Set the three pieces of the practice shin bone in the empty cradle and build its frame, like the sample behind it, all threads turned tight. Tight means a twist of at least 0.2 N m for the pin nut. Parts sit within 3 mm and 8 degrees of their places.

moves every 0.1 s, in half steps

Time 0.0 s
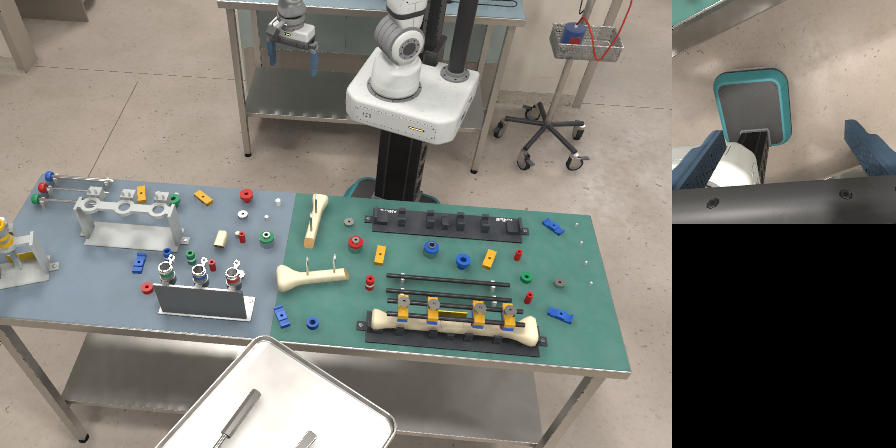C548 R477733597499600500409500541110e551629629

hold
B500500502
B500500506
B501500512
B502500521
B502500530
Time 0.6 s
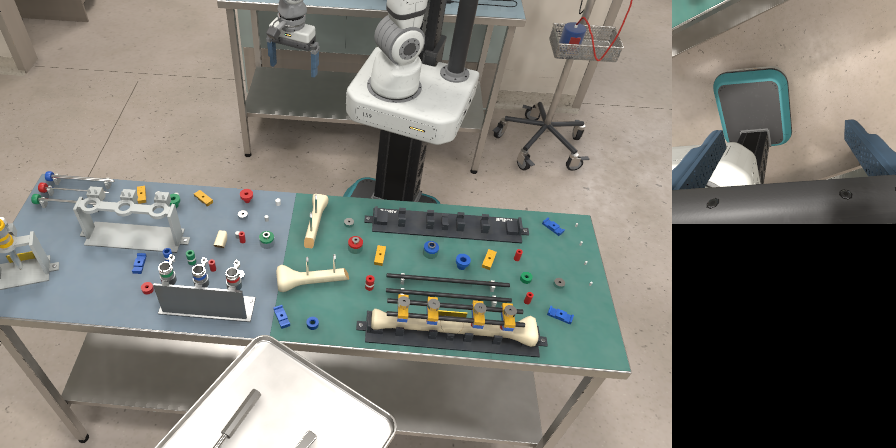C548 R478733595499600499408500539110e551629629

R501500498 B502500538
B503500546
B503500553
B504500560
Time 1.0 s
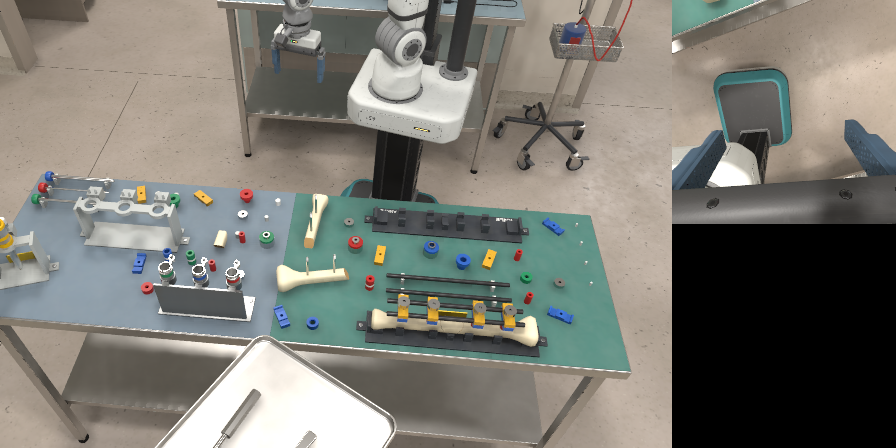C548 R482733587499600500405500531110e552629628

B504500568
B505501576
B505500582
R500500500 B505501588
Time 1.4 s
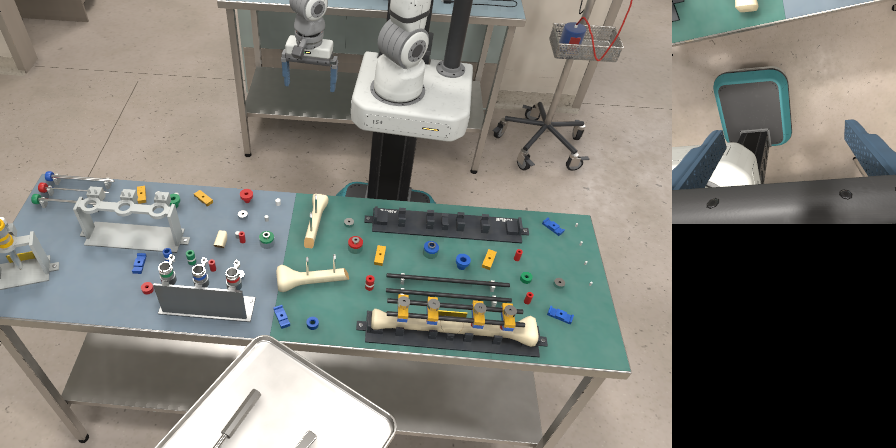C548 R490733575499600499401499517110e553629625

B505501595
B506501602
B506501607
R500500500500498500500 B507502610
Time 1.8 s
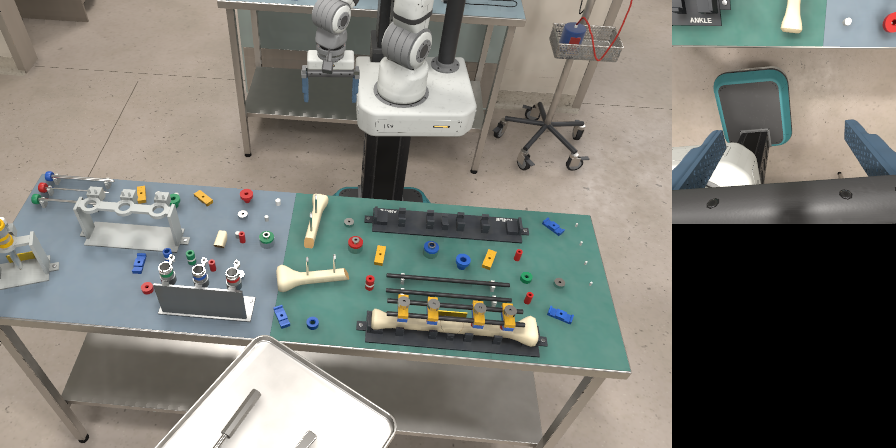C548 R504733561500600499400500497110e556629623

B506501610
B506501614
B508504617
B508503617
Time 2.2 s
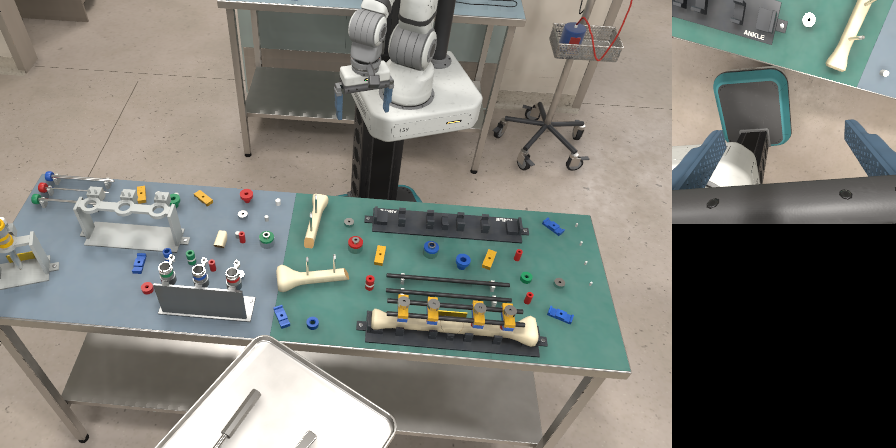C548 R526733547500600499404500471110e561629620

R503500499 B504499614
B506503612
B508506610
B504500605
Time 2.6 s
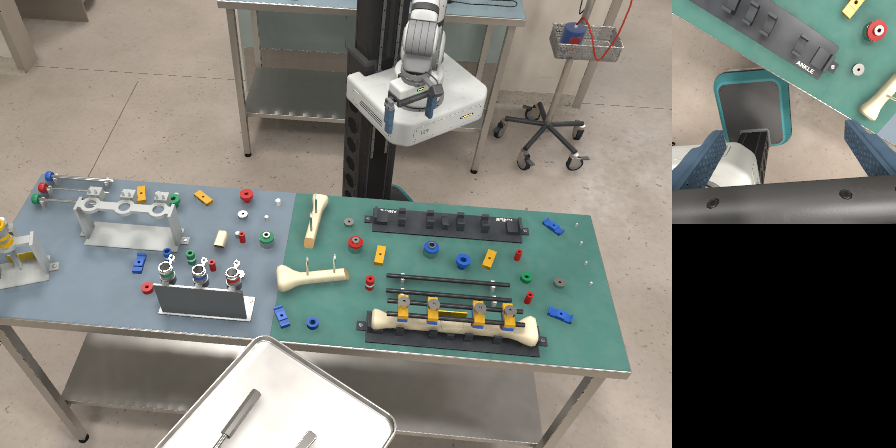C548 R554733539499600499416499446110e565629619

B506503607
B509508600
B506502593
B505501597
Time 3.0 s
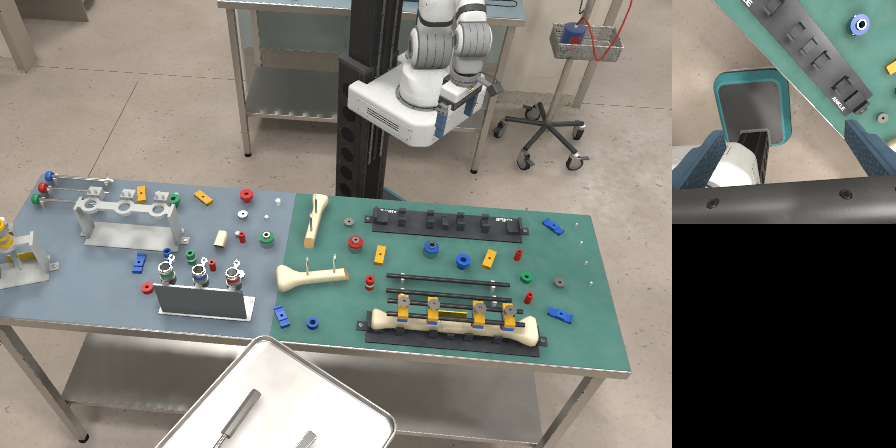C548 R579733539499600499433499426110e569629619

B508507591
B506504587
R498500499 B503500584
B505505581
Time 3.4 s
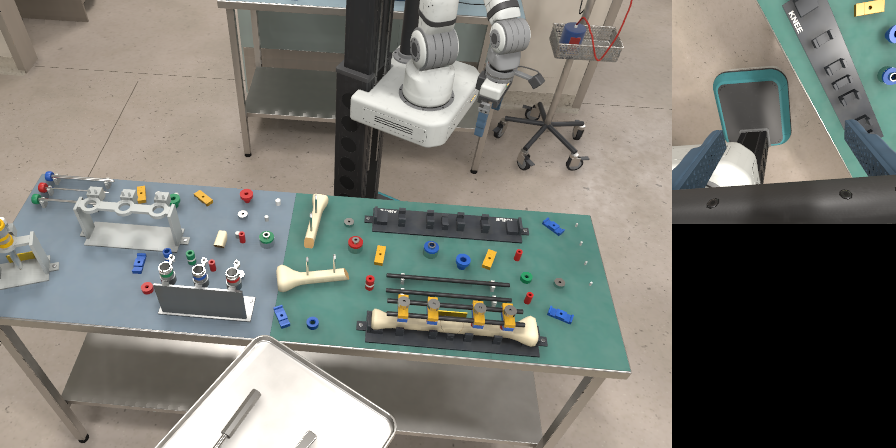C548 R599733543500600499450499413110e574629620

B505506579
B502502572
B503504571
B504507564
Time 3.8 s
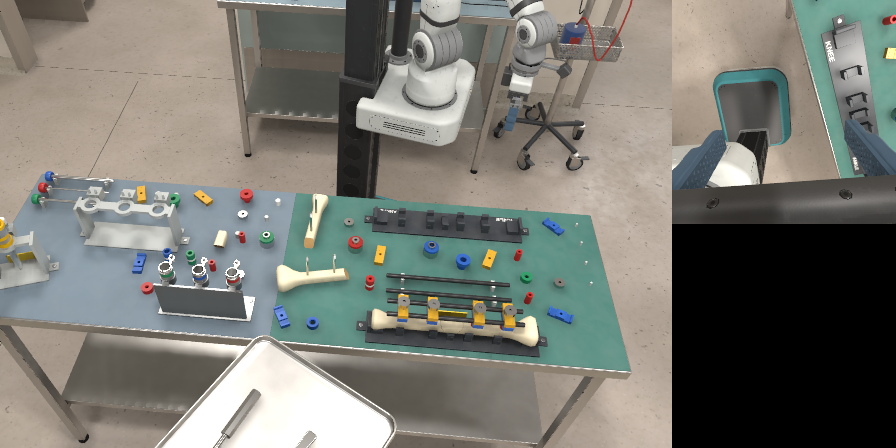C548 R618733551501600500470500405110e579629622

B500504557
R490500494 B499503557
B500506551
B500506547
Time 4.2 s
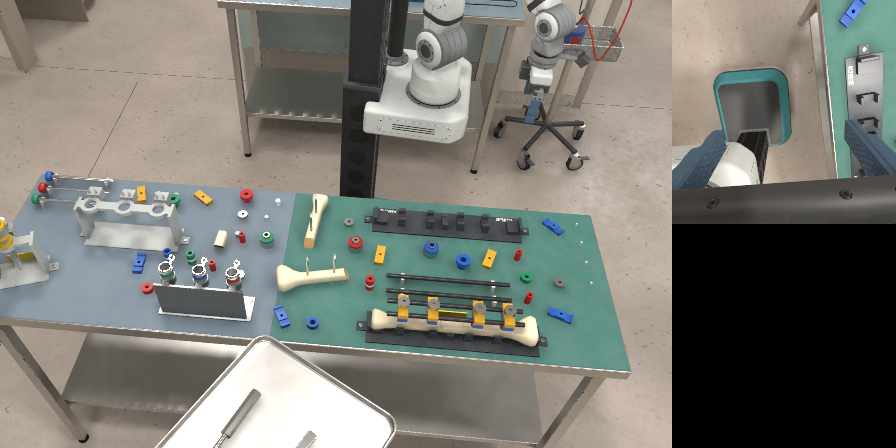C548 R629733559501600499482500402110e580629623

R500500500500502500500 B500505542
B500506536
B501506530
R502500501 B500505523
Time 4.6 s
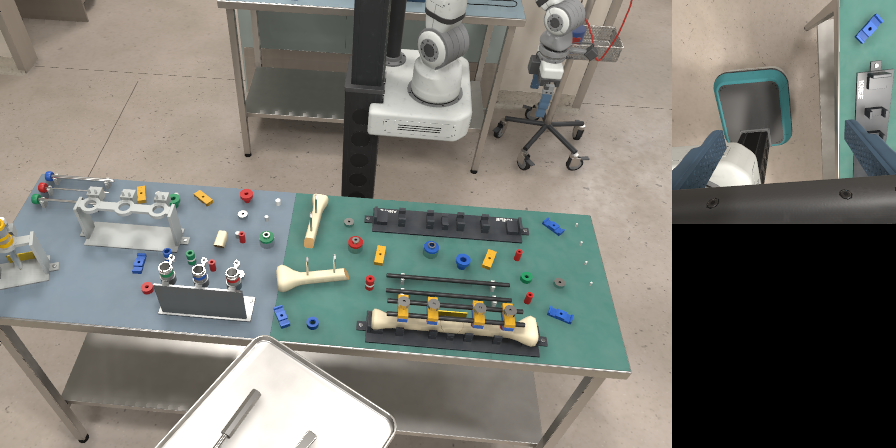C548 R634733564501600499489500401110e581629624

hold
hold
R502500501
hold
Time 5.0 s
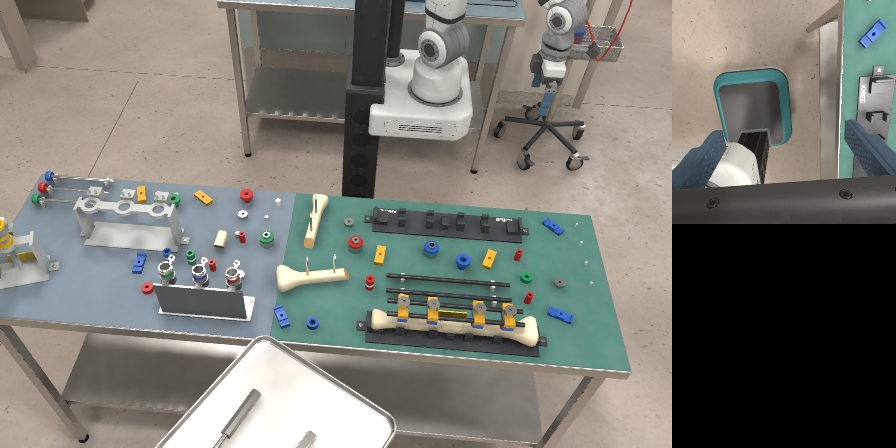C548 R636733565501600499491499400110e581629624

hold
hold
hold
hold
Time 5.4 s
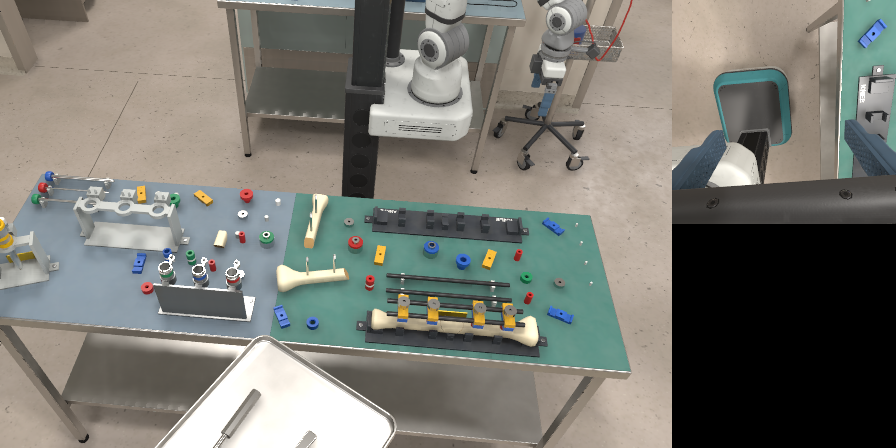C548 R636733565501600500491500400110e581629624

R483504489 B500500500
R461510475
R432518454500498500500
R409524438500496500460
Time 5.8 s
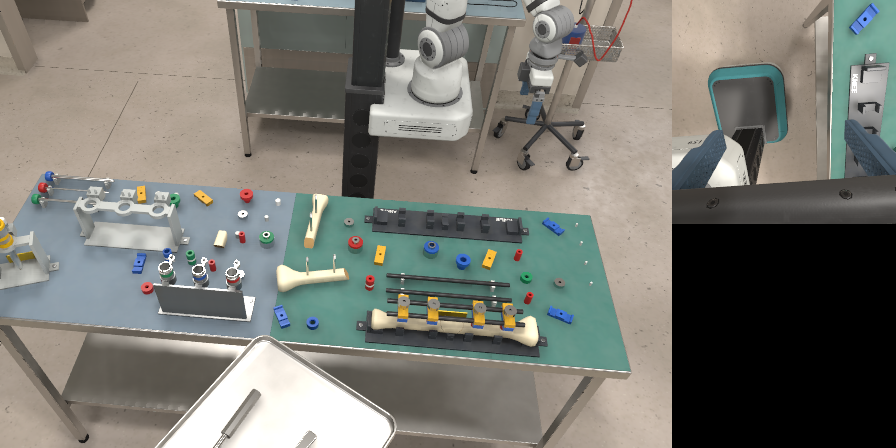C548 R625736558501600500492500400110e581629624

R396528428500496500460
R390530426500496500460
R388532425499496502460
R388530425499494502460
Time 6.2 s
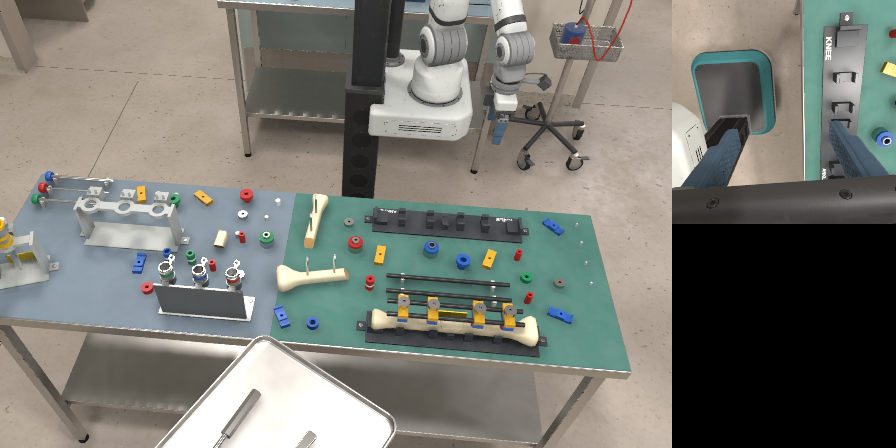C548 R602742542501600500495500400078e583629616

R388530425499494502460
R388530425499494502466
R389532423499494502500
R389532423499492502500
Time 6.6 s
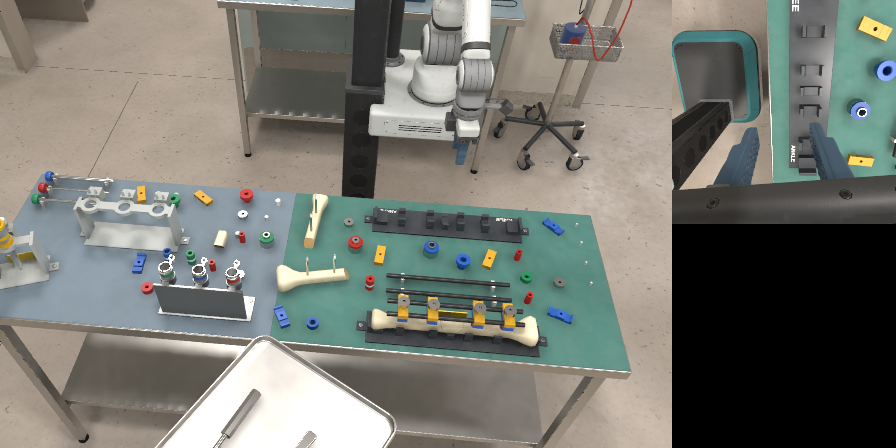C548 R578749526501600500500500400042e581632600

R389530423499492502500
R388530425499494502500
R388532425499494502500
R389532423499494502500
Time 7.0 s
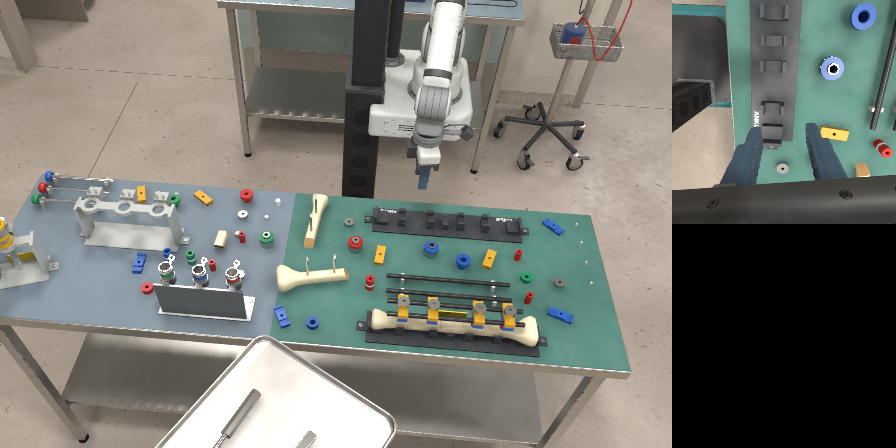C548 R554755511501600501505501400039e572638583

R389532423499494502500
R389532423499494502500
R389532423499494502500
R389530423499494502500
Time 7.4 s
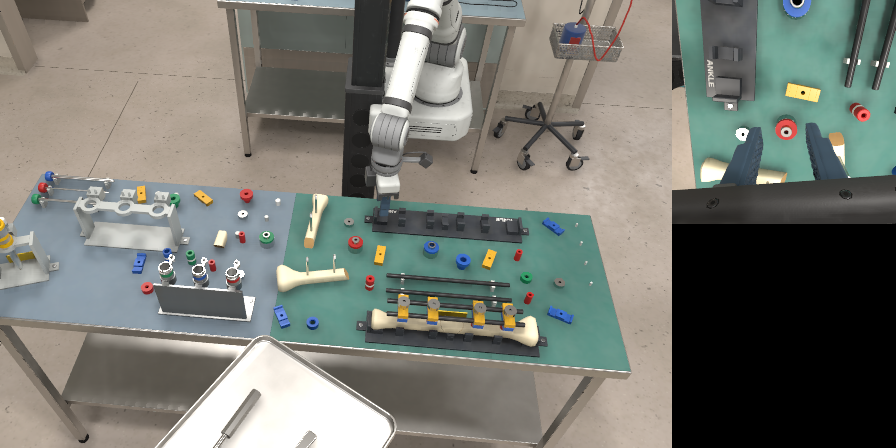C548 R530762494501600501509501400039e559650567

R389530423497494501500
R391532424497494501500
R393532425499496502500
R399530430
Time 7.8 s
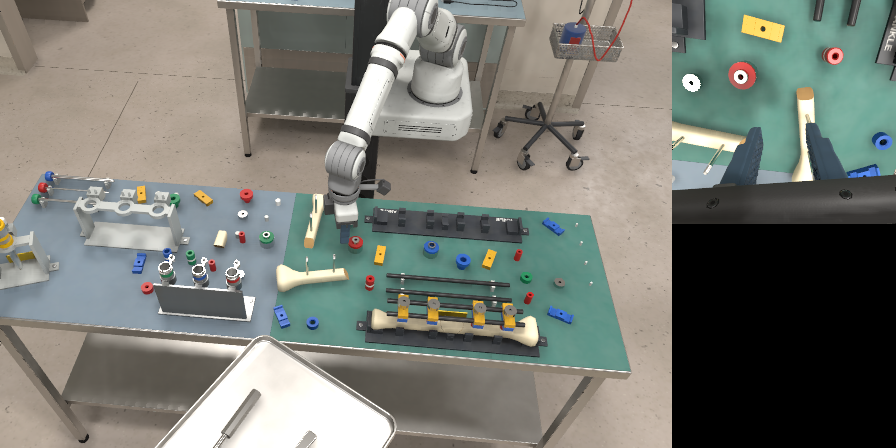C548 R507768479500600501512501401039e546667554

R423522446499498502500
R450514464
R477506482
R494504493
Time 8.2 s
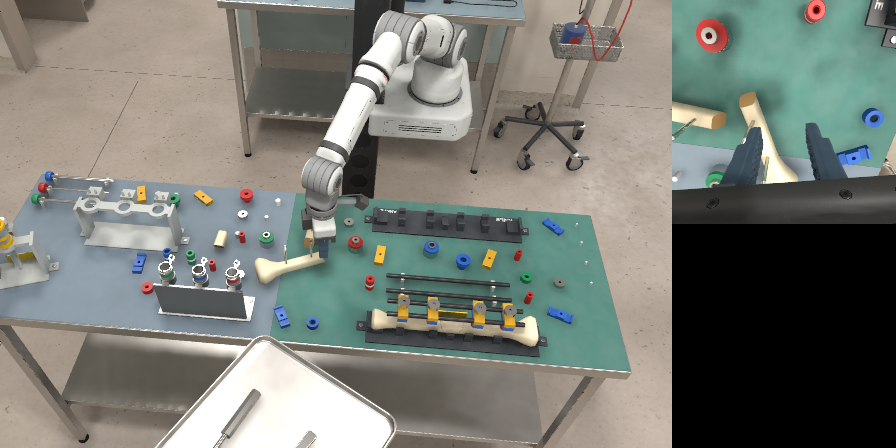C548 R497771473500600501513501401039e539679548

hold
hold
hold
hold
R486498507500494500500
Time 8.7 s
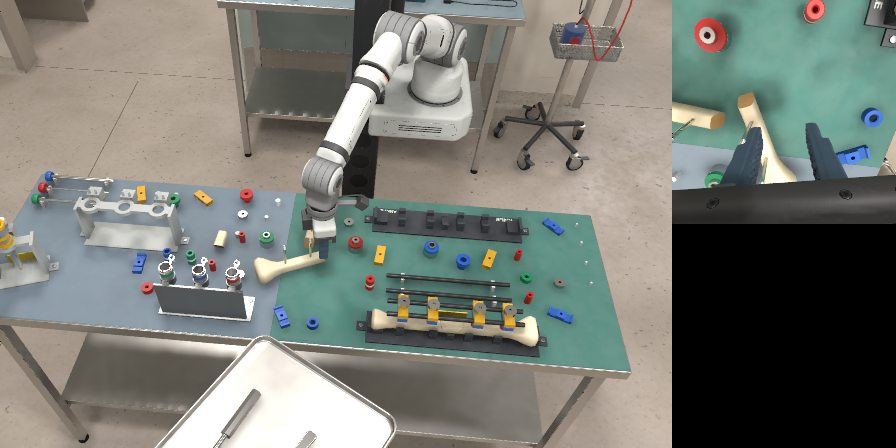C548 R497771472500600500514500401039e539679548

R469498517500488500500
R451498529500480500500
R442498534500474500500
R450498531500478500500
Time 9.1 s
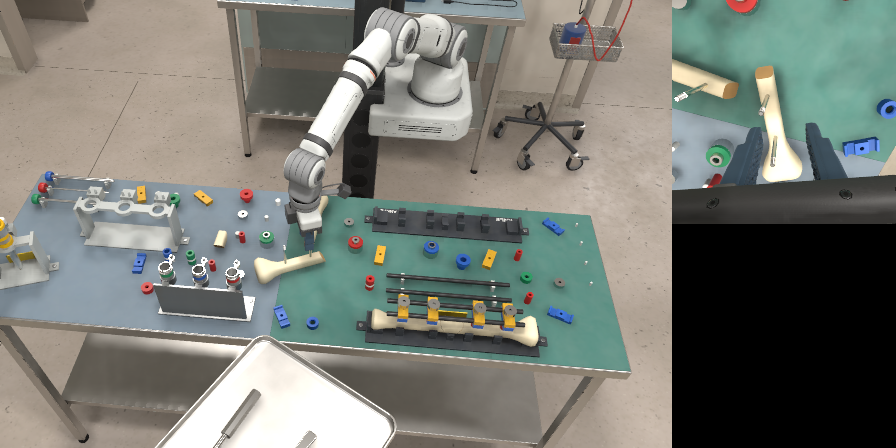C548 R487770479500600500529500404039e534679551

R462498523500486500500
R479498513
R494498504500498500500
R500500500
hold
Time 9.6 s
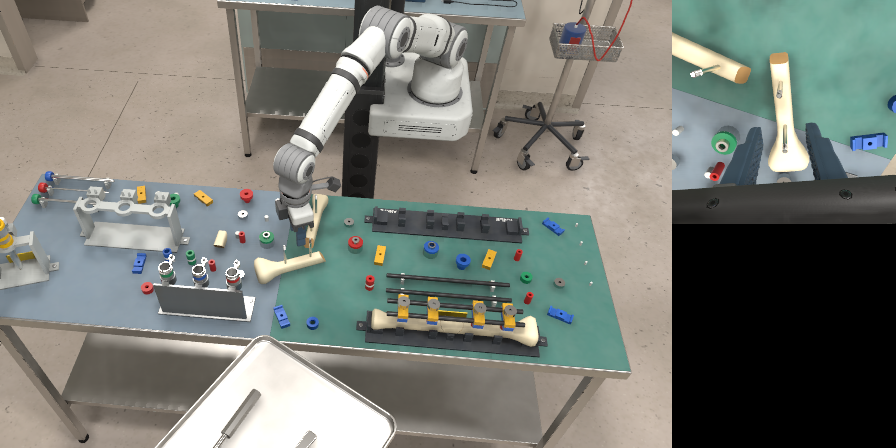C548 R483770481500600500533500406039e532679552

R500502500
R502512501
R502526501
R502544501
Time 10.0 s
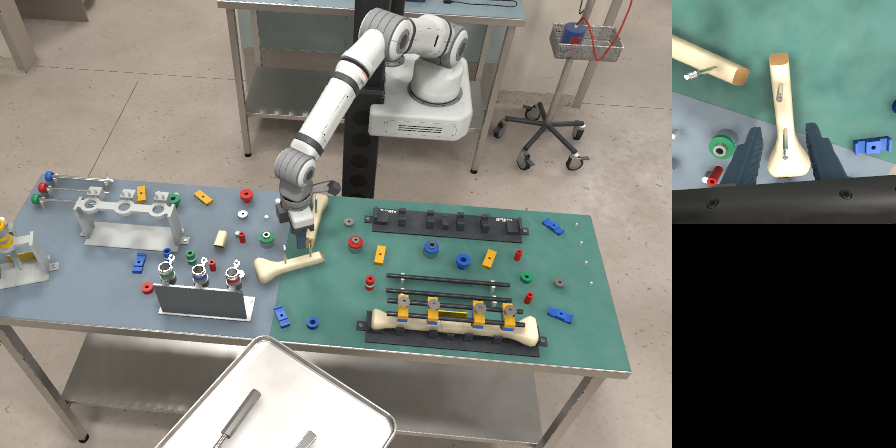C548 R483774481500600500533500406039e531680552

R502558501
R502566501
R502568501
R502566501
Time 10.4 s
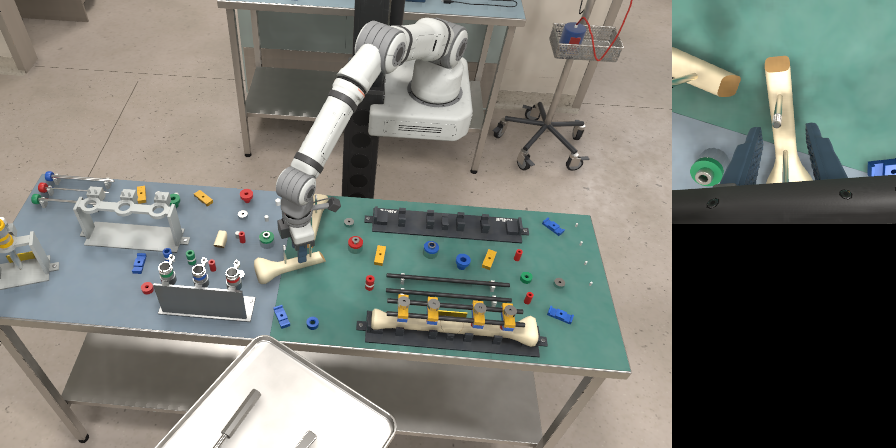C548 R483787481500600500533500406039e530687549

R502560501
R500544500
R500526500
R500512500
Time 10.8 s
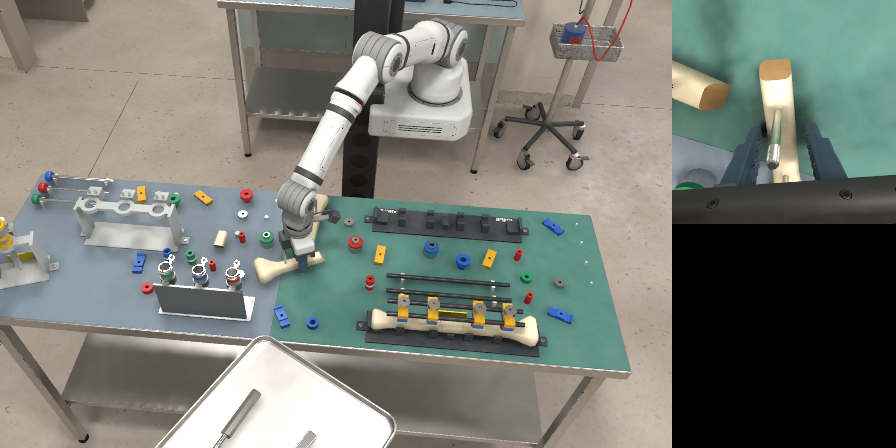C548 R483797481500600500533500406039e528692547

R500504500
hold
R500500500500500500477
hold
hold
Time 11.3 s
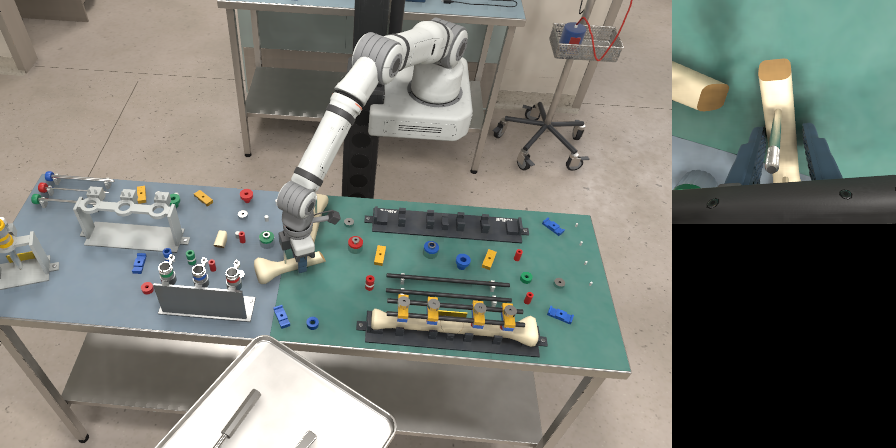C548 R483797481500600500533500406029e528692547

hold
hold
hold
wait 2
R500478500
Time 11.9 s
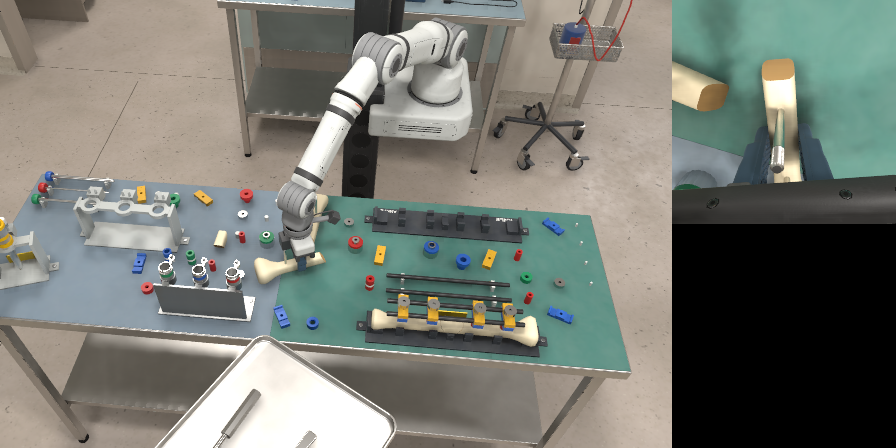C548 R483797481500600500533500406024e528692547

R504456502
R514430504500506500500
R532418507500516500500
R564420514500536500500
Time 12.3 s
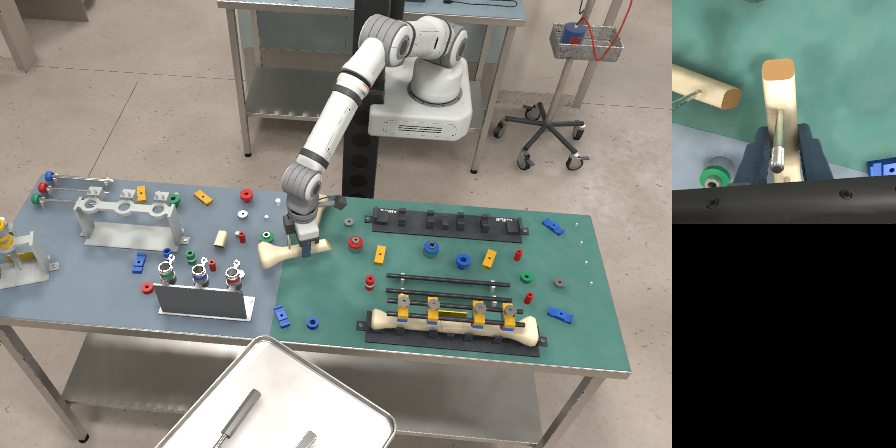C548 R486784482500600500528500404024e532683550

R591432521500558500500
R605444524500574500500
R605454524502582501500
R597470523502586501500
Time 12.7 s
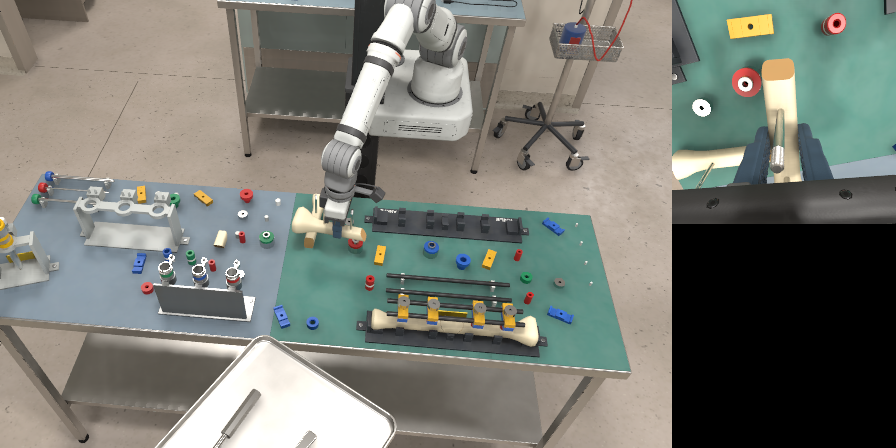C548 R510771487500600500469500405024e544665556

R591488521500586500500
R585502520500586500500
R580506520500586500500
R577510519500586500500
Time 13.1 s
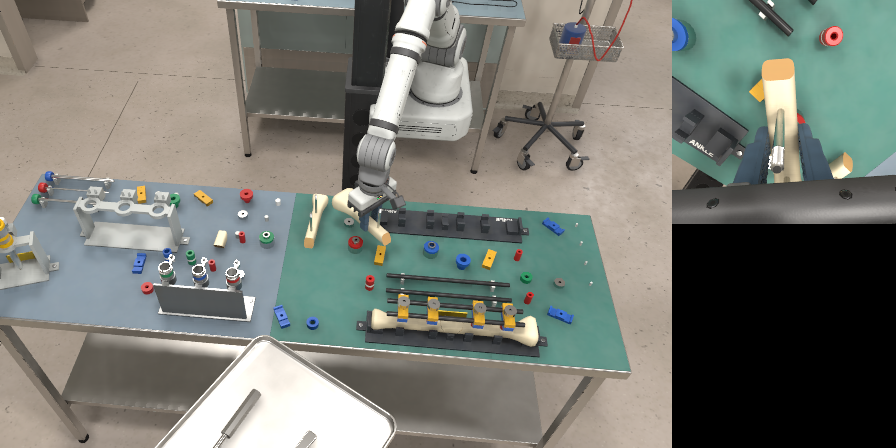C548 R528772492499600499418499442024e554657560

R575510518500586500500
R576510516503586499500
R576510516503586499500
R573510517500586500500
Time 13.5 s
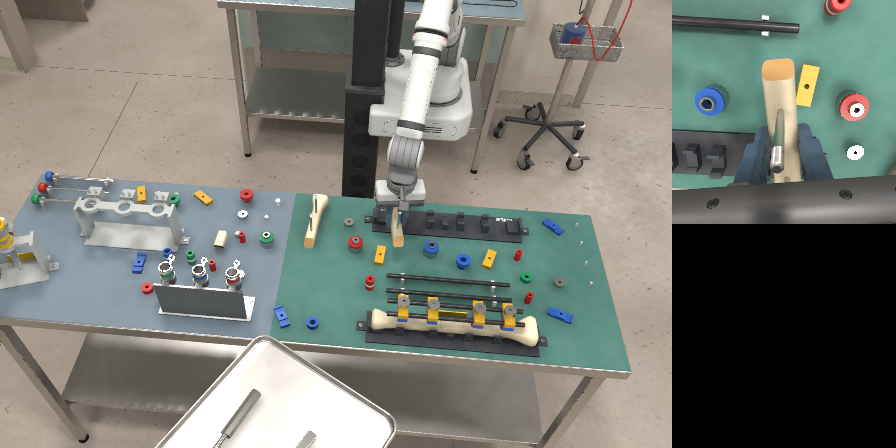C548 R544774495500600500400500503024e562654561

R574510520500586500500
R577510519500586500500
R579512518500586500500
R581510519500586500500
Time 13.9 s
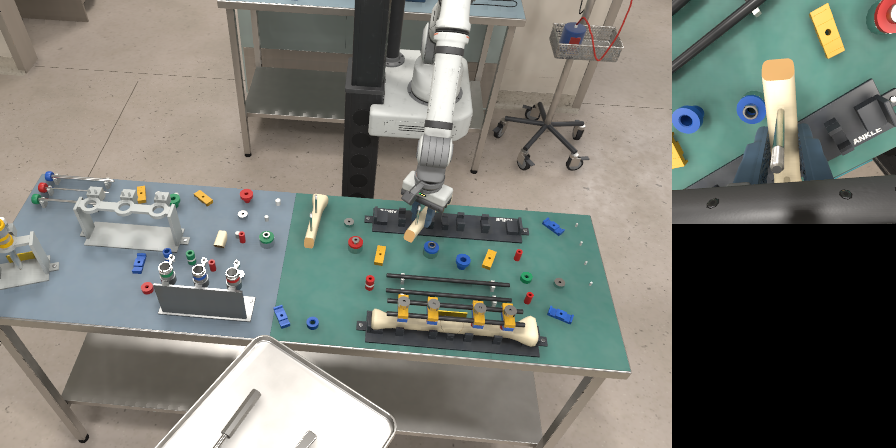C548 R559777499500600500417500555024e570651562

R585510520500586500500
R590512522500586500500
R597514523500586500500
R602516525500582500500
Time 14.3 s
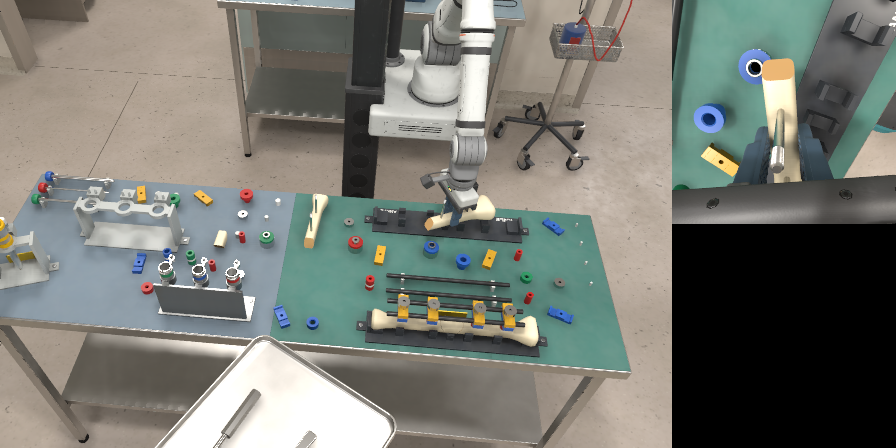C548 R581780504499600499474500596024e580650563

R604514526501574498500
R585512520501554498500
R557506513500532500500
R526502506500516500500
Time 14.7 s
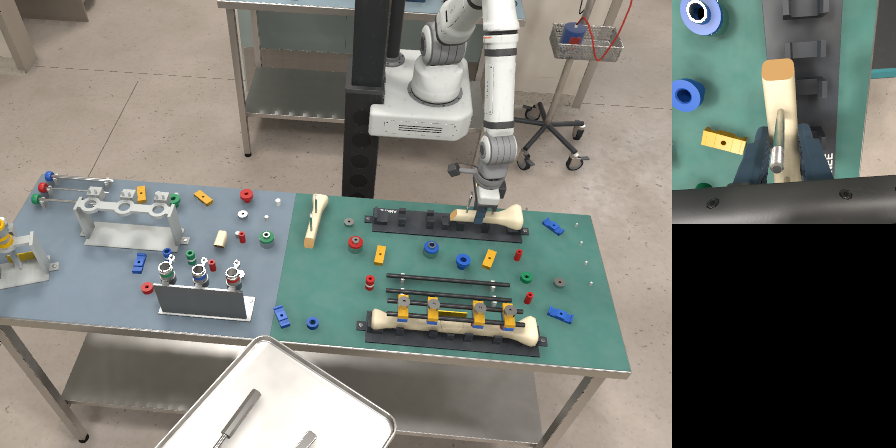C548 R596782507499600500507500600024e589650563

R508500501
hold
hold
R502502512
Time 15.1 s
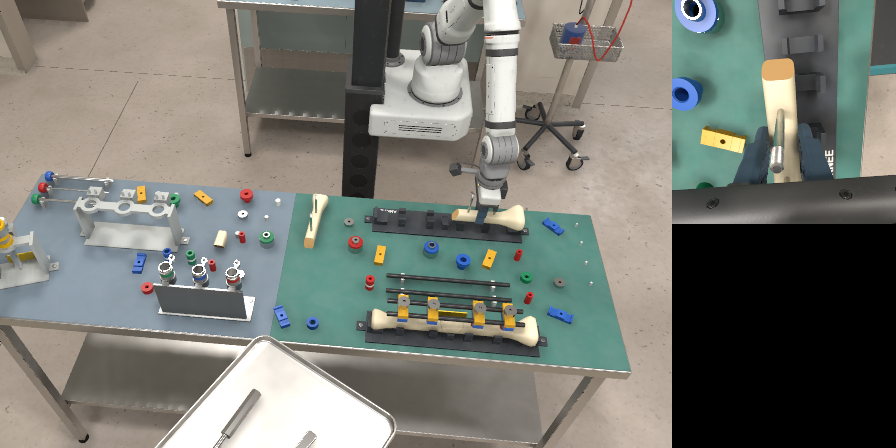C548 R597782508500600500509500600024e590650563

R505508524501498498500
R507518529
R508528527
R504534517
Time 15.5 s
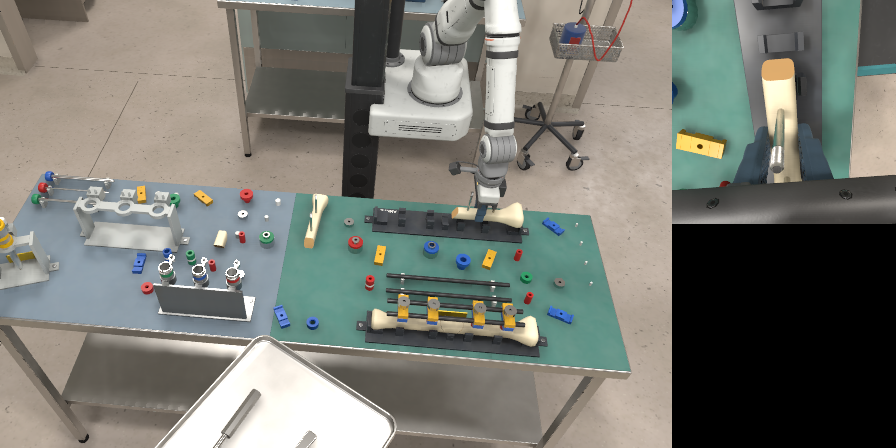C548 R599787513500600500508500600024e591651563

R501534507
R500526500
R500518500
R500508500498498499500
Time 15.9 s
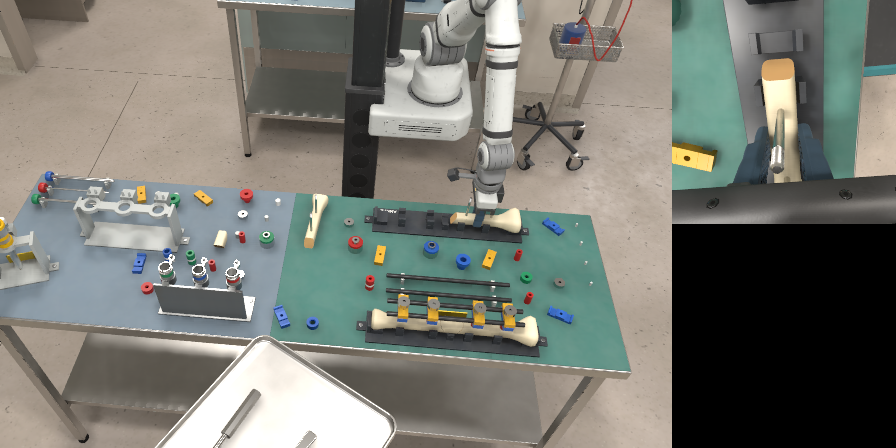C548 R599793514500600500508500600024e591654559

R500502500
R500498500500500500500
hold
hold
R500500500500500500510
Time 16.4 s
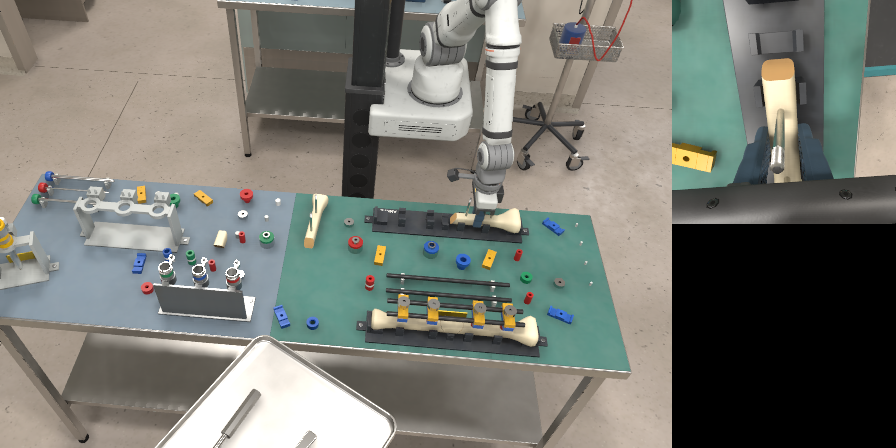C548 R599793514500600500508500600024e591654559

R500500500500500500509
hold
hold
R500496500
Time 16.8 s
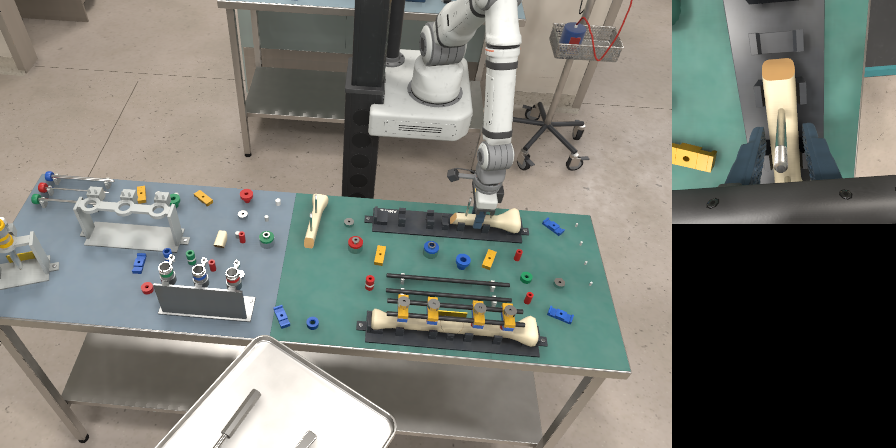C548 R599793514500600500508500600033e591654559

R500482500
R498462499
R487434501500494500500
R471412503500486500500
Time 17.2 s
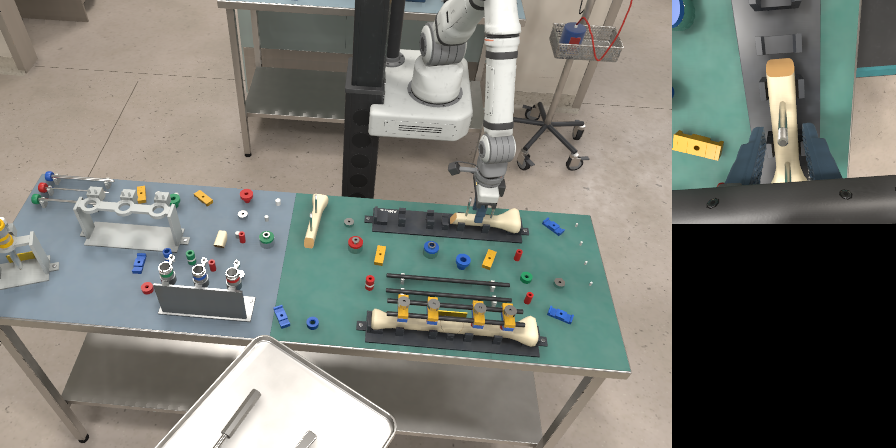C548 R598785514500600500506500600033e590649564

R449408507500472500500
R429422509500458500506
R416454510500440500500
R408482512500426500500
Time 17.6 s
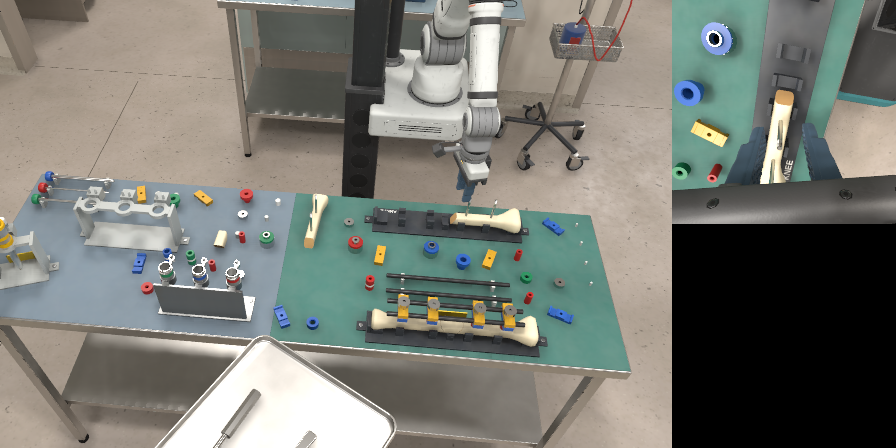C548 R584769516500600499476501597033e582641577

R411498511502420501500
R413504511502418501500
R413506511500418500500
R411506511500420500500
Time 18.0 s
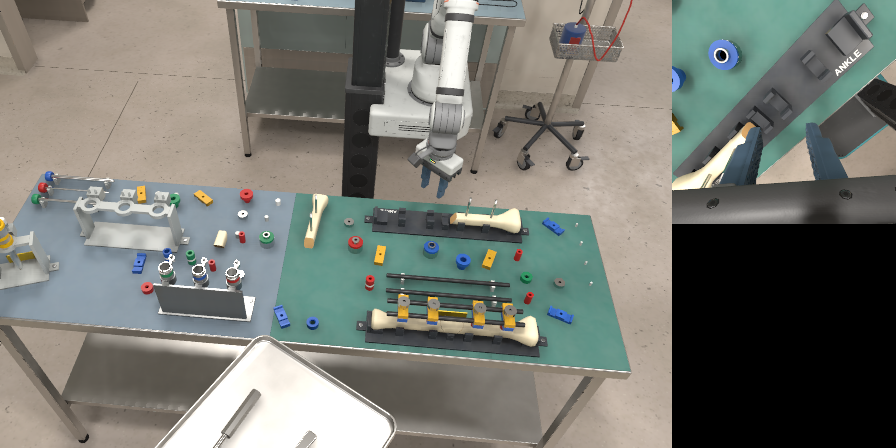C548 R564769518500600500425501566039e574640578

R406506513500422500500
R406506513500430500500
R423504509500450500500
R448502506499470502500
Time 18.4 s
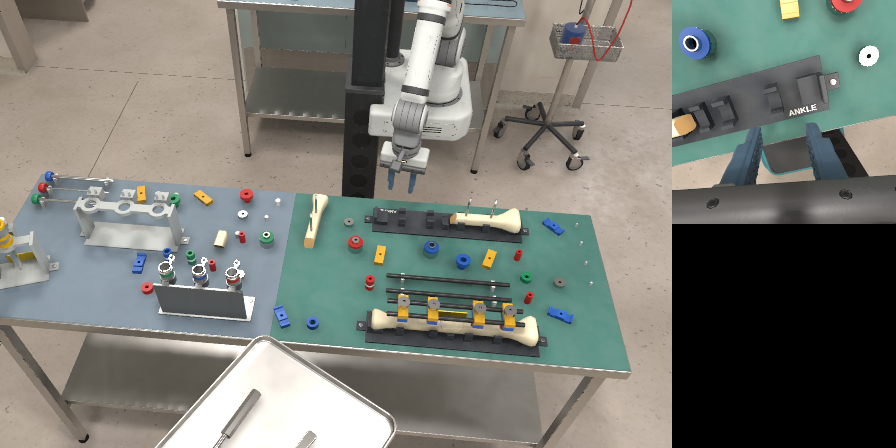C548 R545770521501600500403501523039e565642578

R475502503
hold
hold
hold
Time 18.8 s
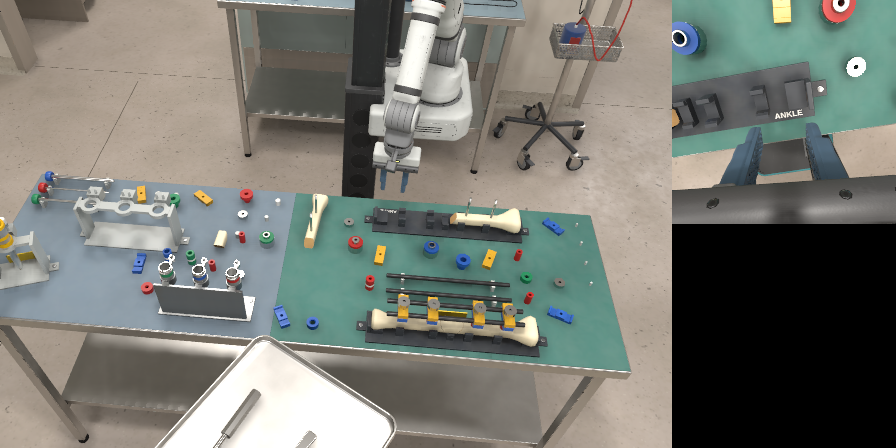C548 R542770521500600500402500518039e563642578

R500500500500498500500 B498500504
B494500515
B488500532
R502500501 B482499552
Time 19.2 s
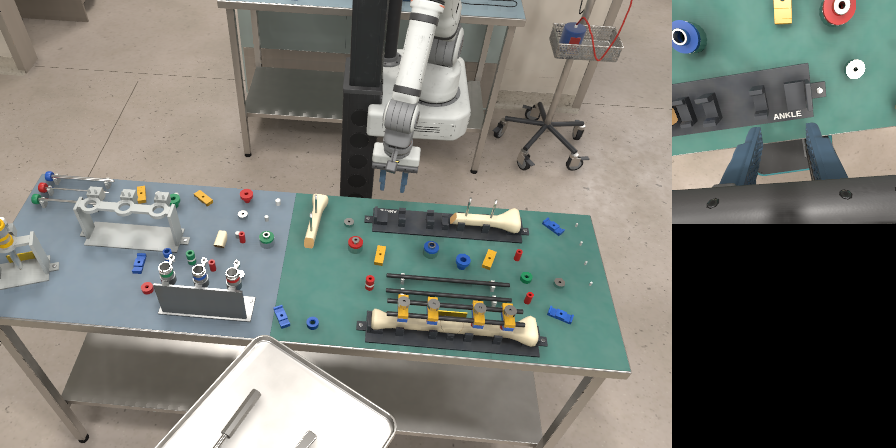C548 R542770521500600500401500515039e562642578

B476498571
B472497584
R501500498 B470496592
B470495594
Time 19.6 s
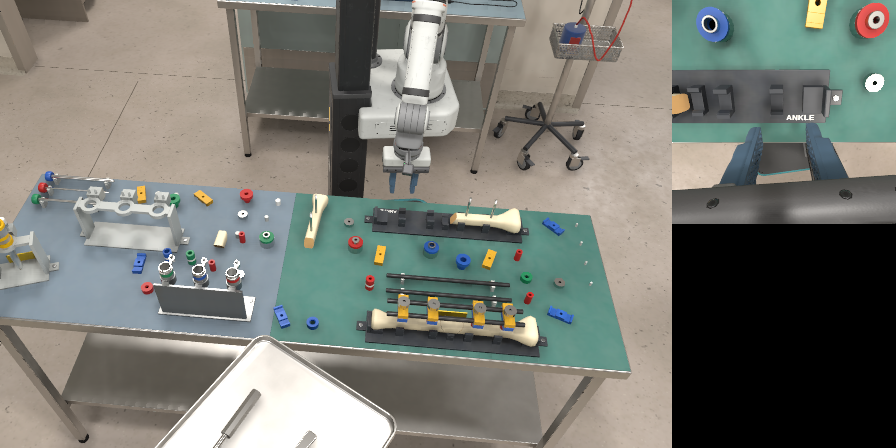C548 R549770519500600500400500498039e559642579

B472493590
B475491577
B480489558
B488488535
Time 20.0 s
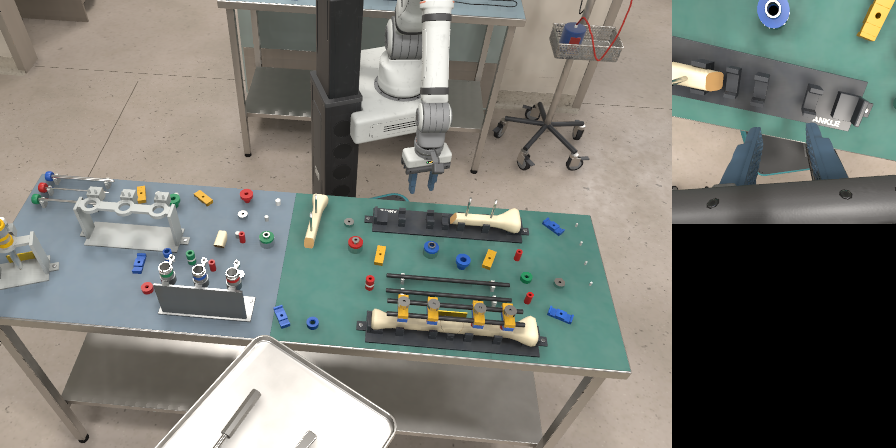C548 R561770521500600500403500476039e558642581

R500500500 B495486510
R498500499 B496484493
B491484480
B484485460
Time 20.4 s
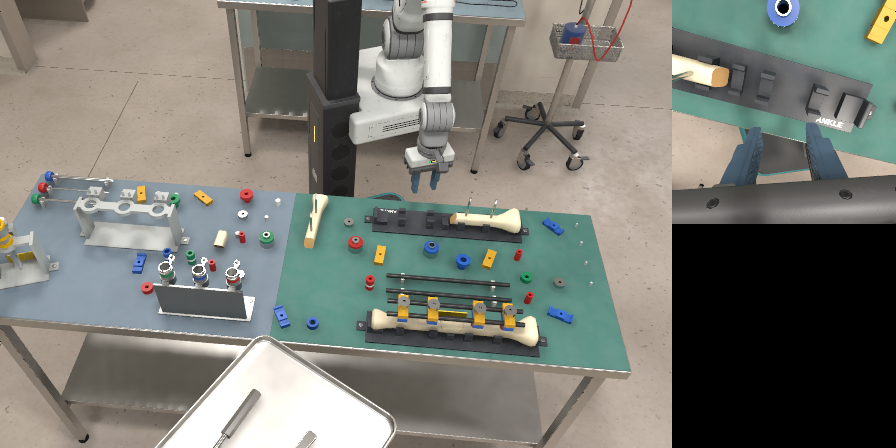C548 R562770521500600500403500474039e556642581

R496500498500502500500 B477486436
B473487411
R496500498 B470489393
B468490381
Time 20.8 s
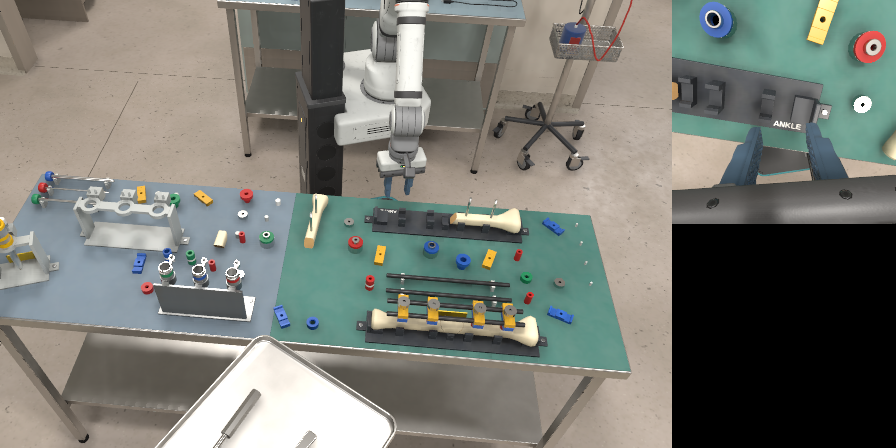C548 R541770516500600500401500485039e543642577

B468493375
R497500501 B471494376
B475496384
B480499405
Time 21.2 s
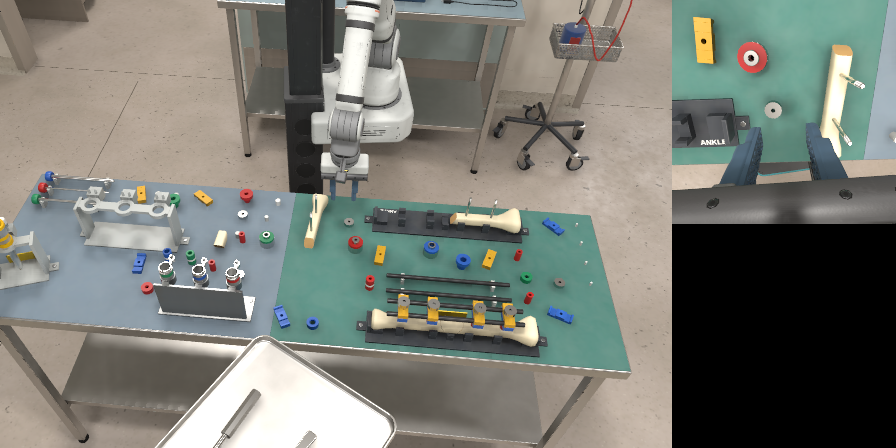C548 R510770513500600500400500504039e522642571

B485501431
R504498502
hold
R506500500
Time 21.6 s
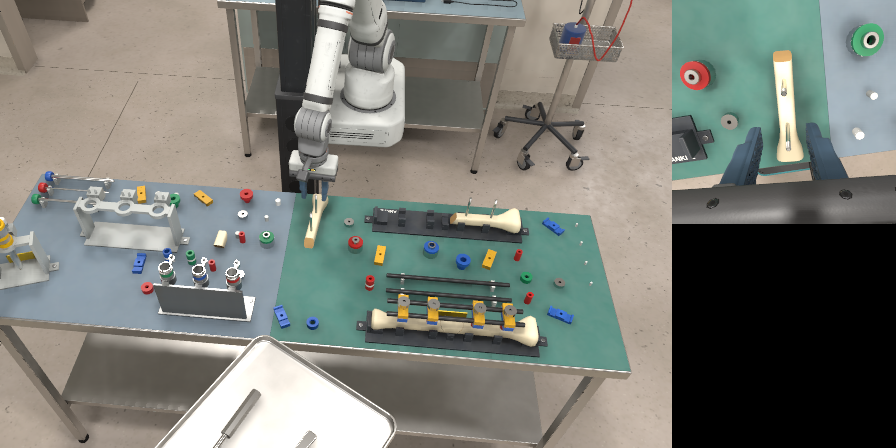C548 R492770513500600500402500517039e513642570

hold
hold
hold
hold
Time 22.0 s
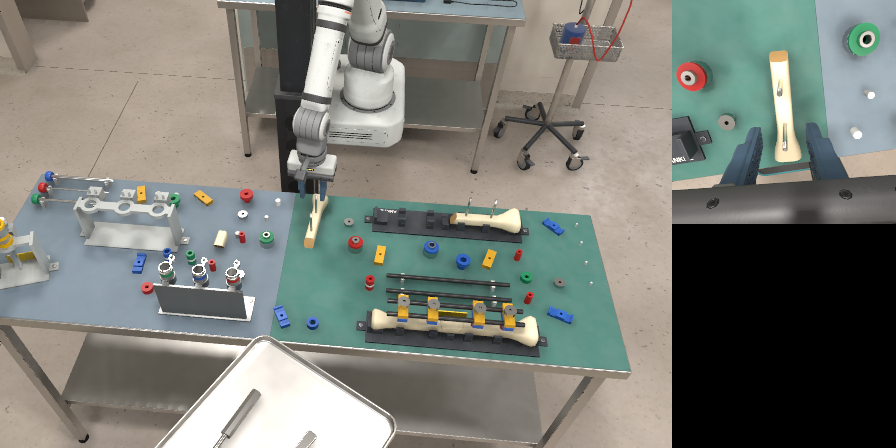C548 R491770513500600500402500518039e513642570

hold
hold
hold
R502512501 B500500500
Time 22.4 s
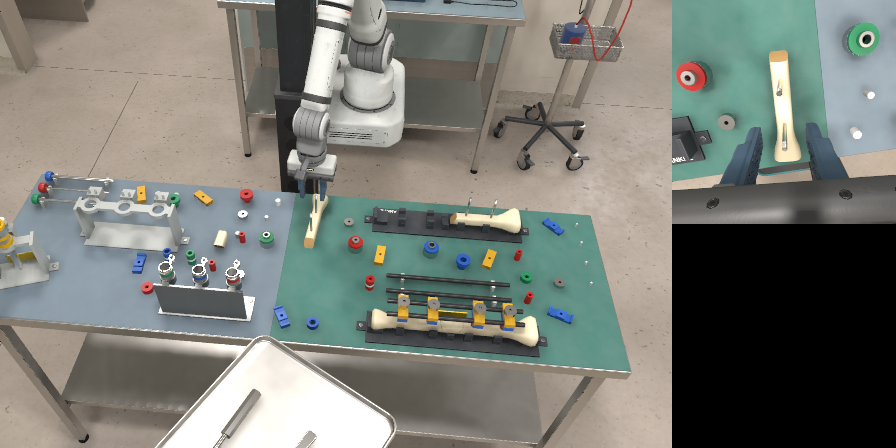C548 R491770513500600500402500518039e512642570

R502528501
R502546501
R501560503
R501566503
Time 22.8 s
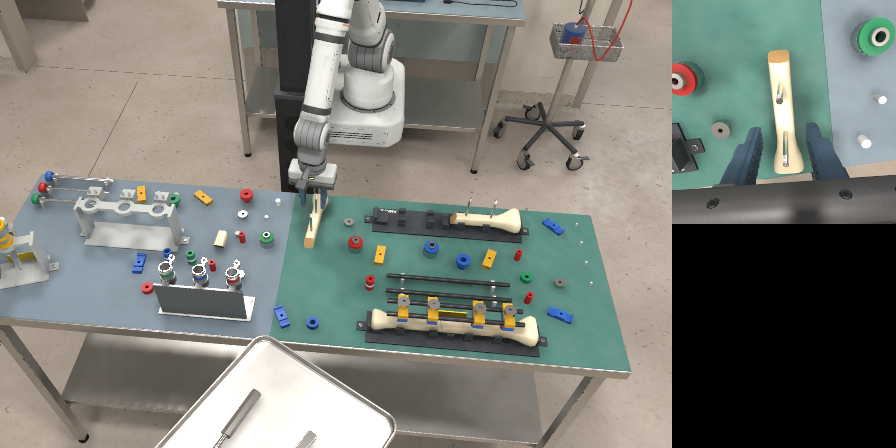C548 R491780514500600500402500518039e510646564

R502568501
R502566501
R500560500
R500544500
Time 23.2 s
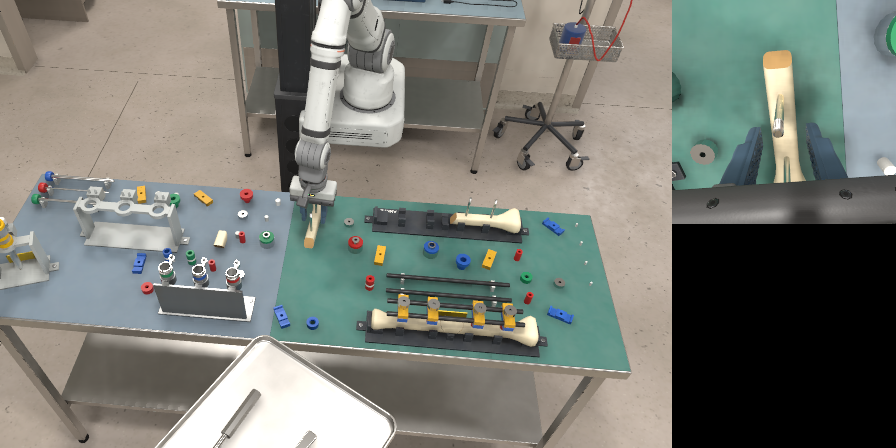C548 R491794514500600500402500518039e507654555

R500528500
R500514500
hold
hold
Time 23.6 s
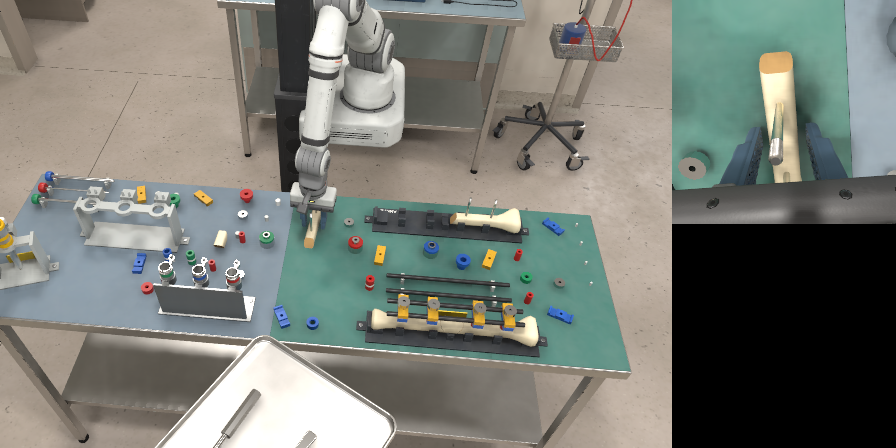C548 R491798514500600500402500518039e506656552

R500498500500500500477
hold
hold
hold
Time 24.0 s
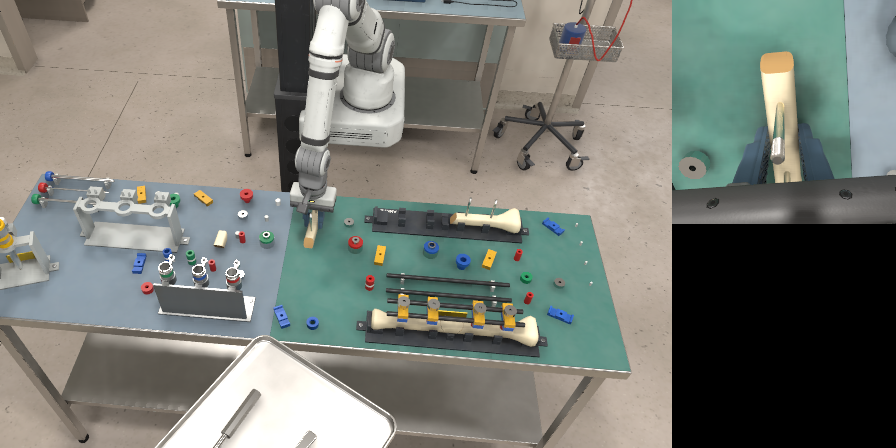C548 R491798514500600500402500518025e506656552

hold
hold
hold
R500500500500500500490
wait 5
R500480500
R502458501
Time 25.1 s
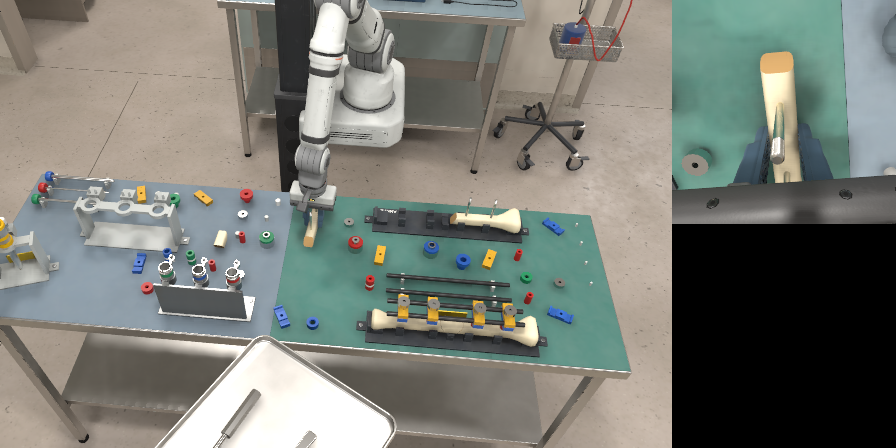C548 R491795513500600500402500518024e506655553

R515438500500496500500
R533432499500486500500
R565450495500464500500
R594476494500442500500
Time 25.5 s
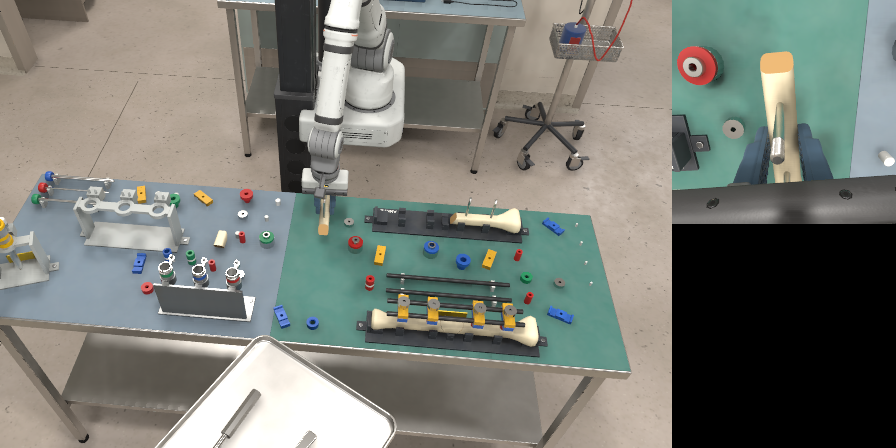C548 R499784513500600499400500505024e513647561

R607492493500424500500
R606498494501416498500
R600498494501414498500
R596498492501412498500
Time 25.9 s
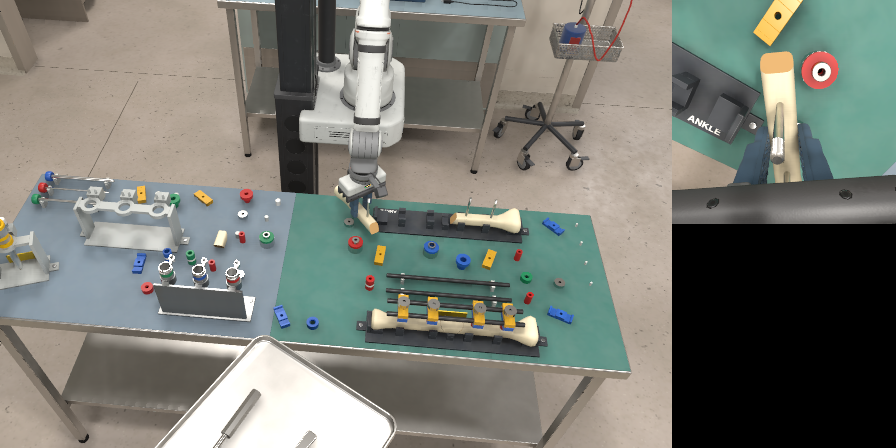C548 R524783512500600500419499441024e525646561

R596500492501412498500
R598500493500414500500
R604498494500418500500
R609498493501424498500
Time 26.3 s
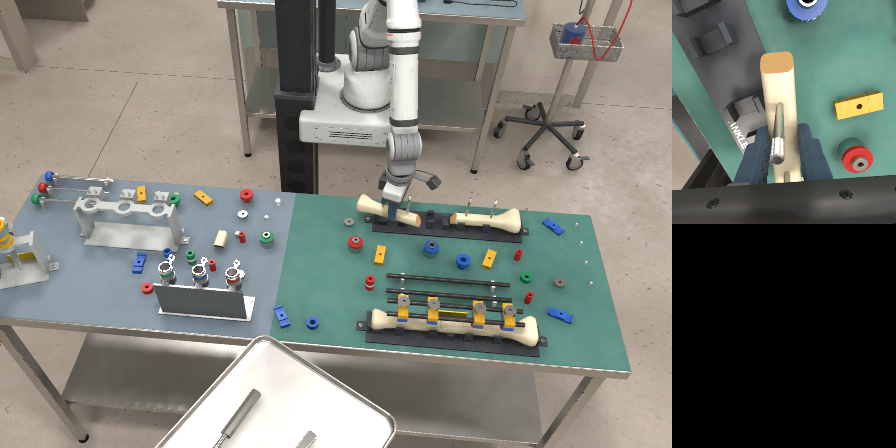C548 R546783510499600500470500405024e537647560

R588500496501446498500
R558500496501468498500
R527500498
R510498498
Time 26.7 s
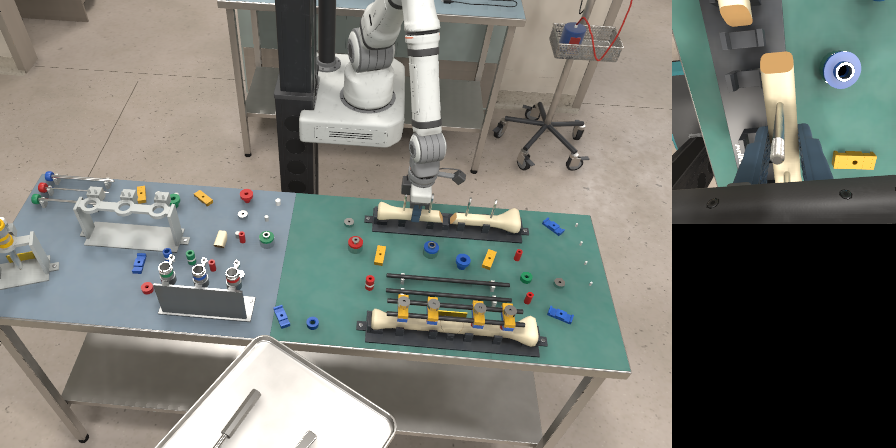C548 R557783509500600500490500400024e544648560

R501498498498500499500
hold
hold
R500502515
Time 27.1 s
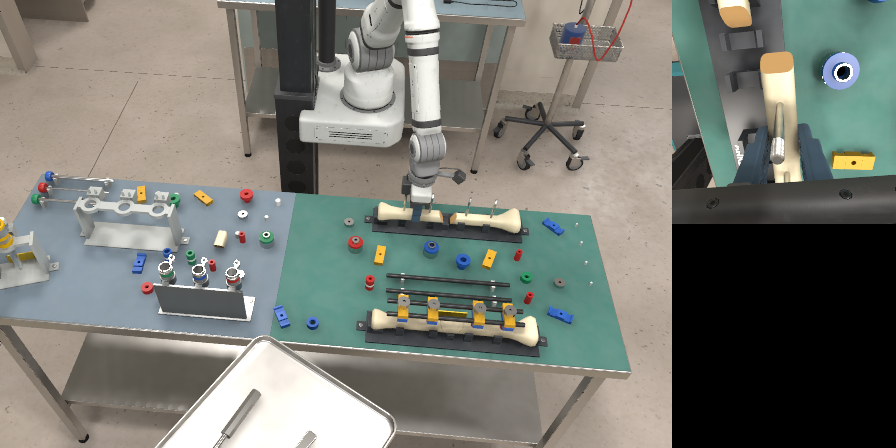C548 R557783509500600499491499400024e544648560

R503508529
R505516541
R505524541502500501500
R503532525
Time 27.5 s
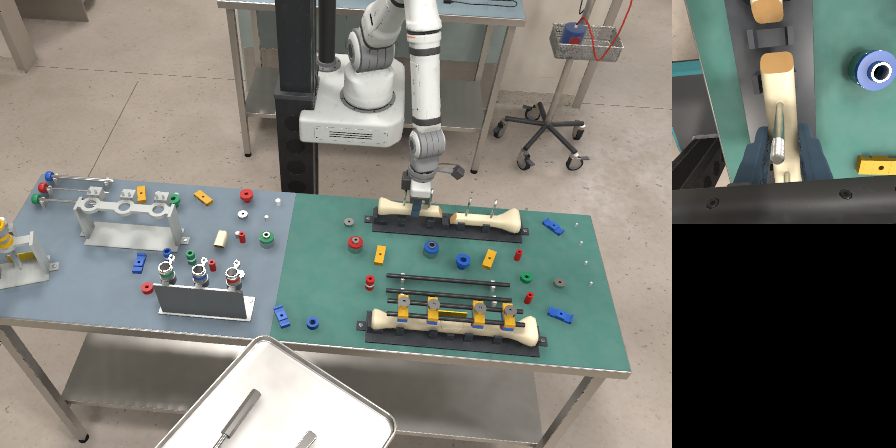C548 R558787517500600500491500400024e546647561

R501534509
R499528502
R500520500
R500510500
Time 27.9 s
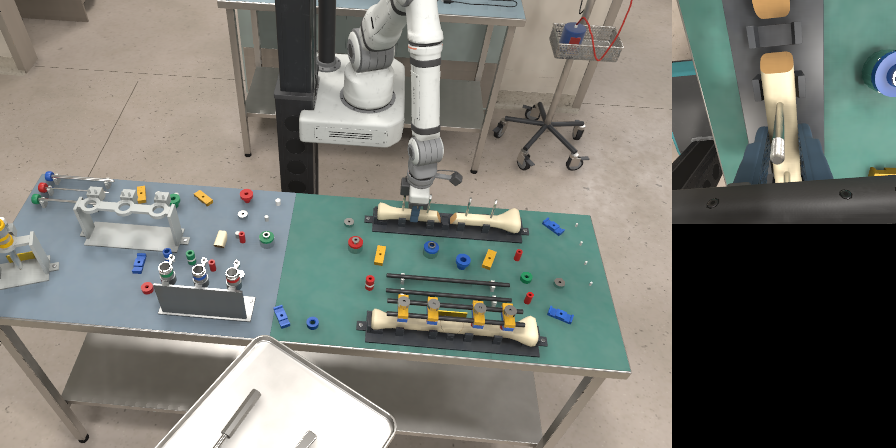C548 R558793518500600500491500400024e547651556

hold
hold
R500500500
hold
hold
hold
R500500500500500500510
R500500500500500500509
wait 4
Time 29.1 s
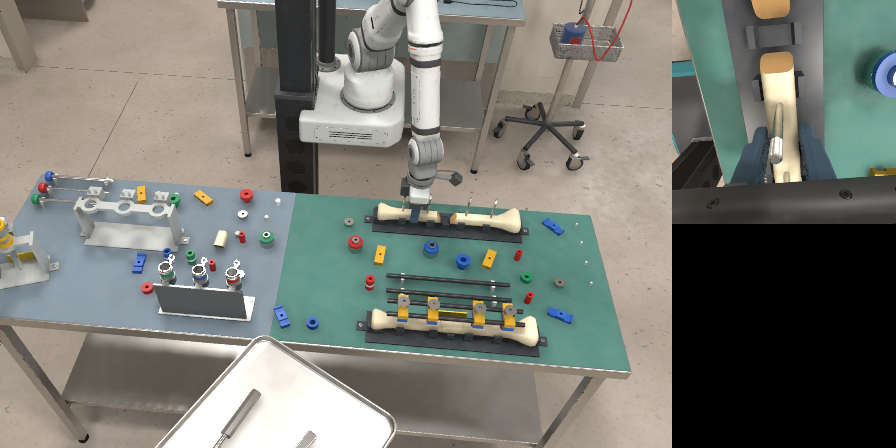C548 R558793518500600500491500400028e547651556

hold
hold
R500492500
R500474500
R496448498
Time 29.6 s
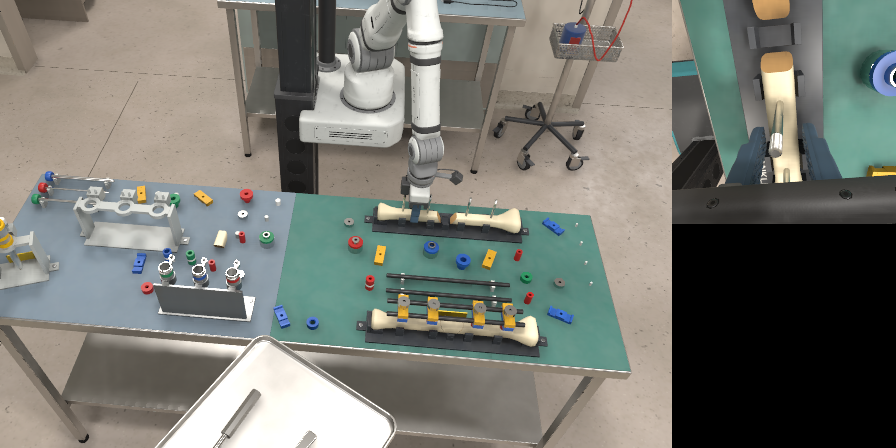C548 R558791518500600500491500400033e547649558

R488416497500502500500
R476402496500506500500
R455412494500510500500
R433440489500516500506
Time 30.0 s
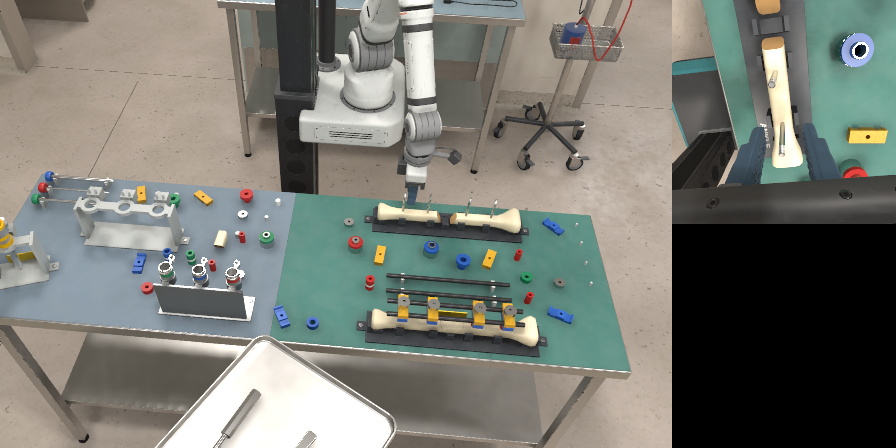C548 R554774517500600500488500401033e540640572

R405474484500526500500
R382498481502536501500
R371510481502544501500
R370514480499550502500
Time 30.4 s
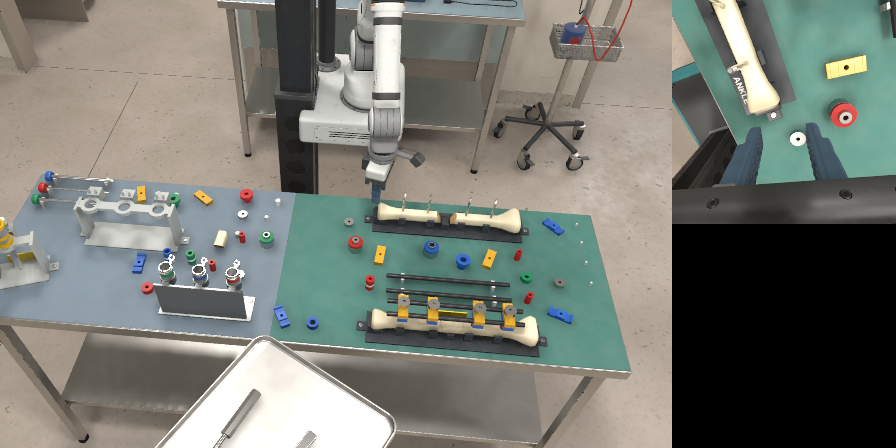C548 R529769513501600500462500407039e529639572

R370516480499554502500
R368516480499558502500
R368518480501560503500
R368518480501562503500
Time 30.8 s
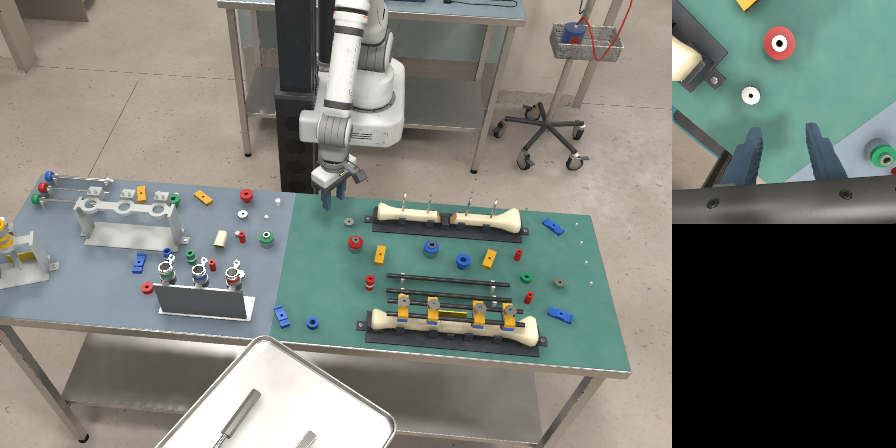C548 R501773509500600500428500431039e516643567

R368516480499562502500
R368516480499562502500
R368516480499560502500
R368518480499556502500
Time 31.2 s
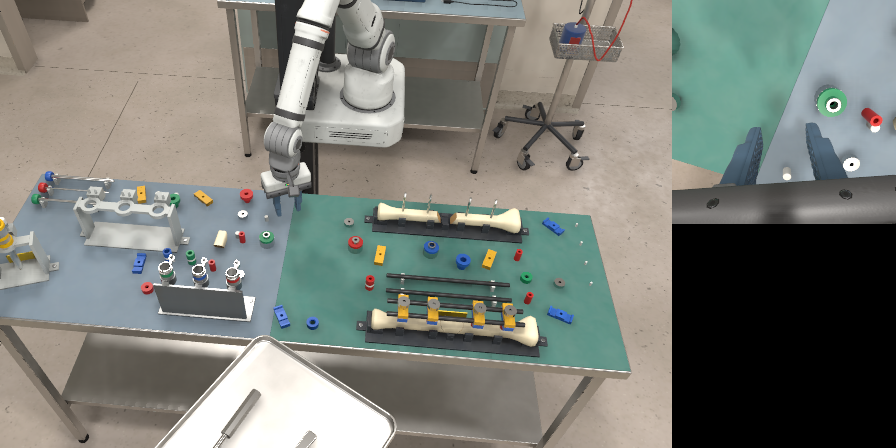C548 R472776505500600500405500470039e501650562

R370518480502552501500
R370516480502546501500
R374516480499540502500
R388514482499532502500
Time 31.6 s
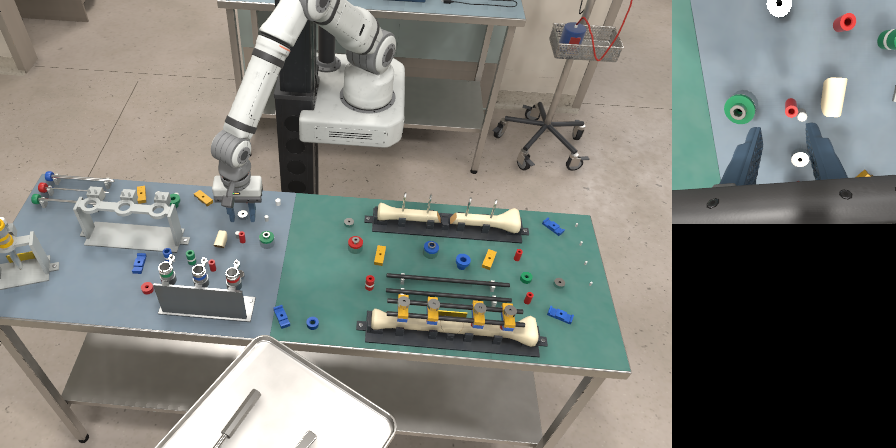C548 R444779501501600500400501504039e486661558

R418512488499520502500
R451508493499510502500
R480502496499504502500
hold
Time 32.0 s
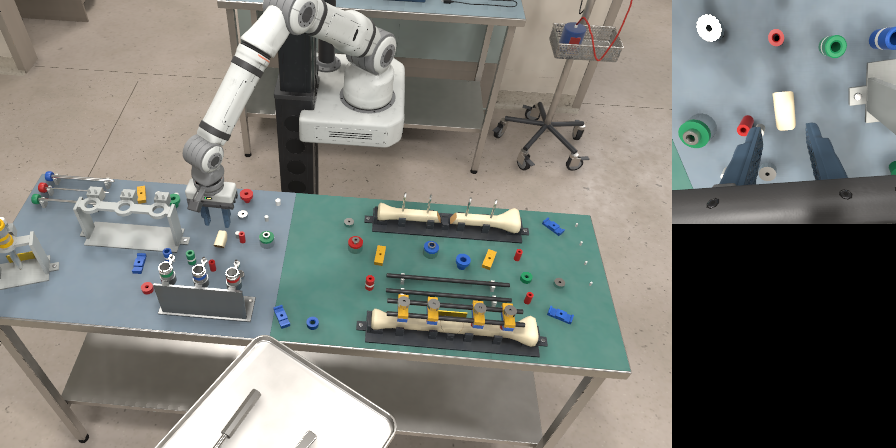C548 R432780499500600500401500514039e479667556

hold
hold
R500500500
hold
R500508500
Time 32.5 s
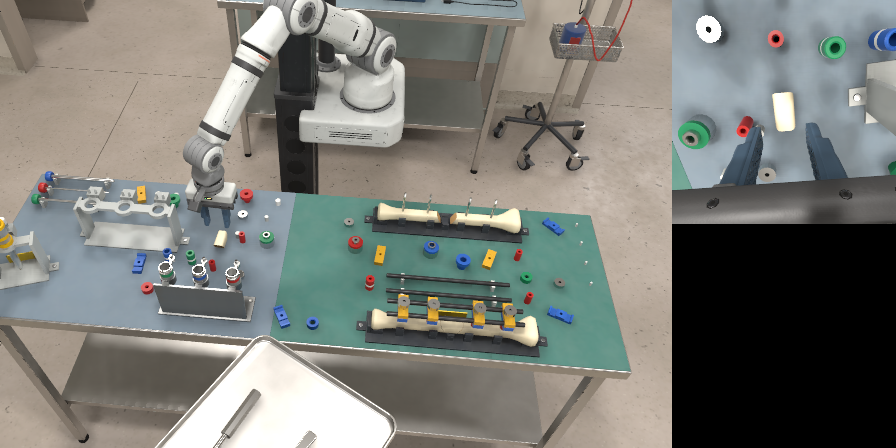C548 R432780499500600500401500514039e480667556

R499520497
R499538497
R499550497
R500556500
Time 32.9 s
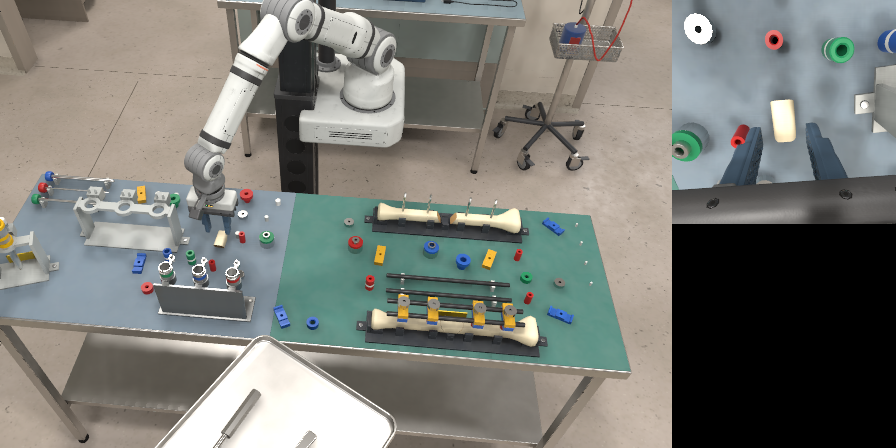C548 R432788499500600500401500514039e478671554

R500554500
R500542500
R500526500
R500512500
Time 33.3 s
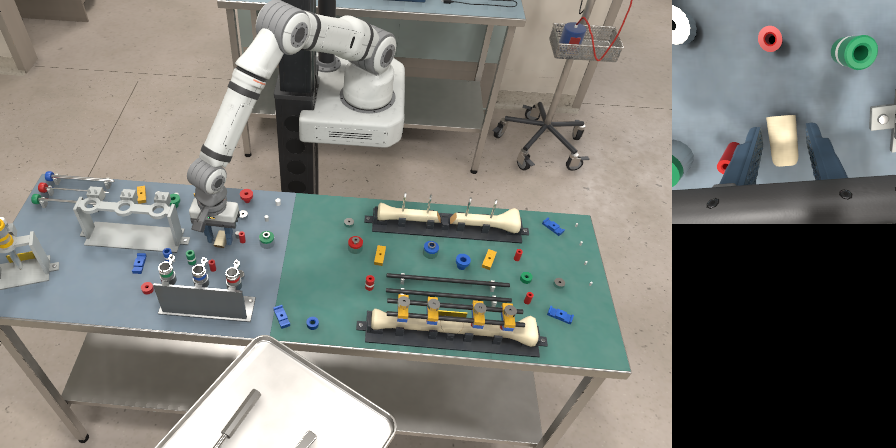C548 R431797499500600500401500514039e475676551

hold
hold
R502500501500500500477
hold
hold
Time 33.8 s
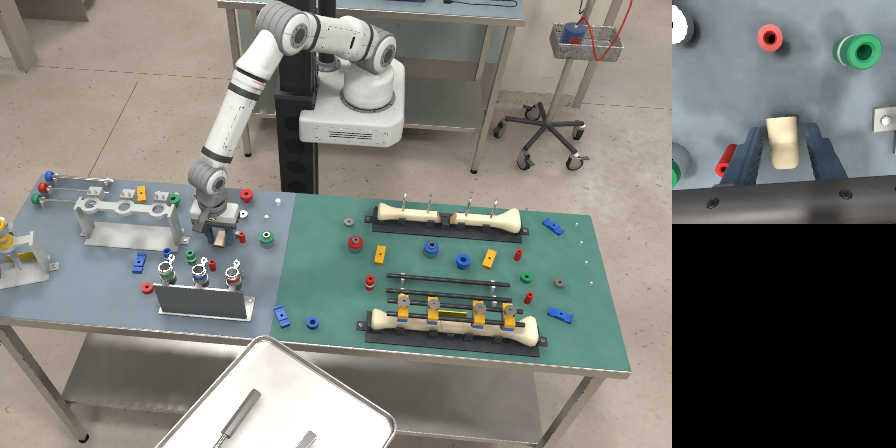C548 R432798499500600500401500514039e475676551

hold
hold
hold
hold
R500500500500500500492
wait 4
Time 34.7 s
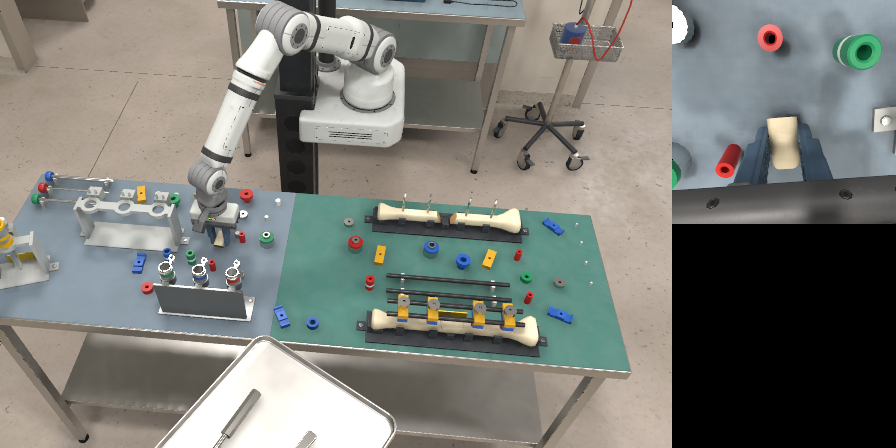C548 R432798499500600500401500514024e475676551

R501480498
R503458499
R513438501500502500500
R532434502500506500500
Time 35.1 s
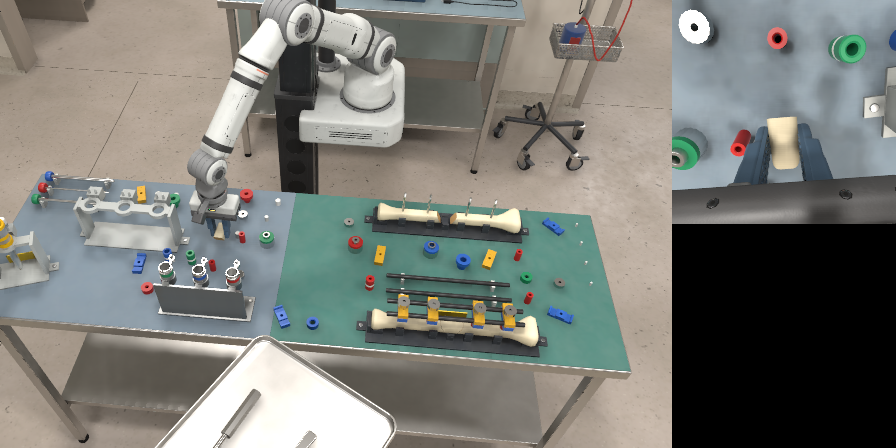C548 R433790499500600500401500515024e478672553

R566450504500512500500
R599470507502518501500
R621484507502526501500
R629490508501532498500
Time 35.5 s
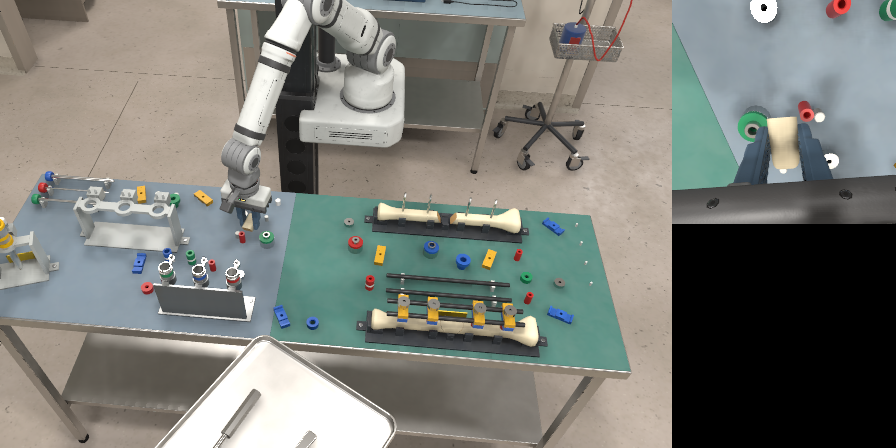C548 R455782500499600500405499531024e490660556

R631490509501538498500
R631490509500540500500
R631490509500542500500
R631492509501546498500
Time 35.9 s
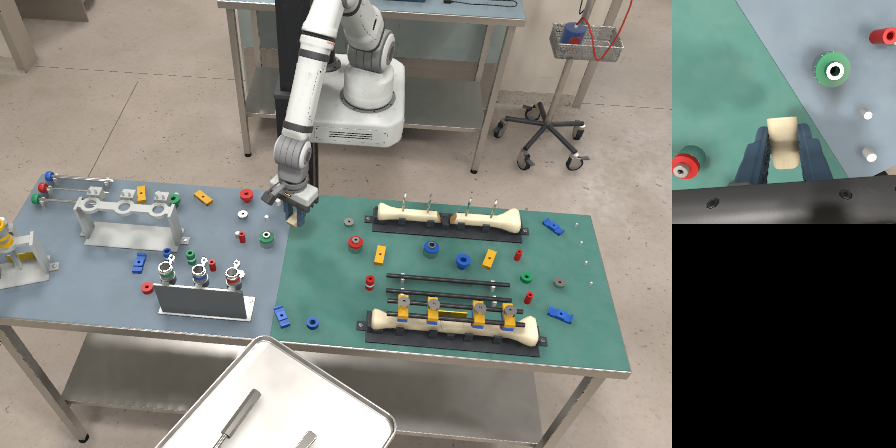C548 R480780502499600500416499555024e505652557

R631492509501550498500
R631490509500550500500
R631490509500550500500
R631490507498550499500
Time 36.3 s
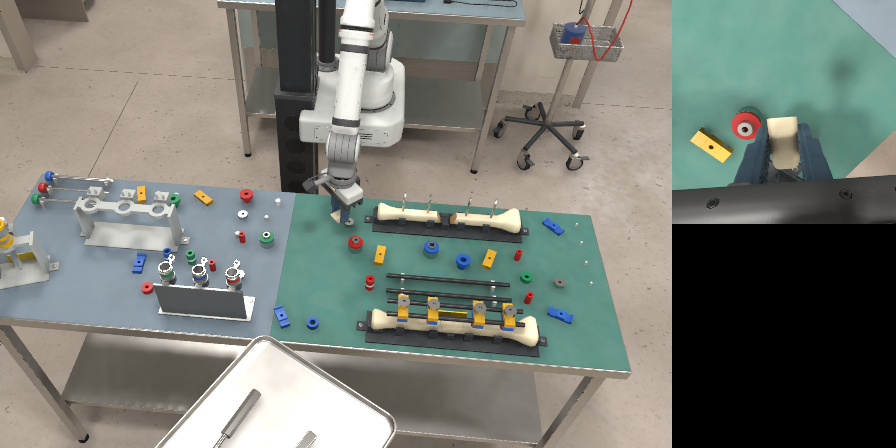C548 R512778504499600500445499584024e519647559

R631490507498550499500
R631492507501548498500
R631492507501546498500
R630492506500542500500
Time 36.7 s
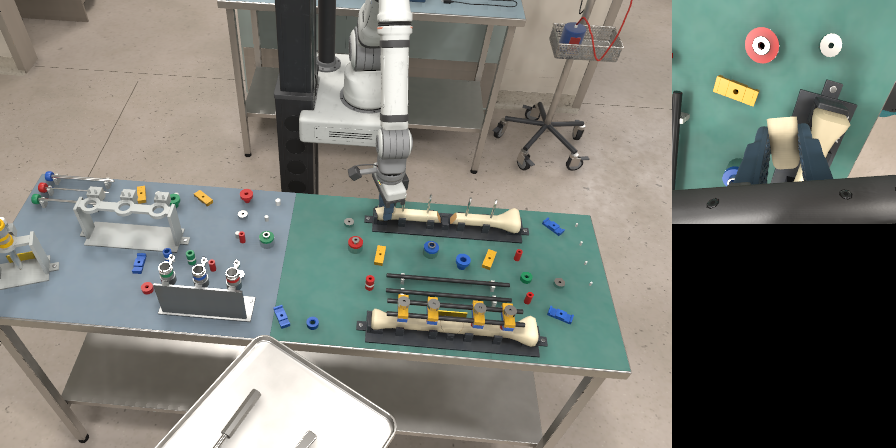C548 R540777506499600500478500597024e533645562

R631490507500540500500
R631492507501536498500
R628502506501530498500
R617510505500526500500
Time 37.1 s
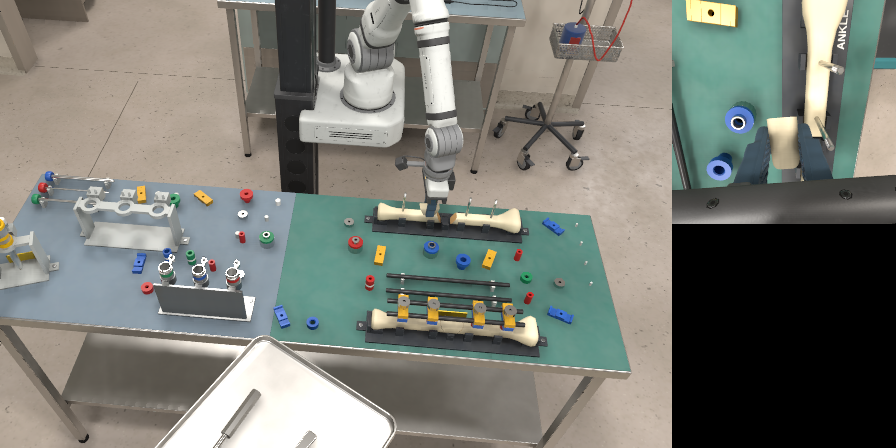C548 R568776507499600500502500600024e547646563

R589516505498518499500
R558518502499510497500
R526510500
R507502499
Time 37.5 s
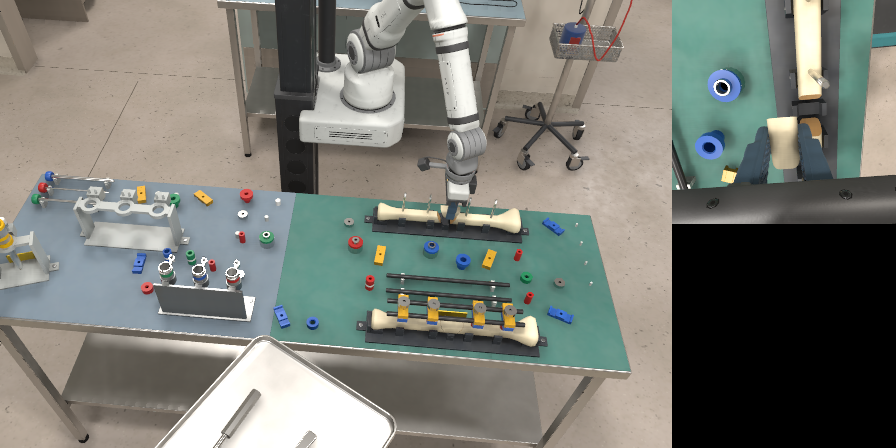C548 R578779508500600500509500600024e554649562

hold
hold
R501504509
R503510523
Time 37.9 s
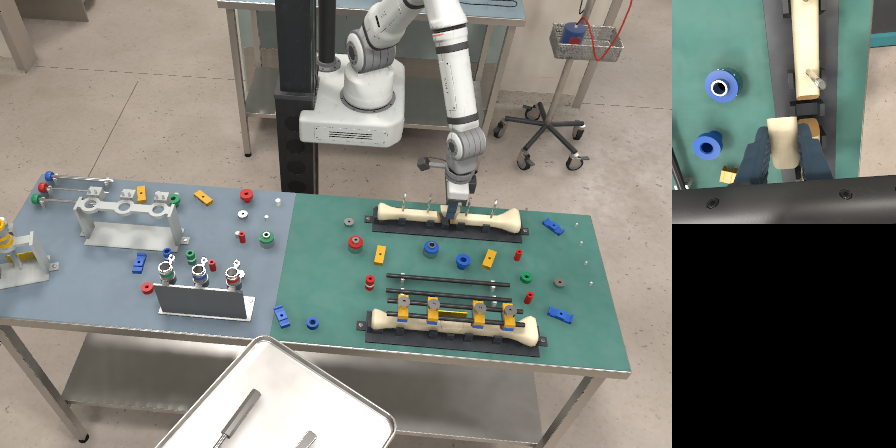C548 R578779509500600500509500600024e554649562

R505518535
R506528537
R504538526
R502544512
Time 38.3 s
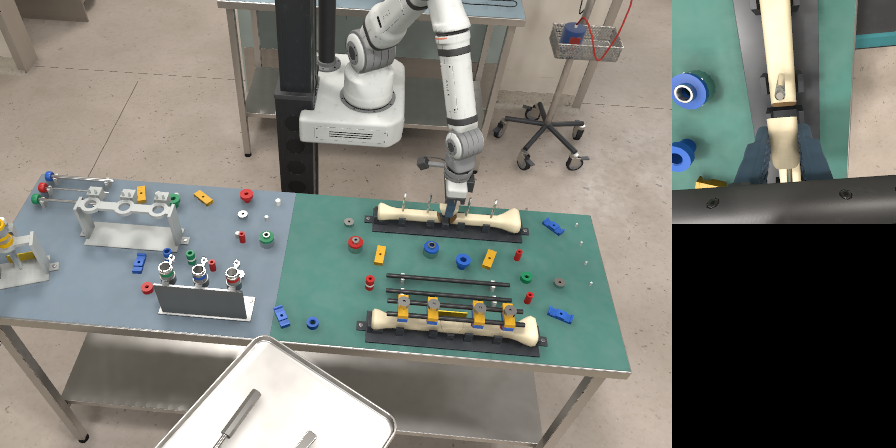C548 R579786516500600500509500600024e557650562

R499540502
R499530502
R500520500
R500516500
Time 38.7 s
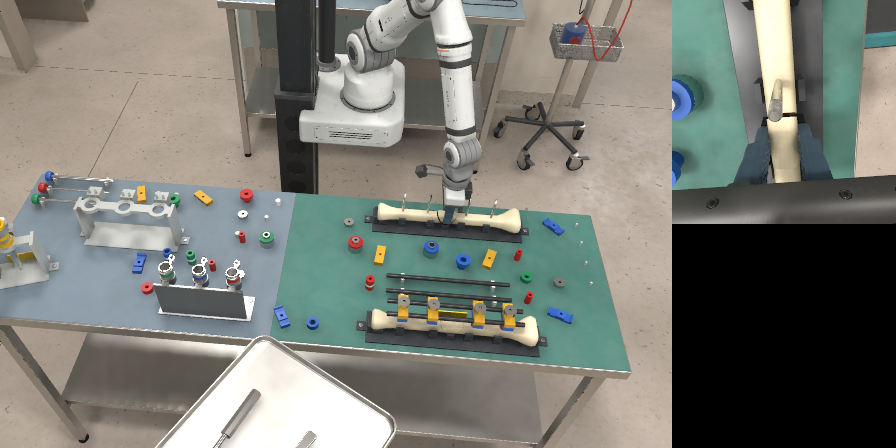C548 R579792516500600500509500600024e559653557

hold
R500502500
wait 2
R500500500500500500510
hold
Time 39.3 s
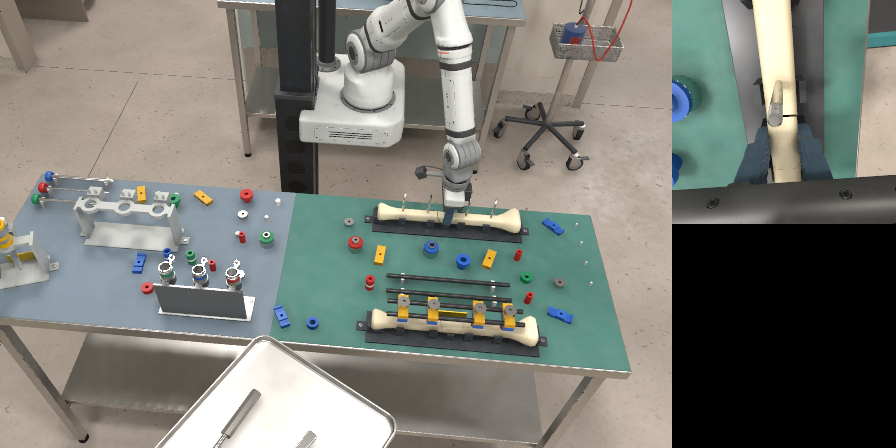C548 R579793516500600500509500600024e559654557

hold
hold
hold
hold
R500490500
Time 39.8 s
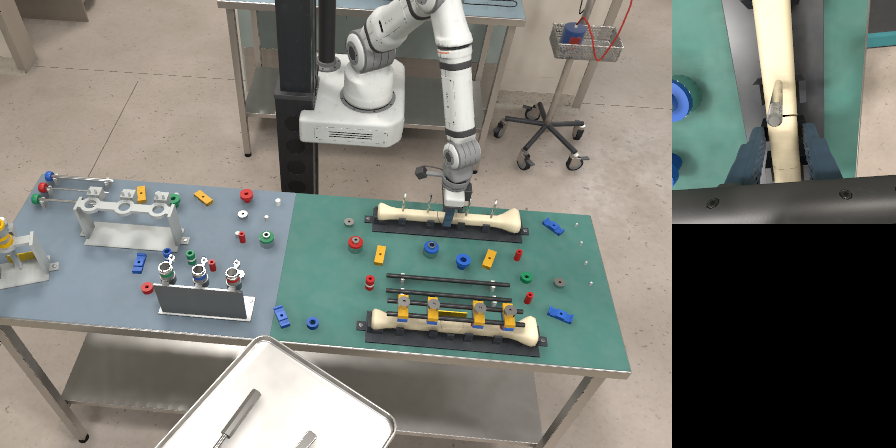C548 R579793516500600500509500600034e559654557

R500474500
R503446497
R512416492502496501500
R528404479500490500500
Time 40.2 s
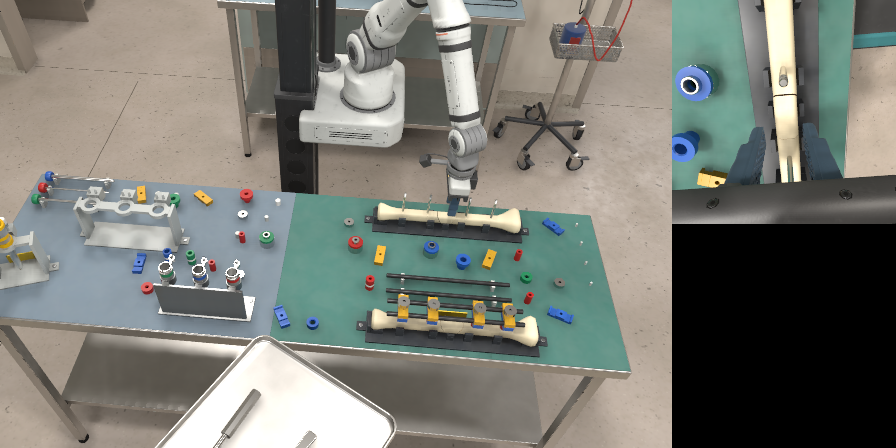C548 R581779514500600500507500600034e556648563

R545414469500482500500
R565442458500470500496
R581476447500456500500
R589510442502444501500
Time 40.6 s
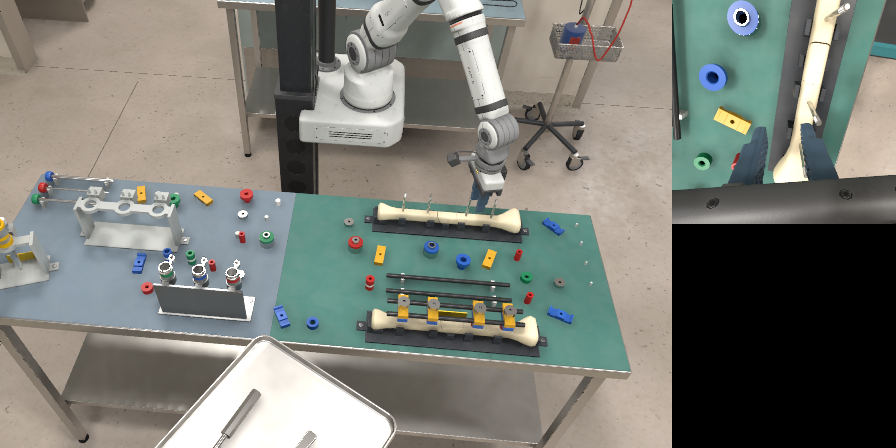C548 R594769506500600500486500599030e559648565

R595534438502438501500
R595546438500440500500
R590548440499448497500
R575542451499462497500
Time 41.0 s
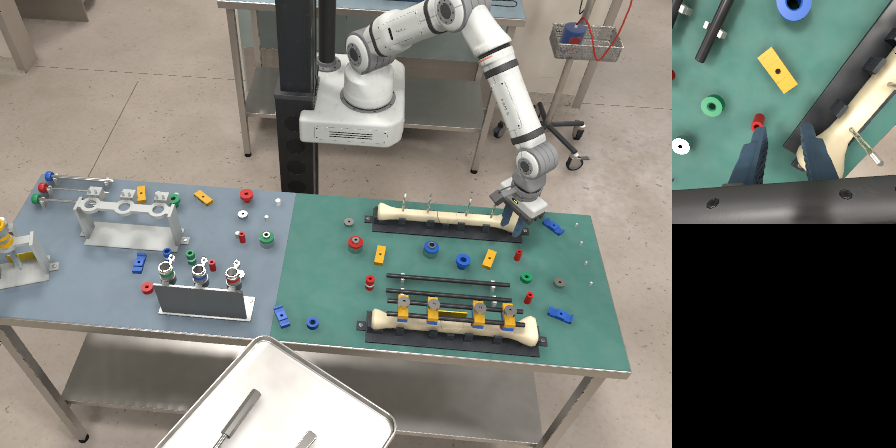C548 R614777493499600501446499584030e572663554

R554530464498476499500
R530516480498488499500
R512506492
hold
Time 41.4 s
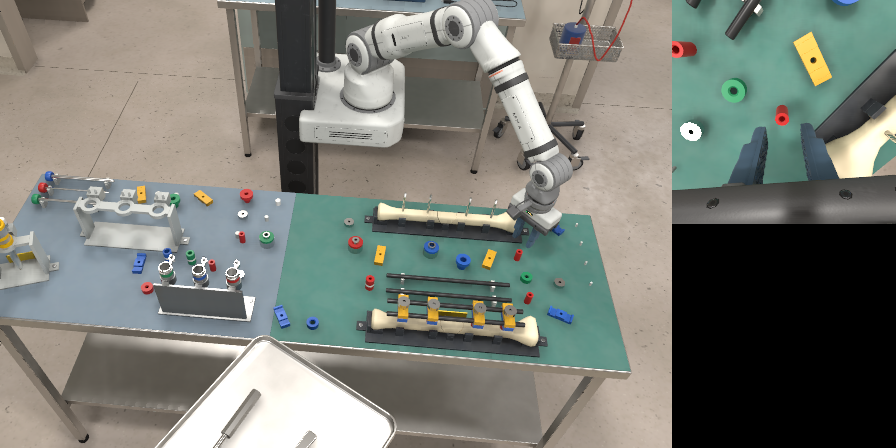C548 R622781488500600500436500577030e577671550

hold
R502514501
R504532500
R504552500
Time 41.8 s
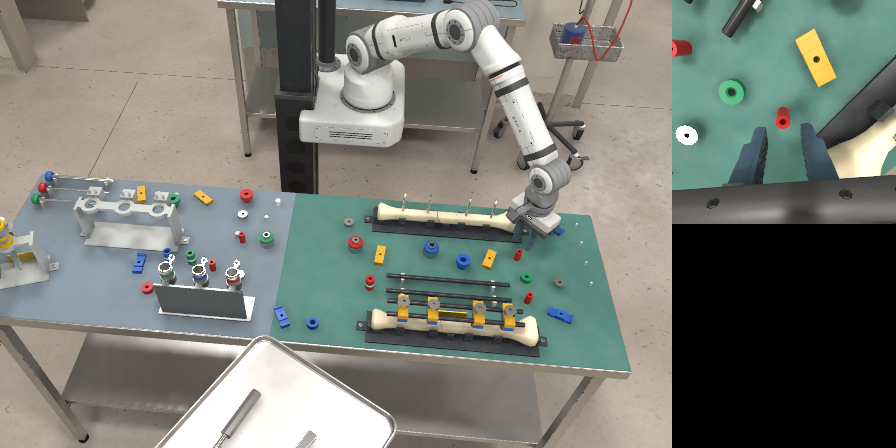C548 R622786488500600500436500577030e578672549

R503560499
R502552501
R500534500
R499516502
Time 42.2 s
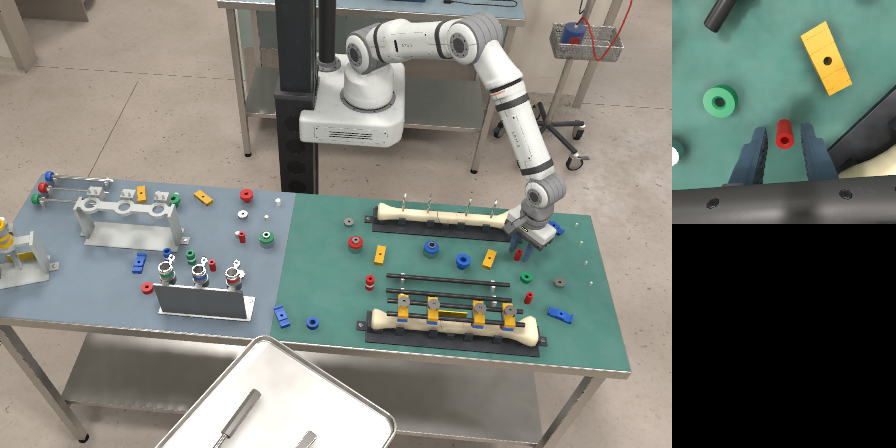C548 R623796488500600500436500577030e581678546

hold
hold
R500500500500500500478
hold
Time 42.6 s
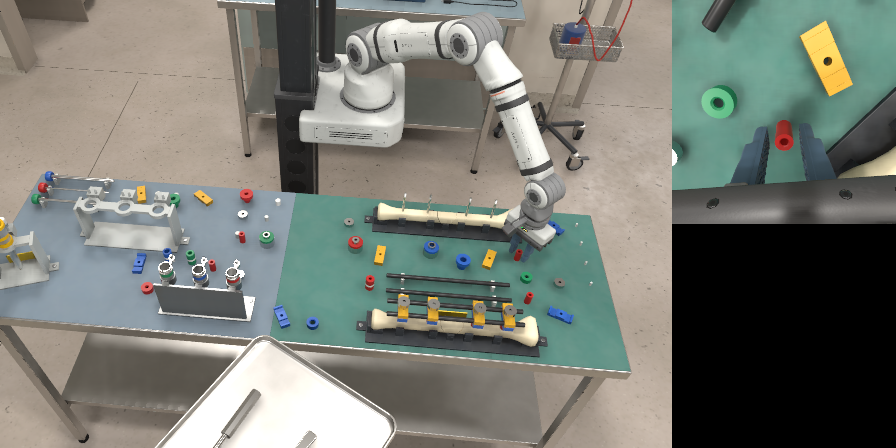C548 R622796488500600500436500577023e581679546

hold
hold
hold
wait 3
R500478500
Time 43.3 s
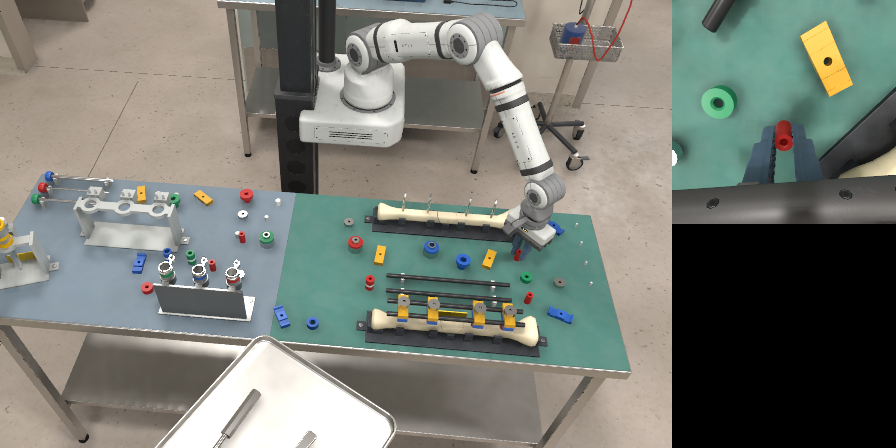C548 R622796488500600500436500577014e581679546

R499456502500498500500
R492426514500492500500
R481410529502480501500
R468406550502454501500
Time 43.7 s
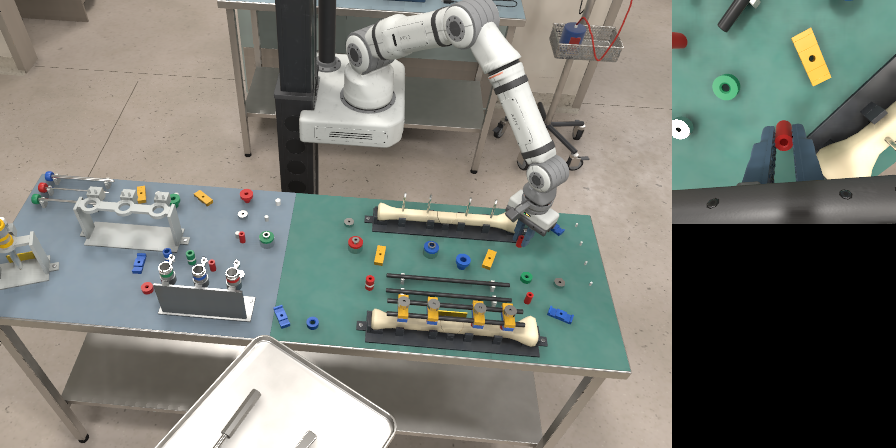C548 R621782491500600500431500572014e577669552

R457418567500430500500
R451428575501420498500
R455436572502422501500
R463454558502442501500
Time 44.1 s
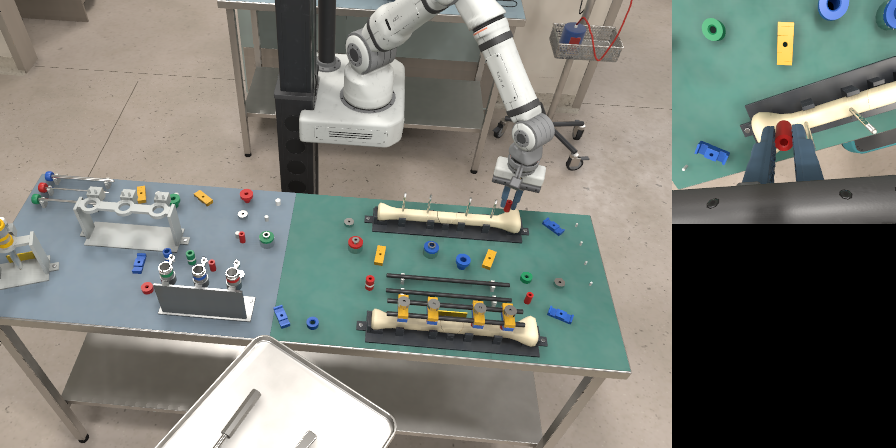C548 R611766506500600499403501526014e567651565

R473472543502464501500
R484488522502484501500
hold
hold
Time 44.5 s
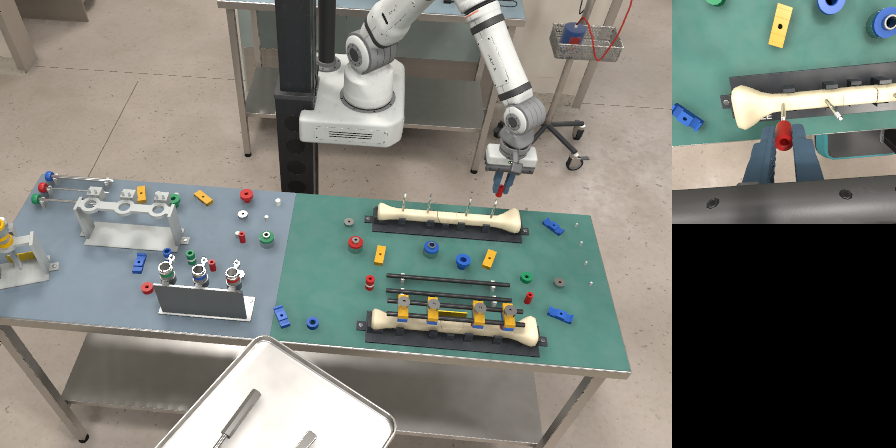C548 R607762512500600500400500510014e564647570

hold
R501510507
R502520512
R502526510
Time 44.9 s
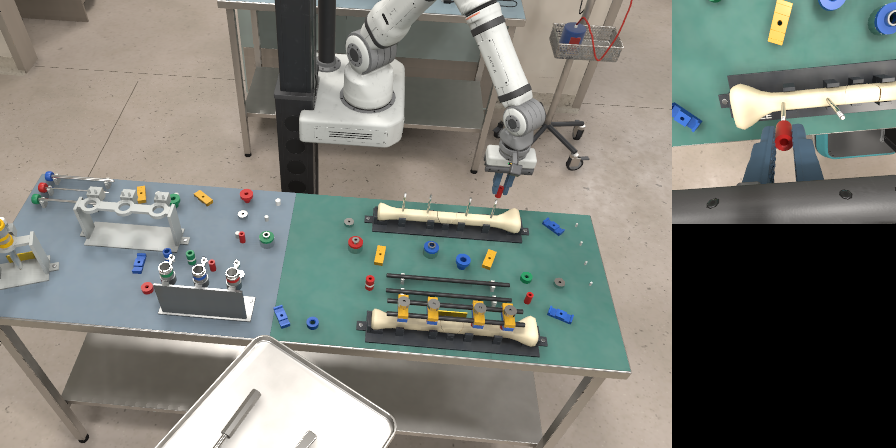C548 R608764513500600500400500510014e565647570

R501528503
R500530500
R500534500
R499542502500498500500
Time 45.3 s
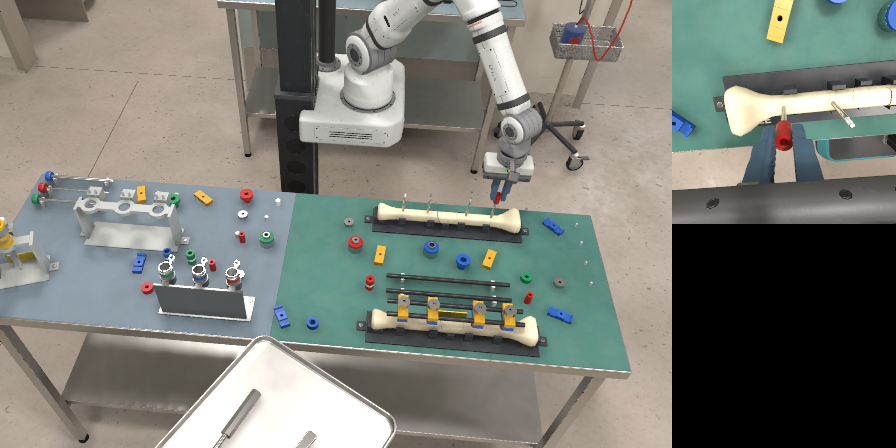C548 R608771513500600500401500510014e567650567

R500548500
R500550500
R500546500
R500536500
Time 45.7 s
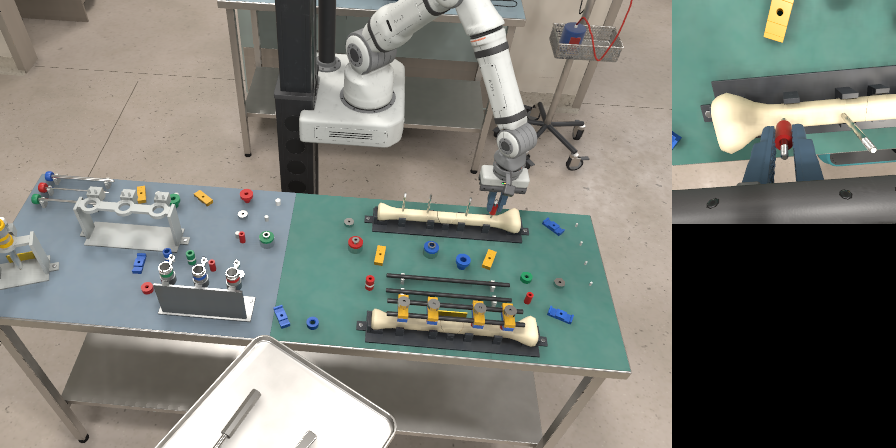C548 R608781513500600500400500509014e570655563

R500524500
R500512500
hold
R500502500
hold
R500500500
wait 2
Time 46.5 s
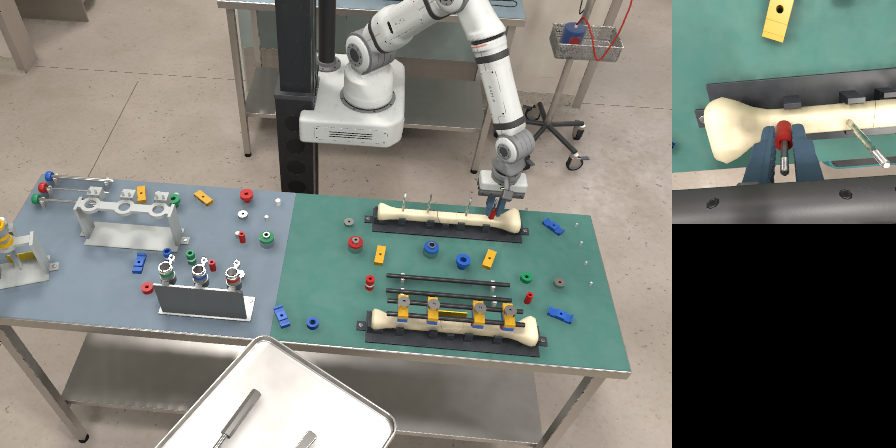C548 R608785513500600500400500509014e571656562

hold
R500500500500500500510
hold
hold
hold
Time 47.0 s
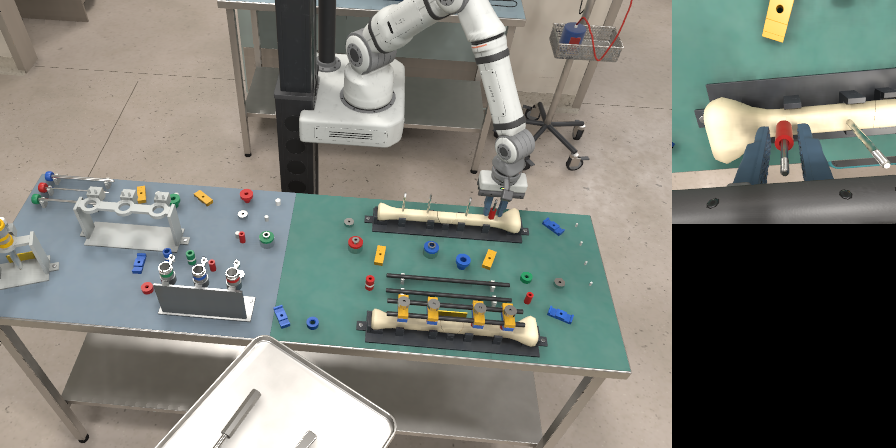C548 R608785513500600500400500509024e572656561

R500498500
R500484500
R500462500
R500438494
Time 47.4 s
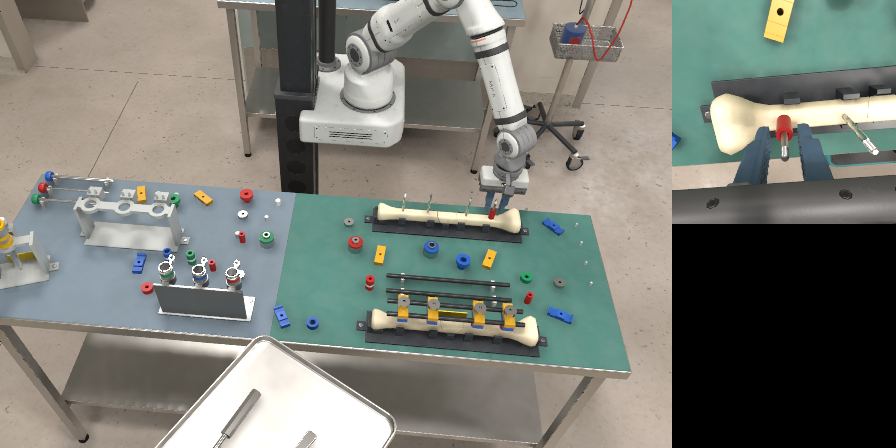C548 R608779513500600500400500509024e570654563

R502424484
R510442456
R517474427500500500506
R525508398
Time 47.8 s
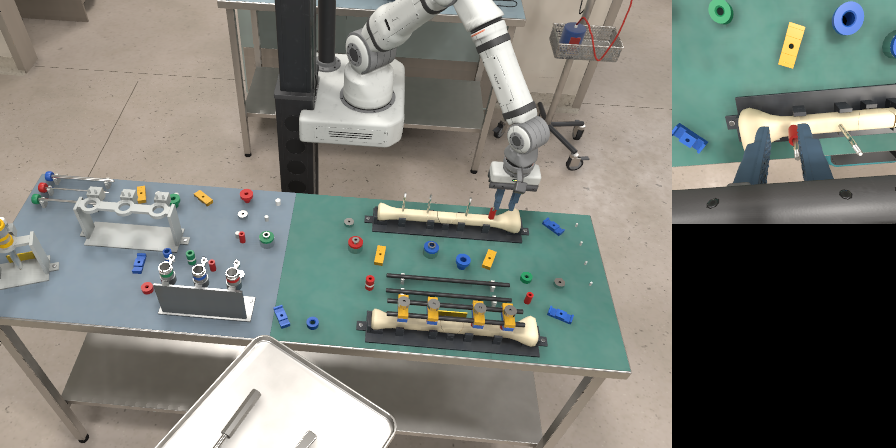C548 R610769504500600500400500509024e568653563

R528526380
R530534372
R530536370
R529534373
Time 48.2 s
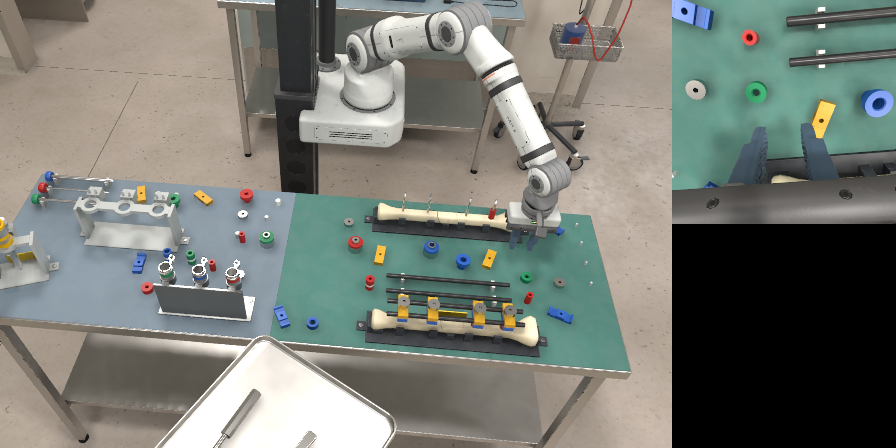C548 R617776474500600501400500509030e574672546

R528532380
R524526402
R518520432
R509510463
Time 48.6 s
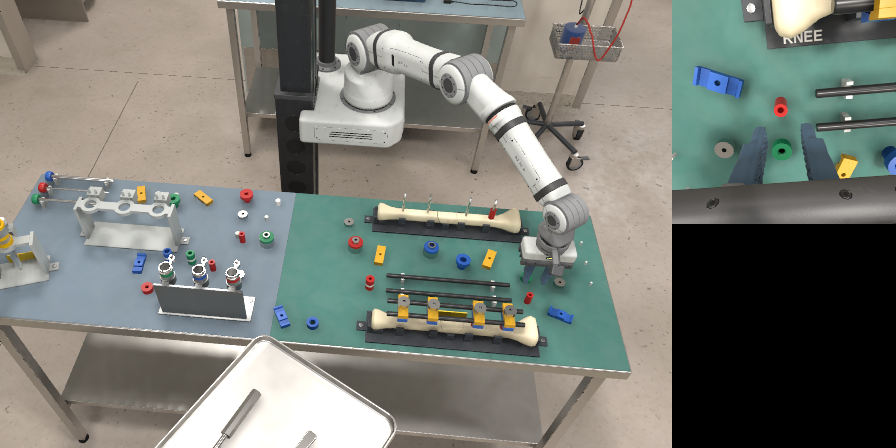C548 R621781456500600500400500509030e577697534

hold
hold
R500500500
hold
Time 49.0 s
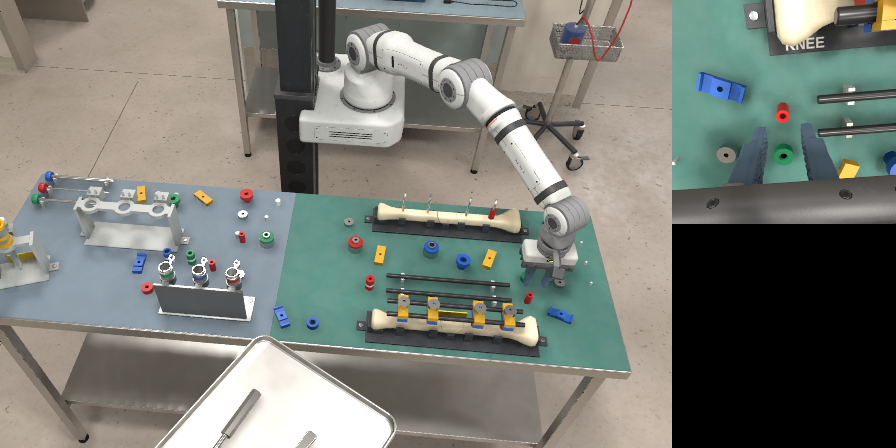C548 R621781455500600500400500509030e577699533

hold
R500510500
R502526501
R502546501
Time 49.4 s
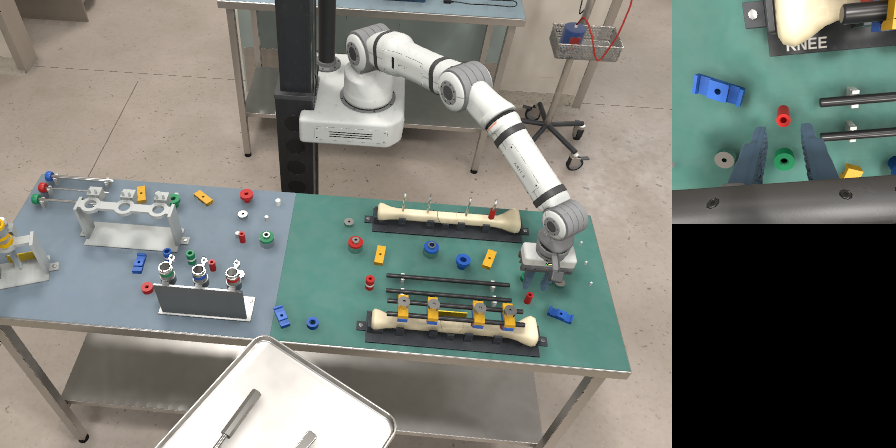C548 R622785455500600500400500509030e577701533

R502560501
R500556500
R500540500
R500520500
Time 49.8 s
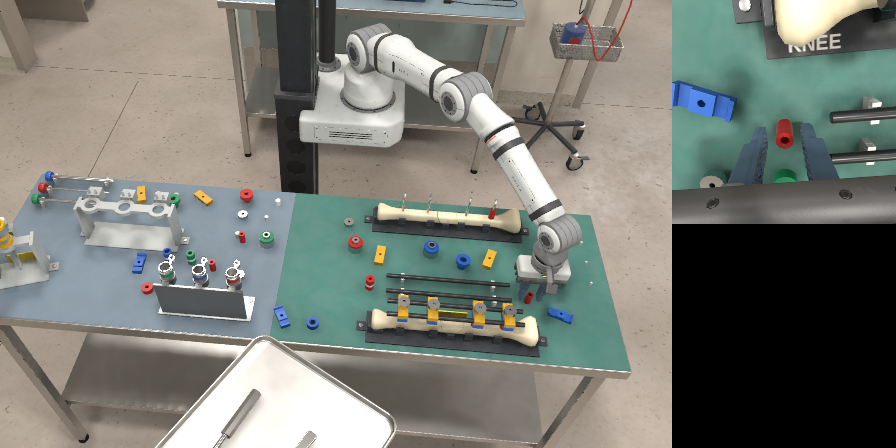C548 R622795455500600500400500509030e578707531

hold
R500500500
R500498500500500500478
hold
hold
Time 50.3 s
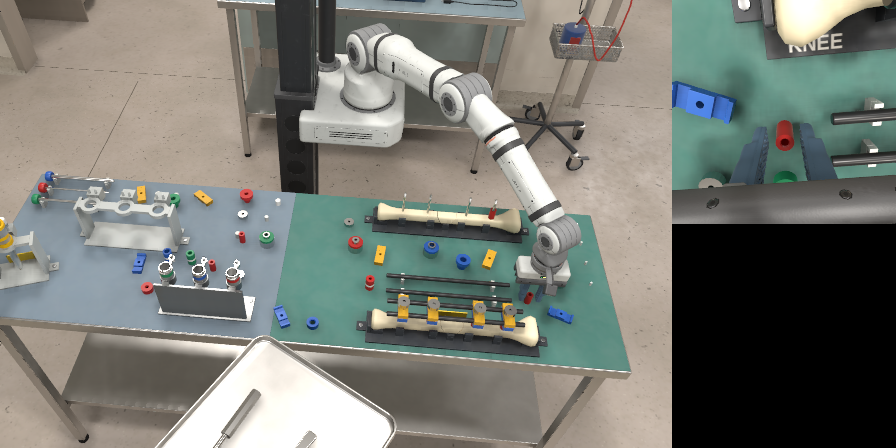C548 R622795455500600500400500509024e578707531

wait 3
R500500500500500500494
hold
hold
R500478500
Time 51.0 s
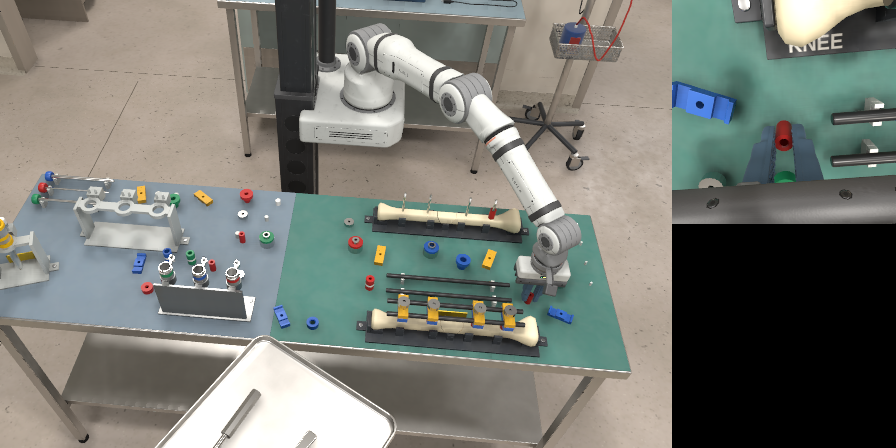C548 R622795455500600500400500509014e578707531

R497456503
R490432518
R480426537
R466432566
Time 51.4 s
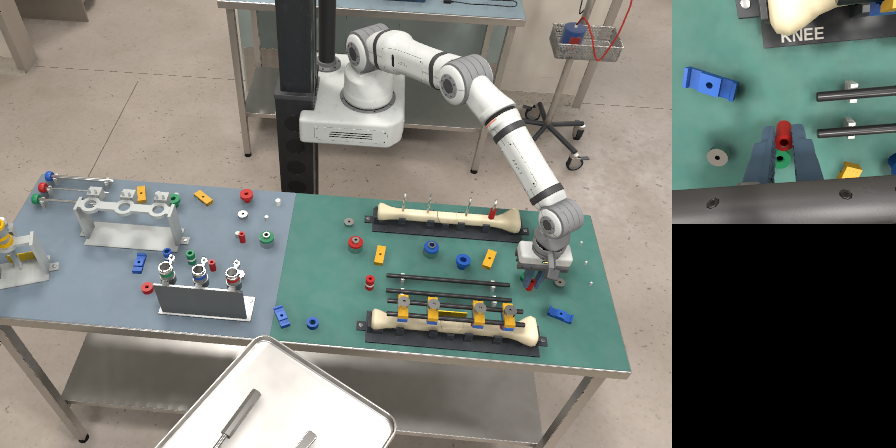C548 R621785457500600500400500509014e576694535

R450450594
R443458611
R441458616
R438458617
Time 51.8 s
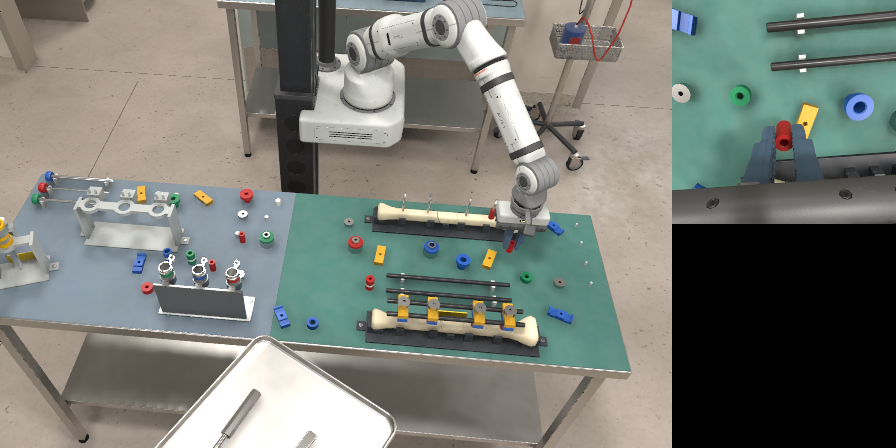C548 R609773481500600499400501509014e569666549

R438458617
R441460616
R444462609
R456470586
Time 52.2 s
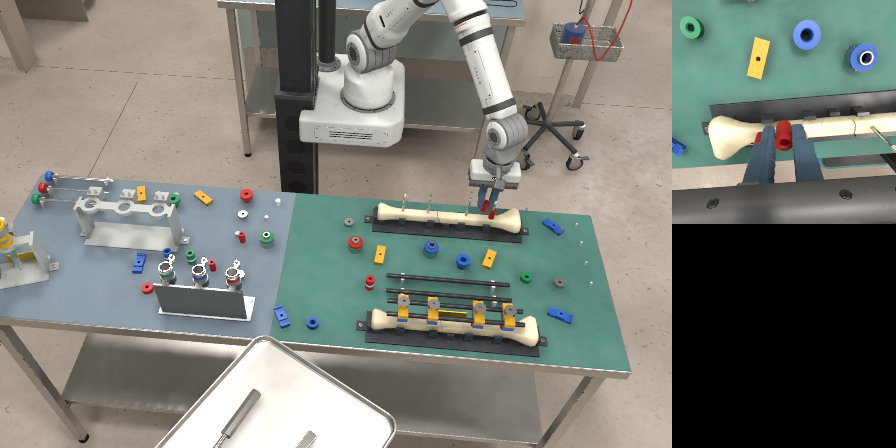C548 R597766502500600499400500509014e559647567

R469480559
R486490529
hold
R500500500
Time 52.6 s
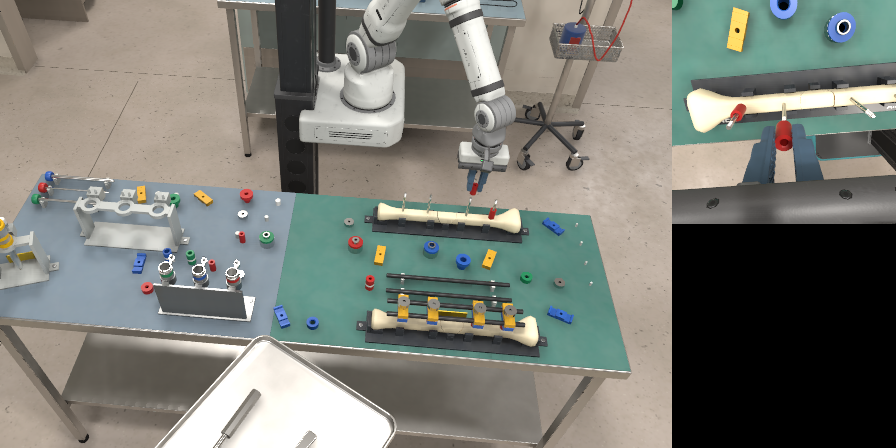C548 R592762513500600500400500509014e556643573

hold
hold
R500508504
R501520509
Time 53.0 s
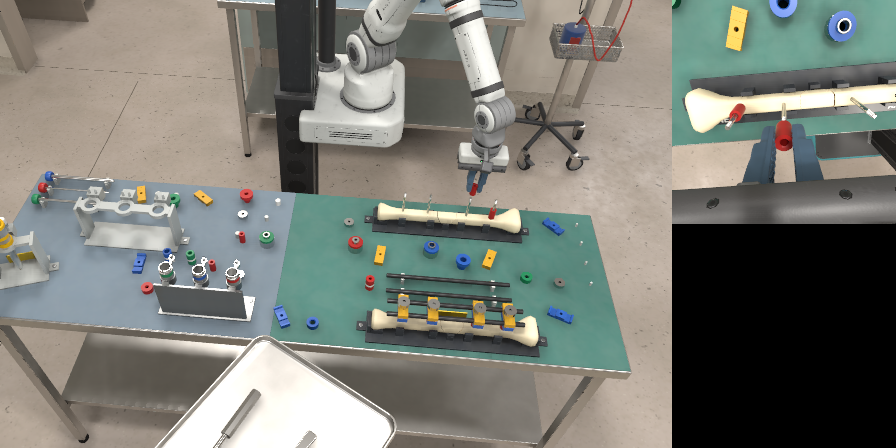C548 R592763514500600500400500509014e556643573

R501526509
R500526504
R499530502
R500534500
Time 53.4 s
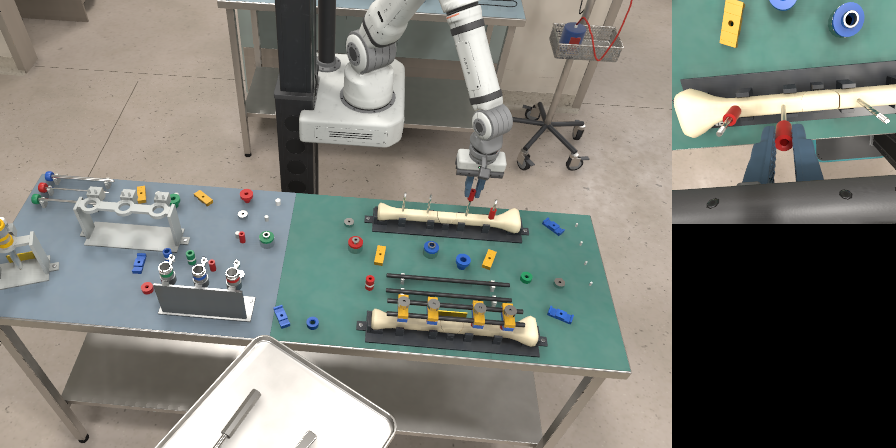C548 R592770515500600500400500509014e558645570

R500540500
R500546500
R500550500
R500548500
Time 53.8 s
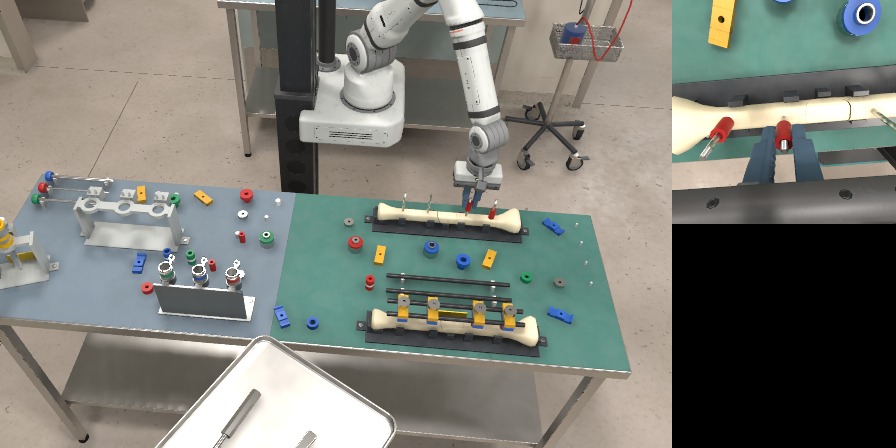C548 R592780515500600500400500509014e561649565

R500538500
R498526499
R497514501
hold
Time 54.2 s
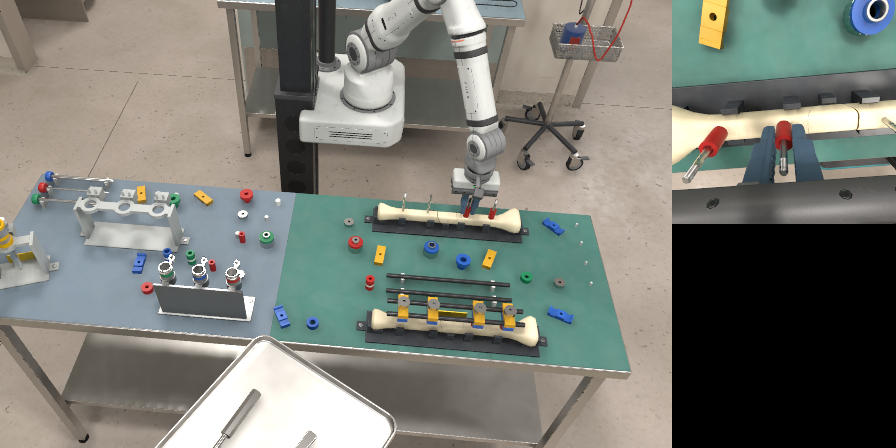C548 R592785515500600500400500509014e563652562

hold
R500500500
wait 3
R500500500500500500510
hold
hold
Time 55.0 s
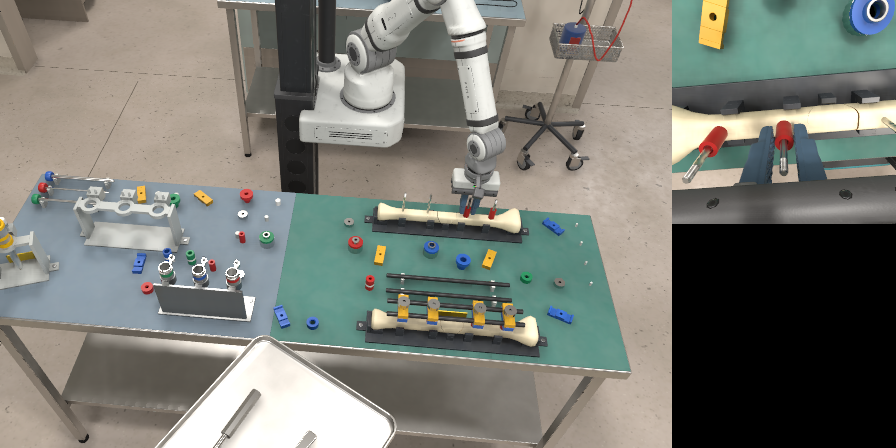C548 R592785515500600500400500509022e563652562

hold
R500494500
R500476500
R498454499
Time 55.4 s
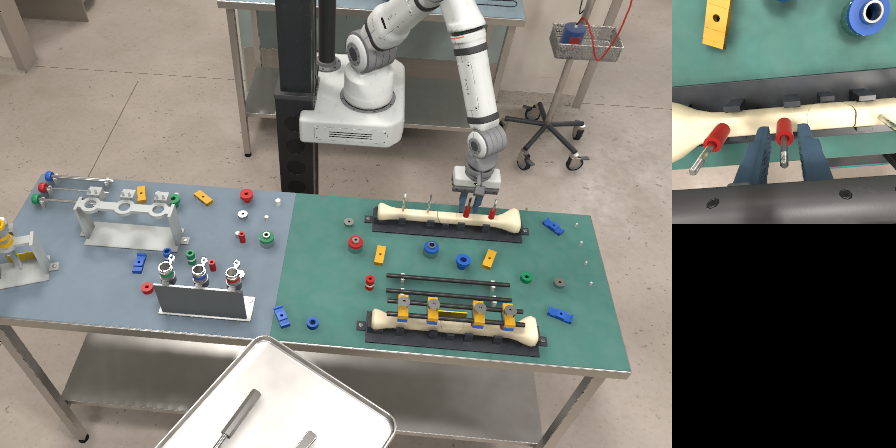C548 R592783515500600500400500509024e562651563

R491432501
R475426498500498500500
R444446494500496500500
R411472491500494500506
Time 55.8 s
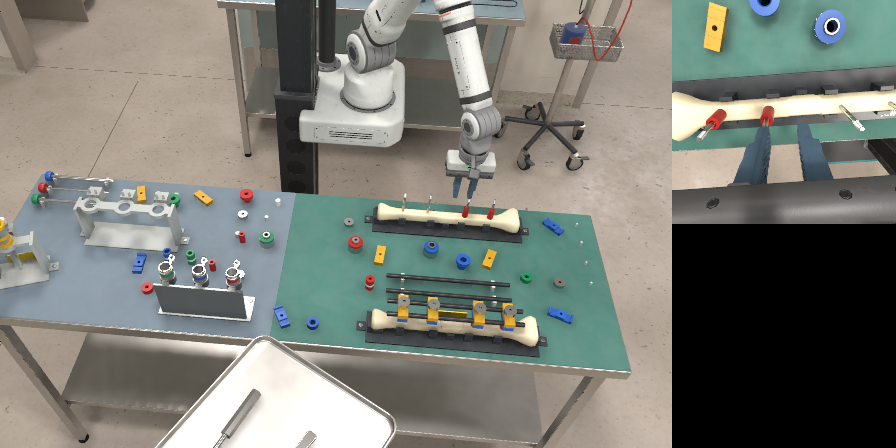C548 R583769514500600500400500507024e555644570

R385490489502492501500
R373498488502488501500
R366504488500486500500
R365508487500486500500
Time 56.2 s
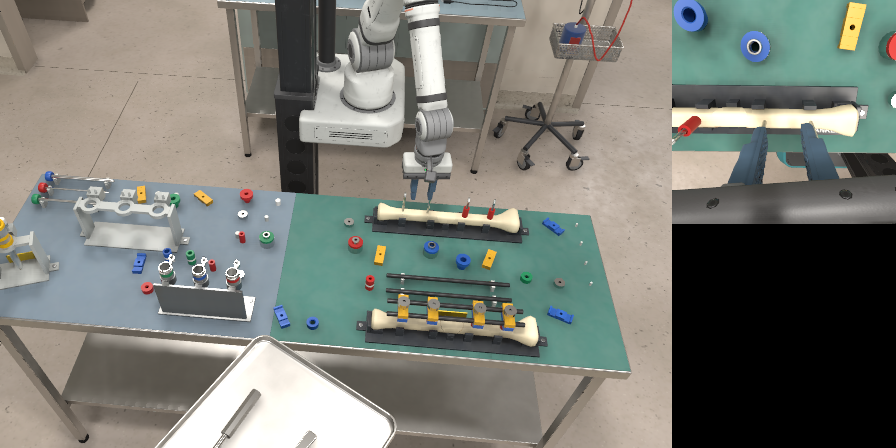C548 R559768512501600500400501499030e543641571

R366512488500486500500
R366514488499484502500
R366516488499484502500
R366516488499482502500
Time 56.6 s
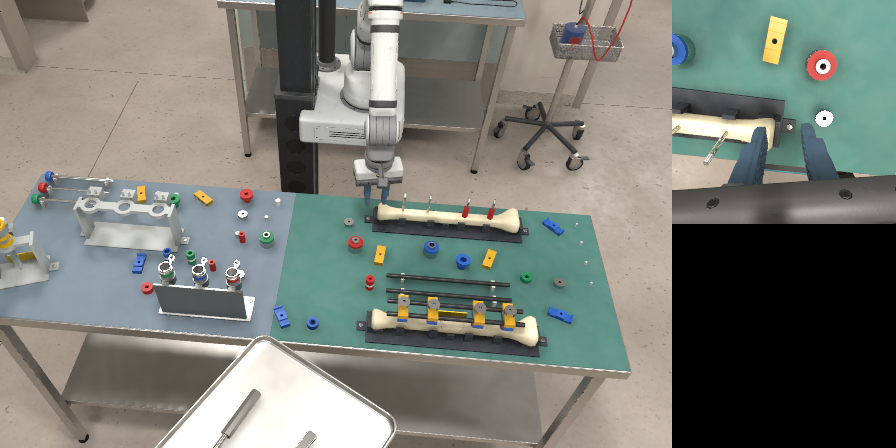C548 R530771509501600500401501488030e530641568

R365518485499482502500
R365518485499482502500
R365516487500484500500
R366516488502484501500
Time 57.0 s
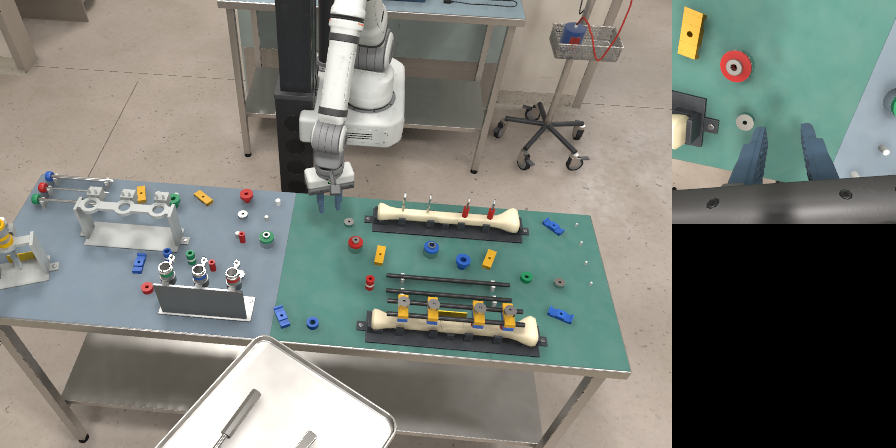C548 R498775506501600500403501474030e516645564

R365516487499484502500
R365518485499484502500
R365518487499486502500
R367518486499488502500
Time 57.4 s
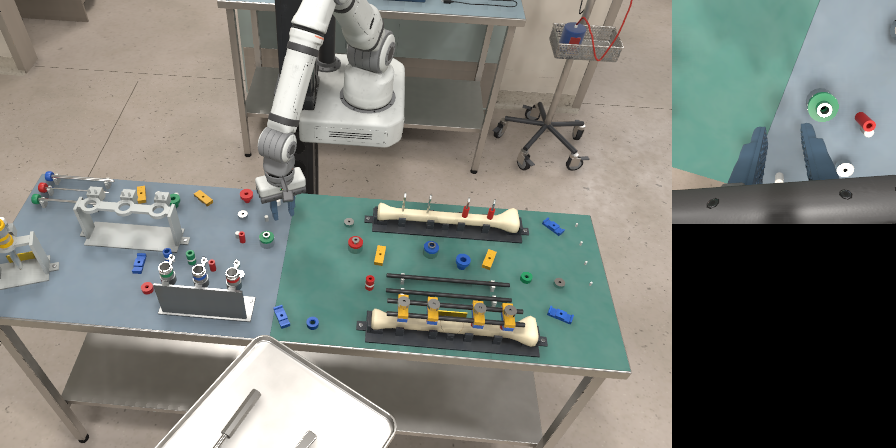C548 R469778504501600500407501464030e501651560

R372516486499488502500
R382514486499490502500
R411512491
R444508494501498503500
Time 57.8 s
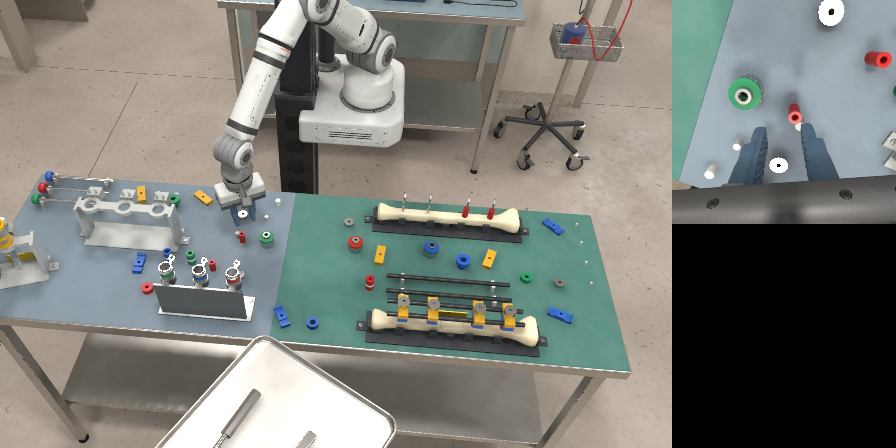C548 R447781502501600500409500459030e488660558

R476504496
hold
R502500501500500500500
hold
hold
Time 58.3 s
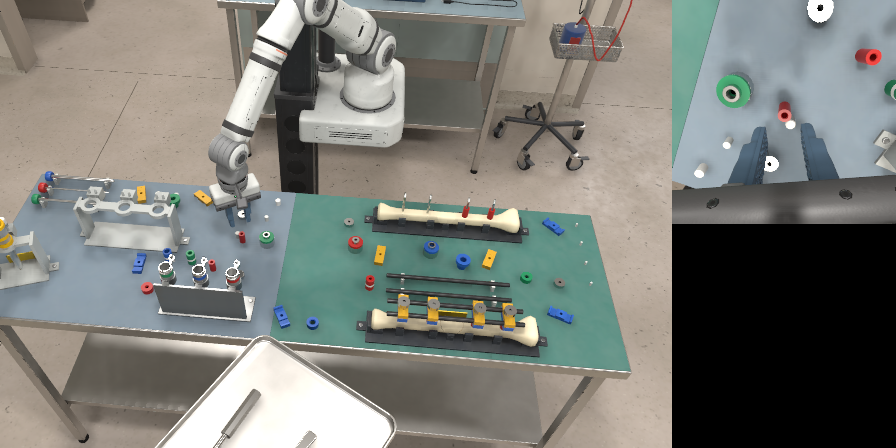C548 R445781502500600500409500458030e486661557

R501514498
R499532497
R498554499
R500562500
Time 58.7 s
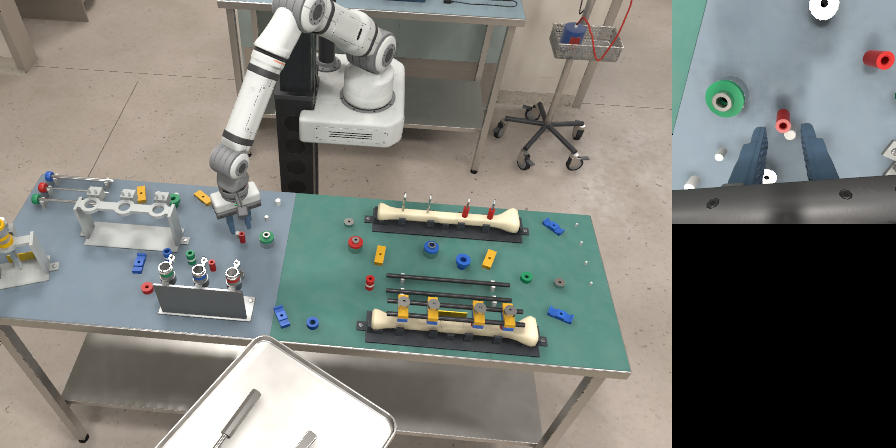C548 R445787501500600500409500458030e484665555

R502552501
R500534500
R500516500
hold
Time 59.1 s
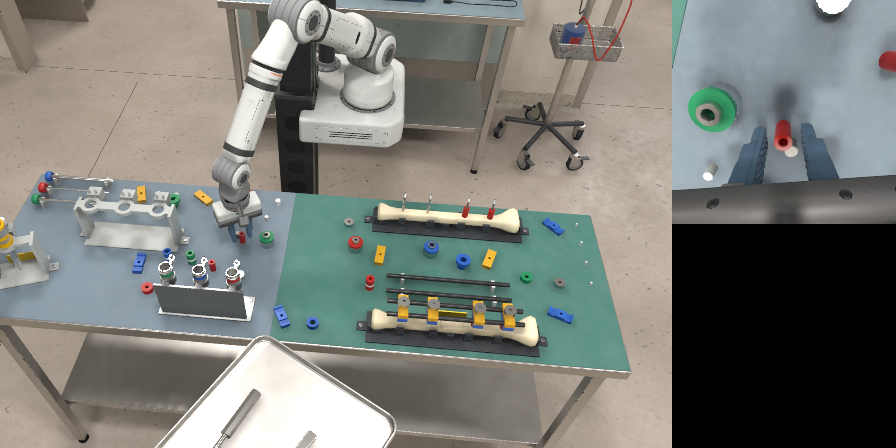C548 R445796501500600500409500458030e482669552

hold
R500500500500500500478
hold
hold
hold
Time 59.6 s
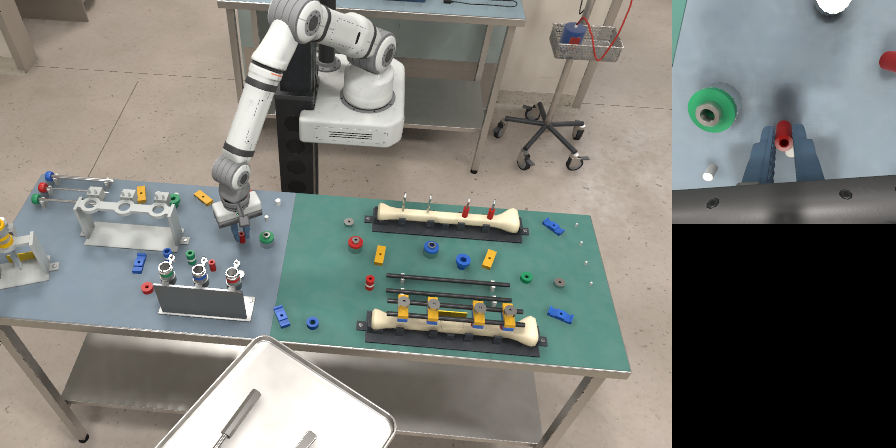C548 R445796501500600500409500458014e482669552

hold
hold
R500500500500500500494
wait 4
R500478500
R502454501
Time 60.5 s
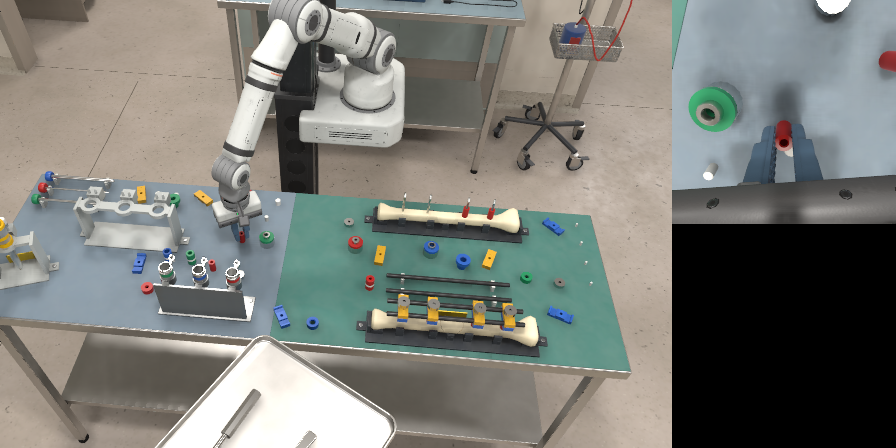C548 R445794501500600500409500459014e483668552

R510430502
R525420502
R560434506500504500500
R595456511500508500500
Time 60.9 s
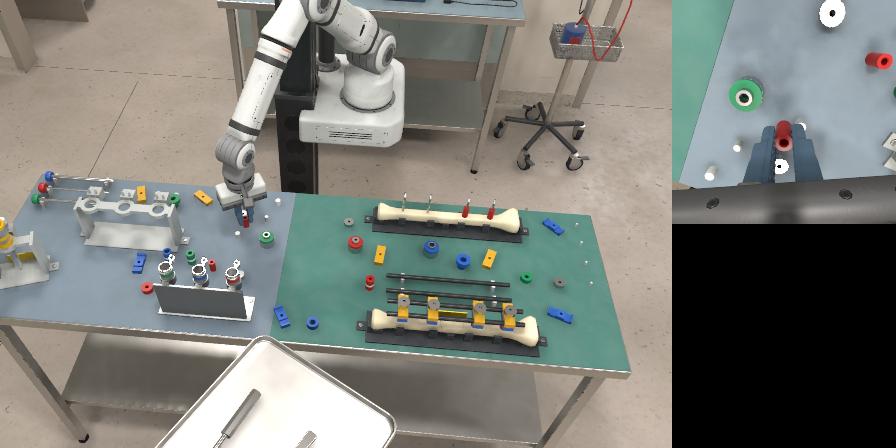C548 R452779502500600500409500460014e490658558

R619472515500512500500
R630478515500514500500
R634480517501516498500
R636480518501518498500
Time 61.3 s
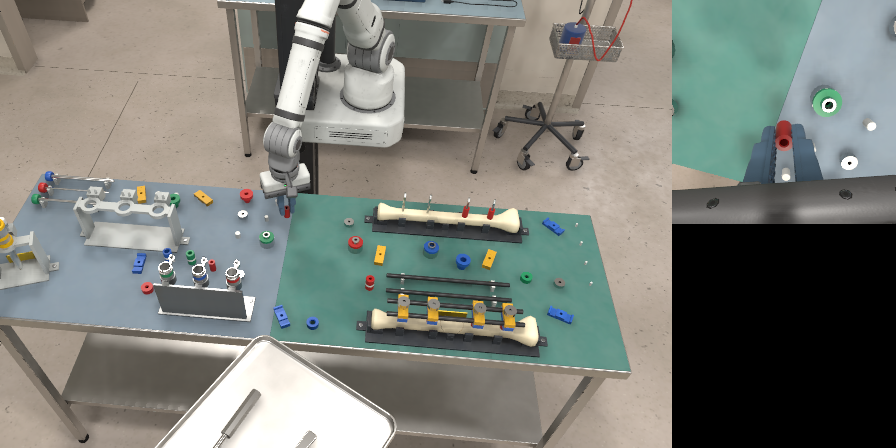C548 R479774505499600500405499469014e505648563

R636480518501520498500
R636480516500522500500
R635480515500522500500
R635480515501522498500
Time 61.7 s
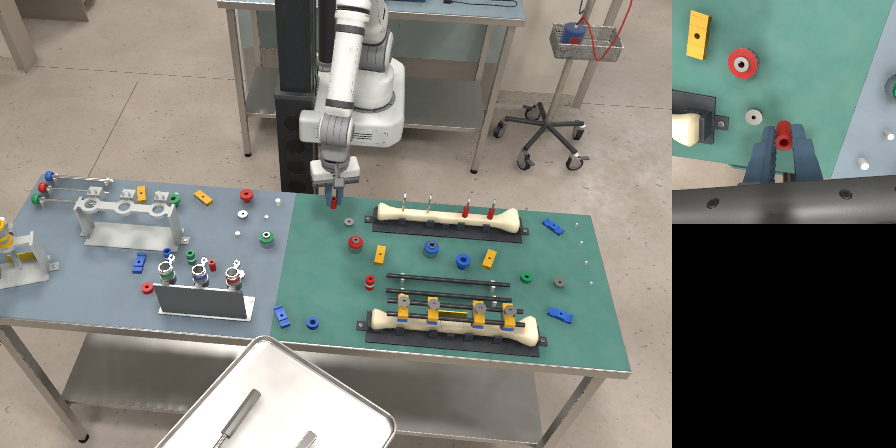C548 R508770509499600500401499484014e520642568

R636480516501520498500
R636480516501520498500
R636480516501518498500
R635480515501518498500
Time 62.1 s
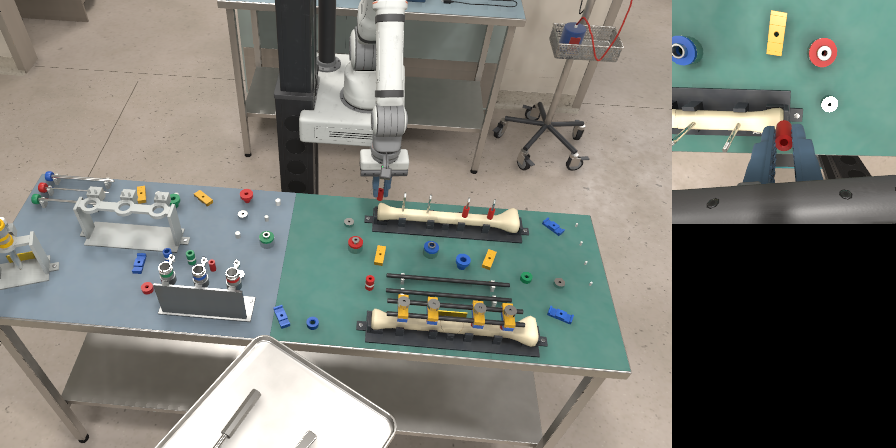C548 R537766512499600500400499499014e533638574

R633482514500516500500
R626486514500512500500
R598490510501508498500
R565494505
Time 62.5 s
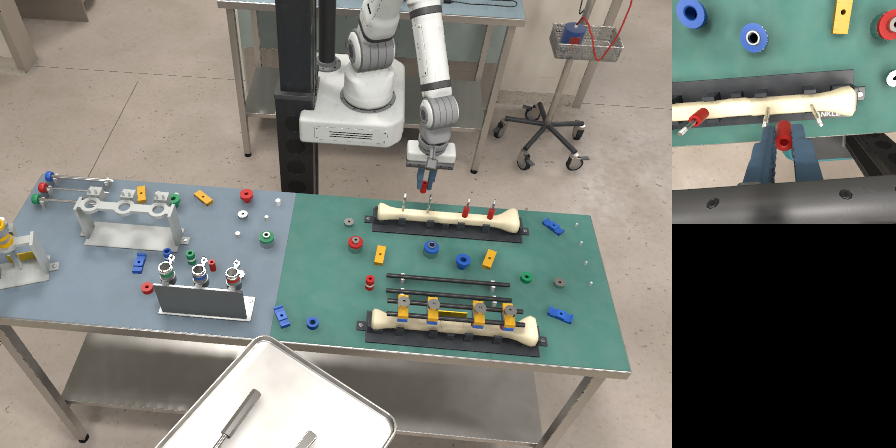C548 R562763515499600500400499508014e543638577

R532496502499502497500
hold
hold
hold
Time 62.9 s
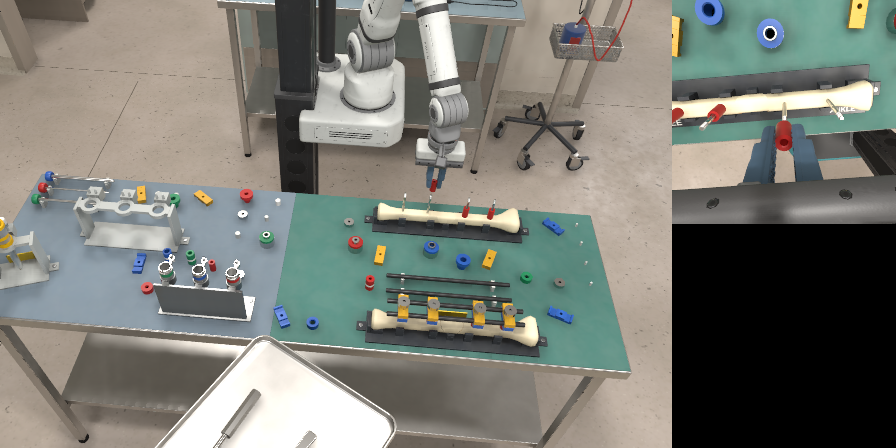C548 R566762516500600500400500509014e544638577

hold
hold
R500510504
R501522509
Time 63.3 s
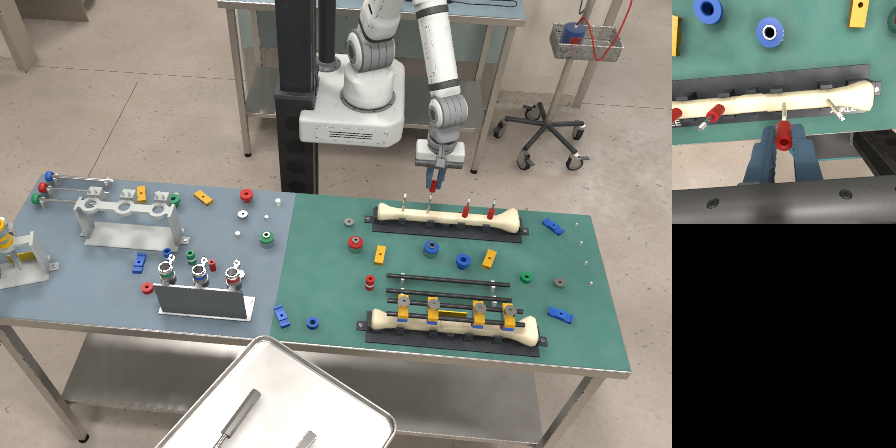C548 R566763516500600500400500509014e544638577

R501528507
R500526504
R499528502
R500532500
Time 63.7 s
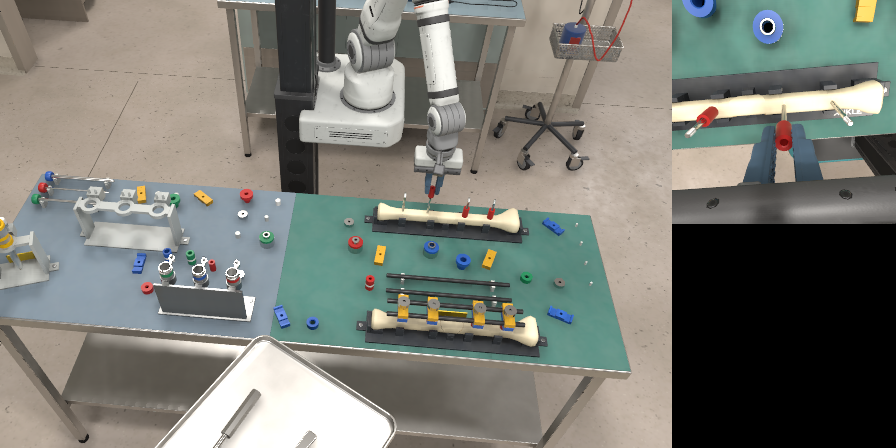C548 R567770517500600500400500509014e546640574

R500540500
R500548500
R500550500
R500548500
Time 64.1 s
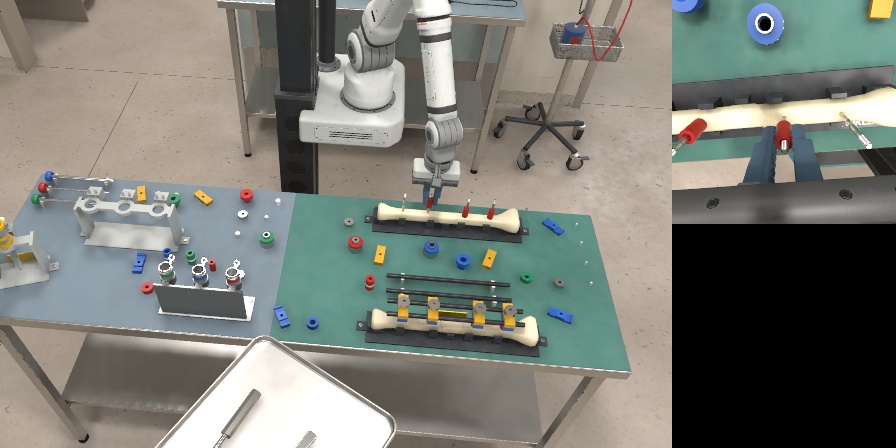C548 R567779517500600500400500509014e548644567

R499538502
R500526500
R500512500
hold
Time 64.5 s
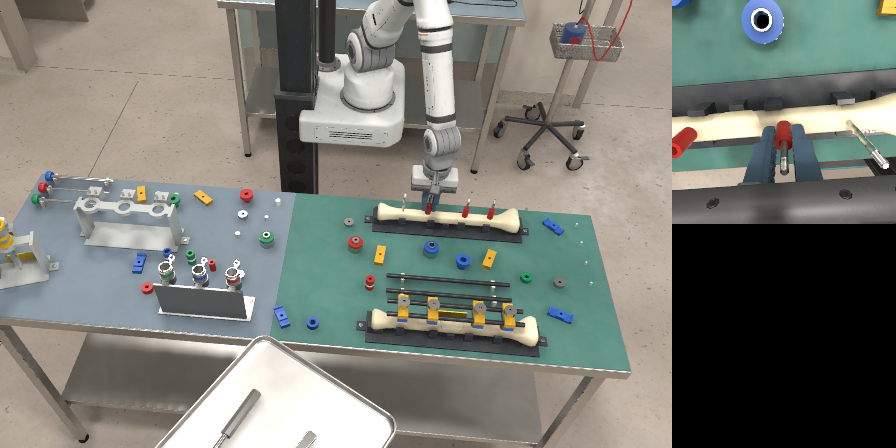C548 R567785517500600500400500509014e550647562

hold
R500500500502500501510
hold
hold
hold
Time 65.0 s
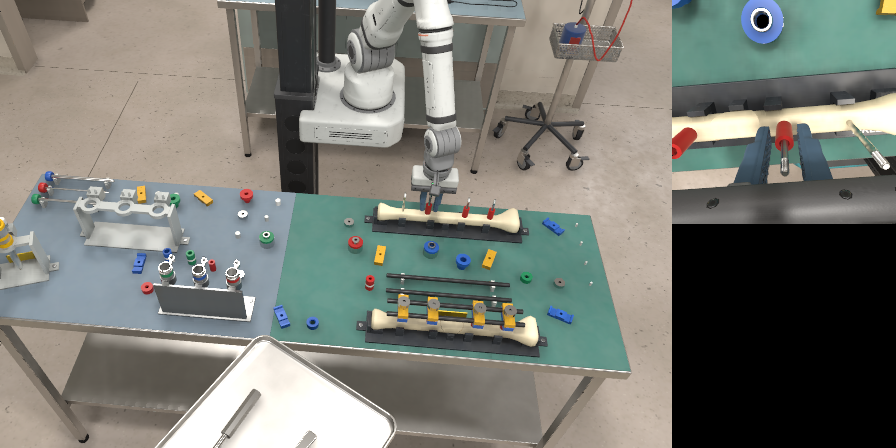C548 R567785517500600500400500509024e550647562

R500490500
R500472500
R496448498
R491426496
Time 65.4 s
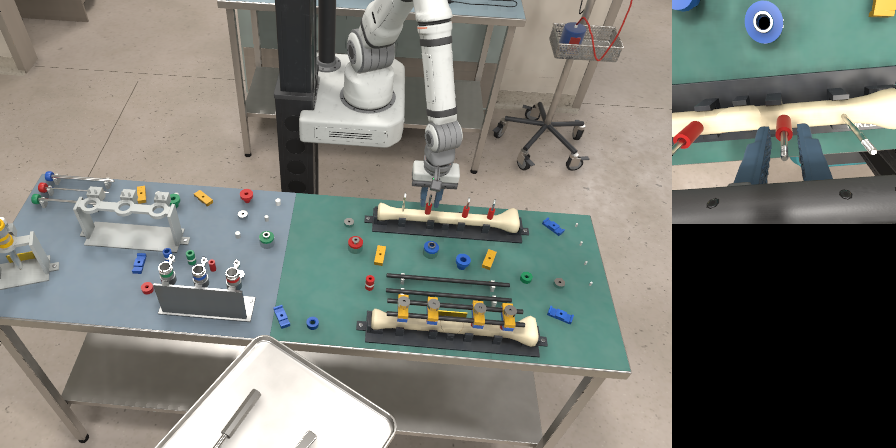C548 R566779517500600500400500509024e548644566

R469428491
R440454484
R411482474500500500506
R388500466
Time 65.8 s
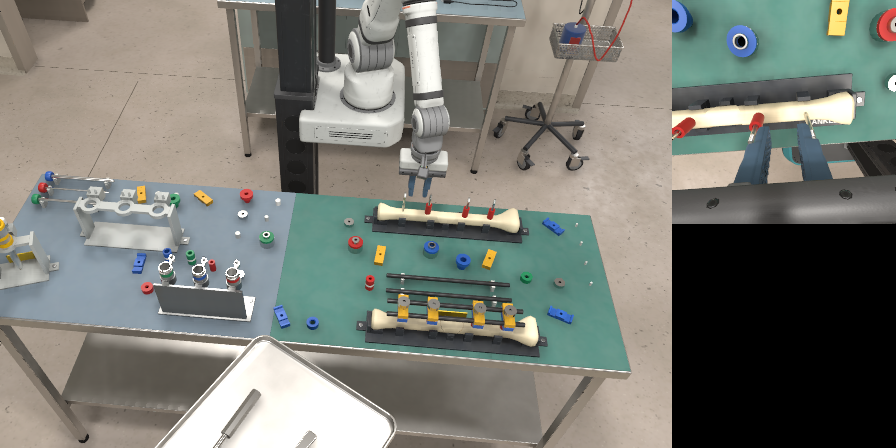C548 R554768514500600500400500509024e540640572

R378508464
R375512463
R374514465
R374514465
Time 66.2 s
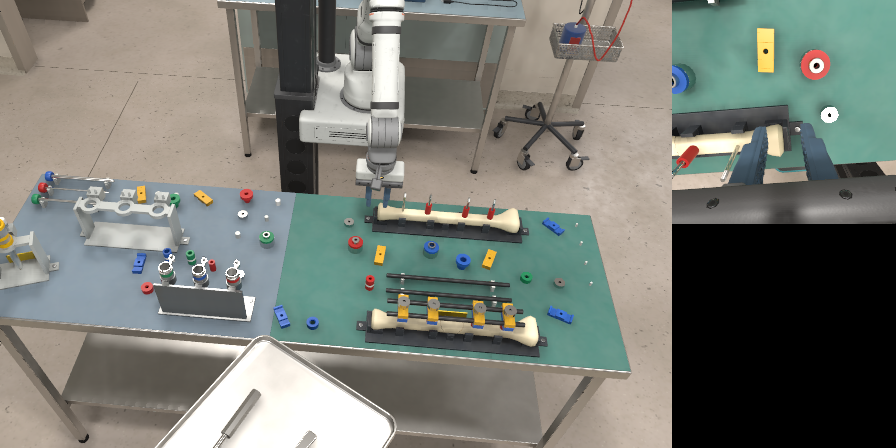C548 R531770507500600500400500509030e529642567

R374514465
R373514462
R373514462
R374514465
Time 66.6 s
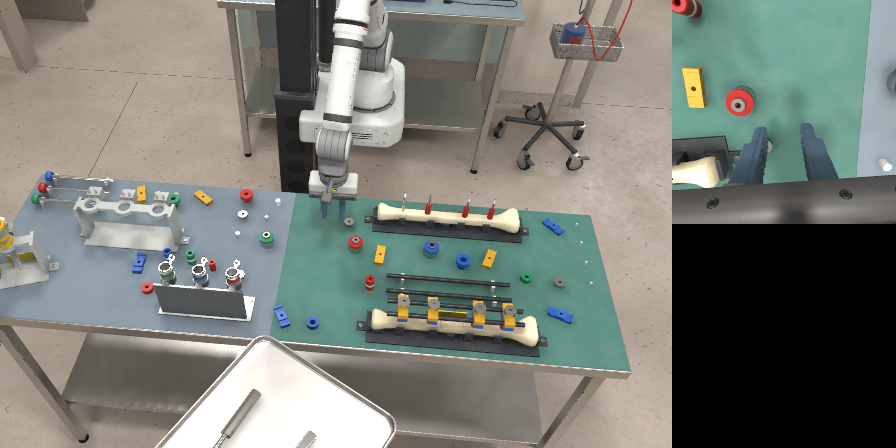C548 R504773499500600500400500509030e516648560

R375516463
R375516463
R373514462
R374514465
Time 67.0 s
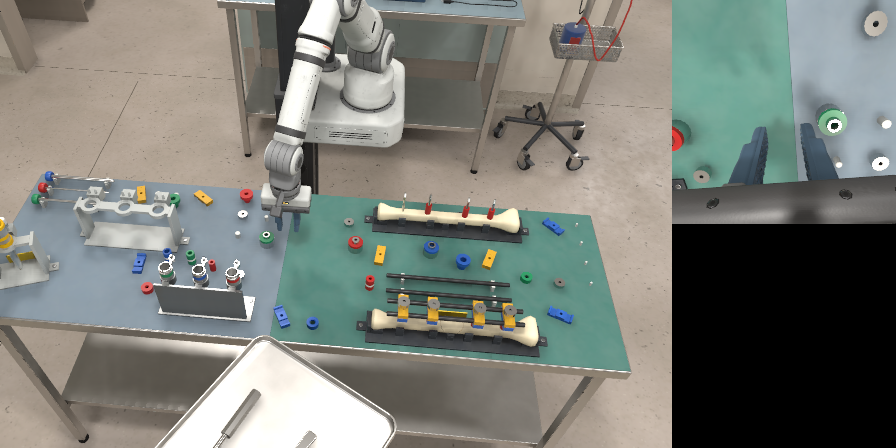C548 R473776491500600500400500509030e502656554

R375514463
R375516463
R376514464
R380514465500502500500
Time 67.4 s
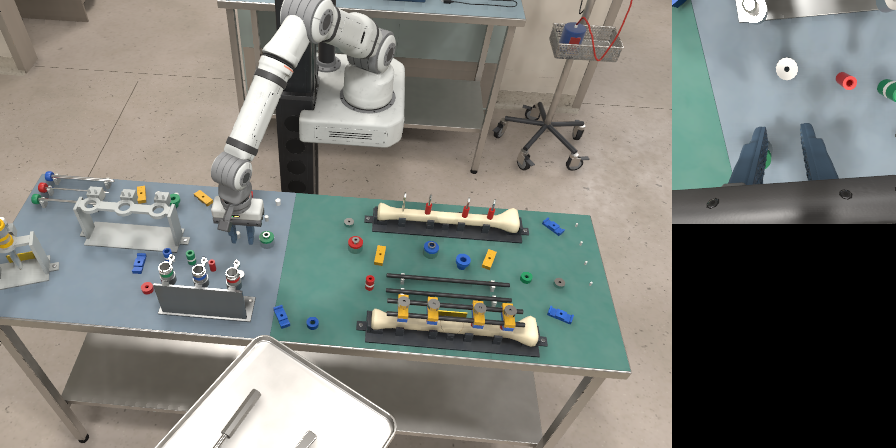C548 R449779484500600501400500509030e487669548

R399512471
R429510479
R462504486
R485500494
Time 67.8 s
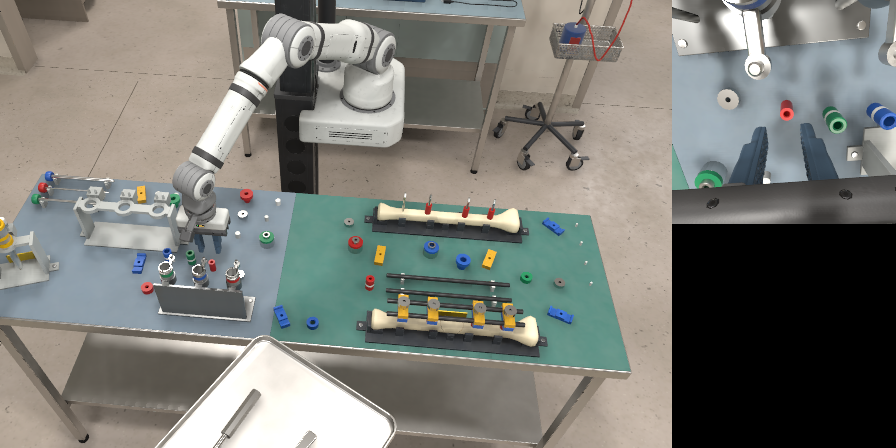C548 R430781479500600501400500510030e478681545

hold
hold
hold
hold
R502516501
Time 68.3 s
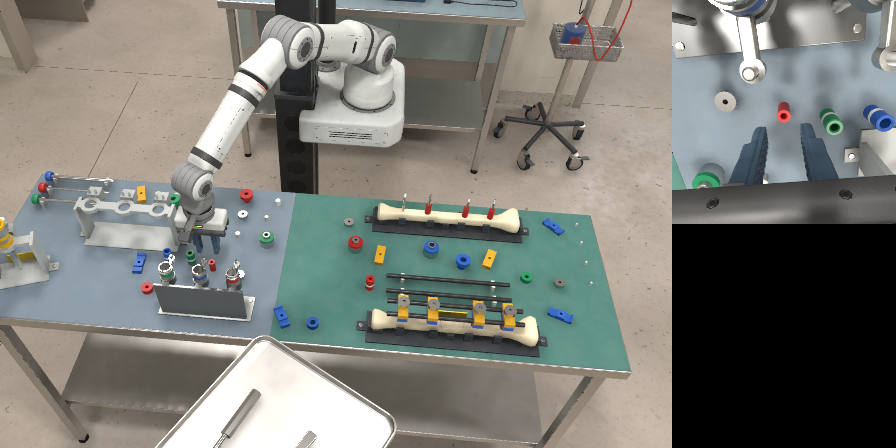C548 R429781478500600500400500510030e478681545

R500534500
R500554500
R500562500
R502552501
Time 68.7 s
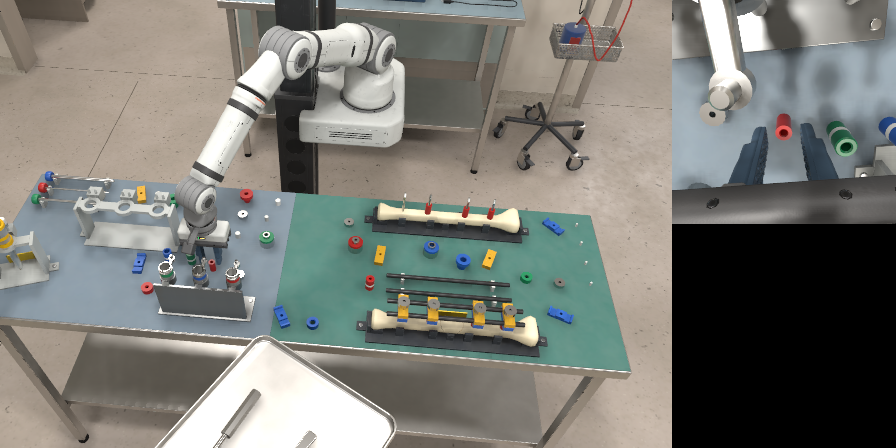C548 R429791478500600501400500510030e476687543

R500534500
R500516500
hold
hold
R502498501498500499479
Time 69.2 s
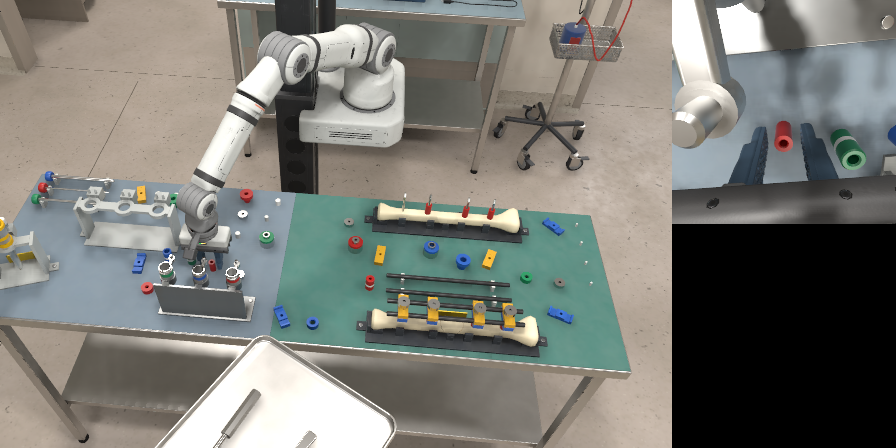C548 R429796478500600500400500510030e476689542

hold
hold
R500500500
hold
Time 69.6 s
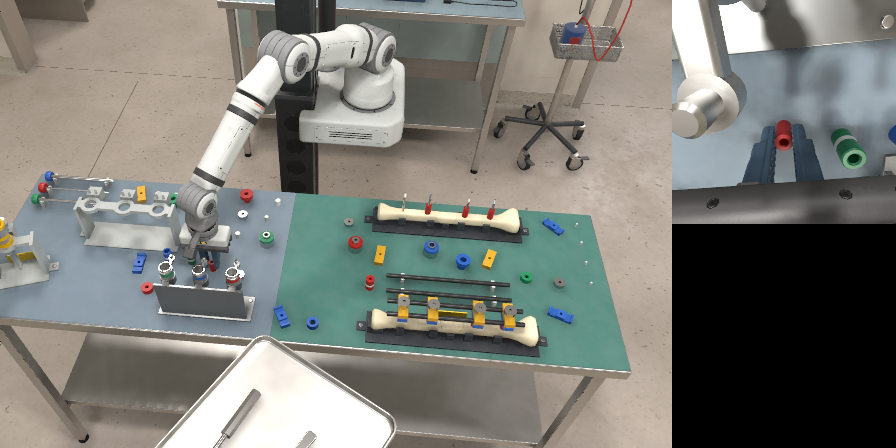C548 R429795478500600500400500510014e476689542

hold
R500500500500500500494
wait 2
R500478500
R504456502
R517436505
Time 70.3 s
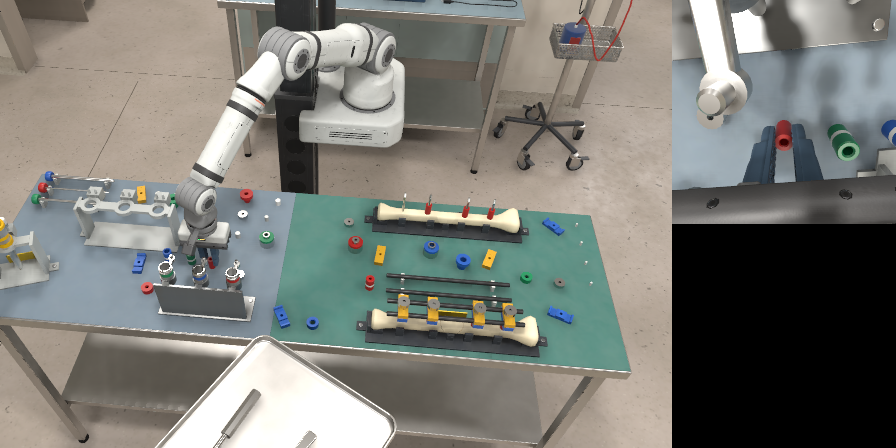C548 R429791478500600500400500510014e476686543

R540432512
R575444523
R606464536
R626474542
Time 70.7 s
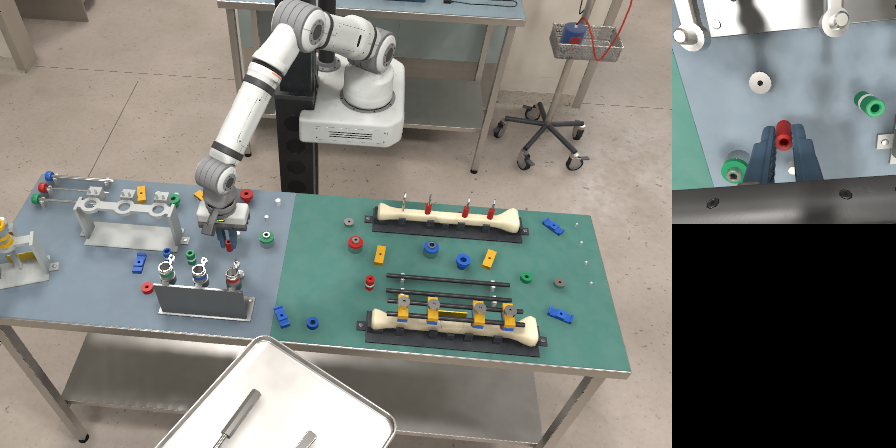C548 R444780483500600499400500510014e486670548

R629476543
R631478544
R631478544
R632478542
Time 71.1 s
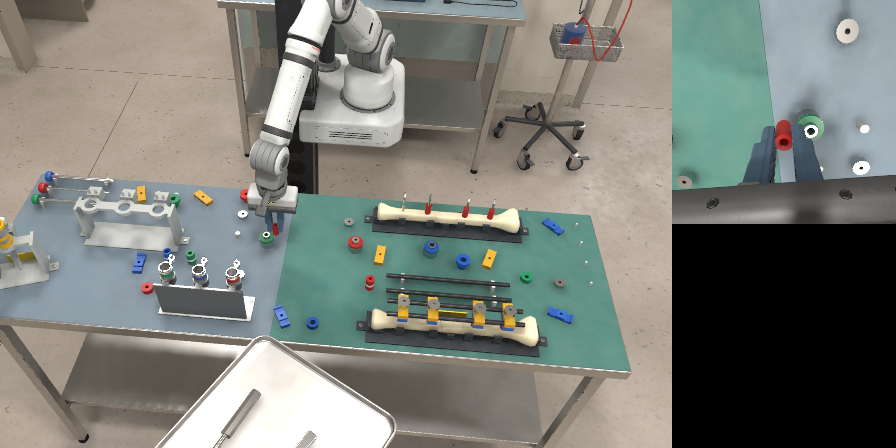C548 R469776491500600499400500510014e501655555

R632476542
R632478542502500501500
R630478541
R630478541
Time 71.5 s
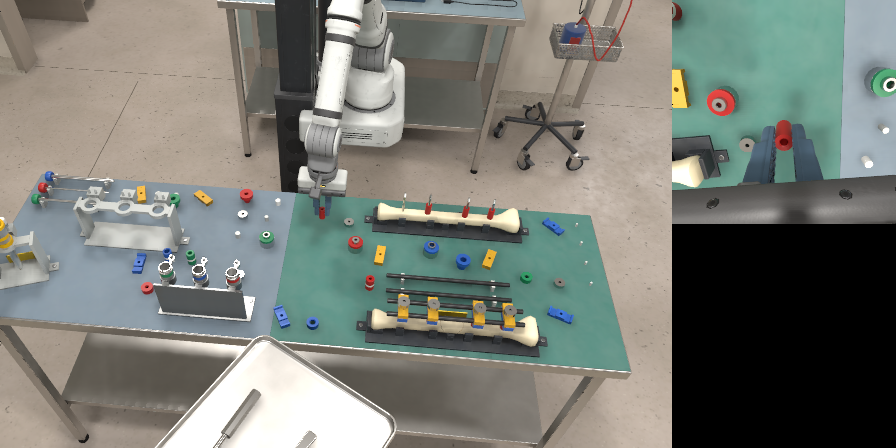C548 R501770502499600500400499510014e517645564

R631476544
R631476544
R630478541
R629480539
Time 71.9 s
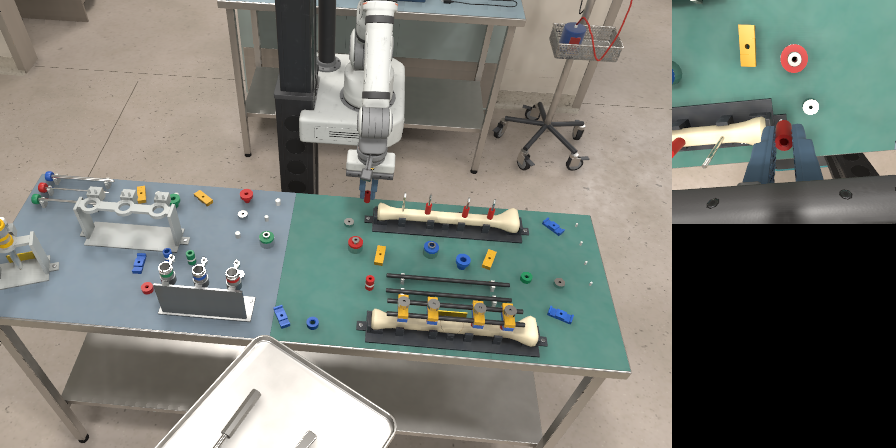C548 R529766511499600500400499510014e530639573

R621480537
R594484528
R562488517
R531494509
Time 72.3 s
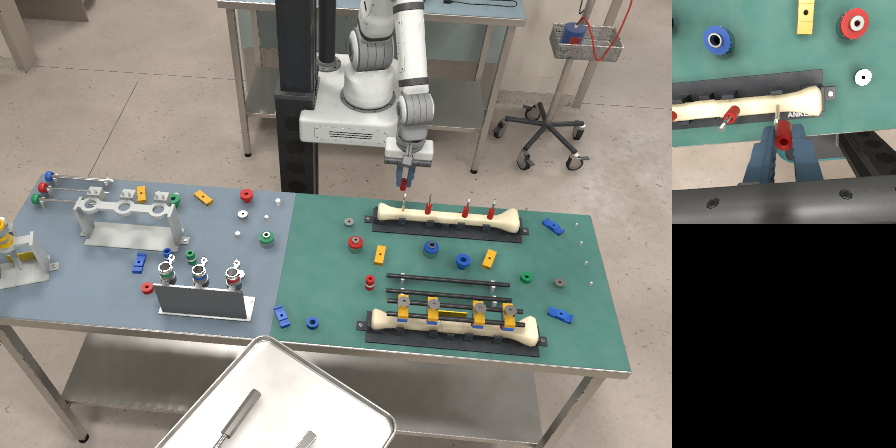C548 R549762517499600500400500510014e537636580

hold
hold
hold
hold
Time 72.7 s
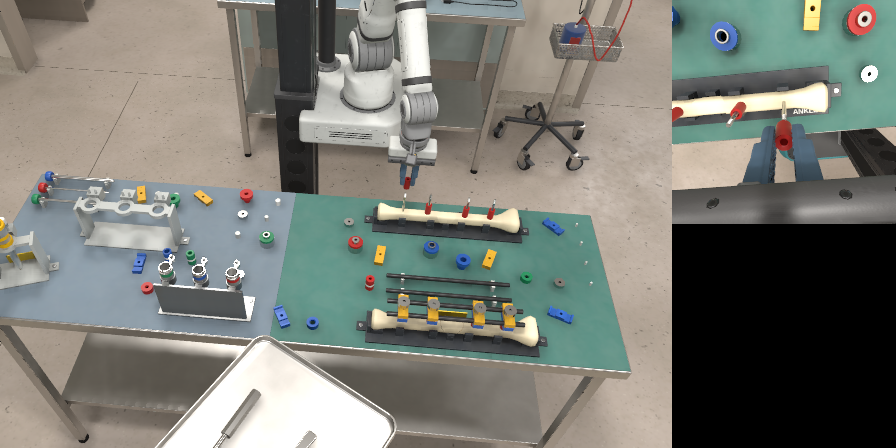C548 R550762518500600500400500510014e538636580

R501512503
R500524504
R500528504
R501526503
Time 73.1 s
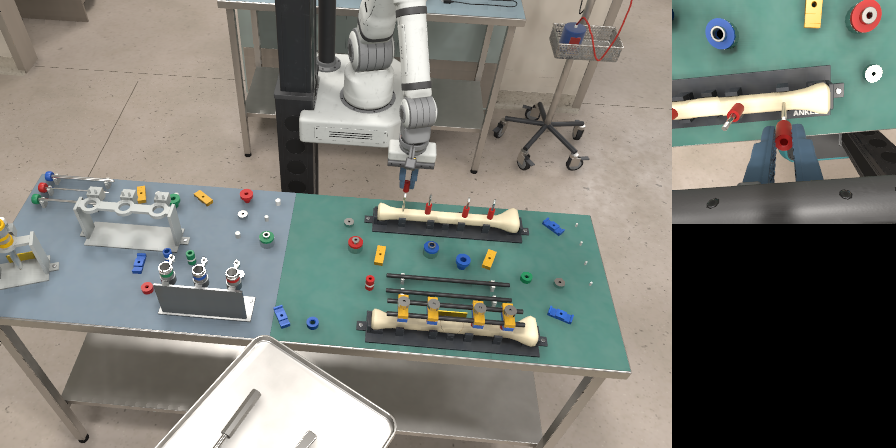C548 R550766519500600500400500510014e538637577

R500528500
R500534500
R500542500
R500546500
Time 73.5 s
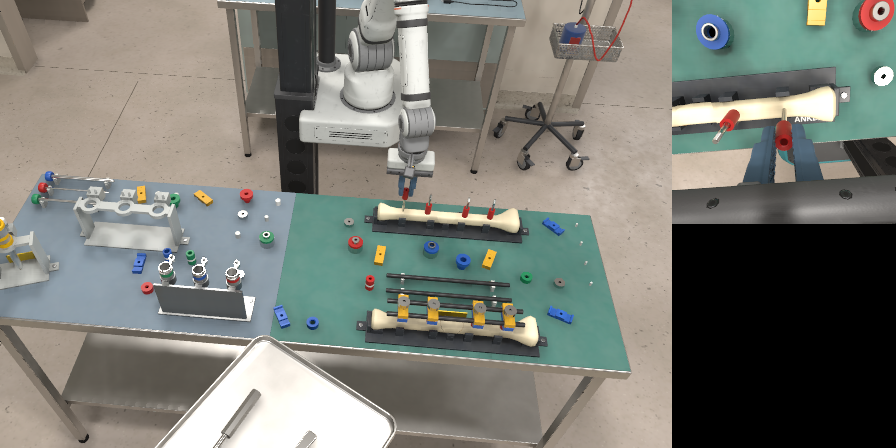C548 R550772519500600500400500510014e539640571

R500550500
R500548500
R500538500
R500524500
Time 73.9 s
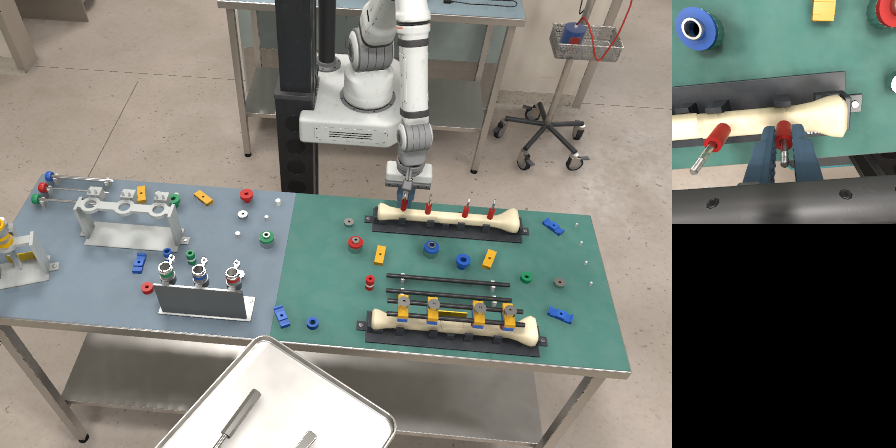C548 R550783519500600500400500510014e541645564

R500512500
hold
hold
R500500500
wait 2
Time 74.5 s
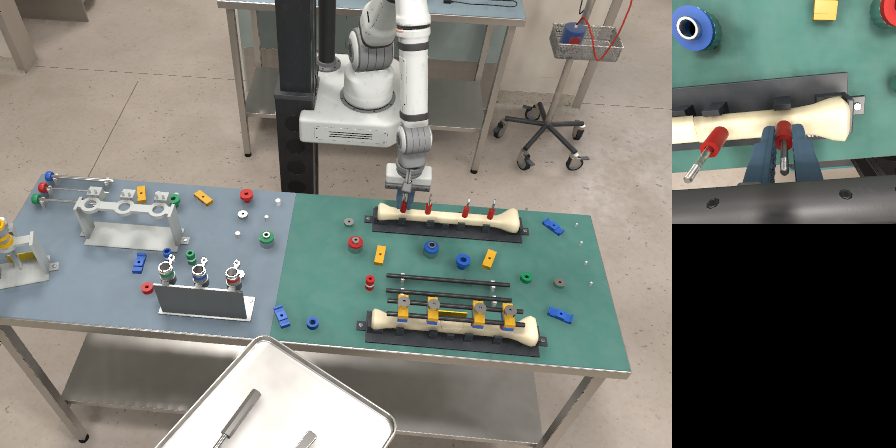C548 R550785519500600500400500510014e541645563

hold
R500500500500500500510
hold
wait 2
R500492500
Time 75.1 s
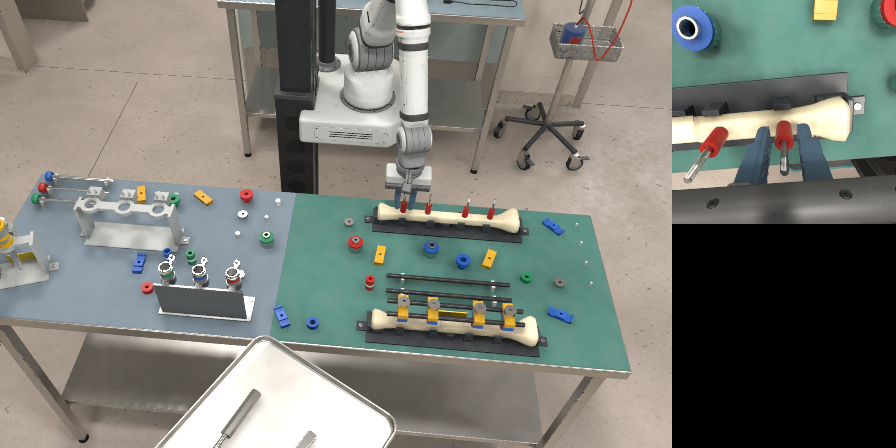C548 R550785519500600500400500510024e541645563

R500476500
R502454501500498500500
R509432499
R526428500500494500500
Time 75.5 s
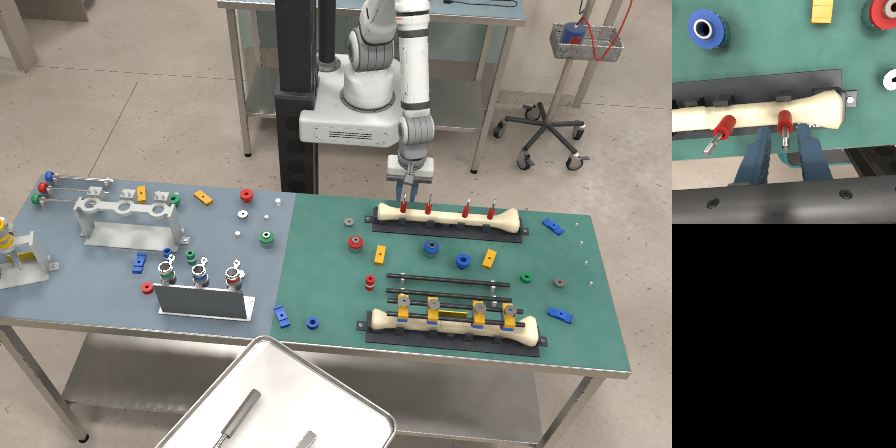C548 R551775519500600500400500509024e540641570

R554448501500484500500
R584474500500472500512
R613492499500456500500
R627498501500444500500
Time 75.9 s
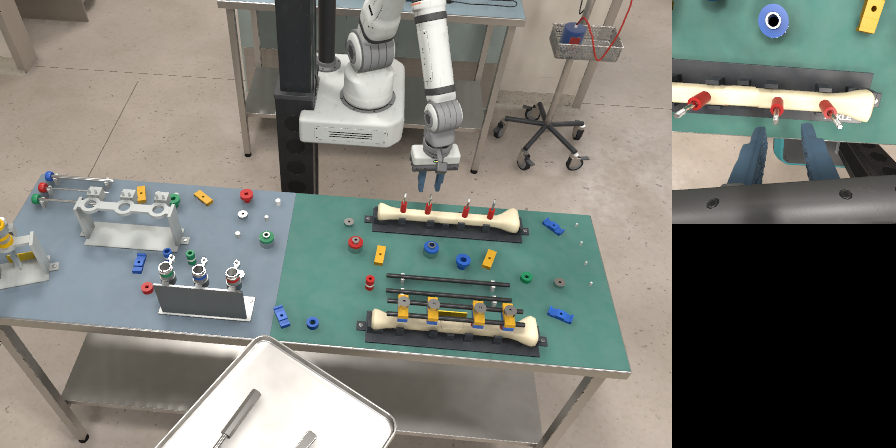C548 R568768519500600500401500488035e546639575

R631500503500438500500
R629502502501440498500
R626502500501446498500
R610502500501458498500
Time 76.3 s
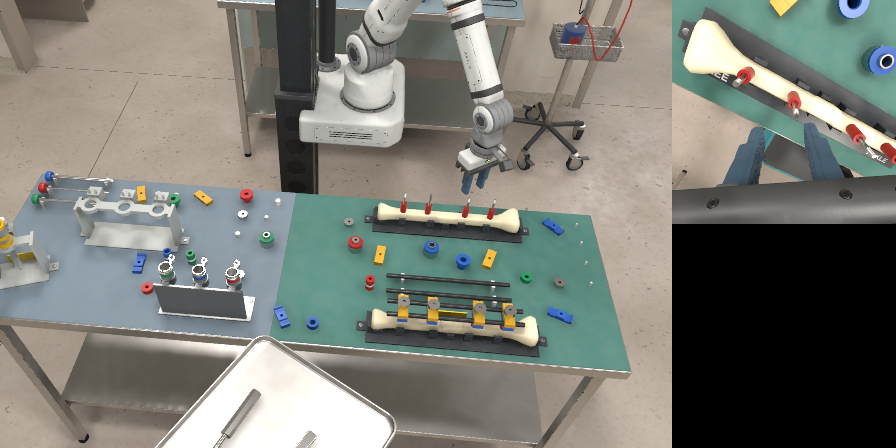C548 R596768519500600500415499448036e560644573

R580502501501472498500
R548500500501486498500
R522500500500494500500
hold
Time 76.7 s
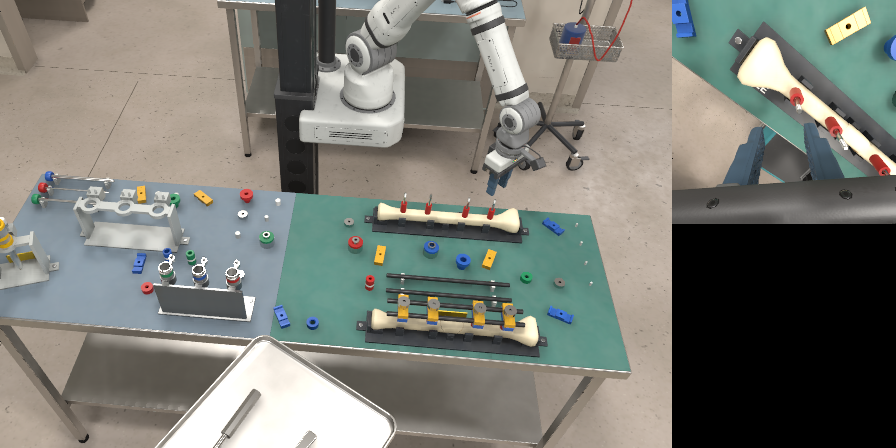C548 R608768519500600500423500436036e566647572

hold
hold
hold
hold
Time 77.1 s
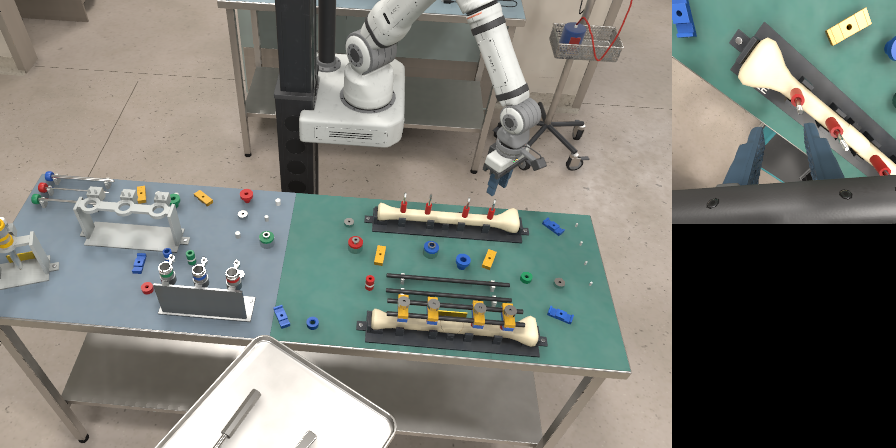C548 R608768519500600500423500436036e566647572

B504500500
B512500500
B521500500
B529500499
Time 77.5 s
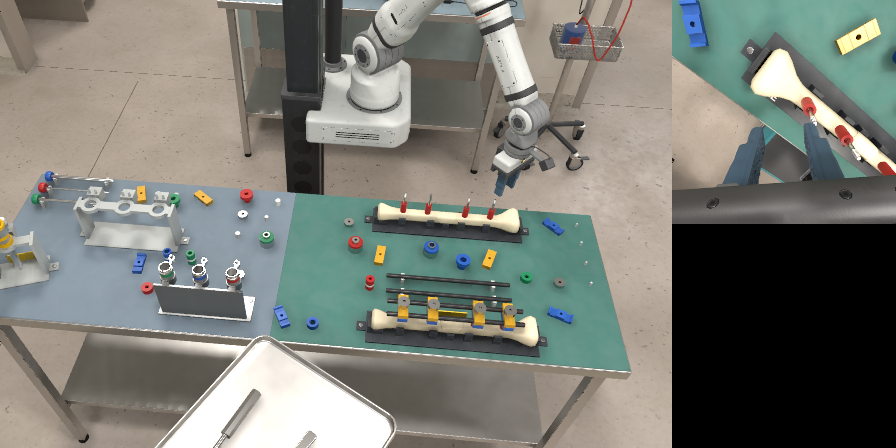C548 R614768519500600500423500436036e571647572

B536500499
B542500499
B546500499
B547500498
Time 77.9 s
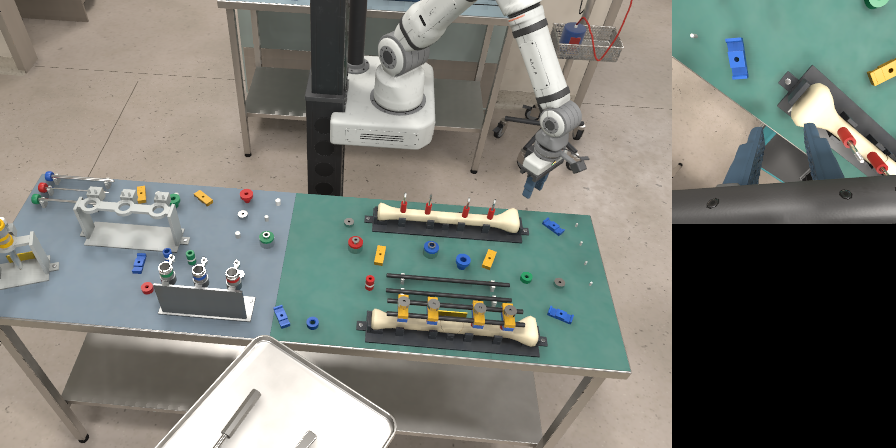C548 R630768517500600500423500436036e588647570

B545500498
B541500498
B535500498
B528500498
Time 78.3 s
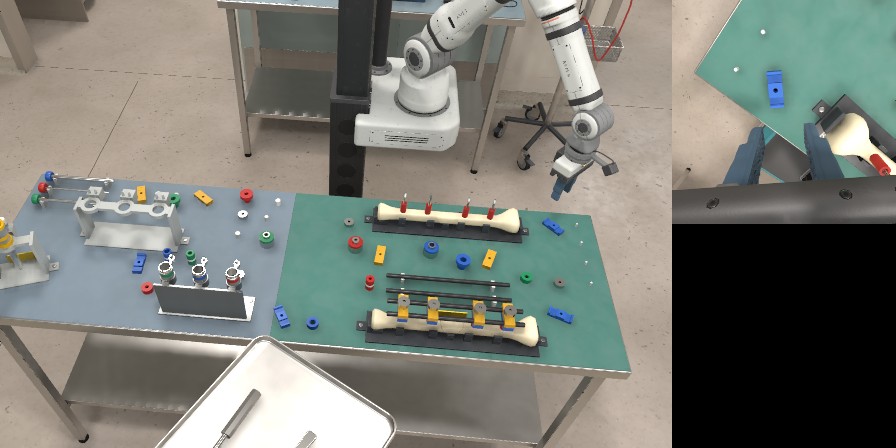C548 R649768515499600500423499436036e605647568

B519500498
B509500497
hold
hold
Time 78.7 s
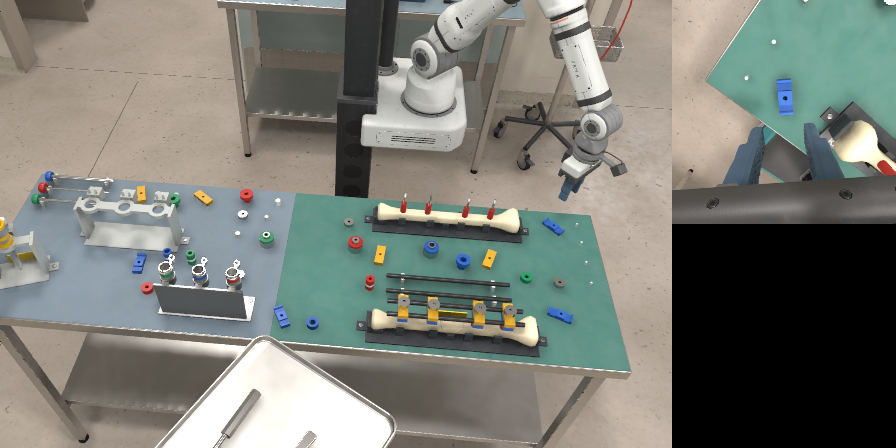C548 R653768515500600500423500436036e611647568

hold
hold
hold
R498512499 B500500500
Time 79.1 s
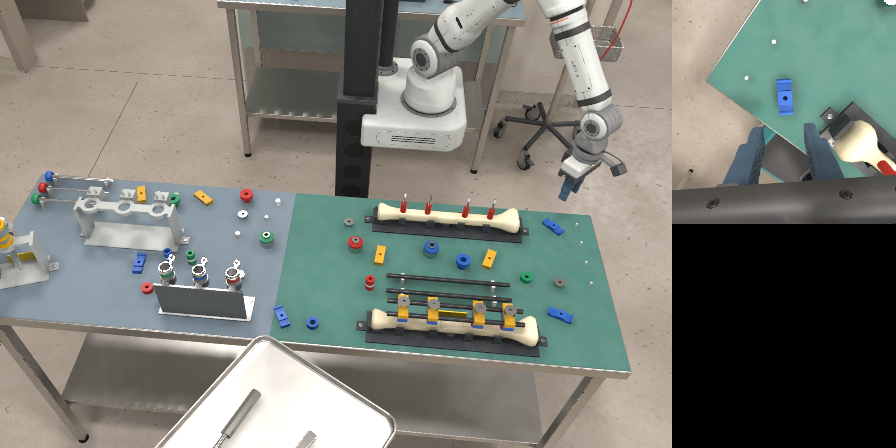C548 R653768515500600500423500436036e611647568

R498528499
R498550499
R498562499
R496554498
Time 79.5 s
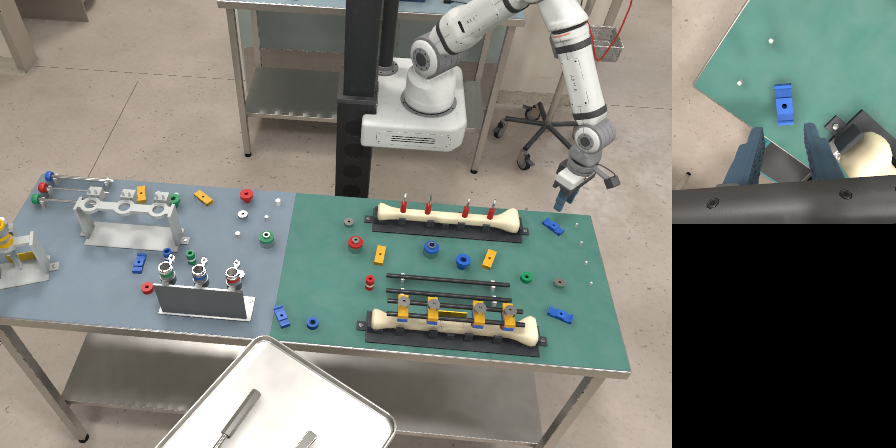C548 R652779515499600500423500436036e614651563

R498536499
R498518499
R500506500
hold
hold
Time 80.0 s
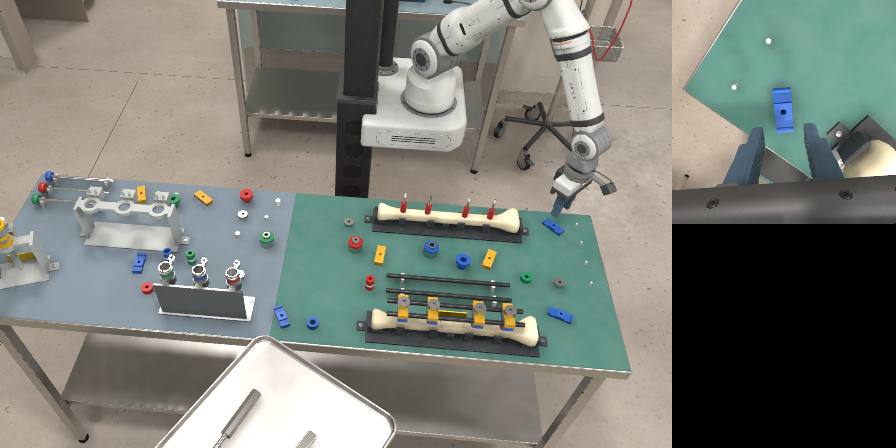C548 R652783514500600500423500436036e616653561

R500516500
R500536500500502500500
R500556500
R500566500
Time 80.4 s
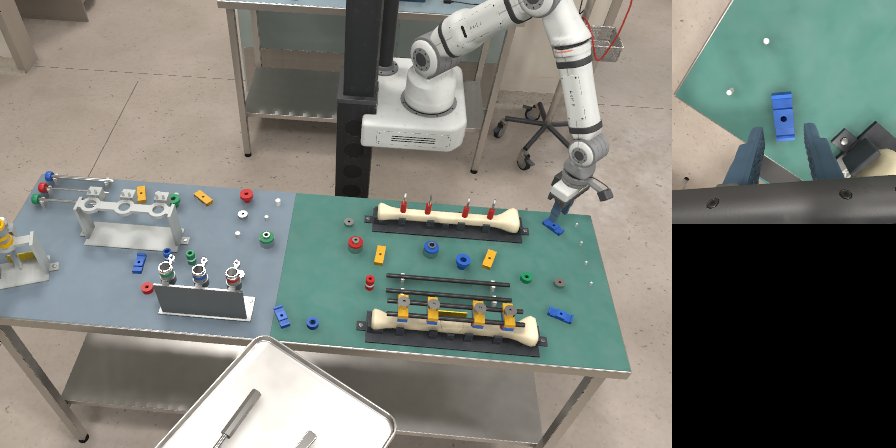C548 R652788514500600500422500437036e618657558

R500556500
R500538500
R500518500
hold
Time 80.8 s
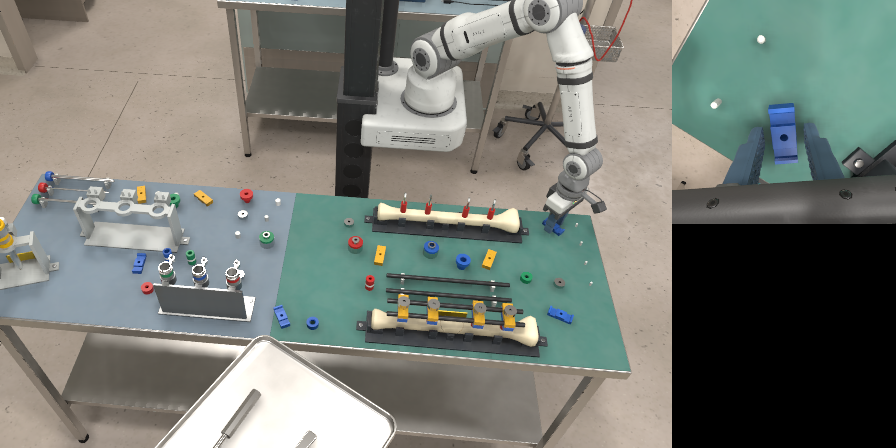C548 R652799514500600500422500437036e621663553

hold
R500498500500500500477
hold
hold
hold
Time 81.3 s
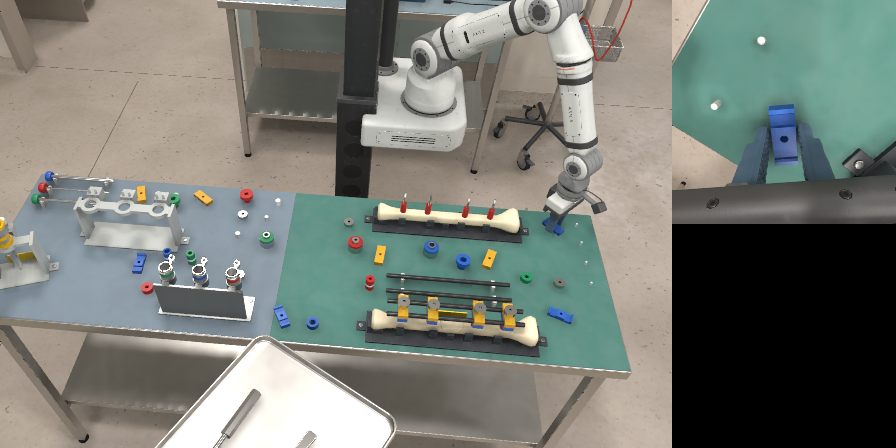C548 R652799514500600500422500437022e621663553

hold
hold
R497500501500500500492
hold
R500500500
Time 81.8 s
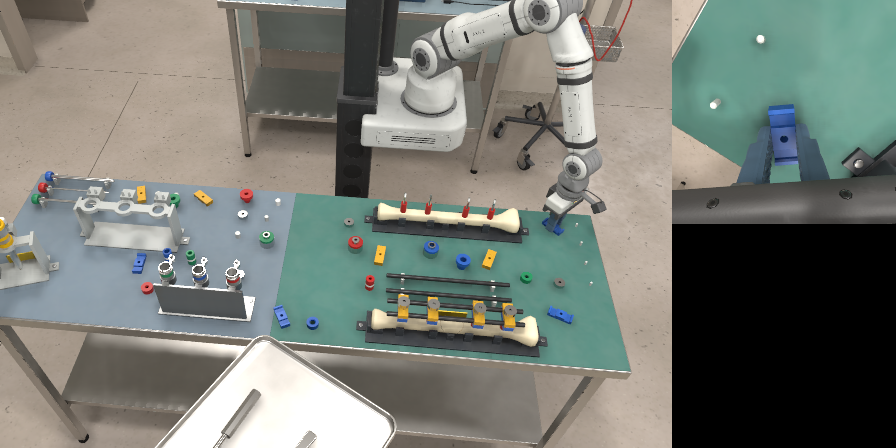C548 R652799514500600500422500437020e621662553

hold
hold
R500480500
R498456499
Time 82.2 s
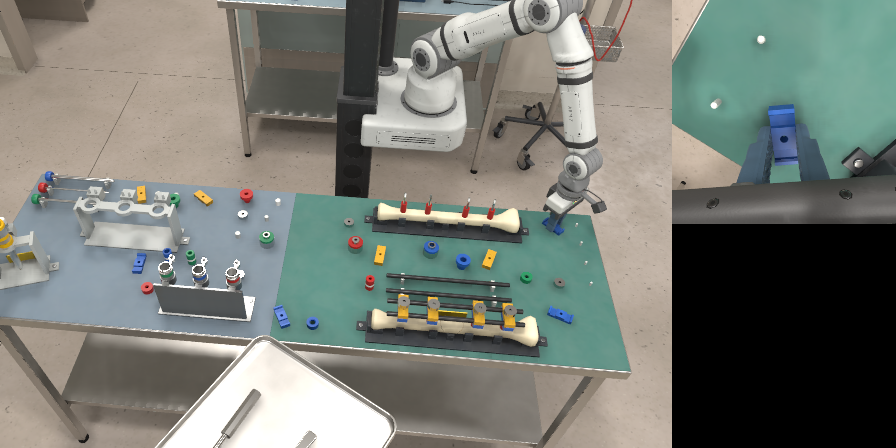C548 R652797514499600500422499437020e621662554

R486432498500504500500
R467420495500512500500
R434424488500528500500
R404434482500546500500
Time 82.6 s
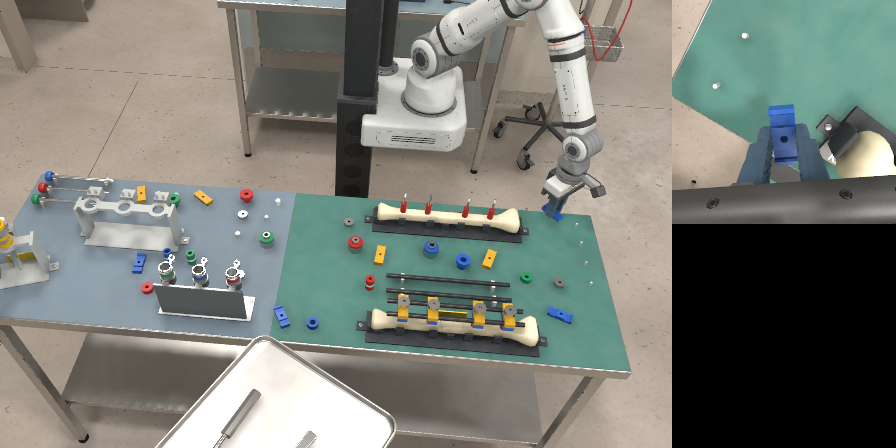C548 R647784514500600499418500442020e611651560

R387442479500560500500
R385444480500568500500
R387448481502566501500
R393454481501556503500
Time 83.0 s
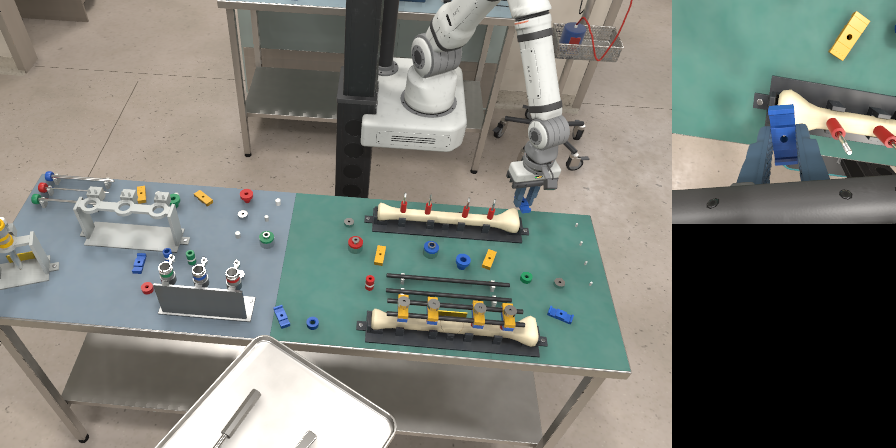C548 R620770509501600500401501489020e595643565

R416468484499538502500
R444480490499522502500
R474490494499510502500
R493498497
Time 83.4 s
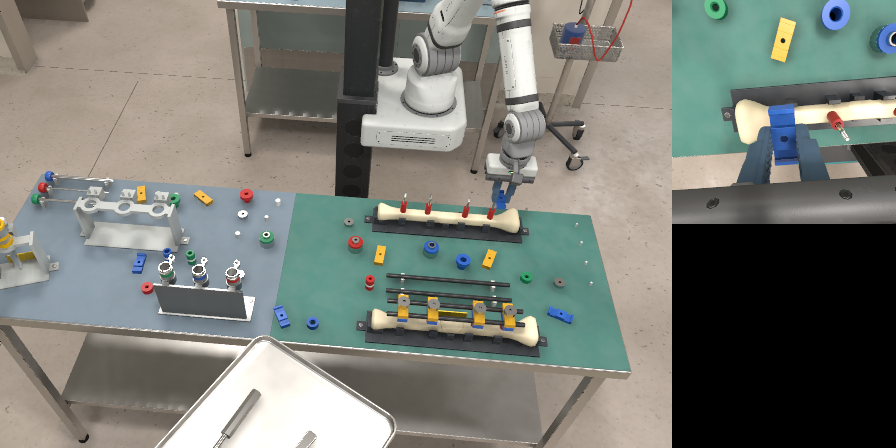C548 R607765507500600500400500509020e588640568

hold
hold
R500504515506500502500
R500512530509500504500
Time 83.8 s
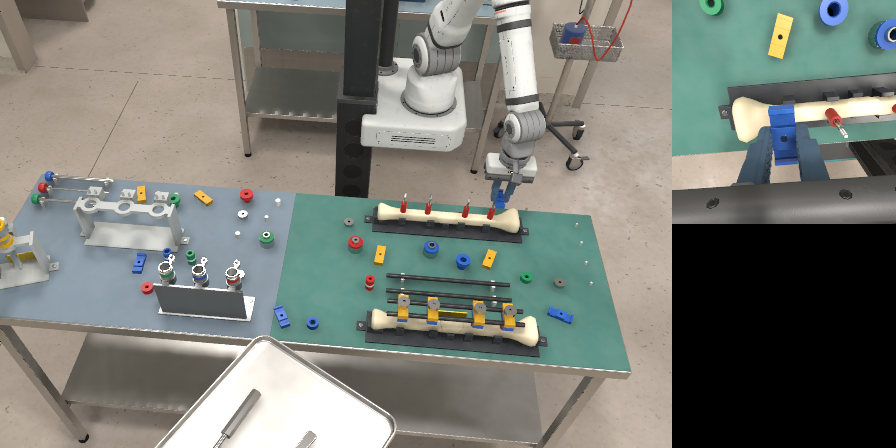C548 R607766509499600502400499509020e588640568

R500520532508500506500
R499524528508498506500
R500524515
R500522504
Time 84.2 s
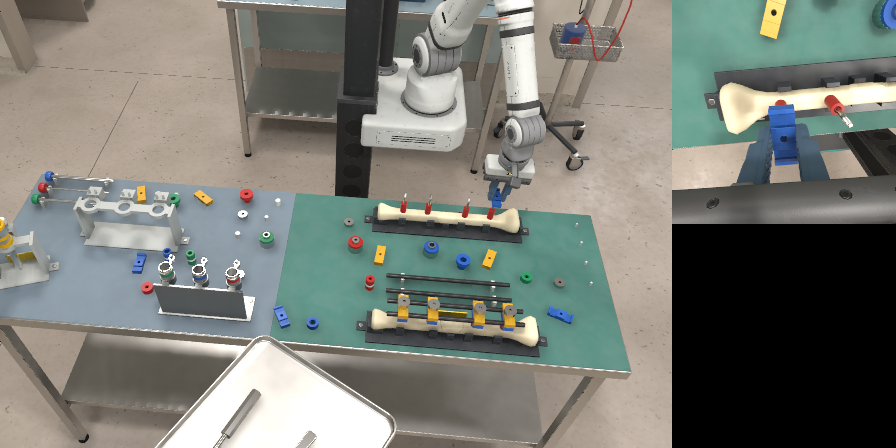C548 R607770513496600506400495508020e590641566

R500518500
R501518498
R501514498
R500510500
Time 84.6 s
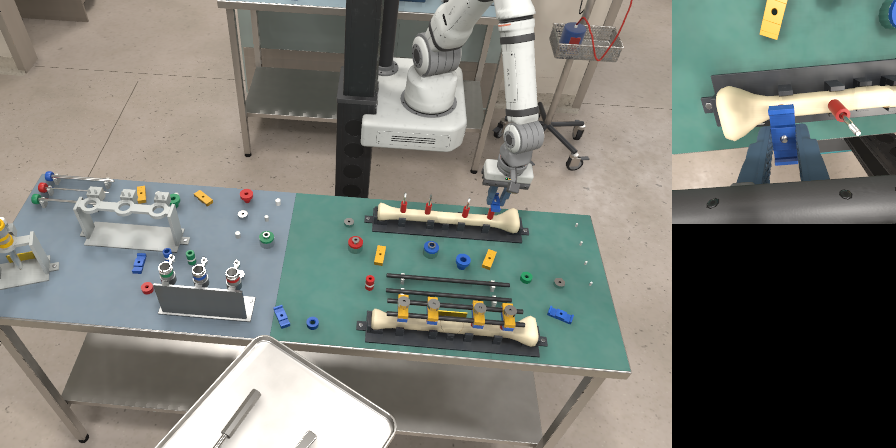C548 R607774513496600507400495508020e591643563

hold
R500502500
hold
hold
R499512502495500496500
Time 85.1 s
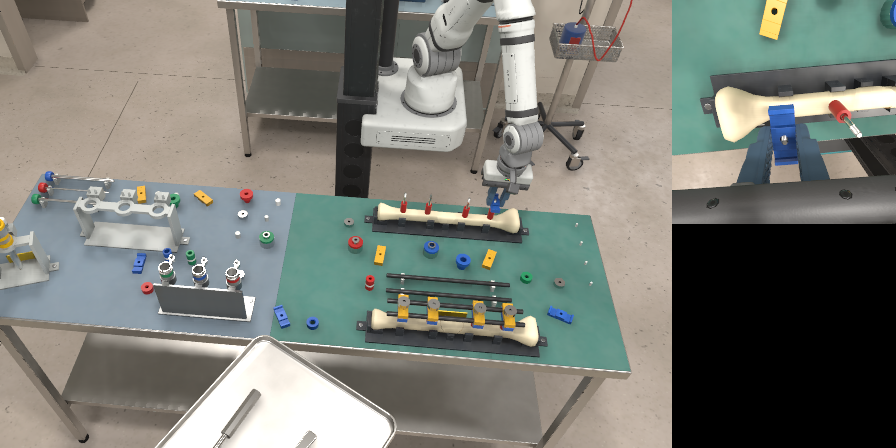C548 R607775513496600506400495508020e591643563

R499522502490500494500
R499526502492500494500
R499522502495500496500
R500512500496500498500
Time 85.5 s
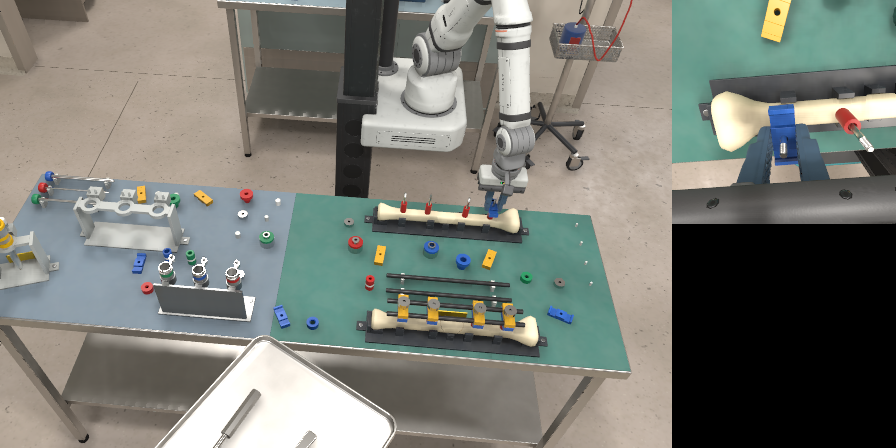C548 R607780513500600501400500508020e591644561

hold
hold
R500502500
R500502500500500500510
hold
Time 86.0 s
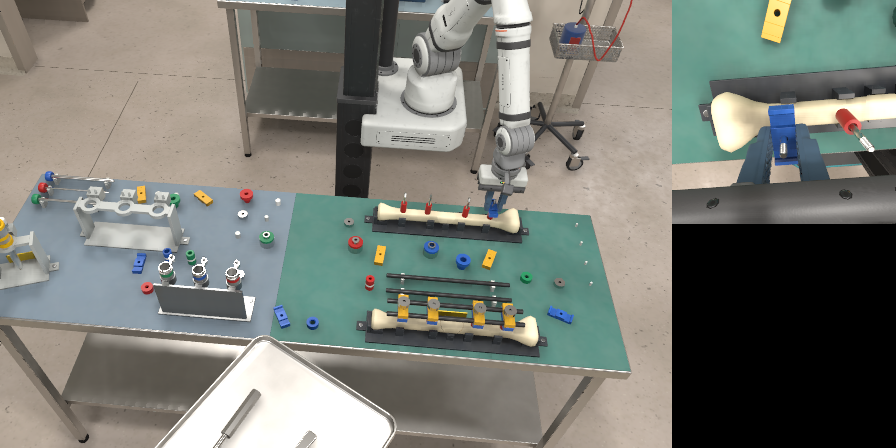C548 R607780513500600500400500509020e591644561

hold
hold
R500496500
R500480500
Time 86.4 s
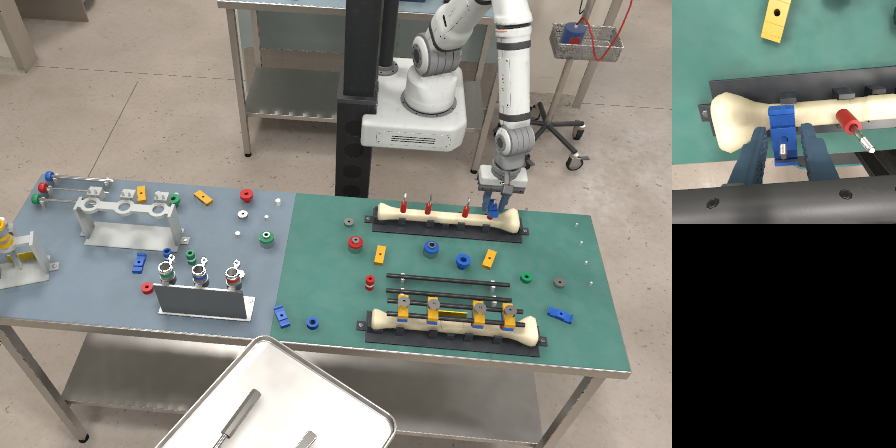C548 R607780513500600500400500509030e591644561

R502460496
R508446486500496500500
R516446468500490500505
R529472436500478500500
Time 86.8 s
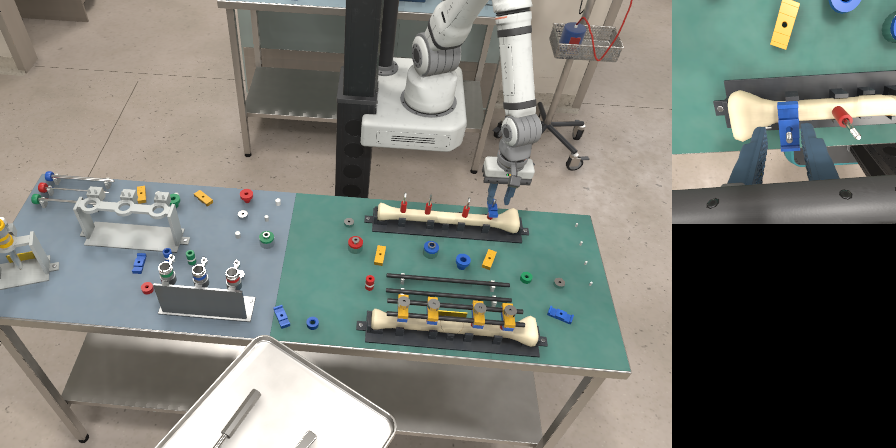C548 R609770510500600500400500505030e590641567

R542500409500464500500
R551520393502452501500
R553526388501440498500
R555528384501432498500
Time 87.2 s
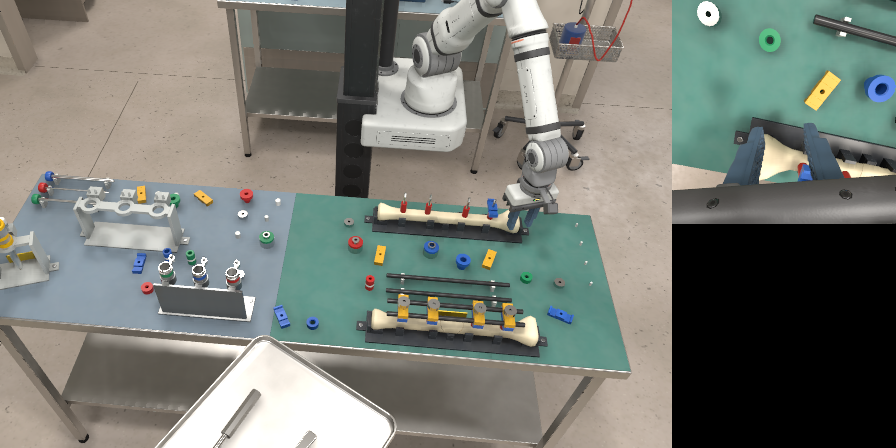C548 R619772488500600501404500471035e596651552

R554530382498430499500
R556530382498430499500
R555530384499434497500
R553528388499442497500
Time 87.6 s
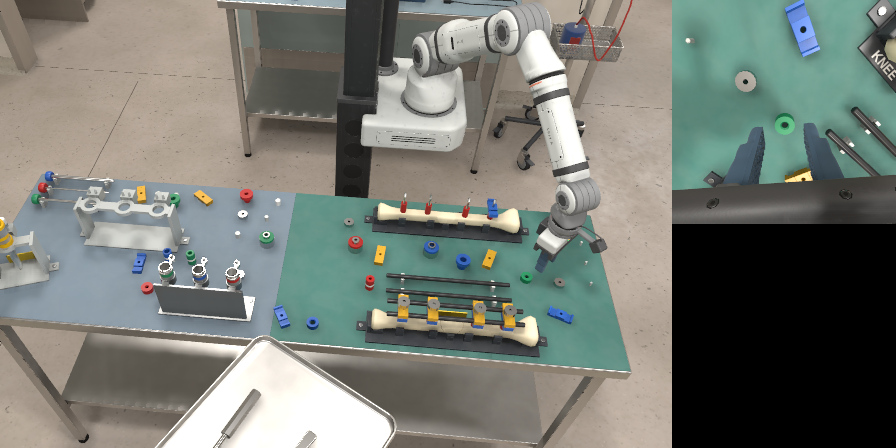C548 R630778463500600501431500428035e603670536

R548528394498454499500
R538520420498468499500
R524514447498482499500
R511506474
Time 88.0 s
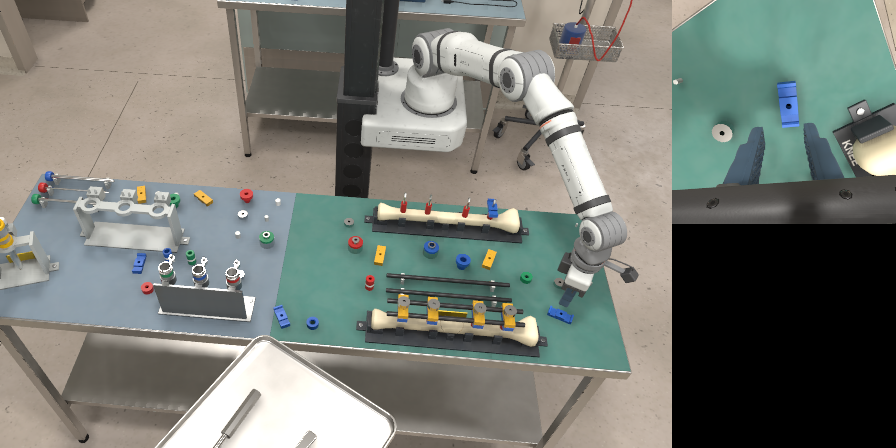C548 R638783446500600501452501413035e608690526

R504502491
R501498498500500500500
hold
hold
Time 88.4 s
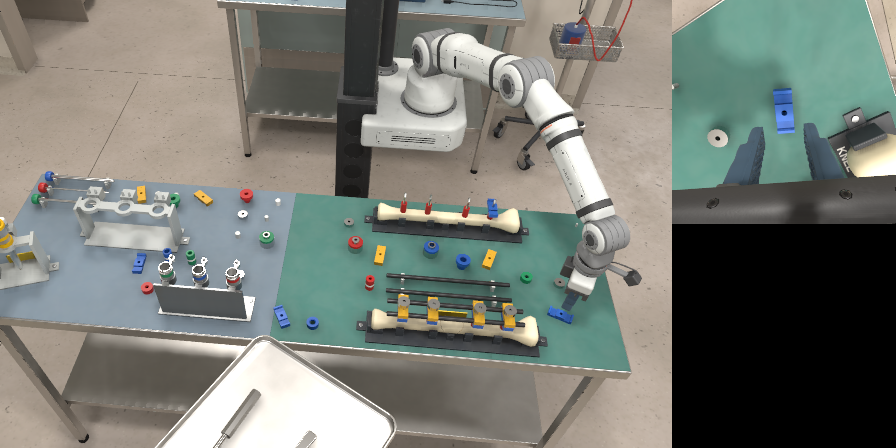C548 R639783445500600501452500412035e608692525

R500516500
R500536500
R498556499
R498566499
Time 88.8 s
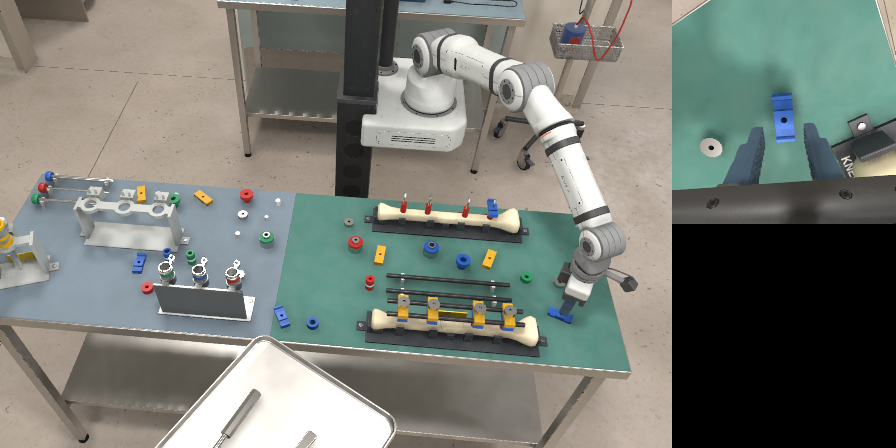C548 R639790444500600501452500412035e608695524

R500556500
R499538502
R500516500
hold
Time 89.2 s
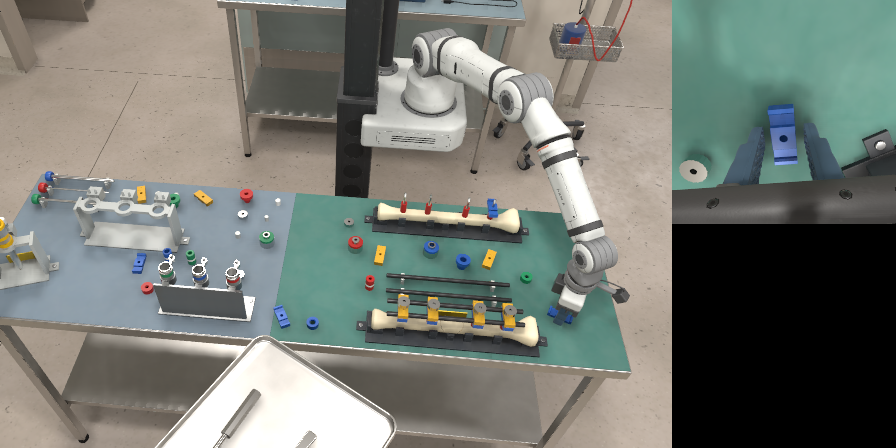C548 R639799444500600501452500412035e609700522

R500500500
R500500500500500500477
R500498500
hold
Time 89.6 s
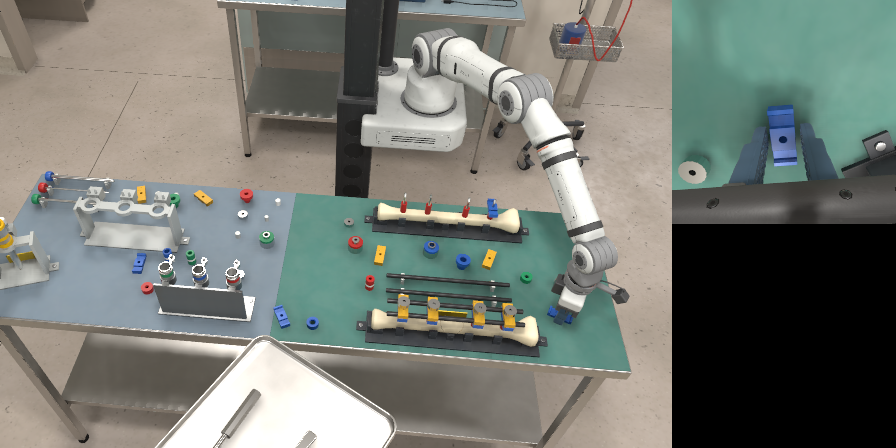C548 R639799444500600500452500412025e609701522

hold
hold
hold
R500500500500500500492
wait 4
R500478500
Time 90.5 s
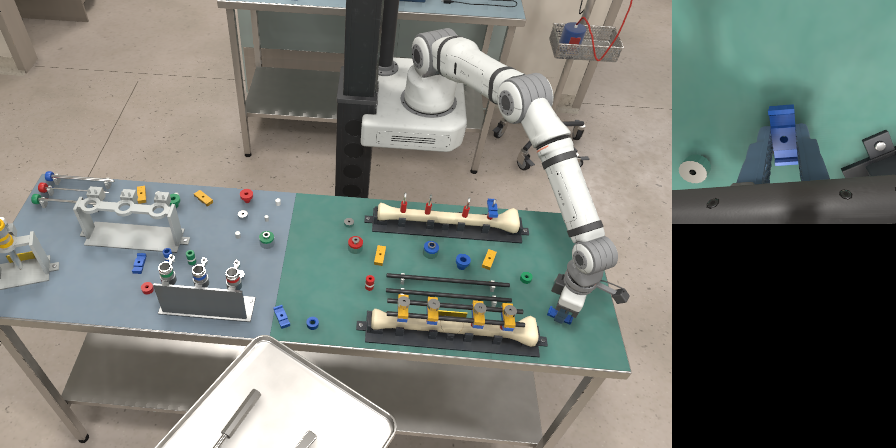C548 R639798444500600501452501412020e609701522

R498456504
R489434515498504499500
R474428530500510500500
R452436558500524500500
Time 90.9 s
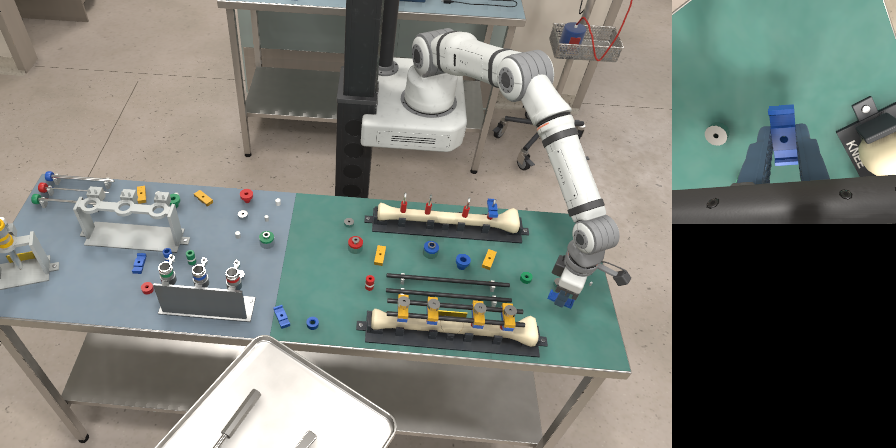C548 R635785449500600500447500415020e607689526

R433454587500538500500
R423462602502550501500
R419464605502560501500
R418466604502568501500
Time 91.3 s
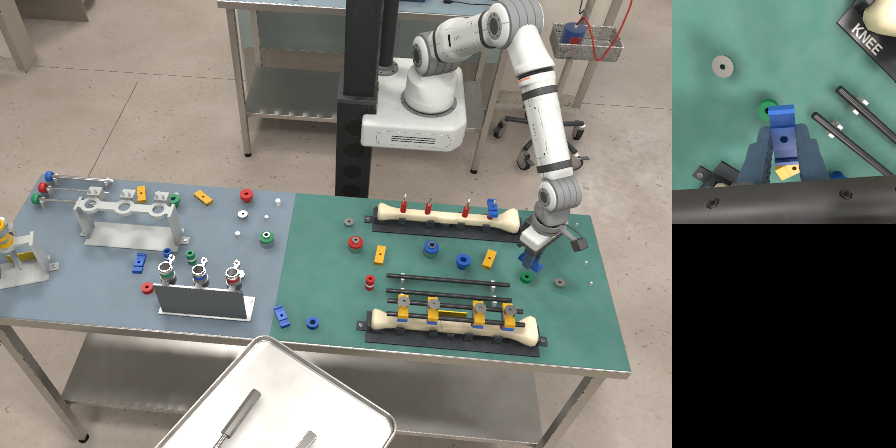C548 R621778468501600499422500437020e598665539

R419466607502570501500
R419466605501568503500
R419466605501564503500
R419466601502556501500
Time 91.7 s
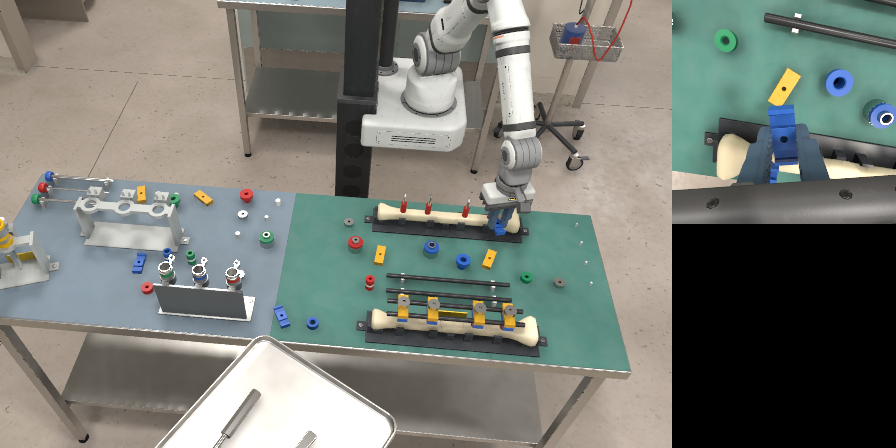C548 R601770493500600499401500487020e588648555

R424468594502548501500
R443476574502534501500
R464484550502518501500
R482492523502508501500
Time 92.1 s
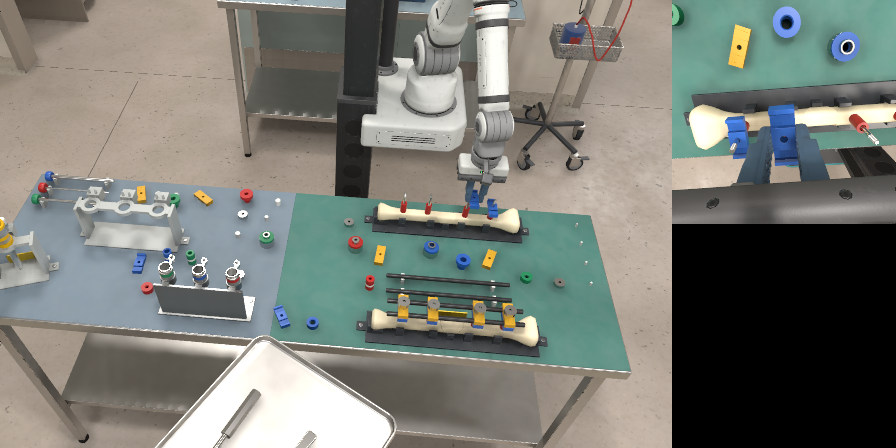C548 R590765508500600500400500508020e581639569

hold
hold
hold
R500504515503500503500
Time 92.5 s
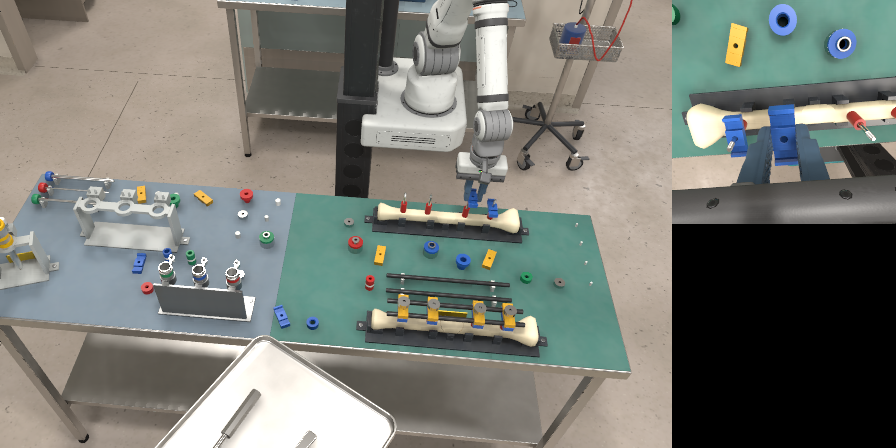C548 R590765508500600500400500509020e581639569

R502512531507500505500
R503518534508500506500
R502524527508500506500
R501524513
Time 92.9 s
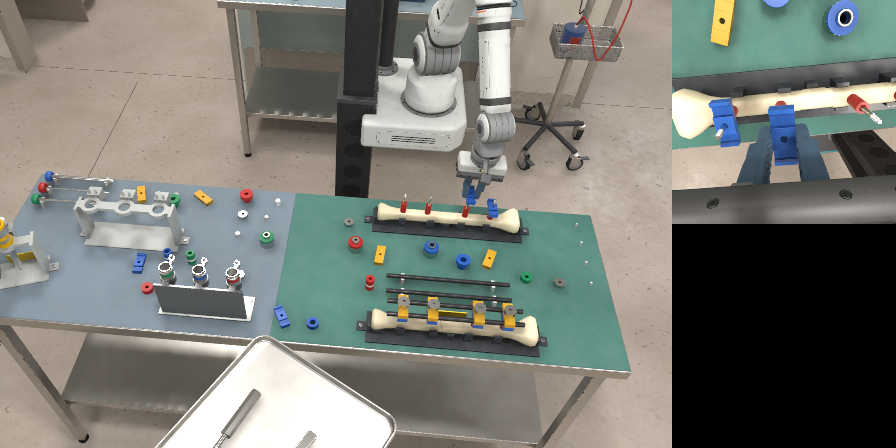C548 R591770514496600506401495509020e583639568

R500522504
R500518500
R501518498
R501514498
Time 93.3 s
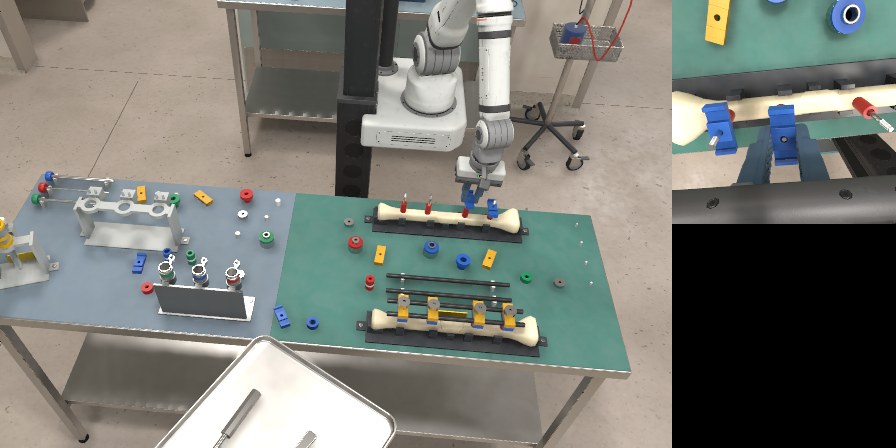C548 R591774514496600506401495509020e583641565

R501510498
hold
R500502500
hold
hold
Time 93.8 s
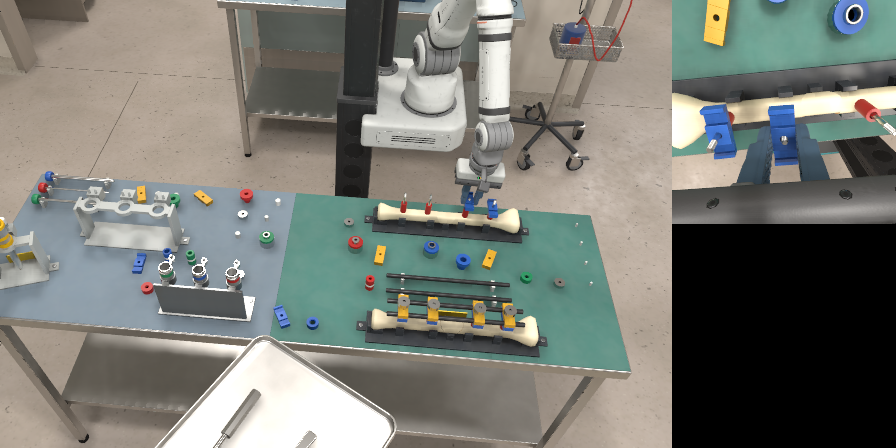C548 R591775514496600506401495509020e584642564

R499512502495500496500
R499524502490500494500
R499526502492500494500
R500520500495500496500
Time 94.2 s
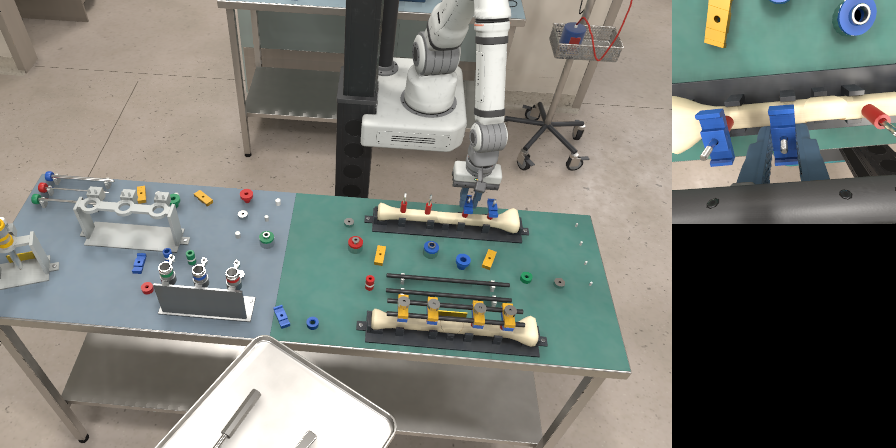C548 R591778515499600502400499509020e583642563

R500512500496500498500
hold
hold
hold
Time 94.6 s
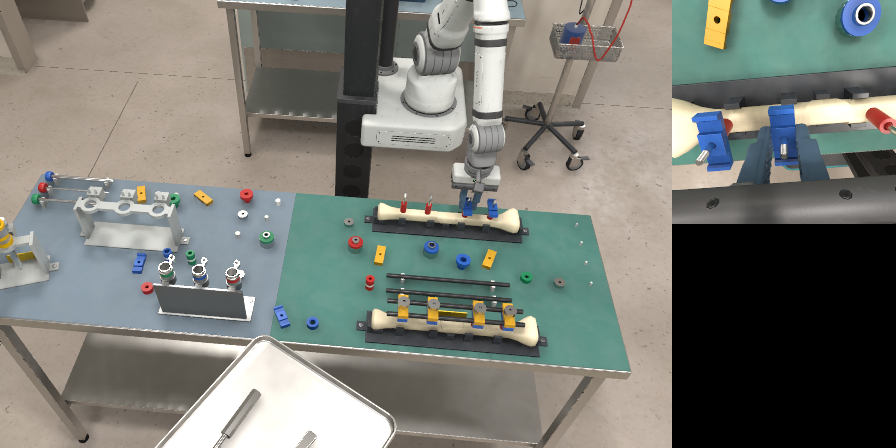C548 R591780515500600500400500509020e583643562

R500502500500500500510
hold
hold
hold
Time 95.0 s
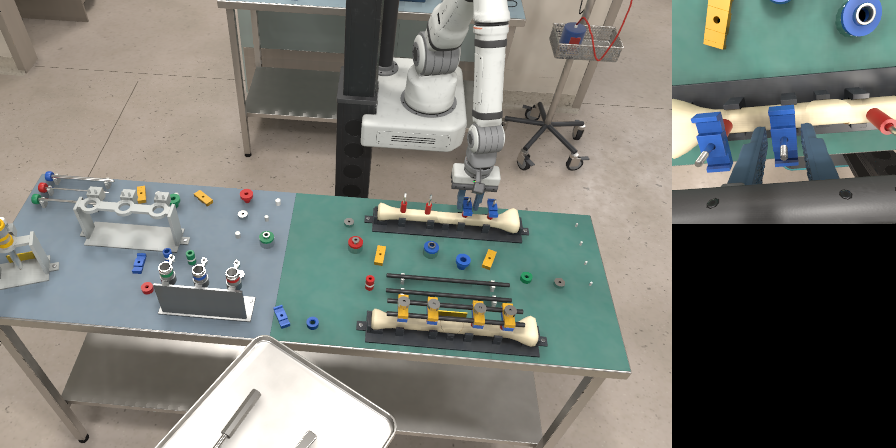C548 R591781514500600500400500509030e583643562

hold
hold
R500490500
R500472500
R499452493
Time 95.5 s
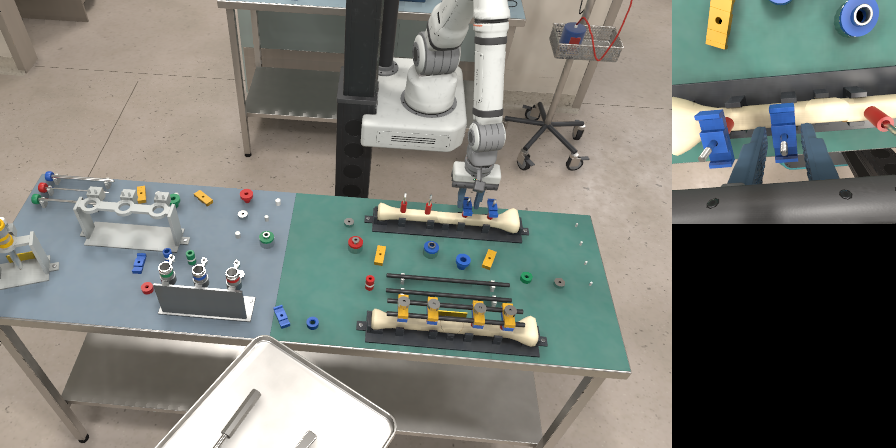C548 R591779514500600500400500509030e583641564

R496438479500498500500
R492438451500494500505
R486452420502490501500
R480466396502486501500
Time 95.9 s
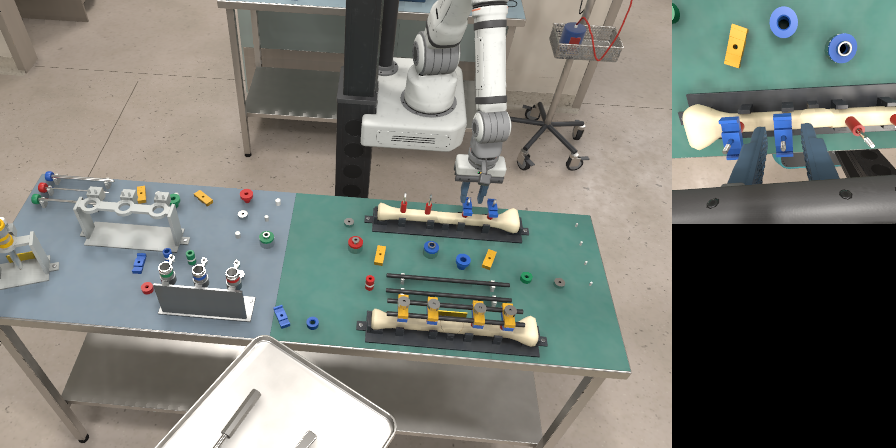C548 R589765505500600500400500505033e581640567

R478472382500482500500
R478472380500478500500
R478472382500476500500
R476472380498476499500
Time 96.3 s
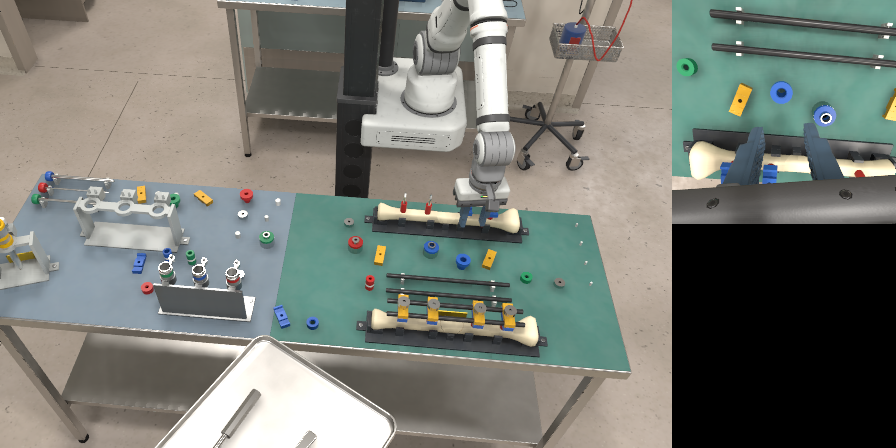C548 R584759479500600501401500489035e579647554

R476472380498476499500
R478470380500476500500
R478472380500476500500
R478472382498480499500
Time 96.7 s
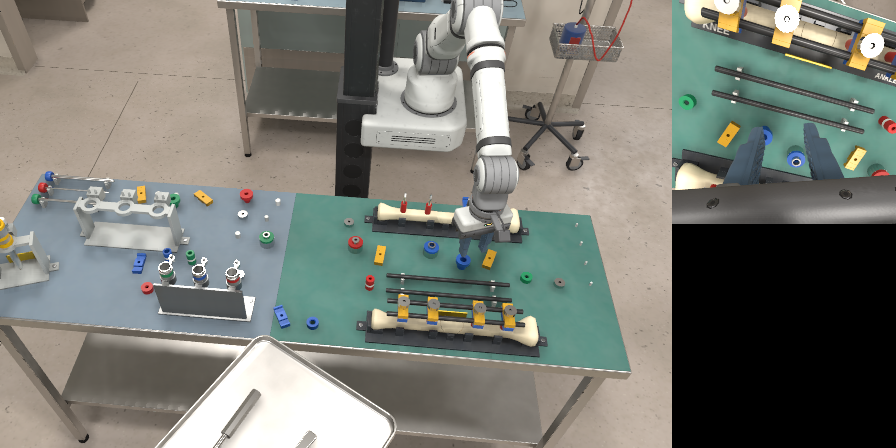C548 R579753454500600501404500471035e577661539

R478472387498484499500
R481476405497488501500
R487484432497492501500
R495490461
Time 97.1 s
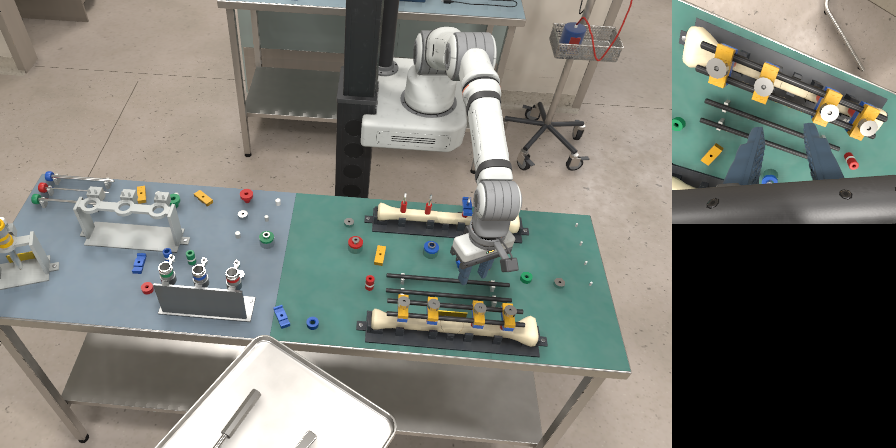C548 R575748434500600501407500462035e575679525

R498496484498498499500
hold
R500498500
hold
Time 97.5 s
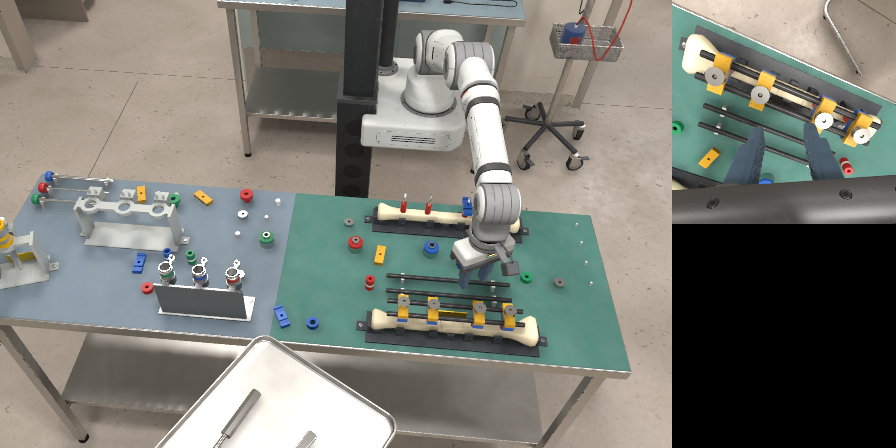C548 R575747432500600500408500461035e575681524

hold
hold
B497500500
B491500500
B485500500
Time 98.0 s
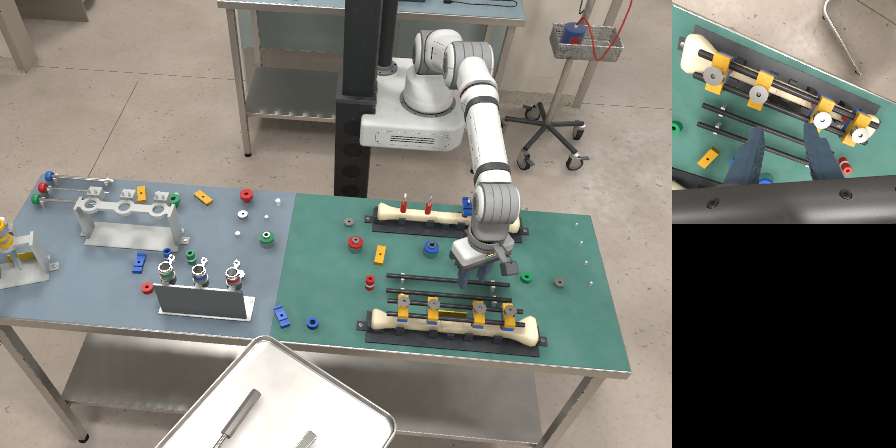C548 R573747432500600500408500461035e573681524

B479500500
B473500500
B468500500
B463500500
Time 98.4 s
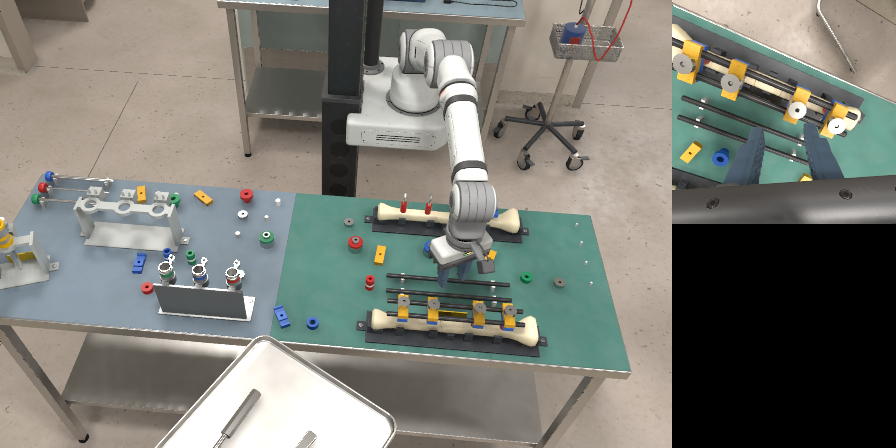C548 R564747433500600500408500461035e562681525

B458500500
B454500500
B451500500
B448500499
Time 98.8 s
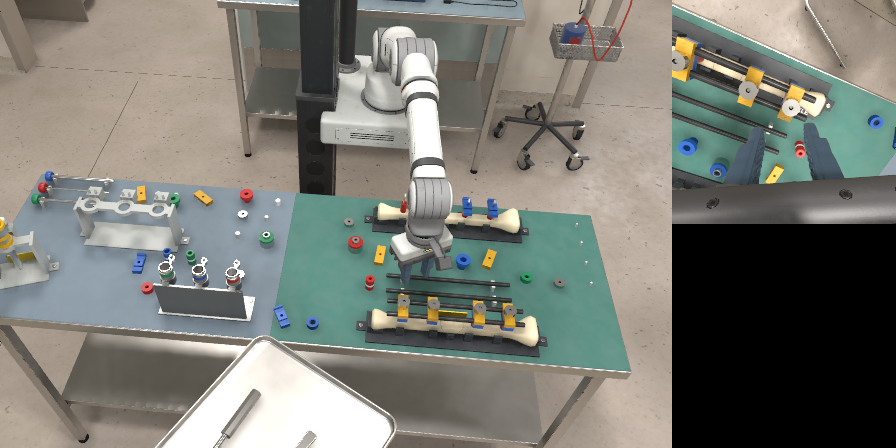C548 R545747435500600500408500461035e542681527

B446500499
B445500499
B445500499
B446500499
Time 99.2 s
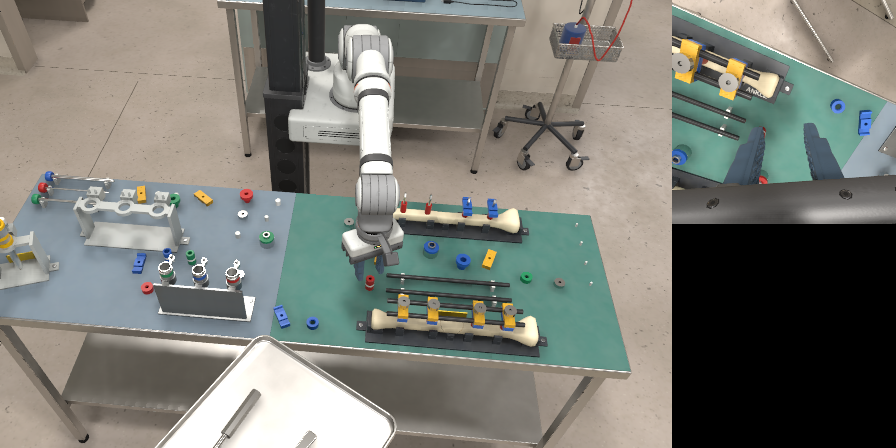C548 R519747437500600500408500461035e519681529

B447500499
B448500499
B451500499
B455500499
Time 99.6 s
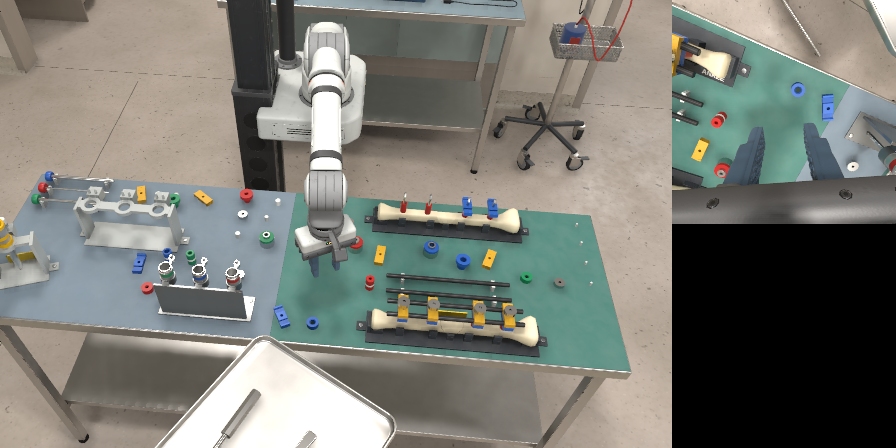C548 R497747439500600500408500461035e497681531

B459500499
R502500501 B463500499
B469500499
B474500499
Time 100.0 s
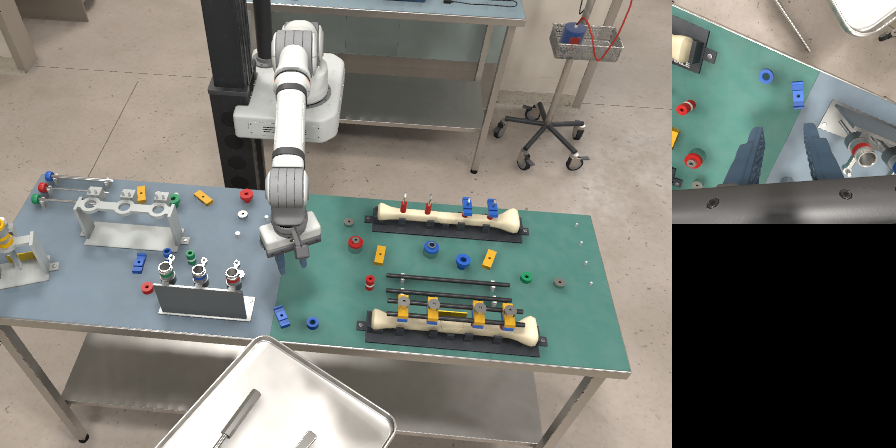C548 R481747441500600500408500461035e481681533

B480500499
B486501499
B493501499
hold
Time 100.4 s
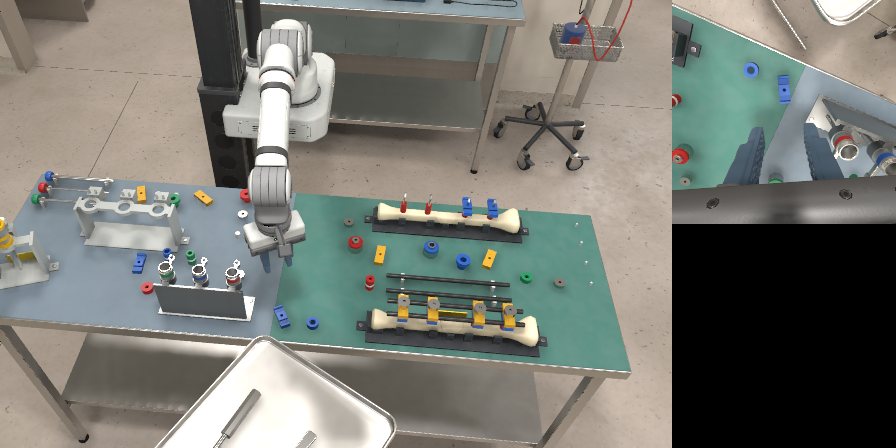C548 R474747441500600500408500461035e475681534

hold
hold
hold
R500522500 B500500500
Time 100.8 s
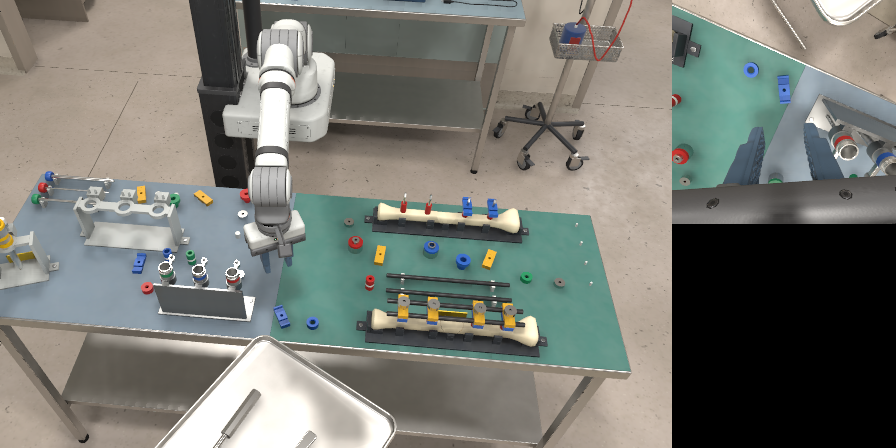C548 R475747441500600500408500461035e475681534

R500548500
R499578502
R499600502
R499610502
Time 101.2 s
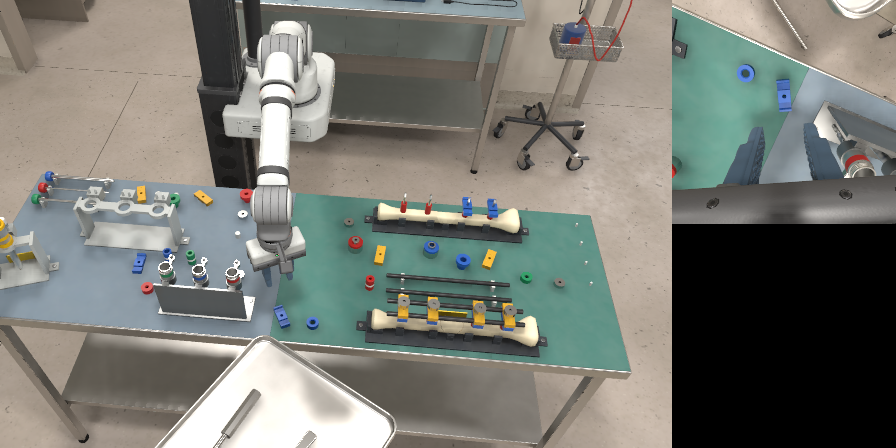C548 R475763442500600500408500461035e475685532

R499606502
R499586502
R499560502
R500530500
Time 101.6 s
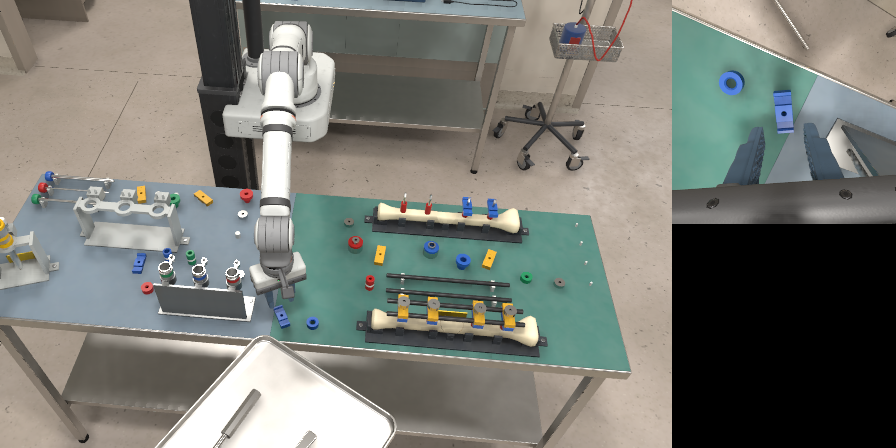C548 R474781442500600500408500461035e474692529

hold
hold
hold
hold
hold
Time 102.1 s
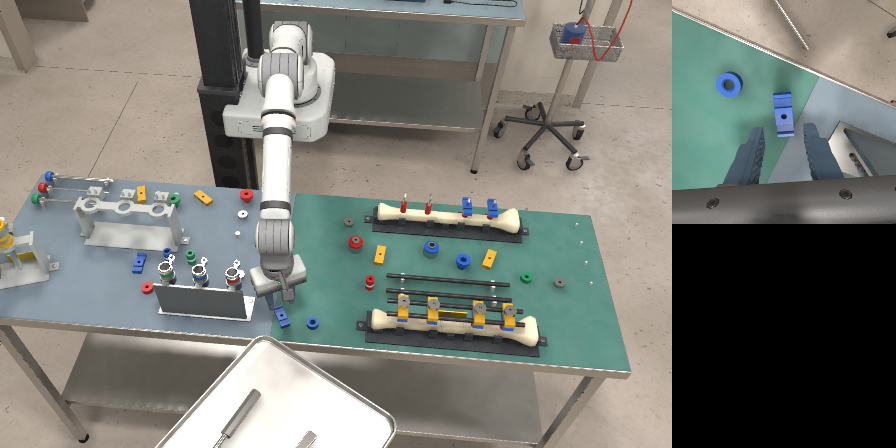C548 R474783442500600500408500461035e474692529

R500516500
R500536500
R500556500
R502566501
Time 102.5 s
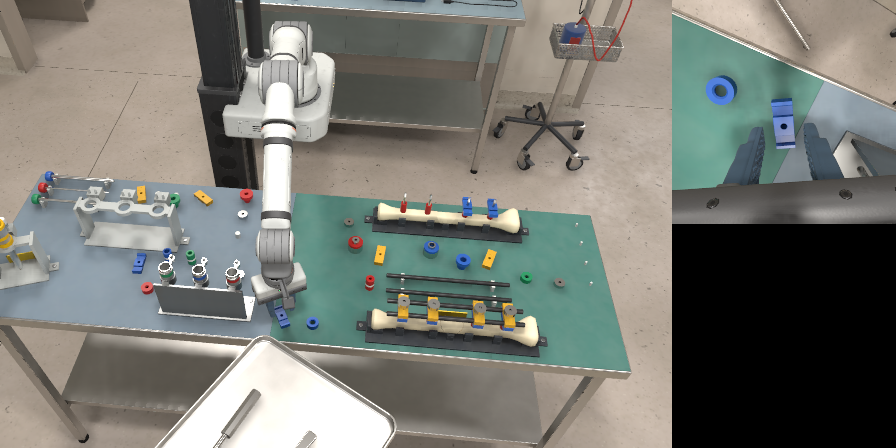C548 R474791442500600500408500461035e474696527

R502556501
R500538500
R500516500
hold
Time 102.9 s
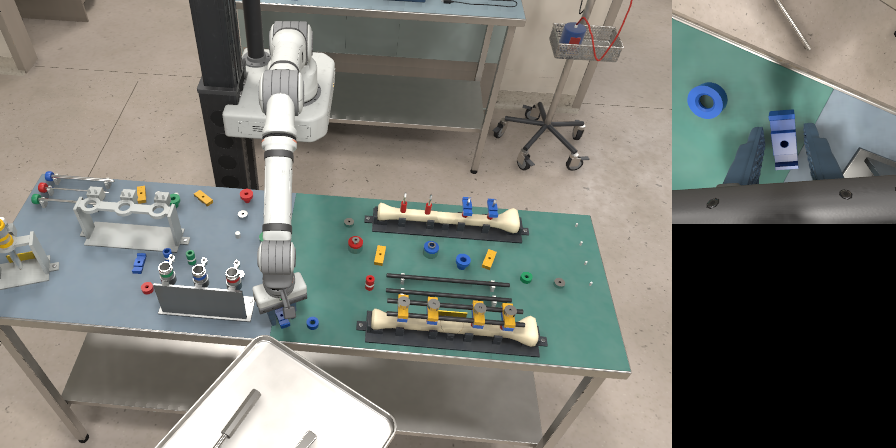C548 R475799442500600500408500461035e475701526

hold
R500498500500500500477
hold
hold
R500500500
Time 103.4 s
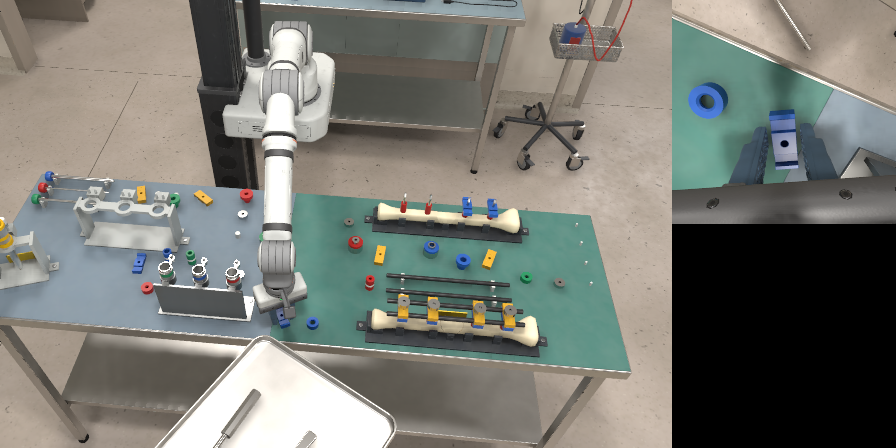C548 R475798442500600500408500461025e475701526

hold
hold
hold
hold
R500478500
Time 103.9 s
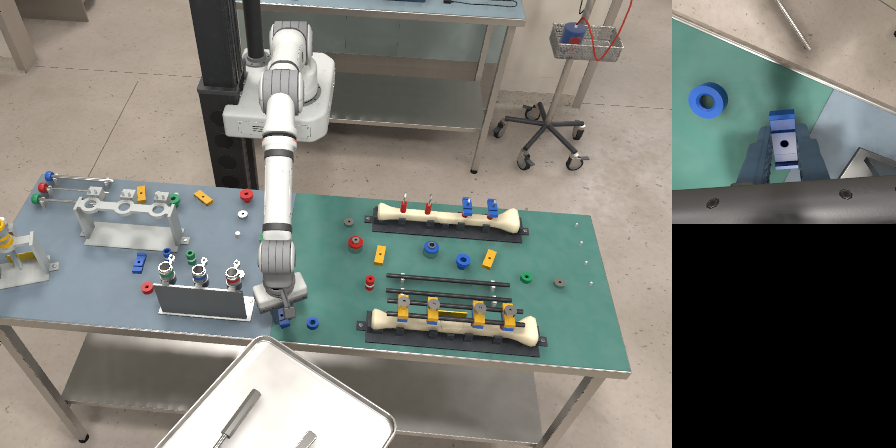C548 R475798442500600500408500461021e475701526

R500452500
R500416500
R502394501
R515398511
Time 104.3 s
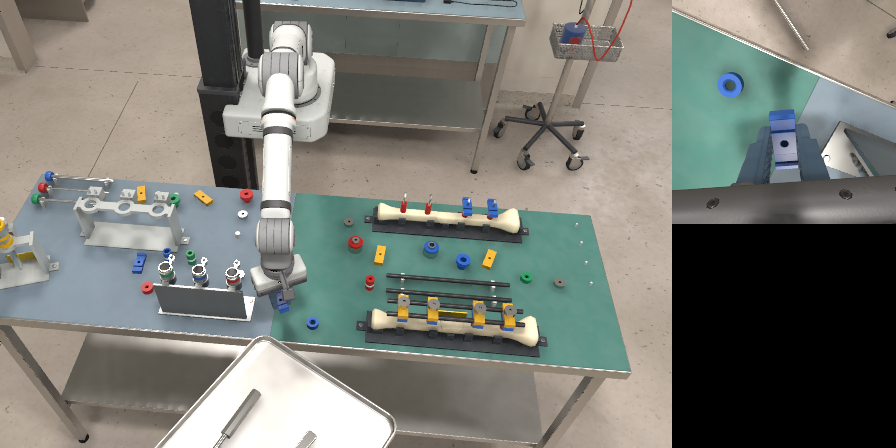C548 R475779442500600500408500462021e475692529

R533420525500504500500
R563452546500508500500
R587476567502510501500
R604488578502514501500
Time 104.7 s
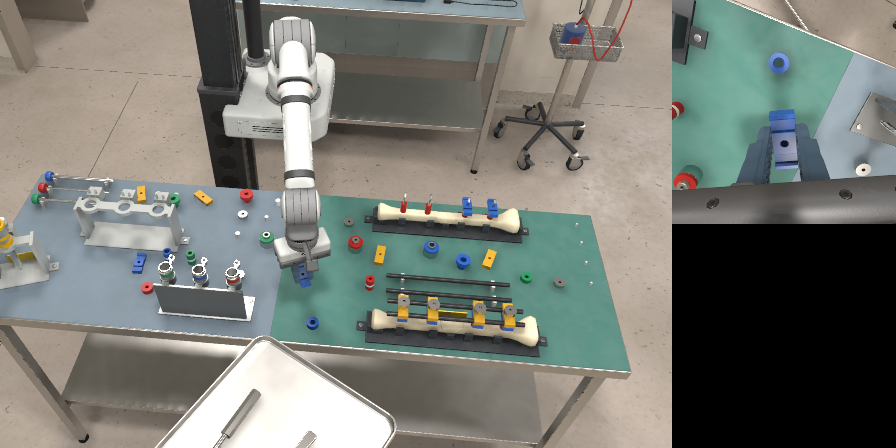C548 R490770453500600500406500467021e481677536

R610490580500516500500
R611492583500518500500
R610492585500520500500
R611492583501520498500
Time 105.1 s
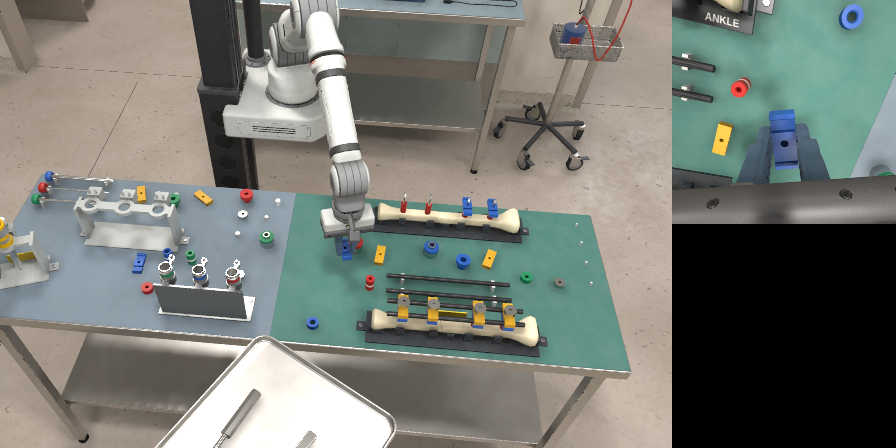C548 R511769469500600499402499479021e493665547

R610490580501522498500
R610490580502522501500
R609492582502520501500
R609492582500518500500
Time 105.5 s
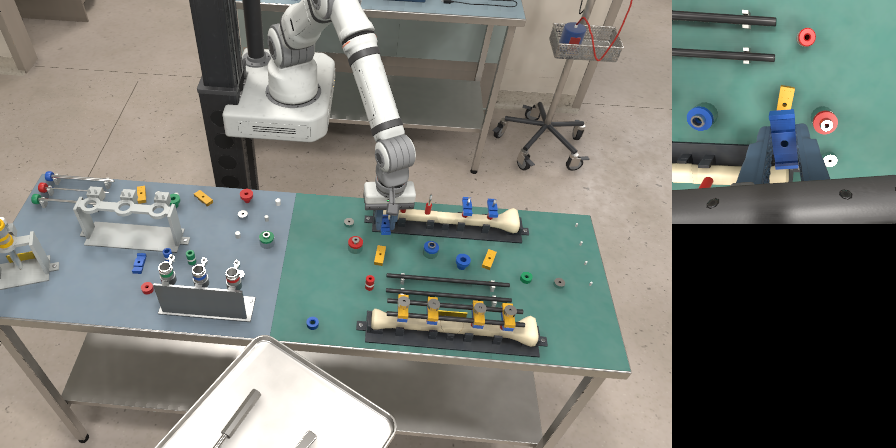C548 R535767486499600500400499495021e504658557

R609490582501518498500
R608490580501516498500
R601492575500512500500
R578494558500508500500
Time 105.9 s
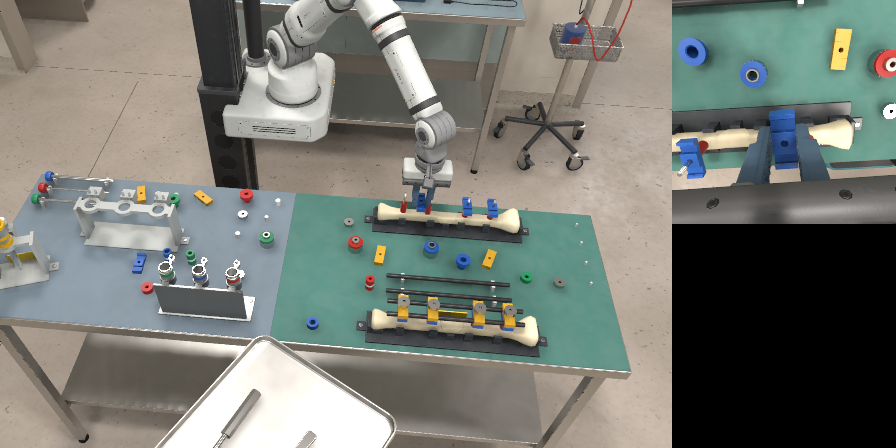C548 R560765505499600499400500507021e514655566

R551496539501506498500
R523498518
hold
hold
hold
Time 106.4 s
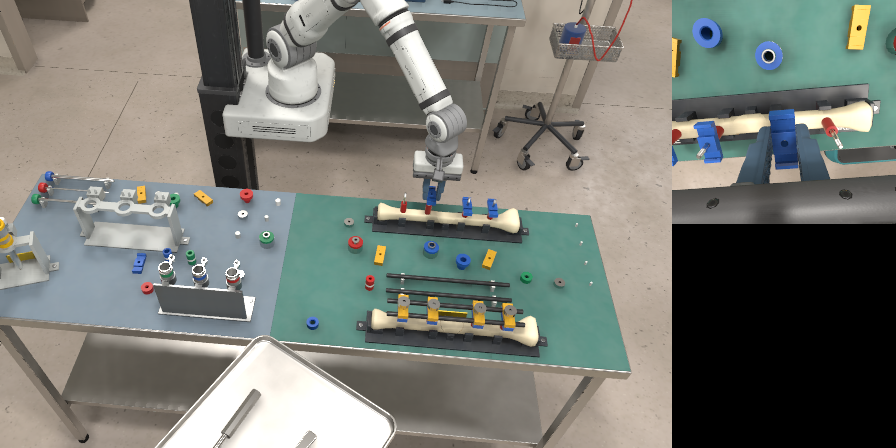C548 R565765509500600500400500509021e517655569

hold
R501502507501500503500
R504504517505500504500
R507510529507500505500
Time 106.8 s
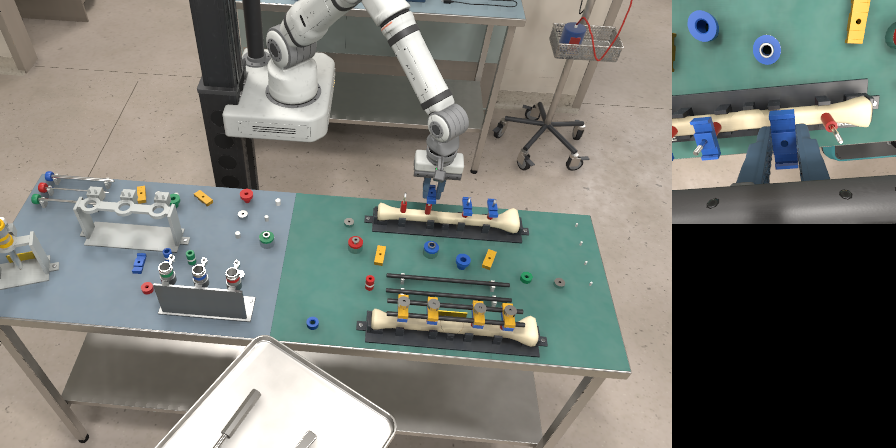C548 R565766511498600502400498509021e518655569

R510514534507500503500
R506516526507500503500
R503516514506500502500
R500516504
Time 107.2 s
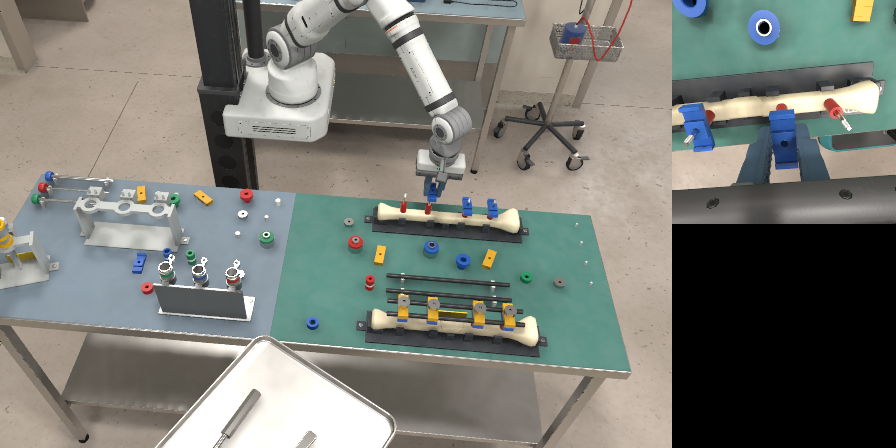C548 R567769516496600506400496509021e520657569

R499518502
R500518500
R501518498
R501514498
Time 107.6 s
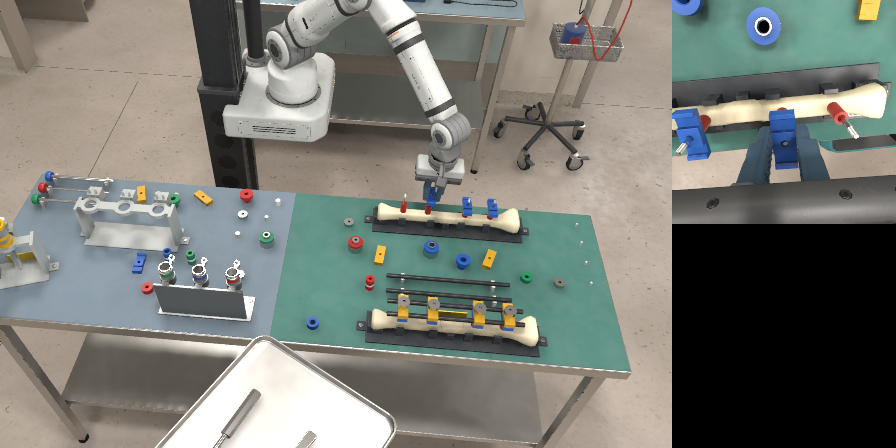C548 R567773516496600507400496509021e521658568

R499510497
R498506499
R500502500
hold
hold
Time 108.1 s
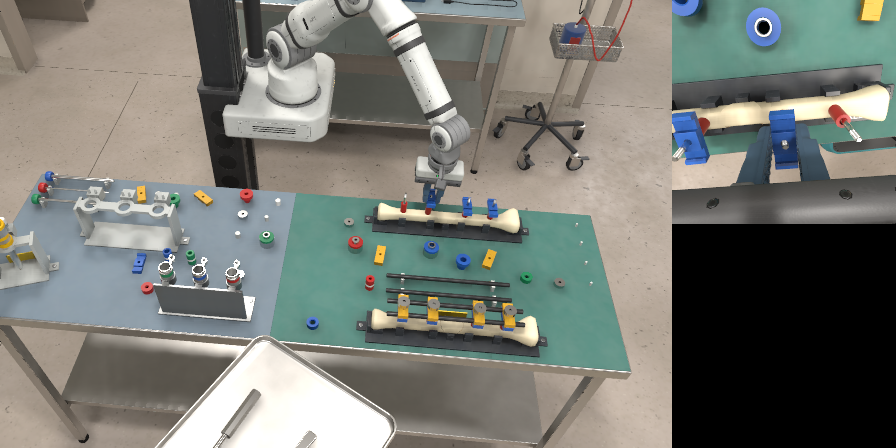C548 R567775516497600506400496509021e522659567

R499512502494500498500
R498522504491500496500
R499524502492500494500
R500520500493500495500
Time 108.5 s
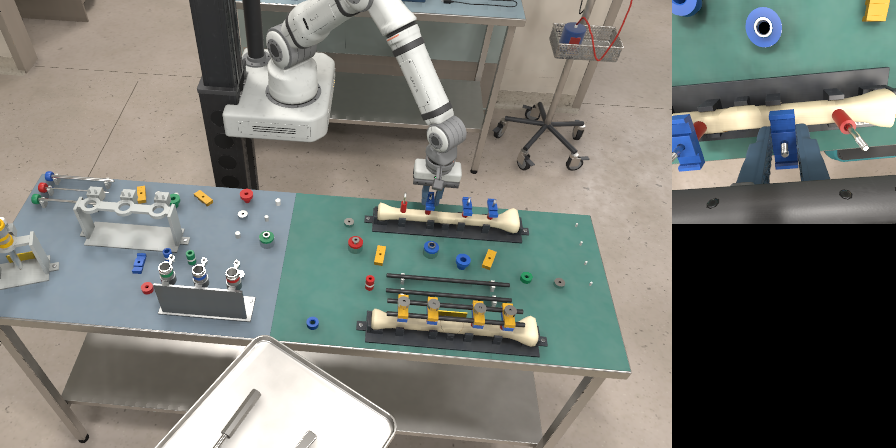C548 R567778516499600502400499509021e522659568

R498512499
R499504502
hold
hold
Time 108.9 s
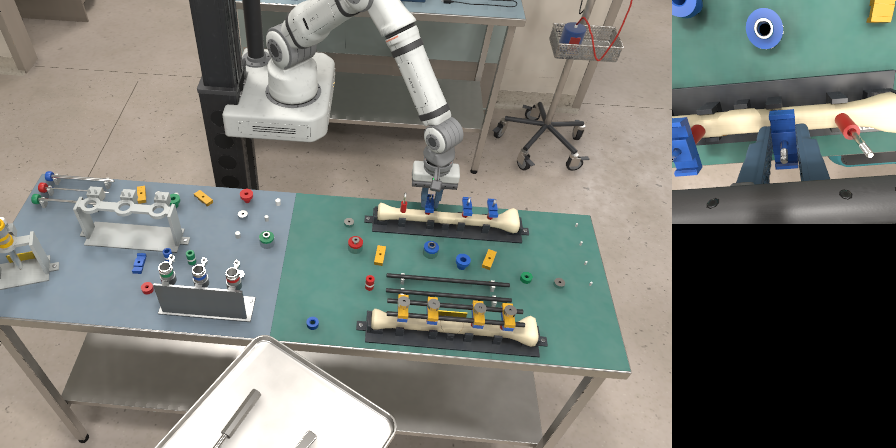C548 R567780516500600500400500509021e522659568

R500502500500500500510
R500502500500500500509
hold
hold
hold
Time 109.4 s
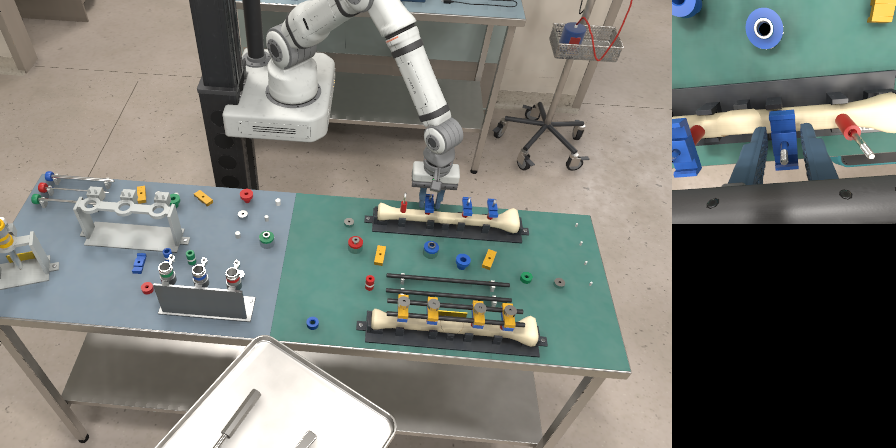C548 R567780516500600500400500509030e522659568

hold
R500488500
R500468500
R488450497
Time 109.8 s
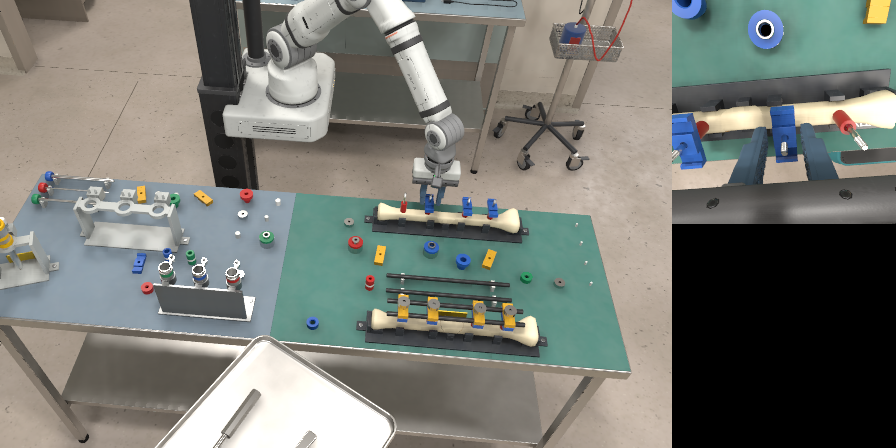C548 R566776516500600500400500509030e521658569

R470440494
R438452487502500501506
R402476481504500500500
R377496477504500500500
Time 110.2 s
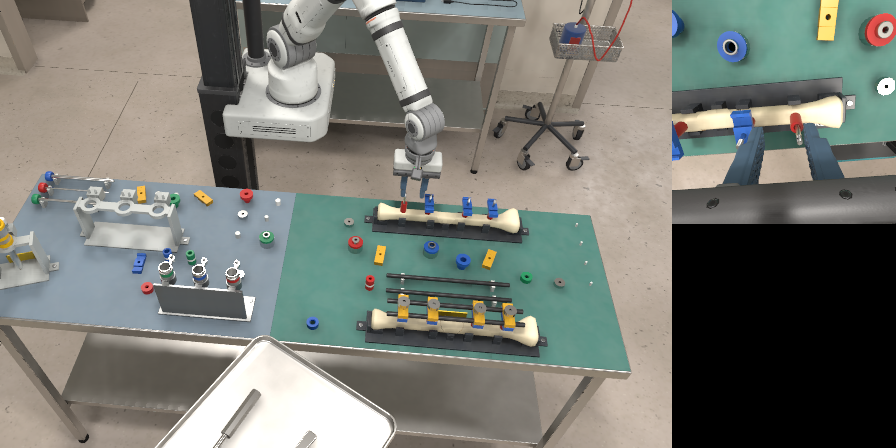C548 R550768513501600502400501509036e512651571

R367504475504500500500
R367508475504498500500
R366510474504498500500
R366512474506498502500
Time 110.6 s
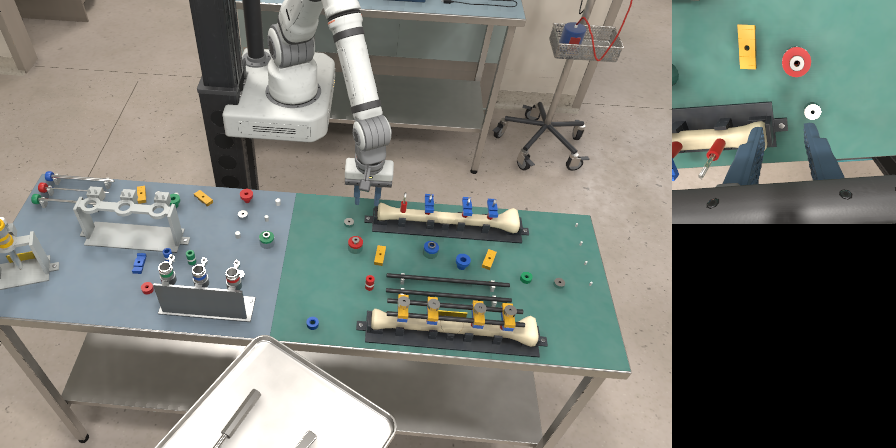C548 R525769508501600504400501508036e498648568

R365510476506498502500
R366510474506498500500
R366512474506500500500
R366512474506500500500
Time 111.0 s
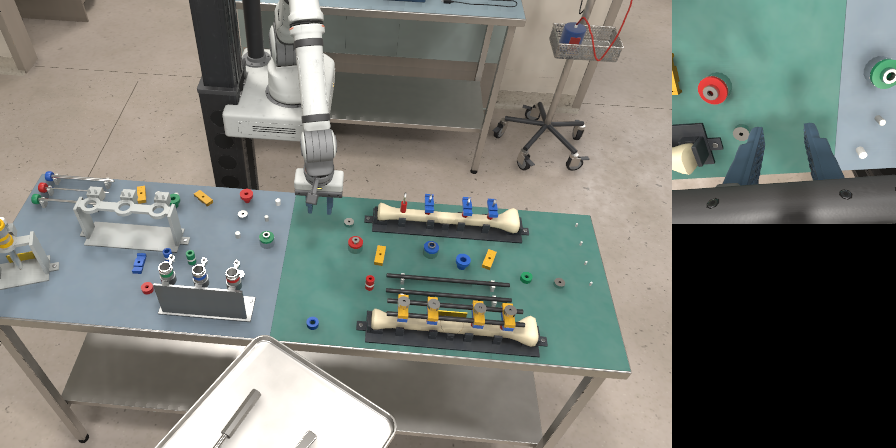C548 R496772503501600509400501507036e484649563

R366512474506498500500
R366510474506498500500
R366510474506498500500
R366512474506498500500
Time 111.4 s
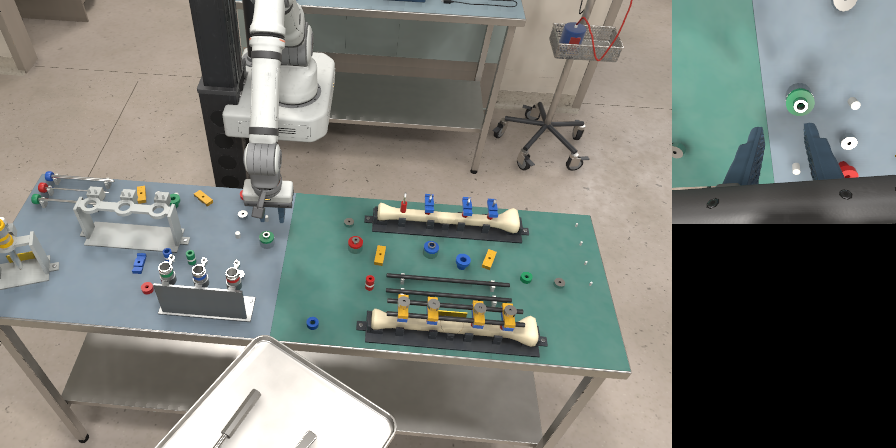C548 R467774498502599514400501506036e470653557

R366512474506498502500
R366512474506498502500
R366512474506498500500
R366512474506500500500
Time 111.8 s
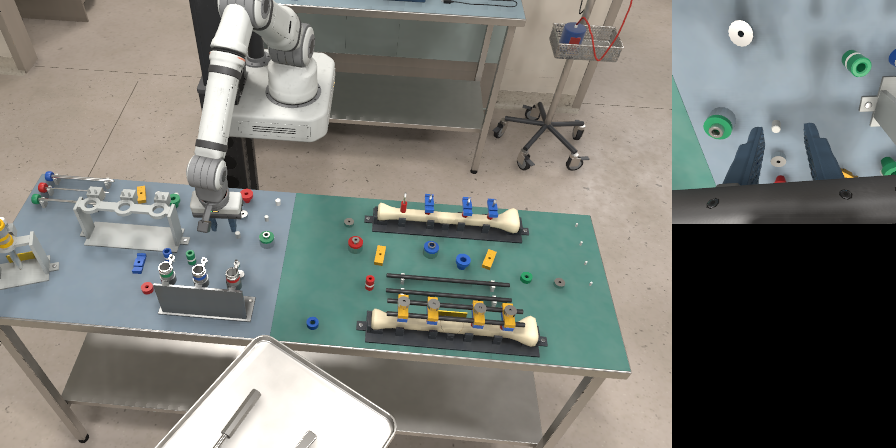C548 R434777492502598519400501505036e455661551

R366512472506500502500
R366512472506498502500
R366512474504498502500
R367512475504498502500
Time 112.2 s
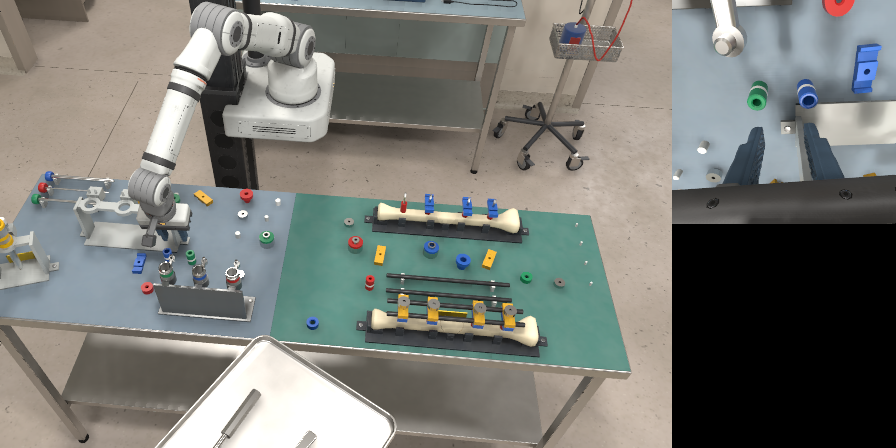C548 R408779487501597522400500504036e440674546

R372514475
R393514477502500501500
R422512485502500501500
R456508490
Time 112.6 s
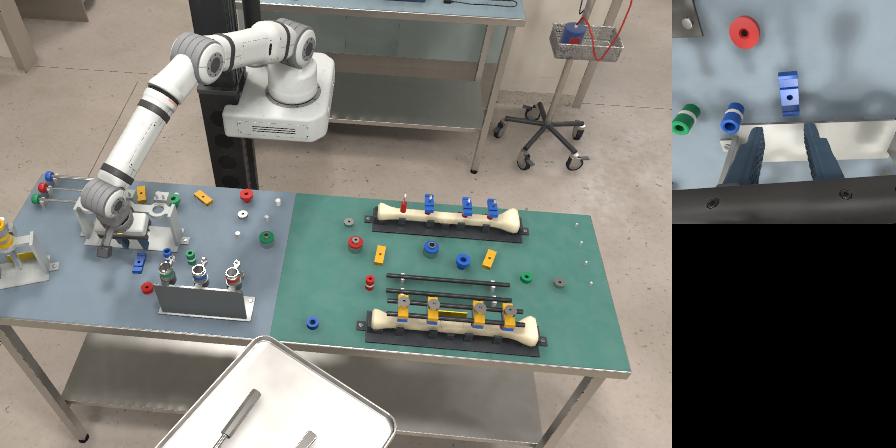C548 R384782482501597525400500504036e428690542

R484502496
R499500497
hold
hold
hold
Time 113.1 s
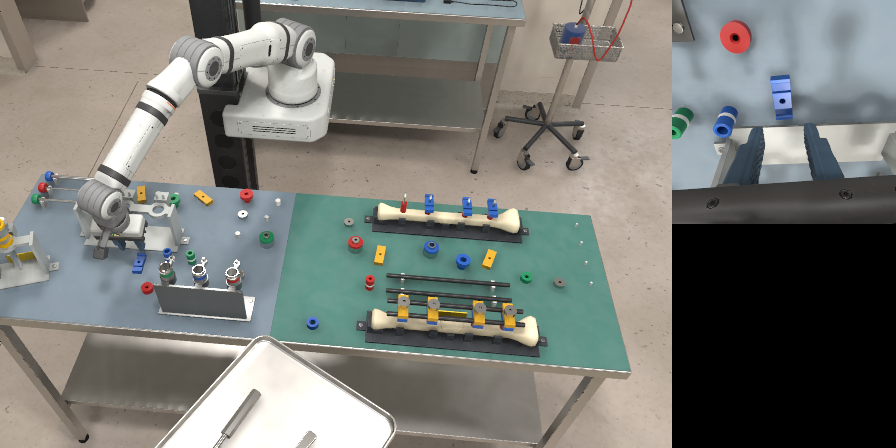C548 R383782482501597524400500504036e427692542

hold
hold
R501498498
hold
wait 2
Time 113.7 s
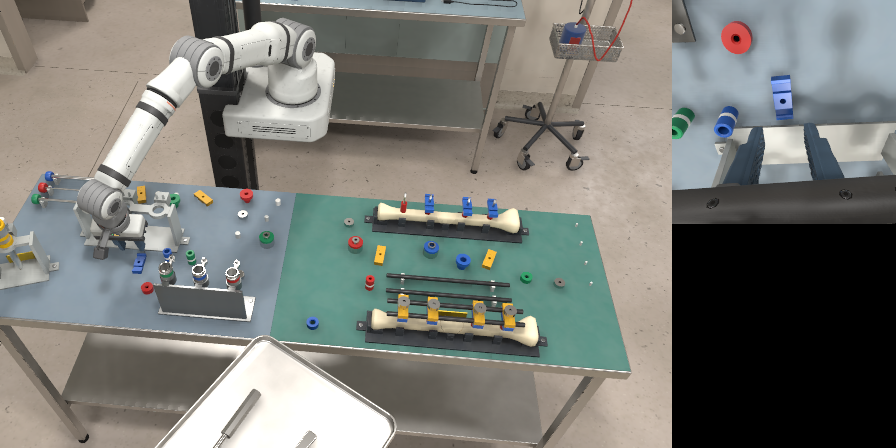C548 R383782482501597524400500504036e427692542

R501516503
R501536503
R501558503
R500568500
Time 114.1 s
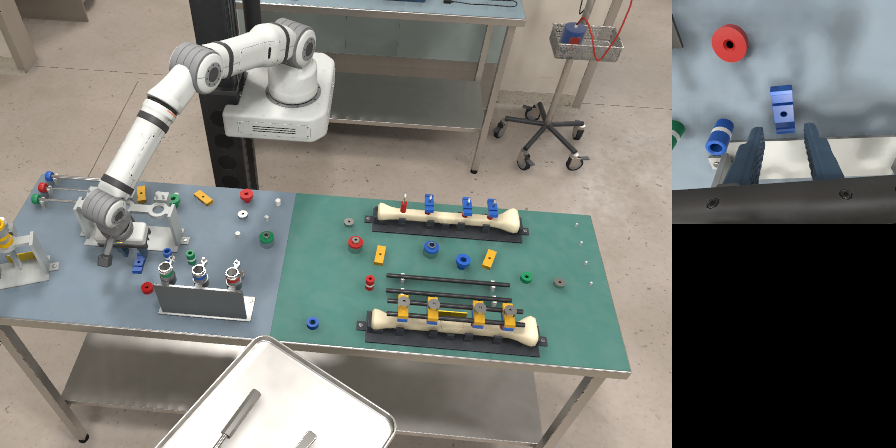C548 R383789482501597524400500504036e426696541

R500556500
R500538500500498500500
R502518501
R502506501500500500500
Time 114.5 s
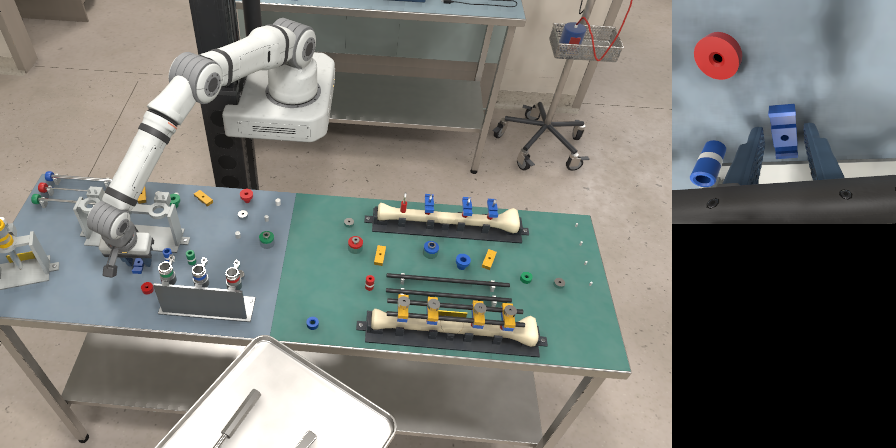C548 R383798482501597525400500503036e425701539

hold
R500498500500500500477
hold
hold
hold
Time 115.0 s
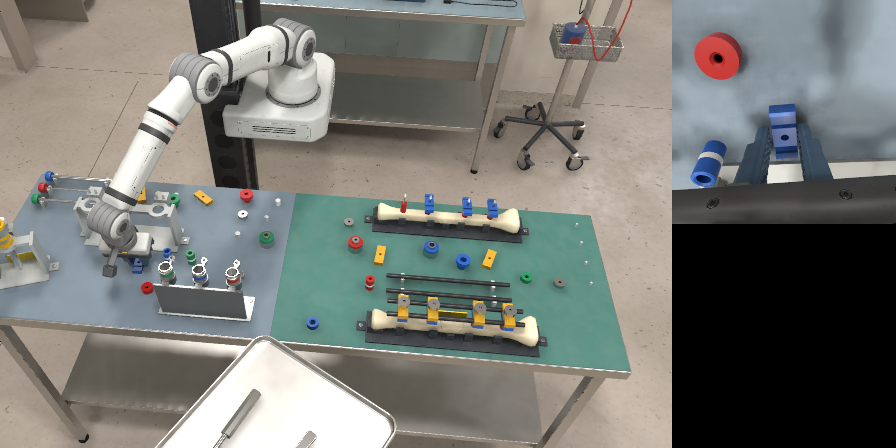C548 R383798482501597525400500503021e425701539

hold
hold
R500500500500500500492
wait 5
R499500502
hold
hold
hold
R500480500
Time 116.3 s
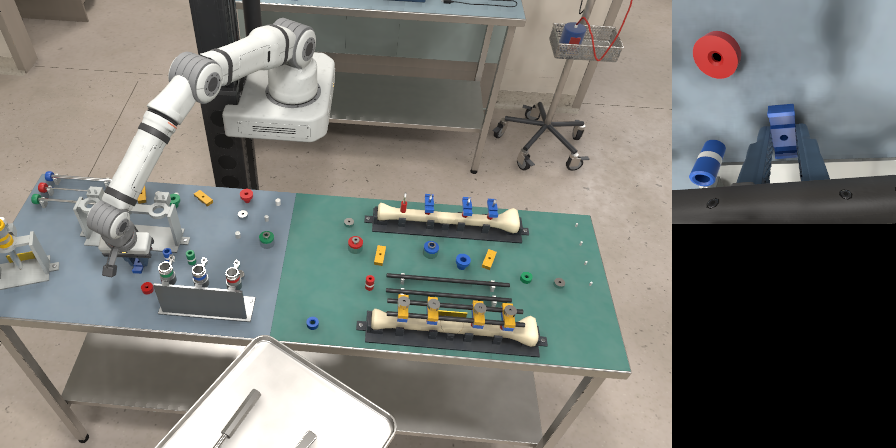C548 R383798482501597525400500503020e425701539

R503456499
R512424503
R526402506
R548390509
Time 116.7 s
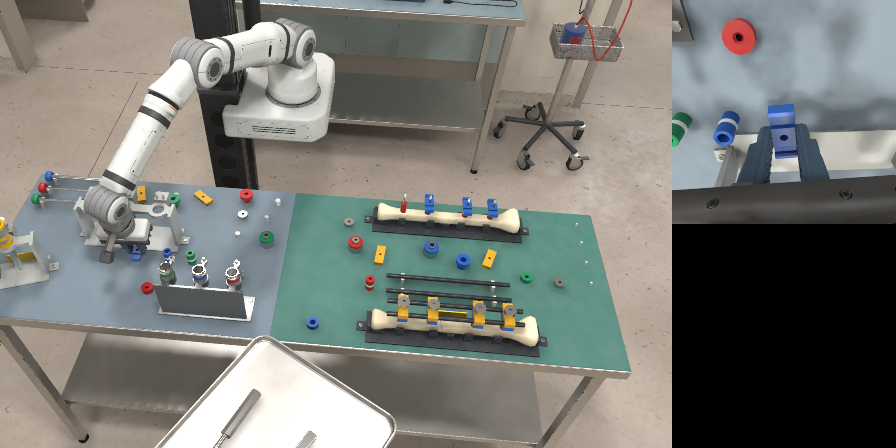C548 R385786483501597525400500503020e428690542

R571398517
R590422522
R605448524500502500500
R617474527
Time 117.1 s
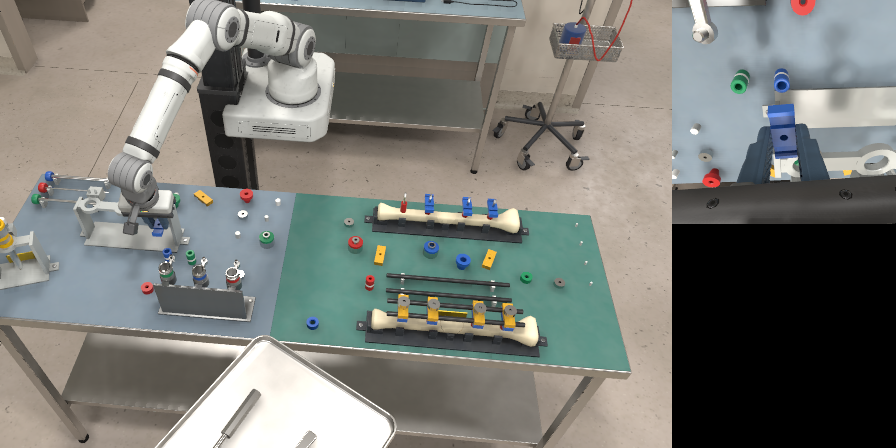C548 R404766487501597524400500503020e440670548

R624490530503502499500
R626498531
R627498529501502498500
R628498530
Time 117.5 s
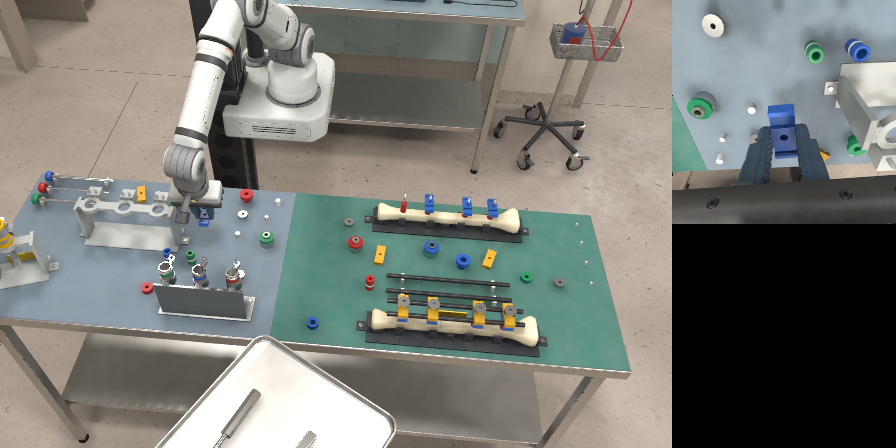C548 R431765493501597525400500505020e453659553

R628498530500502500500
R628498530500504500500
R628498530
R626498531
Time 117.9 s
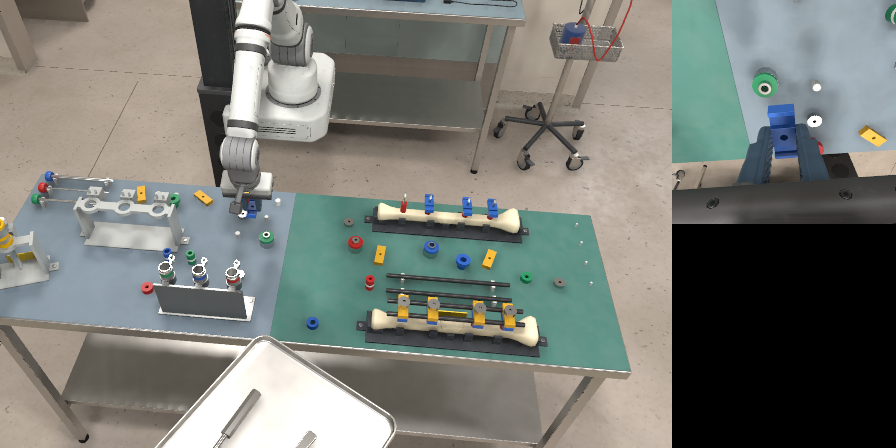C548 R459765500501597524400499506020e467652558

R626498531501502498500
R627498529
R628498530500502500500
R628498530500502500500
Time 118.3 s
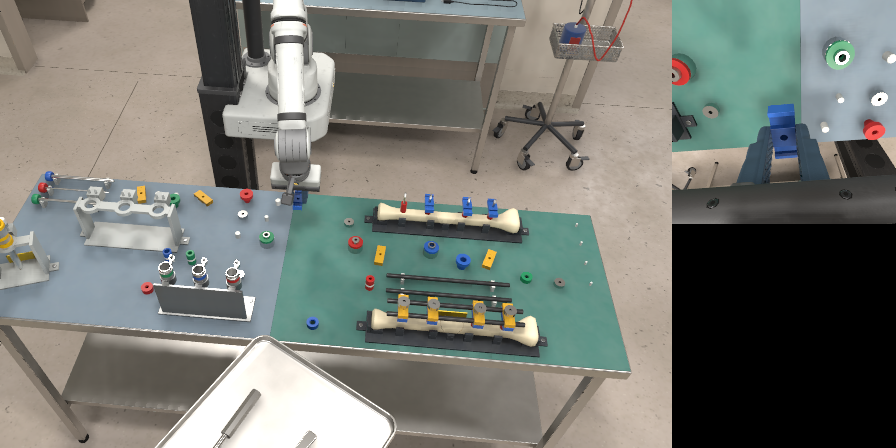C548 R486765507501597525400499508020e480648562

R627498529501502498500
R623496527
R615498526
R587498519
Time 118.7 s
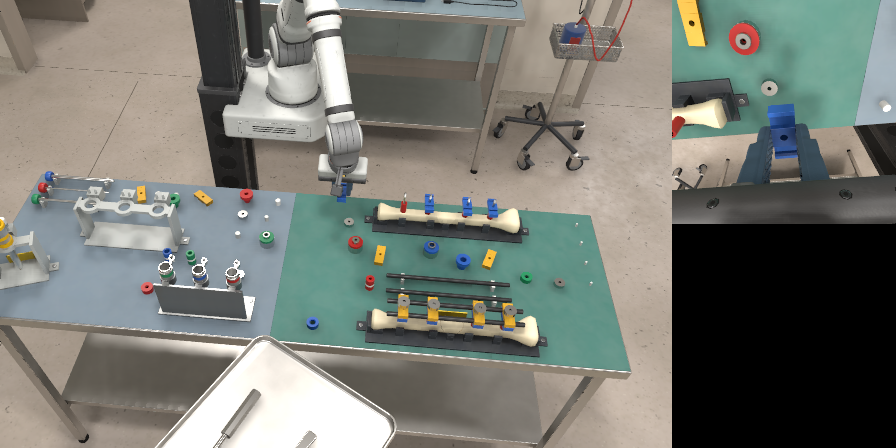C548 R513764513502597525400500508020e492648566

R558500511500502500500
R526500504
R508498501
hold
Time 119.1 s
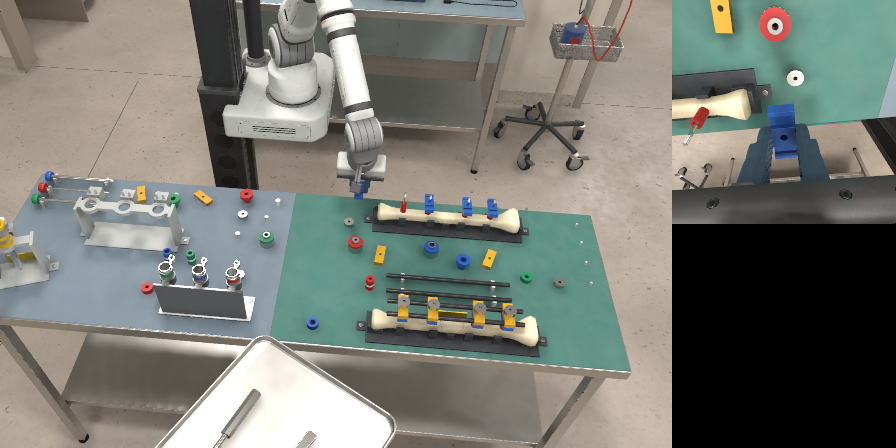C548 R520764515502597525400500509020e495648566

hold
hold
hold
R500500500 B503500500
B511500500
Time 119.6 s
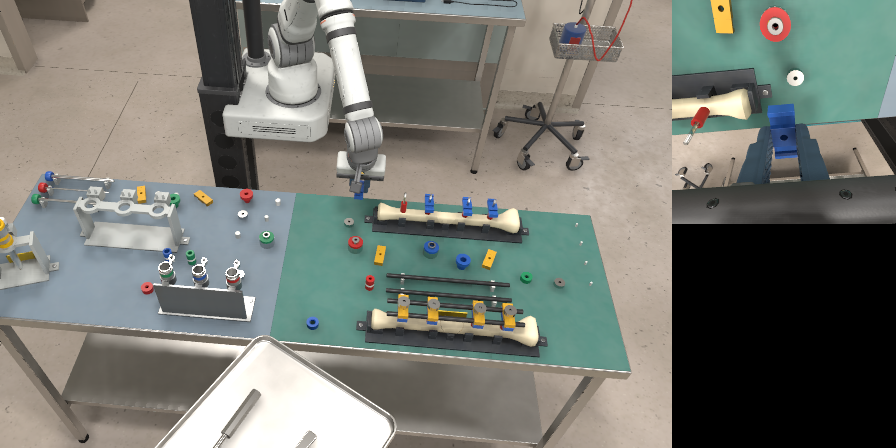C548 R521764514502597525400500509020e495648566

B522500500
R504502500500500500500 B532500499
B539500499
B542500499
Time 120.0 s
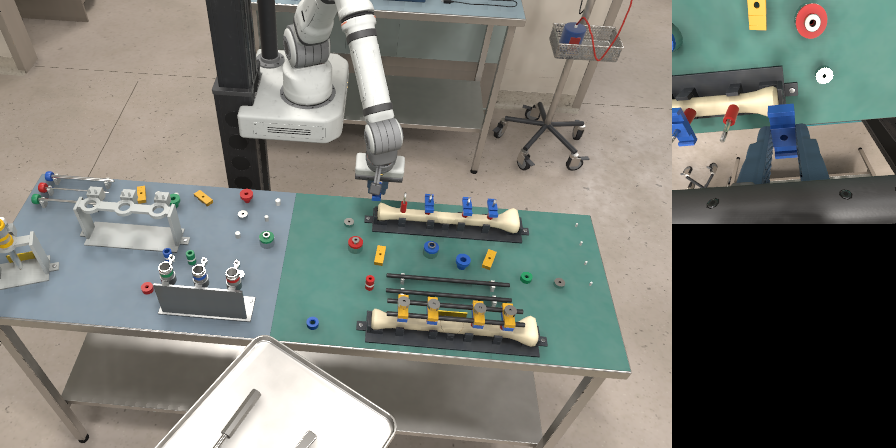C548 R534764513502597525400500509020e508648565

B541500498
B537500498
R498498499 B528500498
B517500498
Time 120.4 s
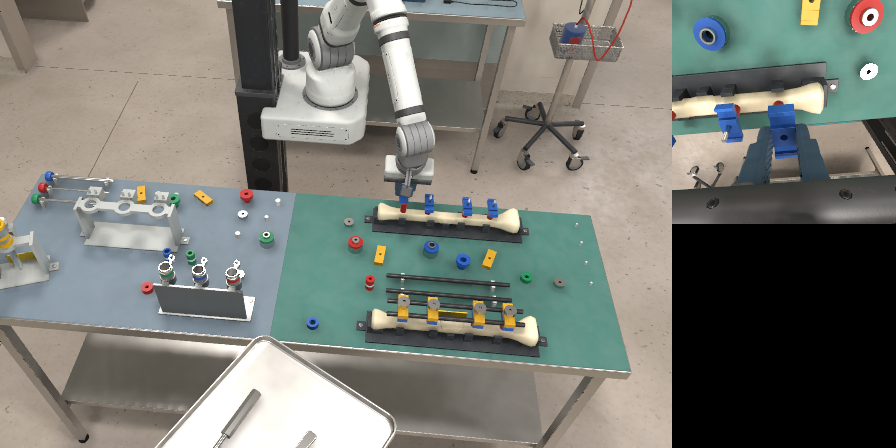C548 R549765512502597525400500509020e523648563

hold
hold
hold
hold
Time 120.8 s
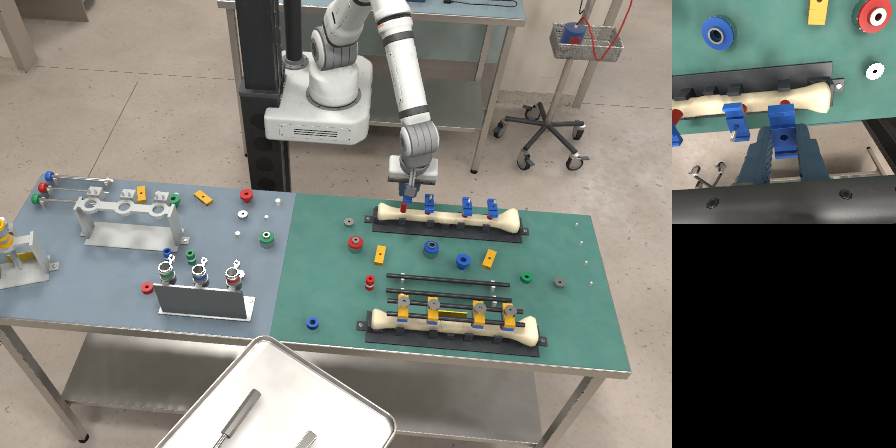C548 R550764512502597525400500509020e525648563

R501502509501500498500 B500500500
R499504519503500497500
R500510530506502496500
R501516535507502494500
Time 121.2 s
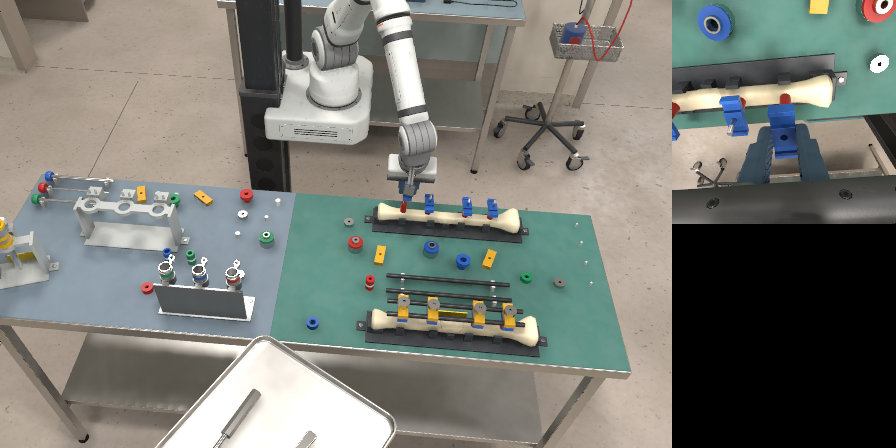C548 R551765514504596526400501510020e525648564

R500518526507500494500
R498518514504500495500
R500518506
R499518502
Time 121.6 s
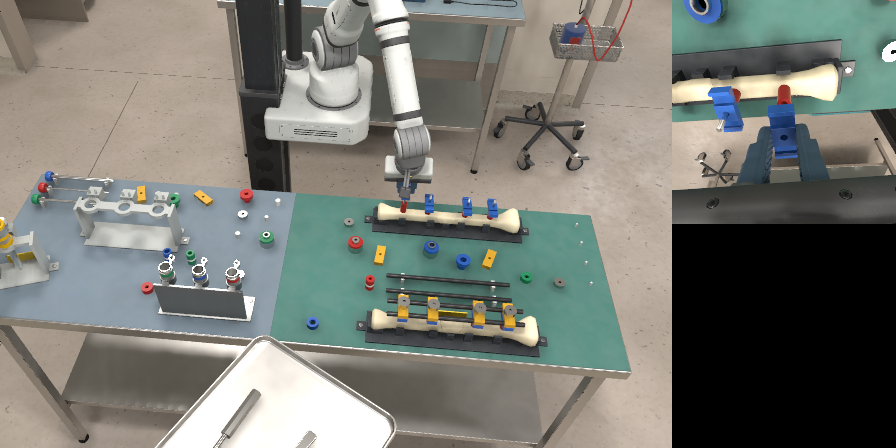C548 R550769519508595530401505510020e524648563

R501518498
R499518497
R499514497
R500510500
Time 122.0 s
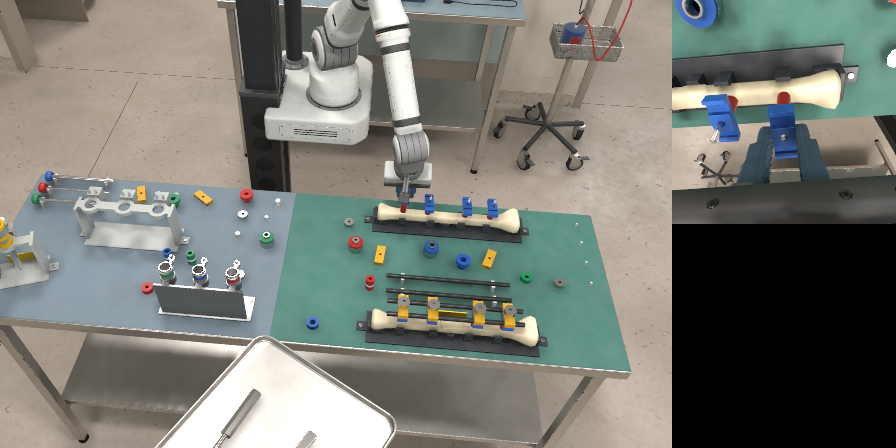C548 R550773519508595530401505510020e525650561

R500506500
hold
hold
hold
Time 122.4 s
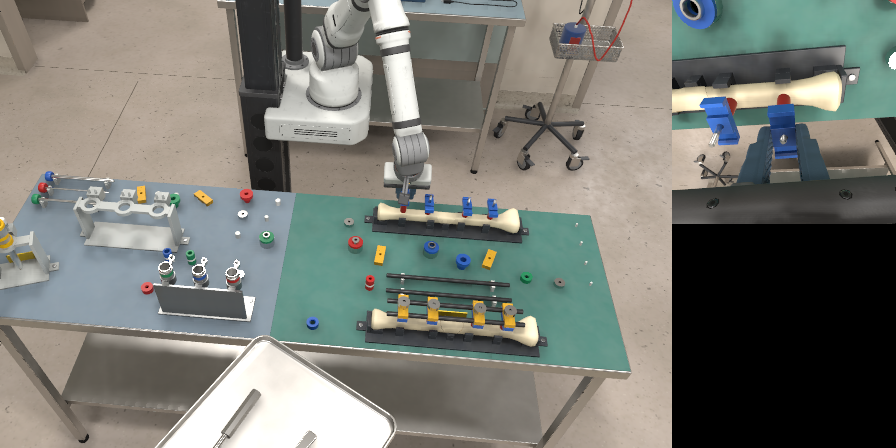C548 R550774519508595530401505510020e525650560

R502512501496500505500
R503522503492500508500
R503526503492500508500
R500522500494500504500
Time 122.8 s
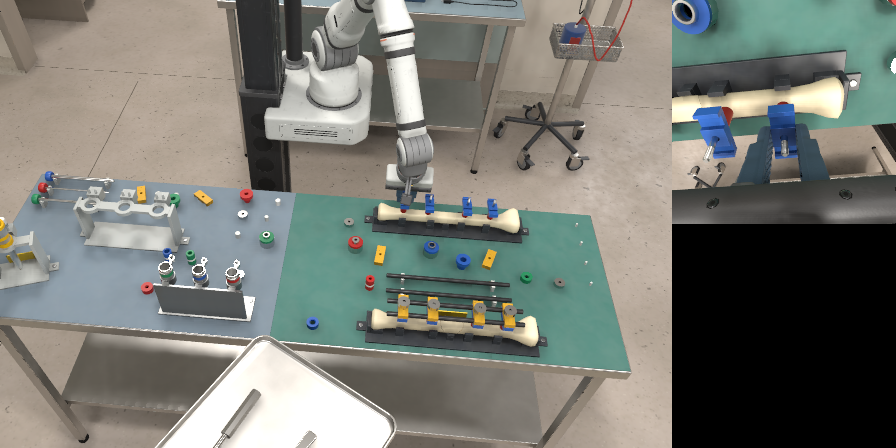C548 R551779519503597525401500510020e527651560

R498512499
hold
hold
R500502500499500502510
hold
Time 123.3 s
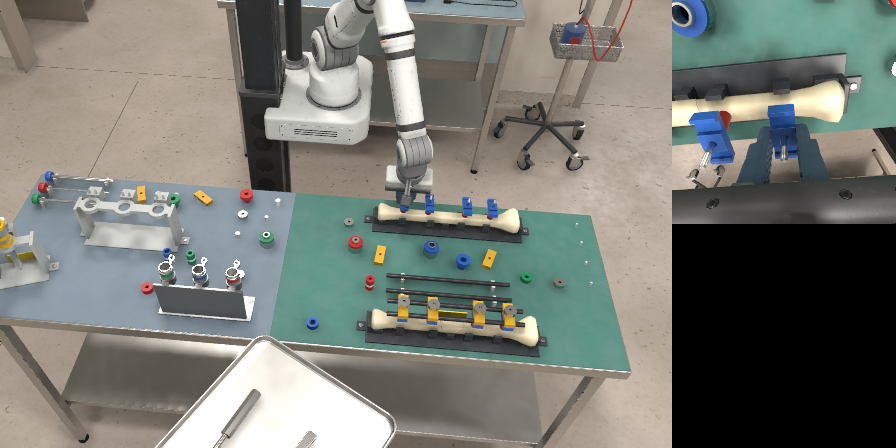C548 R551779519503597525401500510020e528652560

hold
hold
R500496500
R500480500
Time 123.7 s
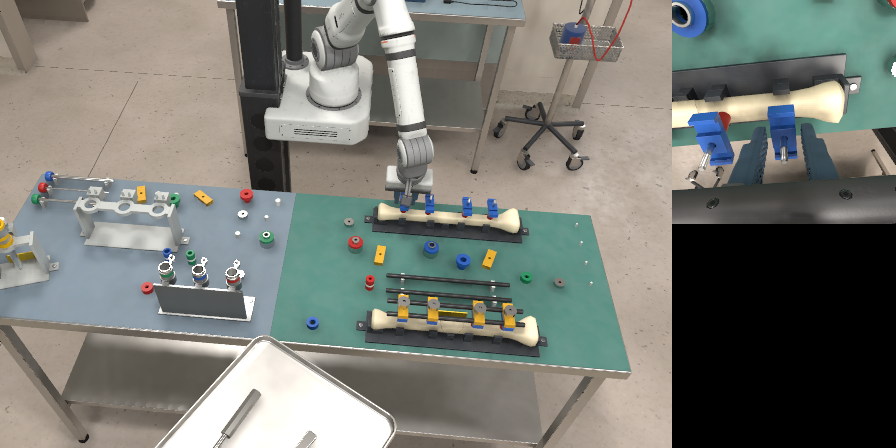C548 R551780519502597525401500510030e528652560

R504462500500504500500
R520448498497520501500
R538444496493540501511
R548462494490562502500
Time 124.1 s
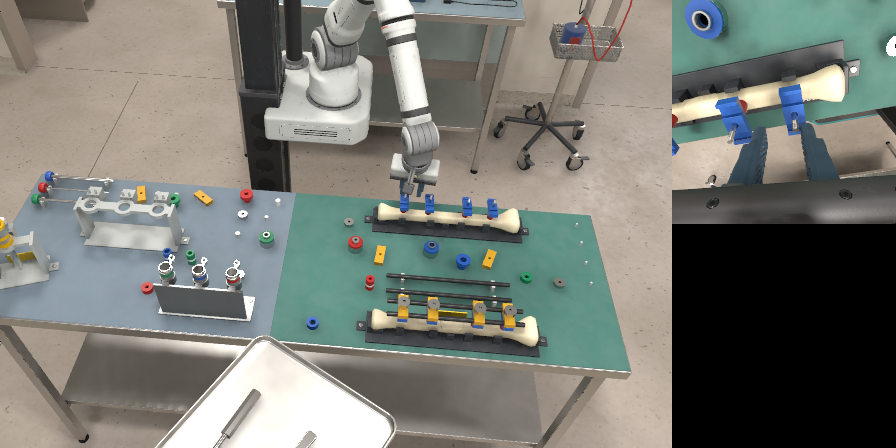C548 R554771519504597523402500520030e527647566

R550482495489578506500
R549496492488584508500
R544502492490584509500
R542506494492584510500
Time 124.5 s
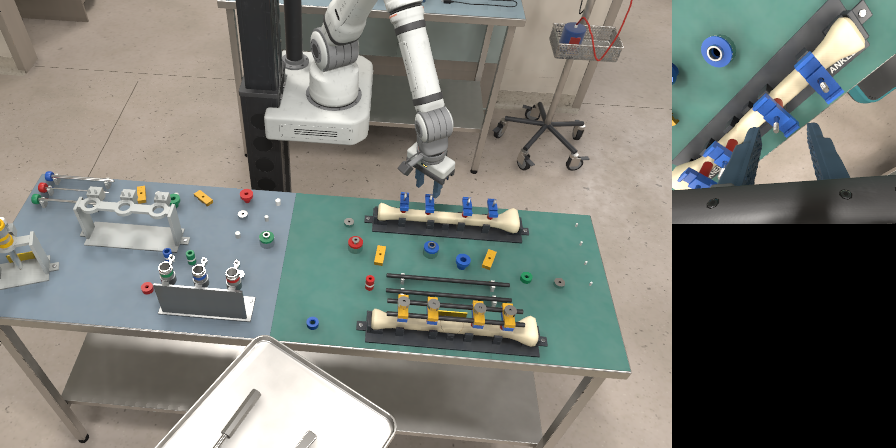C548 R564767517509599510429500570041e530645571

R542510494493584512500
R545520495495584513500
R547528496495580513500
R542532498498564510500
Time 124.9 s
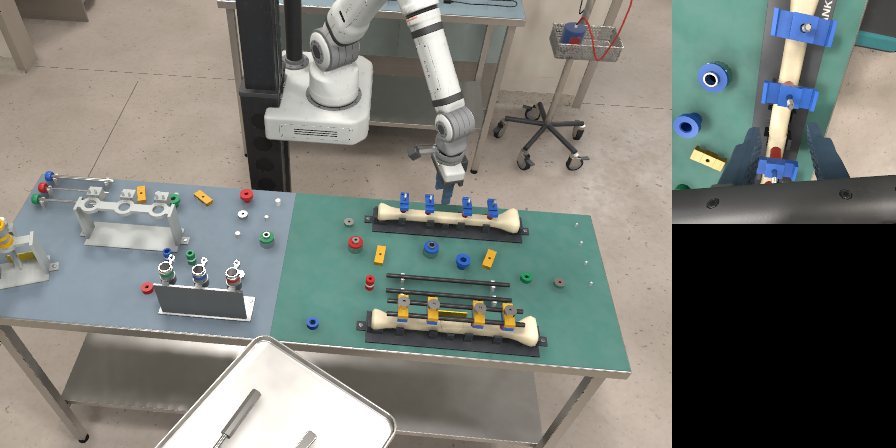C548 R575772516503600501490500599041e537648570

R533532499500544506500
R518520499499522502500
hold
R499500502500500500500
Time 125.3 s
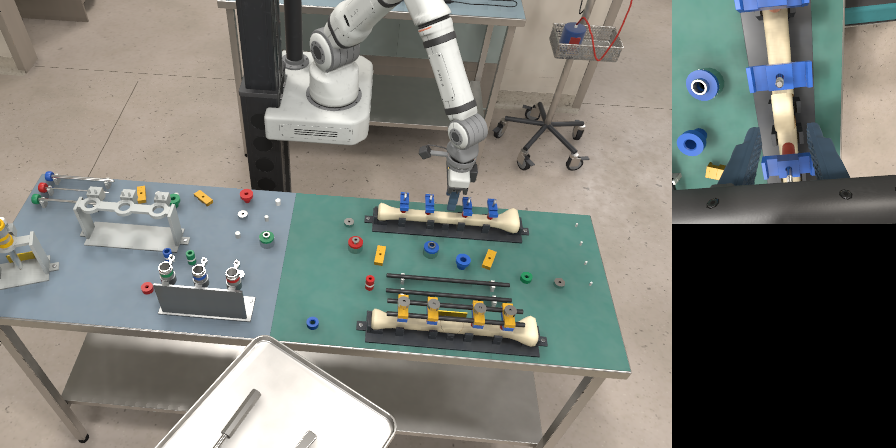C548 R580776516500600500510500599041e542651568

hold
R500502500
R498516499
R498534499
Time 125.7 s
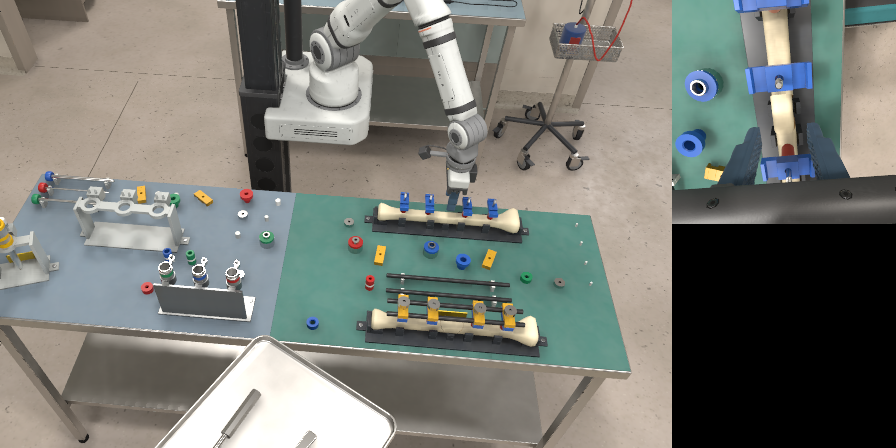C548 R579777516500600500510500600041e542652567

R498554499
R500566500
R499556502
R500538500
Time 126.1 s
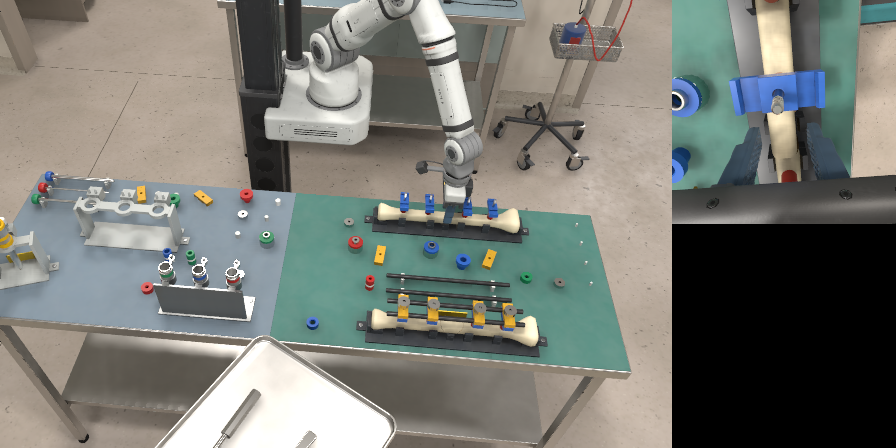C548 R579790516500600500510500600041e546658561

R500518500
hold
hold
R499498502500500500475
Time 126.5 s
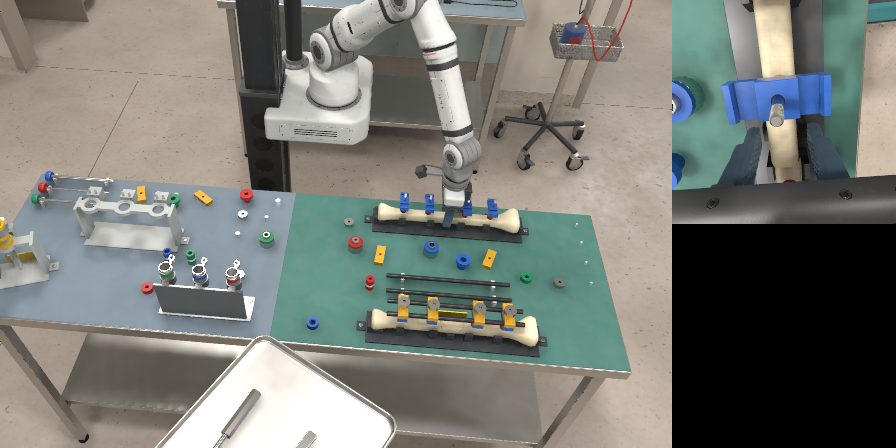C548 R579792516500600500510500600041e547659560

hold
R500500500
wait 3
R500500500500500500492
hold
R502502501
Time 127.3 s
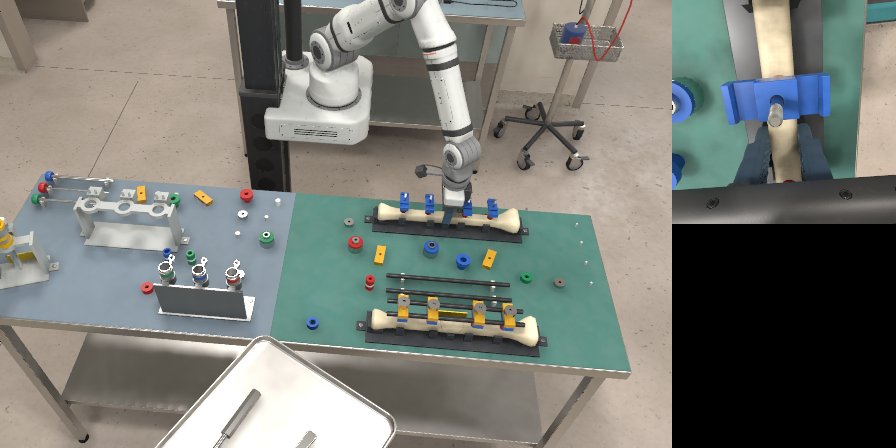C548 R579792516500600500510500600024e547659560

hold
R502504501
R502502501
hold
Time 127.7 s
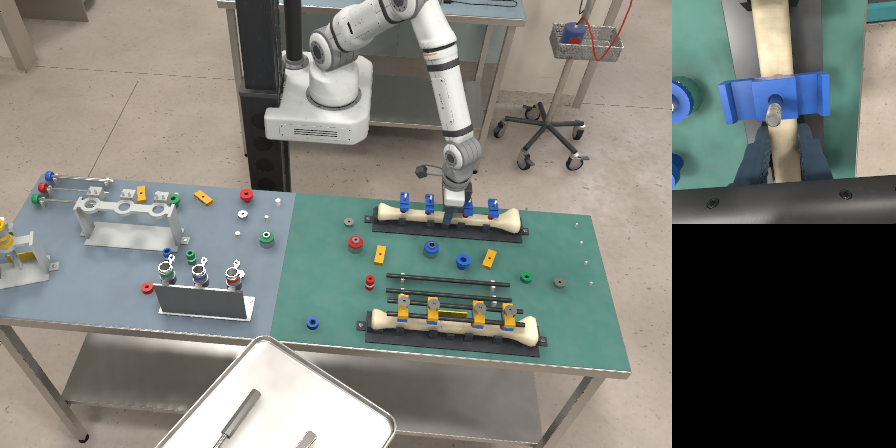C548 R579792516500600500510500600024e547660560

hold
hold
R500500500500500500510
hold
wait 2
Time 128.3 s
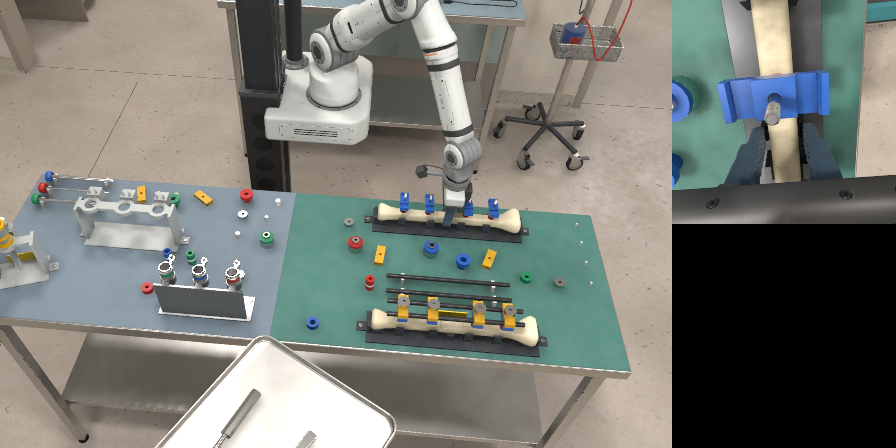C548 R580792516500600500510500600034e547660560

R500490500
R500472500
R496454488
R492440466
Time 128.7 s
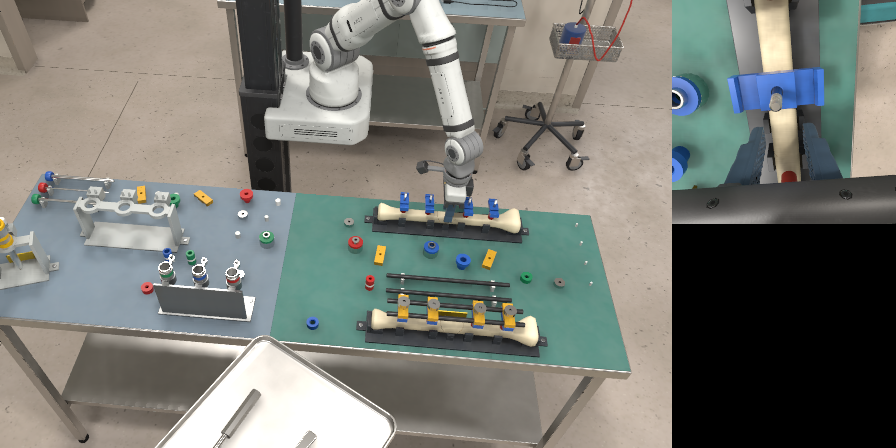C548 R579787515500600500510500600034e545657562

R486442436
R481452405
R476462386500500500491
R475466379
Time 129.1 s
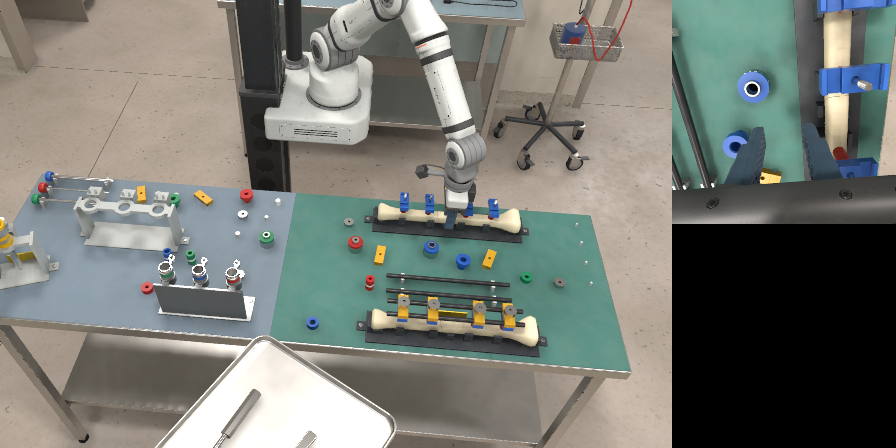C548 R575776497500600500510500600033e540658558

R473466383
R475466388
R479472405
R485480431
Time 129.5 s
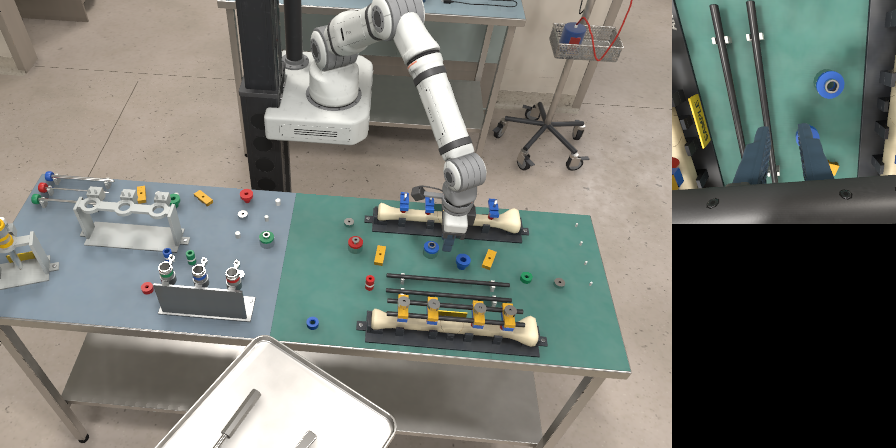C548 R571769475500600500510500600025e537667547

R492488462
R497494486
hold
hold
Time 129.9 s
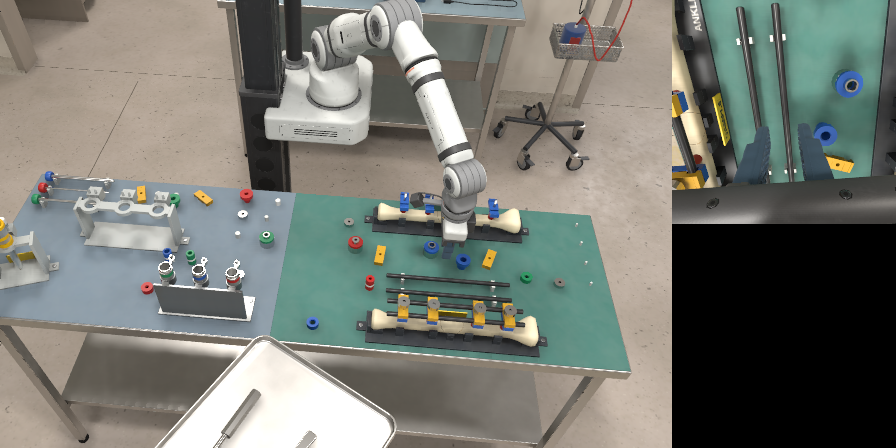C548 R569767468500600500510500600025e536669545

R511514500
R520530500
R529550497
R531562498
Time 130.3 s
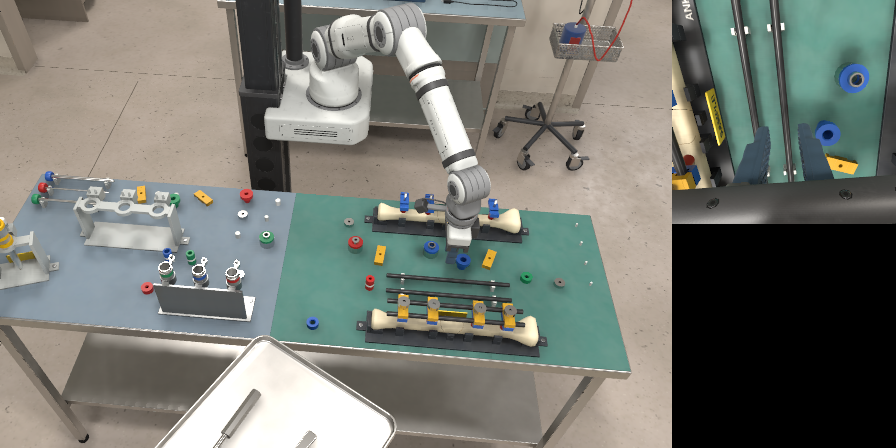C548 R573773468500600500510500600025e539673543

R526572500
R520576500
R511576500
R504572500
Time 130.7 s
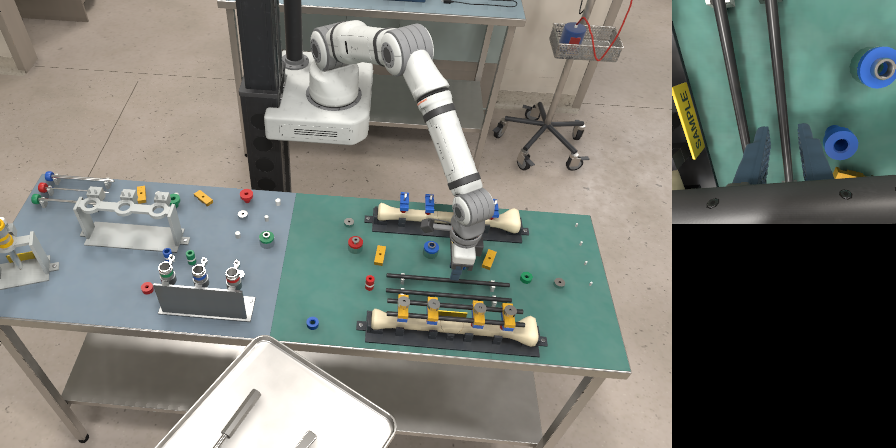C548 R577789467500600500510500600025e543683539

R500556500
R500538500
R500518500
hold
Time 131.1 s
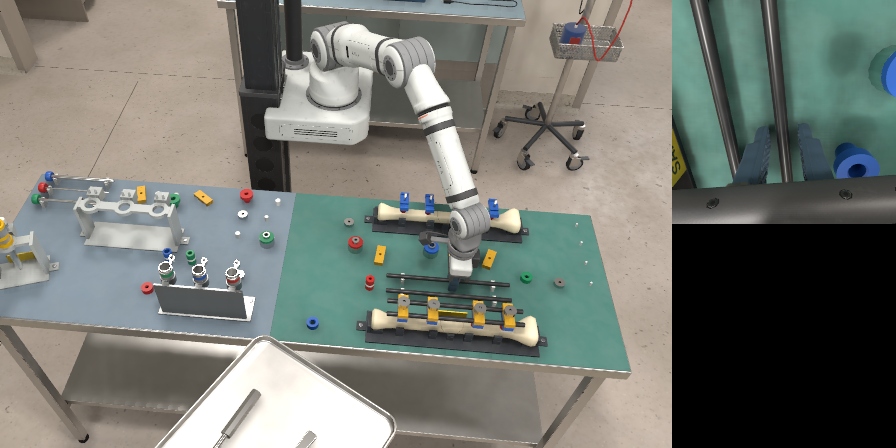C548 R577798467500600500510500600025e544688536

hold
R499498502500500500475
hold
hold
hold
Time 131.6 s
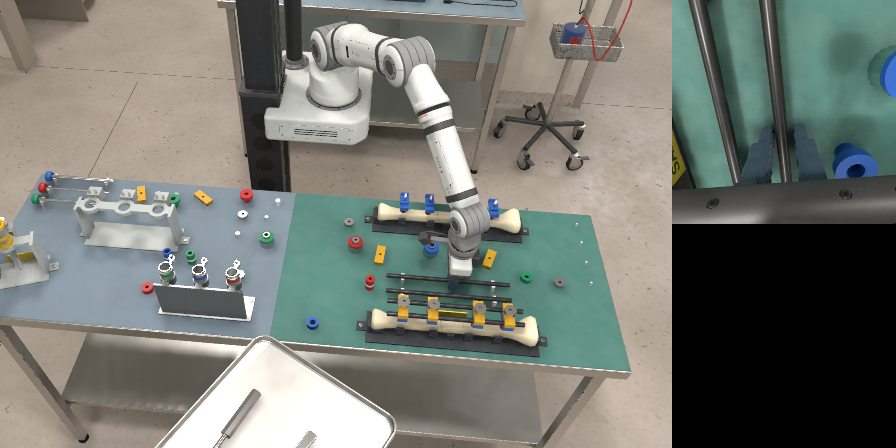C548 R577798468500600500510500600013e544688536

hold
R499500502
hold
hold
R499480502
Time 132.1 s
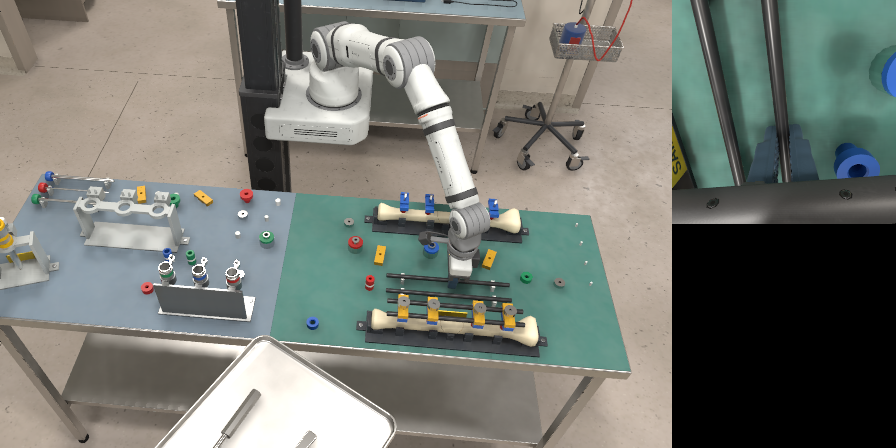C548 R577798467500600500510500600009e544688536

R500456504
R503430519
R504420538
R506430568
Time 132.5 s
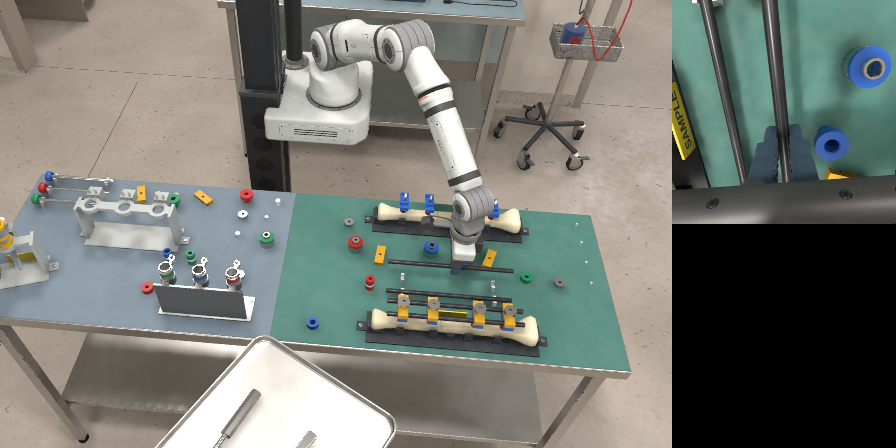C548 R578786471500600500510500600009e543678542

R507448592
R511458604
R510460606
R508460605
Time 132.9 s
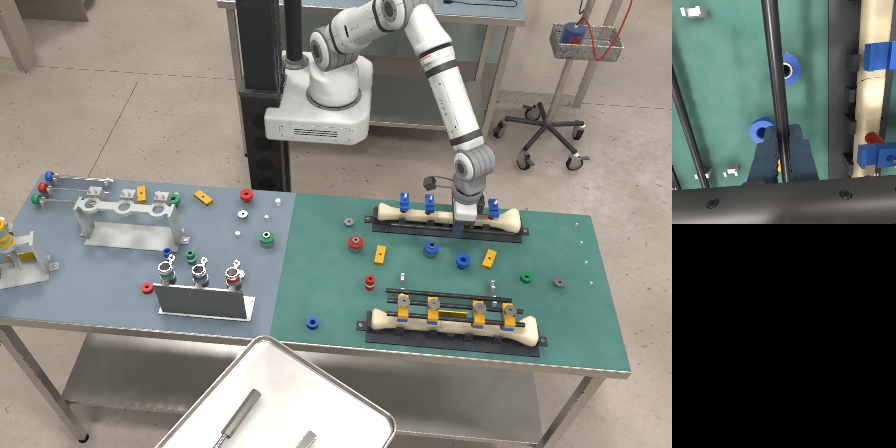C548 R580777490500600499510501600009e542661556

R508462601
R507470581
R507480557
R504490528
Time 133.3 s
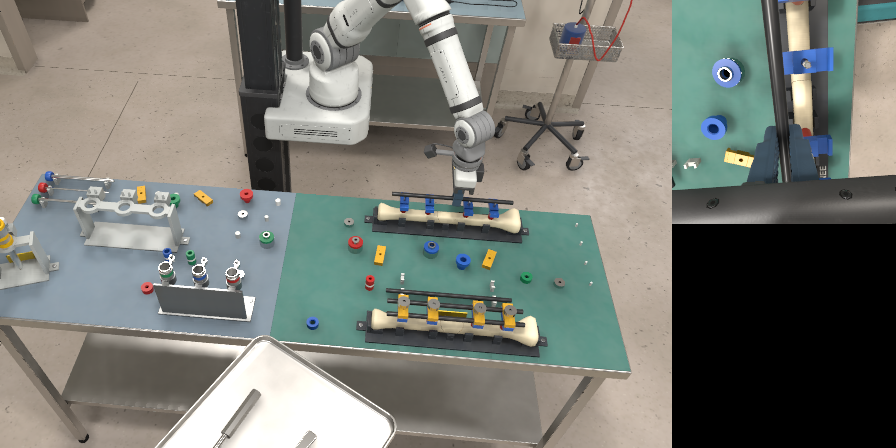C548 R581769510500600500510500600009e541651568

R501496509
hold
hold
R500516500
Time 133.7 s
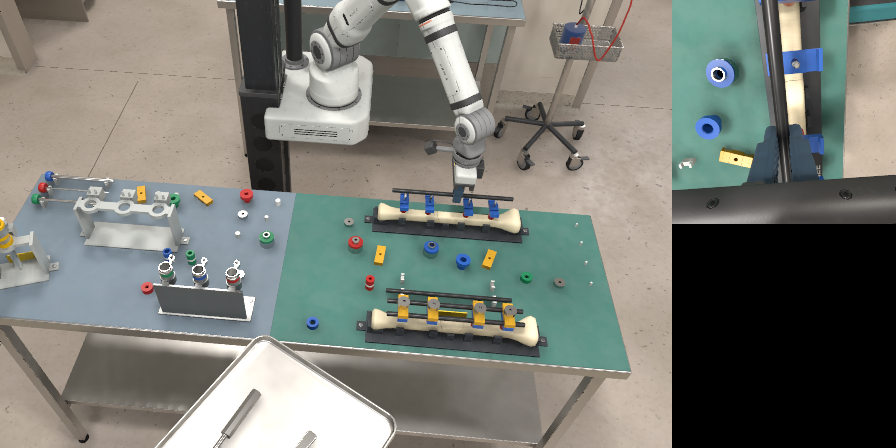C548 R581769512500600500510500600009e541650569

R500534500
R500546500
R500548500
R497538501
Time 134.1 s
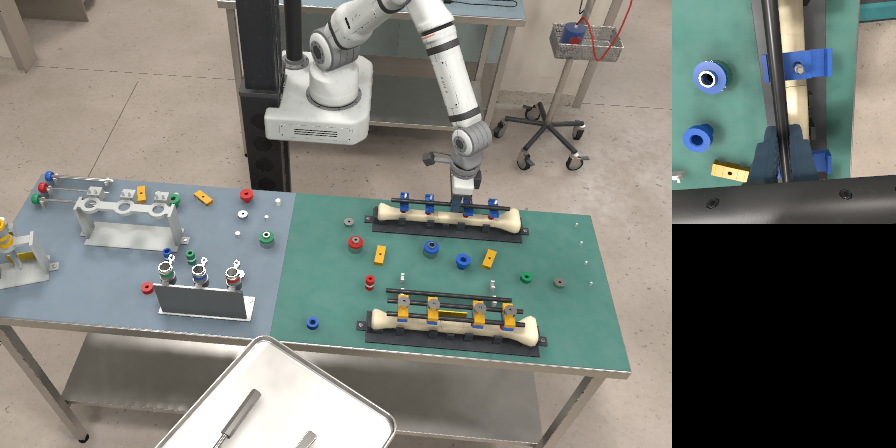C548 R581779512500600500510500600009e543654565

R498522499
R500508500
R500502500
hold
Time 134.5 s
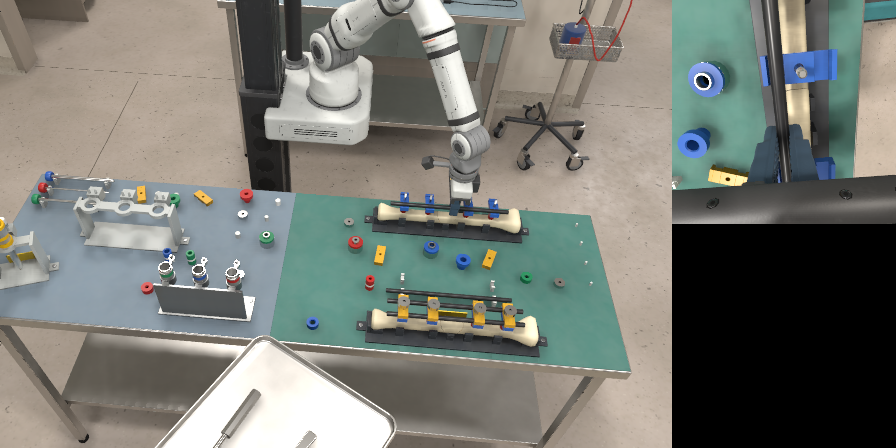C548 R581781512500600500510500600009e544655563

hold
R500500500500500500510
hold
hold
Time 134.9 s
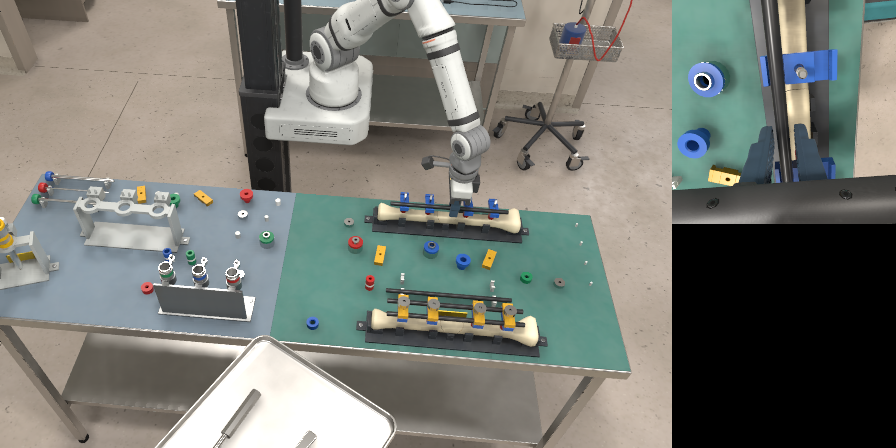C548 R581781512500600500510500600019e544655563

hold
R500496500
R500478500
R498458495
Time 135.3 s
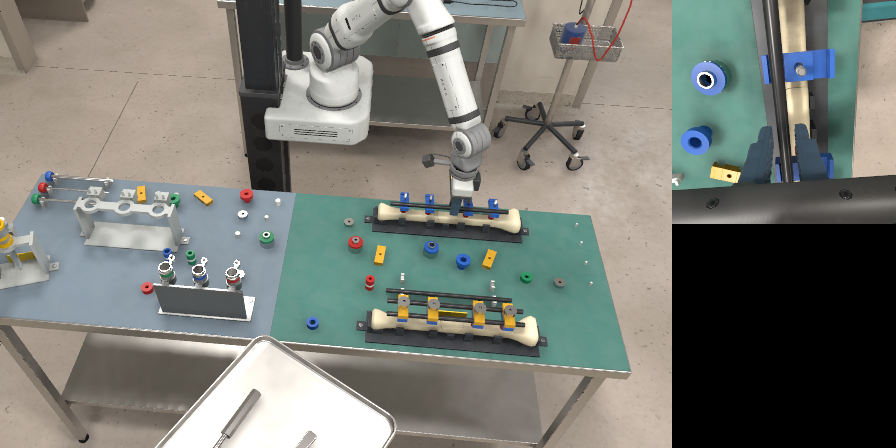C548 R581778511500600500510500600019e544655564

R492448473
R486452444
R479470409
R473486383500500500506
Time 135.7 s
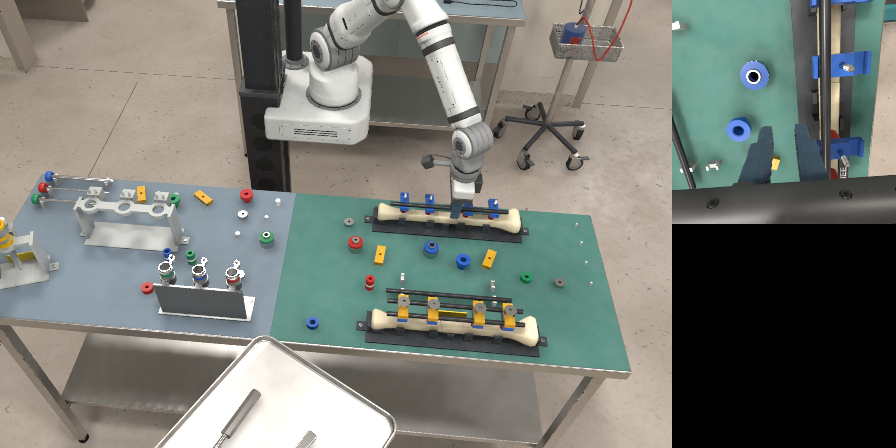C548 R578769497500600500510500600019e540654562

R468494368
R467494365
R468494370
R469496377
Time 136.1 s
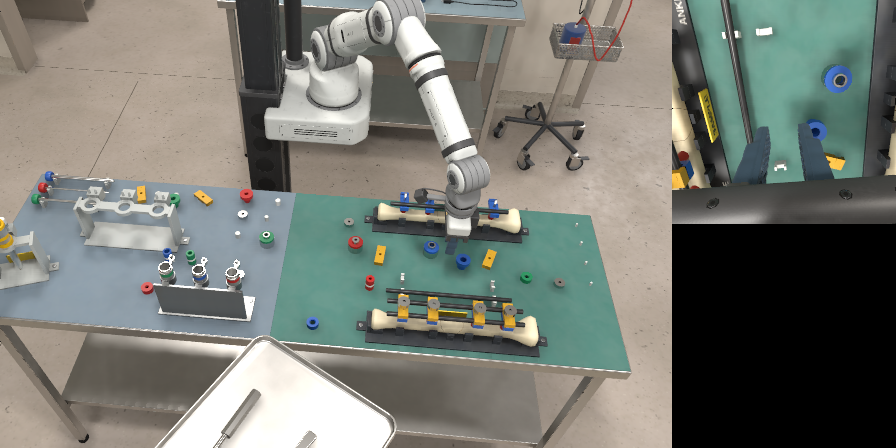C548 R571768469500600500510500600025e537668547

R477498404
R485498437
R493498471
hold
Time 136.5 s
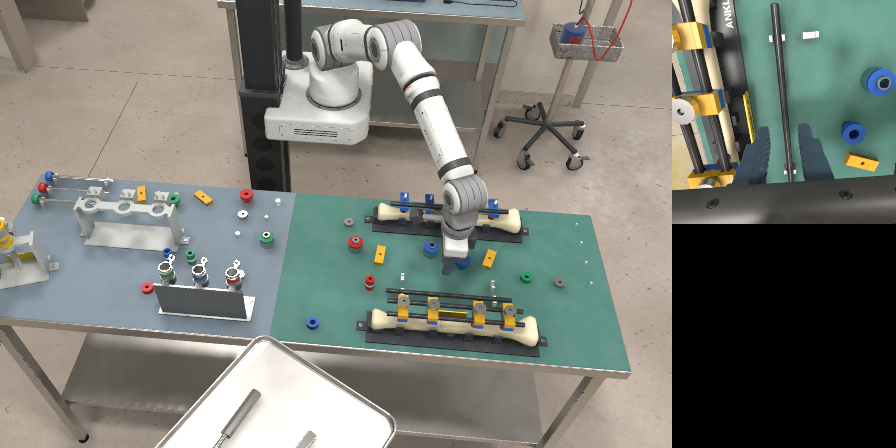C548 R568767457500600500510500600025e536678538

hold
hold
hold
R509512499
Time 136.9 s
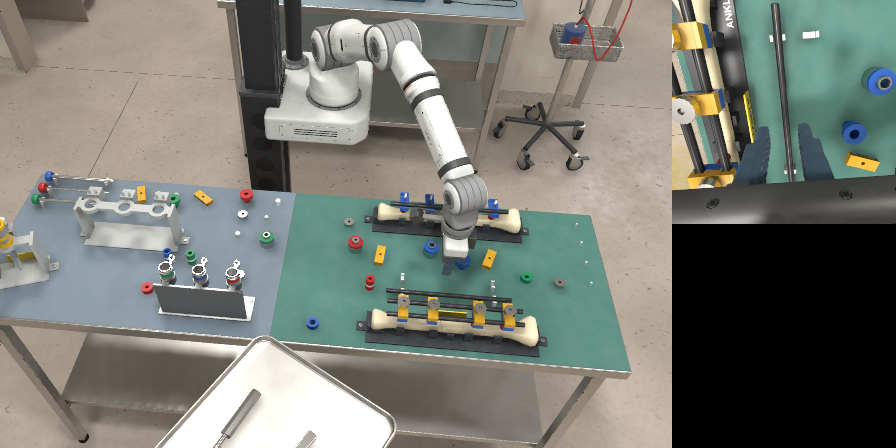C548 R568768457500600500510500600025e536678538

R520526498
R529546497
R531562498
R526570500
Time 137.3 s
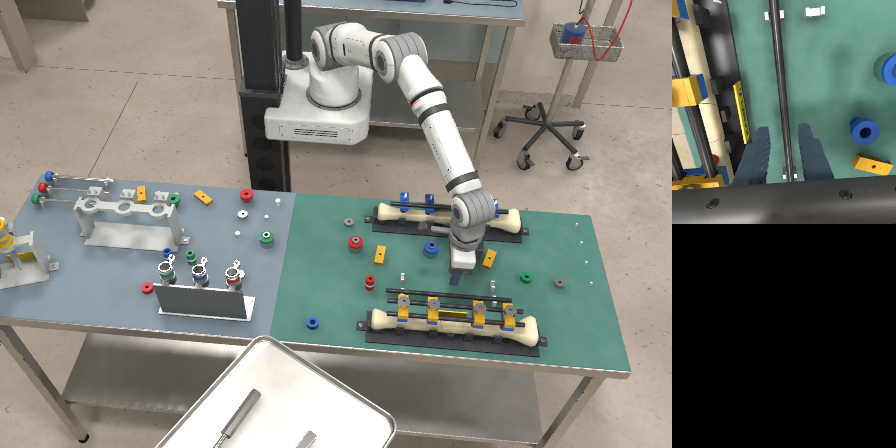C548 R574779456500600500510500600025e540685536

R520572500
R512572498500500500500
R504570500
R502554501
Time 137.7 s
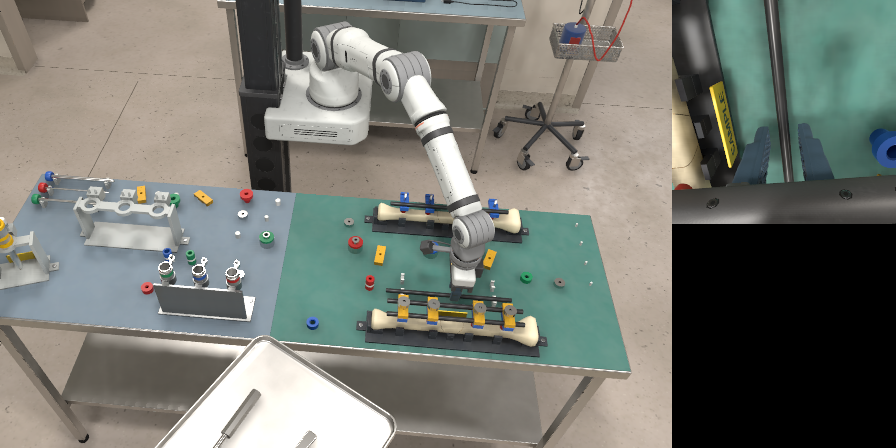C548 R576792456500600500510500600025e543694533

R499534502
R500516500
hold
hold
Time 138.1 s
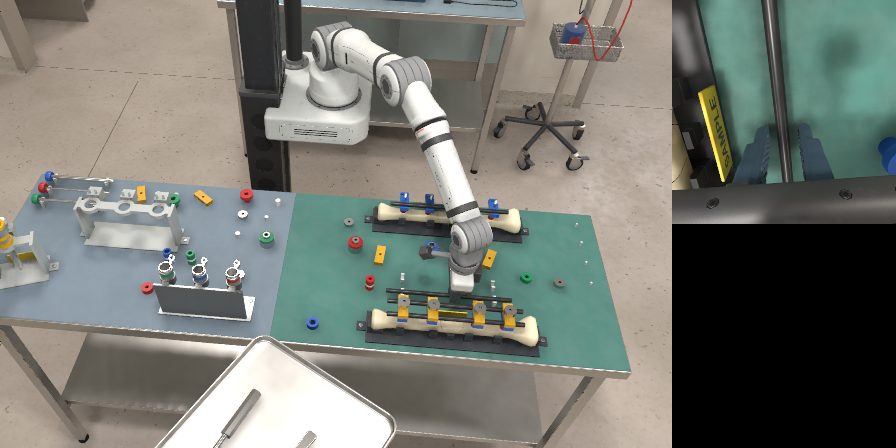C548 R576797456500600500510500600025e543697532

R499498502500500500475
hold
hold
hold
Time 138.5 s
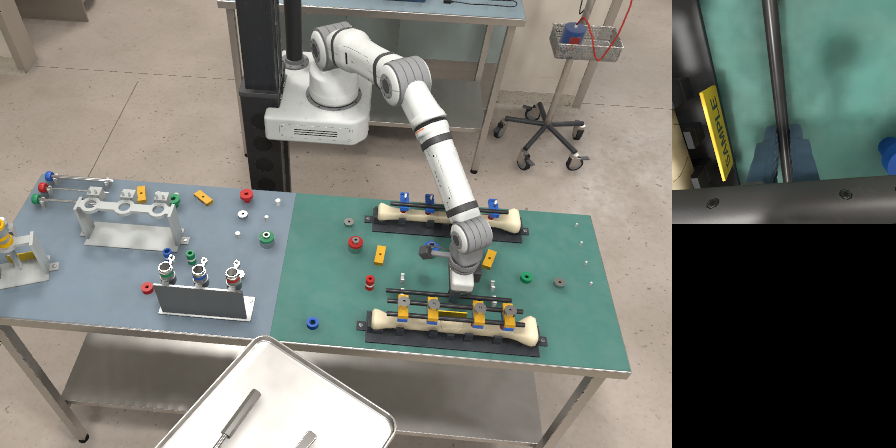C548 R576797456500600500510500600010e543697532

hold
hold
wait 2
R499480502
R500456504
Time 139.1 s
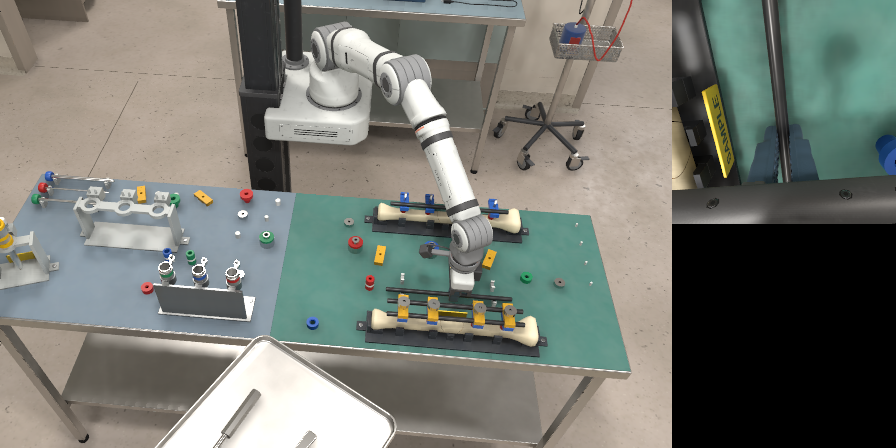C548 R576794456500600500510500600009e543696532

R502434516
R504424536
R507434572
R509450603
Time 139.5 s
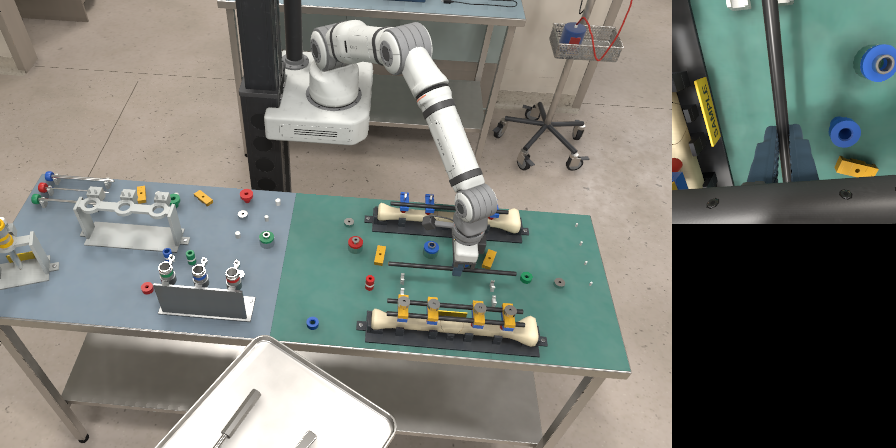C548 R577782465500600500510500600009e542681539

R512458622
R512460628
R513462631
R513462631
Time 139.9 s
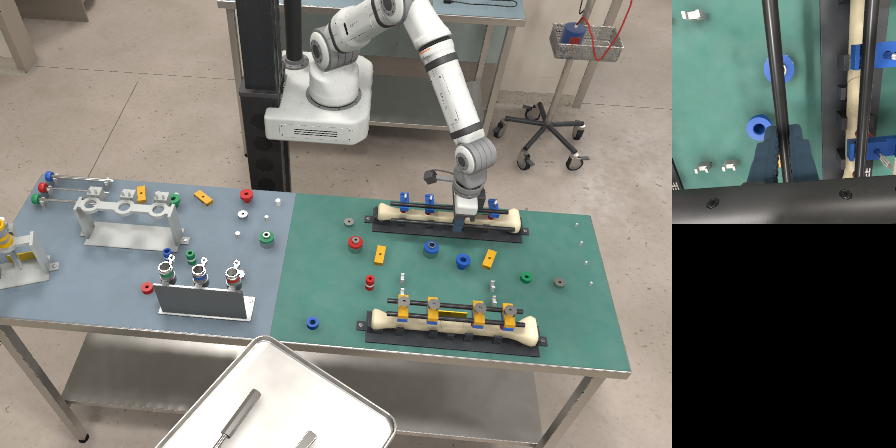C548 R580772495500600499510500600009e542660556

R512466626
R511474619
R507484592
R505492561
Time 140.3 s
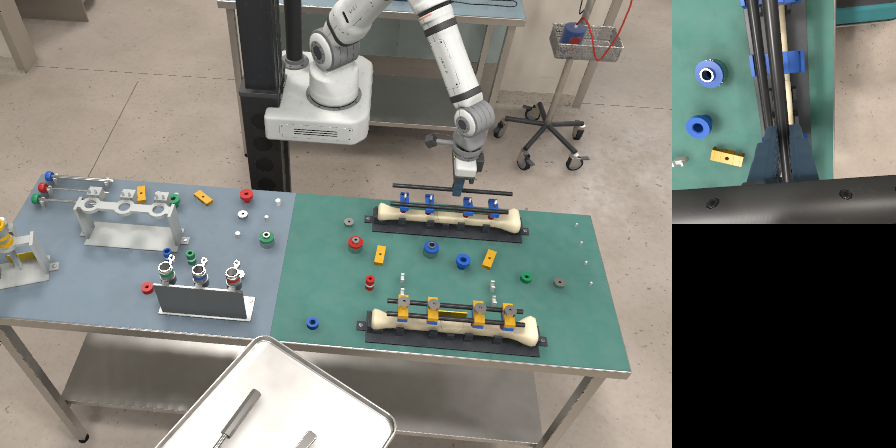C548 R582768518500600500510500600009e540648572

R503498529
hold
hold
hold
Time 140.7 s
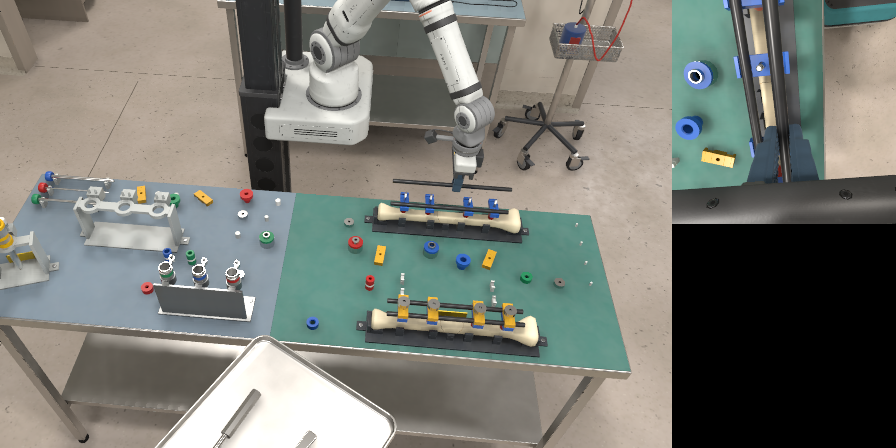C548 R582768520500600500510500600009e540647574

R500516500
R500534500
R500546500
R500548500
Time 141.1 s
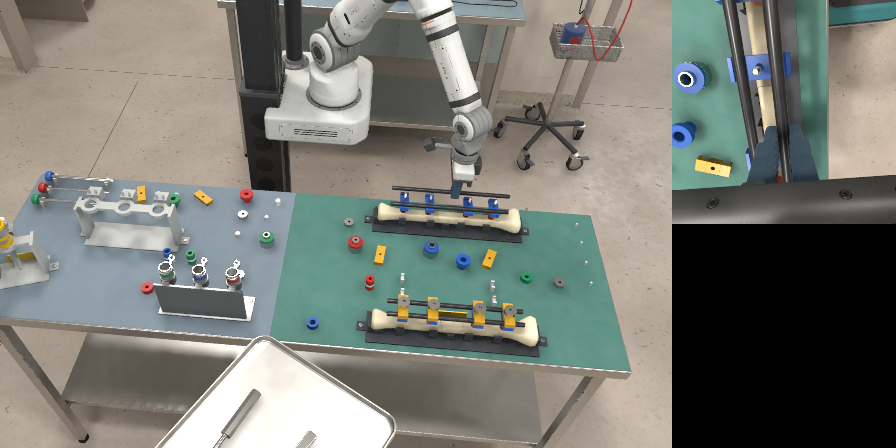C548 R582774520500600500510500600009e542649571

R499538502
R500524500
R500510500
hold
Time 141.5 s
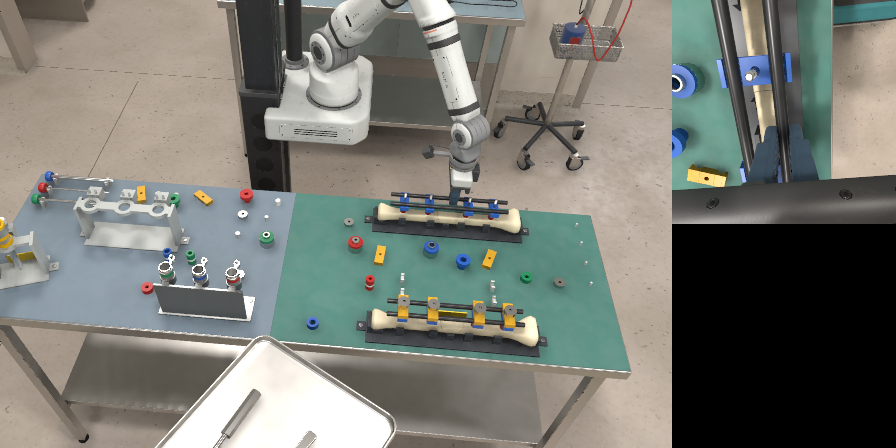C548 R582780520500600500510500600009e544652568

hold
hold
R499500502500500500510
hold
R500500500
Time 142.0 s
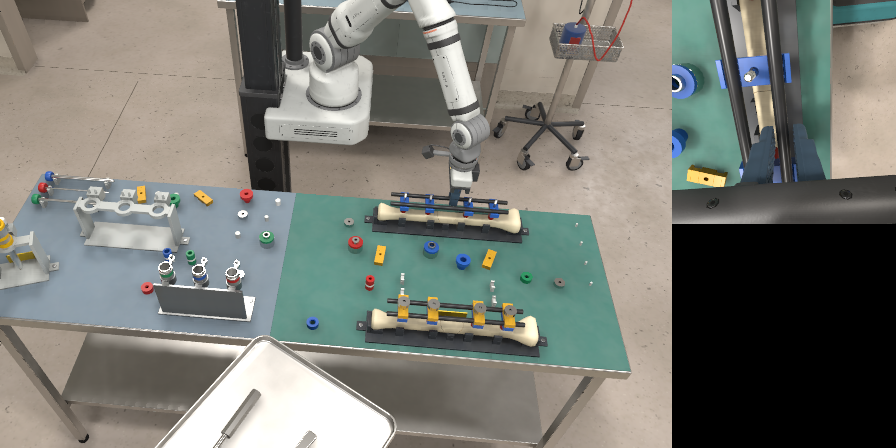C548 R582780520500600500510500600019e544652568

hold
R501488498
R501470498500498500500
R509454484500490500500
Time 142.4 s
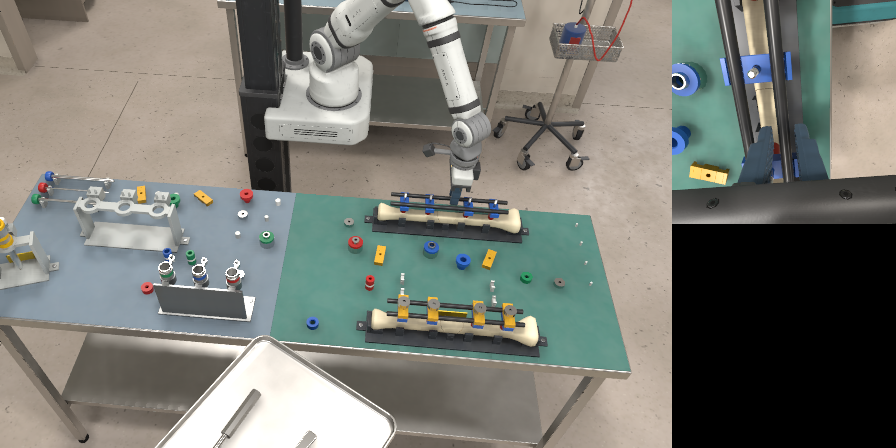C548 R582777520500600500509500600019e544651569

R524446464500474500500
R536458444500452500500
R544480432500430500500
R546504426500416500517
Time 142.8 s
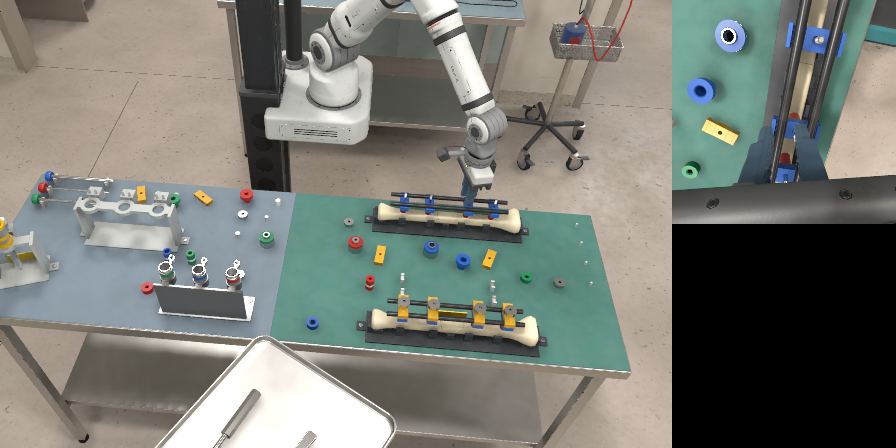C548 R588768511500600500483500599019e545653567

R545522428501412498500
R546540430501414498500
R547556429500416500500
R542558435500432500500
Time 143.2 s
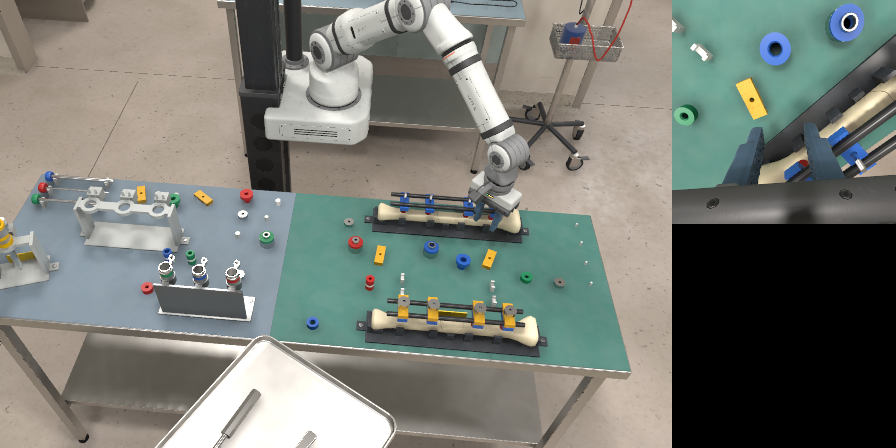C548 R598774496500600500427500569036e553668555

R532546450500456500500
R517526470499478497500
R507510488499492497500
hold
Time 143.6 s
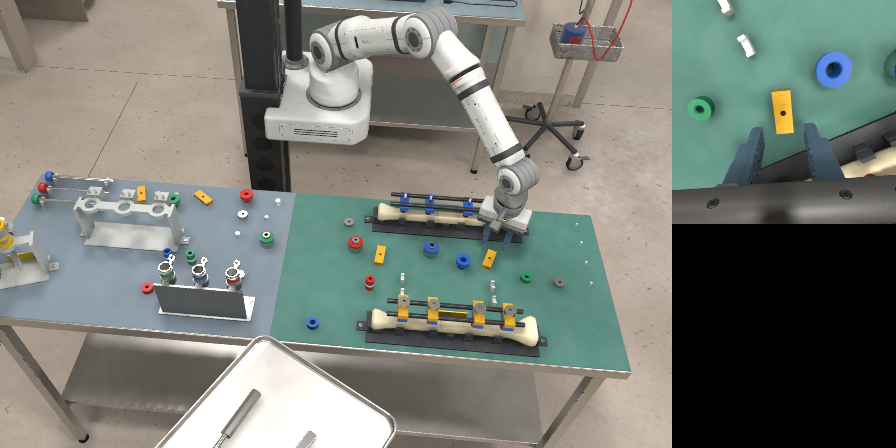C548 R604783486500600500411500545036e556678550

hold
hold
hold
R500516500
R499536502
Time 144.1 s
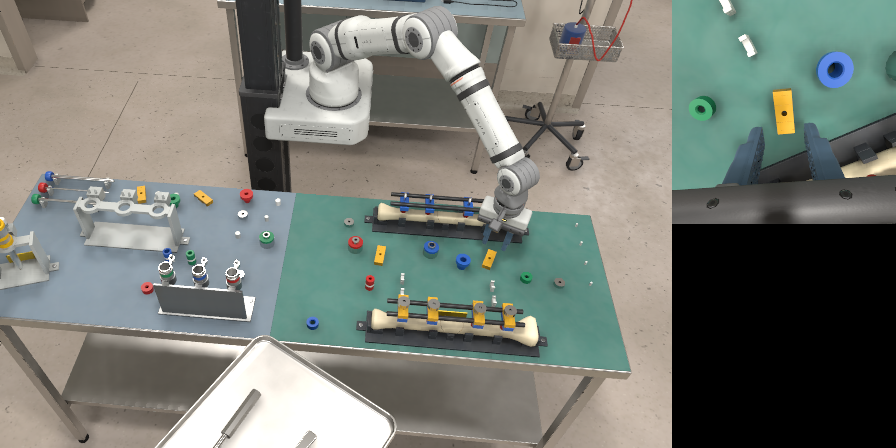C548 R604784486500600500411500545036e556678550

R499556502
R500564500
R500556500
R500538500
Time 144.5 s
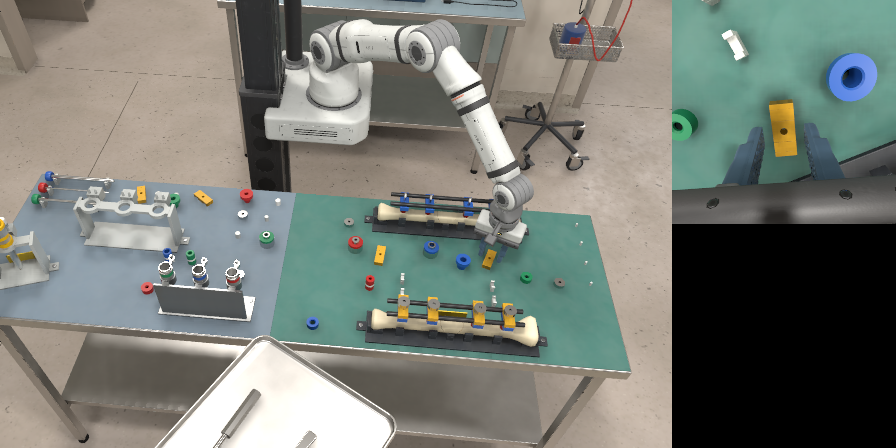C548 R604796486500600500411500545036e559685547

R500516500
hold
R500500500
R500500500500498500477
hold
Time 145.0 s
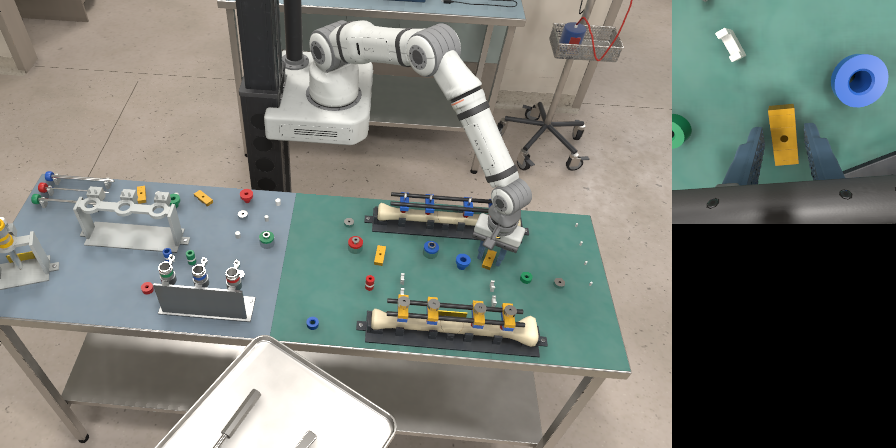C548 R604799486500600500411500545036e559686546

hold
hold
hold
hold
R499498502500500500492
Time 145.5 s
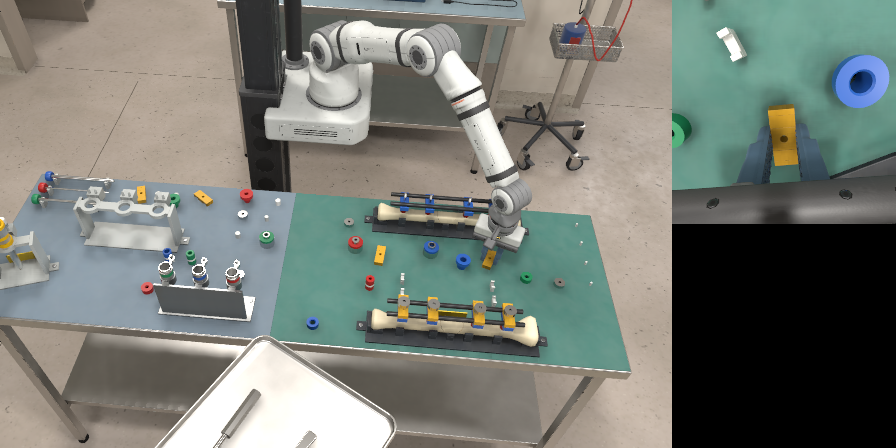C548 R604799486500600500410500544021e559686546

hold
hold
hold
R500480500
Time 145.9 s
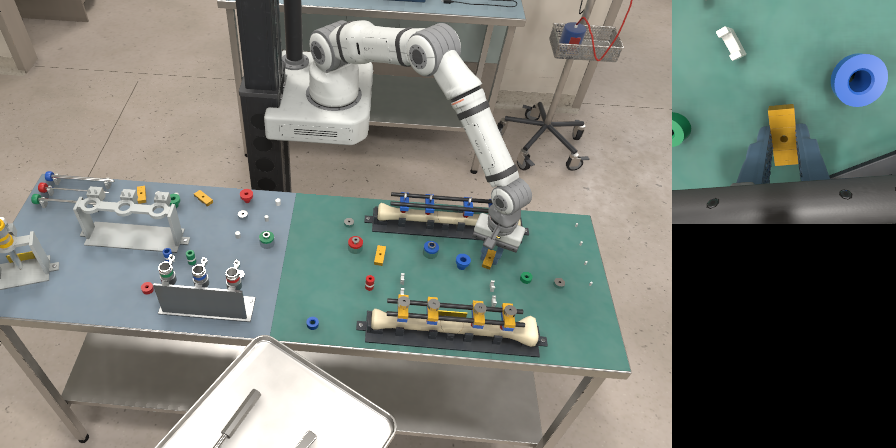C548 R604798486500600500410500544020e559686546

R500456500
R501426509500498500500
R503408523500492500500
R506406542500480500500
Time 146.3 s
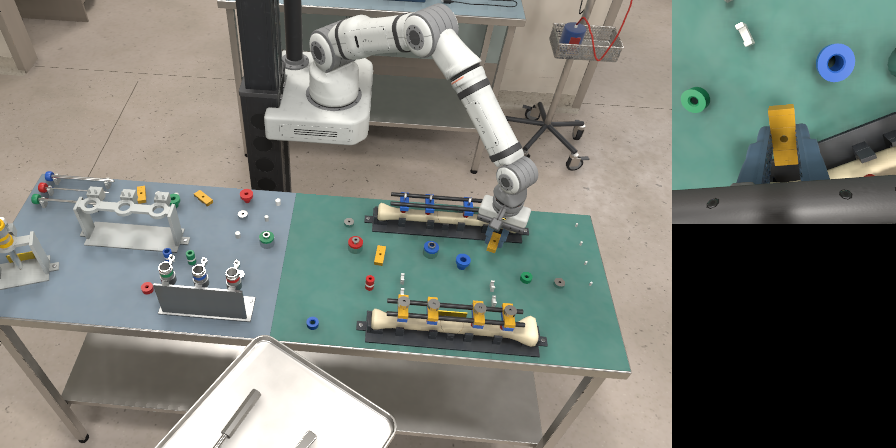C548 R605782490501600500408501540020e557677551

R508418553502470501500
R510432558501464503500
R509444556500464500500
R509456551500472500500
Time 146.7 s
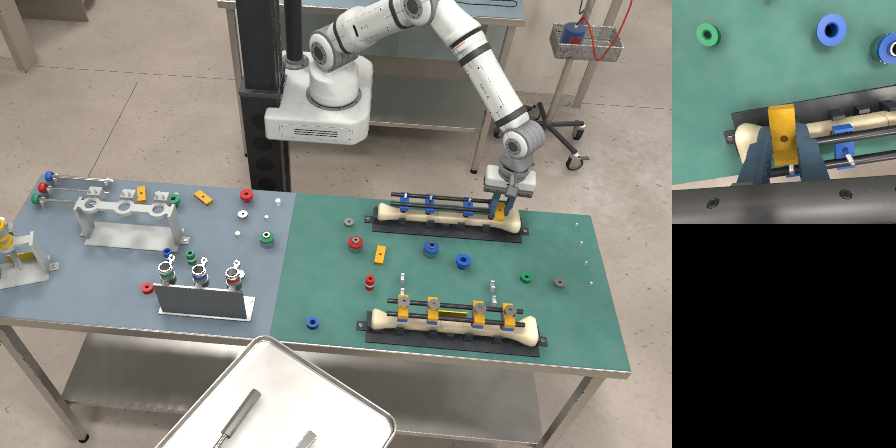C548 R607768502500600499401500516020e554664561

R506468542502480501500
R504484526
hold
hold
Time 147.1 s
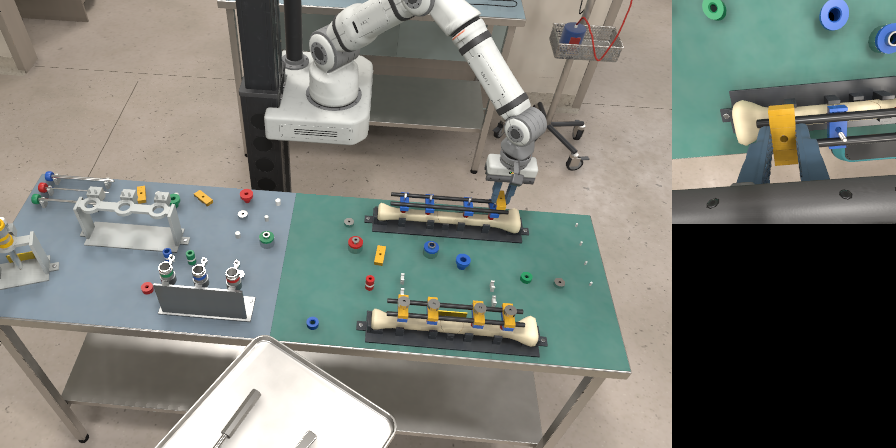C548 R607765507500600500400499509020e554660565

hold
hold
R500504515502500496500
R502510531505500493500
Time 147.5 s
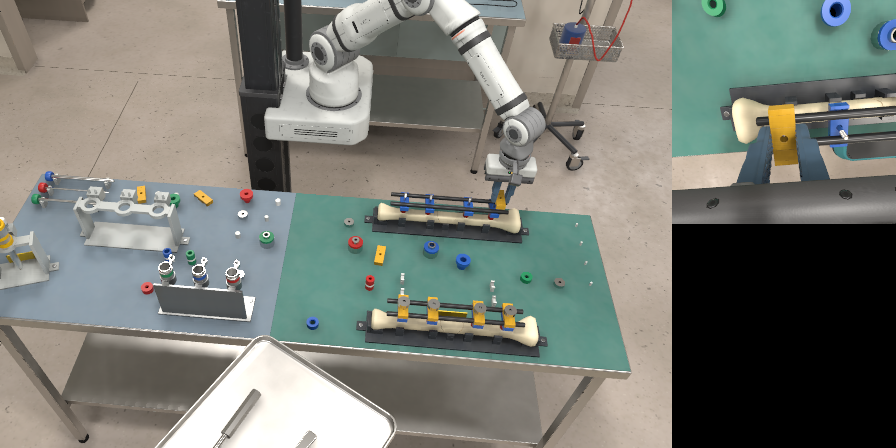C548 R607766509501600501400501510020e554659566

R501518535508500492500
R502524527508498492500
R501524513
R500520504503500499500
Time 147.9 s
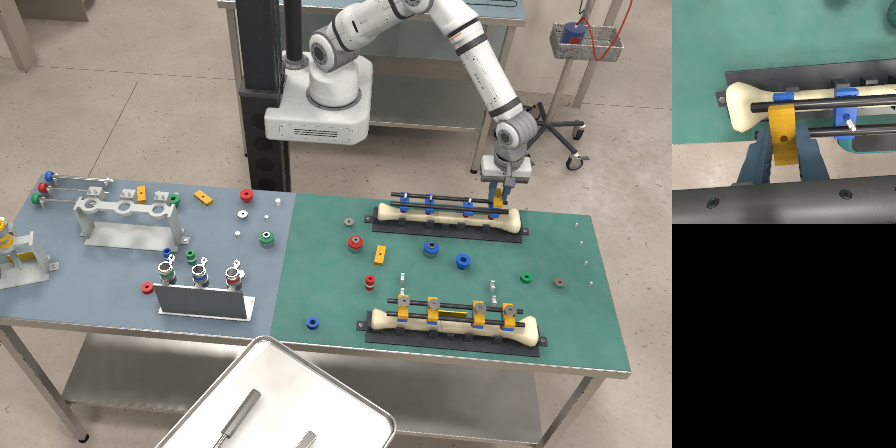C548 R608771513505600505400505509020e553659566

R500518500
R499518497
R498514499
R498510499
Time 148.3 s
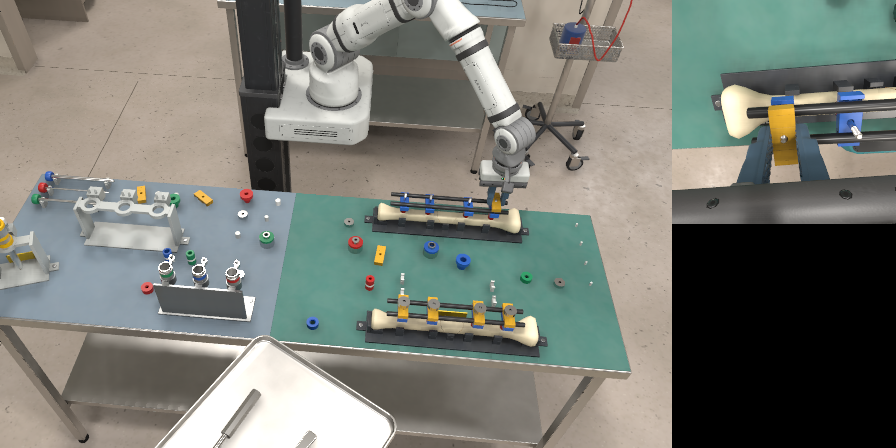C548 R608774513505600506401505509020e554661565

hold
hold
R500500500
hold
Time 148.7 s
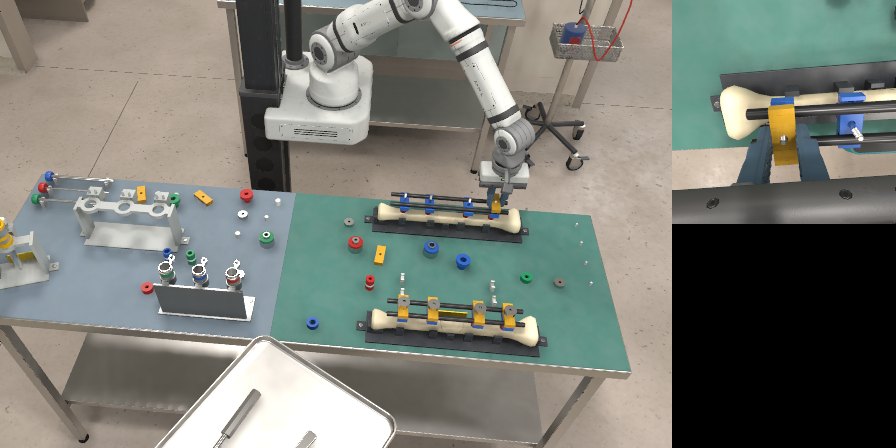C548 R608775513505600506401505509020e555661564

R500500500499500502500
R499504502493500506500
R501508503490500509500
R501510503491500507500
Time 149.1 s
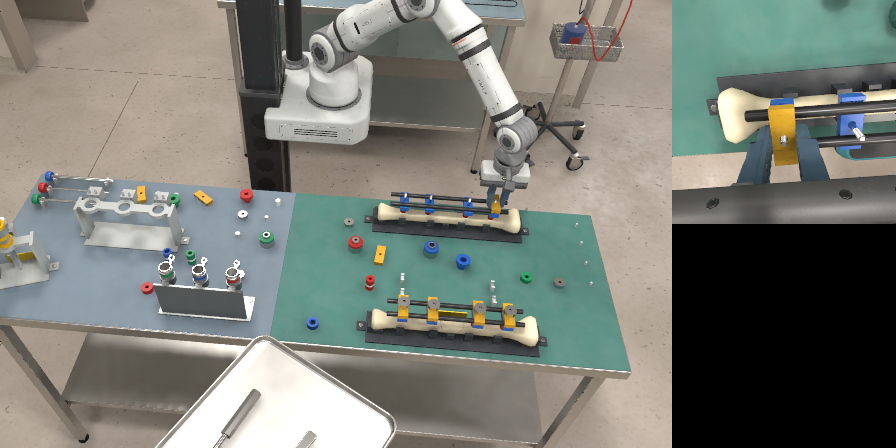C548 R608776513501600501400501509020e556661565

R500510500
hold
hold
R500502500
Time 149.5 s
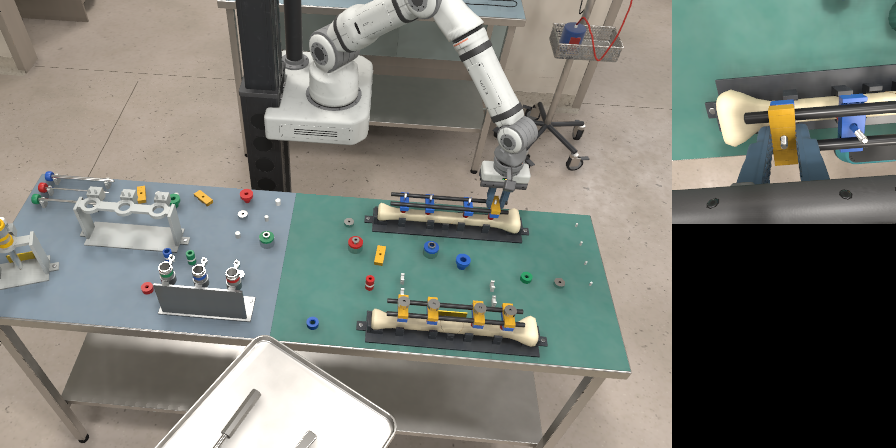C548 R608777513500600500400500509020e557662566

hold
R500502500500500500510
hold
hold
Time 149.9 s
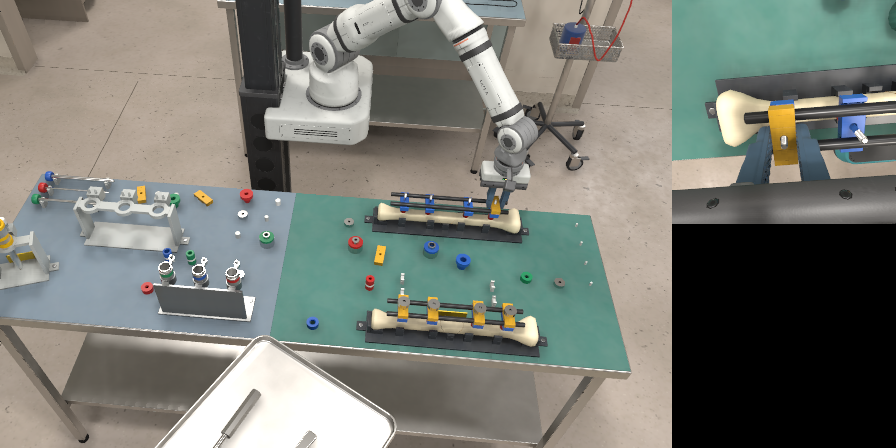C548 R608777513500600500400500509021e557662566

hold
R500496500
R500480500
R496462498
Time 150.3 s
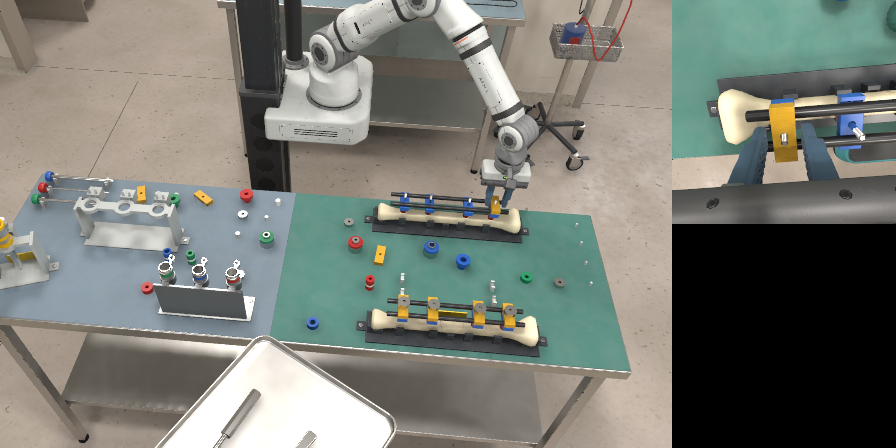C548 R608774513500600500400500509030e556661566

R481450494
R462452486
R429478477500502500500
R403506468502504501505
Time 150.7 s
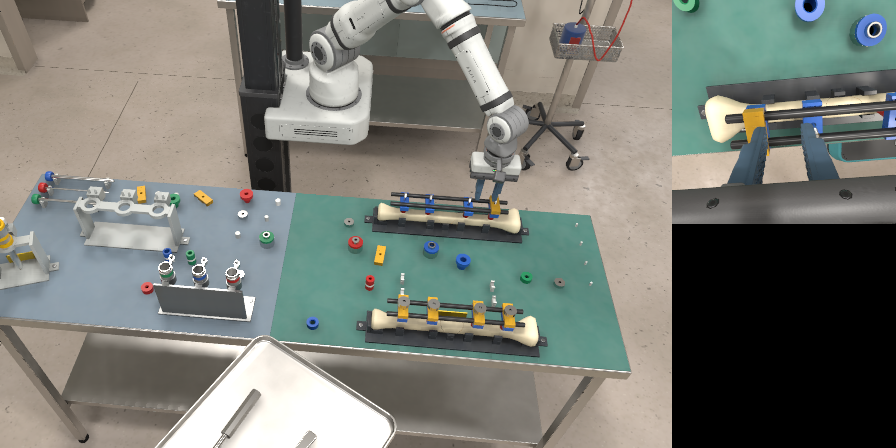C548 R599767511500600500400500510030e550655568

R384522460502506501500
R378528460500506500500
R378530460499508502500
R378530460499508502500
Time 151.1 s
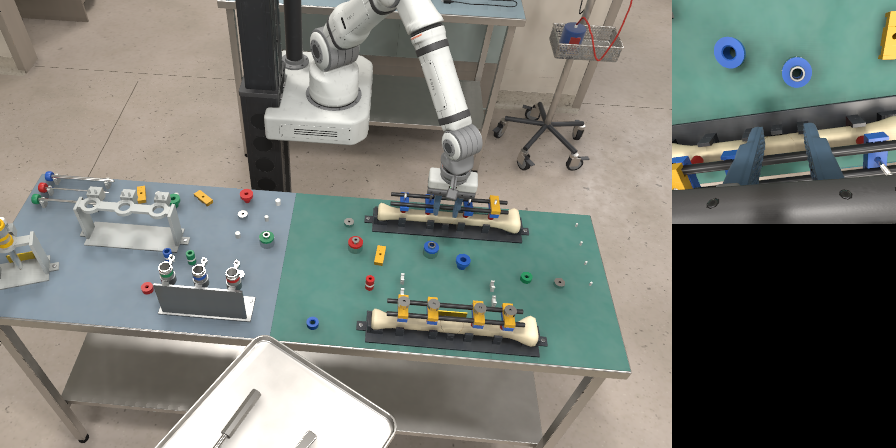C548 R570774501500600500401500515035e538654562

R378530460500508500500
R378530460500506500500
R382528462499506502500
R390528463
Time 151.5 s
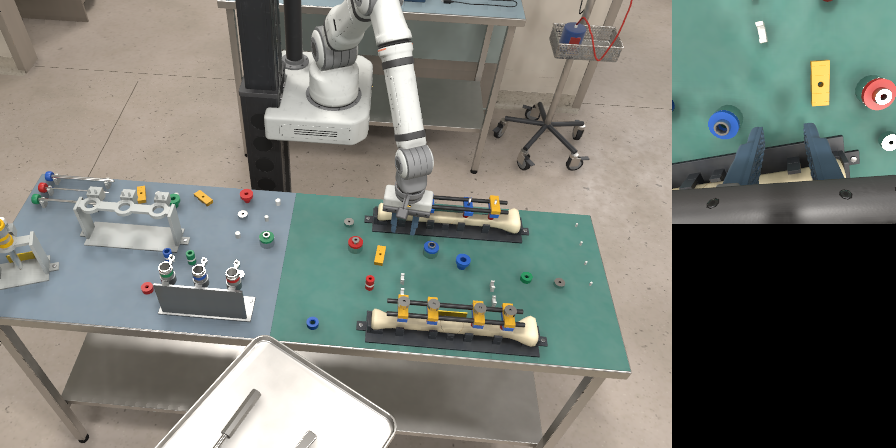C548 R545780492500600500402500520035e527655555

R416522472499504502500
R445514481
R475506492
R493502497500500500500
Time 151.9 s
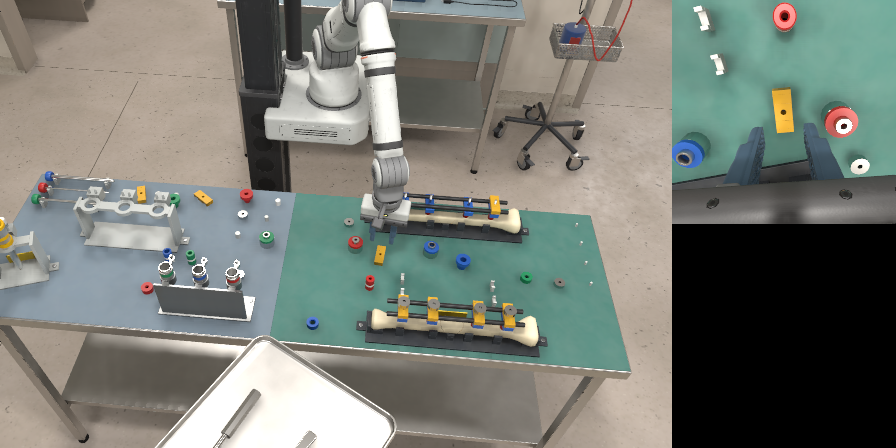C548 R534783489500600500402500521035e520657551

hold
hold
R502516501
R502534501
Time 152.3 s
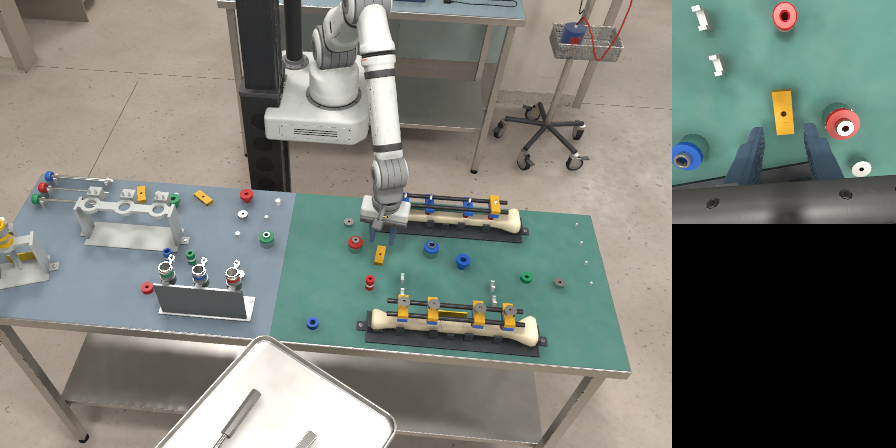C548 R534785489500600500402500521035e520658550

R500556500
R500566500
R499556502
R500536500
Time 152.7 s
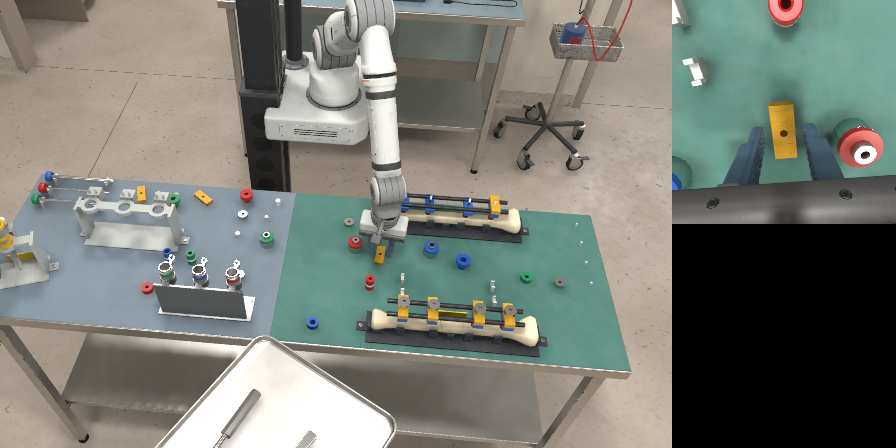C548 R534797489500600500402500521035e522665544

R500518500
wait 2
R500498500500500500477
hold
R500500500
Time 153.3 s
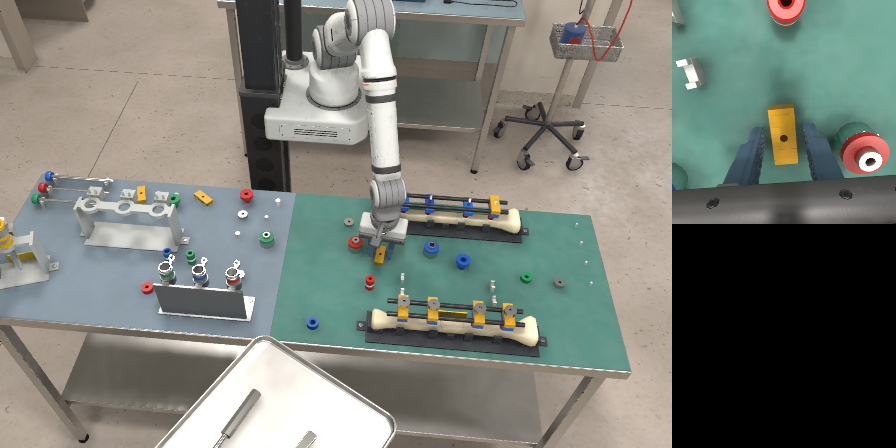C548 R534799489500600500402500521035e522666543

hold
hold
hold
hold
R500500500500500500492
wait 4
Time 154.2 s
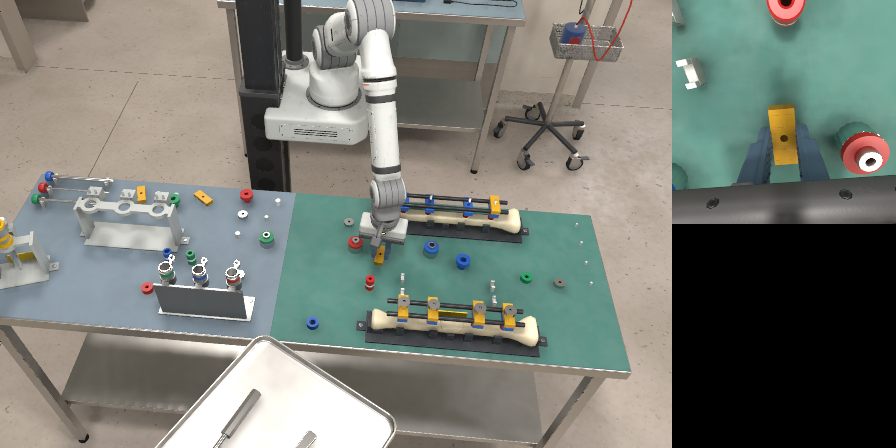C548 R534799489500600500402500521020e522666543

R500480500
R502458501
R513436505
R530424510500498500500
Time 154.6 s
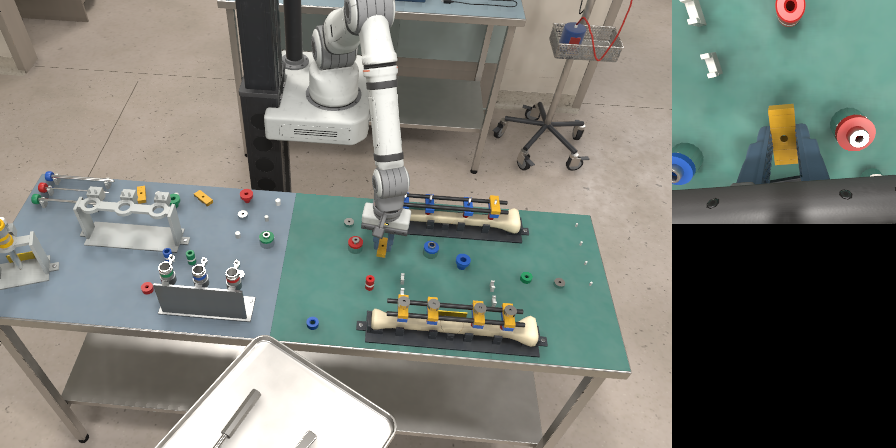C548 R536789490500600500402500521020e522661547

R562430522500496500500
R593444532500494500500
R610454537502494501500
R615456537500492500500
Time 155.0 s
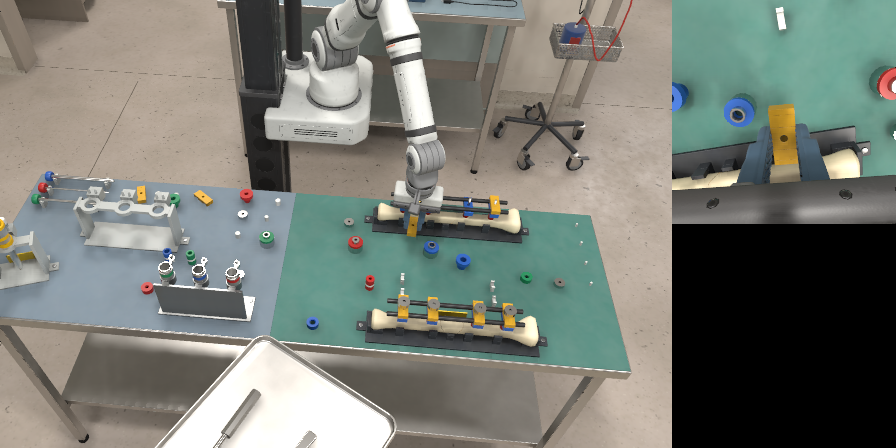C548 R556777496499600500401499517020e529654557

R615458537500492500500
R616458538501492498500
R614462539501492498500
R606466536500494500500
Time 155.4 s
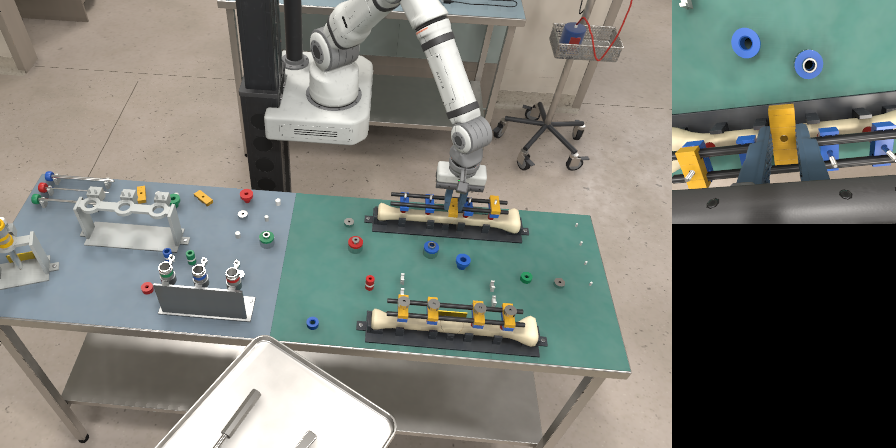C548 R578769504500600500401500511020e540652564

R582474528500496500500
R553484518
R523492507
R506498502
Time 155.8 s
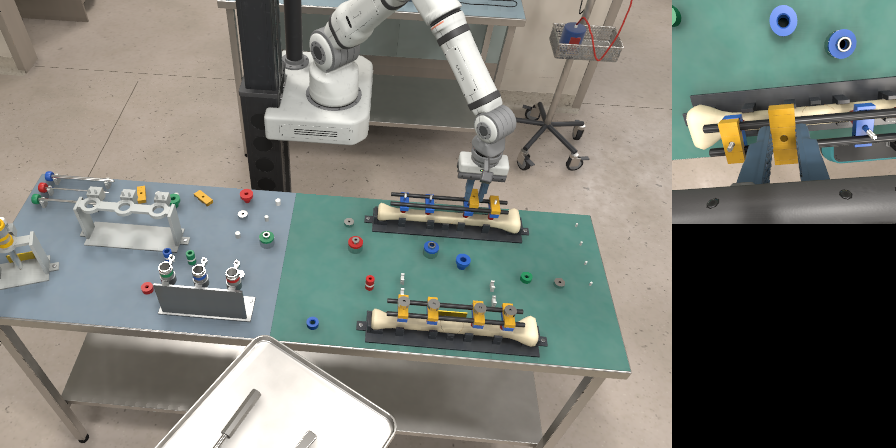C548 R591765508500600500400500510020e545653567

R500500500
hold
R499500502
R500504515504500502500
R502510531507498503500
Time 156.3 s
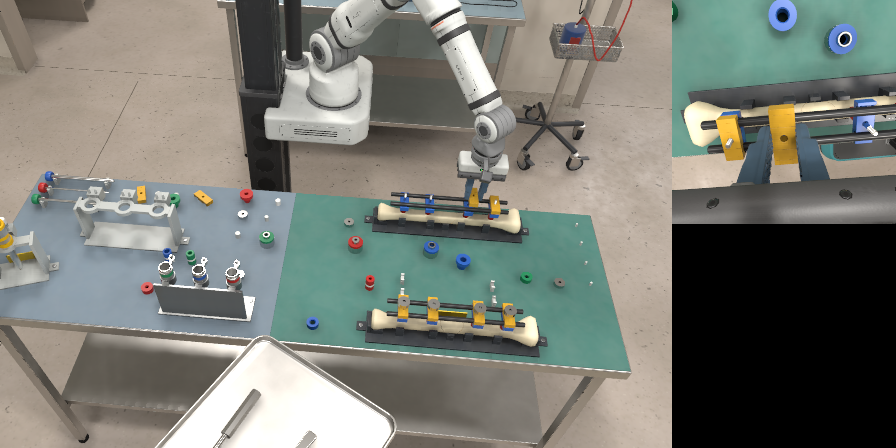C548 R591765510499600502400499510020e545653568

R503520534508498506500
R500526526508500506500
R499524513
R500520504
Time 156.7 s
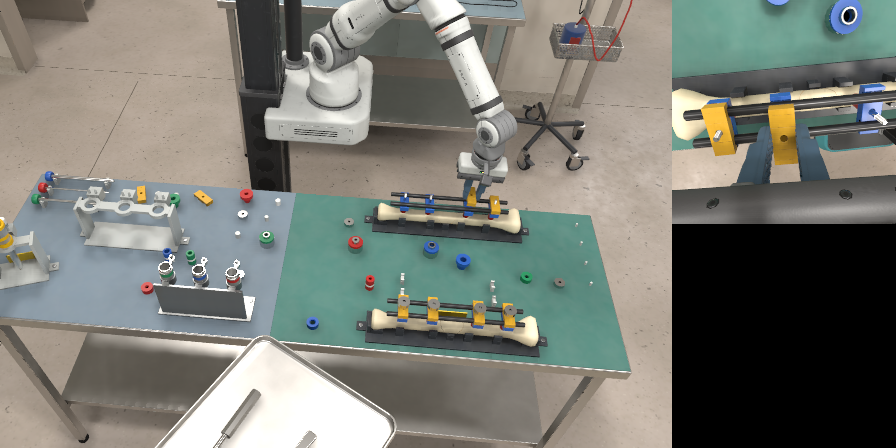C548 R591770515496600506401496509020e547655567

R500518500
R501518498
R501514498
R500510500500500500500
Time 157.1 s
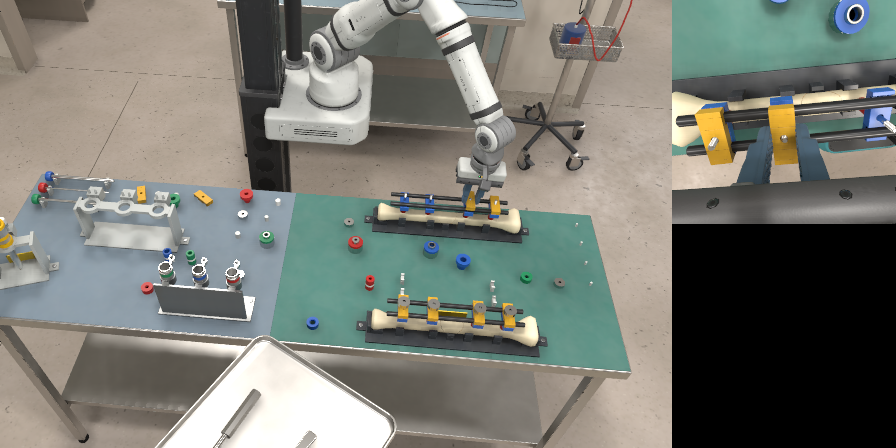C548 R592774514496600506401496509020e549656566

hold
hold
hold
R500504500493500495500
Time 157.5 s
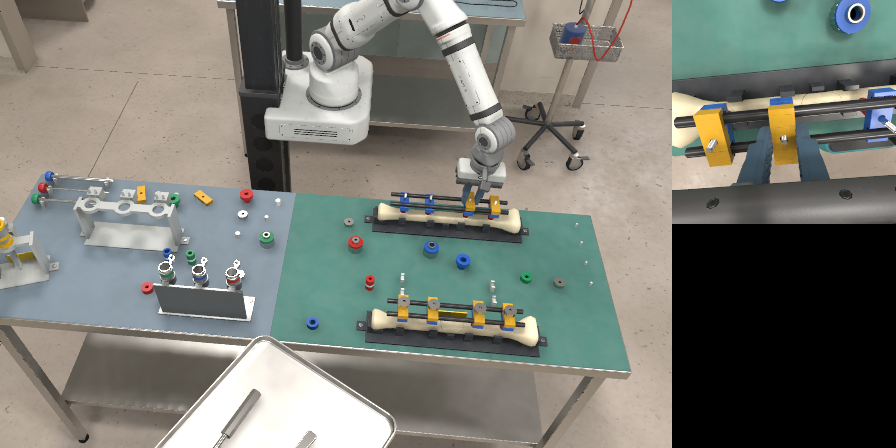C548 R591775515496600506401495509020e549657565

R499508502488500493500
R499510502492500494500
R500508500496500498500
R500506500498500499500
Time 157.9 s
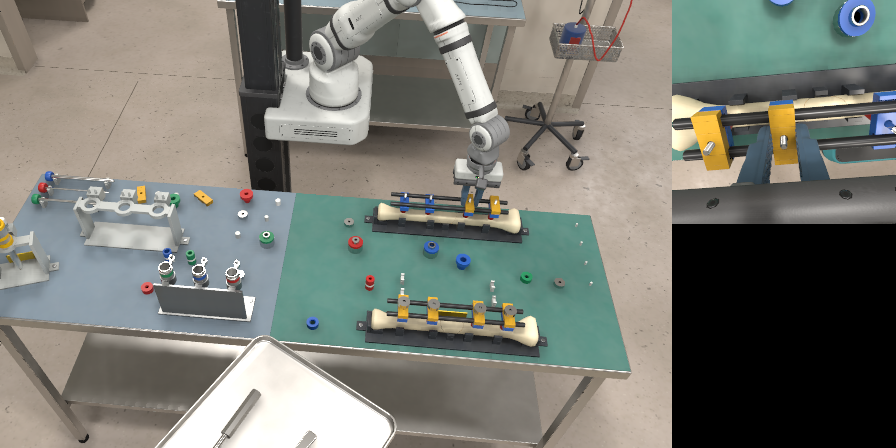C548 R591776515500600501400500509020e548655567

hold
hold
hold
R500502500500500500510
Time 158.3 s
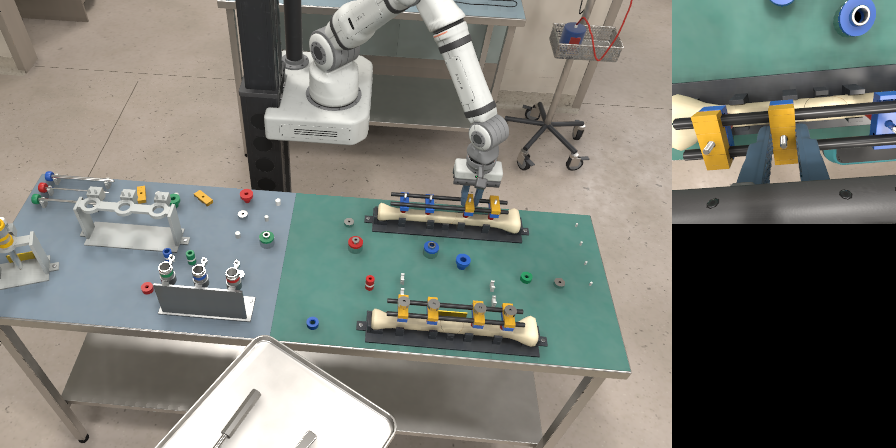C548 R591776515500600500400500509020e548655567

hold
hold
hold
R498488499
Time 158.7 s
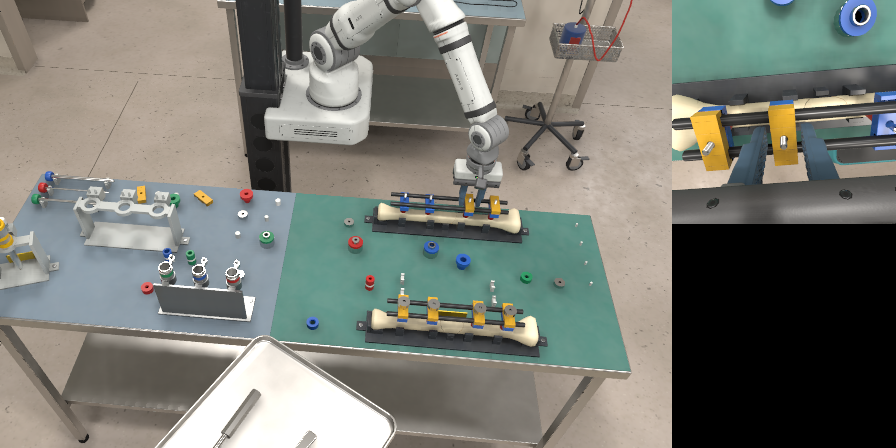C548 R591777515500600500400500509030e548655567

R498468499
R488452502500498500500
R467446506500496500500
R433460511502490501500
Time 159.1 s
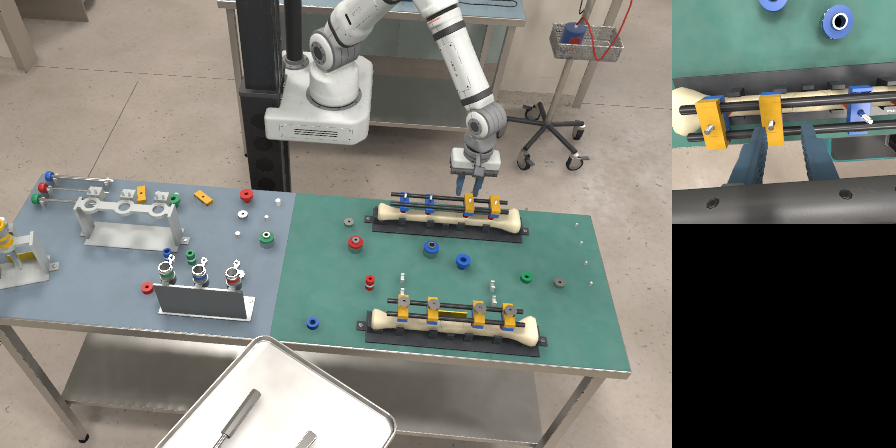C548 R588768515500600500400500508030e544650571

R398484516502482501500
R375500519500476500505
R366506520500472500500
R363506521500468500500
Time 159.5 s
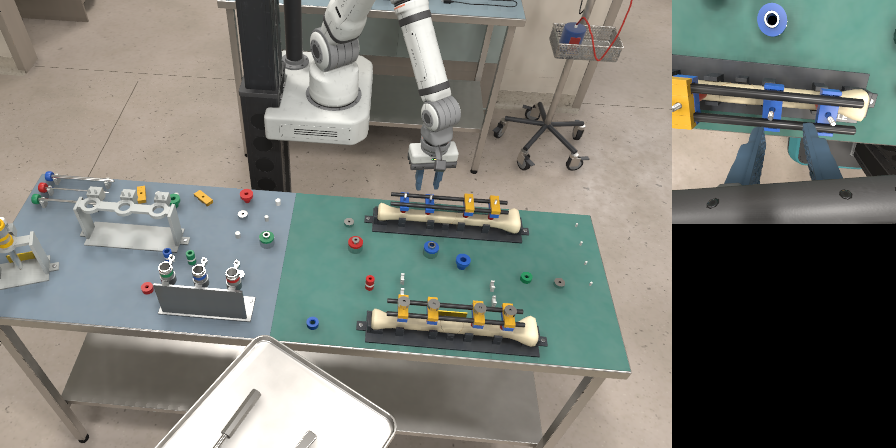C548 R563767519500600500400500491034e530643575

R363508521500464500500
R364512524502460501500
R365520522501460503500
R366528520499460502500
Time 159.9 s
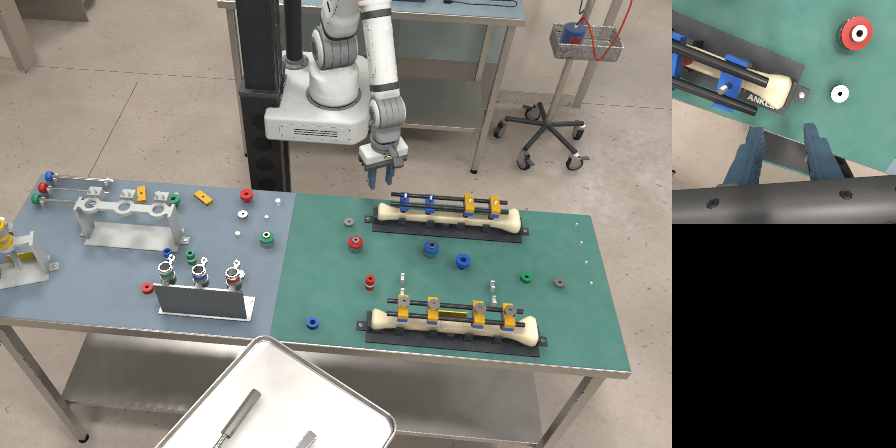C548 R531770524500600500408500460035e517638578

R366530520500460500500
R365532522500462500500
R366532520499466502500
R369532519499470502500
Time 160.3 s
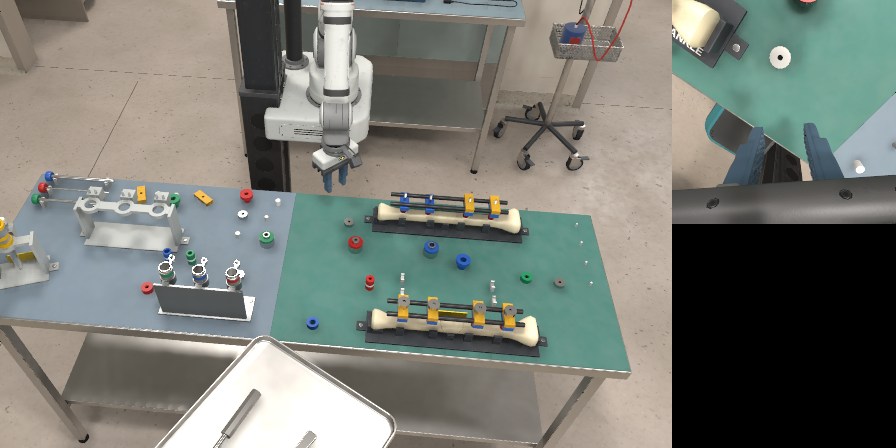C548 R502777529501600500422500437035e505638576

R371532518499474502500
R389528517501480503500
R419520512501488503500
R452510506499494502500
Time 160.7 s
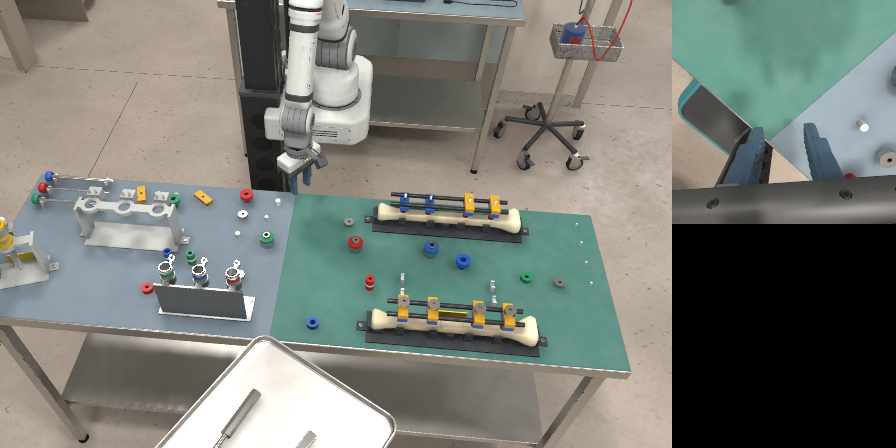C548 R481782533500600500431500428035e493641573

R480504500
hold
hold
hold
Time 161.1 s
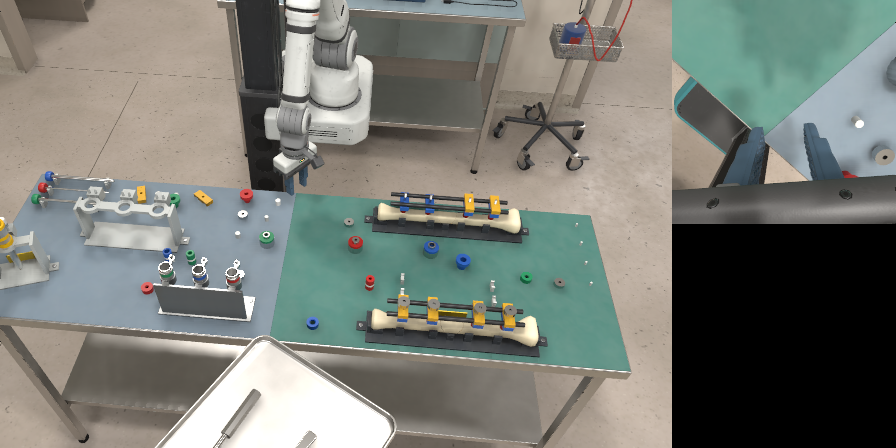C548 R480783532500600500431500428035e492641572

B498500500
R500500500 B493500500
B485500500
B478500500
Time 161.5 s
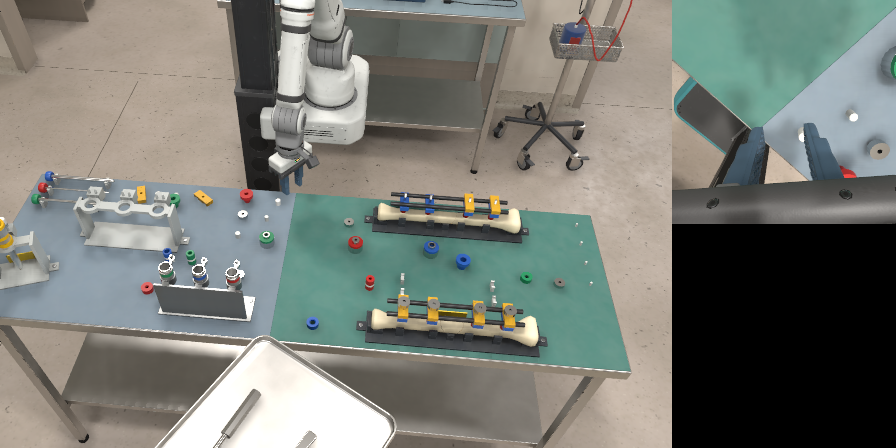C548 R476783533500600500431500428035e488641573

B471500500
B464500499
B459500499
B455500499
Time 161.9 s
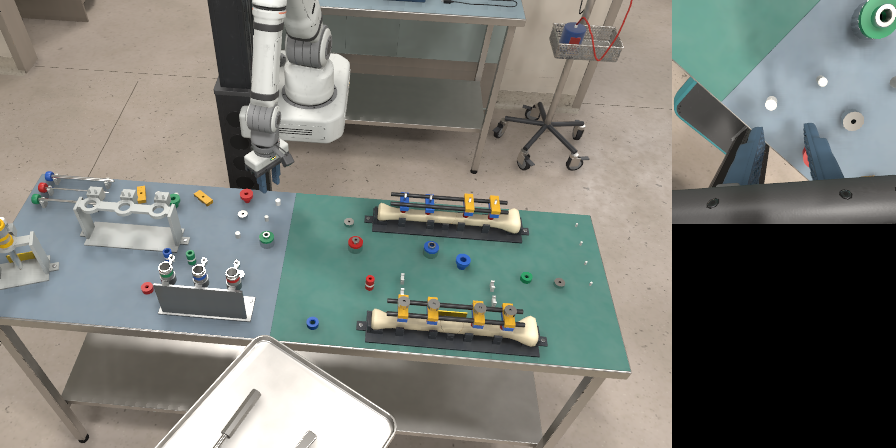C548 R462783534500600500431500428035e474641574

B452500499
B450500499
B450500499
B452500498
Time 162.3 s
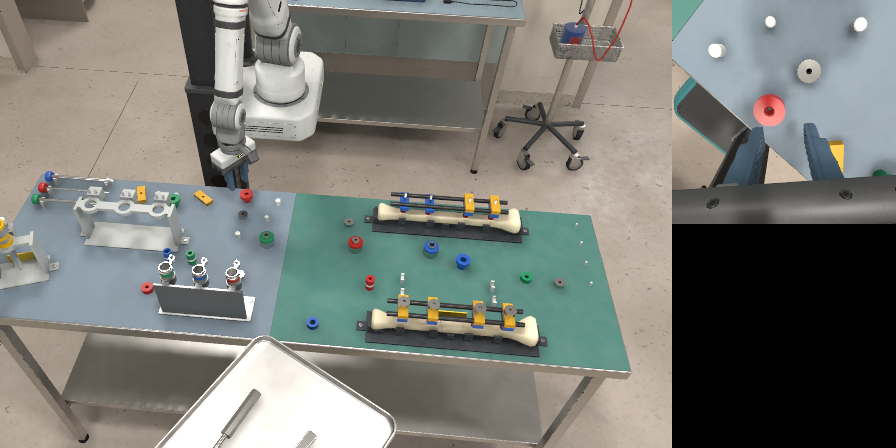C548 R441783536500600500431500428035e453641576

B454500498
B458500498
B463500498
B469500498
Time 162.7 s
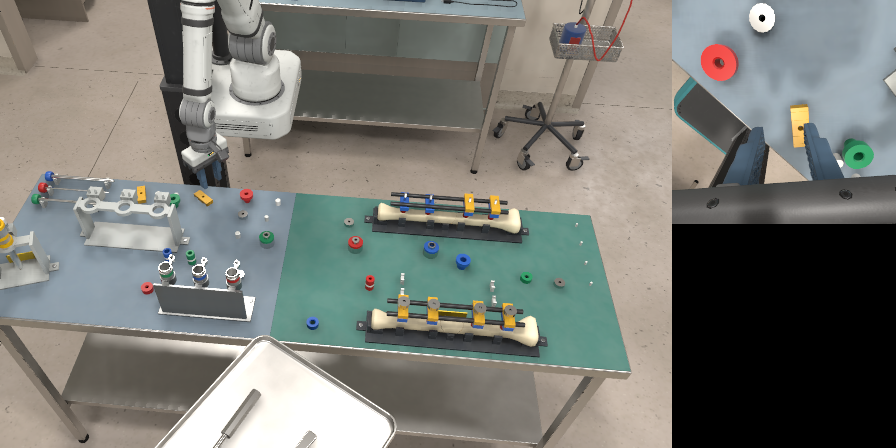C548 R423783538500600500431500428035e434641578

B476500498
B483500498
B491500498
hold
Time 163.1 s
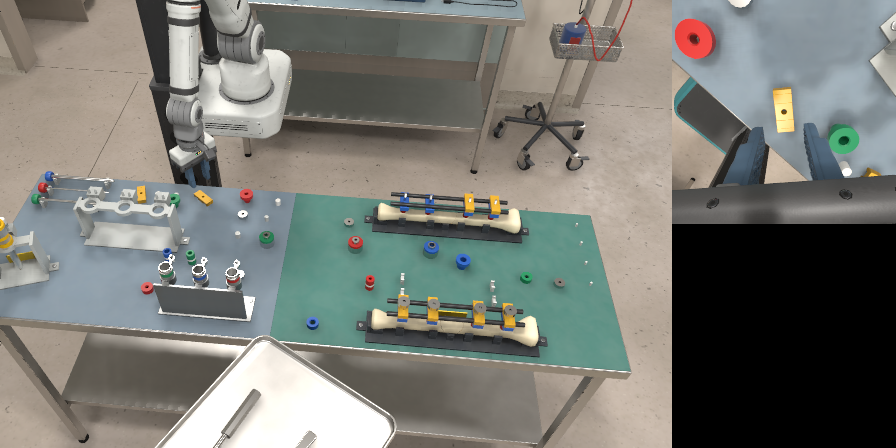C548 R415783539500600500431500428035e427641579

hold
hold
hold
R500510500 B500500500
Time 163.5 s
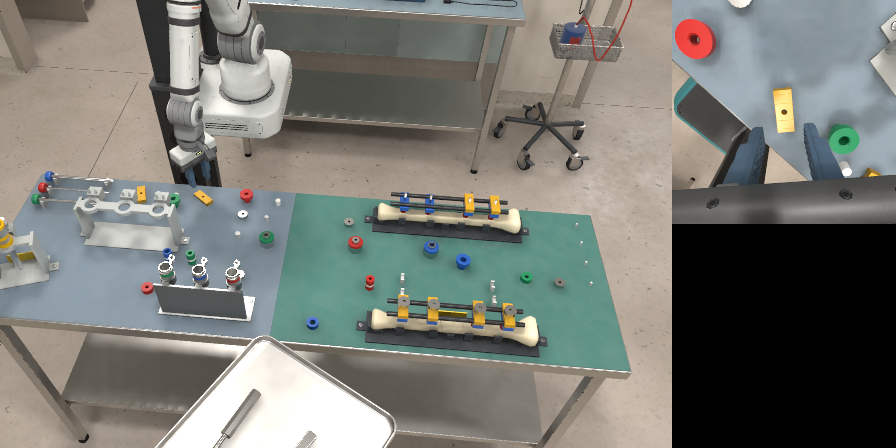C548 R415783539500600500431500428035e427641579

R500522500
R498538499
R498550499
R498554499
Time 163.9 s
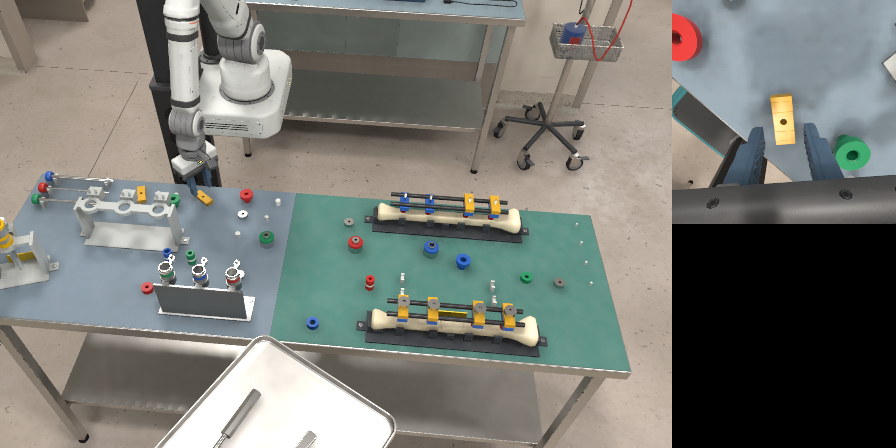C548 R415792538500600500431500428035e425646572

R500550500
R500538500
R500524500
R500510500
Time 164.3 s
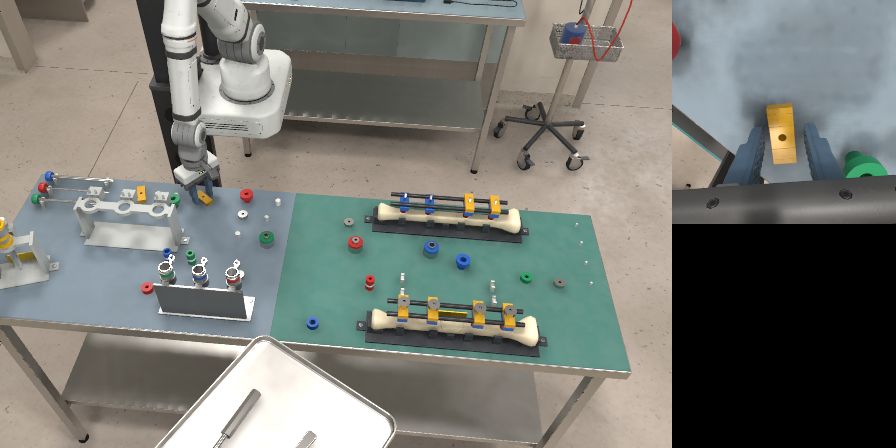C548 R415799538500600500431500428035e422652564

hold
hold
R500500500500500500477
hold
hold
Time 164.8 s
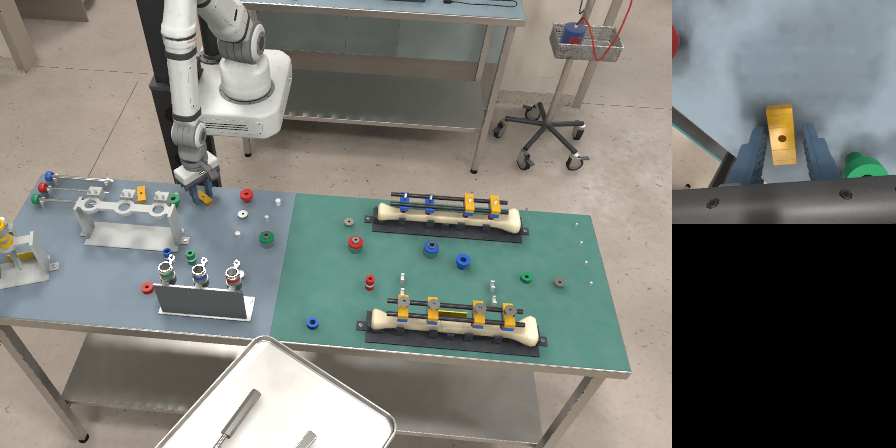C548 R415799538500600500431500428033e422652564

hold
hold
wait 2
R502498501500500500492
hold
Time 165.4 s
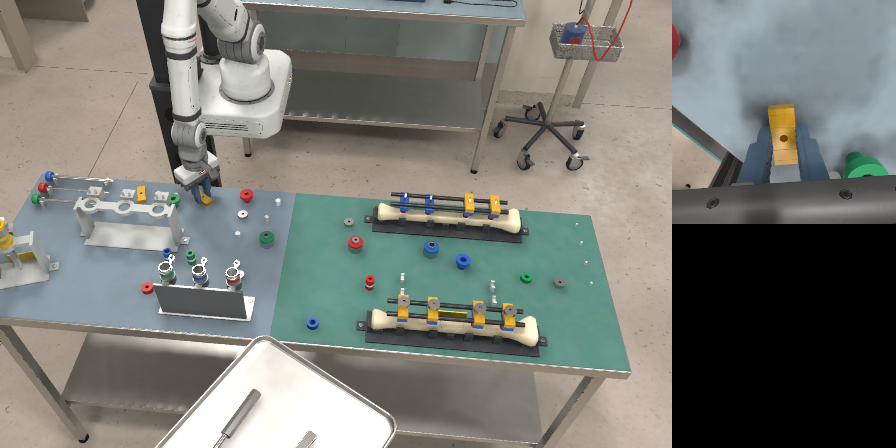C548 R415799538500600500431500428020e422652564

R500500500
hold
hold
hold
R500478500
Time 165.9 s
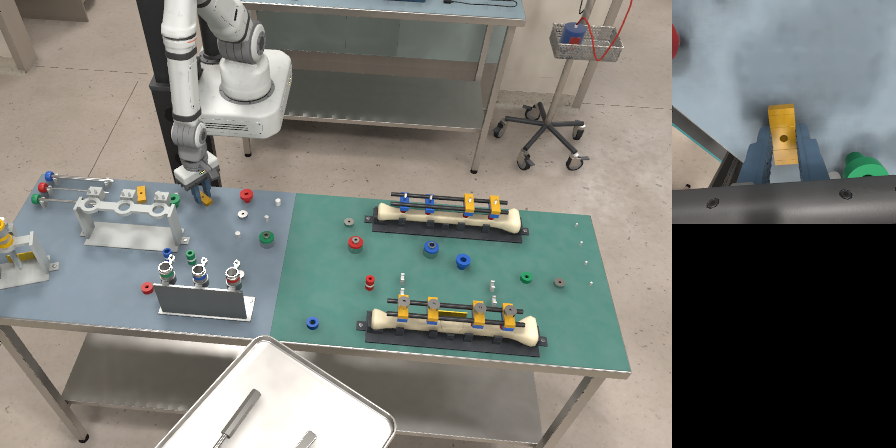C548 R415799538500600500431500428020e422652564

R503456499
R516436498
R535430495500504500500
R571446486500508500500
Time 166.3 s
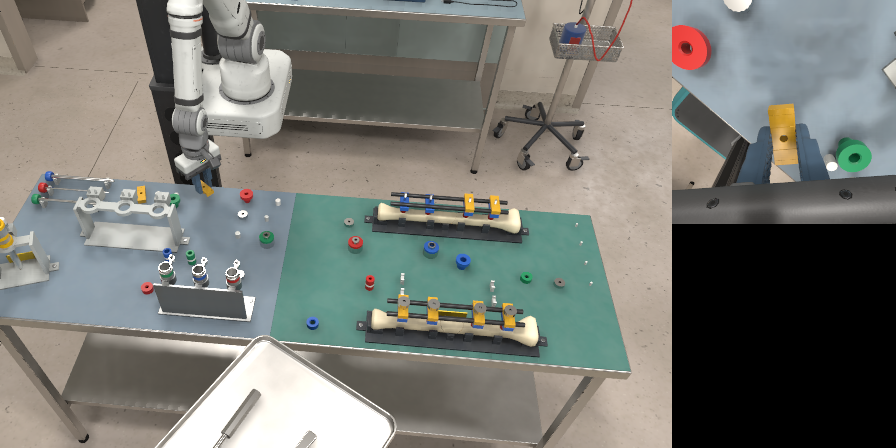C548 R418787538500600499430499429020e428644574

R604466480500512500500
R624478474500516500500
R632482475500518500500
R634482476501522498500
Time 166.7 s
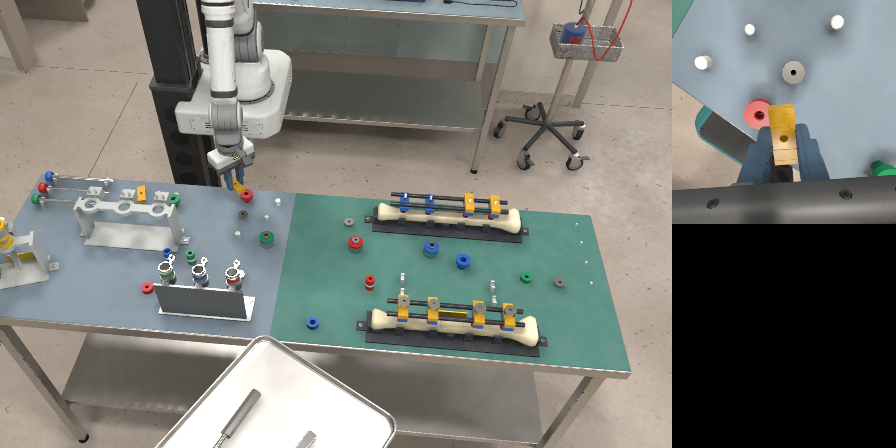C548 R440781534499600500424499436020e442641577

R634482474501524498500
R634484474501526498500
R636484474499528497500
R636484474499528497500
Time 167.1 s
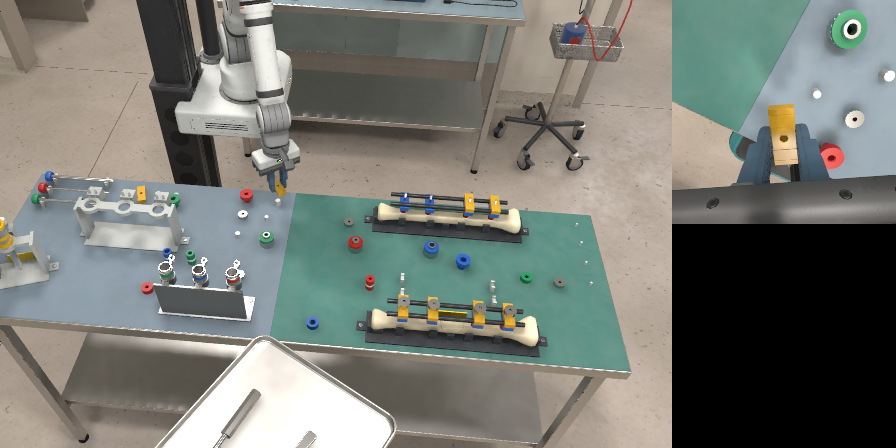C548 R472777528499600500412499453020e456642578

R634484474500528500500
R635482472500530500500
R634484474499530497500
R634484474499530497500
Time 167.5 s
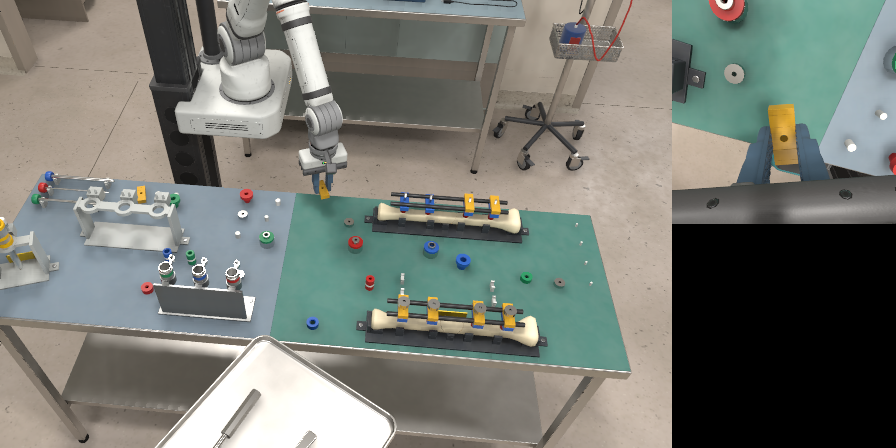C548 R501773522499600500404499473020e469647576

R634484474500528500500
R635484472500526500500
R634484474499526497500
R633482473499524497500
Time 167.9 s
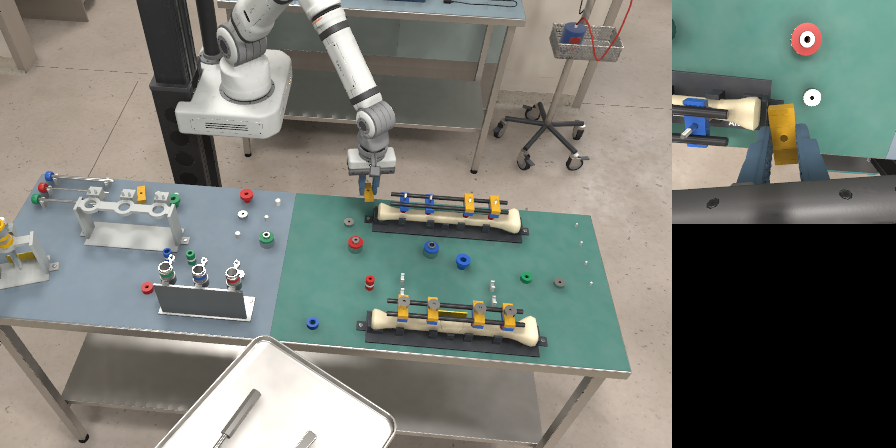C548 R530769517499600500400499493020e483655573

R633484473498520499500
R632488475500518500500
R622490477501516498500
R592492482499510497500
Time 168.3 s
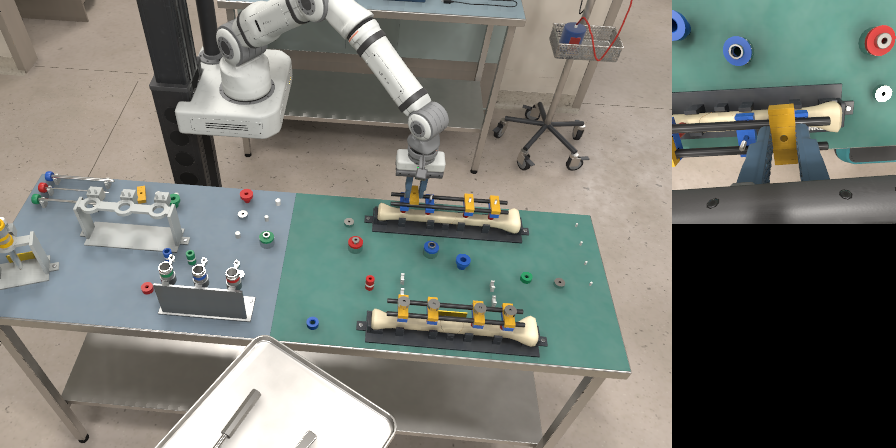C548 R558766511499600500400499507020e498669569

R559494488498506499500
R531496493
hold
hold
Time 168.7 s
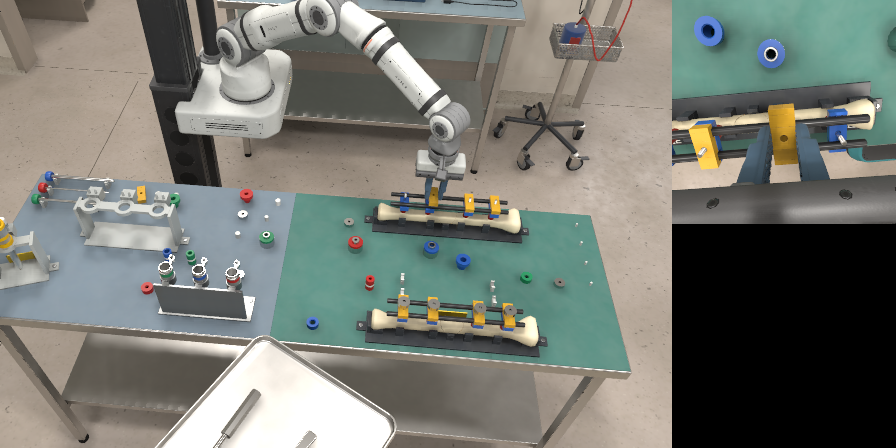C548 R566765510499600500400499509020e502675568

hold
hold
hold
R499500508501500498500
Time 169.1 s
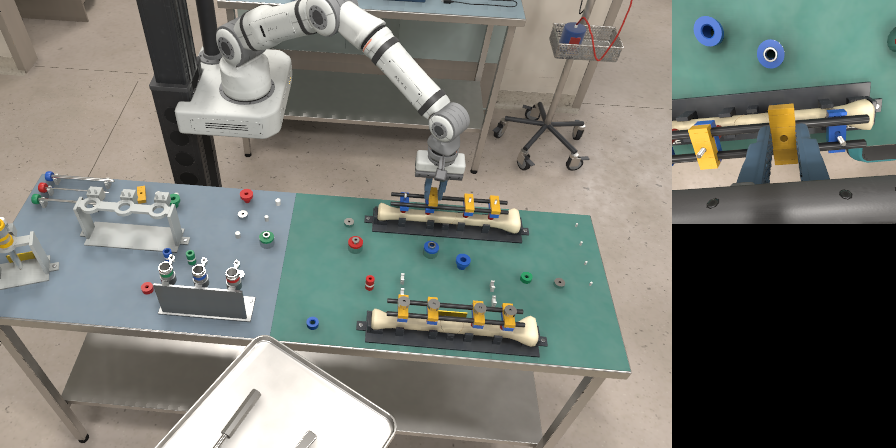C548 R566765510500600500400500509020e502674568

R501504518504500495500
R503508529507500494500
R502514536507500494500
R504514528507500494500
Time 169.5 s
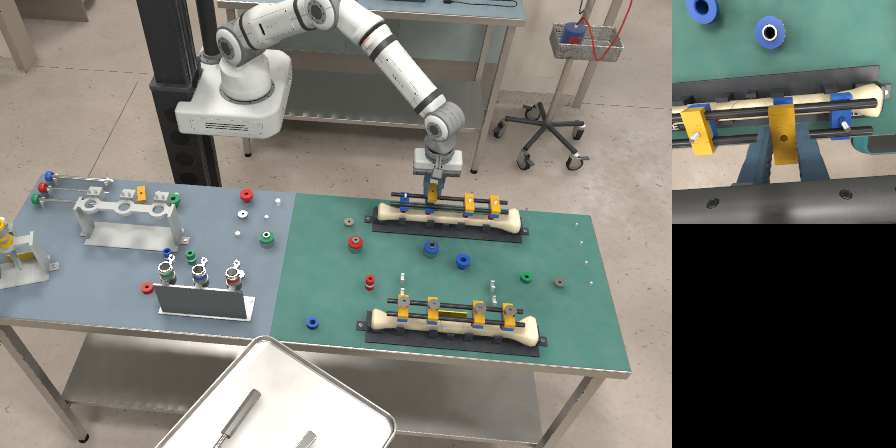C548 R566767515503600503401503510020e501672570

R502514516
R500518504
R499520502501500498500
R498518499
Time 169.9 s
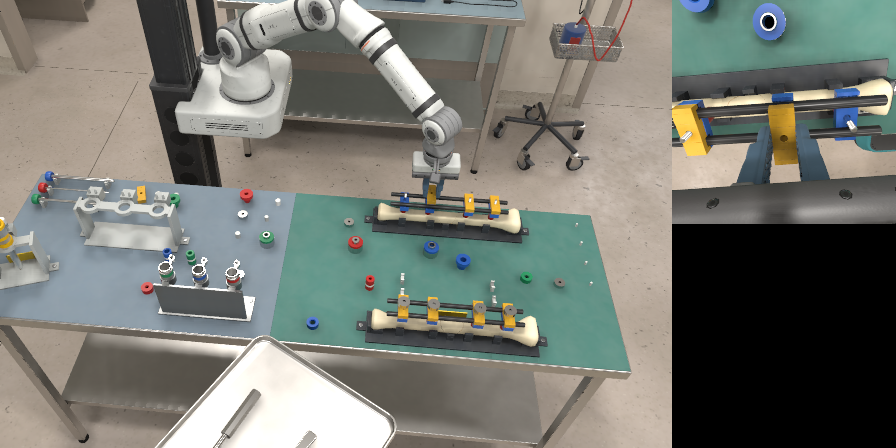C548 R567771517505600505401505510020e502673570

R499518497
R499516497
R498510499
R498504499
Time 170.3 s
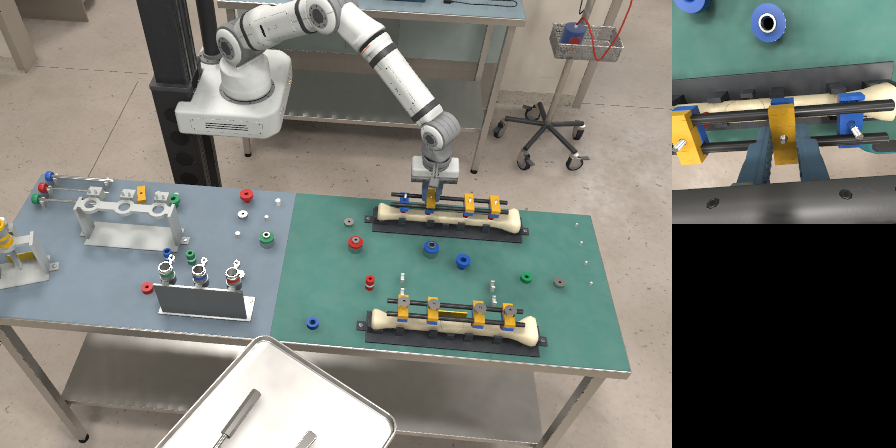C548 R567774517506600505401505510020e502674569

hold
hold
hold
R499504502495500507500
R501508503489500511500
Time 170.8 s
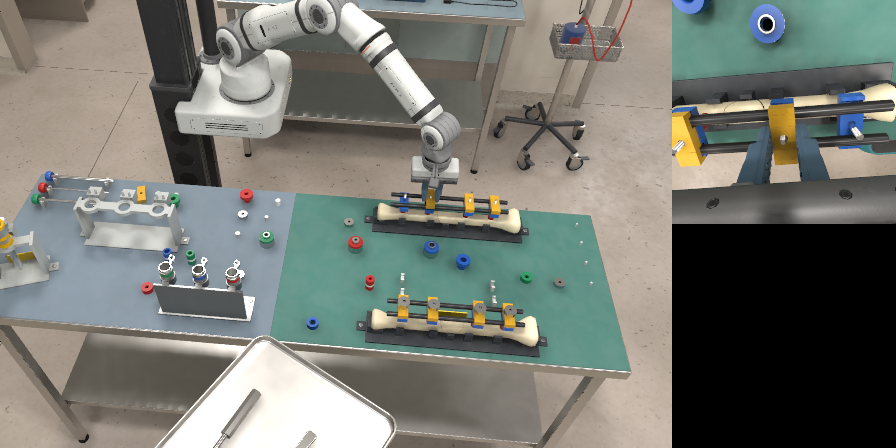C548 R566775517504600504401503510020e503674569

R503510503490500509500
R499508502
R498506499
hold
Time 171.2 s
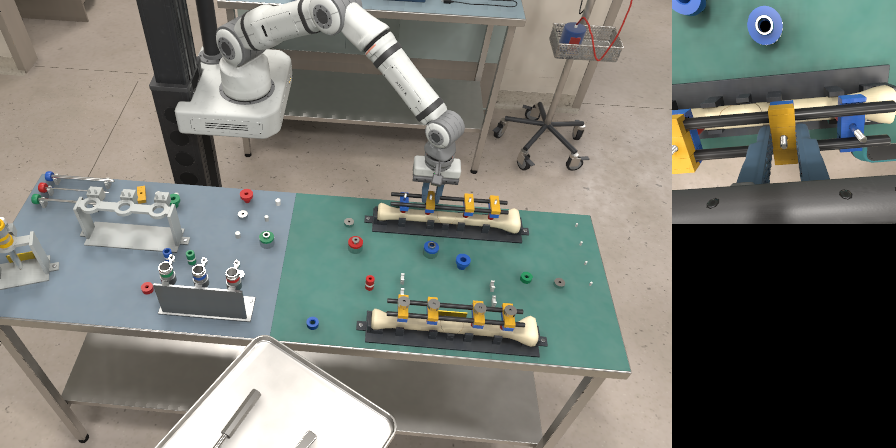C548 R567776517500600500400500510020e504675570

hold
R500500500
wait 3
R500500500500500500510
hold
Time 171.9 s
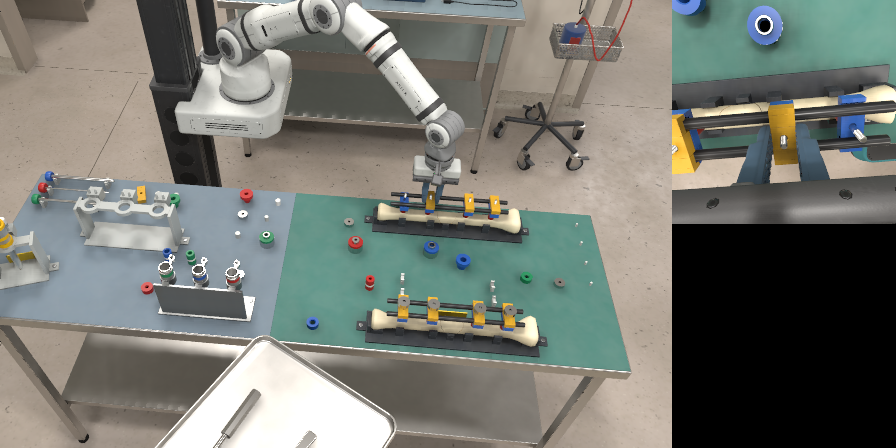C548 R567776517500600500400500510024e504675570

hold
hold
R500492500
R500474500
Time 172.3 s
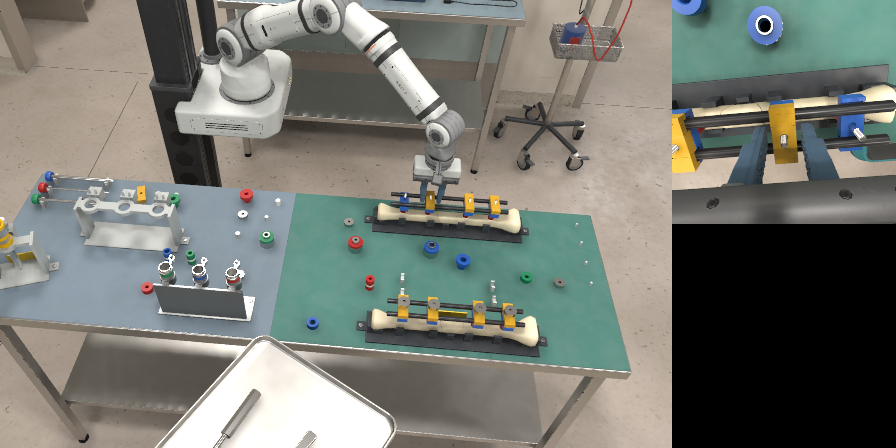C548 R567775517500600500400500510030e504675570

R491458501
R473450502
R446456506
R411478511500498500500
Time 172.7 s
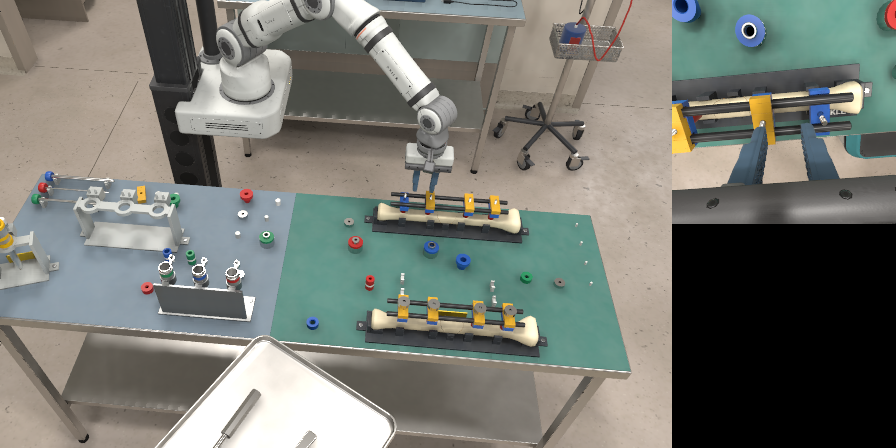C548 R561767518500600500400500510030e499667573

R385498515500496500500
R372508516500494500500
R368510516502494501500
R368512516502494501500
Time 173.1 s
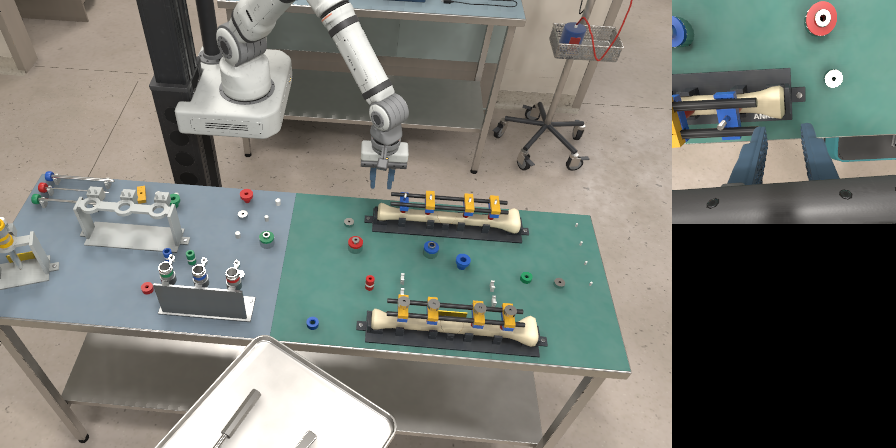C548 R531768522501600500400501505030e485654576

R368512516500494500500
R368510516499494502500
R368510516501494503500
R368510516502492501500
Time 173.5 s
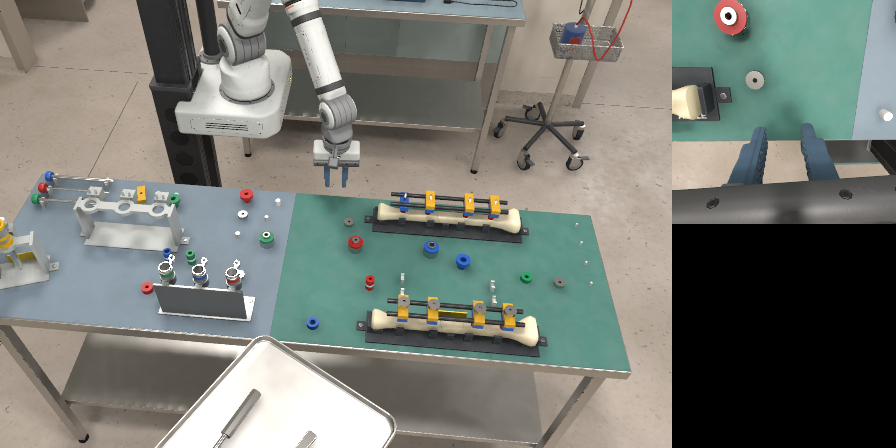C548 R506771525500600500400500501030e471646579

R368510516500492500500
R368510516499492502500
R368512516499492502500
R368512516500492500500
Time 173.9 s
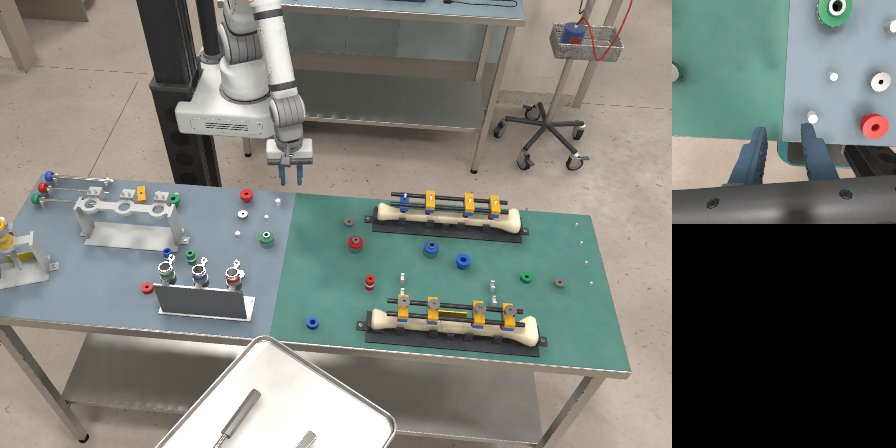C548 R474773529501600500400501494030e457641581

R368510514502492501500
R368510514501492503500
R368512514499492502500
R366512516499492502500
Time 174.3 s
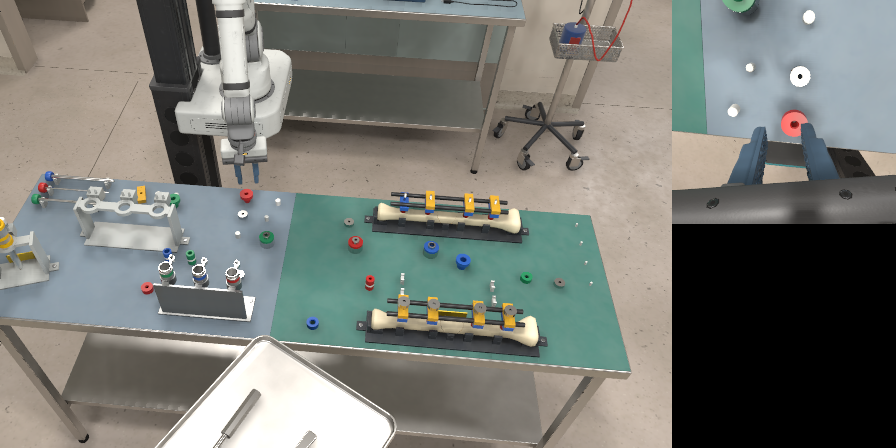C548 R445776533501600500401501489030e444639582

R366512516499492502500
R366512514499492502500
R366512514502492501500
R366512514502494501500
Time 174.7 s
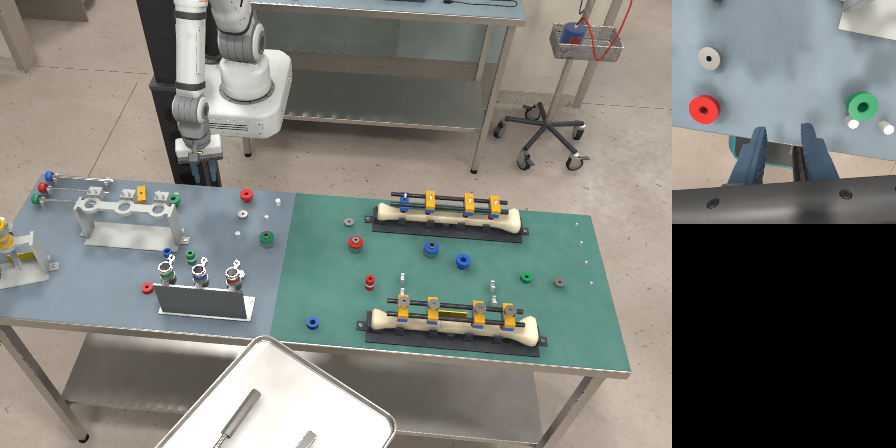C548 R417779536501600500402501483030e430640581

R366512514499494502500
R365512513499494502500
R366512514501494503500
R369512513501496503500
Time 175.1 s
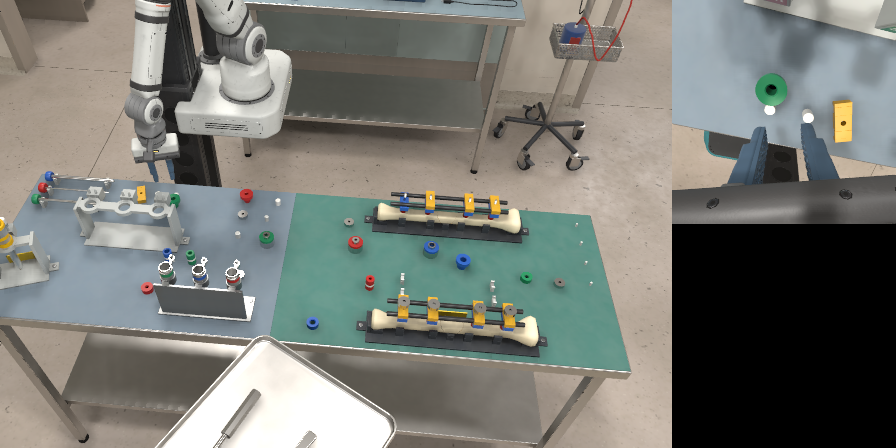C548 R388781540501600500402501479030e415643581

R385512511499496502500
R414508508
R446504504
R474502500
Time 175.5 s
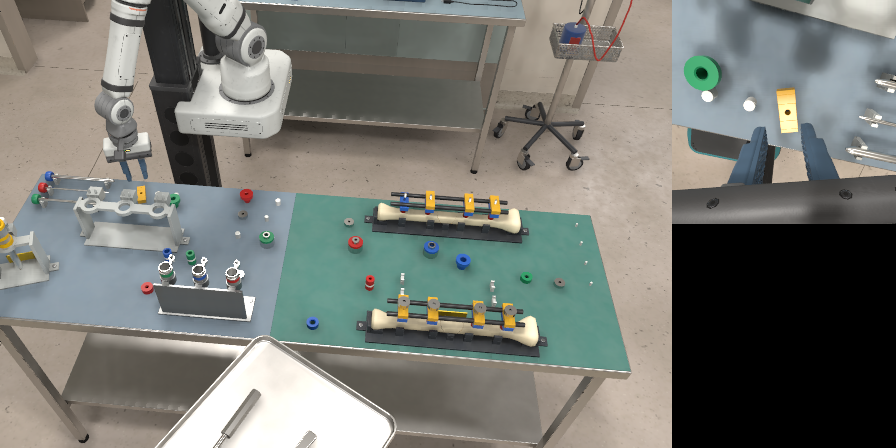C548 R372783542500600499403500477030e404646581

hold
hold
hold
hold
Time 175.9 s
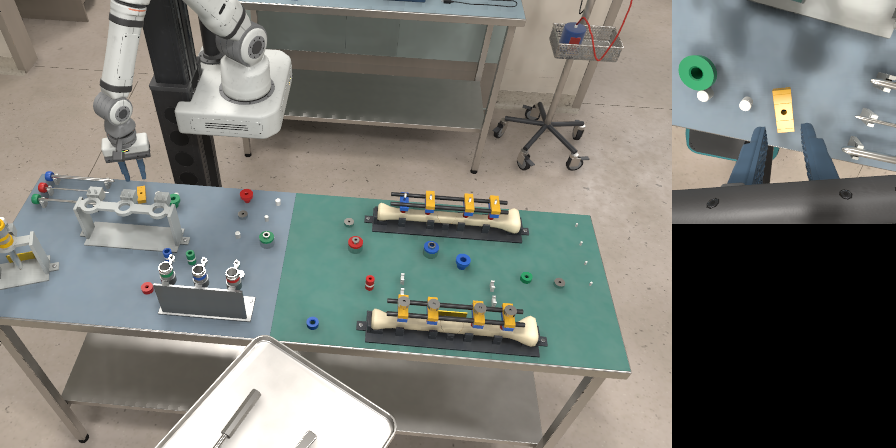C548 R372783542500600500403500477030e404647581

R501510498
R501522498
R500538500502498501500
R500550500
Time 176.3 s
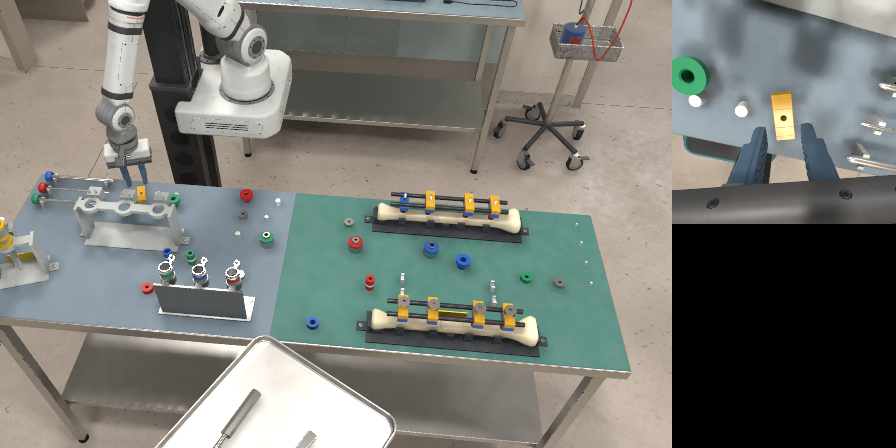C548 R372789542500600500403500477030e402649578

R500554500
R500548500
R500536500
R500522500
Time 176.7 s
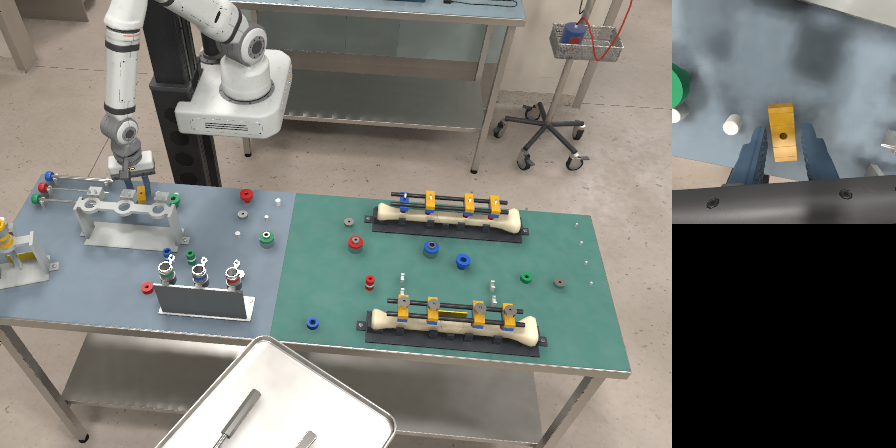C548 R372797542500600500403500476030e397655572

R500510500
hold
hold
R502500501500500500482
hold
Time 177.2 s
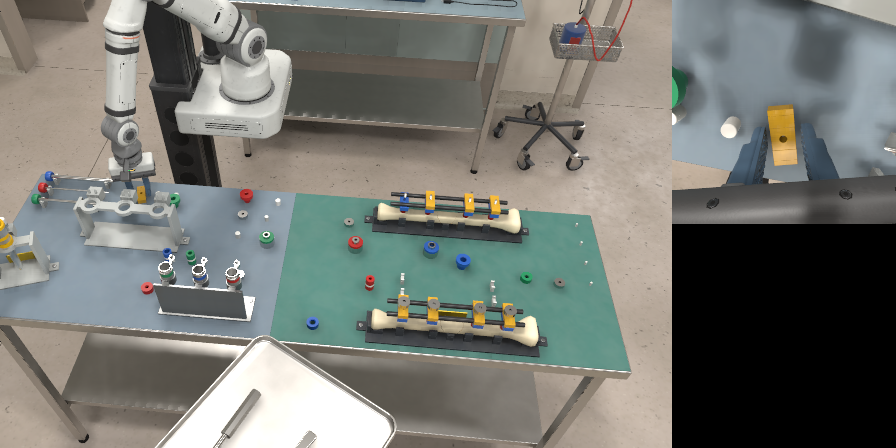C548 R372799542500600500403500476030e397656572

hold
hold
hold
hold
R500500500500500500492
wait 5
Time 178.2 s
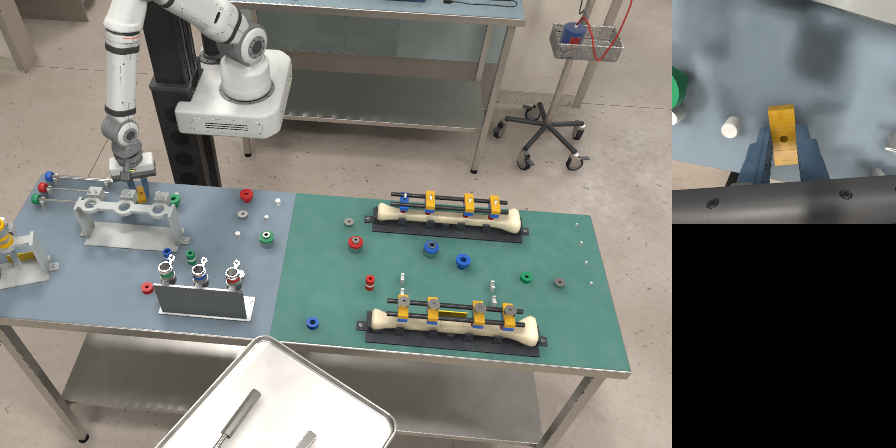C548 R372799542500600500403500476020e397656572

R500478500
R503456499
R514438497
R533432494
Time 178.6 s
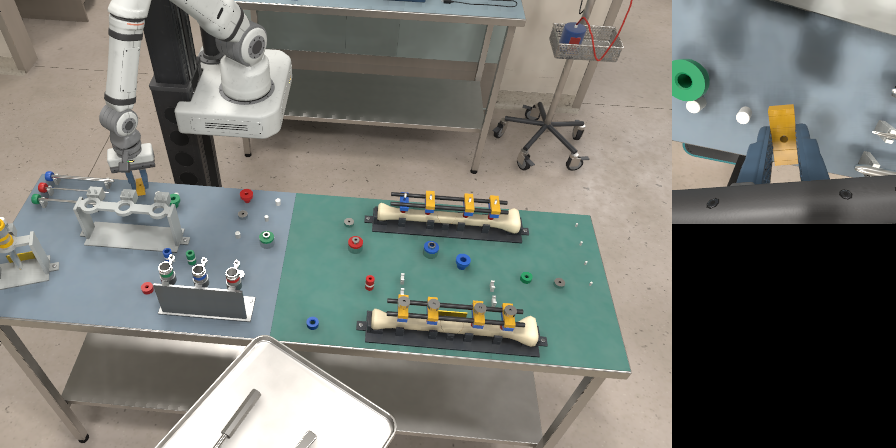C548 R374789541499600500403499476020e401651576

R570446488500502500500
R602468484501504498500
R623482480501504498500
R630484478500506500500
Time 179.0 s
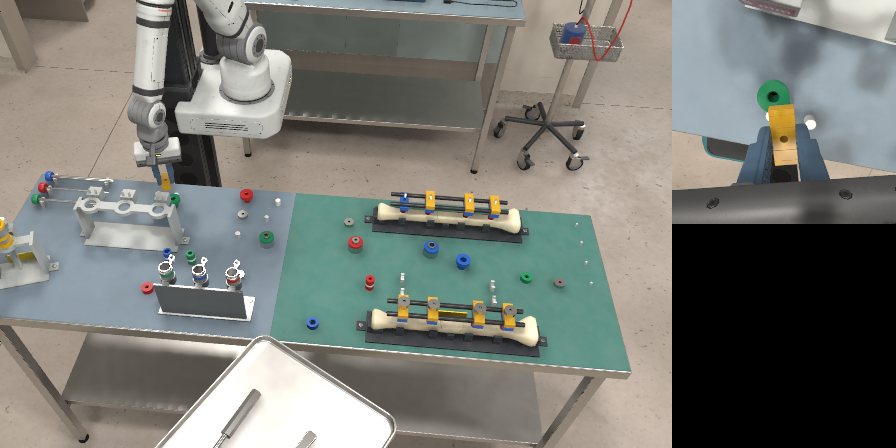C548 R396782537499600500402500479020e415644579

R633484477500506500500
R633486477499506497500
R633486477499508497500
R635484478500508500500
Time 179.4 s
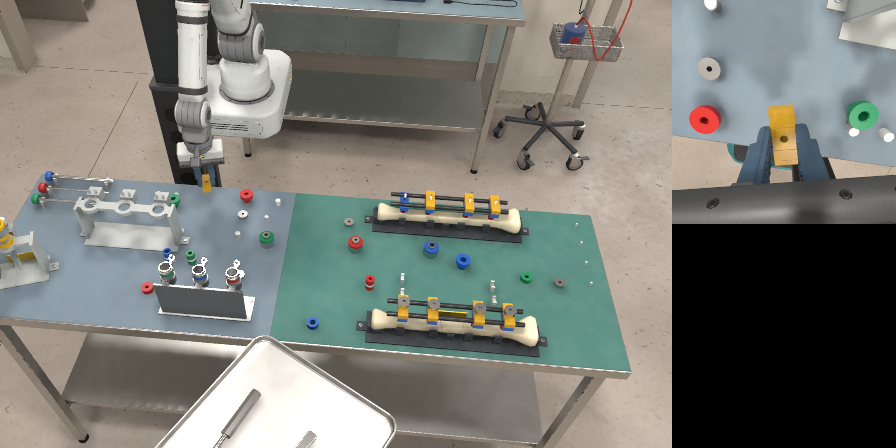C548 R425779533499600500401499484020e431641579

R635486478500508500500
R633486477499510497500
R634486476499510497500
R636484476501510498500
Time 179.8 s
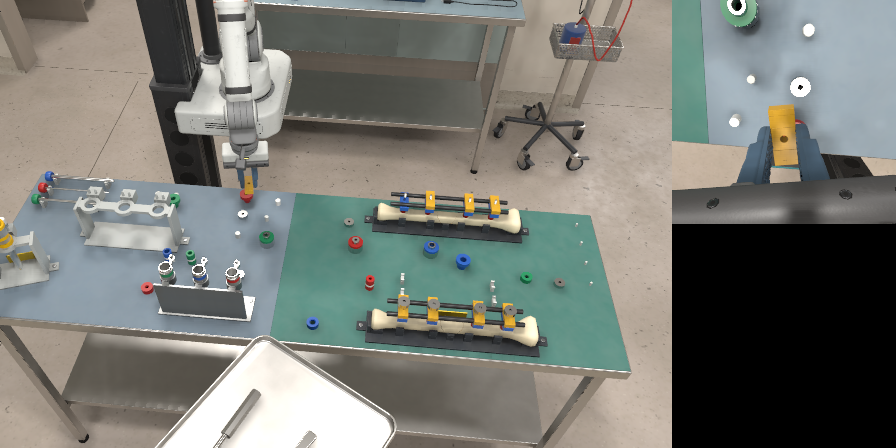C548 R453776528499600500400499491020e445640579

R636486476501508498500
R633486477501508498500
R633486477499510497500
R636486476498510499500
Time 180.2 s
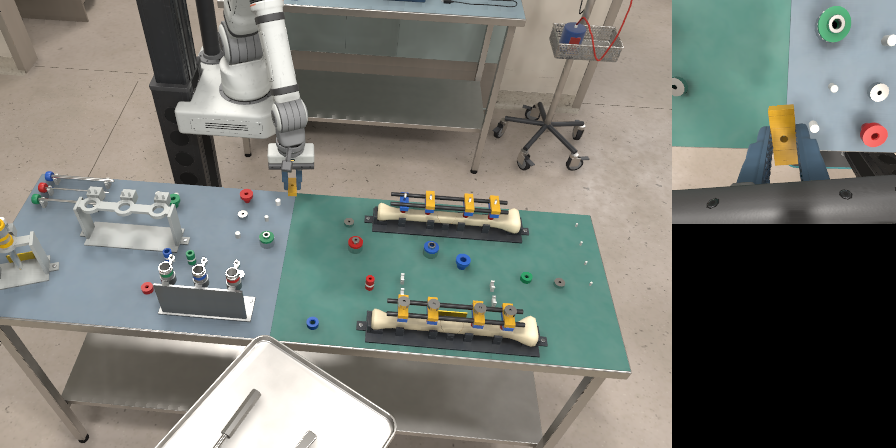C548 R482772523500600500400500498020e458642578

R636486476500508500500
R636486476501508498500
R634486476501508498500
R634486476499508497500
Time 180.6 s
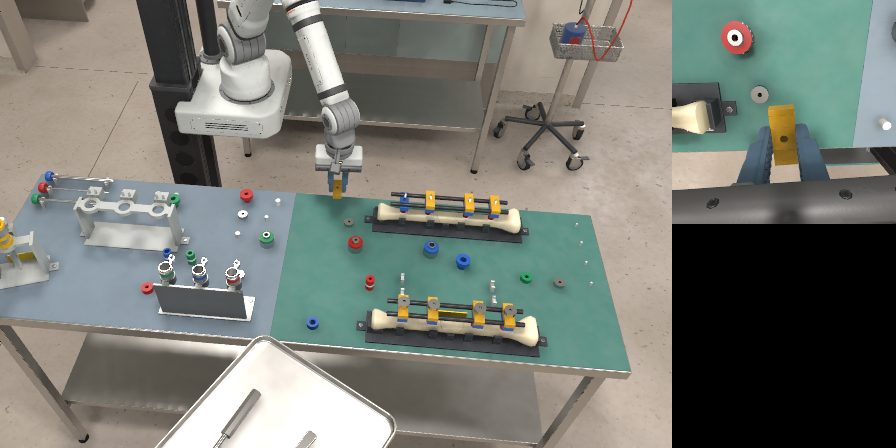C548 R511769518499600500400499504020e471648576

R636486476498508499500
R633486477500506500500
R630488478501504498500
R620488478499504497500
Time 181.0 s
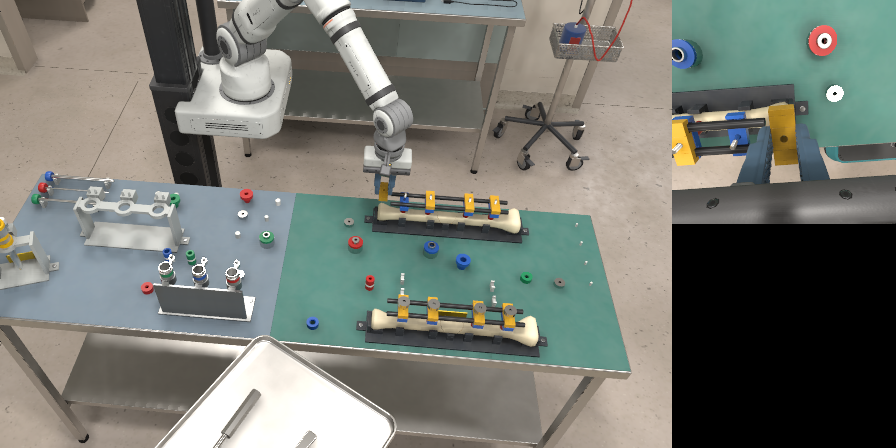C548 R539766514500600500400500508020e485657572

R591490484498504499500
R561494489
R530496495
hold
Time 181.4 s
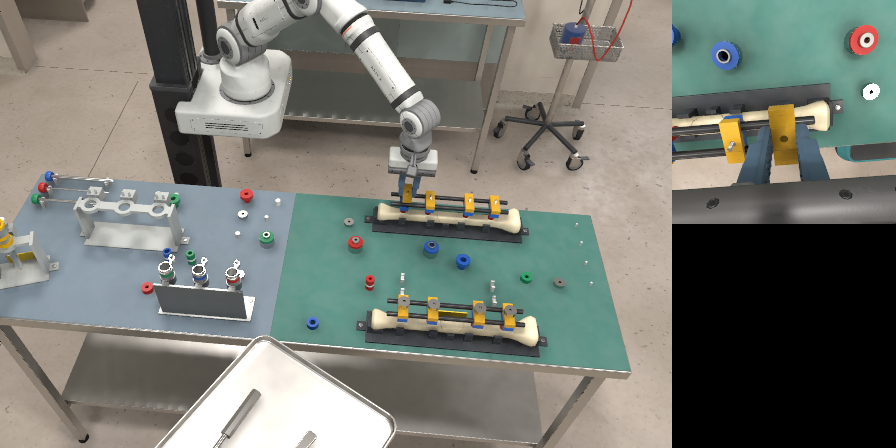C548 R550765512499600500400499509020e493664571

hold
R498500499
hold
hold
R500504515503502497500
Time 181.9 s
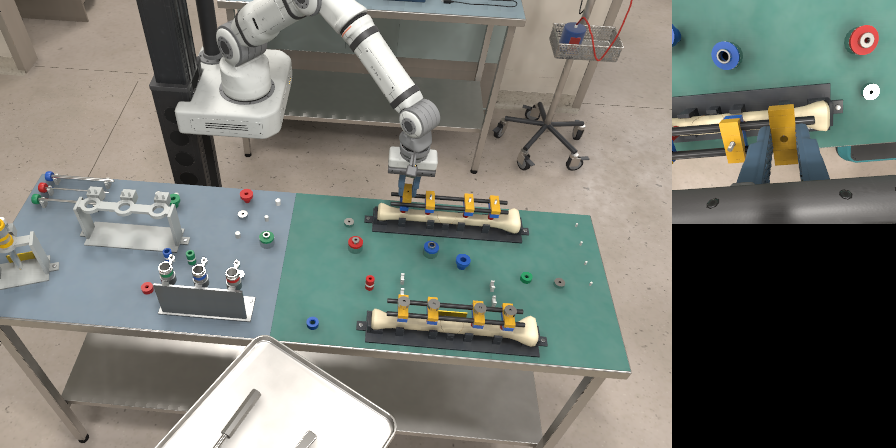C548 R550765512500600500400500509020e493663571

R502512531507502494500
R501520533508500492500
R502524527508500492500
R500524515
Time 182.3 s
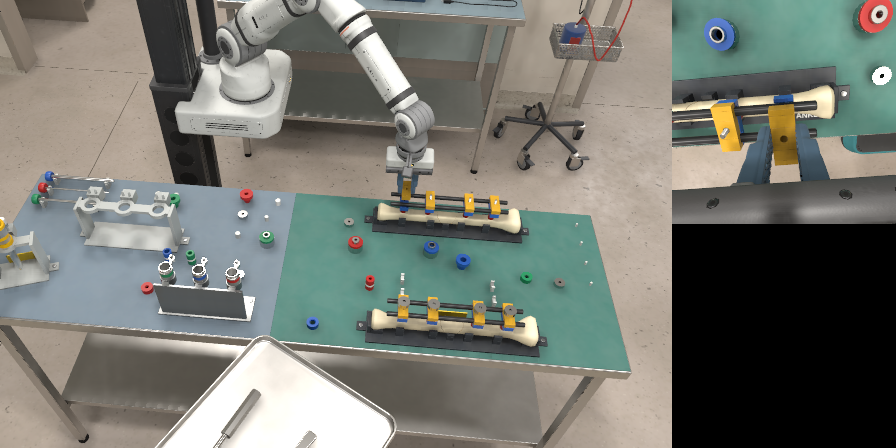C548 R550768517504600504401504510020e493662572

R500522506503500499500
R500520500
R499518497
R499514497
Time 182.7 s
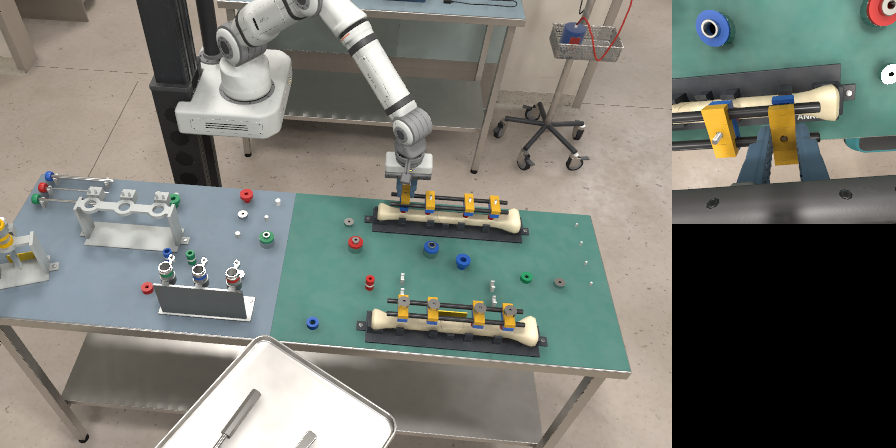C548 R551773518505600506401505510020e493664570

R498510499
R498506499
hold
hold
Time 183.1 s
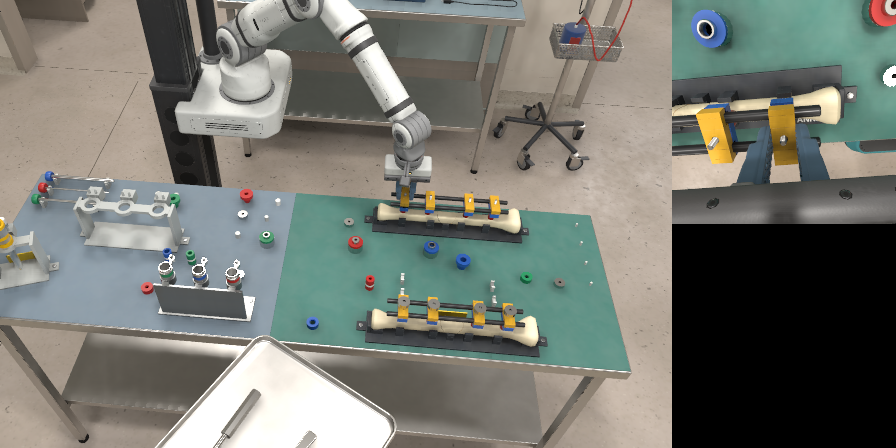C548 R550775518505600506401505510020e494665570

hold
R499504502493500506500
R501508503489500511500
R503510503492500508500
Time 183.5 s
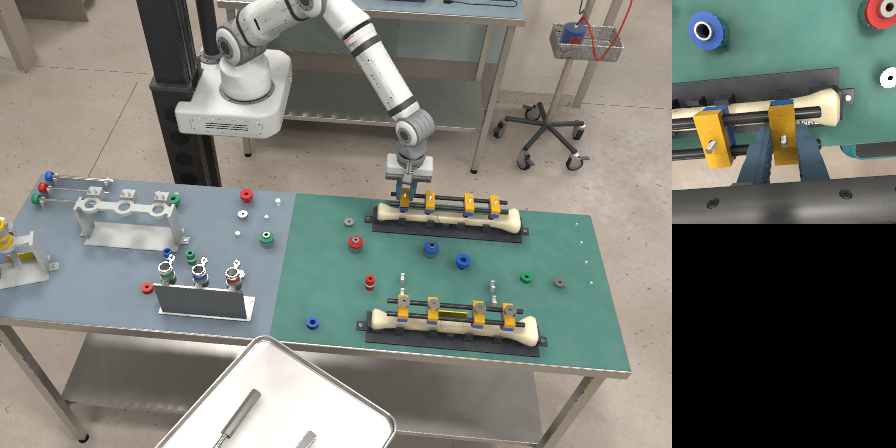C548 R551776519501600501401500510020e495665571

R500508500497500503500
R499504497
hold
hold
R500500500
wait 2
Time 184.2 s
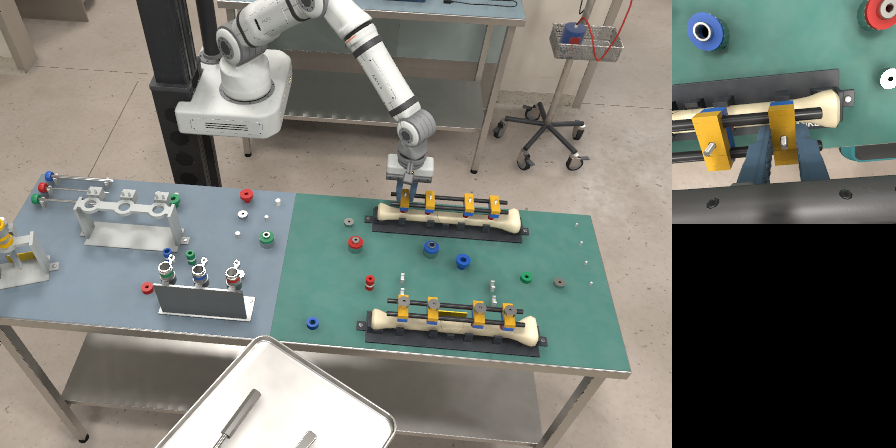C548 R551776519500600501401500510020e496665571

hold
R500500500500500500510
hold
hold
hold
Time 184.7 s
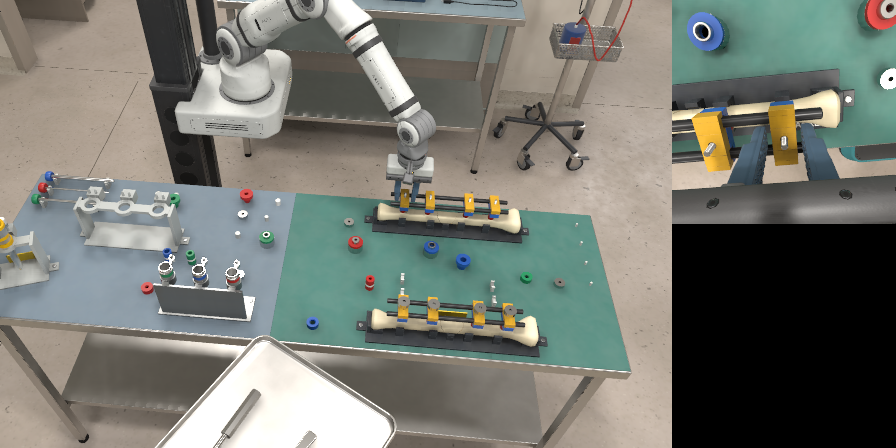C548 R551776519500600500401500510030e496665571

R500494500
R500478500
R494460498500494500500
R479450498500480500500
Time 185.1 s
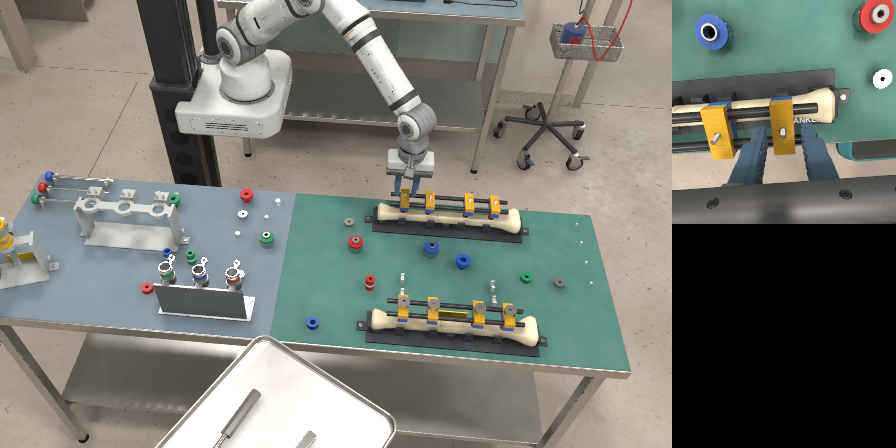C548 R550772519500600500400500508030e494663572

R462460497500462500500
R450482496500440500500
R446504495500422500510
R448516496500416500500
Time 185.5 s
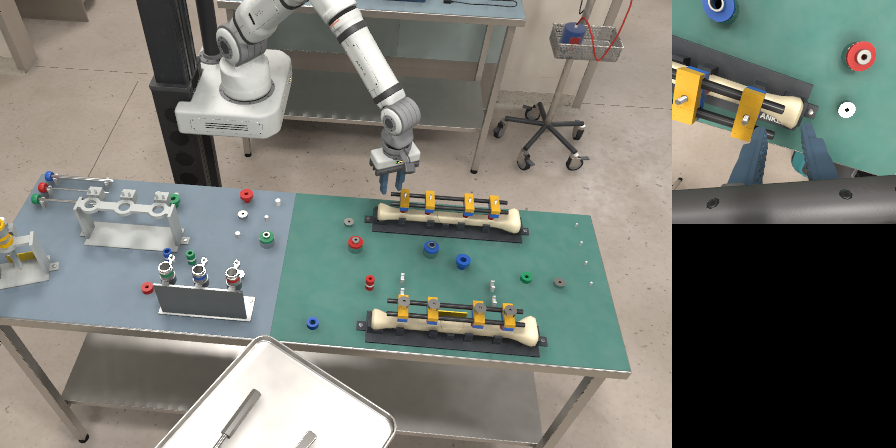C548 R539768518500600500408500460031e488658574

R451522497502416501500
R456526497502416501500
R456528497501416498500
R454528496501416498500
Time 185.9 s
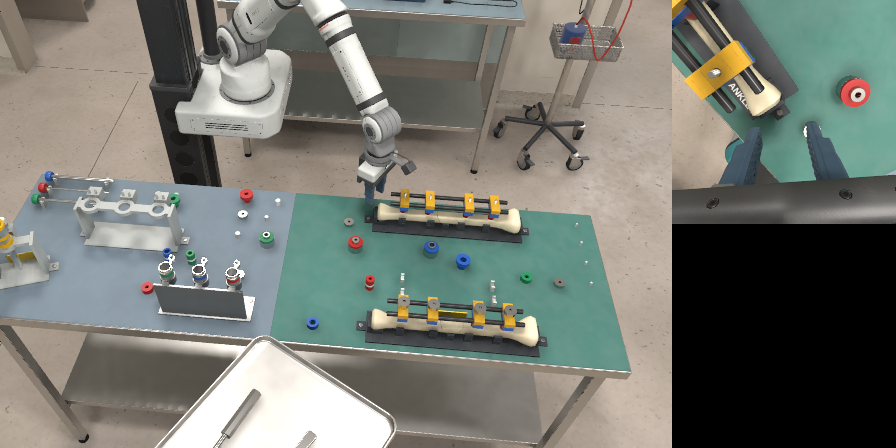C548 R529774517501600500449500414040e484656572

R451530497500416500500
R448534496500416500500
R448536496500424500500
R451530497500442500500
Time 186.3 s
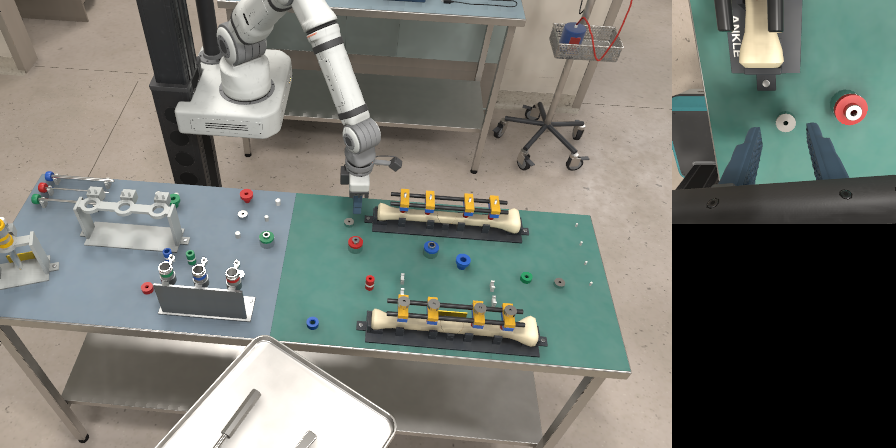C548 R518781516500600500505500400040e481657569

R464522498500462500500
R483510499500482500500
hold
hold
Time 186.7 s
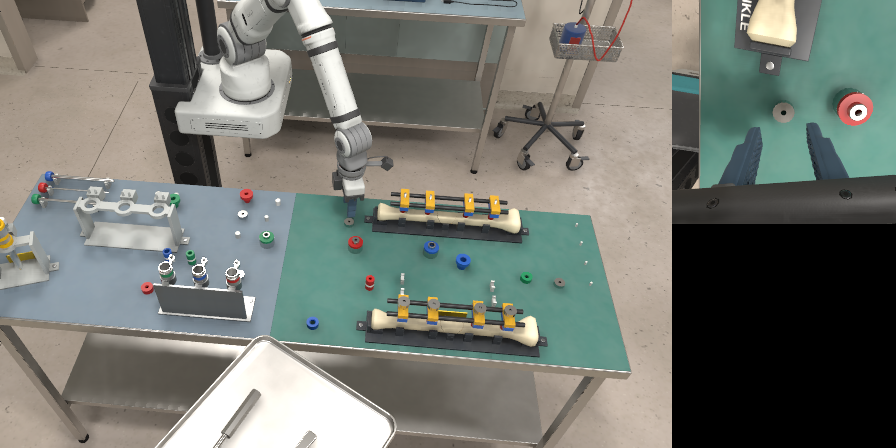C548 R515783516500600500517500401040e479657568

R502516501
R502536501
R502556501
R500562500
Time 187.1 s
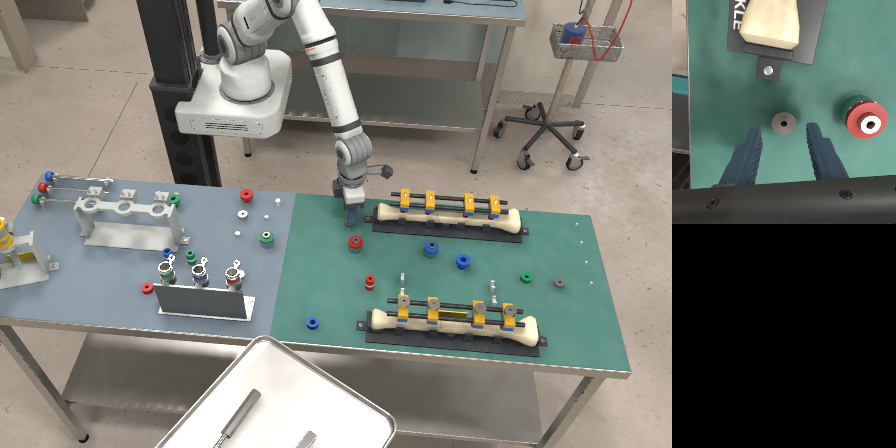C548 R515792516500600500517500401040e482661565

R500554500
R500536500
R500518500
hold
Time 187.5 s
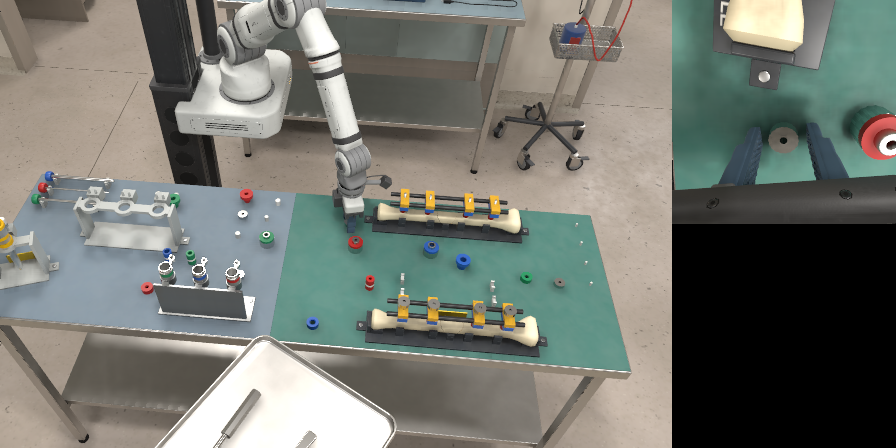C548 R515799516500600500517500401040e484666561

hold
R500498500500500500477
hold
hold
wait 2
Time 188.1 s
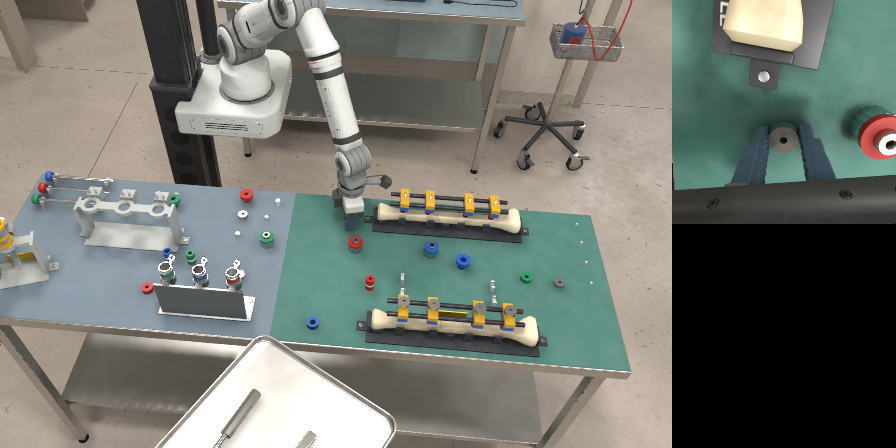C548 R515799516500600500517500401025e484666561

hold
hold
R500500500500500500492
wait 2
R500478500
R503452499500498500500
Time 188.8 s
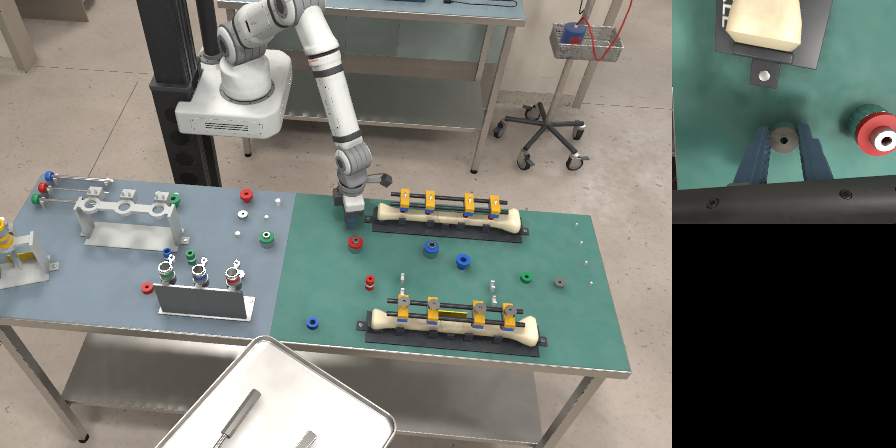C548 R516796516500600500517500401024e484665562

R519422501500488500500
R538406503500472500500
R561410504500444500500
R578428504500420500500
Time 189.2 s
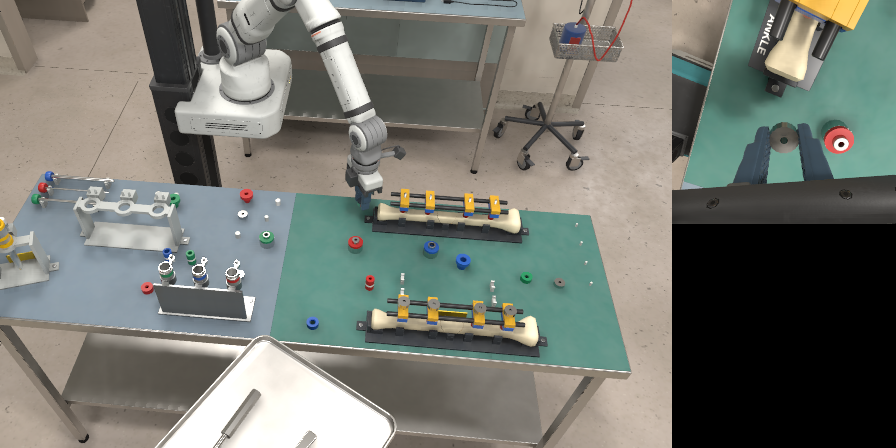C548 R525777516500600500546500411024e482657570

R581444503500410500500
R572454504503410499500
R565464505503410499500
R563474505501408498500
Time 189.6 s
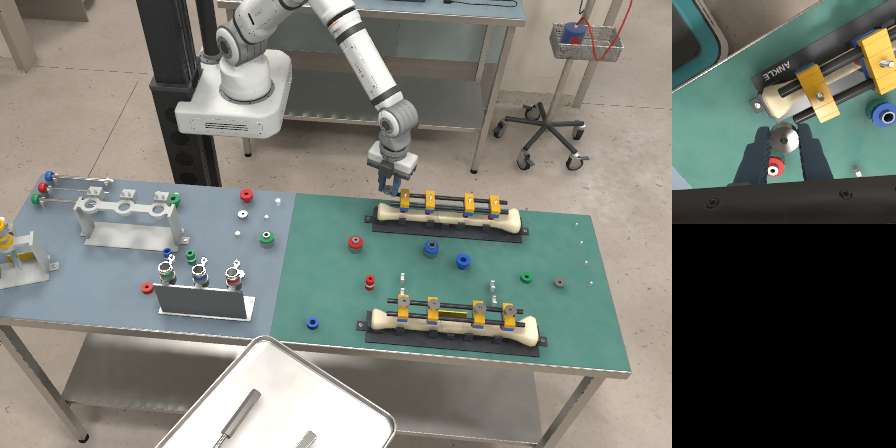C548 R541768517500600500591501460024e488658573

R566484504501408498500
R568488504501410498500
R572492504501410498500
R578492504501412498500
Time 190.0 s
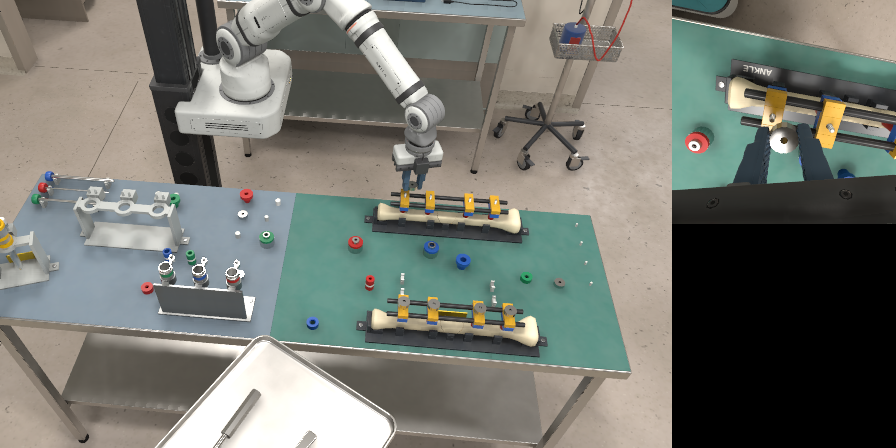C548 R556765518500600501597500526024e495663573

R571494506500430500500
R555496503500454500500
R530496502501476498500
hold
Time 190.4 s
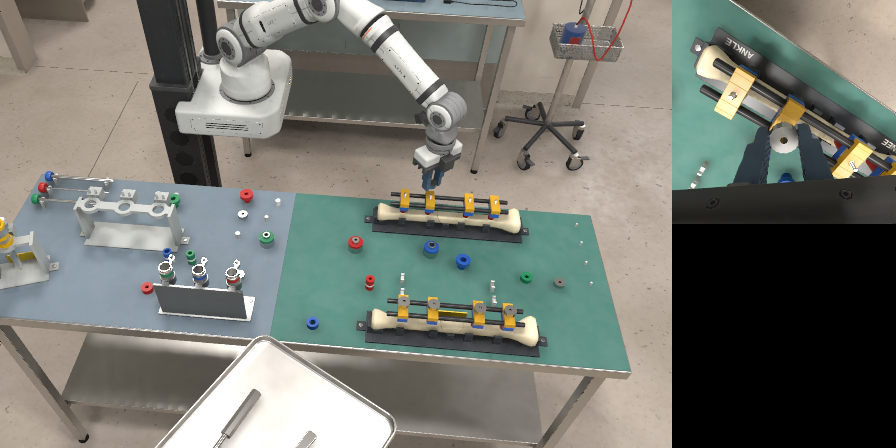C548 R566765519500600501584500554024e501669573

hold
hold
R504512495
R506524490
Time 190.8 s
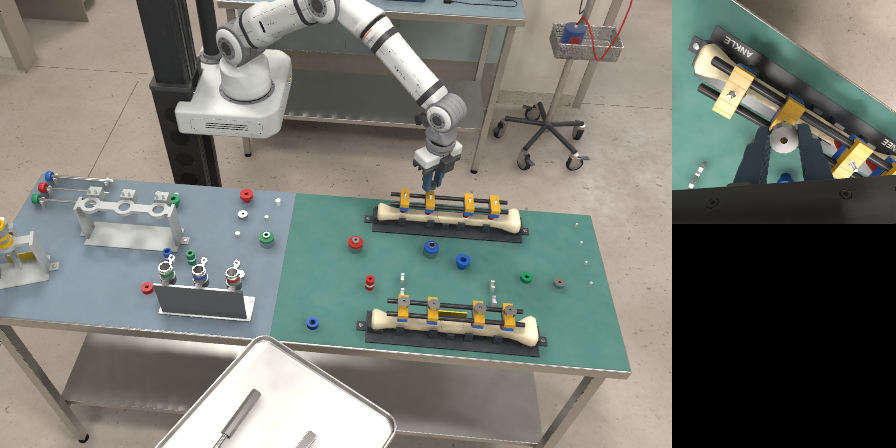C548 R566766518500600501585500553024e502669573

R506530492
R502526494498500499500
R500522500
R500518500
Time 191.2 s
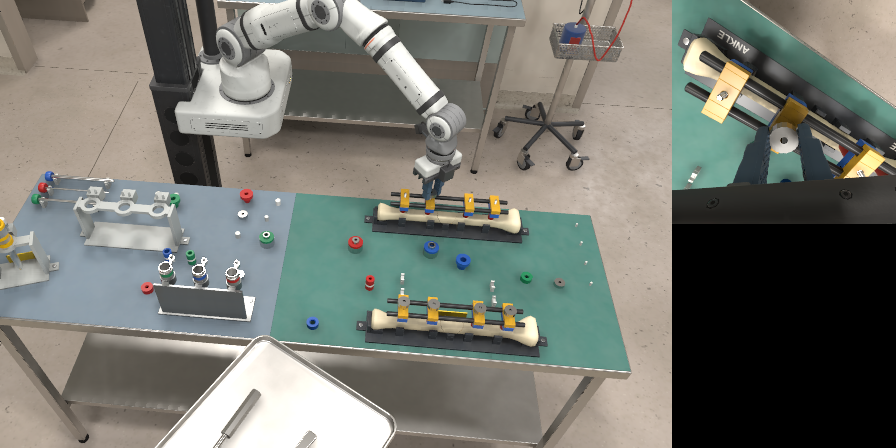C548 R567772517500600500585500553024e503673571

R500510500
hold
hold
hold
R500502500499526502506
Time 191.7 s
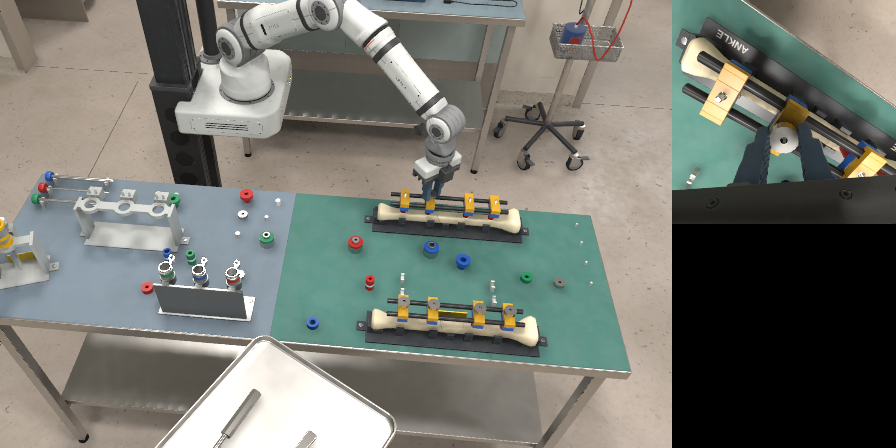C548 R567772517500600500585500553024e503673571

R500502500499558502500
R500502500499586502500
R500502500500606500500
R500502500500618500500
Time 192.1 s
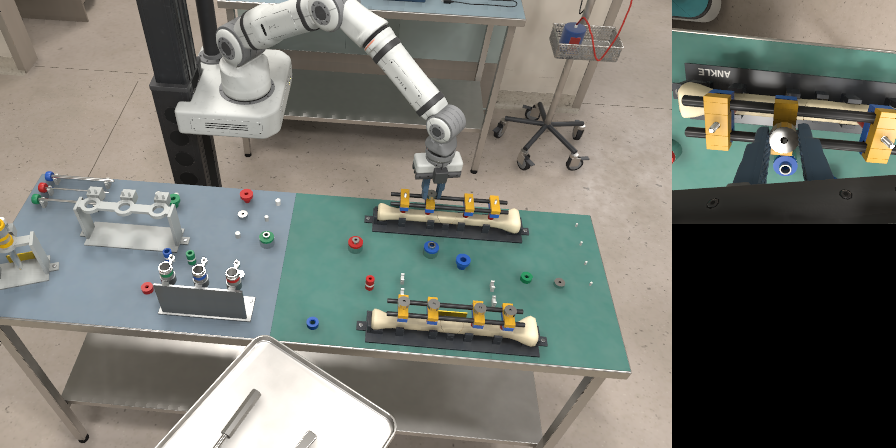C548 R567772517500600500600500498025e503673571

R500502500499620502500
R500502500499618502500
R500502500499618502500
R500502500499620502500
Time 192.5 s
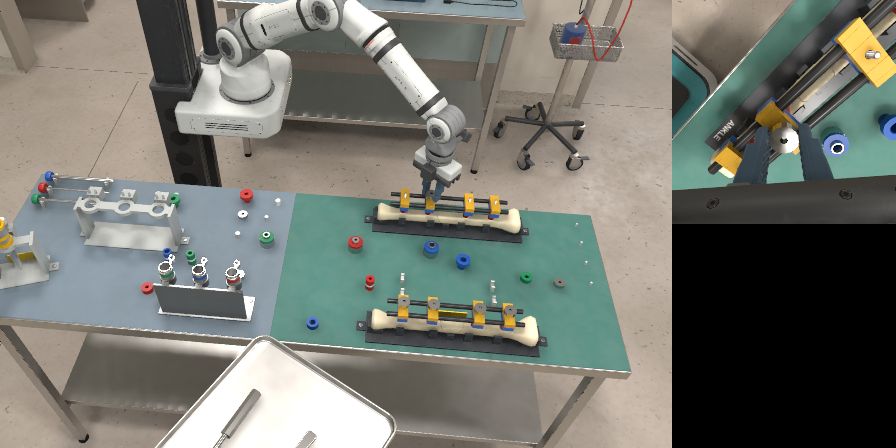C548 R567772517500600500562500422025e504673571

R500502500499620502500
R500502500500618500500
R500502500498618499500
R500502500499618502500
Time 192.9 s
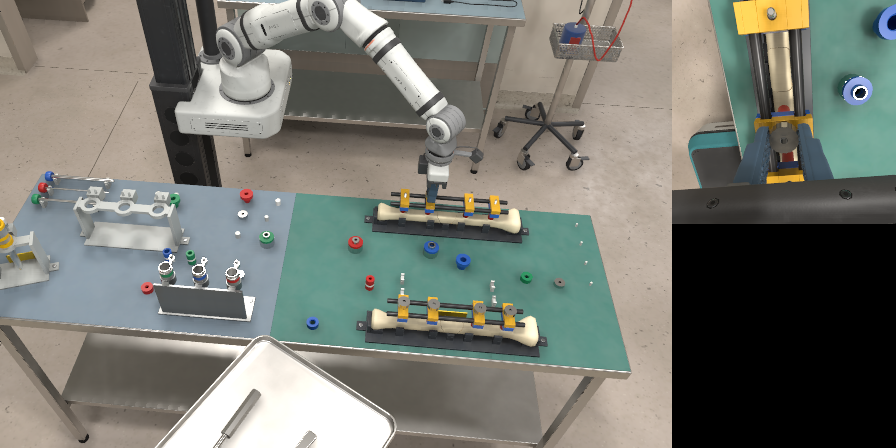C548 R567772517500600500480500402025e504673571

R500502500499618502500
R500502500500618500500
R500502500498618499500
R500502500497620501500
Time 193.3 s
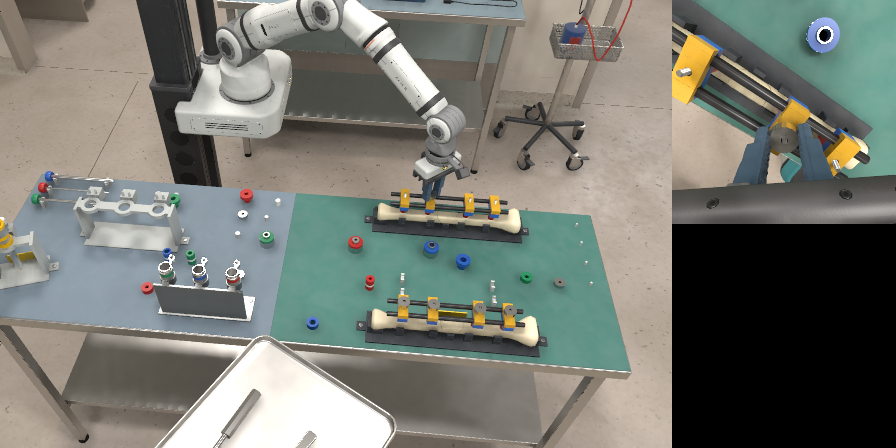C548 R567772517500600500412500453025e504673571

R500502500499618502500
R500502500500618500500
R500502500500618500500
R500502500499618502500
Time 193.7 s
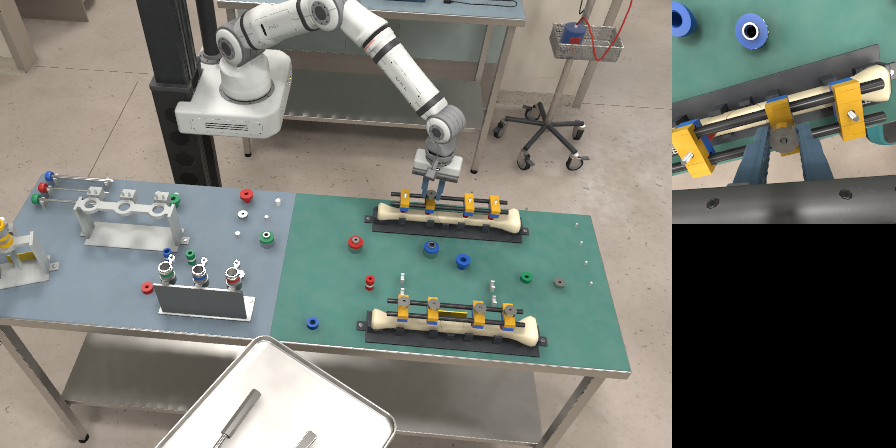C548 R567773517500600500404500528025e504673571

R498502499499618502500
R498502499497618501500
R498502499497618501500
R498502499500618500500
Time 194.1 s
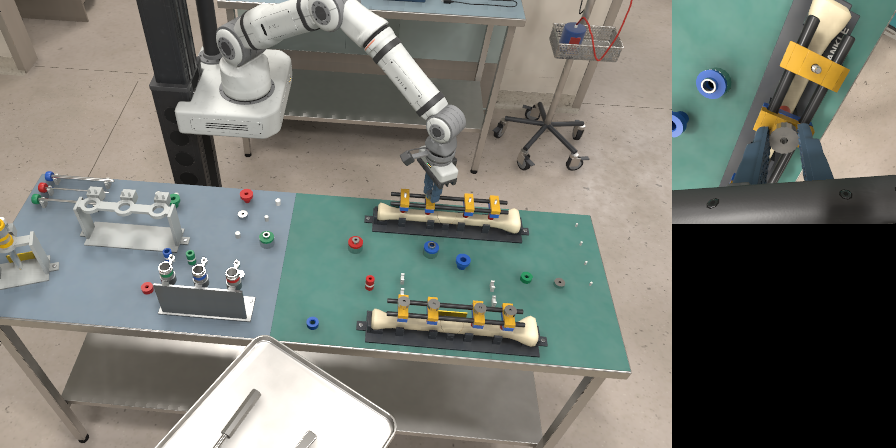C548 R567773517500600500470500595025e504673571

R498502499500614500500
R498502499499596502500
R498502499499572502500
R498502499500540500500
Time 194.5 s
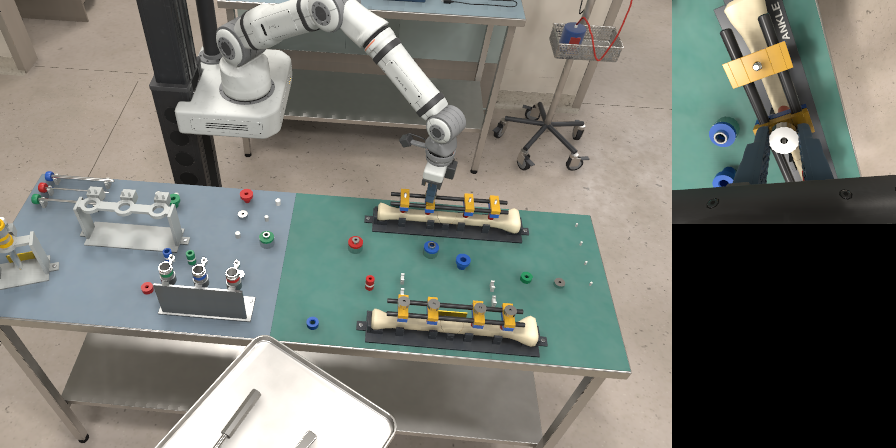C548 R567773517500600500539500592025e504673571

R498502499500514500500
hold
hold
R498502499500472500510
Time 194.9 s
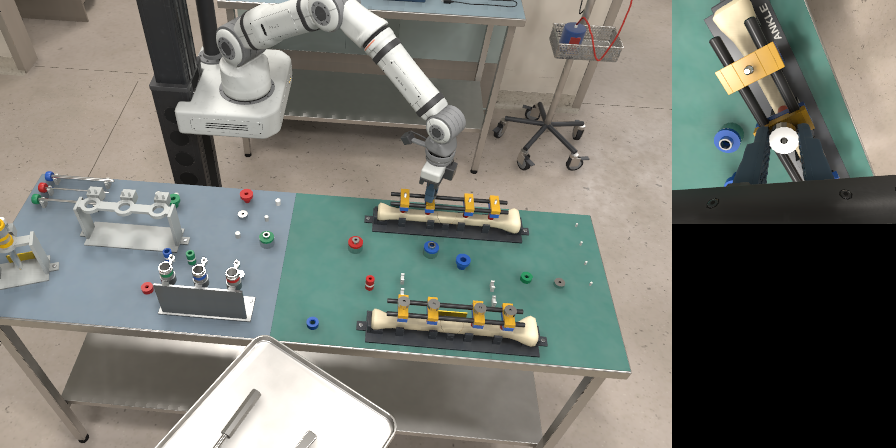C548 R567773517500600500545500589025e504673571

R498502499500442500508
R500502500500412500500
R500500500500392500500
R500498500500382500500
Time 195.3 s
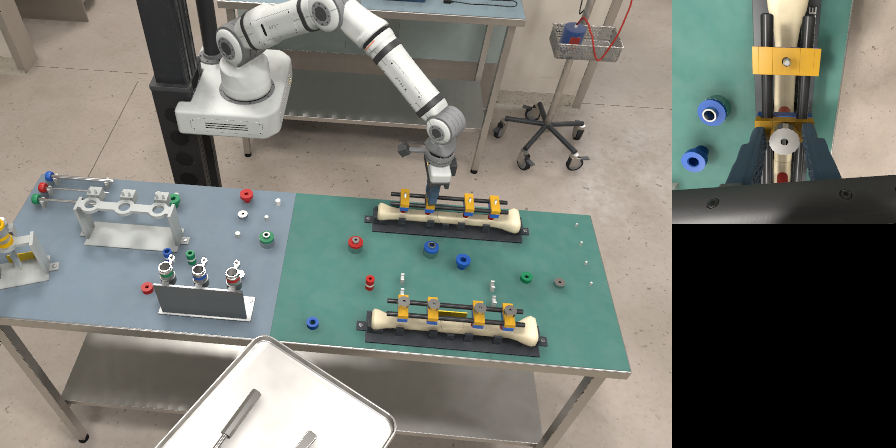C548 R567773517500600500487500599033e504673571

R500498500500382500500
R500498500503382499500
R499500502503380499500
R500500500500380500500
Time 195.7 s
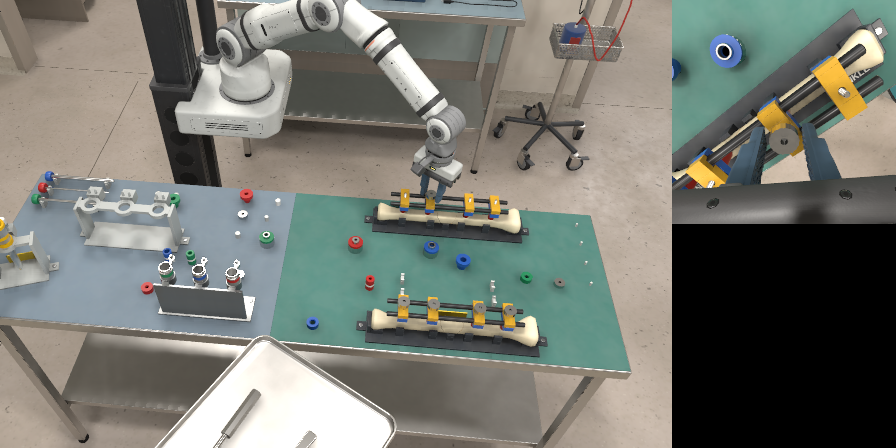C548 R567773517500600500415500553033e504673571

R500498500500382500500
R500498500502382501500
R500500500503380499500
R500500500501380498500
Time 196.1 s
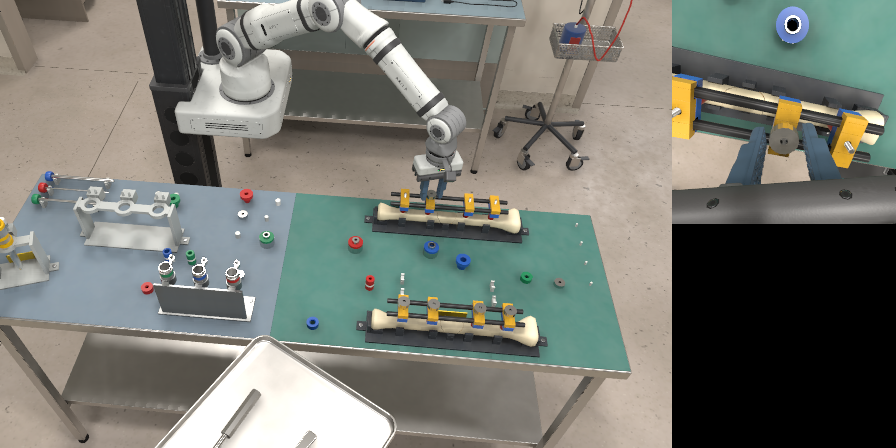C548 R567773517500600500405500468033e504674571

R500500500500382500500
R500500500500382500500
R500500500502380501500
R500498500502380501500
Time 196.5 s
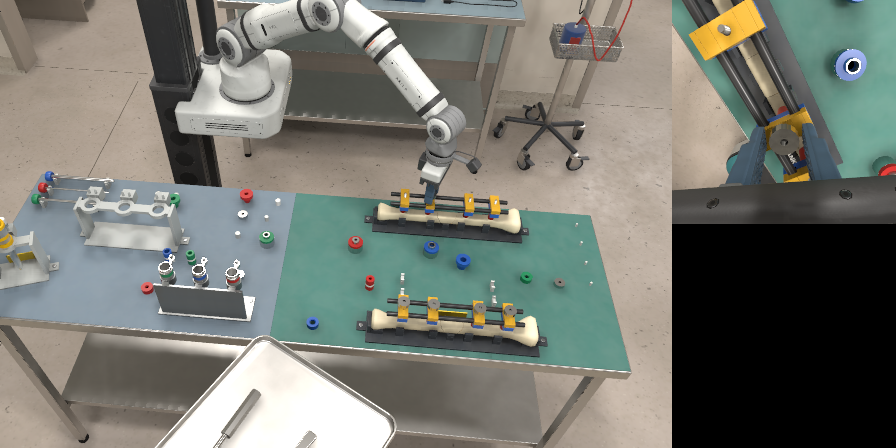C548 R567773517500600500455500411033e504674571

R500498500501382498500
R500500500501382498500
R498500499500380500500
R500500500500380500500
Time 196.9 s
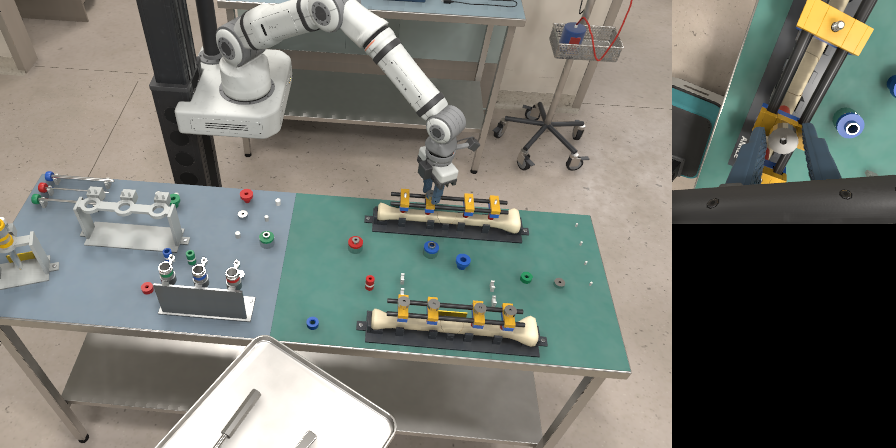C548 R567773517500600500540500409033e504673571

R500500500503382499500
R499498502503382499500
R500500500500380500500
R500500500500380500500
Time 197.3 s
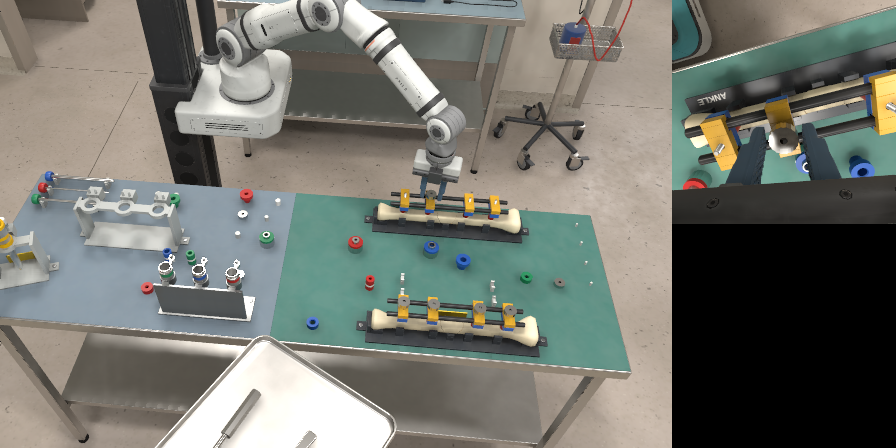C548 R567773517500600500599500484033e504673571

R500500500501386498500
R498498499501404498500
R498498499500432500489
R500500500500486500500
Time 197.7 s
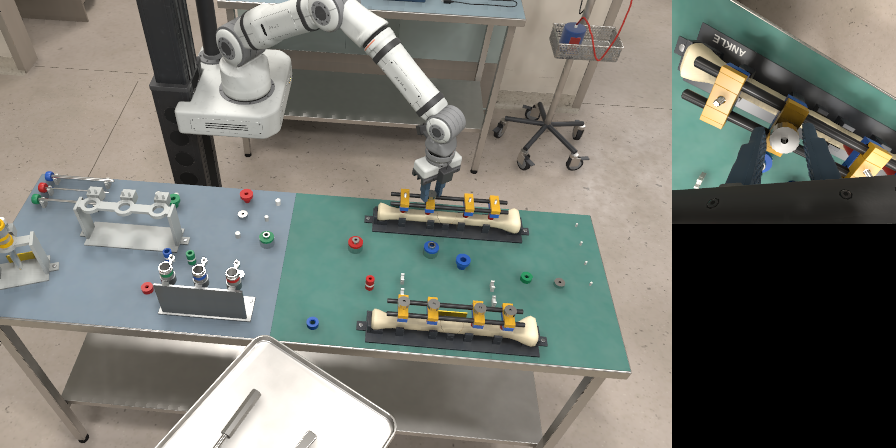C548 R567773517500600500586500552033e504673571

R502500501500540500500
R500500500500584500500
R500500500500608500500
R500500500499618502500
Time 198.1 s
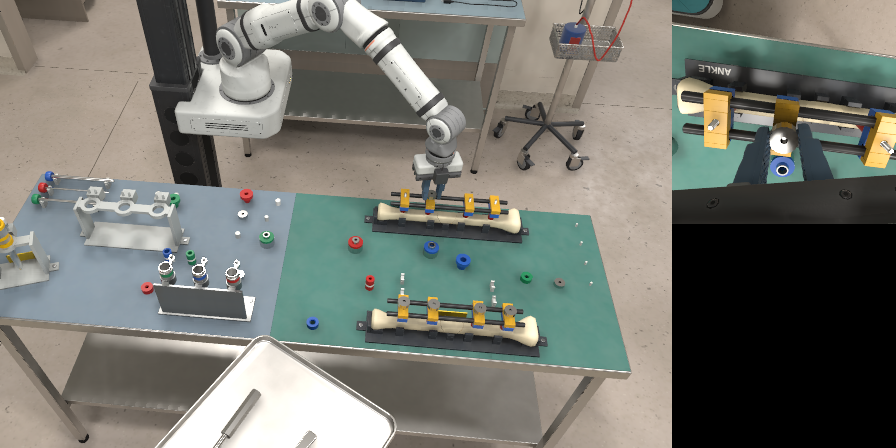C548 R567773517500600500600500503024e504673571

R500500500499620502497
R499500502497620501500
R500500500497618501500
R500500500500618500500
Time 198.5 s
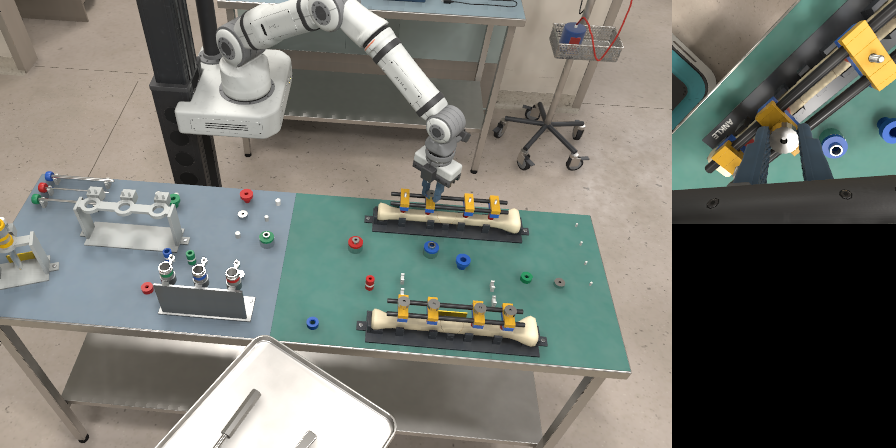C548 R567773517500600500565500424024e504673571

R498500499500620500500
R498500499499620502500
R500500500499618502500
R500500500499618502500
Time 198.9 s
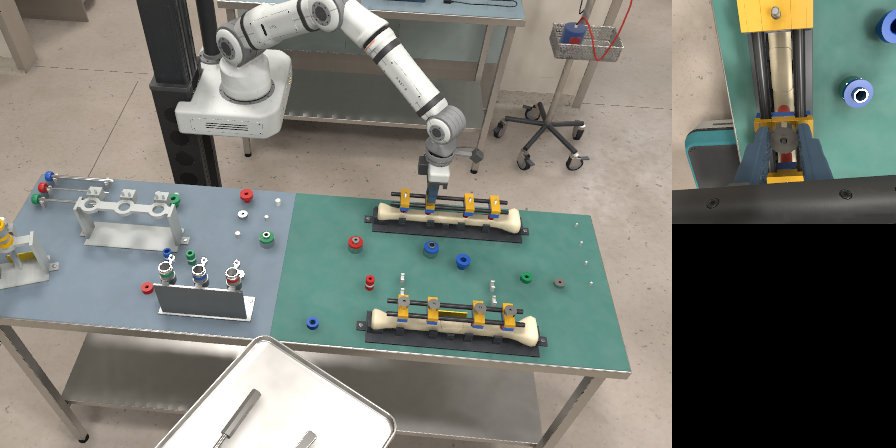C548 R567773517500600500483500401024e504673571

R500500500498620499500
R498500499497620501500
R498500499499620502500
R498500499500620500500
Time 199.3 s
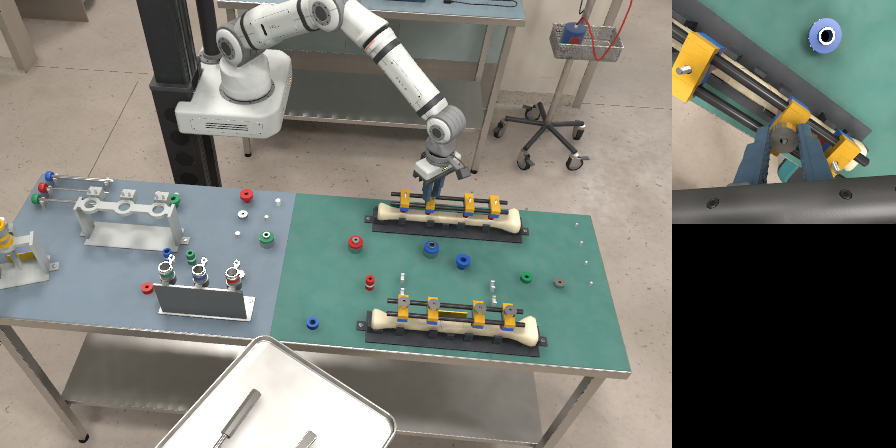C548 R567773517500600500413500451024e504673571

R498500499498620499500
R498500499497618501500
R500500500499618502500
R498500499499620502500
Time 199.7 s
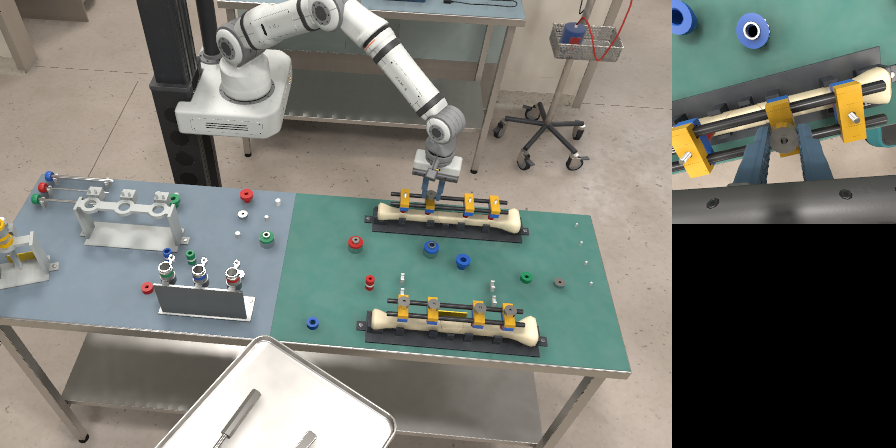C548 R567773517500600500407500536024e504673571

R498500499499620502500
R500500500499618502500
R500500500498618499500
R500500500498620499500
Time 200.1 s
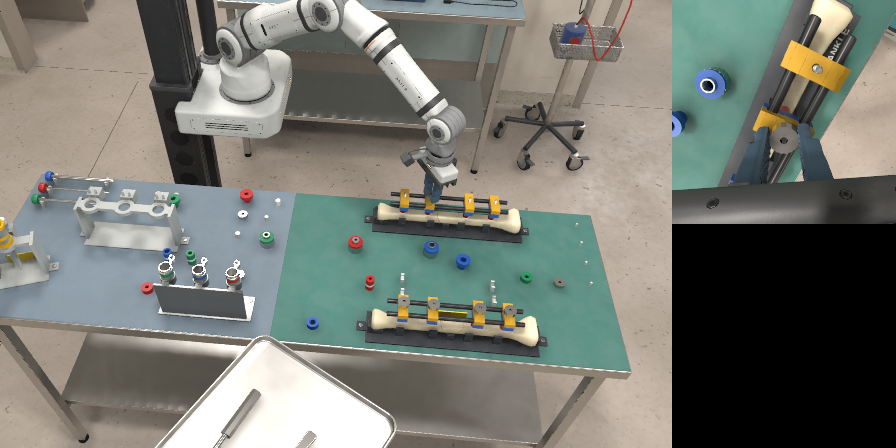C548 R567773517500600500469500595024e504673571

R498500499499616502500
R498500499499598502500
R500500500500572500500
R500500500500540500500
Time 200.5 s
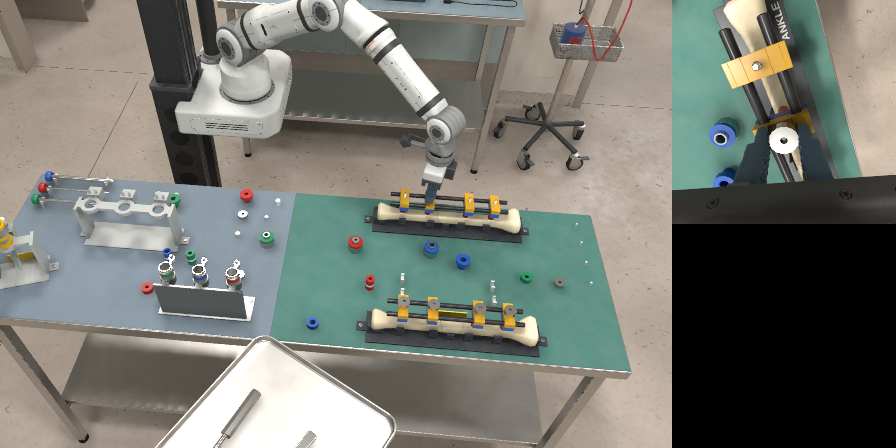C548 R567773517500600500540500592024e504673571

hold
hold
hold
R500500500500474500508
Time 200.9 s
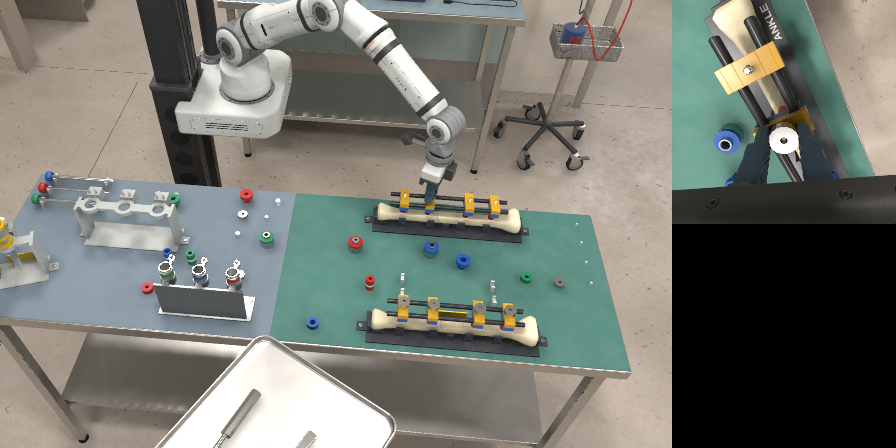C548 R567773517500600500545500589024e504674571

R500500500500442500500
R500498500500412500500
R500498500500392500500
R499500502501384498500
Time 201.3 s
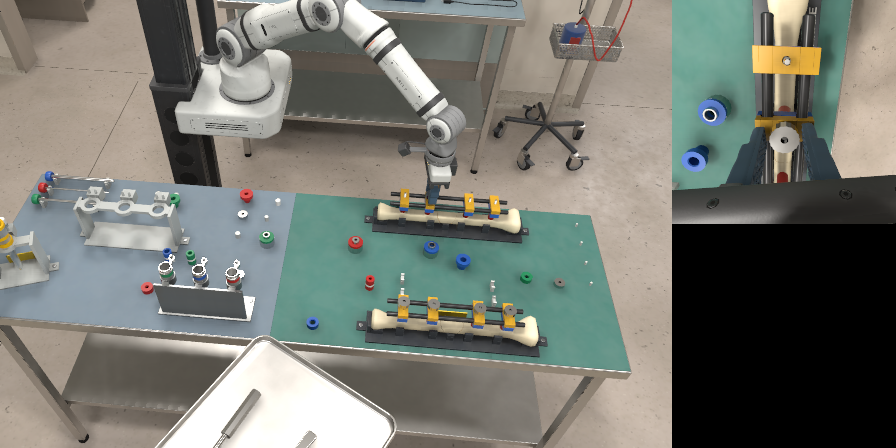C548 R567773517500600500487500599032e504673571

R499500502503382499500
R498498499502382501500
R498500499500380500500
R500500500501380498500
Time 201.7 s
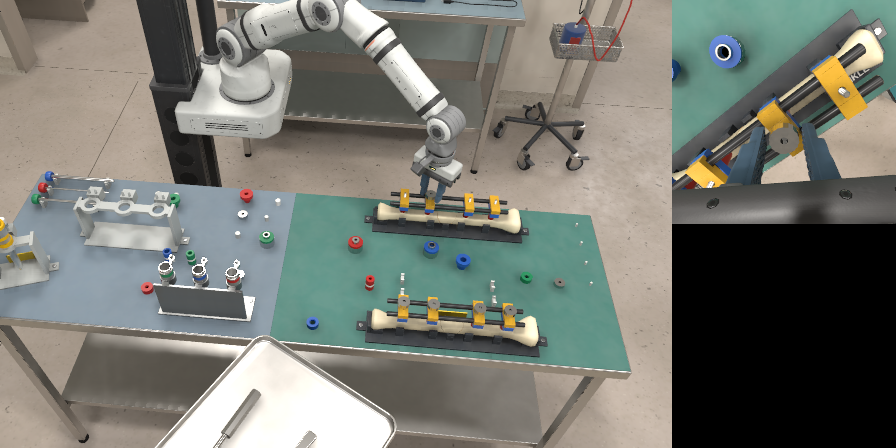C548 R567773517500600500415500553032e504673571

R500498500503380499500
R500498500502382501500
R500500500500382500500
R500500500501380498500
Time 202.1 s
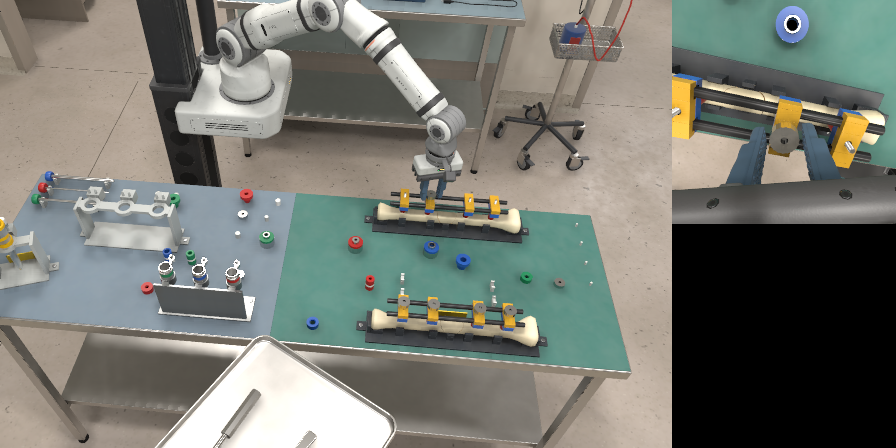C548 R567773517500600500405500468032e504673571

R500500500501380498500
R500500500500382500500
R499498502500382500500
R500498500502380501500
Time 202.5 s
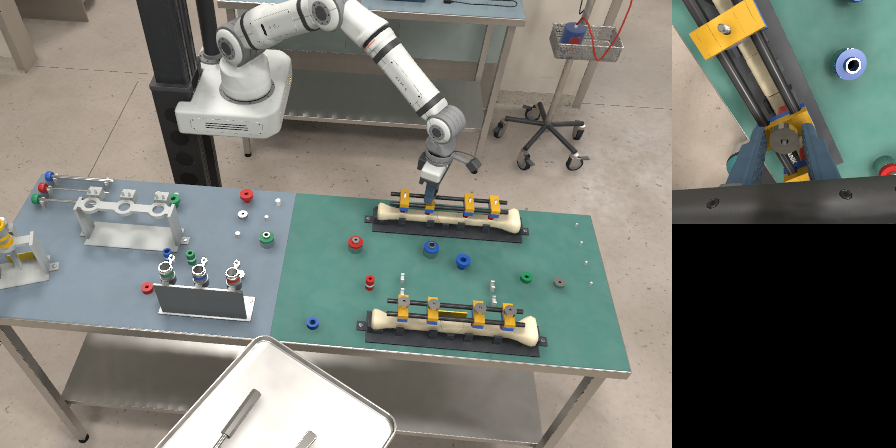C548 R567773517500600500465500406032e504673571

R498500499502380501500
R500500500500382500500
R500500500501382498500
R500498500501380498500
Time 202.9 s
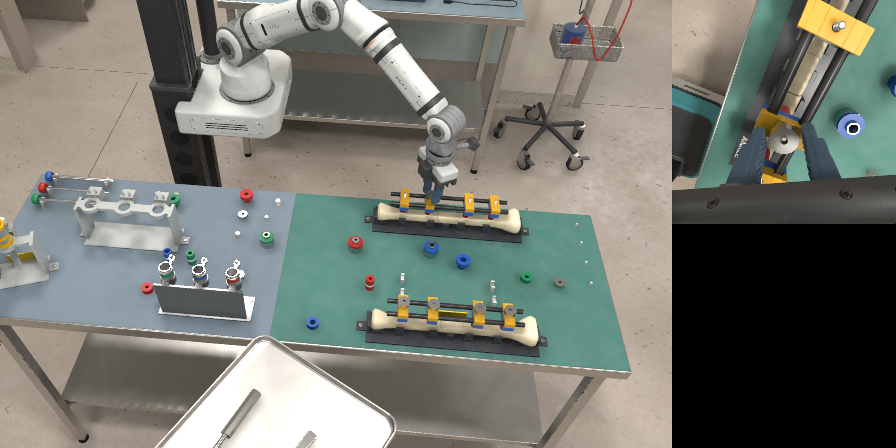C548 R567773517500600500550500413032e504673571

R498500499500380500500
R500500500500382500500
R500500500502382501500
R500498500503380499500
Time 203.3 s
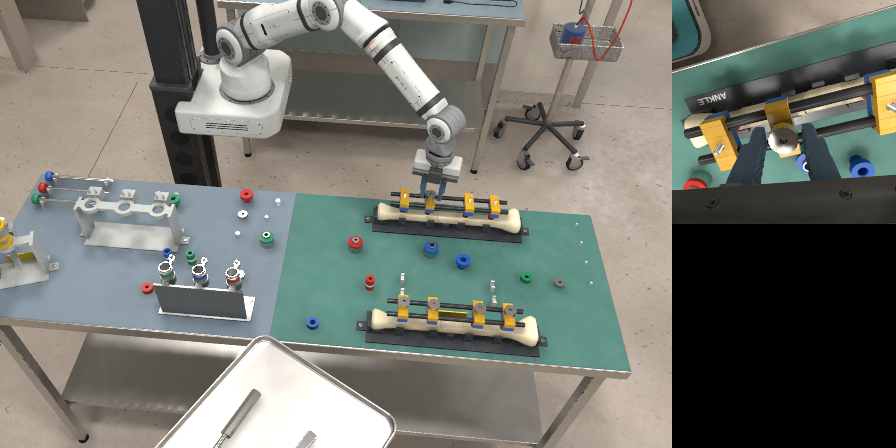C548 R567773517500600500596500473032e504673571

R500498500501384498500
R500498500501404498500
R500500500500432500489
R500500500500486500500
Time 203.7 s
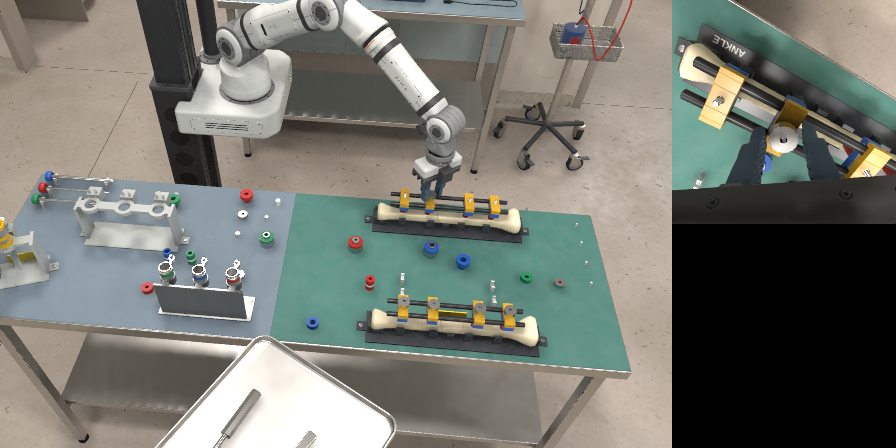C548 R567773517500600500585500552032e504673571

R499500502500540500500
R498500499500584500500
R498500499499608502500
R500500500499618502500
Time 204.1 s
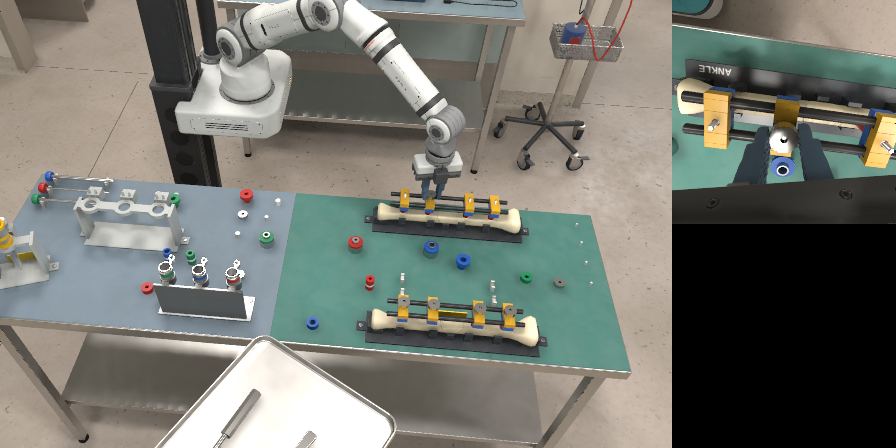C548 R567773517500600500599500513025e504673571

R500500500497618501500
R500500500497618501500
R500500500500620500500
R500500500500620500500
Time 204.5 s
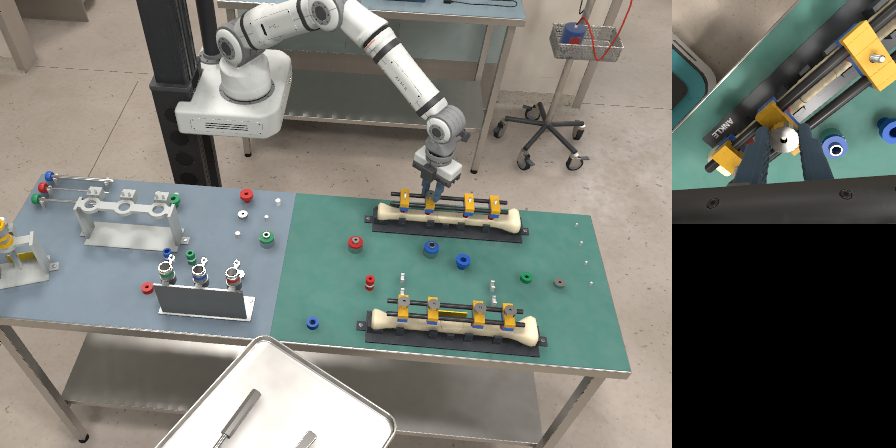C548 R567773517500600500573500432025e504673571

R500500500500620500500
R500500500499620502500
R500500500499618502500
R500500500497618501500
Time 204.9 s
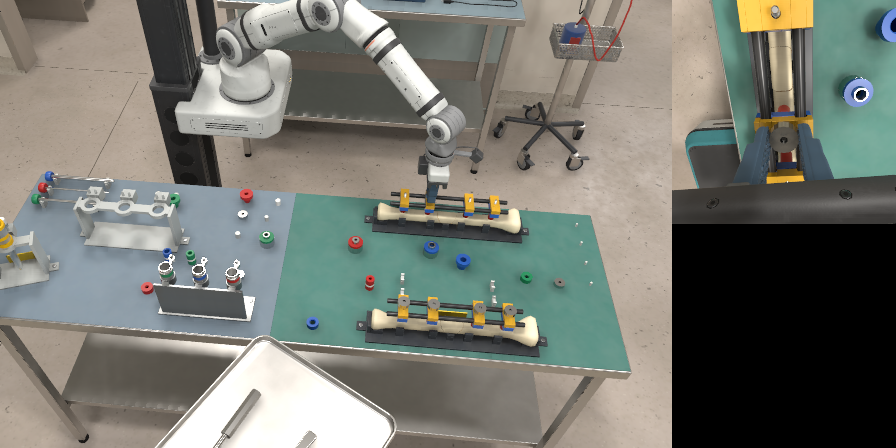C548 R567773517500600500483500402025e504673571

R500500500498620499500
R500500500498620499500
R500500500500620500500
R500500500499618502500
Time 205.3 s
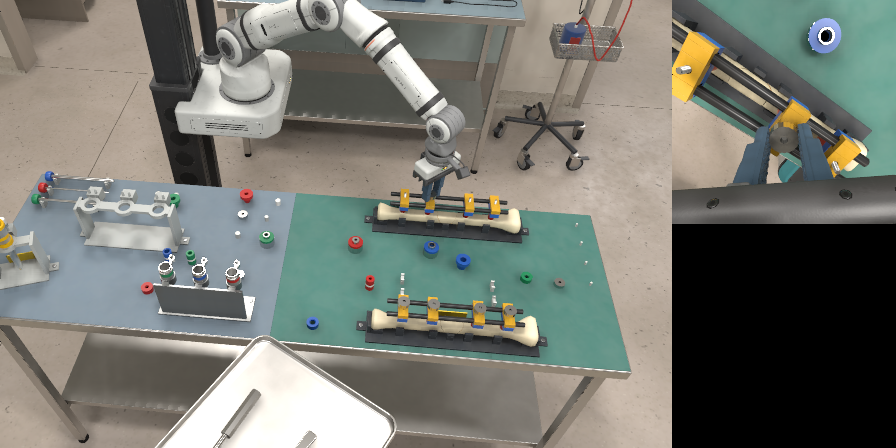C548 R567773517500600500413500451025e504673571

R500500500499618502500
R500500500498620499500
R500500500498620499500
R500500500499620502500
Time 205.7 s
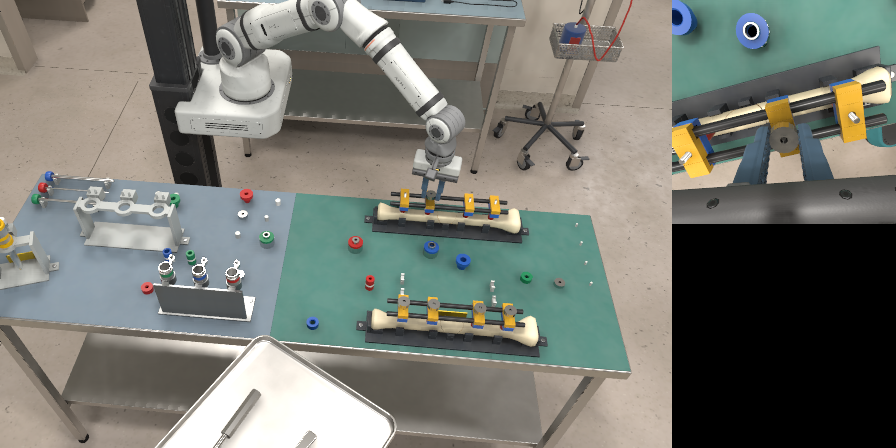C548 R567773517500600500407500537025e504673571

R500500500499618502500
R500500500500618500500
R500500500498620499500
R498500499500620500500
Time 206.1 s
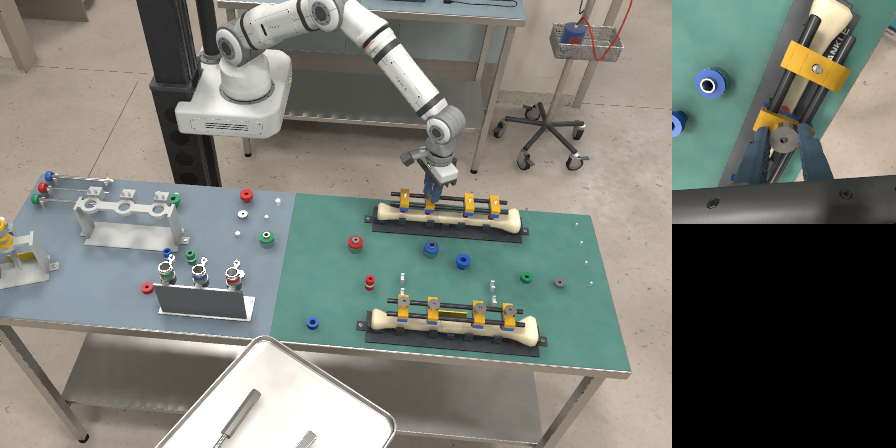C548 R567773517500600500470500595025e504673571

R498500499499616502500
R498500499499596502500
R500500500497572501500
R500500500498540499500
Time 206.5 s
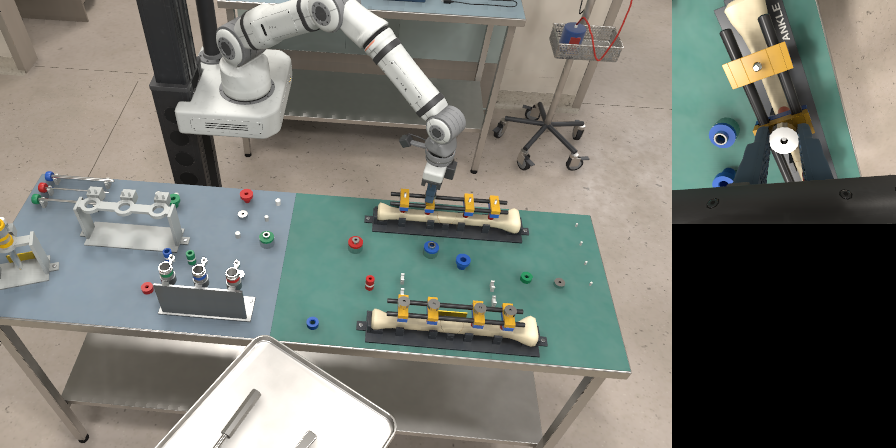C548 R567773517500600500534500594024e504673571

R500500500500514500500
hold
hold
R500500500500474500510
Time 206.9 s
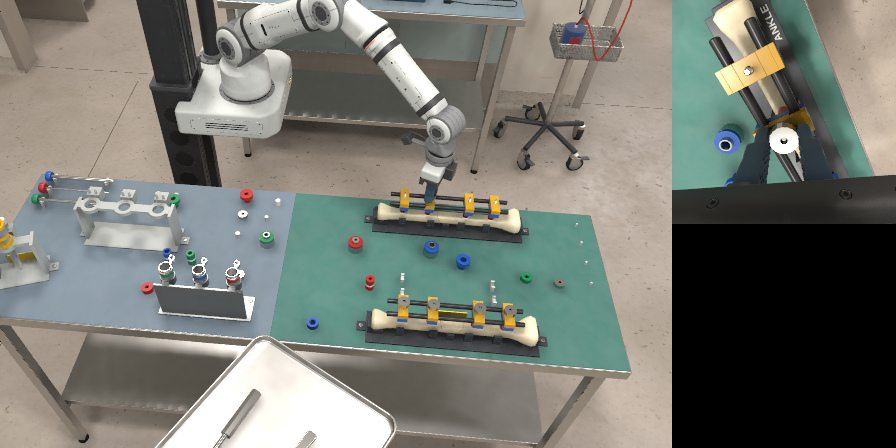C548 R567773517500600500545500589024e504673571

R500500500500442500508
R500500500501414498500
R500498500501394498500
R500498500500384500500
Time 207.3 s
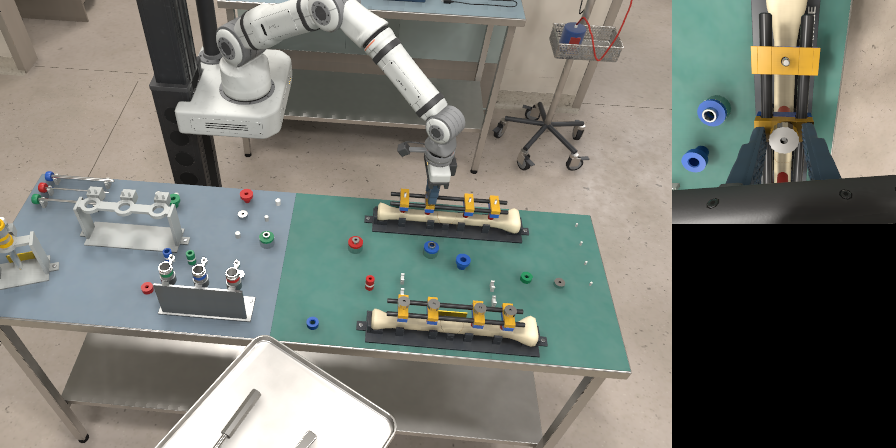C548 R567773517500600500488500599032e503673571

R500500500500380500500
R500500500502380501500
R500500500502380501500
R500500500503380499500
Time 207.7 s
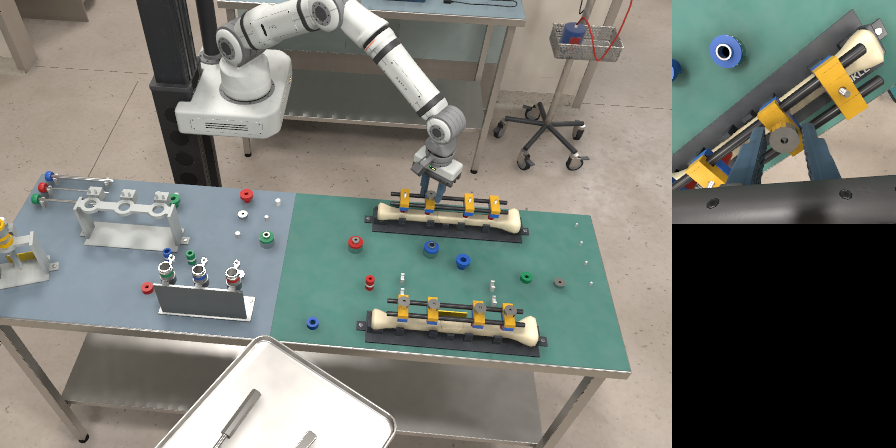C548 R567773517500600500415500553032e504673571

R500500500501382498500
R498498499500382500500
R499498502500380500500
R500500500502380501500
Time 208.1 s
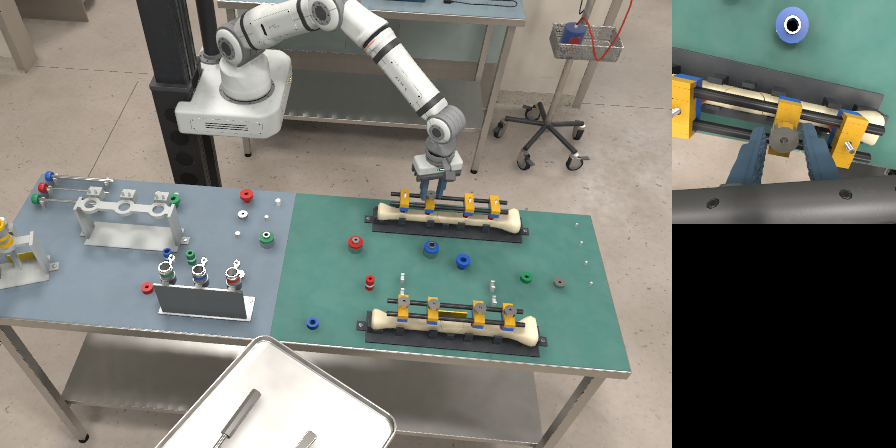C548 R567773517500600500405500468032e504673571

R500500500502382501500
R500500500501382498500
R500498500501380498500
R498498499500380500500
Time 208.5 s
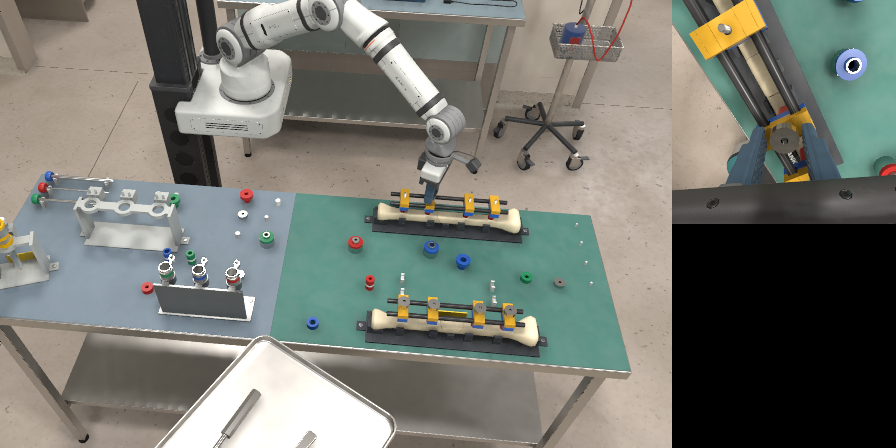C548 R567773517500600500465500406032e504673571

R500500500500382500500
R500500500502382501500
R500498500502380501500
R500500500501380498500
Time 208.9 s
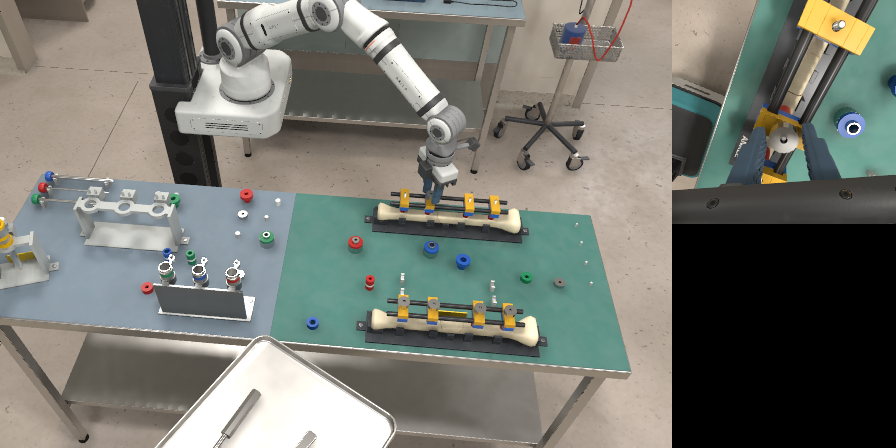C548 R567773517500600500550500414032e504674571

R500500500501382498500
R500498500500382500500
R500498500500380500500
R500500500501380498500
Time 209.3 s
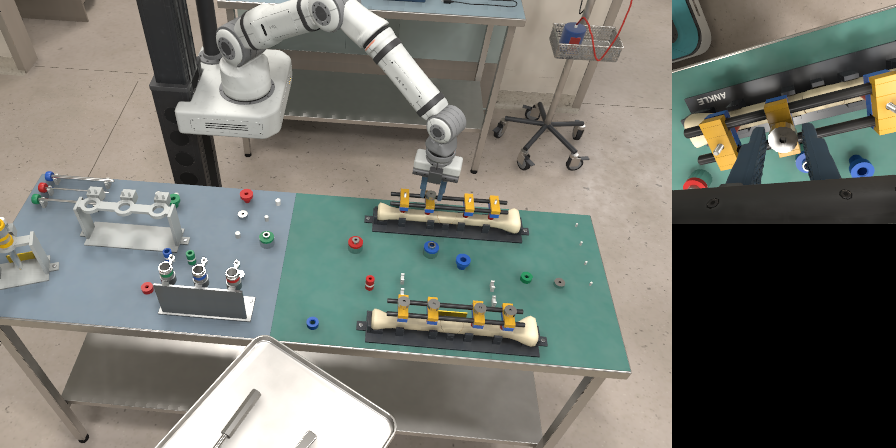C548 R567773517500600500599500484032e504673571

R498500499503384499500
R498500499500404500500
R500500500500432500489
R501498503500486500500
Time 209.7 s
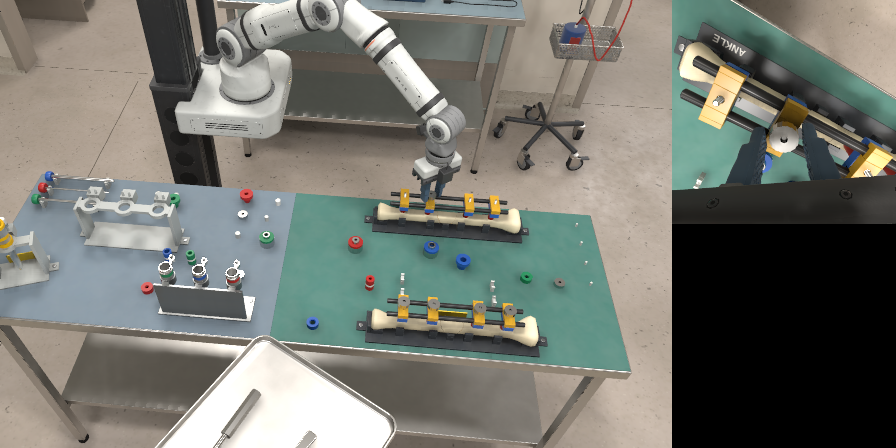C548 R567773517500600500585500552032e504673571

R500500500500542500500
R500500500500584500500
R500500500500608500500
R500500500499618502500
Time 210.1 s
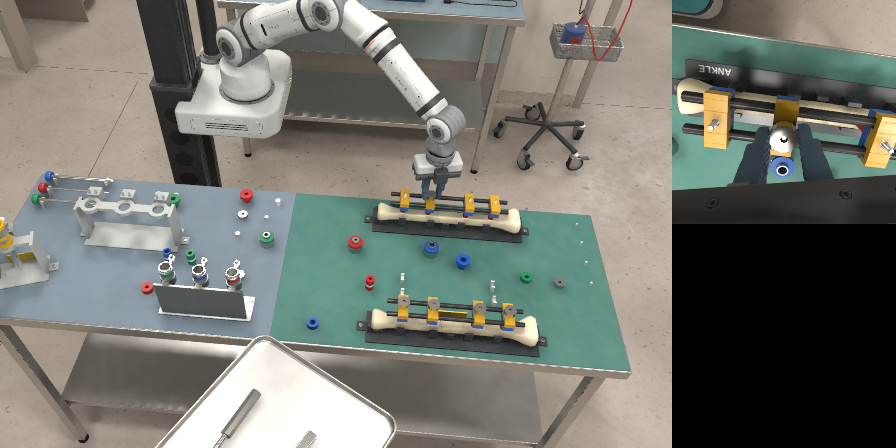C548 R567773517500600500600500502025e504673571

R500500500499618502500
R499500502497618501500
R500500500497620501500
R500500500500620500500
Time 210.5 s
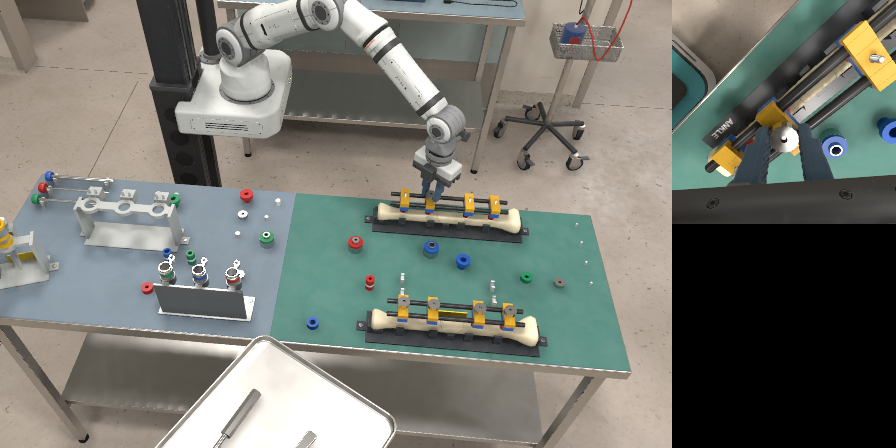C548 R567773517500600499565500424025e504673571

R500500500500620500500
R500500500500618500500
R500500500499618502500
R500500500499620502500
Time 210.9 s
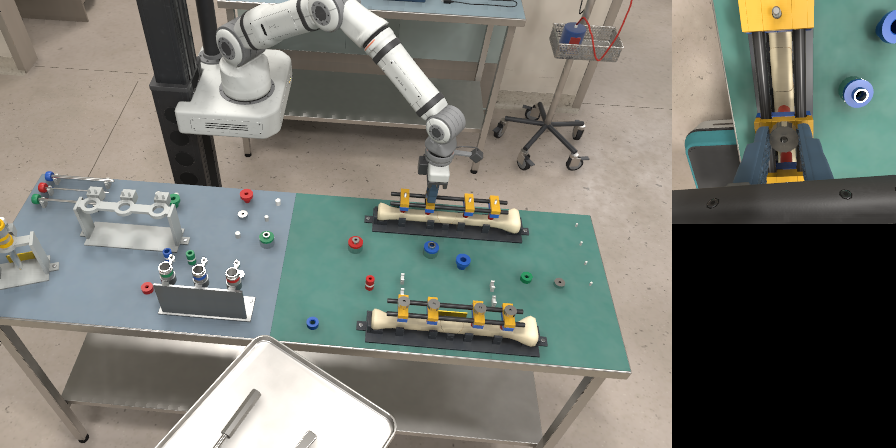C548 R567773517500600500494500400025e504673571

R500500500497620501500
R500500500498620499500
R500500500498618499500
R500500500500618500500
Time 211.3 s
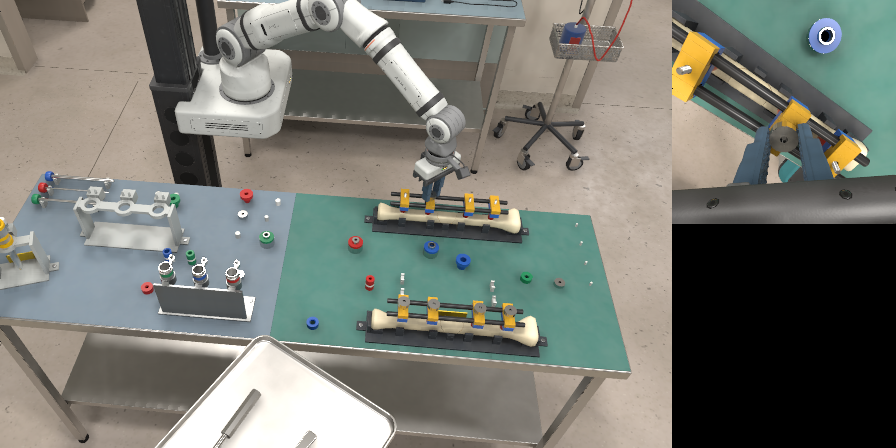C548 R567773517500600500413500451025e504673571

R500500500499620502500
R498500499499620502500
R498500499499620502500
R498500499500620500500
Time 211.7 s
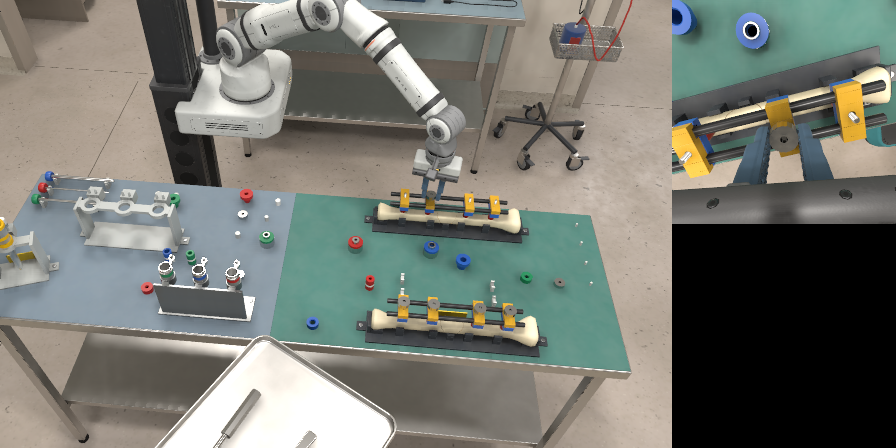C548 R567773517500600500407500537025e504673571

R500500500499618502500
R500500500497618501500
R500500500497620501500
R500500500500620500500
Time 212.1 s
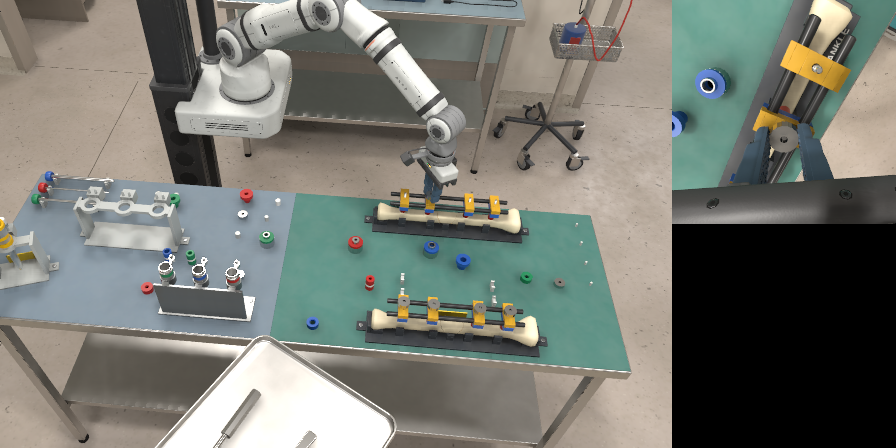C548 R567773517500600500470500595025e504673571

R500500500500616500500
R500500500498596499500
R500500500497572501500
R500500500499540502500
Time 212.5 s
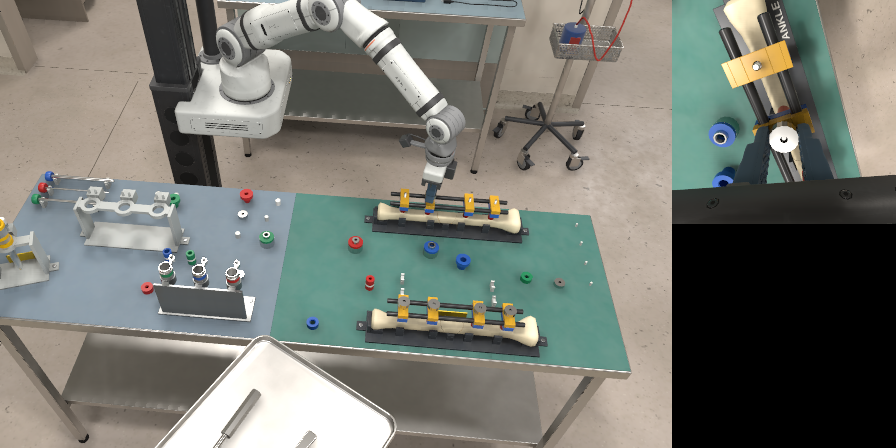C548 R567773517500600500539500592025e504673571

R500500500500514500500
hold
hold
R500500500500500500510
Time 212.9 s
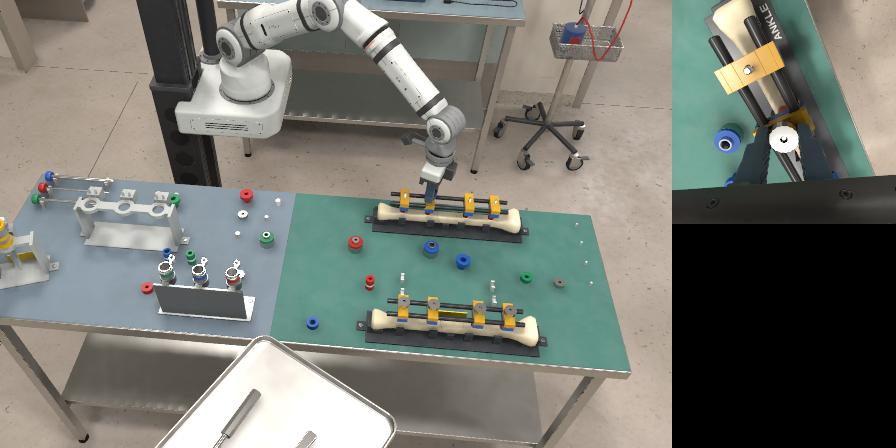C548 R567773517500600500545500589025e504673571

hold
hold
hold
R496488500
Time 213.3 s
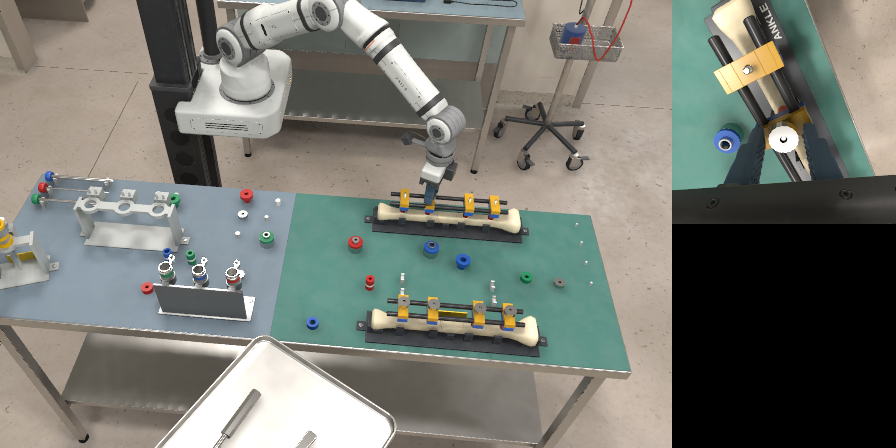C548 R567773517500600500545500589035e504673571

R493468501500498500500
R476460501500490500500
R447470502500480500500
R412488502500462500505
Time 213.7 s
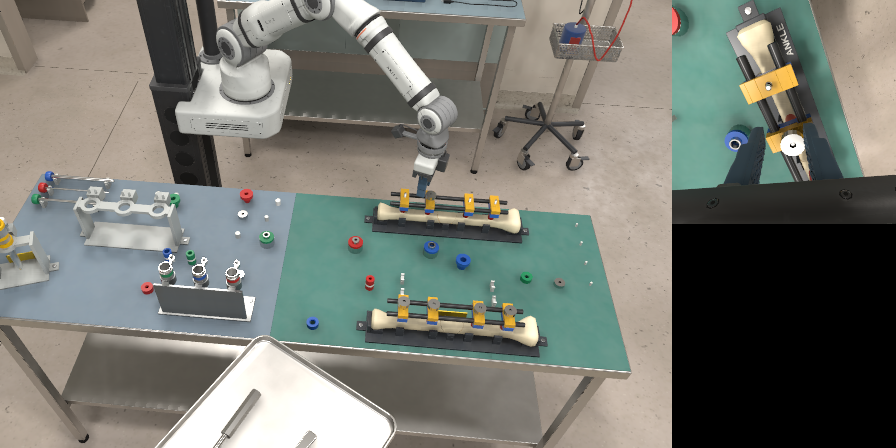C548 R559766518500600500535500594035e499667573

R384504504500444500500
R368514506502428501500
R365520507502416501500
R370520504502410501500
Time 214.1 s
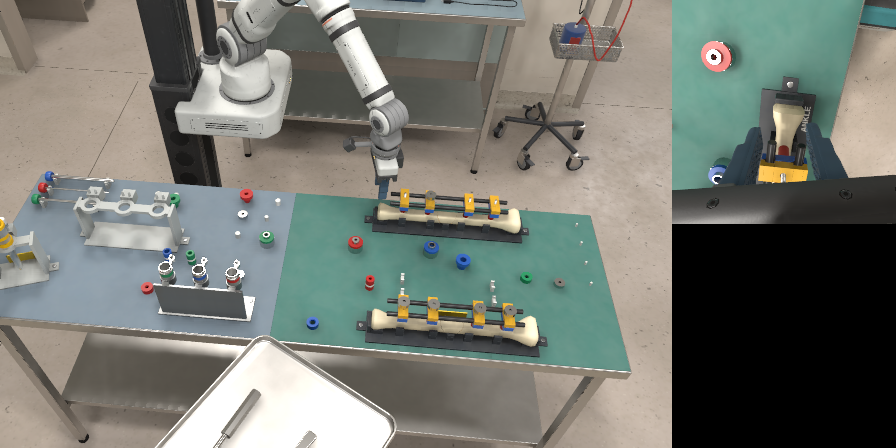C548 R534769519500600500488500599040e485655574

R377518505500408500500
R383516505500408500500
R387516505502408501500
R390516504502408501500
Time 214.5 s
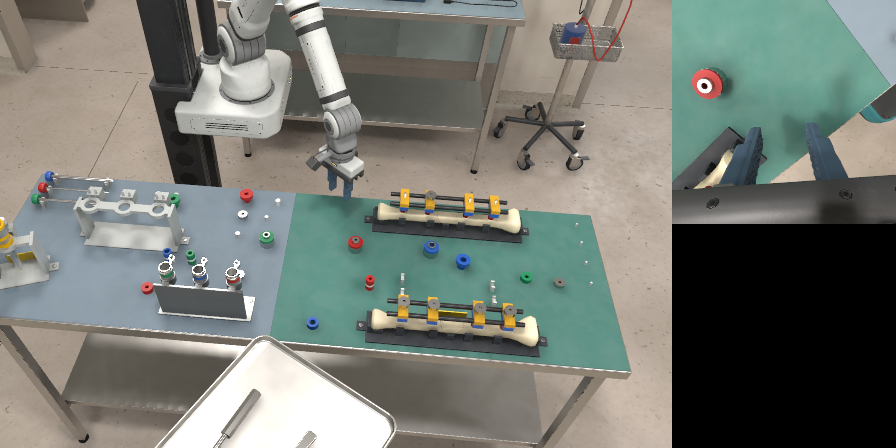C548 R506774520500600500423500563040e473649574

R388516503502408501500
R386516504500408500500
R383516505500408500500
R377518505500410500500
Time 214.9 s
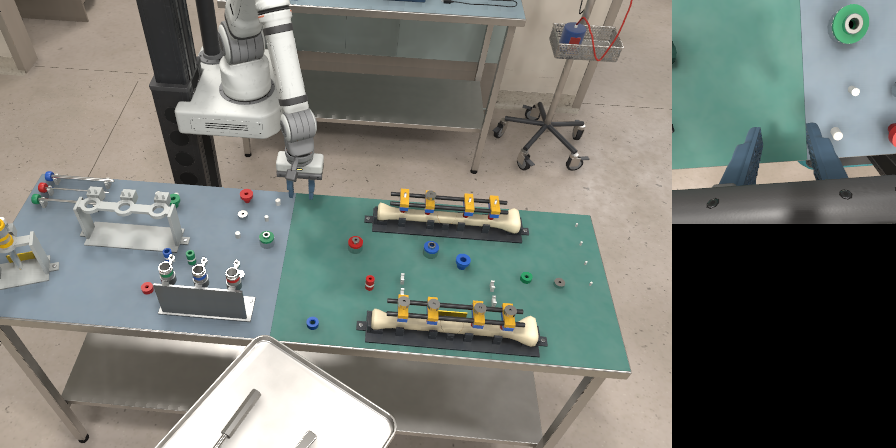C548 R481778521501600500400501501040e462646573

R370520504500412500500
R368520506500418500500
R368520504499426502500
R388516503499444502500
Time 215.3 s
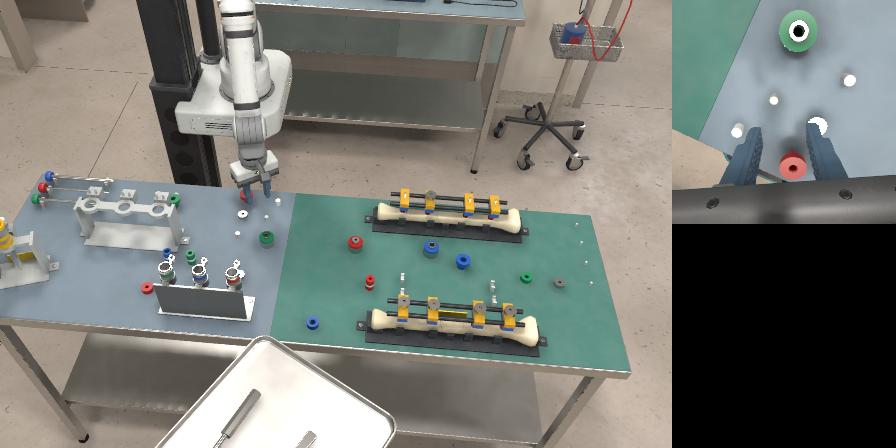C548 R452782522501600500415500447040e448645571

R419512503501464503500
R454508502501480503500
R481504499
R496500498
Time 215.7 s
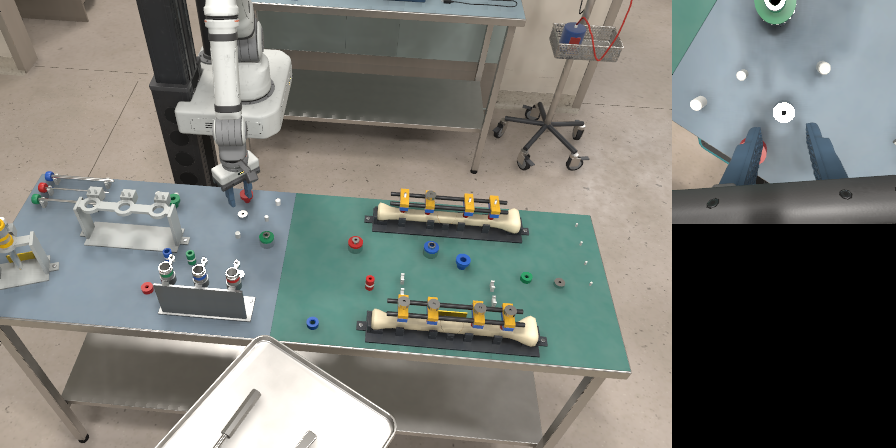C548 R444783522500600500423500436040e442645570

R500498500500500500500
hold
hold
hold
R501516498
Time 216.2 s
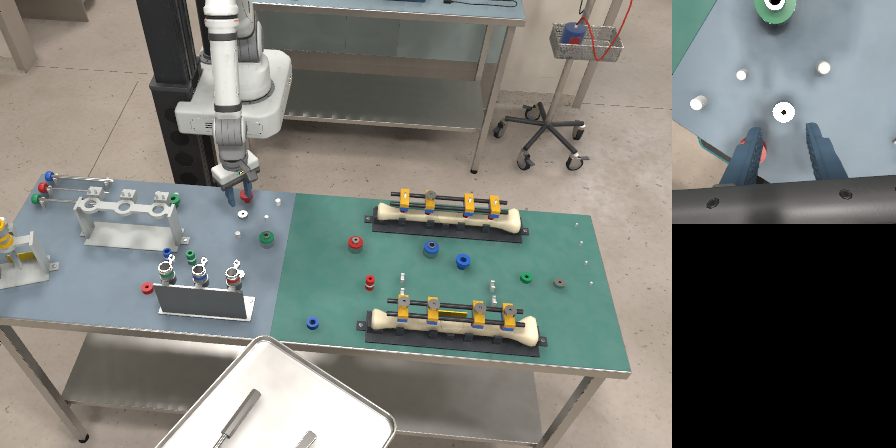C548 R444783522500600500423500436040e442645570

R501536498
R501556498
R503564499
R502554501
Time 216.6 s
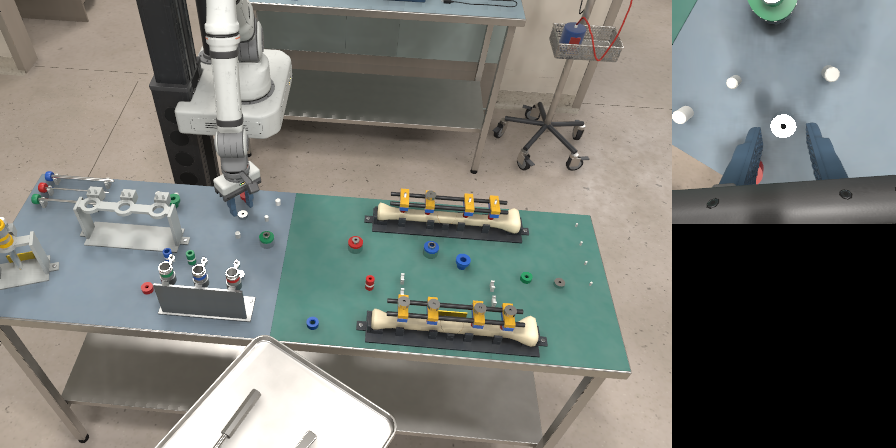C548 R444792522500600500423500436040e442652561

R500536500
R499518502
hold
R500500500
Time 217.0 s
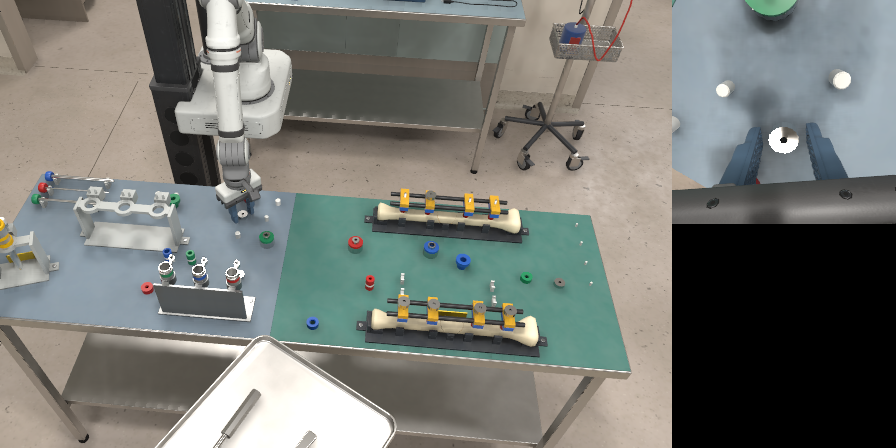C548 R444799522500600500423500436040e443655558

R500500500500500500477
R500500500
hold
hold
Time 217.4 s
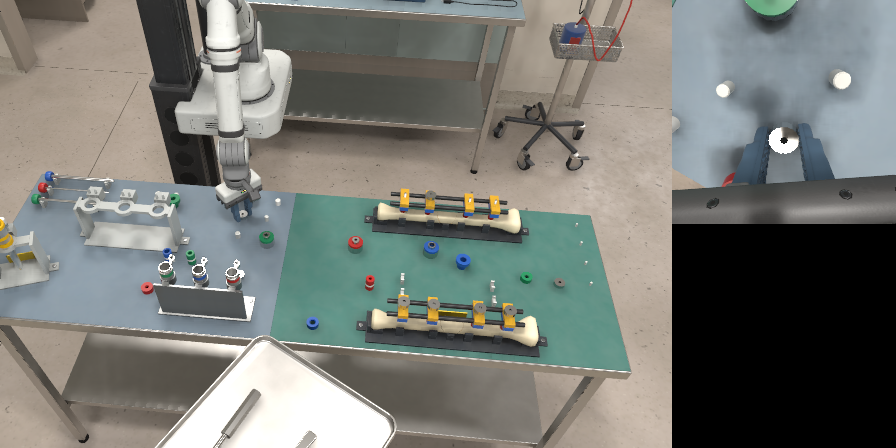C548 R444799522500600500423500436026e443655558

hold
hold
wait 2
R500480500
R502458501500498500500
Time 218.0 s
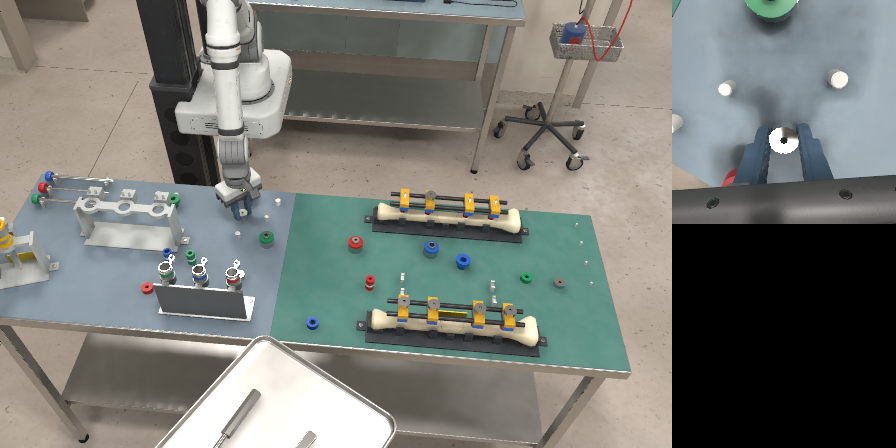C548 R444796522500600500423500436024e443654559

R512432503500484500500
R527420503500466500500
R540432504500444500500
R547456507500426500500
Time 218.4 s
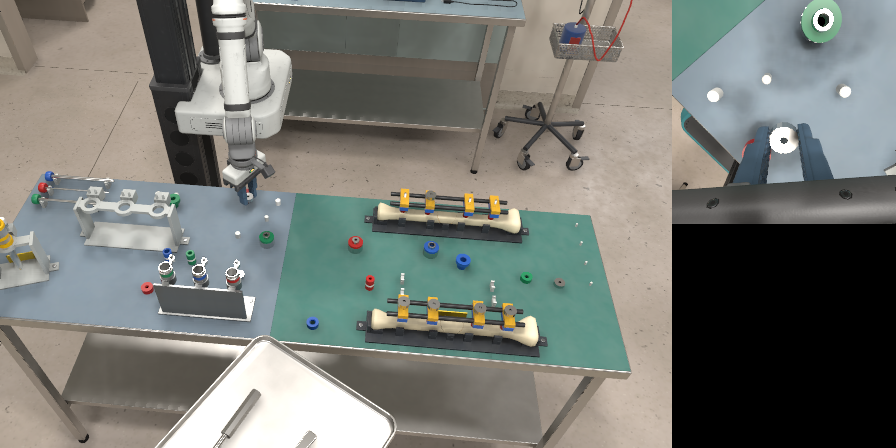C548 R450782523500600500447500415024e445645570

R545472506501416498500
R541476506501414498500
R539478505500414500500
R537480505500416500500
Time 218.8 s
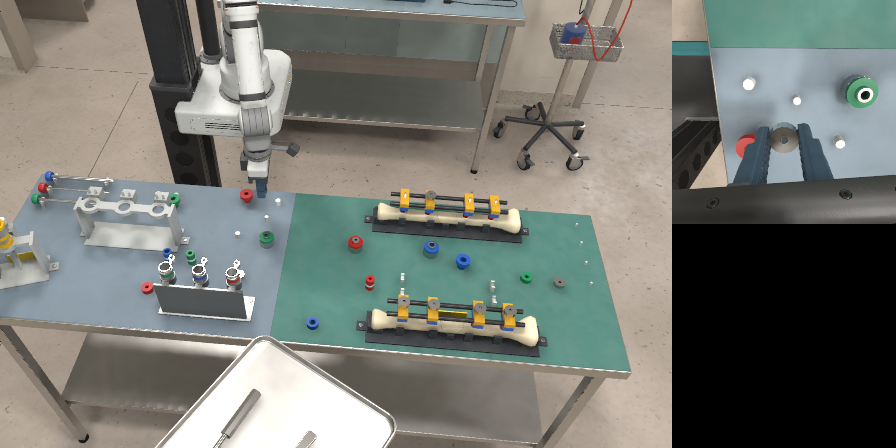C548 R459777524499600500508500400024e449642576

R534482506501416498500
R534482506501414498500
R534480506501414498500
R537480505500416500500
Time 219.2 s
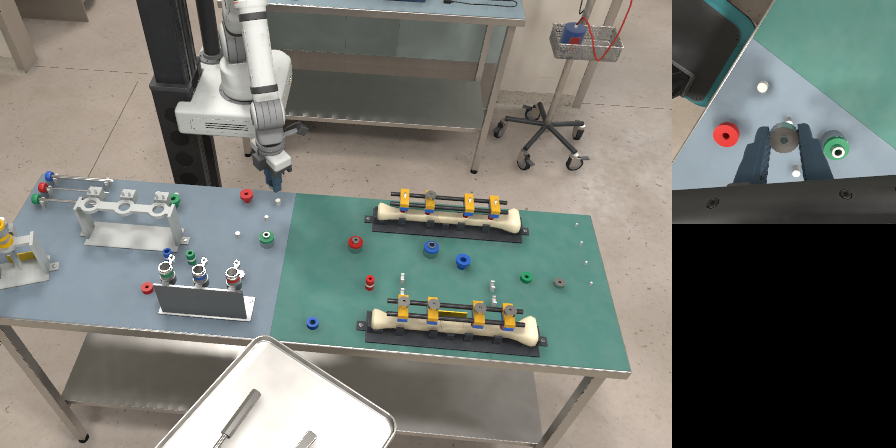C548 R466773525500600500560500420024e452641579

R537480505500416500500
R538480507501416498500
R541476506501416498500
R545474506501418498500
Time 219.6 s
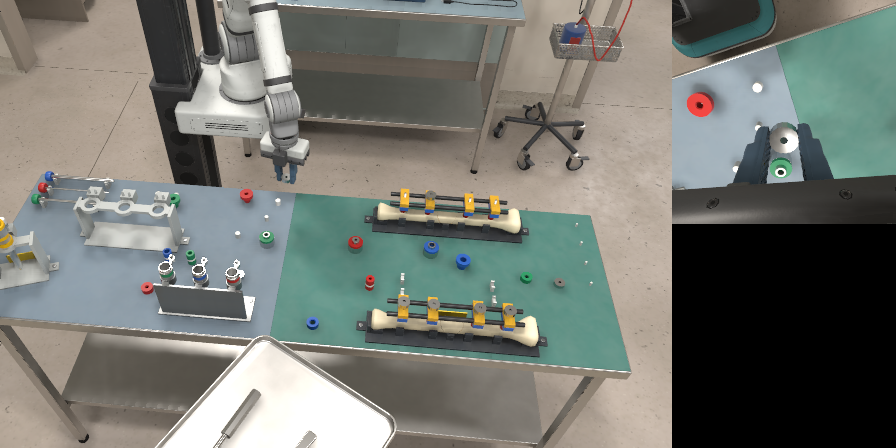C548 R476768527500600500597500478024e455639583

R545476506500430500500
R539480505500448500500
R523488503501470498500
hold
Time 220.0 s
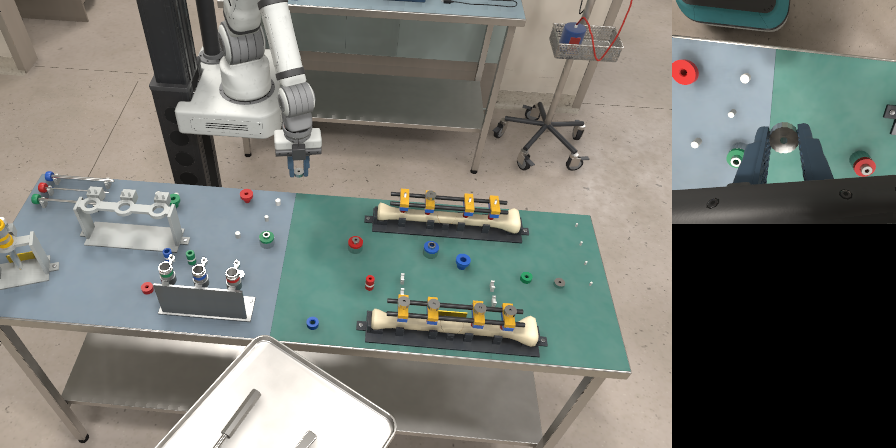C548 R482764528500600500600500510024e457639586

hold
hold
hold
B503500500
B508500500
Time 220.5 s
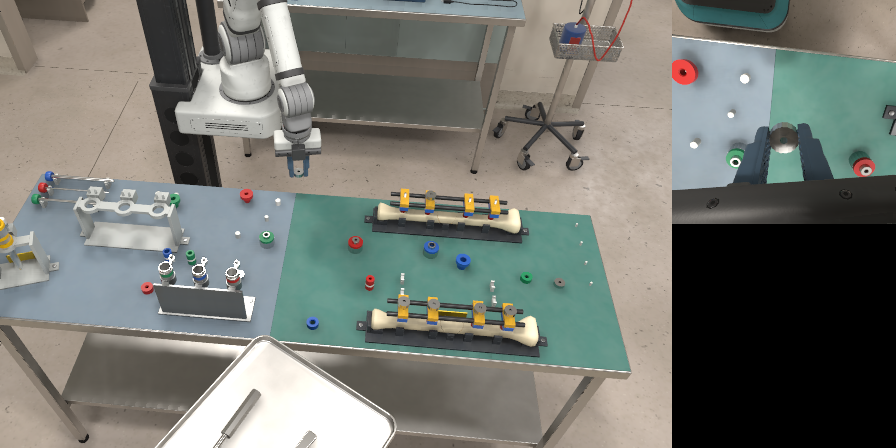C548 R482764528500600500599500510024e458639586

B514500500
B520500500
B525500500
B530500500
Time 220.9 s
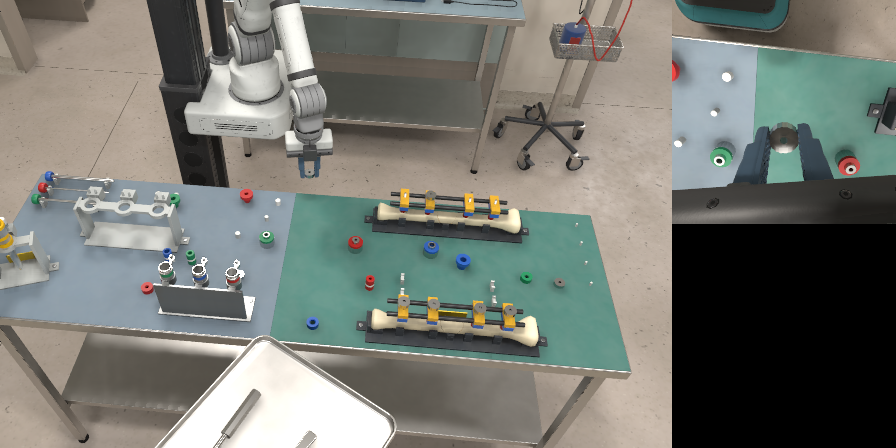C548 R489765527500600500599500510024e466639585

B535500500
B540500500
B544500500
B547500500
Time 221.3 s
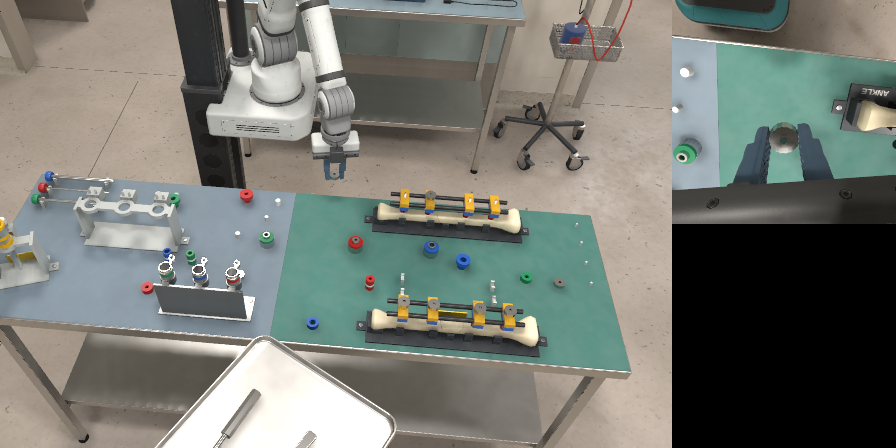C548 R507765525500600500599500510024e482639583

B550500500
B553500500
B554500500
B555500500
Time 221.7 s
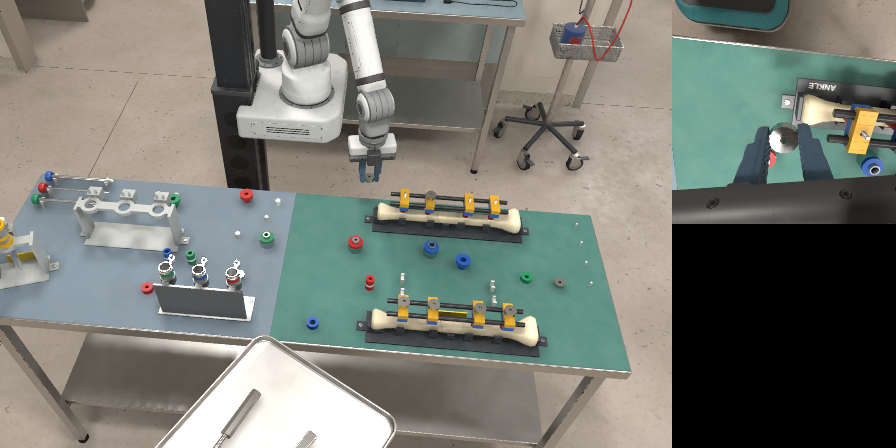C548 R530765523500600500599500510024e505639581

B555500500
B555500500
B554500500
B553500500
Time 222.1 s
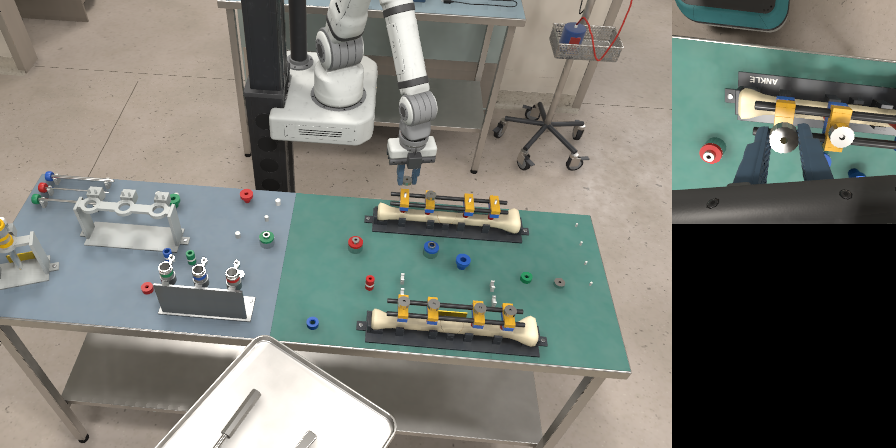C548 R551765521500600500599500510024e528639579

B551500500
B548500500
B544500500
B540500500
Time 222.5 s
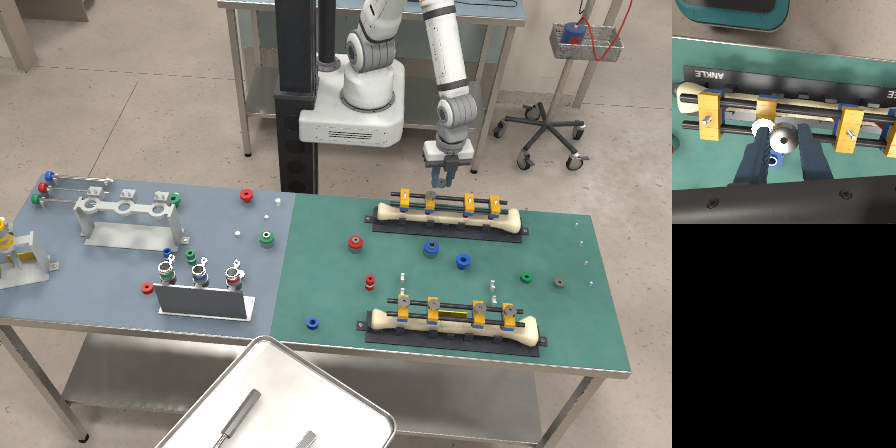C548 R574765519500600500599500510024e549639577

B536500500
B531500500
B526500500
B520500500
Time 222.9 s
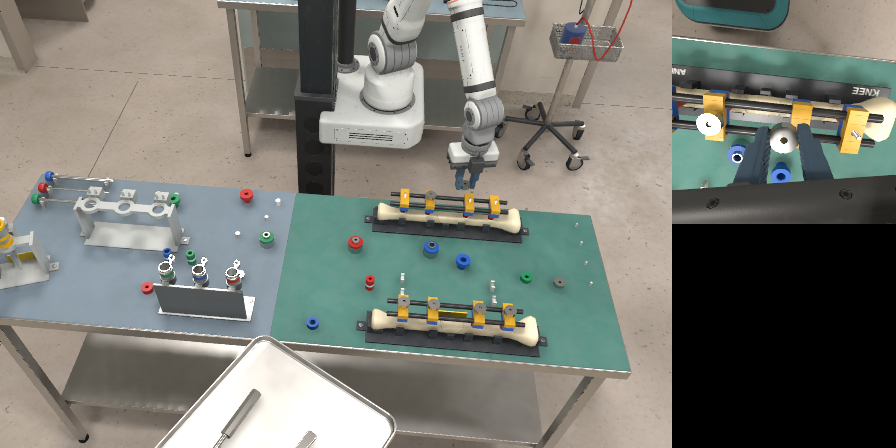C548 R588765518500600500599500510024e563639575

B514500500
B509500500
hold
hold
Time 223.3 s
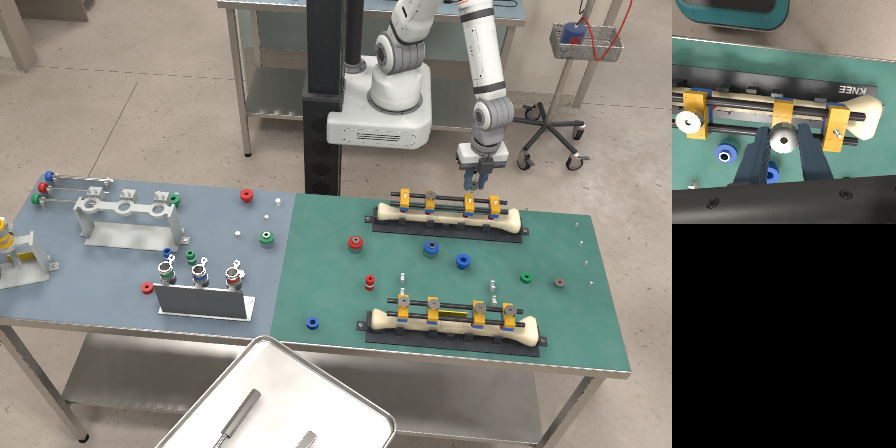C548 R592765517500600500599500510024e567639575

hold
R499506493
R496516488
R495524487
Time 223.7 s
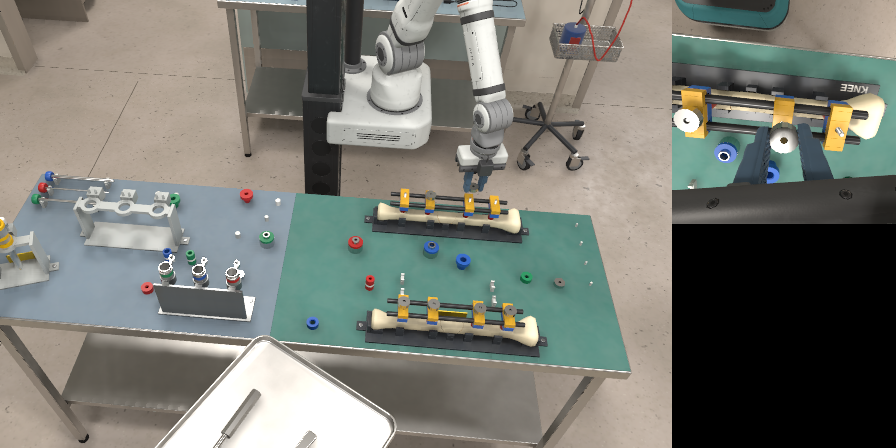C548 R592766516500600500599500510024e567639573

R498528490
R500524496
R500518500
R498514499
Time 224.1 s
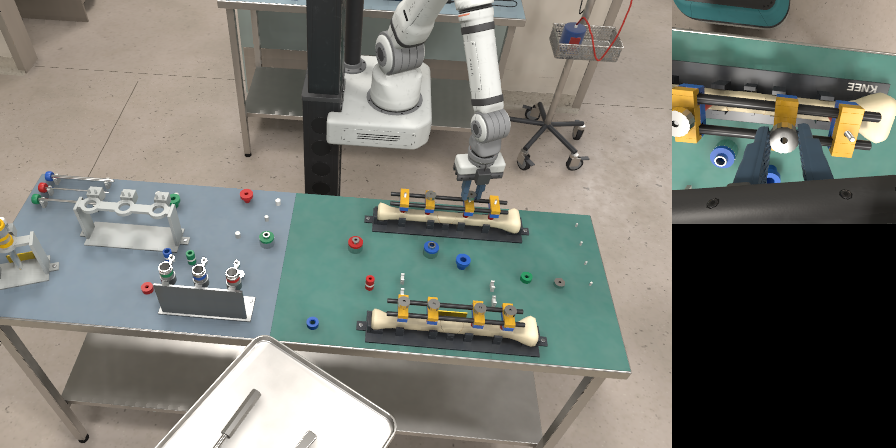C548 R591771515500600500599500510024e568642569

R500514500
hold
hold
R500500500
hold
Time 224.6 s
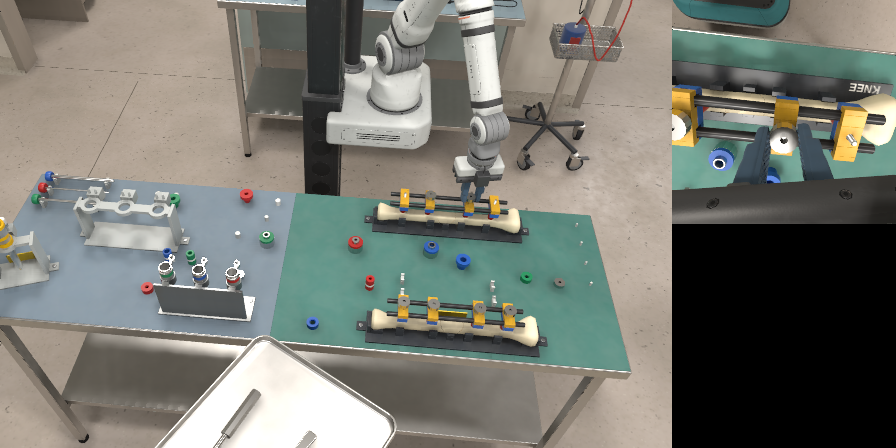C548 R591773515500600500599500510024e569642568

hold
hold
R500502500500528500506
R500502500500558500500
R500504500500586500500
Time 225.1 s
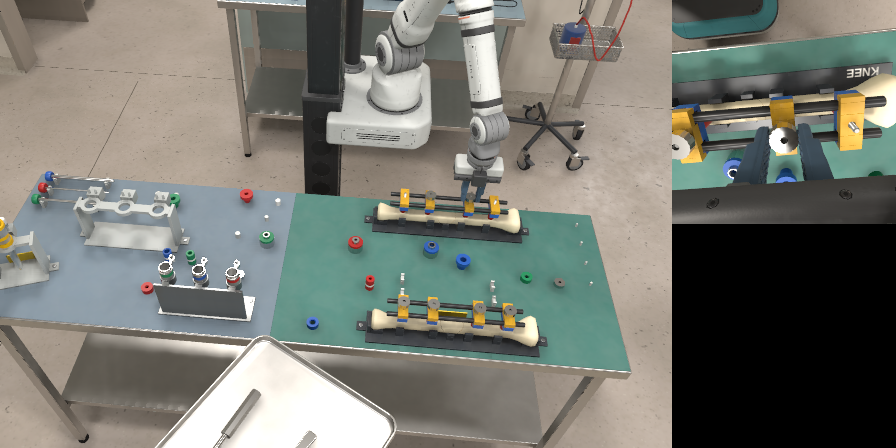C548 R591773515500600500598500482025e569642568

R500504500499608502500
R502504501499618502500
R502504501500618500500
R503504499500618500500
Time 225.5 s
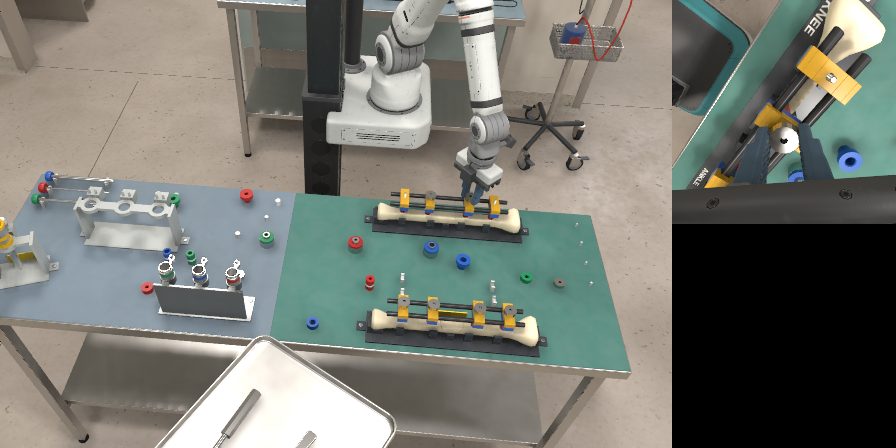C548 R591773515500600500560500420025e569642568

R503504499500620500500
R503504499500620500500
R503504499500620500500
R501504498502620501500
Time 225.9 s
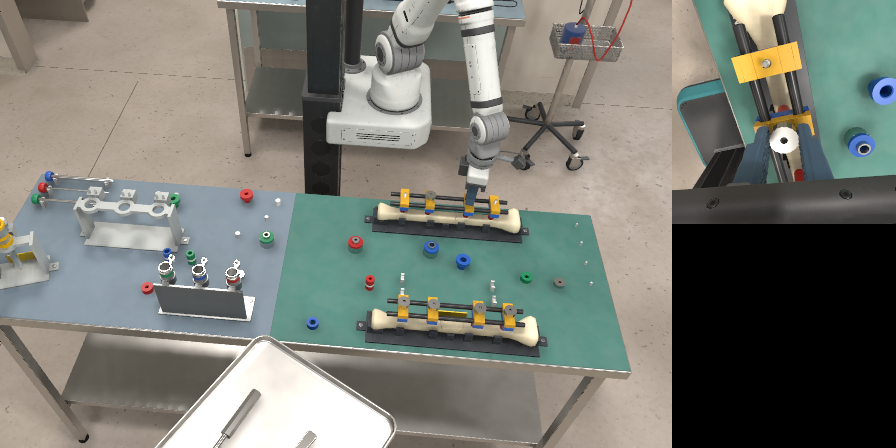C548 R591773515500600500466500406025e569642568

R501504498502620501500
R500504500499620502500
R502504501499620502500
R500504500499620502500
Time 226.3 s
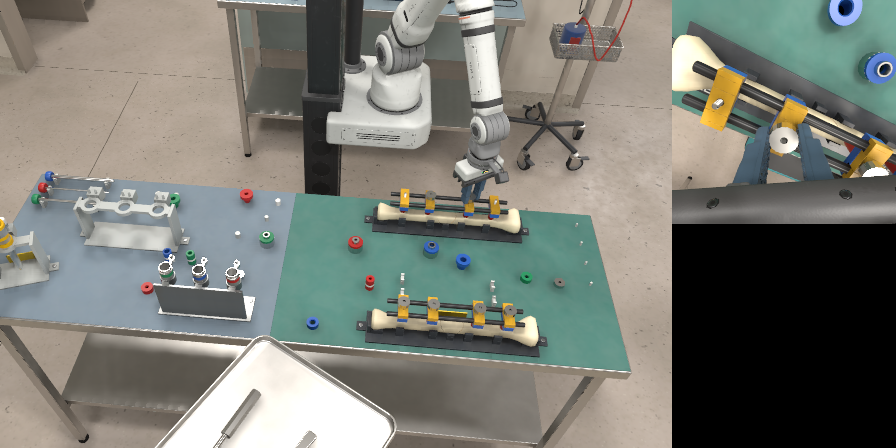C548 R591773515500600500406500466025e569642568

R501502498500618500500
R501502498500618500500
R501502498499620502500
R500504500499620502500
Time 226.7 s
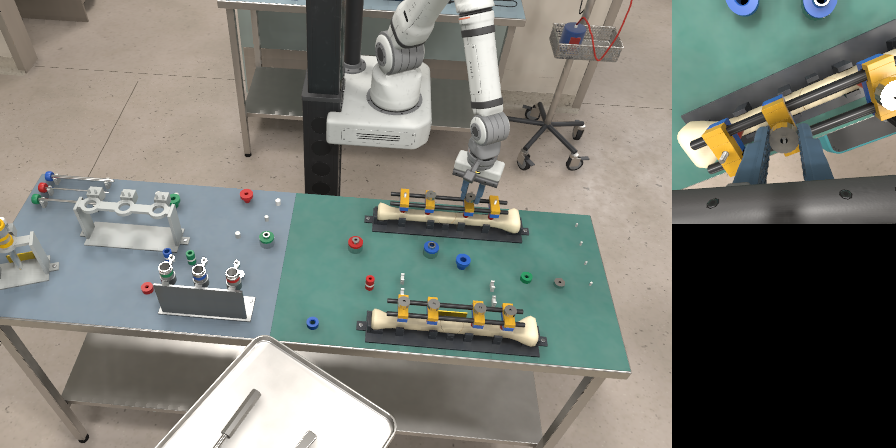C548 R591773515500600500414500551025e569642568

R500504500499620502500
R500502500500620500500
R500502500500620500500
R500502500499618502500
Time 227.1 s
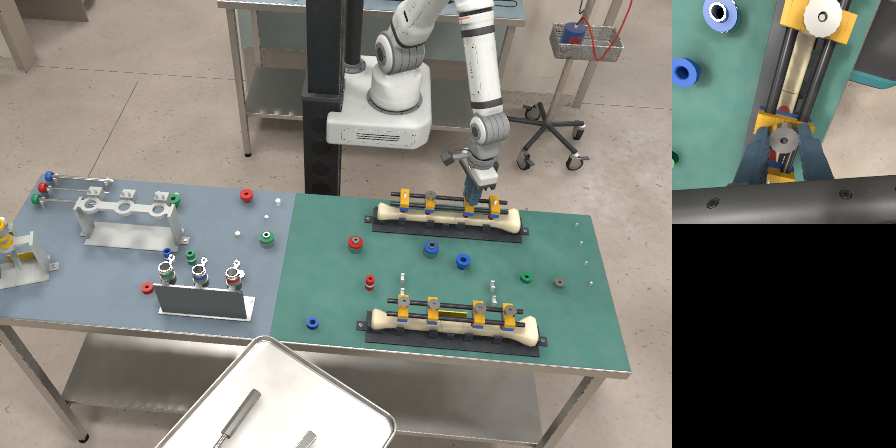C548 R591773515500600500484500599025e569642568

R500502500499618502500
R500502500500620500500
R500502500500616500500
R500502500499598502500
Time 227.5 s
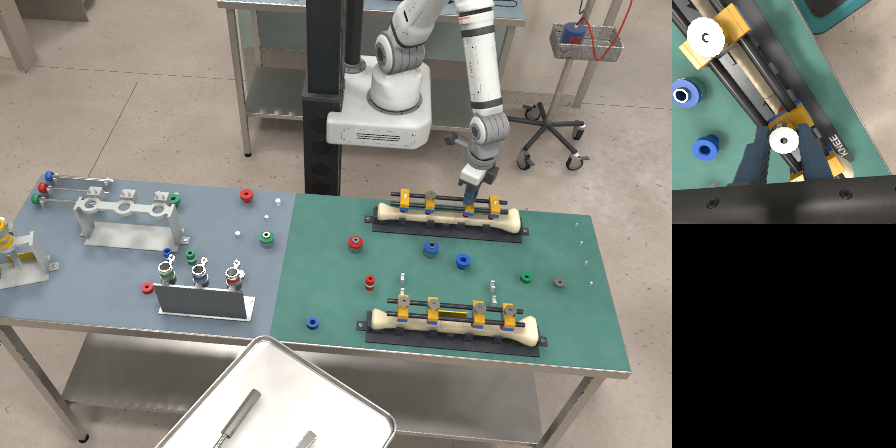C548 R591773515500600500564500577025e569642568

R500502500499572502500
R500502500500540500500
R500502500500516500500
hold
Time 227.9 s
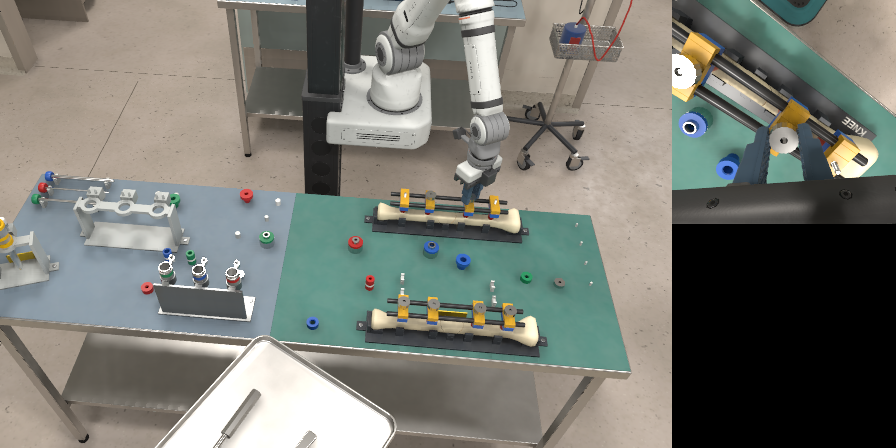C548 R591773515500600500581500558025e569642568

hold
R500502500500474500510
R500502500500444500508
R500502500500414500500
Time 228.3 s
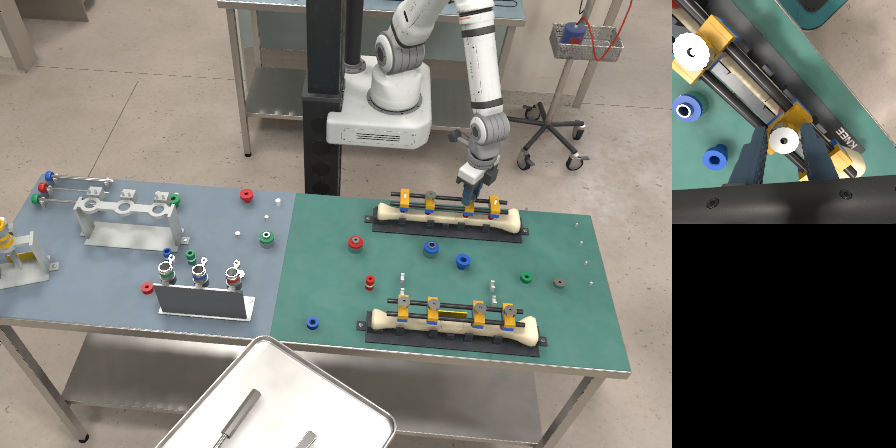C548 R591773515500600500563500578033e569642568

R500502500501392498500
R500500500501382498500
R501500498501380498500
R501498498500380500500
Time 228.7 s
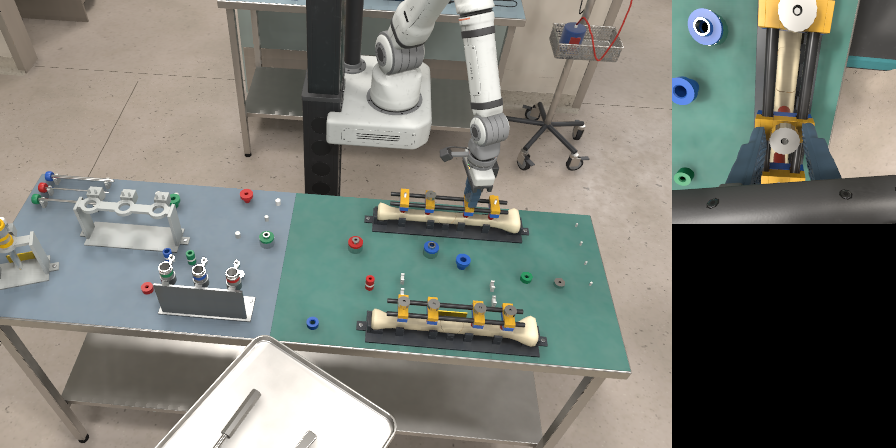C548 R591774515500600500481500598033e569643568

R500500500500382500500
R500500500501382498500
R500500500501380498500
R500498500501380498500
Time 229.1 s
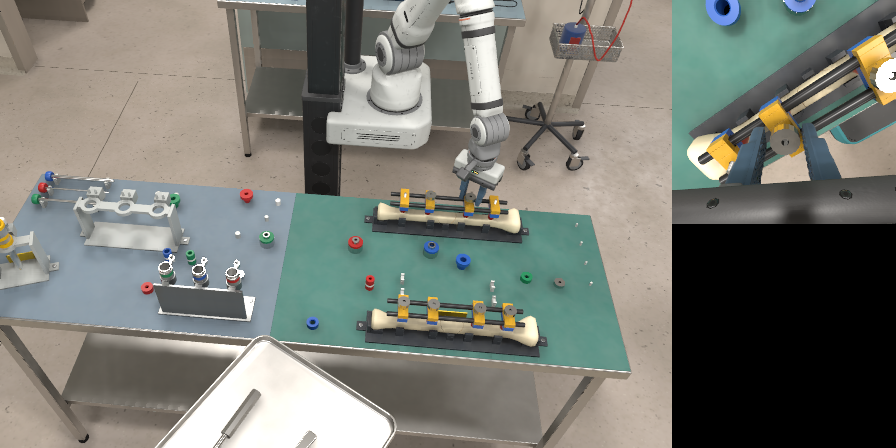C548 R591773515500600500412500547033e569643568

R500498500500380500500
R500500500500380500500
R500500500501382498500
R500500500501382498500
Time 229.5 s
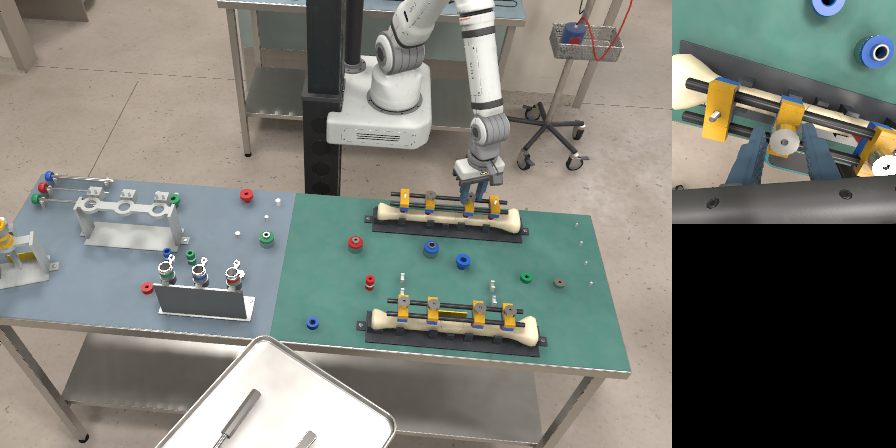C548 R591773515500600500404500472033e569643568

R500500500501380498500
R500500500500380500500
R500500500500380500500
R500498500501380498500
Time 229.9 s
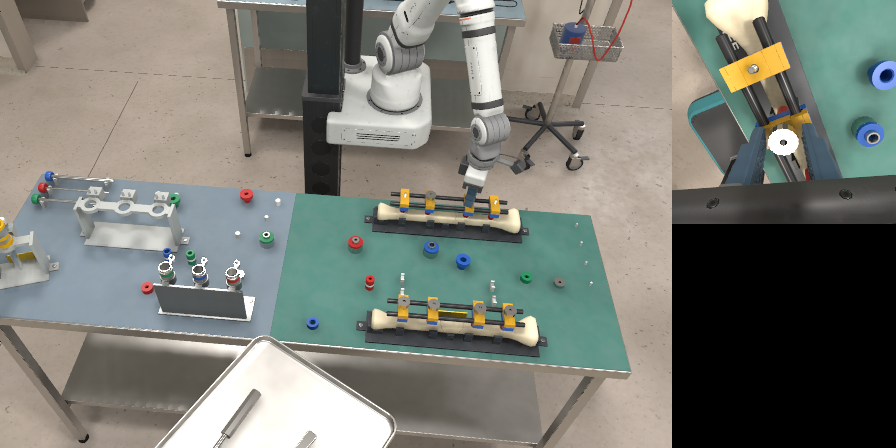C548 R591773515500600500461500408033e569643568

R500498500501382498500
R500500500499382497500
R500500500499380497500
R498500499500380500500
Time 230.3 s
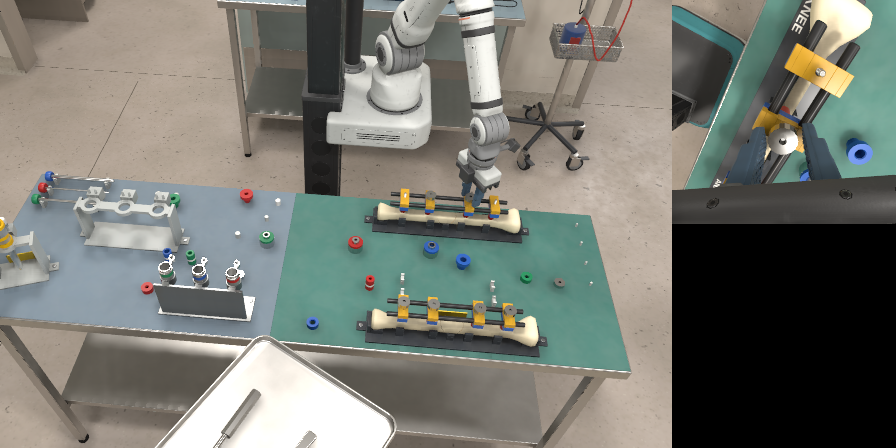C548 R591773515501600500557500418033e569643568

R498500499500380500500
R500500500500382500500
R500500500501386498500
R500500500501402498500
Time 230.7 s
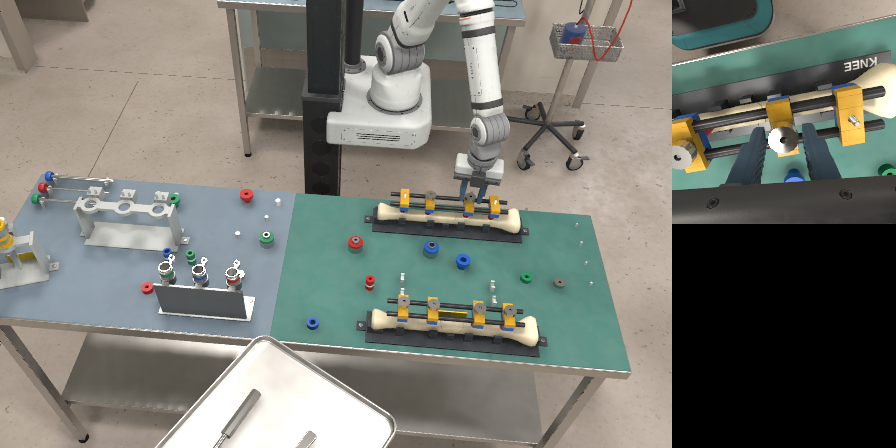C548 R591773515500600501599500488033e569643568

R500500500500432500489
R500498500500486500500
R502498501500540500500
R500500500500584500500
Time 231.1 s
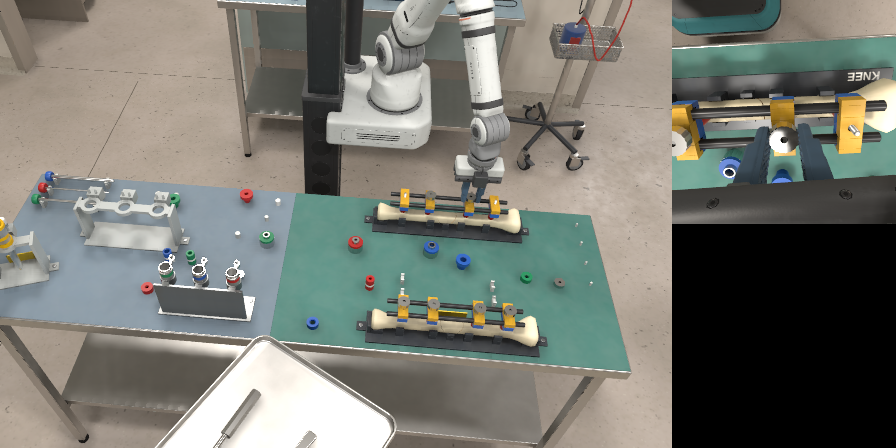C548 R591773515500600501599500486025e569643568

R500500500499608502500
R500500500499618502497
R500500500499620502500
R500500500499620502500
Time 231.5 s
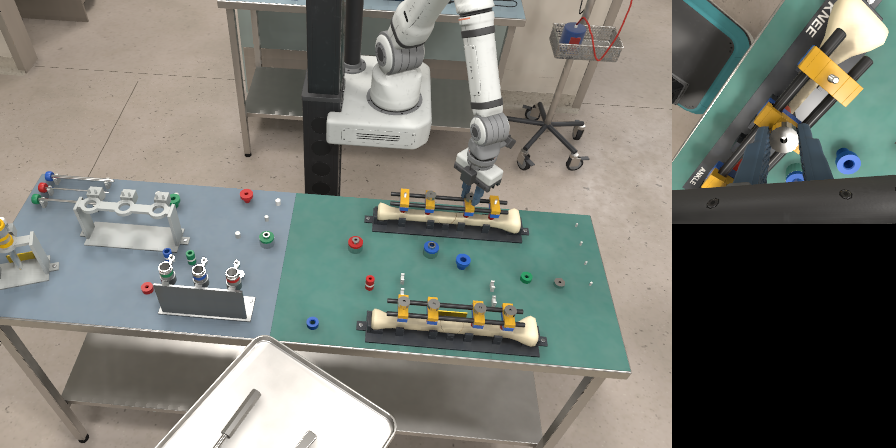C548 R591773515500600500553500415024e569643568

R500500500499618502500
R500500500499618502500
R500500500500620500500
R501500498500620500500
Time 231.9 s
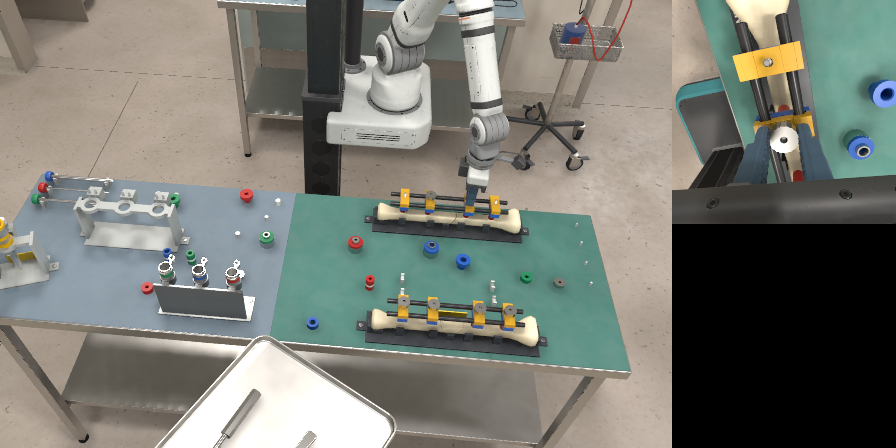C548 R591773515501600500468500405024e569642568

R501500498499620502500
R501500498499618502500
R501500498499618502500
R501500498500620500500
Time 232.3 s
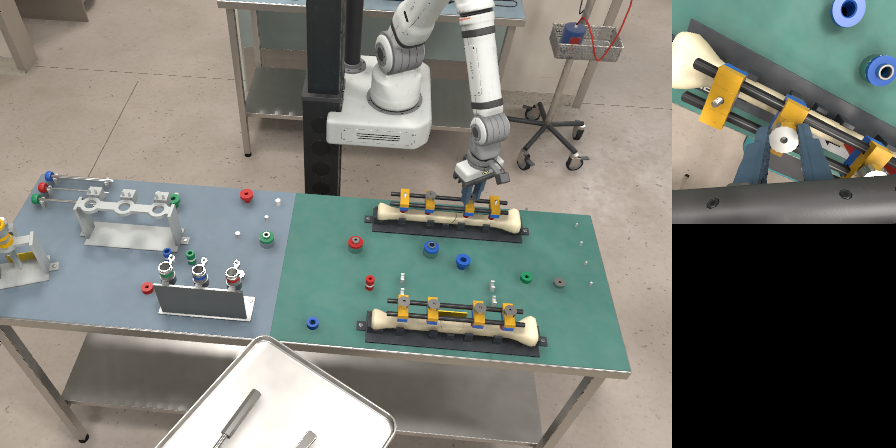C548 R591773515500600500411500454024e569643568

R500500500500620500500
R500500500499620502500
R500500500499618502500
R500500500499618502500
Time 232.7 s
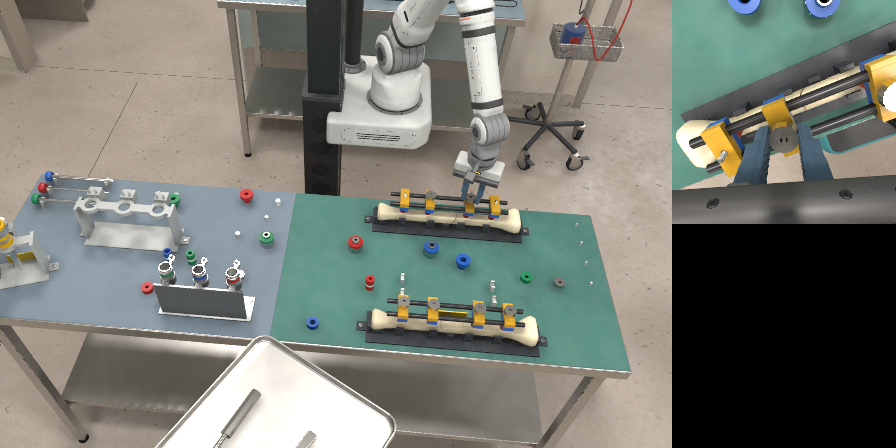C548 R592773515500600500413500550024e569643568

R498500499499620502500
R498500499500620500500
R498500499500620500500
R500500500499620502500
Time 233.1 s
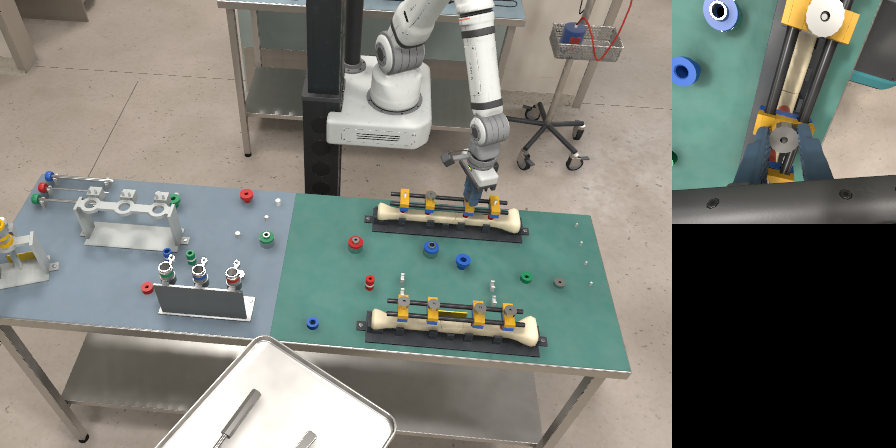C548 R591773515500600500484500599024e569643568

R500500500499618502500
R500500500499618502500
R500500500500616500500
R500500500500598500500
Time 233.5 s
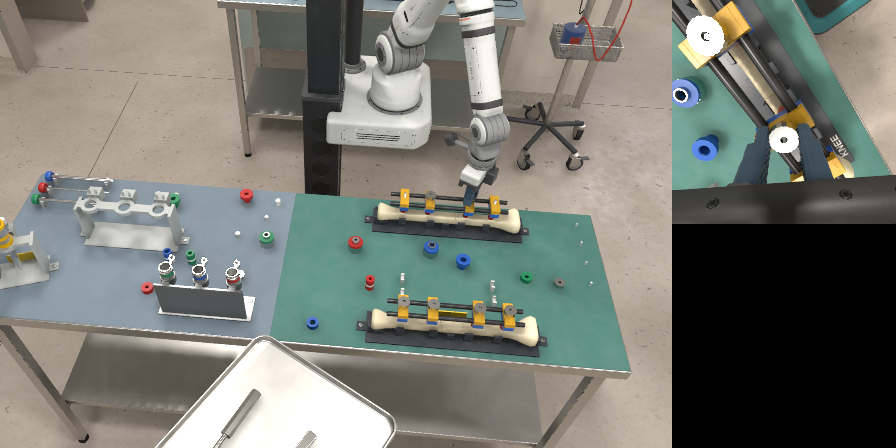C548 R591773515500600500556500583024e569643568

R500500500500574500500
R500500500500540500500
hold
hold
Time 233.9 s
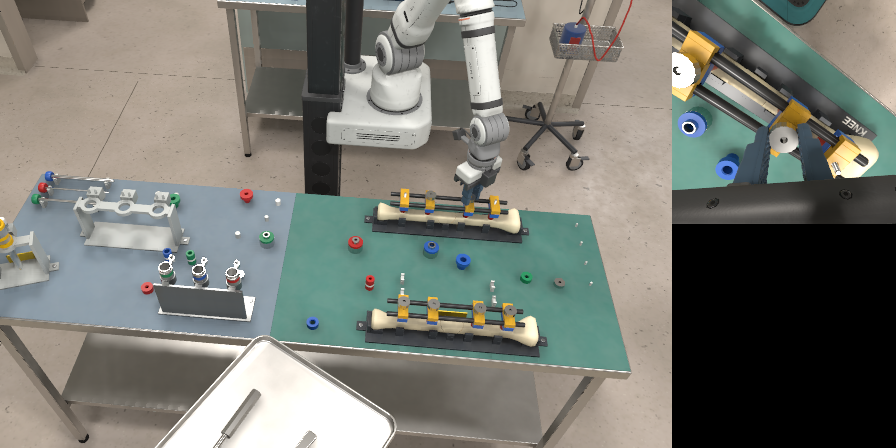C548 R591773514501600500581500558024e569643568

R500500500500500500500
hold
R500500500500496500508
R500500500500472500500
R500500500500444500500
R500500500500414500500
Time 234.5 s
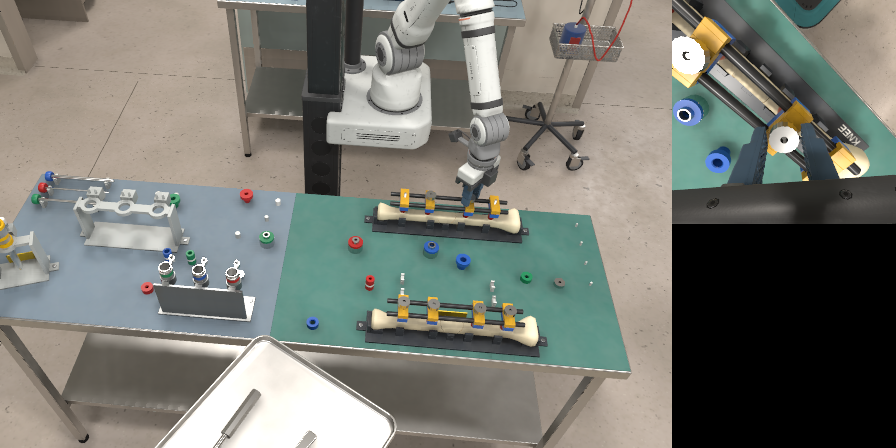C548 R591773514500600500567500574032e569643568

R500500500500394500500
R500498500501384498500
R500498500501382498500
R500500500500380500500
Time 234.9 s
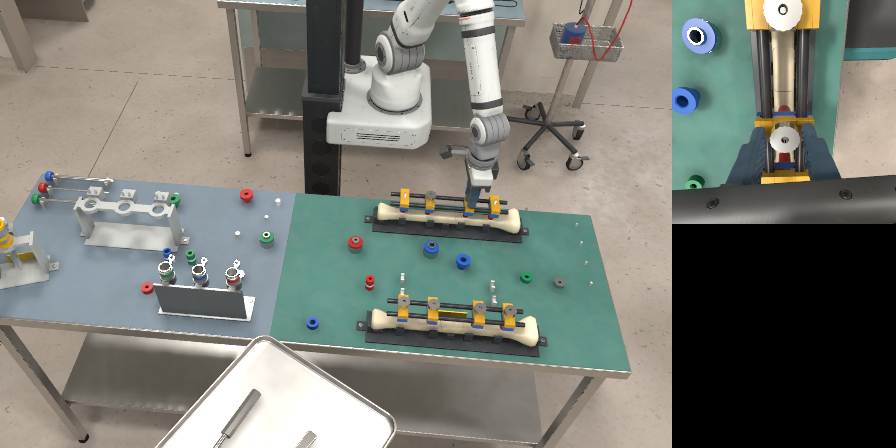C548 R591773514501600500502500600032e569643568

R499500502500380500500
R499500502501380498500
R500500500501382498500
R500500500500382500500
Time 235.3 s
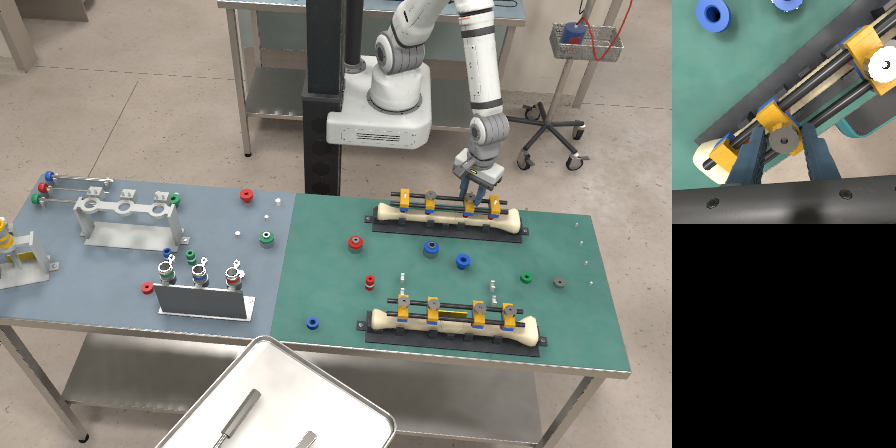C548 R591773515501600500424500565032e569643568

R500500500500380500500
R500498500501380498500
R500498500501382498500
R500500500500382500500
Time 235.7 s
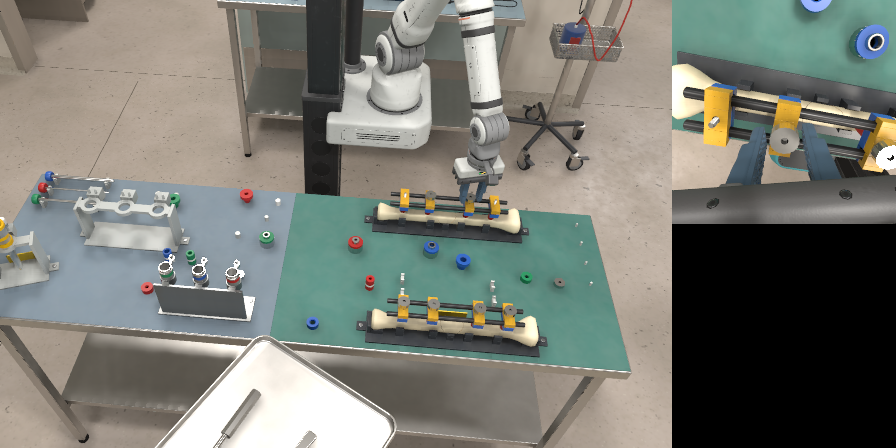C548 R591773515501600500404501471032e569642568

R500500500500380500500
R500500500501380498500
R500500500501382498500
R500500500500382500500
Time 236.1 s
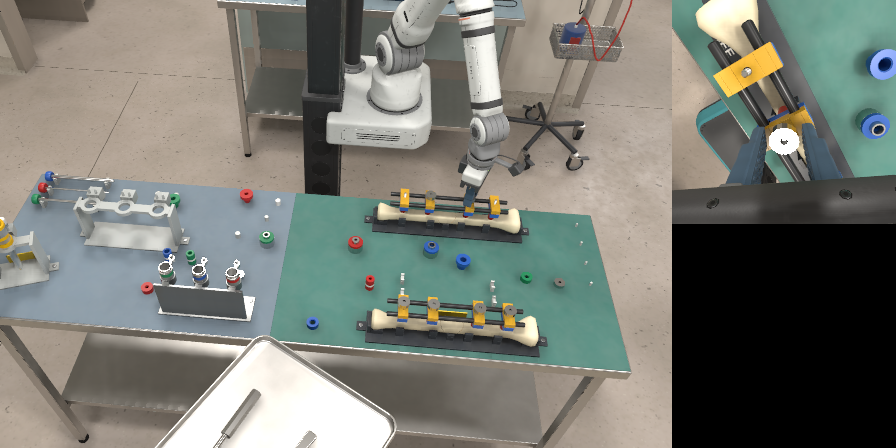C548 R591773515501600500462501408032e569643568

R500500500500380500500
R500500500501380498500
R500498500501382498500
R500498500499382497500
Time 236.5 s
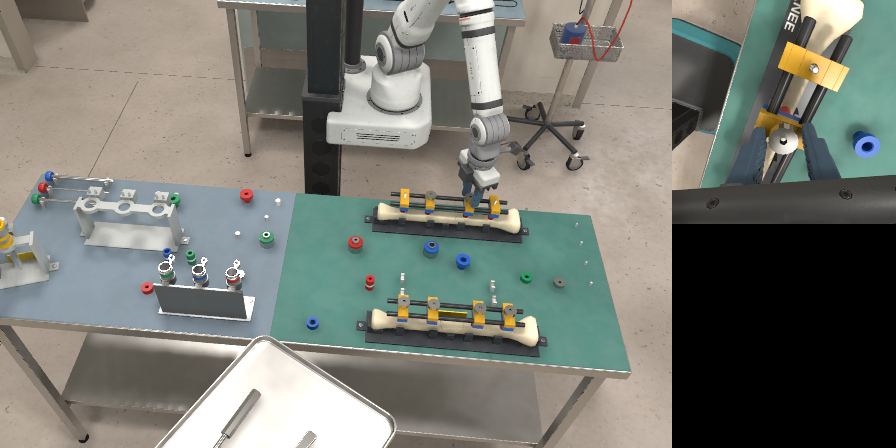C548 R591773515500600501537500407032e569643568

R500500500498380499500
R498500499500380500500
R500500500500384500500
R500500500501404498500
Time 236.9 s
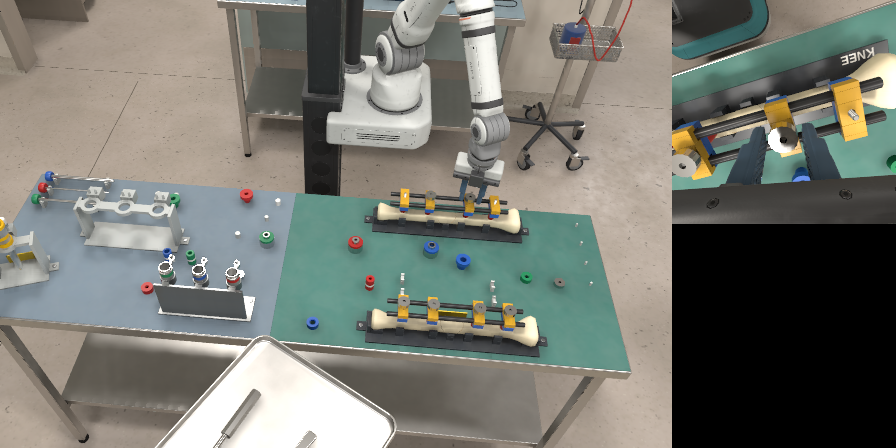C548 R591773515500600500595500470032e569643568

R499500502501432498489
R500500500500488500500
R500498500500542500500
R500498500500584500500
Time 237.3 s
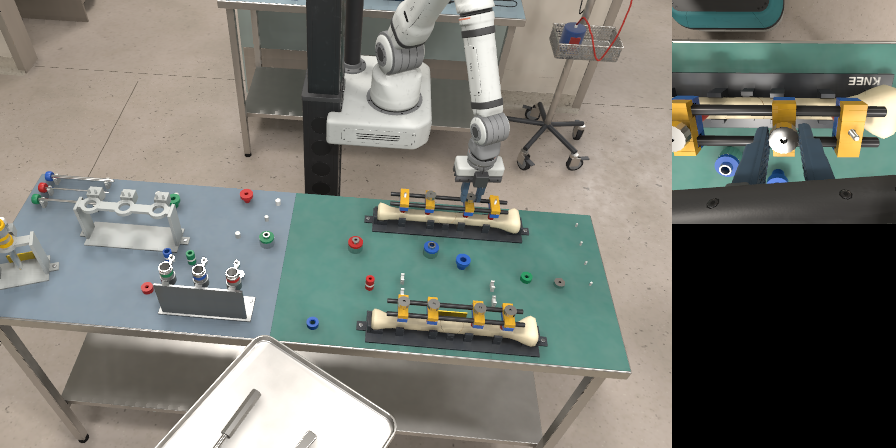C548 R591773515500600500600500494025e569643568

R500500500499608502500
R500500500499616502500
R500500500499618502500
R500500500500620500500
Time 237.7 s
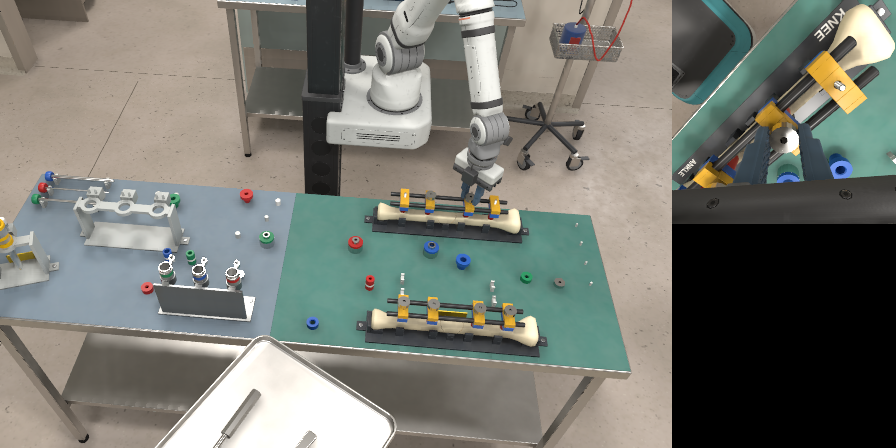C548 R591773515500600500563500422025e569643568

R500500500500620500500
R500500500501620503500
R501500498501618503500
R503500499499618502500
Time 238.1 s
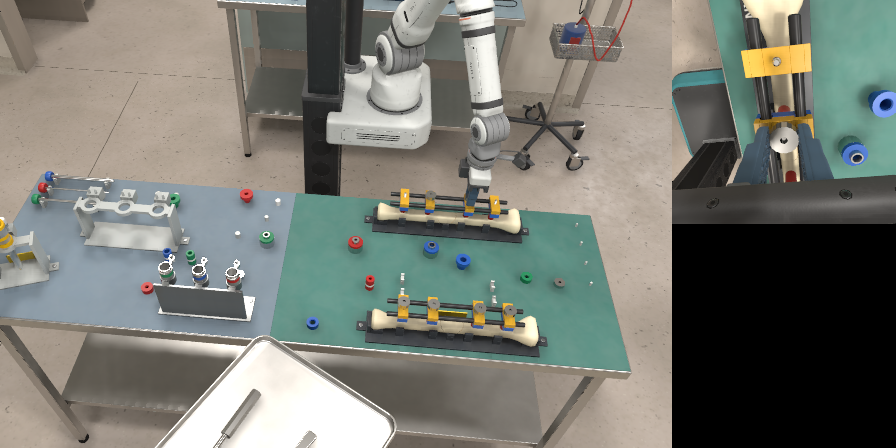C548 R591773515500600500479500402025e569643568

R503500499500620500500
R500500500500620500500
R500500500499620502500
R500500500499620502500
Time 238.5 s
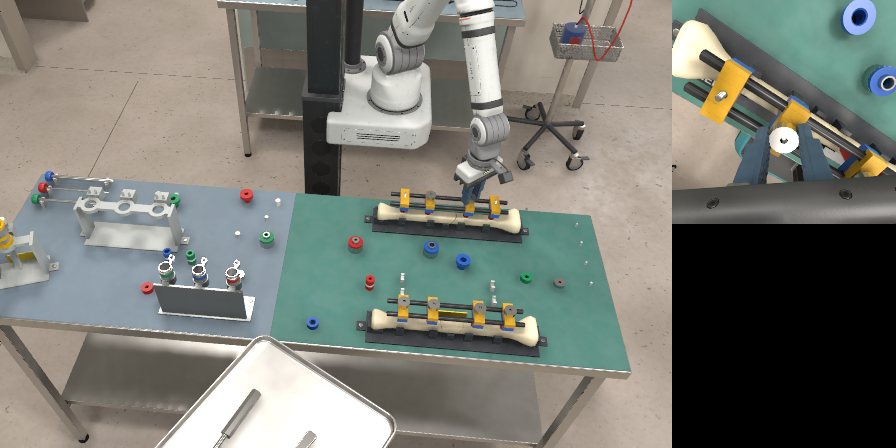C548 R591773515500600500411500455025e569643568

R500500500499618502500
R500500500499618502500
R500500500499620502500
R498500499499620502500
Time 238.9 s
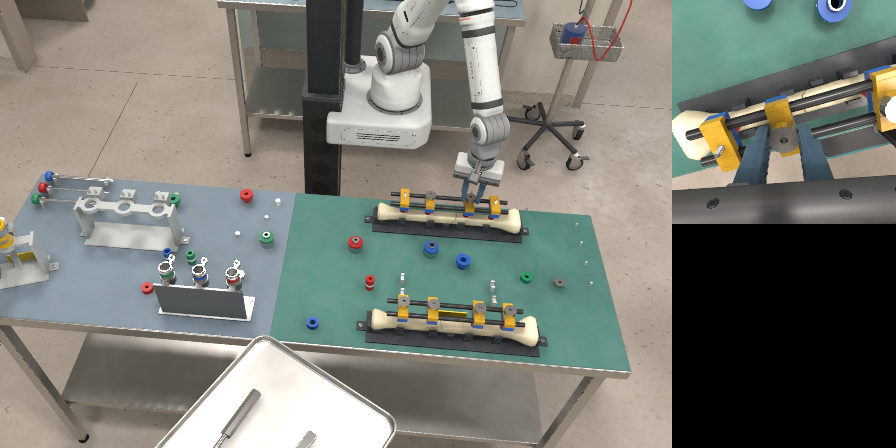C548 R592773515500600500408500540025e569643568

R498500499499618502500
R500500500499618502500
R500500500500620500500
R500500500500620500500
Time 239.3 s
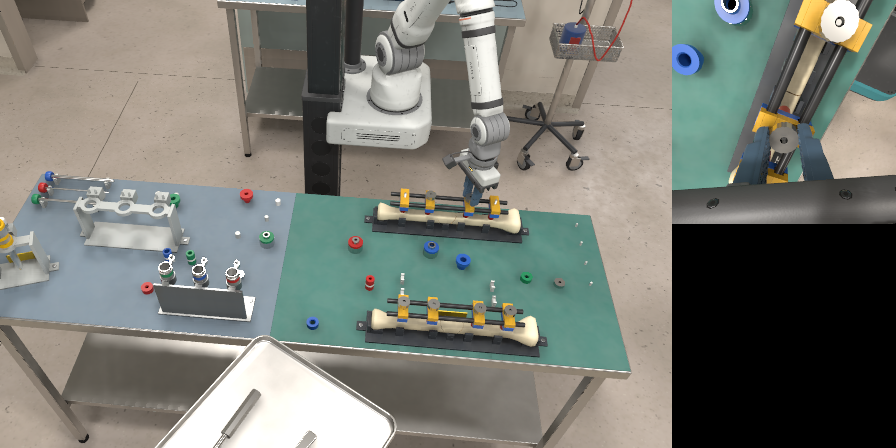C548 R591773515500600500473500596025e569643568

R500500500500620500500
R500500500499618502500
R500500500501616503500
R500500500500598500500
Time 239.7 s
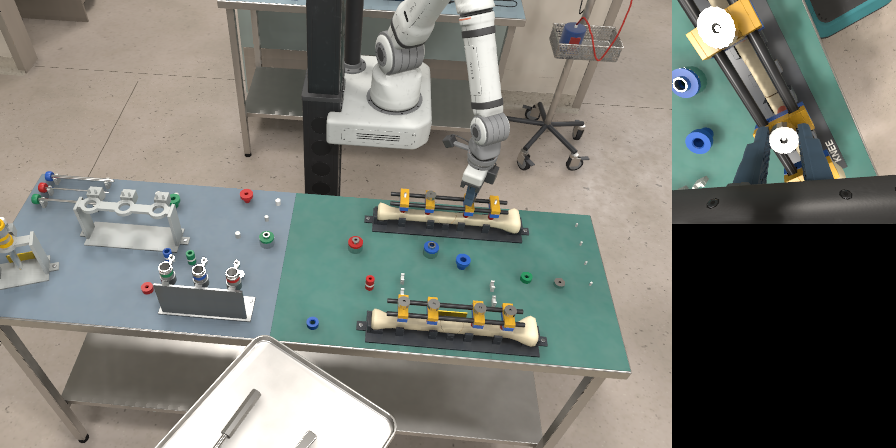C548 R591774515500600500557500582025e569643568

R500500500500572500500
R500500500500540500500
hold
hold
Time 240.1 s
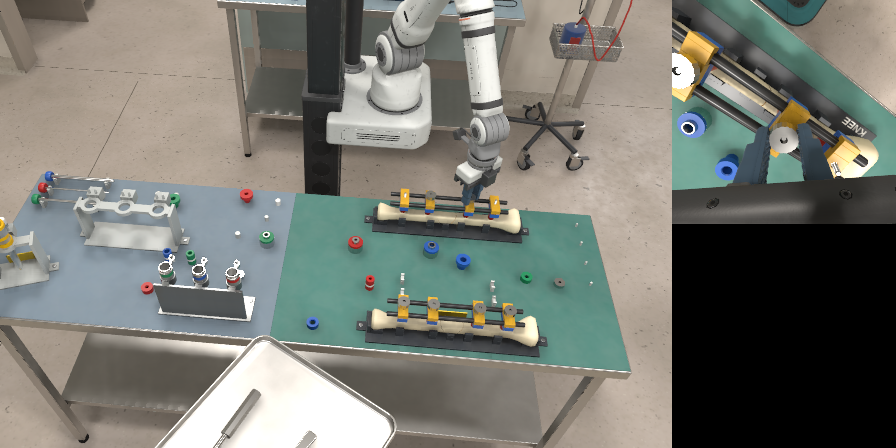C548 R591774515500600500581500558025e569643568

hold
R500500500500474500510
R500500500500442500508
R500498500500412500500
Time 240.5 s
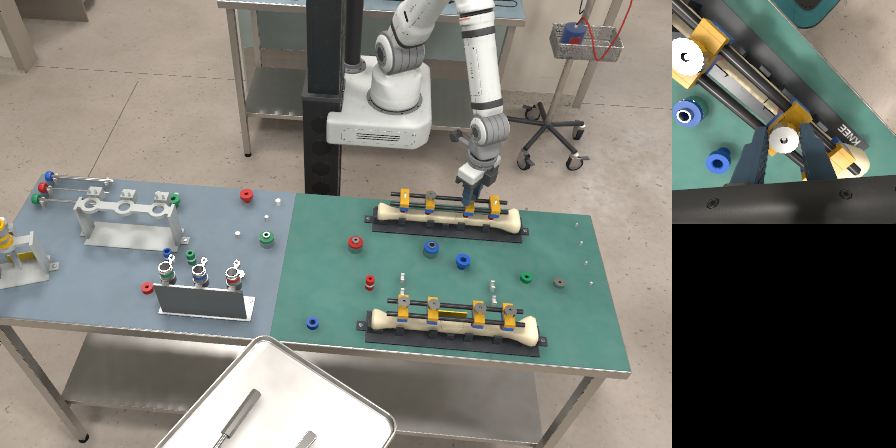C548 R591774515500600500568500574033e569643568

R500498500501392498500
R500500500501384498500
R500500500500382500500
R500500500500382500500
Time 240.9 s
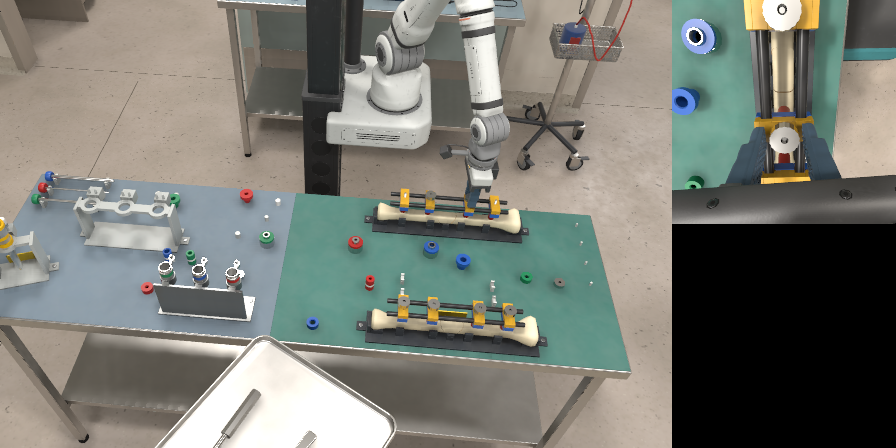C548 R591773515500600500491500600033e569643568

R500500500501380498500
R500500500501380498500
R500498500501382498500
R500498500501382498500
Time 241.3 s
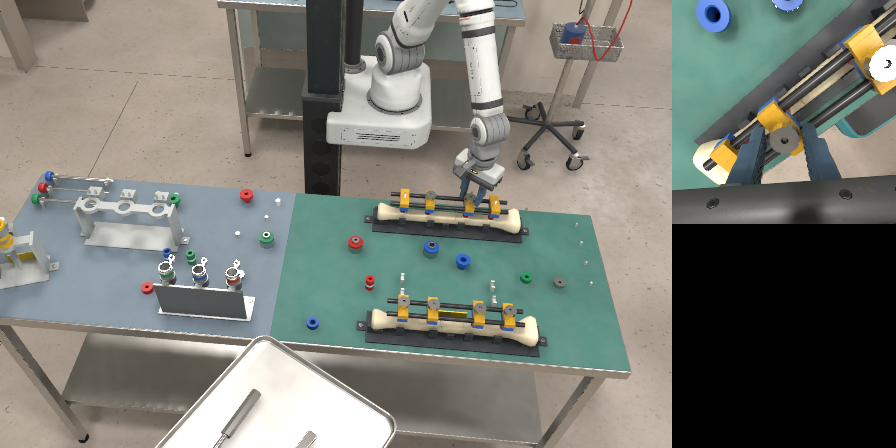C548 R592773515500600500417500556033e569643568

R500500500501380498500
R500500500500380500500
R500500500500382500500
R500500500501382498500
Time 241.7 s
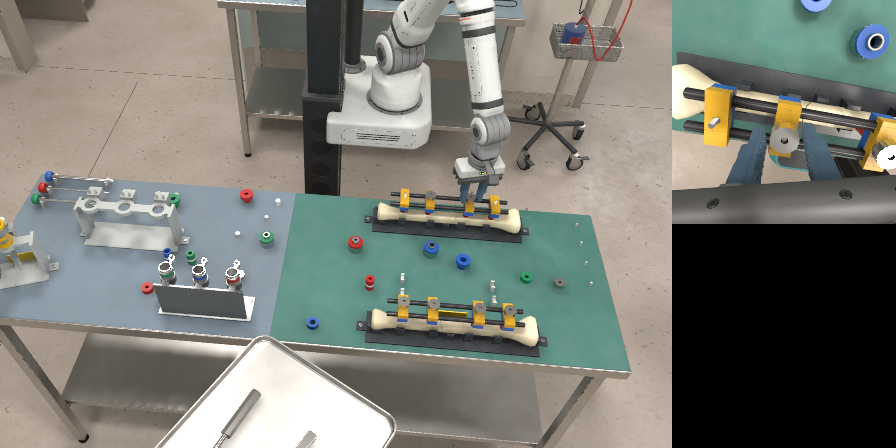C548 R592773515500600500404500472033e569643568

R500500500501380498500
R500500500500380500500
R500498500498380499500
R500498500501382498500
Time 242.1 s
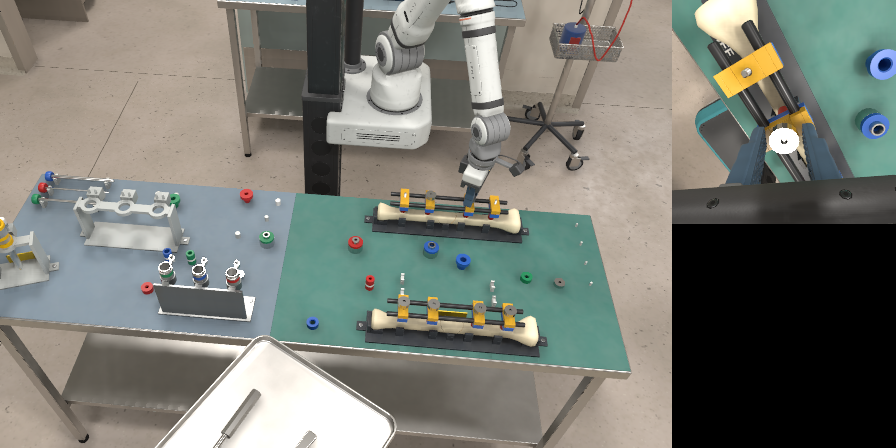C548 R592773515500600500462500408033e569643568

R498500499501382498500
R500500500501380498500
R500500500500380500500
R500500500498382499500
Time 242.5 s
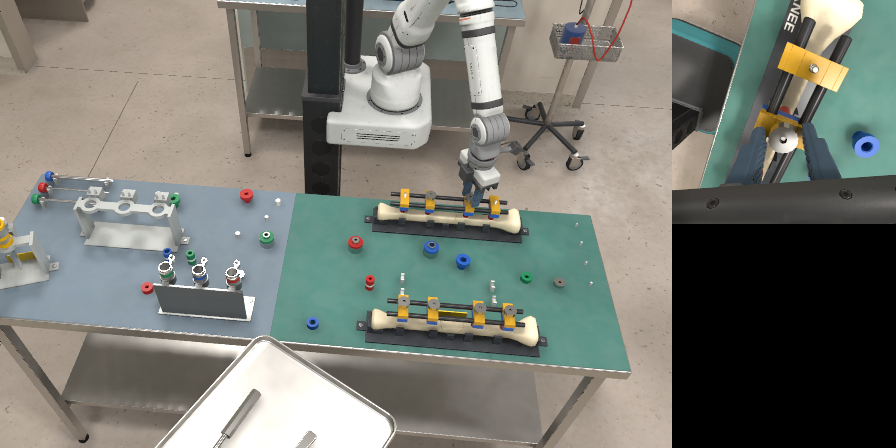C548 R591773515500600501537500407033e569643568

R500500500501382498500
R500498500501380498500
R500500500501384498500
R500500500500404500500
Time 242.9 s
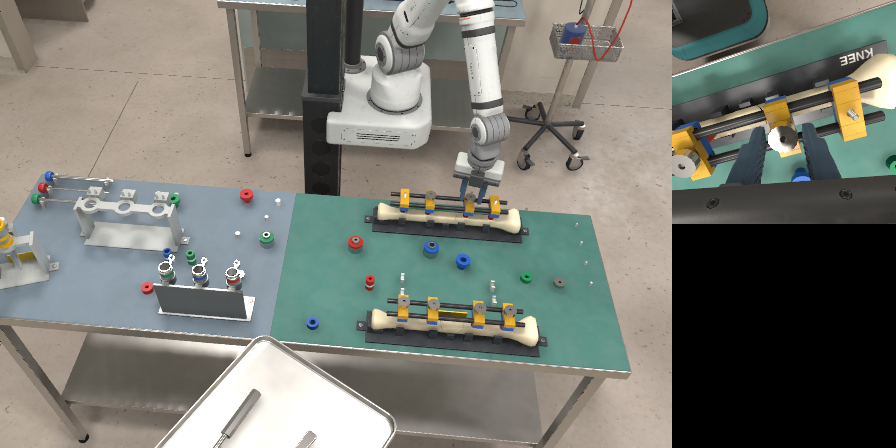C548 R591773515500600501598500480033e569643568

R500500500500432500489
R500498500500486500500
R500500500500542500500
R500500500500584500500
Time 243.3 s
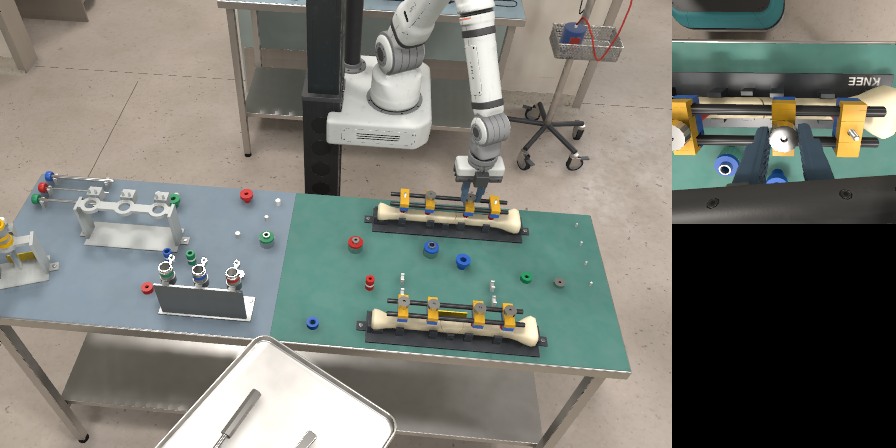C548 R591773515500600500600500500025e569643568

R500500500499608502500
R500500500499618502496
R500500500499618502500
R500500500499618502500
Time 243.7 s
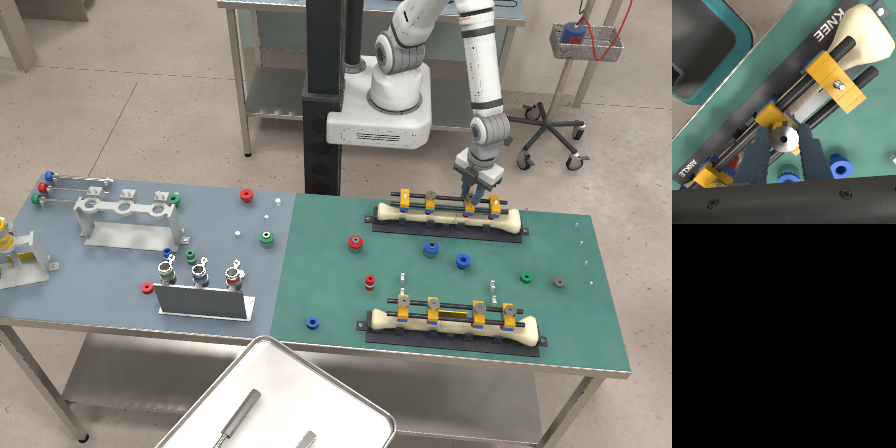C548 R591773515500600500562500422025e569643568

R500500500499620502500
R500500500499620502500
R500500500500618500500
R501500498500618500500
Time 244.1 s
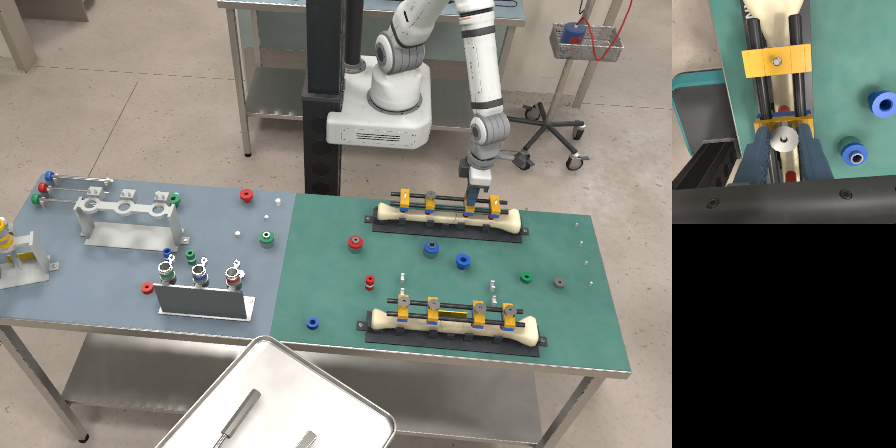C548 R591773515500600500479500402025e569642568

R501500498499620502500
R501500498499620502500
R500500500499620502500
R500500500499620502500
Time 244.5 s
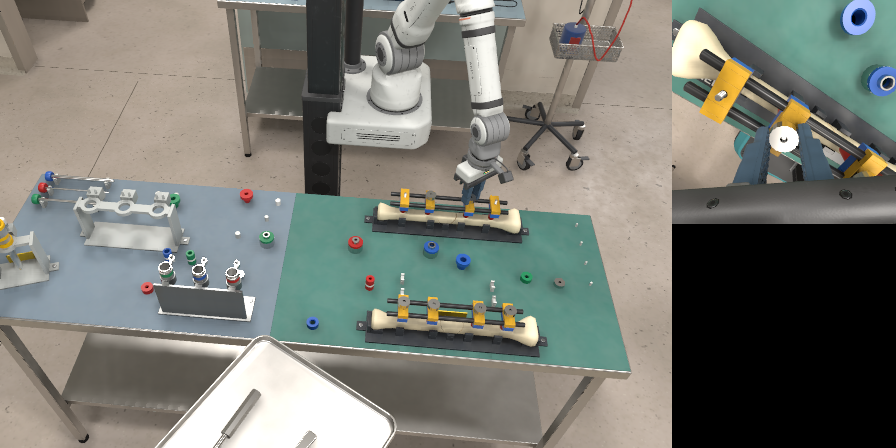C548 R591773515500600500411500454025e569643568

R500500500499618502500
R500500500499618502500
R500500500499620502500
R498500499499620502500
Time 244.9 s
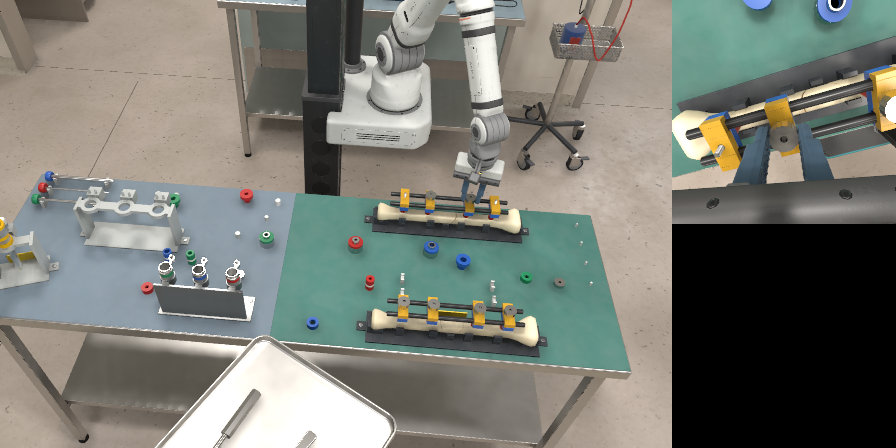C548 R592773515500600500408500540025e569643568

R498500499499620502500
R498500499499618502500
R500500500499618502500
R500500500499620502500
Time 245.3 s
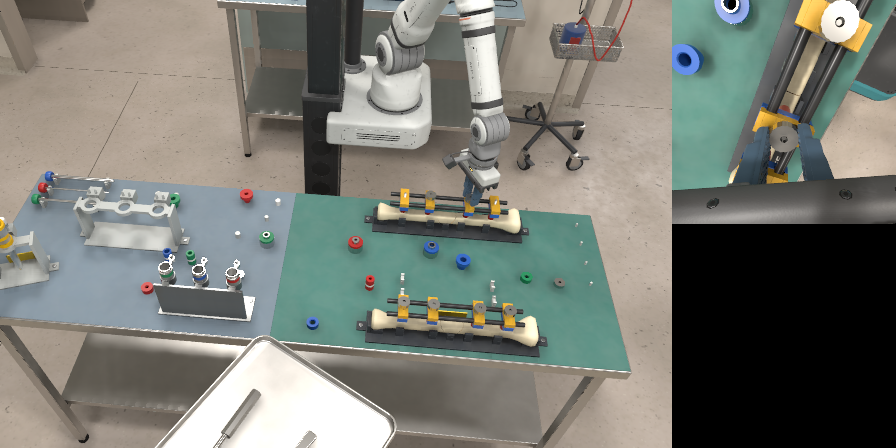C548 R591773515500600500473500596025e569643568

R500500500500620500500
R500500500500620500500
R500500500500616500500
R500500500499596502500
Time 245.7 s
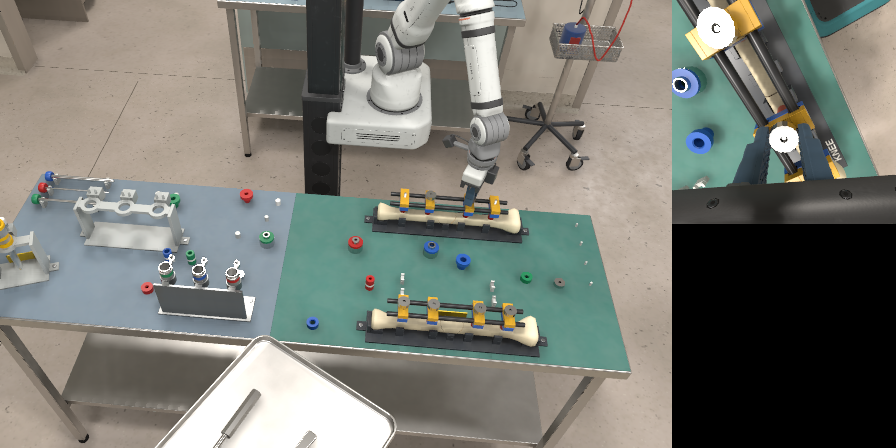C548 R591773515501600500557500582025e569643568

R500500500502572501500
R500500500500540500500
R500500500500514500500
hold
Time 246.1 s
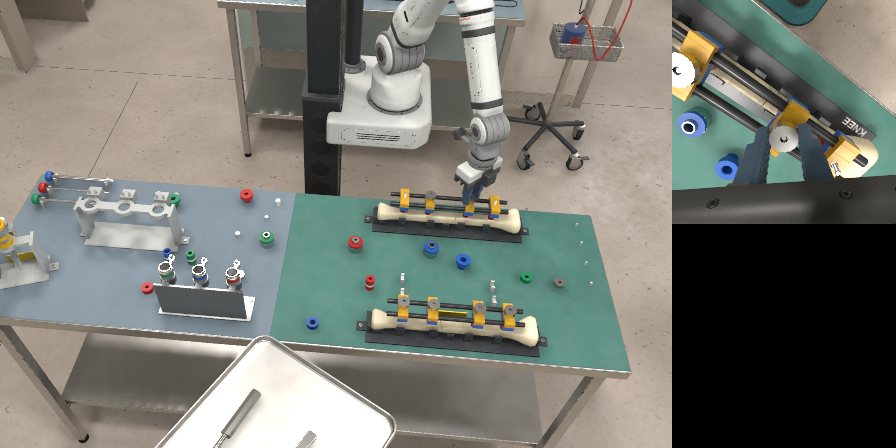C548 R591773515500600500581500559025e569643568

hold
R500500500500474500510
R500500500500444500508
R500500500500414500500
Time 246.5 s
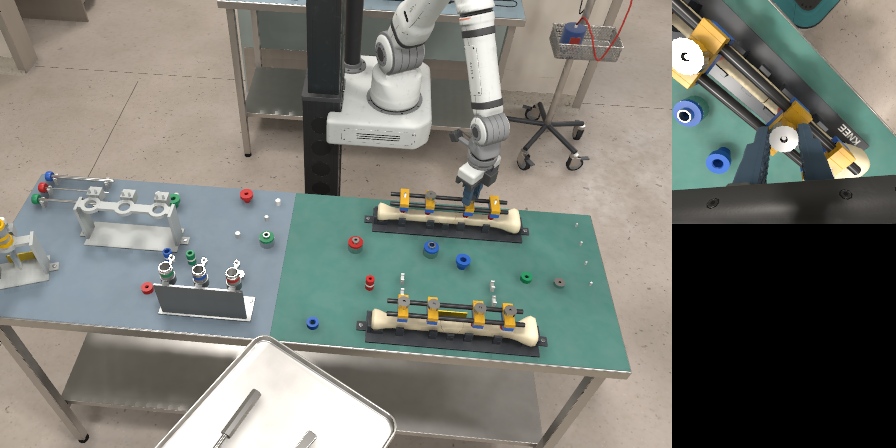C548 R591773515500600500573500569025e569643568

R500500500501394498500
R500500500501384498500
R500500500501382498500
R500500500500380500500
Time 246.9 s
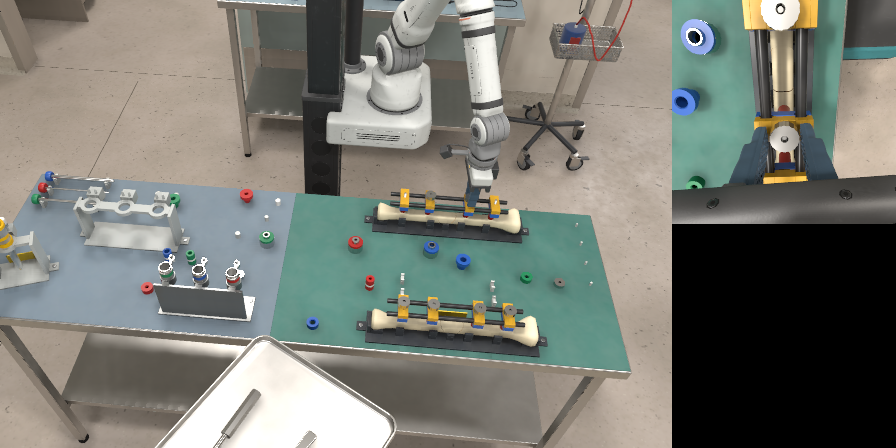C548 R592773515500600500503500600029e569643568

R500500500500380500500
R500500500501382498500
R500498500501382498500
R500498500501382498500
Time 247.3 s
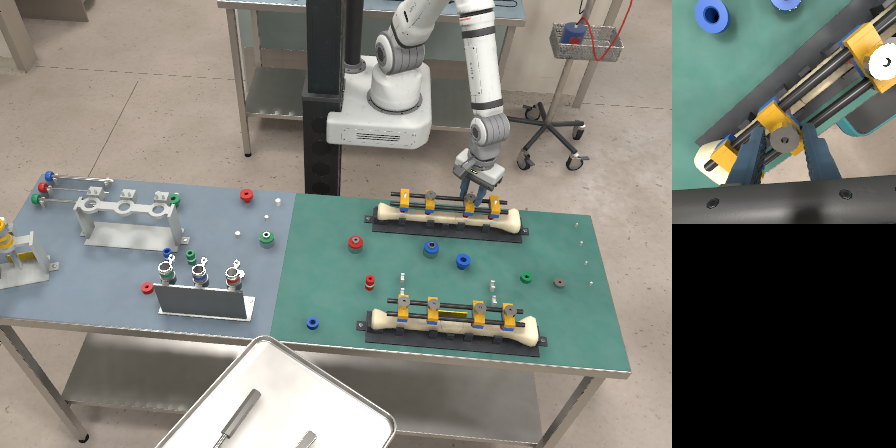C548 R591773515500600500418500557033e569643568

R500500500500382500500
R500500500500382500500
R500500500501380498500
R500500500501380498500
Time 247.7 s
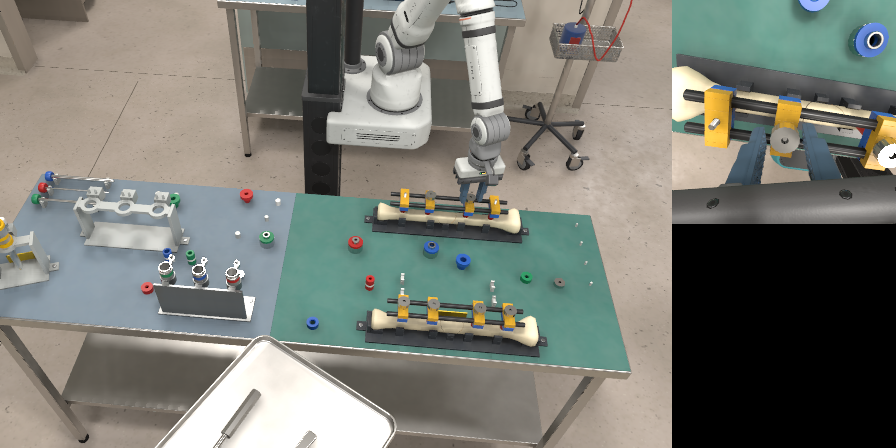C548 R592773515500600500401500484033e569643568

R500500500501382498500
R500500500500382500500
R500498500500382500500
R500498500501382498500
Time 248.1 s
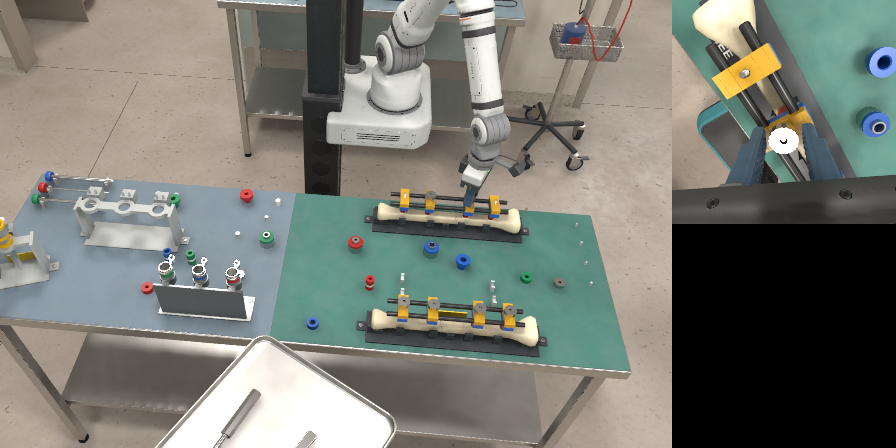C548 R592773515500600500460500409033e569643568

R500500500501382498500
R498500499501382498500
R500500500498382499500
R500500500498382499500
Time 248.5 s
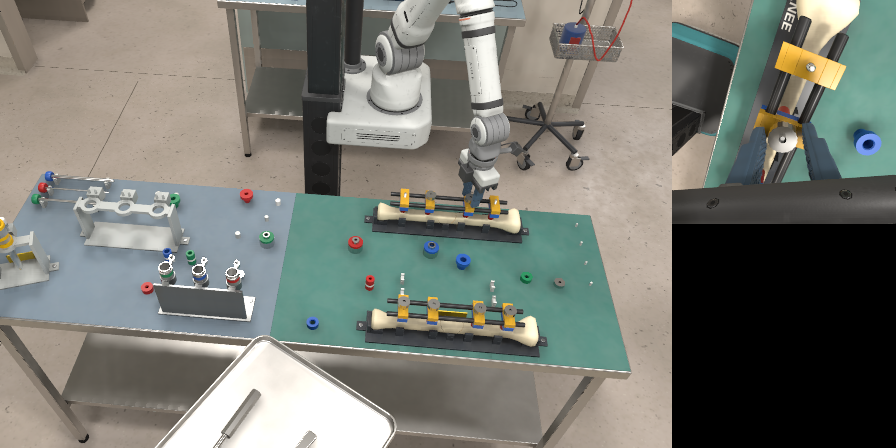C548 R591773514500600500544500410033e569643568

R499500502501384498500
R500500500501402498500
R500500500500432500481
R500498500500488500500
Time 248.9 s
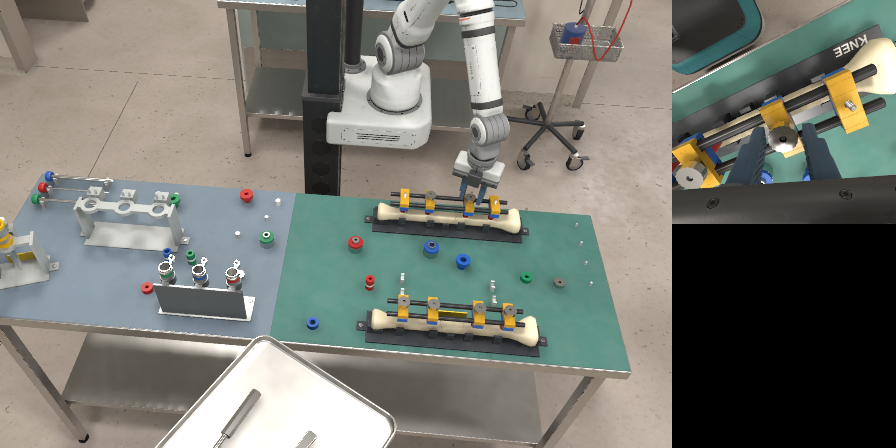C548 R591773515500600500592500461033e569643568

R500498500500540500500
R500500500500582500500
R500500500499606502500
R500500500499616502500
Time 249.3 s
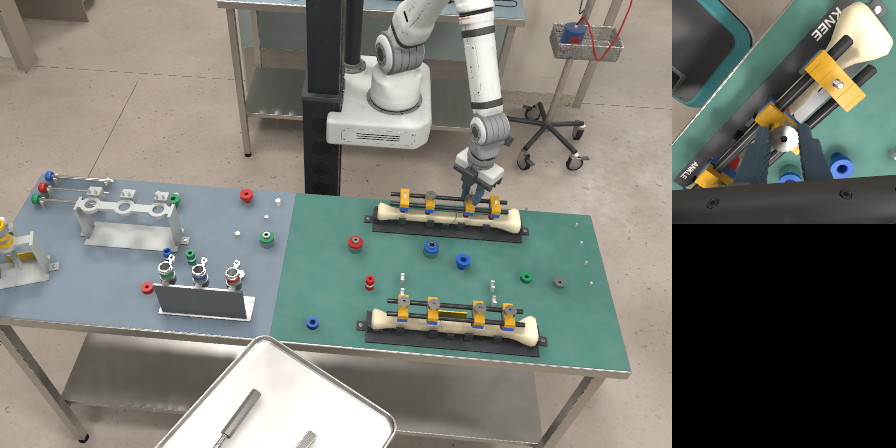C548 R591773515500600500561500421024e569643568

R500500500499618502500
R500500500500618500500
R500500500500618500500
R500500500501618503500
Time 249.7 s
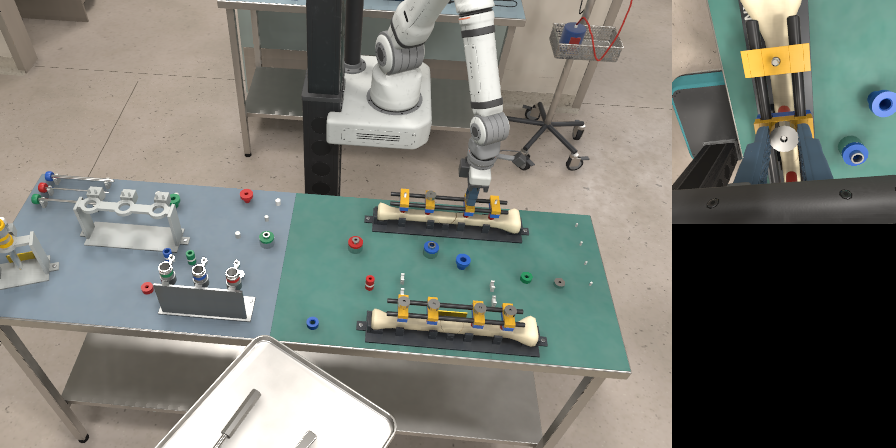C548 R591773515501600500489500401024e569642568

R500500500501614503500
R500500500500596500500
R500500500500576500500
R500500500499568502500
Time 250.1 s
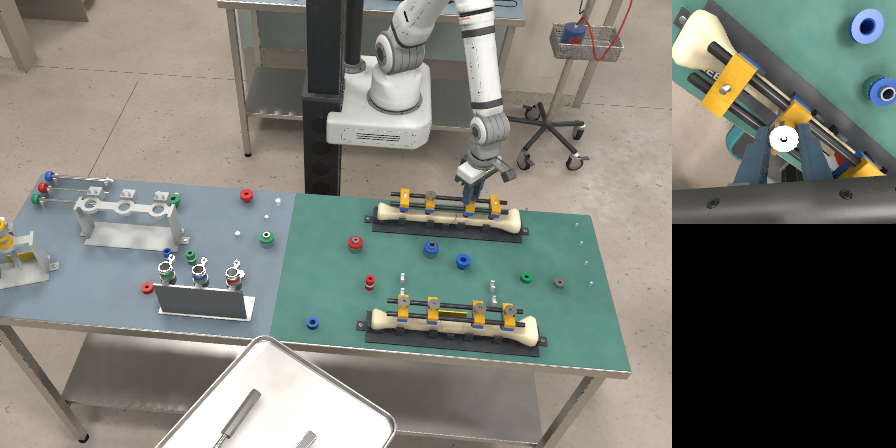C548 R591773515500600500423501436024e569643568

R500500500499568502500
R500500500499568502500
R498500499499570502500
R498500499499570502500
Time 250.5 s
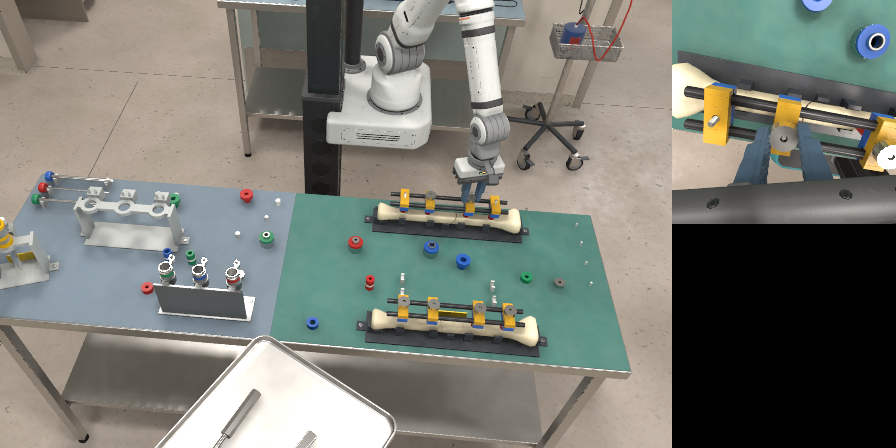C548 R592773515501600500402501482024e569642568

R498500499499568502500
R498500499499568502500
R498500499501570503500
R498500499501570503500
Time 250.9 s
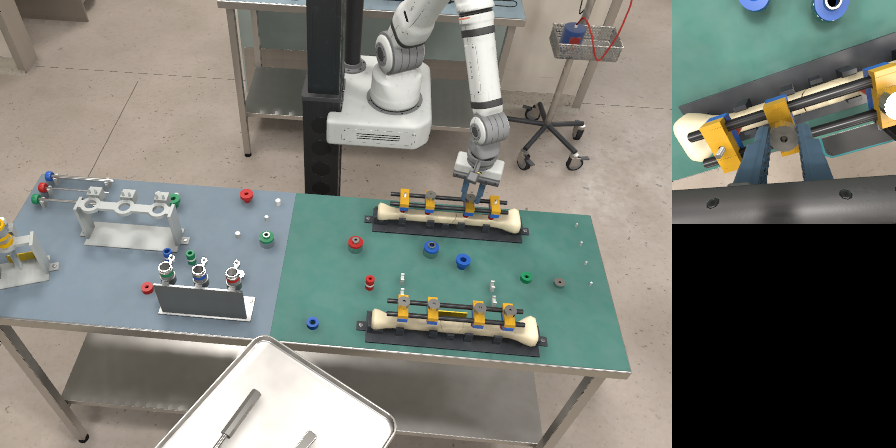C548 R592773515501600500405501533024e569643568

R500500500499570502500
R500500500499570502500
R500500500499568502500
R500500500502568501500
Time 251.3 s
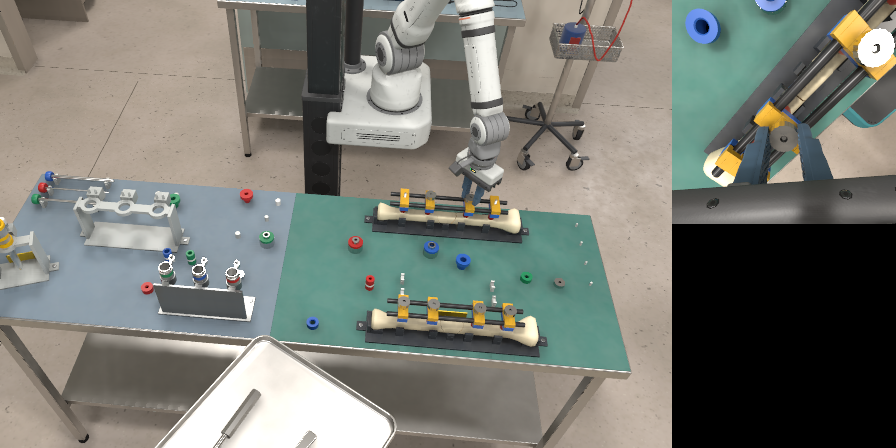C548 R592773515500600500439500579024e569642568

R500500500500570500500
R500500500499570502500
R500500500499568502500
R498500499500552500500
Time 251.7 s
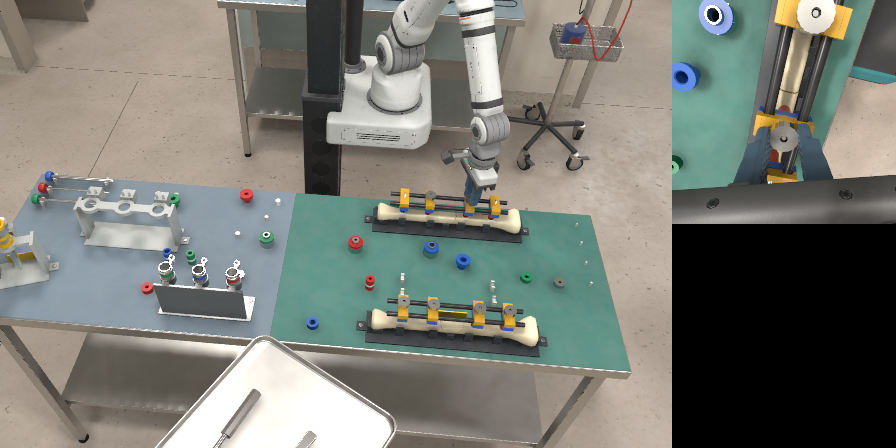C548 R592773515500600500485500599024e569643568

R498500499500534500500
R500500500500526500500
R500500500500492500500
hold
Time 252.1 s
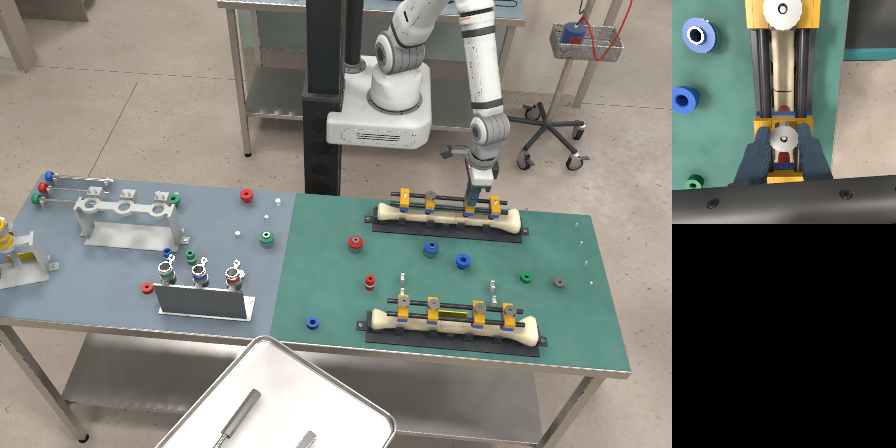C548 R592773515500600500502500600024e569643568

R500500500500492500500
hold
hold
R500500500500514500500
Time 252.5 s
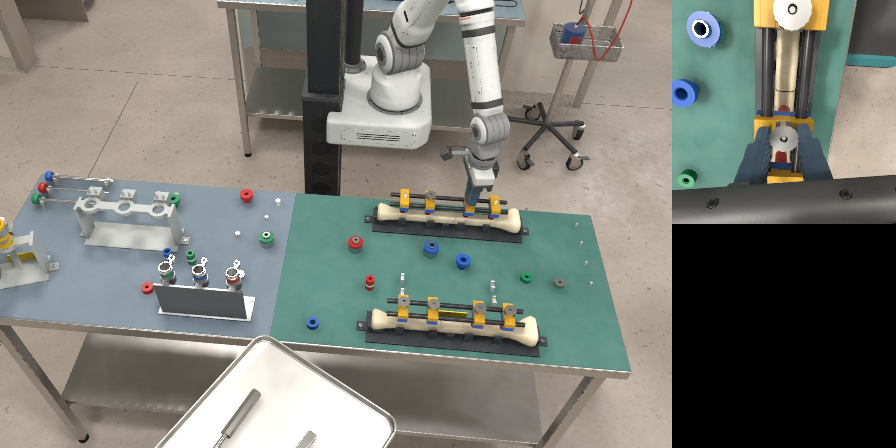C548 R592773515500600500496500600024e569643568

R500500500500530500500
R500500500500534500500
R500500500500530500500
R500500500500524500500
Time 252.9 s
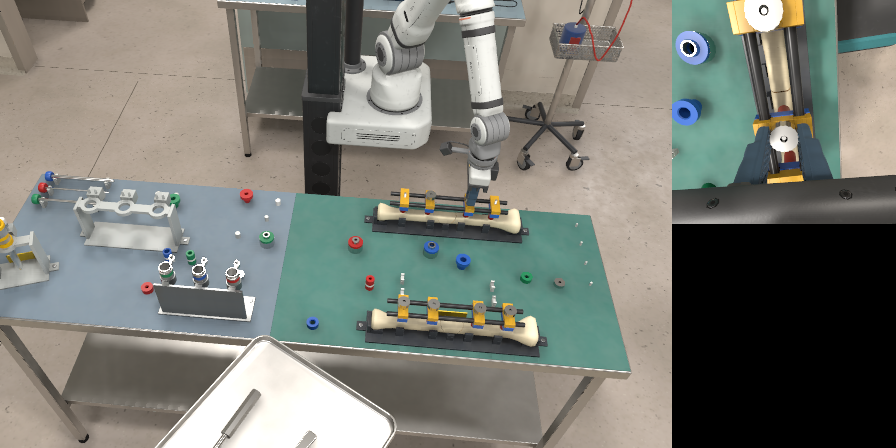C548 R592773515500600500516500599024e569643568

R500500500500518500500
R500500500500512500500
R500500500500508500500
R500500500500506500500
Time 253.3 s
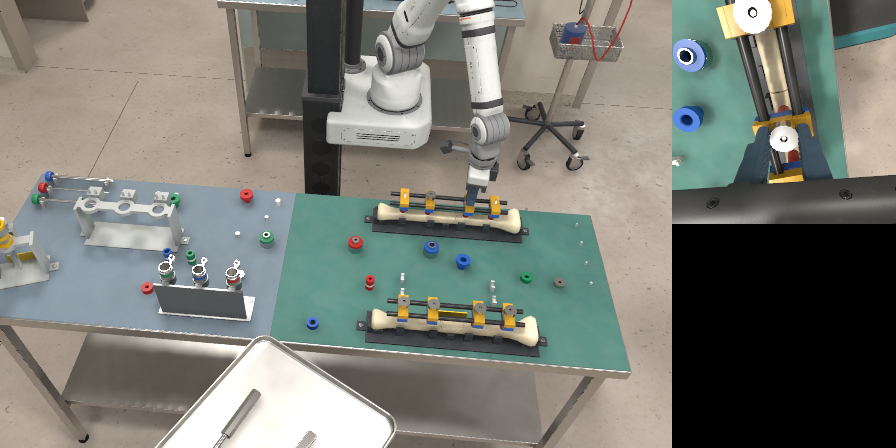C548 R592773515500600500522500598024e569643568

R500500500500506500500
R500500500500506500500
hold
hold
R500500500500502500510
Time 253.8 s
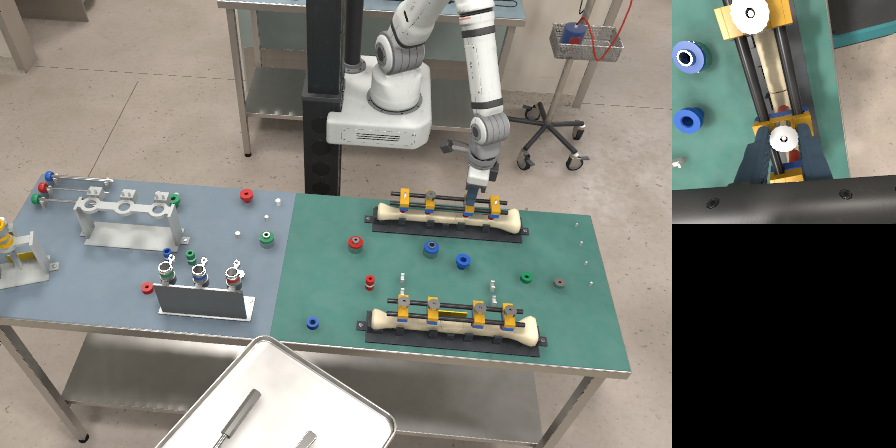C548 R592773515500600500524500597024e569643568

hold
hold
hold
R500500500500502500500
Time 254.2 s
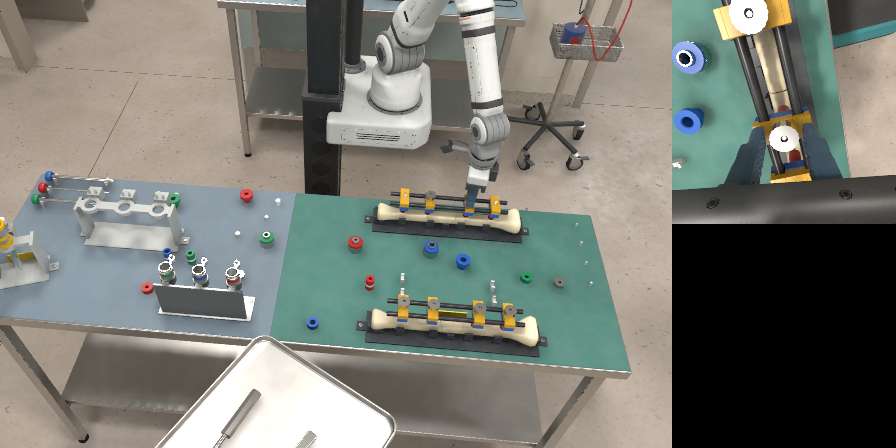C548 R592773515500600500524500597034e569643568

hold
R498488499500498500500
R496468498500490500500
R489460500500470500500
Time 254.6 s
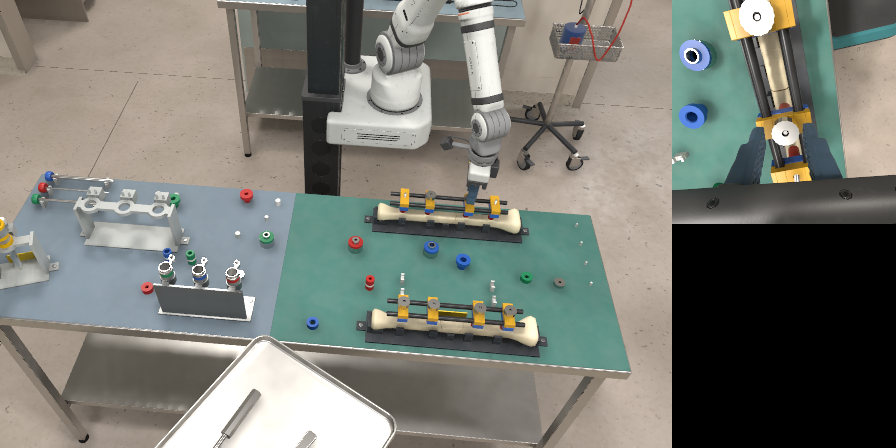C548 R591769515500600500519500598034e568641570

R481466503500440500500
R477478503500418500503
R478490502501410498500
R480500502501408498500
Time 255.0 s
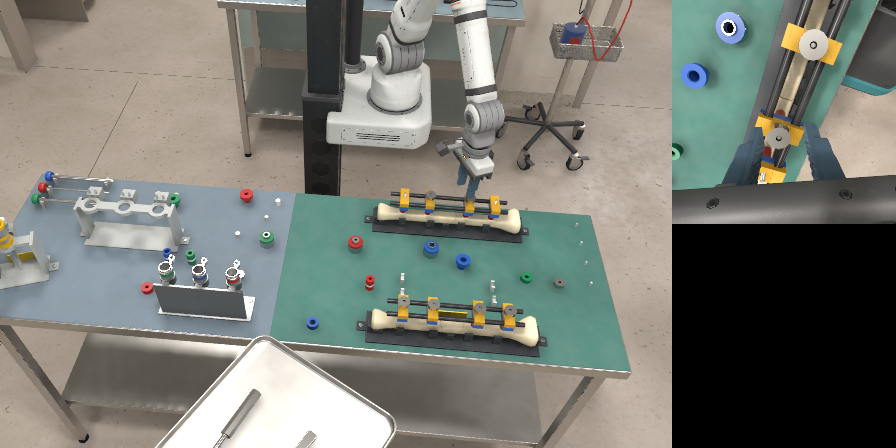C548 R586765515501600500461500592037e565639574

R480502500500408500500
R482502501500408500500
R484502502500410500500
R484502502500410500500
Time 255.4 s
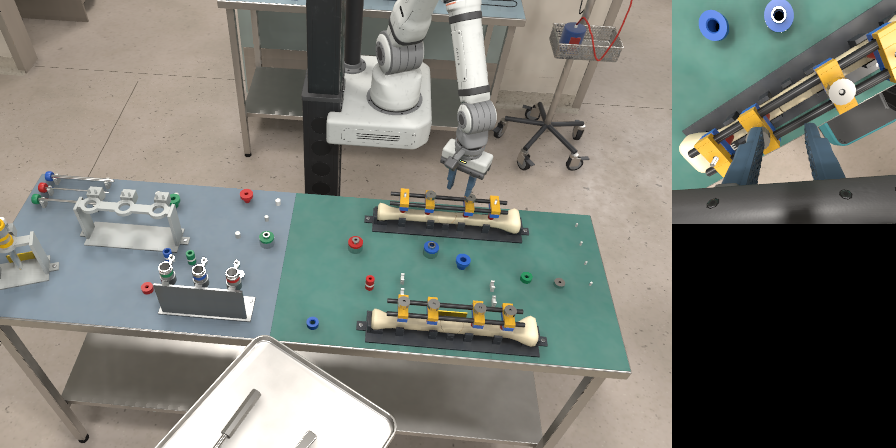C548 R583766515501600500412500547037e563638574

R484500502500410500500
R484500502500410500500
R485502500500410500500
R485502500501408498500
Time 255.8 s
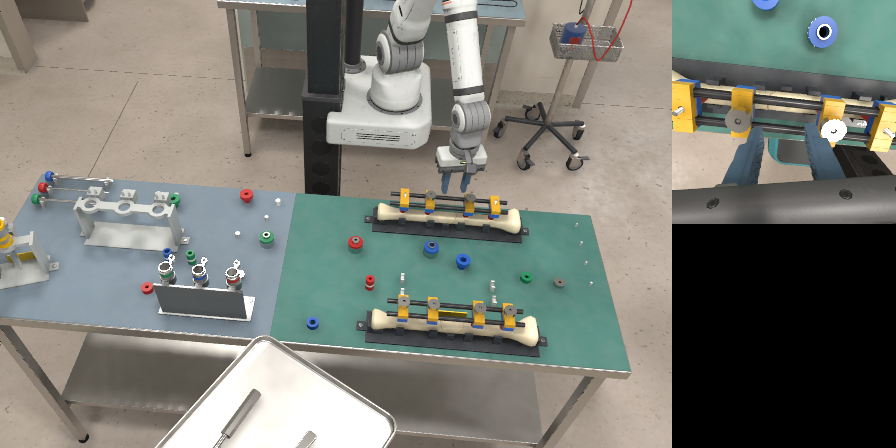C548 R580766516500600500401500490037e562638574

R484502502501408498500
R484500502500410500500
R484500502500410500500
R484502502500410500500
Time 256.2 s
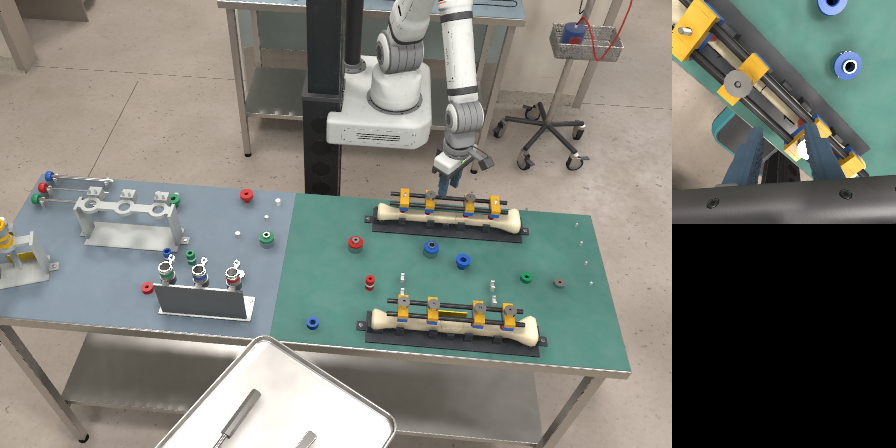C548 R576766516501600500429501430037e560638574

R484502502500410500500
R484502502500410500500
R484502502500410500500
R482502501501410498500
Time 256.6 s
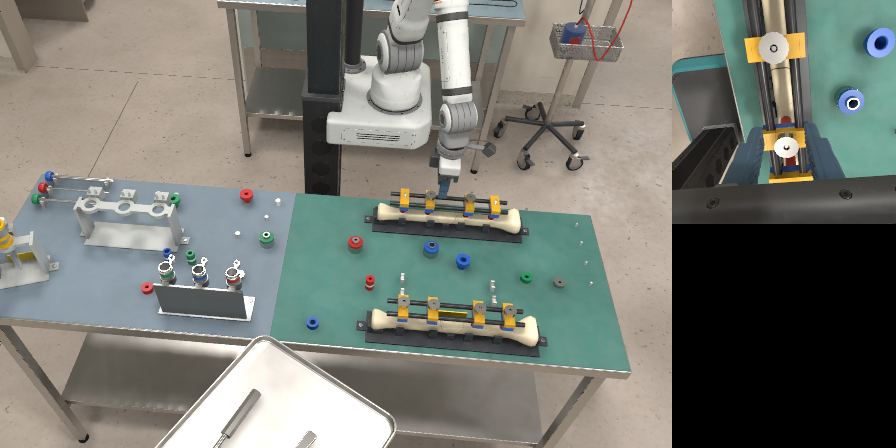C548 R572767517500600500497500400037e559638574

R480504500501410498500
R478506502498414499500
R475508503498418499500
R480508502500438500500
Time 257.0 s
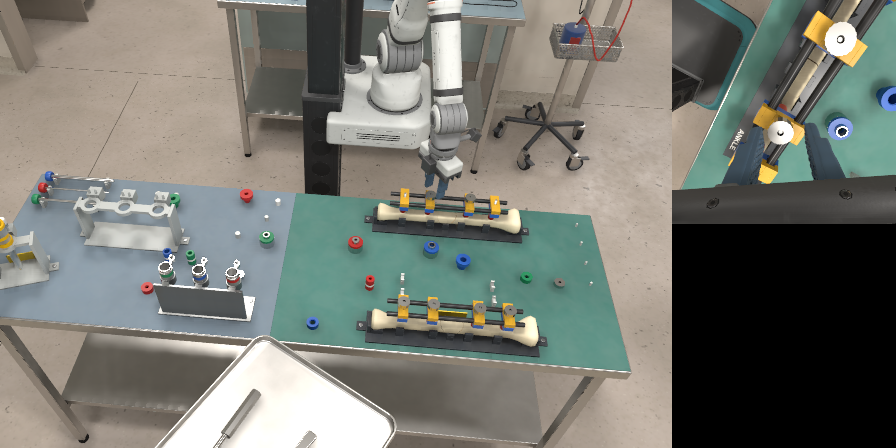C548 R567768517500600500555500417037e557638574

R491504501500470500500
R498500499
hold
hold
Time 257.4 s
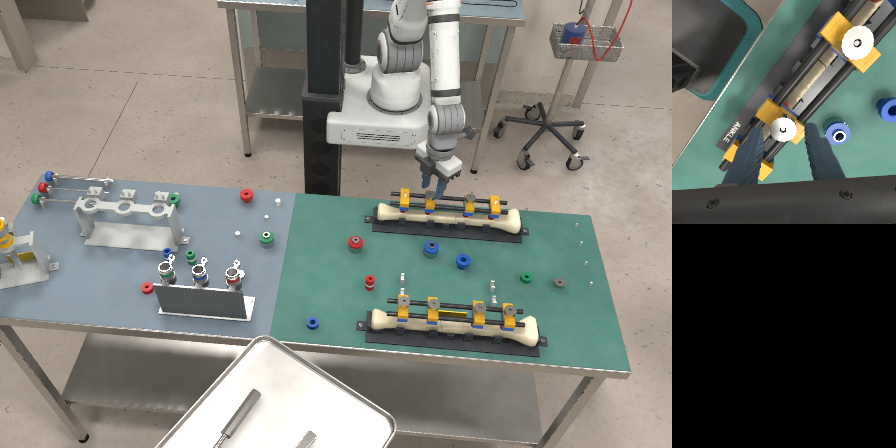C548 R567769517500600500561500421037e557638574

R499510502
R499520502
R499524502
R500522500
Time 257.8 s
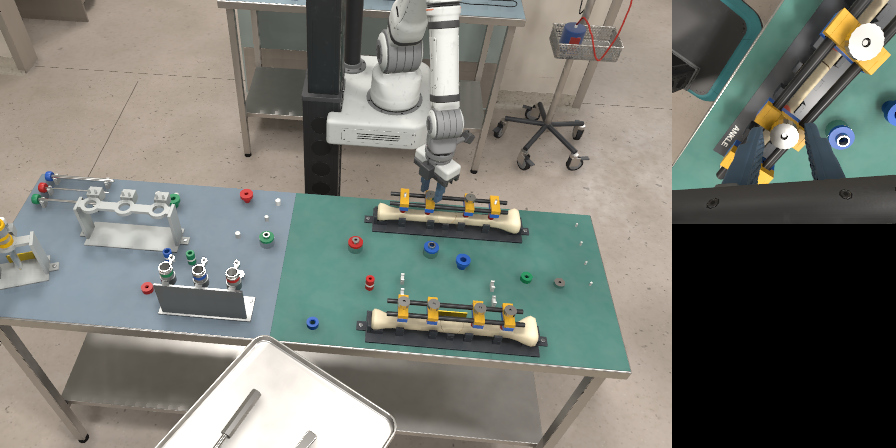C548 R566773517500600500561500421037e557639571

R500514500
hold
hold
R500498500500500500477
hold
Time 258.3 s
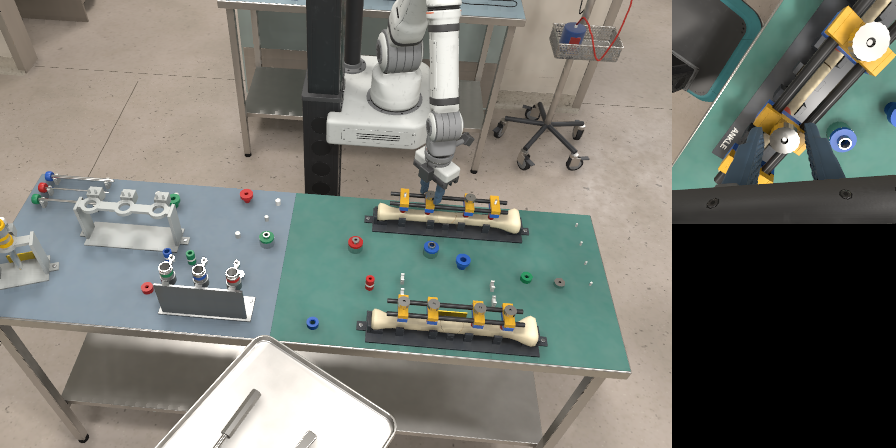C548 R566774517500600500561500421037e557640570

hold
hold
hold
hold
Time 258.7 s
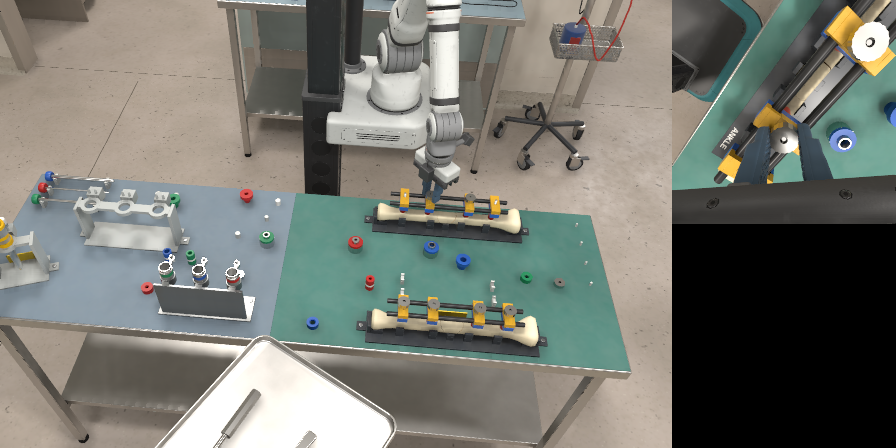C548 R566774517500600500561500421024e557640570

hold
hold
R500500500500528500500
R500500500500558500500
R500500500499586502500
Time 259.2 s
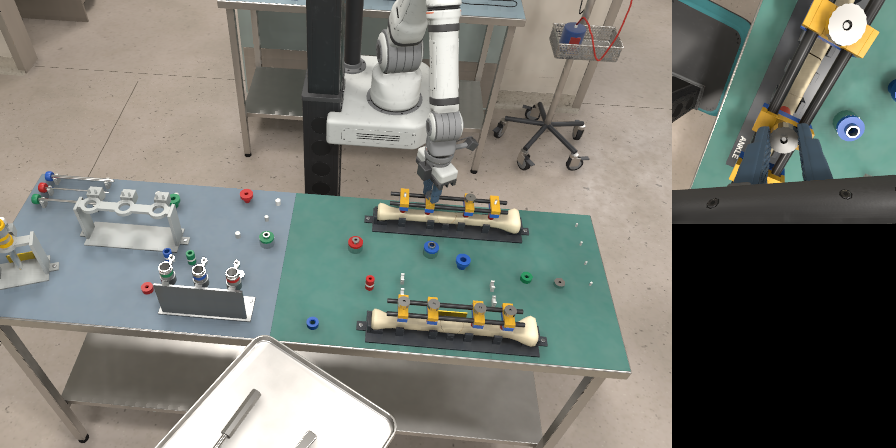C548 R566774517500600500543500410024e557640570

R500500500499606502500
R500500500501616503500
R498500499502618501500
R498500499499618502500
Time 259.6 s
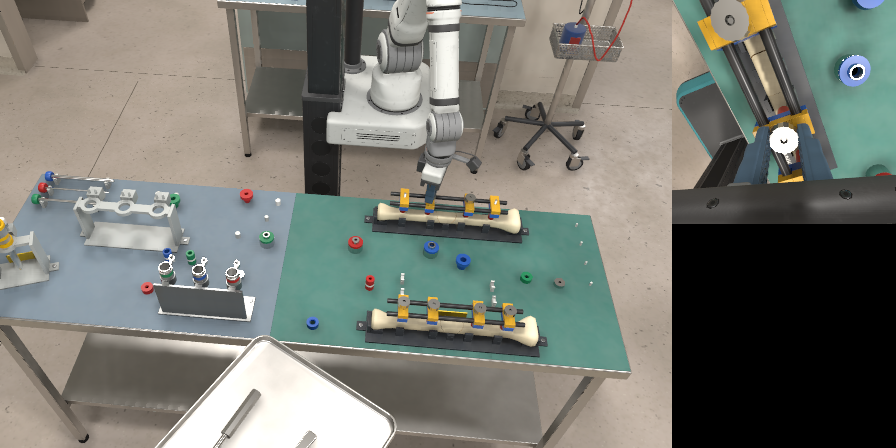C548 R566774517500600500453500412024e557640570

R498500499499620502500
R500500500499620502500
R498500499501616503500
R498500499501596503500
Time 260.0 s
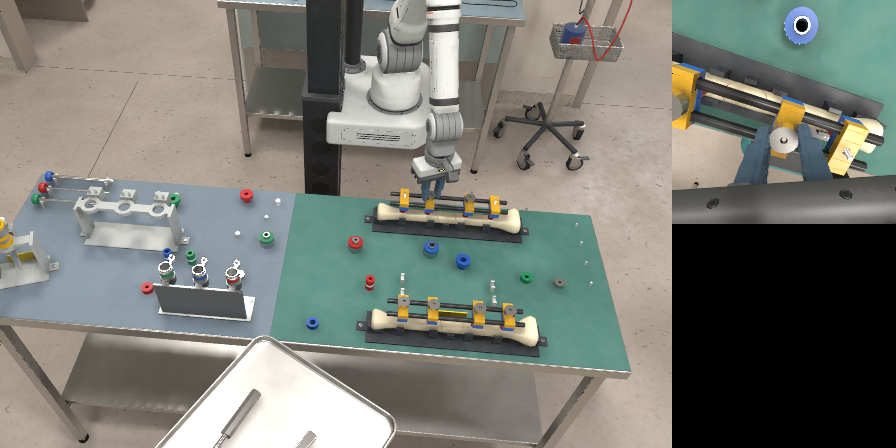C548 R566774517500600500405500469024e557640570

R498500499499576502500
R499500502499568502500
R498500499499566502500
R498500499501566503500
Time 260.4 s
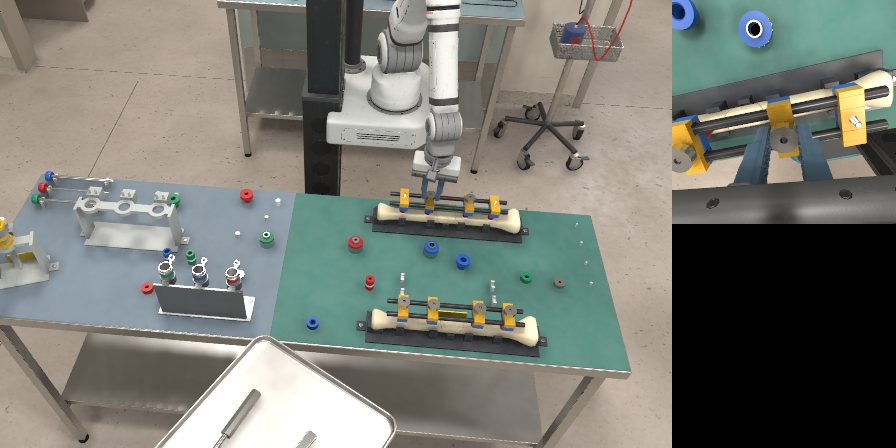C548 R566774517501600500404501528024e557640570

R498500499501566503500
R497500501501566503500
R497500501501566503500
R497500501501566503500
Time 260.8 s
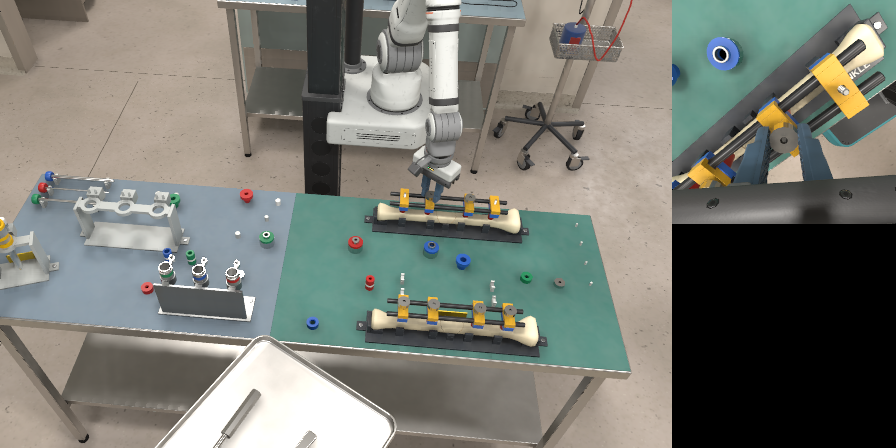C548 R566774517501600500429500570024e557640570

R497500501501566503500
R499500502501566503500
R499500502501566503500
R497500501501566503500
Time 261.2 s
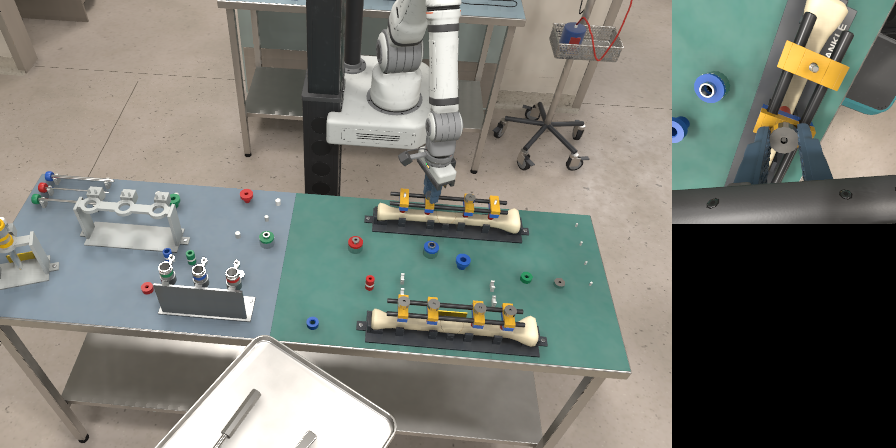C548 R566774517501600500470500595024e557640570

R497500501501564503500
R497500501502550501500
R497500501502532501500
R500500500500494500500
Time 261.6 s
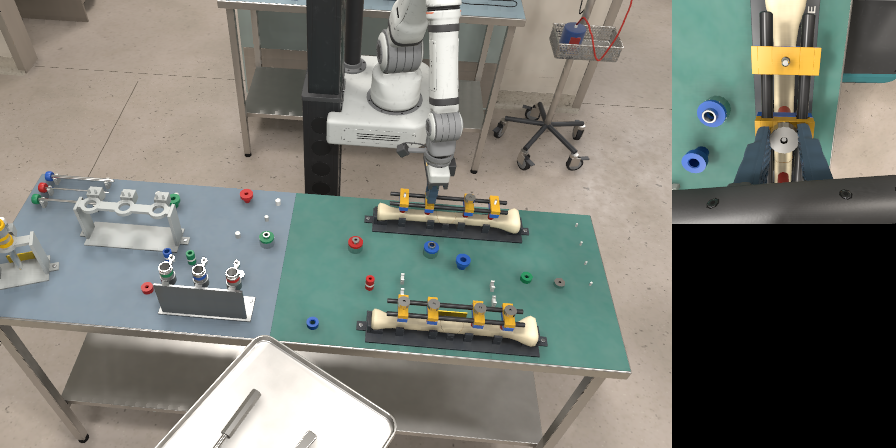C548 R566774517501600500499500600024e557640570

hold
hold
hold
hold
R500500500500514500500
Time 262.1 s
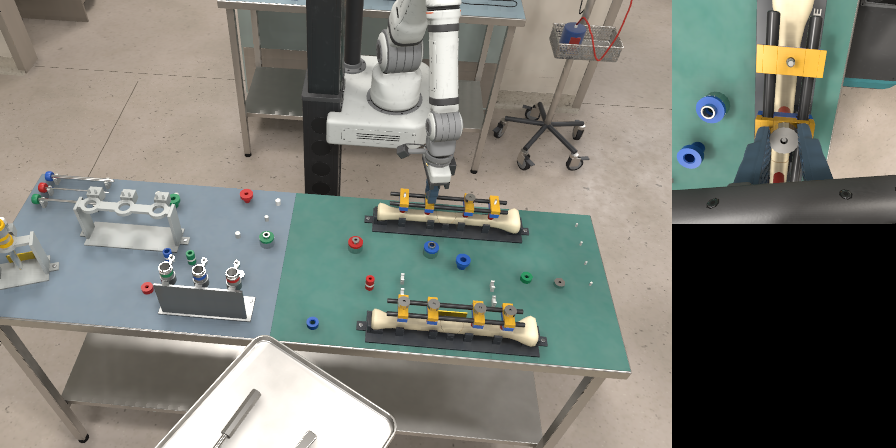C548 R566774517500600500493500600024e557640570

R500500500500528500500
R500500500500534500500
R500500500500532500500
R500500500500524500500
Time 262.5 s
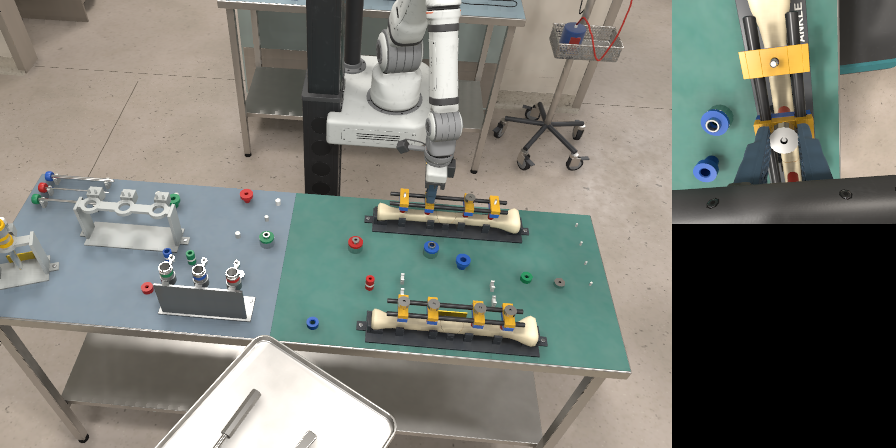C548 R566774517501600499515500599024e557640570

R500500500500516500500
R500500500500512500500
hold
R500500500500506500500
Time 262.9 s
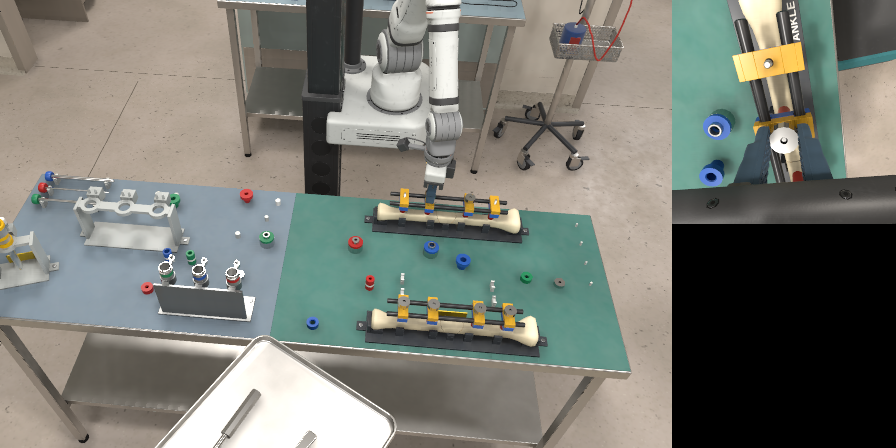C548 R566774517501600499520500598024e557640570

R500500500500506500500
hold
hold
R500500500500504500511
hold
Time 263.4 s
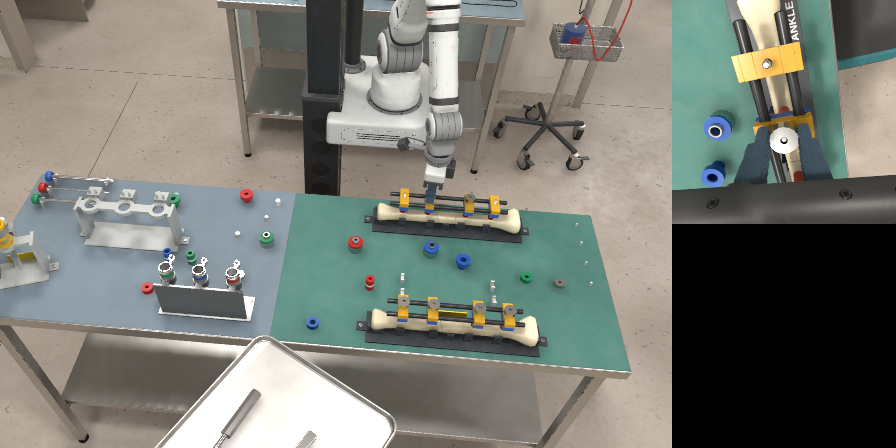C548 R566774517501600499522500598024e557640570

hold
hold
R503488499
R503468497500498500500
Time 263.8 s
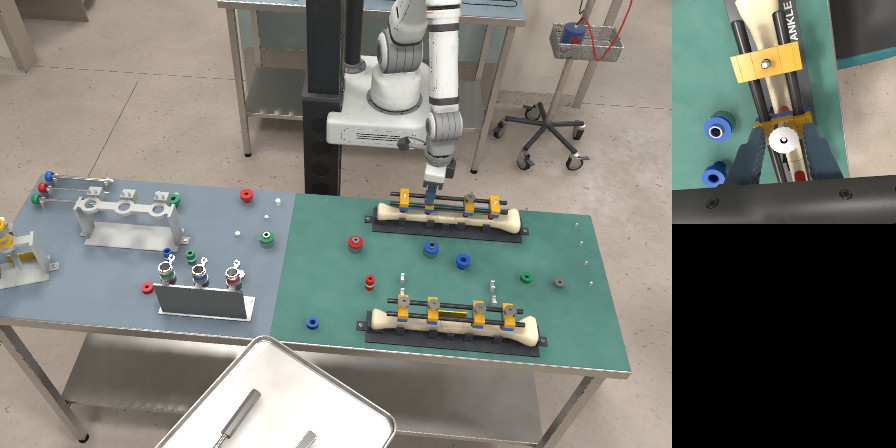C548 R566773517501600499523500597035e557639571

R517460490500490500500
R540464476500476500500
R568478457502456501505
R589496442502434501500
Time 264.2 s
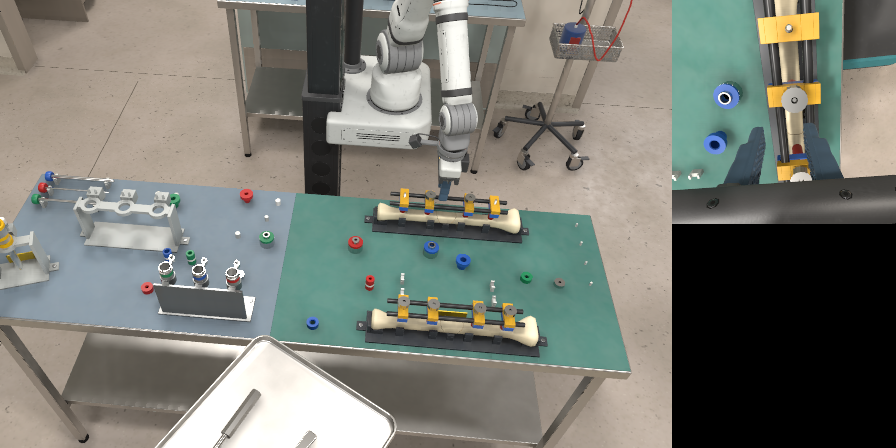C548 R575766512500600500505500600035e560639572

R597508439500418500500
R594514442501412498500
R585516447501412498500
R580520449501412498500
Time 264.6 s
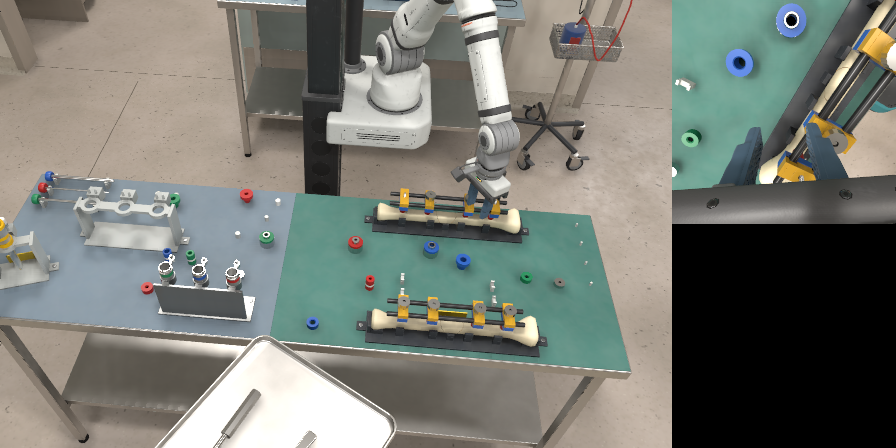C548 R595768499500600501445499583040e570646562

R576522452499410497500
R576522454499410497500
R576524454501412498500
R576526452500412500500
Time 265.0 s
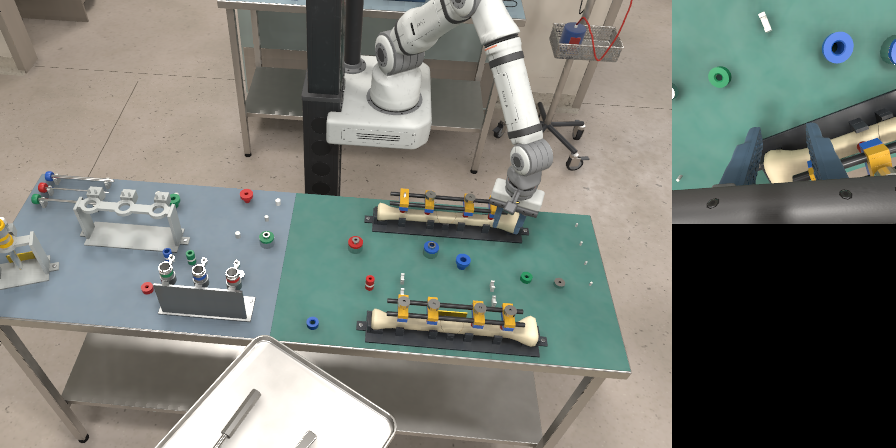C548 R609772490500600501408500539040e580656553

R580526449498410499500
R585526447499410497500
R589528442501414498500
R597532439501420498500
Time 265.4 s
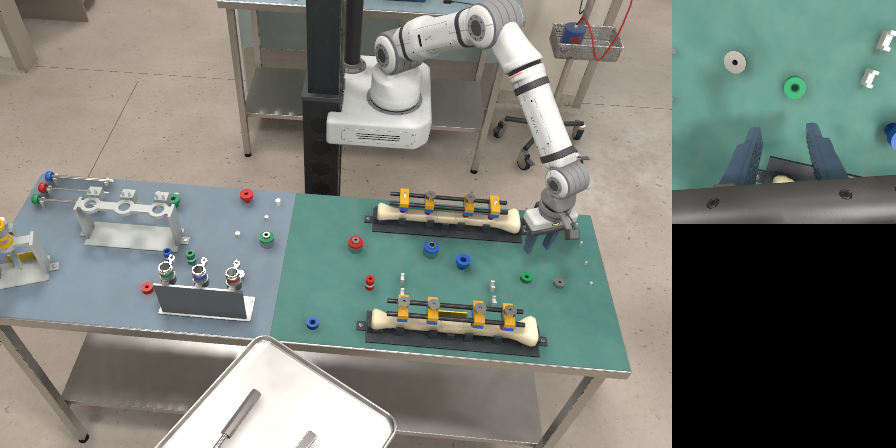C548 R627778479500600501403500474040e591671544

R588530446498436499500
R564522460498458499500
R536510476499478497500
R515502491499492497500
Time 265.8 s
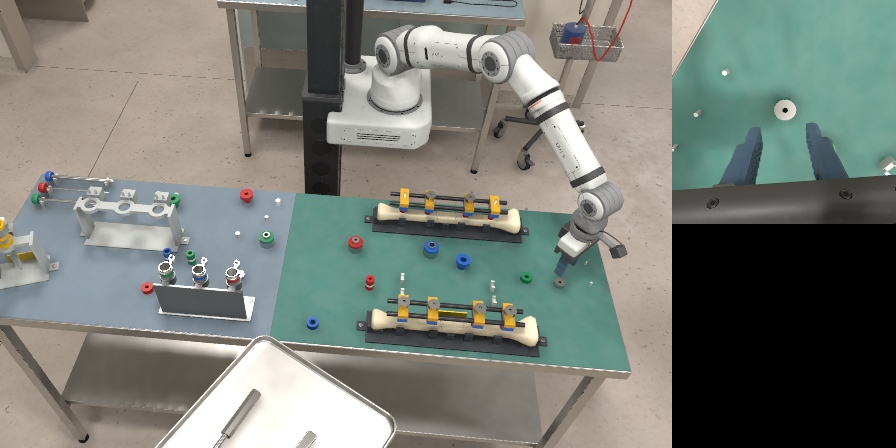C548 R643783468500600500422500437040e599686538

R503500499500498500500
hold
R498500499
R496508498
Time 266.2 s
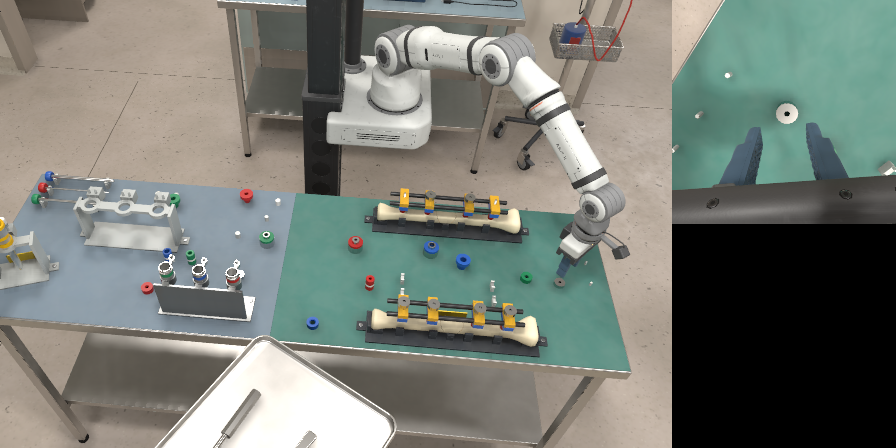C548 R644783468500600501424500436040e599686538

R497522497
R497542497
R497560497
R498562499498502499500
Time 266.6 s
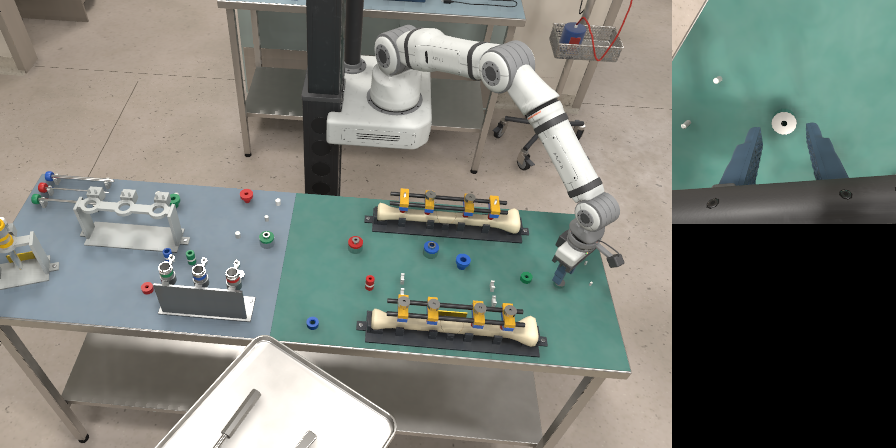C548 R644790467500600501423500436040e600691536

R500546500
R500524500
R500510500
hold
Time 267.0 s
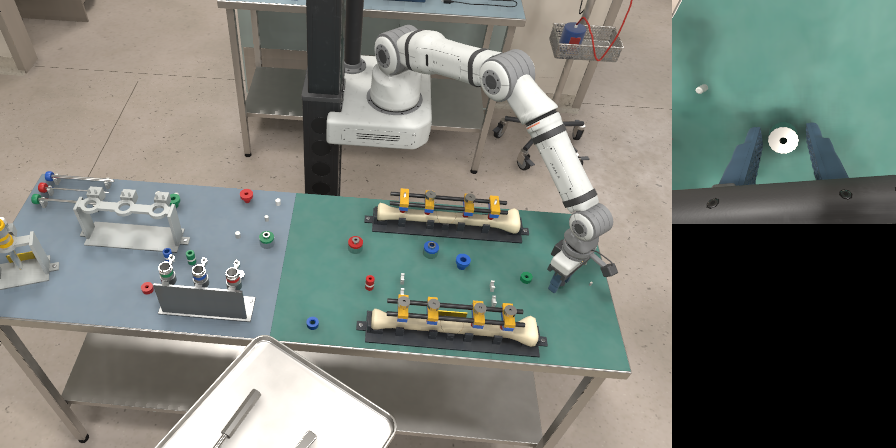C548 R644799467500600500423500436040e600695535

hold
R500498500500500500477
hold
hold
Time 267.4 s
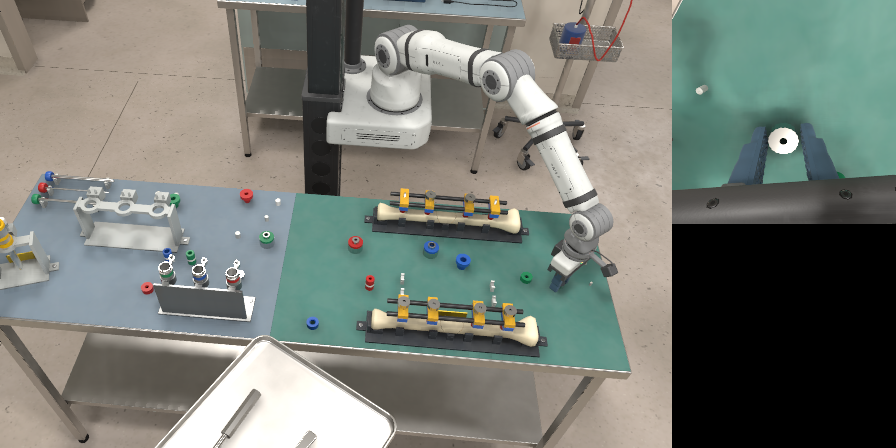C548 R644798467500600500423500436030e600695535

hold
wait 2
R499500502500500500492
hold
hold
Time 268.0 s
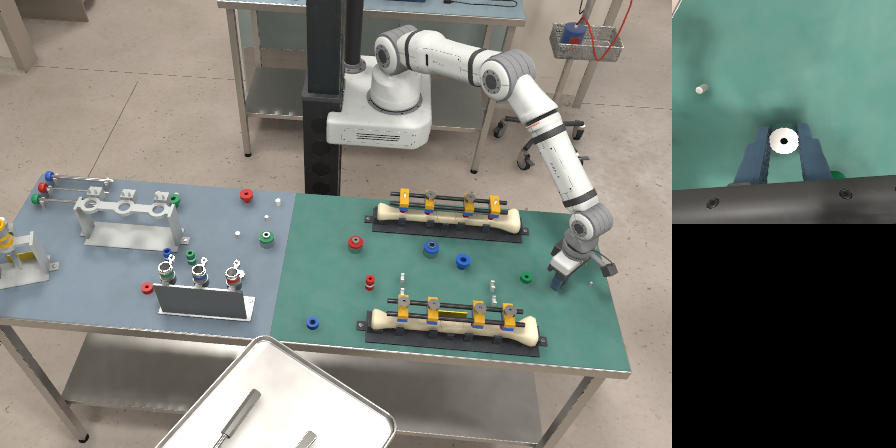C548 R644798467500600500423500436024e600694535

hold
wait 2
R500478500
R497454501500498500500
R488430514500486500500
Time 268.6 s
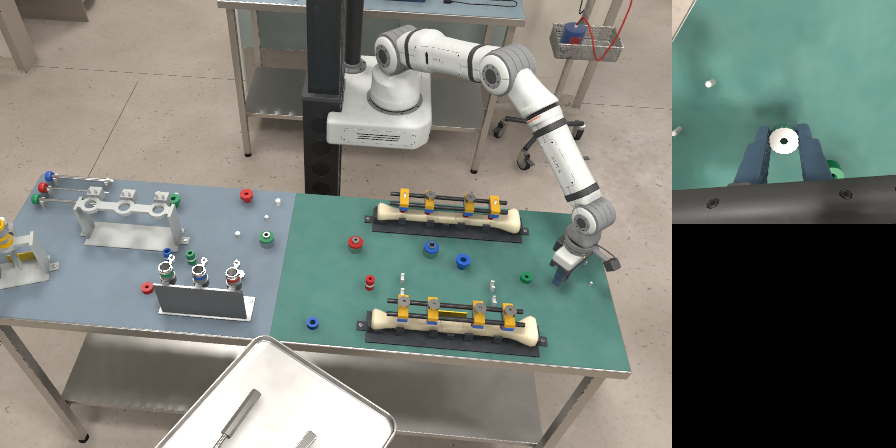C548 R643792467500600500424500435024e600691536

R476422531500468500500
R463434547502442501500
R454456559502420501500
R454470559502412501500
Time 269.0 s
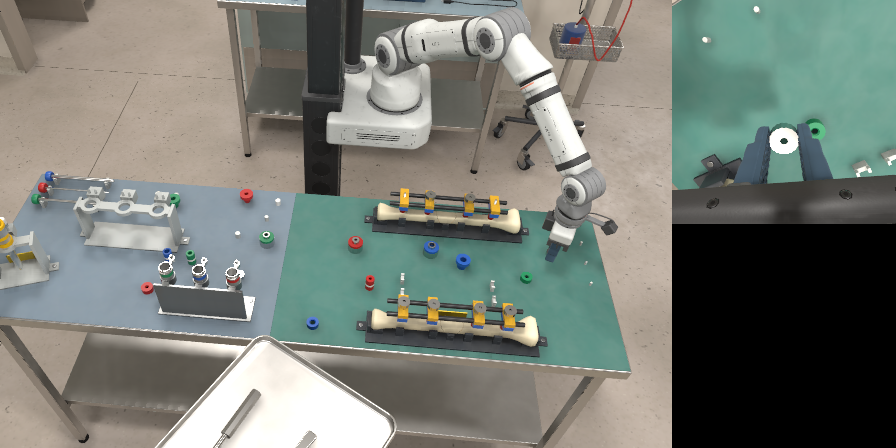C548 R635780478500600500462500407024e594674543

R458474554500410500500
R462476549500408500500
R466478546502408501500
R466478544502408501500
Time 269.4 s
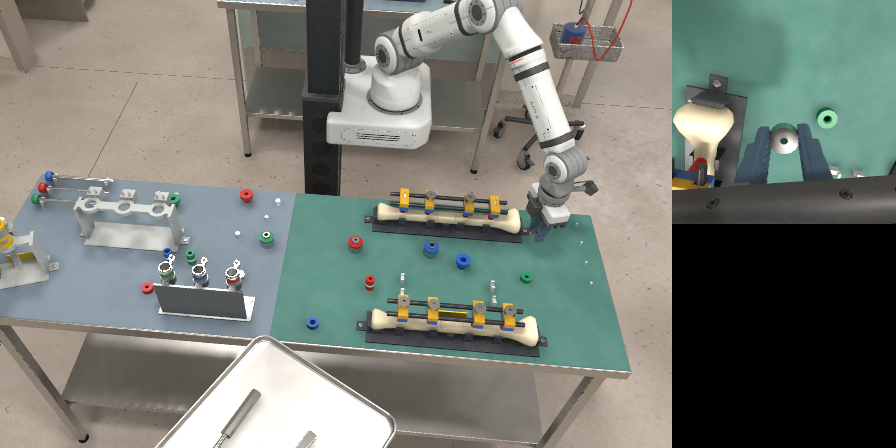C548 R627775489500600500529500404024e589662551

R466478544503408499500
R464478544503410499500
R464478544500410500500
R463478547500408500500
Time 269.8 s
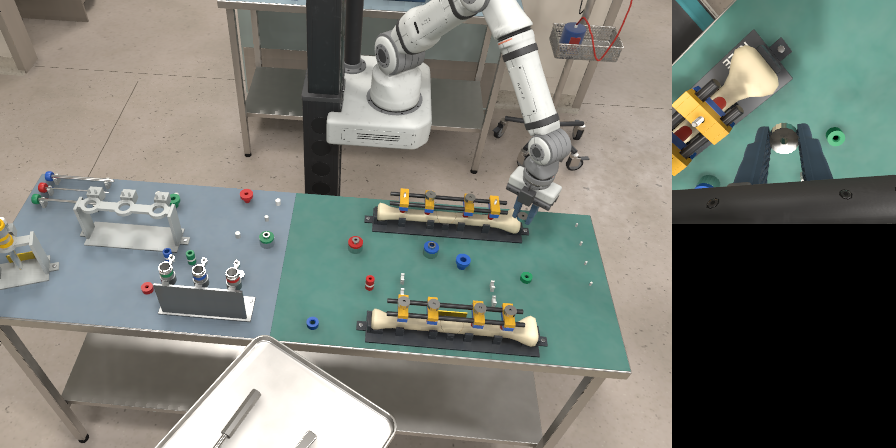C548 R619771498500600500583500444024e584654558

R461476551500408500500
R457476556502410501500
R454478559502414501500
R458482554501430498500
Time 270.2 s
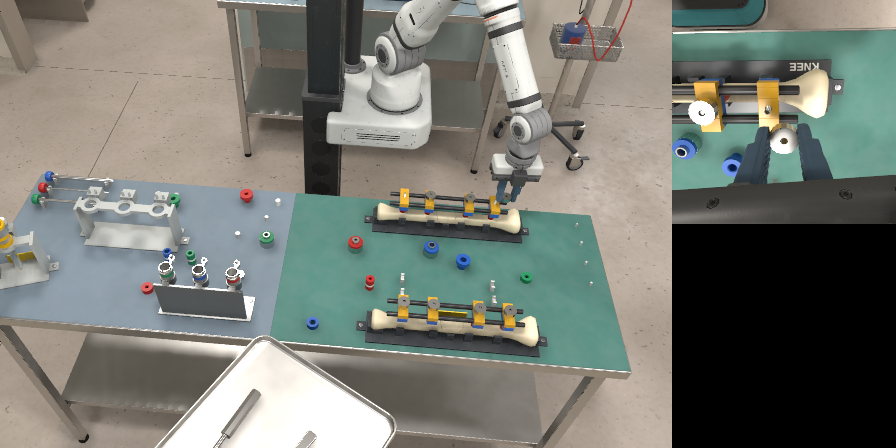C548 R610766511500600500600500505024e577645567

R467486543501450498500
R481494525502474501500
hold
hold
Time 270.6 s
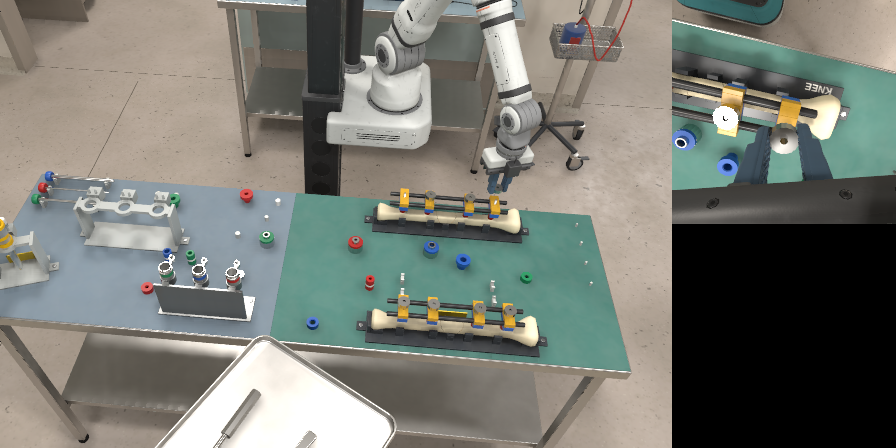C548 R607765515500600500598500521024e574642572

hold
R503510493
R505524487
R505530489
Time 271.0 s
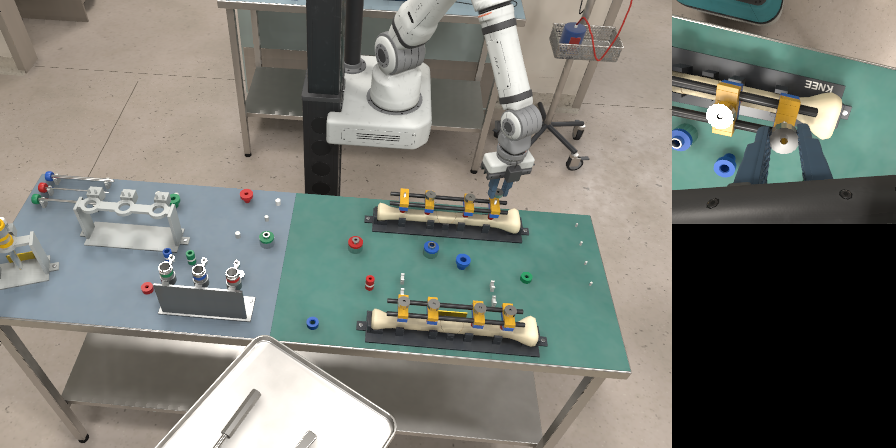C548 R607768513500600501598500521024e575643570

R502526496
R500522500498500499500
R500518500
R500510500
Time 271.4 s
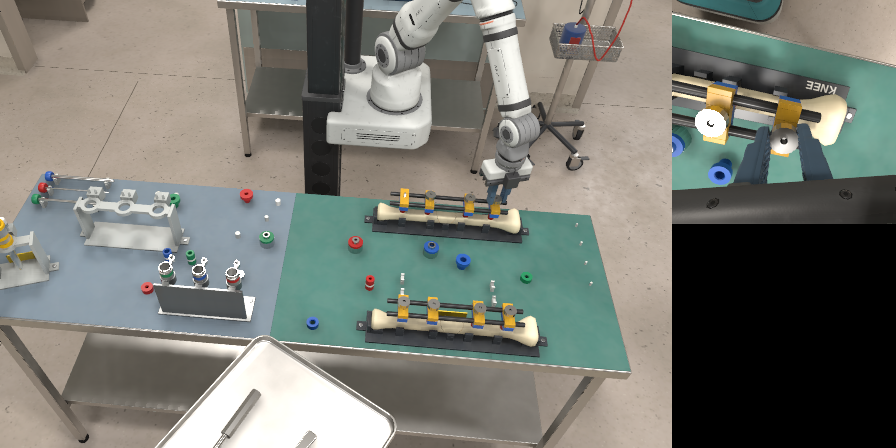C548 R608773513500600500598500521024e577645567

hold
hold
R501502498500526500507
R501502498500556500500
R501502498500586500500
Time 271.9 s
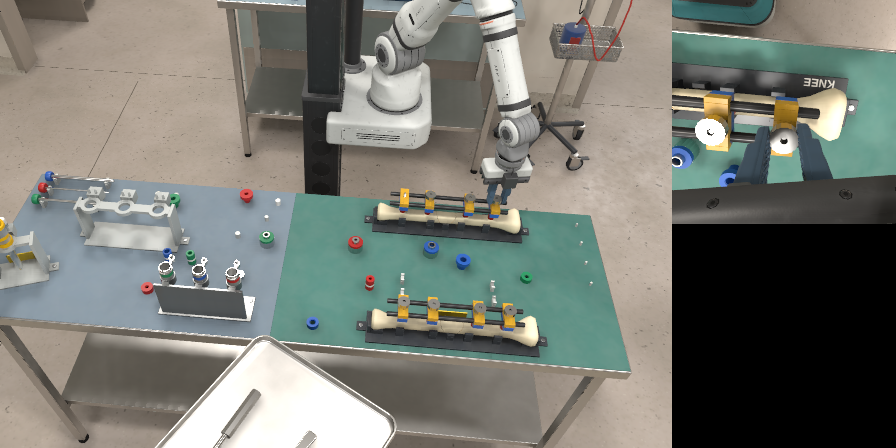C548 R608773513500600500600500508024e577645567

R501502498499608502500
R501502498499618502500
R503502499499618502500
R503502499499618502500
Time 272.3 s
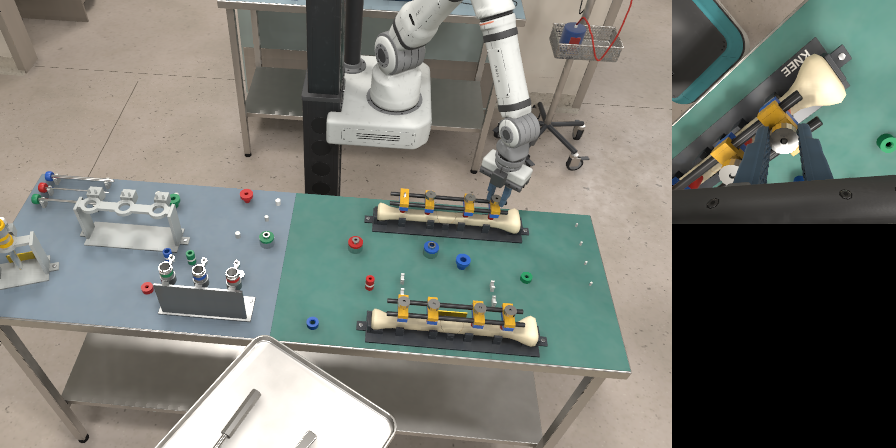C548 R608773513500600500577500436024e577645567

R503502499500620500500
R503502497500620500500
R503502497499620502500
R503502497499620502500
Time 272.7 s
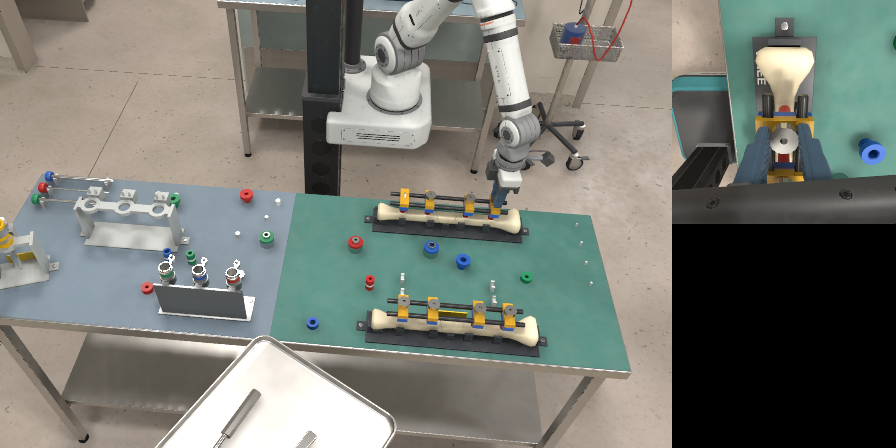C548 R608773513500600500489500401024e577646566

R503502497498618499500
R503502497498618499500
R503502497497620501500
R503502497497620501500
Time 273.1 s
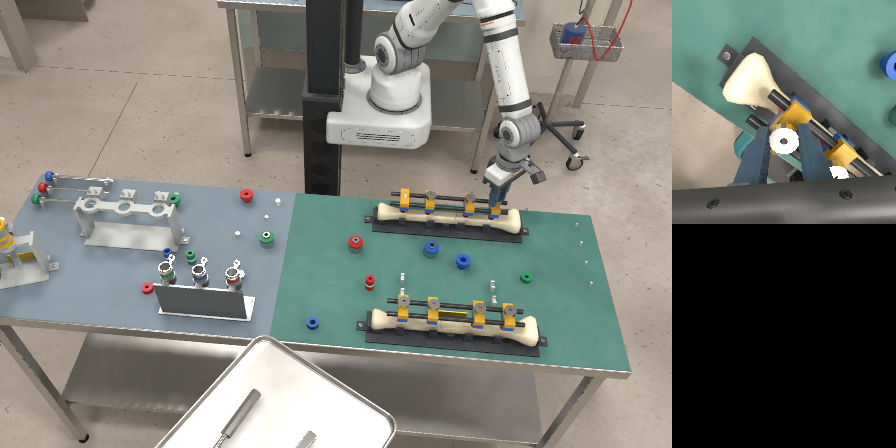C548 R608773513500600500416500445024e577646566

R503502499498620499500
R501502498500618500500
R501502498500618500500
R501502498497620501500
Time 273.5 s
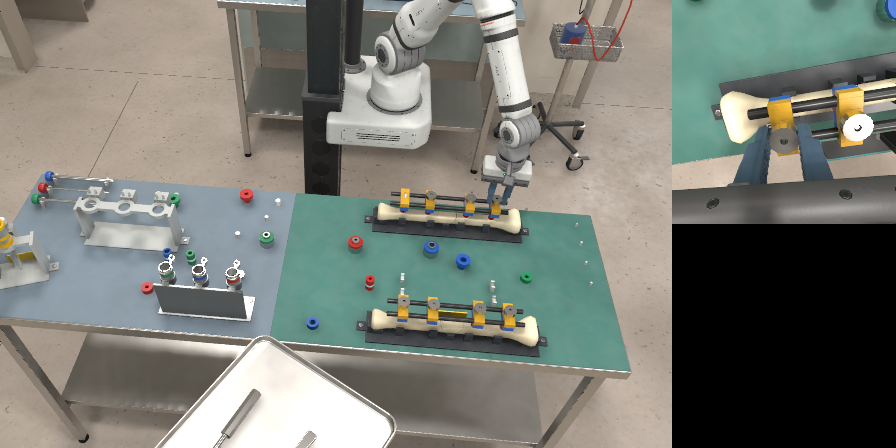C548 R608773513500600500404500529024e577646566

R501502498497620501500
R501502498499618502500
R501502498500618500500
R503502499498620499500
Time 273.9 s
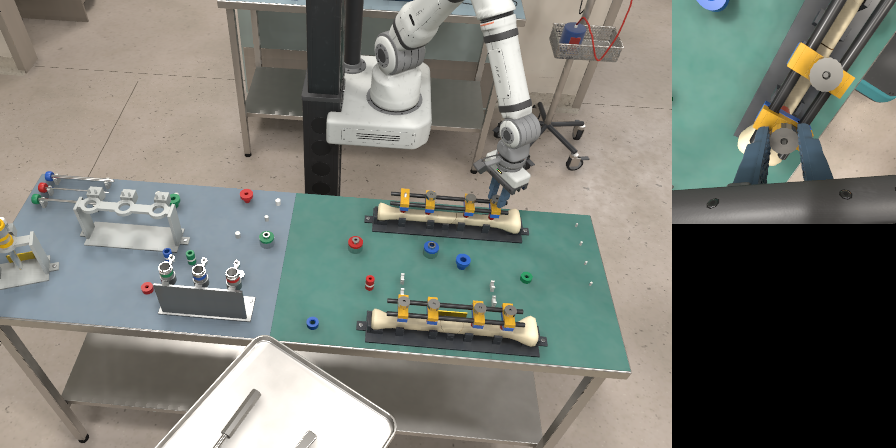C548 R608773513500600500461500592024e577646566

R503502499497620501500
R503502499499618502500
R503502499500616500500
R503502499498598499500
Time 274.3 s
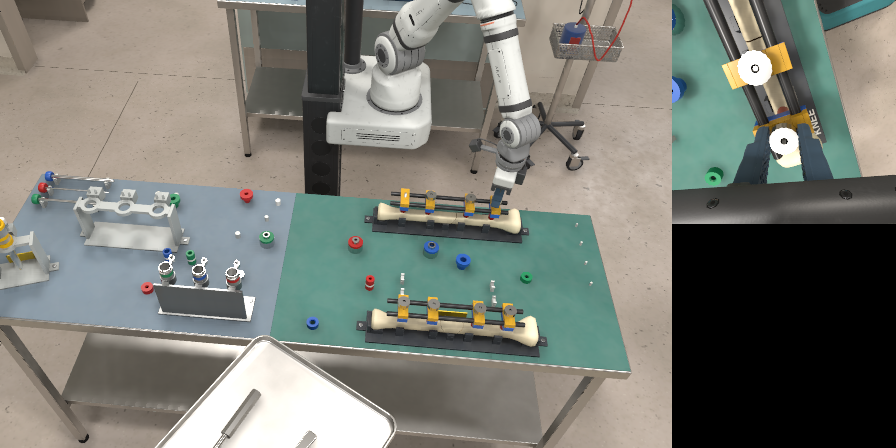C548 R608773513500600500535500594024e577646566

R501502498498572499500
R501502498500540500500
R501502498500516500500
hold
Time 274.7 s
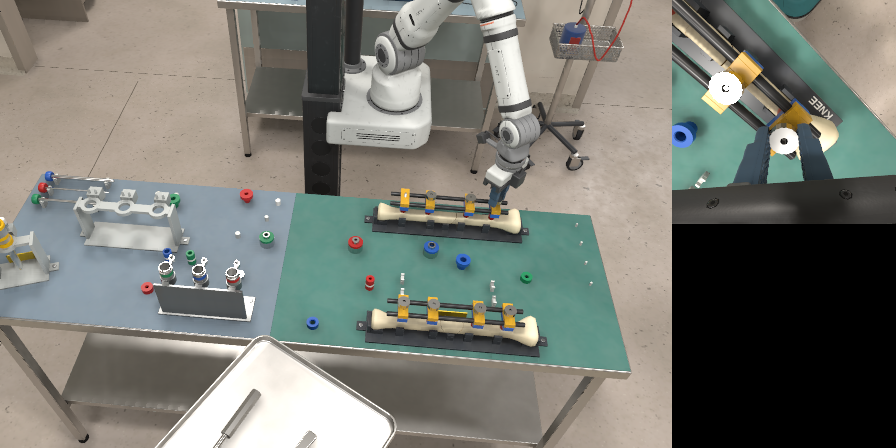C548 R608773513500600500572500569024e577646566

hold
R500500500
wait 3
R501500498500472500510
R501502498500442500508
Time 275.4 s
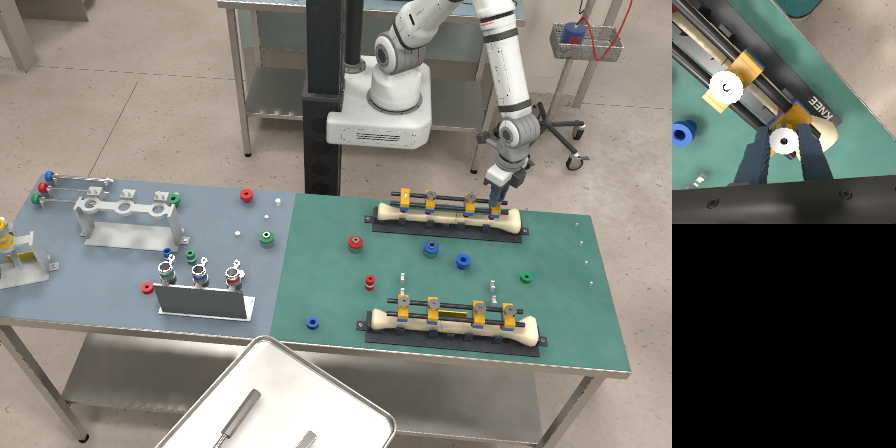C548 R608773513500600500567500574024e577646566

R501502498500412500500
R501502498500392500500
R500500500501384498500
R500498500501382498500
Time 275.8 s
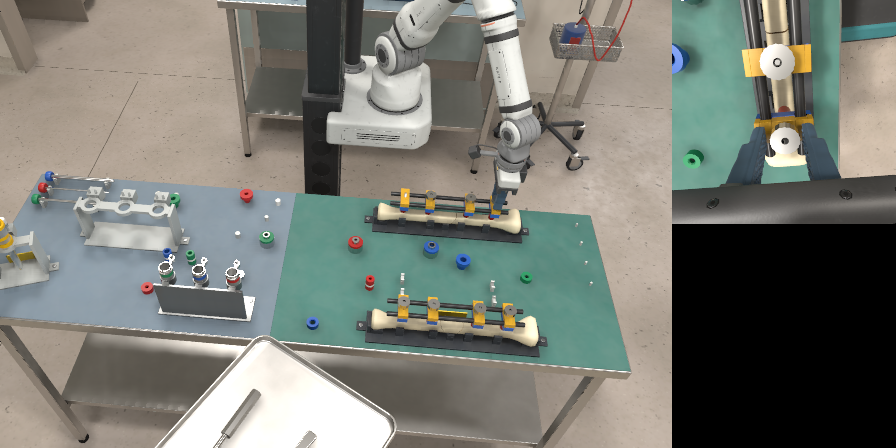C548 R608773513500600500510500599032e577646566

R500498500501380498500
R500500500500380500500
R500500500500382500500
R500500500500382500500
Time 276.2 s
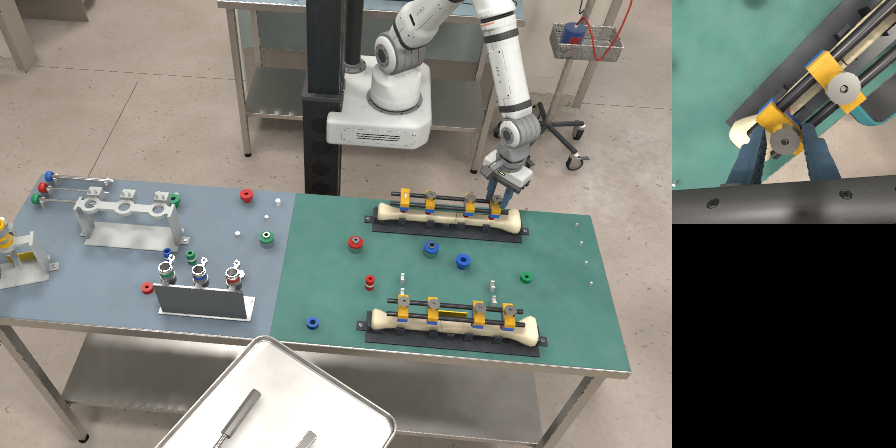C548 R608773513500600500422500563032e577646566

R500500500503380499500
R500498500503380499500
R500498500500382500500
R500500500500382500500
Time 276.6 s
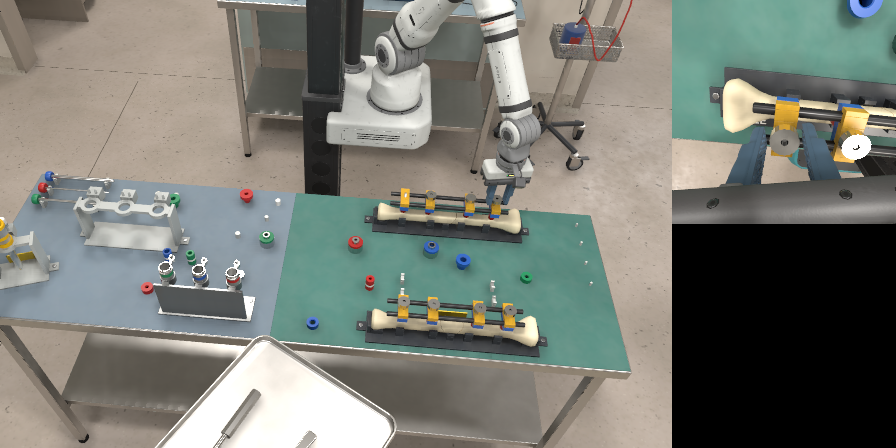C548 R608773513500600500402500480032e577646566

R500500500501380498500
R500500500501380498500
R500500500500382500500
R500500500500382500500
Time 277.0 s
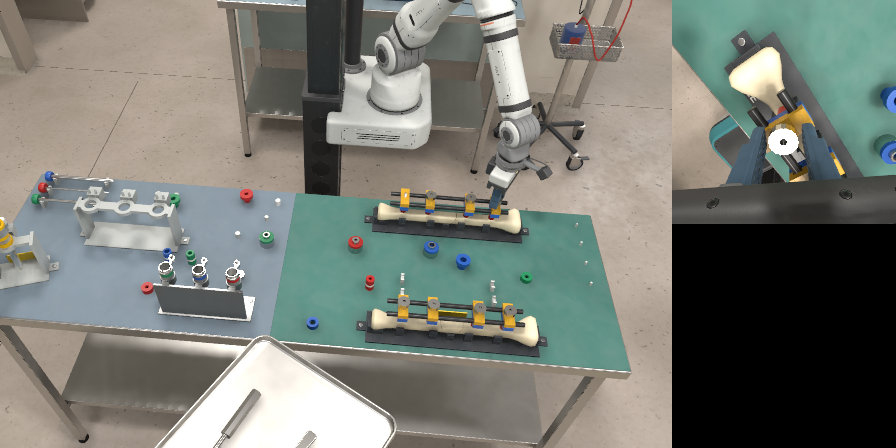C548 R608773513500600500454500411032e577646566

R500500500500380500500
R500500500500380500500
R499498502500382500500
R500500500503382499500
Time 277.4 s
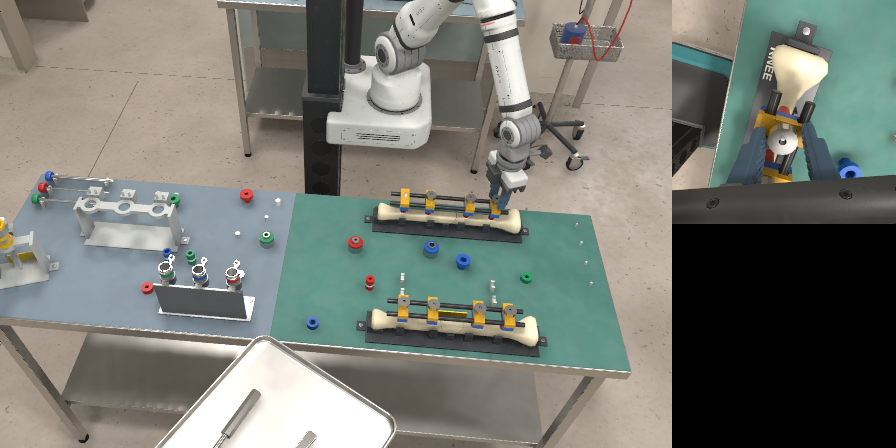C548 R608773513500600500539500408032e577646566

R500500500503380499500
R500500500500380500500
R500498500498382499500
R500498500501386498500
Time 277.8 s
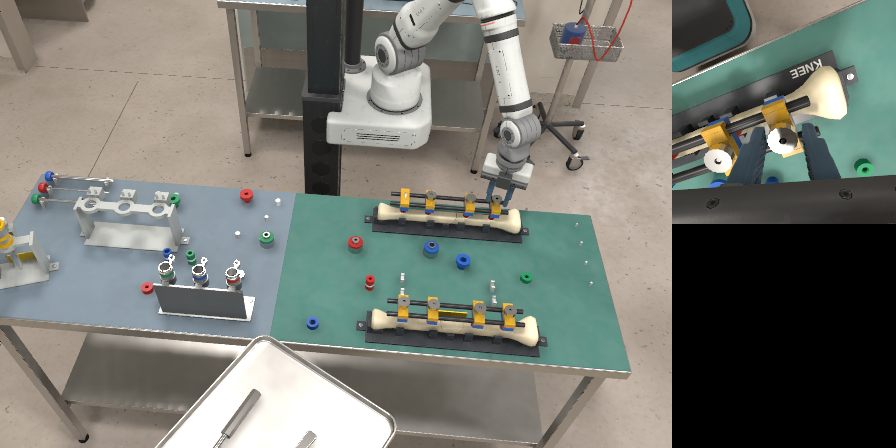C548 R608773513500600500596500472032e577646566

R498500499503404499500
R500500500500432500489
R500500500500486500500
R500500500500540500500
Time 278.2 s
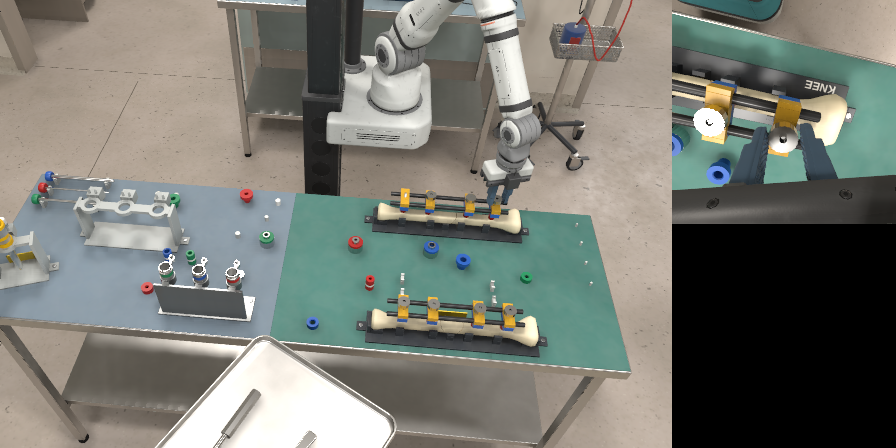C548 R608773513500600500598500519026e577646566

R500500500500584500500
R500500500497608501500
R500500500499618502500
R502500501500620500500
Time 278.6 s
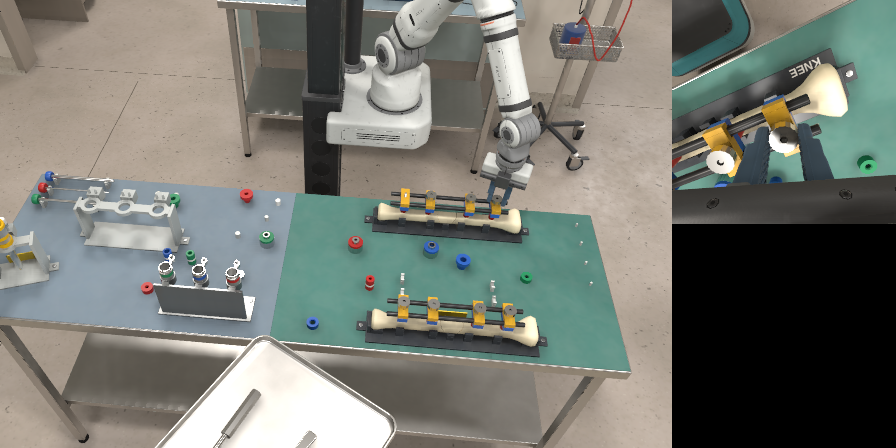C548 R608773513500600500586500449025e577646566

R503500499500620500500
R503500499499618502500
R503500499499618502500
R503500499500620500500
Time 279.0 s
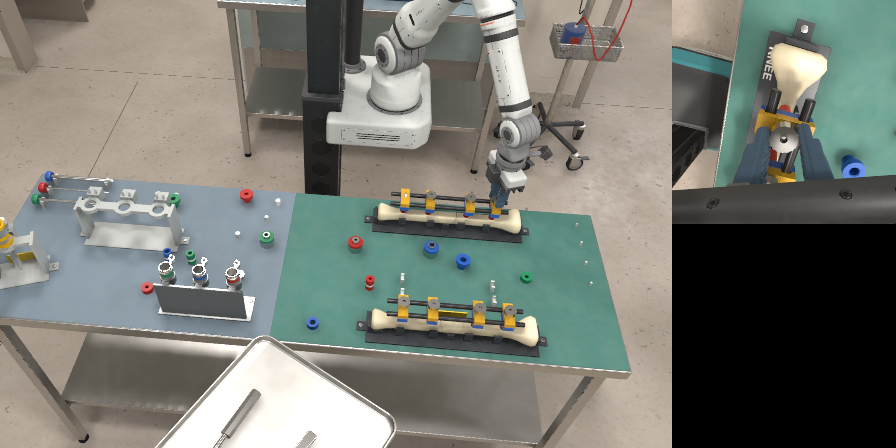C548 R608773513500600500525500403025e577646566

R503500499498620499500
R503500497497618501500
R503500497499618502500
R503500497500620500500
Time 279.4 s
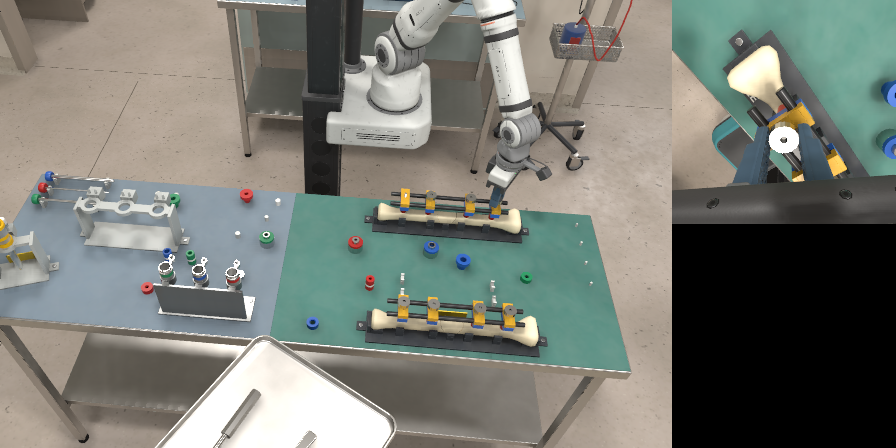C548 R608773513499600500441500419025e578646566

R503500497498620499500
R503500497497618501500
R503500497497618501500
R503500497497620501500
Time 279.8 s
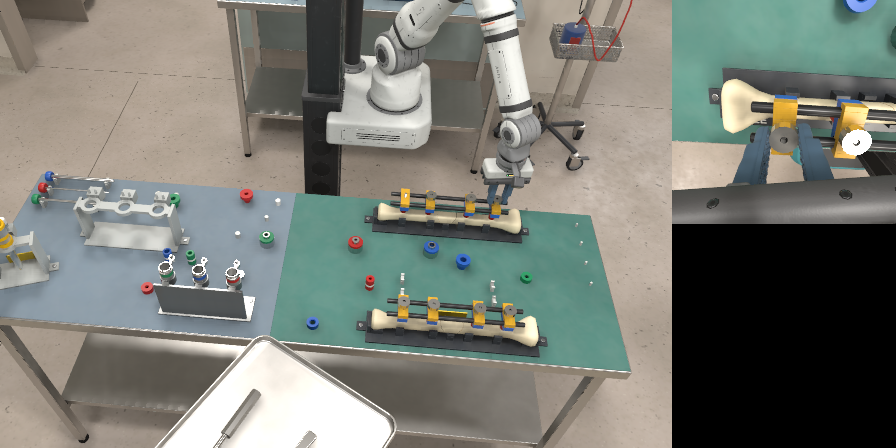C548 R608773513500600501400500505025e578646566

R502500496497620501500
R502500496498618499500
R501500498498618499500
R501500498497620501500
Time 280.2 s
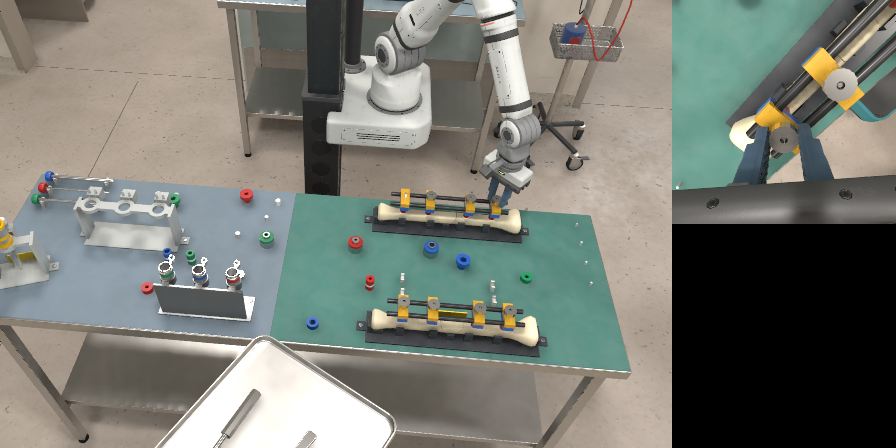C548 R608773513500600500441500581025e577646566

R501500498499620502500
R501500498500620500500
R501500498497620501500
R501500498497616501500
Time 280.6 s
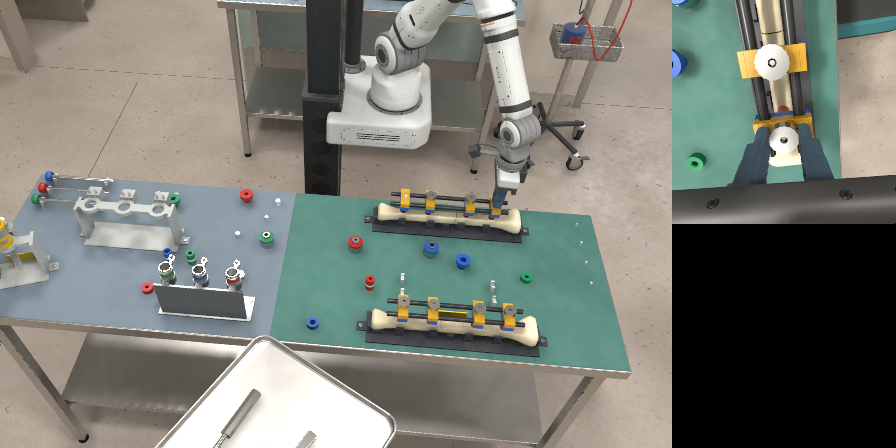C548 R608773513500600501515499599025e578646566

R501500498497596501500
R501500498500572500500
R501500498500540500500
hold
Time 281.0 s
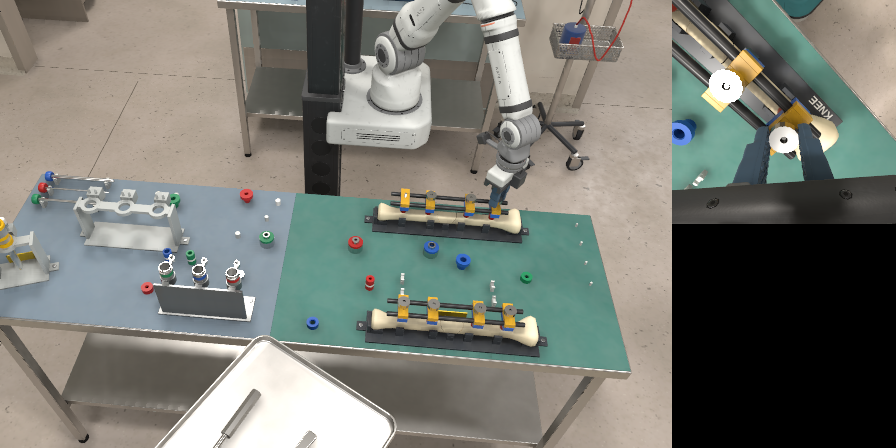C548 R608773513500600500571500571025e578646566

R500500500498502499500
hold
hold
R501500498500472500510
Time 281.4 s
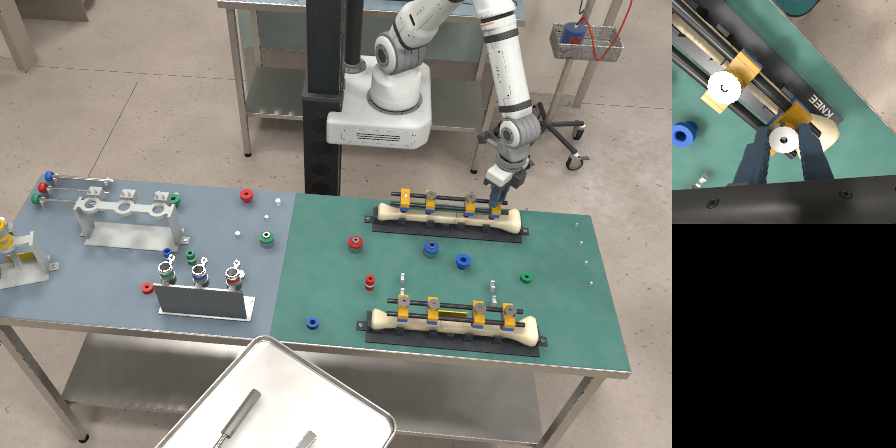C548 R608773513500600500573500569025e577646566

R501500498500442500508
R500500500500414500500
R499500502500392500500
R500500500501382498500
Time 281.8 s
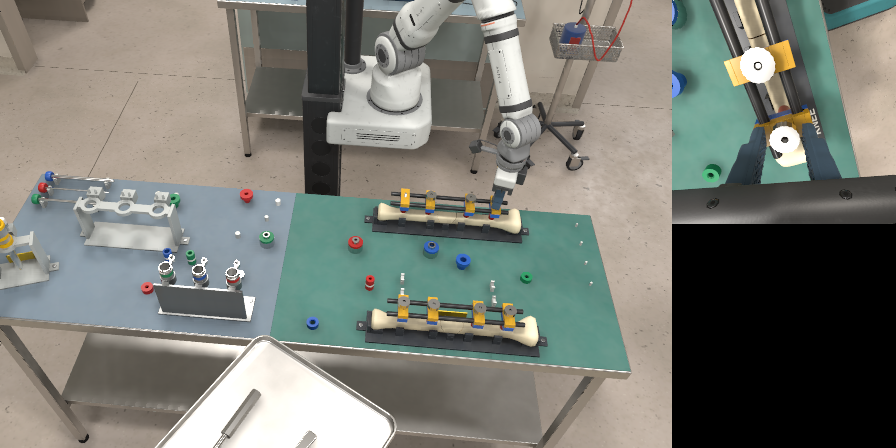C548 R608773513500600499522501598033e578646566

R500500500503382499500
R500500500502382501500
R500498500500380500500
R499498502501380498500
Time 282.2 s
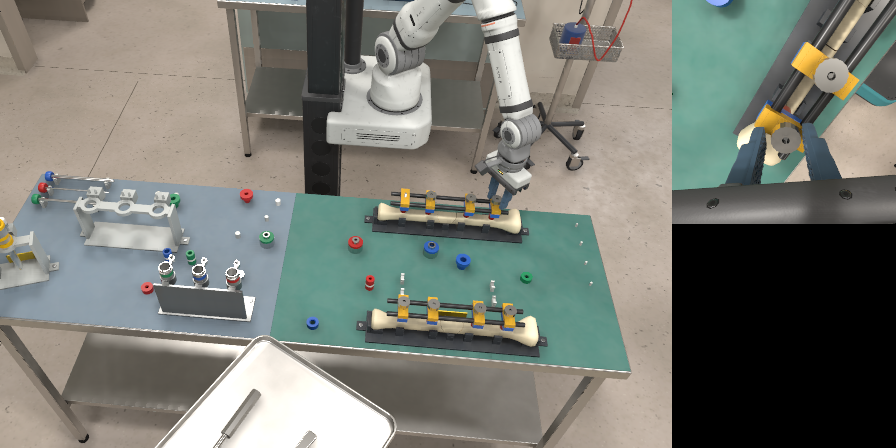C548 R608773513500600500438500579033e578646566

R497500501501382498500
R500500500500382500500
R500500500500380500500
R500500500502380501500
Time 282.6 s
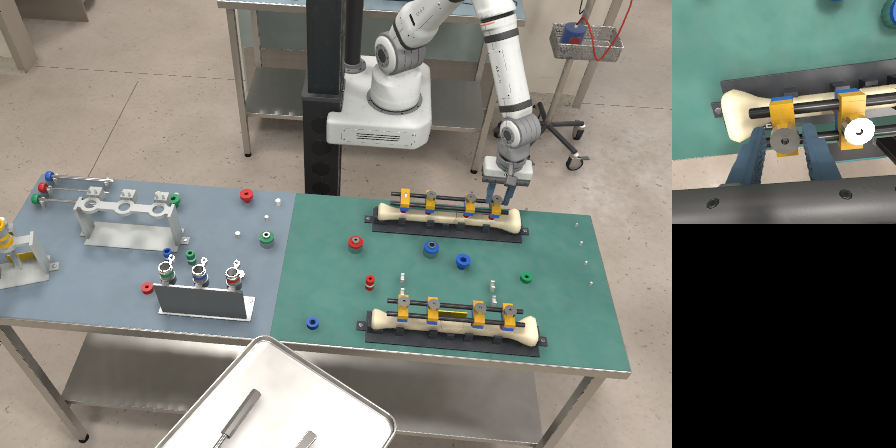C548 R608773513500600500401500513033e577646566

R500500500503382499500
R500500500501382498500
R500498500501380498500
R500498500500380500500
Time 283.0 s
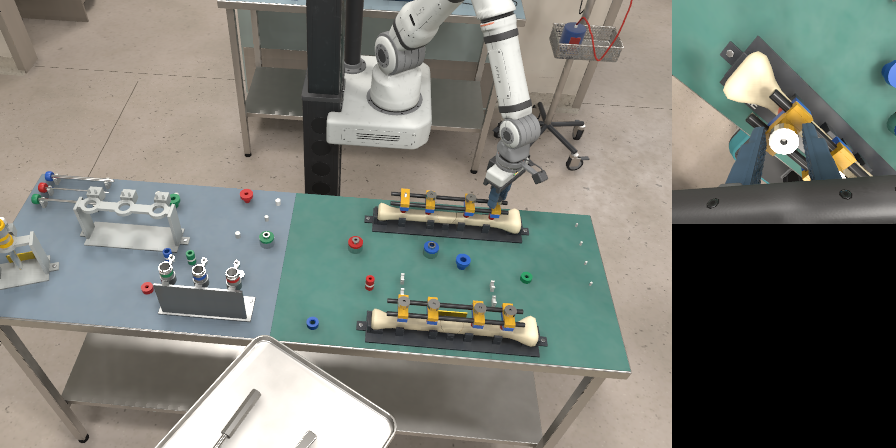C548 R608773513500600500435500424033e577646566

R500500500500382500500
R500500500500382500500
R500500500501380498500
R500500500501380498500
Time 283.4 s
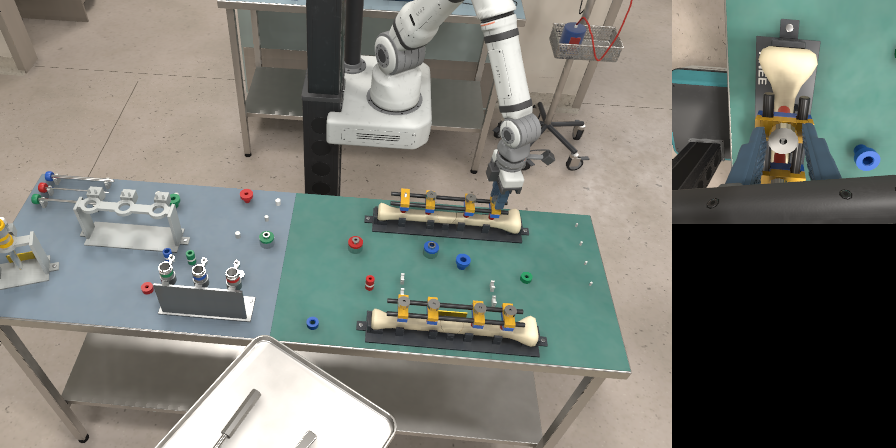C548 R608773513500600500518500402033e577646566

R500500500500380500500
R500498500500380500500
R500498500500382500500
R498500499501382498500
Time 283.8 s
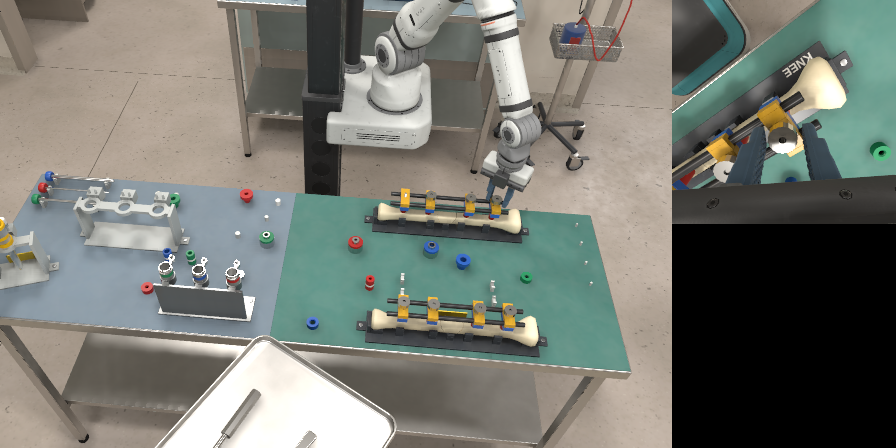C548 R608773513500600500588500452033e577646566

R500500500501384498500
R500500500500402500500
R500500500500432500488
R500500500500488500500
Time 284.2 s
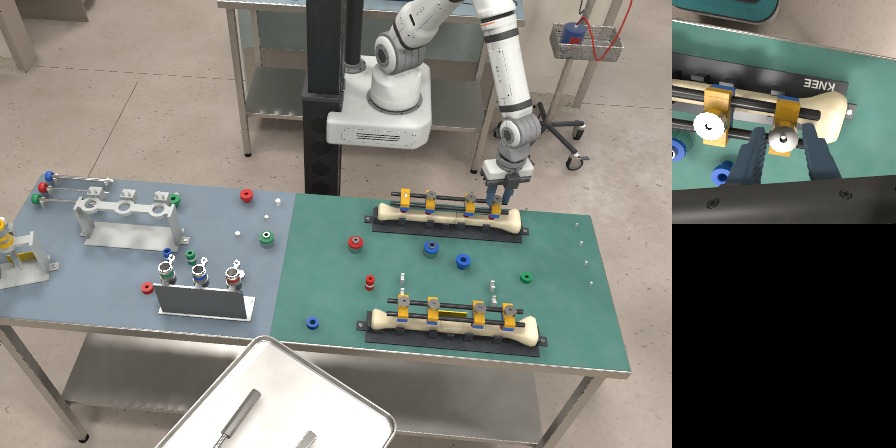C548 R608773513500600500598500520032e577646566

R500500500500542500500
R500500500500584500500
R500500500500608500500
R502500501499616502500
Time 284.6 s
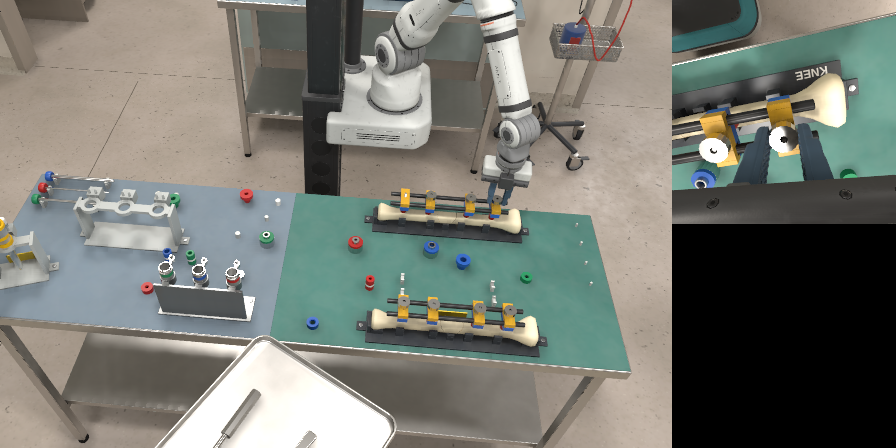C548 R608773513500600500595500468025e577646566

R502500501499618502500
R502500501500620500500
R503500499500620500500
R503500499500620500500
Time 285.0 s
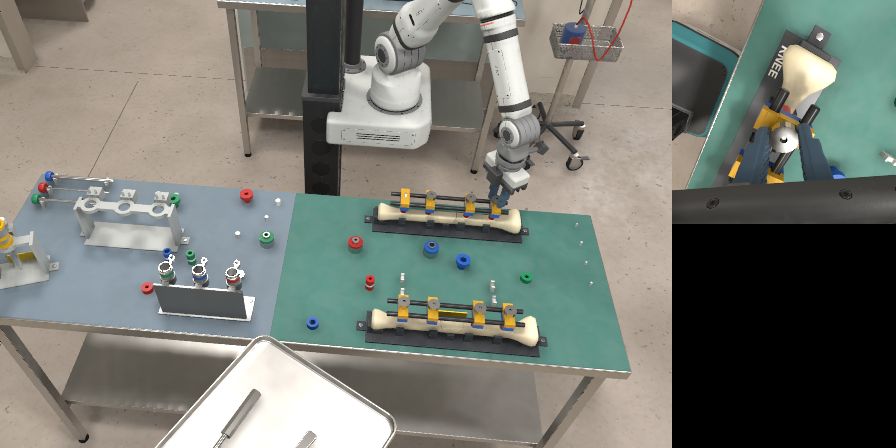C548 R608773513500600500536500407025e577646566

R503500499499618502500
R503500499499618502500
R503500499498620499500
R503500499498620499500
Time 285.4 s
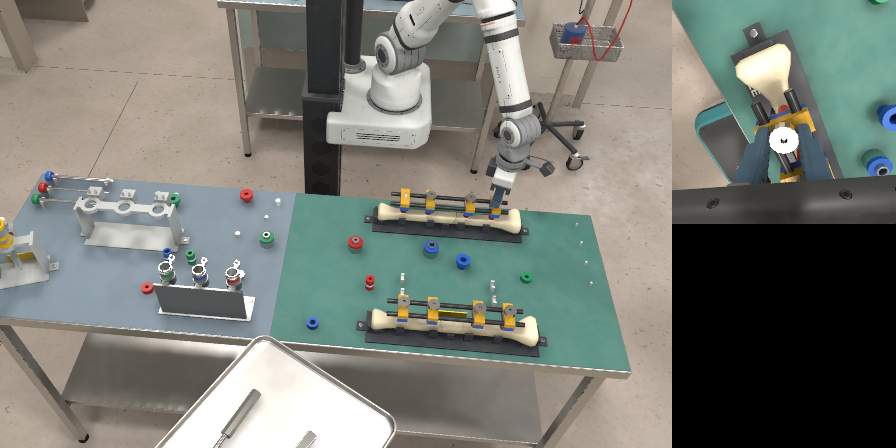C548 R608773513500600500450500413024e577646566

R503500499500618500500
R503500499499618502500
R503500499499620502500
R503500499498620499500
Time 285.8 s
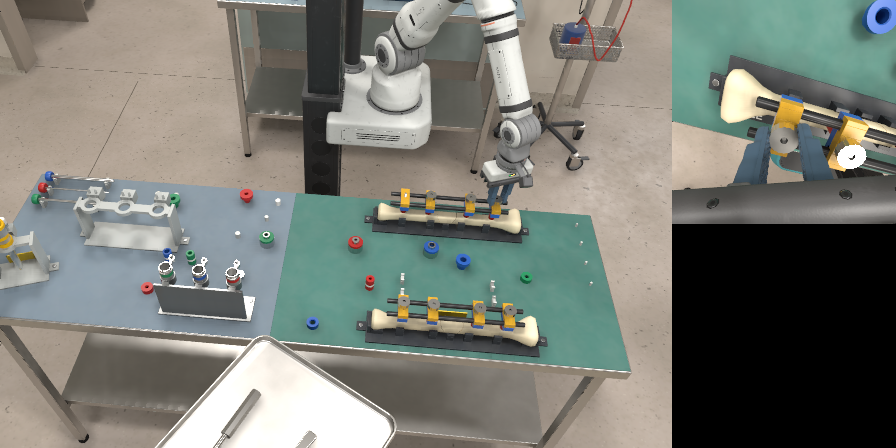C548 R608773513500600500401500483024e578646566

R501500498498620499500
R501500498497620501500
R501500498499618502500
R503500499499618502500
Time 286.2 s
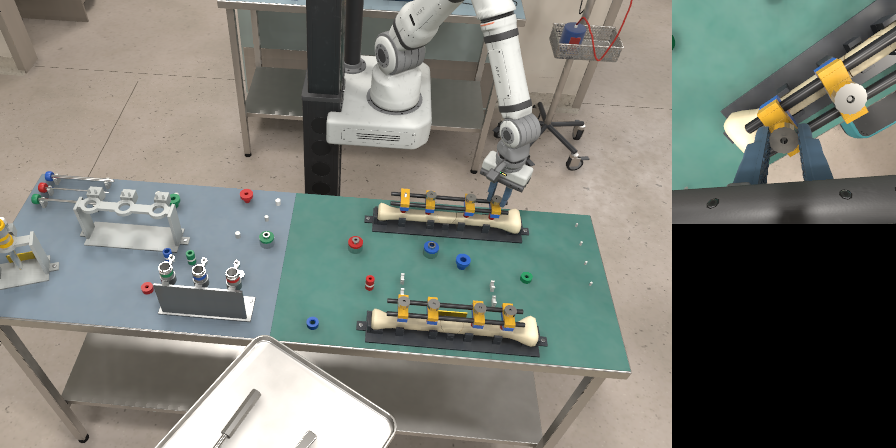C548 R608773513500600500418500557024e578646566

R503500499499620502500
R503500499498620499500
R503500499498618499500
R501500498500618500500
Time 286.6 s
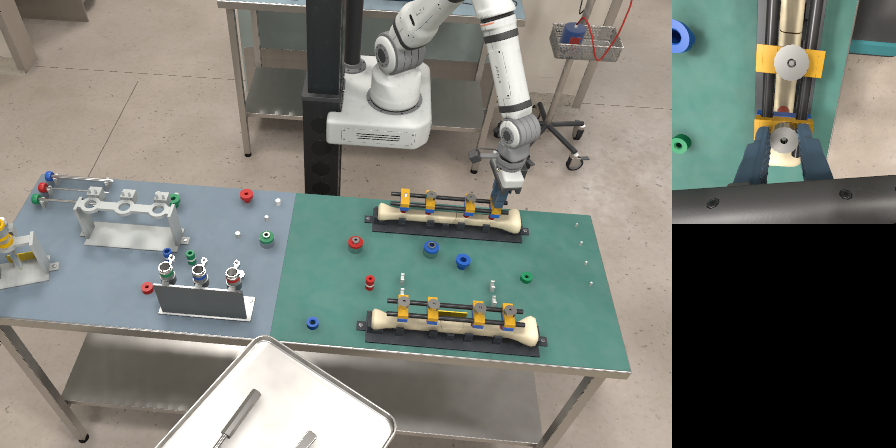C548 R608773513500600500503500600024e578646566

R501500498499616502500
R503500499499598502500
R503500499497572501500
R503500499498540499500
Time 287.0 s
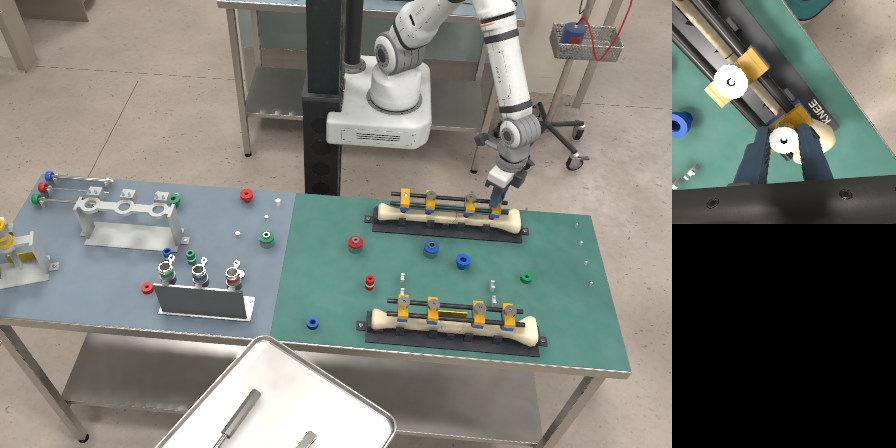C548 R608773513500600500568500573024e578646566

hold
R501500498500502500500
hold
hold
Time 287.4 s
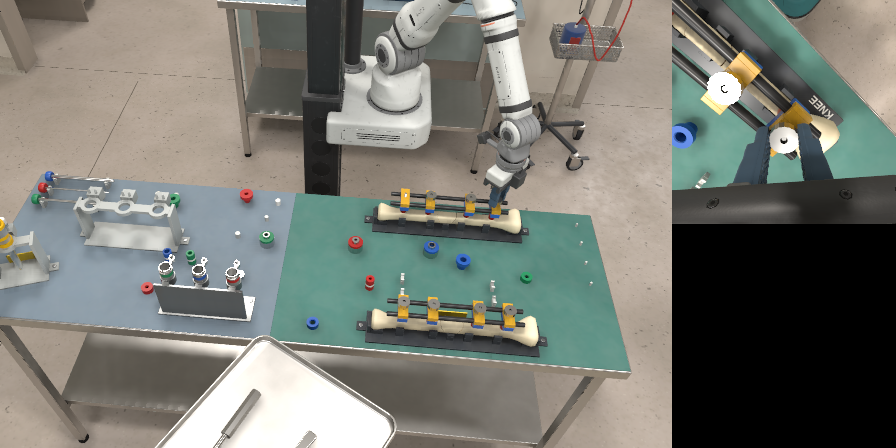C548 R608773513500600500573500568024e578646566

R503500499498472499510
R503500499500442500508
R501500498500414500500
R500500500501392498500
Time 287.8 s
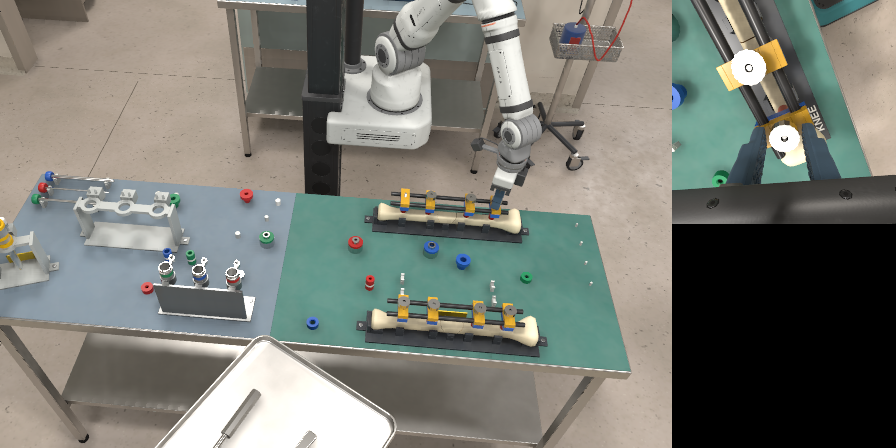C548 R608773513500600500543500591032e578646566

R499498502501382498500
R499498502500382500500
R500500500500382500500
R500500500503380499500
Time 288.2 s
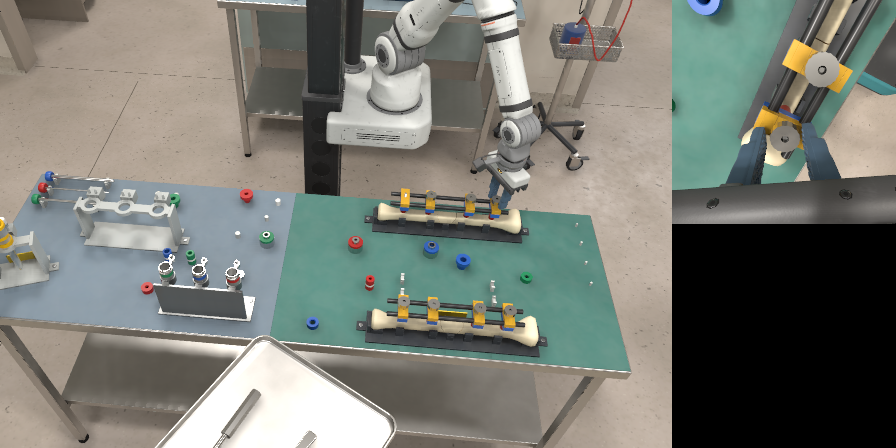C548 R608773513500600499458500591032e578646566

R498500499503380499500
R498500499500380500500
R500500500500380500500
R500498500501382498500
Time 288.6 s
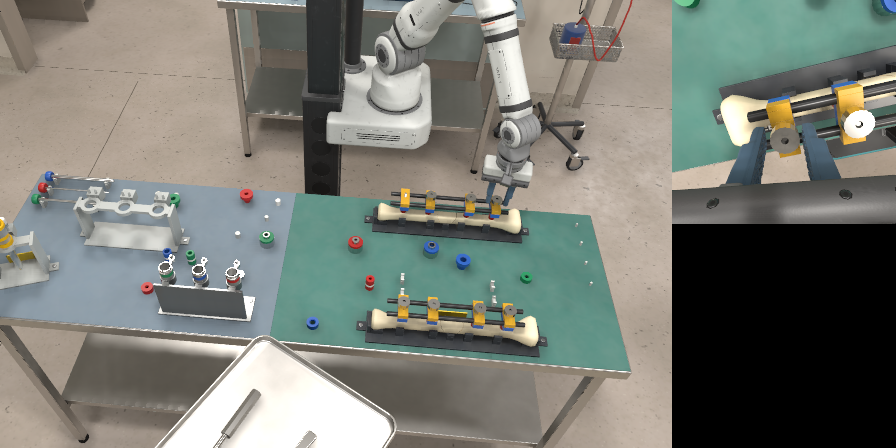C548 R608773513500600500401500513032e578646566

R500498500501382498500
R500500500500380500500
R500500500500380500500
R500500500502382501500
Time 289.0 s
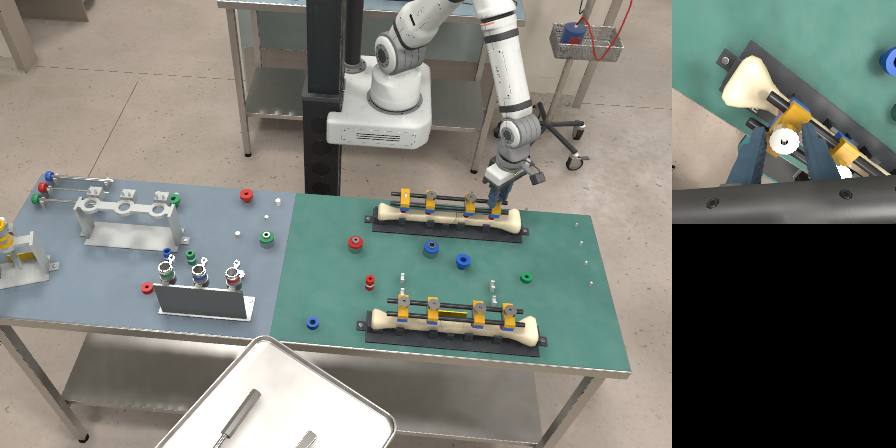C548 R608773513500600500420500440032e577646566

R500500500502382501500
R500500500501380498500
R500500500501380498500
R500498500500380500500
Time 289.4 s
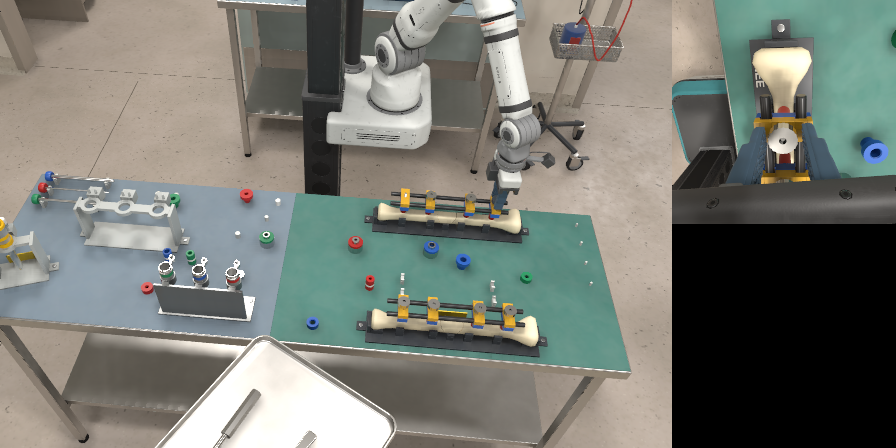C548 R608773513500600500496500400032e577646566

R500498500500380500500
R500500500501382498500
R500500500501382498500
R500500500500380500500
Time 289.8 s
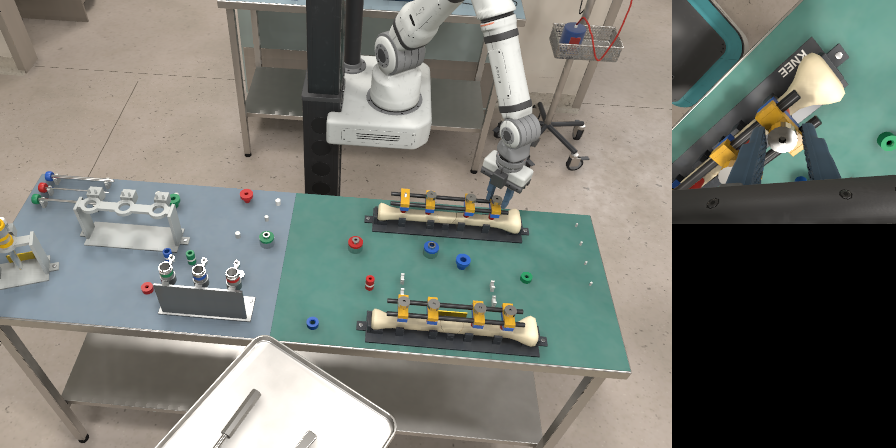C548 R608773513500600500575500434032e577646566

R500500500500380500500
R500500500501384498500
R500498500501404498500
R500498500500432500489
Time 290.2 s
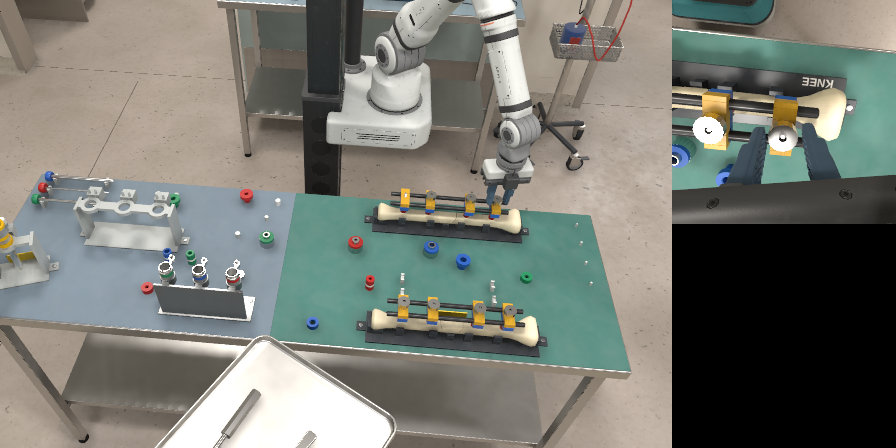C548 R608773513500600500600500510032e577646566

R499500502500486500500
R500500500500542500500
R500500500500584500500
R502500501499608502500
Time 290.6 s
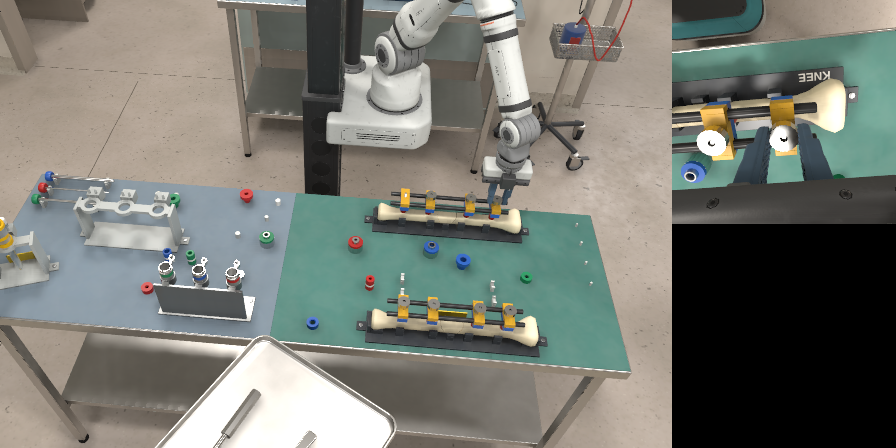C548 R608773513500600500598500480024e577646566

R502500501499618502500
R502500501499620502500
R503500499500620500500
R503500499500620500500
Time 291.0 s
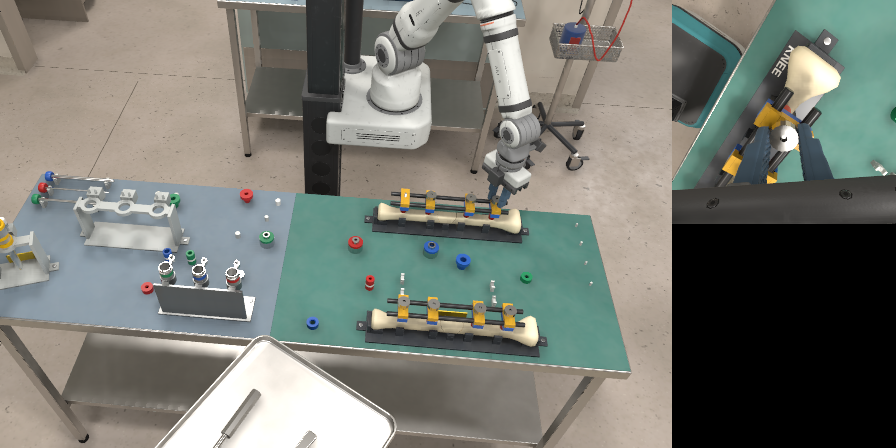C548 R608773513500600500546500411024e577646566

R504500500500620500500
R504500500497620501500
R504500500497620501500
R505500498498620499500
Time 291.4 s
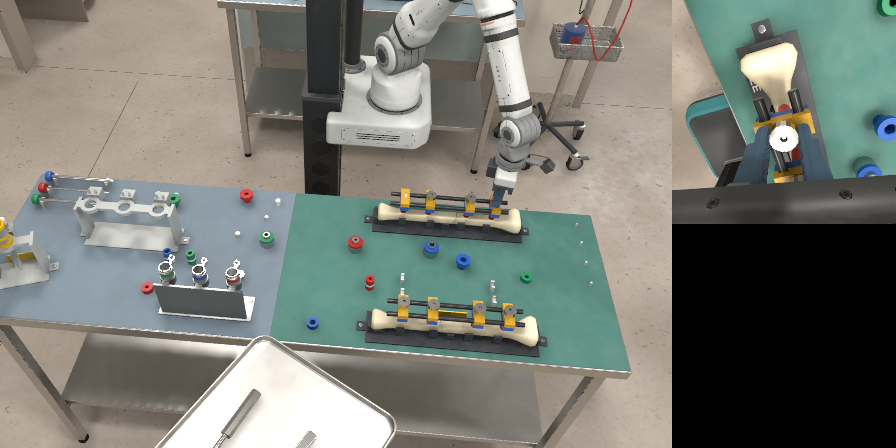C548 R608773513499600500461500408024e578646566

R503500497498620499500
R503500497498620499500
R503500497498620499500
R503500497497620501500
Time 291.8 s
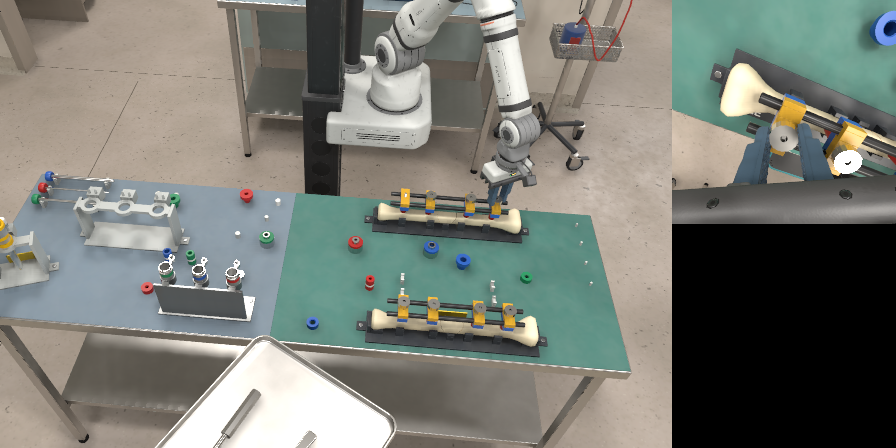C548 R608773513500600500404500472024e577646566

R503500497499620502500
R502500496499620502500
R502500496497620501500
R502500496497620501500
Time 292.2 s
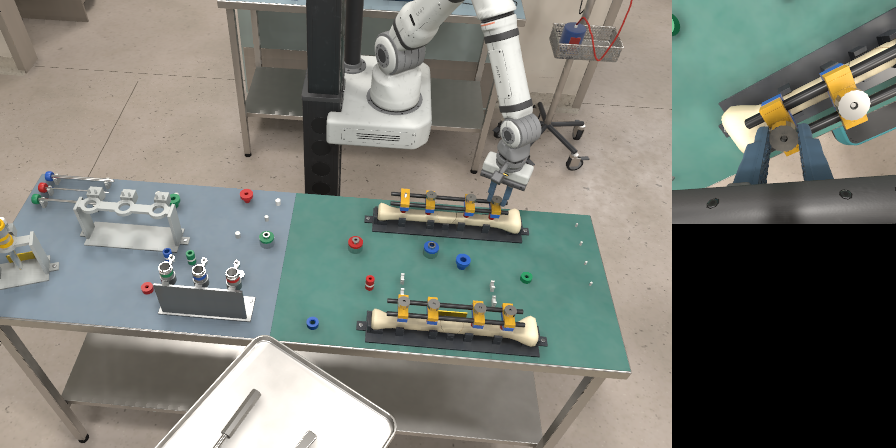C548 R608773513500600500418499557024e578646566

R501500498498620499500
R501500498498620499500
R501500498497620501500
R501500498499620502500
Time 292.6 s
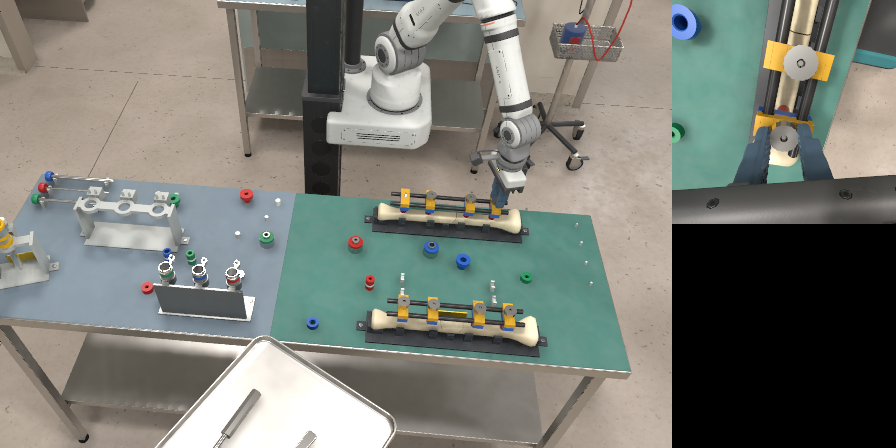C548 R608773513500600500492500600024e578646566

R501500498499620502500
R501500498497616501500
R500500500497596501500
R500500500498572499500
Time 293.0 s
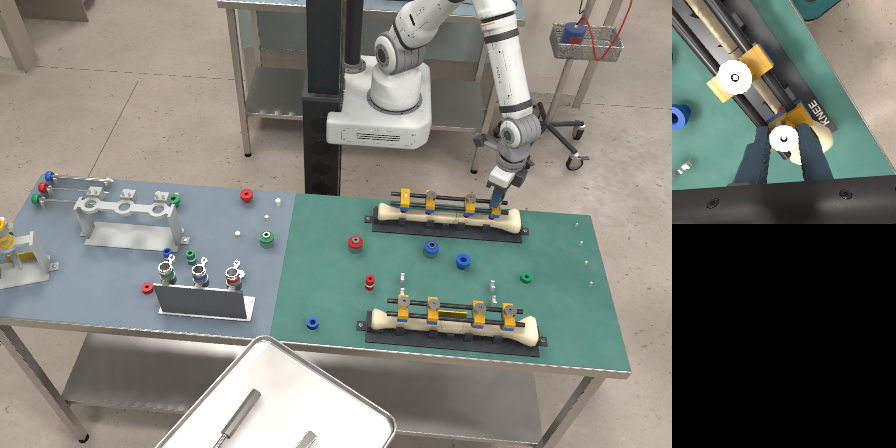C548 R608773513500600500564500577024e578646566

R500500500500540500500
R500500500500514500500
hold
hold
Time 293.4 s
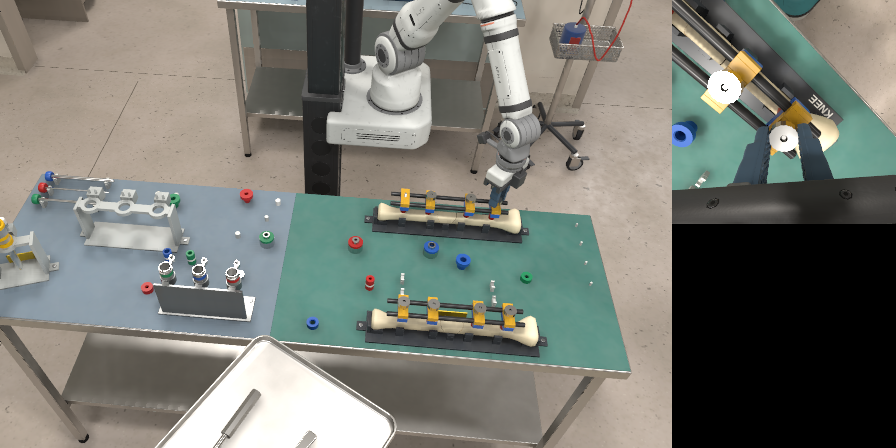C548 R608773513500600500573500569024e577646566

R500500500500472500510
R500500500500442500508
R500500500500414500500
R500500500500394500500
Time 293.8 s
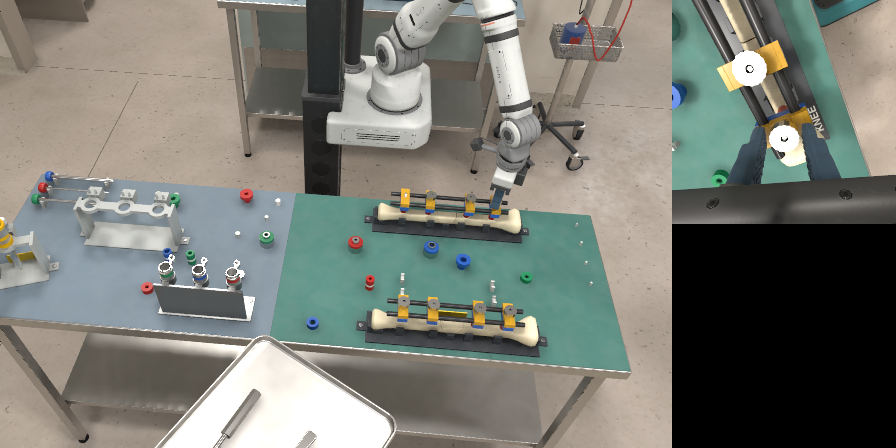C548 R608773513500600500532500595032e578646566

R500500500501384498500
R500500500501380498500
R500500500500380500500
R500500500500382500500
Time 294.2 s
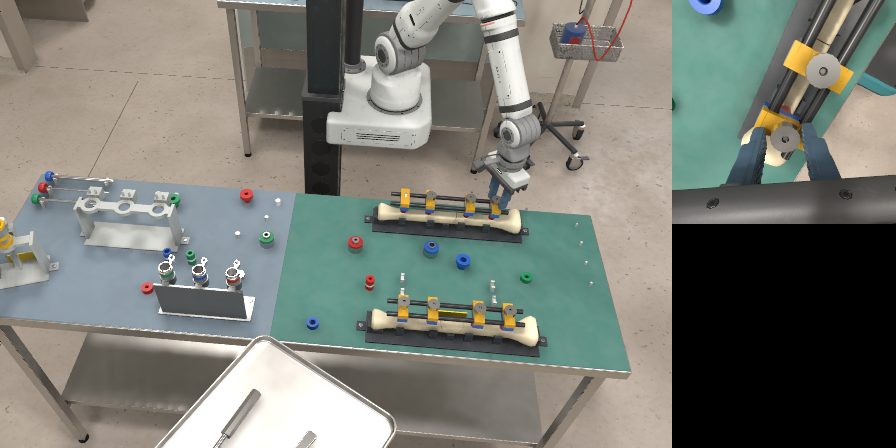C548 R608773513500600500457500590032e578646566

R500498500502382501500
R498498499502380501500
R500500500501380498500
R499500502501382498500
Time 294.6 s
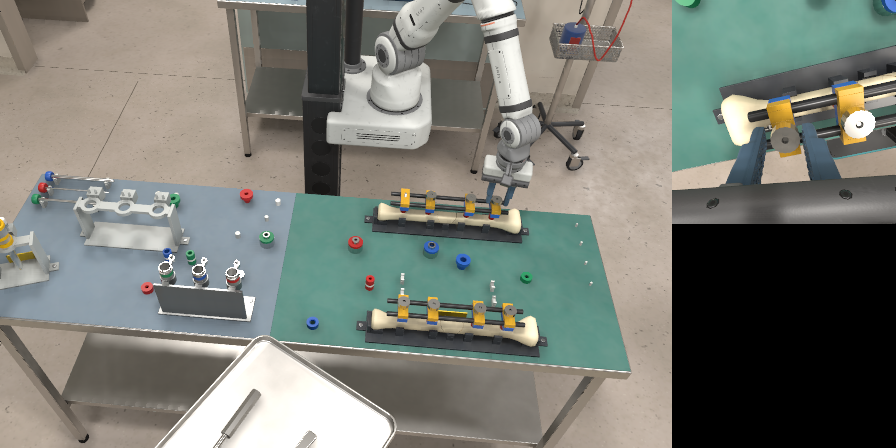C548 R608773513500600500403500524032e578646566

R499500502500382500500
R500500500500380500500
R500500500502380501500
R500498500502382501500
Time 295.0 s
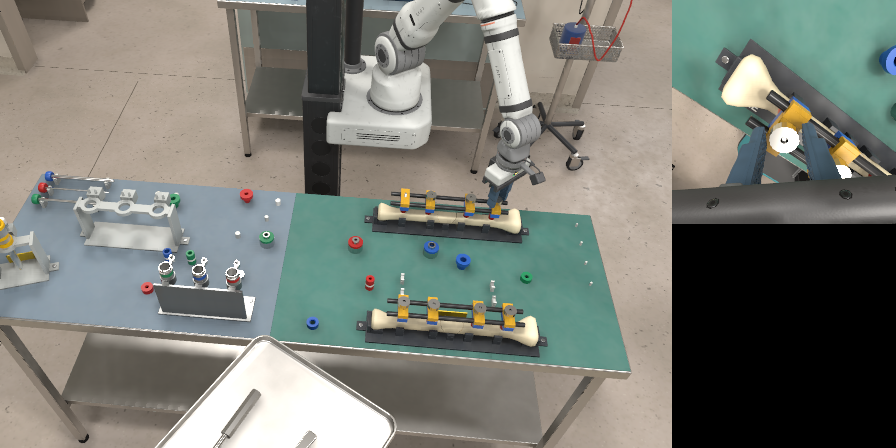C548 R608773513500600500427500431032e578646566

R500498500501382498500
R500500500501380498500
R498500499500380500500
R500500500500382500500
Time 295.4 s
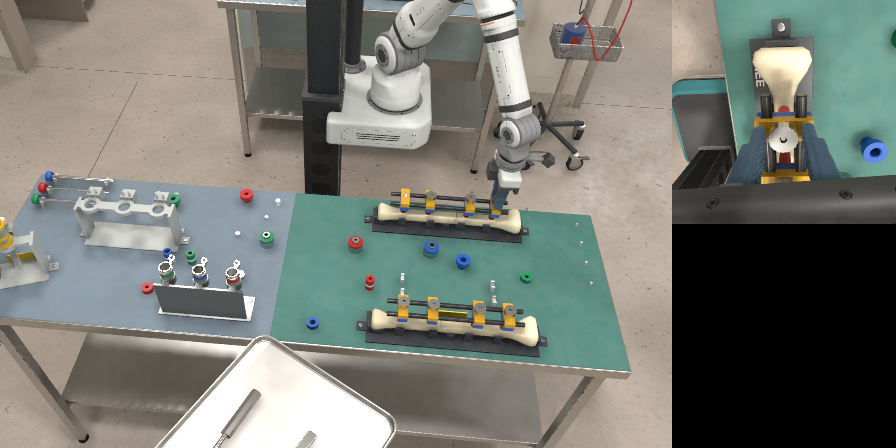C548 R608773513500600500496500400032e577646566

R500500500501382498500
R500500500501380498500
R500500500500380500500
R500498500500386500500
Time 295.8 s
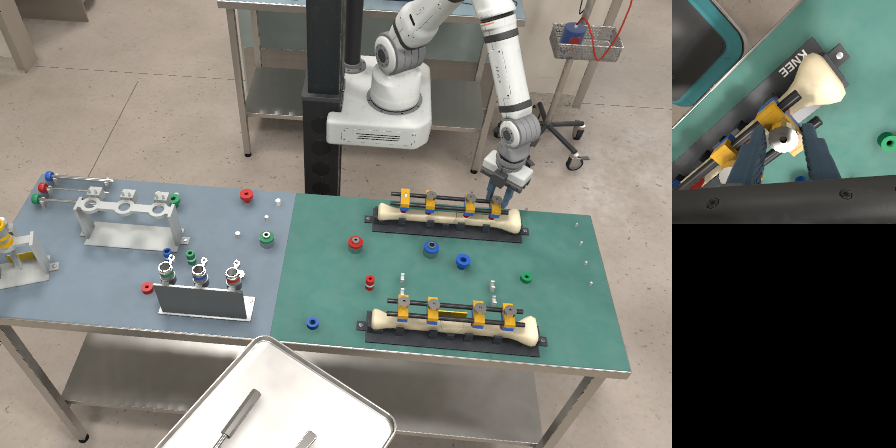C548 R608773513500600500582500442032e577646566

R500498500500404500500
R500500500500432500481
R500500500500486500500
R500500500500540500500
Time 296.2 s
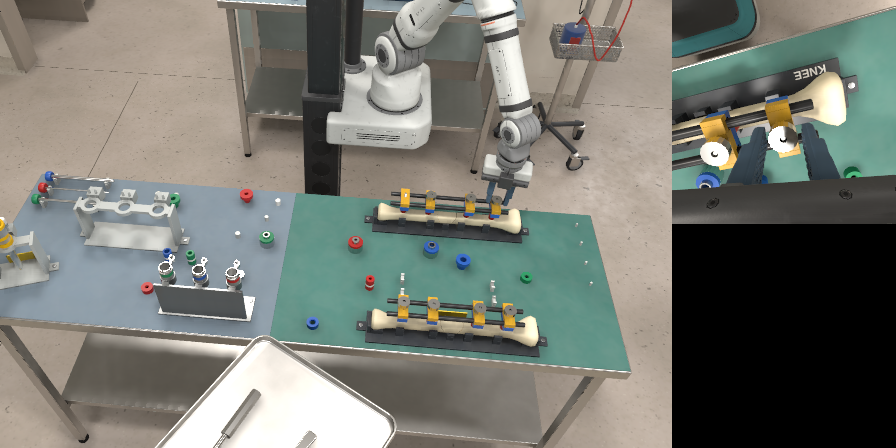C548 R608773513500600500595500470027e578646566

R500500500500584500500
R501500498500608500500
R501500498500618500500
R503500499499618502500
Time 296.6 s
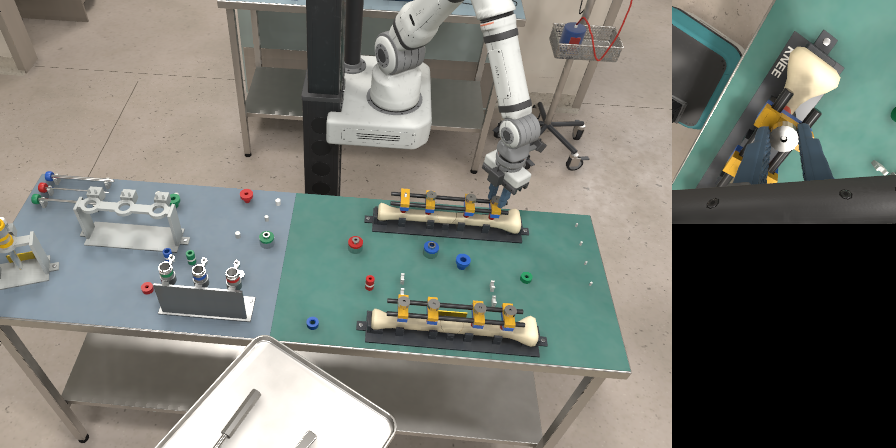C548 R608773513500600500546500411024e577646566

R503500499499618502500
R503500499499620502500
R503500499497620501500
R503500499497616501500
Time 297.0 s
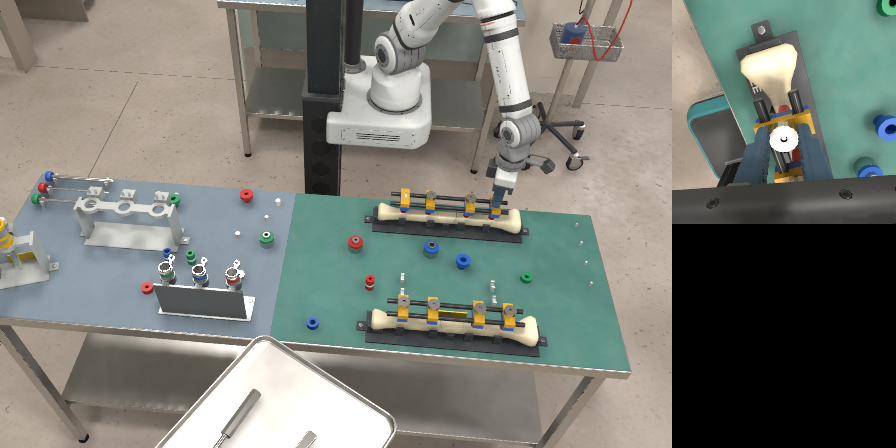C548 R608773513500600500460500408024e578646566

R503500499498596499500
R503500499500576500500
R503500499500570500500
R503500499497570501500
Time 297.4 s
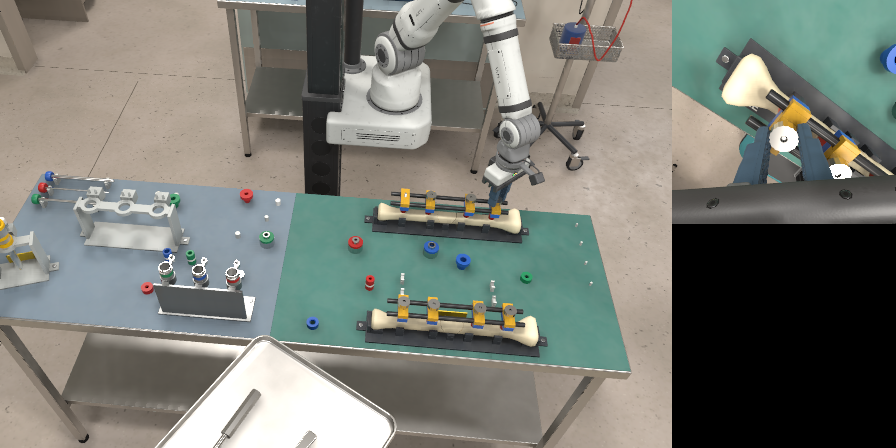C548 R608773513500600500416500446024e577646566

R503500499497568501500
R503500499499568502500
R501500498499570502500
R501500498499570502500
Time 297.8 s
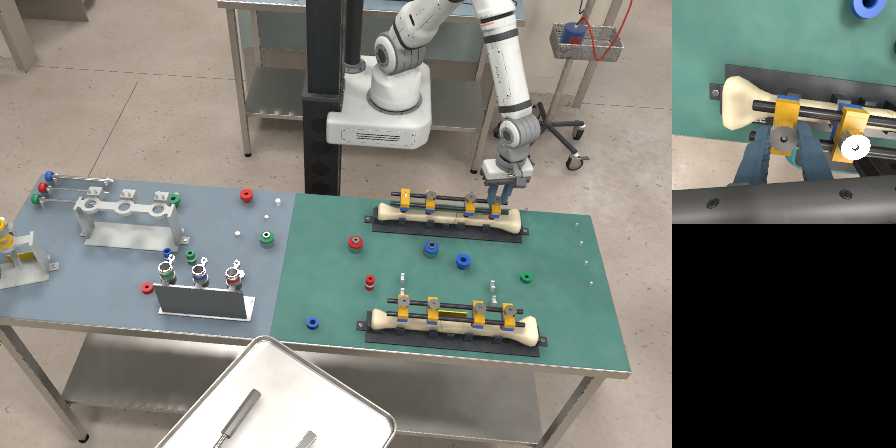C548 R608773513500600500400500494024e577646566

R501500498497570501500
R501500498499570502500
R501500498499570502500
R501500498499570502500
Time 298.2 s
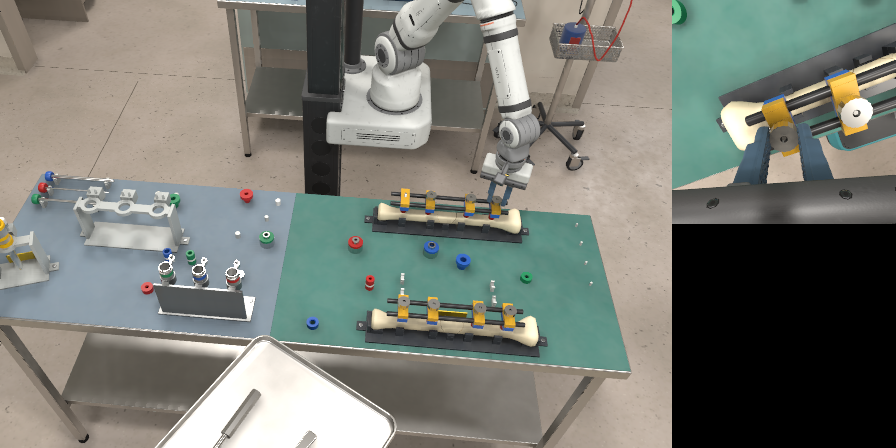C548 R608773513500600500410500544024e577646566

R503500499499568502500
R503500499499566502500
R501500498499552502500
R501500498500534500500
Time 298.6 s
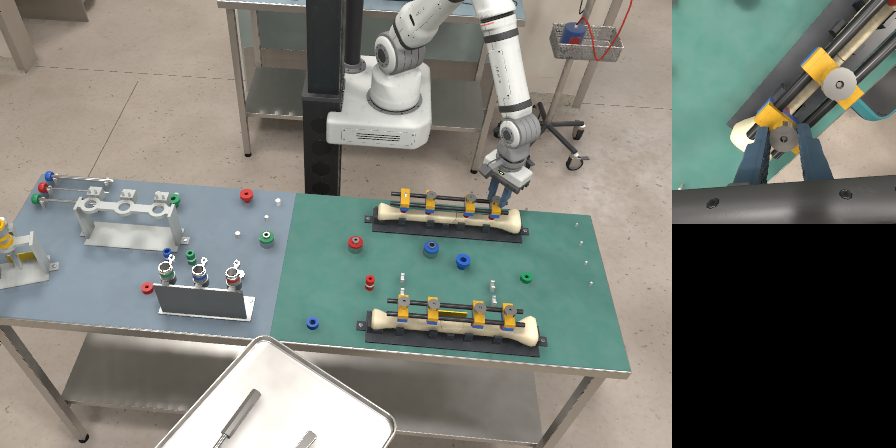C548 R608773513500600500436500577024e577646566

R500500500500498500500
hold
hold
hold
hold
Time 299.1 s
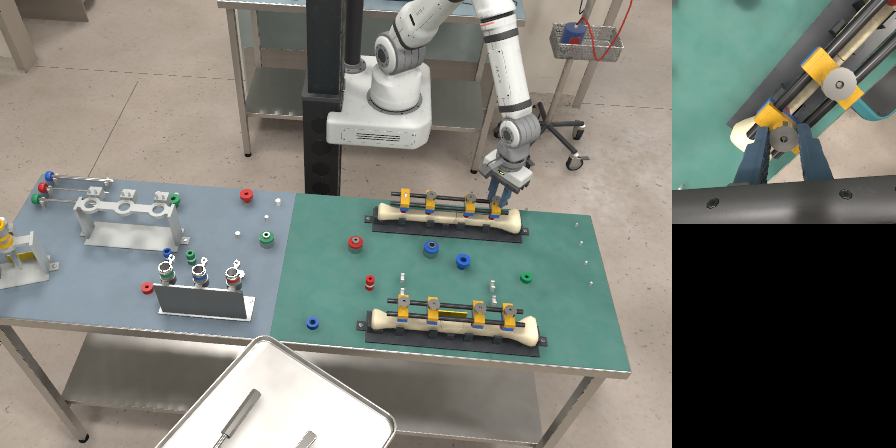C548 R608773513500600500434500575024e577646566

R501500498500512500500
R501500498500528500500
R501500498500534500500
R501500498500530500500
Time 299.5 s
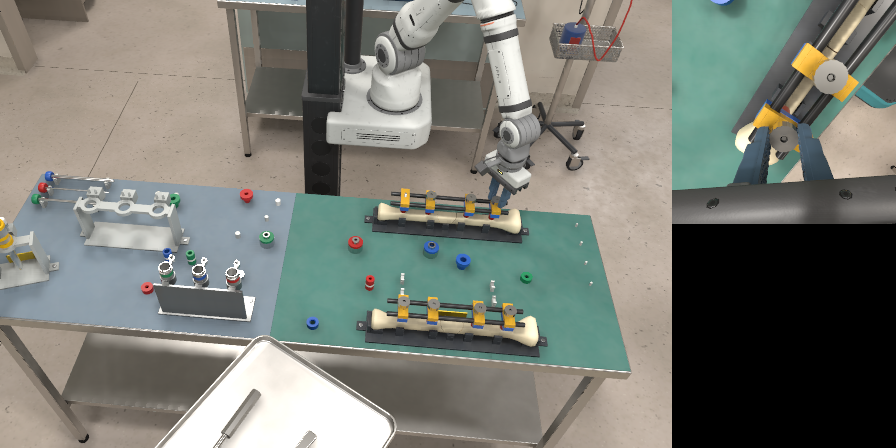C548 R608773513500600500447500585024e577646566

R500500500500524500500
R500500500500518500500
R500500500500512500500
hold
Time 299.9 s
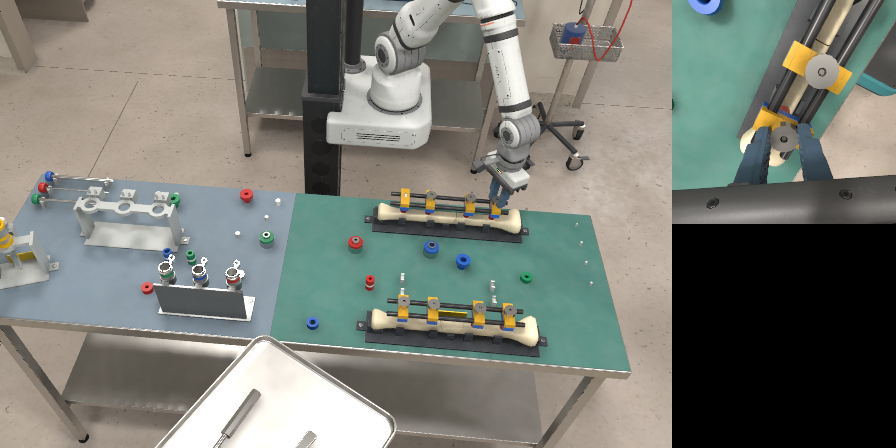C548 R608773513500600500457500590024e577646566

R501500498500504500500
R501500498500504500500
hold
hold
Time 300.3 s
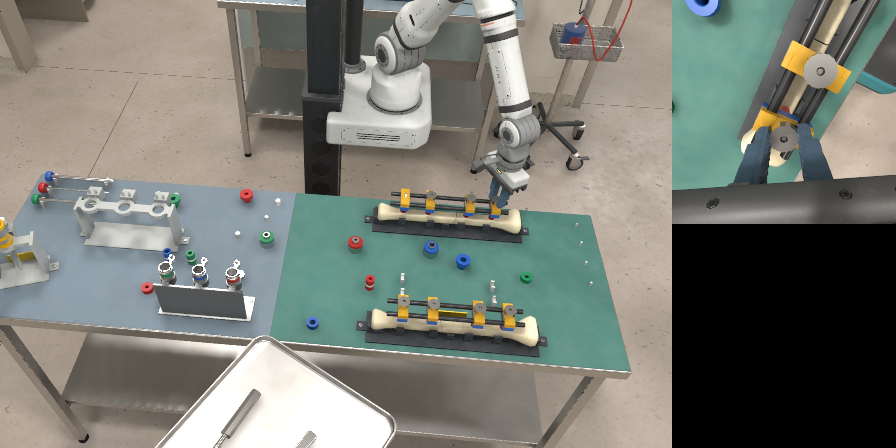C548 R608773513500600500458500591024e577646566

R502500501499516502500
R502500501499532502500
R500500500500534500500
R501500498500528500500
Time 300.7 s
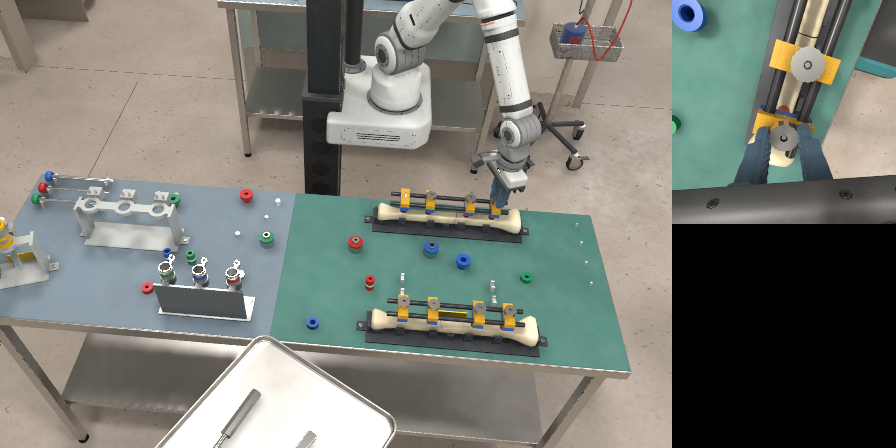C548 R608773513500600500475500597024e578646566

R500500500500522500500
R500500500500516500500
R500500500500512500500
R500500500500508500500
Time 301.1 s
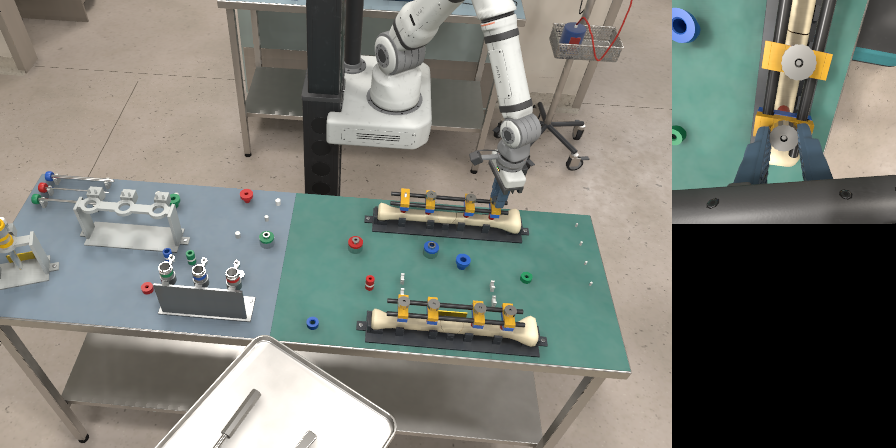C548 R608773513500600500484500599024e578646566

R500500500500506500500
R500500500500506500500
hold
hold
R500500500500504500510
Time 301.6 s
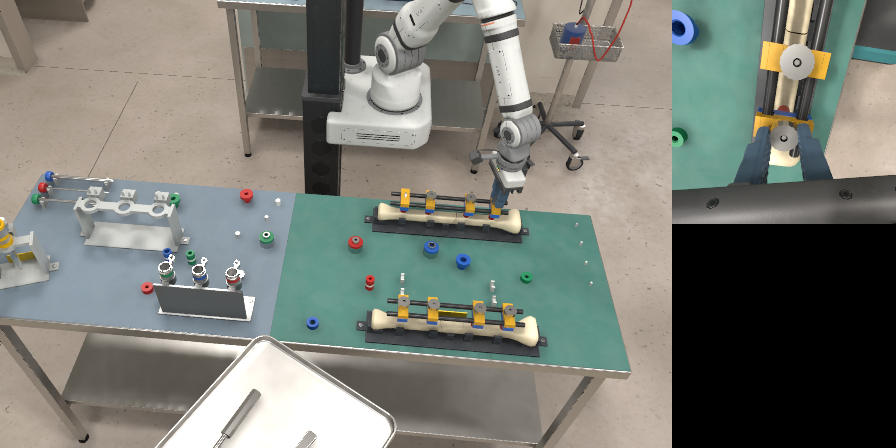C548 R608773513500600500486500599024e578646566

hold
hold
hold
R498496499
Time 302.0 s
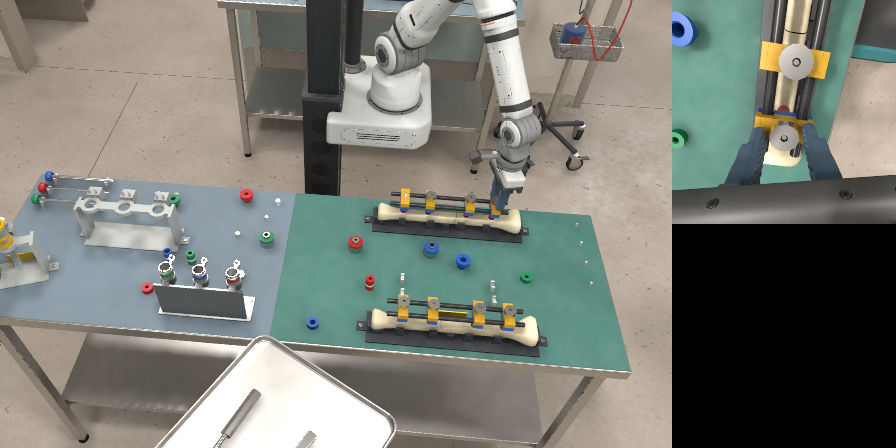C548 R608773513500600500487500599034e578646566

R496480498500500500500
R491466496500498500500
R467464491500496500500
R438470483499492502506
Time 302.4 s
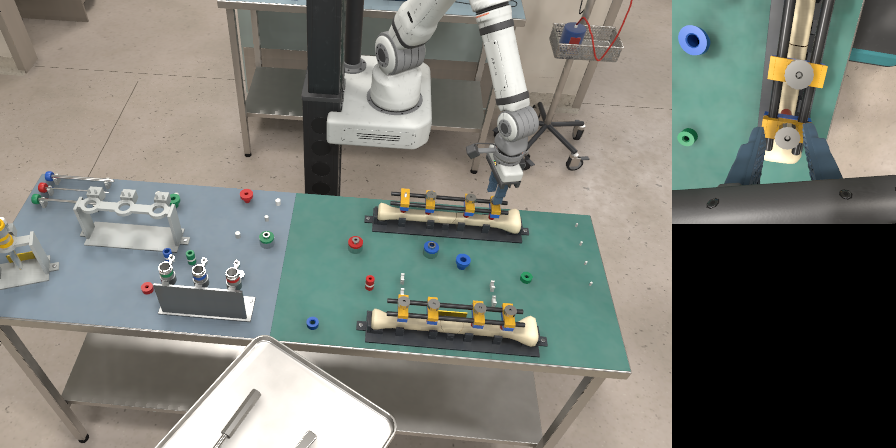C548 R603767512500600500485500599034e574643569

R406486476501486503500
R386500472500480504500
R375508467500476504500
R373508467498472504500
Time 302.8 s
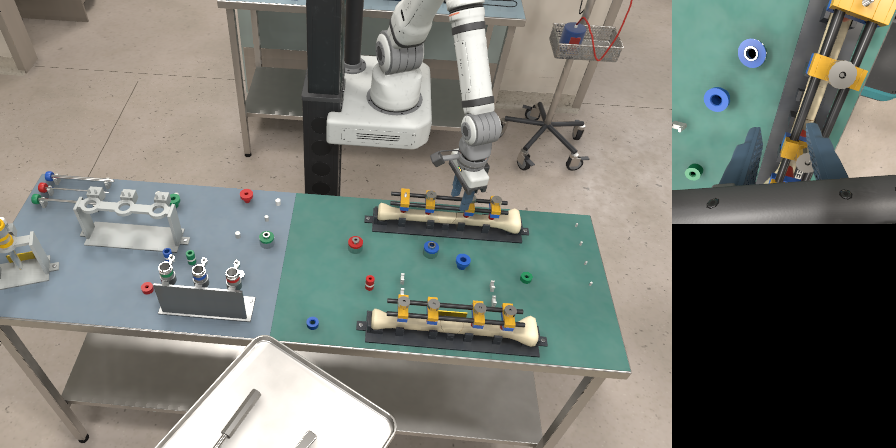C548 R579767505497600499470500595040e564642568

R373510467498470506500
R373512467497468507500
R374514465497466507500
R372516464495464507500
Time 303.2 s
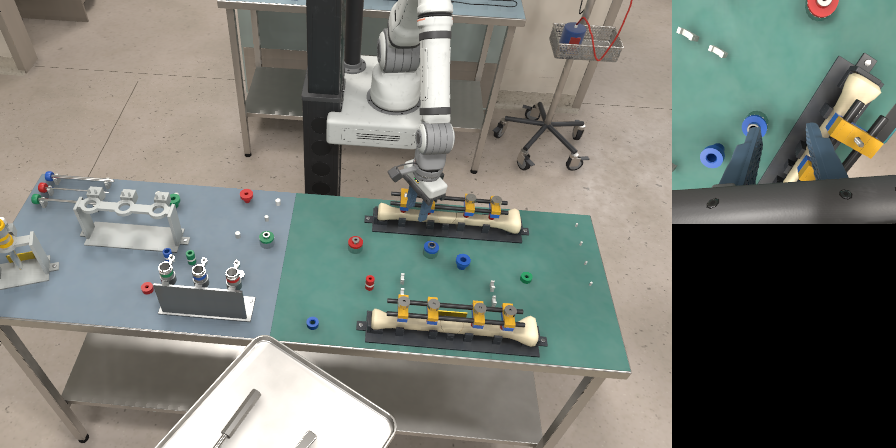C548 R551769498494600496448500585040e554643564

R372516464495462507500
R374516465495460507500
R375518463495460507500
R375518463493460506500
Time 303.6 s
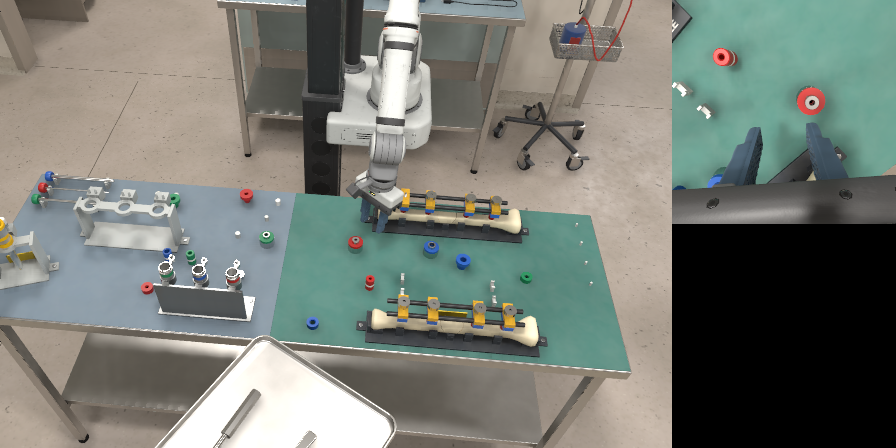C548 R524773491492599491426500567040e541646559

R374516465494462504500
R374516465494462504500
R375516463494462504500
R375518463494464504500
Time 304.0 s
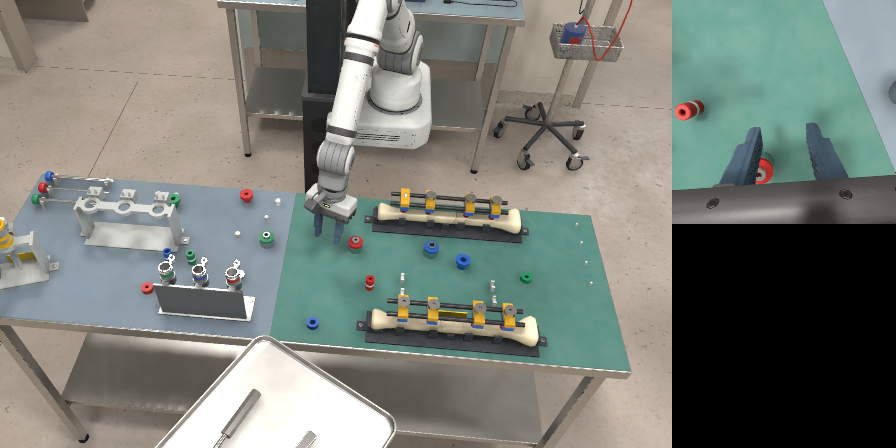C548 R500776484493599485411501546040e527653554

R375516463494466504500
R376516464492468503500
R376516464493472501500
R376518464495474502500
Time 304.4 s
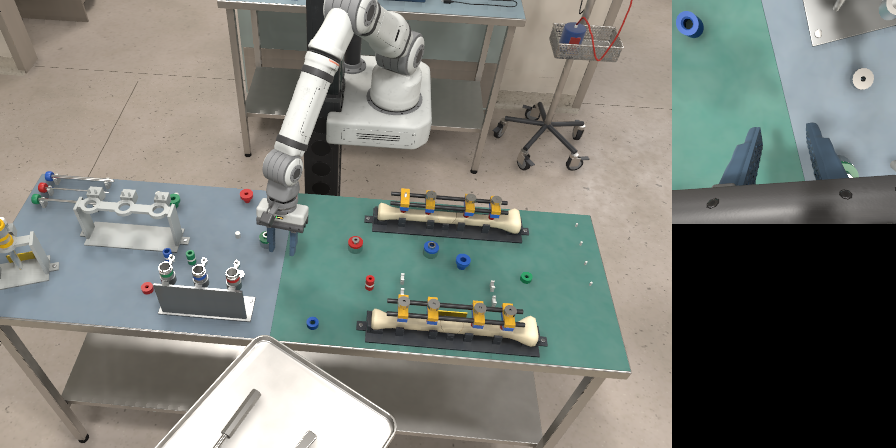C548 R470780476496598479402501522040e512663550

R382518466495476502500
R391514470495480502500
R414510477497486501500
R443508485497492501500
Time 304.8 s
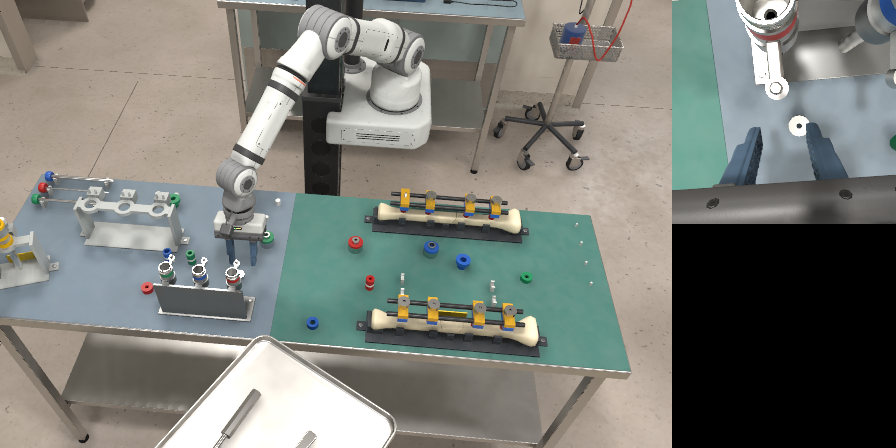C548 R450782470498597476400500509040e498676547

R475504492
hold
R501498498
hold
R500502500
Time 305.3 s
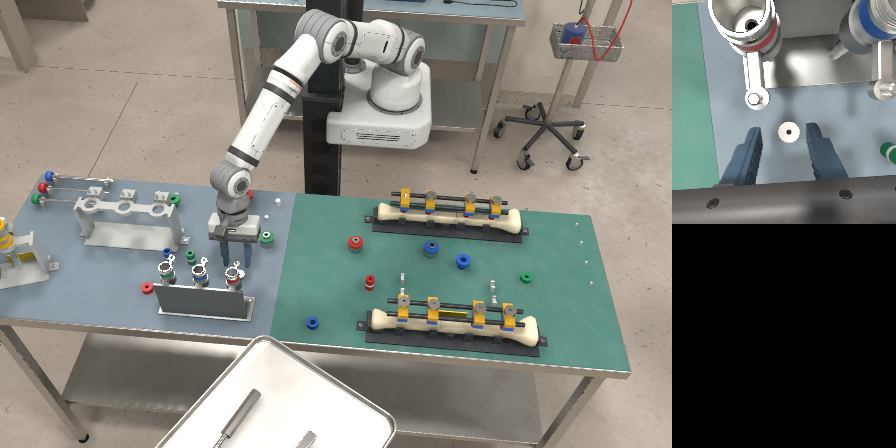C548 R447783469498597475400500508040e497678546

R498514506
R495530511500502500500
R495550511
R499564508500502500500
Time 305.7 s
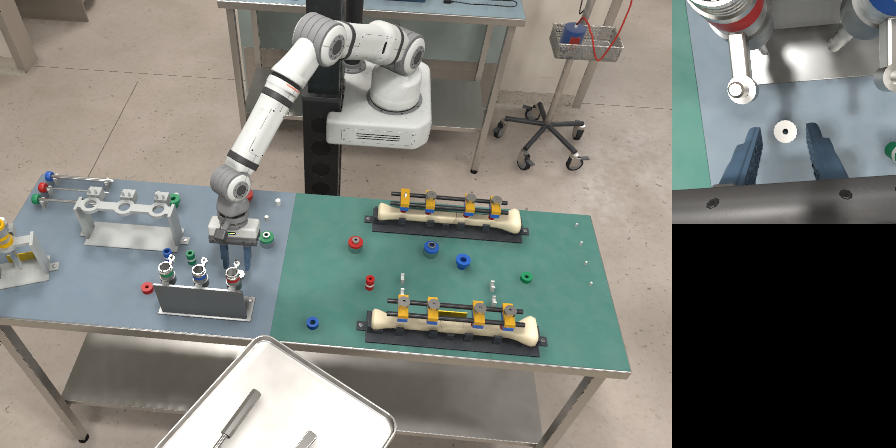C548 R446789471498597475400500509040e495681546

R500556504
R499536502
R500516500
hold
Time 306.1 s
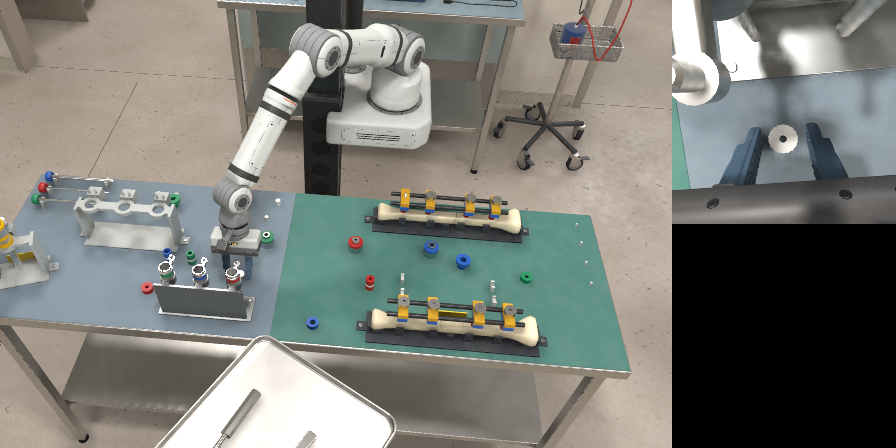C548 R446798471498597475400500510040e493686544

hold
R500498500500500500477
hold
hold
hold
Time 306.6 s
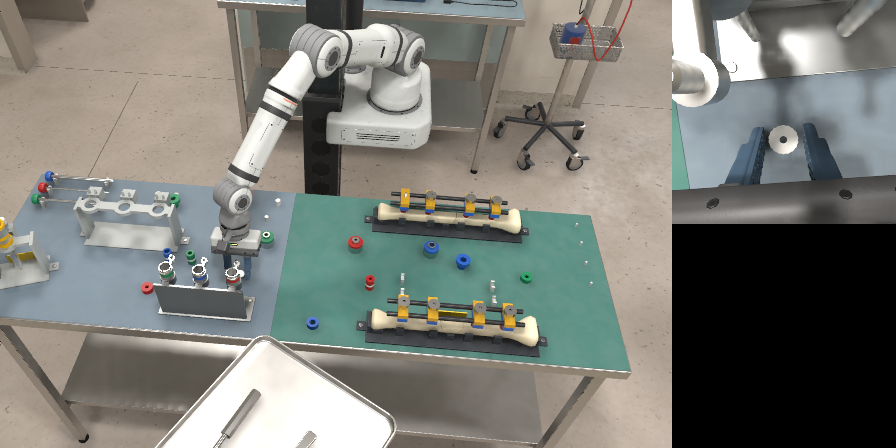C548 R446798471498597475400500510029e493686544

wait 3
R502500501500500500492
hold
hold
R500500500
hold
hold
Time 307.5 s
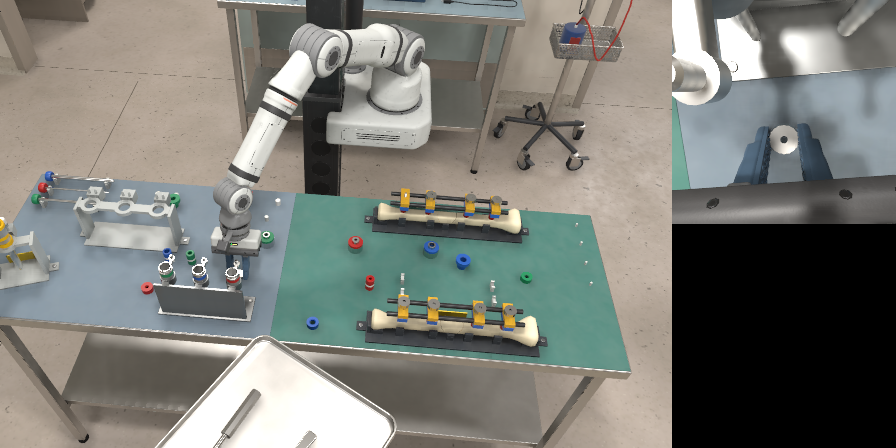C548 R446798471498597475400500510024e493686544

R500482500
R502460501
R513440505
R528432512
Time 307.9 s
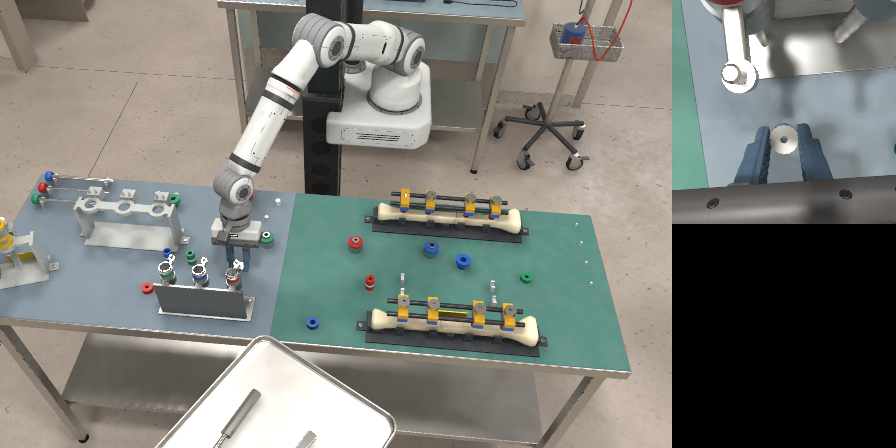C548 R448789472497597475400500510024e495681546

R559442525
R588460539
R606474546
R613476551
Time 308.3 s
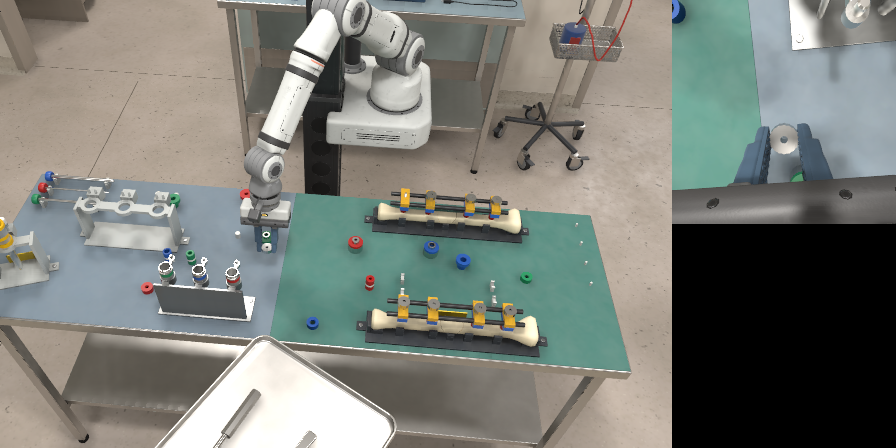C548 R464781479497597475400500510024e506665552

R615478552
R615478552
R615478552
R615476552
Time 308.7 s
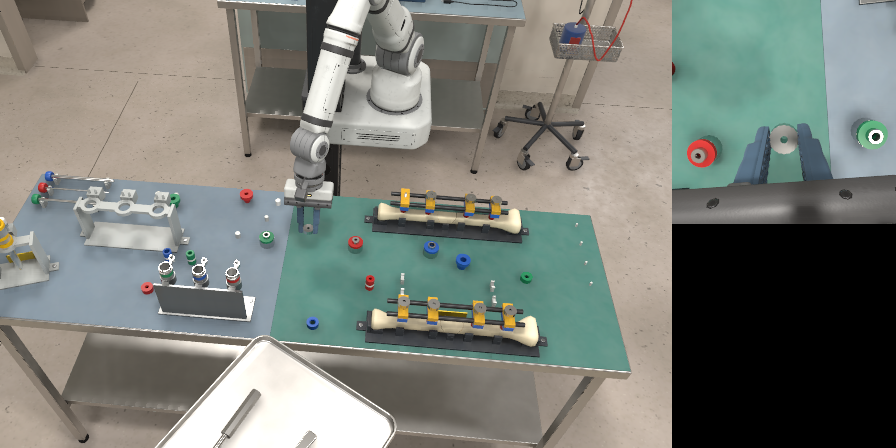C548 R492776492497597475400500510024e520651559

R616476550
R616478550502500501500
R616478550
R616478550
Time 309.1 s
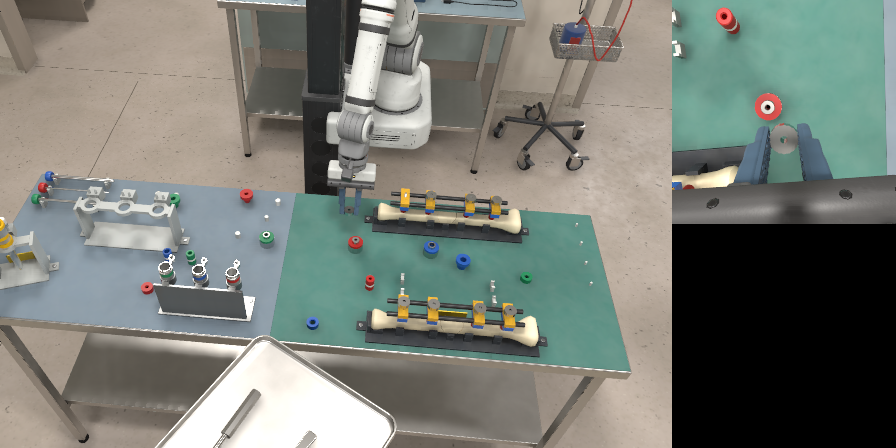C548 R517771503496597475401499510024e534641569

R615478552
R615478552
R612478549
R603480545
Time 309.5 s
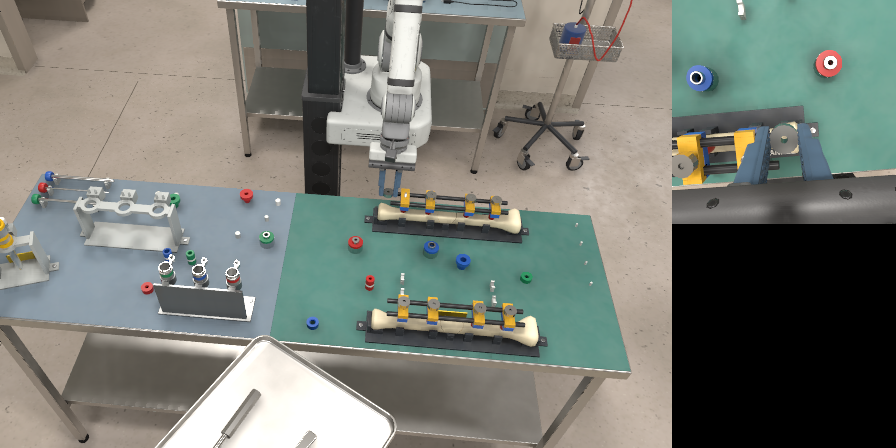C548 R541767514497597475401499510024e546635580

R578484532
R552490522
R525494508
R507498503
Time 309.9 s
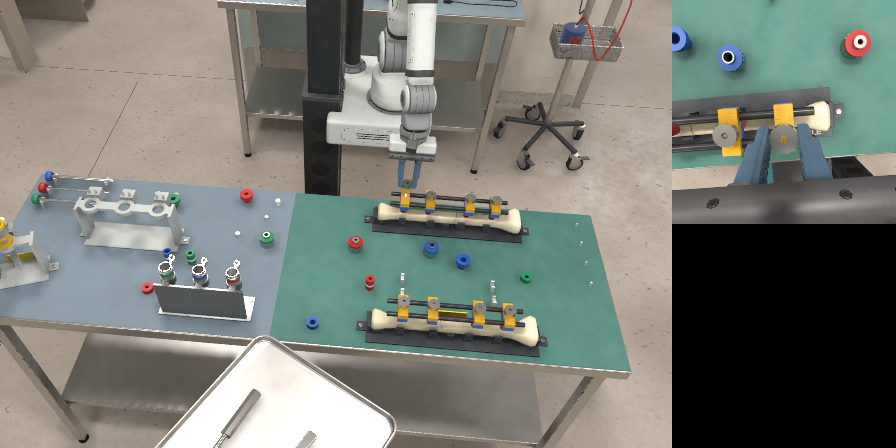C548 R550765518497597476400500510024e551633586

hold
hold
R501514498
R501526498
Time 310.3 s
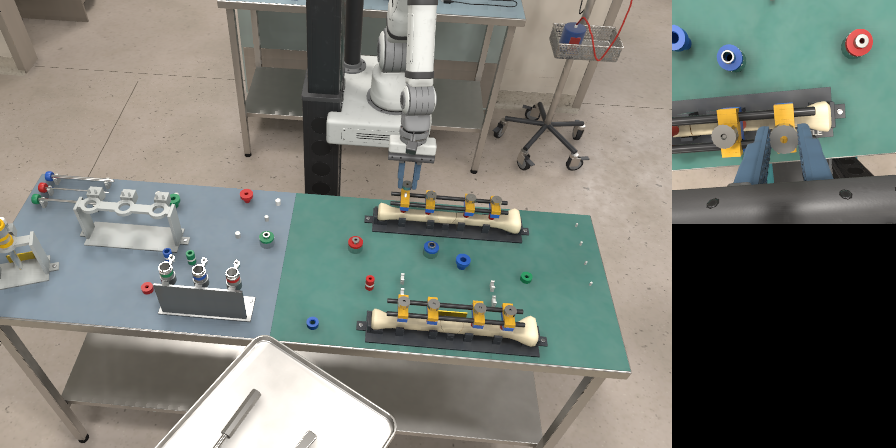C548 R551767518497597476400500510024e551633585

R499528497
R498524499
R499520502
R500516500
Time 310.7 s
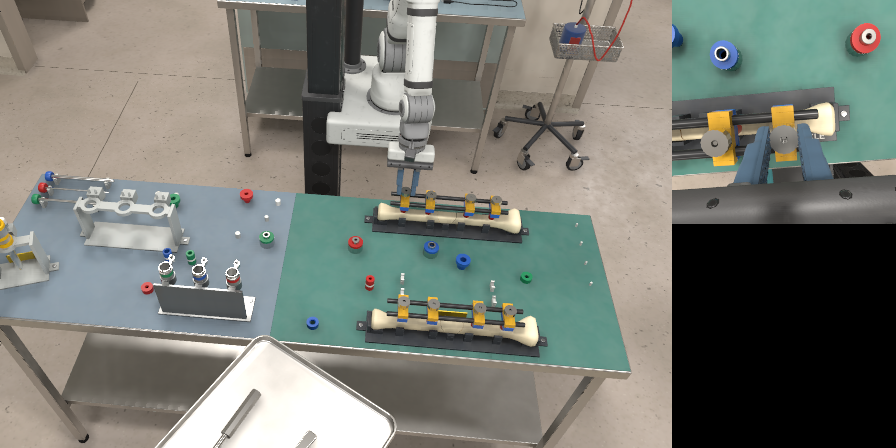C548 R550771518497597476400500510024e551635580

R501510498
R500504500
hold
hold
R500500500500500500500
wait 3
R501500498500500500512
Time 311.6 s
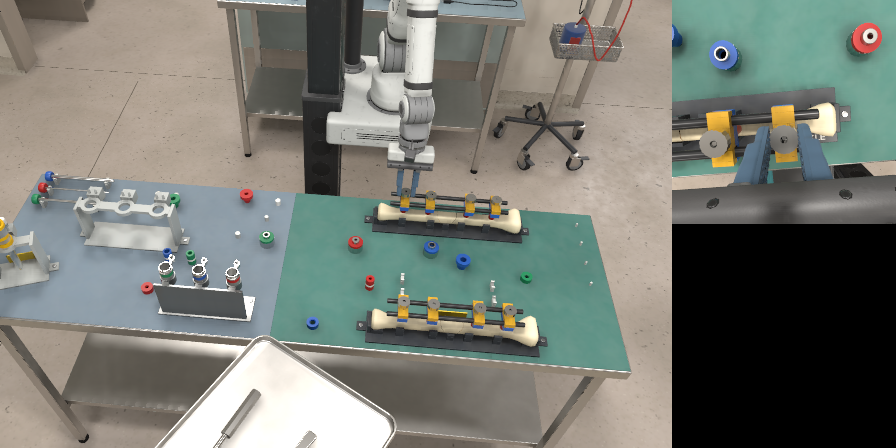C548 R550772518497597475400500510024e551635579

hold
hold
hold
hold
hold
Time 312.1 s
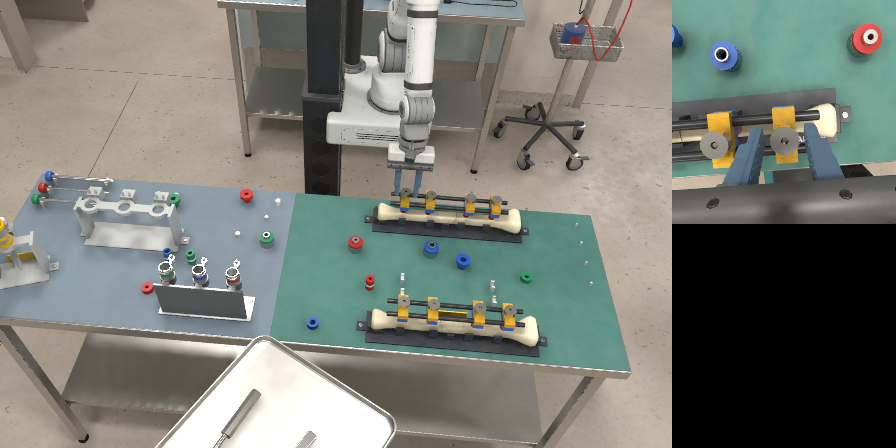C548 R550772518497597475400500510036e551636579

R499500502504492500500
R499502502509474499500
R500504500513454501500
R500502500516432502500
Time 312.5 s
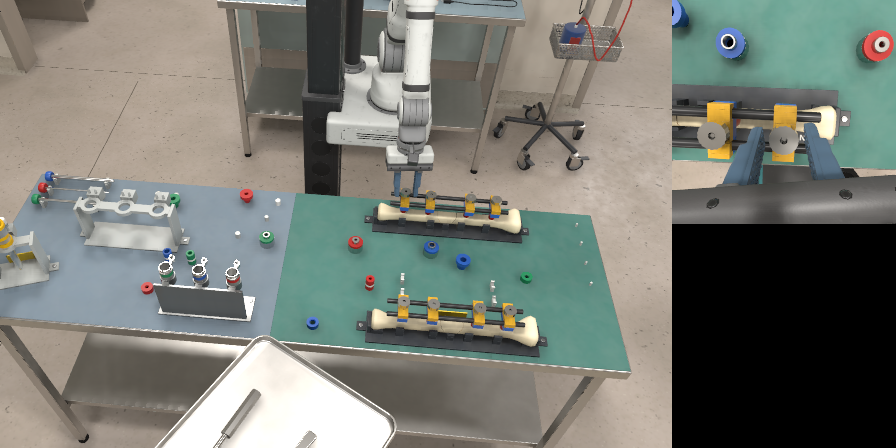C548 R550773518500598479400500497036e550636577

R502500501516414504500
R502500501515404506500
R499500502514402508500
R499500502512400512500
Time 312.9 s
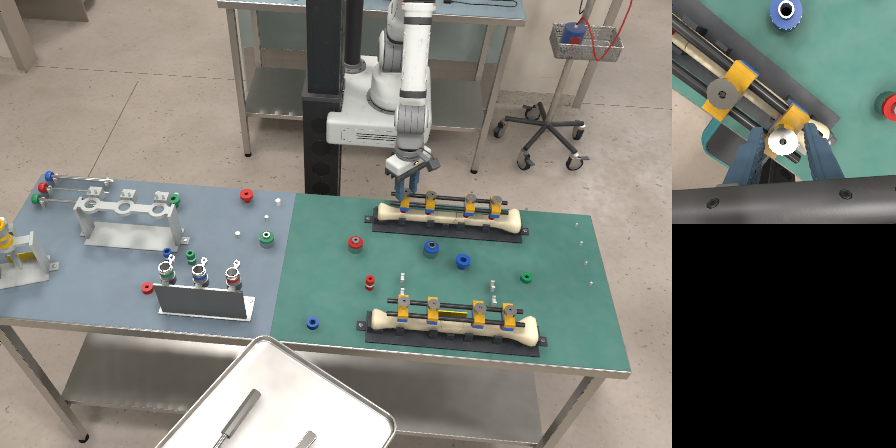C548 R551773518505600494428500431036e549638573

R499502502508400512500
R500500500503402508500
R500500500501402503500
R500500500500402500500
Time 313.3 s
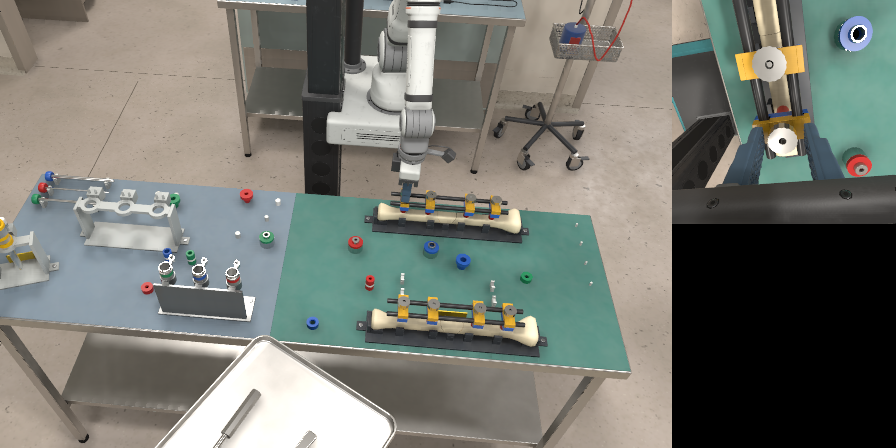C548 R550773518500600500493500400036e550639571

R500500500500402500500
R500498500500402500500
R500498500501400498500
R500500500501400498500
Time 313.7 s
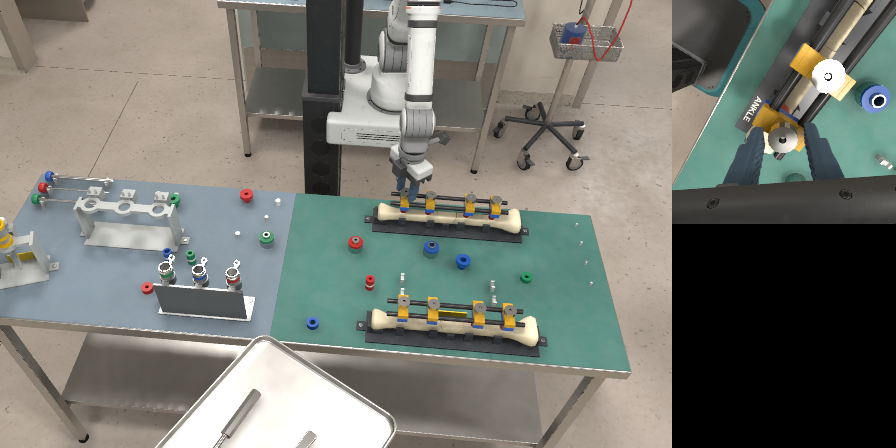C548 R551773518500600500554500416036e550639572

R501500498500406500500
R500500500500424500500
R500500500500446500485
R500500500500472500500
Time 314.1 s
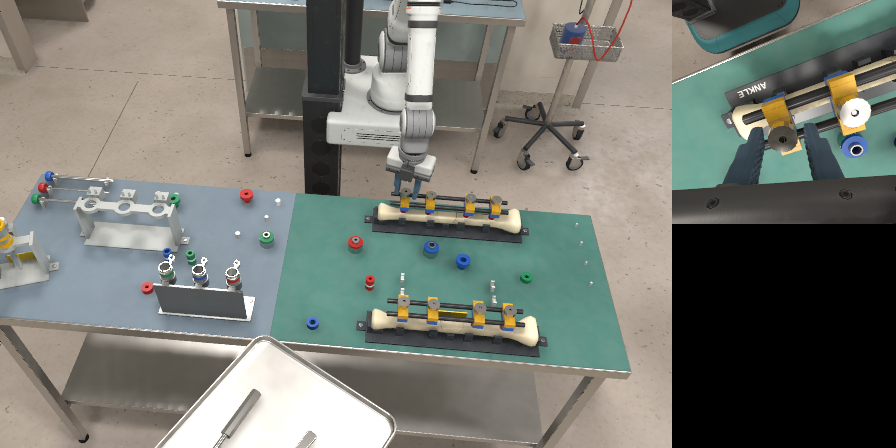C548 R551773518500600500595500467036e550639571

R500500500
hold
hold
hold
hold
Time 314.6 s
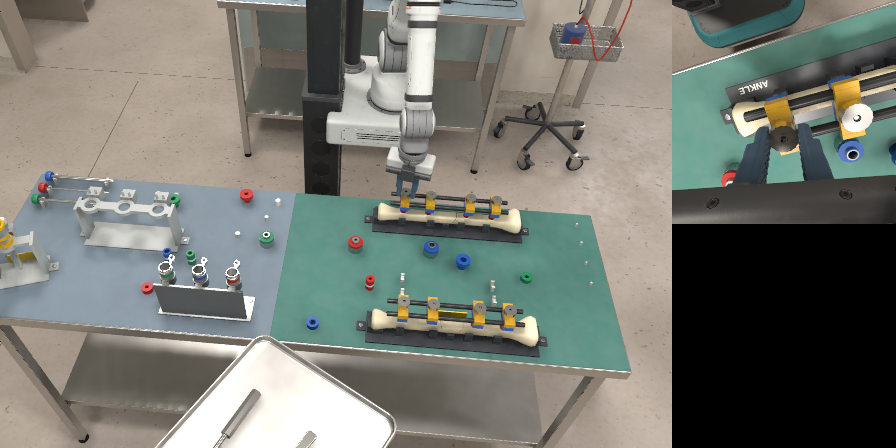C548 R550773518499600500596500471025e550639571

hold
R500500500500526500500
R500500500500558500500
R500500500500586500500
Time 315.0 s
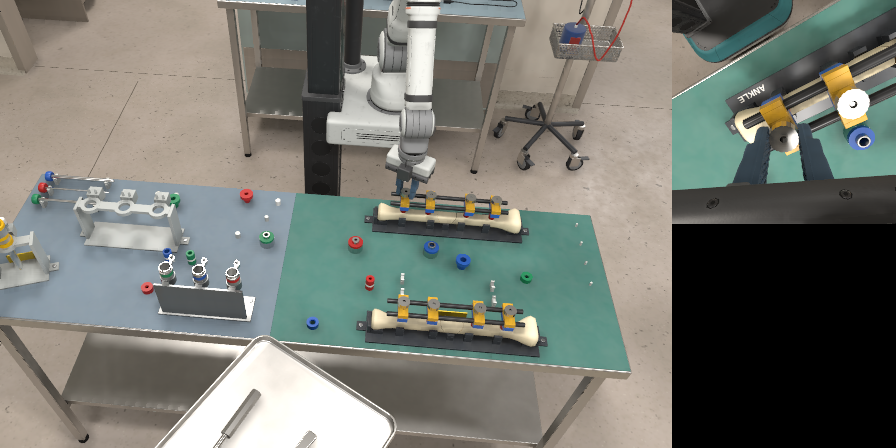C548 R550773518500600500584500445025e550639571

R500500500500606500500
R500500500499616502500
R500500500499618502500
R499500502499618502500
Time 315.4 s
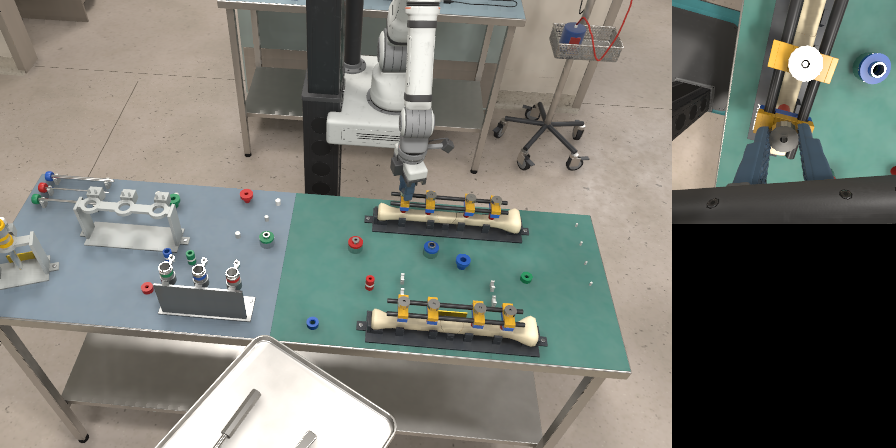C548 R550773519500600500525500403025e550639571

R499500502500618500500
R500500500500616500500
R500500500499616502500
R500500500499618502500
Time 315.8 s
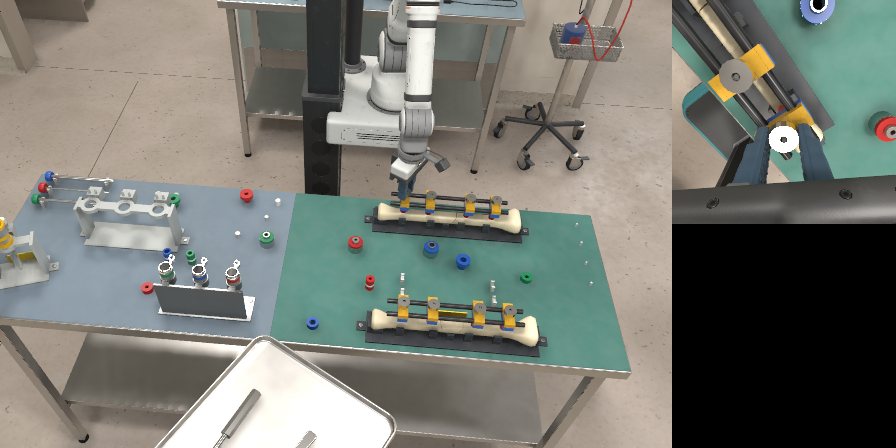C548 R550773519500600500442500419025e550639572

R500500500499618502500
R500500500499618502500
R500500500499618502500
R500500500499618502500
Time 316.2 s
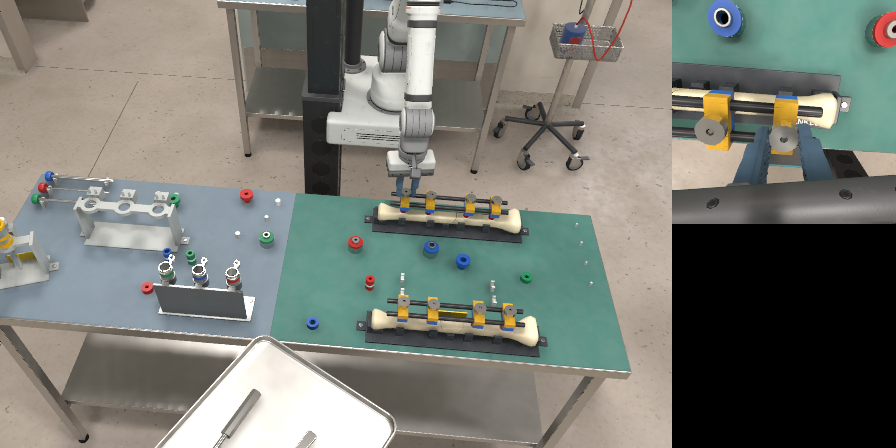C548 R550773519500600500400500493025e550639572

R500500500499618502500
R500500500499618502500
R500500500500618500500
R500500500500618500500
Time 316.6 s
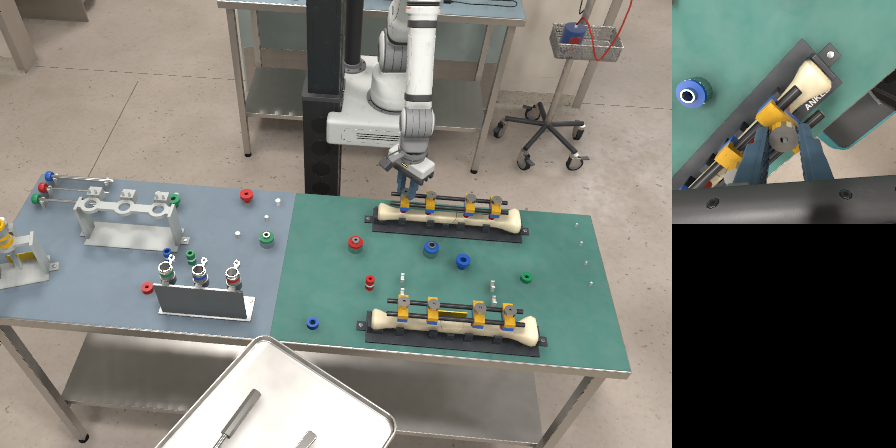C548 R551773519500600500439500579025e550639572

R501500498499618502500
R501500498499616502500
R501500498500618500500
R501500498500618500500
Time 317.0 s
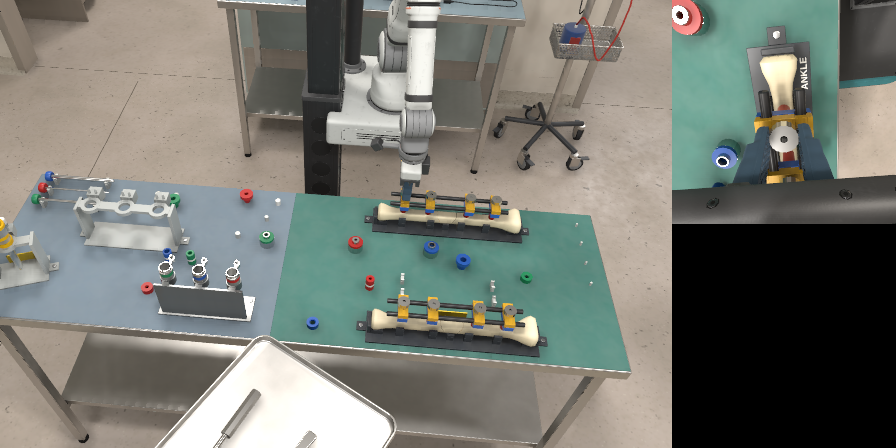C548 R551773519500600500522500598025e550639571

R499500497499618502500
R499500497499618502500
R498500499500614500500
R498500499499596502500
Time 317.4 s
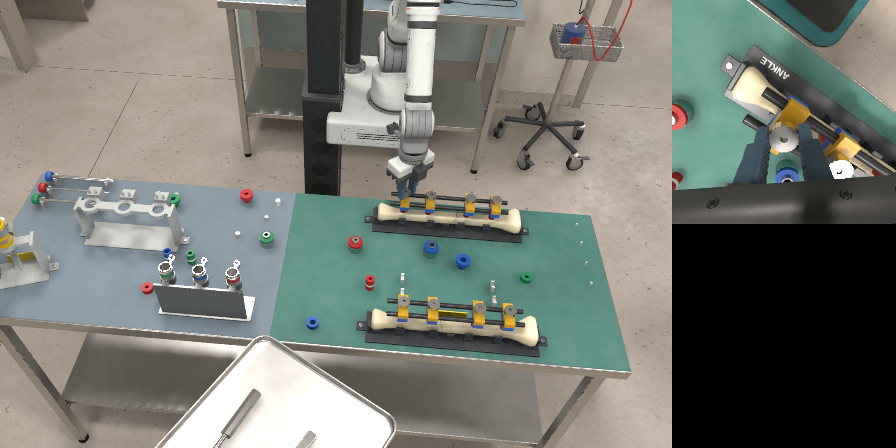C548 R551773518500600500587500549025e550639571

R500500500499572502500
R500500500500540500500
hold
hold
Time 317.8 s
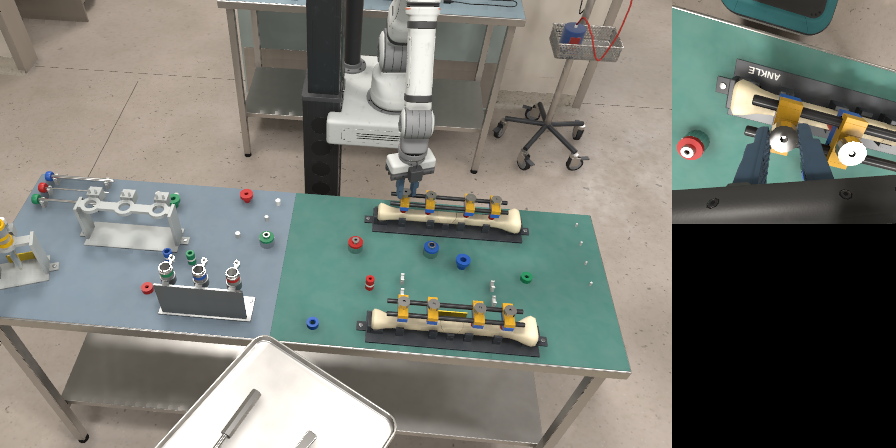C548 R551773518500600500597500525025e550639571

R500500500500472500510
R500500500500440500508
R500500500500410500500
R500500500500392500500
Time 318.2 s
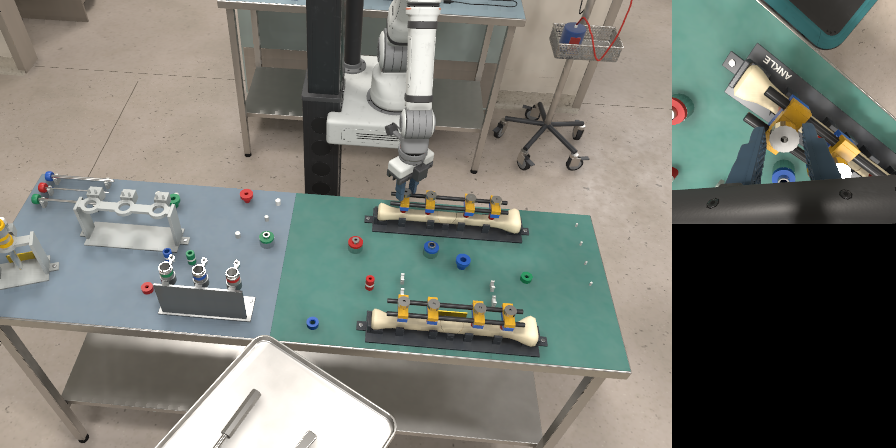C548 R551773518500600500579500561033e550639571

R500500500501384498500
R500498500501382498500
R500498500501380498500
R499500502500380500500
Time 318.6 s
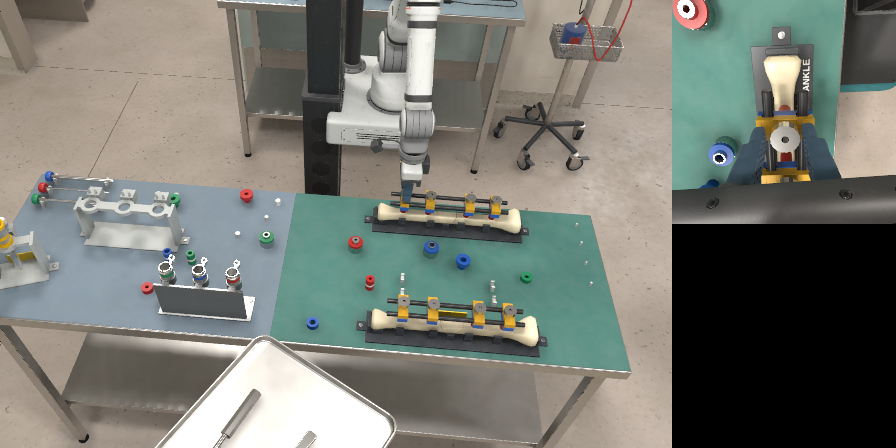C548 R551773518500600500493500600033e550639571

R499500502500382500500
R499500502501382498500
R500500500501382498500
R500500500501380498500
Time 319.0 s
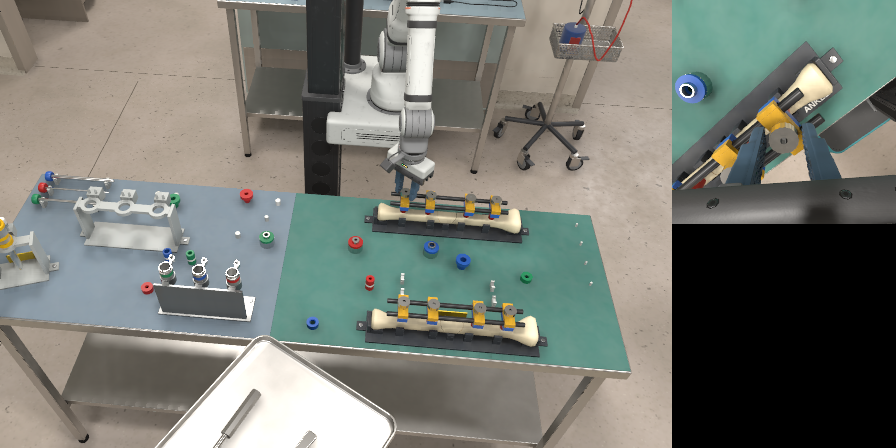C548 R550773519500600500419500558033e550639571

R502500501500380500500
R500498500500382500500
R500498500500382500500
R500500500501382498500
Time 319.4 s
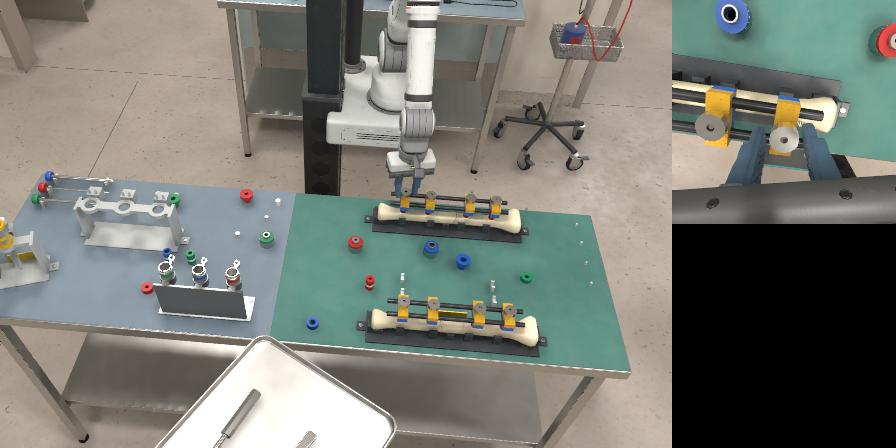C548 R550773519500600500403500474033e550639572

R500500500501380498500
R500500500500380500500
R500500500500382500500
R500500500500382500500
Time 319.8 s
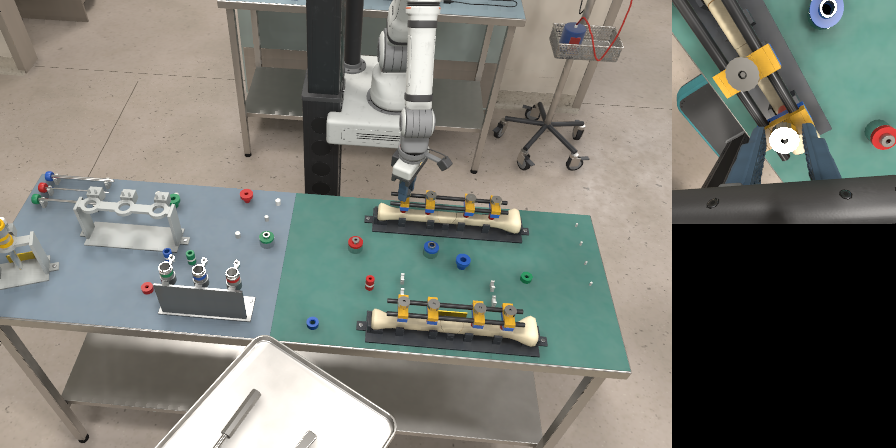C548 R551773519500600500449500414033e550639572

R500500500501382498500
R500498500501380498500
R500498500500380500500
R500500500500382500500
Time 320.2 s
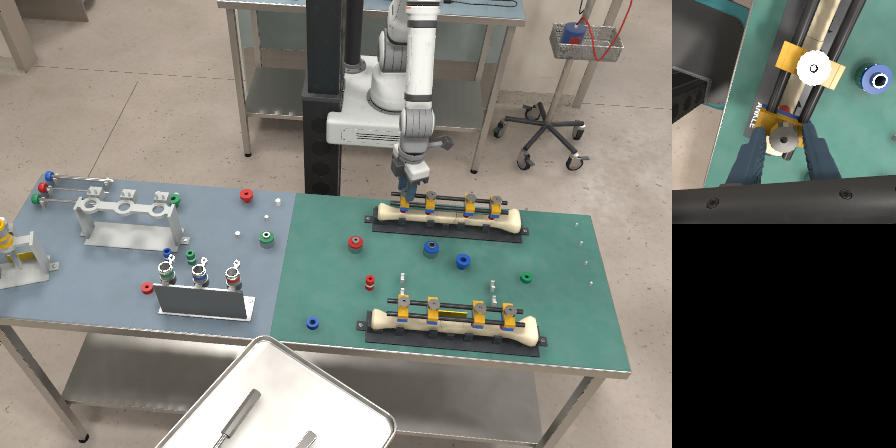C548 R550773519500600500535500406033e550639572

R500500500500382500500
R500500500501384498500
R500500500501402498500
R500500500500432500489
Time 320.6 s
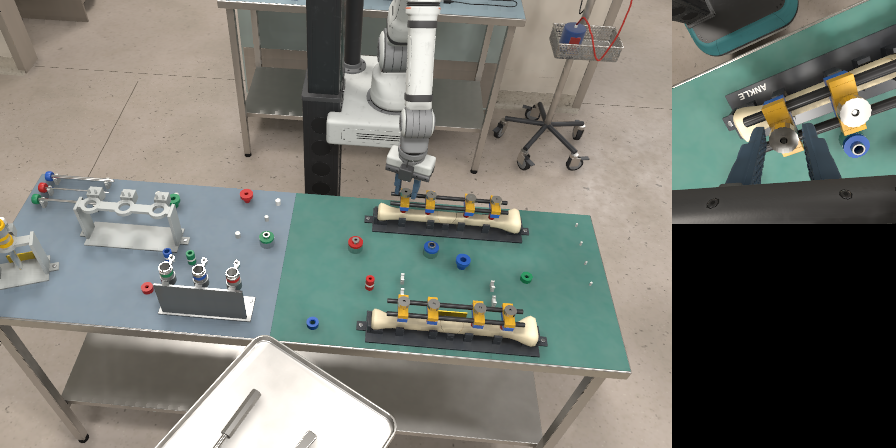C548 R550773519500600500594500467033e550639571

R500500500500488500500
R500500500500542500500
R500500500500584500500
R500500500499608502500
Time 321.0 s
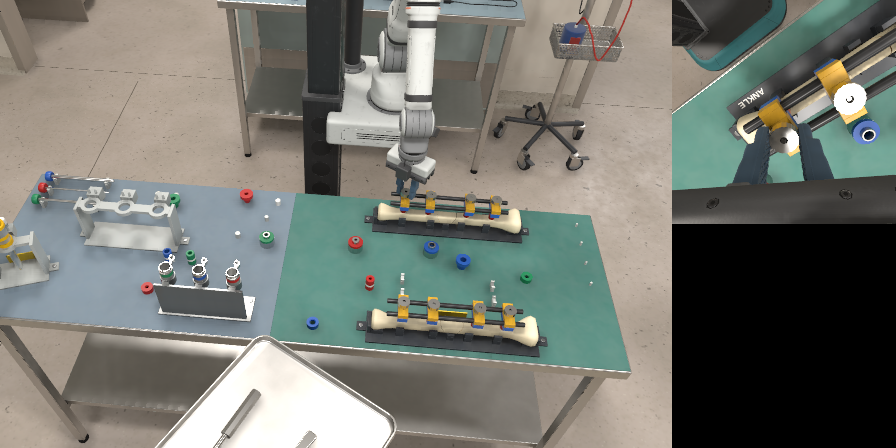C548 R551773519500600500576500435025e550639571

R500500500499618502496
R500500500499618502500
R500500500500618500500
R500500500500620500500
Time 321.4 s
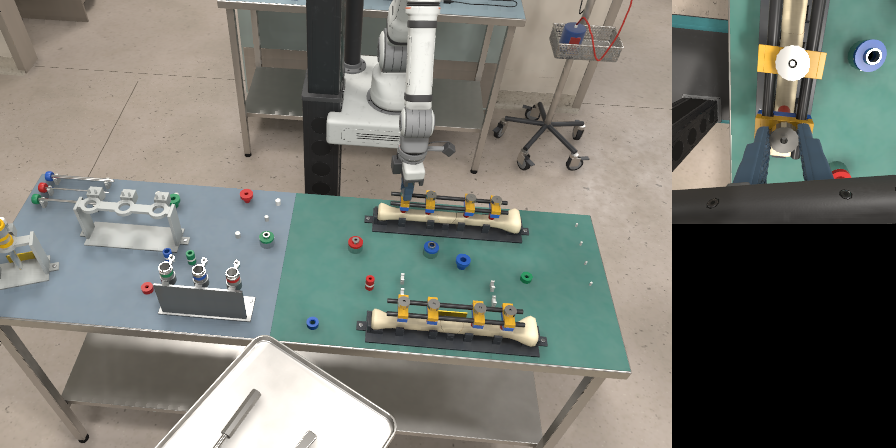C548 R551773519500600500509500400025e550639572

R500500500499620502500
R500500500499618502500
R500500500500618500500
R500500500500620500500
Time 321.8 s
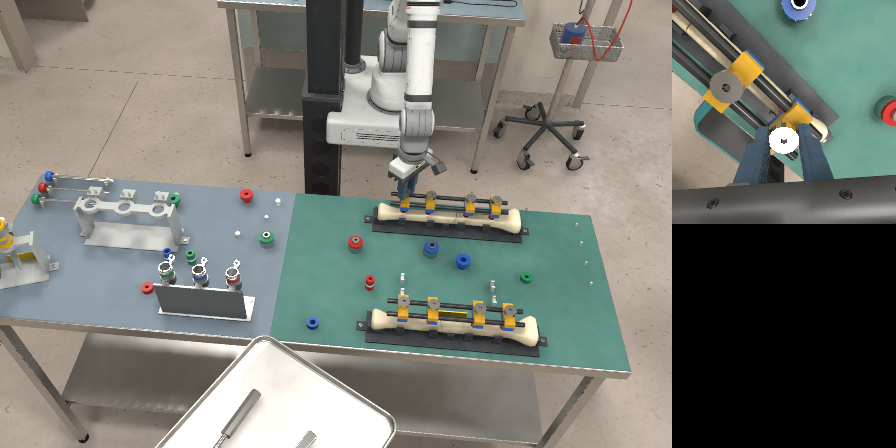C548 R551773519500600500421500438025e550639572

R500500500500620500500
R500500500499620502500
R500500500499620502500
R500500500500618500500
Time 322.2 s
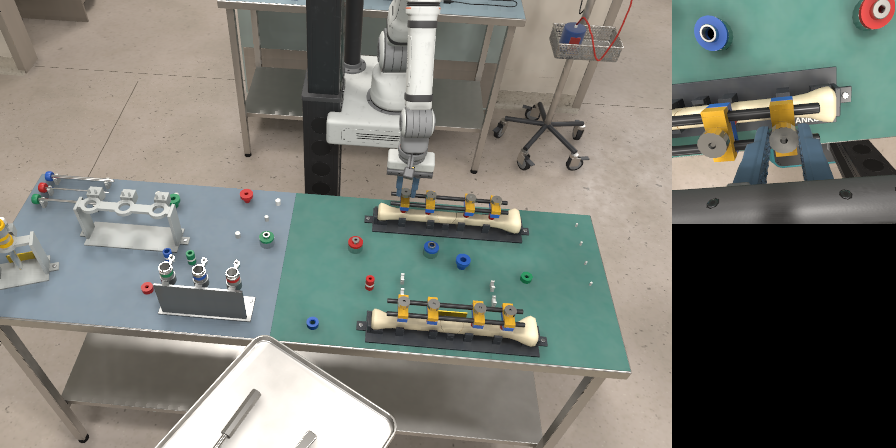C548 R550773519500600500402500522025e550639572

R500500500500618500500
R500500500500620500500
R500500500500620500500
R500500500499620502500
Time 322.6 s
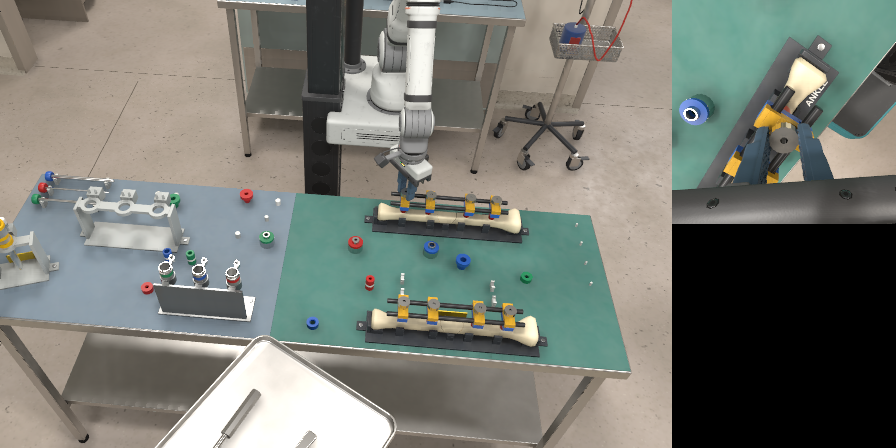C548 R550773519500600500455500589025e550639571

R500500500499620502500
R500500500500618500500
R500500500500618500500
R500500500499620502500
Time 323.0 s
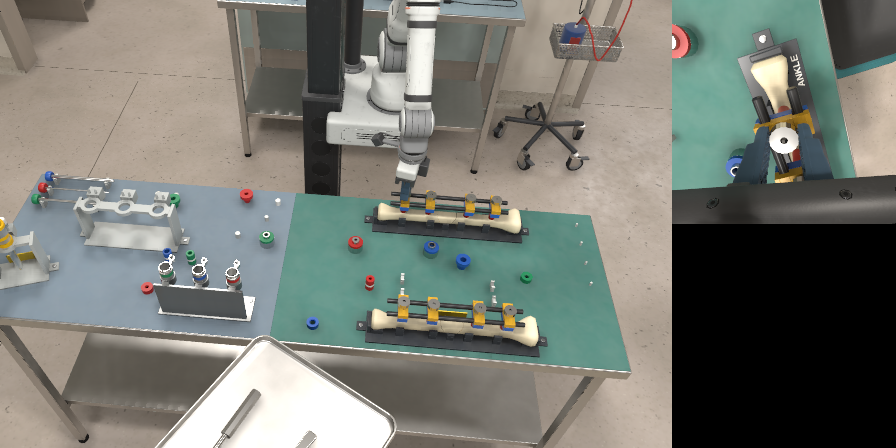C548 R550773519500600500541500591025e550639571

R500500500499620502500
R500500500500616500500
R500500500500596500500
R500500500500572500500
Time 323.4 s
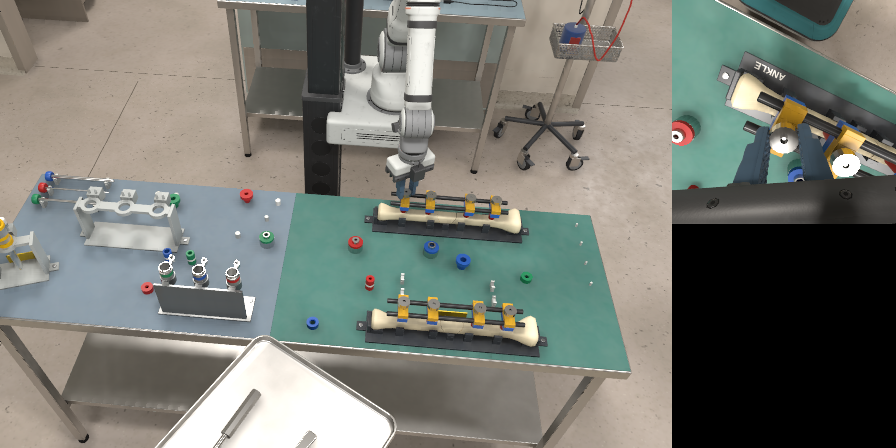C548 R550773519500600500593500537025e550639571

R500500500500540500500
R500500500500514500500
hold
hold
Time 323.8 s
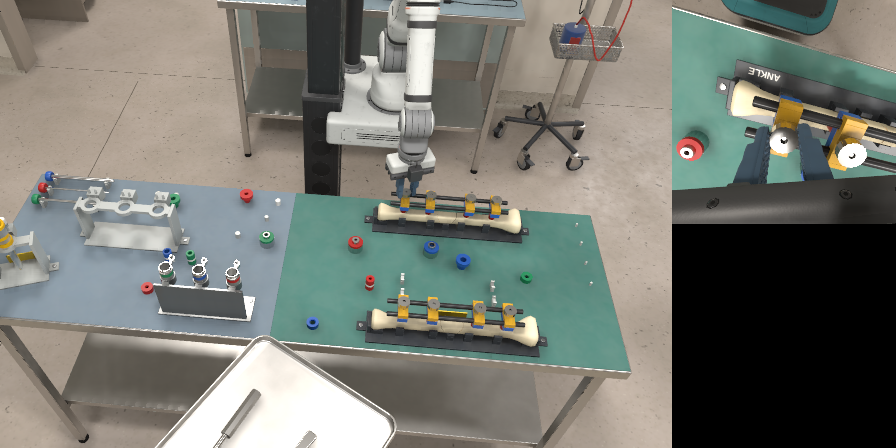C548 R550773519500600500597500526025e550639571

R500498500500472500510
R500498500500438500508
R500498500500410500500
R500498500500392500500
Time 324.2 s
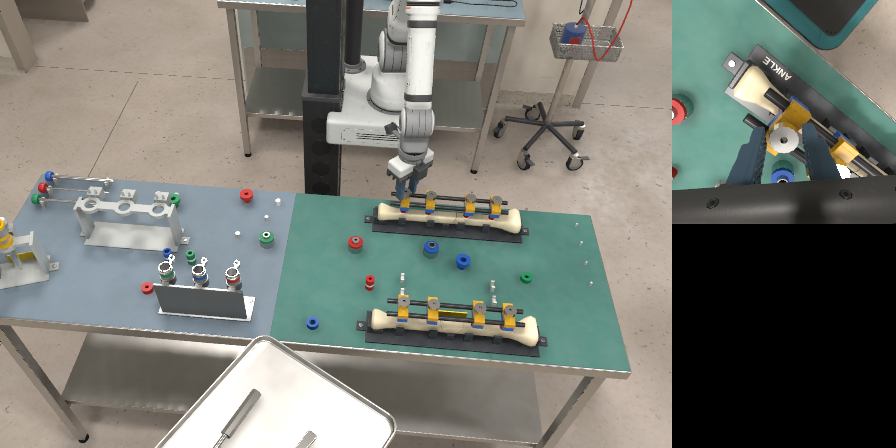C548 R550773519500600500572500569033e550639572

R500500500500384500500
R500500500501382498500
R500500500501382498500
R500500500500382500500
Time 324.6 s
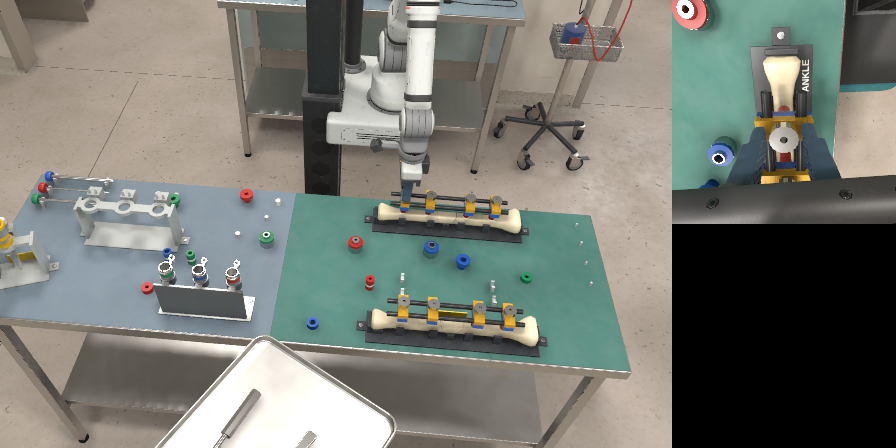C548 R550773519500600500493500600033e550639572

R500500500500380500500
R500500500501380498500
R500500500501382498500
R500500500500382500500
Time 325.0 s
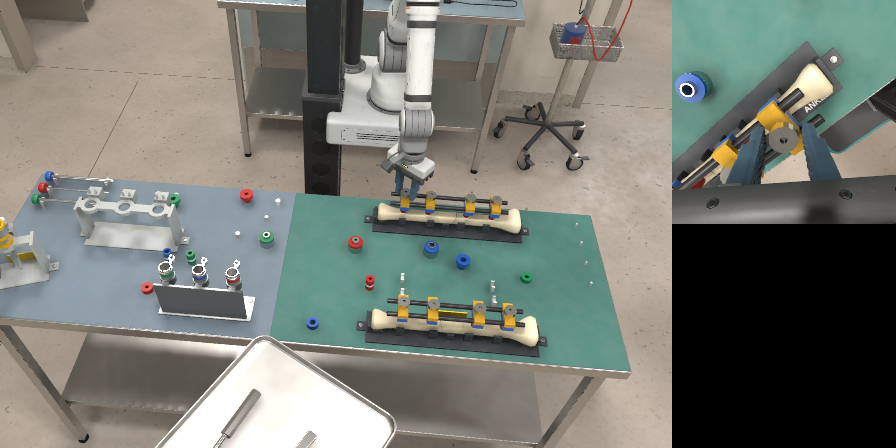C548 R550773519500600500418500558033e550639572

R500498500500382500500
R500498500500382500500
R500500500501380498500
R500500500501380498500
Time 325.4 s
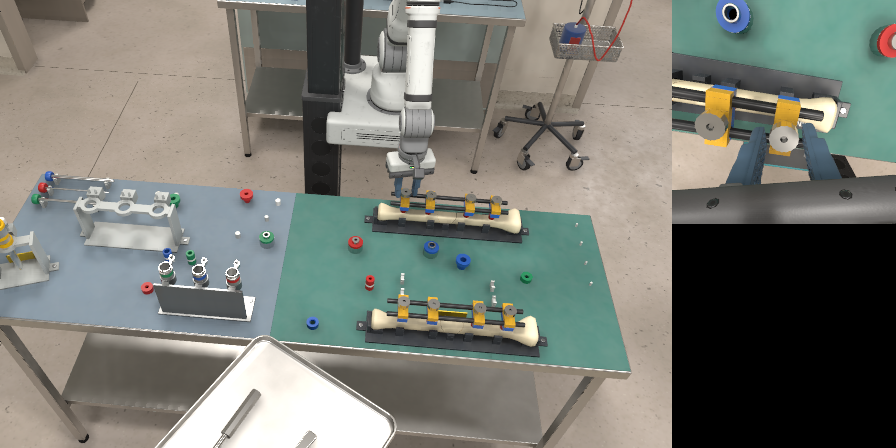C548 R550773519500600500404500473033e550639572

R500500500500382500500
R500500500500382500500
R500500500500382500500
R500500500500382500500
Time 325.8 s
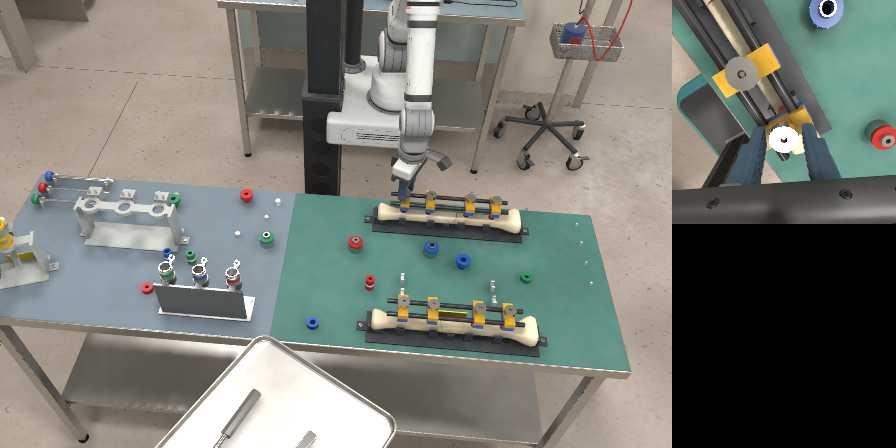C548 R550773519500600500459500409033e550639572

R500498500500380500500
R500498500501380498500
R500500500501382498500
R500500500500382500500
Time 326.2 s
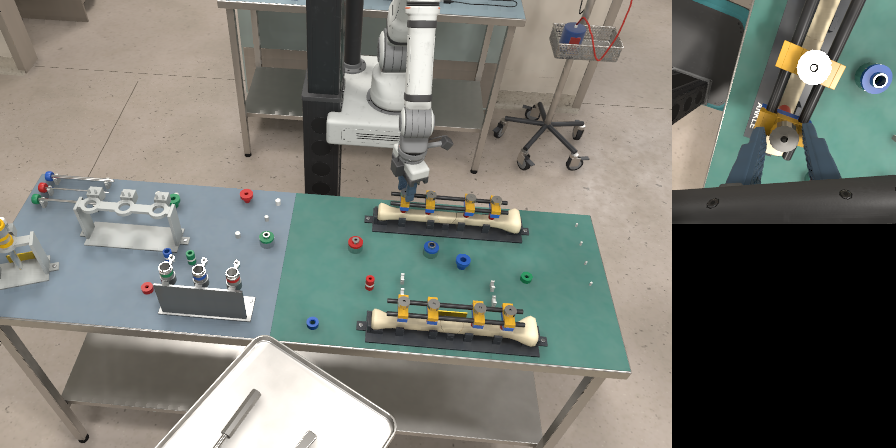C548 R550773519500600500544500410033e550639572

R500500500500382500500
R500500500501384498500
R500500500501402498500
R500500500500432500489
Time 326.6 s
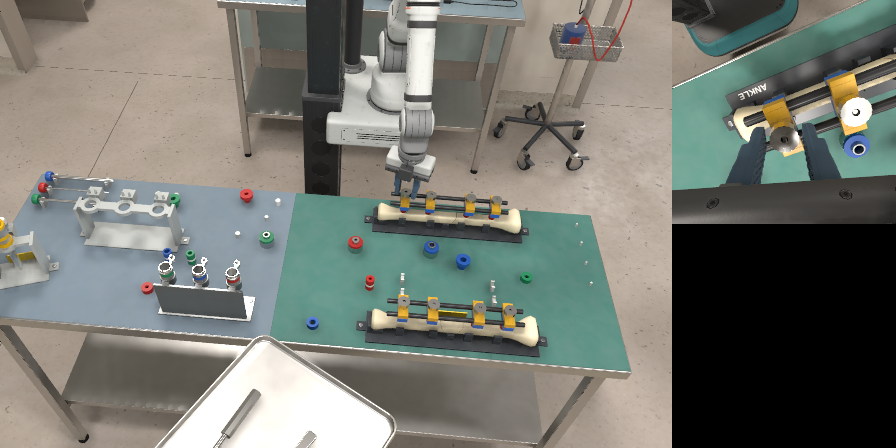C548 R550773519500600500594500467033e550639571

R500500500500488500500
R500500500500542500500
R500500500500584500500
R500498500499608502500
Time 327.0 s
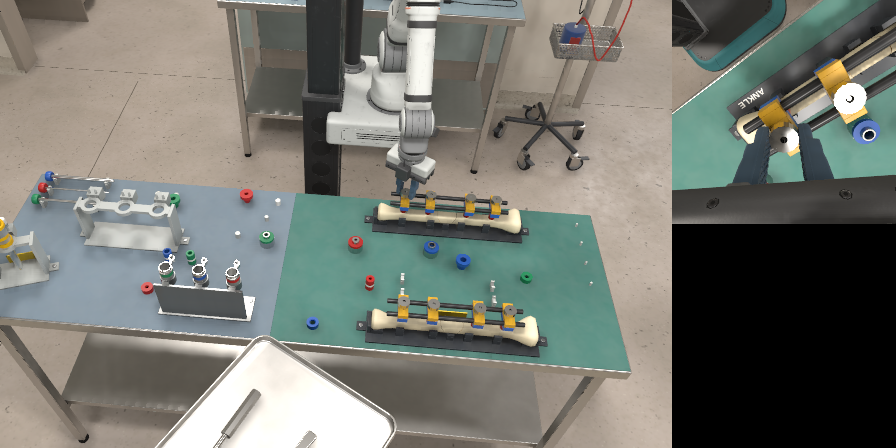C548 R550773519500600500576500435025e550639571

R500500500499616502500
R500500500499618502496
R500500500499620502500
R500498500499620502500
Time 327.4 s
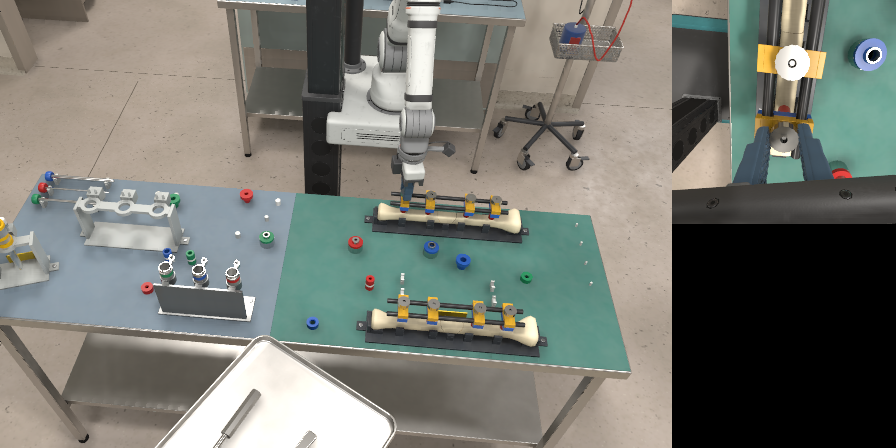C548 R550773519500600500498500400025e550639572

R500498500500618500500
R500500500500618500500
R500500500499620502500
R500500500499620502500
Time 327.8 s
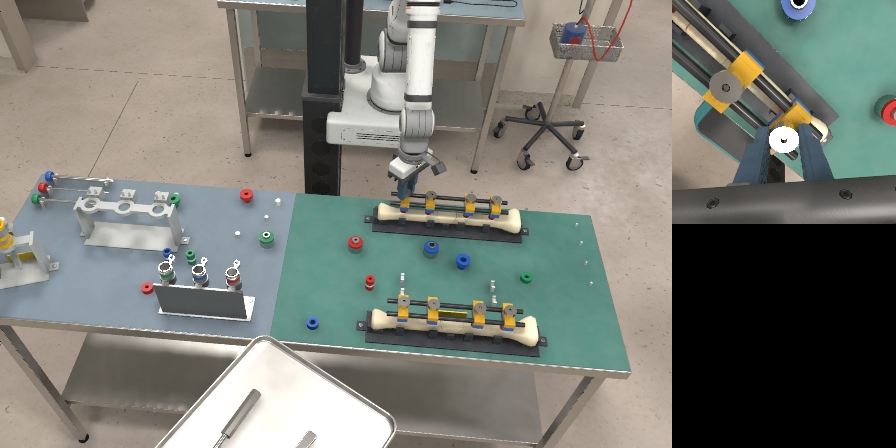C548 R550773519500600500429500430025e550639571

R500500500499620502500
R500498500500620500500
R500498500500618500500
R500500500499618502500
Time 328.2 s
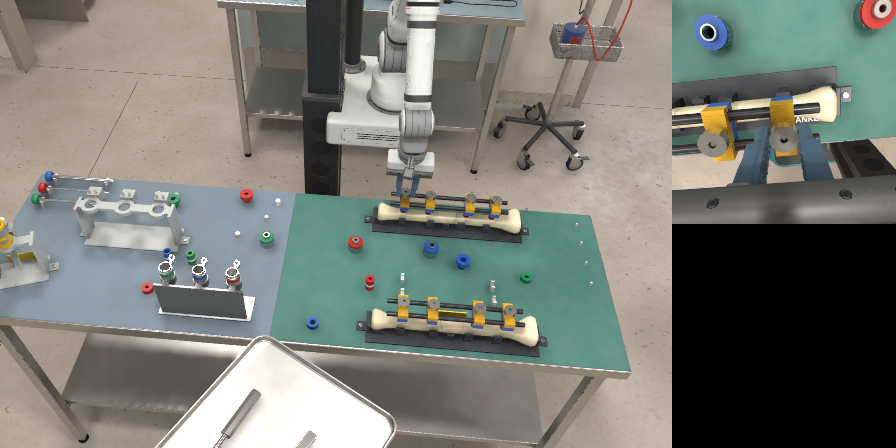C548 R550773519500600500401500511025e550639571

R500500500499620502500
R500500500499620502500
R500500500500620500500
R500500500500618500500
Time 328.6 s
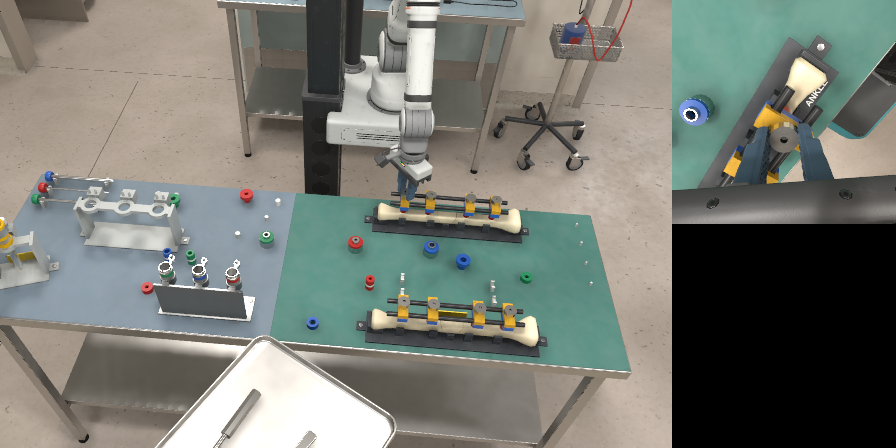C548 R550773519500600500446500584025e550639571

R500500500499618502500
R500498500499620502500
R500498500500620500500
R500500500500620500500
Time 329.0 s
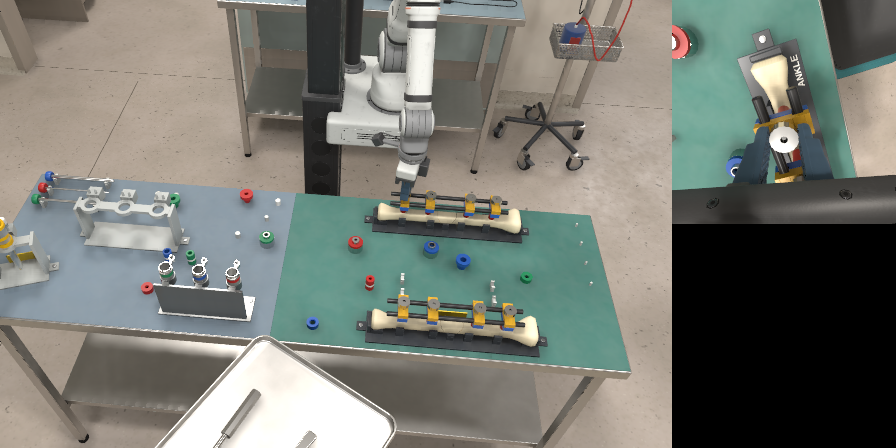C548 R550773519500600500541500591025e550639571

R500500500499618502500
R500500500499616502500
R500500500500598500500
R500498500500572500500
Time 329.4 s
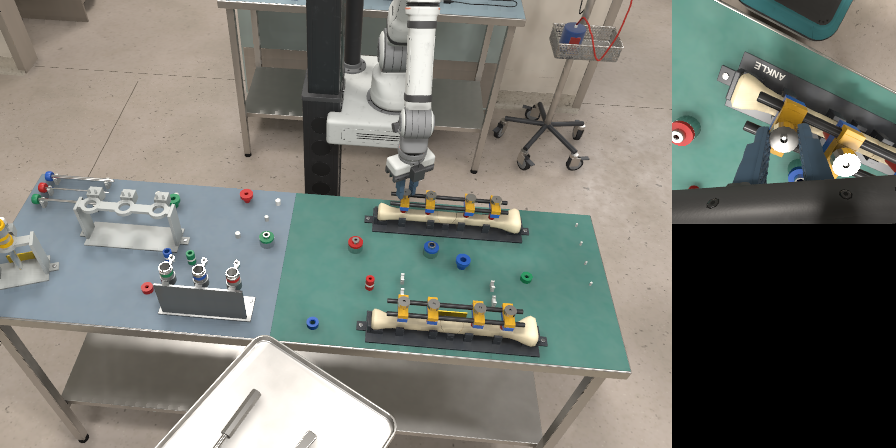C548 R550773519500600500593500537025e550639571

R500498500500540500500
hold
hold
hold
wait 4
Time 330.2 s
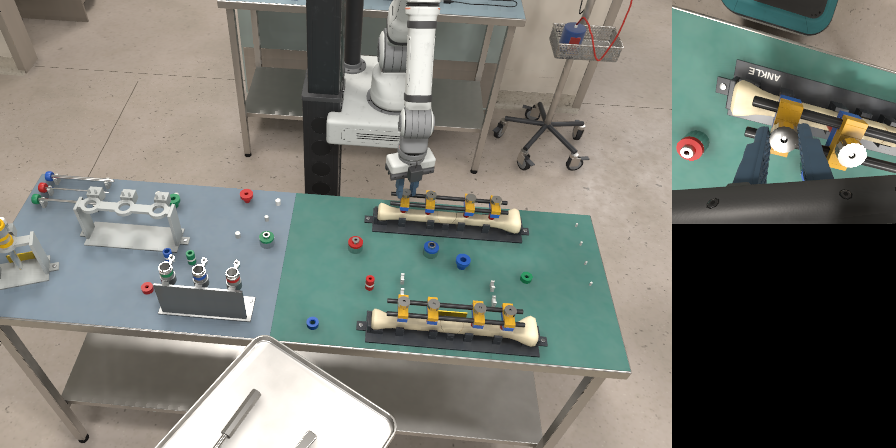C548 R550773519500600500597500526025e550639571

R500496500500472500510
R500496500500440500508
R500498500500410500500
R500500500500392500500
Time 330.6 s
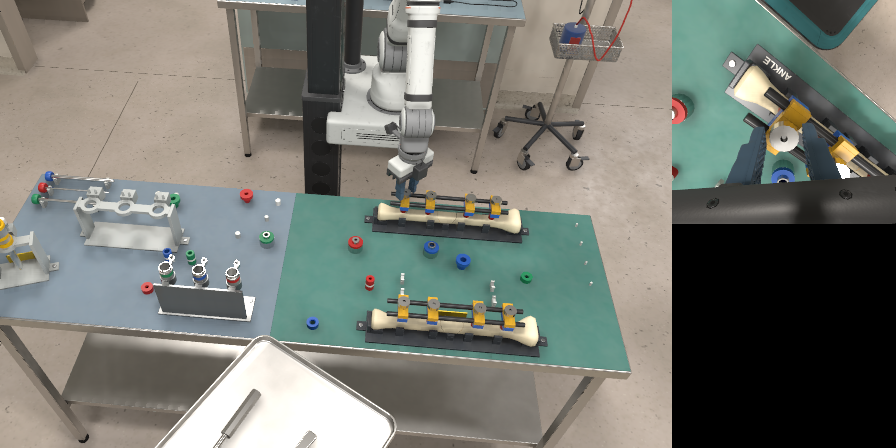C548 R550773519500600500572500569033e550638572

R500500500500384500500
R500500500501382498500
R500500500501380498500
R500500500501380498500
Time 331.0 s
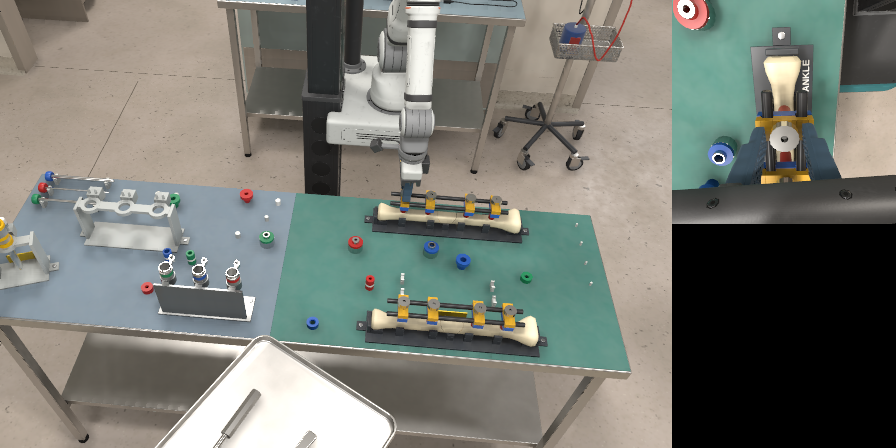C548 R550773519500600500492500600033e550639572

R500498500500382500500
R500498500500382500500
R500500500501382498500
R500500500501382498500
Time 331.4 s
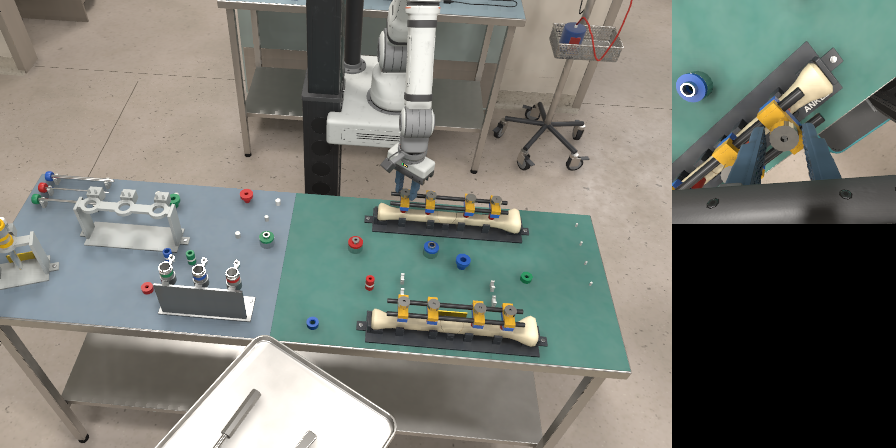C548 R550773519500600500425500567033e550638572

R500500500500380500500
R500500500500380500500
R500500500500382500500
R500500500501382498500
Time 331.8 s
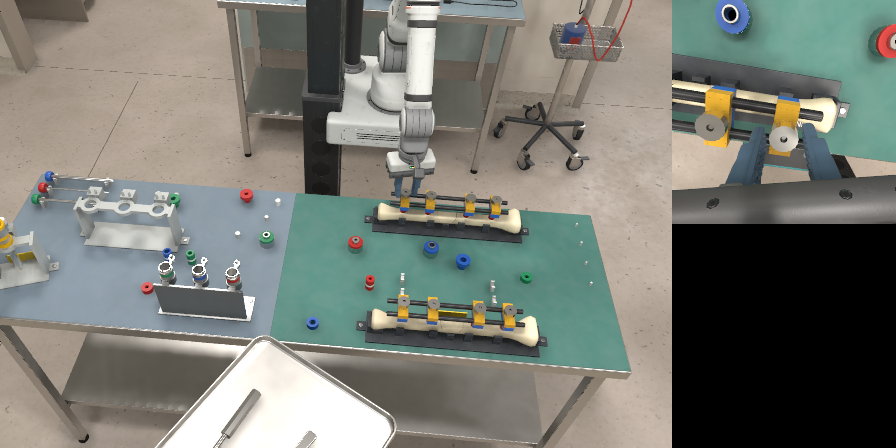C548 R550773519500600500404500474033e550638572

R500498500501382498500
R500498500500382500500
R500500500500380500500
R500500500500380500500
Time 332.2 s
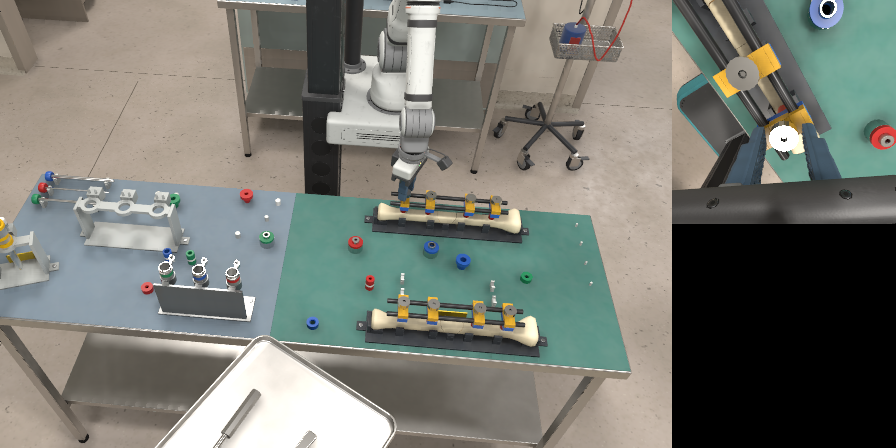C548 R550773519500600500459500409033e550638572

R500500500500382500500
R500500500501382498500
R500500500501382498500
R500500500500382500500
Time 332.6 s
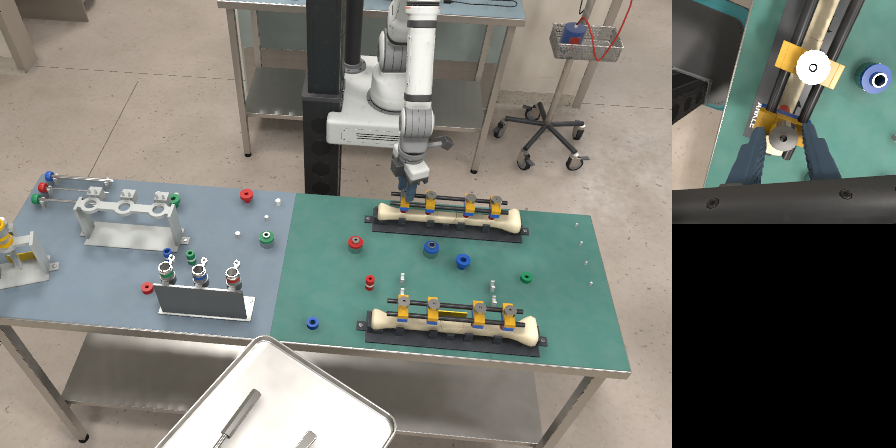C548 R550773519500600500544500410033e550639572

R499498502500380500500
R500498500501384498500
R500500500501404498500
R500500500500432500489
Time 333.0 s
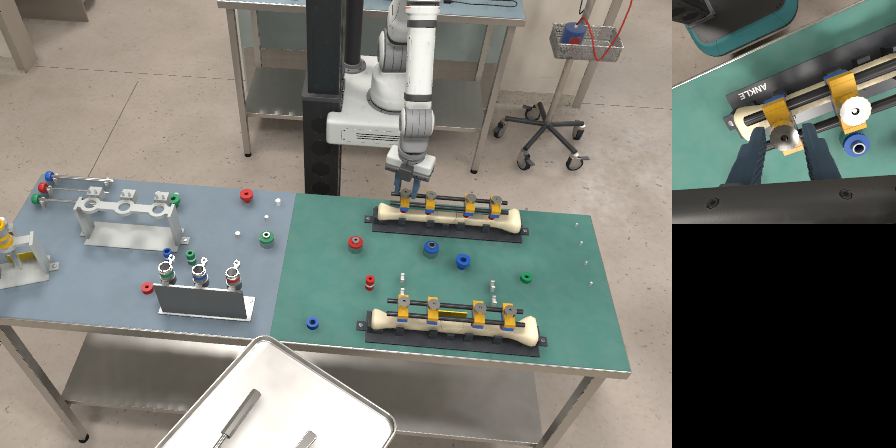C548 R550773519500600500592500461033e550638572

R500500500500486500500
R500500500500542500500
R500500500500584500500
R500500500499608502500
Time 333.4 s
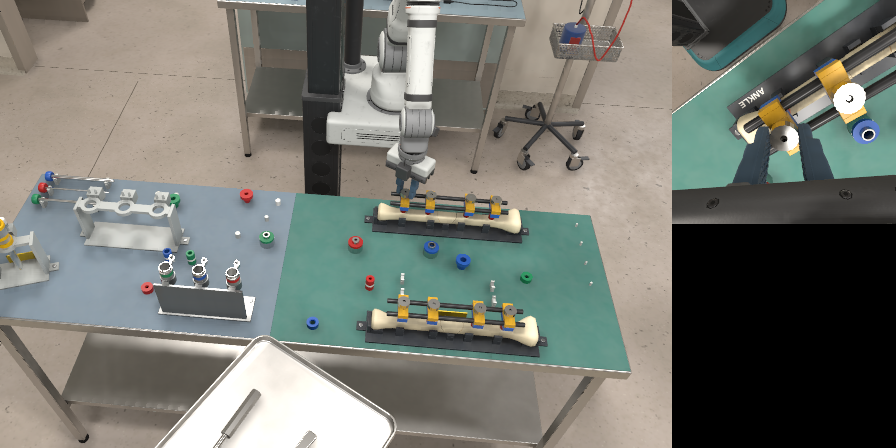C548 R550773519500600500576500435025e550638572

R500500500499618502496
R500500500499620502500
R500500500499618502500
R500500500499618502500
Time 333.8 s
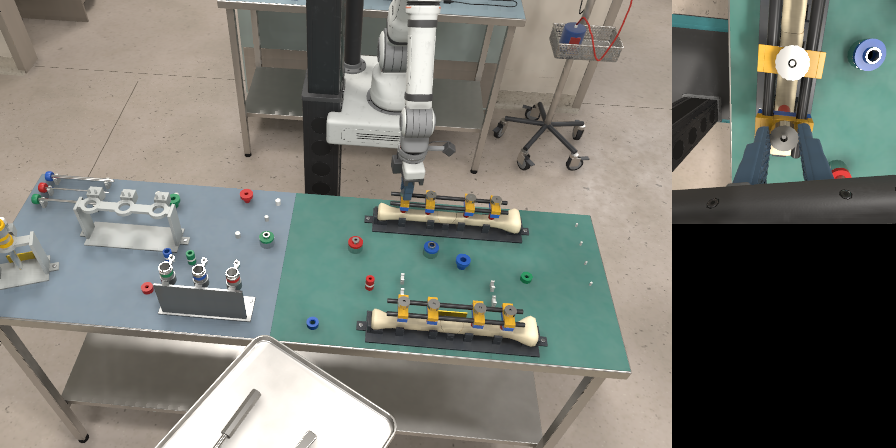C548 R550773519500600500498500400025e550638572

R500500500500620500500
R500500500500620500500
R500500500499618502500
R500500500499618502500
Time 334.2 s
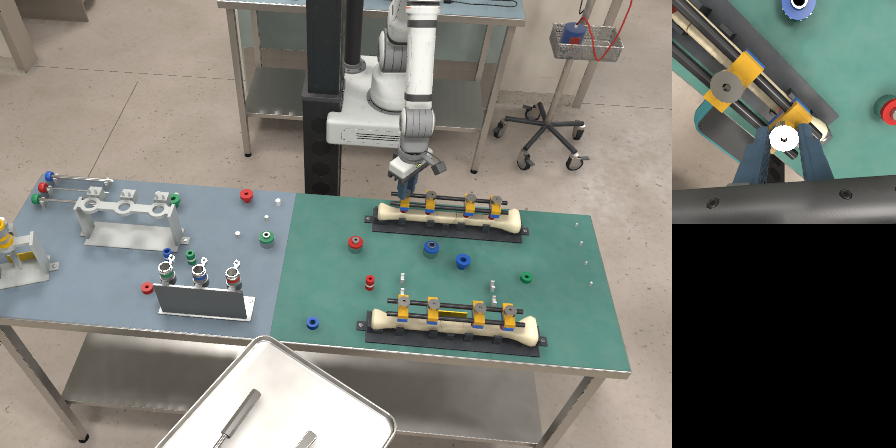C548 R550773519500600500421500438025e550638572

R500500500499620502500
R500500500500620500500
R500500500499620502500
R500500500499620502500
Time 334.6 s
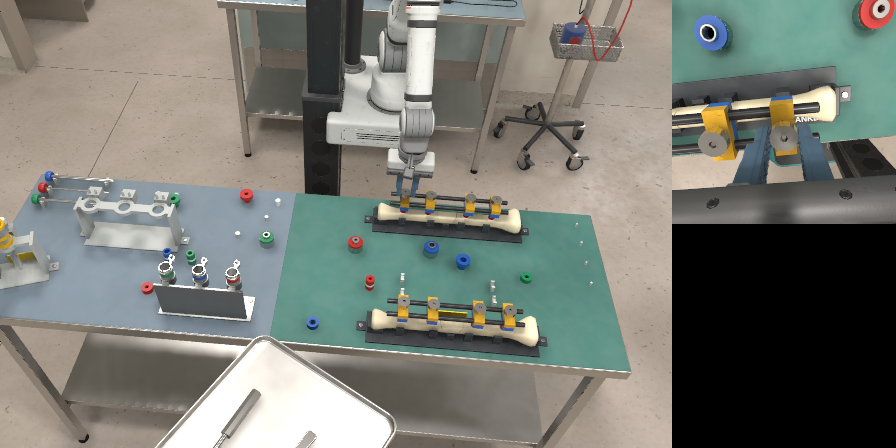C548 R550773519500600500403500522025e550639572

R500500500499618502500
R500500500500618500500
R500500500500620500500
R500500500499620502500
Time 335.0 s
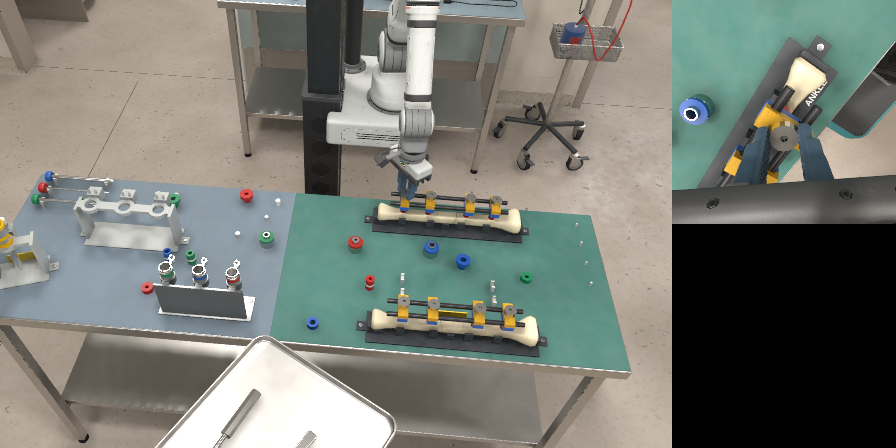C548 R550773519500600500455500590025e550639572

R500500500499620502500
R500500500499618502500
R500500500500618500500
R500500500500620500500
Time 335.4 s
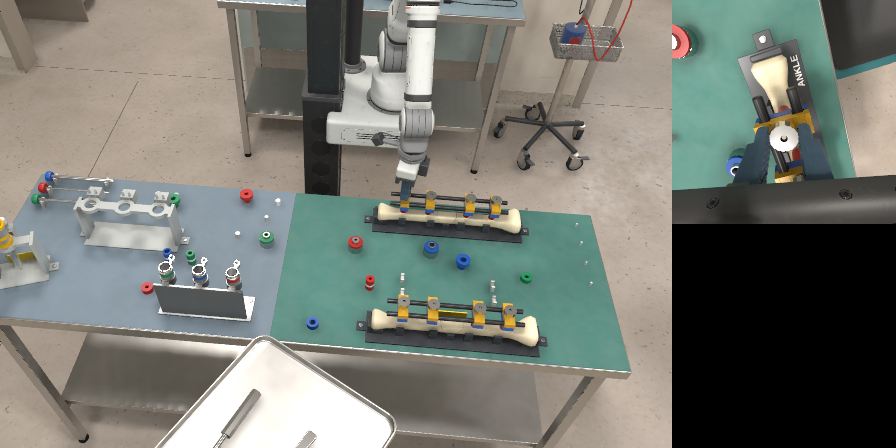C548 R550773519500600500541500591025e550639572

R500500500499620502500
R500500500499616502500
R500500500499596502500
R500500500499572502500
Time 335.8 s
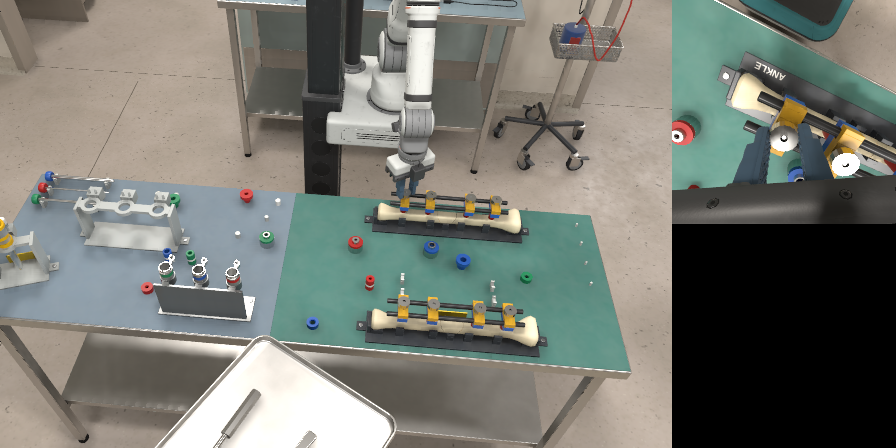C548 R550773519500600500593500537025e550639572

R500500500500540500500
R500500500500514500500
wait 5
R500502500
hold
hold
R500500500
hold
hold
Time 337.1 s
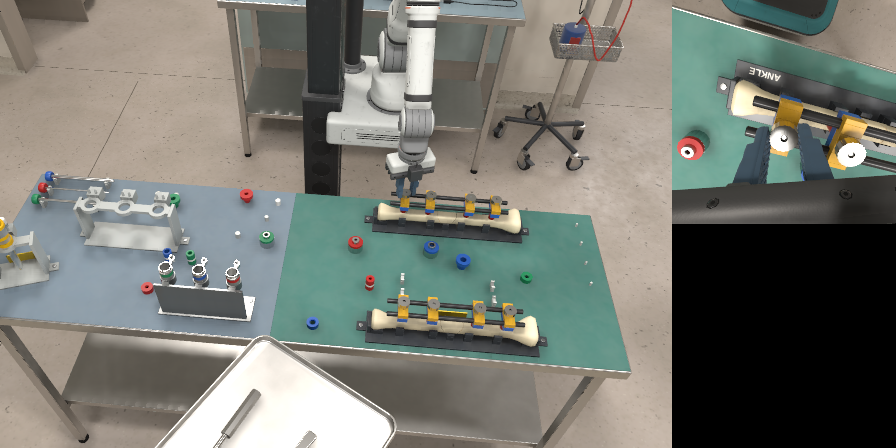C548 R550773519500600500597500526025e550639572

hold
R500500500500474500510
R500502500500444500508
R500502500500416500500
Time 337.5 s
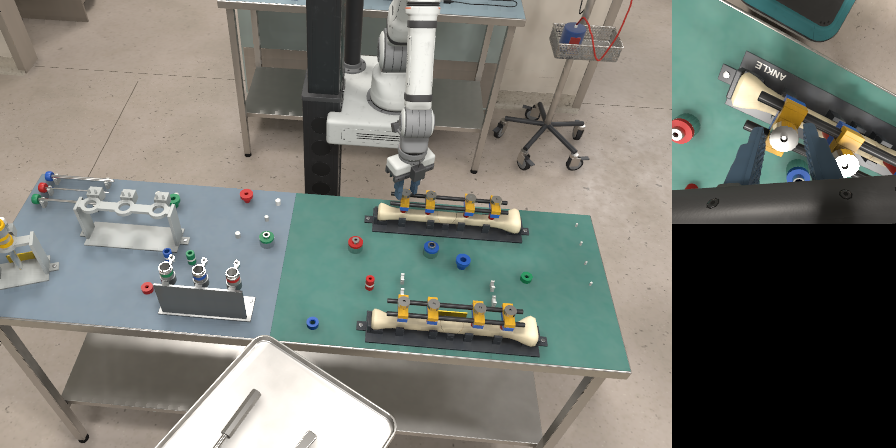C548 R550773519500600500586500551035e550639572

R500500500500398500500
R500498500501390498500
R500500500501390498500
R500500500500390500500
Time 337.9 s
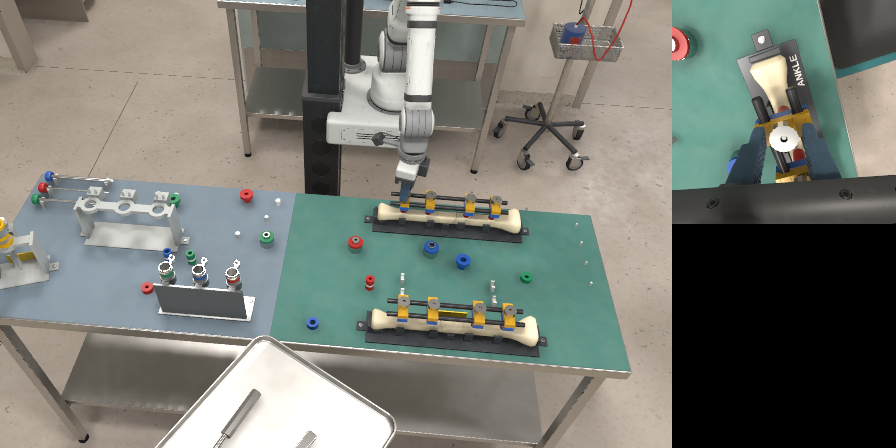C548 R550773519500600500522500597033e550639571

R500500500500388500500
R500498500501388498500
R500500500501390498500
R500500500500390500500
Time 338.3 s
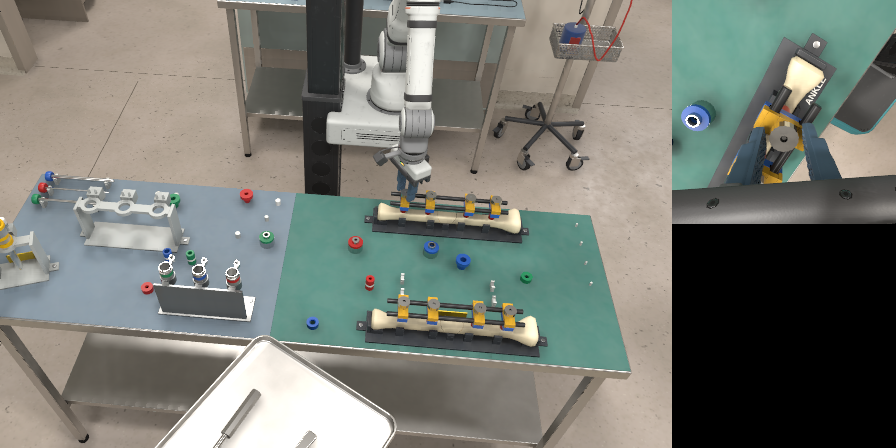C548 R550773519500600500443500582033e550639572

R500500500500388500500
R500500500501388498500
R500500500501390498500
R500500500500390500500
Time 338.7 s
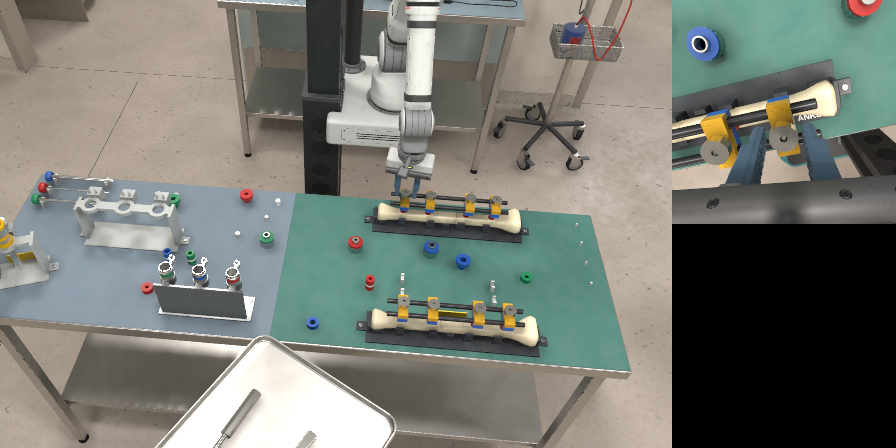C548 R550773519500600500401500514033e550639571

R500498500500388500500
R500498500500388500500
R500500500500388500500
R500500500501388498500
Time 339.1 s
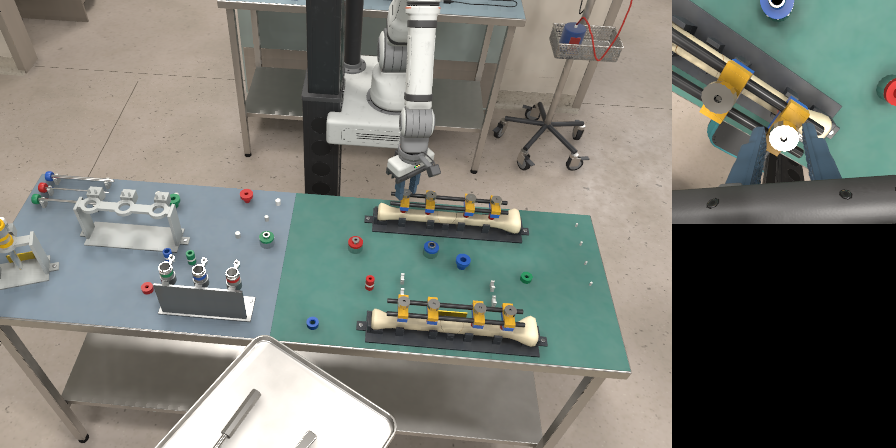C548 R550773519500600500423500436033e550638572

R500500500501390498500
R500500500500390500500
R500500500500388500500
R500498500500388500500
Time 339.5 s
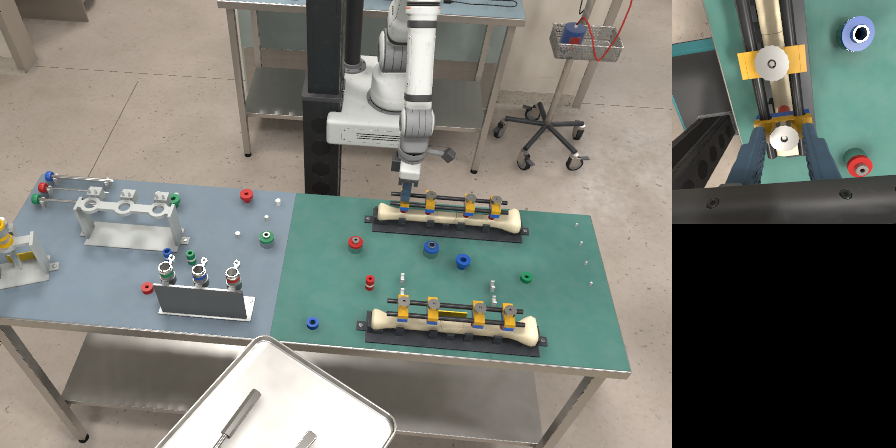C548 R550773519500600500495500400033e550639572

R500498500500390500500
R500500500500390500500
R500500500501392498500
R500500500501408498500
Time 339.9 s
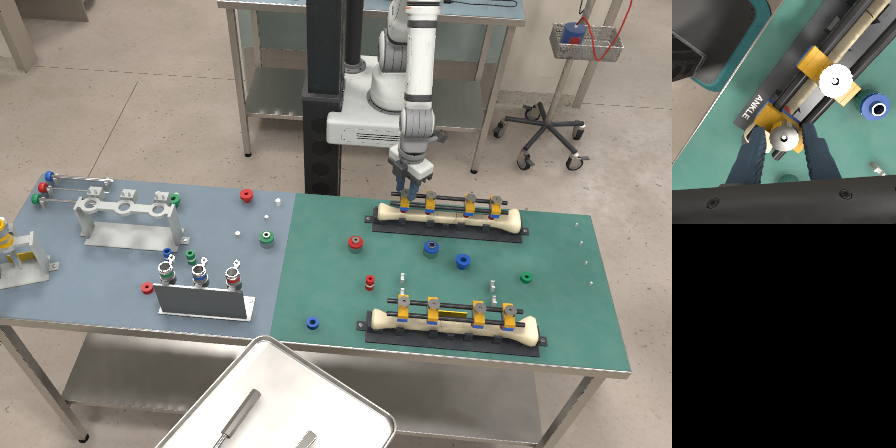C548 R550773519500600500568500427033e550639572

R500500500500436500481
R500500500500486500500
R500500500500536500500
R500500500500572500500
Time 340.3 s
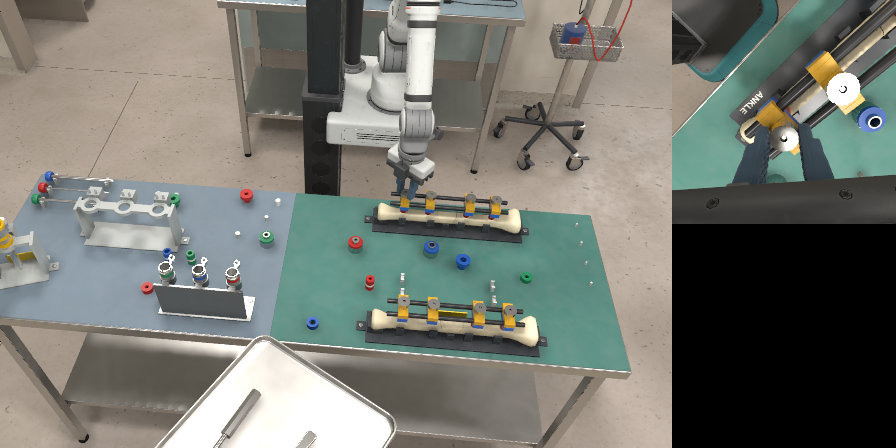C548 R550773519500600500567500426025e550639572

R500500500499592502500
R500500500499602502500
R500500500499604502500
R500500500500604500500
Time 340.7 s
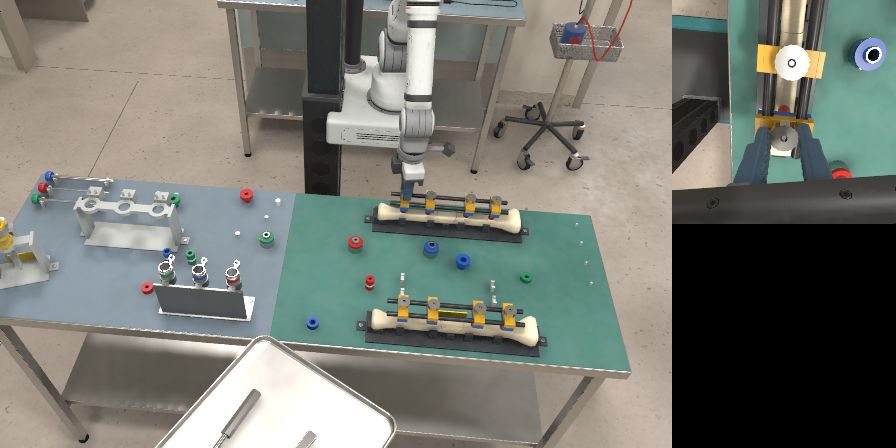C548 R550773519500600500499500400024e550639572

R500500500500602500500
R500500500499602502500
R500500500499602502500
R500500500499604502500
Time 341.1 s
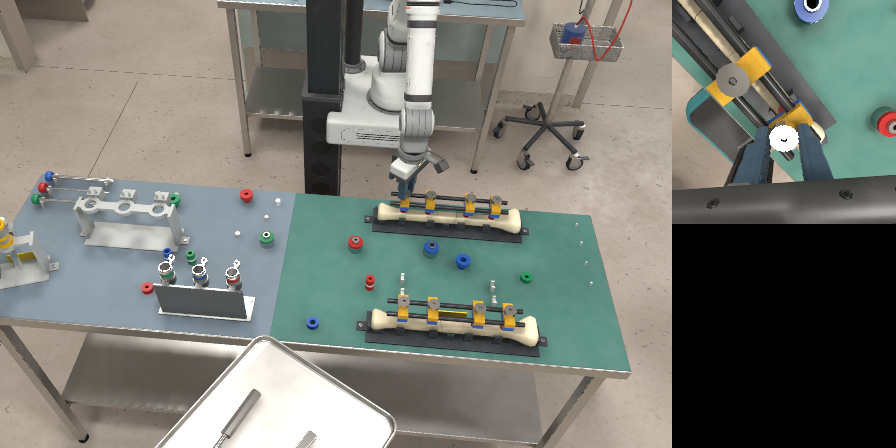C548 R550773519500600500430500428024e550639572

R500500500499600502500
R500500500499584502500
R500500500499568502500
R500500500499564502500
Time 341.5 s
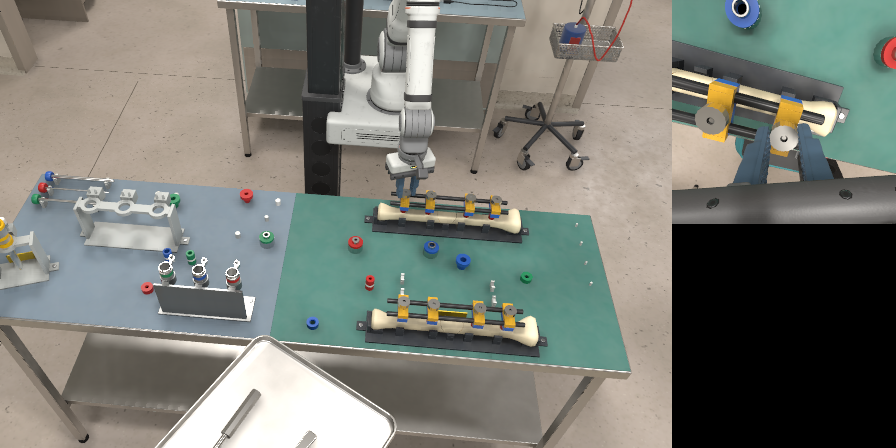C548 R550773519500600500402500480024e550639572

R500500500499566502500
R500500500499568502500
R500500500499568502500
R500500500499568502500
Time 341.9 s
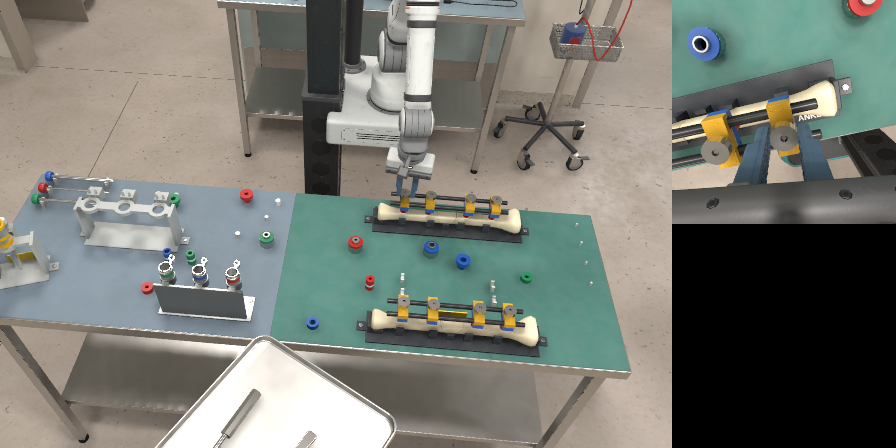C548 R550773519500600500403500524024e550639572

R500500500501570503500
R500500500501570503500
R499500502499570502500
R499500502499570502500
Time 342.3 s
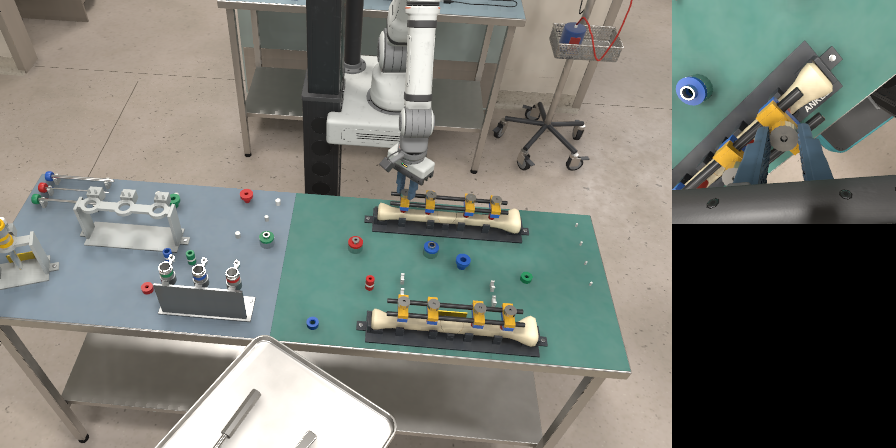C548 R550773519500600499432501574024e550638572

R500500500502566501500
R500500500502550501500
R500500500500534500500
R499500502500526500500
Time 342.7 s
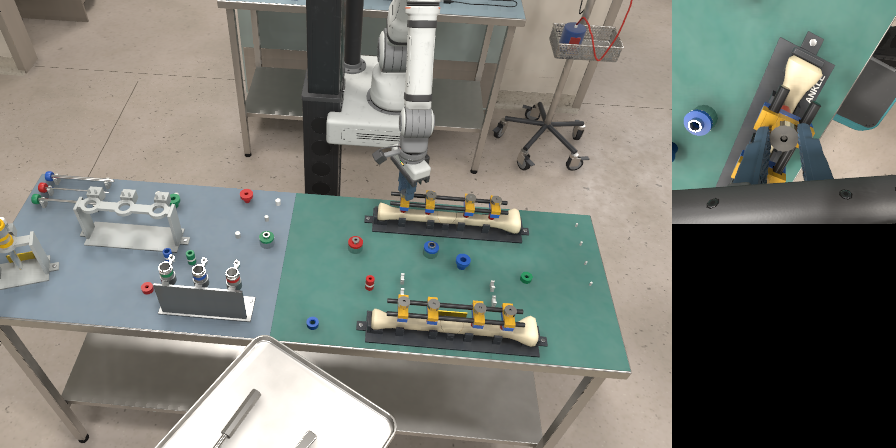C548 R550773519500600499460501591024e550639572

R500500500500492500500
hold
hold
hold
hold
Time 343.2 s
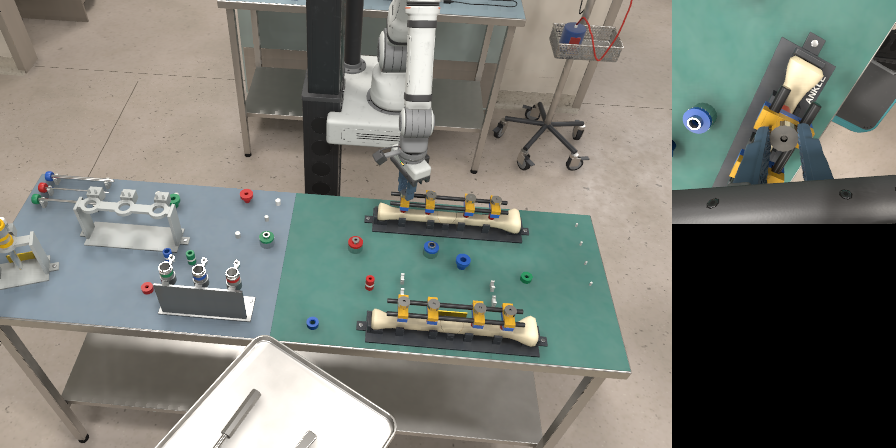C548 R550773519500600499455501589024e550639572

R500500500500514500500
R500500500500528500500
R500500500500534500500
R500500500500530500500
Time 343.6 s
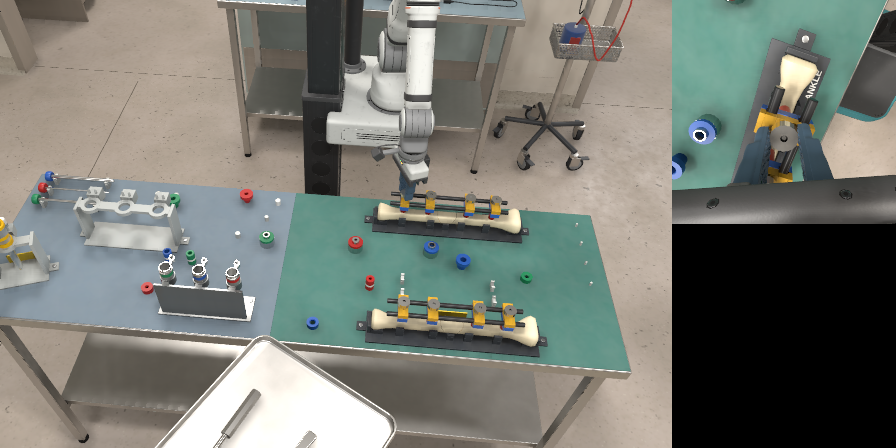C548 R550773519500600499471501596024e550639572

R500500500500522500500
R500500500500516500500
R500500500500512500500
hold
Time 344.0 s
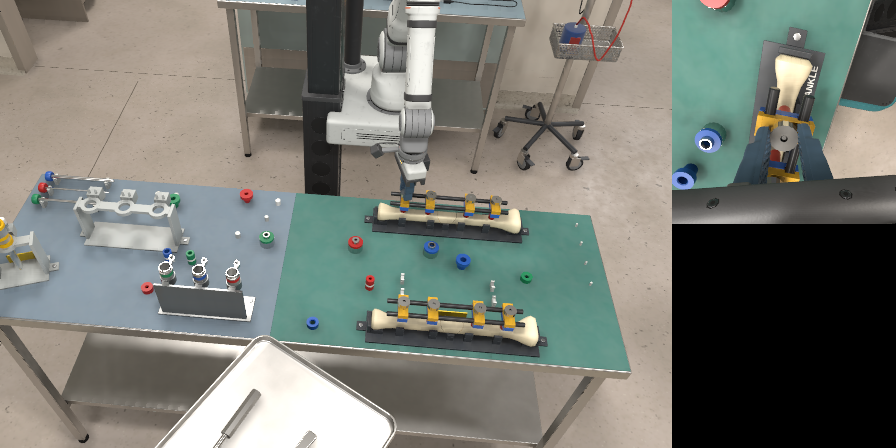C548 R550773519500600499481501598024e550639572

R500500500502504501500
R500500500502504501500
hold
hold
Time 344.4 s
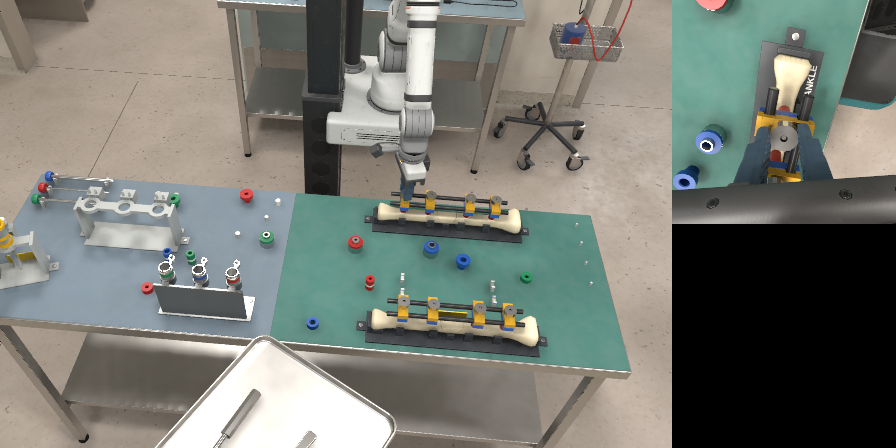C548 R550773519500600500483500599024e550639572

R500500500500516500500
R500500500500530500500
R500500500500534500500
R500500500499530502500
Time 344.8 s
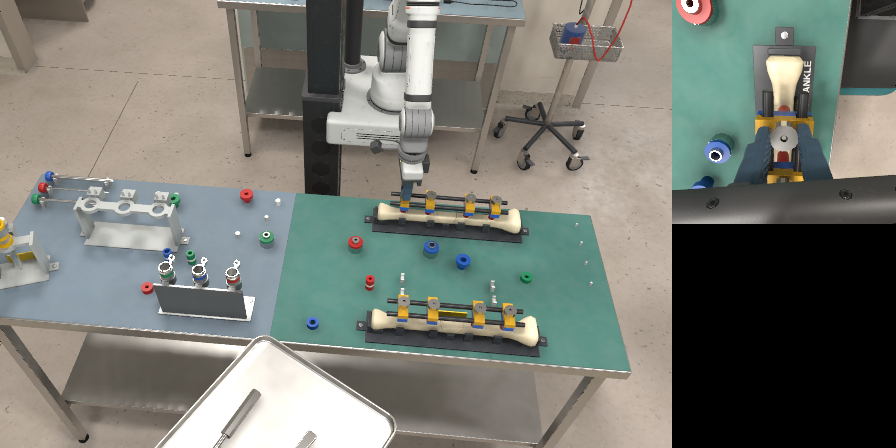C548 R550773519500600499502501600024e550639572

R500500500499522502500
R500500500500516500500
R500500500500512500500
hold
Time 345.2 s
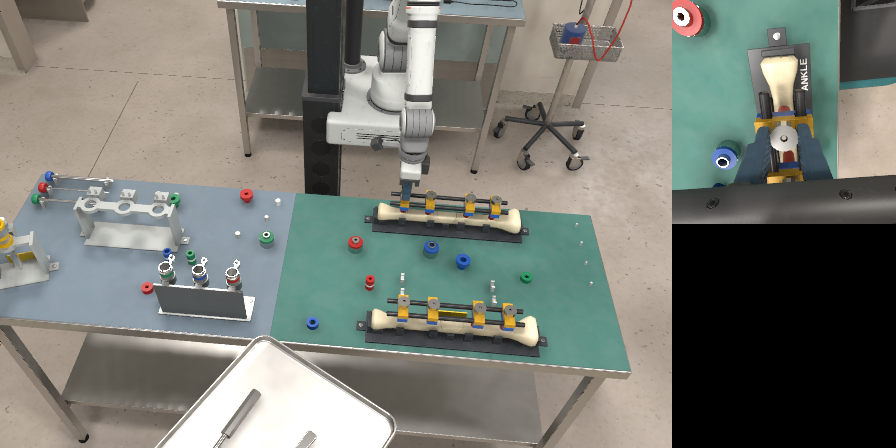C548 R550773519500600499510501599024e550639572

R500500500500506500500
hold
hold
R500500500500504500510
hold
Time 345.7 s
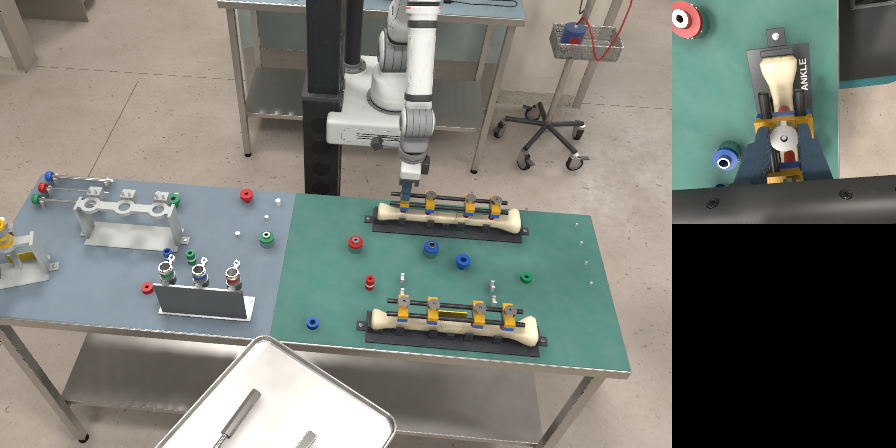C548 R550773519499600499512501599024e550639572

hold
hold
R499496502
R497480503
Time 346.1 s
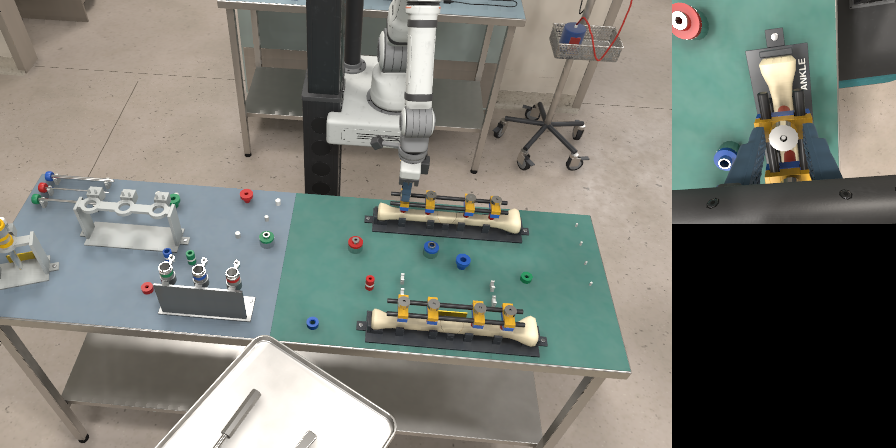C548 R550772519499600500513501599034e550638572

R491462505500502500500
R474446520500508500500
R455436535500516500500
R441438549500522500500
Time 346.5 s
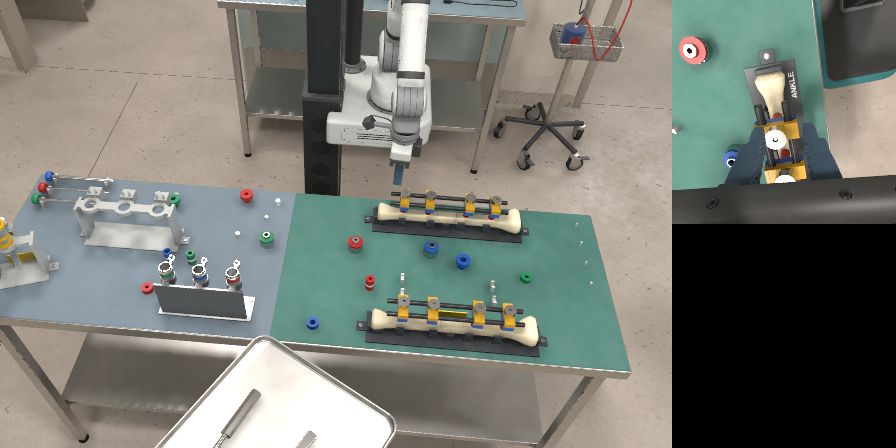C548 R543760524500600499521501598034e548634584

R435448551500524500500
R446464542502520501500
R462476530502512501500
R480488516502506501500
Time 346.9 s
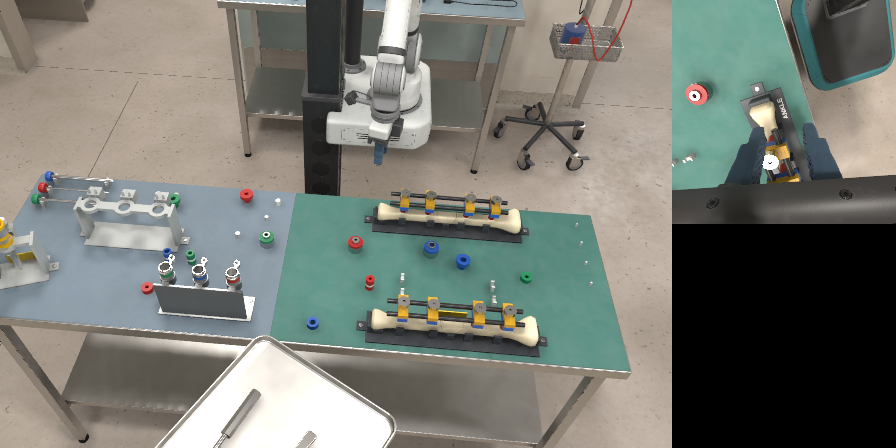C548 R534754532500600499533501594034e546630597

hold
R500500500
hold
hold
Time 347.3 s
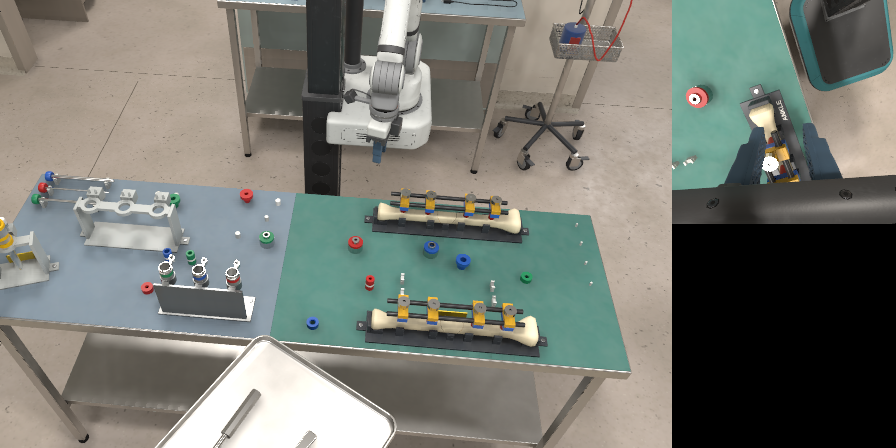C548 R533753533500600500534500594034e546630598

hold
hold
hold
hold
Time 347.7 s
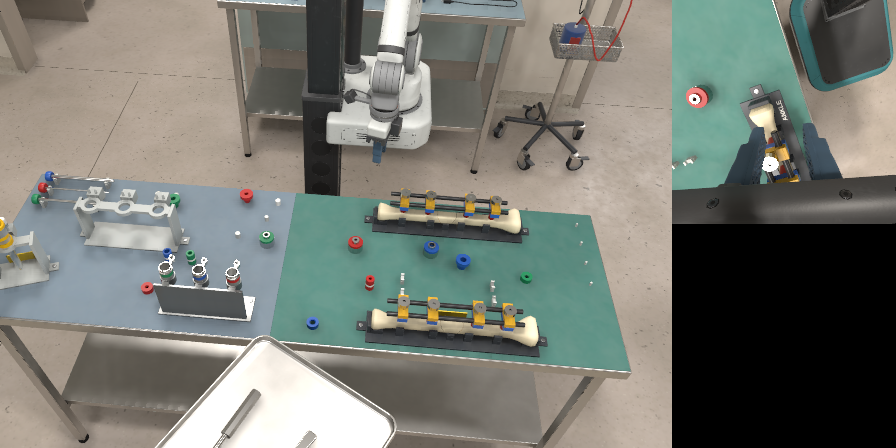C548 R533753533500600500534500594034e546630598

hold
hold
hold
hold
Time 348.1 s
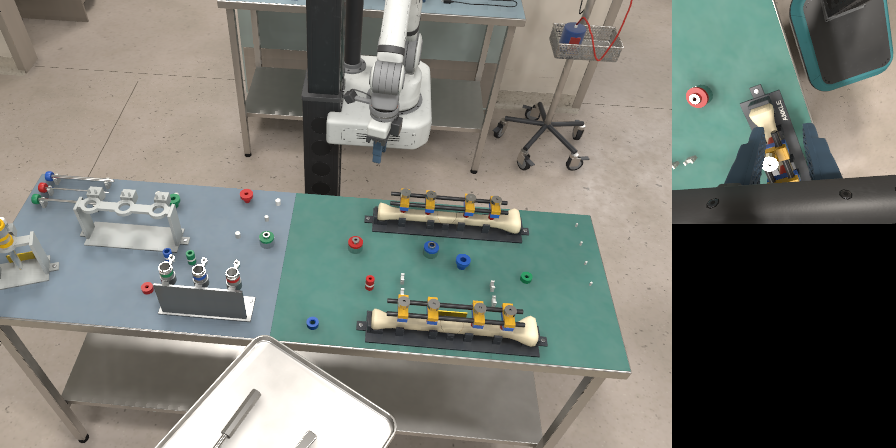C548 R533753533499600500534500594034e546630598

done
